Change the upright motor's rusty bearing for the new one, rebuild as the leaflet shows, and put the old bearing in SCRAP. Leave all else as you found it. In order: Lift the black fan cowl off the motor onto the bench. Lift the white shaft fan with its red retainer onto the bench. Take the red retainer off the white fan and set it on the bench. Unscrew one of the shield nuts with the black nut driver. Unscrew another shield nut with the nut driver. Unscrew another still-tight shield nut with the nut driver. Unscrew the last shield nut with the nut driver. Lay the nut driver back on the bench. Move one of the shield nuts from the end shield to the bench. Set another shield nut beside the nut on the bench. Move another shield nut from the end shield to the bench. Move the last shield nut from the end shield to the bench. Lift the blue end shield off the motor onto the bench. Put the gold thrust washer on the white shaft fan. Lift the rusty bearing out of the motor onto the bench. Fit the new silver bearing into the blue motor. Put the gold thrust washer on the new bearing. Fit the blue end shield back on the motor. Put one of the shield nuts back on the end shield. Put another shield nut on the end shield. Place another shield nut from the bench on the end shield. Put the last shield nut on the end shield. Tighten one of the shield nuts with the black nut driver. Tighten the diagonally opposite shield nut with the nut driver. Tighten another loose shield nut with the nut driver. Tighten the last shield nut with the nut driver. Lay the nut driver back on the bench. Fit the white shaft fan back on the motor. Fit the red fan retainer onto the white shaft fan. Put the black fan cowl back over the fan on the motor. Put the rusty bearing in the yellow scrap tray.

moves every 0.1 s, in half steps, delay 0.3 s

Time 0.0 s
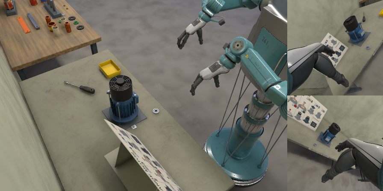C546 R561678508500600500404500470096t515488623i521606624m504606625e597663580 L565679428500600500595500530096t515512623i521394624m504394625e624645372

hold
R500504500 L500504500e499508502
R500514500e499518497 L500514500e499534506
R500528500e499532497 L500528500e500560509
R500540500e497544496 L500542500e499574511
R498550499e499552497 L498550499e499580511
R498556499e503554499 L498556499e499580511
R500550500e500550500 L500550500e498570508
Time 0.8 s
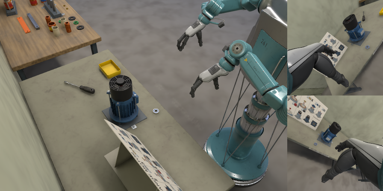C546 R561681508500600500404500470096t515488623i521606624m504606625e597666580 L565682428500600500595500530096t515512623i521394624m504394625e625651373

R500544500e496546498 L499544502e495562506
R500542500e495544497 L500542500e495560506
R498544499501500498500e495546497 L500542500e495560506
R498546499e495546497 L500542500e495560506
R496548498502500496500e494544499 L500542500e494560508
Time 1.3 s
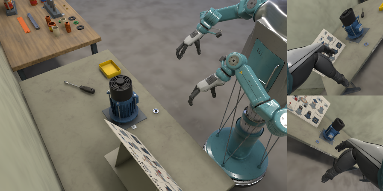C546 R560694508500600500404500470096t515488623i521606624m504606625e597679580 L565695428500600500595500530096t515512623i521394624m504394625e624671375

R496548500e494544499 L500540500e494558508
R496550500500500496500e494544499 L500540500e492558507
R496554498e494548499 L500542500e491562509
R495556497502500496500e493550496 L500542500e492568512
R494550499502500496500e491548495 L500536500e491566513
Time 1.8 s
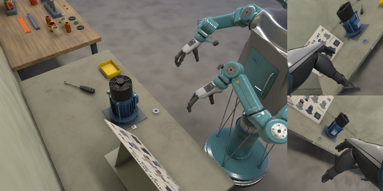C546 R560708508502600501405502470096t515488623i521606624m504606625e595691579 L565707428500600500595500530096t515512623i521394624m504394625e623687377

R496536500e487540495 L502526501e487558516
R498520499e490524497 L502514501e494542517
R500506500 Le498520513
hold
hold
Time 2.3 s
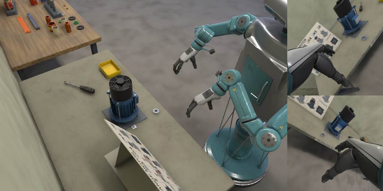C546 R559720508505600502405505470096t515488623i521606624m504606625e593704578 L565716428500600500595500530096t515512623i521394624m504394625e621704380

hold
hold
R495488488t500503501i500497501m500497500e481490488 L511498483e509490478
R490472475t500508501i500492501m500491500e460478477 L525494464e521478450
R484452456499500502500t500512501i500489501m500488500e439462462 L540488440e538462421
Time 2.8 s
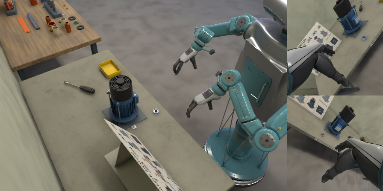C546 R559720508505600502405505470096t515488623i521606624m504606625e592705578 L565716428500600500595500530096t515512623i521394624m504394625e620706381

R479440444t500512500i500488500m500488500e426446451 L551486423e557446401
R476430438499500502500t500511500i500489500m500488500e424432443 L558484413e577432393
R475428435498500504500t500511500i500489500m500488500e431424442 L562484410e595426398
R475426435t500515500i500492500m500495500e440418442 L562482410e606438415
R475426435498500504500t500502500i500499500e450412445 L562482410e620450433
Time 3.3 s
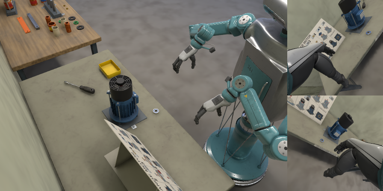C546 R555710498504600501405504470075t515502624i521591626m504592625e581697571 L574714414500600500595500530096t515512623i521394624m504394625e628699366

R476428438t500503500i500498500m500498500e462408451 L563484409
R477434443498500504500t500498500i500499500e474410459 L563484409
R483450455e484426469 L561484408
R488466471e493448478 L561484408
R494482486499500502500e497474492 L561482408
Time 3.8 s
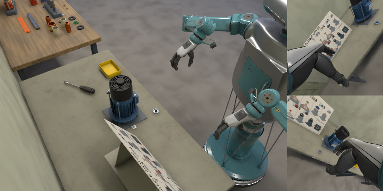C546 R548691481502600501404502471056t515512625i521583626m504584625e566675556 L591709390500600500596500530096t515512623i521394624m504394625e657683345

L562482410
L562482410
L561482408
L558482408
L555484416499500502500
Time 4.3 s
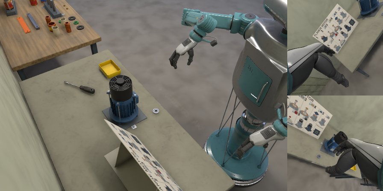C546 R546684476501600500404501471056t515512625i521582626m504583625e564663551 L607705367501600500596499529096t515512623i521394624m504394625e696656345

L545488435
L532492456
L516496477
hold
hold
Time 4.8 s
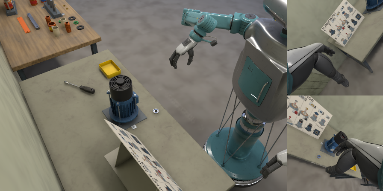C546 R546684476500600500404500471056t515512625i521582626m504583625e564663551 L621701346499600500596501529096t515512623i521394624m504394625e715640359

hold
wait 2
B504496503
B512490507
B521484513
B530478517
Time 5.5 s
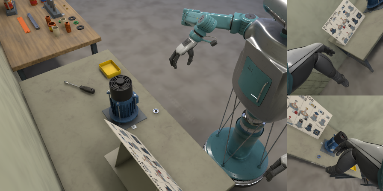C546 R546684476500600500404500471056t515512625i521582626m504583625e564663551 L622701344500600500596500529096t515512623i521394624m504394625e716640360

B537472522
B542468525
B546465528
B550462530
L498500499 B552461531
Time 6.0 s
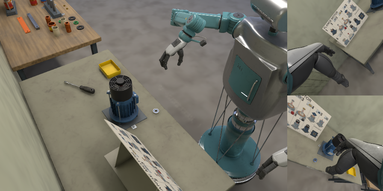C546 R532684474500600500406500465056t515512625i521582626m504583625e545663550 L614701347500600500594500534096t515512623i521394624m504394625e707640368

B552461531
B551462530
B548464529
B543467526
B537471523
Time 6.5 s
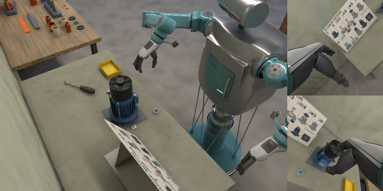C546 R500685469500600500411500455056t515512625i521582626m504583625e505663546 L597701352500600500589500545096t515512623i521394624m504394625e687640384

B531476519
B524482514
B515489509
B506495504
hold
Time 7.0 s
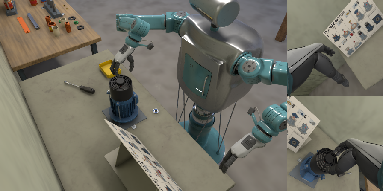C546 R474685462500600500415501447056t515512625i521582626m504583625e472663539 L582700355500600500585500553096t515512623i521394624m504394625e669640395

hold
hold
hold
hold
hold
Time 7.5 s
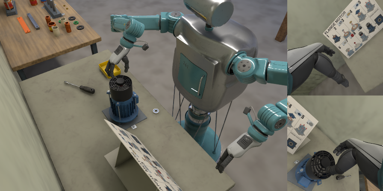C546 R471684461500600500416500445056t515512625i521582626m504583625e466663538 L580700355500600500584500555096t515512623i521394624m504394625e666640397

R501516498e500500504
R502534496e500498509
R501544498e500506513
R501546498t500502500i500498500m500497500e500516509
R501538498t500504500m500498500
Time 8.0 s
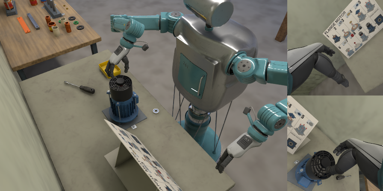C546 R470686460500600500416500445056t515512625i521582626m504583625e466663538 L580701355500600500584500555096t515512623i521394624m504394625e666640397

R501528498t501515498i500491499m500495499
R498512499t500503500i500498500m500498500
Rt500497500i500501500m500499500
Rt499494500m500501500
Rt500502500i500497500m500497500
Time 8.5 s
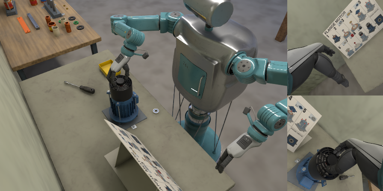C546 R470696460500600500416500445047t515517624i521578625m504580625e466666540 L579701355500600500584500555096t515512623i521394624m504394625e666640397

Rt500505500i500495500m500495500
Ri500495500
Rt500504500i500495500m500495500
Rt500499500i500495500m500495500
Ri500495500m500495500
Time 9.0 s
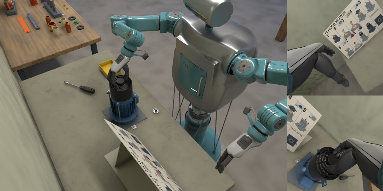C546 R470696460500600500416500445043t515518624i521576625m504576625e466666540 L580701355500600500584500555096t515512623i521394624m504394625e666640397

Ri500499500m500495500
R502502501t500506499i500496499m500499499
Rt501519496i500488497m500496498
Rt502530492i499480494m500491496
Rt503531490i499478493m500489496
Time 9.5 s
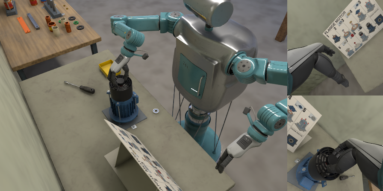C546 R470696460500600500416500445038t515518624i521572626m504569626e466666540 L579701355500600500584500555096t515512623i521394624m504394625e666640397

Rt503531490i499477493m500488496
hold
Rm501489497
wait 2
R500490500t503533489i499476492m501488496
R500482500i499475492
R500472500t503534488
R500466500
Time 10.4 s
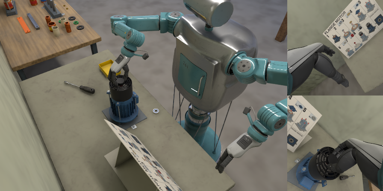C546 R470696460500600500416500445033t515522624i521571625m504569625e466666540 L580701355500600500584500555096t515512623i521394624m504394625e666640397

R502482501
hold
hold
hold
R501478498t504532489i497478493
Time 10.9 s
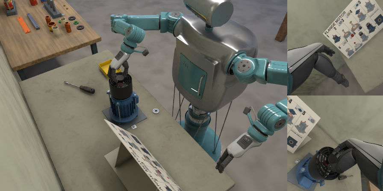C546 R471691460500600500416500445033t515522624i523570625m504569625e466664539 L580700355500600500584500555096t515512623i521394624m504394625e666640397

R501456498t503529491i498480494m500490496
R500436500t503526493i498482495m500491497e503458490
R498430504t503524493i499483495m500492497e505438503
R487432516t502523494e506448514
R472446533t502522495i499484496m501493498e504470536
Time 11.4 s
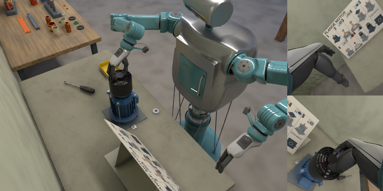C546 R471685460500600500416500445033t515521624i522570625m504569625e466662538 L579701355500600500584500555096t515512623i521394624m504394625e666640397

R454478555t502521495
R439508574i499485496
R437534580t501521495
R440550577
R442558574t501520495i499486496m500494498
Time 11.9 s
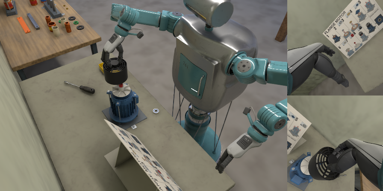C546 R463673468500600500416500445034t516521624i521570625m504569625e467653545 L580701355500600500584500555096t515512623i521394624m504394625e666640397

R440558573
R440558573
R442558574
R442558574
R442558574
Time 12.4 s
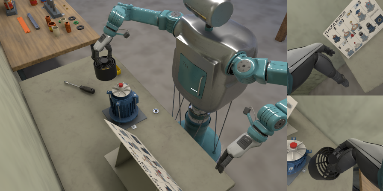C546 R447687488500600500416500445034t515521624i521570625m504569625e472662569 L579701355500600500584500555096t515512623i521394624m504394625e666640397

R442560574
R442558574
R440558573
R440558573
R442558574
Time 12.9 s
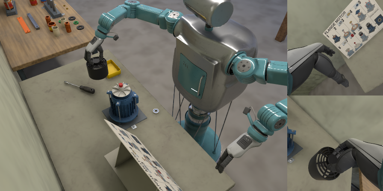C546 R432703508501600500416501445034t515521624i521570625m504569625e482667586 L580701355500600500584500555096t515512623i521394624m504394625e666640397

R442558574
R443558572
R443558572
R442558574
R445558568
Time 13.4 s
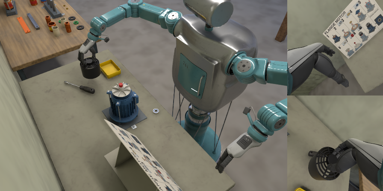C546 R418717525501600500416501445034t515521624i521570625m504569625e487668592 L580701355500600500584500555096t515512623i521394624m504394625e666640397

R459556549
R477552527
R492540512
R498528504
R500516500
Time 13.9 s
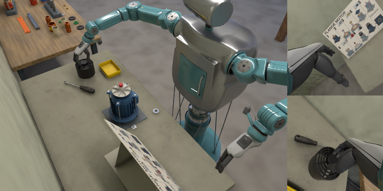C546 R403734544501600500416501445034t515521624i521570625m504569625e486672590 L579701355500600500584500555096t515512623i521394624m504394625e666640397

Rt500515497i500490498m501496499
Rt500505499i500496499m500498499
Rt500499500i500501500m500501500
Rt500499500m500501500
Rt500499500i500502500m500502500
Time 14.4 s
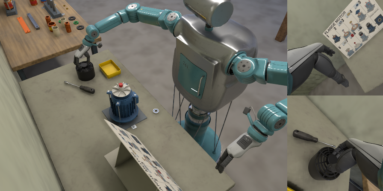C546 R402739544500600500416500445034t515520624i521571625m504569625e485674589 L580701355500600500584500555096t515512623i521394624m504394625e666640397

Rt500498500i500502500m500503500
Rt500495500i500506500m500507500
Rt500492500i500511500m500511500
Rt500494500i500512500
Rt500497500i500509499
Ri500501500
Ri500497500
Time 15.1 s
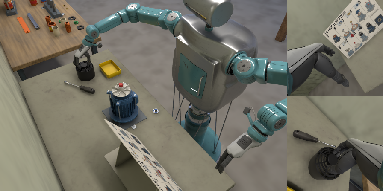C546 R403739544500600500416500445045t515515624i521576625m504575625e485674589 L580701355500600500584500555096t515512623i521394624m504394625e666640397

hold
hold
R500480500
R502460496t500503500i500497500m500497500
R513450484t500505500i500495500m500495500
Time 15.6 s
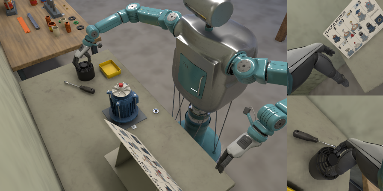C546 R403739544500600500416500445057t515511624i521583625m504582625e485674589 L580701355500600500584500555096t515512623i521394624m504394625e666640397

R528450467499500502500t500505500i500495500
R544454446t500504500i500495500m500495500
R557462428t500504500i500496500
R563466420499500502500t500504500m500499500
R565466421t502522495i500486497m501493498e501488503
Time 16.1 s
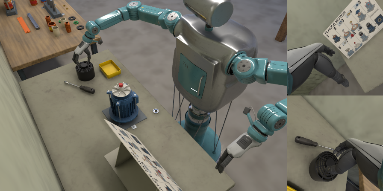C546 R404731542500600500416500445050t515514624i521579625m504579625e486671591 L580701355500600500584500555096t515512623i521394624m504394625e666640397

R565464421497500501500t500503500i500498500m500499500e494490495
R564464418t500496501i500503501
R566468419t499490502
R566466419500500500500
R563464420497500501500
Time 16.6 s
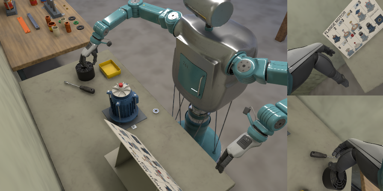C546 R421720521498600499416498445025t516529623i521567624m504572624e487668592 L580701355500600500584500555096t515512623i521394624m504394625e666640397

R563464420497500501500
R565466421
R566466419499500502500
R564466418e460498430
R564464418
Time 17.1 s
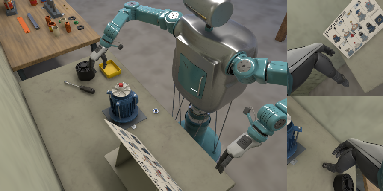C546 R437712502497600498416496446039t515520624i521574626m504574625e481670584 L580701355500600500584500555096t515512623i521394624m504394625e666640397

R563466420499500502500
R565466421
R562466424
R557468428e480482407
R547476443499500502500
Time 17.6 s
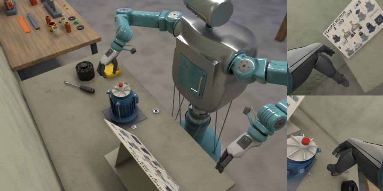C546 R456702478495600497416494446039t515520624i521574626m504574625e471670565 L580701355500600500584500555096t515512623i521394624m504394625e666640397

R534484461
R516492481
hold
hold
R503518495498498499500
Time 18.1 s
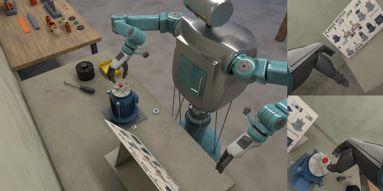C546 R469695463494600497416493446039t515520624i521574626m504574625e466667543 L580701355500600500584500555096t515512623i521394624m504394625e666640397

R506536488
R505548489
R504550497t500503500i500497500m500498500
R502542501t500506499i500496499m500499500
R500528500t500502500i500498500m500498500
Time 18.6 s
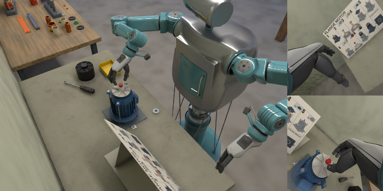C546 R470696460494600496416493445039t515520624i521574626m504574625e466669541 L580701355500600500584500555096t515512623i521394624m504394625e666640397

R500514500
R500506500
Rt500500501i500497500m500498500
Rt500502500i500494499m500495500
Rt500503500i500494500
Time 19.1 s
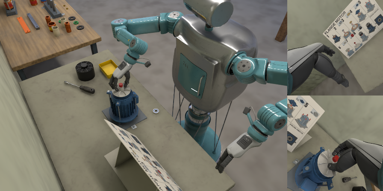C546 R471706459494600496417493445032t515524624i521571625m504572625e467674542 L580701355500600500584500555096t515512623i521394624m504394625e666640397

Rt500503500i500495500m500495500
Rt500498500i500496500m500495500
Ri500495500m500495500
Ri500495500m500495500
Ri500499500m500495500
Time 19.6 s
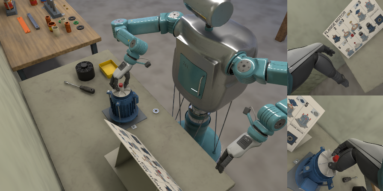C546 R471707459494600496417493445023t516528624i521565625m504567625e467674542 L580701355500600500584500555096t515512623i521394624m504394625e666640397

Rt500499501i500499500m501500500
Rt500507499i500494498m500499499
Rt501515496i499489496m500496497
Rt501519494i499486495m500493497
hold
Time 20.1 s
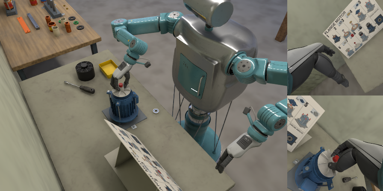C546 R471707459494600496417493445020t516527624i521562626m504561626e467674542 L580701355500600500584500555096t515512623i521394624m504394625e666640397

Rt501518494i499486495m501493497
hold
Rt501518495
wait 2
Rt503529488i499479491m500489495
Rt505539480i498472486m500485493
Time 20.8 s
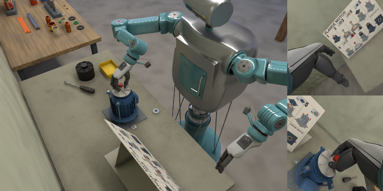C546 R471707459494600496417493445016t516529624i521560625m504561625e467674542 L580701355500600500584500555096t515512623i521394624m504394625e666640397

Rt505540480i498472486
Rt505540480i497471486m501483493
R499494502t505540479i497471485
R499490502
R499488502
R499484502
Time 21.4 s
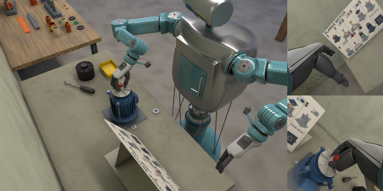C546 R471707459494600496417493445014t516531623i522559625m503561625e467674542 L580701355500600500584500555096t515512623i521394624m504394625e666640397

R499478502
R499474502
R499484502
R499488502
R499490502
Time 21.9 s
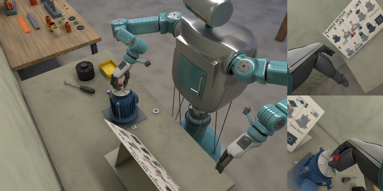C546 R471705459495600496417493445014t516531624i522559625m503561626e467673542 L579701355500600500584500555096t515512623i521394624m504394625e666640397

hold
hold
hold
R499478502t502535484i498475488m501486493e498482504
R496456503t501528488i498479491m501488494
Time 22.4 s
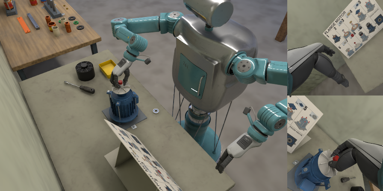C546 R471702459494600496417493445014t517531623i522559625m503561626e466672541 L580701355500600500584500555096t515512623i521394624m504394625e666640397

R487442507500498500500t500524491i498482493m501489495
R473444513500494500500t500521493i500483494m502490496
R442468524500486500500t500520494i502484495m502492497
R419498535500478500500t500519494i501486495
R409530541500476500500t500518495i499489496m500493497
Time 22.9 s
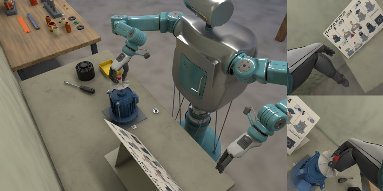C546 R469693460494600496417493444015t516530624i519560625m503560625e466667542 L580701355500600500584500555096t515512623i521394624m504394625e666639397

R412548540498476499500i499490496
R416560536500478500500t502517495i499491496
R422566534499480502500
R431578530499482502500i499491497
R442588526499484502500e511522526
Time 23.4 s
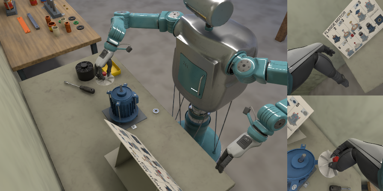C546 R448698469496600495429494429016t514528624i521558625m504560626e469670558 L579701355500600500584500555096t515512623i521394624m504394625e666639397

R453596521500488500500
R460598516500490500500m501494497
R466602514500490500500
R468604515499492502500
R468602515499492502500
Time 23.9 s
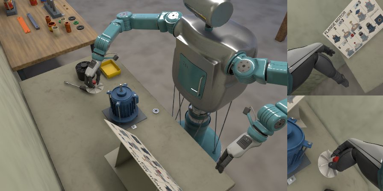C546 R433717476497600494440493421016t514528624i521558626m504560626e472677567 L580701355500600500584500555096t515512623i521394624m504394625e666640397

R469596513500492500500
R479582510500494500500
R488566505
R496546503
R500532500
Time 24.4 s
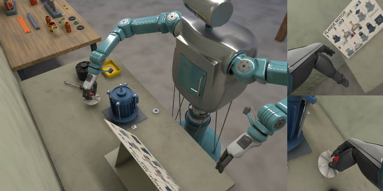C546 R424746480497600494447493416016t514528624i521559626m504561625e474686565 L580701355500600500584500555096t515512623i521394624m504394625e666640397

R500516500
Rt502512497i500493498m500495498
Rt501504499i500498499m500498499
Rt500499500i500501500m500501500
Rt500498500
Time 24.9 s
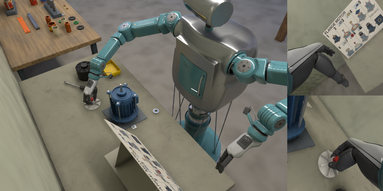C546 R423755480497600494447493415016t514529624i521559626m504561625e475691562 L580701355500600500584500555096t515512623i521394624m504394625e666640397

Rt500498500i500501500m500502500
Rt500497500i500502500m500502500
Rt500494500i500507500m500507500
Rt500487501i500514500m500511500
Rt501487501
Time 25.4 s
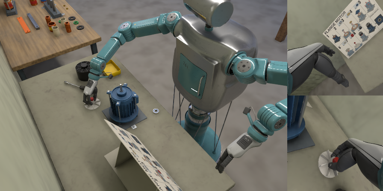C546 R423756480497600494447493415020t515527624i521561626m504563626e475691562 L580701355500600500584500555096t515512623i521394624m504394625e666640397

Rt501488500
Rt501491500i500502500
Rt501493500
hold
Rt501497500
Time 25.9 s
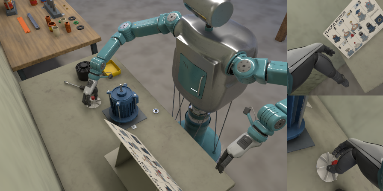C546 R423755480497600494447493415044t515516624i521575626m504574626e474691562 L580701355500600500584500555096t515512623i521394624m504394625e666640397

hold
Rt501499501
Rt501500501
hold
R500494500t501501500e498490504
R500476500
R497452501500506500500t500506499i500495499m500498499
R495432504505516496500t501524495i499484496m500491497
R495432504508522493500t499502500i500498500m500498500
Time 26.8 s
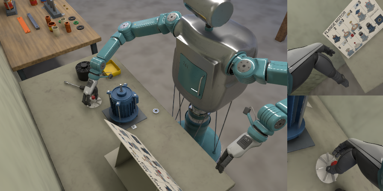C546 R423755480497600494447494415046t515514625i521575626m504574626e474690562 L580701355500600500584500555096t515512623i521394624m504394625e666640397

R494442504507522495500t499499501i500502501
R494464504506516496500t499494502i500507502
R496484503503508499500
hold
R500500500
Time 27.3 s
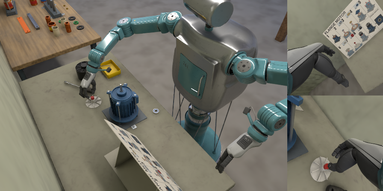C546 R422740481500600498436499423032t515523624i521569625m504571625e473684564 L580701355500600500584500555096t515512623i521394624m504394625e666640397

hold
R502504501
R504518505
R508534511
R509548514
R508552511501500498500t500503500i500497500m500497500
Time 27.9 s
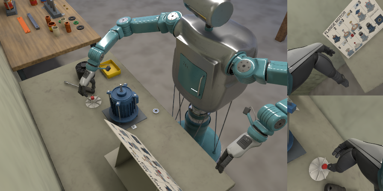C546 R422738482500600499434500425035t515522624i521571626m504572625e472683564 L580701355500600500584500555096t515512623i521394624m504394625e666640397

R505544507t500505499i500496499m500499499
R504530502t500502500i500498500m500498500
R500514500
hold
hold
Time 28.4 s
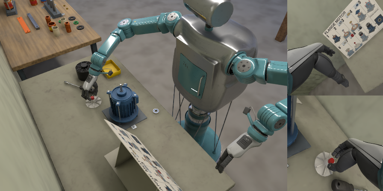C546 R424749484501600500434501425030t515524624i521569626m504570625e474687565 L580701355500600500584500555096t515512623i521394624m504394625e666640397

R500500500t500503500i500496500m500497500
Rt500505500i500493500m500495500
Rt500505500i500493500m500495500
Rt500505500i500493500m500495500
Rt500504500i500493500m500495500
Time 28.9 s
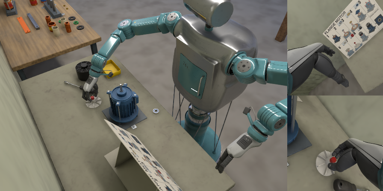C546 R424751484501600500434501425026t515526624i521567626m504568625e474688564 L580701355500600500584500555096t515512623i521394624m504394625e666640397

Rt500504500i500493499m500495500
Rt500500499i500498499m500495500
Rm500494500
Rt500506499i500495499m500499499
Rt501511498i500493499
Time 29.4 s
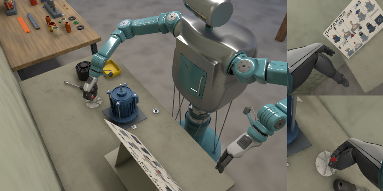C546 R424751484501600500434501425013t515531625i521558626m504560626e474688564 L580701355500600500584500555096t515512623i521394624m504394625e666640397

hold
Ri499494498m501498499
Ri499493497m501497499
hold
hold
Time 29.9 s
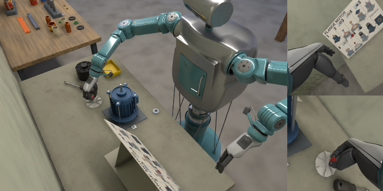C546 R424751484501600500434501425012t515532624i521557626m504560625e474688564 L580701355500600500584500555096t515512623i521394624m504394625e666640397

R500482500
R504468505t501510498
R526470520499496502500e507476535
R550484539500494500500t501510497
R567498554500492500500i500492498m500496499
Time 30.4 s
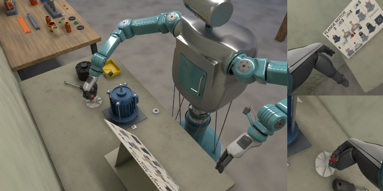C546 R424750484501600500434501425011t515532625i521556626m505560625e474688565 L579701355500600500584500555096t515512623i521394624m504394625e666640397

R574508561500490500500t501511496i500492497m500496498
R577512560501490498500i499491497
R579514561501490498500
R578514563501490498500t502511497
R578514563501490498500
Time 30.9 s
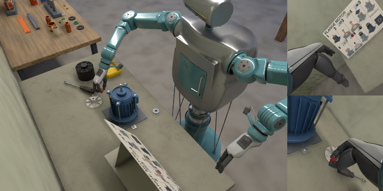C546 R438747497500600500439500421011t515532624i522556626m504560625e480682579 L579701355500600500584500555096t515512623i521394624m504394625e666640397

R574514561500492500500
R568516555500492500500
R548526538501494498500
R525536517
R508536506
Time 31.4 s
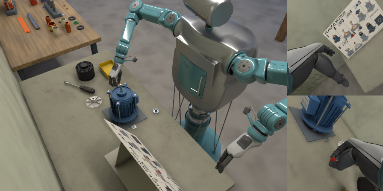C546 R457750511500600500445500417011t515532624i521556626m504559625e491674595 L580701355500600500584500555096t515512623i521394624m504394625e666640397

R501528503
R500514500
Rt501509498i500494498m500498499
Rt500503500i500498500m500499500
Rt500499500i500501500m500501500
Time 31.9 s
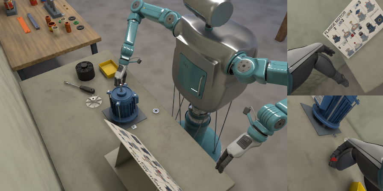C546 R464758517500600501447501415011t515532624i521556626m504559625e493673597 L580701355500600500584500555096t515512623i521394624m504394625e666640397

Rt500499500m500501500
Rt500498499i500502499m500502499
Rt500498500i500502500m500503500
Rt500495500i500507500m500506500
Rt500491500i500514500m500510501
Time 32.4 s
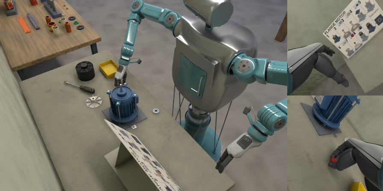C546 R464758517500600501447501415014t515530625i521557626m504560625e493673597 L580701355500600500584500555096t515512623i521394624m504394625e666640397

Rt500494500m500508500
Ri500507500
hold
hold
hold
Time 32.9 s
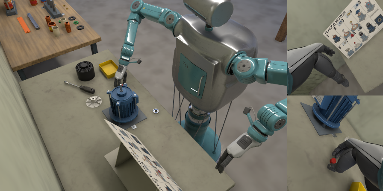C546 R464758517500600501447501415034t515522624i521571626m504571625e493673597 L580701355500600500584500555096t515512623i521394624m504394625e666640397

hold
R500488500
R500476500
R500470500
R501474498
R500486500
hold
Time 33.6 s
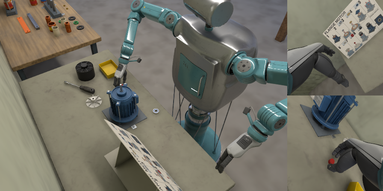C546 R464756517500600501447501415035t515521624i521572626m504572625e494672598 L579701355500600500584500555096t515512623i521394624m504394625e666640397

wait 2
Rt500497501i500505501m500502501
Rt500487502i501516502m500511502
Rt500475501i502526500m501523502
Rt501472498i502526498m502529500
Rt501480496i501517496m502523498
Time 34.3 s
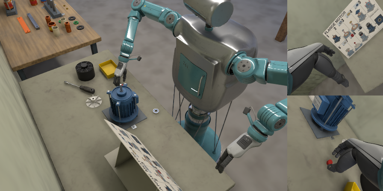C546 R464752517500600501447501415040t515519625i521575627m504573626e494670598 L580701355500600500584500555096t515512623i521394624m504394625e666640397

Ri501508498
Rt500496499
hold
hold
R500480500
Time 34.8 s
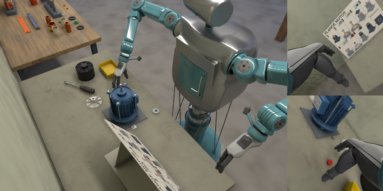C546 R464752517500600501447501415096t516489623i524604625m506606626e494670598 L580701355500600500584500555096t515512623i521394624m504394625e666640397

R496464500t500507501i500494501m500497500
R479458496500498500500t500512501i500489501m500492500
R459464492500496500500t500514501i500486501m500488500
R431476485498494499500t500513500i500488500m500488500
R411490481498494499500t500513500i500489500m500488500
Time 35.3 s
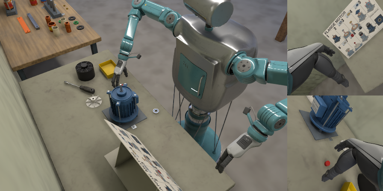C546 R463748516500600501447501415096t515492624i524601625m506604625e495669599 L580701355500600500584500555096t515512623i521394624m504394625e666640397

R402498481500494500500t500506500i500490500m500488500
R400500480499494502500t500506500i500496500m500494500e458530454
R400500480499494502500i500497500m500495500
R400498480499494502500t500506500i500497500
R404500482499494502500t501523497i499488499m500489498
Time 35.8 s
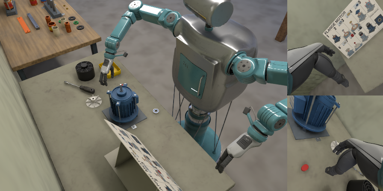C546 R442744512501600500452501413059t516510624i524582626m506585625e489673594 L579701355500600500584500555096t515512623i521394624m504394625e666640397

R412500484501494503500t500504500i500497500m500497500
R432500488501494503500t499494500i500503500m500501500
R453500491t499488501
R474500498
hold
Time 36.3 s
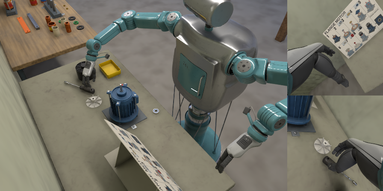C546 R418743507501600499457500410039t516523624i524576625m506578625e479681578 L579701355500600500584500555096t515512623i521394624m504394625e666640397

Ri500501500
hold
hold
R503520499
R504540497
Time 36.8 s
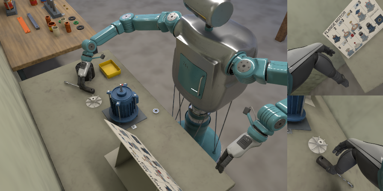C546 R413743507500600499458499409052t515513624i524580625m506581625e476683573 L580701355500600500584500555096t515512623i521394624m504394625e666640397

R505554496503500499500
R504556497t500503500i500497500m500498500
R504546497t500504500i500498500m500499500
R502530501t500506500i500497500m500498500
R500516500t500501500i500499500m500500501
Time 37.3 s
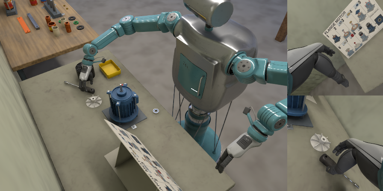C546 R414750506500600500458500409053t515513624i524581625m506581625e476685572 L580701355500600500584500555096t515512623i521394624m504394625e666640397

Rt500499500m500499500
hold
Rt500502500i500497500m500497500
Rt500505500i500495500m500495500
Ri500495500m500495500
Rt500504500i500495500m500495500
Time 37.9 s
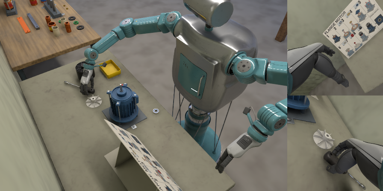C546 R414757506500600501458501409047t515516624i524578625m506578625e477689570 L580701355500600500584500555096t515512623i521394624m504394625e666640397

Rt500504500i500495500m500495500
Rt500504500i500495500m500495500
Rt500504500i500495500m500495500
Rt500499500i500495500m500495500
Rt500502500i500499500m500499500
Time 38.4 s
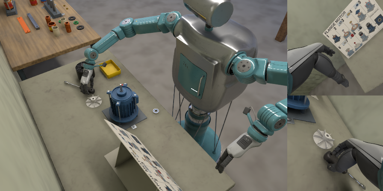C546 R414757506500600501458501409033t515522625i524570625m506571625e477689570 L580701355500600500584500555096t515512623i521394624m504394625e666640397

Rt501507498i500498499m500499499
hold
Rt501508498i500497499m500498499
Rt500506499i499496499m500497499
hold
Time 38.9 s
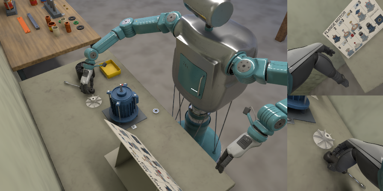C546 R414757506500600501458501409030t515523625i524567626m506568625e477689570 L580701355500600500584500555096t515512623i521394624m504394625e666640397

hold
R497478501
R496454503e496474512
R492430503e495464513
R488418505
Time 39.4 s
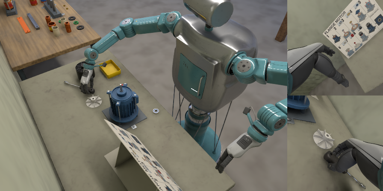C546 R414757506500600501458501409029t515524624i524567625m506568625e477689570 L580701355500600500584500555096t515512623i521394624m504394625e666640397

R478406509
R469402513
R461402518
R458402521
R456402520
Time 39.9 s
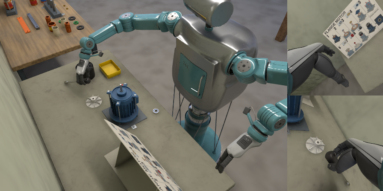C546 R410737508500600501458500409029t515524624i523567625m506568625e475681572 L580701355500600500584500555096t515512623i521394624m504394625e666640397

R460404517
R471412512
R483422507e490460479
R493436501
R497450501
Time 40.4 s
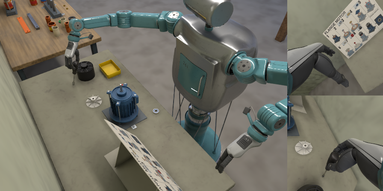C546 R400714512500600500458500409028t515524624i523567625m506567625e471673566 L579701355500600500584500555096t515512623i521394624m504394625e666640397

R500474500
R500490500
hold
hold
hold
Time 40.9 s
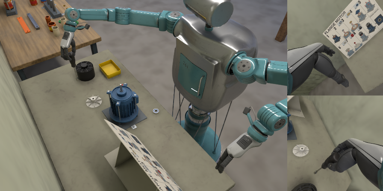C546 R398699513500600501458501409027t515524624i523567625m506567625e470665563 L580701355500600500584500555096t515512623i521394624m504394625e666640397

Rt502512498i500494499m500495499
Rt502521494i499490497m500491497
Rt503526492i498487496m500489496
Ri498486496
Rt503525492m499489496
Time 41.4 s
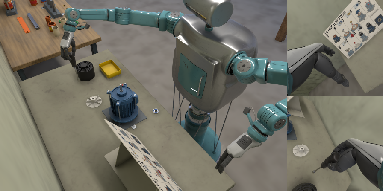C546 R398698513500600501458501409026t515525624i524567625m506566625e470665562 L579701355500600500584500555096t515512623i521394624m504394625e666640397

hold
hold
R517488493498496499500
R534474486494492499500
R555458476490486497500
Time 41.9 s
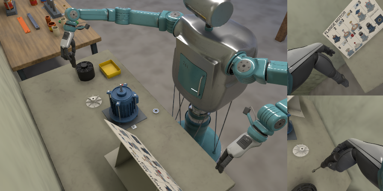C546 R398698513500600501458501409025t515526624i524566625m506566625e470665562 L580701355500600500584500555096t515512623i521394624m504394625e666640397

R569446470488482496500
R580440467488480496500
R583438466487480498500
R584438464486480497500
R584438464486480497500e511490522
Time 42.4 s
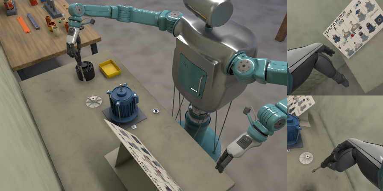C546 R409691508502600495466496406025t515526624i524566625m506566625e472665568 L580701355500600500584500555096t515512623i521394624m504394625e666640397

R584438464486480497500e508488515
R584436464486478497500e506490510
R584438464486478497500e503492504
R582438463487480500500e503490504
R582438463486480502500
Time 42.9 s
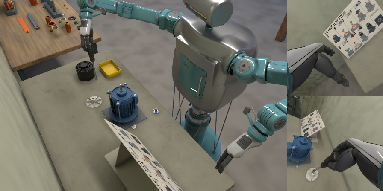C546 R431674499505599484483485403025t515526624i524566625m506566625e475663575 L579701355500600500584500555096t515512623i521394624m504394625e666639397

R584438464485480499500
R584438464485480499500
R584446464484480501500
R586476463483478503500
R586514463485480503500
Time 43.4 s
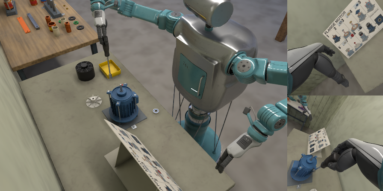C546 R455656488509595472503471404025t515526624i524566625m506566625e475660575 L580701355500600500584500555096t515512623i521394624m504394625e666640397

R575550467486482502500
R560568475488486501500e513530527
R543564482491490500500e514520525
R529546488495494502500
R514524494497496501500
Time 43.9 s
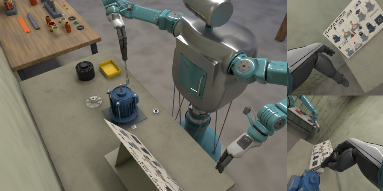C546 R477658478513591461520459411025t515526624i524566625m506566625e475663575 L580701355500600500584500555096t515512623i521394624m504394625e666640397

hold
hold
hold
hold
R500508500498500499500
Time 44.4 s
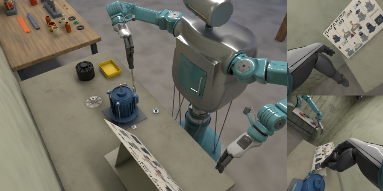C546 R482666476514590459524456413025t515526624i524566625m506566625e477666579 L579701355500600500584500555096t515512623i521394624m504394625e666640397

R498518499497498496500
R500522500
R500518500
R500514500
R500510500
R501504498
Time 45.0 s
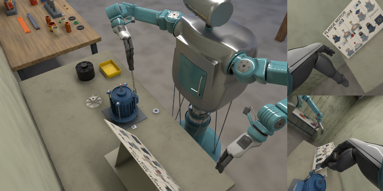C546 R482669475516589458524455414025t515526624i524566625m506566625e477667579 L579701355500600500584500555096t515512623i521394624m504394625e666640397

R502500496
R503500495
R501500494
R502500492
R504498488502500501500
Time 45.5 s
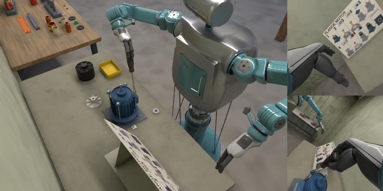C546 R482671475516589458524455414025t515526624i524566625m506566625e478668580 L580701355500600500584500555096t515512623i521394624m504394625e666640397

R507494474510500503500
R511490461520500506500
R513490453523500507500
R514492451525502508500
R513494453526502507500
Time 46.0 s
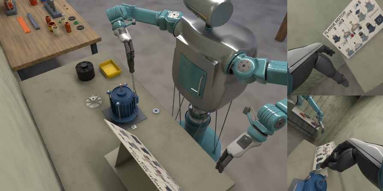C546 R483670473515590459525457413025t515526624i524567625m506566625e475667576 L580700356500600500584500555096t515512623i521394624m504394625e666640397

R512494455524506506500
R509496469517528502500
R505498487510554498500
R503500499505578496500
R502500501501592494500e508452506
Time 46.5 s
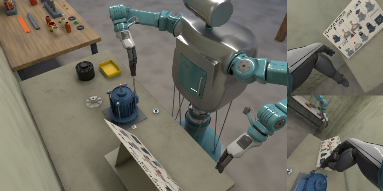C546 R486668461508598483525481405025t515526624i524567625m506566625e468659555 L579701355500600500584500555096t515512623i521394624m504394625e666640397

R503500499499598493500
R503500499499596493500
R502500501501586494500
R500500500500572496500
R502500496501544498500
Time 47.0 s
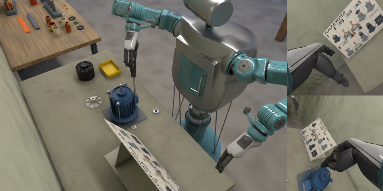C546 R487668460502599485466487407025t515526624i524567625m506566625e469648553 L580701355500600500584500555096t515512623i521394624m504394625e666640397

R503502495503514499500
R501504494504492500500
R501504494504480502500
R500504496504484502500
R501504498502492501500
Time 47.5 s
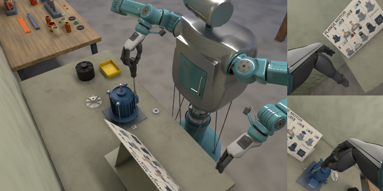C546 R487668459497599487419489442025t514526624i524566625m506566625e470639541 L580701355500600500584500555096t515512623i521394624m504394625e666640397

hold
hold
hold
R502504492504470502500
R503504486508442502500e493524523
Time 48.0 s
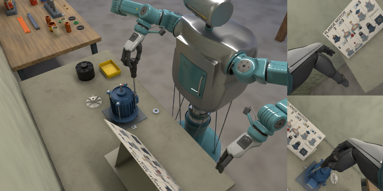C546 R487668458497599489425490434025t515526624i524567625m506566625e470640541 L580701355500600500584500555096t515512623i521394624m504394625e666640397

R498504490505428503500e493532530
R497504496502430501500t501525492i498485495m500490496e493536535
R498504499498456499500
R500504500498482499500
hold
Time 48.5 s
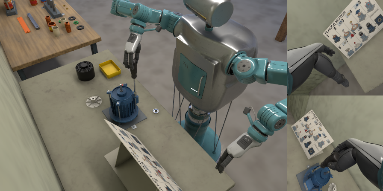C546 R487668457499600492456492411025t516526624i524567625m506565625e469644545 L580701355500600500584500555096t515512623i521394624m504394625e666640397

hold
hold
R496502512493526496500
R494500524488554494500
R496500521489574495500
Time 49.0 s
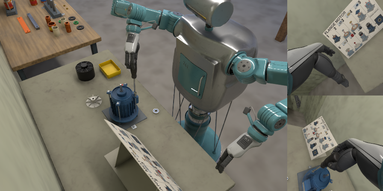C546 R488668457500600491468491406025t516526624i524566625m506565625e469647548 L580701355500600500584500555096t515512623i521394624m504394625e666640397

R501500507496586494500
R504500497501592494500e516438421
R504500497501592494500e530420423
R502500501500582496500e544410440
R500500500502568496500e548416455
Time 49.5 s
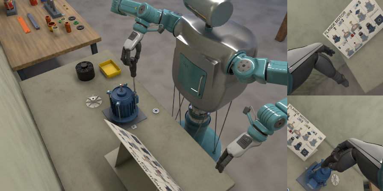C546 R487668460498599486422490439025t513526624i524566625m506566625e470642545 L580700355500600500584500555096t515512623i521394624m504394625e666640397

R501502498503540499500t508525492e538444470
R501502494504514502500e522470484
R501504494504492502500e513482502
R501504494504480502500
R502504496502484501500t510525492
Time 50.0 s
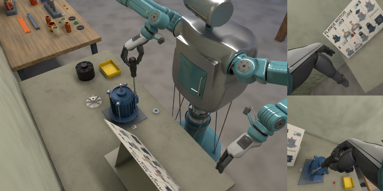C546 R487668459493599490401492490024t510527624i524565625m506567625e479623531 L580701355500600500584500555096t515512623i521394624m504394625e666640397

hold
R498504499500498500500
hold
hold
R502504492504470502500
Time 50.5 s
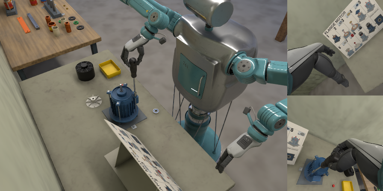C546 R487668459493599491402492481025t513526624i525566625m506566625e481620532 L580701355500600500584500555096t515512623i521394624m504394625e666640397

R503504486508442502500
R501504489505428503500e476532551
R497504496502432501500
R500504500499454502500
R500504500t500526491i497484495m500492497
Rt497526491
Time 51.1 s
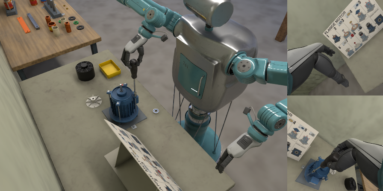C546 R488668457494600493411492456025t518526624i524566625m506565624e478624538 L580701355500600500584500555096t515512623i521394624m504394625e666640397

hold
hold
R498504499500468500500t496525492m500493498
R498504499501436498500
R497504501501410498500t495525491i499484495
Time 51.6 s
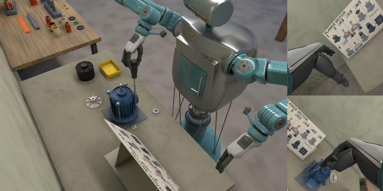C546 R488668457495600492425491435024t521526624i523567625m506564624e476628543 L580701355500600500584500555096t515512623i521394624m504394625e666640397

R498504499500398500500
R497504496499394502500e482558518
R497504496498394499500
R496504498498394499500
R496504498498392499500t501524492m500490496
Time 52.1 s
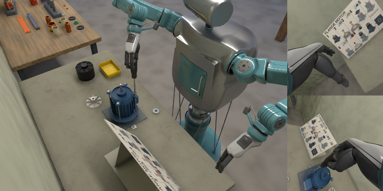C546 R488668457501600492472493404024t517526624i523567625m506565625e471639551 L580701356500600500584500555096t515512623i521394624m504394625e666640397

R499504497500390500500
R502504496500390500500e497522400
R502504496498390499500
R501504498498394499500e517500387
R501504498500412500500
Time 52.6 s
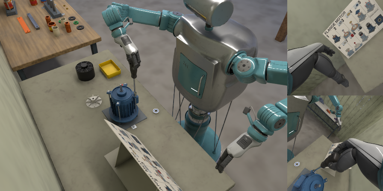C546 R488668456507600496562493422025t515526624i524566625m506566625e467650540 L579701355500600500584500555096t515512623i521394624m504394625e666639397

R501504498500432500500
R501504498500442500500e524482445
R501504498500446500500e527442465
R501504498500452500500e536420478
R500504500500460500500e540418478
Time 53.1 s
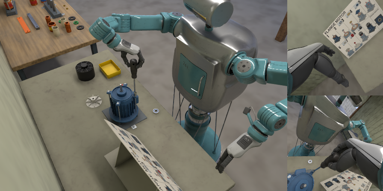C546 R488668456508600503599492493025t514526624i524566625m506566625e472651515 L580701355500600500584500555096t515512623i521394624m504394625e666640397

R500506500500464500500e551418475
R500506500497470501500e552426477
R500506500497480501500t501514497i499492498m500494498e535456484
R499506502498488499500t500501500i500499500m500499500
Rt500499500i500501500m500501500
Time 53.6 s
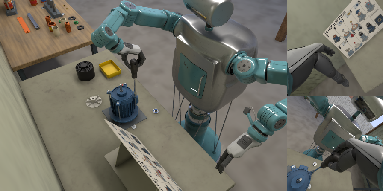C546 R488668456506600507594492533025t515527624i524566625m506566625e482632507 L580701355500600500584500555096t515512623i521394624m504394625e665639397

Rt500499500i500502500m500502500
R499506497498502499500t500499500i500502500m500502500
R501504498498504499500t500498500i500503500m500503500
R499502502496518503500t500498500e483504525
R500502504493546510500i500501500m500503500e464504565
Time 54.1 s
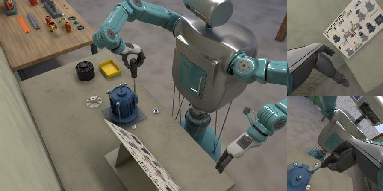C546 R488669456505600506590493542029t515524624i524568625m506567625e486626505 L579701355500600500584500555096t515512623i521394624m504394625e665639397

R499504506491576513500e451510596
R500502504494598508500e447526608
R500500500496608503500i500501500e453538609
R498498499498614499500e465536603
R500498500498614499500
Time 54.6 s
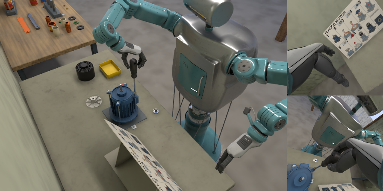C546 R488670456500600501599500512034t515522624i524571625m507571625e480628517 L580701355500600500584500555096t515512623i521394624m504394625e666639397

R502498501498614499500
R502498501498612499500e530452583
R501500498496610498500
R500500500496608498500e559420542
R500500500498606499500
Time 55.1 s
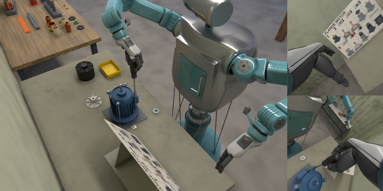C546 R488670457499600500570501429035t515522624i524572625m507572625e474631543 L579701355500600500584500555096t515512623i521394624m504394625e666639397

R502498501498604499500e593398489
R501500498499604497500e593410467
R500500500499604497500e566440451
R498500499500608500500e533470436
R498498499500612500500e510490420
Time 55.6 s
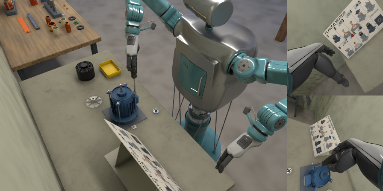C546 R488670457499600500471500404035t515522624i524572625m507572625e491610552 L580701355500600500584500555096t515512623i521394624m504394625e665639397

R499500497498614499500e494508407
R501500498498614499500e486522401
R501502498500614500500e488530397
R503502499500612500500
R503502499500600500500
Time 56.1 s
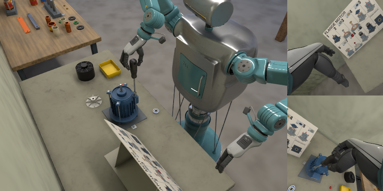C546 R488669457500600500404500472035t515522624i524572625m507572625e499602534 L580701355500600500584500555096t515512623i521394624m504394625e665639397

R502500501501584498500t500502500i500498500m500498500
R500500500501552498500t500505500i500495500m500495500
R500502500500518500500
R500500500500500500500t500504500i500495500m500495500
R500500500500492500500t500499500i499500500m500495500
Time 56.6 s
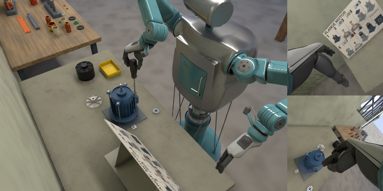C546 R488669457500600499420500561034t515522624i524571625m506571625e501607512 L580701355500600500584500555096t515512623i521394624m504394625e665639397

R500500500500466500500m500495500
R500500500500436500500t501505499i499497499m500499499
R499500502500412500500t501517496i499492498m500496498
R499500502500396500500t502524493i499488497m499492496e461502581
R500500500500390500500t502526491i499486496m499489495
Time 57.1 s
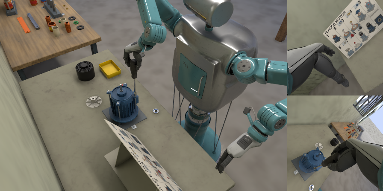C546 R488669456500600500420500559027t515524625i523568626m506564626e501607512 L580701355500600500584500555096t515512623i521394624m504394625e665639397

R502500501500388500500t502525492
R500500500500388500500e442548596
R500500500500388500500
R500500500500388500500
R499500502500388500500e452574563
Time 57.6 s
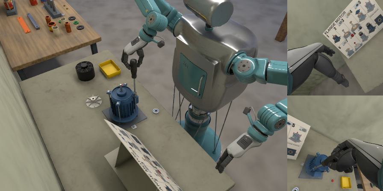C546 R488670456500600500404500472023t515528624i524567625m506564625e489610533 L580701355500600500584500555096t515512623i521394624m504394625e666639397

R497500501500388500500
R498500499500390500500e457584509
R498500499500392500500
R498500499500392500500
R500500500502390501500
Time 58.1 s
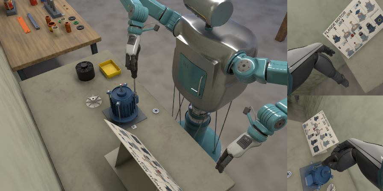C546 R488669457499600500474499403023t515528624i524567625m506564625e476628551 L580700355500600500584500555096t515512623i521394624m504394625e666639397

R501500498502388501500
R501500498499386502500e494526407
R501500498499386502500
R502500501501386503500e517496396
R503500499501386503500
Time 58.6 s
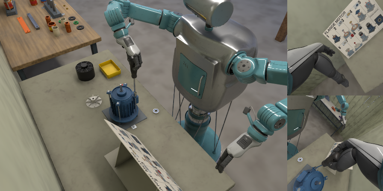C546 R488669457500600500566500425023t515528624i525567625m506564625e469644540 L580700355500600500584500555096t515512623i521394624m504394625e665639397

R501500498501400503500e531484408
R501502498504420502500e538454439 Le500502500
R501500503503440504500e541426465
R499500502501468503500t502524492i497486496m500490496
Rt502517495i498489497m500493497e511480497
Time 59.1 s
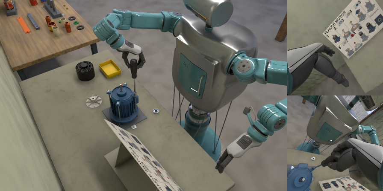C546 R488670456501600498599499515023t515528624i525567625m506564625e473645514 L580701355500600500584500555096t515512623i521394624m504394625e665639397

R497500501
hold
hold
hold
R500500500500498500500t501511497i499493498m500495498
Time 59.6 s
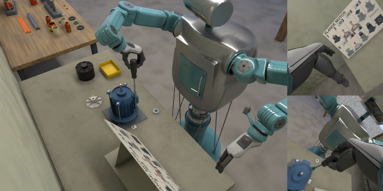C546 R488670456500600499591500541023t515527624i524567625m506565625e479635510 L579701355500600500584500555096t515512623i521394624m504394625e666639397

Rt500503500i500498500m500499500
Rt500499500i500501500m500501500
Rt500499500i500502500m500502500
R500500500500502500500t500499500i500502500m500502500
R500500500500510500500t500498500i500502500m500503500
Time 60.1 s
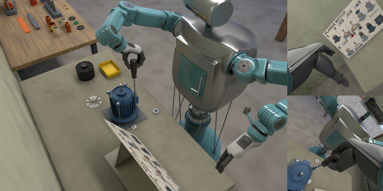C546 R488670457500600499591500542025t515526624i524567625m506565625e479635510 L580701355500600500584500555096t515512623i521394624m504394625e666639397

R500500500500536500500t500497500i500503500m500503500e491492531
R500500500500564500500m500503500
R499500502500590500500m500502500
R499500502500606500500i499500500m500502500e470508602
R499500502498612499500t501500500
R500498500498614499500
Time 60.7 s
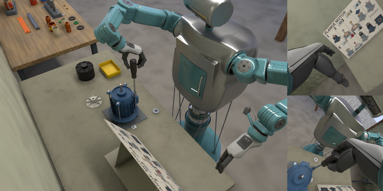C546 R488670456500600500598501518033t514522624i525571625m506570625e477634515 L580701355500600500584500555096t515512623i521394624m504394625e666639397

R500498500498614499500
R500498500498612499500
R500498500498610499500e537444573
R500498500498610499500
R503500499498606499500e567412528
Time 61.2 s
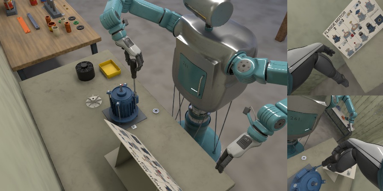C546 R488670457499600500568501427034t515522624i524572625m506571625e473632542 L579701355500600500584500555096t515512623i521394624m504394625e666639397

R503500499498604499500
R500500500498604499500
R500498500498604499500e575428460
R500498500500606500500e544458441
R498500499500610500500e514484424
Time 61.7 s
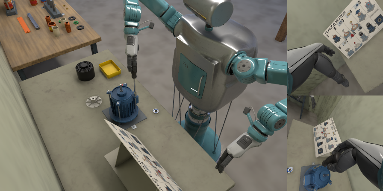C546 R488670457500600500487500401034t515522624i524571625m506572625e488613552 L580701355500600500584500555096t515512623i521394624m504394625e666639397

R499500497498614499500e497502409
R499500497498614499500e487520399
R501500498500614500500e497522397
R502502501500614500500
R503502499500606500500
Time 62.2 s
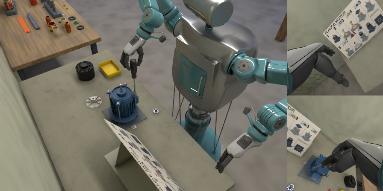C546 R488669457500600500407500464034t515522624i524571625m506572625e498603536 L580701355500600500584500555096t515512623i521394624m504394625e665639397

R503500499500592500500
R500500500500564500500t500505500i500495500m500495500
R500500500500530500500
R500502500t500505500i500495500m500495500
R500502500500496500500t500501500i500499500m500499500
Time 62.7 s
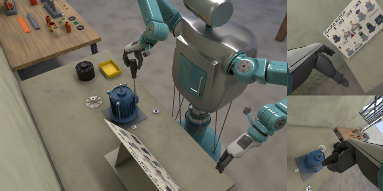C546 R488669456499600499414500550034t515522624i524571625m506572625e501606513 L580701355500600500584500555096t515512623i521394624m504394625e666640397

R500502500500478500500t501511497i499495498m500496498
R500500500500448500500t502521494i499491497m500491496e491488536
R499500502500420500500t502526491i499488496m500488495
R499500502500402500500
R500500500500392500500i498487497e454510589
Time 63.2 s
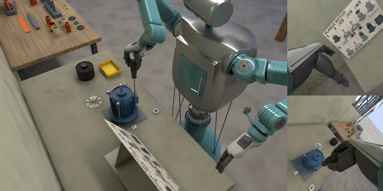C546 R488669456499600500424500565028t515524625i524567626m506568626e502607511 L580701355500600500584500555096t515512623i521394624m504394625e666640397

R500500500500388500500m499488496
R500500500500386500500
R500500500500388500500e441554593
R499500502500388500500
R500500500503388499500
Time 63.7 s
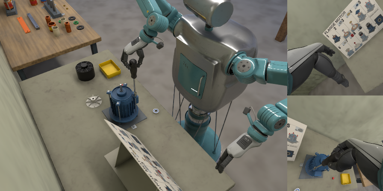C546 R488670456499600500402499480025t516527624i524567625m506568625e492608531 L580701355500600500584500555096t515512623i521394624m504394625e665640397

R500500500503388499500
R498500499500390500500
R497500501500392500500
R497500501500392500500
R500500500500390500500
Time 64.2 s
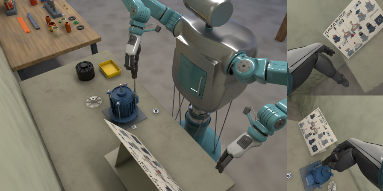C546 R488669457500600500457500410025t516527624i524567626m505567625e477626550 L580700355500600500584500555096t515512623i521394624m504394625e666640397

R501500498500388500500
R501500498501388503500
R501500498501386503500e499518401
R500502500501386503500
R500502500501386503500e523494395
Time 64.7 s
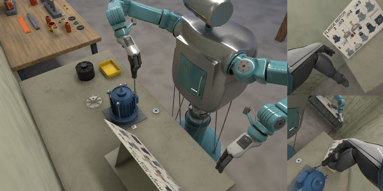C546 R488669457500600499560499420025t516527624i524567626m505567625e469643542 L579701355500600500584500555096t515512623i521394624m504394625e666639397

R500500500501394503500
R501500498503412504500e534472425 Le500502500
R503500499503430504500e541438451
R499500502501456503500e534434477
hold
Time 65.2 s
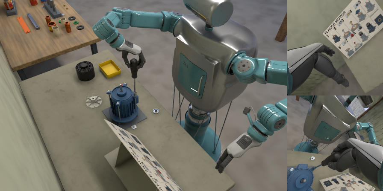C546 R488669457501600499600499500024t516528624i524567626m505567625e473645516 L579701355500600500584500555096t515512623i521394624m504394625e665639397

R497500501499496502500
hold
hold
hold
Rt501520494i498488496m500489496
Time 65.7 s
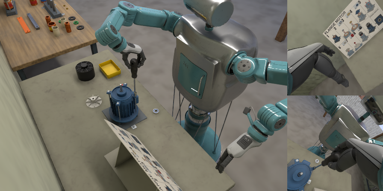C546 R488670457500600499591500542024t516528624i524567626m505568625e479635510 L580701355500600500584500555096t515512623i521394624m504394625e666639397

Rt500508498i499495499m500495499
Rt500499500i500501500m500501500
hold
R500500500500502500500t500499500i500502500m500502500
R500500500500510500500t500499500i500502500m500502500
R500500500500536500500t500498500i500504500m500503500e492490529
R500500500500564500500i500503500m500503500
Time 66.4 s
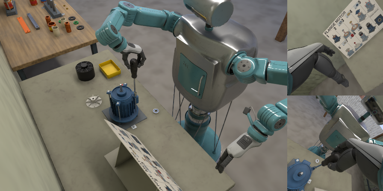C546 R488669456500600499591500542028t516525624i524568626m505569625e479635510 L580701355500600500584500555096t515512623i521394624m504394625e666639397

R499500502500590500500t500498500m500501500
R499500502500604500500e470510602
R499500502498612499500m501499500
R500500500498614499500
R500498500498614499500
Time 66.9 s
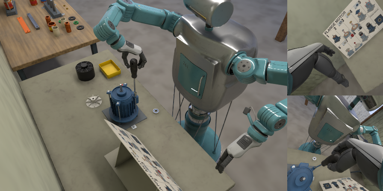C546 R488670456499600500600501501034t515523624i524572626m505572625e475634520 L580701355500600500584500555096t515512623i521394624m504394625e666640397

R500498500498614499500
R500498500498612499500e537444573
R502498501498608499500
R503498499498606499500e567412528
R501500498498604499500
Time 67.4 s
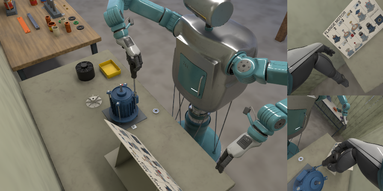C546 R488670457499600501552501415034t515522624i524572626m506571625e474630546 L580701355500600500584500555096t515512623i521394624m504394625e666640397

R500500500498604499500
R500500500498604499500e575426460
R500498500500606500500e544458441
R498500499500610500500e514484424
R499500497498614499500e497502409
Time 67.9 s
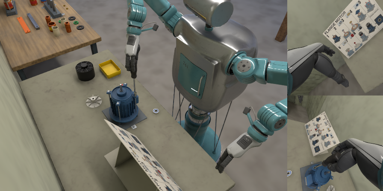C546 R488670457500600500460500408034t515522624i524572626m506571625e492608551 L580701355500600500584500555096t515512623i521394624m504394625e666640397

R501500498497614501500e489518400
R501500498500614500500e497522397
R501502498501614498500
R503502499501606498500
R502500501500592500500
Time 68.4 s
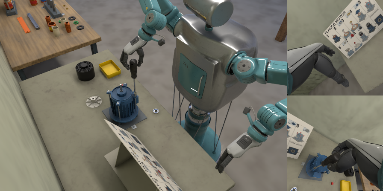C546 R488669457500600499401499484034t515522624i524572626m506571625e497604531 L580701355500600500584500555096t515512623i521394624m504394625e665639397

R500500500500564500500t500504500i500494500m500495500
R500500500500528500500
Rt500504500i499494500m500495500
R500500500500496500500t500501500i499498500m500499500
R500500500500478500500t501511498i499495499m500495498
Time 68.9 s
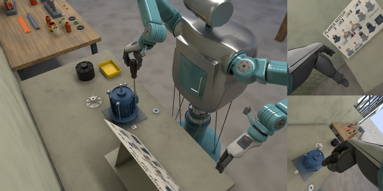C546 R488669456500600499421500562034t515522624i524572626m506571625e502607511 L580701355500600500584500555096t515512623i521394624m504394625e666640397

R500502500500450500500t502521494i499491497m499491496e491488536
R499502502500422500500t502527491i498487496m499488495
R499500502500402500500t502525492
R500500500500390500500t501525492i498485496m500488496e453510591
R500500500500388500500
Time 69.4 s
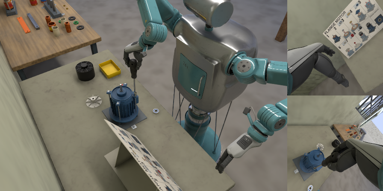C546 R488670456500600500415500553027t516525624i524567626m506567625e501606513 L579701355500600500584500555096t515512623i521394624m504394625e666640397

R500500500500388500500
R500500500500388500500e441554593
R500500500500386500500
R500500500500386500500
R499500502500388500500
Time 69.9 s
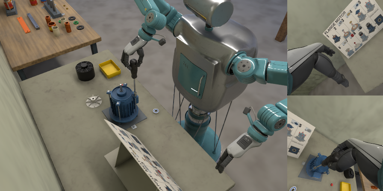C546 R488669456500600500408500460025t516526624i524566626m506566625e488611536 L580701355500600500584500555096t515512623i521394624m504394625e666640397

R497500501500392500500
R498500499500392500500
R498500499500392500500
R498500499502392501500
R501500498502388501500
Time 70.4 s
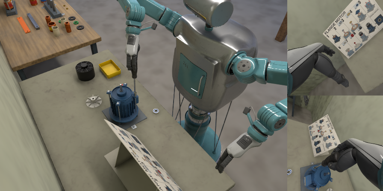C546 R488669457499600500476499403025t516526624i524566626m506566625e475630551 L579701355500600500584500555096t515512623i521394624m504394625e666639397

R501502498500386500500
R500502500499386502500e498522402
R500500500501386503500
R503500499501386503500e523492393
R503500499502394501500
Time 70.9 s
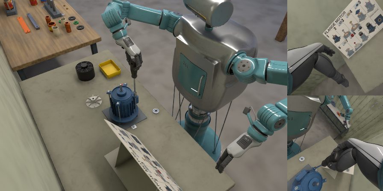C546 R488669456500600500575500434025t516526624i524566626m506566625e469644537 L579701355500600500584500555096t515512623i521394624m504394625e666639397

R500500500501412503500e533472427 Le500502500
R500502500501430503500e541436456
R499500502501456503500e534434477
R499500502501482503500
hold
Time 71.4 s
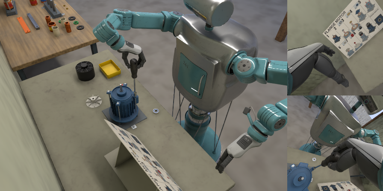C546 R488669456501600499597499523025t515526624i524566626m506566625e474643513 L580701355500600500584500555096t515512623i521394624m504394625e666639397

hold
hold
Rt500516496i499492498m500493498
R500500500500498500500t500503500i500499500m500499500
Rt500499500i500501500m500501500
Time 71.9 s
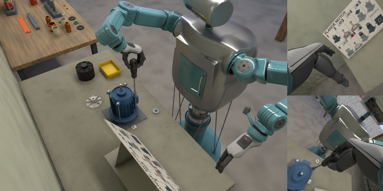C546 R488669457500600499591500542025t515526624i524566626m506566625e479635510 L579701355500600500584500555096t515512623i521394624m504394625e666639397

R500500500500502500500t500499500i500501500m500501500
R500500500500504500500t500499500i500502500m500502500
R500500500500510500500t500498500i500502500m500503500
R500500500500534500500t500497500i500503500m500504500e492492529
R500500500500564500500i500503500m500502500
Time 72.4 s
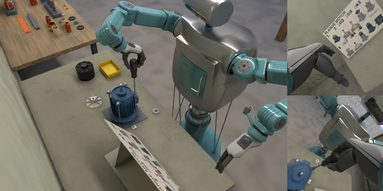C546 R488669457500600499591500542030t515523625i524568626m506568626e479635510 L580701355500600500584500555096t515512623i521394624m504394625e666639397

R499500502500590500500t500499500
R499502502500606500500t500501500e469510599
R500500500498612499500
R500498500498614499500
R500498500498614499500
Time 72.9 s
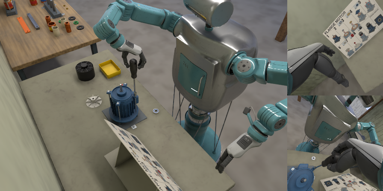C546 R488670457499600500600501491036t515521625i524572626m506572626e475634520 L580701355500600500584500555096t515512623i521394624m504394625e666640397

R500498500498614499500i500499499e523458591
R500498500498612499500
R500498500498608499500e551428553
R500500500498606499500
R501500498498604499500
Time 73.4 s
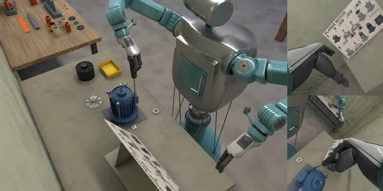C546 R488670457499600501543501410035t515522625i524572626m506572626e475630546 L579700355500600500584500555096t515512623i521394624m504394625e666640397

R503498499498604499500
R502498501500604500500e576424461
R500500500500606500500e545456442
R498500499498610499500e516484425
R497500496497614501500e496502411
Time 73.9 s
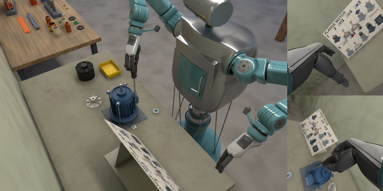C546 R488670457500600500460500408034t515522625i524571625m506572626e492608551 L579701355500600500584500555096t515512623i521394624m504394625e666640397

R499500497497614501500e487518399
R501500498500614500500e497520397
R502502501501614498500
R503502499501606498500
R503500499500592500500
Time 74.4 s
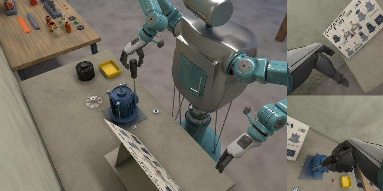C546 R488669456499600499400499494034t515522625i524571625m506572626e497604531 L580701355500600500584500555096t515512623i521394624m504394625e666639397

R502500501500564500500t500505500i500496500m500494499
R499502502500530500500
R500502500500506500500t500505500i500496500m500494500
R500500500500496500500t500505500i500496500m500495500
R500500500500478500500t500501500i499500500m501500500
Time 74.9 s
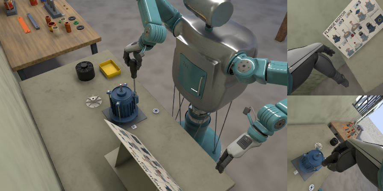C546 R488669456500600500425500567029t515524625i524569625m506568625e502607511 L580701355500600500584500555096t515512623i521394624m504394625e666640397

R498500499500450500500t500511497i499496499m500497498e491490536
R500500500500420500500t501520493i499492497m500492496
R500500500500400500500t502526491i499487496m499488495
R500500500500390500500e453508591
R500498500500388500500m499487495
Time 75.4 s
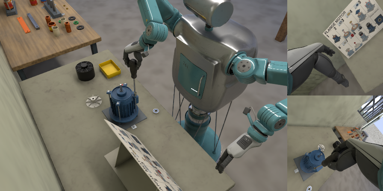C546 R488670456500600500412500547024t516528624i524567625m506566625e501606513 L580701355500600500584500555096t515512623i521394624m504394625e666640397

R502498501500388500500
R499500502500388500500m500488495e440556595
R499500502500388500500
R500500500500388500500
R500500500500388500500
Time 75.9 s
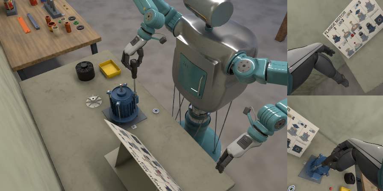C546 R488670456500600500413500451022t516528624i524567625m506565625e488611536 L580701355500600500584500555096t515512623i521394624m504394625e666640397

R498500499500390500500
R498500499500392500500
R498500499500392500500
R498500499502392501500
R500500500502388501500
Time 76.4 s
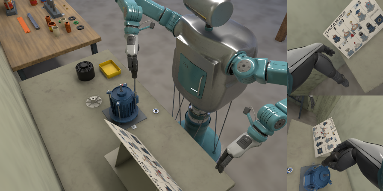C546 R488670457500600499495499400022t516528624i524567625m507565625e475630551 L579701355500600500584500555096t515512623i521394624m504394625e666640397

R500500500500386500500
R501500498500386500500e499522401
R501500498501386503500
R503500499501386503500e523492393
R502500501501394503500
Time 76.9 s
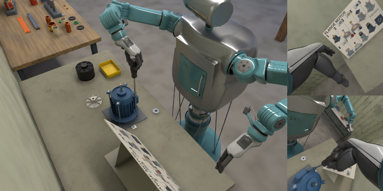C546 R488670457500600499582499442022t516528624i524567625m507565625e469644537 L579701355500600500584500555096t515512623i521394624m504394625e666639397

R502500501501412503500e533472427 Le500502500
R502500501503428504500e543434452
R500498500503456504500e537434476
hold
hold
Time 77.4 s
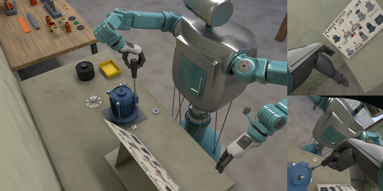C546 R488670456501600499596499529022t516528624i524567625m507565625e474644513 L579701355500600500584500555096t515512623i521394624m504394625e666640397

hold
hold
hold
R500500500500498500500
hold
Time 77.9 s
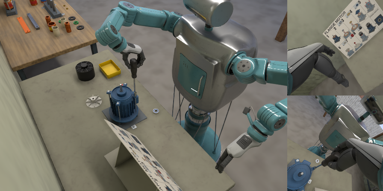C546 R488670456500600500591500541022t516528624i524567625m507565625e479635510 L579701355500600500584500555096t515512623i521394624m504394625e666640397

R502498501
hold
hold
hold
Rt501515495i499492498m499493497
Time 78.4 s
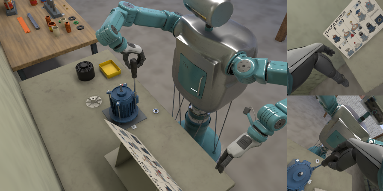C546 R488670457500600500591500542022t516528624i524567625m507565625e479635509 L580701355500600500584500555096t515512623i521394624m504394625e666640397

Rt500503500i500499500m500499500
Rt500499500i500501500m500501500
Rt500499500i500502500m500501500
R500500500500502500500t500499500i500502500m500502500
R500500500500510500500t500498500i500502500m500502500
R500500500500536500500t500497500i500503500m500504500e492490529
R500500500500564500500t500496500i500502500
R499500502498590499500
R499502502498606499500t500499500i499500500e468510598
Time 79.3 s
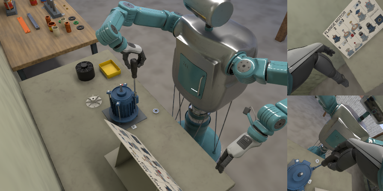C546 R488669456500600500592500539028t515525625i525570625m507568625e478635510 L580701355500600500584500555096t515512623i521394624m504394625e666640397

R499500502498612499500
R500498500498614499500
R500498500498614499500
R500500500498612499500
R500500500498610499500e537444573
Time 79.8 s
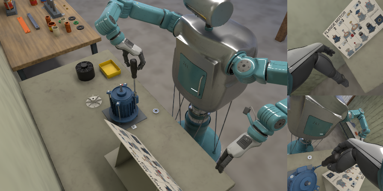C546 R488670457499600500592501461034t515522625i524571625m507571625e473635531 L579701355500600500584500555096t515512623i521394624m504394625e666639397

R500498500498608499500
R503498499498606499500e567412528
R503498499498604499500
R500500500498604499500
R500500500498604499500e573428459
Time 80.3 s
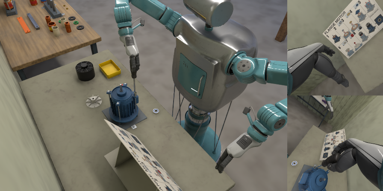C546 R488670457499600500515500401034t515522625i524571625m507571625e479623552 L579701355500600500584500555096t515512623i521394624m504394625e666640397

R500500500498608499500e544458441
R498500499498612499500e515484422
R497500496498614499500e497502409
R499498497500614500500e493514400
R501500498500614500500e498520398
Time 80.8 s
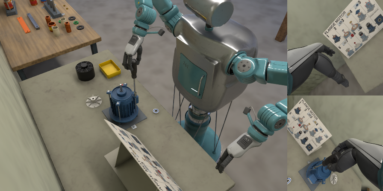C546 R489669457500600500429500430034t515522625i524571625m507571625e497603545 L580701355500600500584500555096t515512623i521394624m504394625e666640397

R503502499501612498500
R503502499501606498500
R502500501500592500500
R500500500500564500500t500506500i500496500m500495500
R500500500500530500500
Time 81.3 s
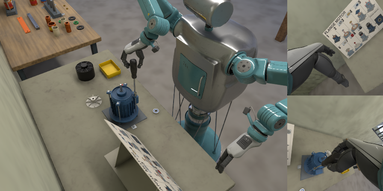C546 R488669456500600499403500525034t515522625i524571625m507571625e498606520 L579701355500600500584500555096t515512623i521394624m504394625e666640397

R500502500500506500500t500505500i500496500m500495500
R500500500500496500500t500505499i500498500m500498499
R500500500500478500500t501515496i499494499m499494498
R500502500500450500500t502524492i499490497m499490496
R499500502500420500500t502526491i498488496m499488495e479490559
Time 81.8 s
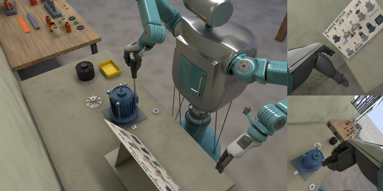C546 R488669456500600500426500567029t515525625i524569625m507568626e502607510 L580701355500600500584500555096t515512623i521394624m504394625e666640397

R499500502500400500500i498486496m500486495
R500500500500390500500
R500500500500388500500e444524595
R500500500500388500500
R502500501500388500500e443552594
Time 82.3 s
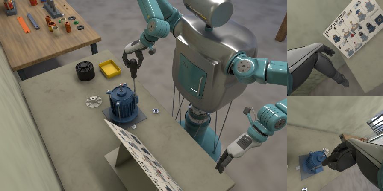C546 R488669457500600500402500520025t516528624i524568625m506567625e497606521 L580701355500600500584500555096t515512623i521394624m504394625e666640397

R500500500500388500500
R500500500500388500500
R497500501500388500500
R497500501500390500500
R498500499500392500500e460580495
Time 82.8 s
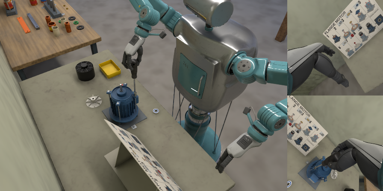C546 R489669456499600500432499427025t516528624i524568625m506567625e482618545 L580701355500600500584500555096t515512623i521394624m504394625e666640397

R498500499500392500500
R500500500502392501500
R501500498502388501500
R501500498500386500500e492530415
R501500498500386500500
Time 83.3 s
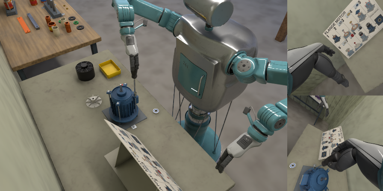C546 R488669457500600499524500403025t516528624i524568625m506567625e471638549 L580700355500600500584500555096t515512623i521394624m504394625e666639397

R500500500499386502500e512506398
R502502501501386503500e523492397
R502500501501394503500
R503500499501412503500e534474425 Le502500501
R501502498501430503500t500525492e541436456
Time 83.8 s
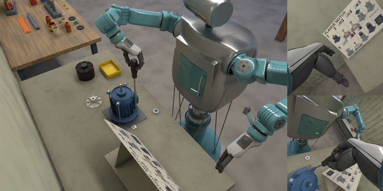C546 R488669456501600499595499470025t516528624i524568625m506567625e470646526 L579701355500600500584500555096t515512623i521394624m504394625e666640397

R499500502503456504500e536434478
R499500502501482503500
hold
hold
hold
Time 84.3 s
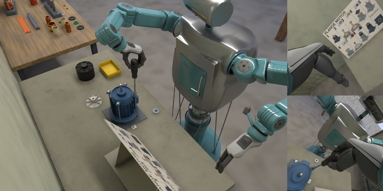C546 R489669456500600499592500540025t515528624i524568625m506567625e478636510 L580701355500600500584500555096t515512623i521394624m504394625e665639397

R500500500t501515496i499492498m500492497
R500500500500498500500t500503500i500499500m500498500
Rt500499500i500501500m500501500
R500500500500502500500t500499500i500502500m500502500
R500502500500504500500t500499500i500502500m500502500
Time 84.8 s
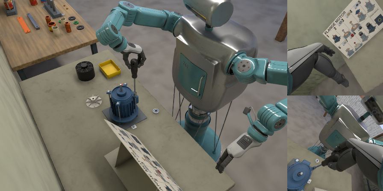C546 R488669456500600499591501542025t515527624i524567625m506567625e479635510 L580701355500600500584500555096t515512623i521394624m504394625e666639397

R500500500500510500500t500498500i500502500m500502500
R500500500500534500500t500497500i499503500m500503500e492492529
R500500500500564500500
R499500502500590500500i500501500m500501500
R499500502501606498500i500499500e470508597
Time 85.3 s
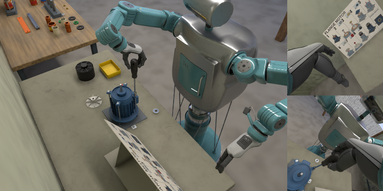C546 R488669456500600499593501536032t515524625i524571625m506570626e478635510 L580701355500600500584500555096t515512623i521394624m504394625e666639397

R499500502499612497500
R500498500498614499500
R500498500498614499500
R500498500498612499500
R500500500498610499500e537444573
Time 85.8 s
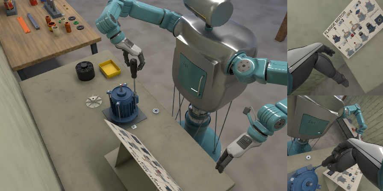C546 R488670457499600500587501452035t515522625i524572625m506572626e473635531 L579701355500600500584500555096t515512623i521394624m504394625e666639397

R500500500497610501500
R502498501497606501500
R503498499498604499500e580404503
R501500498499604497500
R500500500500604500500e573426459
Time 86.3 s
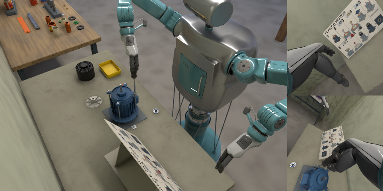C546 R488670457499600500505500400035t515522625i524571625m506572626e480623552 L579701355500600500584500555096t515512623i521394624m504394625e665640397

R500500500500606500500e541462442
R498498499498610499500e514486424
R496500498498614499500e497504409
R499500497498614499500e496512399
R503500499500614500500e501516397
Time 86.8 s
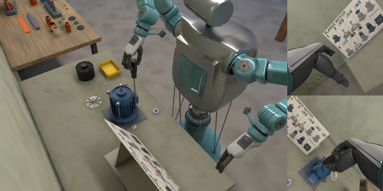C546 R488670457500600500422500437035t515522625i524571625m506572626e497603545 L580701355500600500584500555096t515512623i521394624m504394625e665639397

R503500499500614500500
R503502499500606500500
R500502500500592500500
R500500500500566500500
R500500500500532500500
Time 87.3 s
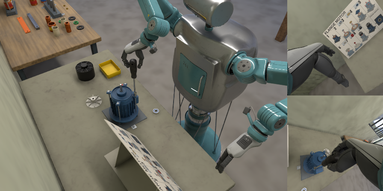C546 R488669456500600499406500535035t515522625i524571625m506572626e499605520 L580701355500600500584500555096t515512623i521394624m504394625e666639397

hold
hold
Rt500506500i500495500m500494500
hold
Rt500506500i500495500m500494500
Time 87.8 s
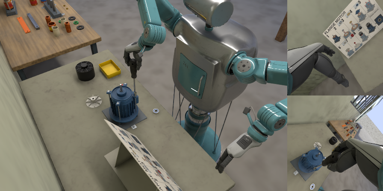C546 R488669456500600499427500568035t515522625i524571625m506572626e502607510 L580701355500600500584500555096t515512623i521394624m504394625e665639397

Rt500502499i500499499m500499499
Rt501506498i500497499m500498498
Rt501509498i499496499m500497498
hold
R500500500500498500500
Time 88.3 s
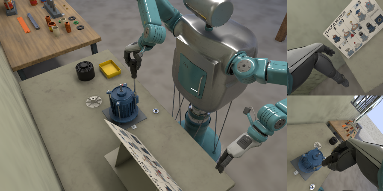C546 R488669456500600499426500568028t515525625i524569625m506567626e502607510 L580701355500600500584500555096t515512623i521394624m504394625e665639397

R500500500500496500500
R500500500500496500500
R500500500500480500500
R500500500500450500500
R499500502500422500500
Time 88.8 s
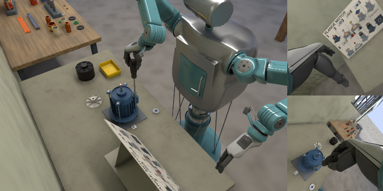C546 R488669456500600499425500567027t515526625i524569626m506567625e502607510 L580701355500600500584500555096t515512623i521394624m504394625e665639397

R499500502500402500500e465498577
R500500500500390500500
R500500500500386500500
R500500500500388500500e442540596
R500500500500388500500
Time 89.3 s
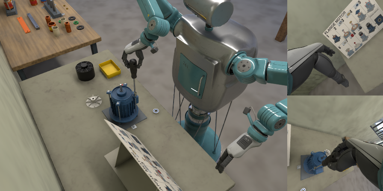C546 R488670456500600499402500521027t515526625i524569626m506567625e497606521 L580701355500600500584500555096t515512623i521394624m504394625e665639397

R502500501500388500500
R499500502500388500500e451572569
R497500501500388500500
R498500499500390500500e454586519
R498500499500392500500
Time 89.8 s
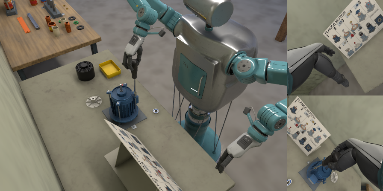C546 R489669456500600500440500420027t515526625i524569626m506567625e482618545 L580701355500600500584500555096t515512623i521394624m504394625e666639397

R498500499500392500500
R500500500501392503500
R500500500501388503500
R501500498500386500500e491530412
R501502498500386500500t499507499i500495499m500497500
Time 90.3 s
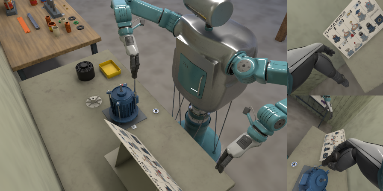C546 R488669457500600500533500406027t515526625i524569626m506567625e471638549 L579701355500600500584500555096t515512623i521394624m504394625e665639397

R501500498501386503500e513504396
R500500500501386503500
R502500501501394503500e529490400
R502502501501412503500e533470427 Le502502501
R502500501503430504500t502507498e542432454
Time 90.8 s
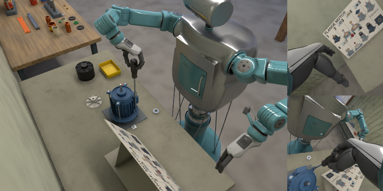C546 R488669456500600499595500470027t514526625i524569626m506567626e470646526 L579701355500600500584500555096t515512623i521394624m504394625e665639397

Re532436481
R497500501501500503500
R497496501500512500500
R497490501
R500486500
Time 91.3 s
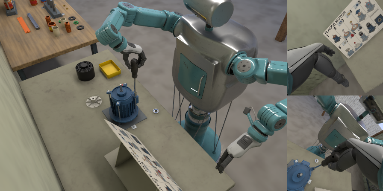C546 R489669456500600500593500538027t515526624i524568626m506567626e478636510 L580701355500600500584500555096t515512623i521394624m504394625e666640397

R503482499
R500480500
R500478500e510484498
R500484500
hold
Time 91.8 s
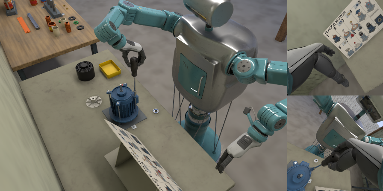C546 R488666456500600499594500534027t515526624i524568626m506567626e478635511 L580701355500600500584500555096t515512623i521394624m504394625e666640397

hold
hold
hold
R495500511498510499500t501510498i499494499m500496499
R484502523495522497500t502518495i498490497m500492497
R470502541491536491500t503527491i498486496m500488495
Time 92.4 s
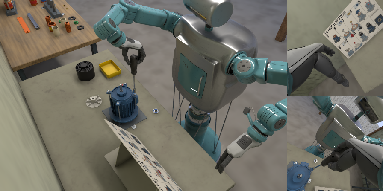C546 R488664456500600500594500534027t515526624i524568626m506567626e480633511 L579701355500600500584500555096t515512623i521394624m504394625e666640397

R464504553489548487500i498486496
R459506562489556486500i498486496e469520621
R455506565491560482500e481522625
R455504565490562479500e490530625
R455506565491560478500e496542617
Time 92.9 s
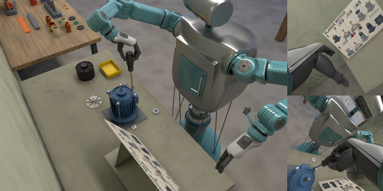C546 R482665465505600492600495505024t515527624i525568625m506566625e473635526 L579701355500600500584500555096t515512623i521394624m504394625e666640397

R455506565494558477500e506548611
R455506565495558475500e516542605
R457504561497556476500
R462506557498550479500
R472504542498536481500
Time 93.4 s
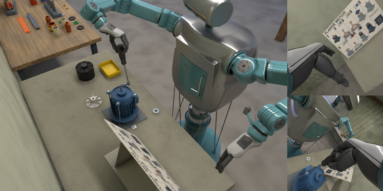C546 R471666482516596479585475453024t515527624i525568625m506566625e471644557 L579701355500600500584500555096t515512623i521394624m504394625e666640397

R481502528499524488500
R491502513501512494500
hold
R498498499500500500500
hold
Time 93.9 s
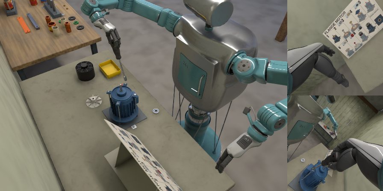C546 R464667493523593470559463429024t515527624i525568625m506566625e476651576 L579701355500600500584500555096t515512623i521394624m504394625e666639397

hold
R491508495499496497500
R484518492497492496500
R486522493497494496500
R495518497
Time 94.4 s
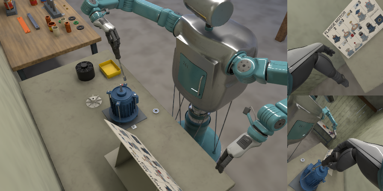C546 R463667493523593470558462428024t515527624i525568625m506566625e477651576 L580701355500600500584500555096t515512623i521394624m504394625e666639397

R500512500
R502508501t504526491i497485495
R501504498
R502502496
R505500496
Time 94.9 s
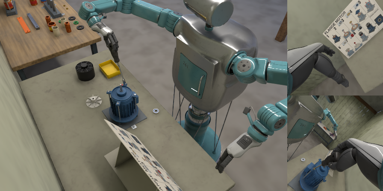C546 R461672492526592470559460430024t515527624i525568625m506566625e475653574 L580701355500600500584500555096t515512623i521394624m504394625e666639397

R505500496
R505498494
R507498490502500501500
R516494481508500506500
R526490471516500513500e497474483
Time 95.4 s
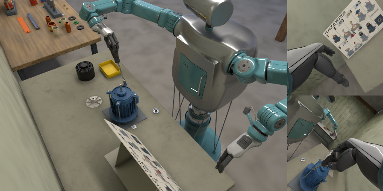C546 R461672491526592470559460430024t515527624i524568625m506566625e475653574 L580701355500600500584500555096t515512623i521394624m504394625e666639397

R532490465519500516500e497462476
R531492462520500517500
R531494462520500517500
R530498464520504515500
R522500475514528507500
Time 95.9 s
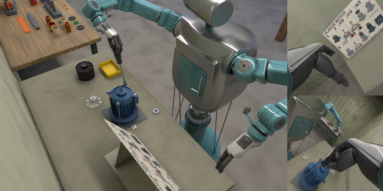C546 R467670485516597481563475426024t515528624i524568625m506566625e474648570 L580701355500600500584500555096t515512623i521394624m504394625e665639397

R510504489510556503500
R504504502506578496500e529490558
R503504504503592495500
R501504503503598495500
R502504501504598493500
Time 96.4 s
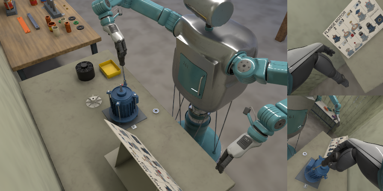C546 R472669480505600493542492409024t515528624i524568625m506566625e475641568 L580701355500600500584500555096t515512623i521394624m504394625e666639397

R502504501501588494500e525470517
R502504501500572496500
R503506499503544499500
R502502496504514502500
R503502495503490504500
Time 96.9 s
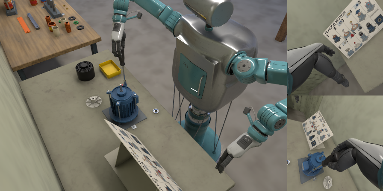C546 R472669480504600492468494406024t515528624i524568625m506566625e483636578 L580701355500600500584500555096t515512623i521394624m504394625e666639397

R503502495503480504500
R502502496501484503500
hold
hold
R505502496504468502500
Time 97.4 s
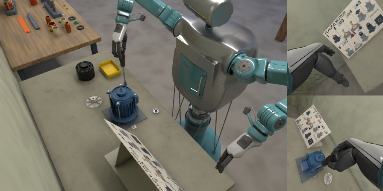C546 R473670479502600495458496409024t516527624i524568625m506566625e483633576 L580701355500600500584500555096t515512623i521394624m504394625e666639397

R507502490504436505500
R503502490503410504500
R498502495501396503500
R496502498500388500500
R499502497500386500500
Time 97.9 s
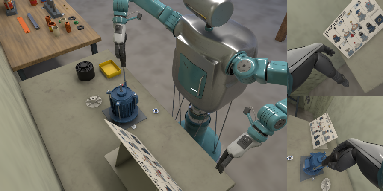C546 R474670478501600497481497402024t516527624i524568625m506566625e481635574 L580701355500600500584500555096t515512623i521394624m504394625e666639397

R500502496500386500500
R500502496500388500500e474504397
R500502496500388500500
R502502496502390501500e492494388
R502502496503404499500
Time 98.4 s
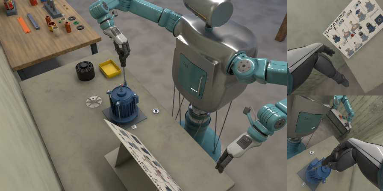C546 R473670477502600498571498430024t516527624i524568625m506566625e472641558 L580701355500600500584500555096t515512623i521394624m504394625e666639397

R501502498502422501500t502523493i498486496m500490496e510482429
R500502500502448501500t501511498i499494499m500495499e514472455
R499502502502476501500t500499500i500501500m500501500
hold
R499502502t500499500i500502500m500502500
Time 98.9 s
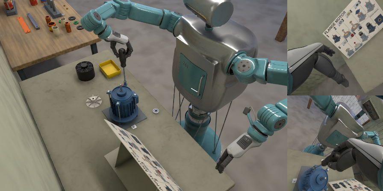C546 R474670476503600500599497511024t516527624i524568625m506566625e471639533 L580701355500600500584500555096t515512623i521394624m504394625e665639397

R500502500502504501500t500498500i500502500m500502500
R500500500502506501500t500497500i500503500m500504500
R501498503499528502500e501492530
R502496505497556505500t500498500
R502496505497584505500i499499500
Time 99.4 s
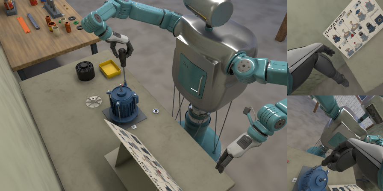C546 R474670477502600501598497521031t516524624i525571625m506569625e472637531 L580701355500600500584500555096t515512623i521394624m504394625e666639397

R501498503499602502500e508492598
R502500501500612500500t499500500
R502500501498614499500e524490602
R500498500498614499500
R500498500498614499500e538482583
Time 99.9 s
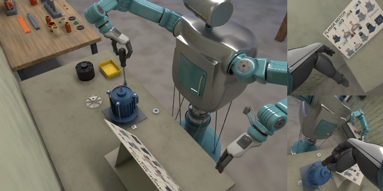C546 R474669477499600500590501456035t516522624i524572625m506571625e472635547 L579700355500600500584500555096t515512623i521394624m504394625e666640397

R500500500498610499500
R500500500498606499500
R500498500500602500500e543452526
R501498498500600500500e533452506
R503500499500598500500e514468485
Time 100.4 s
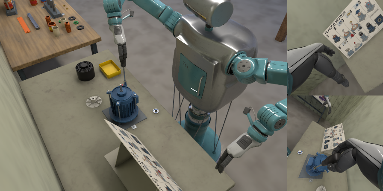C546 R474669477500600500519501402034t515522624i524572625m506571625e481631570 L580701355500600500584500555096t515512623i521394624m504394625e666640397

R500502500498602499500e496480464
R498500499498608499500e484482440
R499498497499612502500e483474415
R499500497499614502500
R499500497500614500500
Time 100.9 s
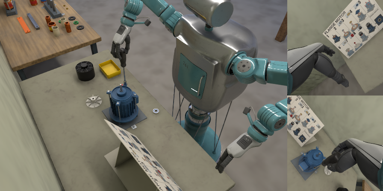C546 R474670478500600500427501432034t515522624i524572625m506571625e486622569 L579700355500600500584500555096t515512623i521394624m504394625e666640397

R500500500500614500500e530448394
R500500500500614500500e535456397
R500500500500612500500e535468406
R501500498500600500500
R500500500500582500500t500503500i500497500m500497500
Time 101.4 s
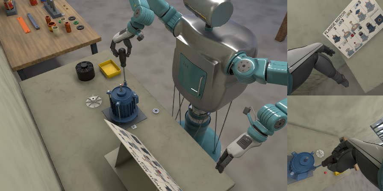C546 R474669477500600500404500528034t515522624i524572625m506571625e487612545 L580701355500600500584500555096t515512623i521394624m504394625e666639397

R500500500500548500500t500505500i500495500m500495500
R500500500t500505500i500495500m500495500
R500500500500498500500t500505500i500495500m500495500
R499500502500490500500t500499500i500495500m500500499
R500500500500464500500t500501500i500499500m500499500
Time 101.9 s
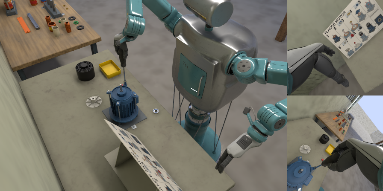C546 R474669477500600500444500583028t515525624i524568625m506568626e493608527 L579701355500600500584500555096t515512623i521394624m504394625e665639397

R500500500500434500500t501511497i499496499m500495498e497496546
R500500500500408500500t502522494i499492497m500490497
R500500500500394500500i499491497m500490496
R500500500498388499500t501522493i499490497m500489496e473528601
R499500502498386499500t502524492i498488496m499488495
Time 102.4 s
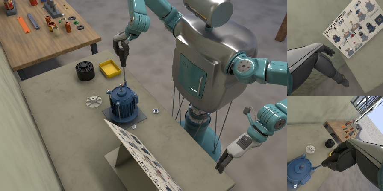C546 R474669477500600500420500560024t515527624i523565626m506566625e492608531 L580701355500600500584500555096t515512623i521394624m504394625e666640397

R502500501500386500500t502525491m499487495
R500500500500388500500e475568597
R500500500500388500500
R499500502500386500500
R499500502500388500500
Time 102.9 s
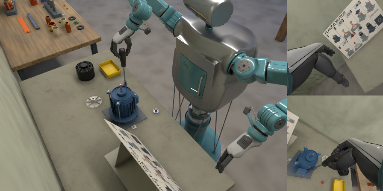C546 R474669477500600500404500472022t516528624i523565625m506566625e485617557 L580701355500600500584500555096t515512623i521394624m504394625e666639397

R498500499500390500500
R498500499500392500500
R498500499500392500500
R500500500500390500500
R500500500500386500500
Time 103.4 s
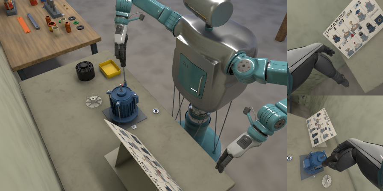C546 R474669477500600500482500402022t516528624i523565625m506566625e479636572 L579701355500600500584500555096t515512623i521394624m504394625e666640397

R500500500500384500500
R501500498499384502500e477500405
R501500498499386502500
R500500500502388501500e493490395
R502500501502400501500
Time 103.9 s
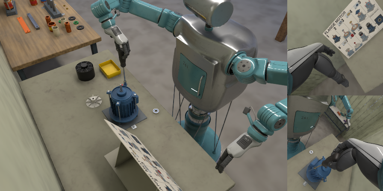C546 R474669477500600500574499433022t516528624i523565625m506566625e471643558 L579701355500600500584500555096t515512623i521394624m504394625e666639397

R503500499503418504500t501524492e507486429
R502500501503442504500e513468453
R500500500502472501500
hold
hold
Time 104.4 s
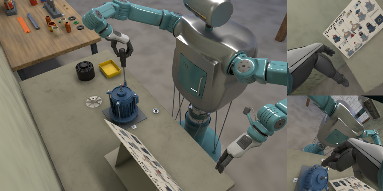C546 R474669477501600499600500509022t516528624i523565625m506566625e470642535 L579701355500600500584500555096t515512623i521394624m504394625e665640397

hold
R500500500499498502500t500520494i499490497m500490496
Rt500508498i500496499m500496499e501494498
Rt500499500i500501500m500501500
Rm500501500
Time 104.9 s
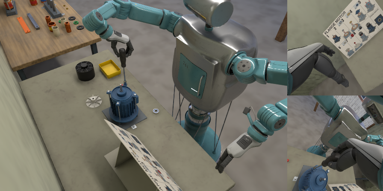C546 R474669477500600500598500521022t515528624i523565625m506566625e471639532 L580701355500600500584500555096t515512623i521394624m504394625e666639397

R500500500500504500500t500499500i500502500m500502500
R500500500500510500500t500498500i500502500m500502500
R500500500500536500500t500495500i500505500m500505500
R500500500500564500500t500496500i500504500e500494556
R499500502500590500500m500502500
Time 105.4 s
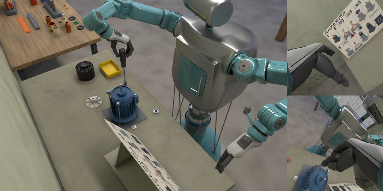C546 R474669477500600499598500520027t515526624i524567625m506568626e471638533 L580701355500600500584500555096t515512623i521394624m504394625e666639397

R499498502500606500500
R499500502498614499500e516494605
R500500500498614499500
R502498501498614499500
R502500501498614499500e538484580
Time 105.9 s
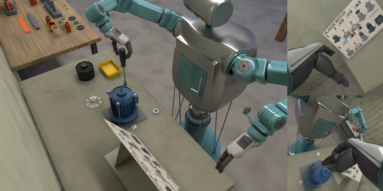C546 R474669477499600500587501450035t515522624i524571625m506572626e471638548 L579701355500600500584500555096t515512623i521394624m504394625e666640397

R500500500498610499500
R500498500498606499500
R501498498498604499500e535454520
R501500498498604499500
R502500501500604500500e511462474
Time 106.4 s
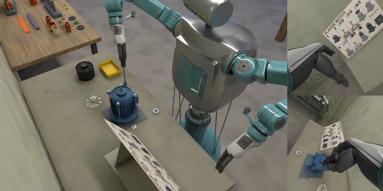C546 R474669477500600500503500400035t515522624i524571625m506572626e480634570 L580701355500600500584500555096t515512623i521394624m504394625e665640397

R500500500500606500500e492476449
R496500498498610499500e490470427
R499498497498614499500
R501498498500616500500
R501500498500616500500
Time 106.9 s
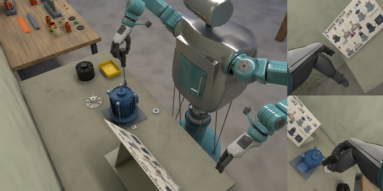C546 R474669478500600501427500432035t515522624i524571625m506572626e484624567 L580701355500600500584500555096t515512623i521394624m504394625e665639397

R500502500500614500500e530456394
R500502500500614500500e534464398
R500498500502606501500e532476411
R501498498500592500500
R500500500499564502500t500506500i500495500m500494500
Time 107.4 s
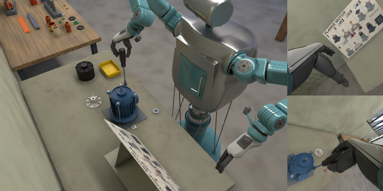C546 R474669477500600500408501538035t515522624i524571625m506572626e488611542 L579701355500600500584500555096t515512623i521394624m504394625e666639397

R500502500500530500500
R500500500500506500500i500495500m500494500
R500500500500496500500t500504499i500498499m500498499
R500500500500478500500t501515496i499494498m500494497
R498500499500448500500t502524493i498489497m500490496
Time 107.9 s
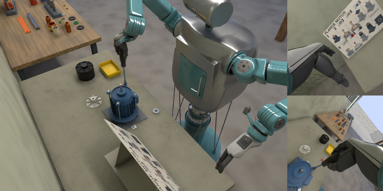C546 R474669477500600500444500583029t515524625i524568626m506568626e493608527 L579701355500600500584500555096t515512623i521394624m504394625e665640397

R499500502500420500500t503526491i498487496m500488495e492498559
R499500502500400500500m499487495
R500500500500390500500
R500500500500388500500t502525492
R502500501500388500500e458566604
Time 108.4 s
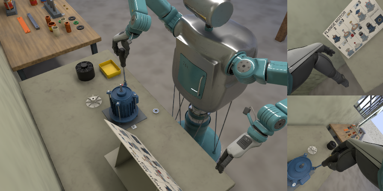C546 R474669477500600500414500552025t515527624i524567625m506567625e492608533 L580701355500600500584500555096t515512623i521394624m504394625e666640397

R502500501500386500500
R499500502500386500500
R499500502501386498500e483574577
R500500500501388498500
R498500499500390500500
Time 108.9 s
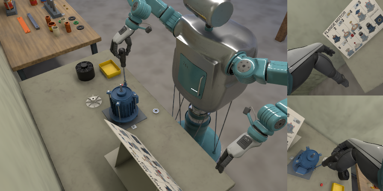C546 R474669477500600500412500453025t515527624i524567625m505567625e483621559 L579701355500600500584500555096t515512623i521394624m504394625e666640397

R498500499500392500500
R498500499500392500500e480534487
R498500499500390500500
R500500500500388500500
R500500500500386500500e470512426
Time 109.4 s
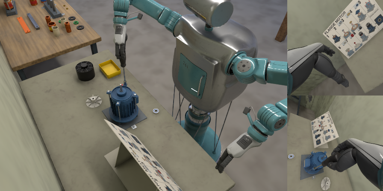C546 R474669477500600500492500400025t515527624i524567625m505567625e478638571 L579701355500600500584500555096t515512623i521394624m504394625e666640397

R501500498500386500500
R501500498500384500500e480500402
R501500498502384501500
R500500500501392503500e496490399
R502500501501410503500
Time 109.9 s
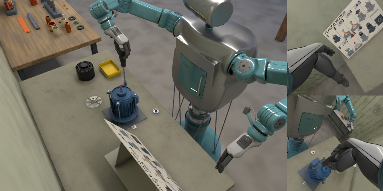C546 R474669477500600499581499441025t515527624i524567625m505567625e471643556 L579701355500600500584500555096t515512623i521394624m504394625e665639397

R502500501501428503500e511474443
R500500500502458501500e513468466
R500500500502484501500
hold
hold
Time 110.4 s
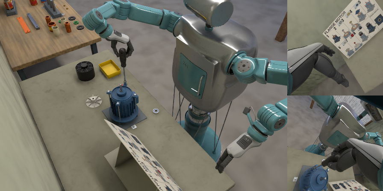C546 R474669477500600499598500518025t515527624i524567625m505567625e470641534 L580701355500600500584500555096t515512623i521394624m504394625e665639397

hold
Rt500514496i499493498m500493497
R500500500500498500500t500501500i500499500m500499500
Rt500499500i500501500m500501500
R500500500500502500500t500499500i500502500m500502500
R500500500500504500500t500499500i500502500m500502500
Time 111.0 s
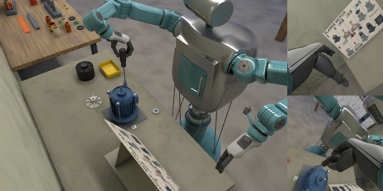C546 R474669477500600500598500521025t515527624i524567625m505567625e471638532 L580701355500600500584500555096t515512623i521394624m504394625e665639397

R500500500500510500500t500498500i500503500m500502500
R500500500500534500500m500502500e501494530
R500500500500564500500t500498500i500501500
R499500502500590500500
R499498502500606500500m501500500e508496598
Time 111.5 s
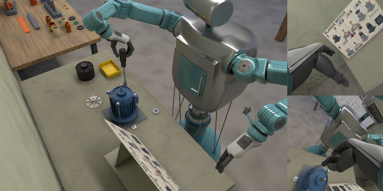C546 R474669477500600500598500520031t515524624i524570625m505570625e471638533 L580701355500600500584500555096t515512623i521394624m504394625e666639397

R499498502498614499500m501500500
R500500500498614499500e526490603
R500500500498614499500
R500498500499614502500
R500500500499610502500e538476562
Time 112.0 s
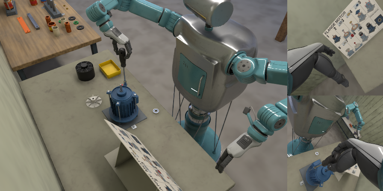C546 R474669477499600500581501442034t515522624i524572625m506571625e473637554 L579700355500600500584500555096t515512623i521394624m504394625e666639397

R501500498498606499500
R503498499498604499500e538454522
R502498501498604499500
R500500500498606499500e512462477
R498500499498608499500e492474451
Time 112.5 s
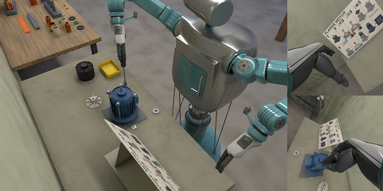C546 R474670477499600501494501400035t515522624i524572625m506571625e481631572 L580701355500600500584500555096t515512623i521394624m504394625e665639397

R499500497498610499500e488470427
R499500497500612500500
R501498498500614500500
R500498500500616500500
R500500500500614500500e530454394
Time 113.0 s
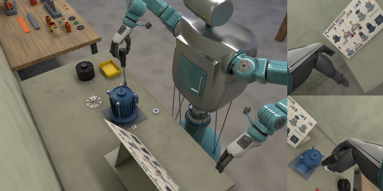C546 R474669478500600500415500448035t515522624i524572625m506571625e484621563 L579701355500600500584500555096t515512623i521394624m504394625e665639397

R500502500500614500500e536462399
R501500498499606502500
R501500498499594502500e521492428
R498500499500566500500t500505500i500496500m500495500
hold
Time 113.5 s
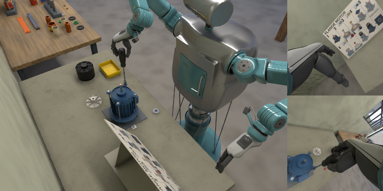C546 R474669477501600500407501538035t515522624i524572625m506571625e491609537 L579700355500600500584500555096t515512623i521394624m504394625e665639397

Rt500505500i500496500m500495500
R502500501500496500500t500501500i500501500m500499500
R500500500500478500500t501510498i499496499m500495498
R500500500500448500500t502520494i499491498m500491496
R499500502500420500500t502526491i499487497m499488495
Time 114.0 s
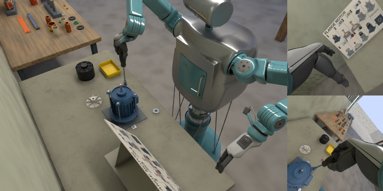C546 R474669477500600500444500583029t515525625i524569625m506568626e493608527 L580701355500600500584500555096t515512623i521394624m504394625e665640397

R499500502500400500500m499488495e485506578
R500500500500390500500t502525492i498487497m499487495
R503500499500388500500t502524492i498487496m500486495
R500500500500388500500e456568603
R499500502500386500500m500487495
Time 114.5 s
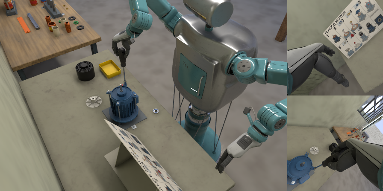C546 R474669477500600500414500552025t515528624i524568625m506567625e491608538 L580701355500600500584500555096t515512623i521394624m504394625e666639397

R499500502500386500500
R500500500500388500500
R500500500500388500500
R499500502500390500500e489556535
R497500501500390500500
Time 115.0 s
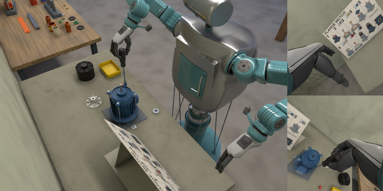C546 R474669477500600500412500453024t515527624i524567625m507566625e482625564 L579701355500600500584500555096t515512623i521394624m504394625e665639397

R498500499500390500500
R499500497500390500500
R500500500502388501500e471514442
R500500500502386501500
R501500498499386502500
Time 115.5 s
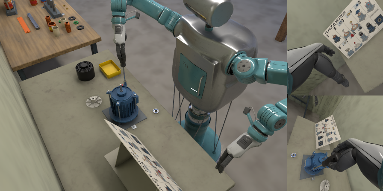C546 R474669478500600500492500400024t515527624i524567625m507566625e477640570 L580701355500600500584500555096t515512623i521394624m504394625e665640397

R501500498500386500500t504525492e479506401
R500500500500386500500e487496394
R500500500502392501500e498488402
R503500499501410503500
R503500499501428503500e510476440
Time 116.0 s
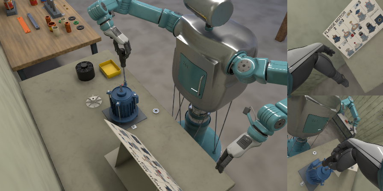C546 R474669477500600499586500450024t515527624i524567625m507566625e470643551 L579701355500600500584500555096t515512623i521394624m504394625e665639397

R500500500501456503500e512472468
Rt503519494i498491497m499490496
Rt503518495i498492498m499491497
R499500502
Rt502518495
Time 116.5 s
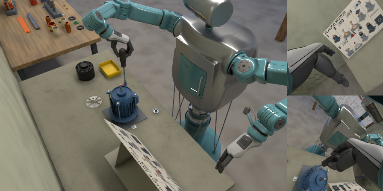C546 R474669477500600499598500518024t515527624i524567625m507566625e471639532 L579701355500600500584500555096t515512623i521394624m504394625e665639397

Rt501510498i499495499m500495498
R500500500500498500500t500501500i500499500m500499500
Rt500499500i500501500m500501500e503494499
Rt500499500i500502500m500502500
R500500500500502500500t500499500i500502500m500502500
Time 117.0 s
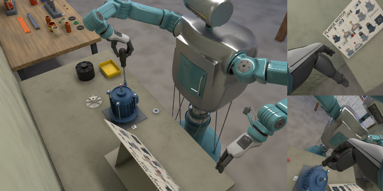C546 R474669477500600500598500521025t516527624i524567625m506566625e471638532 L580701355500600500584500555096t515512623i521394624m504394625e665639397

R500500500500504500500t500498500i500503500m500503500
R500500500500520500500t500497500m500503500
R500500500500548500500i500501500
R500500500500576500500e499498567
R499500502500598500500
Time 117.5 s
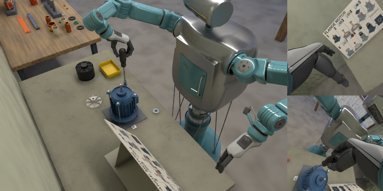C546 R474669477500600499598500521031t515524625i524570625m506569626e471638533 L580701355500600500584500555096t515512623i521394624m504394625e665639397

R499500502500608500500e513490601
R500500500498612499500
R500498500498614499500
R500500500498616499500e534490592
R500500500498612499500
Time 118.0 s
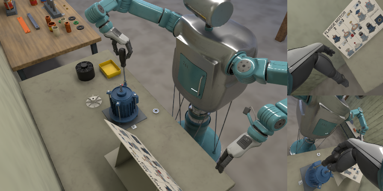C546 R474669477499600501588501453035t515522625i524572625m506572626e472637550 L579701355500600500584500555096t515512623i521394624m504394625e666639397

R502498501498608499500e540470554
R502498501498604499500
R500500500498602499500
R501500498500600500500e523454490
R501500498500604500500e506464467
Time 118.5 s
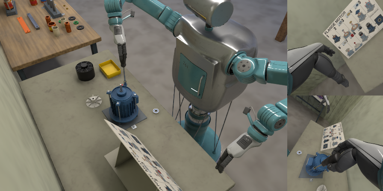C546 R474669477500600501506501400035t515522625i524571625m506572626e480633571 L580701355500600500584500555096t515512623i521394624m504394625e665639397

R500500500500608500500e488476444
R498500499498610499500
R499500497497612501500
R499498497499614502500
R501498498500616500500
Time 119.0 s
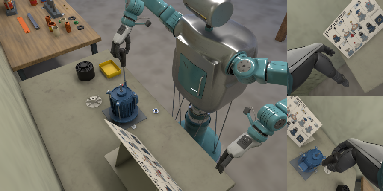C546 R474669478500600501423501436035t515522625i524571625m506572626e484623566 L580700355500600500584500555096t515512623i521394624m504394625e665639397

R500500500500616500500e530460394
R500502500500614500500e533468400
R500500500500602500500
R500498500500586500500t500503500i500498500m500498500e519492436
R500500500500554500500t500506500i500495500m500494500
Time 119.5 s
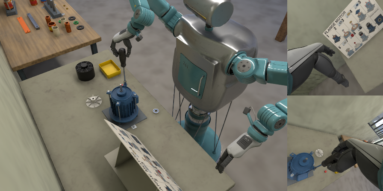C546 R474669477500600500406500534035t515522625i524571625m506572626e489610540 L580701355500600500584500555096t515512623i521394624m504394625e665639397

Rt500506500
R500502500500500500500t500506500i500495500m500494500
R500502500500494500500t500500499i500495500m500500499
R500502500500470500500t500504499i500499500m500497499
R500502500500440500500t501515496i499495498m500493497
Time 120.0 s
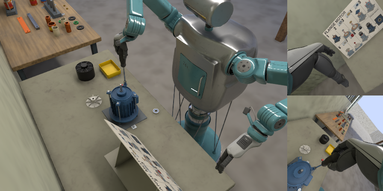C546 R474669477500600500444500583028t515525625i524568625m506569626e494607527 L579701355500600500584500555096t515512623i521394624m504394625e665639397

R499500502500414500500t501522494i499492497m500490496
R500500500500396500500e481512585
R500500500500388500500t501522493i498490497m500489496
R500500500500386500500t501524492i498489497m499488496e458556604
R500500500500386500500t502526491i498488496m499487495
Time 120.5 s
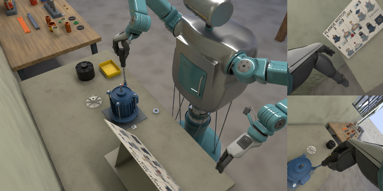C546 R474669477500600500417500555024t516527624i524566625m506567625e492608535 L580701355500600500584500555096t515512623i521394624m504394625e665639397

R499500502500388500500
R499500502500388500500
R500500500501386498500e483574572
R500500500501388498500
R500500500500390500500
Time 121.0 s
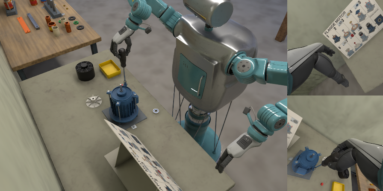C546 R474669477500600500410500457023t516528624i524566625m506566625e483622560 L579701355500600500584500555096t515512623i521394624m504394625e666640397

R497500501500392500500
R497500501500392500500e479528480
R498500499500390500500
R501500498499386502500
R501500498500384500500
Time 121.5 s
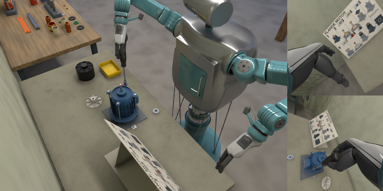C546 R474669477500600500488500401023t516528624i524565625m506566625e478638571 L580701355500600500584500555096t515512623i521394624m504394625e666640397

R501500498500384500500e474506406
R501500498500386500500
R502500501501386503500e492488397
R502500501501398503500
R500500500501416503500t501525491e503488423
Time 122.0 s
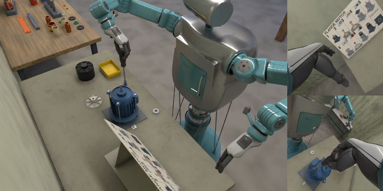C546 R474669477500600499579499438023t516528624i524565625m506566625e471643554 L579701355500600500584500555096t515512623i521394624m504394625e665640397

R500500500502436501500e513470448
R500500500502464501500t500525492
Rt499518495i499491498m500491497
hold
Rt500518495
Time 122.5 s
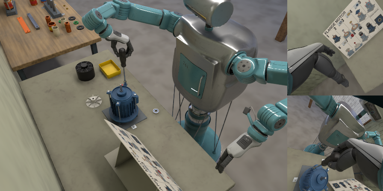C546 R474669477501600499599499517023t516528624i524566625m506566625e471640533 L579701355500600500584500555096t515512623i521394624m504394625e666639397

hold
Rt501512497i499495498m500494498
Rt500503500i500499500m500498500
Rt500499500i500501500m500501500
Rt500499500i500501500m500502500
R500500500t500499500i500502500m500502500
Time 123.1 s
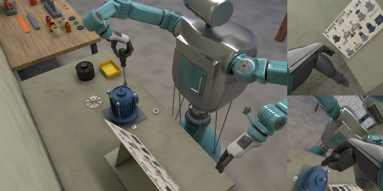C546 R474669477500600500598500522024t515527624i524566625m506567625e471638532 L580701355500600500584500555096t515512623i521394624m504394625e665639397

R500500500500502500500t500498500i500503500m500502500
R500500500500514500500t500496500i500504500m500504500e503490513
R500500500500542500500m500503500
R499500502499570502500t500498500i499502500
R499500502500594500500
R499500502500608500500e510496599
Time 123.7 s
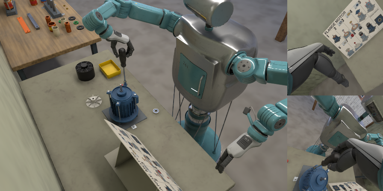C546 R474669477500600500598500518032t515523625i525570625m506570626e471638533 L580701355500600500584500555096t515512623i521394624m504394625e666639397

R502498501498614499500t500501500
R502498501498614499500e527492601
R500498500498614499500
R500500500500612500500e538480576
R500500500498608499500
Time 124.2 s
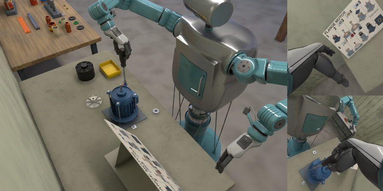C546 R474669477499600500572501431035t515522625i524571625m506572626e473637555 L580701355500600500584500555096t515512623i521394624m504394625e665639397

R500498500497604501500e539462538
R500498500498602499500
R503500499500600500500e527452496
R501500498500604500500e507466472
R498500499500608500500e491476448
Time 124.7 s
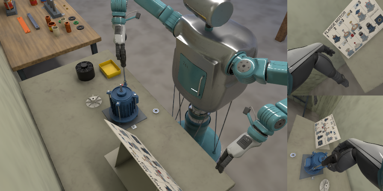C546 R474669477499600500482500402035t515522625i524571625m506572626e482631572 L580700355500600500584500555096t515512623i521394624m504394625e665639397

R498500499498610499500e490468427
R501500498498612499500
R501498498499614502500
R501500498500616500500e530442394
R498500499500616500500
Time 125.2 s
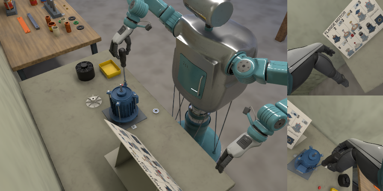C546 R474669478500600500409500458035t515522625i524571625m506572626e484621563 L579700355500600500584500555096t515512623i521394624m504394625e665639397

R500500500500614500500e531468399
R500500500500604500500e531476413
R500500500499592502500t500502500m501498500
R500500500499562502500t500506500i500495500m501494500
Rt500506500
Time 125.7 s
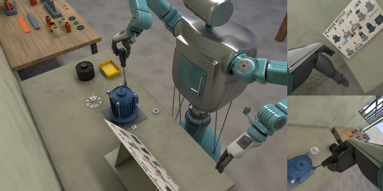C546 R474669477500600500418500557035t515522625i524571625m506572626e491609536 L579701355500600500584500555096t515512623i521394624m504394625e665639397

Rt500506500i500495500m500494500
R500500500500496500500t501507498i500498499m499496498
R500500500500474500500t502517495i499494498m499492496
R500500500500446500500t503526491i499489497m499488495
R500500500500418500500t502527491i498487497m500487495e492500559
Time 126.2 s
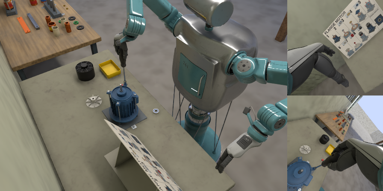C546 R474669477500600499444500583028t515525625i524568626m507568627e493607527 L580701355500600500584500555096t515512623i521394624m504394625e665639397

R500500500500398500500
R500500500500390500500i498486496
R500500500500388500500e457554602
R499500502500386500500
R499500502500386500500
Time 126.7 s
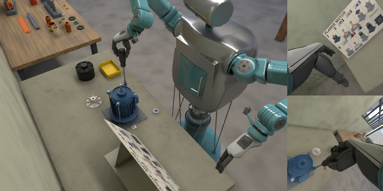C546 R474669477500600500405500531025t515527624i524568625m506567625e491608538 L580701355500600500584500555096t515512623i521394624m504394625e665639397

R499500502500388500500
R500500500502388501500e482572574
R500500500502388501500
R500500500500390500500
R500500500501390498500
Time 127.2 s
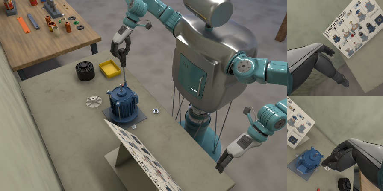C546 R474669477500600500424500435025t515527624i524568625m507567625e482626564 L580700355500600500584500555096t515512623i521394624m504394625e665640397

R498500499500390500500e479534485
R498500499500390500500
R500500500500388500500
R500500500500386500500e470508422
R500500500499386502500
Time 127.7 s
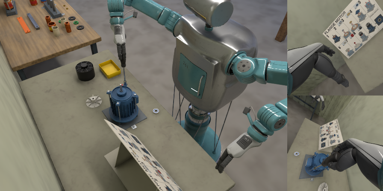C546 R474669477500600500514500401025t515527624i524568625m507567625e477639570 L579701355500600500584500555096t515512623i521394624m504394625e665639397

R501500498501386503500
R501500498502384501500e489492393
R501500498502394501500
R500500500501412503500e503492420
R502500501501430503500e511474443
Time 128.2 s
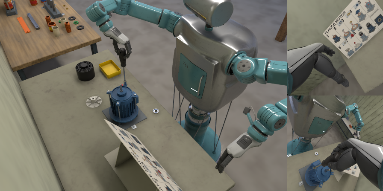C546 R474669477500600499592500461025t515527624i524568625m507567625e470643550 L580701355500600500584500555096t515512623i521394624m504394625e665639397

R500500500502460501500
R500498500502486501500
hold
hold
hold
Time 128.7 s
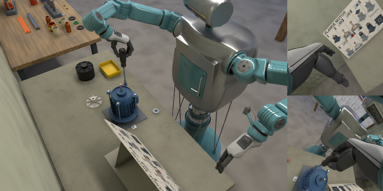C546 R474669477501600500598500521025t515527624i524568625m507567625e471639532 L580701355500600500584500555096t515512623i521394624m504394625e665639397

R500500500499498502500t501513497i499493499m500493498e504490502
Rt501500500i500499500m500499500
R500500500500500500500t500499500i500501500m500501500
R500500500500502500500t500499500i500502500m500502500
R500500500500504500500t500499500i500502500m500502500
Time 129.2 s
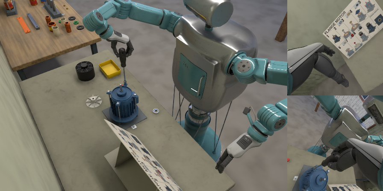C546 R474669477500600500597500523026t515527625i524568626m507568626e471638532 L580701355500600500584500555096t515512623i521394624m504394625e665639397

R500500500500510500500t500498500i500503500m500503500
R500500500500534500500t500497500
R499500502500564500500i500501500e499496555
R499500502500590500500
R501500503500606500500e510492599
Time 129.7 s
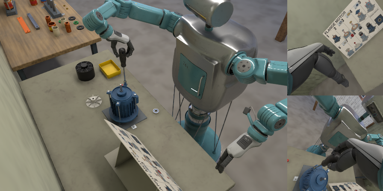C546 R474669477500600500598500519032t515524625i524571626m507570626e471638533 L580701355500600500584500555096t515512623i521394624m504394625e665639397

R502500501498614499500
R500498500498614499500
R500500500498614499500e531490592
R500500500498614499500
R502498501498610499500
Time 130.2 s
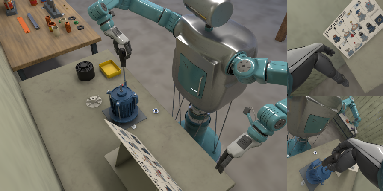C546 R474669477499600500575501434035t515522625i524572626m507572626e473636554 L580701355500600500584500555096t515512623i521394624m504394625e665639397

R500498500498606499500e537468542
R501500498498602499500
R501500498500600500500
R500500500500602500500e514460478
R500500500500606500500e492474453
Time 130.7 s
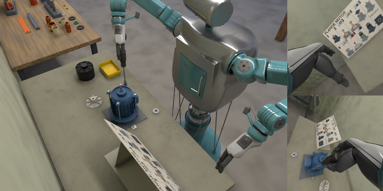C546 R474669477500600500485500401035t515522625i524572626m507572626e482632572 L579701355500600500584500555096t515512623i521394624m504394625e665639397

R498500499498610499500e488472431
R499498497498612499500
R501500498500614500500
R501500498500616500500e530438394
R500500500500614500500
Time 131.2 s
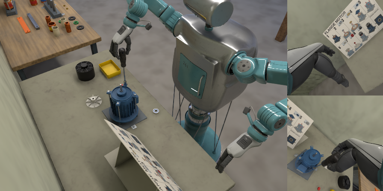C546 R474670478500600500411500455035t515522625i524572626m507572626e484622564 L579701355500600500584500555096t515512623i521394624m504394625e665639397

R500500500500614500500
R500500500502608501500e531476408
R501500498502594501500
R501498498499570502500
R500500500499534502500
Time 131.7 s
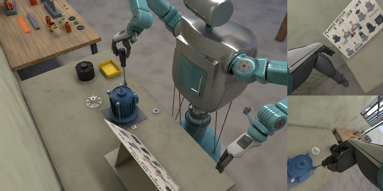C546 R474669477501600500416501554035t515522625i524572626m507572626e490609538 L580701355500600500584500555096t515512623i521394624m504394625e665639397

hold
R500500500500500500500
Rt500507500i500494500m500494500
hold
Rt500506500i499494500m500494500
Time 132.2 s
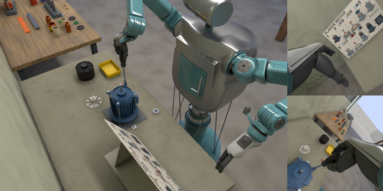C546 R474669477499600500444500583035t515522625i524572626m507572626e493608527 L579701355500600500584500555096t515512623i521394624m504394625e665639397

Rt500501499i499499499m500494499
Rt500504499i499497499m500498499
Rt501509498i500495499m500498499
Rt500508499i500497500
R500500500500498500500
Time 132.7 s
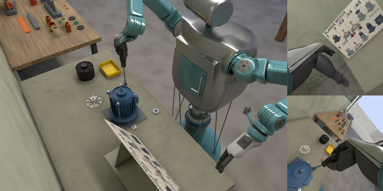C546 R474669477500600500444500583026t515525625i524568626m507566626e493608526 L580701355500600500584500555096t515512623i521394624m504394625e665639397

Ri499496499
R500500500500496500500
R500500500500480500500
R500500500500452500500e499494533
R499500502500424500500
R499500502500404500500
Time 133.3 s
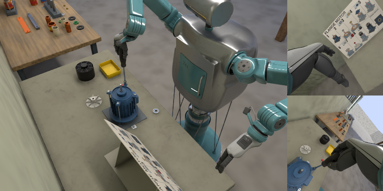C546 R474669477500600500443500582025t515526625i524567626m507566626e493608527 L580701355500600500584500555096t515512623i521394624m504394625e665639397

R499500502500392500500t501507498m500497499
R500502500500386500500t501508498e460548601
R500502500500386500500
R500500500500388500500
R500500500501388498500t500508498
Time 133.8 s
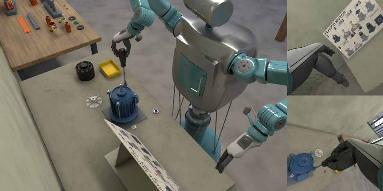C546 R474669477500600500401500515025t515527625i524567626m507566626e490609543 L580701355500600500584500555096t515512623i521394624m504394625e665639397

R499500502503386499500
R499502502500386500500e487570561
R499500502500390500500
R500500500500392500500
R498500499500392500500
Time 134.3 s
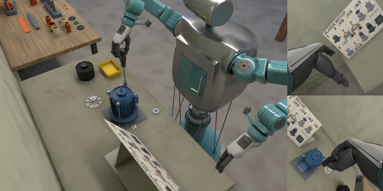C546 R474669477500600500429500430025t515527625i524567626m507566626e481628567 L580701355500600500584500555096t515512623i521394624m504394625e665639397

R498500499500390500500
R500500500500388500500e472516445
R500500500500386500500
R501500498499384502500
R501502498499384502500e477504400
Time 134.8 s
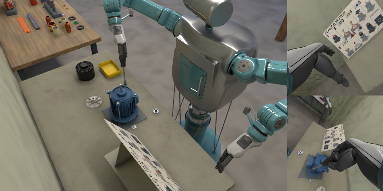C546 R474669477500600500530500405025t515527624i524567626m507566626e476641568 L579701355500600500584500555096t515512623i521394624m504394625e665639397

R501500498502386501500
R500500500502392501500e497486400
R500502500502408501500
R502500501501426503500e510476440
Re512470472
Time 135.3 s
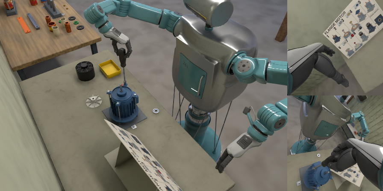C546 R474669477500600499594499467025t515527624i524567626m507566626e469643545 L579700355500600500584500555096t515512623i521394624m504394625e665639397

R500500500501498503500
R499496502502512501500
R497492501m499496498
R500486500
R503482499
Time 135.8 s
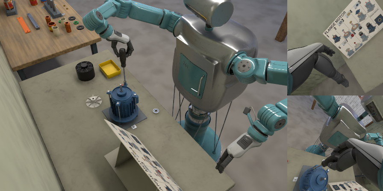C546 R474669477500600500599500517025t515527624i524567626m507566626e471638533 L580701355500600500584500555096t515512623i521394624m504394625e665639397

R500478500
R500478500
R500484500
hold
hold
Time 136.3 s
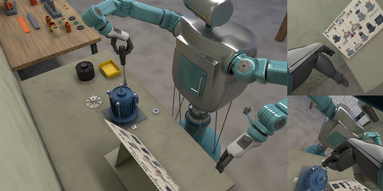C546 R474665477500600500599500513025t515527624i524567626m506566625e472636533 L580701355500600500584500555096t515512623i521394624m504394625e665639397

hold
hold
R492502503496512500500
R482502504492526498500t501514497i499492498m500494498
R471502508489542495500t502522493i499488496m500490496e496506547
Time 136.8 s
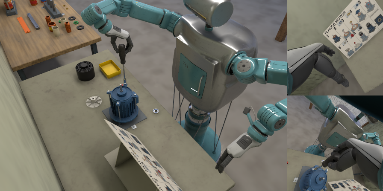C546 R474664477500600500599500513025t515527624i524567626m506566625e472636533 L579701355500600500584500555096t515512623i521394624m504394625e665639397

R461504509487554491500t503527491i498486496m500488495e496512561
R456504511485562490500m500487495e496520570
R454506510484566487500e498524573
R454506510486568484500i498486496e503524573
R454506510487566482500e508520572
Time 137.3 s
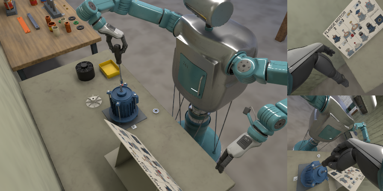C546 R467665478503600491598495480023t515528624i524566625m506565625e471637542 L580701355500600500584500555096t515512623i521394624m504394625e665639397

R453504512487566482500
R454504510486564479500
R456506511487562477500
R460506509489556478500
R470504507493544483500
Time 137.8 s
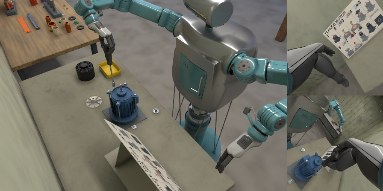C546 R455666481508597475566477429023t515528624i525566625m507565625e472643560 L580701355500600500584500555096t515512623i521394624m504394625e665639397

R479502505496530487500
R490500502496514494500
hold
R500500500
R500500500500500500500
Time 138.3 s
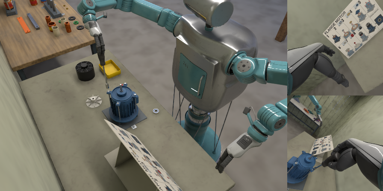C546 R447667482511593465529463412023t515528624i525566625m507565625e475649572 L580701355500600500584500555096t515512623i521394624m504394625e665639397

hold
hold
R502508501499500497500
R503516504500500496500
R503518504
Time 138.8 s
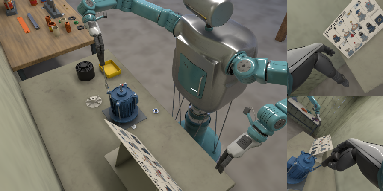C546 R447667482511593464528462412023t515528624i525566625m507565625e475649572 L580701355500600500584500555096t515512623i521394624m504394625e665639397

R502516501e501502503
R500514500e503498504
R500510500
R501504498
R502502496
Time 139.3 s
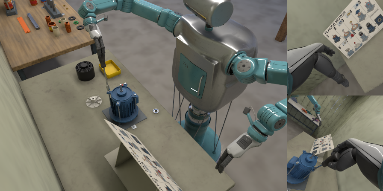C546 R448671482513593464527462412023t515528624i525566625m507565625e475651573 L580701355500600500584500555096t515512623i521394624m504394625e665639397

R501500494
R501500494
R502498492
R503496490502500501500
R507492477510500503500
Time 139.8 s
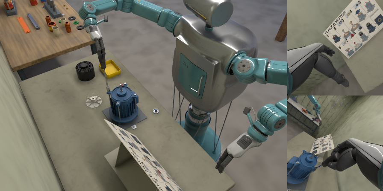C546 R448672482513592464527462412023t515528624i525566625m507565625e475650573 L580701355500600500584500555096t515512623i521394624m504394625e665639397

R512488463520500506500t504526491
R514488455525500508500
R515492454525500508500
R515494454525500508500
R514494455524504506500e500456444
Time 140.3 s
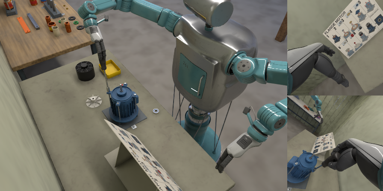C546 R449670476510596473529472408023t515528624i525566625m507565625e474647568 L580701355500600500584500555096t515512623i521394624m504394625e665639397

R511496470517528502500
R505498487510556498500
R501500498505578496500
R500500500503590495500e535448532
R501498498501598494500
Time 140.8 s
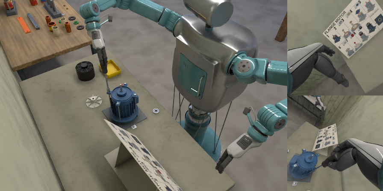C546 R452669466504600493516492402023t515528624i525566625m507565625e473637556 L579701355500600500584500555096t515512623i521394624m504394625e665639397

R503498499501598494500
R502498501501586494500e529450483
R500498500500572496500e509476478
R500500496501544498500
R501502494502514501500e492504485
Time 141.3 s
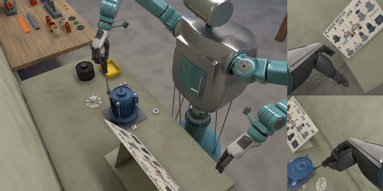C546 R453669467503600493439496421023t515528624i525566625m507565625e482623561 L580701355500600500584500555096t515512623i521394624m504394625e665639397

R501502494504492502500e485520494
R501504494504480502500
R500504496502484501500
hold
hold
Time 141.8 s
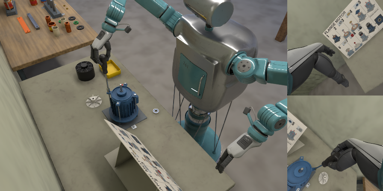C546 R453669465501600494424497435022t515528624i525566625m507565625e482621557 L580701355500600500584500555096t515512623i521394624m504394625e665639397

hold
R501502494504468500500
R504502488508432502500
R503502490505408503500e460568495
R500502496502398501500e451594486
R497504501500390500500m499489496
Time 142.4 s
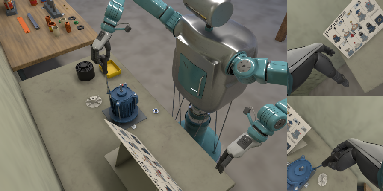C546 R453669465501600495429497430022t516528624i525566625m507565625e480624557 L580701355500600500584500555096t515512623i521394624m504394625e665639397

R496504503500386500500
R500502500501384498500
R501502498501386498500
R501504498501398498500e500506386
R503504499500414500500t502521493i498488497m500491497e510494397
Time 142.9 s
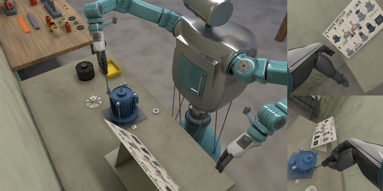C546 R453669464501600500519500402022t516528624i525566625m506565625e470641550 L579701355500600500584500555096t515512623i521394624m504394625e665639397

R502502501500446500500t501508498i499496499m500497499
R500502500502476501500t500499500i500501500m500501500
Rt500499500i500501500
R500502500502502501500t500499500i500501500m500502500
R500502500502504501500t500498500i500502500m500502500
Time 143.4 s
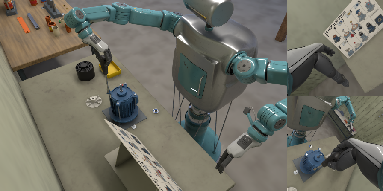C546 R453669464502600500583499444023t516528624i525567626m506565625e470643526 L580701355500600500584500555096t515512623i521394624m504394625e665639397

R500502500502508501500t500495500i500505500m500505500
R500498500499532502500t499495500i499504500e494494546
R500496500498560504500t499498500i499502500
R499496502498586504500
R499498502499602502500i500499500e505486608
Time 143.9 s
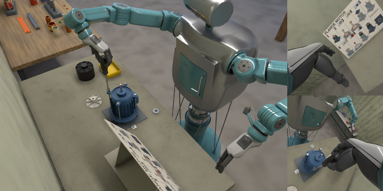C546 R453670464502600501585499447029t516525625i525569626m506568625e470643525 L580701355500600500584500555096t515512623i521394624m504394625e665639397

R500498500500610500500
R503498499498610499500
R503500499497608501500e524460553
R500500500497606501500
R500498500498606499500
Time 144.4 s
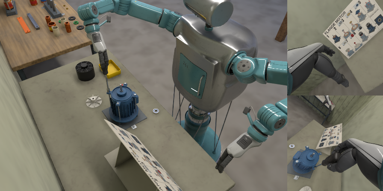C546 R453669464500600501523502403035t515522625i524572626m506572625e471640549 L579700355500600500584500555096t515512623i521394624m504394625e665639397

R501498498498608499500e528438476
R501500498500612500500
R500500500500612500500
R498498499499612502500e529448418
R498498499499610502500
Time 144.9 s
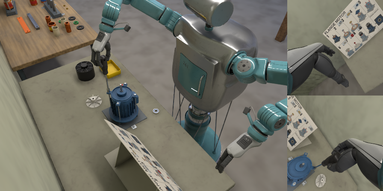C546 R453669464500600501433501426035t515522625i524572626m506572625e477627554 L579701355500600500584500555096t515512623i521394624m504394625e665639397

R501500498500610500500e531470397
R501502498500610500500
R501500498500610500500
R501500498500610500500e520516400
R500502500500598500500
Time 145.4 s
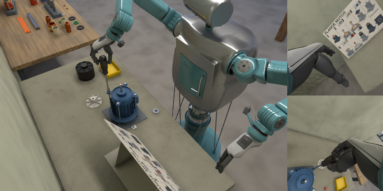C546 R453669464500600500402500518035t515522625i524572626m506572625e485615532 L580701355500600500584500555096t515512623i521394624m504394625e665639397

R500502500502582501500t500502500i500497500m500498500
R500502500502552501500t500506500i500493500m500495500
Rm500495500
R500498500500500500500t500505500i500493500m500495500
R500500500500492500500t499500500m500500499
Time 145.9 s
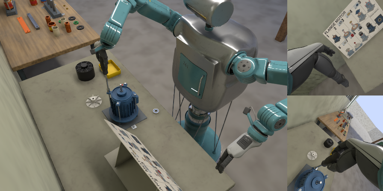C546 R453669464500600500448500586035t515522625i524571626m506572625e489620509 L580701355500600500584500555096t515512623i521394624m504394625e665639397

R500500500500470500500t500509497i499495498m500496498
R500500500498442499500t501520494i498492497m500492497e499472546
R499500502498418499500t502523493i498491497m500490497
R499498502500402500500i498490497
R500498500500392500500t502523493i498488496m500489496e482482596
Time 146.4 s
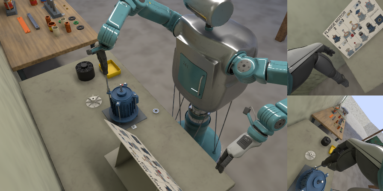C546 R453669463500600501454499589025t515525625i524564626m506567625e489620509 L580701355500600500584500555096t515512623i521394624m504394625e665639397

R500498500498390499500t502525491i498487495m500488495
R502498501498392499500
R502500501498392499500i498487496e473530601
R500500500500392500500
R500500500500390500500
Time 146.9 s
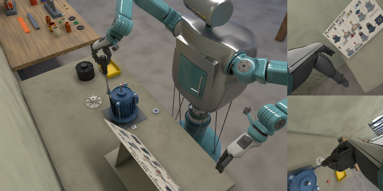C546 R453669464500600501405500531023t515527624i524564625m506567625e485615531 L579700355500600500584500555096t515512623i521394624m504394625e665639397

R500500500501390498500e473558565
R499500502501392498500
R497500501501394498500
R498500499500394500500
R500500500500392500500e476542472
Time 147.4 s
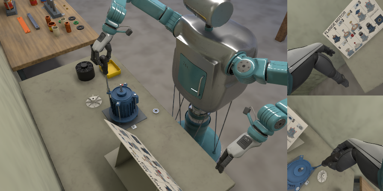C546 R453669464500600501429500429023t516528624i524564625m507567625e478627553 L579700355500600500584500555096t515512623i521394624m504394625e665639397

R500500500500392500500
R500500500500390500500
R500500500500390500500
R501500498500398500500e499508396
R501500498502412501500
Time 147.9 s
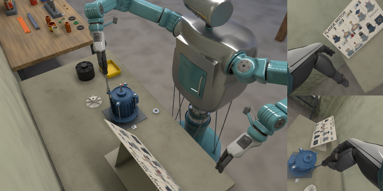C546 R453669464500600501508501400023t516528624i524564625m507567625e471639551 L579700355500600500584500555096t515512623i521394624m504394625e665639397

R503500499502442501500
R502500501502474501500
Rt502520494i498489497m499490497
Rt501517495i499491497m499492497
hold
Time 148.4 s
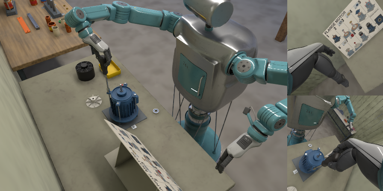C546 R453669463501600499582499443023t516528624i524564625m507567625e470643527 L580701355500600500584500555096t515512623i521394624m504394625e665639397

Rt501512497i499494498m500494498
Rt500503500i499499500m500499500
Rt500499500i500501500m500501500
Ri500502500m500502500
Rt500499500i500502500m500502500
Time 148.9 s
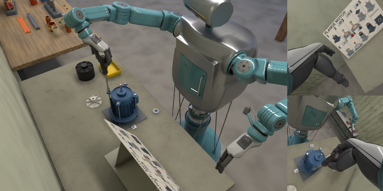C546 R453669464500600500585500448024t516527624i524564625m506567625e471643526 L580701355500600500584500555096t515512623i521394624m504394625e665639397

R500500500500502500500t500498500i500502500m500502500
R500500500500514500500t500496500i500506500m500504500
R500500500500540500500i500505500
R499500502500568500500t500498500m500501500e493496584
R499498502500592500500
R500498500500604500500e508480598
R500500500499608502500
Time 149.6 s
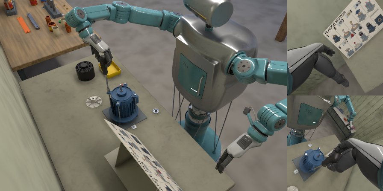C546 R453669463500600500578500437035t515522624i524571626m506572625e470643530 L580701355500600500584500555096t515512623i521394624m504394625e665639397

R500500500497610501500i500499500
R502500501497608501500e527456548
R503498499498606499500
R501498498498608499500
R501500498498610499500t500501500e529436470
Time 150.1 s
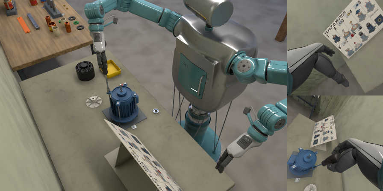C546 R453670464499600501497501400035t515521624i524572626m506572625e472637553 L580701355500600500584500555096t515512623i521394624m504394625e665639397

R498500499500610500500
R498498499500610500500
R498498499499612502500e532448411
R500500500499612502500
R501500498500610500500
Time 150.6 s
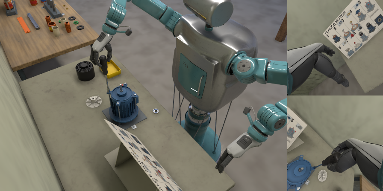C546 R453670464500600501421501438035t515522624i524571626m506572625e480622550 L580700355500600500584500555096t515512623i521394624m504394625e665639397

R501500498500610500500e528492393
R501500498500610500500
R501500498500606500500
R500502500502594501500
R500502500502576501500t500503500i500495500m500497500
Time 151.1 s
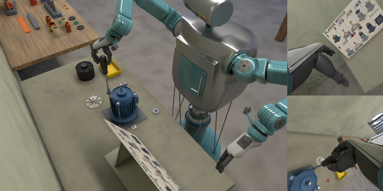C546 R453669464500600500410500543034t516522624i524571626m506572625e487614525 L580701355500600500584500555096t515512623i521394624m504394625e665639397

R500500500500542500500t500505500i500494500m500495500e507516465
R500500500500512500500i500494500m500495500
R502500501500498500500t499500500i500496500m500498500
R500500500500488500500t500510497i499494498m500496498
R498500499500462500500t501521494i498491497m500492497
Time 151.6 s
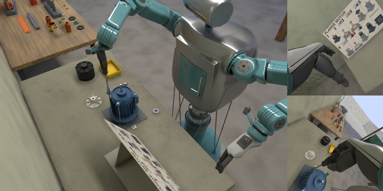C546 R453669463500600500462500593029t516524625i524568626m506569625e490620507 L579701355500600500584500555096t515512623i521394624m504394625e665639397

R500500500500434500500t503528491i498488496m500489496
R501498503500410500500t503526492m500489496e492466577
R499498502498396499500i498487496m500488496
R500500500498392499500
R500500500500392500500e477502603
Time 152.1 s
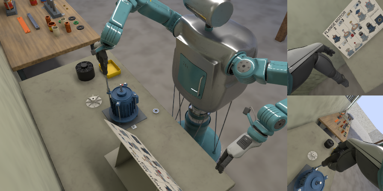C546 R453669463500600501440500580025t515526624i524565625m506568625e489617512 L579701355500600500584500555096t515512623i521394624m504394625e665639397

R500500500500392500500
R502500501501392498500
R500500500499390497500e470546593
R499500502498390499500
R500500500500394500500
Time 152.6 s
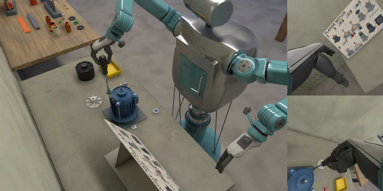C546 R453669464500600500400500506025t515527624i524565625m506567625e484615538 L579701355500600500584500555096t515512623i521394624m504394625e665639397

R500500500501396498500
R498500499501396498500
R497500501498396499500e477546493
R497500501500394500500
R500500500500390500500
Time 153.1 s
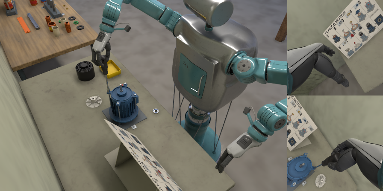C546 R454669464500600501448501415025t515527624i524565625m506567625e476630556 L580701355500600500584500555096t515512623i521394624m504394625e665639397

R501500498500388500500
R501500498500390500500
R501500498500402500500e500508394
R503500499500418500500
R502500501501450503500
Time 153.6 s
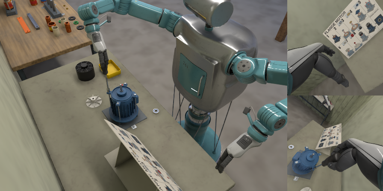C546 R453669464500600500532500405025t515527624i524565625m506567625e470641545 L580701355500600500584500555096t515512623i521394624m504394625e665639397

R502500501502480501500
R499500502502496501500
R500500500
hold
Rt501514496i499493498m500493497
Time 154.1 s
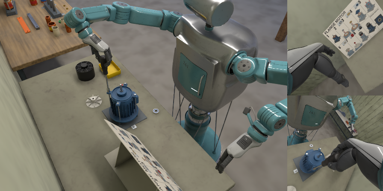C546 R453669463501600499585499447025t515527624i524565625m506567625e471642526 L580701355500600500584500555096t515512623i521394624m504394625e665639397

R500500500500498500500t500501500i500499500m500499500
Rt500499500i500501500m500501500
R500500500500500500500t500499500i500502500m500502500
R500500500502502501500t500499500i500502500m500502500
R499500502502504501500t500498500i500502500m500502500
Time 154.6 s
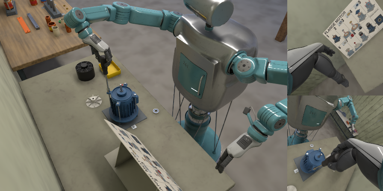C546 R453669464500600500585500448025t515526624i525565625m506568625e471642526 L580701355500600500584500555096t515512623i521394624m504394625e665639397

R500500500500518500500t500496500i500503500m500504500
R500500500500546500500t500497500i500503500m500503500e495496563
R499500502500574500500t500499500i499503500m500500499
R499500502500594500500m500499500
R500498500499606502500e511480602
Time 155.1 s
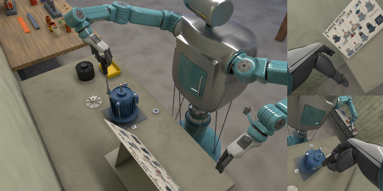C546 R453669464500600501584500446032t515523625i525569626m506571626e470642527 L580701355500600500584500555096t515512623i521394624m504394625e665639397

R502498501497610501500
R502498501497610501500e526460567
R500500500498608499500
R501500498498606499500
R501500498498604499500e530440490
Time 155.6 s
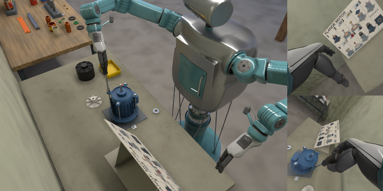C546 R453669464500600501513501401036t515521624i524572626m506572625e472638551 L580700355500600500584500555096t515512623i521394624m504394625e665639397

R501498498500606500500
R500498500500608500500
R500500500499610502500e531442426
R498500499499610502500
R499498497499610502500e532462397
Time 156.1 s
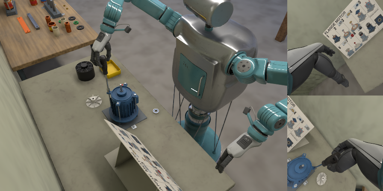C546 R453669464501600501426501433036t515521624i524572626m506572625e479624553 L580700355500600500584500555096t515512623i521394624m504394625e665639397

R501500498500610500500
R501500498500610500500e528494393
R500502500500610500500
R500500500500606500500
R501500498502594501500
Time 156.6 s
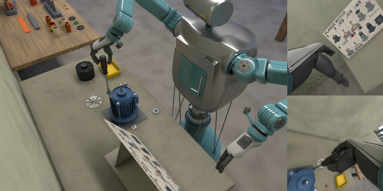C546 R453669464500600500401500516036t515521624i524572626m506572625e487613530 L580701355500600500584500555096t515512623i521394624m504394625e665639397

R500500500502572501500t500504500i500495500m500496500e510528437
R500500500500538500500t500506500i500494500m500495500
R500500500500510500500i500494500m500495500
R499500502500496500500t500500499i500498500m500494500
R500502500500486500500t501508498i499495498m500497498
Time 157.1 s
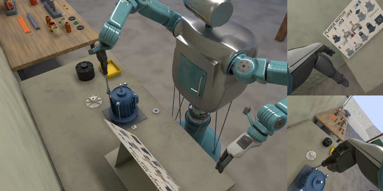C546 R453669464500600500458500591034t515522624i524571626m506571626e491619507 L579701355500600500584500555096t515512623i521394624m504394625e665639397

R500502500500460500500t501518495i499491497m500493497
R500500500500432500500t502528491i498488496m500490495
R500500500500408500500m500489496
R500500500498396499500i498487497e488472593
R500498500498392499500i499487496
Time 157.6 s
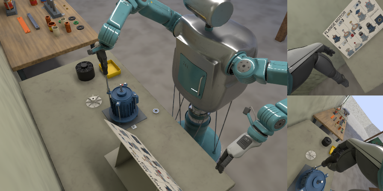C546 R453669464500600500451500587026t516525624i524566625m506567625e491618509 L580701355500600500584500555096t515512623i521394624m504394625e665639397

R502500501500392500500
R500500500500390500500e471520604
R500500500499390497500
R500500500499392497500
R499500502500392500500e470556577
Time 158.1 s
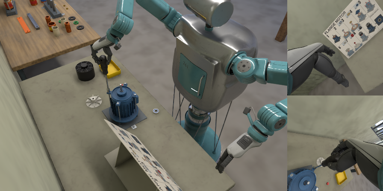C546 R453669463500600500403500524025t516526624i524566625m506567625e486613533 L580701355500600500584500555096t515512623i521394624m504394625e665639397

R499500502500394500500
R499500502501396498500
R497500501501396498500
R498500499500394500500e472552488
R500500500500392500500
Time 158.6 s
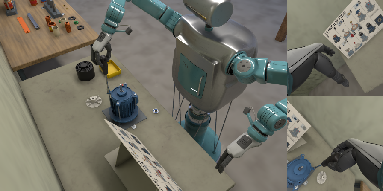C546 R453669464500600501427500431025t516526624i525566625m507567625e478626554 L579700355500600500584500555096t515512623i521394624m504394625e665639397

R500500500500392500500
R500500500500390500500e483524419
R501500498500392500500
R501500498500402500500
R503500499500420500500
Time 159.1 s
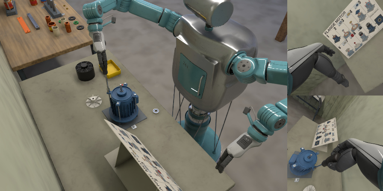C546 R453669464500600501514501401025t516526624i525566625m507567625e471640549 L580701355500600500584500555096t515512623i521394624m504394625e665639397

R502500501502452501500
hold
hold
hold
hold
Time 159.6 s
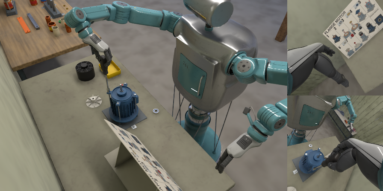C546 R453669463501600499583499445025t516526624i525566625m507567625e471642527 L579701355500600500584500555096t515512623i521394624m504394625e665639397

R501500498500498500500t501513497i499494499m500494498
R500500500t501500500i500499500m500499500
Rt500499500i500501500m500501500
R500500500500502500500t500499500i500501500m500502500
R500500500500504500500t500499500i500502500m500502500
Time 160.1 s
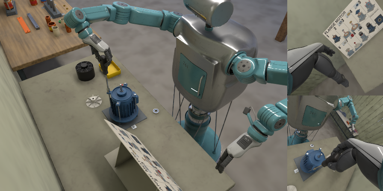C546 R453669464500600500585500448026t516526624i525566626m507567625e471642526 L580701355500600500584500555096t515512623i521394624m504394625e665639397

R500500500500510500500t500498500i500503500m500503500
R500500500502534501500t500498500e496492543
R500500500502562501500i500503500
R499498502499588502500t499499500i499502500
R499500502497602501500e505486604
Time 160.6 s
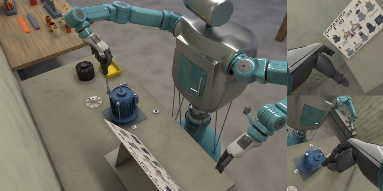C546 R453669463500600500582500443032t516523624i525569626m507571625e470642527 L580701355500600500584500555096t515512623i521394624m504394625e665639397

R500498500498608499500
R500500500498610499500e525462574
R502498501497608501500
R502498501497606501500
R501500498498606499500
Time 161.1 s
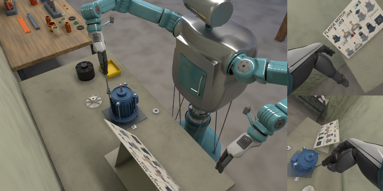C546 R453669464500600501511501401035t515522624i524572626m507571625e471639549 L579701355500600500584500555096t515512623i521394624m504394625e665639397

R501500498500606500500e532434473
R500500500500606500500
R500498500500608500500e534436430
R498500499500610500500
R499498497499612502500
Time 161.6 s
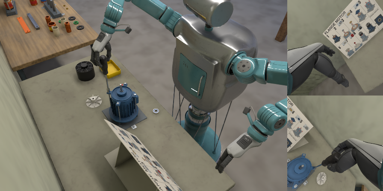C546 R453670464500600501431501427035t515522624i524572626m507572625e479625554 L579701355500600500584500555096t515512623i521394624m504394625e665639397

R499500497499612502500e518488399
R500500500500610500500
R500502500500610500500
R501500498500610500500
R501500498500598500500e515526413
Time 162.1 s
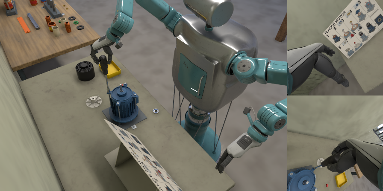C546 R453669464500600500404500528035t515522624i524572626m507571625e486614532 L580701355500600500584500555096t515512623i521394624m504394625e665639397

R501502498500582500500t500502500i500497500m500498500
R502500501502552501500t500505500i500494500m500495500
Ri500494500m500495500
R500500500500500500500t500501500i500494500m500494500
R500500500500492500500t500504499i500497499m500498499
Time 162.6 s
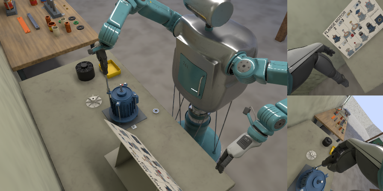C546 R453669463500600500459500591033t515523624i524570626m507570625e490619509 L580701355500600500584500555096t515512623i521394624m504394625e665639397

R500500500500470500500t501514497i499494498m499495498
R498500499500442500500t502525493i498491497m499491496
R499500502498418499500t502527491i498488496m499489495e492468568
R499500502498400499500t502526492i498486496m500487495
R500500500500392500500
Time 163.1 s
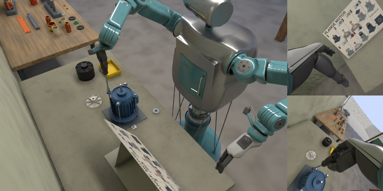C546 R453669463500600501450499586027t515525624i524566625m506567625e490619508 L579701355500600500584500555096t515512623i521394624m504394625e665639397

R500500500500392500500e479496602
R500500500498392499500
R502500501499390497500
R500500500501390498500e471542595
R499500502500392500500
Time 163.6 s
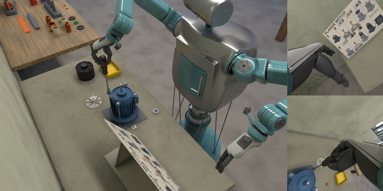C546 R453669463500600500401500512025t515526624i524566625m506566625e486614531 L580701355500600500584500555096t515512623i521394624m504394625e665639397

R500500500500394500500
R499500502498396499500
R497500501499396497500e476556521
R497500501501396498500
R498500499500394500500
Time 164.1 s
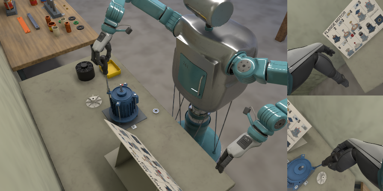C546 R453669463500600501435500424025t515526624i524566625m506566625e478626553 L580701355500600500584500555096t515512623i521394624m504394625e665639397

R500500500500392500500
R500500500500390500500e480526425
R501500498500388500500
R501500498499396502500
R501500498499410502500t504526492
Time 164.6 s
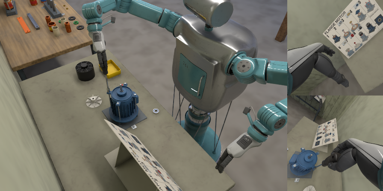C546 R453669464501600500516500401025t515526624i524566625m506566625e471640551 L579700355500600500584500555096t515512623i521394624m504394625e665639397

R502500501502440501500
R502500501502472501500
hold
hold
hold
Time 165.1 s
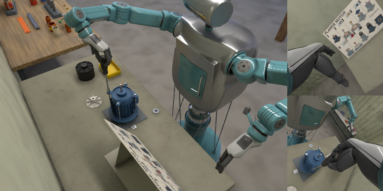C546 R453669464501600500585499447025t515526624i524566626m506566625e470643527 L579701355500600500584500555096t515512623i521394624m504394625e665639397

Rt502518495i498490497m500492497
Rt500505499i499497499m500497499
Rt500499500i500501500m500501500
Rt500499500i500501500m500501500
R500500500500502500500t500499500i500502500m500502500
R500500500500510500500t500498500i500502500m500502500e498494513
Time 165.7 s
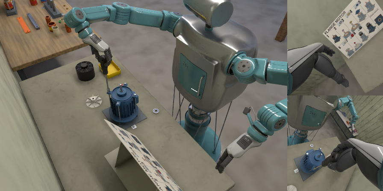C546 R453669464500600500585500448025t515526624i524566626m506567625e471643526 L580701355500600500584500555096t515512623i521394624m504394625e665639397

R500500500500534500500t500497500i500504500m500504500e495492545
R500500500500562500500
R499500502500588500500t500499500m500501500
R499500502500602500500e507486605
R500498500499608502500t500501500i499500500
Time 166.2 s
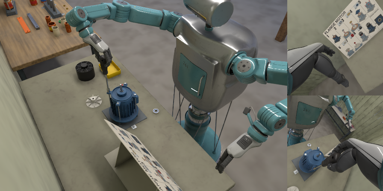C546 R453669463500600500575500434034t515522625i524571626m506571625e470642530 L580701355500600500584500555096t515512623i521394624m504394625e665639397

R502500501497610501500
R502500501497608501500e527456552
R500500500498606499500
R501498498498604499500
R502498496498606499500e529438474
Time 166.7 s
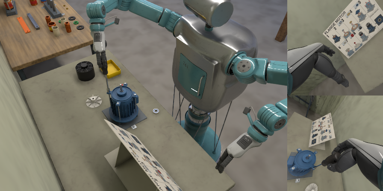C546 R453670464499600501491501400035t515522624i524572626m506572625e472637553 L580701355500600500584500555096t515512623i521394624m504394625e665639397

R501498498500608500500
R498498499500610500500
R498500499500610500500e532446415
R498500499499610502500
R500500500499612502500
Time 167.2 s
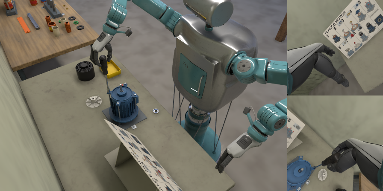C546 R453669464500600501413501450035t515522625i524572626m506571625e480622551 L580701355500600500584500555096t515512623i521394624m504394625e665639397

R500502500500612500500e528488393
R501502498500610500500
R501500498502608501500
R503500499502598501500
R501500498500582500500t500502500i500497500m500498500e511532431
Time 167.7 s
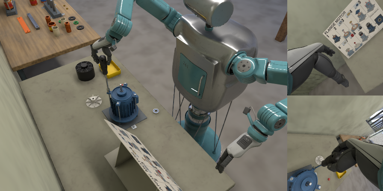C546 R453669464500600500412500547035t515522625i524572626m506571625e487613526 L580701355500600500584500555096t515512623i521394624m504394625e665639397

R500500500500552500500t500505500i500494500m500495500
Rt500505500i500494500m500495500
R499500502500500500500t500505500i500494500m500495500
R499500502500492500500t500500499i500499500m500495500
R500500500500470500500t500504499i500497499m500498499
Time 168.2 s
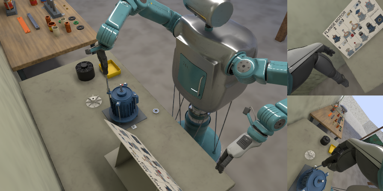C546 R453669463500600500462500592030t515524625i524569626m506569625e491620506 L579701355500600500584500555096t515512623i521394624m504394625e665639397

R500502500500442500500t501515496i499492497m500495497
R500500500500416500500t502525493i499488496m499492496e494466569
R500500500498400499500t502525492m499490496
R500500500498394499500t502526491i498487496m499489496
R500500500500392500500e478496604
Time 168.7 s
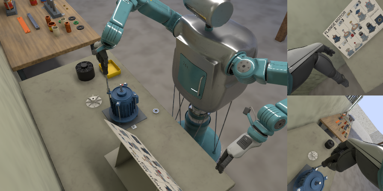C546 R453669464500600500444500583025t515525624i524565625m506565625e490617511 L580701355500600500584500555096t515512623i521394624m504394625e665639397

R500500500500392500500
R502500501500390500500
R500500500499390497500e470542597
R499500502499392497500
R500500500500394500500
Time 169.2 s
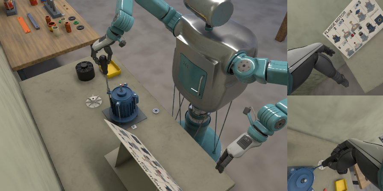C546 R453669463500600500400500492022t515528624i524565625m505565625e485614536 L580701355500600500584500555096t515512623i521394624m504394625e665639397

R499500502500396500500
R497500501501396498500
R497500501501396498500e474552498
R498500499500394500500
R500500500500390500500
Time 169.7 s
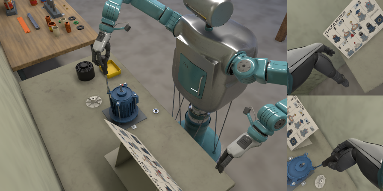C546 R453669464500600501451500413022t515528624i524565625m505565625e477628555 L580701355500600500584500555096t515512623i521394624m504394625e665639397

R500500500500390500500e477532423
R500500500500390500500
R501500498500398500500e498506395
R501500498500410500500
R503500499502438501500
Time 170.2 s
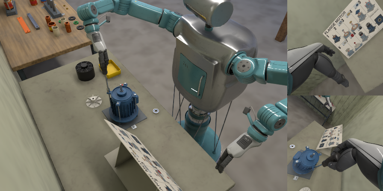C546 R453669464500600500544500410022t515528624i524565625m505565625e470640547 L579701355500600500584500555096t515512623i521394624m504394625e665639397

R502500501502472501500
hold
hold
hold
Rt501517495i498490497m500491497
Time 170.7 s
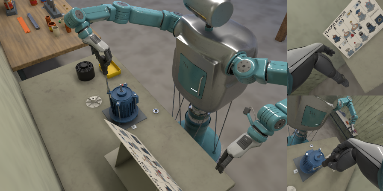C546 R453669464501600500585499447022t515528624i524565625m505565625e471642526 L580701355500600500584500555096t515512623i521394624m504394625e665639397

R500500500502498501500t500505499i499497499m500497499
R500500500t500499500i500501500m500501500
R500500500500502500500t500499500i500502500m500502500
Rt500499500i500502500m500502500
R500500500500510500500t500499500i500502500m500502500
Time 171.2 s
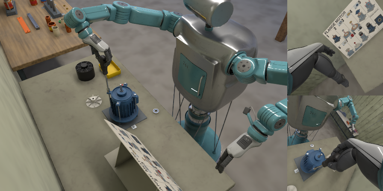C546 R453669464500600500585500448024t515527624i524565625m505566625e471642526 L580701355500600500584500555096t515512623i521394624m504394625e665639397

R498500499500534500500t500496500i500504500m500504500
R498500499499562502500
R499500502499588502500t500498500m501502500e497490602
R501500503500602500500
R502498501498608499500e517474594
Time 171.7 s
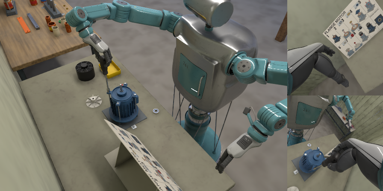C546 R453669463500600501575500434032t515523624i524570626m505570625e470642530 L580701355500600500584500555096t515512623i521394624m504394625e665639397

R501500498498610499500
R500500500498608499500
R502498501498606499500e532444525
R503498499498606499500
R501498498500606500500
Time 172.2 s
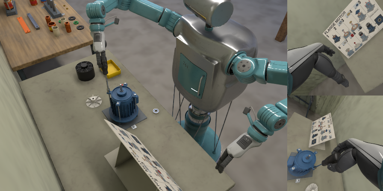C546 R453670464500600501491501400034t515522624i524572626m506571625e473637553 L580701355500600500584500555096t515512623i521394624m504394625e665639397

R498500499500606500500
R498500499499610502500e533438431
R500500500499610502500
R501498498500610500500e535456401
R501500498500612500500
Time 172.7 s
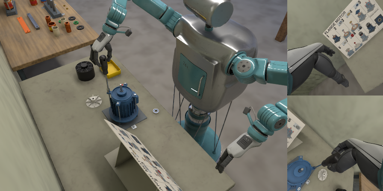C546 R453669464501600501413501450034t515522624i524572626m506571625e480622551 L580701355500600500584500555096t515512623i521394624m504394625e665639397

R499500497500612500500
R501500498500610500500e524504396
R500500500502608501500
R503500499502598501500
R501502498500584500500t500502500i500498500m500498500
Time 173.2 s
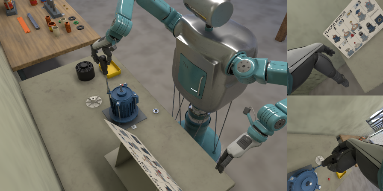C546 R453669464501600500412501547034t515522624i524572626m506571625e488613526 L580701355500600500584500555096t515512623i521394624m504394625e665639397

R500502500500552500500t500505500i500494500m500495500
Rt500505500m500495500
R499500502500500500500t500505500i500494500m500495500
R499500502500492500500t500499500i500494500m500499500
R498500499500470500500t500501500i500499500e505480521
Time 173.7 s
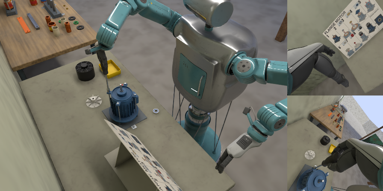C546 R453669463500600500463500593028t515525624i524568626m506568625e491619506 L579701355500600500584500555096t515512623i521394624m504394625e665639397

R500500500500442500500t501510498i499497499m500496499
R500500500500418500500t502521494i498493497m500491496
R500500500500400500500t502527491i498487496m499487495
R500498500498392499500i498487496e485480600
R500498500498392499500i498486496m499487495
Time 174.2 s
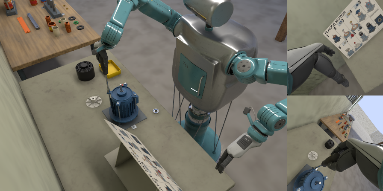C546 R453669464500600501438500578024t515526624i524565626m507566626e491616511 L580701355500600500584500555096t515512623i521394624m504394625e665639397

R502498501500392500500
R502500501500390500500e469526603
R499500502498390499500
R499500502499392497500
R499500502501394498500e469560565
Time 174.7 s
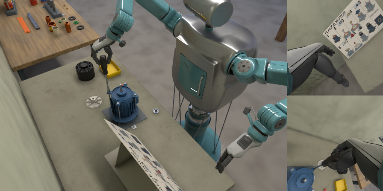C546 R453669463500600501400500502022t515527624i524564626m506565625e486614536 L580701355500600500584500555096t515512623i521394624m504394625e665639397

R498500499500396500500
R498500499500396500500
R497500501501396498500
R499500502501394498500e473550475
R500500500500390500500
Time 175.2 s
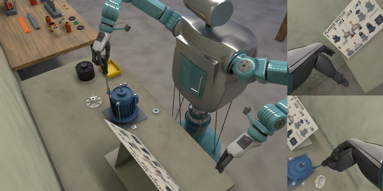C546 R453669463500600500451500413022t515527624i524564626m506565625e478627555 L580701355500600500584500555096t515512623i521394624m504394625e665639397

R501500498500390500500e478530424
R501500498500390500500
R501500498500398500500
R500500500500410500500e507504398
R502500501500438500500
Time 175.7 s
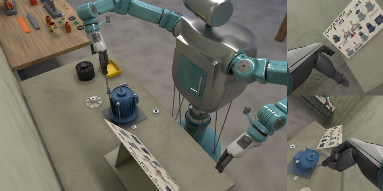C546 R453669464500600501544500410022t515527624i524564626m506565625e471640547 L579701355500600500584500555096t515512623i521394624m504394625e665639397

R502500501501472503500
hold
R500500500502500501500
hold
hold
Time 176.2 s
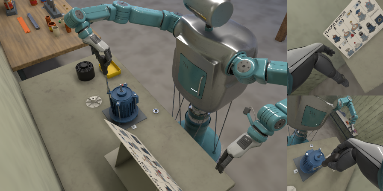C546 R453669464500600500585500447022t515527624i524564626m506565625e471642526 L580701355500600500584500555096t515512623i521394624m504394625e665639397

Rt500518495i499491497m500491497
R499500502500498500500t500505499i500497499m500497499
Rt500499500i500501500m500501500
R498500499500502500500t500499500i500502500m500501500
R500500500500504500500t500499500i500502500m500502500
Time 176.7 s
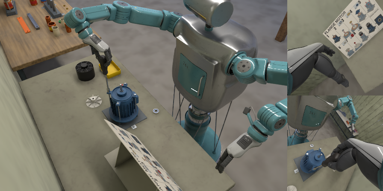C546 R453669464500600500585500447023t515527624i524564626m506566625e471641526 L580701355500600500584500555096t515512623i521394624m504394625e665639397

R500500500500510500500t500498500i500502500m500502500
R500500500500534500500t500495500i500506500m500505500
R500500500499562502500t500496500
R499498502499588502500t500498500m500502500e498486600
R499498502500602500500i500501500
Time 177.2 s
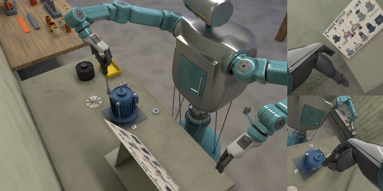C546 R453669464500600500584500445028t515525625i524567626m506568626e471642527 L580701355500600500584500555096t515512623i521394624m504394625e665639397

R502500501500608500500t500501500
R500500500498610499500e526462576
R500500500497608501500
R502498501497606501500
R501500498498606499500
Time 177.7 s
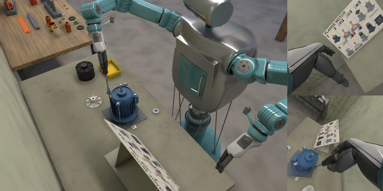C546 R453670464500600502511502401035t515521625i524572626m506572626e471638549 L580701355500600500584500555096t515512623i521394624m504394625e665639397

R501500498498606499500e532436473
R501500498500606500500
R500498500500608500500
R498498499500612500500
R498498499499612502500e522472404
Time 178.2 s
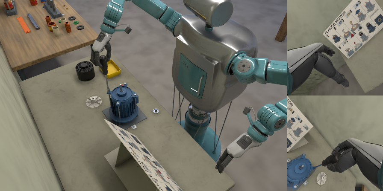C546 R453670464500600501431501427035t515522625i524572626m506572626e479624554 L579701355500600500584500555096t515512623i521394624m504394625e665639397

R501500498499610502500
R501502498500610500500
R501502498501610498500e523504393
R501500498500610500500
R501500498502598501500
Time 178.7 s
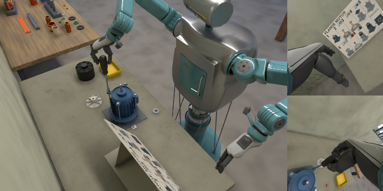C546 R453669464500600500404500528035t515522625i524572626m506572626e486614532 L580701355500600500584500555096t515512623i521394624m504394625e665639397

R500502500502582501500
R500502500500552500500
R500500500500522500500
hold
Rt500502500i500497500m500498500
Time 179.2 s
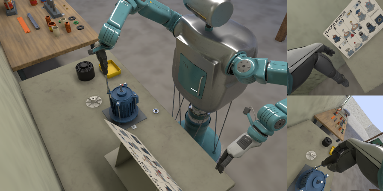C546 R453669463500600500459500591035t515522625i524572626m506572626e490619508 L579701355500600500584500555096t515512623i521394624m504394625e665639397

Rt500505500i500494500m500494500
Rt500505500i500494500
Rt500501500i500493500m500497500
Ri500493499m500500499
Rt500506499i499498499m500497499
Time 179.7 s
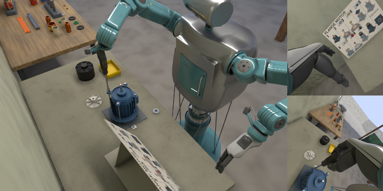C546 R453669463500600500464500593029t515524625i524568626m506569626e490621506 L580701355500600500584500555096t515512623i521394624m504394625e665639397

Rt501510498i499499499m500496499
Rt501508498
R500500500500498500500
R500500500500496500500t500506499
R500500500500494500500
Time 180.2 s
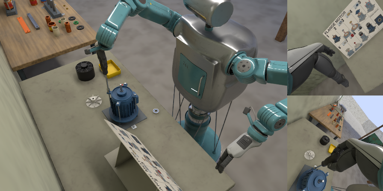C546 R453669464500600500463500593027t515525625i524566626m506568626e490621506 L580701355500600500584500555096t515512623i521394624m504394625e665639397

R500500500500472500500e504480522
R500500500500442500500i500497499
R501500503500416500500t500507499
R500500500498400499500
R500500500498394499500t500508498e484482597
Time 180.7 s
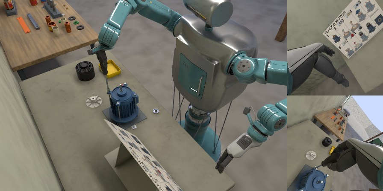C546 R453669463500600500455500589027t515524625i524566626m506568626e490619508 L579701355500600500584500555096t515512623i521394624m504394625e665639397

R500500500500392500500i499497499m500496498
R502500501500392500500
R500500500499392497500e470528602
R499500502499390497500
R500500500500390500500
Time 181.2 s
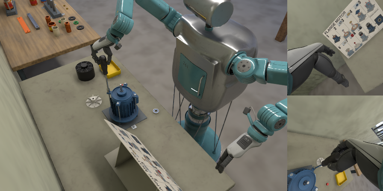C546 R453669463500600501401500512027t515525624i524566625m506568625e486614531 L580701355500600500584500555096t515512623i521394624m504394625e665639397

R500500500500394500500e473558565
R499500502500396500500
R497500501499396497500
R497500501501396498500
R498500499500394500500e475542474
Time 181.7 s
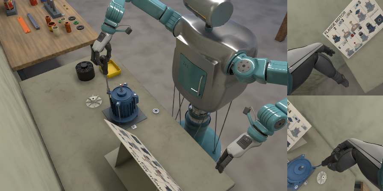C546 R453669464500600501435500424027t515525624i524566625m506567625e478625553 L580701355500600500584500555096t515512623i521394624m504394625e665639397

R501500498500390500500
R501500498500390500500
R500502500500390500500
R500500500500398500500e497512397
R503500499500410500500
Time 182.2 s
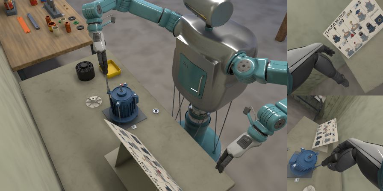C546 R453669464500600501516501401027t515525624i524566625m506568625e472638551 L580700355500600500584500555096t515512623i521394624m504394625e665639397

R503498499500444500500
R502500501502486501500
R499496502501508503500
R499492502501508503500
R501486498502504501500
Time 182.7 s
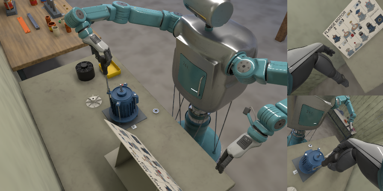C546 R453669463501600499583499444027t515525624i524566625m506568625e470643528 L580701355500600500584500555096t515512623i521394624m504394625e665639397

R501482498
R500480500
R499478502
R500484500
hold
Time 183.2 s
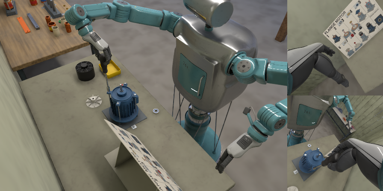C546 R453666463500600500580500440027t515525624i524566625m506568625e471641528 L580701355500600500584500555096t515512623i521394624m504394625e665639397

R502498501t499507499i500497500
hold
hold
R503502499493510496500t500511498i499496499m500494499
R506504496486520493500t501519495i499492498m500491497e492508554
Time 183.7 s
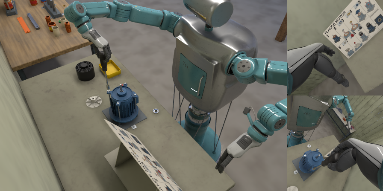C546 R453664464500600500580500440027t515524624i524566626m506568625e471640527 L579701355500600500584500555096t515512623i521394624m504394625e665639397

R510506498479534489500t502527491i498488496m500486494
R515508497472544484500
R518512496469548477500t502526491i498487496m499485494
R518512496471546474500
R513508496478538477500
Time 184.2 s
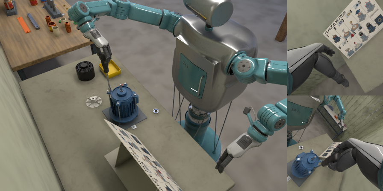C546 R455665463505599489567488427025t515526624i524565625m507567625e470642537 L580701355500600500584500555096t515512623i521394624m504394625e665639397

R510506498485526486500
R505502498493512492500
R501500498497504496500
R500500500498500499500
R500500500
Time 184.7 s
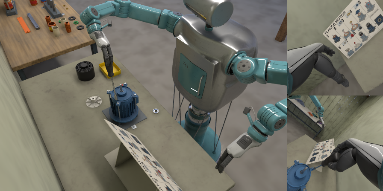C546 R459667461514593466537464414025t515526624i524565625m506567625e469651557 L580701355500600500584500555096t515512623i521394624m504394625e665639397

hold
R500504500
R499514502497498496500
R498520504e501506507
R498518504
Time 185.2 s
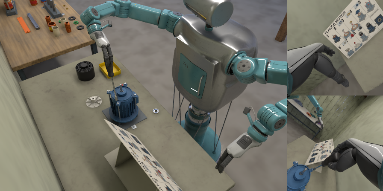C546 R459667461515593466536463415025t515526624i524565625m506567625e469651558 L580701355500600500584500555096t515512623i521394624m504394625e665639397

R500514500
R500512500
R501508498
R501504498
R502500496
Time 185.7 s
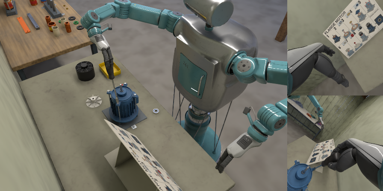C546 R459672461517592465536461415025t515526624i524565625m506567625e470653559 L580701355500600500584500555096t515512623i521394624m504394625e665639397

R503500495
R502500492
R504498493
R506496483505500503500
R514492469515500506500
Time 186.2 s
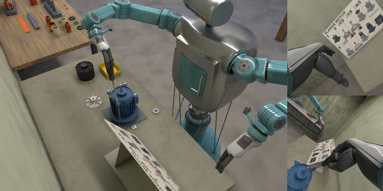C546 R459672460516592465536461415025t515526624i524565625m506567625e469653559 L580701355500600500584500555096t515512623i521394624m504394625e665639397

R518488460520500508500
R520488456524500510500
R518490455524500510500
R518492455524500510500e510452433
R516494465520514508500e513454457
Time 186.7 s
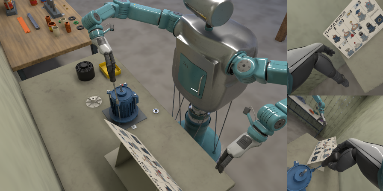C546 R462670454512596475538473411025t515526624i524565625m506567625e469649552 L580701355500600500584500555096t515512623i521394624m504394625e665639397

R510496480513542502500
R505498494506568496500t503526492
R502498501503586495500e526444538
R502498501501594494500
R504498500501598494500e550414508
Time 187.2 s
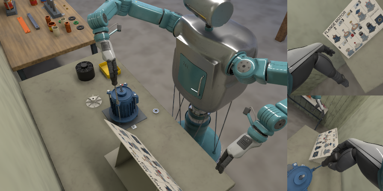C546 R465669446505600492526491404025t515526624i524565625m506567625e471638540 L580701355500600500584500555096t515512623i521394624m504394625e665639397

R503498499501592494500
R500498500501582494500
R501500498500560496500e524470472
R502502496503530499500
R503502495504502502500
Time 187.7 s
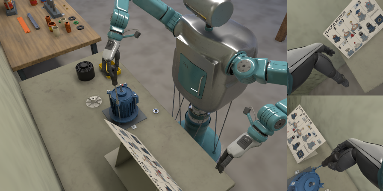C546 R466669446503600491448494415025t515526624i525565625m506567625e481619544 L580701355500600500584500555096t515512623i521394624m504394625e665639397

R504502493504482502500
R503504495504480502500
hold
R498502499500496500500
hold
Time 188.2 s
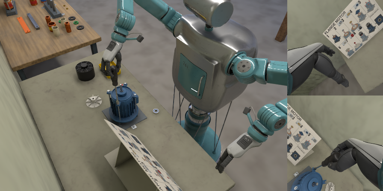C546 R467669445501600493431496428025t515526624i524565625m506567625e484616539 L580701355500600500584500555096t515512623i521394624m504394625e665639397

hold
R504502493504472502500
R505502487507440504500
R501504489505418503500
R497504496502406501500e456572498
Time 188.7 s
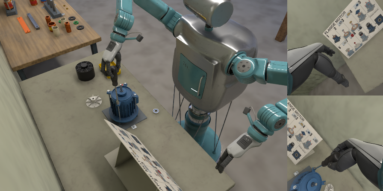C546 R467669445501600494437496423025t516526624i524565625m506567625e483617540 L580701355500600500584500555096t515512623i521394624m504394625e665639397

R497502501500400500500
R498502499498396499500
R499502497498394499500e483556433
R499502497500396500500
R501502498500406500500
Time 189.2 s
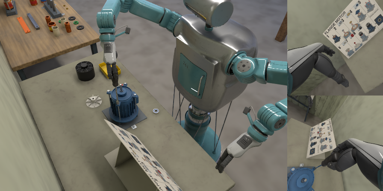C546 R467669443501600499510499401024t517526624i524565625m506566625e473632538 L580700356500600500584500555096t515512623i521394624m504394625e665639397

R502504496501420498500t500522494i498489497m500490496
R501504498501450498500t500508498i499496499m500496499
R503504499502478501500t500499500i500501500m500501500
Rt500499500i500501500m500501500
R499502502502502501500t500499500i500502500m500502500
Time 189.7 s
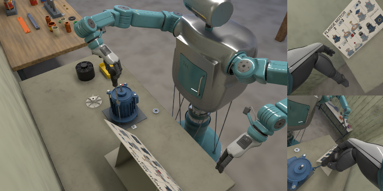C546 R467669442503600499580497440025t517526625i524565626m506566625e473642516 L580701355500600500584500555096t515512623i521394624m504394625e665639397

Rt500498500i500502500m500502500
R500500500500508500500t500496500i500505500m500504500e498490513
R503498499501532503500t499498500
R504496502502560505500
R503496504500584504500t499501500
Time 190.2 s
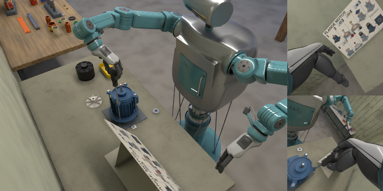C546 R467670442502600500582498443031t517523625i524568626m506569625e475643513 L580701355500600500584500555096t515512623i521394624m504394625e665639397

R502498501499600502500e496464595
R501498498498608499500
R501498498498608499500e525436556
R500500500498606499500
R502500501498604499500e550416503
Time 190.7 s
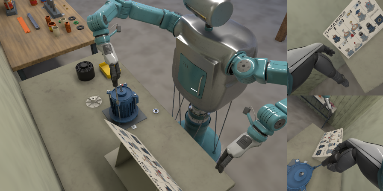C546 R467670443499600501528501404035t516522625i524572626m506572625e472637531 L579701355500600500584500555096t515512623i521394624m504394625e665639397

R503498499500606500500
R501498498500608500500
R499500497497610501500
R498500499497610501500e549468422
R498498499500610500500e526502414
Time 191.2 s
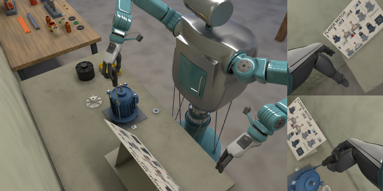C546 R467669443500600501445501416035t516522625i524572626m506572625e482617536 L580700355500600500584500555096t515512623i521394624m504394625e665639397

R501500498500608500500e514522406
R501502498500608500500
R503502499500608500500
R503500499500598500500e522540413
R503500499500582500500t499502500i499497500m500499500e503556429
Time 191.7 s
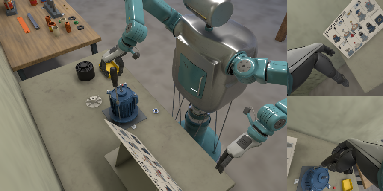C546 R467669443500600500400500500035t516522625i524572626m506572625e493612516 L580701355500600500584500555096t515512623i521394624m504394625e665639397

R500502500501552498500t499506500i499494500m500495500
Ri500494500e493526483
R502500501500500500500t500505500i500494500m500495500
R502500501500492500500t500503499i500498499m500499499
R500502500500472500500t501514496i499494498m500494498
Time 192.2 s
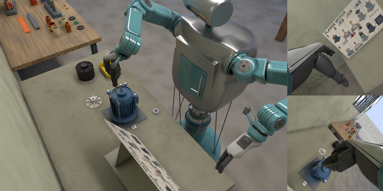C546 R467669442500600500430500572029t515525625i524568626m506570625e496622496 L579701355500600500584500555096t515512623i521394624m504394625e665639397

R498502499500444500500t502524493i498490497m500490496
R499500502500418500500t502522493
R499500502500402500500t502520494i499490497
R500500500500394500500t502522493i499489496m500489496
R500500500500392500500t502524492i498487496m500487495
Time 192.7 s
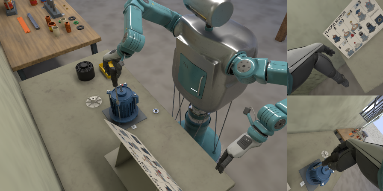C546 R467669442500600500417500556026t515527624i524566625m506569625e493621501 L580701355500600500584500555096t515512623i521394624m504394625e665639397

R500500500501392498500t502525491
R500500500499392497500e456534585
R500500500498392499500
R499500502500392500500
R499500502501394498500
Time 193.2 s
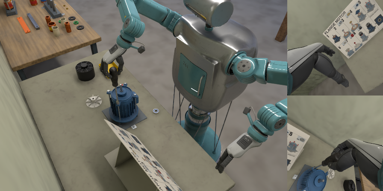C546 R467669442500600501410500456025t516527624i524566625m506569625e481622524 L580701355500600500584500555096t515512623i521394624m504394625e665639397

R498500499501394498500
R498500499500392500500e479554489
R498500499500392500500
R500500500500390500500
R500500500500392500500
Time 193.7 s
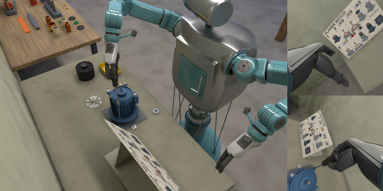C546 R467669443500600500486500401025t516527624i524566625m506569625e472636537 L579701355500600500584500555096t515512623i521394624m504394625e665639397

R500500500500402500500
R503500499500416500500e525494412
R503500499501446503500
R500500500501478503500
R499500502t501523492
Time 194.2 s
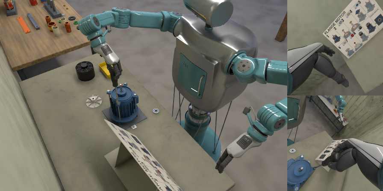C546 R467669443501600499571499430025t516527624i524566625m506569625e471646521 L579701355500600500584500555096t515512623i521394624m504394625e665639397

Rt500517496i499491498m500490497
hold
Rt500518495
Rm499491497
hold
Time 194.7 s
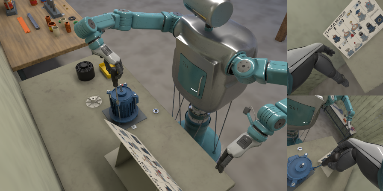C546 R467669443500600500582500443025t515527624i524566625m507569625e474645513 L580700355500600500584500555096t515512623i521394624m504394625e665639397

R498502499
hold
hold
R500500500500498500500t502515496i499493498m500492497
Rt501507499i500497499m500496499
Rt500499500i500501500m500501500
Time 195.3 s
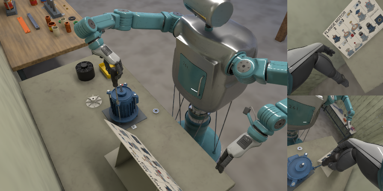C546 R467669443500600500582500443025t514527624i524565626m506569625e474645513 L580701355500600500584500555096t515512623i521394624m504394625e665639397

Ri500501500
R500502500500502500500t500499500i500502500m500502500
R500502500500510500500t500498500i500502500m500502500
R500500500500534500500t500497500i500504500m500504500
R499500502500562500500m500503500e478496574
R499498502500586500500i500503500m500500499
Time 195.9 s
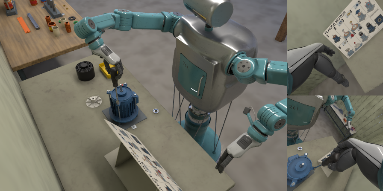C546 R467669443500600500582500443029t515525625i524567626m506571626e474645513 L580701355500600500584500555096t515512623i521394624m504394625e665639397

R499498502500600500500m500498500e491472588
R500500500498608499500
R503500499498608499500
R503500499498608499500e524438532
R501500498498608499500m501500500
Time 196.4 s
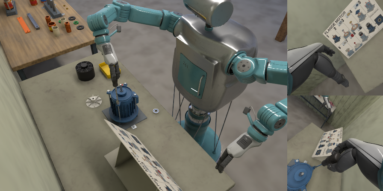C546 R467670443499600501536501407035t515522625i524572626m506573625e470642530 L579701355500600500584500555096t515512623i521394624m504394625e665639397

R501498498498610499500
R500498500498610499500e542436454
R500500500500610500500
R500500500500610500500
R501500498500610500500e550468411
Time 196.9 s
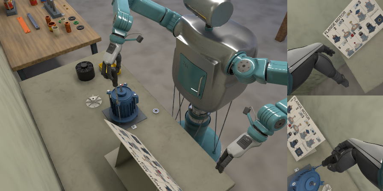C546 R467670443500600501442500419035t515522625i524572626m507572625e476627535 L580701355500600500584500555096t515512623i521394624m504394625e665639397

R501500498500608500500
R501500498500608500500
R501502498500606500500e545516404
R501500498500596500500
R503500499499578502500t501504500i499496500m500497500e519538433
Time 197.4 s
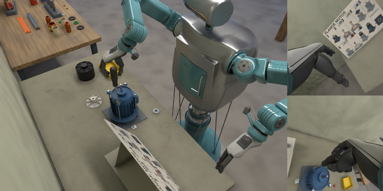C546 R467669443500600500401500514035t515522625i524572626m507572625e489616515 L580701355500600500584500555096t515512623i521394624m504394625e665639397

R502500501500544500500t501506500i499494500m500495500
R499502502i500494500m500495500e493520487
R499500502502498501500t500501500i500494500m500499500e489512503
R500500500502490501500t501510497i500495498m499496498
R499500497500466500500t502520494i499492497m499491496
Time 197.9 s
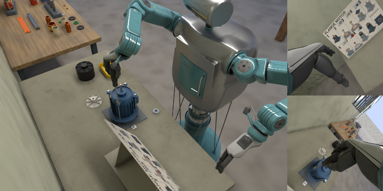C546 R467669442500600500430500571030t515524625i524569626m507570626e496623496 L580701355500600500584500555096t515512623i521394624m504394625e665639397

R500502500500438500500t502524493i498491497m499489496e479474554
R499500502500414500500i498490497
R499500502500400500500t501523493i498489497m500489496
R500500500499392497500t501525491i498487496m500488495
R500500500501392498500
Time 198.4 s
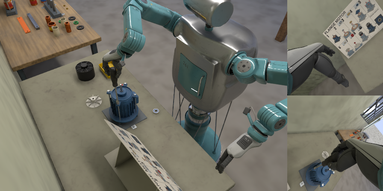C546 R467670443499600500411499546025t516527624i524567625m506568625e492622502 L580701355500600500584500555096t515512623i521394624m504394625e665639397

R500500500500392500500
R500500500498392499500t502524492e457538584
R499500502498392499500
R499500502500394500500
R498500499501394498500
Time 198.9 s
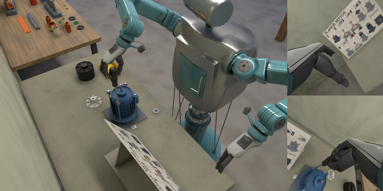C546 R467670442500600500412500452024t515528624i524566625m505568625e480624525 L580701355500600500584500555096t515512623i521394624m504394625e665639397

R498500499501392498500
R498500499500392500500e481552484
R497500501500392500500
R500500500500390500500
R501500498500392500500
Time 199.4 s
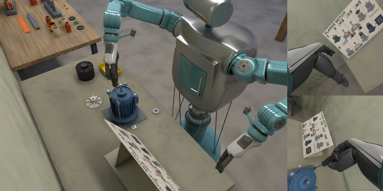C546 R467670443500600500490500400024t515528624i524566625m505568625e471638536 L580701355500600500584500555096t515512623i521394624m504394625e665639397

R503500499499404502500e518504408
R503500499499422502500 Le501504498
R502500501499452502500e519488449
hold
Rt501524492
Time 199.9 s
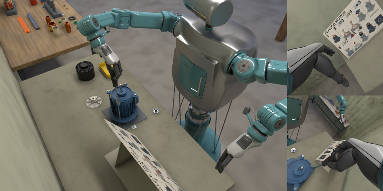C546 R467669442500600499573499432024t515528624i524566625m505568625e471646519 L579700355500600500584500555096t515512623i521394624m504394625e665639397

hold
hold
R500500500502500501500t500513497i499493498m500494498
R498500499502498501500t501500500i500500501m500499500
R500500500500500500500t500499500i500501500m500501500
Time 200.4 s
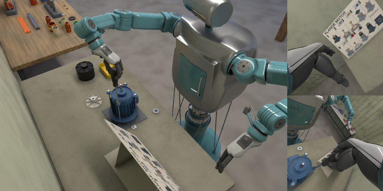C546 R467670443500600499582500443024t515528624i524566625m505568625e474645513 L580700355500600500584500555096t515512623i521394624m504394625e666640397

R500500500t500499500i500502500m500502500
R500500500500504500500t500499500i500502500m500502500
R500500500500510500500t500498500i500503500m500503500
R500500500500534500500t500498500i500503500m500503500
R499500502500562500500t500497500i500502500m500501500
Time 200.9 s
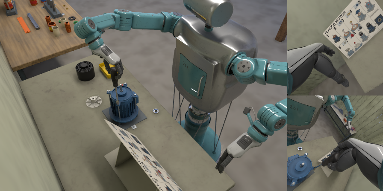C546 R467669443500600500582500443029t515525624i524568626m505569625e474645513 L580701355500600500584500555096t515512623i521394624m504394625e666640397

R499500502500586500500t500498500
R500500500500600500500m501499500e492472590
R500500500498606499500
R502498501498608499500
R502500501498608499500
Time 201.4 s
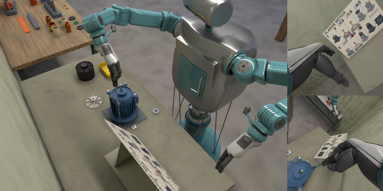C546 R467670443499600501544501410035t515522624i524572626m505572625e470645525 L579701355500600500584500555096t515512623i521394624m504394625e666640397

R501500498498608499500
R501500498498610499500e534434477
R501498498498610499500
R500498500500610500500
R498500499500610500500e547454421
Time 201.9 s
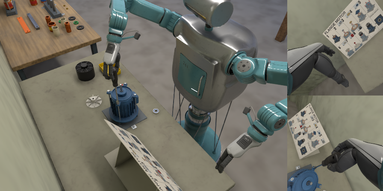C546 R467670443500600501451500413035t515522624i524572626m506572625e474632537 L579701355500600500584500555096t515512623i521394624m504394625e666640397

R498500499500610500500
R501500498499608502500
R503500499500608500500e549498404
R501500498500606500500
R501500498500596500500
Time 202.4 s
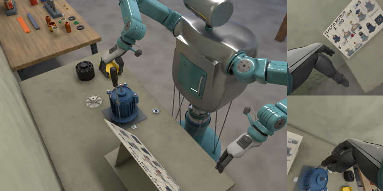C546 R467669443500600500400500494035t515522624i524572626m506572625e485618520 L580701355500600500584500555096t515512623i521394624m504394625e666640397

R503502499500578500500t500503500i500496500m500497500e519538433
R502502501500544500500t500505500i500494500m500495500
R499500502t500505500i500494500m500495500e495518488
R499500502500498500500t500500499i500499500m500495500
R498500499500490500500t500505499i499496499m500498499
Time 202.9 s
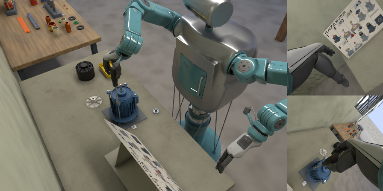C546 R467669442500600500429500570031t515523624i524570626m506570625e494623498 L580700355500600500584500555096t515512623i521394624m504394625e666640397

R498500499500466500500t501516496i498491497m500495497e493480528
R500500500500438500500t502526493i498487496m500491496
R501500503500414500500t502527491i498486496m499489496
R499500502500398500500e460482587
R500500500500392500500t502525492
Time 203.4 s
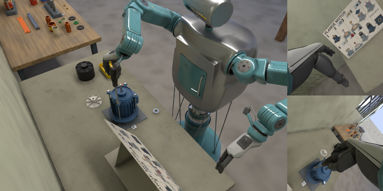C546 R467670442500600500423500564027t515524624i524567626m506566625e493624499 L579701355500600500584500555096t515512623i521394624m504394625e666640397

R500500500500392500500
R500500500500394500500e454526589
R500500500501394498500
R500500500501392498500e461546572
R500500500499392497500
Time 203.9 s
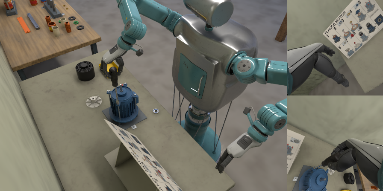C546 R467670443500600500405500470025t515527624i524566626m505566625e483621521 L580701355500600500584500555096t515512623i521394624m504394625e666640397

R499500502498392499500
R497500501500392500500
R496500498500392500500
R499500497500392500500e488546458
R500500500500392500500
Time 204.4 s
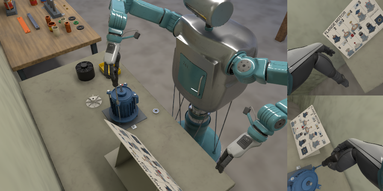C546 R467670443500600500472500404025t515527624i524566626m505566625e473634537 L580701355500600500584500555096t515512623i521394624m504394625e666640397

R500500500500394500500
R501500498500404500500
R503500499501420503500
R502500501501452503500
hold
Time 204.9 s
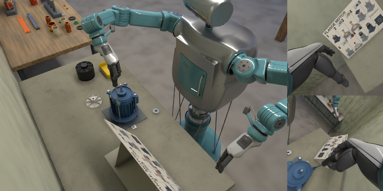C546 R467669443501600499562499422025t515527624i524566626m505566625e470646524 L579701355500600500584500555096t515512623i521394624m504394625e666640397

R499500502
Rt501524492
hold
R500500500500498500500t500513497i499493498m500494498
Rt501500500i500501500m500499500
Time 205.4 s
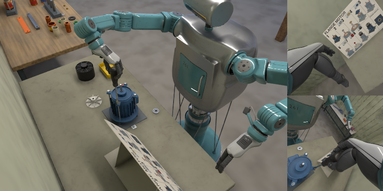C546 R467670443500600500582500443025t515527624i524566626m505566625e474646513 L579701355500600500584500555096t515512623i521394624m504394625e666640397

Rt500499500m500501500
Rt500499500i500502500m500502500
R500500500502502501500t500499500i500502500m500502500
R500500500500504500500t500498500i500502500m500503500
R500500500500520500500t500497500i500503500m500503500e491494527
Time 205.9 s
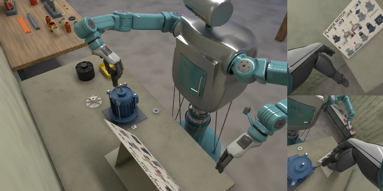C546 R467670443500600500583500444029t515524624i524568626m505568625e474646512 L580701355500600500584500555096t515512623i521394624m504394625e666640397

R498500499500548500500t500498500m500501500
R499500502500576500500
R499500502500596500500m501500500
R500498500498606499500e495468585
R503498499498608499500m501501500
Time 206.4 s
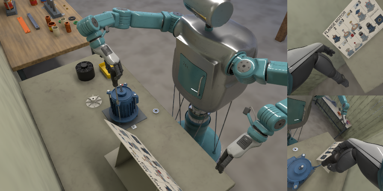C546 R467670442500600500572501430034t515522624i524572626m505571625e472645518 L579701355500600500584500555096t515512623i521394624m504394625e666640397

R502500501498608499500i499499500
R500500500498608499500
R501500498498608499500e530436490
R501500498498608499500
R501498498500610500500
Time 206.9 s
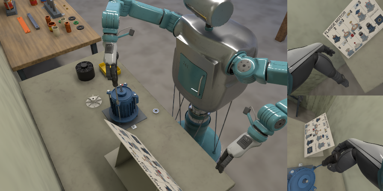C546 R467670443500600501487501401035t515522624i524572626m506572625e471637537 L580701355500600500584500555096t515512623i521394624m504394625e666640397

R501498498500610500500e545448426
R500498500500610500500
R500500500499610502500
R500500500500610500500e549490404
R501500498500608500500
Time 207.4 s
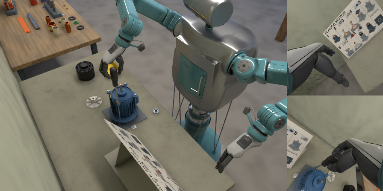C546 R467670443500600500406500465035t515522624i523571626m506572625e480622527 L580701355500600500584500555096t515512623i521394624m504394625e666640397

R501500498500600500500
R503502499500588500500
R502502501500562500500t500505500i500494500m500495500e515532445
hold
Rt500505500i500494500m500495500
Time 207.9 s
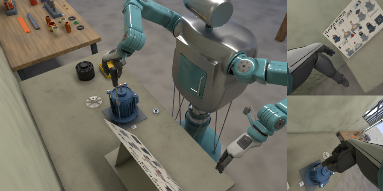C546 R467669443500600500417500556035t515522624i523571626m506572625e492621503 L580701355500600500584500555096t515512623i521394624m504394625e666640397

R500500500500496500500t500499500i500499499m500495500
R501500498500480500500t500506499i500495499m500498499
R498500499500452500500t501517495i499491497m500494497e493468539
R499500502500424500500t502526493i499488497m500492496
R501500503500404500500t502520494i499490497m500493497
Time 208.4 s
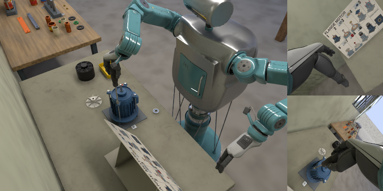C546 R467669443500600500429500571029t515523625i524567626m506567626e494625496 L580701355500600500584500555096t515512623i521394624m504394625e666640397

R500500500500396500500t502521494i498489497m499491497
R500500500500394500500t503523493i498487496m499490496
R500500500501392498500t503526492i498486496m499489496
R500500500501392498500e455532587
R500500500500392500500i497486496
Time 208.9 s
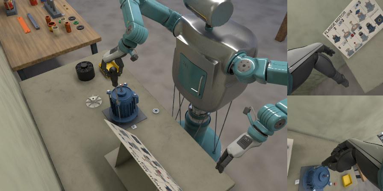C546 R467670443499600500400499500026t515525624i524567626m506566625e487619513 L580701355500600500584500555096t515512623i521394624m504394625e666640397

R500500500498392499500
R497500501499392497500e466556545
R497500501501394498500
R498500499500394500500
R498500499500392500500
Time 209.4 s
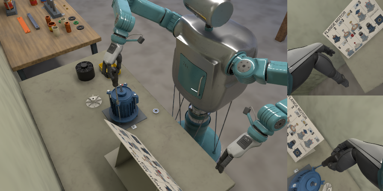C546 R467670443499600500445500416026t515526624i524567626m506566625e475629534 L580701355500600500584500555096t515512623i521394624m504394625e666640397

R498500499500390500500
R500500500500390500500
R501500498500398500500e513514408
R501502498500410500500
R502500501501436503500e524490431
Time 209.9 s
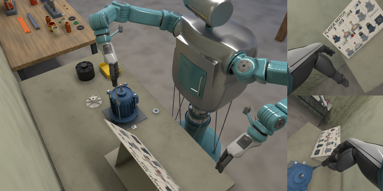C546 R467669443500600500539500408026t515526624i524567626m506566625e470643531 L579701355500600500584500555096t515512623i521394624m504394625e666640397

R502500501501470503500
hold
hold
hold
R500500500500498500500t502519495i499489497m500491497
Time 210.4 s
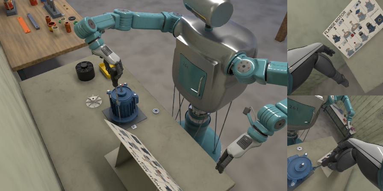C546 R467669443500600500582500443026t515526624i524567626m506566625e474645513 L580701355500600500584500555096t515512623i521394624m504394625e666640397

Rt501507499i500496499m500497499
Rt500499500i500501500m500501500
R500500500502502501500t500499500i499502500
R500500500502504501500t500499500i499502500m500502500
R500500500500510500500t500498500i500502500m500502500
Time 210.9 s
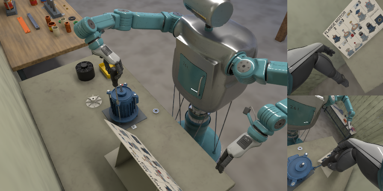C546 R467669443500600500583500444027t515524625i524567626m506567625e474645513 L580701355500600500584500555096t515512623i521394624m504394625e666640397

R498500499500534500500t500497500i500503500m500503500
R498500499500562500500
R499500502500586500500t500499500e481486589
R501500503497600501500t500501500
R502500501497606501500
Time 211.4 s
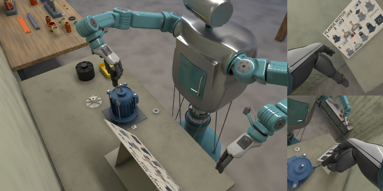C546 R467670442500600501571501430034t515521625i524571626m506570625e473645516 L580701355500600500584500555096t515512623i521394624m504394625e666640397

R503500499498608499500e515446555
R501500498498608499500
R500498500498610499500
R500500500498610499500
R500500500498610499500e542436457
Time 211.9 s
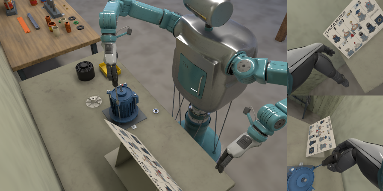C546 R467670443499600501487501401035t515522625i523572626m506571625e471637536 L579700355500600500584500555096t515512623i521394624m504394625e666640397

R501500498498608499500
R501498498500610500500
R501498498500610500500e551466409
R501500498500610500500
R500500500500608500500
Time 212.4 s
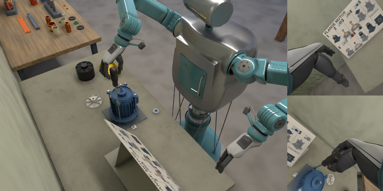C546 R467670443500600500410500456035t515522625i523572626m506571625e481621529 L580701355500600500584500555096t515512623i521394624m504394625e666640397

R500502500500606500500e544516406
R501500498500594500500
R503500499499576502500t500504500i500496500m500497500e518538430
R502500501500544500500t500506500i500493500m500495500
Rt500506500m500495500e494520486
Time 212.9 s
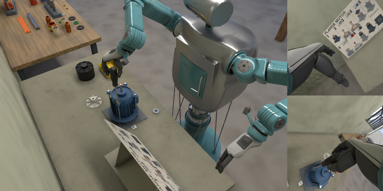C546 R467670443500600500413500550035t515522625i523572626m506571625e493618505 L579701355500600500584500555096t515512623i521394624m504394625e666640397

R498500499500498500500t500501500i500498500m500498500
R498502499500490500500t501511497i500494498m500496498
R500500500500466500500t502521494i499490497m500492497
R500500500500438500500t503528490i498486495m500488495
R500500500500414500500t503526491
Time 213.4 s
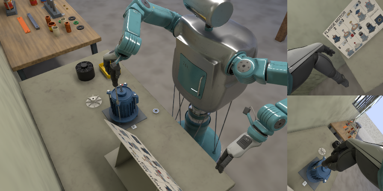C546 R467669443500600500429500570028t515524625i524568626m506568626e495624496 L580701355500600500584500555096t515512623i521394624m504394625e666640397

R500500500500400500500t502526491i498486496m500487495e462480588
R500500500500394500500
R502500501500392500500
R499500502500392500500
R499500502500392500500
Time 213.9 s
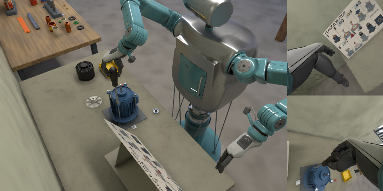C546 R467670442500600500400500510025t515527624i524567625m507567625e488620511 L580700355500600500584500555096t515512623i521394624m504394625e666640397

R500500500499392497500
R500500500501392498500
R497500501500394500500
R497500501500394500500e477554510
R498500499501392498500
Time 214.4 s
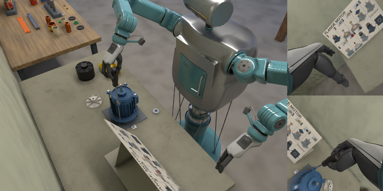C546 R467670443500600500437500422025t515527624i524567626m507567625e476628533 L580701355500600500584500555096t515512623i521394624m504394625e666640397

R498500499500390500500
R498500499500390500500
R500500500500394500500
R503500499500404500500e520504409
R503500499499420502500
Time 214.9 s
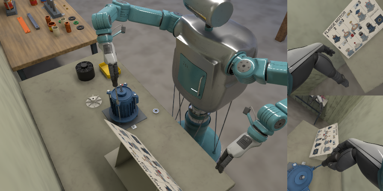C546 R467669443500600500529500404025t515527624i524567626m507567625e470643533 L579701355500600500584500555096t515512623i521394624m504394625e666640397

R502500501501452503500
hold
hold
R500500500t503526491m499487495
hold
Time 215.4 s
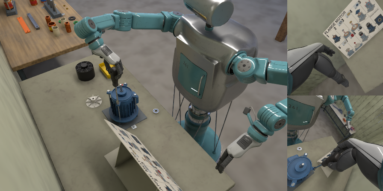C546 R467670443500600499582499442025t515527624i524567626m507567625e474646513 L580701355500600500584500555096t515512623i521394624m504394625e666639397

R501500498500500500500t502513497i499493498m499493498
R500500500500498500500t499500500i500499500m501500500
Rt500499500i500501500m501501500
R498500499500500500500t500499500i500502500m500502500
R498500499500504500500t500499500i500502500m500502500
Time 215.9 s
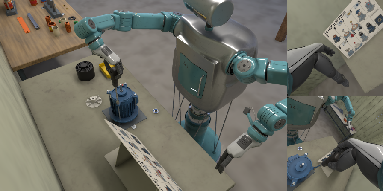C546 R467670443500600500582500443026t515526624i524567626m506567625e474645512 L580701355500600500584500555096t515512623i521394624m504394625e666639397

Rt500498500i500503500m500503500
R500500500500520500500t500497500i500503500m500503500e491494527
R500500500500548500500m500501500
R499500502500576500500
R499500502500594500500i499500500
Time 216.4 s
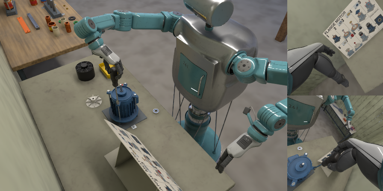C546 R467669443500600500582500442031t515524625i525570626m507570625e474645513 L580701355500600500584500555096t515512623i521394624m504394625e666639397

R502498501498604499500e496468588
R502498501498608499500
R502500501498608499500t500501500
R501500498498608499500
R501500498498610499500e531434491
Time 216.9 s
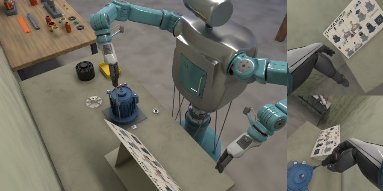C546 R467670443500600501517501401035t515521625i524572626m507572625e470642532 L579701355500600500584500555096t515512623i521394624m504394625e666640397

R501500498500610500500
R500498500500610500500e544438446
R500500500500610500500
R498498499499610502500
R501500498499608502500e549474408
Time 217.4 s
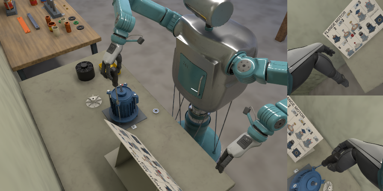C546 R467670443500600501427500431034t515522625i524572626m507572625e477626534 L580701355500600500584500555096t515512623i521394624m504394625e666640397

R501500498500608500500
R501500498500610500500
R501502498500602500500e542520409
R503502499500588500500
R502500501500560500500t500506500i500494500m499495500e510536449
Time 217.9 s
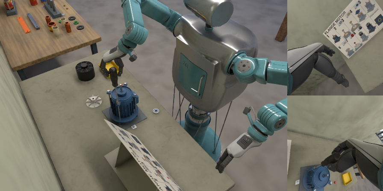C546 R467669443500600500403500524034t515522625i524572626m507572625e489618513 L580700355500600500584500555096t515512623i521394624m504394625e666640397

R502500501500526500500
Rt500505500i500493500m500495500
R500500500500496500500t501506499i500497499m500498499e494506504
R500500500500480500500t502516495i499493497m500494497e492492520
R498502499500452500500t503526491i498489496m499490495
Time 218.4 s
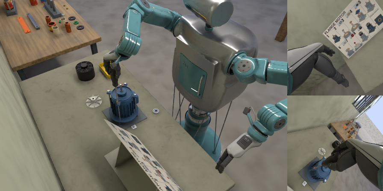C546 R467669443500600500430500571029t515525625i524568626m506569626e495624496 L580701355500600500584500555096t515512623i521394624m504394625e666640397

R498500499500424500500t502526491i498487496m499488495
R500500500500406500500i498486496e465476586
R499500502500396500500m500488496
R502500501500392500500
R500500500500392500500e453518595
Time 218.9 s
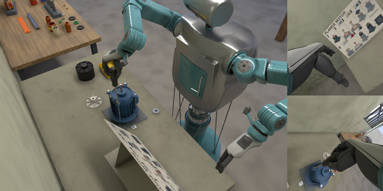C546 R467670442500600500411500546025t516527624i524568625m506568625e491621504 L580701355500600500584500555096t515512623i521394624m504394625e666640397

R500500500501392498500
R500500500501392498500
R499500502498394499500e462550566
R497500501498394499500
R498500499501392498500
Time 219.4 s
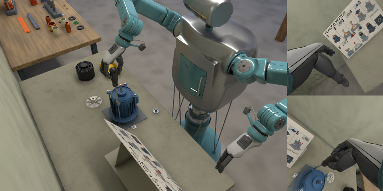C546 R467670442500600501417500444025t516527624i524567625m506568625e479623527 L580701355500600500584500555096t515512623i521394624m504394625e666640397

R498500499501392498500
R498500499500392500500
R500500500500392500500
R500500500500390500500e502528422
R500500500500398500500
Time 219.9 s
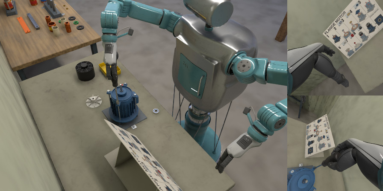C546 R467670443500600500500500400025t516527624i524567625m506568625e471638536 L579701355500600500584500555096t515512623i521394624m504394625e666640397

R501500498499410502500
R503500499499436502500
R502500501502470501500
R499500502502492501500
hold
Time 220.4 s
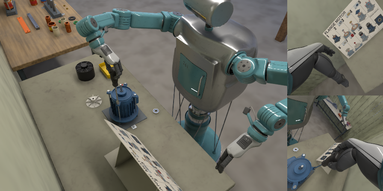C546 R467670443501600499574499432025t516527624i524567625m506568625e472646517 L579701355500600500584500555096t515512623i521394624m504394625e666640397

hold
Rt500519494i498489497m500491496
R500500500502498501500t500506498i499496499m500497499
Rt500499500i500501500m500501500
R501500498499502502500m500501500
R500500500499504502500t500499500i500502500m500502500
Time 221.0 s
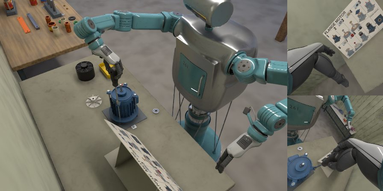C546 R467670443500600500582500443025t515527624i524568625m505568625e474646512 L580701355500600500584500555096t515512623i521394624m504394625e666640397

R499500502500510500500t500499500i500502500m500502500
R500500500500534500500t500498500i500503500m500503500
R498500499500562500500e479494572
R499500502500586500500t500498500i500501500m501500500
R501500503498600499500
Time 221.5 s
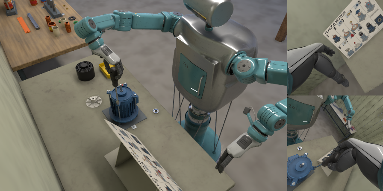C546 R467670443500600500581500441031t515524624i524570625m505570625e473646513 L580701355500600500584500555096t515512623i521394624m504394625e666640397

R502498501498606499500
R501498498498608499500e512450556
R501500498498610499500
R502500501498610499500
R500500500498608499500
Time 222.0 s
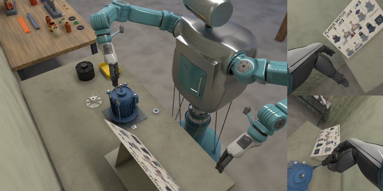C546 R467670443499600501517501401034t515522624i524572625m506571625e470642533 L580700355500600500584500555096t515512623i521394624m504394625e666640397

R499498497498608499500e537438458
R501498498498610499500
R501498498500610500500
R500500500500610500500e548468410
R500502500500610500500
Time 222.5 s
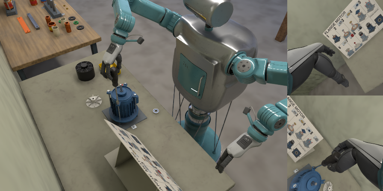C546 R467670443500600500427500431034t515522624i524572625m506571625e477626533 L579701355500600500584500555096t515512623i521394624m504394625e666640397

R501500498500608500500
R501500498500606500500e544512406
R501500498500596500500
R503500499502578501500t500503500i500497500m500498500e526534432
R502502501502544501500t500505500i500495500m500495500
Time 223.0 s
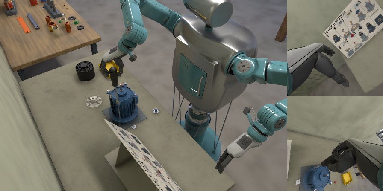C546 R467669443500600500403500524034t515522624i524572625m506571625e489619510 L580701355500600500584500555096t515512623i521394624m504394625e666640397

Ri500495500
R499500502500498500500t500499500i500495500m500500501
R500500500500490500500t500505499i499498499m500498499
R498500499500466500500t501515496i499494498m500493497e492480529
R498500499500438500500t502524493i498491497m499489496e488464554
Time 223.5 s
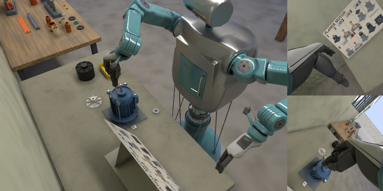C546 R467669443500600500430500572029t515525624i524568626m506568625e494625496 L579701355500600500584500555096t515512623i521394624m504394625e666640397

R499500502500414500500t502518495i499492498m499492497
R502500501500398500500t502519495i499490498m500491497
R500500500498392499500t502521494i499489497m500490497
R500500500499392497500t502523493i498488497m500489496
R500500500501394498500t502525492i498487496
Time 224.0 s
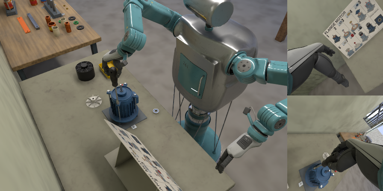C546 R467670443499600500407499538026t515527624i524568625m506567625e491619506 L580701355500600500584500555096t515512623i521394624m504394625e666640397

R500500500500394500500
R500500500500392500500e461546572
R499500502500392500500
R499500502501392498500
R498500499501392498500
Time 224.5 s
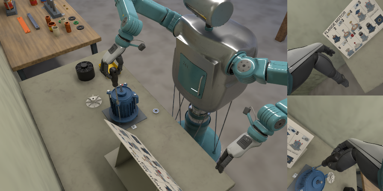C546 R467669442500600500417500444025t515527624i524567625m506567625e478625529 L580701355500600500584500555096t515512623i521394624m504394625e666640397

R498500499500392500500
R498500499500392500500e487548460
R500500500500392500500
R501500498500392500500
R501502498500404500500
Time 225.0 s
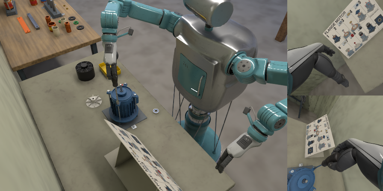C546 R467669443500600500491500400025t515527624i524567625m506567625e470640535 L579701355500600500584500555096t515512623i521394624m504394625e666640397

R501502498500420500500e527492417
R502500501501452503500
hold
hold
hold
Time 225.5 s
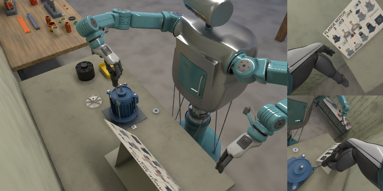C546 R467670442501600499578499437025t515527624i524567625m506567625e473645515 L579701355500600500584500555096t515512623i521394624m504394625e666640397

R500500500500500500500
Rt501513497i499494499m500494498
Rt500499500i500499500m500499500
Ri500501500m500501500
Rt500499500i500502500m500502500
R498500499500502500500t500499500i500502500m500502500
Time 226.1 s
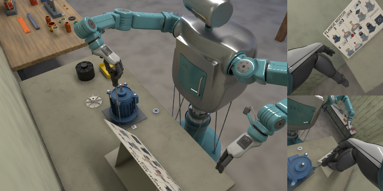C546 R467669443500600500582500443025t515527624i524567625m506567625e474644513 L580701355500600500584500555096t515512623i521394624m504394625e666640397

R498500499500504500500t500498500i500503500m500503500
R500500500500520500500
R500500500500548500500t500498500i500501500
R499500502500574500500
R499500502500594500500e486482594
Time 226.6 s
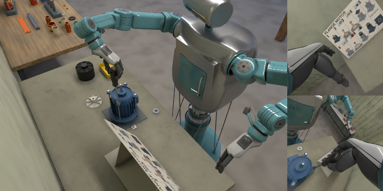C546 R467669442500600500582500443031t515524624i524570626m506570625e474644513 L580701355500600500584500555096t515512623i521394624m504394625e666640397

R502500501500604500500
R502498501498608499500
R503500499498608499500e519442546
R501500498498608499500
R501500498498610499500
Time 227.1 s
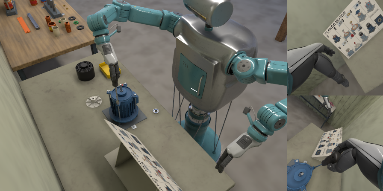C546 R467669443499600501527501404035t515522624i524571626m506572625e470641532 L579700355500600500584500555096t515512623i521394624m504394625e666640397

R500500500498610499500
R500498500500610500500e544438444
R501498498500610500500
R501498498499610502500e553458415
R500500500500608500500
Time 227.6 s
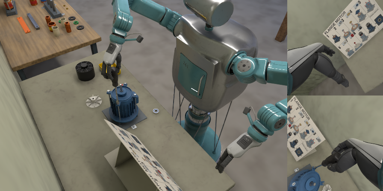C546 R467670443500600500434500425035t515522624i524571626m506572625e477625534 L580701355500600500584500555096t515512623i521394624m504394625e666640397

R498500499500608500500
R501500498500610500500e548508401
R503502499500602500500
R503500499500588500500
R500500500500562500500e511536447
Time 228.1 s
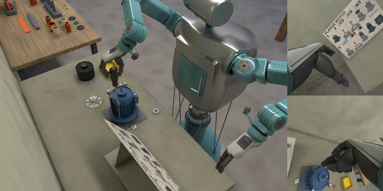C546 R467669443500600500401500514035t515522624i524571626m506572625e490617513 L580701355500600500584500555096t515512623i521394624m504394625e666640397

R500502500500528500500
hold
hold
Rt500506500i500494500m500495500
R500500500500500500500
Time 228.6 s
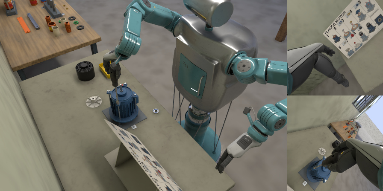C546 R467669443500600500431500572035t515522624i524571626m506572625e496623496 L579701355500600500584500555096t515512623i521394624m504394625e666640397

Ri500494500m500495500
Rt500502499i500498499m500499499
Rt501507499i499497499m500498499
Rt501508498
Rm500497499
R500500500500498500500i500496499e494506499
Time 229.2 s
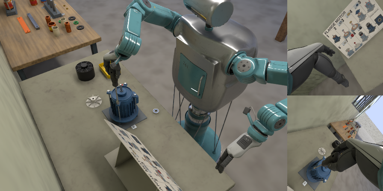C546 R467670443500600500430500572029t515524625i524567626m506568626e496623496 L580701355500600500584500555096t515512623i521394624m504394625e666640397

Re491508504
R498500499500496500500
R498498499500480500500
R500498500500452500500
R502500501500426500500
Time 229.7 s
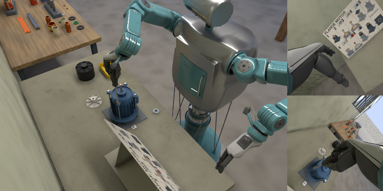C546 R467670443500600500430500571028t515525624i524567626m506568625e495624496 L580701355500600500584500555096t515512623i521394624m504394625e666640397

R499500502500406500500e464476583
R500500500500396500500
R500500500500392500500
R500500500500392500500
R500500500498392499500
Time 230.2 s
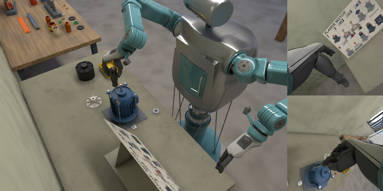C546 R467670443500600500404500529028t515525624i524567625m506568625e489620508 L580701355500600500584500555096t515512623i521394624m504394625e666640397

R500500500501392498500
R499500502501394498500
R499500502500394500500
R497500501500392500500e475554523
R498500499500392500500
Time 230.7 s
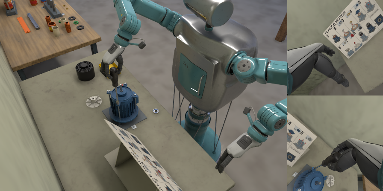C546 R467670442500600500423500436028t515525624i524567625m506568625e477627531 L579701355500600500584500555096t515512623i521394624m504394625e666640397

R498500499500392500500
R500500500500390500500
R500500500500390500500
R501500498500398500500
R501500498500410500500e526494410
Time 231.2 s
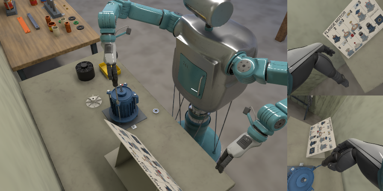C546 R467669443500600500500500400028t515525624i524567625m507568625e470641534 L580701355500600500584500555096t515512623i521394624m504394625e666640397

R502500501502442501500
R502498501501484503500
R500498500501508503500
R497494501
R500488500
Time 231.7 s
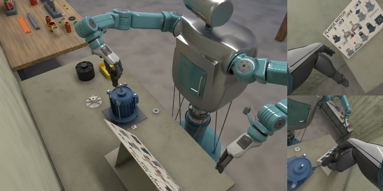C546 R467669442501600500579499439028t515525624i524567625m507568625e473645514 L580701355500600500584500555096t515512623i521394624m504394625e666639397

R500482500500502500500
R500480500
R500478500
R500482500
hold
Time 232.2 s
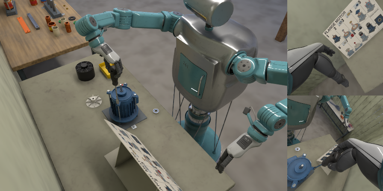C546 R467667443500600500577500436028t515525624i524567625m507568625e473644515 L580701355500600500584500555096t515512623i521394624m504394625e666639397

R500498500
hold
hold
R486494513501506503500t500510498i499495499m500496499
R472488528502514505500t501518496i498491498m500492498
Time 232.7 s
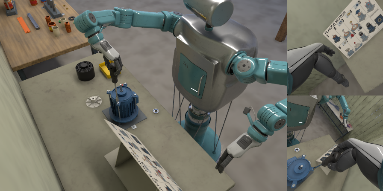C546 R467664443500600500577500436028t515525624i524567625m507568625e474642514 L579701355500600500584500555096t515512623i521394624m504394625e666639397

R453484548503524508500t502526492i498486496m499488496
R440490559503530511500e487486561
R432508566503534511500t502526491i498485495m499487495e485494573
R431528568503534513500e484506579
R432542566503532513500
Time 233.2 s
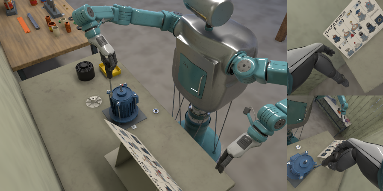C546 R461662448496600501570503429026t515527624i524567626m506567625e473641519 L580701355500600500584500555096t515512623i521394624m504394625e666639397

R433548565503532513500
R434548563502532514500
R436548564502532514500
R435550566500532513500
R433550565497532514500e503522564
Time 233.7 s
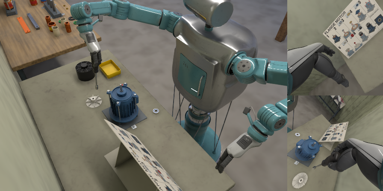C546 R441671467485599507542512410025t515527624i524567625m506567625e469644539 L579701355500600500584500555096t515512623i521394624m504394625e666640397

R433550565497532514500e507518560
R436550564499532515500
R436550564496532516500
R434550563496532516500
R433550565496530516500
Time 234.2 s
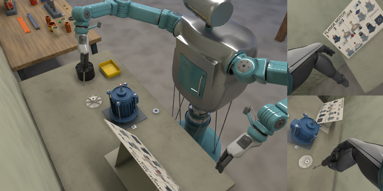C546 R425683483477597511515515402025t515527624i524567625m506567625e469650556 L579700355500600500584500555096t515512623i521394624m504394625e666640397

R433550565494530517500
R435550566494530517500
R436550564494530517500e511518531
R434548563492530516500e509516522
R439548558492528516500e507516517
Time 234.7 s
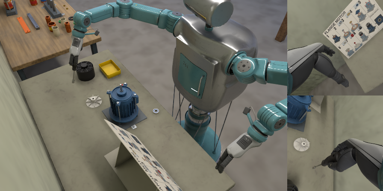C546 R405698502466593516482510402025t515527624i524566625m506567625e472657568 L579701355500600500584500555096t515512623i521394624m504394625e666640397

R457548545494520512500e506520514
R476546526496512507500e502518505
R488538510
R497526501
R503514499
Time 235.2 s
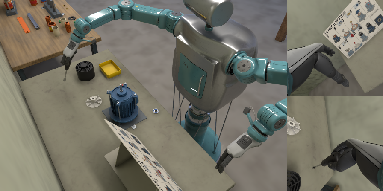C546 R391711516459589519459500409025t515527624i524566625m506567625e474662574 L580701355500600500584500555096t515512623i521394624m504394625e666640397

hold
R500500500
hold
hold
R513510493497500496500t502521494i498488497m500490497
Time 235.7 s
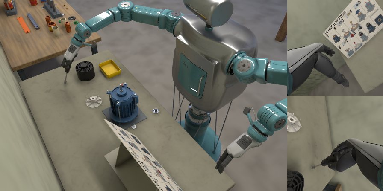C546 R390716517459589519458500409025t515527624i524566625m506567625e474664574 L579701355500600500584500555096t515512623i521394624m504394625e666639397

R528522485496500491500t502518495i498490497m500492497
R544536480494500486500t502515496i498491498m500493498
R551548479493500483500t501513497i499492498m500494498
R551560479490500479500t501512497i499493498m500495498
R547564479490500479500t501511497m501496499
R542566479490500479500
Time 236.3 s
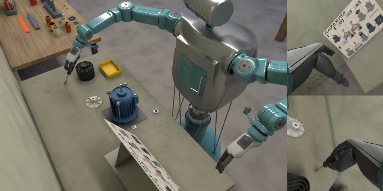C546 R395719514464592516458500409026t515526624i524567625m506567625e475665575 L580701355500600500584500555096t515512623i521394624m504394625e666639397

R540568480490500479500t501511498i499494499m500497500
R532568485490500479500t501510498
R523566490490500479500
R515556492492500485500m500497500e493520483
R512546495495500488500
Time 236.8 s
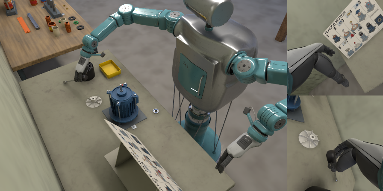C546 R407735509479597509458500409027t515525624i524567626m507567624e475671575 L580701355500600500584500555096t515512623i521394624m504394625e666640397

R506538496496500491500
R505538498495500488500t500510498
R505536498496500491500
R505532498497500492500
R504520497t501510498m500497499
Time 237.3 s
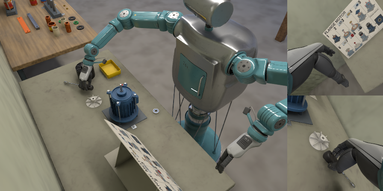C546 R413750506493600503458500409027t515525625i524568626m506567625e474676571 L580701355500600500584500555096t515512623i521394624m504394625e666640397

R502510501499500497500t501508499i500496499
Rt501503500i500499500m500500501
R502510501t500501500i500501500m500501501
Rt500500499i500502500m500502500
Rt500499499i500503500m500502499
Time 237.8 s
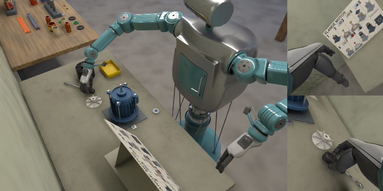C546 R414756506499600500458500409028t514524625i523567626m506567625e474680569 L580700355500600500584500555096t515512623i521394624m504394625e666640397

Rt500499500i500504500m500503500
Rt501496500i500507500m500506500
Rt501490500i500511500m500510500
Rm500510500
Rt500495500
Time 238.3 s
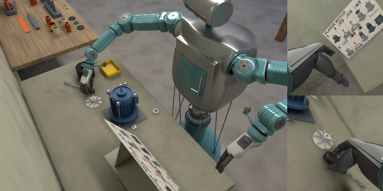C546 R414757506500600500458500409033t514522624i524569626m507569625e474681568 L580701355500600500584500555096t515512623i521394624m504394625e666640397

Rt500499500
hold
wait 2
R500482500
R501460498
R508446488500506500500
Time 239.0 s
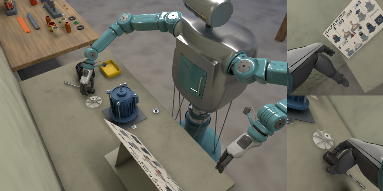C546 R414757506500600500458500409053t515513624i524581626m507581625e474681568 L580701355500600500584500555096t515512623i521394624m504394625e666640397

R520440479500514500500t501504500i500497500m500497500
R535436462500524500500t501509500i500492500m500491500e502452519
R547434448501532498500t500512500i500487500m500488500
R553432440499538497500t500511500i500487500m500488500
R553432437498540499500t500509500i500493500m500494500
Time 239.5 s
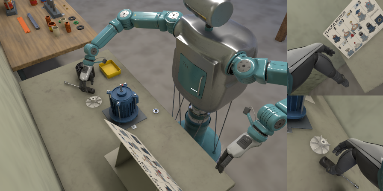C546 R415749504500600500455500411053t515513624i524581626m507581625e474675572 L580701355500600500584500555096t515512623i521394624m504394625e666640397

R553432437500540500500t500503500i500496499m500495500
R553432437500540500500t500500499i500498499m500499499
R552432439500540500500t500508497i499494498m500494498
R552432439498540499500t500502500i500500501m500499500
R553432437498540499500t501509498i500496499m500496499e479466431
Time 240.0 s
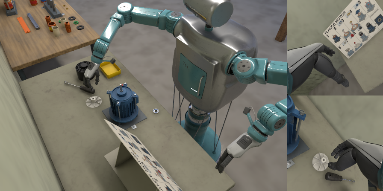C546 R429729488500600500428500431023t515528625i524565626m507566626e473666572 L580701355500600500584500555096t515512623i521394624m504394625e666640397

R555436436500540500500t502521493i499490497m499490496e480462416
R559440434500542500500t500497501i500502500m500502501e485460402
R561448430501544498500t499490503
R562460428501546498500
R565474426500546500500
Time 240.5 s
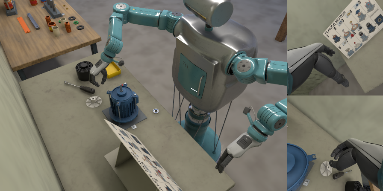C546 R443711472499600500408499461005t516539621i523558624m506559623e468659555 L580701355500600500584500555096t515512623i521394624m504394625e666640397

R565494426500546500500e519484375
R561510430500544500500e531480379
R548516446500534500500e532478406
R533512463500524500500e528478436
R515506483e516486468
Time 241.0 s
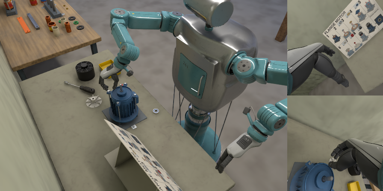C546 R460702453500600500400500501020t515529624i524564625m507564625e469652524 L579701355500600500584500555096t515512623i521394624m504394625e665640397

R505502496e505496489
R500502500e500500500
R500502500500500500500
hold
hold
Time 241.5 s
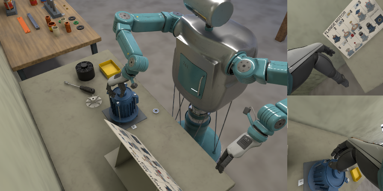C546 R467705444500600500402500520020t515529624i524564625m507565625e474648509 L580700355500600500584500555096t515512623i521394624m504394625e666640397

R497514496500510500500e506498488
R496528494500518500500e511498479
R497538492500520500500e511508474
R499542493500518500500e509518473
R500538496500512500500
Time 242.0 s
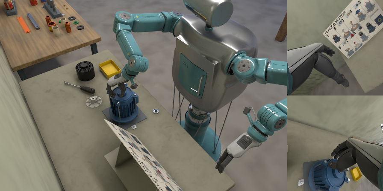C546 R467706444500600500403500522020t515529624i524564625m507565625e475648508 L580700355500600500584500555096t515512623i521394624m504394625e666639397

R499526497
R500514500
hold
hold
Rt500503500i500498500m500497500
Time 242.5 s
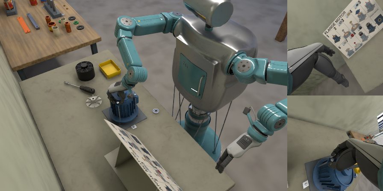C546 R467715442500600500406500535020t515529624i524564625m507565626e477651503 L580701355500600500584500555096t515512623i521394624m504394625e666640397

Rt500505500i500496500m500495500
Ri500496500m500494500
Rt500504500i500495500m500494500
Rt500504500i500495500m500494500
Rt500504500i500495500m500499499
Rt500499500i500495500m500500499
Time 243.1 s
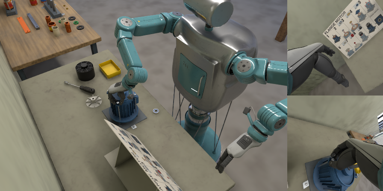C546 R467716443500600500406500535014t515532624i524562625m507561626e477652503 L580701355500600500584500555096t515512623i521394624m504394625e666640397

Rt500499500i500495500
Rt500502499i500499500m500498499
Rt500507499i500499499m499496499
Rt500506499
R500500500
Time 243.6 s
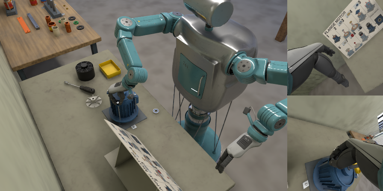C546 R467716443500600500406500535007t515534625i524554626m507559626e477651503 L580701355500600500584500555096t515512623i521394624m504394625e666640397

Rm500495498
Rt500505498i499499499
hold
hold
R500492500i500499500
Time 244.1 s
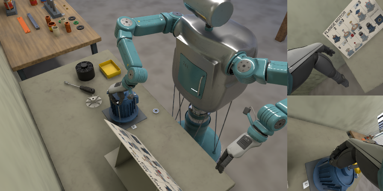C546 R467716442500600500406500534005t515536625i524553625m506559626e477651503 L580701355500600500584500555096t515512623i521394624m504394625e666640397

R500482500
R499476502
R499478502t500503499m500499499
R499478502
R497476505498498499500
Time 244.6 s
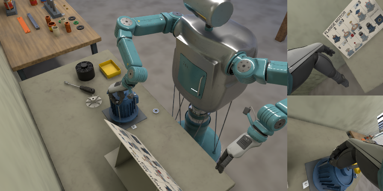C546 R467715442500600500406500535003t515537624i523554625m507557626e477651503 L579701355500600500584500555096t515512623i521394624m504394625e666640397

R493468519500492500500
R489460535500486500500
R482454556500478500500
R475458575501472498500e474468603
R469486587501466498500e474486617
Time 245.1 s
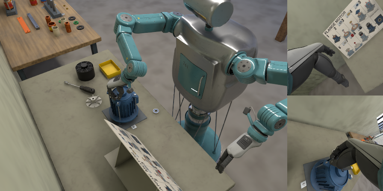C546 R466707444500600500405500532003t515538624i524554625m507557625e476647507 L580701355500600500584500555096t515512623i521394624m504394625e666640397

R469516592500462500500e478504626
R469536592500462500500
R470544590500464500500
R472556585500468500500
R476566578500470500500
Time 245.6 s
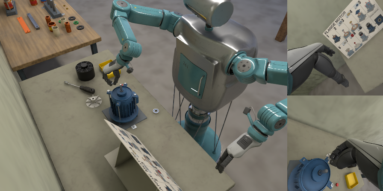C546 R460701461500600500400500509003t515538624i524554625m507557625e470643533 L580701355500600500584500555096t515512623i521394624m504394625e666640397

R479576568501472498500e516544587
R480582562500476500500e520542575
R479584559500478500500e523542570
R481586560500476500500e526542563
R480586562500476500500e529540558
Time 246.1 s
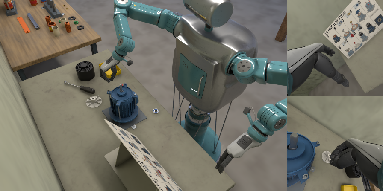C546 R453717485500600500403500476003t515538624i524554625m507557625e471653563 L580701355500600500584500555096t515512623i521394624m504394625e666640397

R481584560500476500500m500499500e529532553
R480582557500478500500t501502500
R482580553500480500500t501503500
R487570538500486500500m500498499
R494558520500492500500
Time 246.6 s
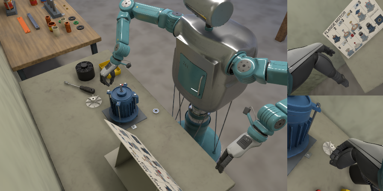C546 R447740501500600500411500455003t515538624i524554625m507557625e477664580 L580701355500600500584500555096t515512623i521394624m504394625e666640397

R497542505i499498499
R500530500
R500514500
R500504500m500499500
Rt500501500i500499500
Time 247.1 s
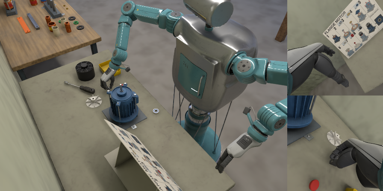C546 R445756509500600500416501446003t515538624i524554625m507557625e479669583 L580701355500600500584500555096t515512623i521394624m504394625e666640397

Rt500499500i500501500m500501500
R500502500i500501500
Rt500498500i500502500m500502500
Rt500497500i500503500m500503500
Rt500493500i500507500m500506500
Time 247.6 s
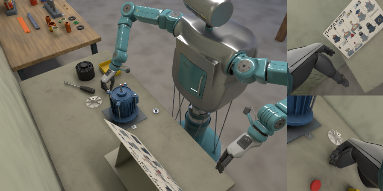C546 R445759509500600500416500446004t515537625i523554625m507557626e479670582 L580701355500600500584500555096t515512623i521394624m504394625e666640397

Rt500490500i500508500m500508500
Rt500490500m500508500
Rt500492500
hold
Rt500499500m499500500
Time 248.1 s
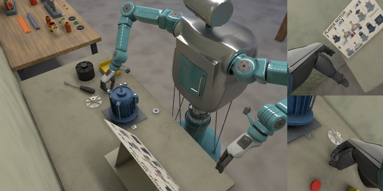C546 R445759509500600500416500446012t515534624i523560625m507562625e479670582 L580701355500600500584500555096t515512623i521394624m504394625e666640397

Rt500503500
Rt500506500i500499500m500498500
hold
hold
R498482499t501512497i499495499m500495498
R499462497t502522492i499490497m500490496
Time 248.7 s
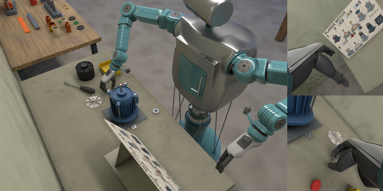C546 R445759509500600500416501446023t515527624i523564625m506567625e479670582 L580701355500600500584500555096t515512623i521394624m504394625e666640397

R505444494499496502500t500496501i501503501m500500501
R512434486499494502500
R516434477500490500500i501507502
R513462484
R505488494
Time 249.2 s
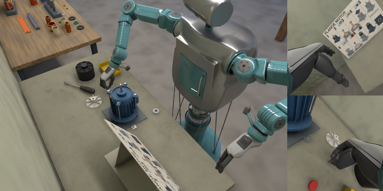C546 R445754509500600500416500445000t516544620i523557623m506560622e481668584 L579701355500600500584500555096t515512623i521394624m504394625e666640397

hold
hold
R508478488500496500500
R518454478500490500500
R527432465500484500500
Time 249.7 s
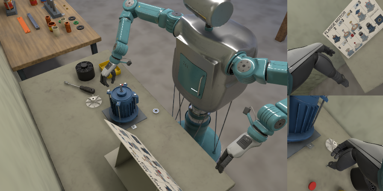C546 R447743506500600500419500441020t515529624i524564625m506565625e482666586 L580701355500600500584500555096t515512623i521394624m504394625e666640397

R533420458500482500500
R534412455500480500500
R537412454500480500500
R539416450500478500500e485464477
R543420448500478500500e482460466
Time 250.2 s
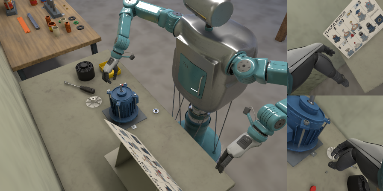C546 R453728498500600500426500432020t515529624i524564625m506565625e481663585 L580701355500600500584500555096t515512623i521394624m504394625e666640397

R545428442501476498500e481458459
R551436436501472498500e479456453
R553440433500470500500
R554442431498470499500
R557456428498470499500
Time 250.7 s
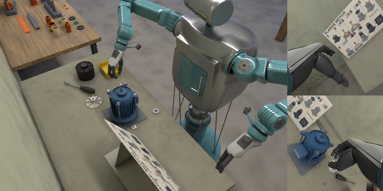C546 R465707484500600501442500418020t515529624i524564625m506565625e478653578 L580701355500600500584500555096t515512623i521394624m504394625e666639397

R559478425500468500500
R554512429500470500500
R546542441498474499500e484502435
R534546459498482499500
R523534473498488499500
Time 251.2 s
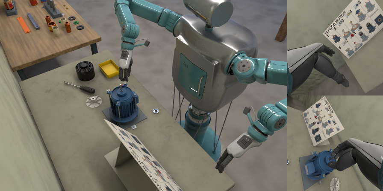C546 R480696465499600501468500405020t515529624i524564625m506565625e472644561 L580700355500600500584500555096t515512623i521394624m504394625e666640397

R512518486
R503506495500498500500
hold
hold
R502506501500510500500
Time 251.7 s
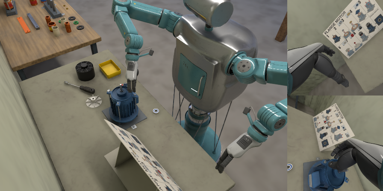C546 R486705457500600500480500402020t515529624i524564625m506565625e469645549 L580701355500600500584500555096t515512623i521394624m504394625e666640397

R503514499500522500500
R504522500500534500500
R505528498498542499500
R505530498498542499500
R505532498500534500500
R503530499500520500500
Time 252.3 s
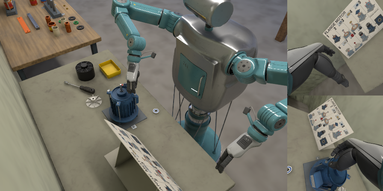C546 R487707456500600500469500405020t515529624i524564625m506565625e469646547 L580701355500600500584500555096t515512623i521394624m504394625e666640397

R502528501t500503500i500497500m500497500
R499516502t500506500i500495500m500495500e500504496
Ri500494500m500495500
R500502500t500505500i500494500m500495500
Rt500504500i500494500m500495500
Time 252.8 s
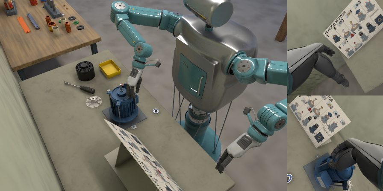C546 R488715456500600500444500417020t515529624i524564625m506565625e467650540 L580701355500600500584500555096t515512623i521394624m504394625e666640397

Rt499500500i500494500m500495500
Rt500499500i500494500m500501500
Rt500505498i499498499m500499499
Rt501509498i499498498m500498499
hold
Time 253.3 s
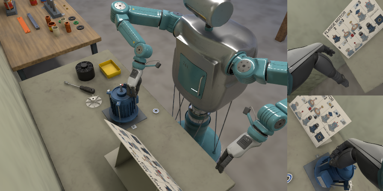C546 R488716456500600499444500417006t515535625i524555626m506557625e468649540 L580701355500600500584500555096t515512623i521394624m504394625e666640397

Rt500507498m500496499
Rm500497499
hold
hold
R498492499
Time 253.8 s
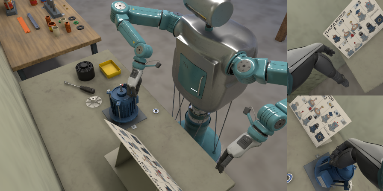C546 R488716456500600499444500417003t515537624i524553625m507557625e468649540 L580701355500600500584500555096t515512623i521394624m504394625e666640397

R498482499t500505499
R498476499
R499476502t500503500i499499500
R498476504
R495474506500502500500t501503499
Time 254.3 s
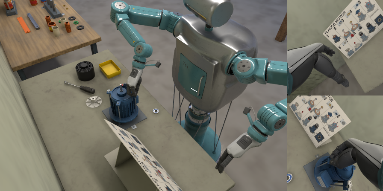C546 R488715456500600500444500417002t515537624i524553625m507556625e468649540 L580701355500600500584500555096t515512623i521394624m504394625e666640397

R485462517500504500500
R473452531500508500500
R458452551502512501500e513480567
R447464565502516501500e516488582
R439496574500518500500
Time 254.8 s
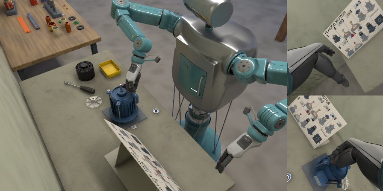C546 R486707458500600499443500418003t515537625i523554625m507556625e469645544 L580701355500600500584500555096t515512623i521394624m504394625e666640397

R436528577501520498500
R436548577501520498500
R438556572500518500500
R447570563501516503500
R455584553502514501500t500504499i500498499e515536541
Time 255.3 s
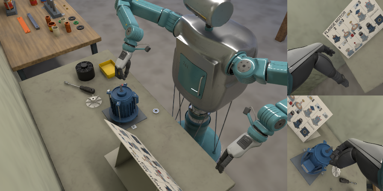C546 R474701473500600499433500426003t515537624i523554625m507556625e473646565 L580701355500600500584500555096t515512623i521394624m504394625e666640397

R461592545500512500500
R464594540500510500500
R466598539500510500500
R468598540501510503500
R468596540499510502500
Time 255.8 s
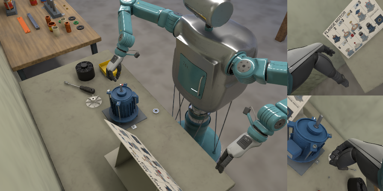C546 R459722491501600500422500437002t515537624i524554625m507556625e477658579 L580701355500600500584500555096t515512623i521394624m504394625e666640397

R470594536500508500500e499526497
R477582527500506500500e493518487
R488566514e492520485
R495546504
R499530502
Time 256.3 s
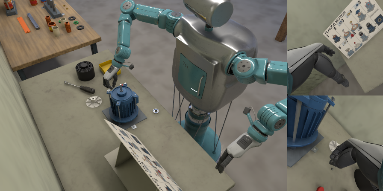C546 R450747501500600500417500444002t515537624i524554625m507556625e478667581 L580700355500600500584500555096t515512623i521394624m504394625e666640397

R500516500
Rt500503499i500499500
Rt500501500m500499500
Rt500499500i500501500m500501500
Rt500498500i500502500m500501500
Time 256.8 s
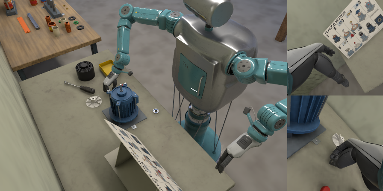C546 R449759503500600500417500445002t515537624i524554625m507556625e477671578 L580701355500600500584500555096t515512623i521394624m504394625e666640397

Rt501498500i500502500m500502500
Rt501497500i500503500m500503500
Rt501493500i500508500m500506500
Rt501490500i500511500m500508500
Rt500490501i500511500m500505500
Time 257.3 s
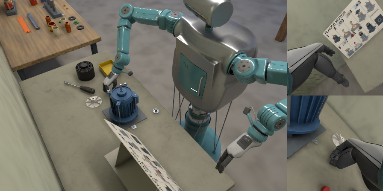C546 R448759503500600500417500445005t515536624i524555625m507558625e477671578 L580701355500600500584500555096t515512623i521394624m504394625e666640397

Rt500492501i500508500m500503500
hold
Rt500497500i500500501m500499500
Rt500502500i499500500m500499500
Rt500505500i500499500m500498500
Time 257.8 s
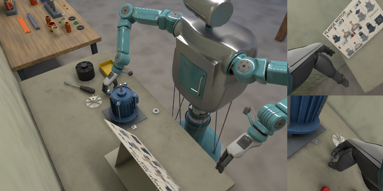C546 R448759503500600500416500445022t515529624i524568625m507565625e477671578 L580701355500600500584500555096t515512623i521394624m504394625e666640397

hold
R500502500i500499500
R498492499t501512497i499495499m499496498
R498476499t500499500i500497500m500501500
R501456498500504500500m500502501
R507442495500506500500
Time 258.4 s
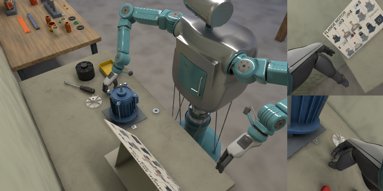C546 R449759503500600500417500445021t515530624i524568625m507564625e477671578 L580701355500600500584500555096t515512623i521394624m504394625e666640397

R516432486500514500500
R526422475500522500500
R534416468500528500500e484472474
R535414466500530500500e478464460
R535412466502532501500
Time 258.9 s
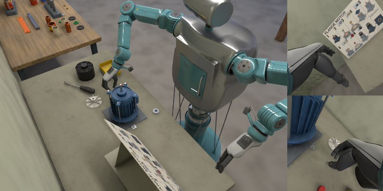C546 R449749502500600500415500448019t515530624i524565625m506564625e478668581 L580701355500600500584500555096t515512623i521394624m504394625e666640397

R535412466503532499500
R539414464501532498500
R542418461500536500500
R547428457500540500500
R551442452501544498500e484448386
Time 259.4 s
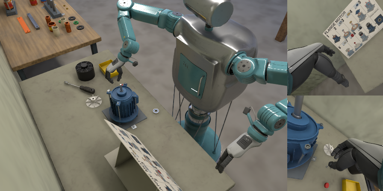C546 R459724493500600500403500475020t515530624i524565625m506565625e473659570 L580701355500600500584500555096t515512623i521394624m504394625e666640397

R548458455501542498500e498442389
R536474465502532501500e505446415
R523486478502520501500e508464446
Re505482478
hold
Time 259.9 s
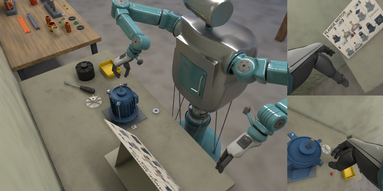C546 R472707482500600499401500511020t515530624i524565625m506565625e468646545 L580701355500600500584500555096t515512623i521394624m504394625e666639397

hold
R500500500
hold
R499506497498490499500
R500514496498476499500
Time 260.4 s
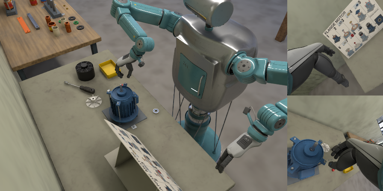C546 R475705479500600500402500520020t515530624i524565625m506565625e470641538 L580700355500600500584500555096t515512623i521394624m504394625e666639397

R498522495500462500500
R498526495500456500500
R498530495500458500500
R498532495500464500500
R500532496498478499500
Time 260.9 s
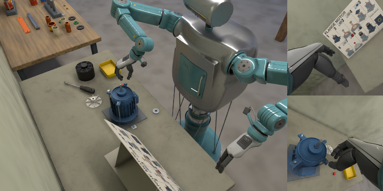C546 R474708478500600500400500500020t515530624i524565625m506565625e469643541 L580701355500600500584500555096t515512623i521394624m504394625e666639397

R501528498t500502500i500498500m500497500
R500516500t500504500i500496500m500495500
R500508500500500500500t500504500i500497500m500495500
Rt500504500i500496500m500495500
Rt500504500i500496500m500495500
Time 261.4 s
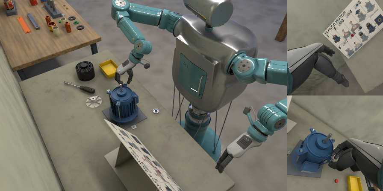C546 R474715477500600499402500479019t515530624i523564625m506564625e468649547 L580701355500600500584500555096t515512623i521394624m504394625e666639397

Rt500504500i500498500m500495500
R503502499t500499500i500502500m500494500
Rt500501500i500499500m500499500
Rt500505499i500498500m500497498
Rt500508498i500497499m499496497
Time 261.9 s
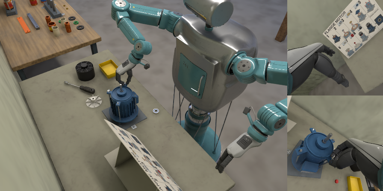C546 R474716477500600499402500479008t516535625i523560625m507556626e468649547 L580701355500600500584500555096t515512623i521394624m504394625e666639397

Rt500507498i500497499
Ri500497499m500494497
Rm500494498
hold
hold
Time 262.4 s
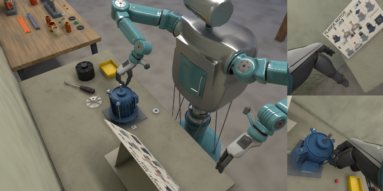C546 R474716477500600499402500479005t515537624i523557624m506557626e468649547 L580701355500600500584500555096t515512623i521394624m504394625e666639397

R500492500e503488499
R500482500m500495497
R498476499t500504499i500501501
R497476501i500499500m500499499
R493478505500498500500m500499500
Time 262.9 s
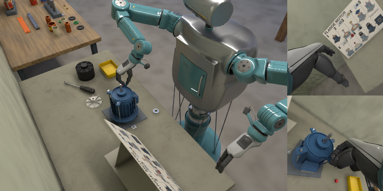C546 R474715477500600499402500479003t515538624i523556624m506555626e468648547 L579701355500600500584500555096t515512623i521394624m504394625e666639397

R487480511500494500500
R469482529500484500500
R453494543500478500500
R449530548500476500500
R454568542500478500500
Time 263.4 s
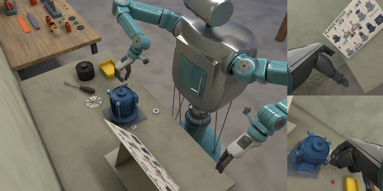C546 R472709479500600500403500475003t516538624i524556625m507555626e469646551 L580701355500600500584500555096t515512623i521394624m504394625e666639397

R463592533500482500500e512548551
R470600527500486500500e509544531
R474602525499486502500e507544522
R474604525499486502500e505540516
R474604525500486500500
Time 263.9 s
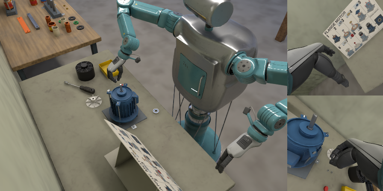C546 R461720489501600500409501458003t516538624i524556625m507555626e473655570 L579701355500600500584500555096t515512623i521394624m504394625e666640397

R475598523500488500500
R482584518500492500500e503544504
R491568509
R496548503497498501500
R500530500
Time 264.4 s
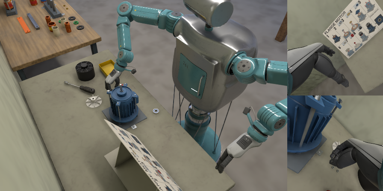C546 R454750496501600500415501447003t516538624i524556625m507555626e474666574 L579701355500600500584500555096t515512623i521394624m504394625e666640397

R500514500500500500500
Rt500502500m500499500
Rt500501500i500499500
Rt500499500i500501500m500501500
R502504501i500502500m500502500
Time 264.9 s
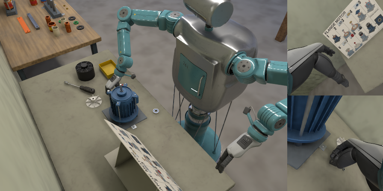C546 R453759496500600500416500445003t516538624i524556625m507555625e474672573 L580700355500600500584500555096t515512623i521394624m504394625e666640397

Rt500498500i500503500m500503500
Rt500497500i500503500m500504500
Rt500492500i500506500m500509500
Rt500490500i500506500m500511500
Rt500489501i500507501m500509501
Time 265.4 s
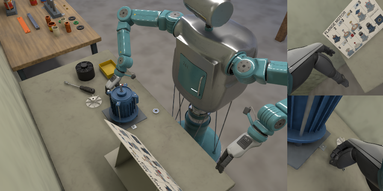C546 R453759496500600500416500445005t516538624i524559625m506556625e474672573 L580701355500600500584500555096t515512623i521394624m504394625e665640397

Rt499491501i500505501m500506501
Rt499493501i500504501
Rt500501500i500501500m500501500
Rt500506500i500498500m500498500
Rt500507499
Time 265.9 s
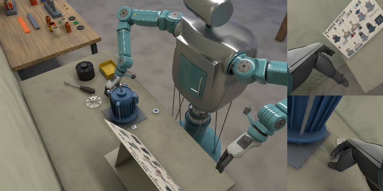C546 R453759496500600500416500445024t515527624i524566625m506567625e474672573 L580701355500600500584500555096t515512623i521394624m504394625e666640397

hold
Rm500499499
R499492502t501507498i500497499m500497499
R499474502t500496501i500501500m500500501
R499454497m500500501
R499438493500496500500i500502501
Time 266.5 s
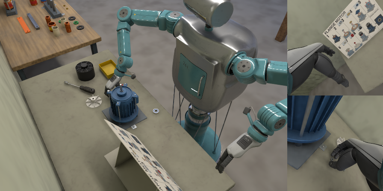C546 R453759496500600500416500445016t515533623i524564625m506565625e474672573 L580701355500600500584500555096t515512623i521394624m504394625e666640397

R500426487500490500500
R498412477500484500500e504458506
R499404470500480500500e502456501
R499400468500478500500e502456501
R499402466500476500500e501460498
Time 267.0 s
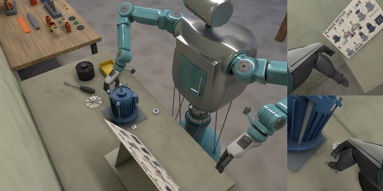C546 R453746495500600500418500443020t515529624i524565625m506565625e476667576 L580701355500600500584500555096t515512623i521394624m504394625e666640397

R497402462500474500500e497458487
R498412452500466500500
R498424434500454500500
R496444424501446498500
R496460419500444500500
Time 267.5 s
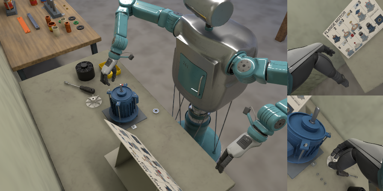C546 R452720486500600500432500427020t515529624i524565626m506564625e476656576 L580701355500600500584500555096t515512623i521394624m504394625e666639397

R498472429498452499500
R500482448498464499500
R499490470500478500500
R499498488499490502500
hold
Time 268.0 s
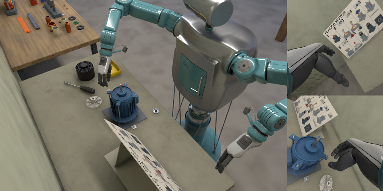C546 R452707469500600500466500406020t515529624i524565626m506564625e471649562 L579701355500600500584500555096t515512623i521394624m504394625e665639397

hold
hold
hold
hold
R504514500500492500500
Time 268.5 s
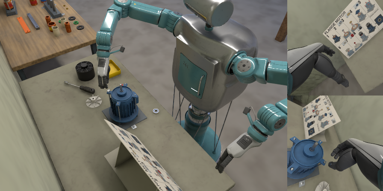C546 R451705464500600499480499402020t515529624i524565626m506564625e470650558 L580701355500600500584500555096t515512623i521394624m504394625e666639397

R507530499503486499500
R508542497503484499500e496512491
R508544497500486500500
R505538498
R502526501
R500514500
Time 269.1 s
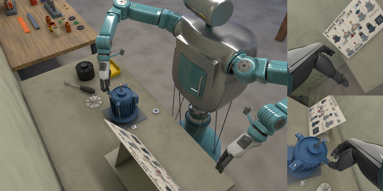C546 R453711463500600500489500401020t515529624i524565626m506564625e469652557 L579701355500600500584500555096t515512623i521394624m504394625e666639397

hold
R500500500
Rt500503500i500497500m500497500
Rt500505500i500494500m500495500
Rm500495500
Rt500504500i500494500m500495500
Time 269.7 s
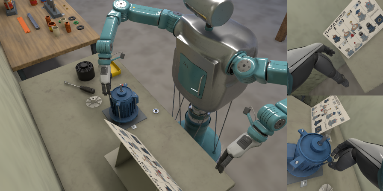C546 R453716463500600500491500400020t515529624i524565626m506564625e469654556 L580701355500600500584500555096t515512623i521394624m504394625e666639397

Rt500504500i500494500m500495500
Rt500504500i500494500m500495500
Rt500501500m500499499
Rt500503499i499497499m500498499
Rt500506498i499497498m500497498
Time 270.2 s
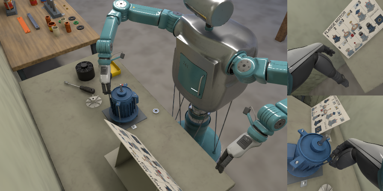C546 R453716463500600500491500400008t515535624i524557626m506558626e469654556 L580701355500600500584500555096t515512623i521394624m504394625e666639397

hold
hold
hold
R500492500
R500482500t500504499m500498499
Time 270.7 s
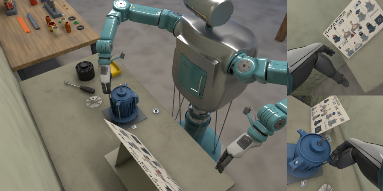C546 R453716463500600500491500400005t515536624i524556626m507557625e469654556 L580701355500600500584500555096t515512623i521394624m504394625e666639397

R500474500
R501476503t500504499m500498500
R498478508502504501500
R495478518500510500500
R489482544500520500500i500497500
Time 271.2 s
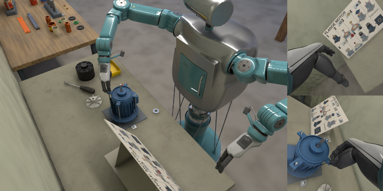C546 R453712464500600500491500400003t515537624i524554625m507556625e469653557 L580701355500600500584500555096t515512623i521394624m504394625e666639397

R483492568500532500500
R479522579500540500500e523504570
R480554582500542500500i499497499m500497499
R480572578500538500500
R481580576500536500500
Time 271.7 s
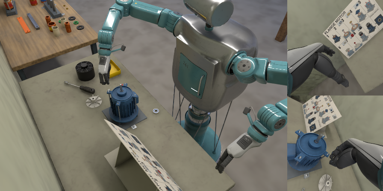C546 R451709474500600500473500404002t515537624i524553626m507556626e472652565 L580701355500600500584500555096t515512623i521394624m504394625e666639397

R482582574502536501500
R482582574502538501500
R482580574500538500500
R482582574500536500500
R482582574500536500500
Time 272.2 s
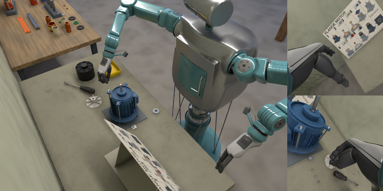C546 R446728495500600500441500419002t515537624i524553626m507555625e478659581 L580701355500600500584500555096t515512623i521394624m504394625e666639397

R483580568500534500500
R488570550502526501500
R493560528502514501500
R496546512500506500500e490508488
R499532502e490504488
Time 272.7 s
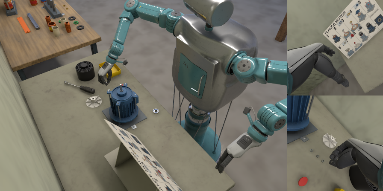C546 R441750513501600500419500442002t515537624i524553626m507555625e484667588 L580701355500600500584500555096t515512623i521394624m504394625e666639397

R500516500e492502489
Rt501503499i500498499e497500496
R500500500t500501500i500499500m500499500
Rt500499500i500501500m500501500
Rt500499500i500502500m500502500
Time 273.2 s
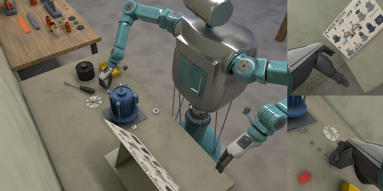C546 R441759516500600500416500445002t515537624i524553626m507555625e482670586 L579701355500600500584500555096t515512623i521394624m504394625e666639397

Rt500499500i500503500m500503500
Rt500498500i500503500m500503500
Rt500494500i500508500m500507500
Rt500492500i500511500m500508500
Rt500494500i500508500m500505500
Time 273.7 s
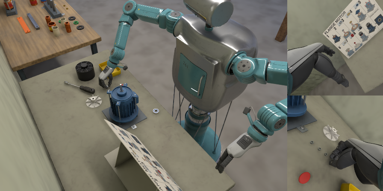C546 R441759516500600500416501445006t515535624i524555625m507557625e482670586 L580701355500600500584500555096t515512623i521394624m504394625e666639397

hold
Rt500501500
hold
Ri500499500
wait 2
R500482500
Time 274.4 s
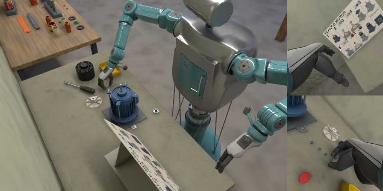C546 R441759516500600500416501445021t515528624i524565625m507564625e482670586 L580701355500600500584500555096t515512623i521394624m504394625e666639397

R501462498
R505448491
R509440482t500498500i500503500m500503500
R518432464t500492500i500509500m500509500
R526428448t500487500i500514500m500513500
R531424440t500483500i500516500m500516500
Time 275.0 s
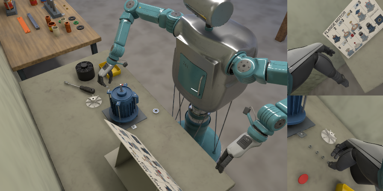C546 R441750515500600500416500446020t515529624i524564625m507564625e484668588 L580701355500600500584500555096t515512623i521394624m504394625e666639397

R532424438t500485500i500514500m500514500
R532424438e474468467
R532424438
R531424440
R534426439
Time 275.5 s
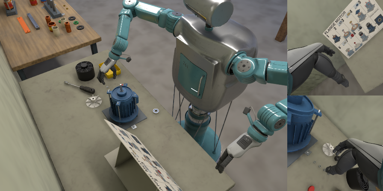C546 R448733502500600500416500446056t515511625i524583625m507583625e481664585 L580701355500600500584500555096t515512623i521394624m504394625e665639397

R536430435
R536434431
R538442425e478456421
R540448422e482454412
R541454424e487460415
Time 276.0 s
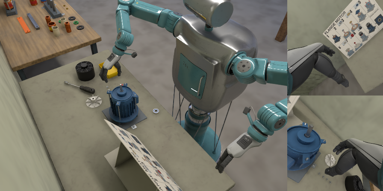C546 R457711484500600500416501446065t515507625i524586625m507586625e474654572 L580701355500600500584500555096t515512623i521394624m504394625e666640397

R538460430e493466422
R528468445e499472436
R520480461
R510492480
R503496495
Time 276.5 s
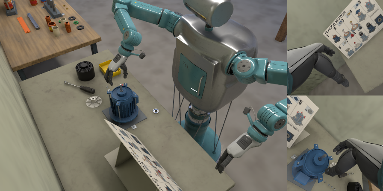C546 R468699465500600501416501445065t515507625i524586625m507586625e470644551 L579700355500600500584500555096t515512623i521394624m504394625e666639397

hold
hold
hold
R504514493499500502500
R505532489
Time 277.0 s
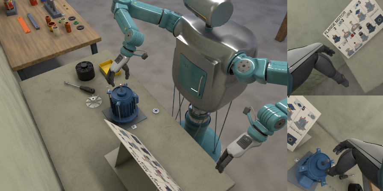C546 R470697461501600500416501446065t515507625i524586625m507586625e470641545 L580701355500600500584500555096t515512623i521394624m504394625e665639397

R505548491
R502558496
R502560501
R502554501t500503500i500497500m500498500
R500540500t500506500m499497500e496516494
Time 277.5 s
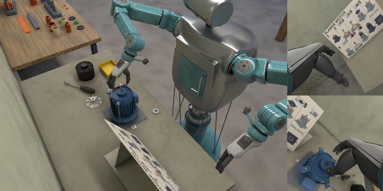C546 R470704459500600500416500446065t515507625i524586625m507586625e469644543 L580701355500600500584500555096t515512623i521394624m504394625e666639397

R498528499t500502500i500498500e499506493
R499514502t500507500i500496500m500496500e500506496
Rt500499500i499500500m501500500e499504502
R500500500i500501500m500501500
Rt500502500i500497500m500497500
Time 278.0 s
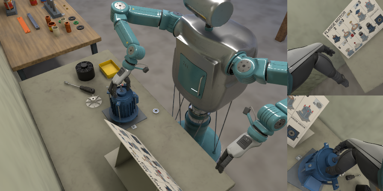C546 R470715459500600500416500446058t515511625i524584625m506584625e468650541 L580701355500600500584500555096t515512623i521394624m504394625e666639397

Rt500504500i500495500m500495500
Ri500495500m500495500
Rt500499500i500495500m500495500
Rt500499500i500495500m500495500
Ri500495500m500495500
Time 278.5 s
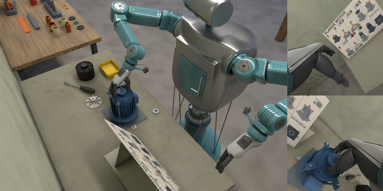C546 R470716459500600500416500446051t515513625i524579625m507580625e467650541 L580701355500600500584500555096t515512623i521394624m504394625e665640397

Ri500495500m500495500
Ri500495500m500499500
Rt500505499i500498499m500498499
Rt501515498i499494499m500493498
Rt501524495i499489497m499488496
Rt501526495i499487497m499487496
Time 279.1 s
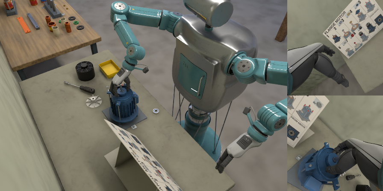C546 R470716459500600500416500446044t515514624i524572625m507573625e467650541 L580701355500600500584500555096t515512623i521394624m504394625e665640397

Rt501527494i498485496m499485495
hold
Ri498486497
hold
Rt501524495i499487497m500487496
Rt500519497i499490498m500490497
R499488502
R500470500
R500448500t500520497i499489498m500489497
R502432501t501523495i499488497m500488496
R500420500t502526495i499487497m500486496e512460508
R500418500t502528494e513456509
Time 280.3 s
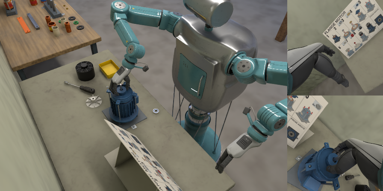C546 R470713459500600500416500446042t515515624i524571625m506572625e468649541 L579701355500600500584500555096t515512623i521394624m504394625e665640397

R504422497i498487497e512460506
R514428491500496500500e513464497
R532446476500492500500
R559472456500486500500
R578498444500480500500
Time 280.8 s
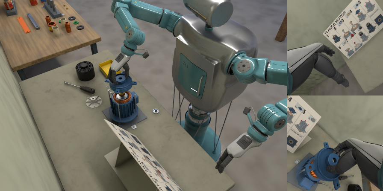C546 R471692459500600500416500445041t514515624i524571625m506572626e470640544 L579701355500600500584500555096t515512623i521394624m504394625e666639397

R585516440500478500500e512490425
R582530441500478500500e512498423
R578544444500480500500e513506421
R574554448500482500500t504527494
R570560451500482500500
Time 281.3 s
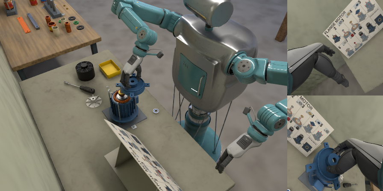C546 R488689447500600500426500433041t514515624i524570625m506572626e473634531 L579701355500600500584500555096t515512623i521394624m504394625e665639397

R564570454500484500500
R554580460498486499500
R546588467498488499500
R538594474500490500500e512554450
R532598478500492500500e514554455
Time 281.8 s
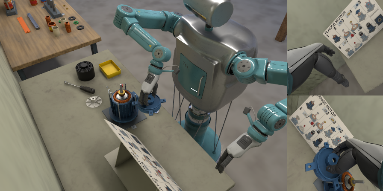C546 R507706433499600500437500422041t516515624i524571625m506572626e477640510 L580701355500600500584500555096t515512623i521394624m504394625e665640397

R529598479500492500500e517560457
R528598481498492499500e516568463
R527596482498494499500e519570467
R521586486500496500500e515574479
R511570492500496500500e510574494
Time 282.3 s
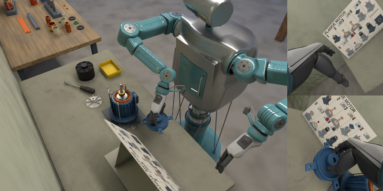C546 R516732427499600500444500417041t516515624i524571626m506572626e481655496 L580701355500600500584500555096t515512623i521394624m504394625e666639397

R505554498
R502536501
R500520500t501527494m500486495
hold
R500502500t500514498i499493499m500493498
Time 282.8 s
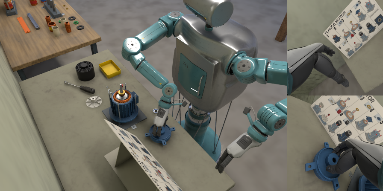C546 R520751424500600500447500415041t516515624i524571626m506572626e484673492 L579701355500600500584500555096t515512623i521394624m504394625e666639397

Rt501500500i500500501m499500500
Rt500499500i500501500m500501500
Rt500499500i500502500m500502500
Rt500499500i500502499m500502500
Rt500498500i500503500m500503500
Rt500493500i500512500m500511500
Rt500492500i500514500m500516500
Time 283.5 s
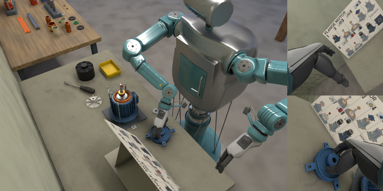C546 R520753424500600500447500415045t516512624i524572626m506573626e484675492 L580701355500600500584500555096t515512623i521394624m504394625e665639397

Rt500496500i499514499m500516499
Ri499506499m500511499
Rt500501500i500501500
Rt500501500i500498500
Rm500502500
Rt500506500i500496500m500498500
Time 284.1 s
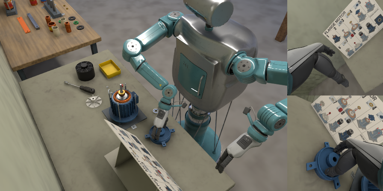C546 R520753424500600500447500415069t515506624i523589625m507590625e484675492 L580701355500600500584500555096t515512623i521394624m504394625e665639397

Rt500515499i500493500m500492500
Rt501520498i500490500m500488499
Rt500493500i500503500m500498501
Rt499486500
R500498500t499483500i500507500m500504501
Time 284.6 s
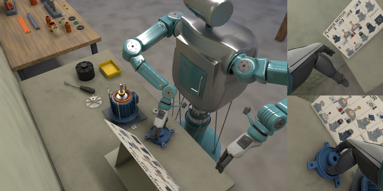C546 R520753424500600500447500415053t515517624i524582625m507586625e484675492 L580701355500600500584500555096t515512623i521394624m504394625e665639397

R500484500t500492500i500502500
R500464500t500502500i500498500m500498500
R492446507500502500500t500506500i500495500m500495500
R477434518500506500500t500506500i500495500m500495500e478452520
R460428529500510500500t500501500i500499500m500499500e471442535
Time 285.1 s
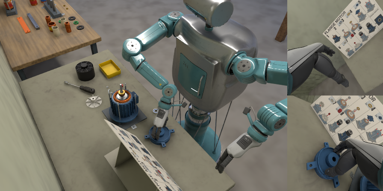C546 R520751424500600500447500415067t515505624i524587625m507586625e484675492 L579701355500600500584500555096t515512623i521394624m504394625e665639397

R447422538500514500500t501512500i500495500m500495499
R439418545500516500500t500501500i500499500m500499500
R438418547500516500500t500508499i500495500m500495499
R439418545501516503500t500498500i501500500m500501500e475440566
R439420545501516503500t500498500i500501500e481440567
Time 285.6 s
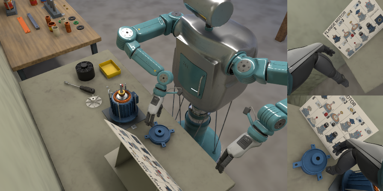C546 R511732431500600499440499420050t515515624i524581625m507580625e478662499 L580701355500600500584500555096t515512623i521394624m504394625e666639397

R435422548500516500500i500501500
R431426550500516500500
R429430551500518500500
R428434553500518500500
R425446554500518500500e499478576
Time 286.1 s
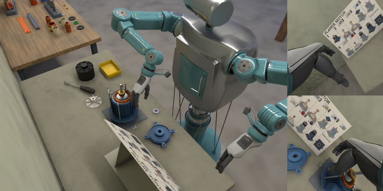C546 R494711443499600499429498429051t515514624i524580625m507580625e471648518 L580701355500600500584500555096t515512623i521394624m504394625e666639397

R424462556501520503500e500484574
R435480548501516503500e500496561
R452494536500512500500e501504541
R472500519500508500500
hold
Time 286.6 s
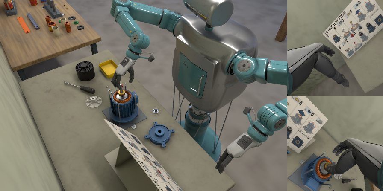C546 R474697457498600498418497442051t515514624i524580625m507580625e470642540 L580701355500600500584500555096t515512623i521394624m504394625e666639397

hold
hold
hold
R504514493
R507530490
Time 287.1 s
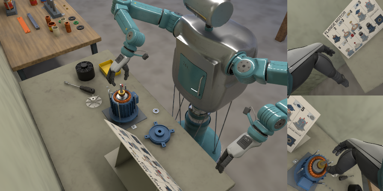C546 R469697461498600499416497446051t515514624i524580625m507580625e470642546 L580701355500600500584500555096t515512623i521394624m504394625e666640397

R506546492
R502556496
R500558500
R502554501500498500500t500503500i500497500m500498500
R502540501t500504500i500498500m500499500
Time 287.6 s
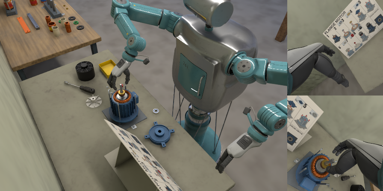C546 R470704460498600499416498446051t515514624i524580625m507580625e469645543 L580701355500600500584500555096t515512623i521394624m504394625e665640397

R500526500t500504500m500499500e499510493
R500514500t500501500e501500494
Rt500502500i500498500m500498500
Rt500499500i500499500
Rt500502500i500498500m500498500
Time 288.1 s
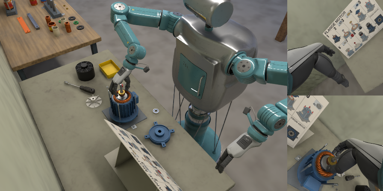C546 R471714460498600499416498445047t515517624i524578625m507579625e467651542 L580701355500600500584500555096t515512623i521394624m504394625e665640397

Rt500504500i500495500m500495500
hold
Rt500504500i500495500m500495500
Rt500504500i500495500m500496500
Ri500495500m500496500
Rt499500500i500495500m500496500
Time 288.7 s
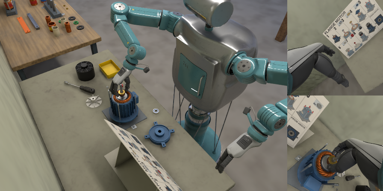C546 R471715460498600499416498445038t515520624i524573625m506574625e467651541 L580701355500600500584500555096t515512623i521394624m504394625e665639397

Rt500499500i500495500m500496500
Rt500499500i500501500m500495500
Rt500502500i500499500m500501500
Rt500505499i500498499m500500499
hold
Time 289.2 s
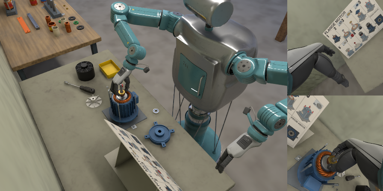C546 R470715460498600499416497445031t515521625i524566626m506568625e467651541 L580701355500600500584500555096t515512623i521394624m504394625e665639397

Rm500498500
Ri499497500
hold
hold
hold
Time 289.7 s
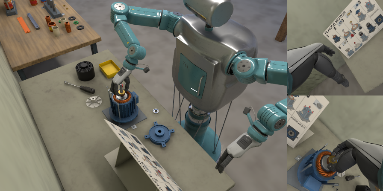C546 R471715460498600499416498445029t515523624i524566625m507568625e467651541 L580701355500600500584500555096t515512623i521394624m504394625e665639397

R500480500
R500458500
R500438500
R497428501
R489426503
R477438510500496500500e510472530
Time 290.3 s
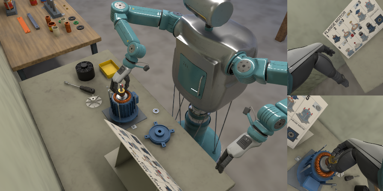C546 R470711460498600499416498445029t515522624i524566626m507568626e468649542 L579701355500600500584500555096t515512623i521394624m504394625e665639397

R450476524500492500500e506496546
R424516535500488500500
R413548538500488500500
R417564538500488500500
R424570535500488500500
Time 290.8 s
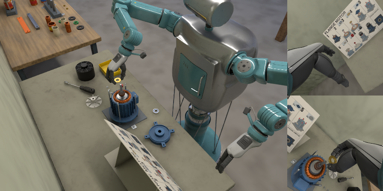C546 R465696462498600499418497443029t515522624i524566626m507568626e470643549 L580701355500600500584500555096t515512623i521394624m504394625e665639397

R429574533500488500500
R433580531500490500500e502536523
R436586528500490500500e501532516
R439588527499490502500e499534506
R442586526499492502500e498534499
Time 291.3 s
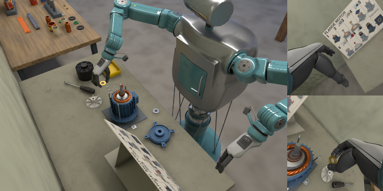C546 R444712472499600499425498434029t515522624i524566626m507568626e470655561 L580701355500600500584500555096t515512623i521394624m504394625e665639397

R445584528500492500500e498534495
R449580525500492500500e496532487
R459564519499494502500
R471544512499496502500
R486520506
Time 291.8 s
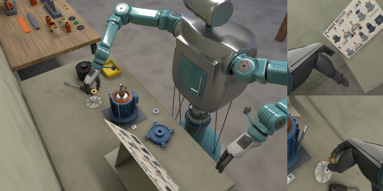C546 R429732478499600499430498428029t515522624i524566626m507568626e469664562 L580700355500600500584500555096t515512623i521394624m504394625e666639397

R495506502
hold
hold
hold
R503486499
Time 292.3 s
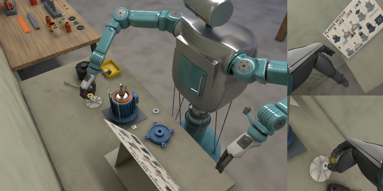C546 R421745482498600498434498425029t515522624i524566626m507568626e469668560 L579701355500600500584500555096t515512623i521394624m504394625e665639397

R504476502
R510500507
R516532513
R514546512
R506540505
R502530501
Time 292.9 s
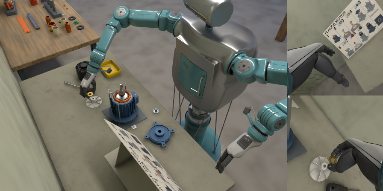C546 R422743482498600498433497425029t515522624i524566626m507568626e469667561 L580701355500600500584500555096t515512623i521394624m504394625e665639397

R501522498
R500512500
Rt500503500i500499499
Rt500501500i500499500m500499500
Rt500499500i500501500m500501500
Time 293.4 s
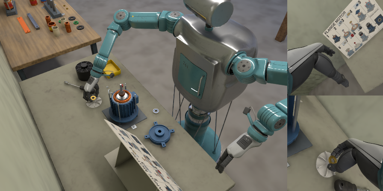C546 R424752484498600498433498425029t515522624i524566626m507568626e469672561 L580701355500600500584500555096t515512623i521394624m504394625e666639397

Rt500499500i500501500m500502500
Rt500498500i500502500m500503500
Rt500497500i500503500m500503500
Rt500494500i500507500m500507500
Rt500491500i500513500m500510500
Rt500494500i500510500
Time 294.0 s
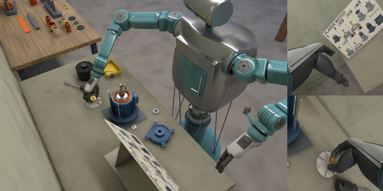C546 R424753484498600498433498425033t515521624i524567626m507570626e470672561 L580701355500600500584500555096t515512623i521394624m504394625e665639397

Rt500498500
hold
hold
hold
hold
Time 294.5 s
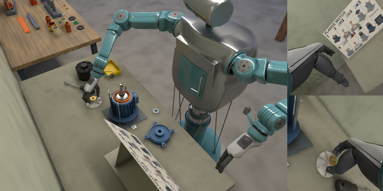C546 R424753484498600498433498425052t515513624i524580626m507581626e470672561 L580701355500600500584500555096t515512623i521394624m504394625e665639397

R500482500
R501464498e499476506
R506446496
R515438492501502498500
R531428484501506498500
R543422477501508498500
R551418475500508500500
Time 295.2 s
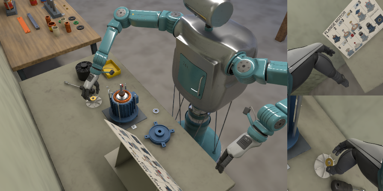C546 R425744483498600498433498426052t515513624i524580626m507581626e470668562 L579701355500600500584500555096t515512623i521394624m504394625e665640397

R554416474500508500500
R555418472501510498500e499464493
R556420470501510498500e498458486
R561426468501510498500
R567432465501510498500
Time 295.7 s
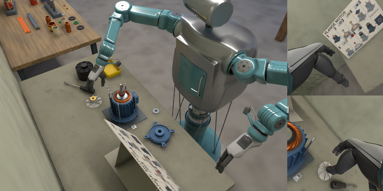C546 R437723477499600499428498431052t515513624i524580626m507581626e471661565 L580701355500600500584500555096t515512623i521394624m504394625e666640397

R573442463501512498500
R576448461501512498500
R576454461501512498500e497460440
R571460462503512499500e498460443
R556468470501510498500e501470451
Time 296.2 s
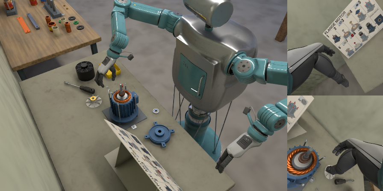C546 R455705469500600499421499439052t515513624i524580626m507581626e470651559 L580701355500600500584500555096t515512623i521394624m504394625e665640397

R537480481501506498500e501482467
R518488491e503488481
hold
R500502500500500500500
R500500500
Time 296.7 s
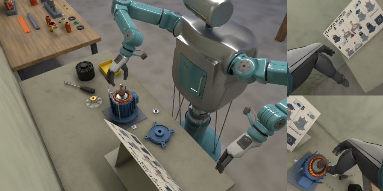C546 R469697461500600500416500445052t515513624i524580626m507581626e469643546 L580701355500600500584500555096t515512623i521394624m504394625e665639397

hold
R502508496
R505524491
R505542491
R503556495
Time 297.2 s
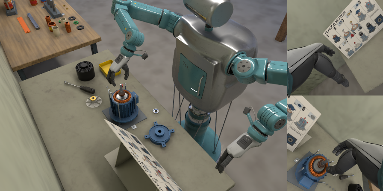C546 R470697461500600500416500446052t515513624i524580626m507581626e469643545 L580701355500600500584500555096t515512623i521394624m504394625e665640397

R500562500
R502562501e494524495
R500550500t501503500i500499500m500499500e496520495
R500536500t501508499i500497499m500497499
R500522500t500502500i500499500m500499500
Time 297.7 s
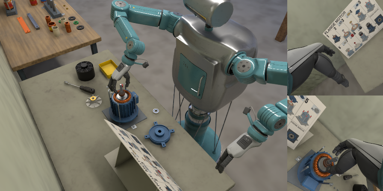C546 R470710460500600500416500445052t515513624i524580626m507581626e468648542 L580701355500600500584500555096t515512623i521394624m504394625e665640397

R500510500t500506500i500497500m500497500
Rt500498500i500499500m500499500
Rt500498500
Rt500503500i500495500m500495500
Rt500504500
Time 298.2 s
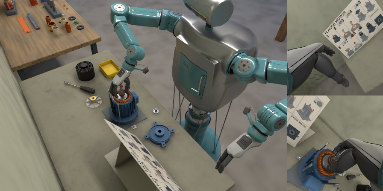C546 R471716460500600500416500445045t515518624i524578625m507578625e467652541 L579701355500600500584500555096t515512623i521394624m504394625e665639397

Rt500504500i500495500m500495500
Rt500504500i500495500m500495500
Ri500495500m500495500
Rt500504500i500495500m500495500
Rt500499500i500495500m500495500
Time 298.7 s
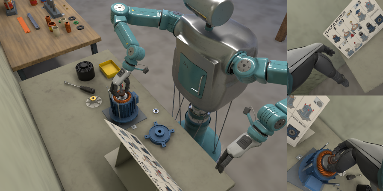C546 R471716460500600500416500445036t515521624i524572625m507573625e467652541 L580701355500600500584500555096t515512623i521394624m504394625e665639397

Rt500501500i500499500m500499500
Rt500507499i500498499m500498499
Rt501513498i499497499m500496498
Rt501514497i499495499m500494498
hold
Rt501513497i499493499m499492498
Ri499493498
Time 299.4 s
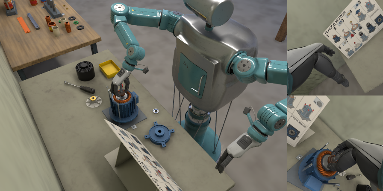C546 R470716460500600500416500446029t515523624i524567625m507568626e467652541 L580701355500600500584500555096t515512623i521394624m504394625e665639397

hold
hold
R500480500
R500456500
R500434500
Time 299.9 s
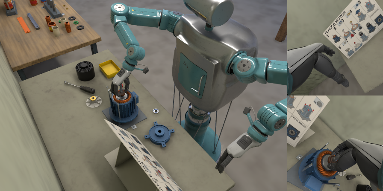C546 R471716460500600500416500445027t516524624i524566625m506567626e467652541 L580701355500600500584500555096t515512623i521394624m504394625e665639397

R500424500e512458508
R499420502
R496426507500502500500
R478460534500506500500
R459498562500512500500
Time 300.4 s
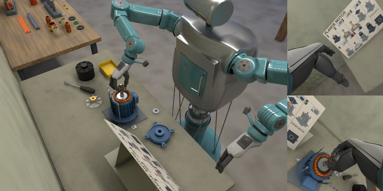C546 R470704460500600500416500446027t516524624i524566625m506567626e468646543 L580701355500600500584500555096t515512623i521394624m504394625e665639397

R449534577500514500500t500514497
R450554580500516500500e508536572
R452566576502516501500e510536568
R453566575502516501500e514536565
R453570575500514500500
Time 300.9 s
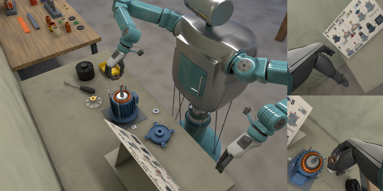C546 R463698471500600500412500452027t516524624i524566625m506567626e470645555 L579701355500600500584500555096t515512623i521394624m504394625e665639397

R454574573500514500500
R455574571500514500500
R455574569500514500500
R455576571500514500500
R455576571502514501500
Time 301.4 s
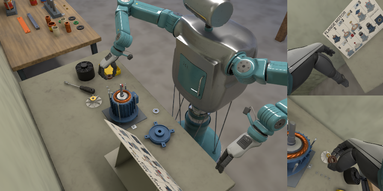C546 R451716490500600500407500464027t515524624i524566625m506567626e474656572 L580700355500600500584500555096t515512623i521394624m504394625e666640397

R455576571502514501500e518518527
R457576570500514500500
R457574570499514502500
R459574567499512502500
R469568547500510500500
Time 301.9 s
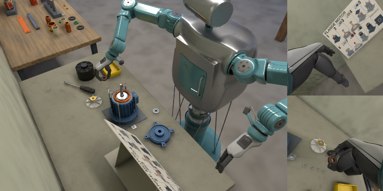C546 R439736509500600500403500476027t515524624i524566625m506567626e479664583 L579700355500600500584500555096t515512623i521394624m504394625e666640397

R482560527
R493544510
R498530504
R500516500
Rt500510498i500496499m500494498
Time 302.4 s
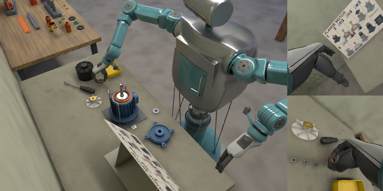C546 R430755523501600500401501486027t515524624i524566625m506567626e481669584 L579701355500600500584500555096t515512623i521394624m504394625e665639397

Rt500504500i500499500m500498500
Rt500499500i500501500m500501500
Rt500499500i500502500m500502500
Rt500499500i500502500m500502500
Rt500498500i500503500m500503500
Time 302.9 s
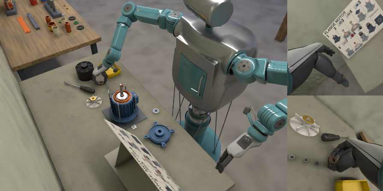C546 R430759524500600500401500486028t515523625i524566625m506567626e480671583 L580701355500600500584500555096t515512623i521394624m504394625e665639397

Rt500495500i500506500m500507500
Rt500488499i500511500m500514499
Rt500488499m500514499
Rt500493499i500506500m501511499
Rt501500500i500503500m500501500
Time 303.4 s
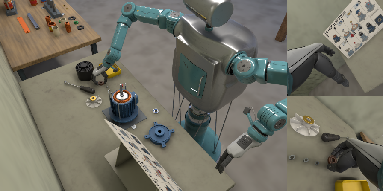C546 R430759524500600500401500486035t515521625i524571625m506571626e480671583 L580701355500600500584500555096t515512623i521394624m504394625e665639397

Rt500503501i500503500m500496501
Ri500502500
hold
Ri500499500m500498500
hold
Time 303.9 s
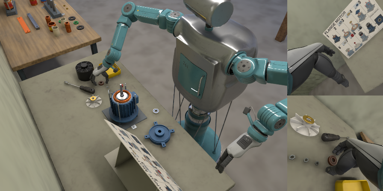C546 R430759524500600500401500486055t515512624i524580625m506583625e480671583 L580701355500600500584500555096t515512623i521394624m504394625e665639397

hold
R500482500
R501460498
R506444485500494500500e507478513
R511438470500484500500
R518434447500472500500
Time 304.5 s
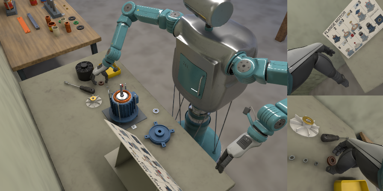C546 R430756524500600500401500486052t515513625i524580625m506580625e480670584 L579701355500600500584500555096t515512623i521394624m504394625e665639397

R525434430500464500500
R529432421500460500500
R533432423500460500500
R537430427500460500500
R545428431500460500500e488468480
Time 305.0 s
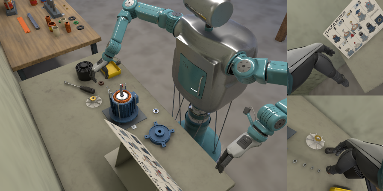C546 R434739511500600500406500465052t515513625i524580625m506580625e481666585 L580701355500600500584500555096t515512623i521394624m504394625e665640397

R549428435498460499500
R553428440498460499500
R556428443501460498500
R560428445501460498500
R563430447500462500500
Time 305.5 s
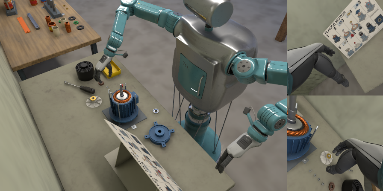C546 R445721493500600500426500433052t515513625i524580625m506580625e478659580 L580701355500600500584500555096t515512623i521394624m504394625e665640397

R568432452498462499500
R573434454500462500500
R578440457501462498500e493462470
R586464459501460498500e492466467
R592494462498458499500
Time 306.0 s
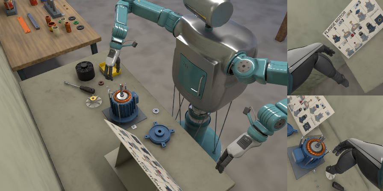C546 R462702479500600500454500411052t515513625i524580625m506580625e476652574 L580701355500600500584500555096t515512623i521394624m504394625e665640397

R590528470498462499500
R584554476499466497500
R580570480501470498500
R574578482500474500500
R564586485498478499500e482534457
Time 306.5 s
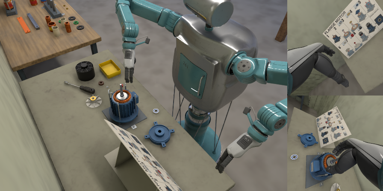C546 R485699469500600500488500401052t515513625i524580625m506580625e473646565 L580701355500600500584500555096t515512623i521394624m504394625e665639397

R555592490498480499500e483542458
R550596494500482500500
R548596493500484500500
R546594494500486500500
R541586494500486500500
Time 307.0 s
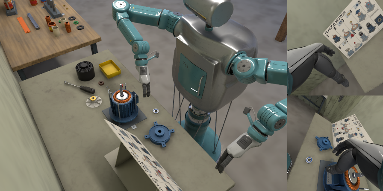C546 R503722466500600500510500400052t515513625i524580625m506580625e468654554 L580701355500600500584500555096t515512623i521394624m504394625e665639397

R532568494500488500500
R522548496498492499500
R512524499
hold
hold
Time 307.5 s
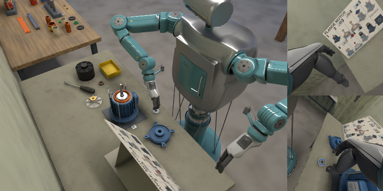C546 R513743464500600500522500402052t515513625i524580625m506580625e466671543 L580701355500600500584500555096t515512623i521394624m504394625e665639397

hold
hold
R503518499
R506538501502500501500e503524490
R506552501e505534489
R506554501t500502500i500497500m500497500e506536492
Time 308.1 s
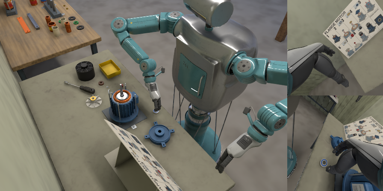C546 R514745464500600500523500403052t515513625i524580625m506580625e467674543 L580701355500600500584500555096t515512623i521394624m504394625e665639397

R504546502i500499500m500498500
R502530501t500507499i500497500m500497499
R500514500t500501500i500499500m500499500
Rt500505499i500496500m500497500
Rt500498500i500499500m500501500
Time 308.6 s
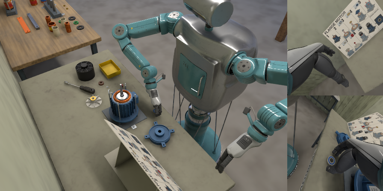C546 R516757464500600501523501403049t515515625i524579625m506578625e468682541 L580701355500600500584500555096t515512623i521394624m504394625e665639397

R500500500t500502500i500498500m500498500
Rt500504500i500495500m500495500
Rm500495500
Rt500504500i500495500m500495500
Rt500504500i500495500m500495500
Ri500495500
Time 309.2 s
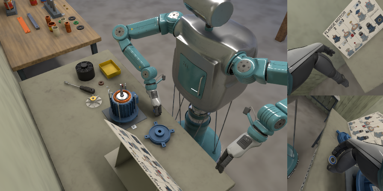C546 R516759464500600500523500403040t515519624i524575625m506574625e468683541 L580701355500600500584500555096t515512623i521394624m504394625e665639397

Rt500504500i500495500m500495500
Rt500502500i500499500m500499500
R500502500t500508498i499497499m500498499
Rt501513497i499495498m500496498
Rt501513497i499494498m500495498
Rt501513497i499492498m500493498
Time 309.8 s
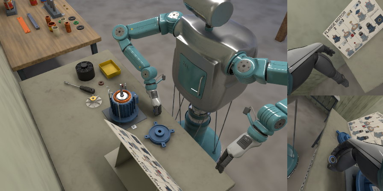C546 R516759464500600500523500403030t515523625i524568626m506568626e468683541 L580701355500600500584500555096t515512623i521394624m504394625e665639397

hold
Rm500494498
Ri499493499
hold
R500490500
R500472500
R493448496500504500500
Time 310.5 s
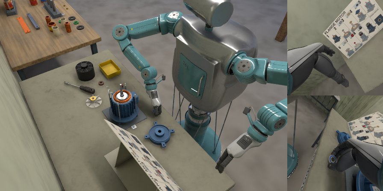C546 R516759464500600500523500403028t515525624i524568625m506567625e468683541 L580701355500600500584500555096t515512623i521394624m504394625e665639397

R484428492500508500500
R475414487500514500500
R470406484500518500500e494434504
R466404483500520500500e495428504
R464402482500520500500
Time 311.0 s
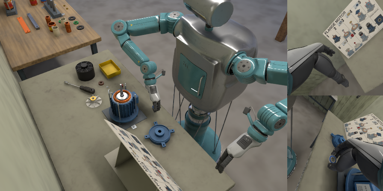C546 R514749463500600500520500402028t515525624i524568626m506567625e467677542 L580701355500600500584500555096t515512623i521394624m504394625e665639397

R464402482500520500500
R464404482500522500500
R455408482500528500500
R443416480500536500500e509448500
R431426480500546500500e510450498
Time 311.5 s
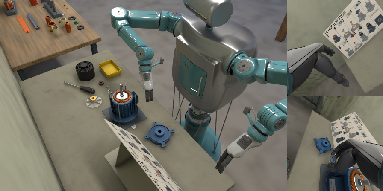C546 R505721458500600500501500400028t515525624i524568626m506567625e466659544 L580701355500600500584500555096t515512623i521394624m504394625e665639397

R423434483500556500500
R420442493499562502500
R424452504501566503500
R432466514501564503500
R443484523500560500500e505482498
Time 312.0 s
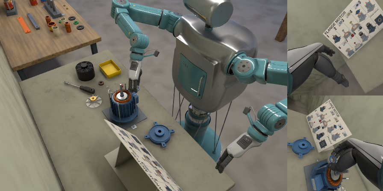C546 R488701454500600500461500408028t515525624i524568626m506567625e468646544 L580700355500600500584500555096t515512623i521394624m504394625e665639397

R455498526500550500500e504488502
R469502520499536502500
R482504513501522503500
R493502505
hold
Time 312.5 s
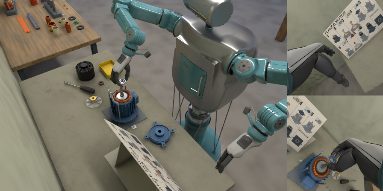C546 R472695459500600500420500440028t515525624i524568626m506567625e470641544 L580701355500600500584500555096t515512623i521394624m504394625e665639397

hold
R501512498
R501524498499500497500
R500530500
R499528502
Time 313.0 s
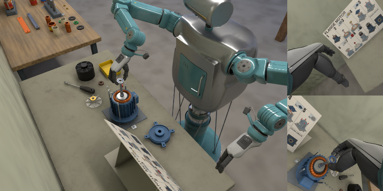C546 R471695460499600500416500446028t515525624i524568626m506567625e470641543 L580701355500600500584500555096t515512623i521394624m504394625e665639397

R500538500
R500548500
R500544500
R500534500e497508496
R502528501e498510495
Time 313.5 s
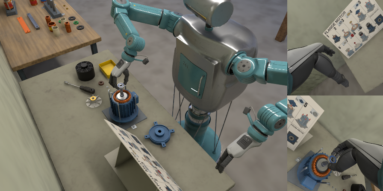C546 R471703460500600500416501446028t515525624i524568626m506567625e469645543 L580701355500600500584500555096t515512623i521394624m504394625e665639397

R500526500e498510495
R500530500
R501530498
R501518498
R500506500
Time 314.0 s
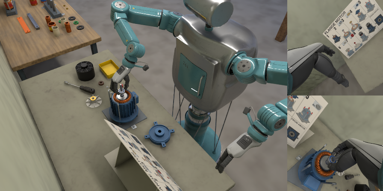C546 R471713460501600500416501446028t515525624i524568626m506567625e468649542 L579701355500600500584500555096t515512623i521394624m504394625e665639397

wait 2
Rt501507499i500497499m500497499
Rt500501500i499500500m500499500
Rt500499500i500501500m500501500
Rt500498500i500502500m500502500
Rt500498500i500502500m500502500
Rt500498500i500503500m500503500
Rt500492500i500509500m500508500
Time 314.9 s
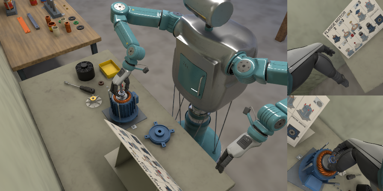C546 R471716460500600500416500446031t515523624i524569626m506569625e467651541 L580701355500600500584500555096t515512623i521394624m504394625e665639397

Rt500492500i500510500m500510500
hold
Ri500503500
hold
hold
hold
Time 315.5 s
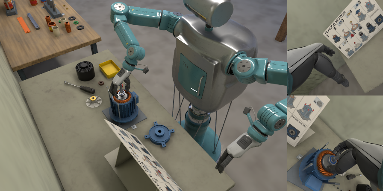C546 R471716460501600500416501446048t515516624i524579626m506578625e467651541 L580701355500600500584500555096t515512623i521394624m504394625e665639397

hold
R500480500
R500458500
R500442500
R500436500
R498432499
R492436503500498500500e511464514
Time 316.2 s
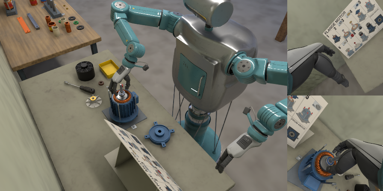C546 R471711460500600500416500446051t515514624i524580626m506580625e468649542 L580701355500600500584500555096t515512623i521394624m504394625e665639397

R469462516500494500500
R442494531499490502500
R423528541499488502500
R419550544499488502500
R420562542500488500500
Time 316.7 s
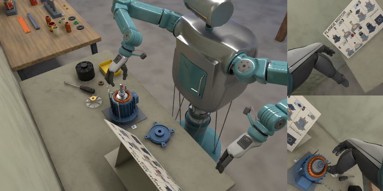C546 R466697462500600500418500443051t515514624i524580626m506580625e470642546 L580701355500600500584500555096t515512623i521394624m504394625e665639397

R423566541500488500500
R427572541499488502500e506534537
R431576539499490502500
R433578535499490502500
R435580534497490501500
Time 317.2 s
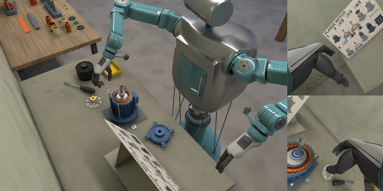C546 R446711473500600500425500434051t515514624i524580626m506580625e470653561 L580701355500600500584500555096t515512623i521394624m504394625e665639397

R438580533497490501500
R441574532499492502500
R453556525499494502500
R469538516499494502500
R485520508
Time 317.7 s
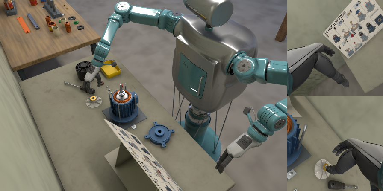C546 R430730481499600498431498428051t515514624i524580626m506580625e471662566 L580701355500600500584500555096t515512623i521394624m504394625e665639397

hold
hold
hold
hold
R504518497
R507538495e496508487
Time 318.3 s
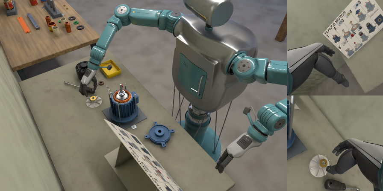C546 R422739485499600498434497425051t515514624i524580626m506580625e470666565 L580701355500600500584500555096t515512623i521394624m504394625e665639397

R507552495500502500500
R506554496t500502500i500497500m500497500
R505546498t501505500i500498500m500498500
R501530498t500502500i500498500
R500514500i500499500m500499500
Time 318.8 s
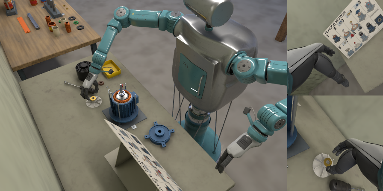C546 R424747484499600498433498426051t515514624i524580626m506580625e470668563 L580701355500600500584500555096t515512623i521394624m504394625e665639397

R500504500t500499500
hold
Rt500502500i500496500m500497500
Rt500505500i500494500m500495500
Ri500494500m500495500
Rt500504500i500494500m500495500
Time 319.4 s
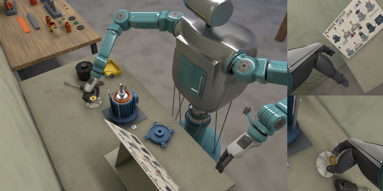C546 R424753484498600498433497426046t515516624i524578626m506578625e470672561 L580701355500600500584500555096t515512623i521394624m504394625e665639397

Rt500504500i500494500m500495500
Rt500504500i500493500m500495500
Rt500505500i500493500m500495500
Rt500501500i500498500m501500500
Rt500504499i499498499m500499499
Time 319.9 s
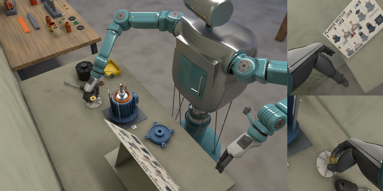C546 R424753484498600498433497426033t515522625i524569626m506570625e469672561 L580701355500600500584500555096t515512623i521394624m504394625e665639397

hold
Rt501506499i500496499m500497499
Ri500496499m500497500
hold
hold
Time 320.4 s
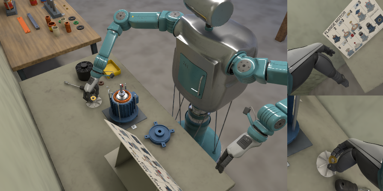C546 R424753484498600498433497426029t515523625i524566626m506568625e469672561 L580701355500600500584500555096t515512623i521394624m504394625e665639397

R500482500
R503460499
R514440491502502501500
R529428483503504499500
R540418478500506500500e503464513
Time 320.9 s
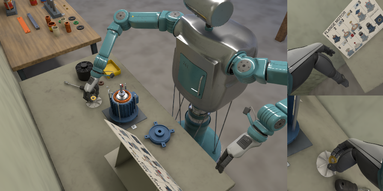C546 R424753484499600498433498426028t515523625i524565626m506568626e470671561 L580701355500600500584500555096t515512623i521394624m504394625e665639397

R547416475500508500500
R550414472500508500500
R550414472501508498500
R553416471501510498500
R557418468500510500500e498460486
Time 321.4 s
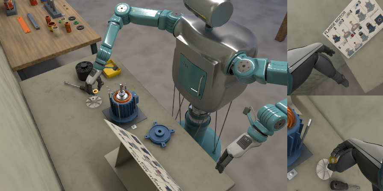C546 R432733480498600499430498429028t515523625i524565626m506568626e470663565 L580701355500600500584500555096t515512623i521394624m504394625e665639397

R560424466500510500500e497460476
R563428465500510500500e496460469
R567432462501510498500e494462459
R569436461501510498500e497460453
R572452461500512500500e498462443
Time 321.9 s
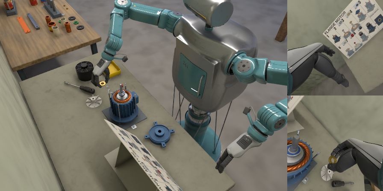C546 R446711472498600499424497435028t515523625i524565626m506568626e470654562 L580700355500600500584500555096t515512623i521394624m504394625e665639397

R572470461500512500500e499464441
R558488467500510500500
R540500478
R521506490501502498500
hold
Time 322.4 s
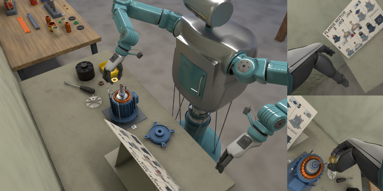C546 R465697462498600499418498443028t515523625i524565626m506568626e469644548 L580701355500600500584500555096t515512623i521394624m504394625e665639397

hold
hold
R500512500
R502524501
R502528501
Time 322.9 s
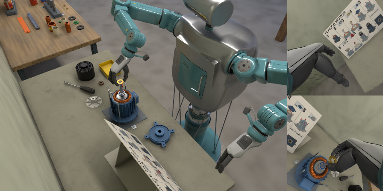C546 R470697459498600499416498446028t515523625i524565626m506568626e469643543 L579701355500600500584500555096t515512623i521394624m504394625e665639397

R500524500497500501500
R500528500
R500536500
R500542500
R500540500e497514492
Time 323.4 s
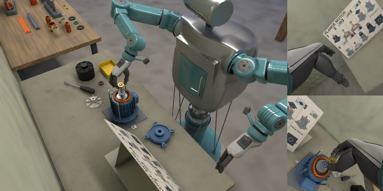C546 R471702459498600498416498446028t515523625i524565626m506568626e469645543 L580701355500600500584500555096t515512623i521394624m504394625e665639397

R500532500
R500522500
R500520500
R500522500
hold
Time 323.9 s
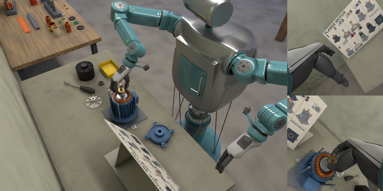C546 R470712459498600498416498446028t515523625i524565626m506567626e468650542 L580701355500600500584500555096t515512623i521394624m504394625e665640397

hold
R500502500
hold
hold
Rt501503500i500499500m500499500
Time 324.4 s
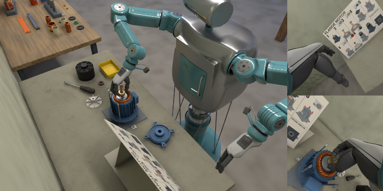C546 R471715459498600498416497446028t515523625i524565626m506567626e467652541 L580701355500600500584500555096t515512623i521394624m504394625e665640397

Rt500499500i500501500m500499500
Rm500501500
Rt500499500i500502500m500502500
Rt500498500i500502500m500503500
Rt500497500i500503500m500503500
Rt500492500i500511500m500509500
Rt500492500i500513500m500510500
Rt500495500
Rt500499500
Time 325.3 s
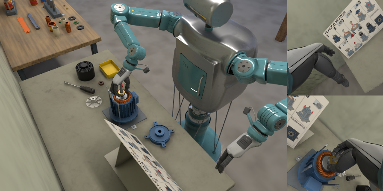C546 R470715459498600498416498446036t515519625i524569626m506571626e467652541 L580701355500600500584500555096t515512623i521394624m504394625e665640397

Ri499501500
hold
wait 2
R500480500
R500458500
R500442500
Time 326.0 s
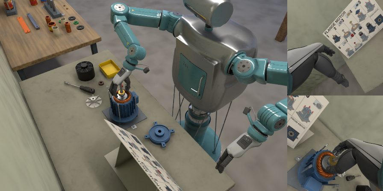C546 R470715459498600498416497446052t515513625i523581626m506580626e467652541 L580701355500600500584500555096t515512623i521394624m504394625e665640397

R500436500
R504436497e511460501
R512444490502496501500t500497500i500502500m500503500
R535482475502490501500t500493500i500506500m500507500
R559524460501484498500
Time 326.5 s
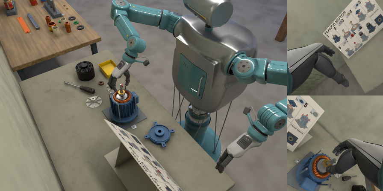C546 R471703459498600498416497446052t515513625i523581626m506580626e468647543 L580701355500600500584500555096t515512623i521394624m504394625e665640397

R574546448501480498500
R578550444501480498500
R579554446500480500500e507520420
R576560449500480500500e512526421
R571566449501482498500e516532421
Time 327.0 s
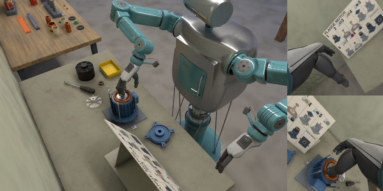C546 R484704450499600499424498436065t515507625i523586626m506587626e469644533 L579701355500600500584500555096t515512623i521394624m504394625e665639397

R568572452501482498500
R566572455498482499500
R565574457498482499500
R563572456500484500500e527548438
R559568459501486498500e532544442
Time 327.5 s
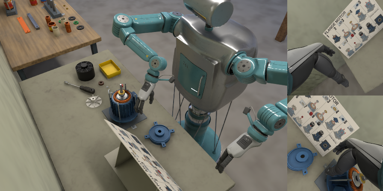C546 R503721437499600500436500423065t515506625i523586626m506587626e473652512 L580701355500600500584500555096t515512623i521394624m504394625e665639397

R548552468499488497500e525536459
R531536480498492499500
R514520489
R505506496500498500500
hold
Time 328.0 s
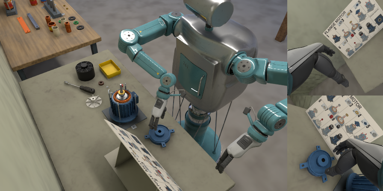C546 R517737427500600500445500416065t515506625i523586626m506587626e480664496 L580701355500600500584500555096t515512623i521394624m504394625e665639397

hold
hold
hold
R500518496
R500538491
R501552489
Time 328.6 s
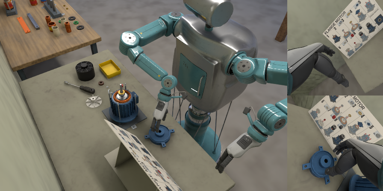C546 R519739426500600500447500415065t515506625i523586626m506587626e481666494 L580701355500600500584500555096t515512623i521394624m504394625e665639397

R500554491t500501500i500498500m500497500e513532489
R501546494i501500500m500499500
R501530498t501510500i500496500m500495499
R500514500t500503500i500498500m500498500
Rt500506499i500496499m500495499
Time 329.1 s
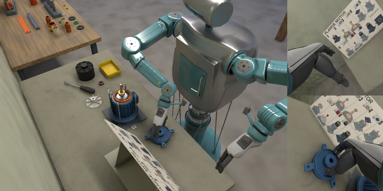C546 R519750423500600500447500415064t515507625i523586626m506586626e483673493 L579701355500600500584500555096t515512623i521394624m504394625e665639397

Rt500498500i500501500m500501500
Rt500501500i500498500m500498500
Rt500504500i500495500m500495500
Rt500504500i500495500m500495500
Rt500504500i500495500m500495500
Rt500499500i500495500m500495500
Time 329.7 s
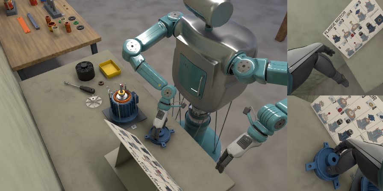C546 R519753423500600500447500415056t515512625i524583625m506582625e484675492 L580701355500600500584500555096t515512623i521394624m504394625e665639397

Ri500495500m500495500
Ri500495500m501500500
Rt500502500i500499500m500499500
Rt500513498i500497499m500495498
Rt501522496i499492498m499490497
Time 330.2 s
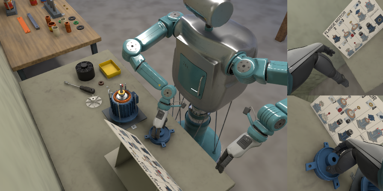C546 R519753423500600500447500415046t515513625i524574625m506574625e484675492 L580701355500600500584500555096t515512623i521394624m504394625e665639397

Rt502527494i499488497m499488496
R500500500
Rt502527494i498486497m500486496
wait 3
R500480500
R499456502
R494428504499502502500e490452506
R490406506499504502500e484436514
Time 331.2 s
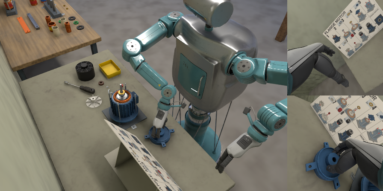C546 R519753423500600500447500415041t515516624i524573625m506573625e484675492 L580701355500600500584500555096t515512623i521394624m504394625e665639397

R483394511500506500500e482430522
R477394518501506498500e479432532
R470394523500508500500e481432537
R467396526500510500500e483432543
R461398527500510500500e484436548
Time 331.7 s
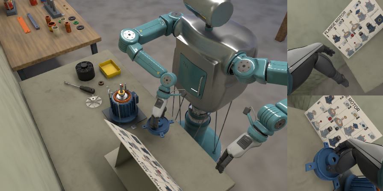C546 R516731425500600500444500417041t515516624i524572625m506573625e481663495 L580701355500600500584500555096t515512623i521394624m504394625e665639397

R458402530502510501500e488440550
R450410537502514501500
R441416544500516500500
R433428551500518500500
R427438555500520500500
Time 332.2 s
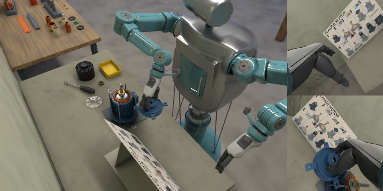C546 R506705433500600500437500422041t515516624i524572625m506573625e476646507 L579700355500600500584500555096t515512623i521394624m504394625e665639397

R421456558500522500500e489480578
R414472562502524501500
R416488563502524501500
R421500558500522500500
R438504547500516500500
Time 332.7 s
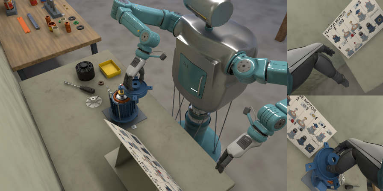C546 R489690445500600499426499433041t515516624i524572625m506573625e472638527 L579701355500600500584500555096t515512623i521394624m504394625e665639397

R457502532500512500500
R478500516t501527493
hold
R500498500502500501500
hold
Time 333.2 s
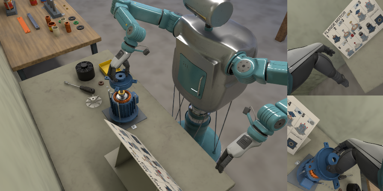C546 R471689459500600499415500447041t515516624i524572625m506573625e470642543 L579700355500600500584500555096t515512623i521394624m504394625e665639397

hold
R501514498500502500500
R501532498500504500500
R502550501e496514495
R502554501
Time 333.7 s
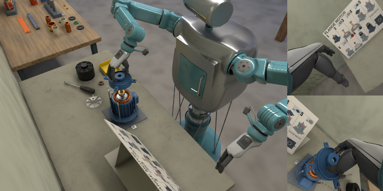C546 R470689459500600500415500448041t515517624i524572625m506573625e470642543 L579701355500600500584500555096t515512623i521394624m504394625e665639397

R500544500
R500534500
R500528500
R502532501
R500534500
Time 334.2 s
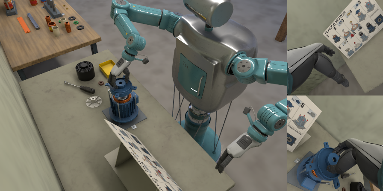C546 R470701459500600500414500449041t515517624i524572625m506573625e468646542 L579701355500600500584500555096t515512623i521394624m504394625e665639397

R500536500
R500530500
R502524501
R500518500
R500518500
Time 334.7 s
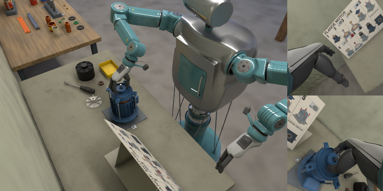C546 R470711459500600500414500449041t515517624i524572625m506573625e467651541 L579701355500600500584500555096t515512623i521394624m504394625e665639397

hold
hold
hold
R500502500t501520496i499490498m500490497
Rt500507499i500497499m500496499
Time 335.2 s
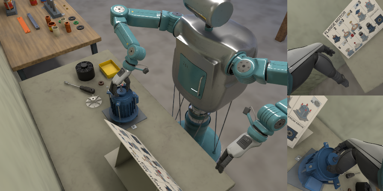C546 R470715459500600500414500449042t515516624i524572625m506573625e467654540 L580701355500600500584500555096t515512623i521394624m504394625e665639397

Rt500499500i500501500m500501500
Rt500499500i500501500m500501500
Rt500499500i500502500m500502500
Rt500499500i500502500m500502500
Rt500496500i500506500m500506500
Rt500491500i500511500m500511500
Rt500493500m500509500
Rt501497500i500506500
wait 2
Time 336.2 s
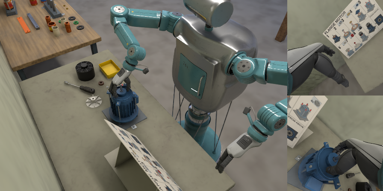C546 R470716459500600500414500449052t515512624i524578625m506579625e467654540 L580701355500600500584500555096t515512623i521394624m504394625e665639397

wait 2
R500480500e503480504
R500456500
R500434500
R500426500
R500432500
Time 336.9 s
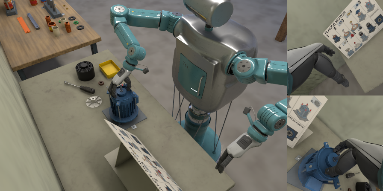C546 R470715459500600500414500449065t515507624i524586625m506587625e467653540 L580701355500600500584500555096t515512623i521394624m504394625e665639397

R500450500
R500472500
hold
hold
hold
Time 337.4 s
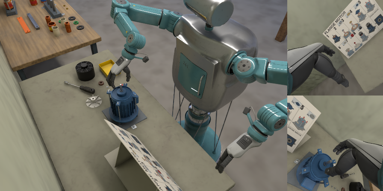C546 R470699459500600500414500449065t515507624i524586625m506587625e469645542 L580701355500600500584500555096t515512623i521394624m504394625e665639397

Rt500499500i500501500m500499500
Rt500495501i498506501m499489498
Rt500489501i495513501m498466480
Rt500485499i493516499m499461461
Rt500487498i493511497m501473459
Ri496505498
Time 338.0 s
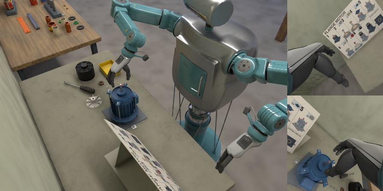C546 R470696459500600500414500449066t515505624i524589626m506583625e469645542 L580701355500600500584500555096t515512623i521394624m504394625e665639397

Rm501497490
Rm501499494
Rm500500495
R500490500
R500472500
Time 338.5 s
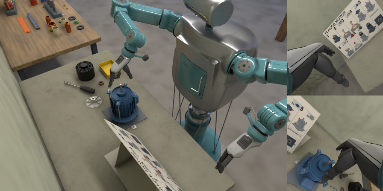C546 R470697459500600500414500449071t515488623i515605624m506543579e469645542 L580701355500600500584500555096t515512623i521394624m504394625e665639397

R494476512t500505501i500495501
R484502532t500510501i500489501e502500539
R472532551500498500500t500513501i500488501
R466556561t500511498i500491498
R464568565t500511493i500490490
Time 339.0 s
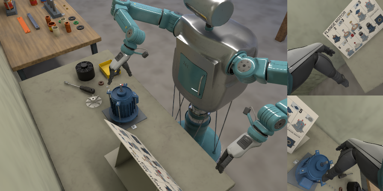C546 R470693460500600500414500449069t515489623i515603624m506543574e469643543 L580701355500600500584500555096t515512623i521394624m504394625e665639397

R464572567t500512485i500487482
R464574567500498500500t501510485i501489485
R464574567t501510489i501491492
R464572567t501512495i501490498
R464570567500498500500i501489500e528528559
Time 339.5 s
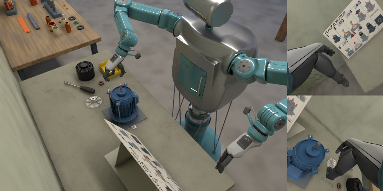C546 R460709477500600500415500448034t516512614i516579612m506543574e470653561 L580701355500600500584500555096t515512623i521394624m504394625e665639397

R463570568t501509499i501495500
R461570568t500502500i500500499
R463570568t500502499i501493497m500500499
R464570567500498500500t500496500i500498500m500501500
R464568565t500502500i500499501
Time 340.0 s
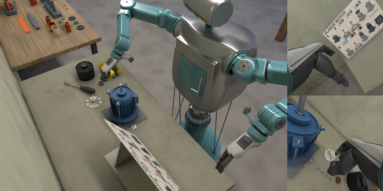C546 R451728495500600500415500447013t517527606i517567608m506543574e477662579 L580701355500600500584500555096t515512623i521394624m504394625e665639397

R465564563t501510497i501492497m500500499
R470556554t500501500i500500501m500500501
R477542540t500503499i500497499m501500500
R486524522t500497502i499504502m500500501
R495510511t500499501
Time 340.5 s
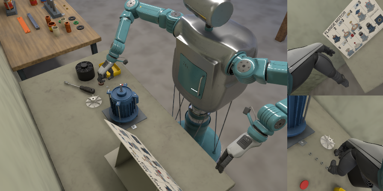C546 R442744511500600500416500446009t517529606i518563607m506544574e484668589 L580701355500600500584500555096t515512623i521394624m504394625e665639397

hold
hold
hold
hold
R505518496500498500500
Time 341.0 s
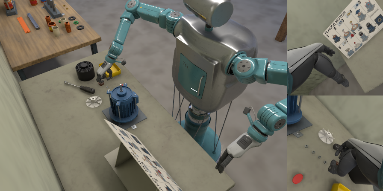C546 R439750517500600500416500446009t517529606i518564608m506543574e485669590 L580701355500600500584500555096t515512623i521394624m504394625e665639397

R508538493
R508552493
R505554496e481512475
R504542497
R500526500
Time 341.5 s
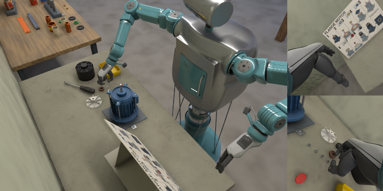C546 R440754516500600500416500445009t517529606i518564608m506543574e484670589 L580701355500600500584500555096t515512623i521394624m504394625e665639397

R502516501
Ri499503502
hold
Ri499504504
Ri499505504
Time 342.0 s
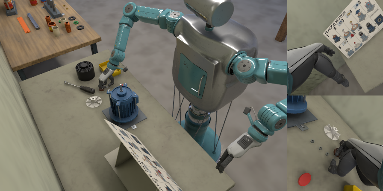C546 R440762515499600499416499445008t517529606i518562605m506543574e482672585 L580701355500600500584500555096t515512623i521394624m504394625e665639397

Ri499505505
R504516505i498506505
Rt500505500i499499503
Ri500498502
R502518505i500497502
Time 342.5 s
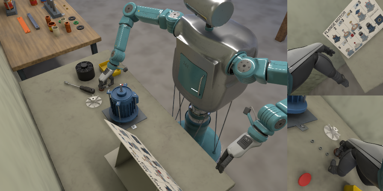C546 R440762515499600499416498445008t517529606i518562605m506543574e482672585 L580701355500600500584500555096t515512623i521394624m504394625e665639397

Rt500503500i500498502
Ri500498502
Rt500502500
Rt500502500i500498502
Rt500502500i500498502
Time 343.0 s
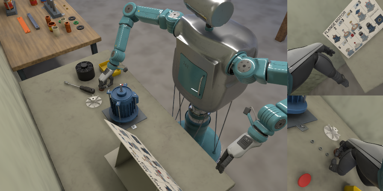C546 R440762515498600498417498445001t517535607i519559605m506543574e482672585 L580701355500600500584500555096t515512623i521394624m504394625e665639397

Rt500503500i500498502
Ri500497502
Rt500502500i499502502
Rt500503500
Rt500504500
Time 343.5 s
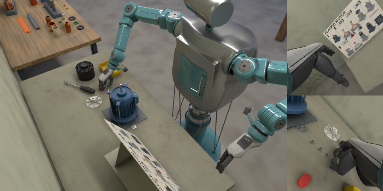C546 R440761515498600498417498445000t517538607i519558606m506543574e482672585 L580701355500600500584500555096t515512623i521394624m504394625e665639397

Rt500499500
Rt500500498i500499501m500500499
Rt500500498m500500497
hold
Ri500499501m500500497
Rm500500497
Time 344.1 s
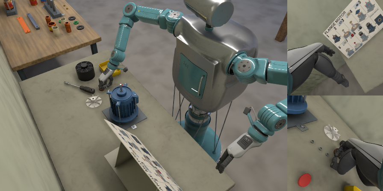C546 R440762515498600498417498445000t517540606i518559606m506543574e482672585 L580701355500600500584500555096t515512623i521394624m504394625e665639397

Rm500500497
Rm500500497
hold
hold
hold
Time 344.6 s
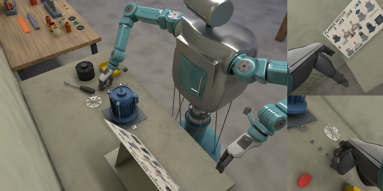C546 R440762515498600498417498445000t517541605i519559605m506544569e482672585 L580701355500600500584500555096t515512623i521394624m504394625e665639397

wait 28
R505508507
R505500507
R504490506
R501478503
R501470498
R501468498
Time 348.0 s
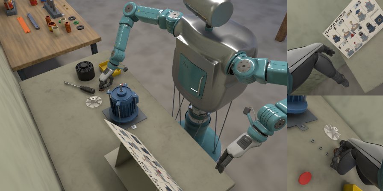C546 R440761516500600499416499445000t517541605i518558606m506543567e482672586 L579701355500600500584500555096t515512623i521394624m504394625e665639397

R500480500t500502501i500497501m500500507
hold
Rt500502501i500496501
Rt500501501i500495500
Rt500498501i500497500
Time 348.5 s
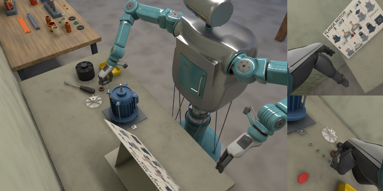C546 R441755516500600500416500445000t517542605i519557607m506543571e484670588 L580700355500600500584500555096t515512623i521394624m504394625e665639397

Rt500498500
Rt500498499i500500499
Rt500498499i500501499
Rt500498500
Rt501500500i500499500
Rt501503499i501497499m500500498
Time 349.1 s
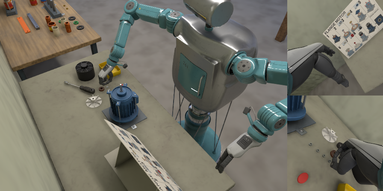C546 R440755516500600500416500445000t517540606i519554608m506543574e484670588 L580701355500600500584500555096t515512623i521394624m504394625e665639397

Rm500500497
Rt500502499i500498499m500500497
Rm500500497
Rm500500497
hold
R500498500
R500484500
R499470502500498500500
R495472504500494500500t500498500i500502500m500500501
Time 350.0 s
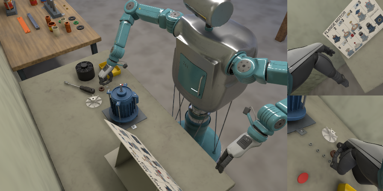C546 R440755516500600500416500445000t518541606i519553607m506544569e484670588 L580701355500600500584500555096t515512623i521394624m504394625e665639397

R492482507500490500500t500492501i499508500m500500502
R493492505500492500500t500489502i499511500m500500502
Rt500490502m500500502
Rt500495500m500500502
Rm500500504
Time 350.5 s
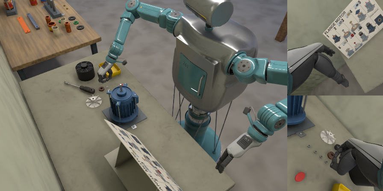C546 R440750516500600500419500442000t518538606i519556607m506543569e486668590 L580701355500600500584500555096t515512623i521394624m504394625e665639397

hold
R501510498500502500500
R503530495500508500500
R504546493500512500500
R503556495500512500500
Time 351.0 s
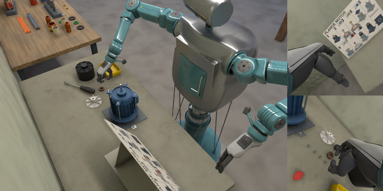C546 R439750517500600500420500441009t518529607i518564607m506543574e486668591 L580701355500600500584500555096t515512623i521394624m504394625e665639397

R502552496500508500500
R503536499
R500518500
Ri499502502
R504514502i499503504
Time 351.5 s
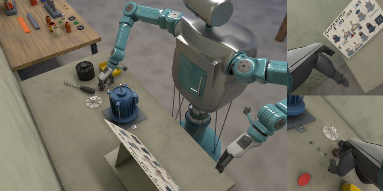C546 R440761516500600500415500447009t518529607i518564607m506543574e482672586 L580701355500600500584500555096t515512623i521394624m504394625e665639397

Ri499504504
R504514502504500497500i499504505
R504514502i499505505
hold
hold
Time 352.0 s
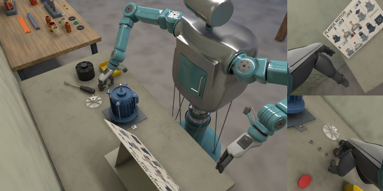C546 R440762515499600499415498448008t518529607i518562605m506543574e482673585 L580701355500600500584500555096t515512623i521394624m504394625e665639397

R504516505i498506506
R506518505t500503500i499502504
R506520505t500505500i500497502
hold
R506520505t500504500i500497502
Ri500498502
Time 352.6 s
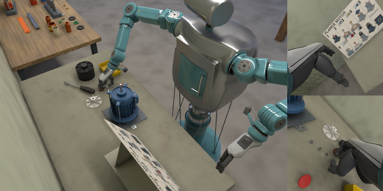C546 R440761515498600499415498448008t518530607i518563607m506543574e482673586 L580701355500600500584500555096t515512623i521394624m504394625e665639397

Ri500498502
Rt500502500i500497502
Rt500502500
Rt500503500i500497502
Ri500497501
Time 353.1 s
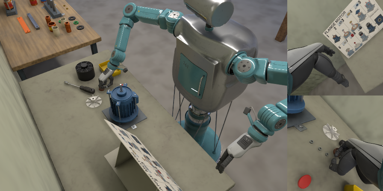C546 R440762515498600499415498448000t518536607i519558606m506543574e482673585 L580701355500600500584500555096t515512623i521394624m504394625e665639397

Rt500504500i500496501
hold
Rt500504500
Ri501496500
Ri501496501
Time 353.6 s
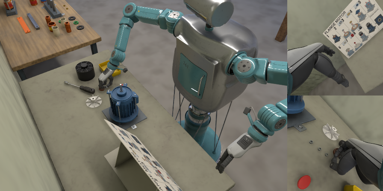C546 R439761515498600499415498448000t518539607i519557607m506543574e482673585 L580701355500600500584500555096t515512623i521394624m504394625e665639397

Rt500501499
Rt500503498i500499500m500500499
Ri500499499m500500497
Rt500504498
Rm500500497
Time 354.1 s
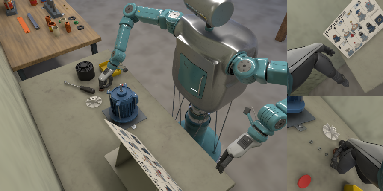C546 R440761515498600499415498448000t518542607i519554608m506543574e482673586 L580701355500600500584500555096t515512623i521394624m504394625e665639397

Rt501502499i500500501
Rt500495500i499504501m500500501
Rt500488500i499510501m500500502
Rt500487501i498511501m500500502
Ri498511503m500500502
Rt500496500i498509503
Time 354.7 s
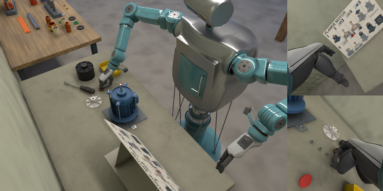C546 R440762515498600499415498448000t518541607i519554606m507543571e482673586 L580701355500600500584500555096t515512623i521394624m504394625e665639397

Rt500499499
Ri498508504
Ri498508505
Ri498509505
hold
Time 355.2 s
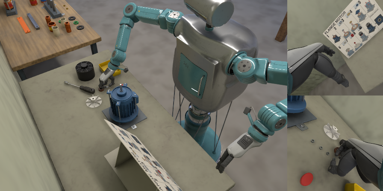C546 R441762516498600499415498448009t518529607i518562605m507543574e482673586 L580701355500600500584500555096t515512623i521394624m504394625e665639397

Ri498509505
Ri498509505
R498514504i498509506
R498504504
R498490504
R497472505503498495500
R496456507502494496500i500499499
R497458510502492496500i501494497
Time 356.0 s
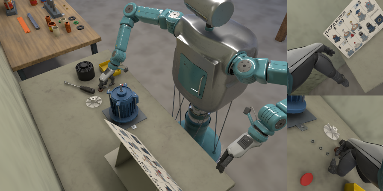C546 R441761516498600499415498448011t518529606i517567609m507543574e482673586 L580701355500600500584500555096t515512623i521394624m504394625e665639397

R496468507502492496500i501493496
R497484505
hold
hold
hold
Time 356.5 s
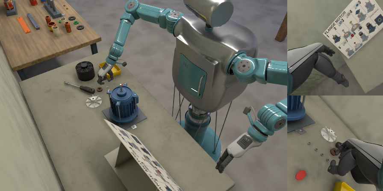C546 R440753518502600501417502444011t518529606i517567609m507543574e485669590 L580700355500600500584500555096t515512623i521394624m504394625e665639397

R500514496502510501500e489498487
R501530489501520503500
R502542487498520504500
R502548492498516504500
R500538496499508502500
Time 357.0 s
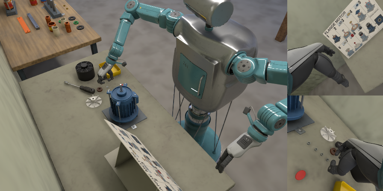C546 R440754517501600502415502447010t518529606i517565608m507543574e485669589 L580700355500600500584500555096t515512623i521394624m504394625e665639397

R501524498
R502514501
hold
Ri500501501
hold
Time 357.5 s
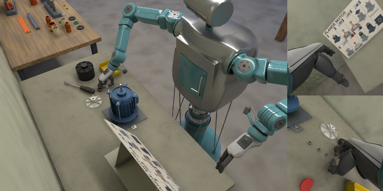C546 R440762515499600500410499455010t518529606i518564607m507543574e481673584 L580700355500600500584500555096t515512623i521394624m504394625e665639397

Ri500501502
R503512504
R504516505
R506516505t500505500i500496501
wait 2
Rt500502500i501495500
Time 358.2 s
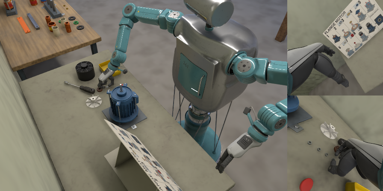C546 R440762515498600499411498455010t518529606i518564607m507543574e481673584 L580701355500600500584500555096t515512623i521394624m504394625e665639397

R506518505i501495500
Rt500501500i501495500
Rt500502500i501495500
Rt500502500i500496501
Rt500502500i500496501
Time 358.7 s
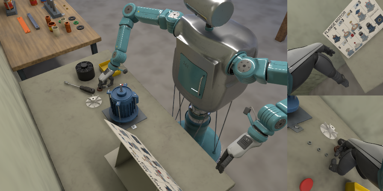C546 R440762515498600499411498455003t518534606i518562608m507543574e481673584 L580701355500600500584500555096t515512623i521394624m504394625e665639397

Rt500498500
Ri500497502
Rt501501499i500501501
Rt501503499i500501501m500500497
Rt500504499
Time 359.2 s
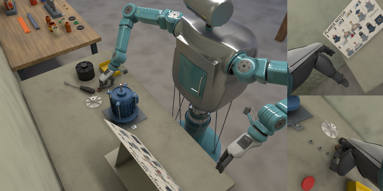C546 R440763516499600500411499455000t517535607i519553606m507543574e481673584 L580701355500600500584500555096t515512623i521394624m504394625e665639397

Rm500500497
Rm500500497
Rm500500497
hold
hold
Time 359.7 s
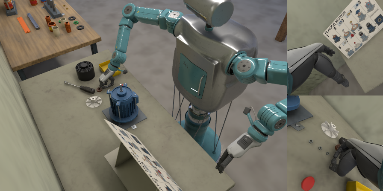C546 R440763516500600500411500455000t517535606i520553606m507544571e481673584 L580701355500600500584500555096t515512623i521394624m504394625e665639397

R501500503
R501492503
R502482501
R501472498t500502499i500499500m500500499
R500468500
R500470500t500504501i500498501m499500507
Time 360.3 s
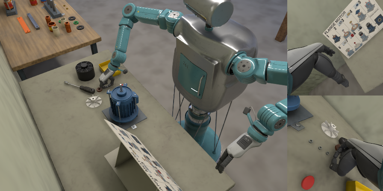C546 R440762516500600501411500455000t518537606i519553607m507544568e481673584 L579701355500600500584500555096t515512623i521394624m504394625e665639397

R500480500
Rt500504501
Rt500501499i500498499m500501501
Rt500502498i500497498m500500498
Rm500500497
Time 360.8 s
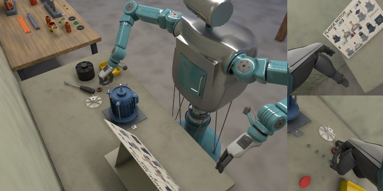C546 R441756516500600501411500455000t518539606i519552608m506543571e483671587 L580700355500600500584500555096t515512623i521394624m504394625e665639397

Rm500500497
R500498500m500500497
R500486500m500500497
R500470500
R496472503500494500500t500500499i500500499m501500500
R492482507500490500500t500494500i499507500m500500502
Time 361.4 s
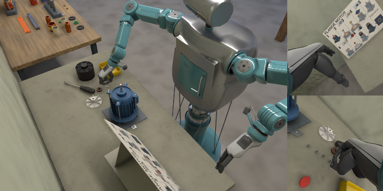C546 R441755516500600501411500455000t517540606i519551608m506544570e483671587 L580701355500600500584500555096t515512623i521394624m504394625e665639397

R491492509500492500500t500490501i498512500
Rt500490502i498511500m500500502
Rt500494501i499507500m500500502
Rt500498500m500500502
Rm500500502
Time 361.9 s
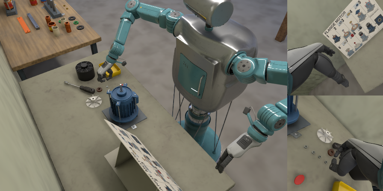C546 R439750517500600501413500451004t517533606i518560608m506544571e485669590 L580701355500600500584500555096t515512623i521394624m504394625e665639397

R501508498500502500500m500500502
R502526496498508499500
R502542496498514499500
R502554496500514500500
R502554496500510500500
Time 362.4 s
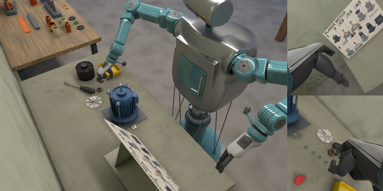C546 R439751517500600500412500452010t517529607i517565608m506543574e485669590 L580701355500600500584500555096t515512623i521394624m504394625e665639397

R501540498
R500522500
hold
hold
hold
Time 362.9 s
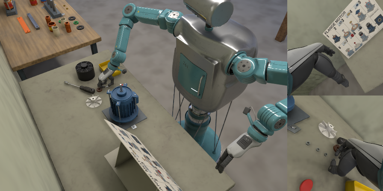C546 R439762516500600499409499460009t517529607i518564607m506543574e481674585 L580700355500600500584500555096t515512623i521394624m504394625e665639397

R504512502
Ri499502502
R505514503
R506516505502500496500t501502500i500500502
Rt500505500i500496501
hold
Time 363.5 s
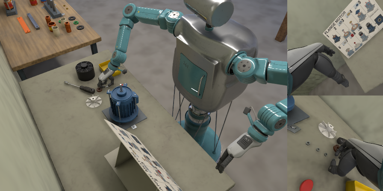C546 R439762516499600499409498460009t517529607i518564607m506543574e482674585 L580701355500600500584500555096t515512623i521394624m504394625e665639397

Ri501495500
Rt500502500i500496501
Ri500497501
Rt500501500i500495501
Rt500498499i500499500
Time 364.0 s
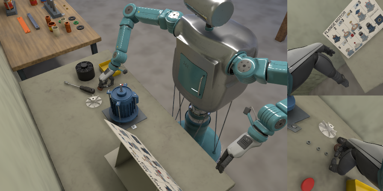C546 R440762516498600498408498460002t517534607i518558607m506543574e482674585 L580701355500600500584500555096t515512623i521394624m504394625e665639397

Rt500500498i500499498m500500498
Rm500500497
Rt501503499i501498499m500500497
Ri500498500m500500497
Rm500500497
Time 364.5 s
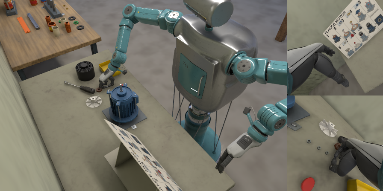C546 R440764517500600499408500460001t517534606i519556607m507543573e482674584 L580701355500600500584500555096t515512623i521394624m504394625e665639397

Rt500502500m500500497
R500500500
R500492500
R500484500
R500476500
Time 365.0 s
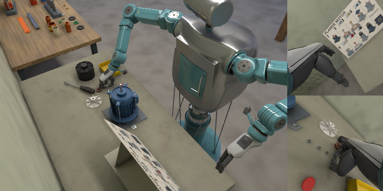C546 R440764517500600499408500460000t518535606i519556607m507544568e482674584 L580701355500600500584500555096t515512623i521394624m504394625e665639397

R500472500
R500468500
R500472500
R500484500
hold
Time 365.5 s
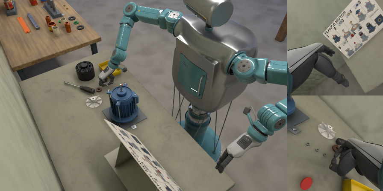C546 R440758517500600499408500460000t518535606i519556607m507544568e483673586 L580701355500600500584500555096t515512623i521394624m504394625e665639397

hold
R502488487500494500500
R505474473499486497500
R508456454500478496500e489484487
R510444442498470495500e484474483
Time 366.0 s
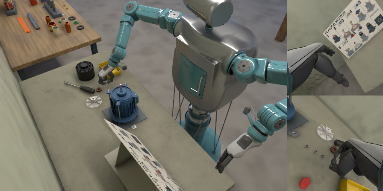C546 R440755517500600500409500459000t518535606i519556607m507544568e484671588 L580701355500600500584500555096t515512623i521394624m504394625e665639397

R514434433498466495500e483476480
R513430430496464494500e481478475
R514430429496464494500
R514430429496464494500
R514432429496464494500
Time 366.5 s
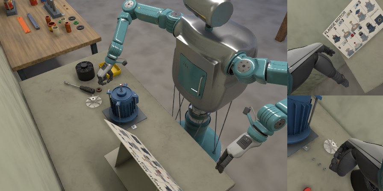C546 R443742503504600499421503438000t518535606i519556607m507544568e481667584 L580701355500600500584500555096t515512623i521394624m504394625e665639397

R514430429495464493500
R514432429494462495500
R514434429494462495500
R514448424494462495500
R516464421492460494500
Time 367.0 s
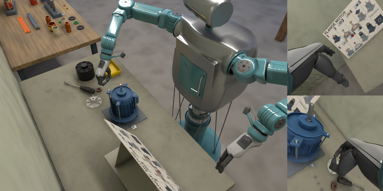C546 R447723484511599498446504416000t518535606i519556607m507544568e475661575 L580701355500600500584500555096t515512623i521394624m504394625e665639397

R514488433494466495500e481504441
R509506451496476495500e486508452
R504518475496486498500e493510474
R502522492
R500514500
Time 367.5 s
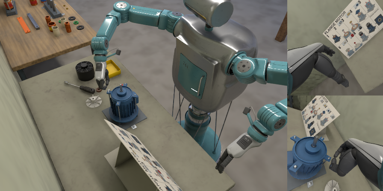C546 R451713466516599497474501403000t518535606i519556607m507544568e469658560 L580701355500600500584500555096t515512623i521394624m504394625e665639397

hold
hold
R507502499
R513504500501502498500
R509504500
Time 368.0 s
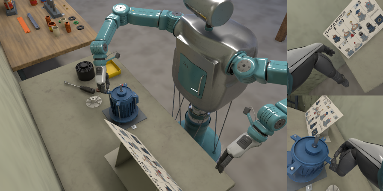C546 R451717463517599496480500402000t518535606i519556607m507544568e468660556 L580701355500600500584500555096t515512623i521394624m504394625e665639397

R504504500
R502506501
hold
R499504502
hold
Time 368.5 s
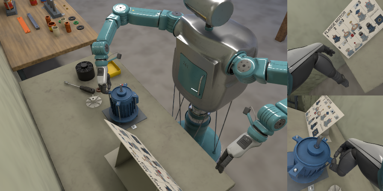C546 R453718463517598497480500402000t518535606i519556607m507544568e468660556 L580701355500600500584500555096t515512623i521394624m504394625e665639397

hold
R500502500
R501502503
hold
hold
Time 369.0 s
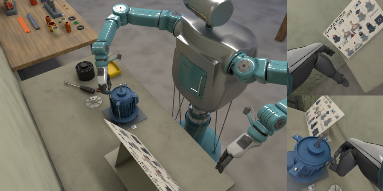C546 R453718463517598497479500402000t518535606i519556607m507544568e468661557 L580701355500600500584500555096t515512623i521394624m504394625e665639397

R501502498i501497499
hold
R500504500
hold
hold
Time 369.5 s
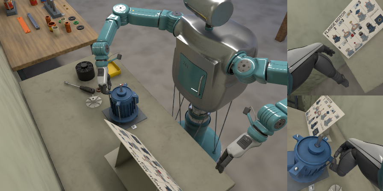C546 R453719463517598497479500402000t518535606i519556607m507544568e468661557 L580701355500600500584500555096t515512623i521394624m504394625e665639397

R500500500
R500496500
R500492500
R500490500t500503499
R500490500
Ri500499500
hold
R500498500t500503501i500498501m500500507
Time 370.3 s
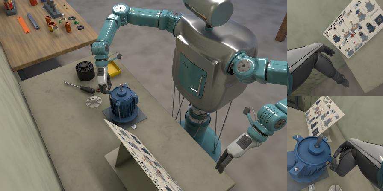C546 R453718463517598497480500402000t518536606i520554607m507544568e468661557 L580701355500600500584500555096t515512623i521394624m504394625e665639397

R500496500t500503501
Rt500504501
Rt500499500
Rt500502499i500497499m500500499
Rm500500497
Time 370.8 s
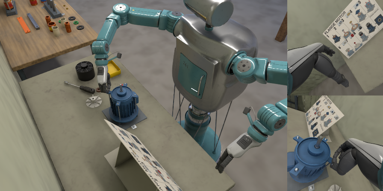C546 R453717463517598497480500402000t518539606i520552608m507543573e468660557 L580701355500600500584500555096t515512623i521394624m504394625e665639397

hold
R500496500i500499499m500500498
R499484502501500503500t500498499i499503499m499500500
R498472504502500505500t500493501i499510500m499500502
R496460503503500515500t500490501i498512500m500500502
R496458503504500522500i499510500m500500502
R497462501504500522500t500495499
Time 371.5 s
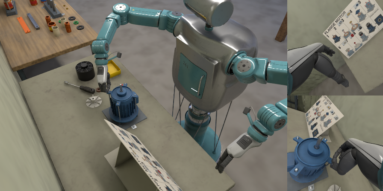C546 R453715463517599497479500402000t517539606i519552608m506544571e468660557 L579701355500600500584500555096t515512623i521394624m504394625e665639397

R497474501503498517500t500498499i500502500
R497486501
R497496501501500503500
hold
hold
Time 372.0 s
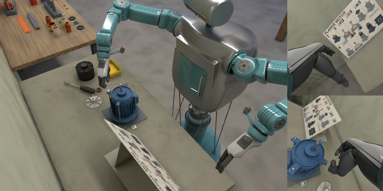C546 R452706464501600500480500402010t517529606i518565607m506543574e469654558 L580701355500600500584500555096t515512623i521394624m504394625e665639397

R502510514500510500500
R501520532500520500500
R499532554501534498500
R500542565501544498500e519508559
R500554570500548500500e520516553
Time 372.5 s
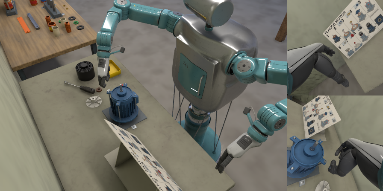C546 R451706465500600500477500403010t517529606i518565607m506543574e469654559 L580701355500600500584500555096t515512623i521394624m504394625e665639397

R499564567500546500500e519524550
R499578558500540500500
R499584549500532500500
R500586545500530500500
R500586543500530500500
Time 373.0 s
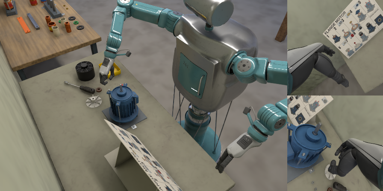C546 R451718481500600500443500418010t517529606i518565607m506543574e474657573 L580701355500600500584500555096t515512623i521394624m504394625e665639397

R500582540500528500500
R499574538500524500500
R499558529500520500500e502518501
R499540520500514500500
R500520509
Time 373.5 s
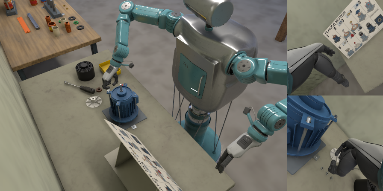C546 R451741493500600500423500437010t517529606i518565607m506543574e476667578 L580701355500600500584500555096t515512623i521394624m504394625e665639397

R501508503
hold
hold
hold
R503518495500510500500
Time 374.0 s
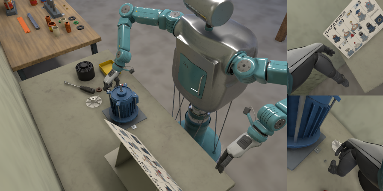C546 R451750498500600500416500445010t517529606i518565607m506543574e477670578 L580701355500600500584500555096t515512623i521394624m504394625e665639397

R503538490502518501500
R501550489502518501500
R500552491499514502500
R502542496
R503528499500502500500
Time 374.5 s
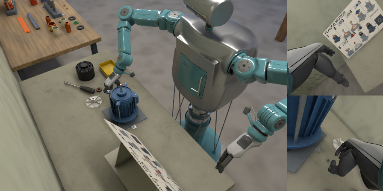C546 R452755496500600500412500452010t517529606i518565607m506543574e475673575 L580701355500600500584500555096t515512623i521394624m504394625e665639397

R500512500
hold
hold
R500502500
R500504500t500503500i500498500
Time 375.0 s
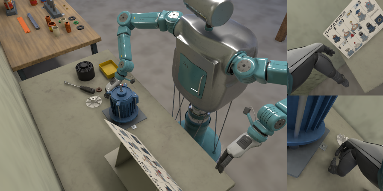C546 R452763496500600500410500456010t517529606i518565607m506543574e474678570 L580701355500600500584500555096t515512623i521394624m504394625e665639397

Rt500505500i500495500
R500502500
Ri500496500
Ri500496500
Rt500501500i500496500
Rt500502500i500496500
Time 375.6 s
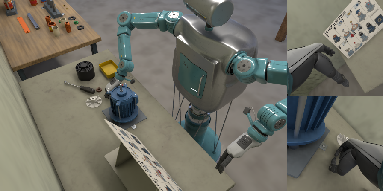C546 R452763496500600500410500456004t517533606i518561607m506543574e474678570 L580701355500600500584500555096t515512623i521394624m504394625e665639397

Rt500503500i500496500
Rt500499500i500500501
Rt500500499i500499499m500500499
Rm500500497
Rt501502499i501497499
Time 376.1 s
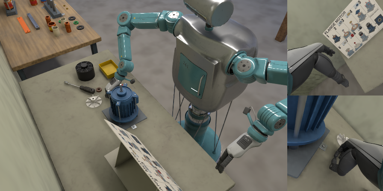C546 R452763495500600500410500456000t517535607i518557608m506543574e474678570 L580701355500600500584500555096t515512623i521394624m504394625e665639397

Rm500500497
Ri500498500m500500497
Rm500500497
hold
R499498502
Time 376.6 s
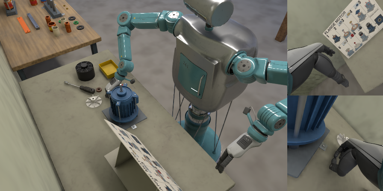C546 R452763496500600500410500456000t518535606i519556607m506544570e474678570 L580701355500600500584500555096t515512623i521394624m504394625e665639397

R499490502m500500499
R500482500e497486501
R501474498t500503499
R500470500
R500468500i501498499
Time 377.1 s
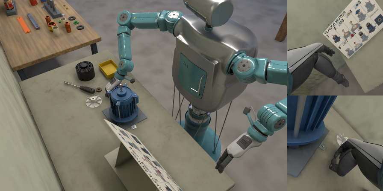C546 R452762496500600500410500456000t518535606i519556608m506544568e474678571 L579701355500600500584500555096t515512623i521394624m504394625e665639397

R498474499
hold
Ri500497499
hold
hold
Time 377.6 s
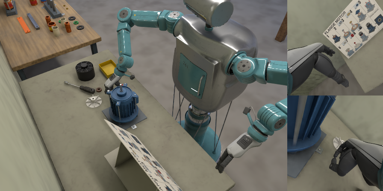C546 R452755496500600500410500456000t518535606i519556608m506544567e474674572 L580701355500600500584500555096t515512623i521394624m504394625e665639397

R500482496500502500500
R498460490499506502500
R496436482497510501500
R497418476496514500500
R497408471496516500500e490464484
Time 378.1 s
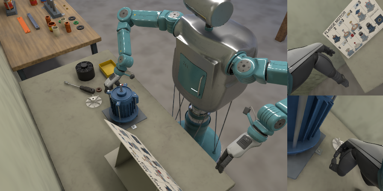C546 R452754495500600500410500457000t518535606i519556608m506544567e474674572 L580701355500600500584500555096t515512623i521394624m504394625e665639397

R499402470496518500500e489460478
R502400470496520500500e489460478
R510404471496522500500e489464469
R528414467491532500500e484466452
R548430464489544499500
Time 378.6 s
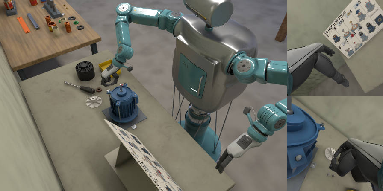C546 R451732489499600496405498468000t518535606i519556608m506543567e472666570 L580701355500600500584500555096t515512623i521394624m504394625e665639397

R571462471487548498500
R583490482487546498500
R575508494490536497500
R557512498493524496500
R531518500496514498500
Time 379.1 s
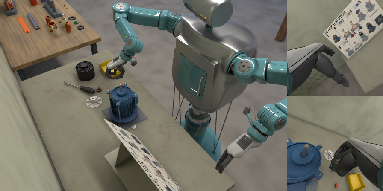C546 R463713480497599487400498505000t518535606i519556608m506543567e468659556 L580701355500600500584500555096t515512623i521394624m504394625e665639397

R512522499
R503516499501500498500
hold
Rt499502500i500497498
hold
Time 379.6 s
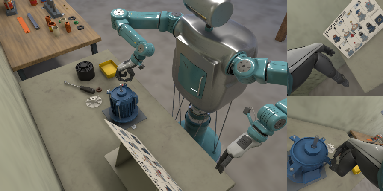C546 R473716479496598483402499521000t518535606i519556608m506544567e466662546 L580701355500600500584500555096t515512623i521394624m504394625e665639397

hold
R497500492
R497502485497500501500
R499504488
R500504496
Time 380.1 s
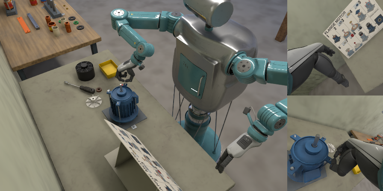C546 R473717479497599484402500520000t517535607i519556608m506543567e466662546 L580701355500600500584500555096t515512623i521394624m504394625e665639397

R500504500
R500506500t501503498
hold
R500504500
hold
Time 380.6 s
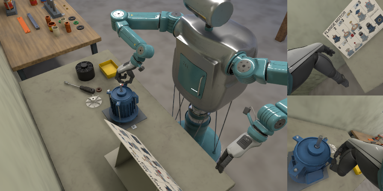C546 R473718477496598482402500520000t517535607i519556607m506543567e466663544 L580701355500600500584500555096t515512623i521394624m504394625e665639397

R502504501
R503502499e501494494
R503502499
hold
R500502500
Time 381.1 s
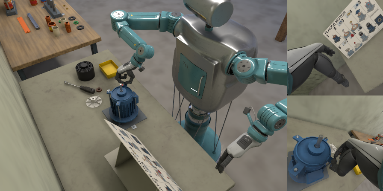C546 R473718477496598482402500520000t517535606i519556608m506543567e466663544 L580701355500600500584500555096t515512623i521394624m504394625e665639397

hold
R497504501
hold
hold
R500500500
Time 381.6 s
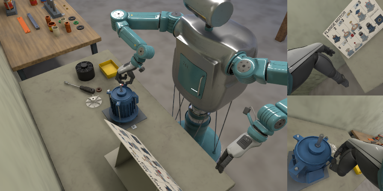C546 R474719477496598482402500520000t517535607i519556608m506543567e466663544 L580701355500600500584500555096t515512623i521394624m504394625e665639397

R500496500
R500492500
R500488500
hold
R500496500i500499500
Rt500500501i500499501m500500507
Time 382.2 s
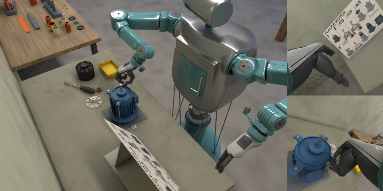C546 R473718477496598482402500520000t518535607i519555607m506543567e466662544 L579701355500600500584500555096t515512623i521394624m504394625e665639397

R500498500t500503501i500497501
R500498500t500504501
Rt500504500
Rt500501499
Rt500502498i500497498m500500498
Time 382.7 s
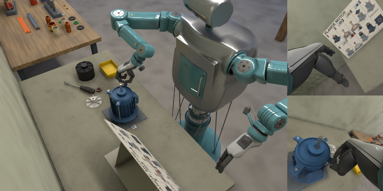C546 R473717477496598482402500520000t518538606i519553608m506543572e466662544 L580701355500600500584500555096t515512623i521394624m504394625e665639397

Rm500500497
hold
R502492501t500500499i500499499e501488498
R505480503503500499500t500495500i499505500m500500501e502468496
R505468503510500498500t500491501i499511500m500500502e503448490
R504458505520500497500t500490502i498512500m500500502e506438479
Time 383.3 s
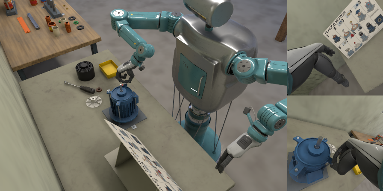C546 R473717477496598482402500520000t518540606i519551608m506543571e466662544 L580701355500600500584500555096t515512623i521394624m504394625e665639397

R503458504523500494500t500493501m500500502e509444473
R501466503521500495500e508454480
R498478504513500496500t500499499e509470487
R499490502
hold
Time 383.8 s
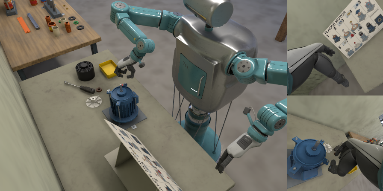C546 R475708479499600496402500520009t517529607i518564607m507543574e468650540 L580701355500600500584500555096t515512623i521394624m504394625e665639397

hold
R500500500
R499502502502498501500
R490512511502492501500e501496516
R478524520500484500500e502496539
R464540531497472501500e501508572
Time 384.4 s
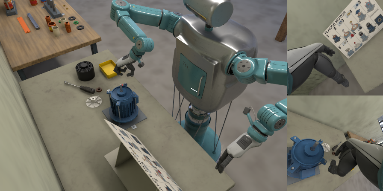C546 R475706479501600500402501520010t517529606i518565607m507543574e468646539 L579701355500600500584500555096t515512623i521394624m504394625e665639397

R455554540500464500500e501536590 Le499502502
R453564543500462500500e506554598
R455572544500462500500
R456576542499464502500
R456578542499464502500
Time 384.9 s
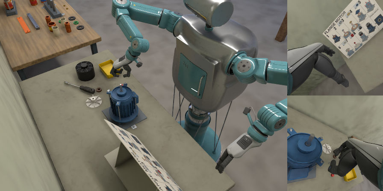C546 R468714485500600500400500501010t517529606i518565607m507543574e469648552 L580701355500600500584500555096t515512623i521394624m504394625e665639397

R455580540500464500500
R455578540500464500500
R458572537499466502500
R464566535499470502500
R473550527500478500500e516522526
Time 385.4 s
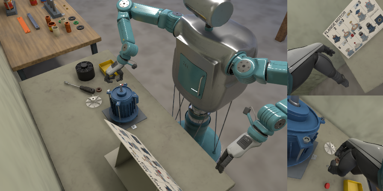C546 R456734496500600501405500468010t517529606i518565607m507543574e474661573 L580701355500600500584500555096t515512623i521394624m504394625e665639397

R480534517498486499500
R489516508498492499500
hold
hold
R501502498500502500500
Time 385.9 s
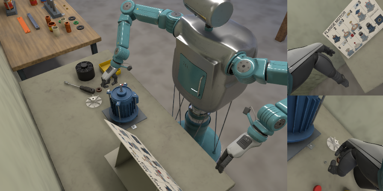C546 R448748504500600501415500447010t517529606i518565607m507543574e479668582 L580701355500600500584500555096t515512623i521394624m504394625e665639397

R503520495500506500500
R504538493500508500500
R503552490500508500500
R502556492500508500500
R502544496
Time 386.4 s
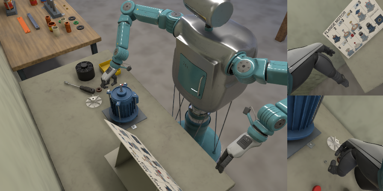C546 R447751504500600500415500447010t517529606i518565607m507543574e478668581 L580701355500600500584500555096t515512623i521394624m504394625e665639397

R502528501
R500512500
hold
hold
hold
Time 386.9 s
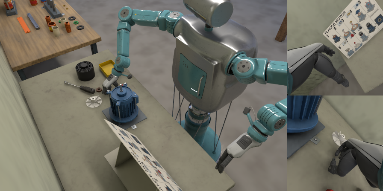C546 R448763503500600500413500451010t517529606i518565607m507543574e476674576 L579701355500600500584500555096t515512623i521394624m504394625e665639397

R502502501
R502504501t500503500i500498500
Rt500505500i500495500
hold
Ri500496500
Rt500502500i500496500
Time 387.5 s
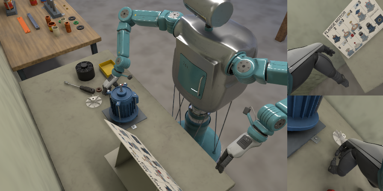C546 R447763503500600500413500451008t518530606i518564607m507543574e476674575 L580701355500600500584500555096t515512623i521394624m504394625e665639397

Ri500496501
Rt500502500i500496501
Rt500503500i500496500
Rt500498500i500499500
Rt500501499i500498499m500500499
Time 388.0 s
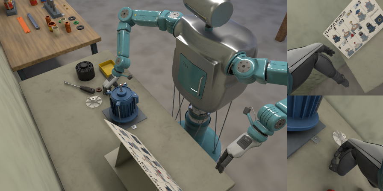C546 R447763503500600500413500451000t517535606i518558608m507543574e476674575 L580701355500600500584500555096t515512623i521394624m504394625e665639397

Rm500500497
hold
Ri501497499m500500497
Rt501502499m500500497
Rm500500497
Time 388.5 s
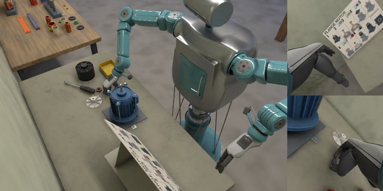C546 R447763503500600500413500451000t517535606i519556608m507543572e476674575 L580701355500600500584500555096t515512623i521394624m504394625e665639397

hold
R500500500
R500492500
R500482500t500502499i500498499m500501499
R500474500
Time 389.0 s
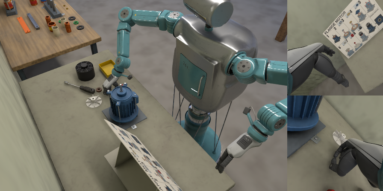C546 R448763503500600500413500451000t518535606i519556608m507543568e476674575 L580701355500600500584500555096t515512623i521394624m504394625e665639397

R500470500
R500468500m500500501
R500476500
R501488498e500492500
R500498500e497492496
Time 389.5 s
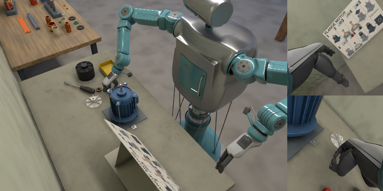C546 R448759503500600500413500451000t518535606i519556608m507544567e476672577 L580701355500600500584500555096t515512623i521394624m504394625e665639397

hold
hold
R505484494500496500500
R512464486498492499500
R517440475499488497500
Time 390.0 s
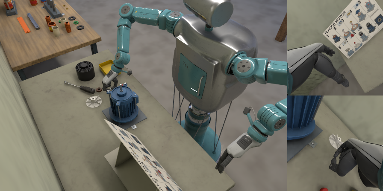C546 R448755503500600500413500451000t518535606i519556608m507544568e477670578 L580701355500600500584500555096t515512623i521394624m504394625e665639397

R524424470500486496500
R527412465500482496500
R530408464499480497500
R531408462497480496500e498460495
R532410460498480495500e496458491
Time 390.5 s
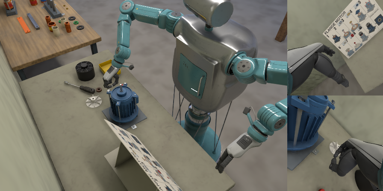C546 R452742497502600500418501443000t518535606i519556608m507544568e477667579 L580701355500600500584500555096t515512623i521394624m504394625e665639397

R534412457498478495500
R536416451498476495500
R542424445498472495500
R546430441496470494500
R550436438495468493500
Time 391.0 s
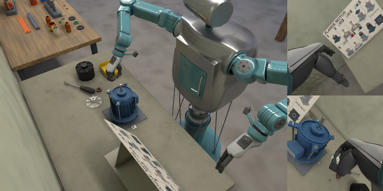C546 R461718487505600499430503428000t518535606i519556608m507544568e477657578 L580701355500600500584500555096t515512623i521394624m504394625e665639397

R553446433495466493500
R555474427495464493500e482476439
R556506425493462492500e481488436
R551540436492466494500
R542562449494474495500
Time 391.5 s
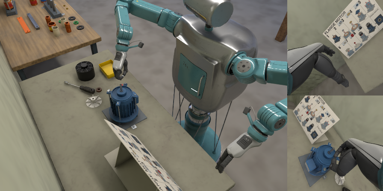C546 R472702472511599498451503413000t518535606i519556608m507544568e473649567 L580701355500600500584500555096t515512623i521394624m504394625e665639397

R529562465495482497500
R516548477496488498500i500497498
R508534488m500500499
R504526497
R500516500
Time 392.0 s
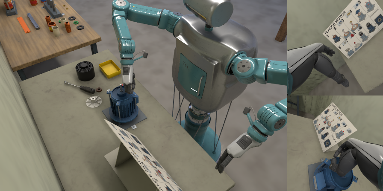C546 R485711457516599497477501403000t518535606i519556608m507544568e468652552 L579701355500600500584500555096t515512623i521394624m504394625e665639397

hold
hold
hold
R510498503
R516500504500498500500
R514502503
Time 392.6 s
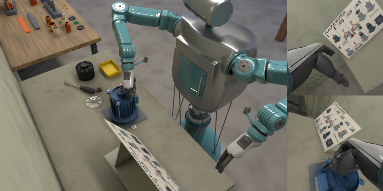C546 R486717455517599497479500402000t518535606i519556607m507544567e467655550 L580701355500600500584500555096t515512623i521394624m504394625e665639397

R505504503
R502504501
R500504500
R500504500
R500504500
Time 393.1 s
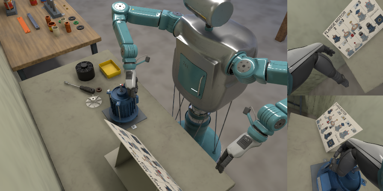C546 R488717456517599497480500402000t518535606i519556607m507544567e467655550 L580701355500600500584500555096t515512623i521394624m504394625e665639397

R499502502
hold
R501500503
hold
R500502500
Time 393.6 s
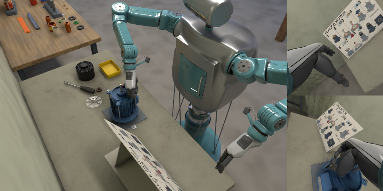C546 R488718456517599497480500402000t518535606i519556607m507544567e467656550 L580701355500600500584500555096t515512623i521394624m504394625e665639397

hold
hold
R500504500
hold
hold
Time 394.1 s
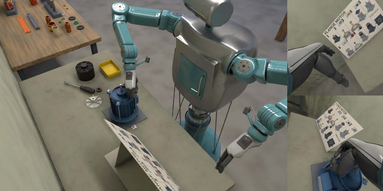C546 R488719456517599497480500402000t518535606i519556608m507544567e467656551 L580701355500600500584500555096t515512623i521394624m504394625e665639397

R500498500
R500494500
R500490500
R500488500
R500492500i500499500
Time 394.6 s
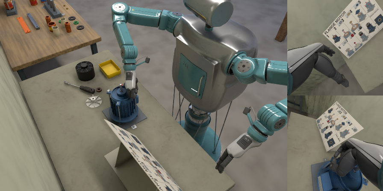C546 R488719456517599497480500402000t518535606i519556608m507544567e467656550 L580701355500600500584500555096t515512623i521394624m504394625e665639397

R500496500t500501500
R500498500t500501501i500500501m499500507
R500498500t499503501i500497501
R500498500t499504501
Rt499504500m500500502
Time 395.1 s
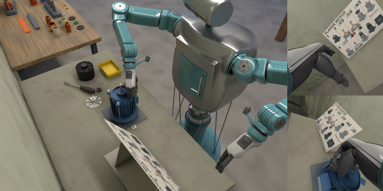C546 R488717456517599497480500402000t518537605i519554607m507544567e467655551 L580701355500600500584500555096t515512623i521394624m504394625e665639397

Rt501500500i500499500
Rt501502498i501497498m500500499
Rm500500497
Rt500502499m500500497
R500494500t500501499i500499499
R498482504501500503500t500497500i499504500m500500501
R496470503501500507500t500491501i499511500m500500502
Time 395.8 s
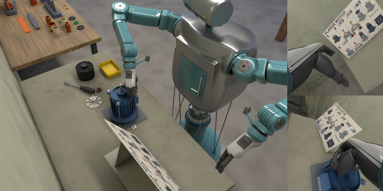C546 R488717456517599497480500402000t518540606i520551608m506543572e467655551 L580701355500600500584500555096t515512623i521394624m504394625e665639397

R495460502503500517500t500490501i498512500m500500502
R495458502504500522500m500500502
R497464501505500521500
R497476501504500513500
R497488501501500507500
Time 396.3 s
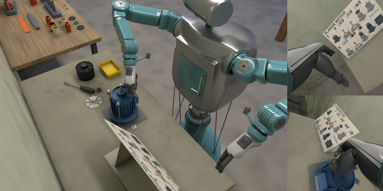C546 R487711456511599497480500402004t518533606i518561607m506543573e468652551 L580701355500600500584500555096t515512623i521394624m504394625e665639397

hold
R500500500
hold
R499500502
R491494513501506498500
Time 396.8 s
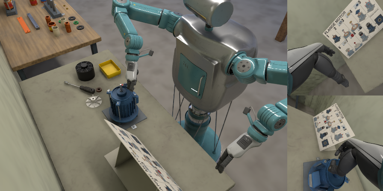C546 R486705457500600500480499402009t518529607i518564608m506543574e469647550 L580701355500600500584500555096t515512623i521394624m504394625e665639397

R476484528501512498500
R459474549500522500500e515488555
R446474567500528500500
R438496576500532500500
R437526578500532500500
R439550574502532501500
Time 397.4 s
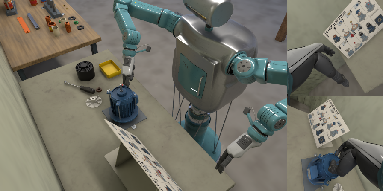C546 R480702464500600500469500405009t518529607i518564608m506543574e470646557 L580701355500600500584500555096t515512623i521394624m504394625e665639397

R444562570502530501500
R447570567502528501500
R449576564500526500500
R451580560500526500500
R455582558502526501500e516524526
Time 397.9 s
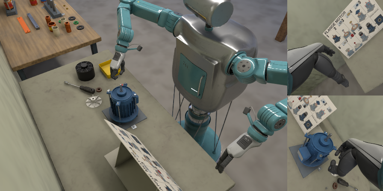C546 R464711484500600500443500418009t518529607i518564608m506543574e476654576 L580701355500600500584500555096t515512623i521394624m504394625e665639397

R456584556502524501500
R456584554500524500500
R458584555500522500500
R460578551500520500500
R467562542500518500500
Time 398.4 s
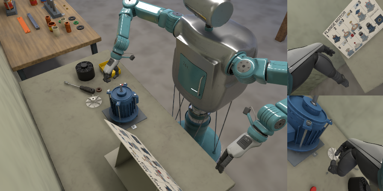C546 R452733500500600500426501433009t518529607i518564608m506543574e481663585 L580701355500600500584500555096t515512623i521394624m504394625e665639397

R476544528500514500500
R488522514
R495508504
hold
hold
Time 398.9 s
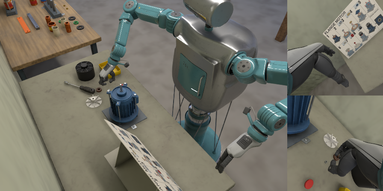C546 R443750510501600500416501445009t518529607i518564608m506543574e482668587 L580701355500600500584500555096t515512623i521394624m504394625e665639397

R501518494499506502500
R503538490501512503500
R502552492501512503500
R501554494499510502500e482518470
R501542498
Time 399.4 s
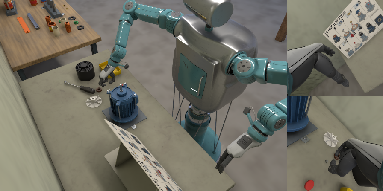C546 R443751510500600500415500447009t518529607i518564608m506543574e482669586 L580701355500600500584500555096t515512623i521394624m504394625e665639397

R501524498500502500500
R502512501
hold
hold
hold
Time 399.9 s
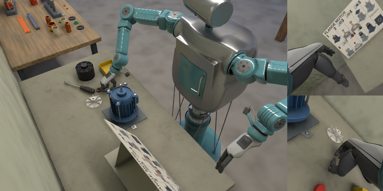C546 R444763509499600500412500453009t518529607i518564608m506543574e478673580 L580701355500600500584500555096t515512623i521394624m504394625e665639397

R500502500
R498504499t500503500i500497500
Rt500505499i501495500
R500502500t500505500
Ri501495500
Ri500496500
Rt500501500i500496501
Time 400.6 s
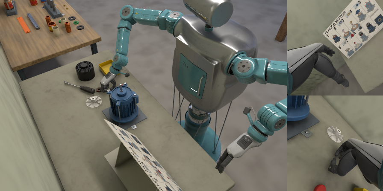C546 R443763509499600500412499453006t518532606i518562608m506543574e478673579 L580701355500600500584500555096t515512623i521394624m504394625e665639397

Rt500502500i500496501
Rt500499500i500499500
Rt500500498i500499498m500500498
Rm500500497
Rt500503499i500497499m500500497
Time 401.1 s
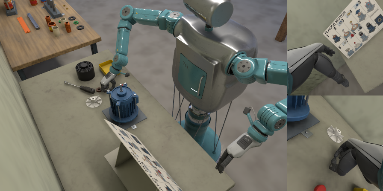C546 R443763509499600500412499453000t518535607i519557608m506543574e478673579 L580701355500600500584500555096t515512623i521394624m504394625e665639397

Ri500498500m500500497
Rm500500497
Rm500500497
hold
hold
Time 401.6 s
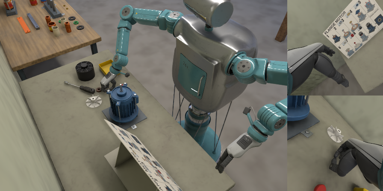C546 R443763509499600500412499453000t517535606i519556607m506543571e478673579 L580701355500600500584500555096t515512623i521394624m504394625e665639397

R500494500
R500486500
R500478500
R500472500
R500468500
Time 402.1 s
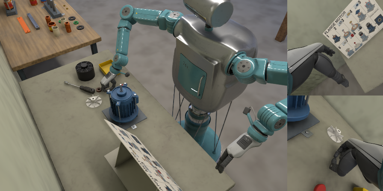C546 R444763509500600500412500453000t517535606i519556608m506543568e478673579 L580701355500600500584500555096t515512623i521394624m504394625e665639397

R500470500
R500480500
hold
hold
hold
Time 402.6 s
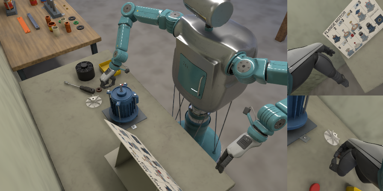C546 R444756509499600500412500453000t517535606i519556608m506543568e479671582 L580701355500600500584500555096t515512623i521394624m504394625e665639397

R504484488500504500500
R507464477498508499500
R513440462497512501500
R517424450497514501500e483478476
R520414443496516500500e479472467
R520412443496518500500e477470461
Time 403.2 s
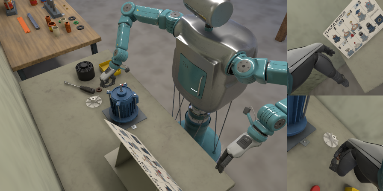C546 R444752507500600500410499456000t517535606i519556608m506543568e479670582 L580701355500600500584500555096t515512623i521394624m504394625e665639397

R522412444496518500500e476470454
R521410441496518500500e476466447
R523414438496520500500e475464435
R523418433496520500500e476460425
R526422428494522499500e479462415
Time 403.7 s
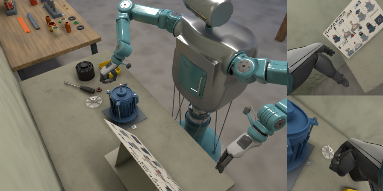C546 R449730493499600496405497470000t517535606i519556608m506543568e474663573 L580701355500600500584500555096t515512623i521394624m504394625e665639397

R528426424494522499500e484458409
R529432421494524499500
R530440416494526499500
R530464410492528498500
R531496408492528498500
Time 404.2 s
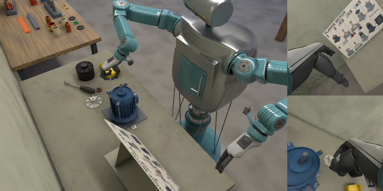C546 R455710476498600491401497487000t517535606i519556608m506543568e468653553 L579701355500600500584500555096t515512623i521394624m504394625e665639397

R528538420492524498500e510514402
R523566438494518499500
R516568456496512500500
R510556471496508498500
R506540485498504499500
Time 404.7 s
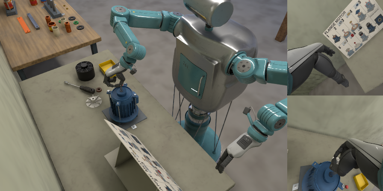C546 R464703451497599485401499513000t517535606i519556608m506543568e469649525 L580701355500600500584500555096t515512623i521394624m504394625e665639397

R502528496
R500514500499500502500
hold
R500502500
hold
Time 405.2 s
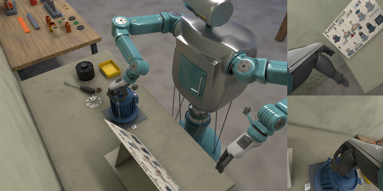C546 R466716444496599484402500520000t517535606i519556608m506543568e470657515 L580701355500600500584500555096t515512623i521394624m504394625e665639397

hold
R498500490t501502499i501497498
R499500484499500497500
R500502487
R500504496
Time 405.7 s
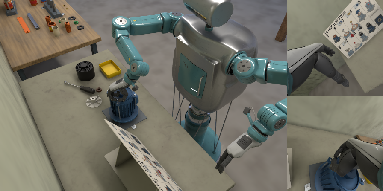C546 R466717444496598483402499520000t517535606i519556608m506543568e470658515 L580701355500600500584500555096t515512623i521394624m504394625e665639397

R500506500
R500506500
hold
R500502500
R502502501
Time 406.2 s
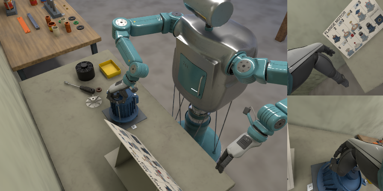C546 R466718442497598483402500520000t518535606i519556607m506543568e471658514 L580701355500600500584500555096t515512623i521394624m504394625e665639397

hold
hold
R501500498
hold
R500502500
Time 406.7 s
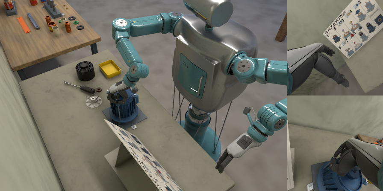C546 R467718442497598483402500520000t518535606i519556607m506543568e471659514 L580701355500600500584500555096t515512623i521394624m504394625e665639397

R500504500
R500504500
Rt500502499i500499501
hold
R497500501
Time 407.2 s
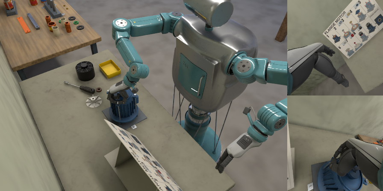C546 R467719442497598483402500520000t518535606i519555607m506543568e471659513 L580701355500600500584500555096t515512623i521394624m504394625e665639397

R498496499t500503499
R500492500
R500490500i500499500
hold
R500496500t500501500e502492496
Rt500501500i500499500e502492496
R500496500
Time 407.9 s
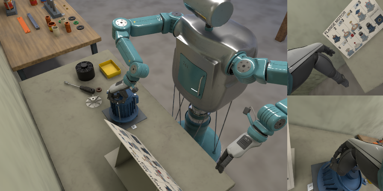C546 R467718442497598483402500520000t518538605i519553607m506543568e471658514 L580701355500600500584500555096t515512623i521394624m504394625e665639397

Rt500501500i500499500
Rt500502500
Ri500499500
Ri500498499
hold
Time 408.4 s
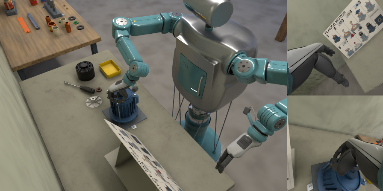C546 R467717442497598483402500520000t518539606i519552607m506543567e471657514 L580701355500600500584500555096t515512623i521394624m504394625e665639397

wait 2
R501488503i500499500
R504474505504500500500t500498500i500503500m500500502
R504462506514500498500t500492502i499509501m500501504
R502456505522500496500t499490501i498512500m500501504
R503460504522500496500t499492501m500501503e515464480
R501470503518500496500t499496499m500500502e515468480
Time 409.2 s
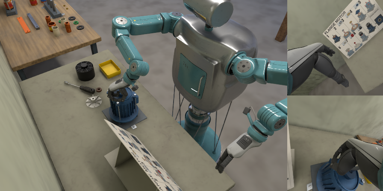C546 R467715442497599483402500520000t518539606i519552607m506543567e471656514 L579701355500600500584500555096t515512623i521394624m504394625e665639397

R501484503t500499499i500502500m500500502e509478491
Re504490497
Rm500499501
hold
hold
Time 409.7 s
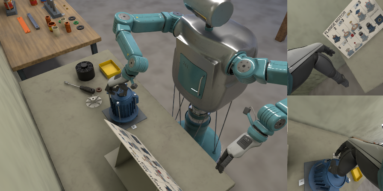C546 R467706444500600500402500520010t517529606i518564608m506544573e474649510 L580701355500600500584500555096t515512623i521394624m504394625e665639397

Rt500499501i500501502m500500501
Rt501493509i499509511m499501512
Rt501478517i501524517m498513534
Rt499470516i504532513m499544547
Rt498468507i506528504m501558536
Ri505515500m502542515
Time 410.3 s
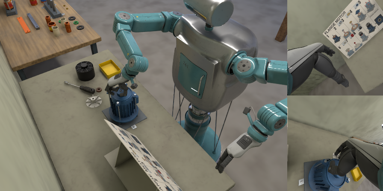C546 R467706444500600499402500520017t518525612i517572616m506543582e474648510 L580701355500600500584500555096t515512623i521394624m504394625e665639397

Rt498489498i503507499m502525501
hold
hold
hold
R489486512502494501500t500510501i500496501m500495500
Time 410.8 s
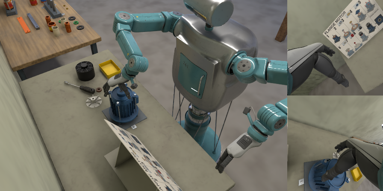C546 R467706444500600499402500520096t516489623i523606624m507603626e474648510 L580701355500600500584500555096t515512623i521394624m504394625e665639397

R477470527502484501500t500515501i500490501m500489500
R462450543500474500500t500516501i500488501m500488500
R451444556498466499500t500514500i500488500m500488500
R440464568500458500500t500507500i500489500m500488500
R434496576500454500500t500506500i500489500m500488500
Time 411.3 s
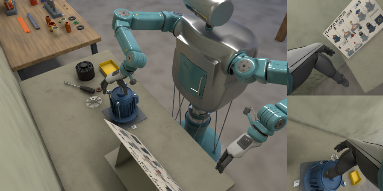C546 R464702448500600500401500512084t515499624i524598626m507598625e473646514 L580701355500600500584500555096t515512623i521394624m504394625e665639397

R435532574500456500500t500508500i500498500m500498500
R439558570500458500500t501527496i499491499m499491498e497542611
R441570566502458501500t500501500i500497500m500497500e505542599
R444570566500460500500t501514497i500489499m500488498e512542594
R443570567500460500500t499488501i501501500m500501501
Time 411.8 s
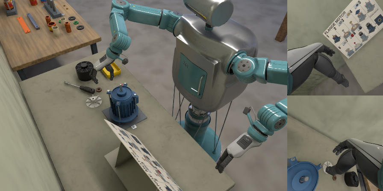C546 R448700466500600500403500474055t515514624i523584626m507584625e468648543 L579701355500600500584500555096t515512623i521394624m504394625e665639397

R443572567500460500500m500503501
R441572566500460500500
R442570565500458500500
R442570565500458500500
R444570566500458500500
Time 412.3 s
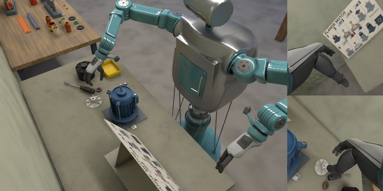C546 R433718484500600500419500441049t515516624i524580625m506580625e471659567 L580700355500600500584500555096t515512623i521394624m504394625e665639397

R444568566502460501500
R447562560501464503500
R458550546499470502500
R472534533499478502500
R486518515500488500500
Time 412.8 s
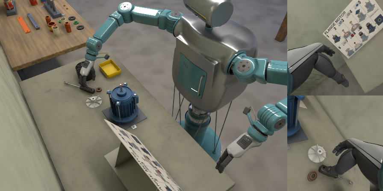C546 R418737501501600501446501416052t515513624i524580625m506581625e474667574 L580701355500600500584500555096t515512623i521394624m504394625e665639397

R495506504
hold
hold
R504518497502498501500
R507540495
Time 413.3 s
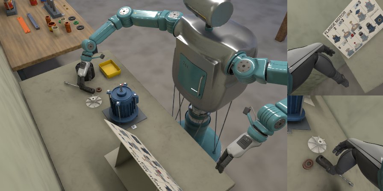C546 R413743507500600500457500410052t515513624i524580625m506581625e474672572 L580701355500600500584500555096t515512623i521394624m504394625e665639397

R508554493e496516487
R508556493499498502500t500502500i500497500m500497500e497518487
R505546496t501505500i500498500m500498500
R503532499500500500500t500502500m500498500
R500514500t500504500i500499500m500498500
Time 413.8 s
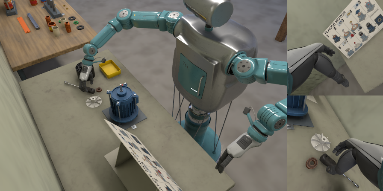C546 R414752506500600501458501409052t515513624i524580625m506581625e473675570 L580701355500600500584500555096t515512623i521394624m504394625e665639397

Rt500499500m500499500
R500500500
Rt500502500i500498500m500497500
Rt500504500i500495500m500495500
Rm500495500
Rt500504500i500495500m500495500
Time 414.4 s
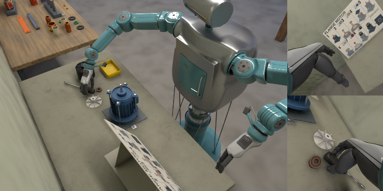C546 R415757506500600501458500409046t515516624i524578625m506577625e473678568 L580701355500600500584500555096t515512623i521394624m504394625e665639397

Ri500496500m500495500
Rt500503500i500496500m500495500
Rt500503500i500496500m500495500
Rt500503500i500496500m500495500
Rt500499500i500496500m500500499
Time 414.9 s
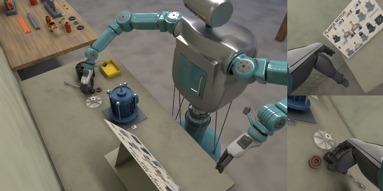C546 R415757506500600501458500409033t515521624i524571625m506569625e473678568 L580701355500600500584500555096t515512623i521394624m504394625e665639397

Ri500496500m500501499
Rt500503500i499500500m500498500
Rt501508499i500500499m500496499
hold
Ri500498500m500496499
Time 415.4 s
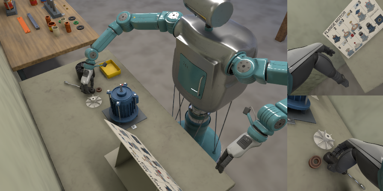C546 R415757506500600501458500409031t515521624i524566625m506567625e473678568 L580701355500600500584500555096t515512623i521394624m504394625e665639397

Rt500505499
hold
hold
R497480501
R495456502
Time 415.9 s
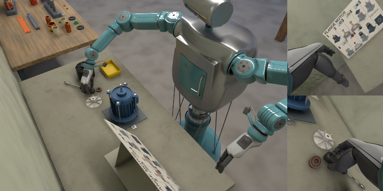C546 R415757506500600501458500409029t515523624i524567625m507566625e473678568 L580701355500600500584500555096t515512623i521394624m504394625e665639397

R491432504
R488416505
R479406510
R471402512e498462504
R462400517e493462492
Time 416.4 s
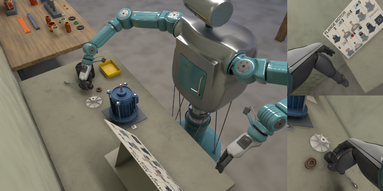C546 R413747506499600501458500409029t515523624i524566626m507566626e473675570 L580701355500600500584500555096t515512623i521394624m504394625e665639397

R457400518
R454402519
R460406517
R471412512
R486422506
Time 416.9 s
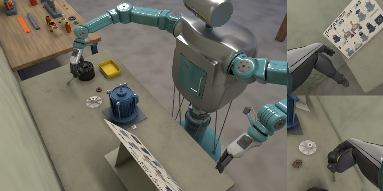C546 R404721510500600501458500409028t515523624i524566625m507566626e473665570 L580701355500600500584500555096t515512623i521394624m504394625e665639397

R495436502t500505499i500498499m500495498
R497450501
R498472499
R500490500
hold
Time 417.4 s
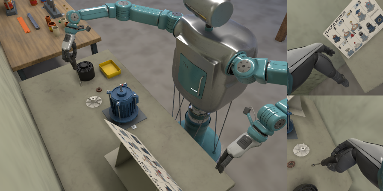C546 R399701513500600500458500409027t515523624i524565625m507566625e471659565 L580701355500600500584500555096t515512623i521394624m504394625e665639397

hold
Rt500512498i499497500m499493498
Rt501520495i499493498m499489496
Rt502526492i498490497m499486494
Rm500485494
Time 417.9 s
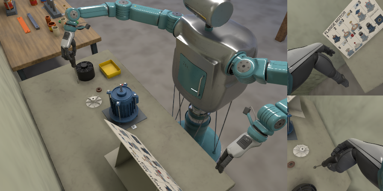C546 R399698513500600501458500409027t515523624i524564625m507566625e471658565 L580701355500600500584500555096t515512623i521394624m504394625e665639397

Ri499490497
hold
hold
R515490492498496499500e504490509
R532476485496492498500
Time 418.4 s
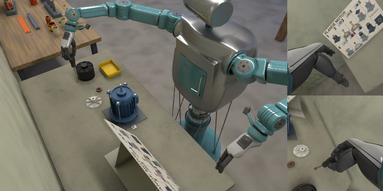C546 R399698513500600501458500409024t516525624i524564625m507566625e471658565 L580701355500600500584500555096t515512623i521394624m504394625e665639397

R555460476494488499500
R571452471490484497500
R580444467490480497500
R584444464490480497500
R584442462488480496500m498484493
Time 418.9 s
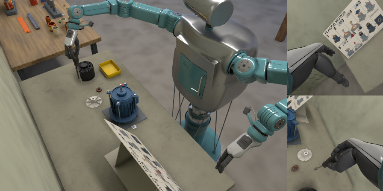C546 R407693509500600497464498407024t516525624i524564625m507566625e472656569 L580701355500600500584500555096t515512623i521394624m504394625e665639397

R585442465488480496500
R584442464489480499500e513486518 Le499500502
R584442464487480498500e512484515
R584442464487480498500
R584442464489480499500
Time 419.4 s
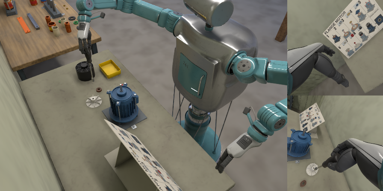C546 R427679500503599489480490403024t516525624i524564625m506565625e477654577 L580701355500600500584500555096t515512623i521394624m504394625e665639397

R584444464489480499500
R584442464487480498500
R584444462487480500500
R584448462488480501500
R587468462488480501500e500488496
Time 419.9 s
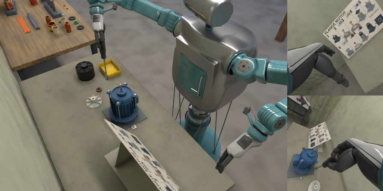C546 R452662489506598479499479402024t516525624i524564625m505565625e478651579 L580701355500600500584500555096t515512623i521394624m504394625e665639397

R589496462486480502500e503498504
R577534468488482501500e501514507
R563558474491484500500t500524492e501524512
R544558480493488501500
R529542488493494501500
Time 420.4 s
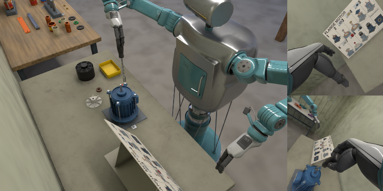C546 R475655479509595470517468407024t516525624i524564625m505565625e478648578 L580701355500600500584500555096t515512623i521394624m504394625e665639397

R514520494
hold
R500500500
R500500500500498500500
hold
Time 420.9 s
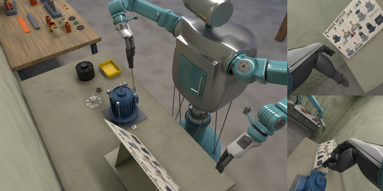C546 R484666475511593466524464410024t515525624i524563625m505565625e479652580 L580701355500600500584500555096t515512623i521394624m504394625e665639397

hold
hold
R499508502498502499500
R499518502
R501522503
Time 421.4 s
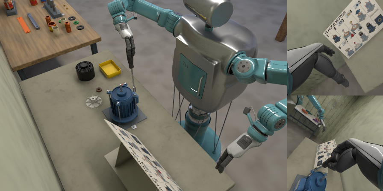C546 R484666475511593466525464410024t515525624i524563625m505565625e478652579 L580701355500600500584500555096t515512623i521394624m504394625e665639397

R502520501
R500514500
R498510499
R501504498
R502502496
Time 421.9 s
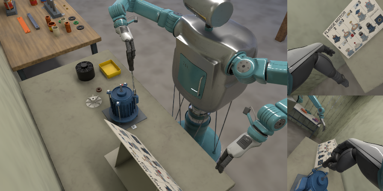C546 R484670475511593465524463410024t515525624i524563625m505565625e479654581 L580701355500600500584500555096t515512623i521394624m504394625e665639397

R502502492
R502502492
R503500490
R504500488
R507496474510500503500
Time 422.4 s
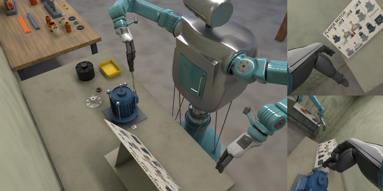C546 R484671474511593465524463410024t515525624i524563625m505565625e479655581 L580701355500600500584500555096t515512623i521394624m504394625e665639397

R509494460521500504500m500483492
R511492452526500507500e476450429
R512496450526500507500e481446423
R514498451526500507500
R512500455525496508500
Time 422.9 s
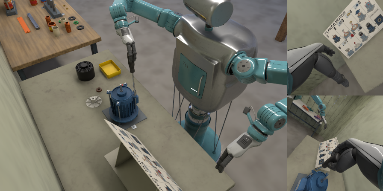C546 R485669469510596474524472407024t515525624i524563625m506565625e475651574 L580700356500600500584500555096t515512623i521394624m504394625e665639397

R507504468516472508500
R504506484508444506500
R499508497502430505500
R500508500500432504500e490516450
R501510498501456503500e495508466
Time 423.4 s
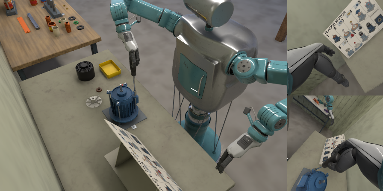C546 R488667459504600494538492408024t515525624i524563625m506565625e472640554 L580701355500600500584500555096t515512623i521394624m504394625e665639397

R501510494504484502500
R501512494506508501500
R502512492504520500500
R501512494503516499500
hold
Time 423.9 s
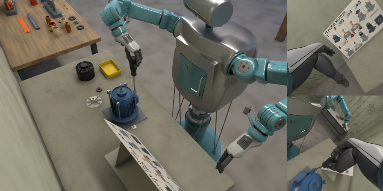C546 R488667459503600497569496428024t515525624i524563625m506565625e469642543 L580700355500600500584500555096t515512623i521394624m504394625e665639397

hold
hold
R497510505497480501500
R496508512493458501500
R495508509495442502500
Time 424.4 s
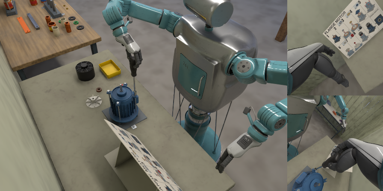C546 R489667458503600498562497422024t515525624i524563625m506565625e470641544 L580701355500600500584500555096t515512623i521394624m504394625e665639397

R497508505498434504500e496514446
R500506500499436502500e502502443
R500500500499446502500
R501500498501468503500
R502502496504490502500t495525493m500485493
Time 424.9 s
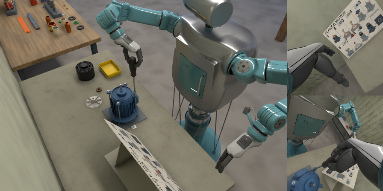C546 R488668460502600495590496456024t515525624i524563625m506565625e469645537 L579700355500600500584500555096t515512623i521394624m504394625e665639397

R503504495504510500500
R502504492504520500500
R501504494503516499500
hold
Rt495526492i498492498m499486493
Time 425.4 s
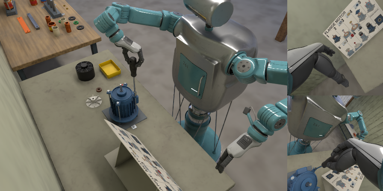C546 R488668459502600498595498468024t519524624i524563625m507563625e470644530 L580701355500600500584500555096t515512623i521394624m504394625e665639397

hold
hold
R502504492504532500500
R503504486508566502500
R501504489506592501500e505474565
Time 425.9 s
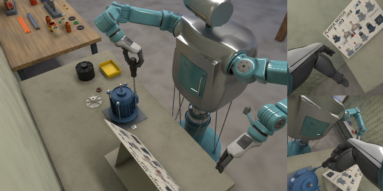C546 R488668458502600499593498463024t517525624i523563625m507564625e470644530 L580701355500600500584500555096t515512623i521394624m504394625e665639397

R501500494500606500500e512462582
R501498498498612499500t503525493i499493498m498483492
R501498498498612499500
R499500497498610499500t505525493m498482492e535436536
R499500497498610499500
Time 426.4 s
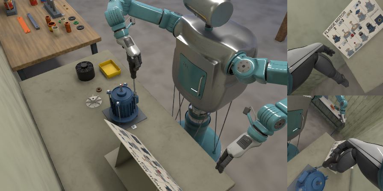C546 R489669456501600502547502412024t510525624i523562625m508566625e471639542 L580700355500600500584500555096t515512623i521394624m504394625e665639397

R499500497498610499500
R497500496500612500500e551420461
R495500497500614500500
R496500498499614502500t504525492e563428425
R496500500499614502500
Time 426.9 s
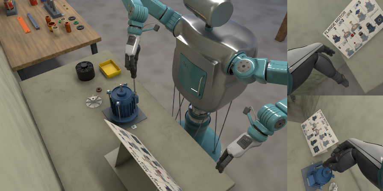C546 R488669456503600500451501413024t512525624i523562625m506566625e480622549 L580700355500600500584500555096t515512623i521394624m504394625e665639397

R496500500499614502500e549466404
R497500501500614500500e532492402
R499500502500614500500
R499500502502614501500
R499500502502610501500t504525492
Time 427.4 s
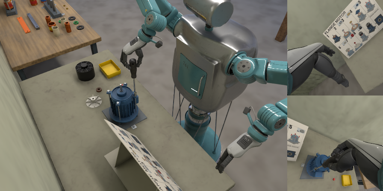C546 R487669456501600498400501498024t513525624i523563625m506566625e494606530 L580700355500600500584500555096t515512623i521394624m504394625e665639397

R499500502502600501500
R499500502499584502500
R501500503499550502500
R501498503500518500500
hold
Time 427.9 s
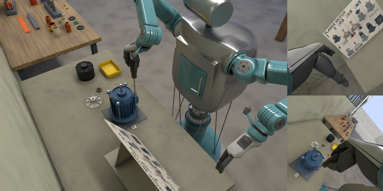C546 R487669456499600499442501582024t515525624i524563625m506565625e501609508 L580701355500600500584500555096t515512623i521394624m504394625e665639397

hold
R498500499502500501500t501520495i499493498m500486494
R500500500500502500500t500508498i500497499m500494498
Rt500499500i500501500m500501500
R500500500500498500500t500499500
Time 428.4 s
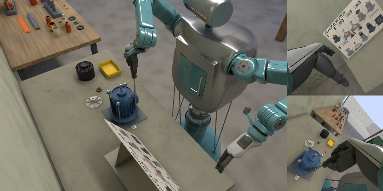C546 R487669456499600498455501589024t515525624i524563625m506565625e502611505 L580701355500600500584500555096t515512623i521394624m504394625e665639397

Rt500499500i500502500m500502500
R500500500500490500500t500499500i500503500m500502500
R503502499501464498500t500497500i500504500m500504500e502488514
R504502500504436497500
R506500501504412497500t500499500i500504500
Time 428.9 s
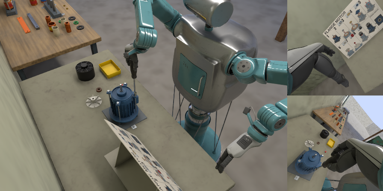C546 R487669456499600499454501589029t515522624i524565625m506568626e502611505 L580701355500600500584500555096t515512623i521394624m504394625e665639397

R502500501501398498500t500501500
R500500500498390499500e467492582
R500500500498388499500
R500498500500390500500
R500500500500390500500e445534593
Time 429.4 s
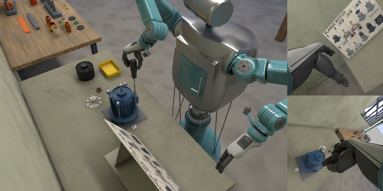C546 R488669456501600500407500538035t515521624i524571625m506571626e498608515 L580701355500600500584500555096t515512623i521394624m504394625e665639397

R500500500500390500500
R499500502498390499500
R499500502498388499500e450570576
R499502502500388500500
R500500500500392500500
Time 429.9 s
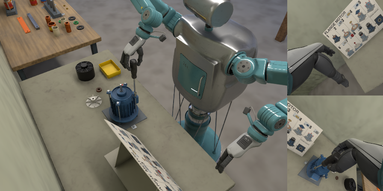C546 R488669456500600500419500441035t515521624i524571625m506571626e486614538 L580701355500600500584500555096t515512623i521394624m504394625e665639397

R498502499501394498500
R498502499501392498500
R498500499500388500500e473556461
R500500500499388502500
R501500498499388502500e487534421
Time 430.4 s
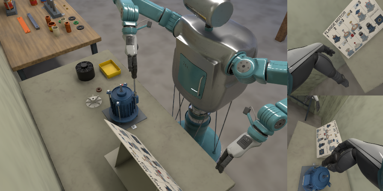C546 R488669456501600500505500400035t515521624i524571625m506571626e474633550 L580701355500600500584500555096t515512623i521394624m504394625e665639397

R501502498500388500500
R500502500500386500500e506514397
R500502500500388500500
R501500498499390502500
R501500498501406503500e530486414
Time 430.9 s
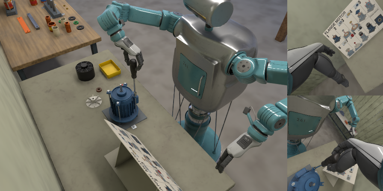C546 R488669456500600500582500443035t515521624i524571625m506571626e469644534 L580700355500600500584500555096t515512623i521394624m504394625e665639397

R500502500501426503500e537444445
R499500502501448503500t500505500i500496500m500495500e539426473
R499498502501474503500t500506500i500495500
Ri500495500m500494500
R498500499499502502500t500505500i500495500m500494500
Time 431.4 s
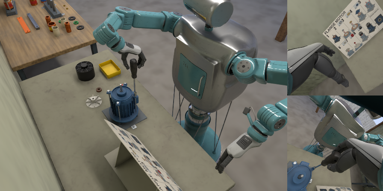C546 R488670456501600500595499532034t515522624i524571625m506571626e476641511 L579701355500600500584500555096t515512623i521394624m504394625e665639397

R500500500500516500500t500503499i500499500m500498499
R500500500500544500500t501514496i499495498m500495497e488492541
R499502502500572500500t502524492i498491497m500491495
R499500502500594500500t503526491i498488496m499488495
R499500502500606500500m499487495e469514599
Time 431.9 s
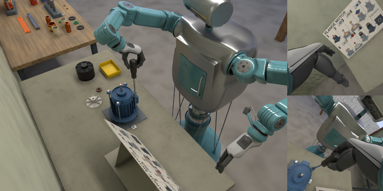C546 R488669456500600500594500535025t515525625i524566626m506565626e478636511 L580701355500600500584500555096t515512623i521394624m504394625e665639397

R500498500500612500500
R500498500500612500500
R500498500500612500500e513466597
R500500500498612499500
R500500500497610501500e540440568
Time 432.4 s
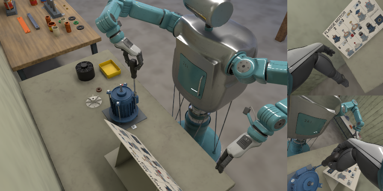C546 R488669456500600501584501445023t515528624i523566625m506565625e472636532 L579701355500600500584500555096t515512623i521394624m504394625e665639397

R500498500499608502500
R502498501500606500500e570408520
R503498499498604499500
R500500500500604500500e583412473
R500500500500604500500e558442453
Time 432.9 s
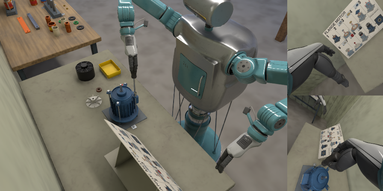C546 R488669456500600501509501400023t515528624i523566625m506565625e480622551 L579701355500600500584500555096t515512623i521394624m504394625e665639397

R500500500500606500500e527472438
R499500497500610500500e505492420
R499498497500612500500e493508404
R501498498499612502500e502510400
R501500498499612502500e511512400
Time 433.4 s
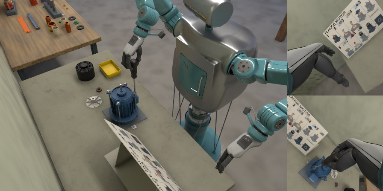C546 R488669457501600501425501434023t515528624i523566625m506565625e496604544 L580701355500600500584500555096t515512623i521394624m504394625e665639397

R503500499500612500500
R503500499501612498500
R500500500500610500500
R500500500502598501500t501524492
R500500500502582501500
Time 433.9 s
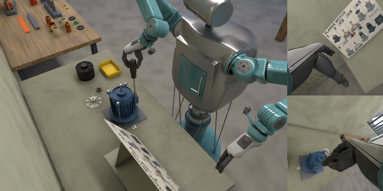C546 R488669456500600500408500539023t515528624i523566625m506565625e498606519 L580701355500600500584500555096t515512623i521394624m504394625e665639397

R500500500500550500500
hold
R500498500500502500500t502522493i499489497m500489496
R500498500500500500500t501517495i499491498m500492497
R500500500
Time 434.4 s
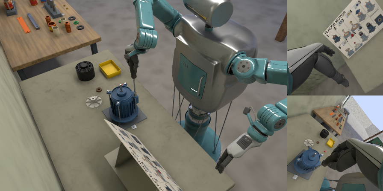C546 R488669456500600500455500589023t515528624i523566625m506565625e502611504 L579701355500600500584500555096t515512623i521394624m504394625e665639397

hold
Rt501510498i499495499m500495499
R500500500500502500500t500501500i500499500m500499500
Rt500499500i500501500m500501500
R500500500500500500500t500499500i500502500m500502500
R500500500500496500500t500499500i500503500m500502500
Rt500498500i500503500m500503500
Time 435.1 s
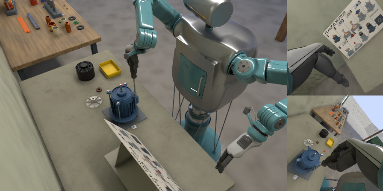C546 R488669456500600500456500590025t515526624i524566625m506566626e502611504 L580701355500600500584500555096t515512623i521394624m504394625e665639397

R500500500500482500500t500496500i500503500m500504500
R500500500500454500500e501484525
R500500500500426500500
R500498500498404499500t501500500
R500500500498392499500
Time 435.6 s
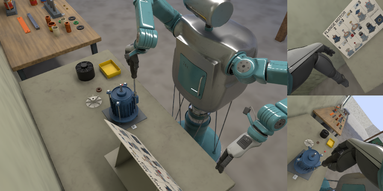C546 R488669456500600500451500587032t515524624i524570626m507570626e502611504 L580701355500600500584500555096t515512623i521394624m504394625e665639397

R499500502500390500500e463496585
R500500500500390500500
R502498501500390500500
R499500502498390499500e444538595
R499500502499390497500
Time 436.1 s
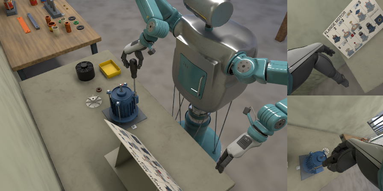C546 R488670456500600500402500520034t515522624i524571626m507572626e496607521 L579701355500600500584500555096t515512623i521394624m504394625e665639397

R500500500501388498500
R500502500500388500500e452572567
R497502501500390500500
R497500501500392500500
R498500499500392500500
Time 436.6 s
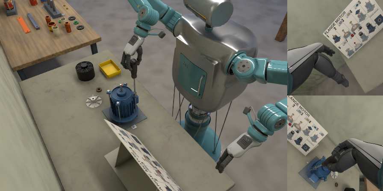C546 R488669456501600500431501427034t515522624i524571626m507572626e481619544 L580701355500600500584500555096t515512623i521394624m504394625e665638397

R498500499500392500500
R500502500500390500500e475550451
R500502500500388500500
R501500498500386500500
R501500498500386500500e500522399
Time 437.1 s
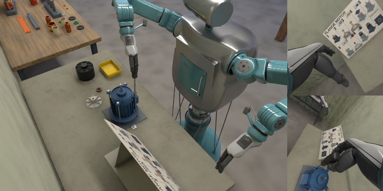C546 R488669456500600501523500403034t515522624i524571626m507572626e472637548 L579701355500600500584500555096t515512623i521394624m504394625e665639397

R501502498500388500500
R500500500499388502500e521504394
R500500500499396502500
R503500499501414503500e533472427 Le500500500
R503502499503432504500t500501500i500498500m500498500e542432454
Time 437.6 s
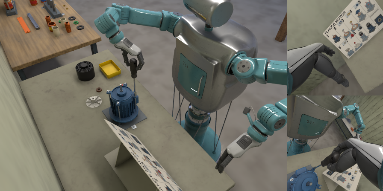C546 R488669456501600500595499468034t515522624i524571626m507572626e470645526 L579701355500600500584500555096t515512623i521394624m504394625e665638397

R499498502501458503500t500505500i500494500m500494500e535432480
hold
Rt500505500i500494500m500494500
R498502499501504503500t500507499i499497499m500497499
R500502500501526503500t501517496i499493498m500493497
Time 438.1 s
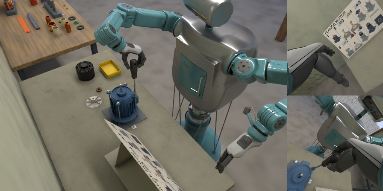C546 R488669456501600500593499537031t515524624i524569626m507570626e478636510 L580700355500600500584500555096t515512623i521394624m504394625e665638397

R500502500500556500500t502526491i498489496m499489495e483492550
R499500502500582500500t503527491i498487496m499488495
R499500502500600500500t503527491i498486496m499487495e472500594
R500500500500610500500e472514607
R500500500500612500500
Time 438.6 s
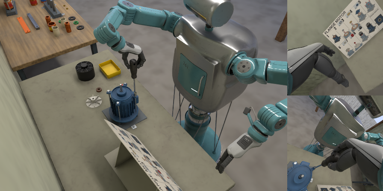C546 R488669456500600500598500520025t515526624i524566625m507567625e477635514 L580701355500600500584500555096t515512623i521394624m504394625e665639397

R500500500498612499500
R500500500498612499500e519462595
R500500500498610499500
R500500500500608500500
R500500500500606500500e559418535
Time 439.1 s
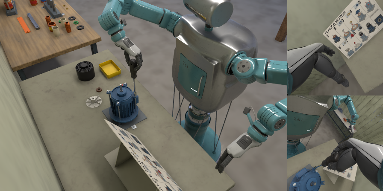C546 R488669456500600501572501431025t514526624i524566625m506566625e473634539 L579701355500600500584500555096t515512623i521394624m504394625e665638397

R500500500500606500500
R502500501500606500500
R500500500500604500500e575424467
R500500500500604500500e547454448
R498500499500608500500e518480430
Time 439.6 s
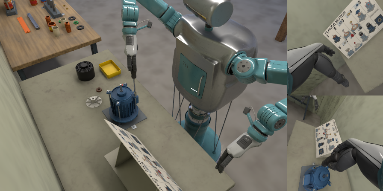C546 R488669456500600501483501401025t514526624i524566625m506566625e485615552 L580700355500600500584500555096t515512623i521394624m504394625e665638397

R499500497499612502500e499498414
R501500498499612502500e494512402
R501500498500612500500e506510400
R501500498501612498500e515512400
R503500499500612500500t505527491
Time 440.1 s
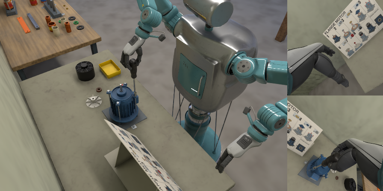C546 R488669456500600500409500458025t514526624i524566625m506566625e496604537 L580700355500600500584500555096t515512623i521394624m504394625e665638397

R502500501502612501500
R500500500502606501500
R500500500500592500500
R500500500500570500500
R500500500500536500500
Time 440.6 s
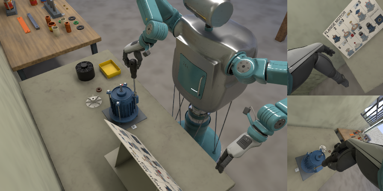C546 R488669456500600500412500547025t515526624i524566626m506566625e500608513 L580701355500600500584500555096t515512623i521394624m504394625e665639397

hold
hold
R500500500500502500500t502523492i498487496m500490496
Rt501510498i499495499m500496499
R500500500500500500500t500499500i500501500m500501500
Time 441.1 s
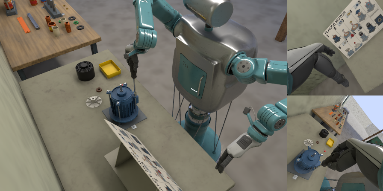C546 R488669456500600500455500589025t516526624i524566626m506566625e502611504 L580701355500600500584500555096t515512623i521394624m504394625e665639397

R500500500500498500500t500499500
R500500500500496500500t500499500i500502500m500502500
R500500500500490500500t500499500i500502500m500502500
R500500500500466500500t500496500i500504500m500504500e502486519
R500500500500436500500
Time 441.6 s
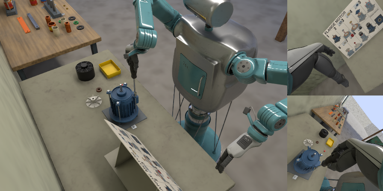C546 R488669456500600500456500590029t515524625i524568626m506567626e502611504 L580701355500600500584500555096t515512623i521394624m504394625e665639397

R500500500498412499500t500498500i500502500
R500500500498396499500e475484570
R500500500500390500500t500501500
R500498500500390500500
R500500500498390499500t500501500i500499500e450518593
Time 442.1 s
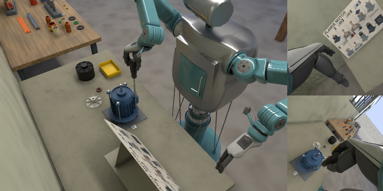C546 R488669456500600500423500563036t515520625i524572626m506572626e500608511 L580701355500600500584500555096t515512623i521394624m504394625e665638397

R499500502498390499500
R501500503500390500500
R500500500500388500500e445562586
R498500499501388498500
R499500502501390498500
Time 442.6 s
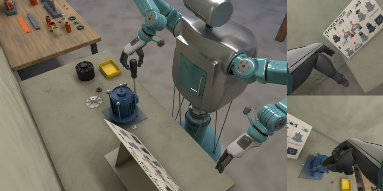C546 R488669456500600500403500478035t515521625i524572626m506572626e489611534 L580701355500600500584500555096t515512623i521394624m504394625e665638397

R499502502500392500500
R498502499498392499500e467566512
R498500499500392500500
R498500499500390500500
R500502500500388500500
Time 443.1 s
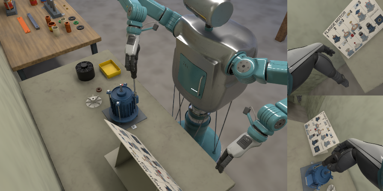C546 R488669456500600501476501403035t515521625i524571626m506572626e476629550 L580701355500600500584500555096t515512623i521394624m504394625e665638397

R500502500500388500500e486536418
R501500498500388500500
R501500498500386500500e506514397
R501502498499386502500
R500500500499390502500
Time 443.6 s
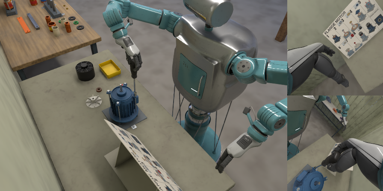C546 R488669456501600500569500427035t515521625i524571626m506572626e469643539 L579701355500600500584500555096t515512623i521394624m504394625e665639397

R500500500501408503500e530488416
R501502498501426503500e537450445
R502500501501446503500t500505500i500494500m500495500e540426471
R499498502t500506500m500494500
Ri500494500m500494500
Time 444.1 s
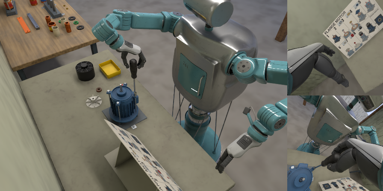C546 R488669456501600499599499516035t515521625i524571626m506572626e474645513 L580701355500600500584500555096t515512623i521394624m504394625e665638397

R497502501500502500500t500501500i500493500m500494500
R500502500500516500500t500508498i499495499m500496498
R500502500502544501500t501519494i499492497m500493496e488492537
R500500500501572503500t503529490i498489496m500490495
R499500502499594502500i498488496
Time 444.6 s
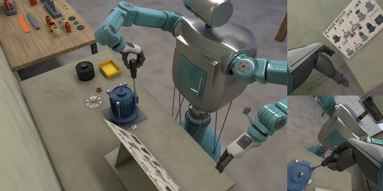C546 R488669456501600500592499538026t515525625i524565626m506566626e478636510 L579701355500600500584500555096t515512623i521394624m504394625e665638397

R499500502500606500500i498487495m500488495e470512602
R499500502498612499500
R498500499498612499500
R500498500500612500500e512468594
R502498501500610500500
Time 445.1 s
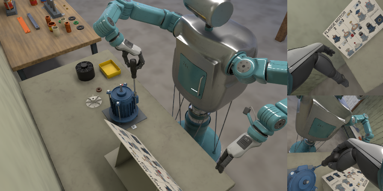C546 R488669456500600501596501473023t515527624i524564625m506566625e473635527 L580701355500600500584500555096t515512623i521394624m504394625e665638397

R502500501497608501500e540438566
R500498500497608501500
R500498500500606500500
R501500498500606500500e583402496
R501500498500604500500e585408474
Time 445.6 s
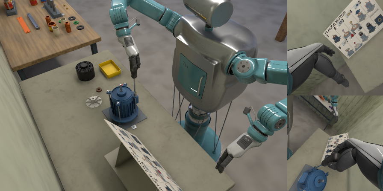C546 R488670456500600501538501407022t515527624i525564625m507566625e477626549 L580701355500600500584500555096t515512623i521394624m504394625e665638397

R500500500500604500500e559440456
R500500500499606502500e525472439
R498500499499610502500e504494421
R499498497500612500500t504526491e494508407
R501498498500612500500e505508399
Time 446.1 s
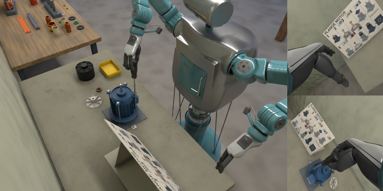C546 R488669456501600501439501421022t515527624i525564625m507566625e495605547 L580701355500600500584500555096t515512623i521394624m504394625e665638397

R501500498500612500500e511510400
R502500501500612500500
R502500501502612501500
R501500498502610501500
R501500498500598500500
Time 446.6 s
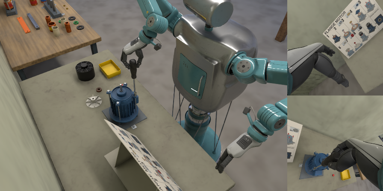C546 R487669456500600500400500499023t515527624i525564625m507566625e496606524 L579701355500600500584500555096t515512623i521394624m504394625e665638397

R500500500500582500500
R500498500500550500500
hold
hold
R499500502500500500500
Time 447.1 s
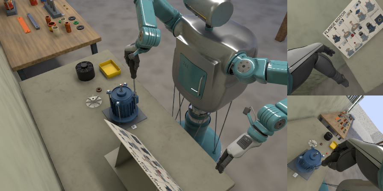C546 R488669456501600500442500582023t516527624i525564625m507566625e502610505 L580701355500600500584500555096t515512623i521394624m504394625e665638397

hold
Rt502515496i498492498m499493498
R500500500500502500500t500501500i500499500m500499500
Rt500499500i500501500m500501500
R500500500500500500500t500499500i500501500m501502500
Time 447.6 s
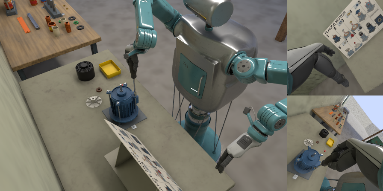C546 R488669456501600500455500589023t516527624i525564625m507566625e502611504 L580701355500600500584500555096t515512623i521394624m504394625e665638397

R500500500500496500500t500499500i500502500m500502500
Rt500498500i500503500m500502500
R500500500500482500500t500496500i500505500m500505500
R500500500500454500500t500497500i499504500m500504500
R500500500500426500500m500502500e494480542
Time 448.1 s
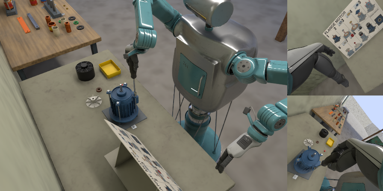C546 R488669456501600500455500589028t515525624i525567626m507568625e502611504 L580701355500600500584500555096t515512623i521394624m504394625e665638397

R500500500500404500500
R502498501500392500500
R500498500498390499500e462496586
R500500500498390499500
R500500500498390499500
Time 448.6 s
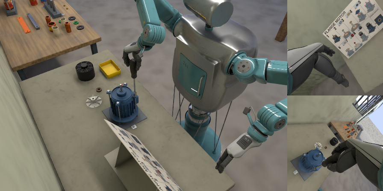C546 R488669456501600500424500565035t515522624i524572626m507572625e500608512 L580701355500600500584500555096t515512623i521394624m504394625e665638397

R499500502500390500500e443540594
R499500502500390500500
R500500500500388500500
R500502500500388500500e452572567
R499502502500390500500
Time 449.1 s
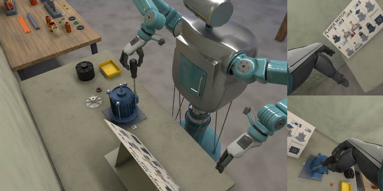C546 R488669456500600500408500461035t515522624i524572626m507572625e487612535 L580701355500600500584500555096t515512623i521394624m504394625e665638397

R497500501501392498500
R498500499501392498500
R498502499500392500500e472558476
R500502500500390500500
R500500500500388500500
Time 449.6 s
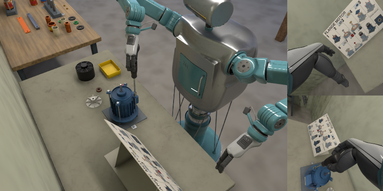C546 R488669456500600501484501401035t515522624i524572626m507572625e475630550 L580701355500600500584500555096t515512623i521394624m504394625e665638397

R501500498498386499500e489532416
R501502498500386500500
R501500498499388502500
R500502500499388502500e520504391
R500502500502396501500
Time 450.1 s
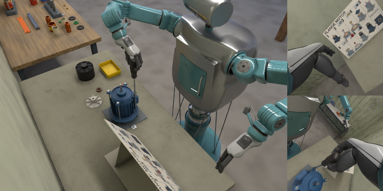C546 R488669456501600500575500433035t515522624i524572626m507572625e469643537 L579700355500600500584500555096t515512623i521394624m504394625e665638397

R500500500501414503500e533474427 Le500504500
R503500499501432503500t500502500i500498500m500499500e541434456
R499498502501458503500t500506500i500494500m500495500e534434477
hold
Rt500502500i500497500m500495500
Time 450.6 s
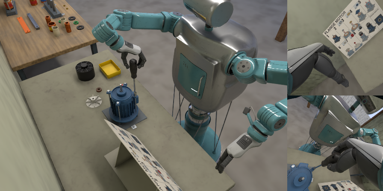C546 R488670456502600500599498514035t515522624i524572626m507572625e474644512 L579701355500600500584500555096t515512623i521394624m504394625e665638397

R498502499499504502500t500503499m500499499
R501502498499526502500t501513497i499493498m499495498e494490524
R502500501502556501500t502523493i498489496m499491496
R499500502502584501500t503527491i498486496m499489496
R499500502500600500500e470506597
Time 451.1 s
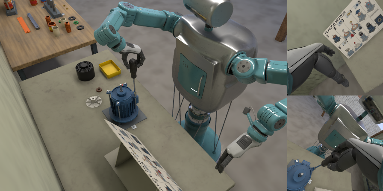C546 R488669456501600500593499538029t515524625i524568626m507568625e478636510 L579701355500600500584500555096t515512623i521394624m504394625e665639397

R499500502498608499500m500489496e471514604
R500500500498612499500
R500500500500612500500t504524492i498485496
R500500500500612500500e519462595
R500500500500610500500
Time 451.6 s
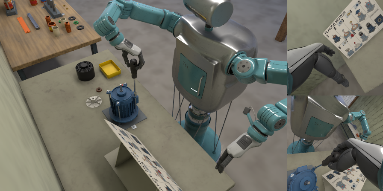C546 R488669456500600501594500465025t514527624i524567625m506567624e473635529 L579701355500600500584500555096t515512623i521394624m504394625e665639397

R500500500499608502500e546432560
R500500500499606502500
R500500500500606500500e575406512
R500500500500606500500
R500500500500604500500e574422466
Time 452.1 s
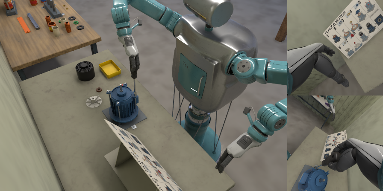C546 R488669456500600501521501402025t514527624i525567626m506567624e478625550 L580701355500600500584500555096t515512623i521394624m504394625e665639397

R500500500500604500500e542456449
R500500500500608500500e516482430
R499500497499612502500e500500412
R501500498499612502500e494512402
R501500498500612500500e507510398
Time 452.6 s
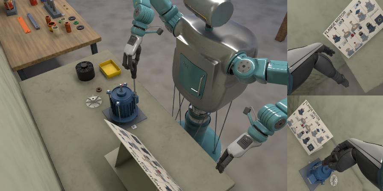C546 R488669456501600501440501420025t514527624i525567626m506567624e495605546 L580700355500600500584500555096t515512623i521394624m504394625e665638397

R501500498501612498500t505525492i497485495e515510400
R503500499501612498500
R502500501502612501500
R500500500502606501500
R501500498500592500500
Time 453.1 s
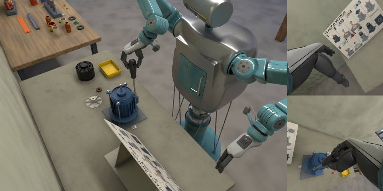C546 R487669456500600500402500518025t514527624i525567626m506566624e497606522 L580700355500600500584500555096t515512623i521394624m504394625e665638397

R500500500500570500500
R500500500500536500500
hold
hold
R500500500500500500500t504522493i497487496m500492497
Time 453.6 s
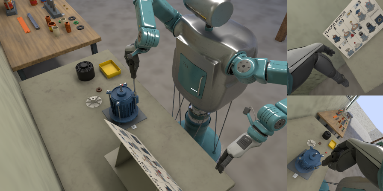C546 R488669456501600500447500585025t515527624i525567625m506566624e501611505 L580701355500600500584500555096t515512623i521394624m504394625e665638397

R500500500500502500500t502509498i499495499m500497499
Rt500499500i500501500m500501500
R500500500500498500500t500499500m500501500
R500500500500496500500t500499500i500501500m500502500
R500500500500490500500t500498500i500502500m500502500
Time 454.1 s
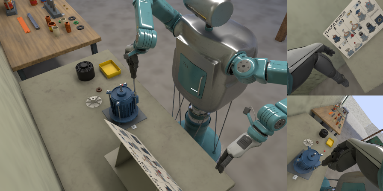C546 R488669456500600500456500590025t515526624i525567626m506566624e501611504 L580701355500600500584500555096t515512623i521394624m504394625e665638397

R500500500500466500500t500497500i500503500m500503500e502488519
R500500500498436499500i500503500m500503500
R499500502498412499500m500501500
R499498502500396500500i499500500e477482571
R500500500500390500500
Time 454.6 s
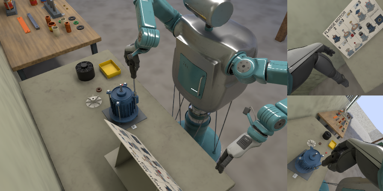C546 R488669456500600500441500580033t514523624i525571626m506570625e502610505 L579701355500600500584500555096t515512623i521394624m504394625e665638397

R501500498498390499500m500501500
R500500500498390499500e450518593
R499500502500390500500t501500500
R502500501500390500500
R500500500500390500500e445562586
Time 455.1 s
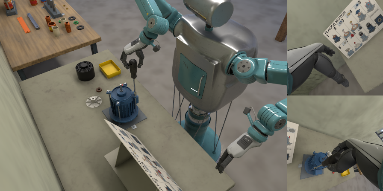C546 R488669456501600500400501508035t514522624i524572626m506571625e494608524 L580701355500600500584500555096t515512623i521394624m504394625e665638397

R497500501500388500500
R499500502501388498500
R499500502501392498500e461572536
R498502499498394499500
R499502497498392499500
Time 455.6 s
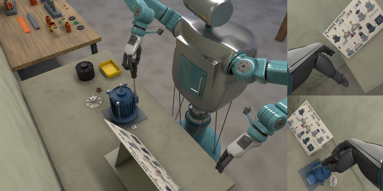C546 R488669456500600500449500414035t515522624i524572626m506572625e480621546 L580701355500600500584500555096t515512623i521394624m504394625e665639397

R498500499500390500500
R500500500500388500500e479544440
R500502500500386500500
R501500498499386502500m500500501
R501502498499388502500e505514399
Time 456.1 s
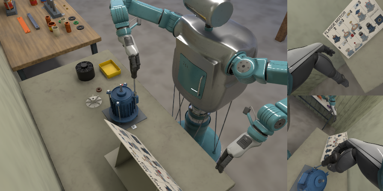C546 R488669456500600500543500410035t515522624i524572626m506572625e471639547 L579700355500600500584500555096t515512623i521394624m504394625e665639397

R500502500500388500500
R500500500502390501500
R501500498501406503500e531486413
R503502499501426503500e538444448
R501500503501446503500t500504500i500494500m500495500e539426473
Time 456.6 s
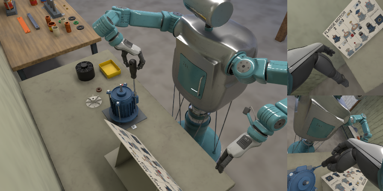C546 R488669456502600499599498490035t515522624i524572626m506572626e470646523 L579701355500600500584500555096t515512623i521394624m504394625e665638397

Rt500505500m500494500
R498498499i500494499m500494499
R498500499499502502500t500499500i499498499m500494499
R500500500499516502500i499499500m500494500
R500500500500544500500t500504500i499499500m500499500e488490537
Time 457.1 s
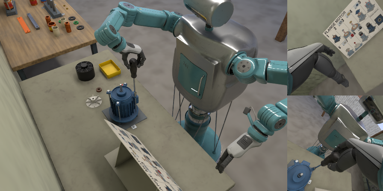C546 R488669456501600500592499539028t515525624i524567626m506567626e478636510 L580701355500600500584500555096t515512623i521394624m504394625e665638397

R499500502500572500500t501515497i499494499m500497498
R499500502500594500500t502523493i499490497m500494496
R499500502500606500500t503526491i498486496m500490495e471510600
R500500500500612500500
R500498500500612500500i498484495m500489496
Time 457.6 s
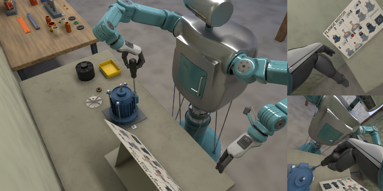C546 R488669456500600500600500502024t515526624i524566626m506564625e476634517 L580701355500600500584500555096t515512623i521394624m504394625e665638397

R500498500500612500500
R500498500498612499500e524458584
R500500500498610499500
R502498501499608502500e553424545
R502498501499606502500e570408520
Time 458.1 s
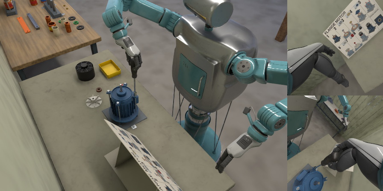C546 R488669456500600501555501417022t515528624i525566626m507563625e473632542 L580701355500600500584500555096t515512623i521394624m504394625e665638397

R500500500499604502500
R500500500500604500500
R500500500502604501500e560438454
R500500500502606501500e526472437
R498500499499610502500e504494419
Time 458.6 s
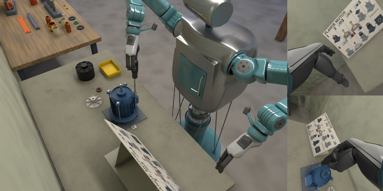C546 R488669456501600500463500407022t515528624i525566626m507563625e488613552 L580701355500600500584500555096t515512623i521394624m504394625e665638397

R498500499499612502500e493508404
R501498498502612501500e503508398
R501498498503612499500e512512398
R503500499502612501500
R503500499502612501500
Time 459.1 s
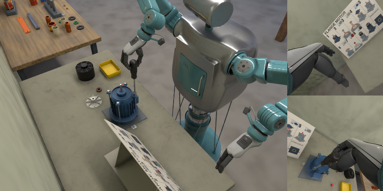C546 R488669456500600499405500470022t515528624i525566626m507563625e495605534 L579700355500600500584500555096t515512623i521394624m504394625e665638397

R503500499500610500500t504524492e536510422
R500500500500598500500
R500498500500580500500
R500498500500540500500
R500498500500498500500
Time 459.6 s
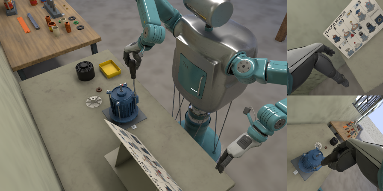C546 R488669456500600500431500572022t515527624i525566626m507563625e501608510 L580701355500600500584500555096t515512623i521394624m504394625e665638397

R500494500500486500500
R500490500500492500500
R498486499
R500482500
R500478500
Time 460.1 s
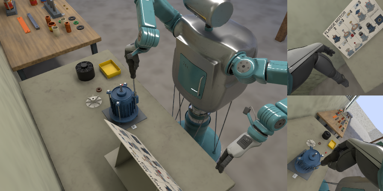C546 R488669456500600500447500585022t516527624i525566626m507563625e503610505 L580700355500600500584500555096t515512623i521394624m504394625e665638397

R500480500
R500486500
hold
hold
hold
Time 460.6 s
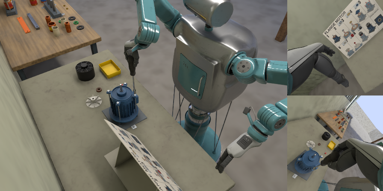C546 R488664456500600500446500584022t516527624i525566626m507563625e504609506 L580701355500600500584500555096t515512623i521394624m504394625e665638397

R494484499503496504500
R486466497504488509500
R476444494509480514500e525486495
R466436492513474518500e534484491
R455464488521466524500e514498489
R448504487525460526500e482516491
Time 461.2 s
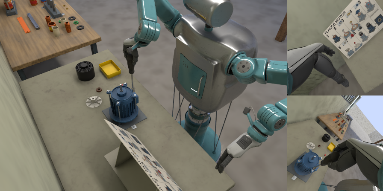C546 R486660456497600502443497582022t516527624i525566626m507563625e505608506 L579701355500600500584500555096t515512623i521394624m504394625e665639397

R452546489525464522500e461530493
R463566492519472516500e455536491
R476562494512480511500e466532492
R486542497507488508500e476524494
R494522499504494505500e485516494
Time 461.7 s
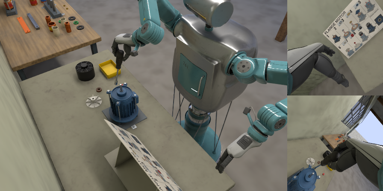C546 R474656454476596516425471559022t516527624i525566626m507563625e505610503 L579701355500600500584500555096t515512623i521394624m504394625e665638397

hold
R500500500t502524492i497483494m499491496
hold
hold
R504506506498500504500e505494503
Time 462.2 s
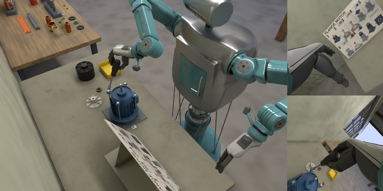C546 R470666453468593520421463548022t516527624i525566626m507562625e499615502 L579701355500600500584500555096t515512623i521394624m504394625e665638397

R506514510499498506500e507490504
R505518507e504496502
R504518502e499502497
R500516500
R500510500
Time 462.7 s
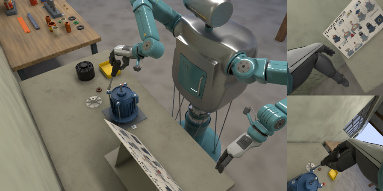C546 R470667454466592519421461548021t516527624i525566625m506562624e499614502 L579701355500600500584500555096t515512623i521394624m504394625e665638397

R499504502
R496500503
R494500504e503496504
R494500504e507492504
R495496504e507492504
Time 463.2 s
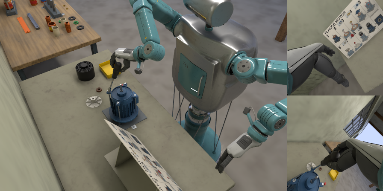C546 R471671455466592519421461548021t516527624i525566625m506562624e499615502 L580701355500600500584500555096t515512623i521394624m504394625e665638397

R493494505498500499500
R480492512494500490500
R467488521489500483500
R459488526486500479500
R458490525487500477500
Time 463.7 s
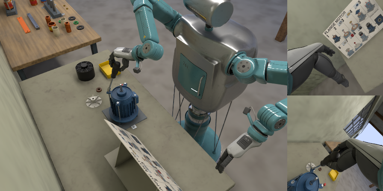C546 R469671456466592519421461548021t516527624i525566625m506562624e499614503 L580701355500600500584500555096t515512623i521394624m504394625e665638397

R459492524487500477500t502524492m500493497
R461494523489496478500
R471498517495472484500
R484500510500446491500e480500569
R493500505502432496500e476508573
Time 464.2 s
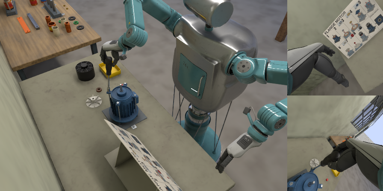C546 R460668461485599507416483551021t516527624i525566625m506562624e491614516 L580701355500600500584500555096t515512623i521394624m504394625e665638397

R496502503504432497500
R495504502502456496500
R494504504499486497500
R495506502497510496500
R495506502497522496500
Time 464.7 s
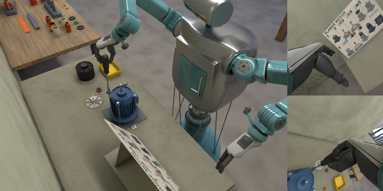C546 R456668464492600502401492510021t516527624i525566625m506562624e484616534 L580700355500600500584500555096t515512623i521394624m504394625e665638397

R496506503499518497500
hold
hold
R500506500500502500500
hold
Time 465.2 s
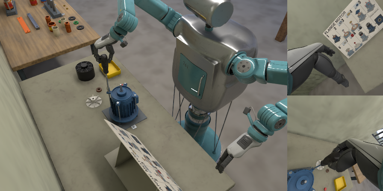C546 R455668464495600500401495512021t516527624i525566625m506562624e483617535 L580701355500600500584500555096t515512623i521394624m504394625e665638397

R501506498502492501500
R505502496504472505500i496482494
R505502494506452505500
R502502496506438501500e490514551
R498500499505436498500
R496500500503442499500
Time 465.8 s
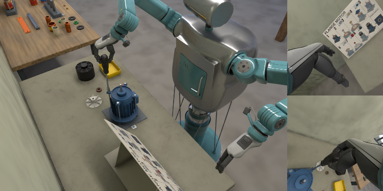C546 R455668464493600501400493503021t516527624i525566625m506562624e483617536 L580701355500600500584500555096t515512623i521394624m504394625e665638397

R496498500501460498500
R496502503499480497500
R495502502497500496500
R494504504496516495500
R496504503497520496500t499524492m501495498
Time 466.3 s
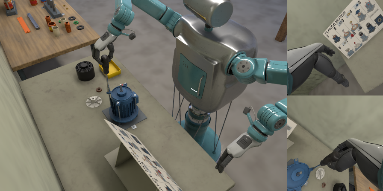C546 R455668464493600501412495453021t518527624i523566626m506561624e479623548 L579700355500600500584500555096t515512623i521394624m504394625e665639397

hold
hold
hold
hold
hold
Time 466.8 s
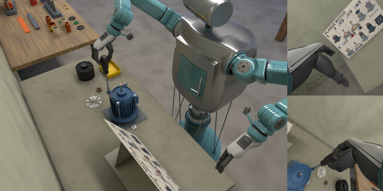C546 R454669464496600500408496462022t517527624i524566626m506562625e479623548 L580701355500600500584500555096t515512623i521394624m504394625e665639397

hold
R500498500
Rt499524493
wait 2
R496498503497532496500e508484480
R495498506494566495500
R498498504495590497500
R503500499498604499500e526470405
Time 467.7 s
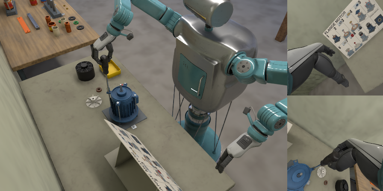C546 R454668464496600500407496464022t516528624i524566626m506562625e479623548 L579701355500600500584500555096t515512623i521394624m504394625e665639397

R504500497500610500500
R506500496502610501500
R505500496502610501500t504524492e523514395
R505500496500608500500e524520400
R505502496500598500500e538512409
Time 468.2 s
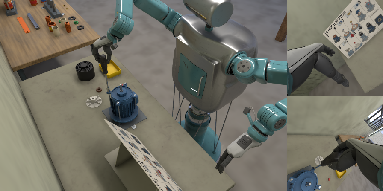C546 R454668465498600499408499540022t513528624i524566626m506563625e484617528 L580701355500600500584500555096t515512623i521394624m504394625e665638397

R502500496502580501500t503518494i498486495m500494498e552502416
R499496497501548503500t501506499i499495499m500498500e542498445
R499496497499518502500t500499500i500501500m500501500
Rt500499500
R499500502500498500500t500499500i500502500m500502500
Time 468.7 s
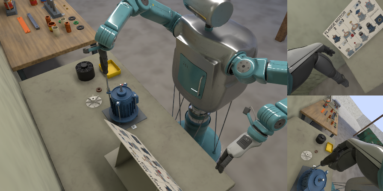C546 R455669464498600502479498598022t514527624i524566626m506563625e493620503 L580701355500600500584500555096t515512623i521394624m504394625e665638397

R500500500500496500500t500498500i499502500m500503500
R500500500500490500500t500495500i499505500m500507500
R494504499499466497500t501496500e485492528
R489506499498440495500t501498500i500501500
R491504500497418496500t501500500
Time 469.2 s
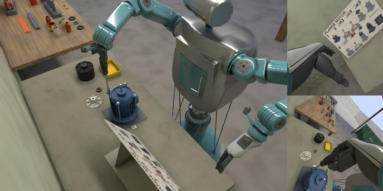C546 R455668464498600501481498598029t513524625i524569626m506566625e495620501 L580701355500600500584500555096t515512623i521394624m504394625e665638397

R498500499498404499500m500501500e477474585
R501500498498398499500
R500500500498398499500
R499500502500398500500
R502500501500398500500e477508598
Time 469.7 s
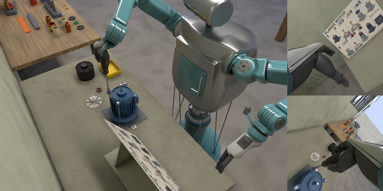C546 R453669463500600500425500566035t514521624i524571626m506571625e491614515 L580701355500600500584500555096t515512623i521394624m504394625e665638397

R500500500500398500500
R500500500500396500500
R499502502501396498500e470548584
R499500502499398497500
R500500500498398499500
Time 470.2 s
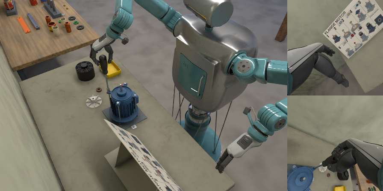C546 R453669463500600500403500478035t514521624i524571626m506572625e484616540 L580701355500600500584500555096t515512623i521394624m504394625e665638397

R498502499500396500500
R497502501500396500500e474554507
R497500501500396500500
R500500500499396502500
R501502498500396500500
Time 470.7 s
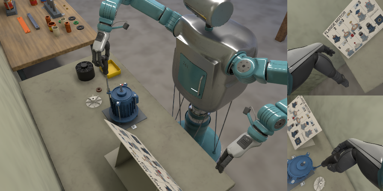C546 R453669463500600500452500412035t514521624i524571626m506572625e476630556 L580701355500600500584500555096t515512623i521394624m504394625e665638397

R500502500500396500500e483522419
R500500500500398500500
R501500498499408502500
R501500498499424502500t501503500i500495500m500497500
R500500500502456501500t501506500i500493500m500495500
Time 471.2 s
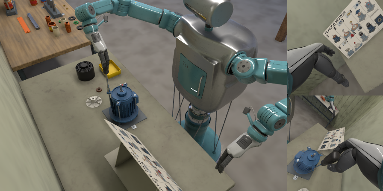C546 R453669464501600500551500414035t514521624i524571626m506572625e470641544 L579701355500600500584500555096t515512623i521394624m504394625e665638397

R500500500502486501500i500493500m500495500
Rt500505500i500493500m500495500
R499500502502510501500t500499500i500498499m500495500
R500500500502536501500m500495500e498492548
R500502500500566500500m500495500
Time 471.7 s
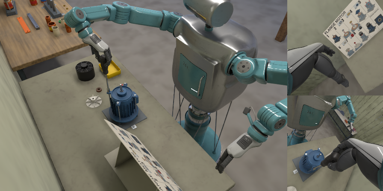C546 R453669463501600500583499444026t515525625i524566626m506567625e470643527 L580701355500600500584500555096t515512623i521394624m504394625e665638397

R501500503500592500500t501508498i499496499m500499499
R499500502500608500500t502519495i499491498m500495497e511482607
R500500500499612502500t503526492i498487496m499491495
R501498498497610501500t504526491i498485495m499490495
R501498498497608501500t504524492i497484495e534444544
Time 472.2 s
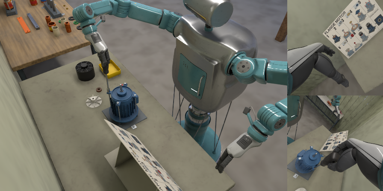C546 R453669464500600501544501410023t514525624i524565625m506562625e470641541 L579700355500600500584500555096t515512623i521394624m504394625e665639397

R500498500498606499500m500491496
R502498501498606499500e538430492
R501500498500608500500t504524492
R500500500500610500500
R500500500500614500500
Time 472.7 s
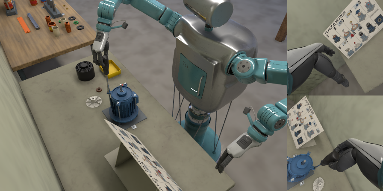C546 R453669463500600501458501409019t514528624i524565626m506560624e477629556 L579701355500600500584500555096t515512623i521394624m504394625e665638397

R500498500500616500500
R501498498500616500500e518480395
R501500498500616500500
R501500498500616500500
R503500499501614498500
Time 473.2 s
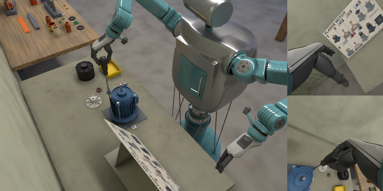C546 R453669464500600500400500498019t514528624i524565626m506560624e485614540 L580701355500600500584500555096t515512623i521394624m504394625e665639397

R504500497501614498500
R503500499501604498500e513536408
R502502501503590499500e529526418
R501500498502562501500e534514439
R501498498499528502500
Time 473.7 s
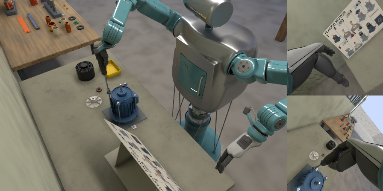C546 R453669463500600500448501585019t514528624i524564626m506560624e489618513 L580701355500600500584500555096t515512623i521394624m504394625e665638397

hold
R499500502t504517495i498487496m500495498
hold
R499500497500500500500t503513497i498490497m500497499
R498500499500502500500t500505499i499497499m500499499
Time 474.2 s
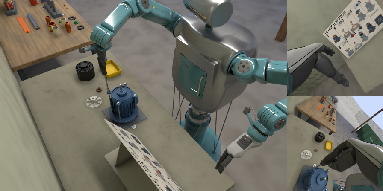C546 R453669464500600500482500598019t514528624i524565626m506560624e494621501 L579701355500600500584500555096t515512623i521394624m504394625e665638397

Rt499500500i500501500m500501500
Rt500499500i500501500m500501500
R502500501500498500500t500499500i500502500m500502500
R500500500500496500500t500498500i500502500m500502500
R500500500500492500500t500495499i500506499m500507500
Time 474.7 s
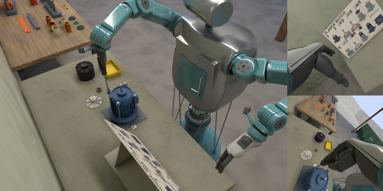C546 R453669463500600500483500599022t514526624i525566626m506561624e493621500 L580701355500600500584500555096t515512623i521394624m504394625e665638397

R500500500500468500500t501495500i499505500m500508501e493486528
R500500500500440500500t501498500i499503500
R500498500500418500500m500504501
R502498501500404500500e479470584
R500500500498398499500
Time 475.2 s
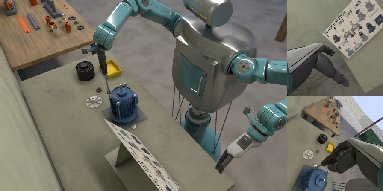C546 R453669463500600500467500594034t514521624i524572626m506569625e493620503 L579701355500600500584500555096t515512623i521394624m504394625e665638397

R500500500498398499500
R500500500500398500500e479496597
R502500501500396500500
R502500501500396500500
R499500502498398499500e470536593
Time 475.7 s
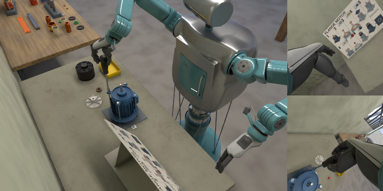C546 R453669463500600500409500542035t515522624i524572626m506572625e488613525 L579701355500600500584500555096t515512623i521394624m504394625e665638397

R499502502501398498500
R500502500501398498500
R498502499500398500500
R497500501498396499500e475558532
R499500502500396500500
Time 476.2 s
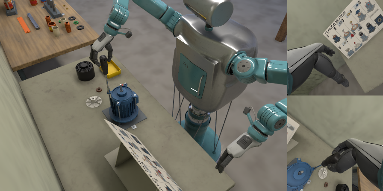C546 R454669463500600500418500443035t515522624i524572626m506572625e481620549 L580700355500600500584500555096t515512623i521394624m504394625e665638397

R500500500500396500500
R498500499500396500500
R498502499500396500500e478534442
R500502500499396502500
R501500498499396502500
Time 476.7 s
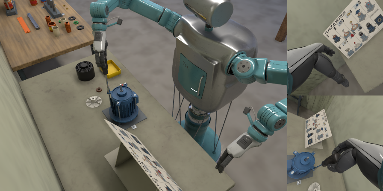C546 R453669463501600500497500400035t515522624i524572626m506572625e473636555 L580701355500600500584500555096t515512623i521394624m504394625e665638397

R501500498500408500500e501506402
R501502498500424500500t501502501i500496500m500497500
R502500501502456501500t501504501i500494500m500495500
R500500500502486501500t500505500i500494500m500495500
R499500502501502503500t500506500i500494500m500495500
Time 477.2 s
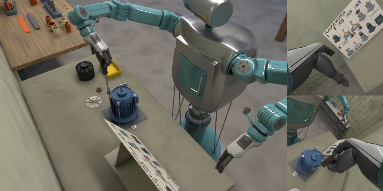C546 R453669463501600499571499429035t515522624i524572626m506572625e470642534 L579701355500600500584500555096t515512623i521394624m504394625e665638397

R499500502501510503500t500501500i500499500m500495500
R499500502502536501500m500494499
R498500499500566500500t501504499i500496499m500499499
R499500502500592500500t501515497i499491498m500497498e500490601
R499500502500606500500t502524493i498487497m500492497
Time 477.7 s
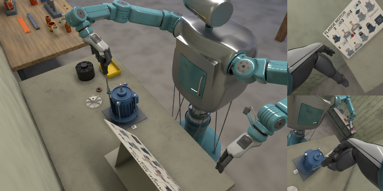C546 R453669463500600500580500440027t515524625i524568626m506564626e470642528 L580701355500600500584500555096t515512623i521394624m504394625e665638397

R502500501498612499500t504530490i497484495m499488495e521468591
R501500498497610501500
R501500498497608501500e534444544
R500498500500606500500t505527491i498484495
R502498501500606500500
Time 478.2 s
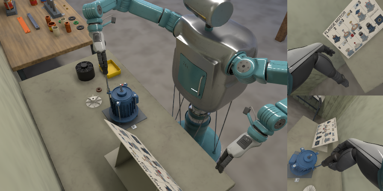C546 R453669463500600501504501400023t513527624i524566626m506563625e472638551 L580701355500600500584500555096t515512623i521394624m504394625e665638397

R501500498498608499500e535432466
R501500498498610499500
R500500500500614500500
R498498499502616501500e522466405
R499498497500616500500
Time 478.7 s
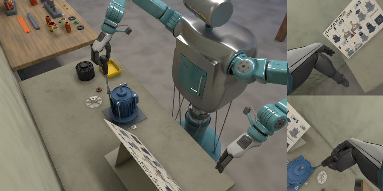C546 R453669463501600500420501440023t513527625i525566626m506563625e480622553 L580701355500600500584500555096t515512623i521394624m504394625e665638397

R501500498500614500500
R503500499500614500500
R503500499500616500500
R501500498500616500500
R501500498503604499500e516538412
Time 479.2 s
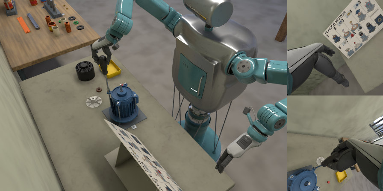C546 R453669463500600500408500538023t513527625i525566626m506563625e487614529 L580701355500600500584500555096t515512623i521394624m504394625e665638397

R502502501503588499500e528526420
R502500501500562500500e531512440
R501498498499530502500
hold
Rt506528490
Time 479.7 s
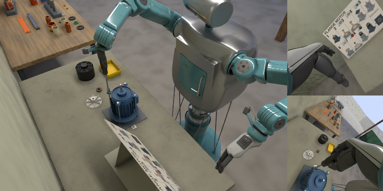C546 R453669464501600500470500595023t513527625i525566626m506563625e492620504 L579701355500600500584500555096t515512623i521394624m504394625e665638397

hold
Rt504521494i498488497m500492497
Rt501507499i499496499m500497499
Rt499499500i500501500m500501500
Rt499499500m500501500
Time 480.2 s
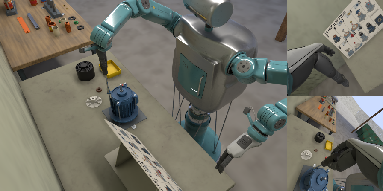C546 R453669463500600500483500598023t514527624i525566626m506563625e494621500 L580701355500600500584500555096t515512623i521394624m504394625e665638397

Rt500499500i500502500m500502500
R500500500500498500500t500498500i500502500m500502500
R499500502500492500500t500495499i500506499m500506499
R499500502500468500500t501497499i499504499m500506500e490486529
R500500500500440500500i499502499
R500500500498416499500t501501500
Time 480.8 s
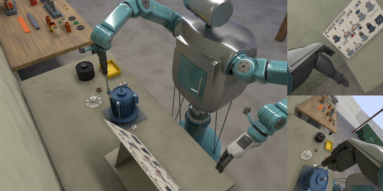C546 R453669463500600500481500598030t513523625i525569626m506566625e494621501 L580701355500600500584500555096t515512623i521394624m504394625e665638397

R500500500500404500500i500499500m501500500e479472584
R500498500500398500500
R500500500500398500500
R502500501498398499500
R502500501498398499500e474510599
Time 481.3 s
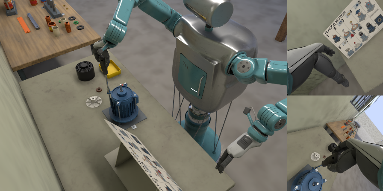C546 R453669463500600500431500573035t514521624i524572625m506572625e491615515 L580701355500600500584500555096t515512623i521394624m504394625e665638397

R500500500500398500500
R500502500500396500500e472536589
R500502500501396498500
R499500502501398498500
R499500502500398500500e473558553
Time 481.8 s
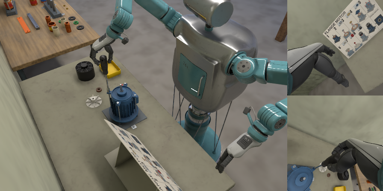C546 R453669463500600500402500478035t514522624i524572625m507571625e484616540 L580701355500600500584500555096t515512623i521394624m504394625e665638397

R497502501500396500500
R498500499500396500500
R498502499500396500500
R500502500500396500500e477540466
R500500500500396500500
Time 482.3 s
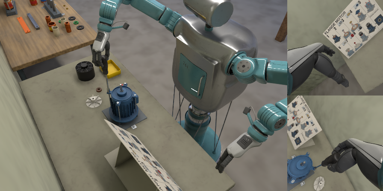C546 R453669463500600500461501408035t514522624i524572625m507571625e476630556 L580700355500600500584500555096t515512623i521394624m504394625e665638397

R500498500500396500500
R501502498500398500500
R501502498499408502500e498508402
R500502500499424502500t501502500i500498500m500497500
R502500501502456501500t501505500i500496500m500495500
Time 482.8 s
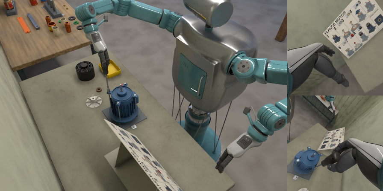C546 R453669463501600500551500414035t514522624i524572625m507571625e470641544 L580701355500600500584500555096t515512623i521394624m504394625e665638397

Ri500496500m500495500
R499500502502500501500t500501500i500495500m500498500
R497500501500510500500i499500500
R498500499499536502500t501510498i499497499m499495498
R500500500501566503500t502520495i499493498m499491497e495490580
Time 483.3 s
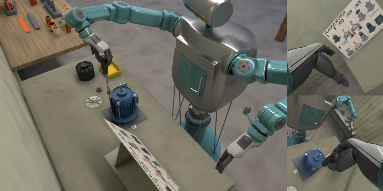C546 R453669463501600500583500444029t515524624i524568625m507568626e471642527 L580701355500600500584500555096t515512623i521394624m504394625e665638397

R501498503500592500500t502521495i499491498
R501498503498608499500t502521493i499490497m500490496
R500500500498612499500t502523493i498488497m500489496e520470589
R501500498498610499500t502524492i498487496m500488495
R501498498500608500500e534442542
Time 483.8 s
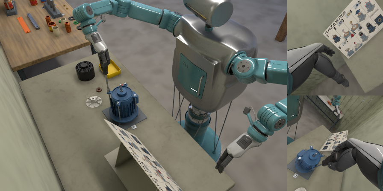C546 R453669464500600501543501410025t515527624i524568625m506567625e470641541 L580701355500600500584500555096t515512623i521394624m504394625e665638397

R500498500500606500500
R502498501500606500500
R501500498497608501500e535432466
R501500498499610502500
R500498500500614500500
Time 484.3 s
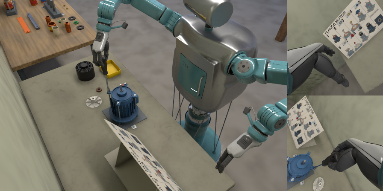C546 R453669463500600501457501410025t515527624i524567625m506566625e477629556 L580700355500600500584500555096t515512623i521394624m504394625e665638397

R498498499500616500500e522466405
R499498497500616500500
R501500498500616500500
R503500499500616500500
R503500499500614500500
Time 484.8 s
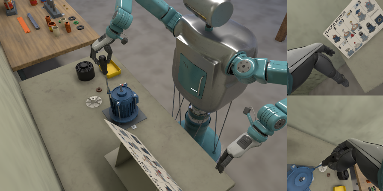C546 R453669463500600500400500498025t515527624i524567625m506566625e485615540 L580701355500600500584500555096t515512623i521394624m504394625e665638397

R501500498500614500500
R501500498500604500500e514536411
R502502501503588499500e525528421
R502500501500562500500e530512441
R501498498499530502500
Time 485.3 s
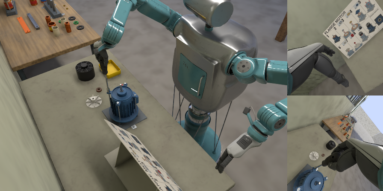C546 R453669463500600499440501580025t515527624i524567625m506566625e489617513 L580701355500600500584500555096t515512623i521394624m504394625e665638397

hold
hold
hold
hold
Rt501512497i499494499m500494498
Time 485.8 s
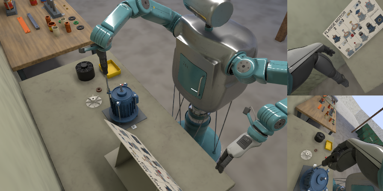C546 R453669463500600500483500598025t515527624i524567625m506566625e494621500 L579701355500600500584500555096t515512623i521394624m504394625e665638397

R500500500500502500500t499500500i500499500m500499500
R500500500500500500500t500499500i500501500m500501500
R500500500t500499500i500502500m500502500
R500500500500496500500t500499500i500502500m500502500
R500500500500490500500t500498500i500503500m500503500
R500500500500468500500e490486529
R499500502500442500500t501498500i500501500
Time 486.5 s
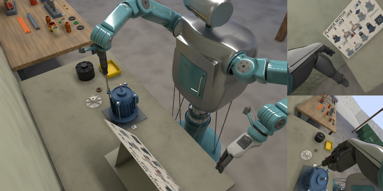C546 R453669463500600500482500598030t514524624i524569625m506569625e494621500 L580701355500600500584500555096t515512623i521394624m504394625e665638397

R499498502498418499500
R500500500500404500500e482472583
R500500500500398500500
R500500500500398500500
R500498500498398499500
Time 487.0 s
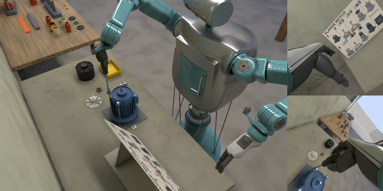C546 R453669463500600500439500579034t515522624i524572625m506571625e492616510 L580701355500600500584500555096t515512623i521394624m504394625e665638397

R502500501498396499500e474510599
R500500500500396500500
R500500500500398500500
R500502500501398498500e471548582
R499502502501398498500
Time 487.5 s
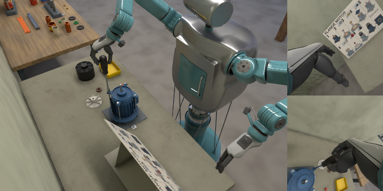C546 R453669463500600500400500496034t515522624i524572625m506571625e485614535 L580700355500600500584500555096t515512623i521394624m504394625e665638397

R499500502500396500500
R499500502500396500500e472560533
R497502501500396500500
R498500499500396500500
R500502500500396500500e475538460
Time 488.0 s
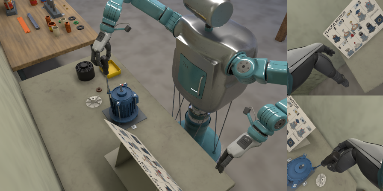C546 R453669463500600500444500417034t515522624i524572625m506571625e478627554 L580701355500600500584500555096t515512623i521394624m504394625e665639397

R501502498500396500500
R501500498500396500500
R500500500500398500500
R500500500499408502500e499510405
R501502498500424500500t500503500i500497500m500497500
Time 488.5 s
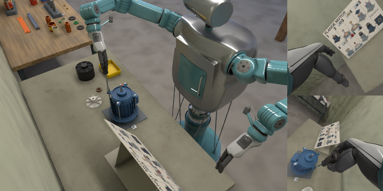C546 R453669463500600500525500403034t515522624i524572625m506571625e471639549 L579701355500600500584500555096t515512623i521394624m504394625e665638397

R503500499502456501500t500506500i500495500m500495500
R500500500i500495500m500495500
R498500504501502503500t500500499i499500500m500495500
R499500502500510500500t501506499i499497499m500498499
R500500500500536500500t501516496i499493498m500495497e496494547
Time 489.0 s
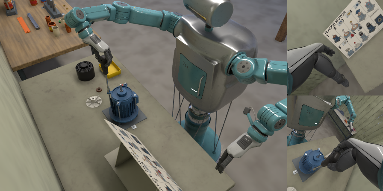C546 R454669463501600500583499444029t515524625i524569626m506568625e470643527 L580701355500600500584500555096t515512623i521394624m504394625e665638397

R500500500502566501500t502521495i499491498m500493497
R499500502502592501500t502520494i499490498m500492497
R499498502500606500500t502522493i498489497m500491496e511480602
R500498500497612501500t503524492i498487496m499489496
R502498501497612501500t503525492
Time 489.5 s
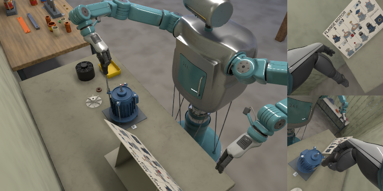C546 R453669463500600501560501420026t515526624i524568625m506567625e470641536 L579701355500600500584500555096t515512623i521394624m504394625e665639397

R503498499498608499500e533444541
R501500498500604500500
R501500498500606500500e537430490
R500498500500608500500
R500498500500612500500
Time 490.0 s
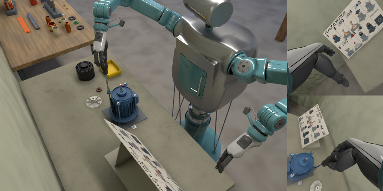C546 R453669464500600500475501403025t514527624i524568625m506566625e475633556 L580701355500600500584500555096t515512623i521394624m504394625e665638397

R500500500499614502500
R501498498499614502500e524462405
R501498498500616500500
R501500498500616500500
R501500498500616500500
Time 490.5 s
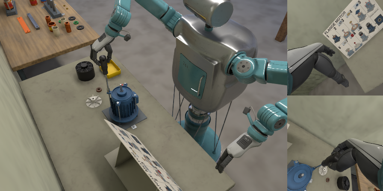C546 R453669464500600500406500467025t514527624i524568625m506566625e484616545 L579701355500600500584500555096t515512623i521394624m504394625e665638397

R501500498501614498500
R501500498501614498500
R502500501500604500500
R502502501502588501500e523528420
R500500500502562501500e535512437
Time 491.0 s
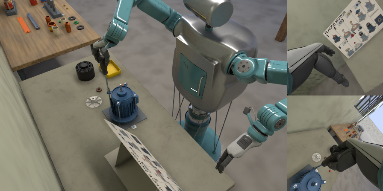C546 R453669463500600500424501566025t514527624i524568625m506566625e489615518 L580701355500600500584500555096t515512623i521394624m504394625e665638397

R501498498500530500500
hold
hold
hold
Rt503519494i499490497m500492497
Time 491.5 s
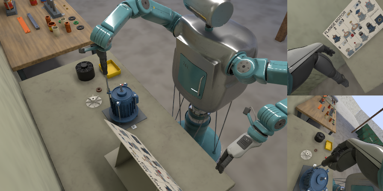C546 R453669463500600500482500598025t514527624i524568625m506566625e494621500 L580701355500600500584500555096t515512623i521394624m504394625e665638397

Rt501507498i500497499m500497499
Rt500499500i500501500m500501500
Rt500499500m500501500
R500500500500498500500t500499500i500502500m500502500
R500500500500492500500t500498500i500502500m500502500
R500500500500468500500t500498500i500503500m500503500e493484528
R500500500500440500500m500502500
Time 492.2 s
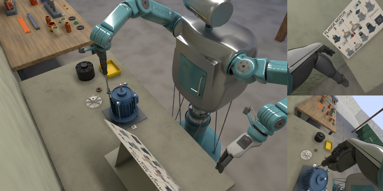C546 R453669463500600500482500598029t514524624i524569625m506568625e493621501 L580701355500600500584500555096t515512623i521394624m504394625e665638397

R500498500498416499500t501498500i499500500
R500500500498404499500t501499500e479472584
R500500500499398502500i500499500m501501500
R500500500499398502500
R502498501500398500500
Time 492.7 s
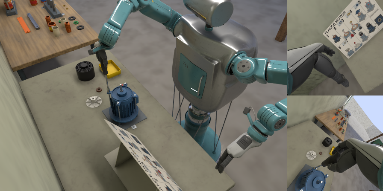C546 R453669463501600500446500584034t514522624i524572625m506571625e492616510 L580701355500600500584500555096t515512623i521394624m504394625e665638397

R502500501501398498500e474510599
R500500500498398499500
R500500500498398499500
R499502502500396500500e471548582
R499502502500396500500
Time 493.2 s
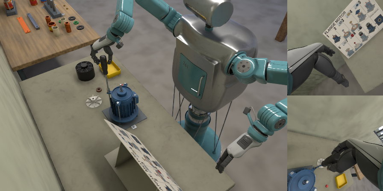C546 R453669463500600500401500515035t515522624i524571625m507572625e485614535 L580701355500600500584500555096t515512623i521394624m504394625e665638397

R500502500501398498500
R498500499500398500500
R498500499500396500500
R497500501500396500500e474548485
R500502500500396500500
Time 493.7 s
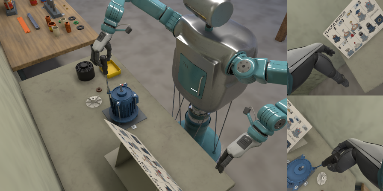C546 R454669463500600500436500423035t515522624i524571625m507572625e478627555 L580701355500600500584500555096t515512623i521394624m504394625e665638397

R500502500500396500500
R500502500500394500500e483524419
R501500498499396502500
R501500498499408502500
R500500500500426500500t500503500i500498500m500498500
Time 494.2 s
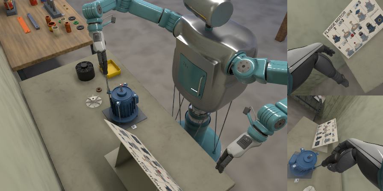C546 R453669464500600500525500403035t515522624i524571625m507572625e471640549 L580701355500600500584500555096t515512623i521394624m504394625e665638397

R500500500502456501500t500505500i500496500m500495500
Ri500496500
R500500500502502501500t500499500i499500500m500495500
R499500502502512501500t500499500i500501500m500495500
R500500500500536500500t500501500i500499500m500501500e496490547
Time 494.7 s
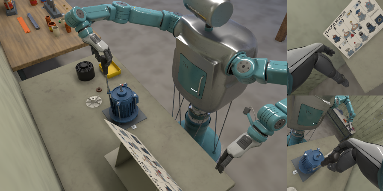C546 R453669463501600499581499442032t515523624i524570625m507571625e470643527 L580701355500600500584500555096t515512623i521394624m504394625e665638397

R500500500500566500500t501512498i500495499m500498499
R501500503500592500500t502519495i499491498m499495497
R499500502500606500500t503523493i498488497m499490496
R500500500499610502500t503523493i498487497m499489496e520470589
R500500500499610502500t503524492i498486496m500489496
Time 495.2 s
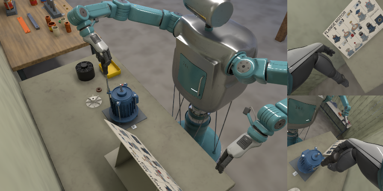C546 R453669463500600500572500430029t515523625i524569625m507566625e470641536 L579701355500600500584500555096t515512623i521394624m504394625e665638397

R502498501498608499500m500490496e534444544
R500500500498606499500
R501500498500606500500
R501500498500608500500e536430465
R500500500500612500500
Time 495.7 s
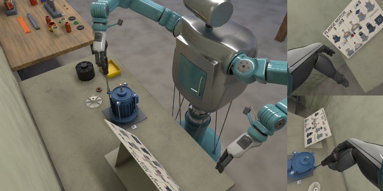C546 R453669463500600501476501403025t514527624i524569625m506565624e475633555 L580701355500600500584500555096t515512623i521394624m504394625e665638397

R500500500500614500500
R499498497499616502500e522466405
R501500498500616500500
R501500498500616500500
R501500498500614500500
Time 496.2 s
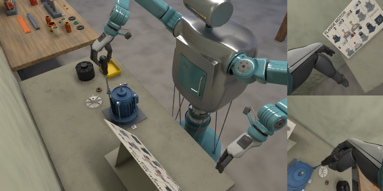C546 R453669464501600500410501457025t514527624i524568625m506565624e484616545 L580701355500600500584500555096t515512623i521394624m504394625e665638397

R503500499501614498500
R503500499501614498500
R501500498503604499500e513540410
R500502500503590499500e526528419
R503500499500562500500e534510439
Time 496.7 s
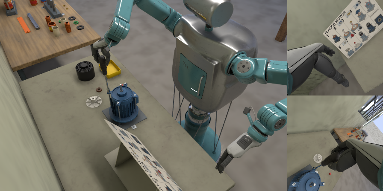C546 R453669464500600499424501565025t514527624i524568625m506565624e488615518 L580701355500600500584500555096t515512623i521394624m504394625e665638397

R501498498499528502500
Rt505524492i498486496
R499500502500500500500
hold
hold
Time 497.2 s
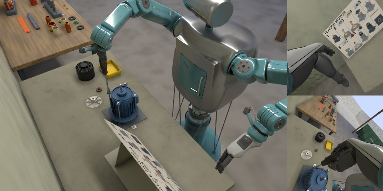C546 R453669463500600500482500598025t514527624i524568625m506565624e494621500 L580701355500600500584500555096t515512623i521394624m504394625e665638397

R498500499500502500500t502512497i498493498m500495498
Rt499500500i499500500m500499500
R500500500500500500500t500499500i500501500m500501500
R500500500500498500500t500499500i501501500m500502500
R500500500500496500500t500499500i501502500m500502500
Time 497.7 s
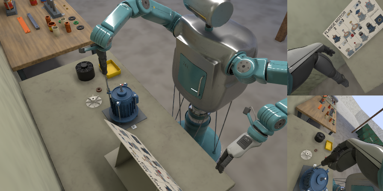C546 R453669463500600500483500598025t515527624i524569625m506565624e494621500 L580701355500600500584500555096t515512623i521394624m504394625e665638397

R500500500500490500500t500498500i500503500m500503500
R500500500500468500500t500498500e490486529
R500500500500442500500t500498500i499501500m500503500
R500498500498418499500i499499500
R502500501498404499500e480470587
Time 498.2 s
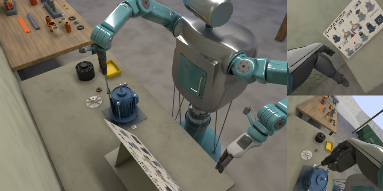C546 R453669463500600500481500598030t515524624i525571625m506567625e494621501 L580701355500600500584500555096t515512623i521394624m504394625e665638397

R502500501500398500500m500501500
R500500500500398500500
R500498500500398500500
R500500500498398499500e473510601
R499500502498396499500
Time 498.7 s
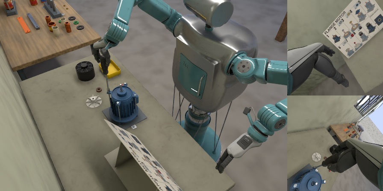C546 R453669463500600500425500566034t515522624i524572625m506571625e489614519 L580701355500600500584500555096t515512623i521394624m504394625e665638397

R499502502500396500500
R499502502500398500500e471548582
R500500500500398500500
R500500500501398498500
R499500502500396500500
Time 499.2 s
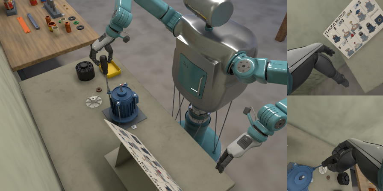C546 R453669463500600500403500477035t515522624i524572625m506571625e482618545 L580701355500600500584500555096t515512623i521394624m504394625e665638397

R497502501500396500500e475554510
R498502499500396500500
R501500498500396500500
R500500500500396500500
R500502500500396500500e482526421
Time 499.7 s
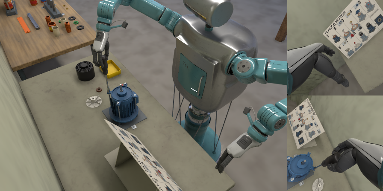C546 R453669464500600500469500405035t515522624i524572625m506571625e475633556 L579701355500600500584500555096t515512623i521394624m504394625e665638397

R500502500500398500500
R501500498499408502500
R501502498500424500500t501503500i500497500m500498501e508502410
R500502500502456501500t501505500i500495500m500496501
Rt500505500i500495500m500495500
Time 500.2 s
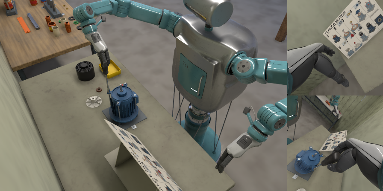C546 R453669464501600500551500414035t515522624i524572625m506571625e470642539 L579700355500600500584500555096t515512623i521394624m504394625e665638397

R499498502501500503500t500504500i500495500m500494500
R499500502502510501500t500499500i500495500m500494500
R500500500502536501500t501505499i500498499m500498499
R500500500500566500500t502517496i499494498m500495497
R499500502500592500500t503527492i498491497m500492496e502486605
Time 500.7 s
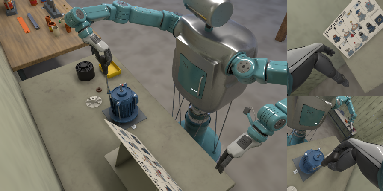C546 R453669463500600500583499444026t515526625i524567626m506567626e471642527 L580701355500600500584500555096t515512623i521394624m504394625e665638397

R499500502500608500500t503526491i498488496m500489495
R500500500499612502500t503526491i498486496m499488495
R501500498497610501500
R501498498497608501500e534444544
R502498501498606499500
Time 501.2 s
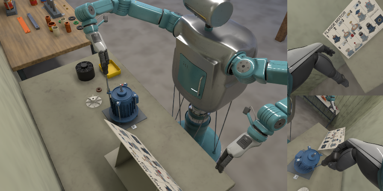C546 R453669464500600501534501406023t515528624i524566625m506565625e471639546 L579700355500600500584500555096t515512623i521394624m504394625e665638397

R502500501500606500500e536432491
R501500498500608500500
R499500497500610500500
R498500499500614500500
R500498500500616500500
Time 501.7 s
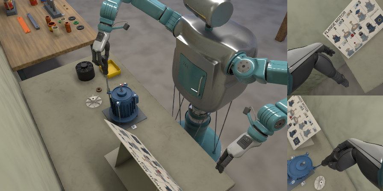C546 R453669464500600501441501419022t515528624i524566625m505565625e478626555 L580701355500600500584500555096t515512623i521394624m504394625e665638397

R501498498500616500500e521478398
R501500498500614500500
R501500498500614500500
R503500499500616500500
R503500499500614500500e519526397
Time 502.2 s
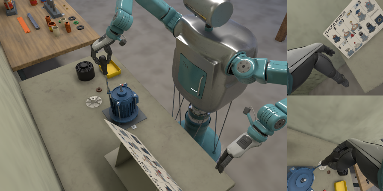C546 R453669464500600500400500509022t515528624i524566625m505565625e486614534 L580701355500600500584500555096t515512623i521394624m504394625e665638397

R503500499503604499500
R502500501503590499500e524530418
R500500500500562500500e528514440
R499498497499528502500
hold
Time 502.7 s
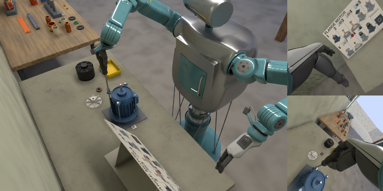C546 R453669463500600500455500589022t515528624i524566625m505565625e490619508 L580701355500600500584500555096t515512623i521394624m504394625e665638397

hold
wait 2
R500498500500502500500t501513496i499493498m500494498
Rt499500500i500499500m500499500
Rt500499500i500501500m500501500
R502500501500498500500t500499500i500502500m500502500
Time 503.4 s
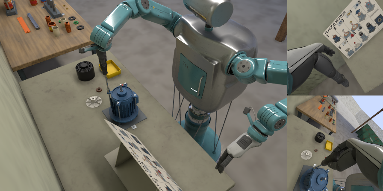C546 R453669463500600500482500598022t515528624i524566625m505565625e494621500 L580701355500600500584500555096t515512623i521394624m504394625e665638397

R502500501500496500500t501499500i500503500m500502500
R500500500500492500500t500498500i500503500m500503500
R500500500500468500500t500496500i500504500m500504500e493484528
R500500500498440499500i500502500m501503500
R499500502498418499500m501502500
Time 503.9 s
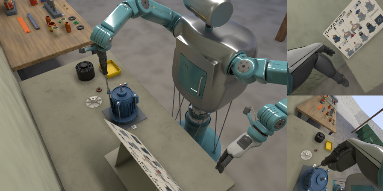C546 R453669463500600500482500598027t515525624i524568626m505567625e494621501 L580701355500600500584500555096t515512623i521394624m504394625e665638397

R499500502500404500500e479472584
R500500500500398500500
R500500500498398499500
R500500500498398499500
R502500501500396500500e477510598
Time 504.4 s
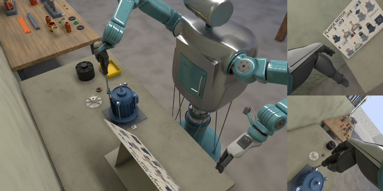C546 R453669463500600500431500573035t515522624i524571626m506571625e491614514 L580701355500600500584500555096t515512623i521394624m504394625e665638397

R500500500500396500500
R500500500500398500500
R499500502500398500500e471546582
R499500502500398500500
R500500500500396500500
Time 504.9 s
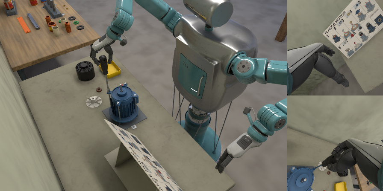C546 R453669463500600500400500496035t515522624i524571626m506572625e484616540 L580701355500600500584500555096t515512623i521394624m504394625e665638397

R500502500501396498500
R497502501501396498500e473556509
R497500501500396500500
R500500500499396502500
R501502498500396500500e479530440
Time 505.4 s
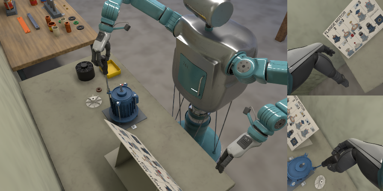C546 R453669463500600500452500412035t515522624i524571626m506572625e476630556 L580701355500600500584500555096t515512623i521394624m504394625e665638397

R501502498500396500500
R501500498500398500500
R500502500500408500500
R500500500500424500500t500504500i500496500m500497500
R500500500500456500500t500506500i500494500m500495500
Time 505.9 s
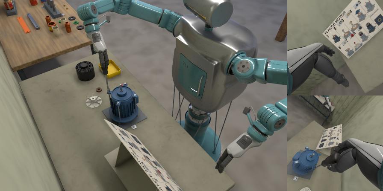C546 R453669463500600500543500410035t515522624i524571626m506572625e470640544 L579701355500600500584500555096t515512623i521394624m504394625e665638397

R500500500501486503500i500494500m500495500
R499500502501502503500t501500500i499499500m500495500
R500500500502510501500t501500500m500495500e501492512
R500500500502532501500t501502499i499497499m500499499
R500500500502556501500t501513497i499493498m500497498
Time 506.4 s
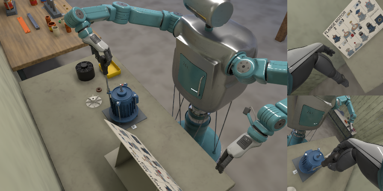C546 R453669463501600499583499444027t514525625i525568626m506567625e470643527 L580701355500600500584500555096t515512623i521394624m504394625e665638397

R499502502500578500500t501522494i499489497m500493497e499492589
R499500502500592500500t503528491i498486496m499489496
R500500500500598500500m499488495
R500500500497600501500i498486496e521470574
R500500500497600501500
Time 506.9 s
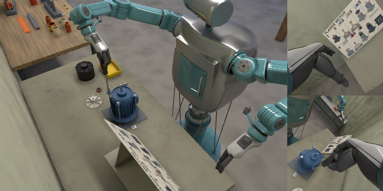C546 R453669463500600501557501418024t514526624i524566625m506565625e470641539 L579701355500600500584500555096t515512623i521394624m504394625e665638397

R502500501498600499500
R501500498500600500500
R501500498500600500500e530438486
R500500500500600500500
R500498500498598499500
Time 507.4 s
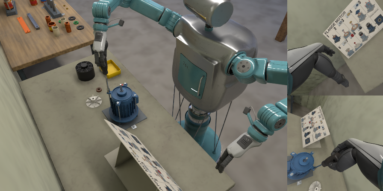C546 R453669464500600500471500404023t514527624i524566625m506565625e475633556 L580700355500600500584500555096t515512623i521394624m504394625e665638397

R498498499498588499500e527452442
R498498499500572500500
R500498500500544500500
hold
hold
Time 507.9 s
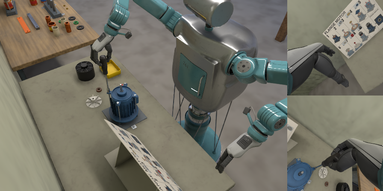C546 R453669463500600500408500460023t513527624i524566625m506565625e482618547 L580701355500600500584500555096t515512623i521394624m504394625e665638397

hold
hold
R501500498500530500500
R500500500500558500500
R503498499502570501500e524478431
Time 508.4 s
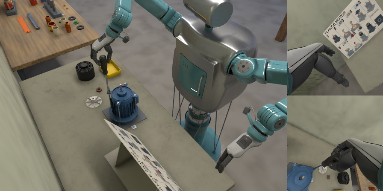C546 R453669464500600500402500479023t513527624i524565625m506565625e484616542 L579701355500600500584500555096t515512623i521394624m504394625e665638397

R503498499502566501500t507526492
R500498500500544500500
hold
Rt509526491
hold
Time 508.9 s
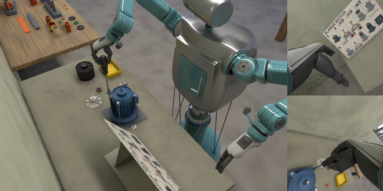C546 R453669463500600500403500523023t512527624i524565625m506565625e488612530 L580701355500600500584500555096t515512623i521394624m504394625e665638397

hold
R500500500500470500500
R500498500500444500500
R501494503500456500500e492502541
R500490500
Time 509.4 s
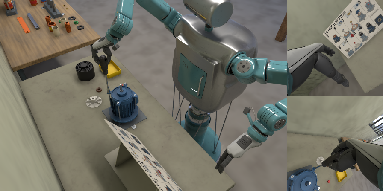C546 R453669463500600500405500530023t512527624i524565625m506565625e488613528 L580701355500600500584500555096t515512623i521394624m504394625e665638397

R502484496
R501482498
R499480502t502525491i498485495m500490496
R499480502
R500486500
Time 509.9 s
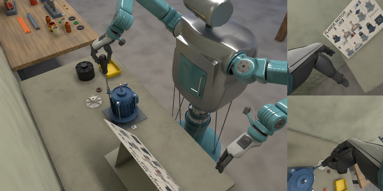C546 R453667463500600500400500503023t517527624i524566626m506564625e487613536 L580701355500600500584500555096t515512623i521394624m504394625e665638397

hold
hold
hold
hold
R521500504502502505500e502498501
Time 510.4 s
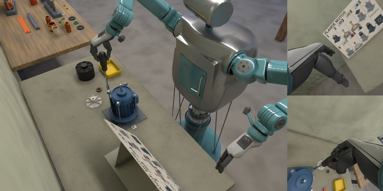C546 R453664463500600500400500503023t516527624i525566625m506564625e487612536 L580701355500600500584500555096t515512623i521394624m504394625e665638397

R543502509503508511500e505496498
R568502512504514518500t502526491
R589502514506518523500
R602502516507520526500
R606504516505520525500
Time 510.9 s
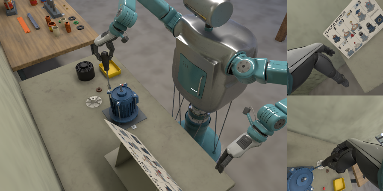C546 R457664464496600501400496506023t516527624i525566625m506564625e488612536 L579701355500600500584500555096t515512623i521394624m504394625e665638397

R603506519505520525500e567460449
R595506517503518524500e572464447
R574504513503514520500
R552502509503510513500
R526502507502506505500
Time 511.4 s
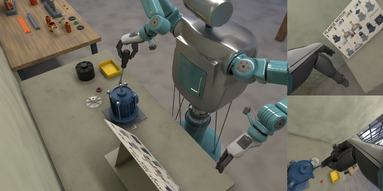C546 R479665468476597507405476520023t515527624i525566625m506564625e501602527 L580701355500600500584500555096t515512623i521394624m504394625e665638397

hold
hold
R501500498500500500500
Rt502525491
hold
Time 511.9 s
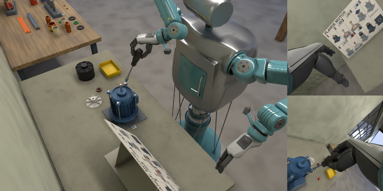C546 R493665471464593511412463528023t515527624i525566625m506564625e510599520 L579701355500600500584500555096t515512623i521394624m504394625e665638397

R500504500
R499512502501498503500
R499518502
R500518500
R500516500
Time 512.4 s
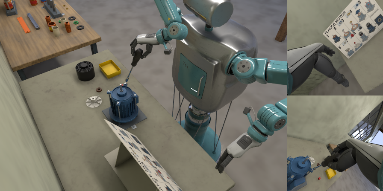C546 R493666471464593511412463528023t514527624i525566625m506564625e510599519 L580701355500600500584500555096t515512623i521394624m504394625e665638397

R500512500
R497506501
R497502501
R495500502
R495500502
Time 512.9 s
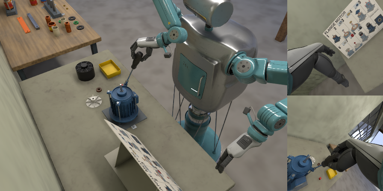C546 R493670471463592511412462528023t514527624i525565625m506564625e510600517 L580701355500600500584500555096t515512623i521394624m504394625e665638397

R492500503
R492498503
R484494505498500495500
R470488510496500487500
R460488513493500478500
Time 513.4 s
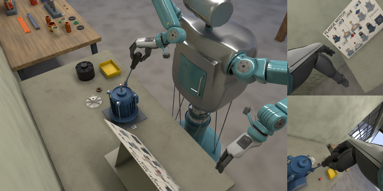C546 R492671472463592511412462528023t514527624i525565625m506564625e509600517 L580701355500600500584500555096t515512623i521394624m504394625e665638397

R454488515492500476500
R454490515492500476500
R454492515492500476500
R462496512495484479500
R477498506500458487500
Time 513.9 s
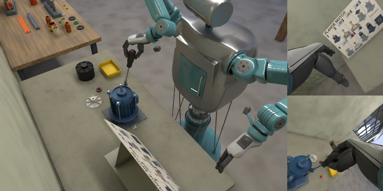C546 R484668474477597507407476529023t514527624i525566625m506565625e500602528 L579701355500600500584500555096t515512623i521394624m504394625e665638397

R492500503504436493500e459540567
R497502501505428498500
R497502501503444499500
R497504501502472496500
R496506500500498496500
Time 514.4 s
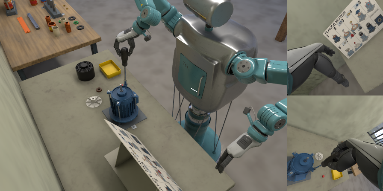C546 R477667476492600502401492510023t516527624i525566625m506564625e490610545 L580701355500600500584500555096t515512623i521394624m504394625e665638397

R493506501497518496500
R494506504497520496500
R496506503499512497500
hold
hold
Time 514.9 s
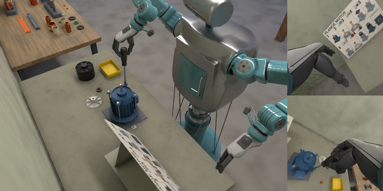C546 R476667476494600501402494481023t514528624i525566625m506565625e486614552 L580701355500600500584500555096t515512623i521394624m504394625e665638397

R506504496503482504500t505525491i497485495
R511502497506460505500
R508502497505442503500
R503502499504436500500
R500502500504438500500e487538552
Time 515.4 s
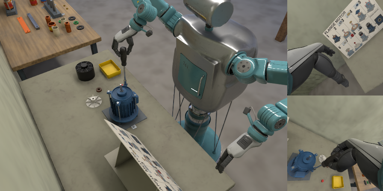C546 R476667476494600501402494483022t514528624i525566625m506565625e486615552 L580701355500600500584500555096t515512623i521394624m504394625e665638397

R500502500503448499500
R497502501501470498500
R495502502500492496500
R493502501498510495500
R493502501497520496500
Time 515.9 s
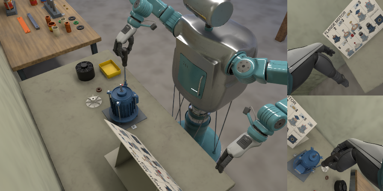C546 R477668476492600502421495439023t514528624i525566625m506565625e483623563 L579700355500600500584500555096t515512623i521394624m504394625e665638397

R496500503498516499500
hold
R500498500500502500500
hold
hold
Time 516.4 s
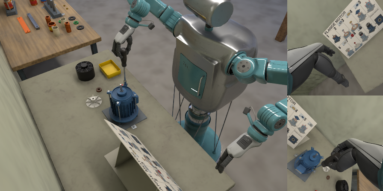C546 R475668477495600500420497440023t514528624i525566625m506565625e482624564 L580701355500600500584500555096t515512623i521394624m504394625e665638397

R495500502497528496500
R488500505496560494500e511468465
R492500503498582495500e518450439
R497500501499594497500
R500500500500600500500e527450408
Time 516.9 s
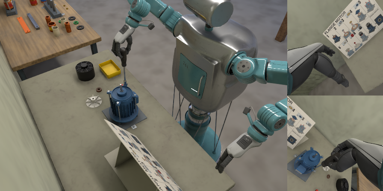C546 R475668477496600500418497442023t514528624i525566625m506565625e482623562 L580701355500600500584500555096t515512623i521394624m504394625e665638397

R500500500499600502500
R501500498499600502500
R501500498500602500500e521482414
R502500501500602500500
R502500501502598501500e528488429
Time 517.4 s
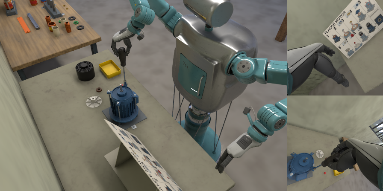C546 R474668477499600500404499527023t514528624i525566625m506565625e488611542 L580701355500600500584500555096t515512623i521394624m504394625e665638397

R500500500502586501500
R501498498499572502500t503519495i497488497m500491497e513502457
R500500500498544499500t501506499i499496499m500497499
R500500500500516500500t500499500i500501500m500501500
R500500500
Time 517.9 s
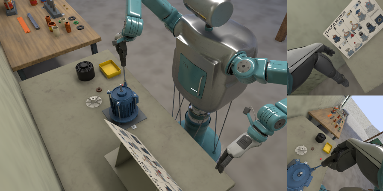C546 R474668477499600501454498589023t514528624i525566625m506565625e494608523 L579701355500600500584500555096t515512623i521394624m504394625e665638397

R500500500500498500500t500499500i500502500m500502500
R500500500500496500500t500499500i500502500m500502500
R500500500500490500500t501496500i500505500m500505500
R498502499498466499500i500504500
R498506499498438499500t501498500i499502500
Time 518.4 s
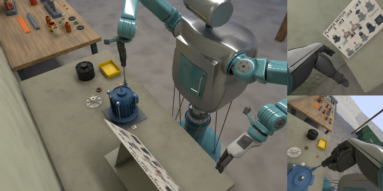C546 R474668477499600501479499598027t514525624i525568626m506567625e494609520 L580701355500600500584500555096t515512623i521394624m504394625e665638397

R500506500498412499500e496490552
R500502500498398499500
R500498500500392500500
R500500500500392500500e479512588
R500500500501392498500
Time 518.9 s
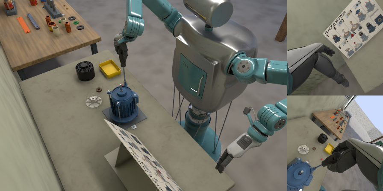C546 R474669477500600500441500581035t515522624i524572626m506572625e493608527 L580701355500600500584500555096t515512623i521394624m504394625e665638397

R500500500501392498500e456558599
R499502502500392500500
R499502502500392500500
R502498501500392500500
R500500500501392498500e483570572
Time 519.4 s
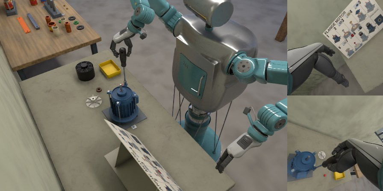C546 R474669477500600500400500495035t515522624i524572626m506572625e486614550 L580701355500600500584500555096t515512623i521394624m504394625e665638397

R497500501501390498500
R497500501500390500500
R500502500500390500500
R500500500500390500500e478532482
R498500499500390500500 Le503506499
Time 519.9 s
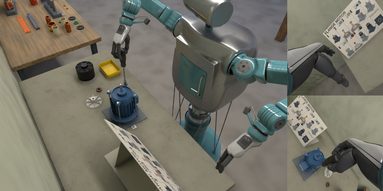C546 R474669477500600501441501419035t515522624i524572626m506572625e480633570 L580700355500600500584500555096t515512623i521394624m504394625e665638397

R498500499500390500500
R501502498500390500500
R501500498500390500500e477502414
R500500500500390500500
R502500501500392500500e490496405
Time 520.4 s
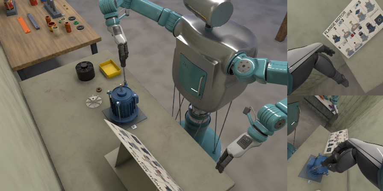C546 R474669477500600501545500411035t515522624i524572626m506572625e474642564 L580701355500600500584500555096t515512623i521394624m504394625e665639397

R501502498502404501500
R500502500501422503500t500503500i500496500m500497500e502490427
R500500500501454503500t500505500i500494500m500495500
Rt500505500i500494500m500495500
R500500500502502501500t500499500i500499500m500495500
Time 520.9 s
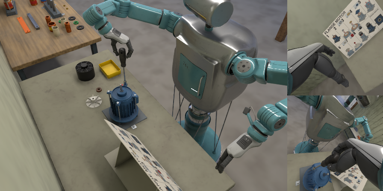C546 R474669477501600500598499478035t515522624i524572626m506572625e469642540 L580701355500600500584500555096t515512623i521394624m504394625e665639397

R499500502500510500500t500499500m500495500
R500500500500534500500t501505499i500495499m500498499
R500500500499562502500t502517497i499491498m500496498
R499500502499588502500t502518496i499491498m500495498e504494583
R499500502500602500500t502519495i498490497m500494497
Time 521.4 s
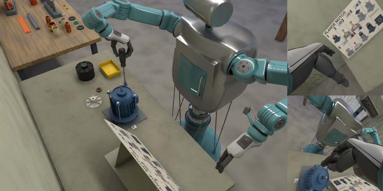C546 R474669477500600500600500503029t515522625i524568626m506565626e470642536 L580701355500600500584500555096t515512623i521394624m504394625e665639397

R500500500500608500500t503520494i498489497m500492497
R500500500500610500500t503522493i498487496m500491496e525492591
R500500500498610499500t504524492i498486496m500490496
R500500500497608501500t504525492i498485496m499489496
R500500500499608502500e533472553
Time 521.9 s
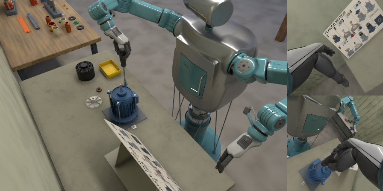C546 R474669477499600501573501432025t514526624i524567626m506565625e471641556 L580701355500600500584500555096t515512623i521394624m504394625e665639397

R502500501500610500500
R502500501498610499500
R500500500497610501500
R498500499500610500500e521432459
R499500497500610500500
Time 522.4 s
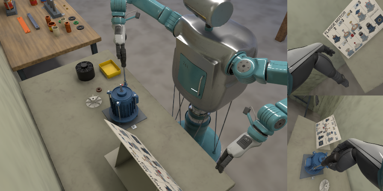C546 R474669477500600501483501401024t514526624i524567626m506564625e479635571 L580701355500600500584500555096t515512623i521394624m504394625e665639397

R501500498500610500500e512438419
R501500498500610500500
R500500500500610500500
R500500500500610500500
R501500498500610500500e533460400
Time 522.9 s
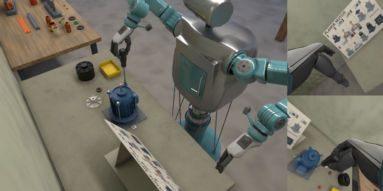C546 R474669477500600500408500460024t514526624i524566626m506564625e484619560 L580701355500600500584500555096t515512623i521394624m504394625e665639397

R501500498500608500500
R501500498499608502500e528484415
R500500500500606500500t505526492i497485495m500490496
R500500500500596500500
R500500500500578500500
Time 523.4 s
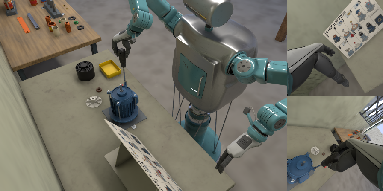C546 R474669477500600500417500556024t514526624i524566626m506564625e491609534 L580701355500600500584500555096t515512623i521394624m504394625e665639397

R500500500500546500500
hold
Rt504523493i499486496m500492497
Rt504518495i499489497m500494498
hold
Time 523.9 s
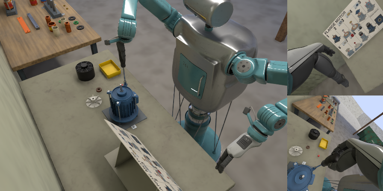C546 R474669477500600500478500597025t514526624i523567626m506564625e493610521 L579701355500600500584500555096t515512623i521394624m504394625e665639397

hold
hold
hold
hold
R500502500500502500500t501509498i499494499m500497499
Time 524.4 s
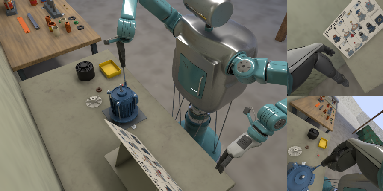C546 R474669477500600500478500598025t515526624i524567626m506564625e493610521 L580701355500600500584500555096t515512623i521394624m504394625e665639397

Rt499500500i500499500m500499500
Rt500499500i500501500m500501500
R498502499500498500500t500499500i500502500m500502500
R498500499500496500500t501499500i500503500m500503500
R500500500500490500500t501498500i500503500m500503500
R502500501500466500500t501496500i500503500m500504500
R499500502500438500500t500498500m500504500e502488530
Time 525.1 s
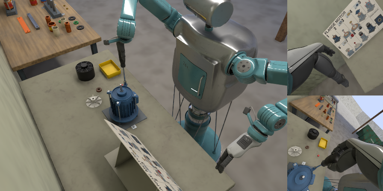C546 R474669477500600500478500598029t515523625i524569626m506566625e492610521 L580701355500600500584500555096t515512623i521394624m504394625e665639397

R499500502500414500500t499500500
R500500500500400500500t500501500i499500499
R500500500500392500500
R500498500500392500500e481512589
R500498500500392500500
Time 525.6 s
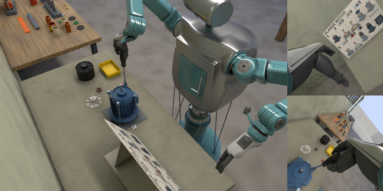C546 R474669477500600500434500575036t515521625i524572626m506572625e492608527 L580701355500600500584500555096t515512623i521394624m504394625e665639397

R502500501501392498500e473540601
R499502502501392498500
R499500502501392498500e475564597
R500500500500392500500
R500500500500390500500
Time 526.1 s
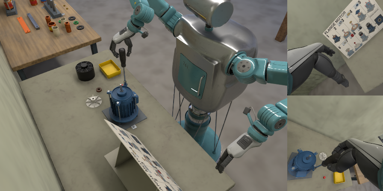C546 R474669477500600501401500485035t515521625i523572625m506572625e487614550 L580701355500600500584500555096t515512623i521394624m504394625e665639397

R499502502501390498500
R497500501501392498500e484556528
R498500499500392500500
R500500500500390500500
R500502500500390500500e473526461
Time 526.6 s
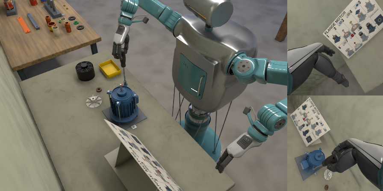C546 R474669477500600501450501414035t515521625i523572625m506572625e480632570 L580701355500600500584500555096t515512623i521394624m504394625e665639397

R498502499500390500500
R501500498500390500500
R501500498500390500500e475504413
R500500500500390500500
R500500500500392500500
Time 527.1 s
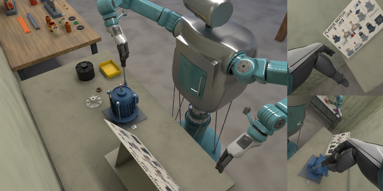C546 R474669477500600501553501415035t515521625i523572625m506572625e474641564 L580701355500600500584500555096t515512623i521394624m504394625e665639397

R501502498500402500500e495500410
R501502498502420501500t500503500i500498500m500497500
R502500501501454503500t500506500i500496500m500495500
Rm500495500
R499500502502502501500t500505500i500496500m500495500
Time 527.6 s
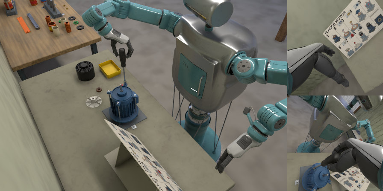C546 R474669477501600499600499493035t515522625i523572625m506572625e469642540 L579701355500600500584500555096t515512623i521394624m504394625e665639397

R497500501502510501500t500499500i500496500m500499500
R498500499500534500500i500496500
R500500500499562502500t500507499i500499500m500497499e501496559
R501500503500588500500t501519495i499496498m500492497
R499500502500602500500t503527491i499491497m500488495
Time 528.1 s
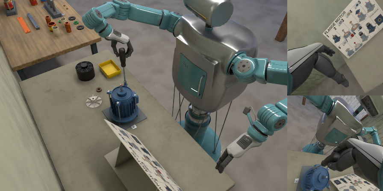C546 R474669477500600500600500500027t515525625i524567625m506567626e470642535 L580701355500600500584500555096t515512623i521394624m504394625e665639397

R500500500500608500500t503526491i498488497m500487495e519494599
R500500500498610499500
R502500501497610501500i498488496m499486494
R500500500499610502500m499486495e532482568
R500500500500610500500t504525491
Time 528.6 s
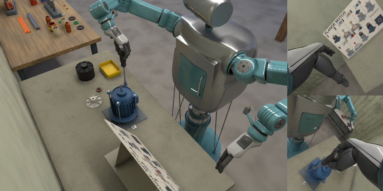C546 R474669477500600501566501425023t515529624i524567625m506566625e471641556 L579700355500600500584500555096t515512623i521394624m504394625e665639397

R500500500498608499500
R500500500498608499500e526456511
R500500500500610500500
R501500498500610500500
R501500498499610502500e520426438
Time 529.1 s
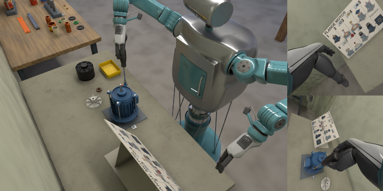C546 R474669477500600501474501403022t515529624i524566625m506566625e479636571 L580701355500600500584500555096t515512623i521394624m504394625e665639397

R501500498499610502500
R500500500500610500500e513444405
R499500497498610499500
R499500497500610500500
R501500498500610500500e533460400
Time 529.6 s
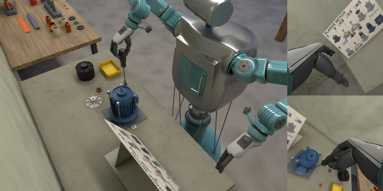C546 R474669477500600501405500469022t515529624i524567625m506566625e485619560 L580700355500600500584500555096t515512623i521394624m504394625e665639397

R503500499500610500500
R502500501500610500500e525486416
R500500500500606500500
R500500500499594502500
R500500500502578501500e512502455
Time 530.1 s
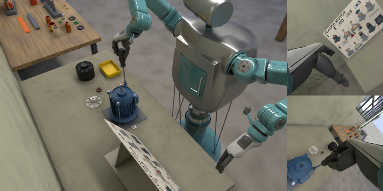C546 R474669477500600500417500555022t516529624i524567625m506566625e490609534 L580701355500600500584500555096t515512623i521394624m504394625e665639397

R498498499500546500500
hold
R500500500499502502500
hold
hold
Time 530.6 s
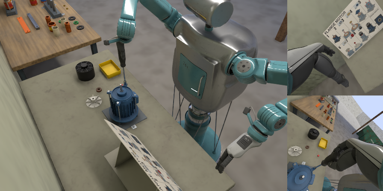C546 R474669477500600500478500597022t516529624i524567625m506566625e493609521 L580701355500600500584500555096t515512623i521394624m504394625e665639397

R500500500500500500500t501513497i499494499m500493498
Rt499500500i500499500m500499500
Rt500499500i500501500m500501500
Rt500499500i500502500m500502500
R500500500500498500500t500499500i500502500m500502500
R500500500500490500500t500498500i500503500m500503500
R500500500500466500500t500495500i500504500m500505500
R500500500500438500500t500496500m500503500
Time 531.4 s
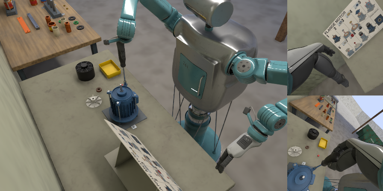C546 R474669477500600500479500598026t515526625i524568625m506567626e493609521 L580701355500600500584500555096t515512623i521394624m504394625e665639397

R500500500500414500500i500501500
R500500500500398500500i500499500e493492566
R500500500500392500500m501500499
R502498501500392500500
R500500500501392498500
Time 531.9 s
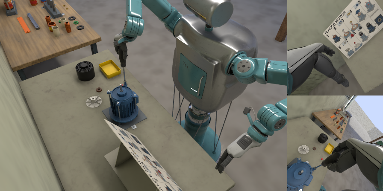C546 R474669477500600500441500581035t515522625i524573625m506572626e493608527 L580701355500600500584500555096t515512623i521394624m504394625e665639397

R500500500501392498500
R500500500500392500500e460568599
R499500502500392500500
R499502502501390498500
R500500500501390498500
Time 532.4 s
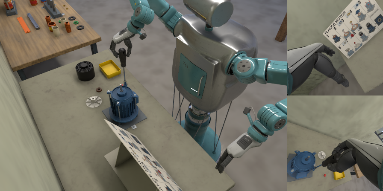C546 R474669477500600500400500505035t515522625i524572625m507572625e486614550 L580701355500600500584500555096t515512623i521394624m504394625e665639397

R500500500500392500500e487564552
R499500502500392500500
R499500502500390500500
R498502499500390500500
R498502499500390500500e474524459
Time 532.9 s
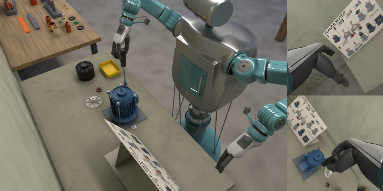C546 R474669477500600501449500414035t515522625i524572625m507572625e480633570 L580700355500600500584500555096t515512623i521394624m504394625e665639397

R498500499500390500500
R501500498500390500500e473508425
R501500498500390500500
R501500498500390500500
R500500500500392500500e489494402
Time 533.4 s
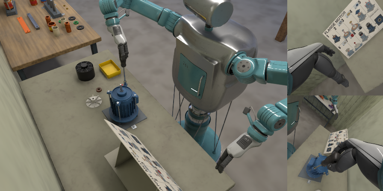C546 R474669477500600500535500406035t515522625i524572625m507572625e474642564 L579701355500600500584500555096t515512623i521394624m504394625e665639397

R500502500502404501500
R500500500501420503500t500504500i500498500m500498500e503488428
R500502500501454503500t500506500i500496500m500496500
Ri500496500m500496500
R499500502502502501500t500501500i500495500m500499500
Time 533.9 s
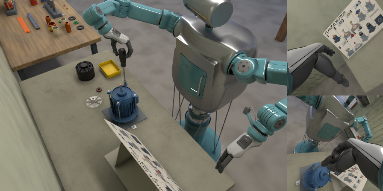C546 R474669477501600500599499485035t515522625i524572625m507572625e469642540 L580700355500600500584500555096t515512623i521394624m504394625e665639397

R502500501500510500500t501510498i499497499m499497499
R500500500500534500500t502520494i499493498m499492497
R500500500499562502500t502521494i499493498
R499500502499588502500t501517495i499491498e504496581
R499498502500602500500t502520494i498488497m500490497
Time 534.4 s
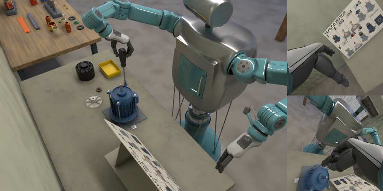C546 R474669477500600500600500503029t515525625i524568625m506569625e470642536 L580701355500600500584500555096t515512623i521394624m504394625e665639397

R500498500500608500500t502522493i498487497m500489497
R500500500498608499500t503525491i498486496m500488496e526492594
R500500500498610499500m500489496
R500500500499610502500
R500500500499608502500
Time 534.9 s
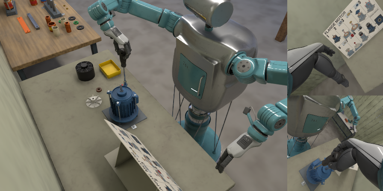C546 R474669477499600501573501432025t515528624i524568625m506568625e471642556 L580701355500600500584500555096t515512623i521394624m504394625e665639397

R502500501500608500500e530464533
R502500501498610499500
R500500500500610500500
R501500498500610500500e521432459
R499500497500610500500
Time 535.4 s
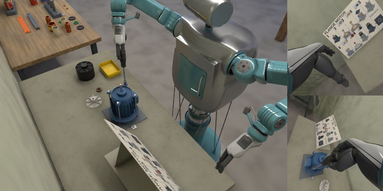C546 R474669477499600501493501400025t514528624i524568625m506568625e479636571 L580701355500600500584500555096t515512623i521394624m504394625e665639397

R500498500500610500500
R500498500500610500500e512446407
R501500498499610502500
R501500498499610502500
R501500498500610500500e534458403
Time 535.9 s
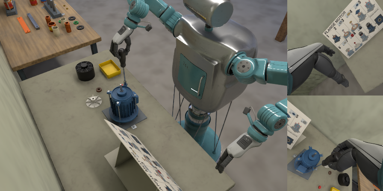C546 R474669477500600501413500451025t514528624i524568625m506568625e485619560 L580701355500600500584500555096t515512623i521394624m504394625e665639397

R501500498500610500500
R500498500500608500500
R500498500500606500500e514500429
R498500499499596502500t505525492
R501500498499578502500
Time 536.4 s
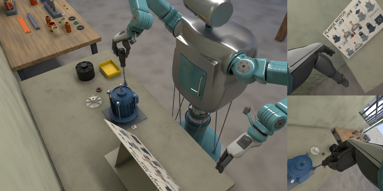C546 R474669477500600500417500556025t514528624i524568625m506568625e491609534 L580701355500600500584500555096t515512623i521394624m504394625e665639397

R500498500500544500500
R500500500500516500500
hold
hold
hold
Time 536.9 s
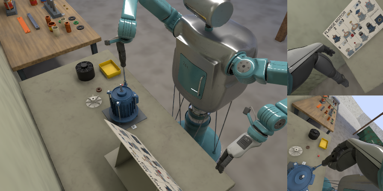C546 R474669477500600500478500597025t515528624i524568625m506567625e492610521 L580701355500600500584500555096t515512623i521394624m504394625e665639397

R500500500500500500500t502513496i498493498m500494498
Rt499500500i500499500m500499500
Rt500499500i500501500m500501500
Rt500499500i500502500m500502500
R497500501500496500500t500499500i500502500m500502500
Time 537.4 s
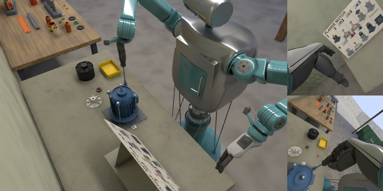C546 R474669477500600500479500598026t516527624i524569625m506568625e492610521 L580701355500600500584500555096t515512623i521394624m504394625e665639397

R499500502500490500500t500498500i500503500m500503500
R500500500500466500500t500497500i500503500m500503500
R500500500500438500500t500497500i500501500m500502500
R500500500500414500500i500499500m500499500e499488549
R500498500500400500500i499499500m500499500
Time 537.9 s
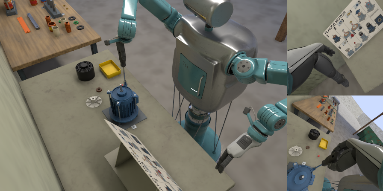C546 R474669477500600500476500597031t515525625i525571625m506570625e492610521 L579701355500600500584500555096t515512623i521394624m504394625e665639397

R500498500500392500500
R500500500498390499500e478514590
R500500500501392498500
R502500501501392498500
R500500500500392500500e473554601
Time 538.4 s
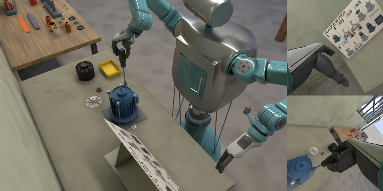C546 R474669477499600500410499543035t515522625i524572625m506571625e490609535 L580701355500600500584500555096t515512623i521394624m504394625e665639397

R499502502500392500500
R499500502500392500500
R499500502501392498500e481572571
R500500500501390498500
R500500500500390500500
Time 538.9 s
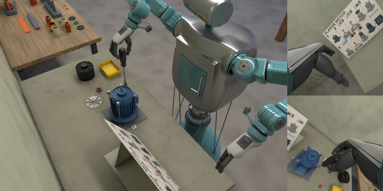C546 R474669477500600500414500448035t515522625i524572625m506571625e484621560 L580701355500600500584500555096t515512623i521394624m504394625e665639397

R498502499500390500500
R497500501500390500500
R498500499500390500500e474522462
R500500500500390500500
R501500498500390500500
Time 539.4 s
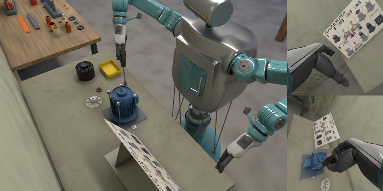C546 R474669477500600501497501400035t515522625i524572625m506571625e478637571 L580701355500600500584500555096t515512623i521394624m504394625e665639397

R501502498500390500500e475506413
R500502500500390500500
R500500500502392501500
R501500498502404501500e496496411
R501500498502422501500t500504500i500497500m501498500
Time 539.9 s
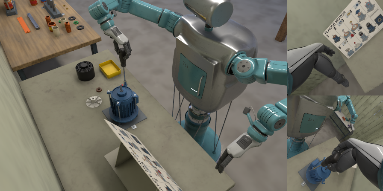C546 R474669477500600500582500443035t515522625i524572625m506571625e471642555 L579701355500600500584500555096t515512623i521394624m504394625e665639397

R500500500501454503500t500506500i500495500m501496500
Ri500495500m500496500
R499500502500500500500t500501500i500495500m500501500
R499500502500510500500t501510498i500496499m500497499
R500502500500536500500t502520494i499492497m500492497
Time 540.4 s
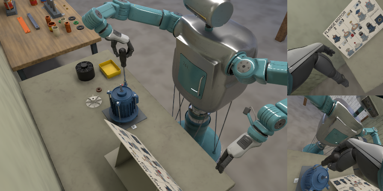C546 R474669477500600500600500506029t515525625i524569626m507569625e470642535 L580701355500600500584500555096t515512623i521394624m504394625e665639397

R500500500499562502500t502521494m499491497
R499500502500586500500i498491497e505494581
R499500502500602500500t502520493i498489497m500490497
R502500501500608500500t503523492i498487497m500490496
R502500501500610500500t503524491m500489496
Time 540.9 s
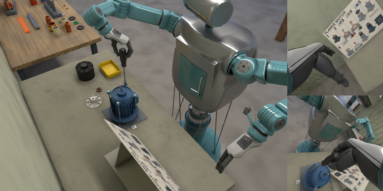C546 R474669477500600500598500482026t515528624i524568625m506568625e469642541 L580701355500600500584500555096t515512623i521394624m504394625e665639397

R500500500498610499500t503524492e531484584
R500500500497610501500
R500500500499608502500
R500500500500608500500
R500500500500610500500
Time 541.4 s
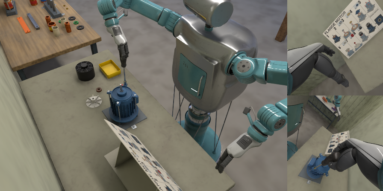C546 R474669477500600501532501405025t515528624i524568625m506568625e474640564 L579701355500600500584500555096t515512623i521394624m504394625e665639397

R500500500500610500500e523442485
R501500498500610500500
R501500498500610500500
R501500498499610502500e522424422
R500500500499610502500e518438408
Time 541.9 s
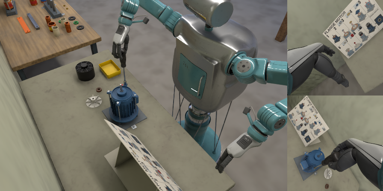C546 R474669477500600501447501416025t515528624i524568625m506568625e481631570 L580701355500600500584500555096t515512623i521394624m504394625e665639397

R500500500500610500500
R501500498500610500500
R501500498500610500500e529464400
R501500498500608500500
R500500500499608502500
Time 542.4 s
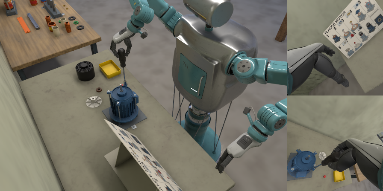C546 R474669477500600500400500509025t515528624i524568625m506568625e486614549 L580701355500600500584500555096t515512623i521394624m504394625e665639397

R500500500500606500500e518496426
R500500500500596500500e519496440
R501500498499578502500
R500500500499546502500
R497500501500516500500
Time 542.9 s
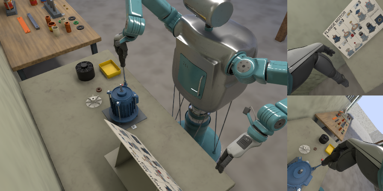C546 R474669477500600500452500588025t515528624i524568625m506568625e492609527 L579700355500600500584500555096t515512623i521394624m504394625e665639397

hold
hold
hold
R500500500500500500500t501512497i499493498m500495498
R500500500500502500500t499500500i500499500m500499500
Rt500499500i500501500m500501500
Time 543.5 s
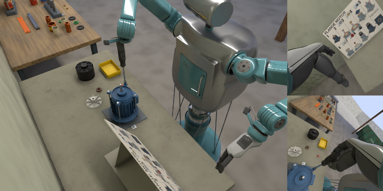C546 R474669477500600500479500598025t515528624i524568625m506568625e493610521 L580701355500600500584500555096t515512623i521394624m504394625e665639397

R500500500500498500500t500499500i500502500m500502500
R500500500500496500500t500499500i500503500m500502500
R500500500500490500500t500498500i500503500m500503500
R500500500500466500500
R500500500498438499500t500497500i499500500m500501500
R502500501500414500500i500499500m500499500e499488551
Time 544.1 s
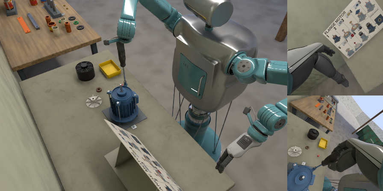C546 R474669477500600500478499598030t515525624i524570625m506570625e493610521 L580701355500600500584500555096t515512623i521394624m504394625e665639397

R502500501500400500500i500499500m500499500
R500498500500392500500
R498498499500392500500e480512591
R499500502501392498500
R502500501501392498500
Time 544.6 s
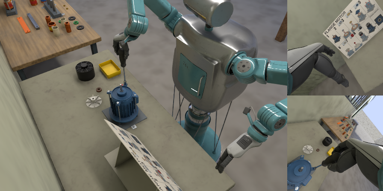C546 R474670477500600500434500575034t515522624i524572626m506571625e492608531 L580701355500600500584500555096t515512623i521394624m504394625e665639397

R500500500500392500500e472554603
R499500502500392500500
R499500502500390500500m500501501
R500502500501390498500e480574570
R500502500501392498500
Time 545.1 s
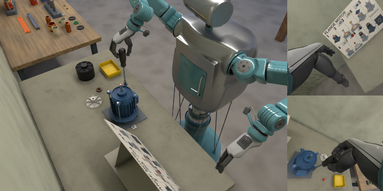C546 R474669477500600500401500485034t515522624i524572626m506571625e485616555 L580701355500600500584500555096t515512623i521394624m504394625e665639397

R500500500500392500500
R497500501500390500500
R497500501500390500500e478530482
R498500499500390500500
R501500498500390500500
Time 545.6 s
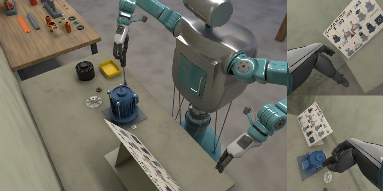C546 R474669477500600501467501406035t515522624i524572626m506572626e480635571 L580701355500600500584500555096t515512623i521394624m504394625e665639397

R501502498500390500500
R500502500500390500500e475504413
R500502500500390500500
R500500500500392500500
R500500500502404501500e495500410
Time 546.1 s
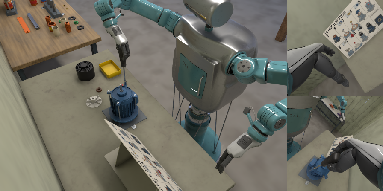C546 R474669477500600500561500421035t515522624i524572626m506572626e472641560 L580701355500600500584500555096t515512623i521394624m504394625e665639397

R500500500501420503500t501503500i500497500m500496500
R500500500501454503500t501505500i500495500m500494500
Ri500494500m500494500
R500500500502502501500t500499500i500499500m500494500
R500500500500510500500t500499500m500494500
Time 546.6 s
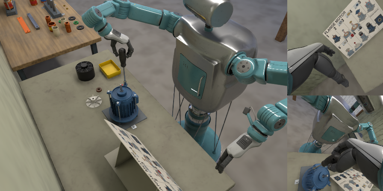C546 R474669477500600500600500499033t515523624i524571626m506571626e470642537 L579701355500600500584500555096t515512623i521394624m504394625e665639397

R500500500500534500500t500506499i499496499m500498499
R500500500499562502500t501517496i499491498m500495497e501494559
R499500502499588502500t501518496
R501500503500602500500t502518495i499491498m500493497
R500500500500608500500t503520494i498489497m500491496e518496597
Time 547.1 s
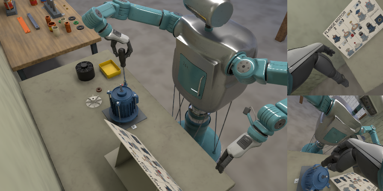C546 R474669477500600500600500495028t515523625i524567626m506564626e469642537 L580701355500600500584500555096t515512623i521394624m504394625e665639397

R500500500500610500500t504522494i498488497m500490496
R500500500498610499500t504524492i498487496m500489495e531486584
R500500500497610501500t504525492i498486496m499488495
R500500500499608502500
R500500500498608499500
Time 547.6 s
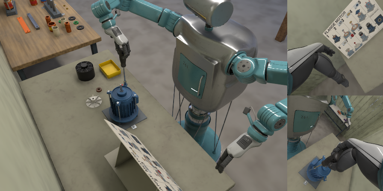C546 R474669477499600501558501419024t514526624i524566625m506564625e473641560 L579701355500600500584500555096t515512623i521394624m504394625e665639397

R500500500498610499500e527454509
R500500500500610500500
R501500498500610500500
R501500498499610502500t505525492i497487496m500489496e520426438
R500500500499610502500e514436420
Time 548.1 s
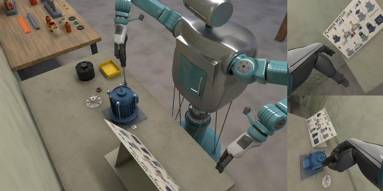C546 R474669477500600501474501404023t514526624i525566625m506564625e480633571 L580701355500600500584500555096t515512623i521394624m504394625e665639397

R500500500499610502500
R499500497498610499500
R501500498500610500500
R501500498500610500500e533460400
R501500498500608500500
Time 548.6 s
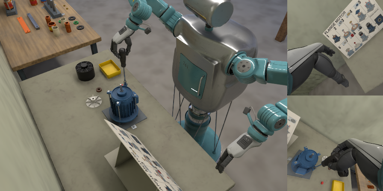C546 R474669477500600500402500479023t514526624i524566625m506564625e485617555 L580701355500600500584500555096t515512623i521394624m504394625e665639397

R500500500499608502500e525484416
R500500500500606500500
R500500500500596500500
R500500500502578501500
R500500500501546503500t505526491
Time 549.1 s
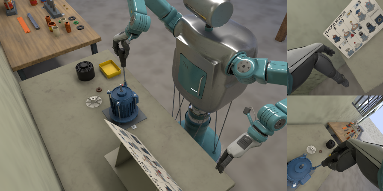C546 R474669477500600500423500563023t515526624i524566625m506564625e492609530 L580701355500600500584500555096t515512623i521394624m504394625e665639397

hold
R500500500
hold
hold
R500500500498500499500t502513497i498492498m500495498
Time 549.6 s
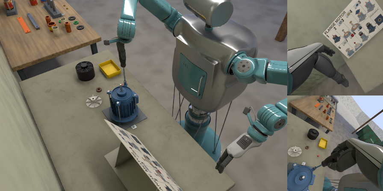C546 R474669477499600500479499598023t515526624i524566625m506564625e492610521 L579701355500600500584500555096t515512623i521394624m504394625e665639397

R500500500498502499500t499500500i500499500m500499500
Rt500499500i500501500m500501500
R500500500500498500500t500499500i500502500m500502500
R500500500500496500500t501499500i500502500m500502500
R500500500500490500500t500498500i500503500m500503500
R500500500500466500500t500496500i500504500m500506500e505492512
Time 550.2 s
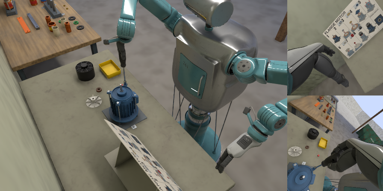C546 R474669477500600500480500598027t515524625i525567626m506565626e492610521 L580701355500600500584500555096t515512623i521394624m504394625e665639397

R500500500500438500500t500498500i499502500
R500500500500414500500
R499500502500400500500t500501500
R499500502500392500500e487502579
R500500500500390500500
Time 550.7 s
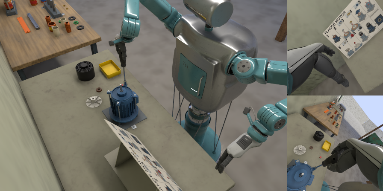C546 R474669477500600500456500590035t515521624i524572626m506571626e493609524 L579701355500600500584500555096t515512623i521394624m504394625e665639397

R500500500500392500500
R500500500500392500500e472540598
R500500500501392498500
R502500501501392498500
R499500502500392500500e479572586
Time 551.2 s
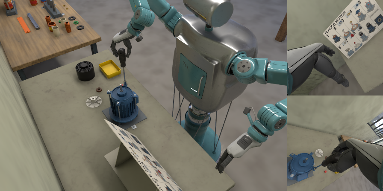C546 R474669477500600500401500515035t515522624i524572626m506572626e488612545 L580701355500600500584500555096t515512623i521394624m504394625e665639397

R499500502500392500500
R499500502500390500500
R497502501500390500500
R498500499500390500500
R500500500500390500500e479530480
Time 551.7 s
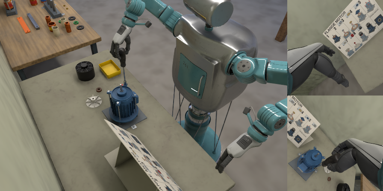C546 R474669477500600500433500426035t515522624i524572626m506572626e482628568 L580701355500600500584500555096t515512623i521394624m504394625e665639397

R500500500500390500500
R500500500500390500500
R501500498500390500500e471508425
R501502498500390500500
R501500498499390502500
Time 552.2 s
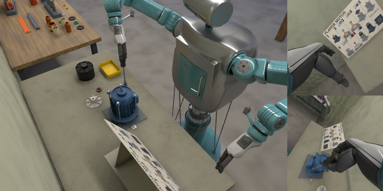C546 R474669477500600500526500403035t515522624i524572626m506572626e476640568 L580701355500600500584500555096t515512623i521394624m504394625e665639397

R500502500500392500500e486504401
R500502500502404501500
R500500500502422501500t500503500i500496500m501497500
R500500500501454503500t500505500i500493500m501494500
Rt500505500
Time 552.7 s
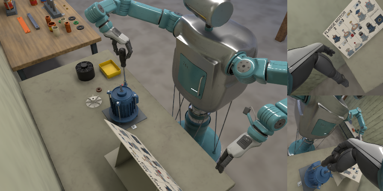C546 R474669477501600499595499469035t515522624i524572626m506572626e470642545 L579701355500600500584500555096t515512623i521394624m504394625e665639397

R499500502501500503500t500500499i500498500m500494500
R499500502502510501500t500506499i500496499m499497499
R500502500500536500500t501517496i499491497m499494497e501494534
R500500500500562500500t502526492i498487496m499490495
R499500502500586500500t503528491i498487496m500489495
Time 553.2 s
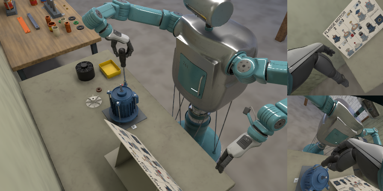C546 R474669477500600500600500505029t515523625i524567626m507567626e469643535 L580701355500600500584500555096t515512623i521394624m504394625e665639397

R500500500500602500500i498486496m500488495e512496596
R500500500499608502500
R500500500499608502500
R500500500498608499500e530488583
R500500500498608499500
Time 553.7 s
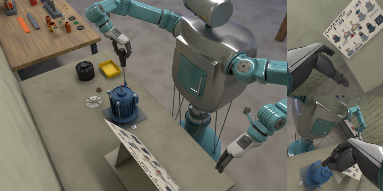C546 R474669477500600501585501448025t515526624i524566625m507566625e470642551 L579701355500600500584500555096t515512623i521394624m504394625e665639397

R500500500497608501500
R500500500499608502500
R500500500500608500500e525456508
R500500500498610499500
R500500500498610499500
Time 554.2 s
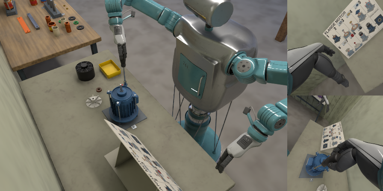C546 R474669477500600501514501401025t514526624i524565625m507566625e478638570 L580700355500600500584500555096t515512623i521394624m504394625e665639397

R501500498500608500500e518428442
R501500498499596502500
R500500500499580502500
R498498499500548500500t507527491e514466460
R498500499500518500500
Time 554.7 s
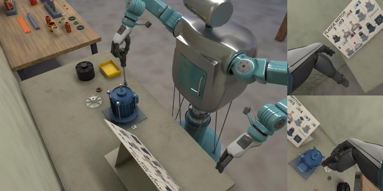C546 R474669477500600501419501441025t514526624i524565625m507566625e483624564 L580700355500600500584500555096t515512623i521394624m504394625e665639397

hold
hold
Rt509527491
R500500500500484500500
R500500500500454500500
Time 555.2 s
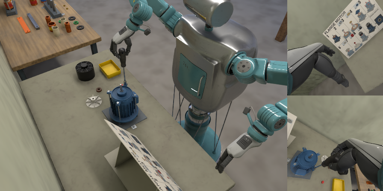C546 R474669477499600500403500475025t512526624i525565625m507567625e486616556 L580701355500600500584500555096t515512623i521394624m504394625e665639397

R499496502500450500500
R499492502500472500500
R501486498
R502482496
R500480500
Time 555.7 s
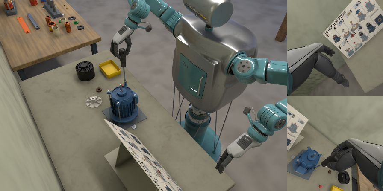C546 R474669477499600500410500456025t517526624i525566626m507566625e484621562 L580701355500600500584500555096t515512623i521394624m504394625e665639397

R499480502
R500482500t502527491i497485495m499489496
hold
hold
hold
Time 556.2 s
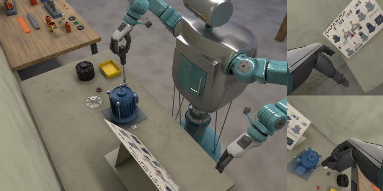C546 R474665477499600500414500450025t518526624i524566626m507565625e484621563 L579701355500600500584500555096t515512623i521394624m504394625e665639397

R505484489498502504500
R513464475496506507500t501527491m500490496e504482471
R522442457494510515500
R527436442494514521500e518458430
R533464427491518527500e517460410
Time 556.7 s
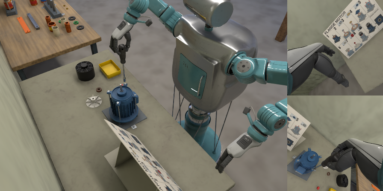C546 R474663476499600500413499450025t518526624i523566626m506565625e485619562 L579701355500600500584500555096t515512623i521394624m504394625e665639397

R538508418487520529500t500527491
R536548422486518527500
R530566432488516523500
R523560451491512518500
R517542466494508512500
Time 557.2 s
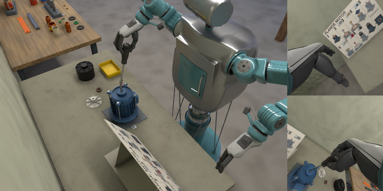C546 R481653460479598494410478463025t517526624i523566626m506566625e489610542 L580700355500600500584500555096t515512623i521394624m504394625e665639397

R508522484495504506500
hold
hold
hold
hold
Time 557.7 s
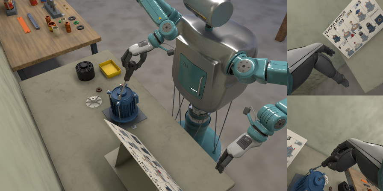C546 R486666448464593490411463474025t515526624i523566626m506566625e493609521 L580701355500600500584500555096t515512623i521394624m504394625e665639397

R501506498499498502500
R499514497
R499518497e504500493
R500516500
R502512501499500502500
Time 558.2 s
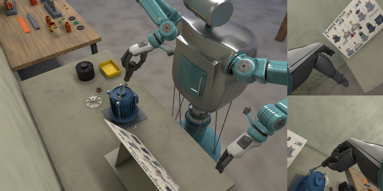C546 R486666448464593489411462474025t515526624i523566626m506566625e493609521 L580701355500600500584500555096t515512623i521394624m504394625e665639397

R500510500
R498506499
R496502500
R494500499
R492498498
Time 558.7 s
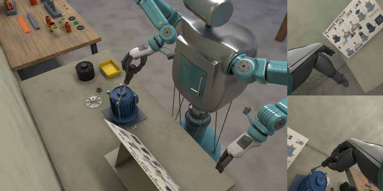C546 R486670448463592488412461474025t515526624i523566626m506566625e493610520 L580701355500600500584500555096t515512623i521394624m504394625e665639397

R492498498
R490496497501500498500
R477492493503500490500
R463488488506500480500
R455488488506500476500
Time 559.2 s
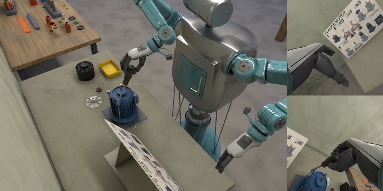C546 R484671447463592489412461474025t515526624i524566626m506566625e493610520 L580701355500600500584500555096t515512623i521394624m504394625e665639397

R455490488506500476500
R455490486506500476500
R457492487507494477500
R469496491507470486500
R485500494507444495500e474522543
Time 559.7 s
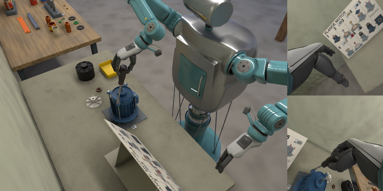C546 R476668445479598493406478473025t514526624i524566626m506566625e487614524 L579701355500600500584500555096t515512623i521394624m504394625e665639397

R496500500505432498500e474524552
R500500500504434500500
R498502499502456501500t496526491
R495504497501484498500t492526491m500493497
R495504497502506496500t489526491
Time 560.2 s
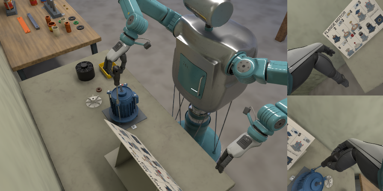C546 R470668443493600497418492443025t520526624i523567626m506565625e481621531 L580701355500600500584500555096t515512623i521394624m504394625e665639397

R495504497502518496500
R494504499501514498500t487526491
hold
hold
Rt488525491
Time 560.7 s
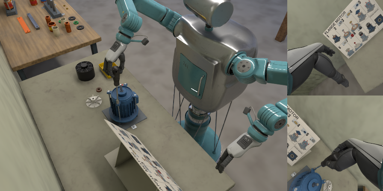C546 R469668443495600498425495434024t523526624i523567626m506564625e479623533 L580701355500600500584500555096t515512623i521394624m504394625e665639397

hold
R496506498499514497500
R490506497501542494500t487525491i500484495
R488504496501562494500e525478447
R493504496501570498500e532474442
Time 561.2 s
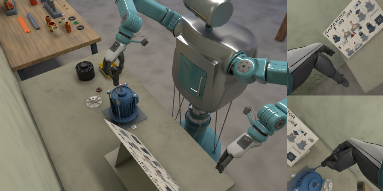C546 R468668443496600498423495437024t521526624i523567626m506565625e479623533 L580701355500600500584500555096t515512623i521394624m504394625e665639397

R498504499500556500500i498486496m500488496e526482453
R499504502499528502500t499524492
hold
Rt505524493i498489497m500486495
hold
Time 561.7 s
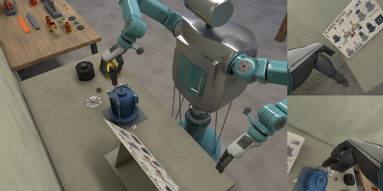C546 R467668442499600499402498479024t508527623i525564625m506568625e485618521 L580701355500600500584500555096t515512623i521394624m504394625e665639397

R500504500503504499500
R500504500501528498500t506524492
R500504500500554500500
R500500500500578500500t507525492i497489496m498486495
R502498501500590500500e542504418
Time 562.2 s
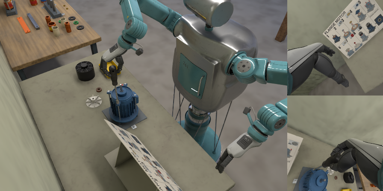C546 R467668442498600499401498485024t508527624i525564625m508568625e485618520 L580701355500600500584500555096t515512623i521394624m504394625e665639397

R502498501500596500500t508525492i497488496
R500498500499594502500
R499502502500584500500e535534423
R501502503503570499500t505520494i498490497m500490496e550522433
R502498501500542500500t501507499i499497499m500497499
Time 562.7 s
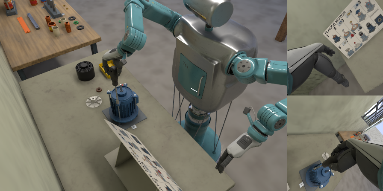C546 R467668442498600500418499557024t510526624i524564625m507567625e493619503 L580701355500600500584500555096t515512623i521394624m504394625e665639397

R501496498499516502500t499500500i500501500m500501500e521502481
R497498501500502500500t499499500i500501500m500501500
R498498499500498500500t499499500i500501500m500502500
R500500500500496500500t500498500i500502500m500502500
R500500500500490500500t501497500i500505500m500504500e489496512
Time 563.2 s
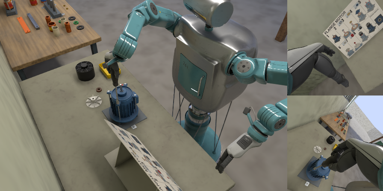C546 R467668443498600501449498586028t511524624i524566626m507569626e502625489 L580701355500600500584500555096t515512623i521394624m504394625e665639397

R499504502501464498500t503498500m500503500e467490533
R500508500500436496500t503499500m500501500e449486559
R500504500499410497500t503500500i499501500e447476581
R500500500498396499500
R502498501498390499500
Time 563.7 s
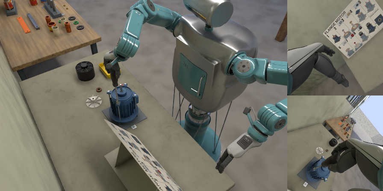C546 R467669442499600501434499575035t512521624i525571626m507573626e500623492 L580701355500600500584500555096t515512623i521394624m504394625e665639397

R502500501501388498500
R500502500501388498500
R500502500501388498500
R500500500500388500500
R500500500498388499500e458550573
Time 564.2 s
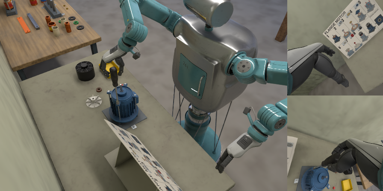C546 R467669442500600501401500489035t515521624i524572626m507572626e486619516 L580701355500600500584500555096t515512623i521394624m504394625e665639397

R500502500501390498500
R500502500501392498500
R498502499501392498500
R497500501501392498500
R499502502500392500500e488546453
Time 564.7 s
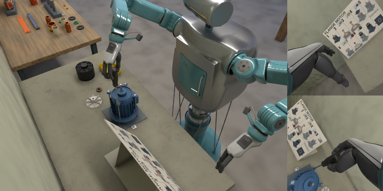C546 R467669442499600501457500410035t515521624i524572626m507572626e474631535 L580700355500600500584500555096t515512623i521394624m504394625e665639397

R500502500500390500500
R501502498500398500500
R501502498500412500500t501502500i500497500m500497500
R501500498500444500500t500505500i500494500m500494500
Rt500505500i500494500m500494500
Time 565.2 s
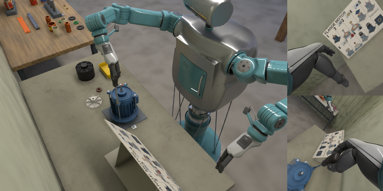C546 R467669443500600500551500414035t515521624i524572626m507572626e470644528 L580700355500600500584500555096t515512623i521394624m504394625e665639397

R499500502501498503500t501500500i500499500m500494500
R499500502501506503500m500494500
R500500500500530500500t501509498i500494498m500497498e490492537
R500500500500560500500t501519496i499490498m499495497
R499500502500586500500t500519495m499495497
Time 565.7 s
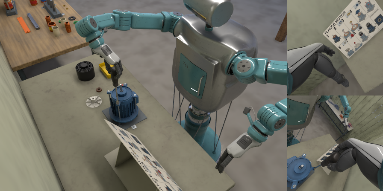C546 R467669442500600500576500435029t515522625i524568626m507565626e473646515 L580701355500600500584500555096t515512623i521394624m504394625e665639397

R499500502500602500500t501520495i498489497m499492497
R500500500499608502500t502522494i498488497m500491497e505458570
R503500499499608502500t503524493i498486496m500489496
R502500501498608499500t503527491i498485495m500489495
R500500500498608499500e530436495
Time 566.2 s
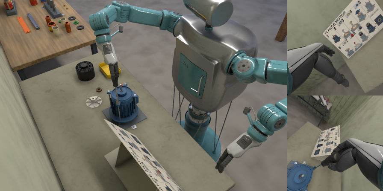C546 R467669442500600501518501402026t514525624i524567626m506565625e470643531 L579701355500600500584500555096t515512623i521394624m504394625e665639397

R500500500500610500500
R501500498500612500500i498486496
R501500498500612500500e546446427
R499500497500614500500
R500500500499614502500
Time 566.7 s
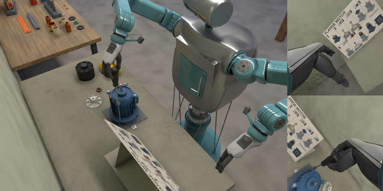C546 R467669443500600501436501423025t514525624i524566625m507564625e476628534 L580701355500600500584500555096t515512623i521394624m504394625e665639397

R501500498499614502500e551490400
R501500498500612500500
R503500499500612500500
R503500499500602500500
R502502501503588499500e553526419
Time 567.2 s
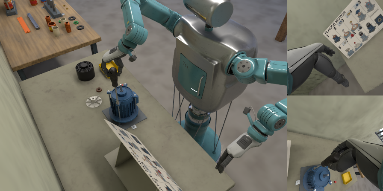C546 R467669442500600500403500525025t514526624i524567626m507565625e488619512 L580701355500600500584500555096t515512623i521394624m504394625e665639397

R502500501500562500500e552508442
R501498498499528502500t504526492
Rt504523493i498486496m499490496
R497500501500500500500t503518495i498488497m499493498
R500500500
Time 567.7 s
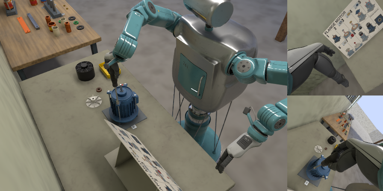C546 R467669442500600500446500584025t514526624i524567626m507565625e500625491 L580701355500600500584500555096t515512623i521394624m504394625e665639397

hold
Rm500492497
hold
Rt501509498i499494499m500496499
R500500500500502500500t500501500i500501500m499500500
Rt500499500m500501500
R500500500500500500500t500499500i500502500m500502500
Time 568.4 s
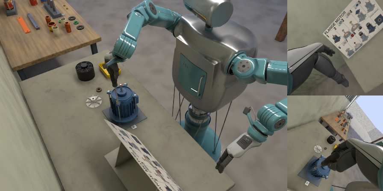C546 R467669442500600500448499585026t515525624i524567626m506565625e501625490 L580701355500600500584500555096t515512623i521394624m504394625e665639397

R500500500500496500500t500498500i500502500m500502500
Rt500498500i500503500m500503500
R500500500500480500500t500497500i500503500m500503500e486492518
R500502500501450498500t501499500m500504500e463486546
R500500500501422498500e450480571
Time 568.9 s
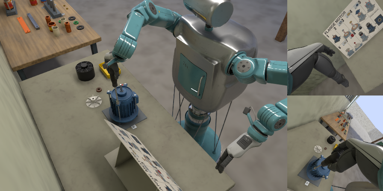C546 R467669442499600500447499585031t514523625i524570626m506568626e501625490 L580701355500600500584500555096t515512623i521394624m504394625e665639397

R500498500498402499500i500499500
R500498500498392499500t500501500
R500500500500388500500i500499499
R500500500500388500500
R502500501501388498500
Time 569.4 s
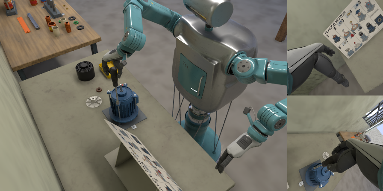C546 R467669442500600500408500539036t515521624i524572626m506572626e492621503 L580701355500600500584500555096t515512623i521394624m504394625e665639397

R502502501501388498500
R499502502501388498500e455548578
R499502502501390498500
R500502500499392497500
R498502499499392497500
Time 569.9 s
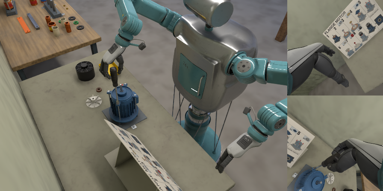C546 R467669442499600501419500441035t515522624i524572625m506572626e479624527 L580701355500600500584500555096t515512623i521394624m504394625e665639397

R497502501500392500500e478556491
R498502499500392500500
R501500498500390500500
R500502500500392500500
R500502500500404500500e515510413
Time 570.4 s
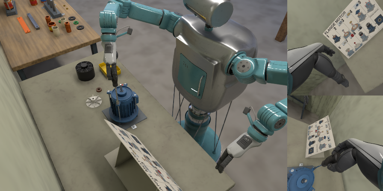C546 R467669443500600500495500400035t515522624i524572625m506572626e471639536 L579700355500600500584500555096t515512623i521394624m504394625e665639397

R500500500500428500500t500505500i500496500m501495500
R502500501501462503500m501494500
R500502500501490503500t500505500i500496500m500494500
R498500499502504501500t500499500i500501500
R498500499502516501500t501509498i499497499m500496498
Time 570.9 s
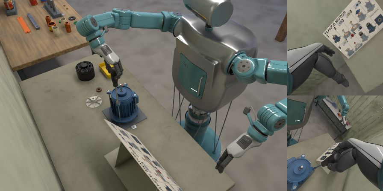C546 R467669442501600500573499432033t515523625i524571625m506571626e472646517 L579701355500600500584500555096t515512623i521394624m504394625e665639397

R500502500500544500500t502519494i499492498m500492496
R499500502499574502500t502523493i499490498m500491496
R499500502499596502500t501519495i499491498e488480588
R500500500500606500500t501521494i498490498m499489496
R502500501498608499500t502523493i498489497m499488496e510450559
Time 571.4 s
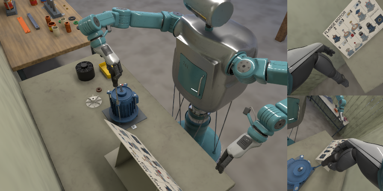C546 R467669442500600501560501420026t515527624i524568625m507567625e471646520 L580701355500600500584500555096t515512623i521394624m504394625e665639397

R502500501498608499500t502525492i498488497
R502500501498610499500
R501500498500612500500m500488495
R501500498500614500500e539436455
R499500497500614500500
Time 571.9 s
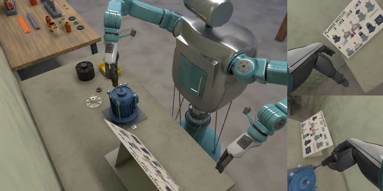C546 R467669443500600501479501402025t515527624i524568625m506567625e472636537 L580701355500600500584500555096t515512623i521394624m504394625e665639397

R498500499499614502500
R500500500500614500500e550466407
R501500498500614500500
R503500499500612500500
R503500499500612500500e548516397
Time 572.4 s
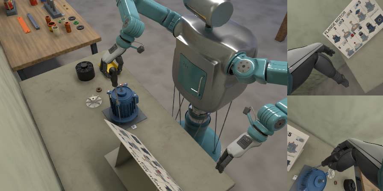C546 R467669442500600500403500476025t515527624i524567625m506567625e481622524 L580701355500600500584500555096t515512623i521394624m504394625e665639397

R501500498500608500500
R503502499502594501500e547530416
R502502501502574501500e555516432
R500500500500542500500
hold
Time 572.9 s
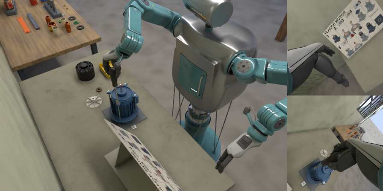C546 R467669442500600500428500569025t515527624i524567625m506567625e494623499 L580701355500600500584500555096t515512623i521394624m504394625e665639397

hold
R500500500
hold
hold
Rt502518495i498492498m500492497
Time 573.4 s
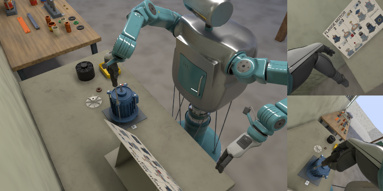C546 R467669443500600500448500586025t515527624i524567625m506567625e501625489 L579701355500600500584500555096t515512623i521394624m504394625e665639397

R500500500500502500500t501505499i500498499m500497499e508496497
Rt500499500i500501500m500501500e506498496
R500500500500498500500t500499500i500501500m500501500
R500500500500496500500t500499500i500502500m500502500
R500500500500490500500t500498500i500502500m500502500e492496512
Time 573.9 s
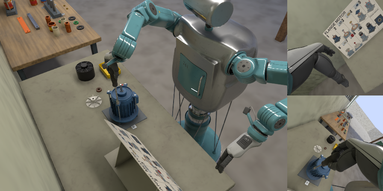C546 R467669442500600500449500586027t515526624i524568625m506567625e502625489 L580700355500600500584500555096t515512623i521394624m504394625e665639397

R500500500500466500500t500497500i500503500m500503500e471490535
R499502502500436500500e451484560
R497500501498410499500i499500500
R500498500498396499500
R502498501500390500500i500499500
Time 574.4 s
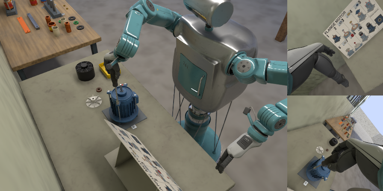C546 R467669442500600501434499575033t514523624i524572625m506571625e499624492 L580701355500600500584500555096t515512623i521394624m504394625e665639397

R502500501500388500500
R500500500501388498500
R500502500501388498500
R500502500501388498500t501500500
R500502500501388498500e458552568
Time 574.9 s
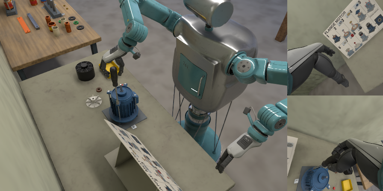C546 R467669442499600500401500489035t514522624i524571625m506572625e486619516 L580701355500600500584500555096t515512623i521394624m504394625e665639397

R499502502501390498500
R499500502499392497500
R498502499499394497500
R498502499500394500500
R498502499500390500500e491542452
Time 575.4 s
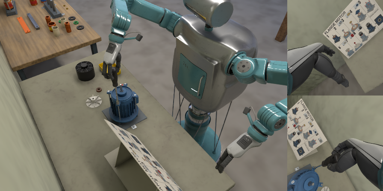C546 R467669442500600501457501410035t515522624i524571625m506572625e474631535 L580701355500600500584500555096t515512623i521394624m504394625e665639397

R500500500500388500500
R501500498500398500500
R501502498500412500500t500502500i500499500m500498500
R502502501500444500500t500505500i500495500m500495500
Rt500505500m500495500
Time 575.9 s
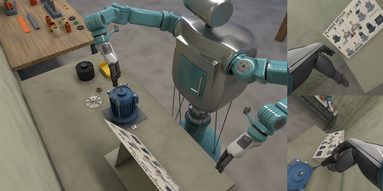C546 R467669442500600500551500414035t515522624i524571625m506572625e470644528 L580701355500600500584500555096t515512623i521394624m504394625e665639397

R499500502501500503500t500502500i500495500m500498500
R498500499501506503500t500499500i500495500m500500499
R498500499501530503500t500504499i499499500m500497499e491496536
R500500500500560500500t501514497i499496499m500493498
R501500503500586500500t502522494i499493498m500490497e485484582
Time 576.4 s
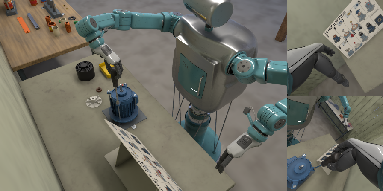C546 R467669443500600500576500434029t515524625i524566625m506569626e472646515 L580701355500600500584500555096t515512623i521394624m504394625e665639397

R499500502500602500500t502524493i499490497m500489496
R500500500499608502500t502525492i498489496m499487495
R501500498497608501500t502526491i498488496e515446546
R503500499498608499500
R502498501498610499500
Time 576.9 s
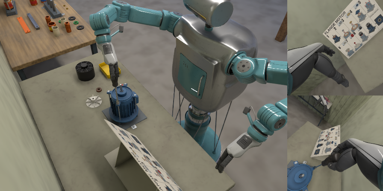C546 R467669443500600501518501402025t515526624i524565625m507568625e470643531 L580700355500600500584500555096t515512623i521394624m504394625e665639397

R501498498498614499500
R499500497498614499500e543438443
R499500497500614500500
R500498500500614500500
R500500500500614500500t504525492m500487495
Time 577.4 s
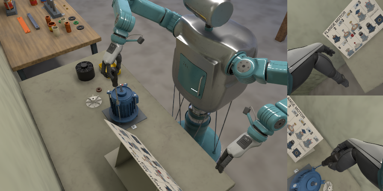C546 R467669442500600500427500432024t514527624i524565625m505567625e476628534 L579701355500600500584500555096t515512623i521394624m504394625e665639397

R501500498499614502500e552488403
R503498499502612501500
R503498499502612501500
R501500498500602500500
R500502500502586501500e555524423
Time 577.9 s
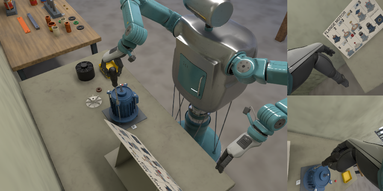C546 R467669442500600500404500527024t515527624i524565625m506567625e488619512 L580700355500600500584500555096t515512623i521394624m504394625e665639397

R502500501500558500500e552506446
hold
R498500499499506502500
R497500501
hold
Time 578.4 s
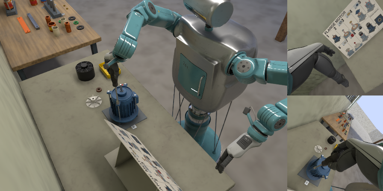C546 R467669442500600500448500585024t515527624i524565625m506567625e501625490 L580701355500600500584500555096t515512623i521394624m504394625e665639397

Rt502518495i498492498m500491497
Rt501505499i499498499m500497499
Rt500499500i500501500m500501500
Rt500499500i500501500m500501500
Rt500499500i500502500m500502500
R500500500500498500500t500498500i500502500m500502500
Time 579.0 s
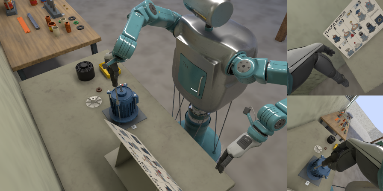C546 R467669442500600500448500586027t515525624i524566625m506568625e501625489 L580701355500600500584500555096t515512623i521394624m504394625e665639397

R500500500501488498500t500497500i500503500m500503500
R500500500501462498500e473488535
R499500502500434500500i500502500m500501500e452482563
R499498502498408499500m501499500
R500498500500394500500m501499500
R503500499500388500500t500501500
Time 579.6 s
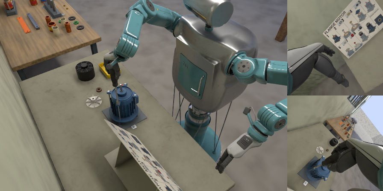C546 R467669442500600501433500574035t515522624i524570625m506572625e499624492 L580701355500600500584500555096t515512623i521394624m504394625e665639397

R502500501500388500500
R499500502499388497500
R499502502501388498500
R500502500501388498500
R500502500501390498500
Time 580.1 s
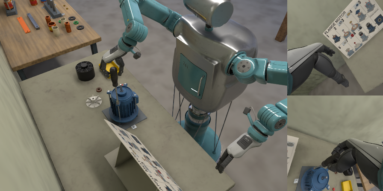C546 R467669442499600500401499486034t515522624i524571625m507571625e486619516 L580701355500600500584500555096t515512623i521394624m504394625e665639397

R500502500501392498500e465556550
R500502500500392500500
R498500499498392499500
R497502501501392498500
R497502501501390498500
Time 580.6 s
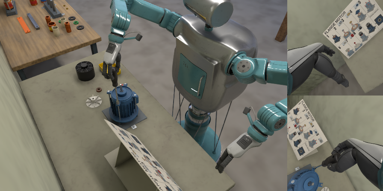C546 R467669442500600501459501409034t515522624i524571625m507571625e474632535 L579701355500600500584500555096t515512623i521394624m504394625e665639397

R501502498500390500500e500532426
R501500498500400500500
R503500499499414502500t500503500i499498500m500497500
R502502501499448502500t500505500i499495500m500495500
R500502500t500505500m500495500
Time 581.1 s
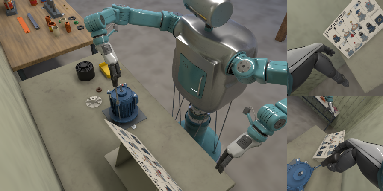C546 R467669442500600500552500415034t515522624i524571625m507571625e470645527 L579701355500600500584500555096t515512623i521394624m504394625e665639397

R497500501502500501500t500499500i500495500m500500499
R497500501502508501500t500499500i500495500
R498500499500532500500t500502500i501500500m500499500e489494535
R500500500500562500500t501513497i500498499m500494499
R501500503500588500500t502522494i499493497m499490497
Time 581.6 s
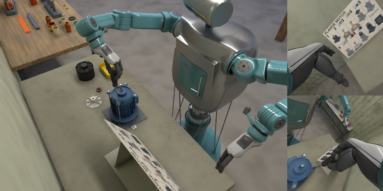C546 R467669442500600500576500435029t515523625i524566626m507569625e473646515 L580701355500600500584500555096t515512623i521394624m504394625e665639397

R499500502499604502500t503528491i498488496m499487495e495470585
R500500500499608502500i498488496m499486495
R503500499498608499500
R503500499498610499500
R500500500498612499500e531432491
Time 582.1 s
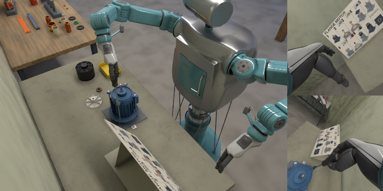C546 R467669443499600501526501403025t515527624i524565625m506568625e470643531 L579701355500600500584500555096t515512623i521394624m504394625e665639397

R501500498500612500500
R501500498500614500500
R499500497499614502500
R498500499499614502500e549462413
R500500500500614500500
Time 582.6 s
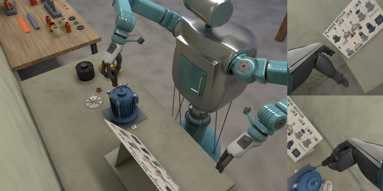C546 R467669443500600501426501433025t515527624i524565625m506568625e476627533 L580700355500600500584500555096t515512623i521394624m504394625e665639397

R501500498500614500500
R501500498499612502500e549508399
R501500498499610502500
R503500499500600500500
R502502501503584499500e557522424
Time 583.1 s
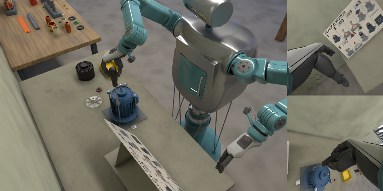C546 R467669442500600500404500530025t515527624i524565625m506568625e488620511 L580701355500600500584500555096t515512623i521394624m504394625e665639397

R500500500500554500500e552504448
R501498498498522504500
hold
R499500502500500500500
hold
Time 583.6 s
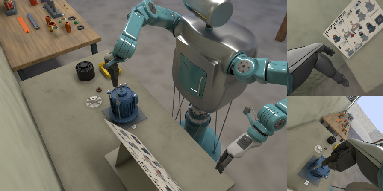C546 R467669442500600501446500584025t515527624i524565625m506568625e501625490 L580701355500600500584500555096t515512623i521394624m504394625e665639397

Rt501517495i499492498m500491497
Rt500504499i500498499m500498499
R498500499500502500500t500499500i500501500m500501500
R500500500500500500500t500499500i500502500m500501500
Rt500499500i500502500m500502500
R500500500500496500500t500498500i500502500m500502500
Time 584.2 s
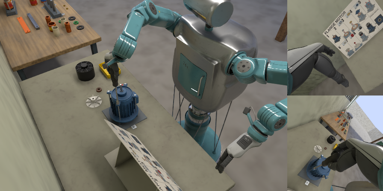C546 R467669442500600500448500586027t515525624i524565625m506569625e501625490 L580701355500600500584500555096t515512623i521394624m504394625e665639397

R500500500500486500500t500497500i500503500m500503500
R500500500500460500500m500502500e469488538
R500500500500430500500m501500500e449484564
R497500501498406499500i500501500m500499500
R500498500498394499500i499501500m500499500
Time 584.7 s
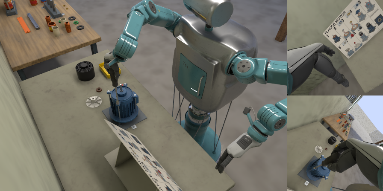C546 R467669442500600501442499581033t515522624i524569625m506572625e501624490 L580701355500600500584500555096t515512623i521394624m504394625e665639397

R502498501500390500500
R502500501500388500500
R500500500501388498500t500501500i500501500
R500502500501388498500
R500502500501388498500
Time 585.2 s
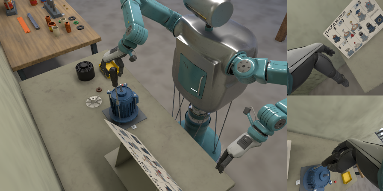C546 R467669442499600500400499505035t515521624i524571625m506572625e488619512 L580701355500600500584500555096t515512623i521394624m504394625e665639397

R499502502501388498500
R499502502501390498500e466556548
R498502499500392500500
R498500499500394500500
R498502499501394498500
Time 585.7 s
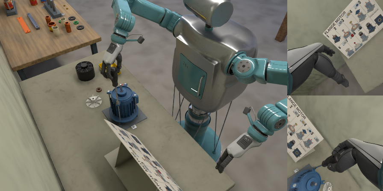C546 R467669442500600501436500423034t515522624i524572625m506572625e475629533 L580701355500600500584500555096t515512623i521394624m504394625e665639397

R500502500501390498500
R500502500500390500500e500530426
R500500500500400500500
R501500498500418500500t500503500i500498500m500497500
R501502498500452500500t500505500i500496500m500495500
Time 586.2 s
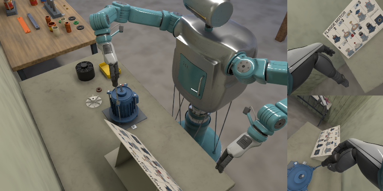C546 R467669442500600501537501407034t515522624i524572625m506572625e470644531 L579700355500600500584500555096t515512623i521394624m504394625e665639397

R500502500t500505500m500495500
R499500502501500503500t500505500i500496500m500495500
R499500502501510503500t500499500i500496501m501500500
R500500500500536500500i500496500m500500499
R498500499500566500500t501507498i500499499m500496498e482490570
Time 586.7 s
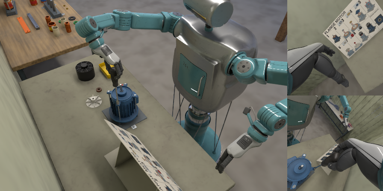C546 R467669442501600500576500435027t515526625i524568625m506568626e473646515 L580701355500600500584500555096t515512623i521394624m504394625e665639397

R499500502500590500500t502519495i499496498m500491497
R501500503499604502500t503527491i499492497m500488496
R502500501497608501500t503527491i498489497m499487495e506458568
R501498498498608499500
R501498498498610499500t502525492i498488497
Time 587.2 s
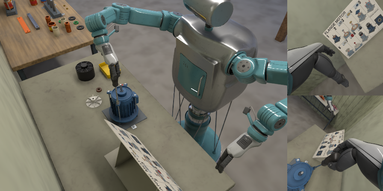C546 R467669443500600501533501406024t515528624i524566625m507566625e470644527 L579700355500600500584500555096t515512623i521394624m504394625e665639397

R501500498498612499500e531434487
R500500500500612500500
R500500500500612500500
R501500498499614502500e546450423
R501500498499614502500
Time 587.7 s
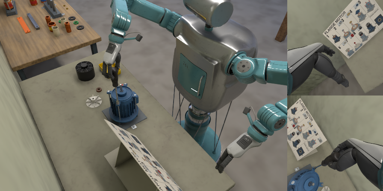C546 R467669442500600501439501421023t515529624i523567625m506566625e474630535 L580701355500600500584500555096t515512623i521394624m504394625e665639397

R501500498500614500500
R500500500500614500500e551494400
R500500500500614500500
R503498499500610500500
R503500499500598500500e542534414
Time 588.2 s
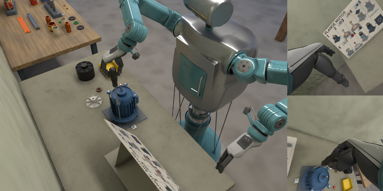C546 R467669442500600500400500501023t515529624i523567625m506566625e486620515 L580701355500600500584500555096t515512623i521394624m504394625e665639397

R502502501502582501500e555520423
R500500500502552501500e551508450
R501498498499520502500
hold
hold
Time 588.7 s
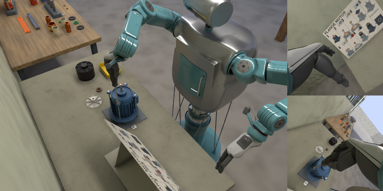C546 R467669443500600501445500583023t515529624i523567625m506566625e499625492 L580700355500600500584500555096t515512623i521394624m504394625e665639397

hold
hold
Rt502521493i499489497m500488496
R498500499500502500500t501509498i500496499m500495499
Rt500499500i500501500m500501500
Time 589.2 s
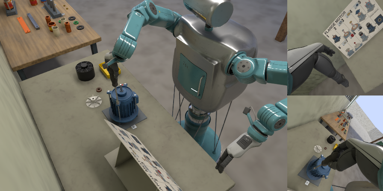C546 R467669442500600500448500586023t515529624i523567625m506566625e502625490 L580701355500600500584500555096t515512623i521394624m504394625e665639397

R500500500500498500500t500499500
R502500501500496500500t500499500i499502500m500502500
R500500500500490500500t500499500i500502500m500502500
R500500500500466500500t500496500i500504500m500504500e472490533
R500502500501436498500e449488559
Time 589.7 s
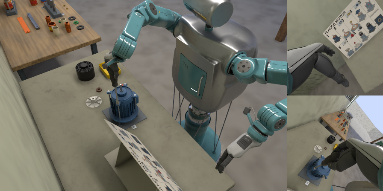C546 R467669442500600500448500586026t515527625i524568625m506568625e502625489 L580701355500600500584500555096t515512623i521394624m504394625e665639397

R499500502498410499500i500501500m500501500
R500498500498396499500
R502498501500390500500
R500500500500388500500
R500500500501388498500m501500500
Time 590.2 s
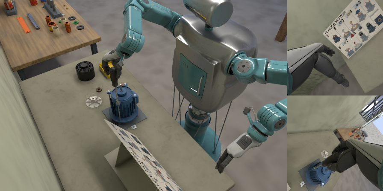C546 R467669442500600500412500548034t515523624i524572625m506572625e494621500 L579701355500600500584500555096t515512623i521394624m504394625e665639397

R502502501501388498500
R502502501501388498500
R499502502500388500500e459550571
R497502501501390498500
R498502499501392498500
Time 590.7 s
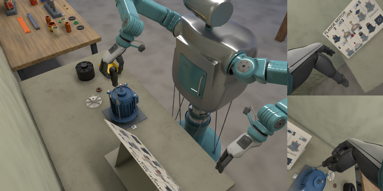C546 R467669442500600501413500450034t515522624i524571625m507571625e480623525 L580701355500600500584500555096t515512623i521394624m504394625e665639397

R498502499499394497500
R500502500501392498500
R500502500500390500500
R501500498500388500500e498532429
R500500500500398500500
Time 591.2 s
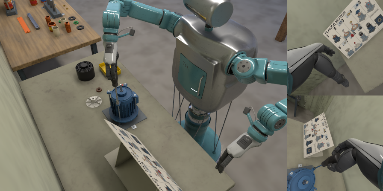C546 R467669442500600500494500400034t515522625i524571625m507571625e471638536 L580701355500600500584500555096t515512623i521394624m504394625e665639397

R500500500500412500500t500502500i500498500m500498500
R500502500500446500500t500506500i500495500m500495500
Ri500495500m500495500
Rt500505500i500495500m500495500
R499500502501506503500t501500500i500499500m500495500
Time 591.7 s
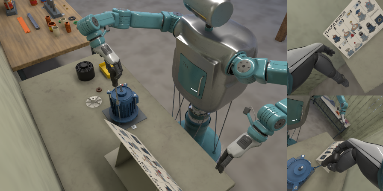C546 R467669442501600500574499432032t515523625i524570625m507570625e472646518 L580701355500600500584500555096t515512623i521394624m504394625e665639397

R500500500501530503500t500502500i500498500m500499500
R498500499500560500500t501511497i500495498m499497498e483492563
R499500502500586500500t502521493i499490497m499493496
R499500502500602500500t503528490i498486496m499488495
R503498499497608501500e505458570
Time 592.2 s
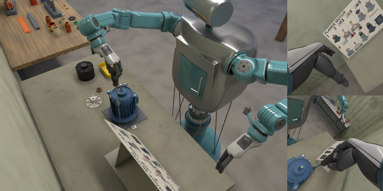C546 R467669442499600501570501429026t515525625i524567626m507565626e472646518 L580701355500600500584500555096t515512623i521394624m504394625e665639397

R503498499497608501500t504525492i498485496
R502500501498608499500m500490496
R500500500498612499500t504525491
R501500498500614500500e537432463
R501500498500614500500
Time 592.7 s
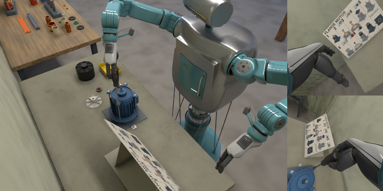C546 R467669442499600501479501402021t514529624i525566626m506564625e471637536 L580701355500600500584500555096t515512623i521394624m504394625e665639397

R501500498500612500500
R498500499500614500500e549460413
R498500499500614500500
R503500499500614500500
R503500499500614500500e550508398
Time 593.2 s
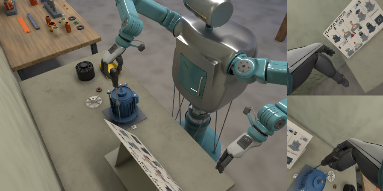C546 R467669442500600500406500466021t514529624i525566626m506564625e480623526 L580701355500600500584500555096t515512623i521394624m504394625e665639397

R501500498502612501500
R503500499502600501500
R502502501502586501500e552524421
R502500501500558500500e552506446
R502498496497526501500t506524491i497484495
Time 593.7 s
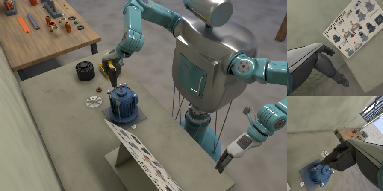C546 R467669442500600500422500563021t514529624i525567626m506564625e493622501 L580701355500600500584500555096t515512623i521394624m504394625e665639397

hold
R499500502t504517495i497488496m500494498
hold
hold
Rt502516495i498489497m500495498
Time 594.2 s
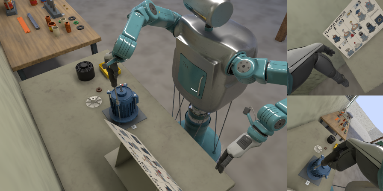C546 R467669442500600500449500586021t515529624i525567626m506563625e501625489 L579701355500600500584500555096t515512623i521394624m504394625e665639397

R498500499500502500500t501507498i499495499m500498499
Rt500499500i500501500m500501500
R500500500500498500500m500501500
R502500501500496500500t500499500i500502500m500502500
R500500500500490500500t500499500i500502500m500502500
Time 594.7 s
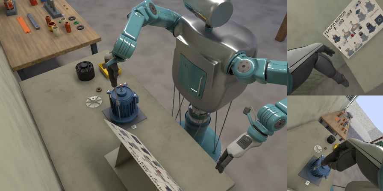C546 R467669442500600500449500586022t515528624i524567626m506564625e501625490 L580701355500600500584500555096t515512623i521394624m504394625e665639397

R500500500501466498500t500497500i500504500m500504500e476490530
R500500500501436498500t500495500i500504500m500505500e453486557
R499500502500410500500t500496500i500501500
R500498500500396500500m500503500
R502498501500390500500
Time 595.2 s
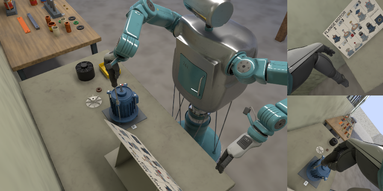C546 R467669442500600501434500575030t515525624i524572626m506568625e499623492 L580701355500600500584500555096t515512623i521394624m504394625e665639397

R500500500498388499500
R500502500499388497500
R500502500501388498500
R500500500500388500500
R499502502501388498500
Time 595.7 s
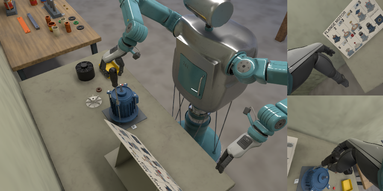C546 R467669442499600500400499499035t515522624i524572626m506572625e486619516 L580701355500600500584500555096t515512623i521394624m504394625e665639397

R499502502501390498500e465556552
R497502501501392498500
R500502500501394498500
R500502500501392498500
R498502499500390500500
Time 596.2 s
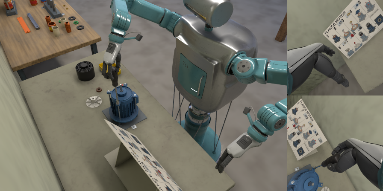C546 R467669442500600501449500414035t515522624i524572626m506572625e474631535 L579701355500600500584500555096t515512623i521394624m504394625e665639397

R498502499500390500500e498534429
R501502498500398500500
R503500499500412500500t500502500i500497500m500499500
R500500500500444500500t500505500i500494500m500496500
R500500500t500505500i500494500
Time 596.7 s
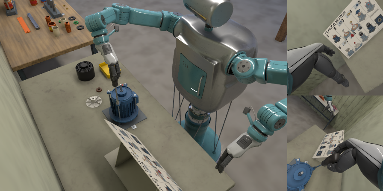C546 R467669443500600501551501414035t515522624i524572626m506572625e470645527 L579700355500600500584500555096t515512623i521394624m504394625e665639397

R500500500499500502500t500505500i500494499m500496500
R499500502499508502500t500499500i500498499m500496500
R497500501502530501500m500496501e491494531
R498500499502558501500m500495500
R500500500500586500500t501509498i499497499m500498499
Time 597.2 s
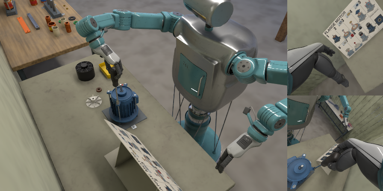C546 R467669442500600500575500434026t515526625i524566626m506567625e473646515 L580701355500600500584500555096t515512623i521394624m504394625e665639397

R501500503498602499500t502520495i499492498m500495497e492474586
R500500500497608501500t503528491i498489497m499491495
R500500500499608502500i498488496m499489495
R503500499500610500500i498487496m499488495e524438519
R501500498498612499500
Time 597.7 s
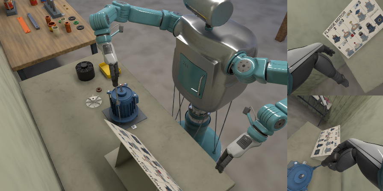C546 R467669442500600501528501404024t515526624i524565625m506565625e470643531 L579701355500600500584500555096t515512623i521394624m504394625e665639397

R500500500498612499500
R500500500498612499500e540440444
R501500498500614500500
R501500498499614502500
R501500498499614502500e551476400
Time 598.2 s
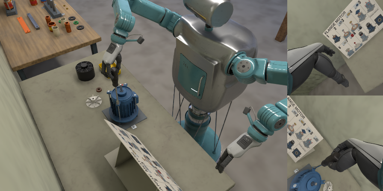C546 R467669443500600501435501424023t515528624i524565625m506565625e476628534 L580701355500600500584500555096t515512623i521394624m504394625e665639397

R500500500500614500500
R501500498500614500500
R501500498500612500500
R503500499502600501500e544532410
R502502501503586499500e559520420
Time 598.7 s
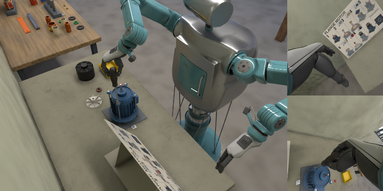C546 R467669442500600500402500517023t515528624i524565625m506565625e488619512 L580701355500600500584500555096t515512623i521394624m504394625e665639397

R502500501500558500500e553506444
R501498498499526502500
hold
hold
hold
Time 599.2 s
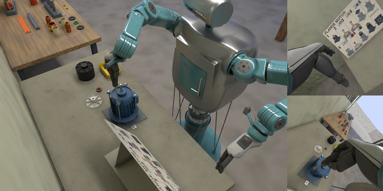C546 R467669442500600500448500585023t515528624i524565625m506565625e501625490 L580701355500600500584500555096t515512623i521394624m504394625e665639397

hold
Rt502523493m500489496
Rt501511497i499494498m500495498
Rt501500500i500501500m499500500
Rt500499500m500501500
Rt500499500i500501500m500502500
R500500500500498500500t500499500i500502500m500502500
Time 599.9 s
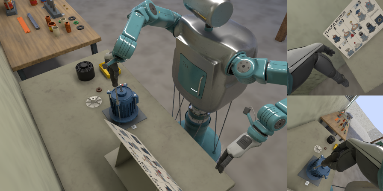C546 R467669442500600501448499586024t515527624i524566625m506566625e502625489 L580701355500600500584500555096t515512623i521394624m504394625e665639397

R500500500500490500500t500497500i500503500m500503500
R500502500500464500500i500503500m500503500e474486534
R500500500500436500500t500497500e451484560
R497500501498412499500
R498498499498396499500i500501500m501501500
R502500501501388498500
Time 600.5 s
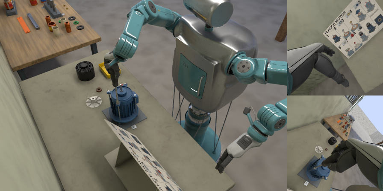C546 R467669442500600501439499579032t515523624i524570625m506570625e500623492 L580701355500600500584500555096t515512623i521394624m504394625e665639397

R502500501501388498500
R500500500500388500500
R500502500500388500500
R502502501501388498500
R501502503501390498500
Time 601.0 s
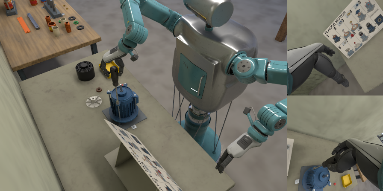C546 R467669442500600501400500509035t515522624i524571625m506571625e486619516 L580701355500600500584500555096t515512623i521394624m504394625e665639397

R499502502501390498500e465556552
R497502501501392498500
R498500499501394498500
R498502499501392498500
R498502499500390500500
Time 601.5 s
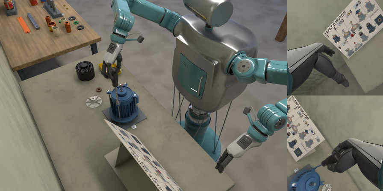C546 R467669442499600501449500414035t515522624i524571625m507571625e474631535 L580701355500600500584500555096t515512623i521394624m504394625e665639397

R500502500500388500500e498534429
R501500498500398500500
R501500498500412500500t501502500i500499500m500498500
R502500501500446500500t501505500i500496500m500495500
Rm500495500
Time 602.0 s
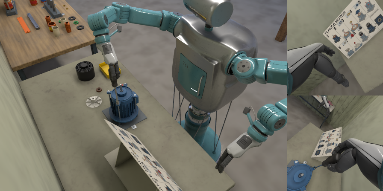C546 R467669442500600501533501406035t515522624i524571625m507571625e470645527 L579701355500600500584500555096t515512623i521394624m504394625e665639397

R499500502t500504500i500496500m500495500
R498500499501506503500t500499500i500501500m500495500
R499500497502530501500i500501500m500495500e492494537
R500500500500560500500m500498500
R498500504500588500500t501510498i499495499m500498498
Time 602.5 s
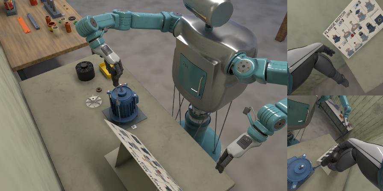C546 R467669443500600500576500435027t515525624i524568625m507566625e472646515 L580701355500600500584500555096t515512623i521394624m504394625e665639397

R499500502499604502500t502520495i499490498m499494497
R503500499499610502500t502526492i498487497m499490495e506454571
R503500499498610499500t502522493i498487496
R500500500498610499500t503520493i498484495m500492497
R500500500498610499500t504520493i498483495
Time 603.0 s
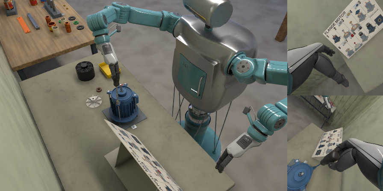C546 R467669443499600501527501404020t515529623i524567625m506561624e470643531 L579700356500600500584500555096t515512623i521394624m504394625e665639397

R501500498498602499500i497483495e532442473
R501500498498590499500t504521492i497482495m500494498
R500500500499564502500
R500500500499530502500t503518494i497484495m500497499
R500500500500508500500t504519494i496483495m500496499
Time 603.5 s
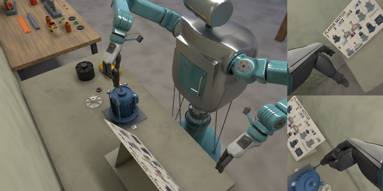C546 R467669442500600501435500424015t514532623i525568625m506556623e476628534 L580701355500600500584500555096t515512623i521394624m504394625e665639397

R500500500
Rt504514496i497485496m500499500
hold
Rt503515495
R500500500500518500500
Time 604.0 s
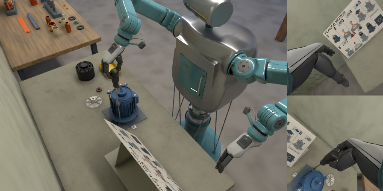C546 R467669443499600500416500445015t515532623i524568626m506555623e479624529 L579701355500600500584500555096t515512623i521394624m504394625e665639397

R500500500500546500500
R501500498500566500500e531474448
R501500498500570500500t503516495
R500500500500554500500t504519494i497483495m500498499
R500500500500526500500t504515496i498485496m500499500
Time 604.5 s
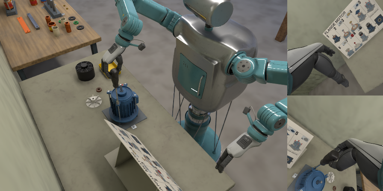C546 R467669443500600500409500459015t515532624i524568626m506556623e480622526 L579700355500600500584500555096t515512623i521394624m504394625e665639397

Rt505517494i497484495m500498499
Rt506520493i497483494m500496499
Rt506523491i497482493m500495498
R500500500500506500500
R500500500500532500500m500496498
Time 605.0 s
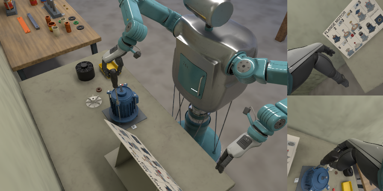C546 R467669442500600500400500495015t514532624i525567626m506556624e485619517 L580701355500600500584500555096t515512623i521394624m504394625e665639397

R500500500500558500500i496481494
R501500498500570500500e534500439
R500500500500566500500t508521492
R500500500500540500500
hold
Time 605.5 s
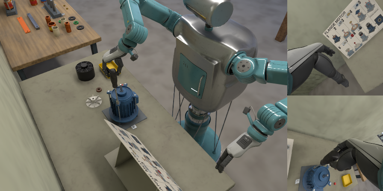C546 R467669443500600500400500509014t513533623i525567625m506556624e488620512 L579700356500600500584500555096t515512623i521394624m504394625e665639397

hold
Rt510522492
hold
R500500500500482500500
R500500500500452500500
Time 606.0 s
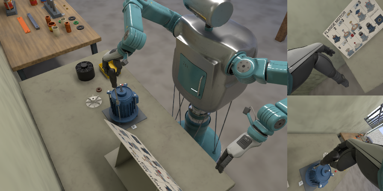C546 R467669442500600500410500544014t512533623i525567626m506557624e492620504 L580701355500600500584500555096t515512623i521394624m504394625e665639397

R500498500500452500500
R499492502500474500500t508522492i496480493m500497499
R500486500
R501480498
R500476500m500499500
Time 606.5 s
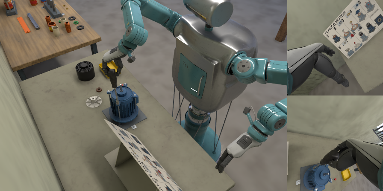C546 R467669443500600500402500520014t517532624i524568626m506554623e489619510 L579700356500600500584500555096t515512623i521394624m504394625e665639397

R500478500t503522492m500501501
R500484500
hold
hold
R499498502t502522492
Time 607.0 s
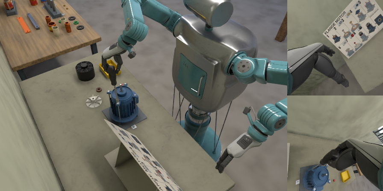C546 R467664442500600500402500518014t519532624i522568626m506554623e489618511 L580701355500600500584500555096t515512623i521394624m504394625e665639397

R487494511501494503500
R473488527502486505500e491490536
R451486547504476506500e481490562
R439490561506470510500t501522492
R431508568508466511500
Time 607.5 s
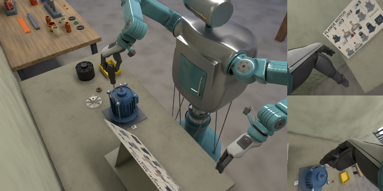C546 R465663444499600501401499515014t518532624i522568626m506554623e489618512 L580701355500600500584500555096t515512623i521394624m504394625e665639397

R431528568508466511500
R432542566509466509500
R433546565509468509500e474534586
R435550566509468509500e479536584
R435550566511468510500e483542581
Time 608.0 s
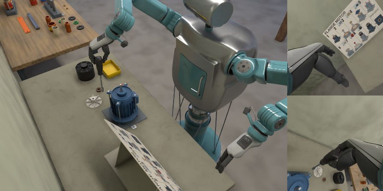C546 R448665460489599505401490487014t516532624i523568626m506555624e481619533 L580701355500600500584500555096t515512623i521394624m504394625e665639397

R435550566511468510500e488546577
R433550565512468508500e492546572
R434550563512468506500e497546568
R435550566512468506500e500546561
R435550566514468507500e503544555
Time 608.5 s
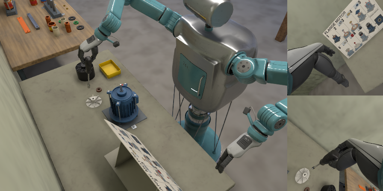C546 R430678478479597510411485457014t516532624i523568626m506555624e476630554 L579701355500600500584500555096t515512623i521394624m504394625e665639397

R433548565514468507500t501521492
R433548565514468507500e500550538
R435550566515468506500
R435552566515470506500
R434550563517470506500
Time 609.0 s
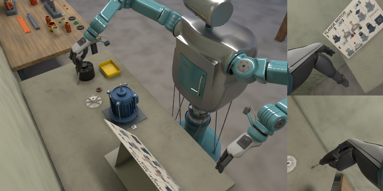C546 R413692495470594514428487432014t515532624i523568626m506555624e476642570 L580701355500600500584500555096t515512623i521394624m504394625e665639397

R436548564518470505500
R438546560518472505500
R455548544513478505500
R474546525510486503500
R490538511
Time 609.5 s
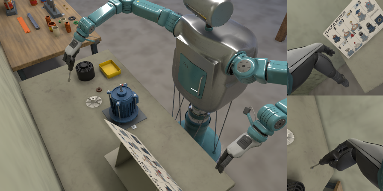C546 R395705512462591518450496414014t515532623i523568626m506555624e476651574 L580701355500600500584500555096t515512623i521394624m504394625e665639397

R499526502
R501514498
R501504498
hold
hold
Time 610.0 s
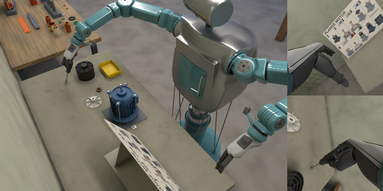C546 R390714517459589520458500409014t515532623i523568626m506555624e474656572 L579701355500600500584500555096t515512623i521394624m504394625e665639397

hold
R513510496497500496500t502516495i499484495m501503501
R529522488496500491500t501512496i499486496m501504501e504498506
R541538481494500486500t501509497i499488496e501500503
R550548476491500482500t501508498i498489497
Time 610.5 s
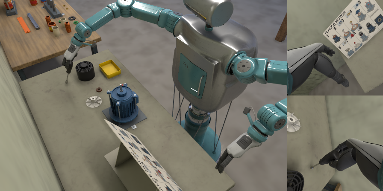C546 R390715517459589519457500409014t515532623i523568626m506555624e474657572 L580701355500600500584500555096t515512623i521394624m504394625e665639397

R552558477490500479500t501505499i499490498m500503502
R549562478490500479500t501506499
R542564479490500479500
R539568482490500479500t501506498i498491497
R531568487490500479500t501505499i499497499m500496498
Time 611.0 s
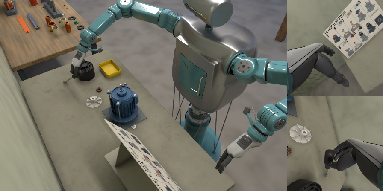C546 R401725512470594514457500409016t515531624i524567626m506557624e474658574 L580701355500600500584500555096t515512623i521394624m504394625e665639397

R524566488491500482500
R515556492492500485500t499495502i501504502m500498500
R512546495495498488500t499498502i501500502m500498502
R508540497494500490500t499500501i501498501m500498501
R505538498496500491500t500504500i500495500m500496500
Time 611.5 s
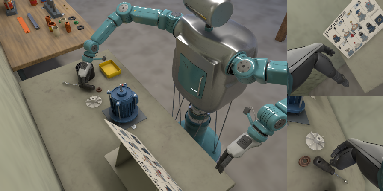C546 R412745507489599505457500410005t516538623i523559624m506556624e473666571 L580701355500600500584500555096t515512623i521394624m504394625e665639397

R504536497496500491500t500505500i500494500m500496500
R500500500500500500500i500495500m500501500
Rt500506500i500494500
Rt500506500m500501500
Rt500504499i499497499m500497500
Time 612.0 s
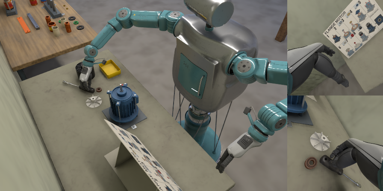C546 R413752506497600501457499410004t515535625i524556626m506553625e472673568 L580700355500600500584500555096t515512623i521394624m504394625e665639397

Rt500509497i499495498m500494499
Rt501510496i499495498m500493498
R500490500t501507498i499496499m500496499
R500472500
R506458485500502500500t500502499i499500500m500501500
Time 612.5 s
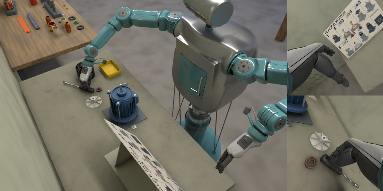C546 R413751506496600502457500410000t515541625i524551626m506551625e472672569 L580701355500600500584500555096t515512623i521394624m504394625e665639397

R516456461499506497500t500491501i501511501m500512501
R527468435497510496500t500480500i501520500m501520500e490468479
R536482417497514496500t500478500i501524500m500522500e484462460
R534490421497514496500i500516499e485474459
R527492439499510497500i499507499e490492470
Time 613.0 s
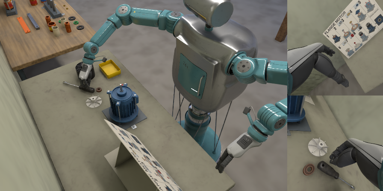C546 R415743501497600501455500411004t515537625i524556626m507557626e472668570 L580700355500600500584500555096t515512623i521394624m504394625e665639397

R516498465499506497500
hold
R502500496
hold
hold
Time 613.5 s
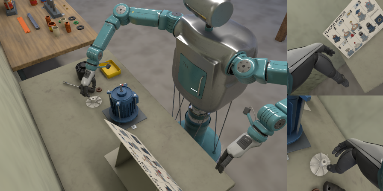C546 R422741485500600500447500415041t515519624i524575625m507575625e469663561 L580701355500600500584500555096t515512623i521394624m504394625e665639397

R500502500
R503518499
R506536496
R508550497
R506552496t500503500i500498500m500497500
R503544499t500504500i500499500m500498500
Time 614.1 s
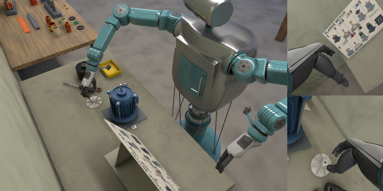C546 R423744485500600500447500415042t515518624i524575625m507575625e469664561 L580701355500600500584500555096t515512623i521394624m504394625e665639397

R501530498t500508499i500497500m500496499
Rt500501500i500500501m500499500
R500504500t500504500i500497500m500497500
Rt500497501i500499500m500501501
Rt500503500i500494500m500495500
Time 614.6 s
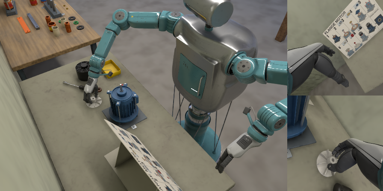C546 R424754484500600500447500415035t515522624i524573625m507573625e468669558 L580701355500600500584500555096t515512623i521394624m504394625e665639397

Rt500504500m500495500
Ri500495500m500494500
Rt500504500i500494500m500495500
Rt500504500i500494500m500495500
Rt500504500i500494500m500497500
Rt500501500i500498500
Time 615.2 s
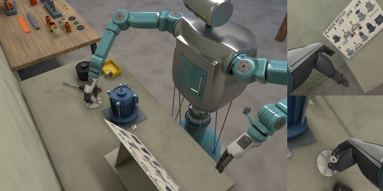C546 R424755484500600500447500415025t515527624i524567626m507566625e468669558 L580701355500600500584500555096t515512623i521394624m504394625e665639397

Rt500506499i500497499m500497499
Rt501511497i499496498m500495498
Rt501510497
Rt501511497i499494498m499494497
hold
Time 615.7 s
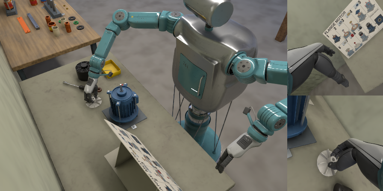C546 R424754484500600500447500415020t515528625i524562626m507563626e468669558 L580701355500600500584500555096t515512623i521394624m504394625e665639397

hold
R500482500i499495499
R503460499
R509438496500504500500e502466514
R518424491501506498500e504456518
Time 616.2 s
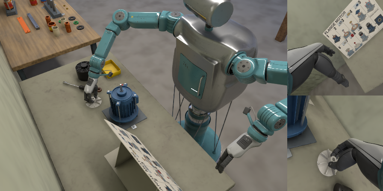C546 R424755484500600500447500415018t515529624i524561625m506563625e468669558 L580701355500600500584500555096t515512623i521394624m504394625e665639397

R523412487500506500500e506456519
R528406485500506500500e510454521
R531404484500508500500
R531402482501508498500t501512497i499494498m500494498
R534404482501510498500t500510498i499495499m500495499
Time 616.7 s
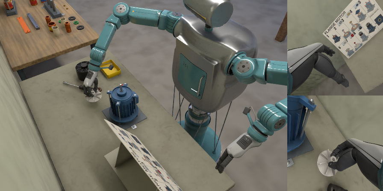C546 R427738483500600500444500417018t515529624i524561626m506563625e469661562 L579701355500600500584500555096t515512623i521394624m504394625e665639397

R535406480500510500500t501512497i499494498m500494498
R543412477500510500500t501511497e508458497
R552418473500512500500t501512497e506456488
R559424468500516500500t501514496i499494498m500493497e506456480
R567432462501518498500e505452469
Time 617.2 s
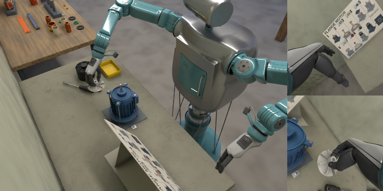C546 R435713478500600500438500422018t515529624i524561626m506563626e472650565 L579701355500600500584500555096t515512623i521394624m504394625e665639397

R575446460501520498500
R580458458500522500500
R581478456500522500500
R578492457500520500500e505462433
R562500467500516500500e507468443
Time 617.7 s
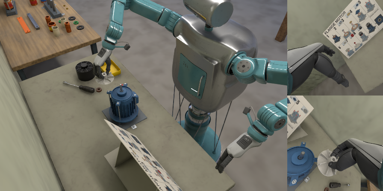C546 R452694469500600500427500432017t515529624i524561625m507563625e473638559 L580701355500600500584500555096t515512623i521394624m504394625e665639397

R543502477501512498500
R522502489499506497500
Rt501510497i500495499m500494498
hold
hold
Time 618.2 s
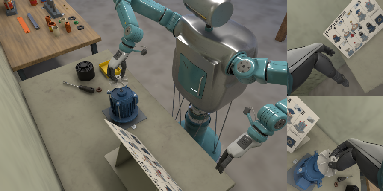C546 R469691460499600500417500444017t515529624i524561625m507563625e475629545 L580701355500600500584500555096t515512623i521394624m504394625e665639397

hold
R500514500
R500526500
R500528500
R500524500
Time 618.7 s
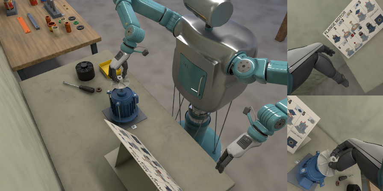C546 R470691460500600500416500445018t515529624i524561626m507563626e475629544 L580701355500600500584500555096t515512623i521394624m504394625e665639397

R502534501t502511498m499494498
R500546500501500503500
R500546500e492516489
R500536500e496510491
R500520500
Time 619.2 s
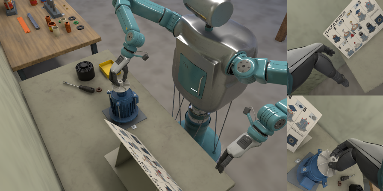C546 R471698460500600500416500445018t515529624i524561626m507563626e473633543 L580701355500600500584500555096t515512623i521394624m504394625e665639397

hold
hold
Rt501506499i499498499m500497499
Rt500499500i500499500m500499500
Ri500501500m500501500
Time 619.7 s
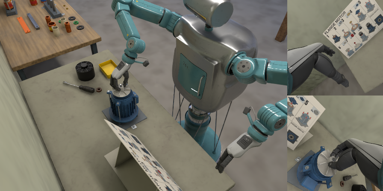C546 R471706460499600500416500445018t516529625i524561626m506562626e472636541 L580701355500600500584500555096t515512623i521394624m504394625e665639397

Rt500499500i500502500m500502500
Rt500499500i500503500m500503500
Rt500497500i500503500m500503500
Rt500492500i500510500m500508500
Rt500491500i500512500m500510500
Rt500494499
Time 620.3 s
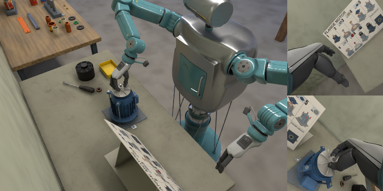C546 R471706460499600500416500445022t516527625i524563626m507564626e472636541 L580701355500600500584500555096t515512623i521394624m504394625e665639397

Rm500504499
hold
Ri499500500
hold
hold
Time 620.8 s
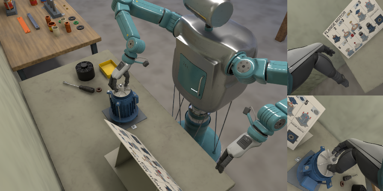C546 R470706460499600500416500445041t515519624i524575626m507575626e472636541 L580701355500600500584500555096t515512623i521394624m504394625e665639397

R500482500
R500462500
R500454500
R500458500
R500476500t500500501
hold
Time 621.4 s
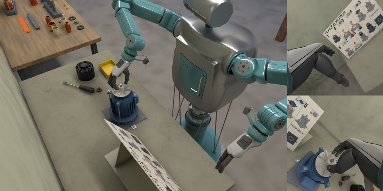C546 R470701460499600500416500445043t515518624i523575626m507575625e472634542 L580701355500600500584500555096t515512623i521394624m504394625e665639397

Rt500501500
R500500500
hold
Rt500499500i500501500
Rt500492501i500509501m500505501
Rt500482501i499520501m499515502
Rt500475499i498524499m498524501
Rt500477498i498520497m498524499
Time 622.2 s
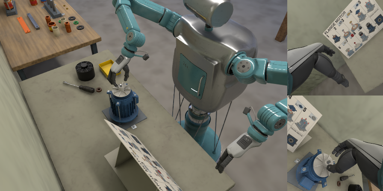C546 R471697460499600500416500445042t515518624i523576626m507575625e474632543 L580701355500600500584500555096t515512623i521394624m504394625e665639397

Rm498516498
hold
hold
Rm500501500
hold
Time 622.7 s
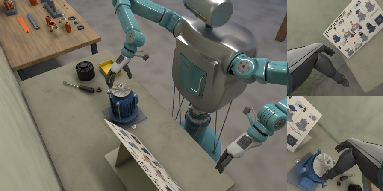C546 R471697460499600500416500445096t515491624i522603625m505602626e474632543 L580701355500600500584500555096t515512623i521394624m504394625e665639397

R500494500
R498478499
R495468506500498500500t500508501i500493501m500496500
R479488528500492500500t500514501i500488501m500491500e502502544
R461516550500486500500t500515501i500486501m500488500e498524566
R452542567500482500500t500513500i500488500m500488500e496546588
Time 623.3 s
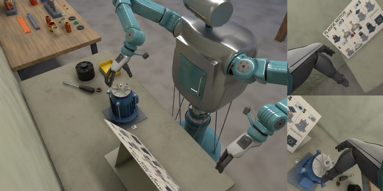C546 R470695459499600500416500445096t515488623i521606624m504607625e474631543 L579701355500600500584500555096t515512623i521394624m504394625e665639397

R454558577501480498500t500513500i500488500m500488500e500558597
R464562583501478498500t500513500i500489500m500488500e510562599
R476564587500480500500t500513500i500489500m500488500e520564600
R486570585500482500500t500510500i500489500m500488500
R495576580500484500500t500502500i500495500m500489500
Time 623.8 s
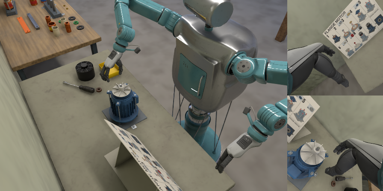C546 R461700473500600500424500435065t515508624i521586626m504590625e474639561 L579701355500600500584500555096t515512623i521394624m504394625e665639397

R502580575500486500500t500502500i500496500m500495500e539570576 Le498500499
R505582573500486500500t500499500m500501500e545566570
R509584574500488500500t501515497i499488498m500497499e549554561
R513582572500488500500t500501500i500499500m500498500e555544555
R516580569501488498500t501511498i500494498m500495499
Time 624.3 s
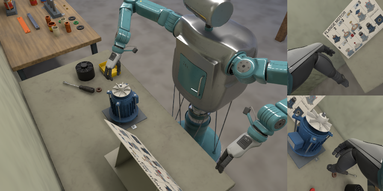C546 R458721496500600500437500423038t515520624i521572626m504573625e481657585 L580701355500600500584500555096t515512623i521394624m504394625e665639397

R514574565501490498500t499495501i500506500m500500501
R510558550500492500500i500505501
R509538536500494500500i500505501
R504518518
hold
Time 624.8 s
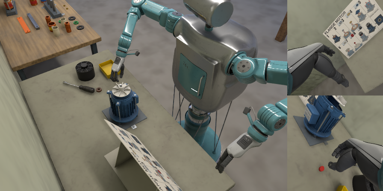C546 R461742514500600500445500416028t516527624i521568624m504571625e494667599 L580701355500600500584500555096t515512623i521394624m504394625e665639397

hold
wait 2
R504518497
R506536496
R504548497
R504550497t500502500i500498500m500497499
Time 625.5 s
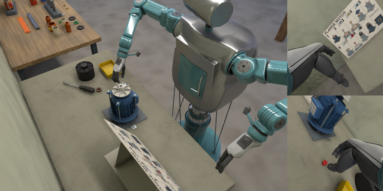C546 R462745518500600500447500415034t515522624i521571625m504572626e497668601 L580701355500600500584500555096t515512623i521394624m504394625e665639397

R503542499499498502500t500503500i500499500m500498499
R503528499t501507499i500496499m500497499
R502512501500500500500t500501500i501500500m500500501
R500504500t500503500i500498500m500499500
Rt500498501i500500501
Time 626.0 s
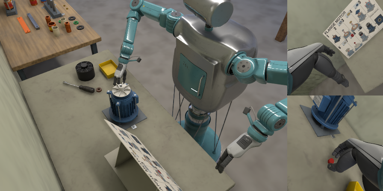C546 R463756517500600500447500415031t515524624i521570625m504570625e492669597 L579701355500600500584500555096t515512623i521394624m504394625e665639397

Rt500502500i500499500
Rt500501500i500499500m500498500
Rt500505500i500495500m500496500
Rm500496500
Rt500504500i500495500m500496500
Rt500504500i500495500m500496500
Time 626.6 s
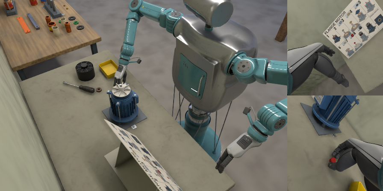C546 R463758517500600500447500415026t515527624i521568625m504568625e491669596 L580701355500600500584500555096t515512623i521394624m504394625e665639397

Rt500504500i500495500m500496500
Rt500499500i500495500m500496500
Rt500502499i500499499m500500499
Rt500507498i500497499m500500499
Rt501512496i499496498m500499499
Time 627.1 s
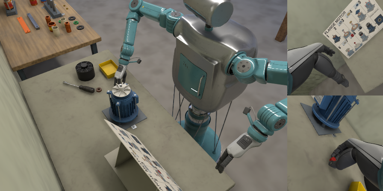C546 R463758517500600500447500415014t516532625i521561626m504562625e491669596 L580701355500600500584500555096t515512623i521394624m504394625e665639397

Ri499495498m500497499
Rt501509497i499494498
Ri500494498m500496499
Rt500507498
hold
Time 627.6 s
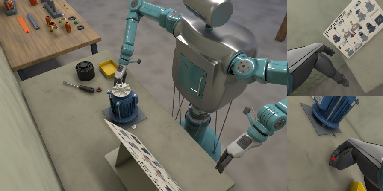C546 R463758517500600500447500415011t516535623i521560625m504563625e491669596 L580701355500600500584500555096t515512623i521394624m504394625e665639397

hold
R500482500
R499460497
R497442480500502500500
R492432462500506500500
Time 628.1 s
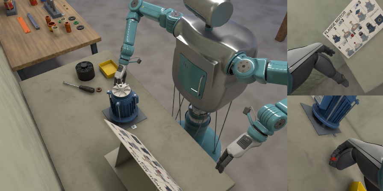C546 R463758517500600500447500415011t516535623i521560625m504562625e491669596 L580701355500600500584500555096t515512623i521394624m504394625e665639397

R487424446500510500500
R486422439500510500500
R487420437500510500500
R487418437500510500500
R491416439500512500500
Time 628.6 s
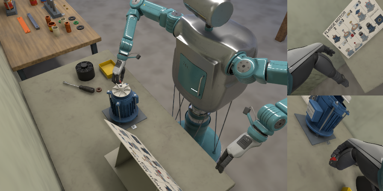C546 R462743510500600500444500417011t516535624i521559625m504562625e491667596 L580701355500600500584500555096t515512623i521394624m504394625e665639397

R494416441500512500500
R498416438500512500500
R501418437500512500500
R505424433500514500500
R512428428500516500500
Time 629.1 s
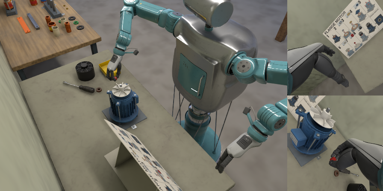C546 R459721494500600500436500424011t516535624i521559625m504562625e481661585 L580701355500600500584500555096t515512623i521394624m504394625e665639397

R519432424499516502500
R525438425499518502500
R536454426500520500500
R543472430500520500500
R539488446500516500500t499507498m501495498
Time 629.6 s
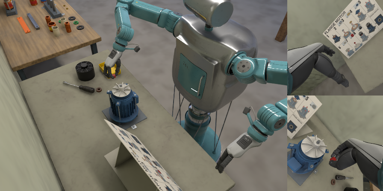C546 R461701476500600500426500433011t516535624i521559625m504562625e472651566 L580701355500600500584500555096t515512623i521394624m504394625e665639397

R530500464500510500500
R518504482
hold
R500500500
hold
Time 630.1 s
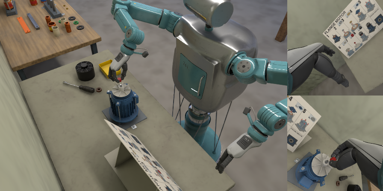C546 R471694460500600500417500445011t515534624i521559625m504562625e469643544 L580701355500600500584500555096t515512623i521394624m504394625e665639397

hold
R497512501500502500500
R497522501
R499524502
R500518500
R500516500
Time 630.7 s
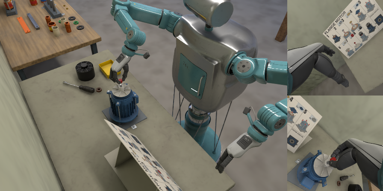C546 R471695459500600500416500446011t515534624i521559625m504562625e469644543 L580701355500600500584500555096t515512623i521394624m504394625e665639397

R500516500
R500510500e501498498
R500504500t501508498
hold
hold
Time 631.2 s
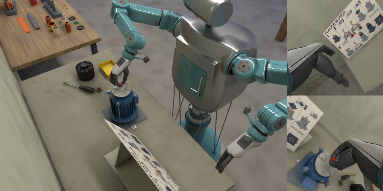C546 R471700459500600500416500446011t515534624i521559625m504562625e468646543 L580701355500600500584500555096t515512623i521394624m504394625e665639397

R500506500t501516495i499491497m500493497
R500514500t502525490i499485494m500490495
R500518500t503526489i499484493
R499522502t502526489m501490496
R499526502i499485494
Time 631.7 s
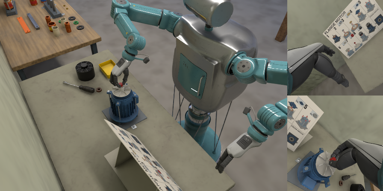C546 R471701459500600500416500446011t516534624i521559625m504562625e468646543 L580701355500600500584500555096t515512623i521394624m504394625e665639397

R498530504
Ri499491497
Rt500525488i499489495m500493498
hold
hold
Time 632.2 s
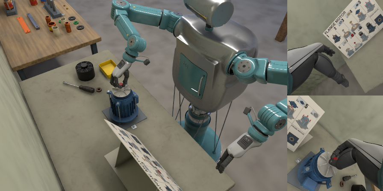C546 R471703459499600499416498446005t518537623i521553623m504560623e468647542 L580701355500600500584500555096t515512623i521394624m504394625e665639397

R497516505
R497506505
R497498505
R498492504
R496492503
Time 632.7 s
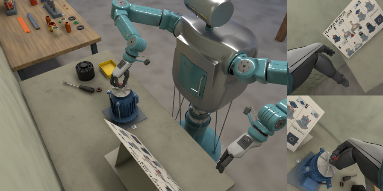C546 R471703459499600499416498446003t520538623i522552622m504561623e468647542 L580701355500600500584500555096t515512623i521394624m504394625e665639397

R496494503t499522490m501490496
Ri498487495m501489496
hold
hold
R496496503t498517494i497492496m501490496
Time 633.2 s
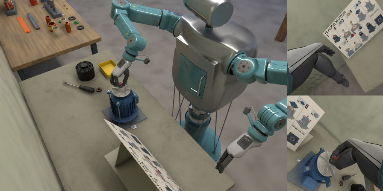C546 R472702459500600500416500446003t520539622i522553623m503562625e468647542 L580701355500600500584500555096t515512623i521394624m504394625e665639397

R495494504t498513495i497495497m501491496
R495500504t498511496i498497498m501492496
R495508504i499497499m501493497
Rt497506498i500500501m501494498
Rt497505499
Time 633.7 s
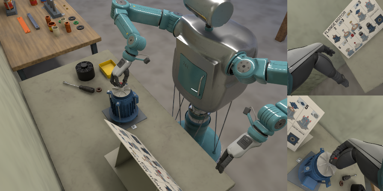C546 R472701459500600500416500445001t519540622i521551623m503562626e468646542 L580701355500600500584500555096t515512623i521394624m504394625e665639397

hold
Rt497504499i500501500m500494498
hold
Rt496502499i500503501m500495499
Rt496493501i500510502m501501499
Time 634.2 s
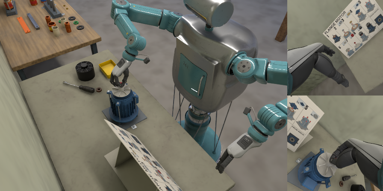C546 R472701459500600499416499446000t520542622i521549623m504562625e468647542 L580701355500600500584500555096t515512623i521394624m504394625e665639397

Rt495484502i500518503m501507500
Rt495481502i500520503m500509500
Rt496483501i500516501m500508500
Rt499492500i500506500m500504500
Rt500498500m500501500
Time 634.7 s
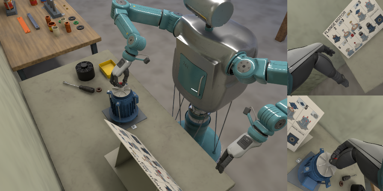C546 R472701459500600499416499446005t519539623i521555623m504563625e468647542 L580701355500600500584500555096t515512623i521394624m504394625e665639397

Ri500499500
hold
hold
R498496499
R496492498t500502500i500498500m500497500
R496492498t500504500i500496500m500495500
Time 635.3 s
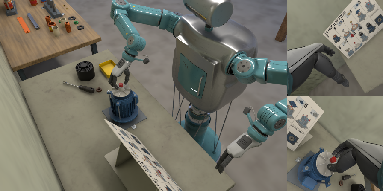C546 R471702460500600500416500446035t515522624i521572625m504572625e468647543 L580701355500600500584500555096t515512623i521394624m504394625e665639397

Rt500504500i500496500m500495500
Rt500504500i500496500m500495500
Rt500504500i500496500m500495500
Rt500504500i500496500m500495500
Rt500504500i500496500m500495500
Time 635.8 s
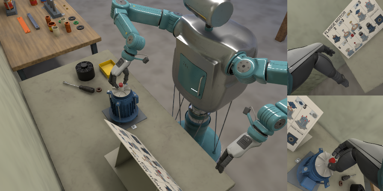C546 R471701459500600500416500446027t515526624i521568625m504567625e468646543 L580701355500600500584500555096t515512623i521394624m504394625e665639397

Rt500504500i500495500m500495500
Rt500499500i500495500m500495500
Ri500495500m500499500
Ri500495500
Rt500501500i500499500m500498499
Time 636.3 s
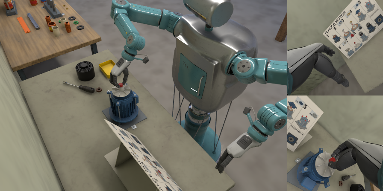C546 R471701459500600500416500446015t516530624i521561625m504560626e468646543 L580701355500600500584500555096t515512623i521394624m504394625e665639397

Rt500506499i500498499m500497499
Rt500509498i500497498m500496498
Rt500507499m500497499
Rt500507498i500496499m500496499
hold
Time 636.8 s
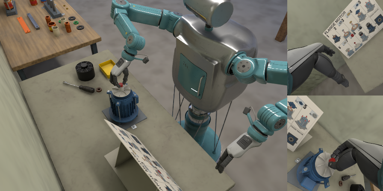C546 R471701459500600500416500446014t516529624i521558625m504558626e468646543 L580701355500600500584500555096t515512623i521394624m504394625e665639397

Rt500507498
hold
Rt500507498
R500504500t501515496i499491497m501494497
R500510500t502525491i499485493m501490495
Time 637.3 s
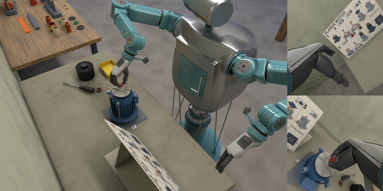C546 R471701459500600500416500446013t516530624i521558625m504558626e468646543 L580701355500600500584500555096t515512623i521394624m504394625e665639397

R497516501t503530488i499482492m501488494
R497518501t503531486i499482491
R497522501t503534484i498482491m501487494e499504497
R496528500
R494528499m501487494
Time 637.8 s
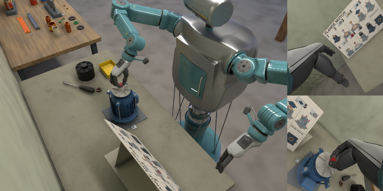C546 R470702459500600500416499446009t516532624i523554624m504557625e468647543 L580700355500600500584500555096t515512623i521394624m504394625e665639397

Rt501531485i501484492
hold
R492524512
Rt499528487i498491496m500487496
R495522511
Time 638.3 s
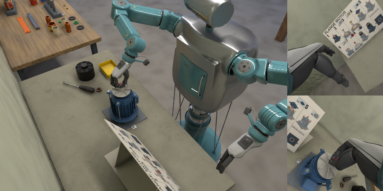C546 R471703458499600499416499445000t520538622i521545620m505557624e468647542 L580701355500600500584500555096t515512623i521394624m504394625e665639397

R495514509
R497506510t497527486i497487493m500487495
R500498509i497483491m500488495
R503490508
Rt494522488i497480490m499487495
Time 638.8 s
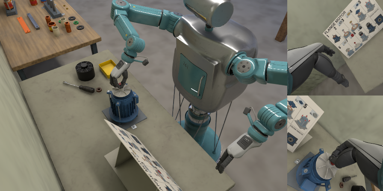C546 R470703458499600499416499446000t525545620i522551623m505553623e468647542 L580701355500600500584500555096t515512623i521394624m504394625e665639397

R504494506
Ri498478489
Rt494521488m500487493
Rt494522488i498477488
R504498506t493516492i498481491m500490495
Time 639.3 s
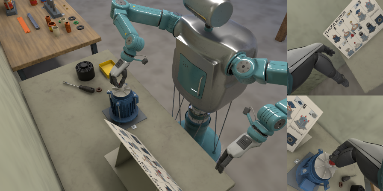C546 R469702458500600500416499446000t526548619i521553625m505552625e468647542 L579701355500600500584500555096t515512623i521394624m504394625e665639397

R504494506t492511495i499485493m500492496
R504496506t491508498i499486495m500493497
R504504505t491506498i499488495
R504508505t491505499i499489496m500494497
Rt491504499
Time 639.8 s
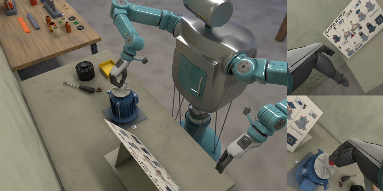C546 R469701459500600500416500446000t526547620i521553625m505551625e468646543 L579701355500600500584500555096t515512623i521394624m504394625e665639397

R504508506t490503499i499489496
Rt490502499i499490496
Rm500495498
Rt492501500
Rt491495501i500497498m500501499
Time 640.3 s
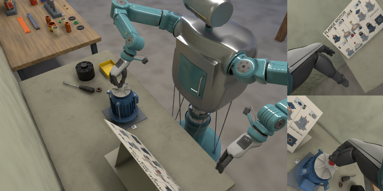C546 R470701458500600499416499446000t526547621i521554626m504551625e468646542 L580701355500600500584500555096t515512623i521394624m504394625e665639397

Rt490484503i501509500m500512500
Rt489476504i501516500m500519500
Rt489473504i501515500m500517500
Rt488470504
Rt487470503i500504500
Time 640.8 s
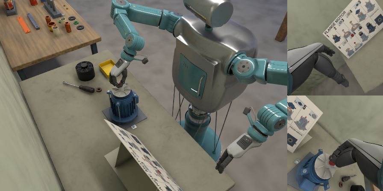C546 R470701458500600499416499446000t525546620i521559625m504558625e468646542 L580701355500600500584500555096t515512623i521394624m504394625e665639397

Rt485467503
Rt491483501
Rt501503501
Rt505511501
Rt505511500
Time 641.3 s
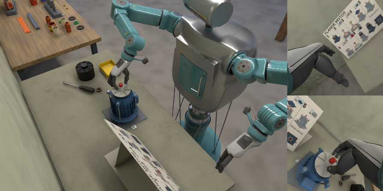C546 R470702460500600500416500446045t511512624i521571626m504572625e468647543 L580700356500600500584500555096t515512623i521394624m504394625e665639397

hold
hold
hold
hold
R502496501
R504494502t500502500i500497500m500497500
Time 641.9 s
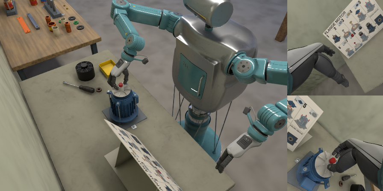C546 R470702459500600500416500446035t515521624i521571626m504572625e468647543 L580701355500600500584500555096t515512623i521394624m504394625e665639397

R504494502t500504500i500495500m500495500
Rt500504500i500494500m500495500
Rt500505500i500494500m500495500
Rt500505500i500494500m500495500
Rt500505500i500494500m500495500
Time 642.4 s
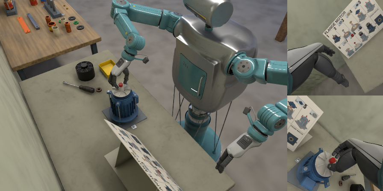C546 R471701459500600500416500446029t515524624i521568626m504568625e468646543 L580701355500600500584500555096t515512623i521394624m504394625e665639397

Rt500505500i500494500m500495500
Rt500504500i500494500m500495500
Rt500499500i500499500m500495500
Rt500499500m500494500
Rt500506498i499495498m501499499
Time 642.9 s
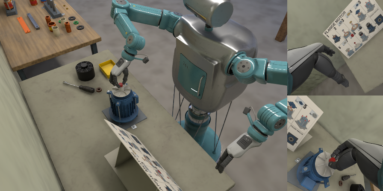C546 R471701459500600500416500446015t515530625i521560626m504560625e468646543 L580701355500600500584500555096t515512623i521394624m504394625e665639397

Rt501511498i499492498
Rm501500499
Rm500498499
Rm500497499
hold
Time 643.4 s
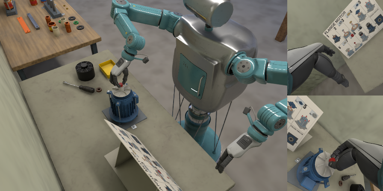C546 R470701459500600500416500446013t515530624i521558626m504559626e468646543 L580701355500600500584500555096t515512623i521394624m504394625e665639397

hold
R500508500t501516495i499489496m500495498
R500514500t502524491i499483493m500492496
R498518499t503527489i499481492m500491496
R498522499t503530487i499480491m501491496
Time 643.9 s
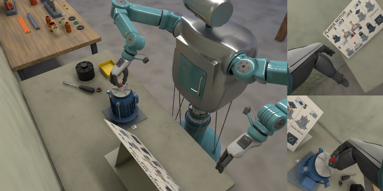C546 R471701459500600500416500446012t515531625i521558626m504559625e468646543 L580701355500600500584500555096t515512623i521394624m504394625e665639397

R498528499t503532486i498480491m501490496
R497532501
Ri498481491
hold
R498526504
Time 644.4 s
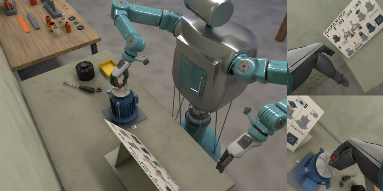C546 R471703459499600499416499446006t517533624i522552624m504557624e468648542 L580701355500600500584500555096t515512623i521394624m504394625e665639397

hold
hold
R498516504
R498508504e500492500
R498498504
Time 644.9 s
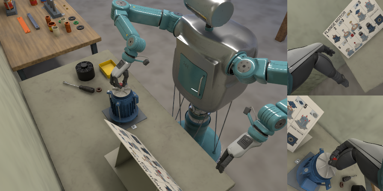C546 R470703459499600499416498446005t519533624i523550624m504556623e468648542 L580701355500600500584500555096t515512623i521394624m504394625e665639397

R498492504
R496492503
Rt500528487i497485492m501489494
hold
Rt499528487i498486493m501487495
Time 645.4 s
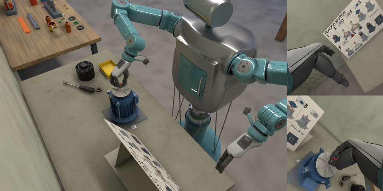C546 R471702459500600500416500446004t519535624i523550624m504558625e468646542 L580701355500600500584500555096t515512623i521394624m504394625e665639397

Rt498522489i501486493
R498502508t496514494i501488495m500493498
R501496507t494510496i500488495m500496498
Rt493508498i500489496m500496499
R502506505t493507498i499489496m500497499
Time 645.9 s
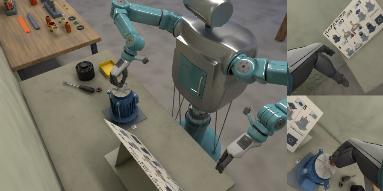C546 R470701458500600499416499446000t524546620i520551624m504553624e468646542 L579701355500600500584500555096t515512623i521394624m504394625e665639397

R501512503t492503499i498492497m500500501
Ri498491497m500501501
Rt494503499i499493498
Rt494505499i500492497
hold
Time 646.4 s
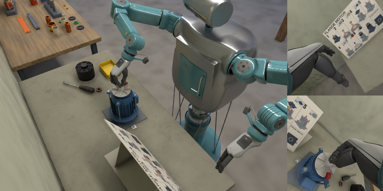C546 R470701459500600500416500446000t523543622i522552625m504550623e468646543 L580700356500600500584500555096t515512623i521394624m504394625e665639397

Ri499492497
Rt494503499i499495498m500502501
Rt494494501i500504500m500509502
Rt494484501i500515500m500515501
Rt494481502i501518500m500518501
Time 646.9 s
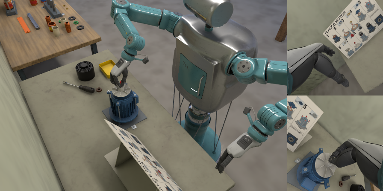C546 R470701459500600500416500446000t522542623i522552626m504551624e468646542 L580701355500600500584500555096t515512623i521394624m504394625e665639397

Rt496483500i500515500m500512500
Rt498492500
Rt500498500
hold
Rt500501500
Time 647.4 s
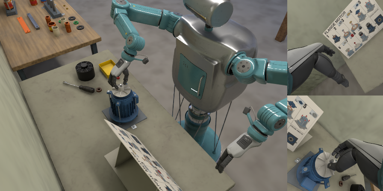C546 R470702459500600500416500446030t516524625i522569626m504570625e468646542 L579701355500600500584500555096t515512623i521394624m504394625e665639397

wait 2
R502498501
R501496503t500503500i500496500m500497500
Rt500505500i500494500m500495500
Rt500505500i500494500m500495500
Rt500504500i500494500m500495500
Rt500504500i500494500m500495500
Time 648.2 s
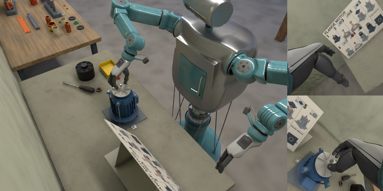C546 R470701459500600500416500446033t515523624i521571626m504571625e468646543 L580701355500600500584500555096t515512623i521394624m504394625e665639397

Rt500504500i500494500m500495500
Rt500504500i500494500m500495500
Rt500504500i500494500m500495500
Rt500504500i500493500m500495500
Rt500505500i500493500m500495500
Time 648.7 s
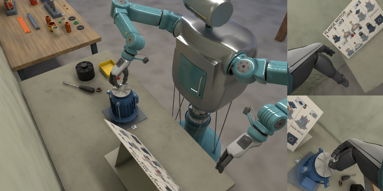C546 R470701459500600500416500446017t515530624i521561626m504562625e468646543 L580701355500600500584500555096t515512623i521394624m504394625e665639397

Rt500505500m500495500
Rt500503500m500495500
Rt500503499i499496498m500500499
Rt500506498i499493498m500500499
Rt501509497i499492497m500499499
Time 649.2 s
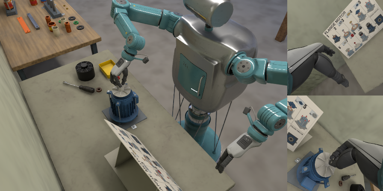C546 R470701459500600500416500446003t515535625i522553626m504555625e468646543 L580701355500600500584500555096t515512623i521394624m504394625e665639397

Rt500506498i499495498m500499500
Rt500506498i499496498
R499502502
hold
Ri500496499
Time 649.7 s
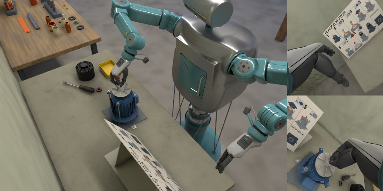C546 R471701459500600500416500446000t516538624i521548625m504553625e468646543 L580701355500600500584500555096t515512623i521394624m504394625e665639397

R497506501
R497512501
R497520501
R497526501m500499500
R497528501t500507498
R496528503t500509498m500497499
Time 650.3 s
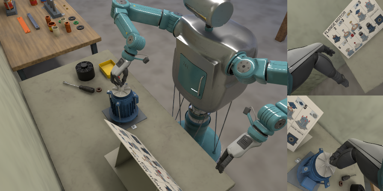C546 R471701459500600500416500446000t515537624i521547625m504553625e468646543 L580701355500600500584500555096t515512623i521394624m504394625e665639397

R498530504t500511497i499496498
hold
Rt501510497i500497499
hold
Rt501512497i500496499
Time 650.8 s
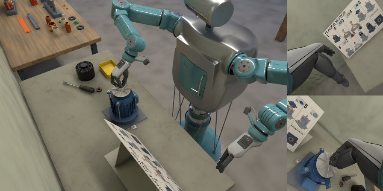C546 R471703459499600499416498446000t515535625i521546624m504553624e468647542 L580700356500600500584500555096t515512623i521394624m504394625e665639397

R498528504t501513496i499496498
R498518504t501514496i499495498m501497500
R498508504t501515495m501497499
R498500504t501516495i499494497m501496499
R498492504t501517494i499492496m500495498
R496490503
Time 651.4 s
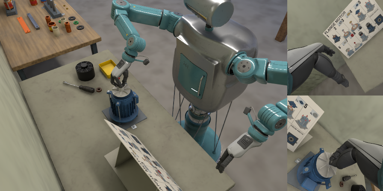C546 R471703459499600499416499446000t516535625i521546624m504553624e468647542 L580701355500600500584500555096t515512623i521394624m504394625e665639397

R497492501t500518494i498491496m500492497
hold
Rt501519492i497492496m501494497
Rt501521492i497489495m501493497
R496498500t502523491i498488494
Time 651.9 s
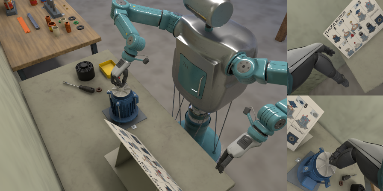C546 R471702459500600500416500446000t517538624i522544623m504553625e468647543 L580700355500600500584500555096t515512623i521394624m504394625e665639397

R496496500i498487493m501492496
Rt502525490i498486493m501491496
R496502500t502522491i498488494m501492496
R497506501t502519493i498490496m501493497
Rt501517494i498492496m500494497
Rt501516494m500495497
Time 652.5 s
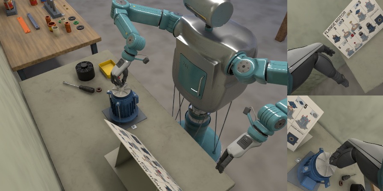C546 R471701459500600500416500446000t515538624i521545624m504552625e468646543 L580701355500600500584500555096t515512623i521394624m504394625e665639397

Rt501515495i498493497
Rt502514495
Rt502511497i500495498m501496499
Rt501504499i500498499m500499500
Rt499500500i500501500m500501500
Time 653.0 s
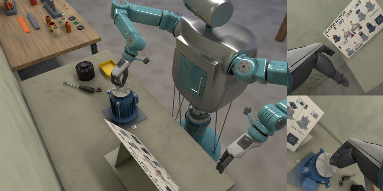C546 R471701459500600500416500446000t514537625i519546624m503553625e468647542 L580701355500600500584500555096t515512623i521394624m504394625e665639397

Rt500499500i500502500m500502500
R496504503i500503501m500502500
Rt500499500i500507502m500503500
Rt500496499i499514502m500506500
Rt501490499i500519500m500510500
Rt501485499i500531499m500514500
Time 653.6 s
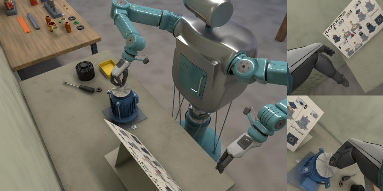C546 R471701459500600500416500446000t514534625i520544623m503555626e468647542 L580701355500600500584500555096t515512623i521394624m504394625e665639397

Rt501490500i502532497m501511500
Rt500497500i502512501
Ri501498502
Rt500501500i500492502
hold
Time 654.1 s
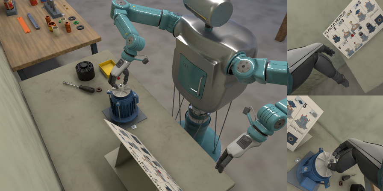C546 R470702459500600500416500446036t515521624i520575623m503570626e468647543 L579701355500600500584500555096t515512623i521394624m504394625e665639397

hold
R502496501i500499500
R502494501t500502500i500498500m500496499
Rt500504500i500496500m500494499
Rt500505500i500496500m500495500
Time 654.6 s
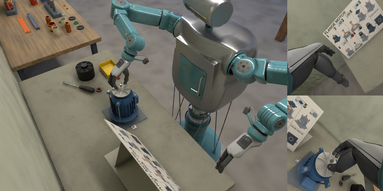C546 R470702459500600500416500446035t515522624i521572625m504572626e468647543 L580701355500600500584500555096t515512623i521394624m504394625e665639397

Rt500504500i500496500m500496500
Rt500504500i500496500m500496500
Rt500504500i500496500m500495500
Rt500504500i500496500m500495500
Rt500504500i500496500m500495500
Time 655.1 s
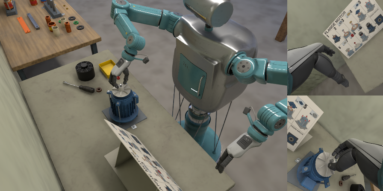C546 R471701459500600500416500446025t515526624i521568625m504566625e468647543 L580701355500600500584500555096t515512623i521394624m504394625e665639397

Rt500504500i500496500m500495500
Rt500504500i500496500m500495500
Rt500504500i500496500m500495500
Rt500505500i500496500m500495500
Rt500505500i500495500m500495500
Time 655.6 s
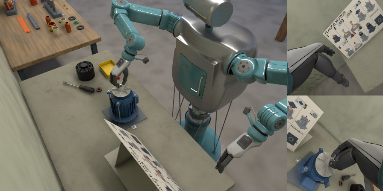C546 R471701459500600500416500446013t515532624i521561625m504558625e468647543 L580701355500600500584500555096t515512623i521394624m504394625e665639397

Rt500499500i500495500
Ri500495500m500500499
Rt500504499i500499500m500498499
R500500500t500509498i500498499m500497499
Rt500511497i500497498
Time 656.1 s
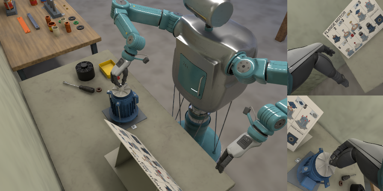C546 R471701459500600500416500446003t515536625i521555625m504552626e468647543 L580701355500600500584500555096t515512623i521394624m504394625e665639397

hold
Rt500508498
hold
hold
R497508501
R497516501e500500500
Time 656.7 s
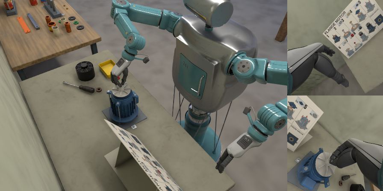C546 R471701459500600500416500446000t516539624i521551624m504552626e468646543 L580701355500600500584500555096t515512623i521394624m504394625e665639397

R497522501
R498528499
R497534501
R497532501t498510496i500498499m501496498
R499530502t499512496i500497499
Rt499513496m501496499
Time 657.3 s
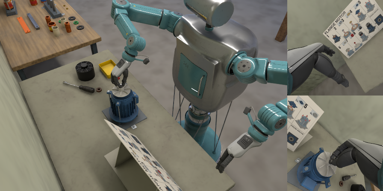C546 R471703459499600499416499446000t517537625i521552624m504551625e468646543 L580701355500600500584500555096t515512623i521394624m504394625e665639397

Rt499514495i499496499
Rt499516495
Ri499495498m500495499
R499524502t499518494
R499514502
R499504502t499520493i499494497m501495498
R499496502
R499492502t499521492i499491496m501493497
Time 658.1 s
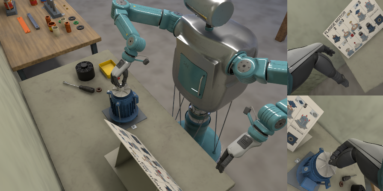C546 R471703459499600499416499446000t518536625i521550624m504551624e468647543 L580701356500600500584500555096t515512623i521394624m504394625e665639397

hold
R498492499t499521491i499489495m500491495
hold
Rt499522491i499487494m501490495
Rt499517494i500490496m501493497
Rt499505498i500497499m501497499
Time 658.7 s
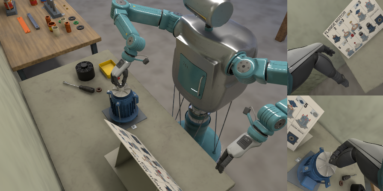C546 R471702459500600501416500446000t518539624i521552624m503552625e468647542 L580700355500600500584500555096t515512623i521394624m504394625e665639397

R497494501t500499500i500501500m500501500
Rt500499500i500503500
Rt499498500i500503500m500502499
Ri499503500m500502499
Rt498495500i499507501m500507500
Rt497488499i500512501m500513500
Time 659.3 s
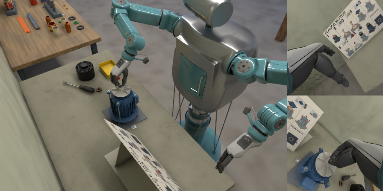C546 R471701459500600500416500446001t519537625i521553624m504553626e468646543 L580701355500600500584500555096t515512623i521394624m504394625e665639397

Rt497484499i500515501m500516500
Rt498490500
Rt499496500i500506500
hold
hold
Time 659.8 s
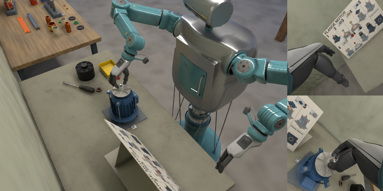C546 R470701459500600500416500446030t516523624i521568625m504568625e468646543 L580701355500600500584500555096t515512623i521394624m504394625e665639397

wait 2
R500490500
R500480500
R500476500
R500480500
R500488500
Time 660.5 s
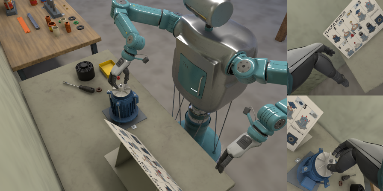C546 R471700459500600500416500446035t516521624i521571625m504572625e468646543 L579701355500600500584500555096t515512623i521394624m504394625e665639397

hold
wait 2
Ri500502501m501499500
Rt499493502i499510502m501492496
Rt499480502i497522502m501476477
Rt500472499i496528498m501475462
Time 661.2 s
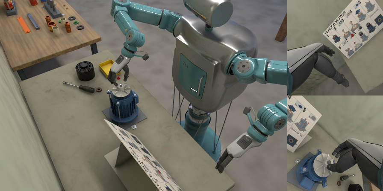C546 R471697459500600500416500446035t516521624i521571625m504572625e469644543 L580701355500600500584500555096t515512623i521394624m504394625e665639397

Rt501475497i496522496m502485462
Rm501495477
Rt500493498m501498490
Rm500499494
Rm500500495
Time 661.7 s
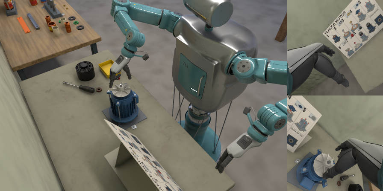C546 R471697459500600500416500446067t515492624i516603625m506544583e469644543 L580701355500600500584500555096t515512623i521394624m504394625e665639397

R499490502
R499470502
R486472509502500501500t500511502i500495502
R464496522504498505500t500517502i500489502e502498526
R445528537508496506500t500516501i500489501e499516542
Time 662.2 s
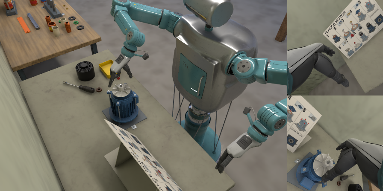C546 R470695460500600500416500446072t515488623i516605624m506544574e469644543 L580701355500600500584500555096t515512623i521394624m504394625e665639397

R434550545509494509500t500511500i500488500e498528548
R434562554511494510500t500510500i500490500e499534551
R441564562511494510500t500513500i500489500e502532553
R451564569511494510500t500512500i500489500
R462568575512494508500t500510500i500489500
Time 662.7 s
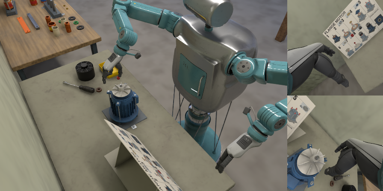C546 R460698466496600505417499444047t515506625i516592626m506543574e469646551 L580701355500600500584500555096t515512623i521394624m504394625e665639397

R472566580512494508500t500507500i500489500
R484564584511494510500t501511498i501487498m500500499
R496562588511496510500t500499500i499498500m500500501
R502560589512496508500t500504499i500494499m500500501
R509560588512496508500t501521494i502478493m500500498
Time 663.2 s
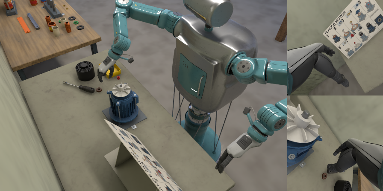C546 R447717488486598515421498438020t515522625i516572626m506543574e471655566 L579701355500600500584500555096t515512623i521394624m504394625e665639397

R515558589512496508500t500499500i500501500m500501500
R523556591510494507500m500500501
R529554589509494505500t499488503m500500501
R532552586509496505500
R533550584509498505500i499501500
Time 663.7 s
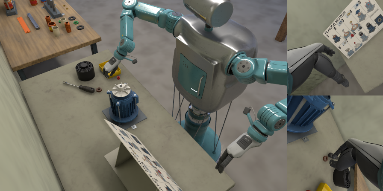C546 R449732512477594524424498435005t516532623i516561624m506544574e481664584 L579701355500600500584500555096t515512623i521394624m504394625e665639397

R528542573509498505500
R522532554507498504500
R513520531504498502500
R505508512
hold
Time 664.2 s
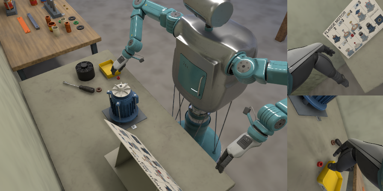C546 R456745533472591530426500432018t515524625i515569625m506544574e496669600 L580701355500600500584500555096t515512623i521394624m504394625e665639397

hold
R501510498509500509500
R502522496519500519500
R501534494529500526500e429528437
R499540493532500530500e430546426
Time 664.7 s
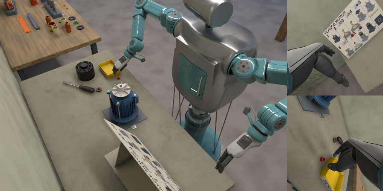C546 R457747536471590531427500432017t515524625i515569625m506544574e499669602 L580701355500600500584500555096t515512623i521394624m504394625e665639397

R504538493526500524500
R503532495517500515500
R501528498
R500526500t500504500i500498500
Rt500506500i500496500
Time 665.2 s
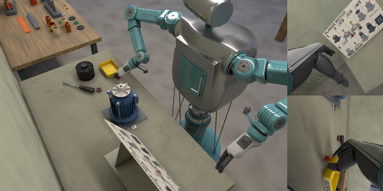C546 R457754535454574549427500432017t515524625i515569625m506544574e485677588 L579701355500600500584500555096t515512623i521394624m504394625e665639397

R502506501500500500500t500506500i500496500
Rt500505500i500496500
R500500500t500505500i500496500
Rt500505500i500496500
Rt500501500i500499500
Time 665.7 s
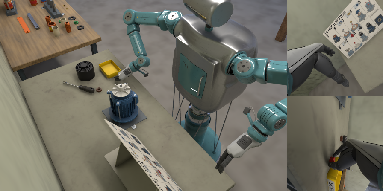C546 R457759535452571552427500432010t515530625i515566625m506544574e482680584 L580701355500600500584500555096t515512623i521394624m504394625e665639397

Rt501504498i501496499m500500499
Rt501508497i501492498m500500497
hold
Rt501508498m500500497
Rt501506498i501494498m500500497
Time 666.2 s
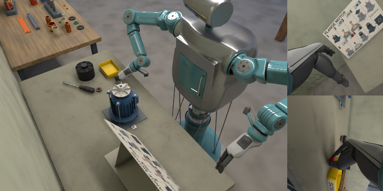C546 R457759535452571552427500432007t515532625i515564626m506544574e482680584 L580701355500600500584500555096t515512623i521394624m504394625e665639397

Rt500504499i500496499m500500497
Rt500503499i500497499m500500497
hold
hold
R500482500
R500466500498500499500
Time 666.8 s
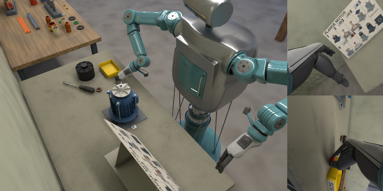C546 R457759535452571552427500432006t515533624i515563625m506544568e482680584 L580701355500600500584500555096t515512623i521394624m504394625e665639397

R501464494489500490500
R502474487479500480500
R505484482466500469500
R505494478459500461500
R506500476454500458500
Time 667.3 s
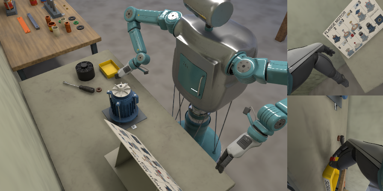C546 R457754535454573550427500432006t515532624i515563625m506544567e484677587 L580701355500600500584500555096t515512623i521394624m504394625e665639397

R506502476454500458500
R506502476455500457500t500506499i501495499
R506502476453500456500i501494499m500500499
R505502478454500458500t501507498i501493498m500501498
R505504478457500462500t501508498i501492498m500501498
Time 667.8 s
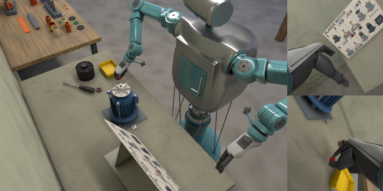C546 R460753528483597519427500432006t515532624i515563625m506544567e494670599 L580701355500600500584500555096t515512623i521394624m504394625e665639397

R503502481466500469500t501505499i501495499m500501498
R503502486475502478500t500503499i500497499m500499500
R504502488481500484500m500499501
R503504490483500485500m500499502
R502502492483500485500t501504499m500500502
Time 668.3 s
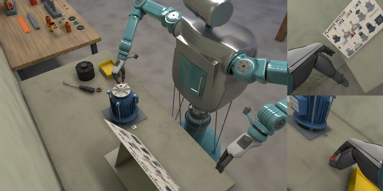C546 R462754521518597482427500432006t515533624i516563625m506545565e497668601 L580701355500600500584500555096t515512623i521394624m504394625e665639397

R504504493485500486500
R504504493487500486500
R502502492487500486500
R502502492487500486500
R502502492486500488500
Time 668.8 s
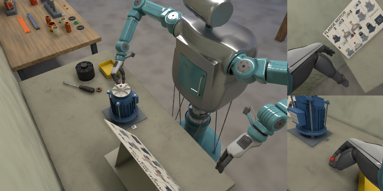C546 R463754518531589467427500432006t515532624i515563625m507544567e496669600 L580701355500600500584500555096t515512623i521394624m504394625e665639397

R502502492488500489500
R502502492488500489500
R502500492488500489500e496514494
R502500492489500490500e506526501 Le500502500
R503504495489500490500e508528502
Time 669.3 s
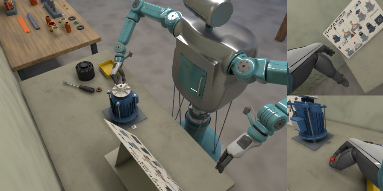C546 R464755515540581457427500432006t515532624i515563625m507544567e493671598 L580701355500600500584500555096t515512623i521394624m504394625e665639397

R502504496489500490500
R499502497492502494500
R499500497
hold
hold
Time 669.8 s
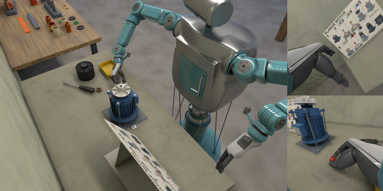C546 R465755514548572450427500432006t515532624i515563625m507544567e494676597 L580701355500600500584500555096t515512623i521394624m504394625e665639397

hold
R500508500
R500516500e506518501
R502520501
R502518501
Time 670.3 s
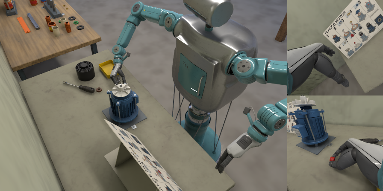C546 R465755513548571448427500432006t515532624i515563625m507544567e494677597 L580701355500600500584500555096t515512623i521394624m504394625e665639397

R498510499
Rt500503499i501497499
Rt499501500i500499500
Rt499500500i500501500
Rt500499500i500502500
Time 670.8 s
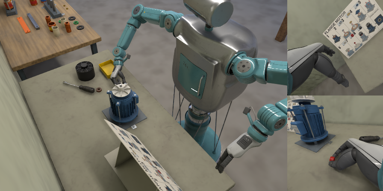C546 R465759513548571448427500432006t516532624i515563625m507544567e495681597 L580701355500600500584500555096t515512623i521394624m504394625e665639397

Rt500498500i500502500
Rt500497500i500503500
Rt499493500i499505500m500500501
Rt499492500i499503500m500500502
Rt499492500i500502500m500501503
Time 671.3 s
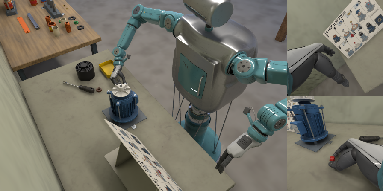C546 R465759513548571448426500432009t516531624i516565625m507544567e495681597 L580701355500600500584500555096t515512623i521394624m504394625e665639397

Rm500501503
Rm500500502
R503500499508500506500m500500502
R504498497517500515500m500500502
R504496497521500520500
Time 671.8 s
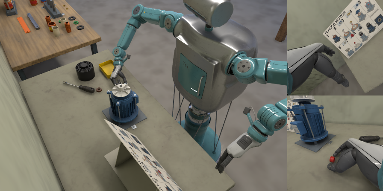C546 R465759513548571448426500432019t515523624i515569625m507545570e495681597 L580701355500600500584500555096t515512623i521394624m504394625e665639397

R504496497521500520500m500499502
R502498496520500517500t500505499i500496499m500499501
R502498496515500514500t500509499i501493499m500500497
R501498498513500514500t500508499m500500497
R503498499514498512500t500498501i500503501m499500502
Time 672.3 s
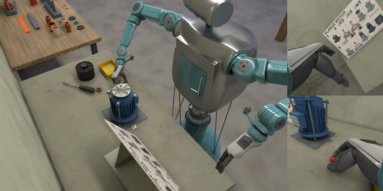C546 R466759513538583459426500432020t515522624i515570625m507544573e494676598 L580701355500600500584500555096t515512623i521394624m504394625e665639397

R501498498514500512500i499506501m499500502
R501500498511500513500m500500502
R504500497515500514500m500500501
R505500496525500522500
R504498493534500531500
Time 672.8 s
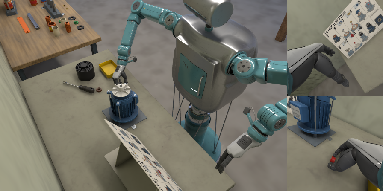C546 R466758513527592472427500432016t515525624i516568625m506544573e494674598 L580701355500600500584500555096t515512623i521394624m504394625e665639397

R504498493539500538500
R505500491542500542500
R506500492545500543500
R506502492545500543500
R506504492546500542500
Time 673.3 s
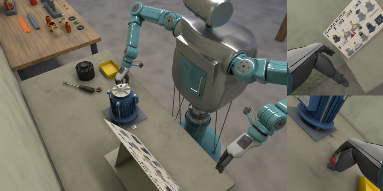C546 R466759512502600498427500432018t516524625i515570625m506544574e493677596 L580701355500600500584500555096t515512623i521394624m504394625e665639397

R507506495546500542500
R507506495548500543500
R506508496546502542500
R505506496534502531500
hold
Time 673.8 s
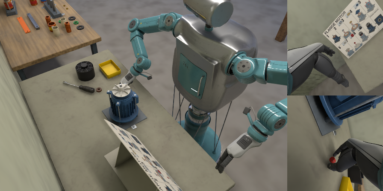C546 R466759512465586536427500432018t515524625i515570625m506544574e489697583 L580701355500600500584500555096t515512623i521394624m504394625e665639397

hold
hold
hold
R501500498
R503500499t500504500i500498500
R503500499t500506500i500496500
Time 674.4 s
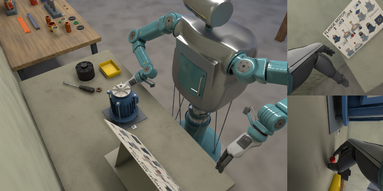C546 R467759511452571552427500432018t515524625i515570625m506544574e489708572 L580701355500600500584500555096t515512623i521394624m504394625e665639397

Rt500506500i500496500
Rt500505500i500495500
Rt500505500i500495500
Rt500505500i500495500
Rt500503500i500497500
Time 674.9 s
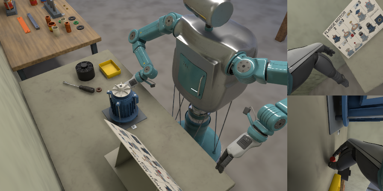C546 R467759511452571552426500432011t516529625i516567625m506544574e489708572 L580701355500600500584500555096t515512623i521394624m504394625e665639397

Rt500504499i500496499
Rt500507497i501492497m500500497
Rt500508497
Rt500509498i501491498m500500497
Rt501509498i501492498m500500497
Rm500500497
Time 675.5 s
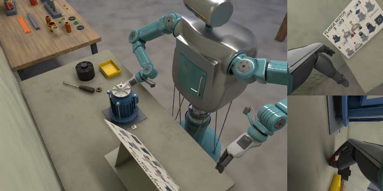C546 R467759511452571552426500432005t515533625i515563626m506544574e489708572 L580701355500600500584500555096t515512623i521394624m504394625e665639397

Rm500500497
hold
Rm500500497
R500496500498500499500
R500490500496500495500m500500497
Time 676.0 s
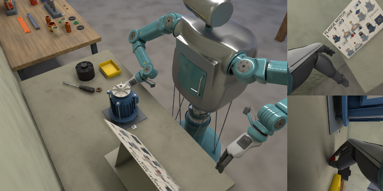C546 R467759511452571552426500432005t515533625i515562625m506544568e489708572 L580701355500600500584500555096t515512623i521394624m504394625e665639397

R499484502488500489500
R495482504477500479500m500501498
R495484506466498469500
R494486508460500464500
R494488508459500461500
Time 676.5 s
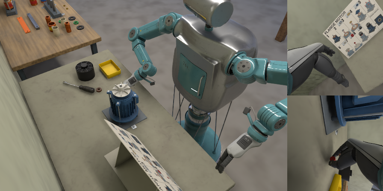C546 R467757511456577547427500432005t515533625i515562625m506544564e489706574 L580701355500600500584500555096t515512623i521394624m504394625e665639397

R494492508457500460500
R494496508457500460500
R494498508457500460500
R492500507457500460500
R494502508457500460500
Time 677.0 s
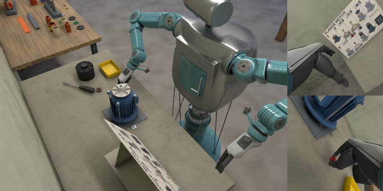C546 R467755512486598515427500432005t516533625i515562625m506545563e490687590 L580701355500600500584500555096t515512623i521394624m504394625e665639397

R495502506461500466500
R494502504472500476500
R496504503481500481500
R499504502481500484500
R499502502481500484500
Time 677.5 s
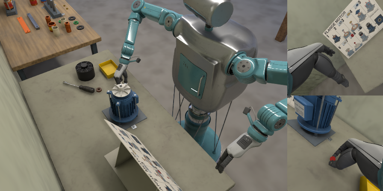C546 R466755513519596480427500432005t516533625i515562625m506545563e494673598 L580701355500600500584500555096t515512623i521394624m504394625e665639397

R498504504483500485500
R496504503485500486500
R498506504487500486500
R497504501486500488500
R497504501486500488500
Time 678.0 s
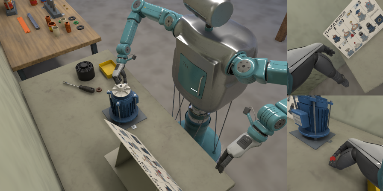C546 R466755513532588465427500432005t515533625i515562625m506545563e495672599 L580701355500600500584500555096t515512623i521394624m504394625e665639397

R499506502485500486500
R499508502482500482500
R497508501480500483500
R498504499486500488500
hold
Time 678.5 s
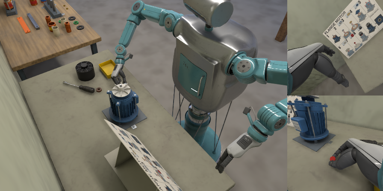C546 R466757513543578455427501432005t515533625i515562625m506545563e495675598 L580701355500600500584500555096t515512623i521394624m504394625e665639397

R500498500498500499500
hold
hold
R500502500
R500504500
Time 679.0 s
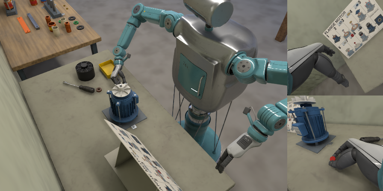C546 R466757513548571448427500432005t515533625i515562625m506545563e495680597 L580701355500600500584500555096t515512623i521394624m504394625e665639397

R500508500e506514501
R500510500
R500512500
hold
Rt500507498i501494498m500500499
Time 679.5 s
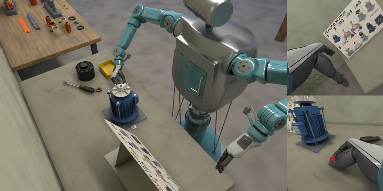C546 R466758513548571448427500432005t515533625i515562625m506545563e495681597 L580701355500600500584500555096t515512623i521394624m504394625e665639397

Rt499502499i500498499m500500499
Rt499500500i500501500m500500501
Rt499498500i500501500m500500501
Rt499498500i500502500
Rt500497500i500502500
Rt499492500i500506500m500500501
Rt499489500i500509500m500498504
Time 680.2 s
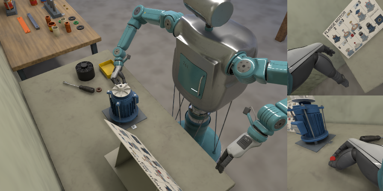C546 R465759513548571448427500432007t516532625i515564625m506545564e496682597 L580701355500600500584500555096t515512623i521394624m504394625e665639397

Rt498489500i499510500m500499503
Rt498492500m500499507
R502500501503500504500t498495500i499504500m500500506
R503498499514500512500t499499500i500501500m500500506
R504496497525500522500t499503500i500499500
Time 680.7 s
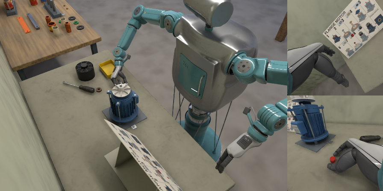C546 R466759513548571448427500432021t516522624i515573625m506544567e496682597 L580701355500600500584500555096t515512623i521394624m504394625e665639397

R504496497525500522500t500508499i501494499m500500499
R502496496518500518500t500510499i501492499m500500497
R502498496513500514500t500506499i501495500m500500497
R504496497514498512500t500504499i500496500m500500497
R504496497514498512500t499494501i499502501m500500502
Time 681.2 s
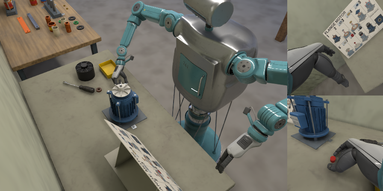C546 R466759513538584460426501432018t516525624i516571625m506543573e495677598 L580701355500600500584500555096t515512623i521394624m504394625e665639397

R502496496515500514500m500500502
R502496496518500518500
R502496496522500523500m500500502
R502498496524502524500m500500502
R503498495527502525500
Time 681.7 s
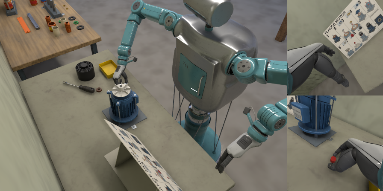C546 R466758512527592472427500431018t515524624i515570625m506543572e494674598 L580701355500600500584500555096t515512623i521394624m504394625e665639397

R504498493535500533500
R504496493530500529500
R502498496515500514500
R500500500
hold
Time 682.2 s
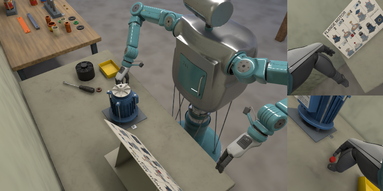C546 R467758512503600496427500432019t515523624i515570625m506543574e493677596 L580701355500600500584500555096t515512623i521394624m504394625e665639397

hold
R498504499
R497508501t501503500i500497500
Rt501505500i500495500
R500502500t500505500i500495500
Rt500505500i500495500
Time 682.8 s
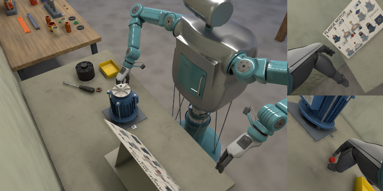C546 R466758512500600500427500432019t515523624i515570625m506543574e493680595 L580701355500600500584500555096t515512623i521394624m504394625e665639397

Rt500504500i500495500
Rt500504500i500494500
Rt500504500i501494500
Rt500504500i501493500
Rt500503499i501495498
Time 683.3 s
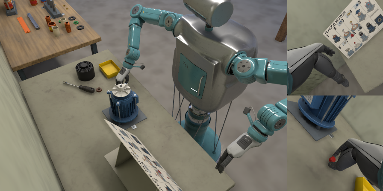C546 R466759512500600500427500432009t515530624i515564626m506543574e492680595 L580701355500600500584500555096t515512623i521394624m504394625e665639397

Rt500507498i501492497m500500497
Rt500508497i501492497
Rt501510497i501491497m500500497
Rm500500497
Rt501508498m500500497
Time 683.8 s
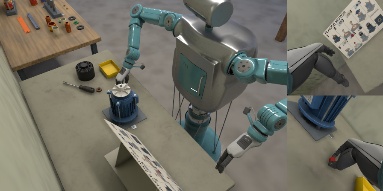C546 R466759512500600500427500432006t515531625i516560626m506543573e492680595 L580701355500600500584500555096t515512623i521394624m504394625e665639397

hold
Ri501492498m500500497
R500490500
R500470500m500500497
R497446489
R491426473t501509498m500500497
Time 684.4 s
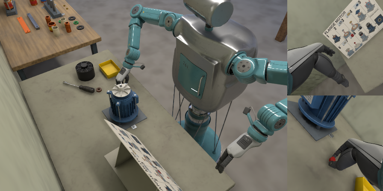C546 R466759512500600500427500432005t515531624i516560625m507544568e492680595 L580701355500600500584500555096t515512623i521394624m504394625e665639397

R487416455
R485410445
R485408443t501508498m500501499
R485406443
R485406443
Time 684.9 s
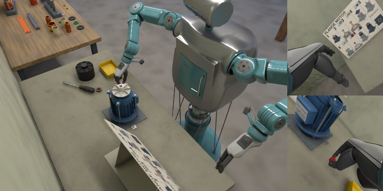C546 R465744507500600500427500432005t515532624i515561626m507544564e491677594 L580701355500600500584500555096t515512623i521394624m504394625e665639397

R486406444
R490408441
R496414433
R501420424e451494403
R508428419
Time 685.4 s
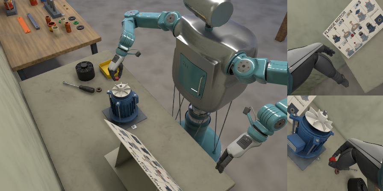C546 R461719492500600500427500432006t516532624i515561626m507545563e481683581 L580701355500600500584500555096t515512623i521394624m504394625e665639397

R521442416
R537460415
R542478427
R538492448
R524500470
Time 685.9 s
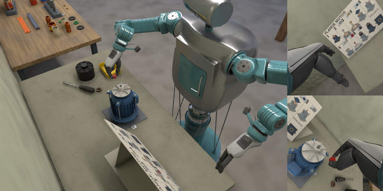C546 R462699472500600500427500432006t516532624i515561626m507545563e469681554 L580701355500600500584500555096t515512623i521394624m504394625e665639397

R511500488
hold
hold
R499510502
R501518503
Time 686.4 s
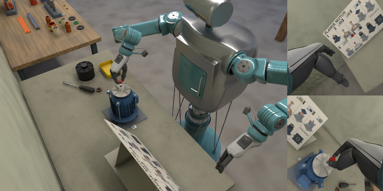C546 R470696460500600500427500432006t516532624i515561626m507545563e468680539 L580701355500600500584500555096t515512623i521394624m504394625e665639397

R502520501
R500514500
R498512499
R500512500
hold
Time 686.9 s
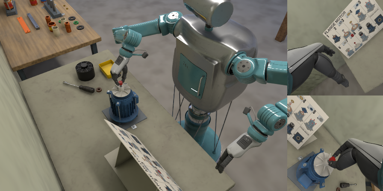C546 R470699460500600500427500432006t516532624i515561626m507545563e468682540 L580701355500600500584500555096t515512623i521394624m504394625e665639397

hold
hold
R500502500t501515496i502485495m500500501
R500504500t502523491i504477490
R500504500t503526490i505474489
Rt502519493i504480492
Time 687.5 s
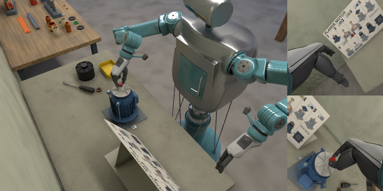C546 R470701460500600500427500432006t516532624i515561626m507545563e468683540 L580701355500600500584500555096t515512623i521394624m504394625e665639397

Rt500506498i501493498
Rt500499500i500501500
Rt500499500i498502500
Rt500498500i499502500
Rt500498500i499502500
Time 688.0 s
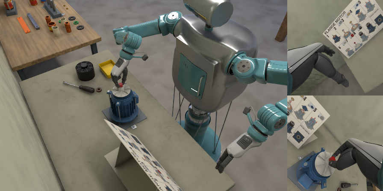C546 R470702460500600500427500432005t516532624i517560626m507545563e469683541 L580701355500600500584500555096t515512623i521394624m504394625e665639397

Rt500494500i500506500m500499501
Rt500494500i500507500m500498504
Rt500496500i500505500m500498505
Rm499500507
Rm499501506
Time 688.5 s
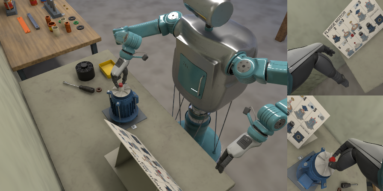C546 R470702460500600500427500432011t515528624i515565626m507544564e468683541 L580701355500600500584500555096t515512623i521394624m504394625e665639397

Rm500500502
Rm500500502
Rm500500502
hold
hold
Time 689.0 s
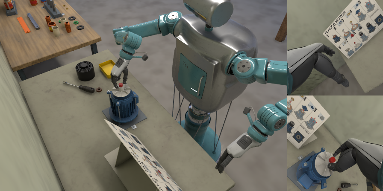C546 R470702460500600500427500432017t515524624i515570626m506543573e469683541 L580701355500600500584500555096t515512623i521394624m504394625e665639397

R500492500
R500482500
R500478500
R502480501
hold
R500496500
hold
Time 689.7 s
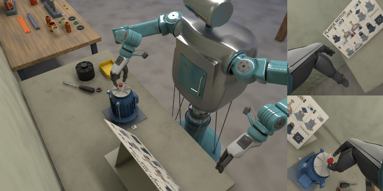C546 R470699460500600500427500432017t515524624i515570626m506543574e468682540 L580701355500600500584500555096t515512623i521394624m504394625e665639397

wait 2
Rt500505500i500493499
hold
Rt500505500i500493500
Rt500504500i501495500
Rt500504500i501495500
Rt500504500i501494500
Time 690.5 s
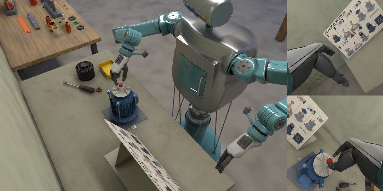C546 R470697460500600500427500432011t515528624i515565625m506543574e468681539 L580701355500600500584500555096t515512623i521394624m504394625e665639397

Rt500504500i500495500
Rt499504500i500495500
Rt499504500i500494500
Rt500505500i501495500
Rt500505500
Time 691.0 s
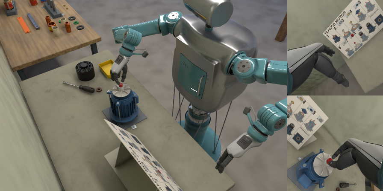C546 R470697460500600500427500432002t516533624i516557626m506543574e468681539 L580701355500600500584500555096t515512623i521394624m504394625e665639397

Rt500505500
Rt500501499i500497499
Rt501511496i502488496m500500499
Rt501505498i501494498m500500497
hold
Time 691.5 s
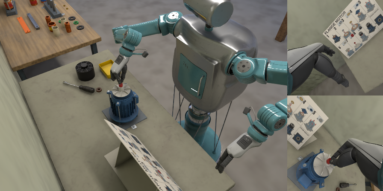C546 R470697460500600500427500432000t515539625i517552626m506543574e468681539 L580701355500600500584500555096t515512623i521394624m504394625e665639397

Rt501504499i500497499m500500497
Rt500504499i500499499
R500504500t500504499
R498512499t500504499i500499500m500500501
R498518499t500503499i500501500m500500502
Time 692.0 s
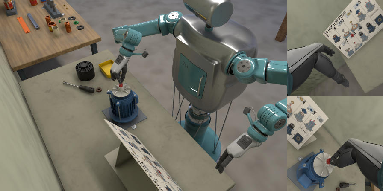C546 R470697460500600500427500432000t515539624i517549625m506543571e468681539 L580701355500600500584500555096t515512623i521394624m504394625e665639397

R498518499
R498526499t501511496i501494497
R498532499t502522491i503484492m500500499
R499532502t504530487i505477487m500500497
R499534502t506540479i508466477
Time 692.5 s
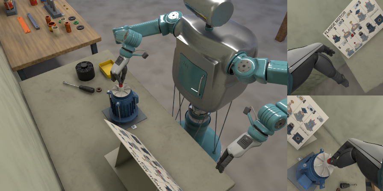C546 R470699460499600499427499432000t515538625i517548625m506543571e468682540 L580700356500600500584500555096t515512623i521394624m504394625e665639397

Rm500500497
Rm500500497
Rt507540479m500500497
R499530502m500500497
R498518504
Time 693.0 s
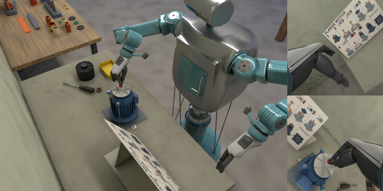C546 R470699459499600498427498432000t513538625i518545624m506543568e468683540 L580701356500600500584500555096t515512623i521394624m504394625e665639397

R498506504m500501498
R500496504
R501488503t509538480i507470480
R498486499t510521490i502490493m500500502
R499494497t507489502i496522507m500499507
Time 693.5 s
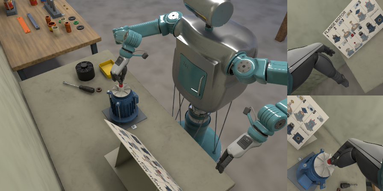C546 R470699460500600500427500432000t510540624i518544623m506544564e468683540 L580701355500600500584500555096t515512623i521394624m504394625e665639397

Rt506472506i494536510m500499506
Rt506472506i495536509m500500508
Rm500500506
Rm500499503
Rm500500501
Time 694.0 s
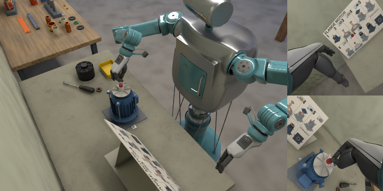C546 R470697460500600500427500432000t508543620i518545620m506544569e468682539 L580700355500600500584500555096t515512623i521394624m504394625e665639397

hold
hold
hold
hold
R500510500
R499520497
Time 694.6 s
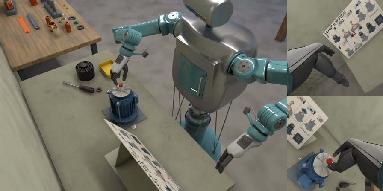C546 R470697460500600500427500432017t515524624i515569625m506544574e468681539 L580701355500600500584500555096t515512623i521394624m504394625e665639397

R499524497e501506507
R501520498
R500512500
hold
hold
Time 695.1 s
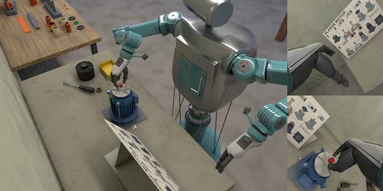C546 R470701460500600500427500432017t515524624i515569625m506544574e468683540 L579701355500600500584500555096t515512623i521394624m504394625e665639397

Rt501503500i500497500
Rt500505500i500495500
Rt500505500i500495500
Rt500504500i500495500
Rt500504500i500495500
Rt500504500i500495500
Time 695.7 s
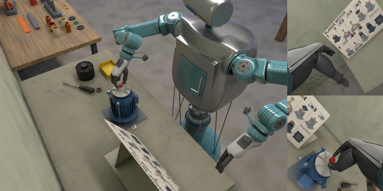C546 R470702460500600500427500432012t515527624i515565626m506544574e468683541 L580701355500600500584500555096t515512623i521394624m504394625e665639397

Rt500500499i500498500
Rt501504499i501495499
Rt501508498i502492497m500500497
Rt501511497i502489496
Rm500500497
Rt501511497m500500497
Ri501490497m500500497
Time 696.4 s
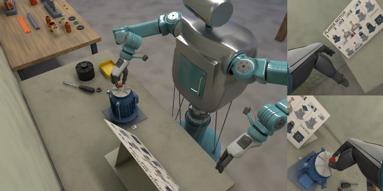C546 R470702460500600500427500432006t515531624i516560625m506544572e468683541 L579701355500600500584500555096t515512623i521394624m504394625e665639397

Rm500500497
hold
Rm500500497
R500498500
R500496500
R500494500m500500497
hold
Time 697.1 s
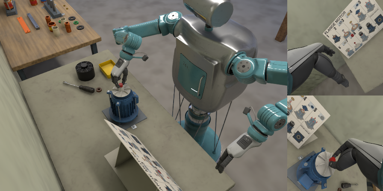C546 R470702460500600500427500432006t515531624i516560625m506544567e468683541 L580701355500600500584500555096t515512623i521394624m504394625e665639397

hold
Rt501508498i501492498m500501499
Rt500503499i500497499m500500501
Rt500499500i500501500
Rt500499500i500501500
Rt500498500i500502500
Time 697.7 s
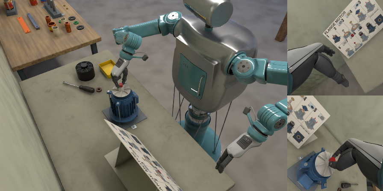C546 R470702460500600500427500432006t515531624i516560626m507544563e468683541 L579701355500600500584500555096t515512623i521394624m504394625e665639397

Rt500498500i500502500
Rt501495500i500507500m500500501
Rt501494500i500508500m500500502
Rt500496500m500499507
Rm500499507
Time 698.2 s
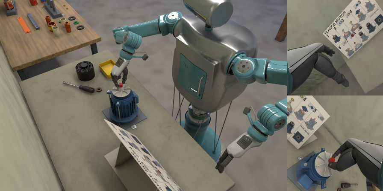C546 R470701460500600500427500432010t514528624i515563626m507544564e468683540 L580701355500600500584500555096t515512623i521394624m504394625e665639397

Rm500500506
Rm500501504
hold
hold
R500490500
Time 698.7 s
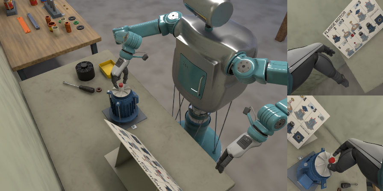C546 R470701460500600500427500432019t515523624i515571626m507543572e468683540 L580701355500600500584500555096t515512623i521394624m504394625e665639397

R500478500
R500474500
R500476500
R500486500
R500494500
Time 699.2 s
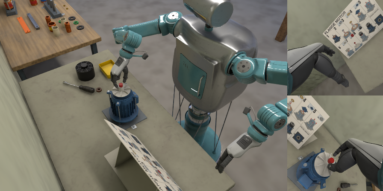C546 R470699460500600500427500432020t515523624i515571626m507544574e468682540 L580701355500600500584500555096t515512623i521394624m504394625e665639397

hold
hold
hold
Rt500499500i500502500m499500501
Rt500492502i500510502m499501510
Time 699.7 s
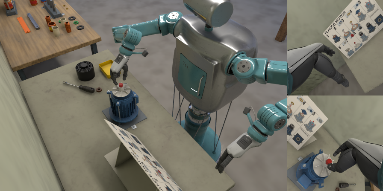C546 R470696460500600500427500432020t515523624i515571626m507544574e468680539 L580701355500600500584500555096t515512623i521394624m504394625e665639397

Rt500480501i502522501m498513533
Rt500471499i503526499m498543547
Rt500474497i502523496m498557537
Ri504514497m500543515
Rm500524501
Rm500510500
Rm500506500
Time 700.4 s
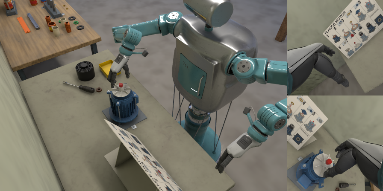C546 R470696460500600500427500432069t515499625i518596626m504570619e468680539 L580701355500600500584500555096t515512623i521394624m504394625e665639397

hold
R500494500
R500474500
R493466510500502500500t500509501i500496501m500495500e495470506
R475478532500504500500t500515501i500490501m500490500e497476537
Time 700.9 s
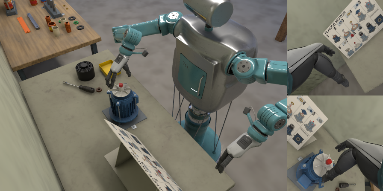C546 R470696460500600500427500432096t515488623i521606624m504606625e468680539 L580701355500600500584500555096t515512623i521394624m504394625e665639397

R456500556500508500500t500515501i500488501m500488500e502494566
R443520572500510500500t500513500i500488500m500488500
R437532578500512500500t500506500i500488500m500488500
R437536580500512500500t500506500i500490500m500489500
R436536582500512500500t501514500m500497500
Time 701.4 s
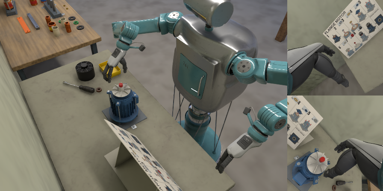C546 R466691466500600500425500434080t515502624i521596625m504597625e467676545 L580701355500600500584500555096t515512623i521394624m504394625e665639397

R436536582500512500500t500502500i500499500m500499500
R436534582500512500500t500506500i500494500m500496500
R437534580500512500500t500496500i500499500m500497500
R436534582500512500500
R436536582500512500500
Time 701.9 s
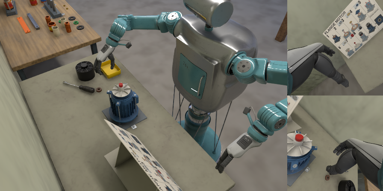C546 R449700487500600500418500443054t515515624i521583625m504585625e474679569 L580701355500600500584500555096t515512623i521394624m504394625e665639397

R436536582500512500500
R437536580502512501500
R437534580502512501500
R437534580499512502500
R436536582499512502500
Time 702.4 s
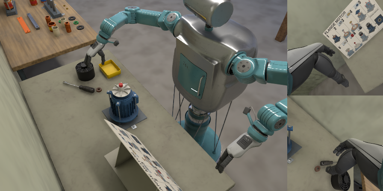C546 R432710509501600500412500452055t515512624i521582625m504582625e483676586 L580701355500600500584500555096t515512623i521394624m504394625e665639397

R436536582500512500500
R437536580500512500500
R438534576502512501500
R446530569502510501500
R460522551e496500495
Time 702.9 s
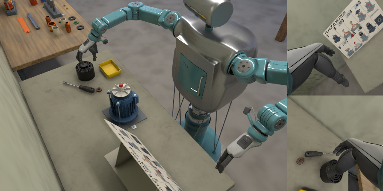C546 R415719530501600499408500462055t515512624i521582625m504582625e488673592 L580701355500600500584500555096t515512623i521394624m504394625e665639397

R475514532500504500500
R488504514
R496502503
hold
hold
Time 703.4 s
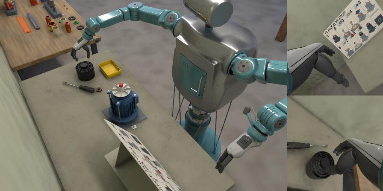C546 R402726546501600500405500468055t515512624i521582625m504582625e487674591 L580701355500600500584500555096t515512623i521394624m504394625e665639397

R502518496
R502538492501500503500
R503552490
R502552492t500502500i500497500m500497500
R502544496t500505500m500498500
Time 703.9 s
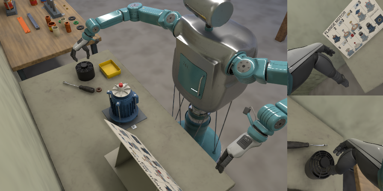C546 R402728546500600500405500469055t515512624i521582625m504582625e487674591 L580701355500600500584500555096t515512623i521394624m504394625e665639397

R501530498t500502500i500498500m500498500
R500514500t500506500i500496500m500498500
R500504500t500499500i501500500m500499500
Rt500499500i500501500
Rt500504500i500495500m500495500
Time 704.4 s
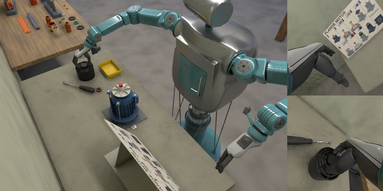C546 R402739544500600500405500469050t515515624i521579625m504580625e486678589 L580701355500600500584500555096t515512623i521394624m504394625e665639397

Ri500495500
Ri500495500m500495500
Rt500505500i500495500m500495500
Ri500495500m500495500
Rt500505500i500499500m500495500
Rt500504499i500497499m500499499
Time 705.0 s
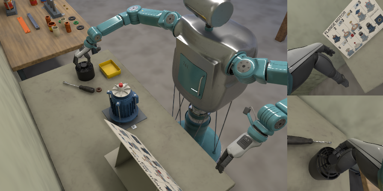C546 R402739544500600500405500469041t515518625i521574625m504574625e486678589 L580701355500600500584500555096t515512623i521394624m504394625e665639397

Rt501511497i500492498m500497498
Rt501518496i499487497m500494498
Rt501520495i499487497m500493498
Rt501513497i499491498m500496499
hold
Rt501513498
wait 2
R500482500
R505460496
R518444478t501515497i500491498
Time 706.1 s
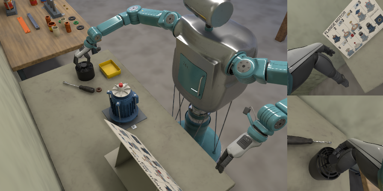C546 R402739544499600500405500469035t515521624i521571625m504571625e486678589 L580701355500600500584500555096t515512623i521394624m504394625e665639397

R534438455t501514497
R546438441t501515497i500490498m500495499
R553438433t501517496i499489498
R556442430t501519495i499488497m501494498
R556442430
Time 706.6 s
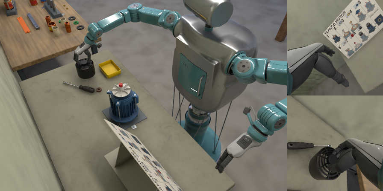C546 R406729540499600500405499469035t515521624i521571625m504571625e487675591 L580701355500600500584500555096t515512623i521394624m504394625e665639397

R556442430
R556440430
R556440430
R556440430e468504457
R556442430e464502448
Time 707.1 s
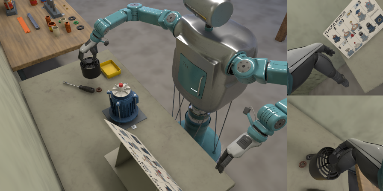C546 R421714521499600500405499469034t515521624i521571625m504571625e485674589 L580701355500600500584500555096t515512623i521394624m504394625e665639397

R556442430e462502438
R557442428e461500428
R556440430e461492422
R556442430e464478421
R556442430e469454425
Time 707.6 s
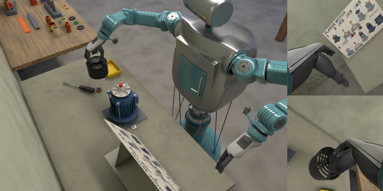C546 R434700505499600500405499469034t515521624i521571625m504571625e477676577 L580701355500600500584500555096t515512623i521394624m504394625e665639397

R556440430e476432429
R556442430e483426428
R559450425e490422432
R562462424e499418428
R562480424t503519495m500494498e506424431
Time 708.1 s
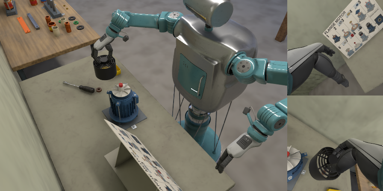C546 R451682484499600500405499469034t515521624i521571625m504571625e468667557 L579701355500600500584500555096t515512623i521394624m504394625e665639397

R558496426e510434437
R546504441e514446451
R532504460e510466467
R515504480e506484485
R505500494
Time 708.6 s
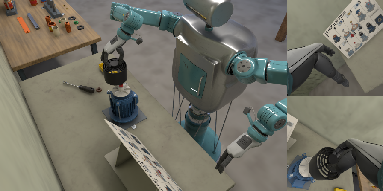C546 R465675466499600501405499469034t515522624i521571625m504571625e468647539 L580700355500600500584500555096t515512623i521394624m504394625e665638397

hold
hold
hold
R497512501e502494505
R496528503e500496513
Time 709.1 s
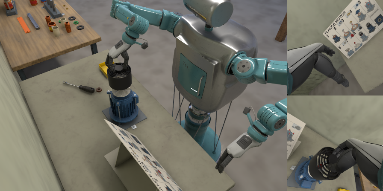C546 R471675459499600500405500469034t516522624i521571625m504571625e470642534 L580701355500600500584500555096t515512623i521394624m504394625e665639397

R498540504t501519496e498506508
R499550502e494520504
R500554500e492526503
R501552498e493522501
R502546501
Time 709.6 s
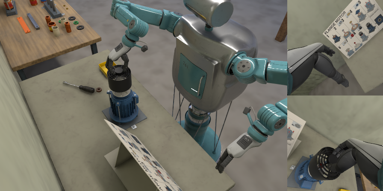C546 R470679459499600500405499469034t516522624i521571625m504571625e470642536 L580701355500600500584500555096t515512623i521394624m504394625e665639397

R500536500
R500526500
R500518500
R500510500
hold
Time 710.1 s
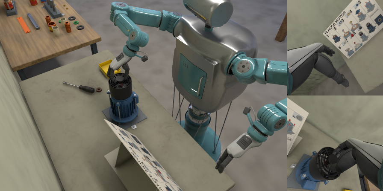C546 R470692459499600500405499469034t516522624i521571625m504571625e468648536 L579701355500600500584500555096t515512623i521394624m504394625e665639397

hold
R498506499t501523494i500485496m500493498
R498514499t502530490i499480494m500490497
R498520499t502531490
R497526501501500498500t503533489i499479494m501489497
R497532501
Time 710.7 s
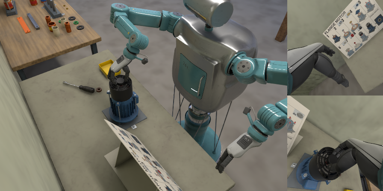C546 R471696459500600500405500469034t515521624i521570625m504571625e468649536 L580701355500600500584500555096t515512623i521394624m504394625e665639397

R497538501
hold
hold
hold
R499526502
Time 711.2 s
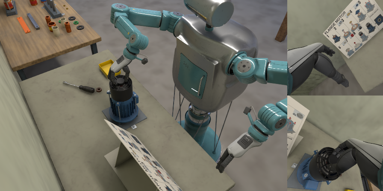C546 R471696459500600499405500469033t515521624i521569625m504570625e468650536 L580700356500600500584500555096t515512623i521394624m504394625e665639397

R500514500
R498502499
R500494500502500501500
R500492500
hold
hold
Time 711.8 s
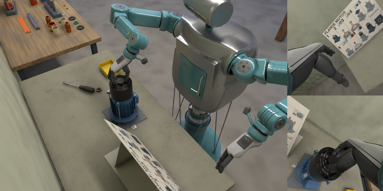C546 R470696459501600500405500469033t515521624i521569625m504569625e468650536 L580701355500600500584500555096t515512623i521394624m504394625e665639397

Rt501517496i499489497m500494498
Rt500499500i500499500m500499500
Ri500501500m500501500
Rt500499500i500502500m500502500
Rt500499500i500502500m500503500
Rt500498500i500503500m500503500
Rt500493500i500508500m500508500
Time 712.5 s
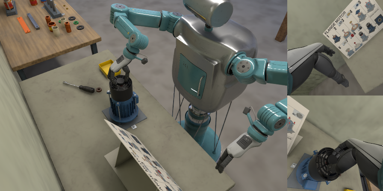C546 R470695459500600500405500469037t515518625i521570626m504570626e468649536 L579700355500600500584500555096t515512623i521394624m504394625e665639397

Rt500493500i500510500m500509500
Rt500495500
hold
hold
hold
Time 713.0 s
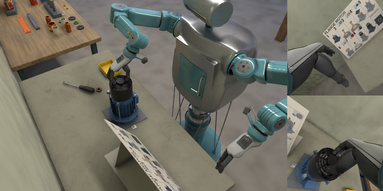C546 R470695459500600500405500469048t515514625i521577626m504577626e468649536 L580701355500600500584500555096t515512623i521394624m504394625e665639397

Rt500501500
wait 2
R500490500
R500478500
R500474500
R500478500e504482502
R500486500
hold
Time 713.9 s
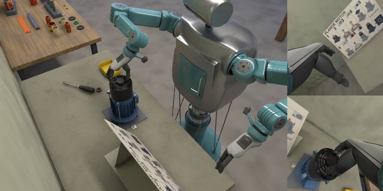C546 R470693460500600500405500469055t515512625i521582626m504582626e468648536 L580701355500600500584500555096t515512623i521394624m504394625e665639397

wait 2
Rt500497501i500504501m500502500
Rt500490501i501511501m501508501
Rt500482500i502518500m502516501
Rt500481498i502517498m502520500
Rt500487497i502511497m502516498
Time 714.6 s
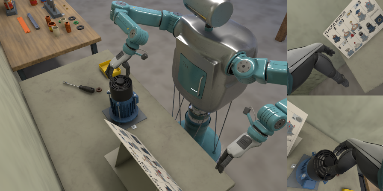C546 R470690460500600500405500469057t515511625i521584626m504582626e468646536 L580701355500600500584500555096t515512623i521394624m504394625e665639397

hold
Rm500503499
hold
Rt500499500
hold
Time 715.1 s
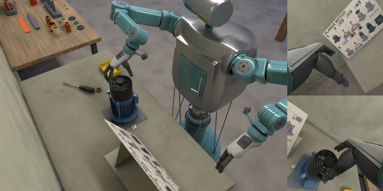C546 R470690460500600500405500469096t515489623i524602626m507606625e468646536 L580701355500600500584500555096t515512623i521394624m504394625e665639397

R498486499
R496470503500502500500t500505501i500502499m500498500
R483474520500516500500t500512502i500496500m500492501
R462496548500538500500t500516501i500491499m500487500e501490528
R446516567500552500500t500513500i500494499m500488500e504486536
R438526576500560500500t500510500i500496498m500489500e507480539
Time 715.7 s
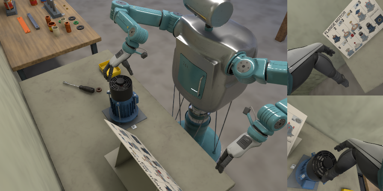C546 R470687460500600500405500470096t515489623i524601626m506606625e469645536 L579701355500600500584500555096t515512623i521394624m504394625e665639397

R441540575502560501500t500506500i500494499m500488500e503494533
R444554570502556501500t500507500i500489500m500489500e500506527
R450570562500548500500i500495500m500495500e498514521
R456578554500542500500t500504500i500495500m500497500e495522518
R458584551500540500500t500507500i500497500m500496500e491536509
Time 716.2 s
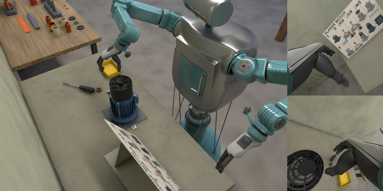C546 R457691476500600500401500514066t515508625i523590625m506587625e470642545 L580700355500600500584500555096t515512623i521394624m504394625e665639397

R459586549502540501500t500499500i501500500m500499500e491542504
R459586549502540501500t500499500i500499500e492544507
R461586550500538500500i500499500e494544508
R461586550499538502500e495542502
R461586550499538502500
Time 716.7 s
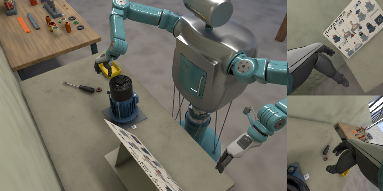C546 R445712491500600500415500553050t515515624i524581626m506579625e468649549 L580701355500600500584500555096t515512623i521394624m504394625e665639397

R462582548500538500500
R463578546500536500500
R469566538502530501500
R479548528502522501500
R488526514499512502500
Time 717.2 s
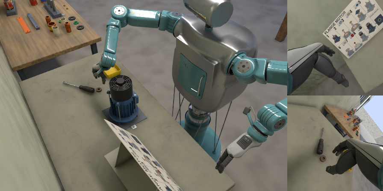C546 R434734504501600500439500579052t515513624i524581626m506580625e467661550 L579701355500600500584500555096t515512623i521394624m504394625e665639397

hold
hold
hold
hold
R496518498
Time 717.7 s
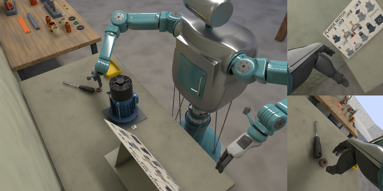C546 R429745510500600500453500588052t515513624i524581626m506580625e467667549 L580701355500600500584500555096t515512623i521394624m504394625e665639397

R493538496
R493552496
R495554497t500503500i500497500m500497500
R496546498i500498500m500498500
R498530499500500500500t500508499i500496499m500496499
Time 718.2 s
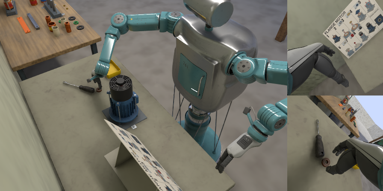C546 R429749510500600500453500588052t515513624i524581626m506580625e467669547 L580701355500600500584500555096t515512623i521394624m504394625e665639397

R500514500t500502500i500499500m500499500
Rt500499500
hold
Rt500504500i500495500m500495500
hold
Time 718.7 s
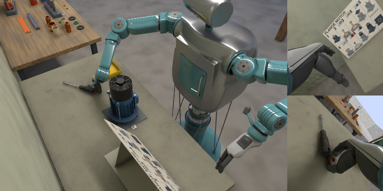C546 R428759509500600500453500588045t515517624i524577625m506577625e467675544 L580701355500600500584500555096t515512623i521394624m504394625e665639397

Ri500495500m500495500
Rt500504500i500495500m500495500
Rt500504500i500495500m500495500
Rt500504500i500494500m500495500
Rt500504500i500494500m500495500
Rt500499500i500494500m501500500
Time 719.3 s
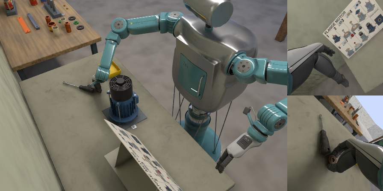C546 R428759509500600500453500588033t515522624i524571626m506570625e467675544 L580701355500600500584500555096t515512623i521394624m504394625e665639397

Rt500505499i500498499m500498499
R500502500t501511497i499497498m500496498
Rt501516496i499496498m500494498
Rt501514497i499495499
Ri499493499
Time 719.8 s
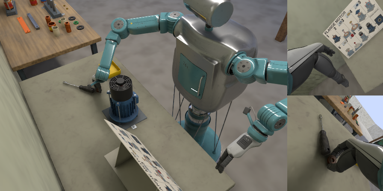C546 R428759509500600500453500588029t515523624i524566626m506567625e467675544 L580701355500600500584500555096t515512623i521394624m504394625e665639397

hold
hold
hold
R502480501
R503460508500498500500
R509450536500490500500
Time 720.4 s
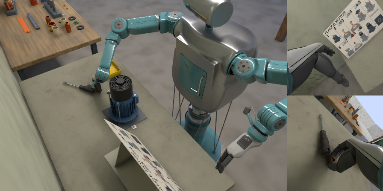C546 R428759510500600500453500588027t515524624i524566626m507567625e467675544 L580701355500600500584500555096t515512623i521394624m504394625e665639397

R518454570500482500500
R525460591500476500500
R527466601501472498500e537468620
R529474605501472498500
R532484604501472498500
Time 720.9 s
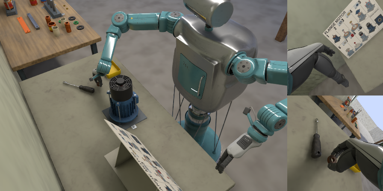C546 R430750517500600500447500585027t515525624i524567626m507567625e468669556 L580701355500600500584500555096t515512623i521394624m504394625e665639397

R530492603500472500500
R527496597500474500500
R523500577500480500500
R516500553500486500500
R506500528
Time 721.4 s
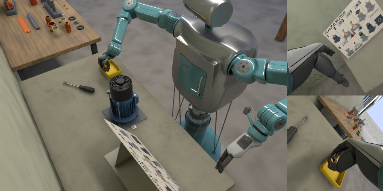C546 R437744544500600500427500568027t515525624i524567626m507567625e483666588 L580701355500600500584500555096t515512623i521394624m504394625e665639397

R502500510
hold
hold
hold
R500490500t502512497
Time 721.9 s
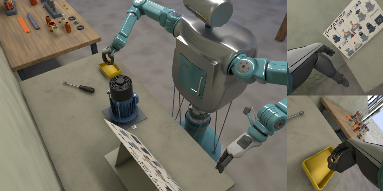C546 R441744556500600500420500560027t515525624i524567626m507567625e496668600 L580701355500600500584500555096t515512623i521394624m504394625e665639397

R500486500
R501518498
R501558494
R500570496
R501556498
R503540499
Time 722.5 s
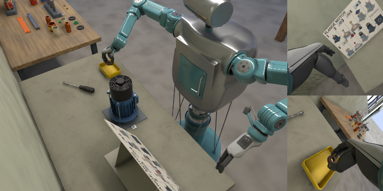C546 R441744556500600500420500560027t516525624i524567626m507567625e496668600 L580701355500600500584500555096t515512623i521394624m504394625e665639397

R501528498
R500514500
Rt501509498i499495498m499495498
Rt500503500i500499500m500498500
Rt500499500i500501500m500501500
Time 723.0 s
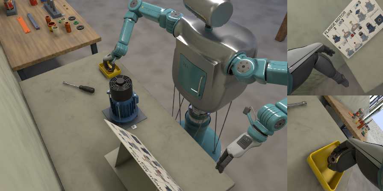C546 R441758555500600500420500560027t516525624i524567626m507567625e490669595 L580701355500600500584500555096t515512623i521394624m504394625e665639397

Rt500499500i500502500m501502500
Rt500499500i500502500m500502500
Rt500498500i500503500m500503500
Rt500494500i500508500m500507500
Rt500489500i500514500m500511500
Rt500491500i499514500
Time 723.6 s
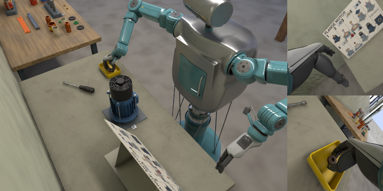C546 R441758555500600500420500560031t516522624i524568625m507569625e490669595 L580701355500600500584500555096t515512623i521394624m504394625e665639397

Rt500496500i499510499
Ri500501500m500503500
Rt500501500i500497500
Ri500496500
hold
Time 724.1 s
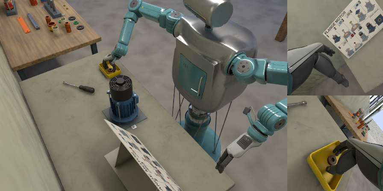C546 R441758556500600500420500560054t516513624i524583625m507580625e490669595 L580701355500600500584500555096t515512623i521394624m504394625e665639397

hold
R500482500
R500462500m500499500
R500438500
R503422499t500497500i500503500m500502500
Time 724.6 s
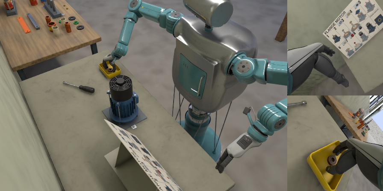C546 R441757556500600500420500560053t515513624i523581625m507581625e490669595 L580701355500600500584500555096t515512623i521394624m504394625e665639397

R508412497t500491500i500508500m500508500
R515408497t500486500i500513500m500514500
R521408498t500483500i500516500m500517500
R524414497t500483499i500513500m500517500
R520432497i500508500
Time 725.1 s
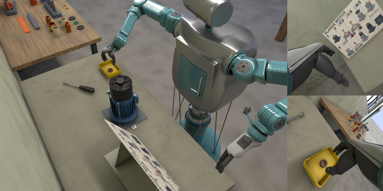C546 R443739555500600500420500560063t515508624i523586625m507586625e496668600 L580701355500600500584500555096t515512623i521394624m504394625e665639397

R513454497t500494499i500506499
R505478498
Rm500501500
R500500500
hold
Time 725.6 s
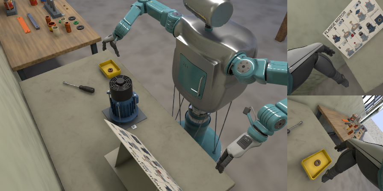C546 R447721554500600500420500560096t515488623i524604625m507605626e502667604 L580701355500600500584500555096t515512623i521394624m504394625e665639397

hold
hold
hold
hold
hold
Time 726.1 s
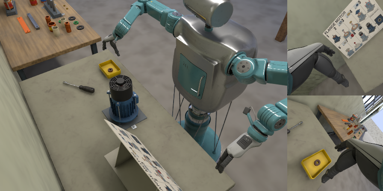C546 R448720554500600500420500560096t515487623i524605624m507606626e502667604 L580701355500600500584500555096t515512623i521394624m504394625e665639397

hold
hold
hold
hold
hold
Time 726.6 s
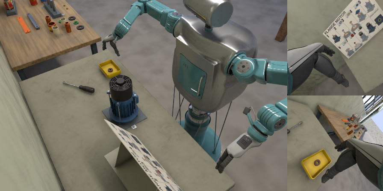C546 R448720554500600500420500560096t515487623i524605624m507606626e502667604 L580701355500600500584500555096t515512623i521394624m504394625e665639397

done
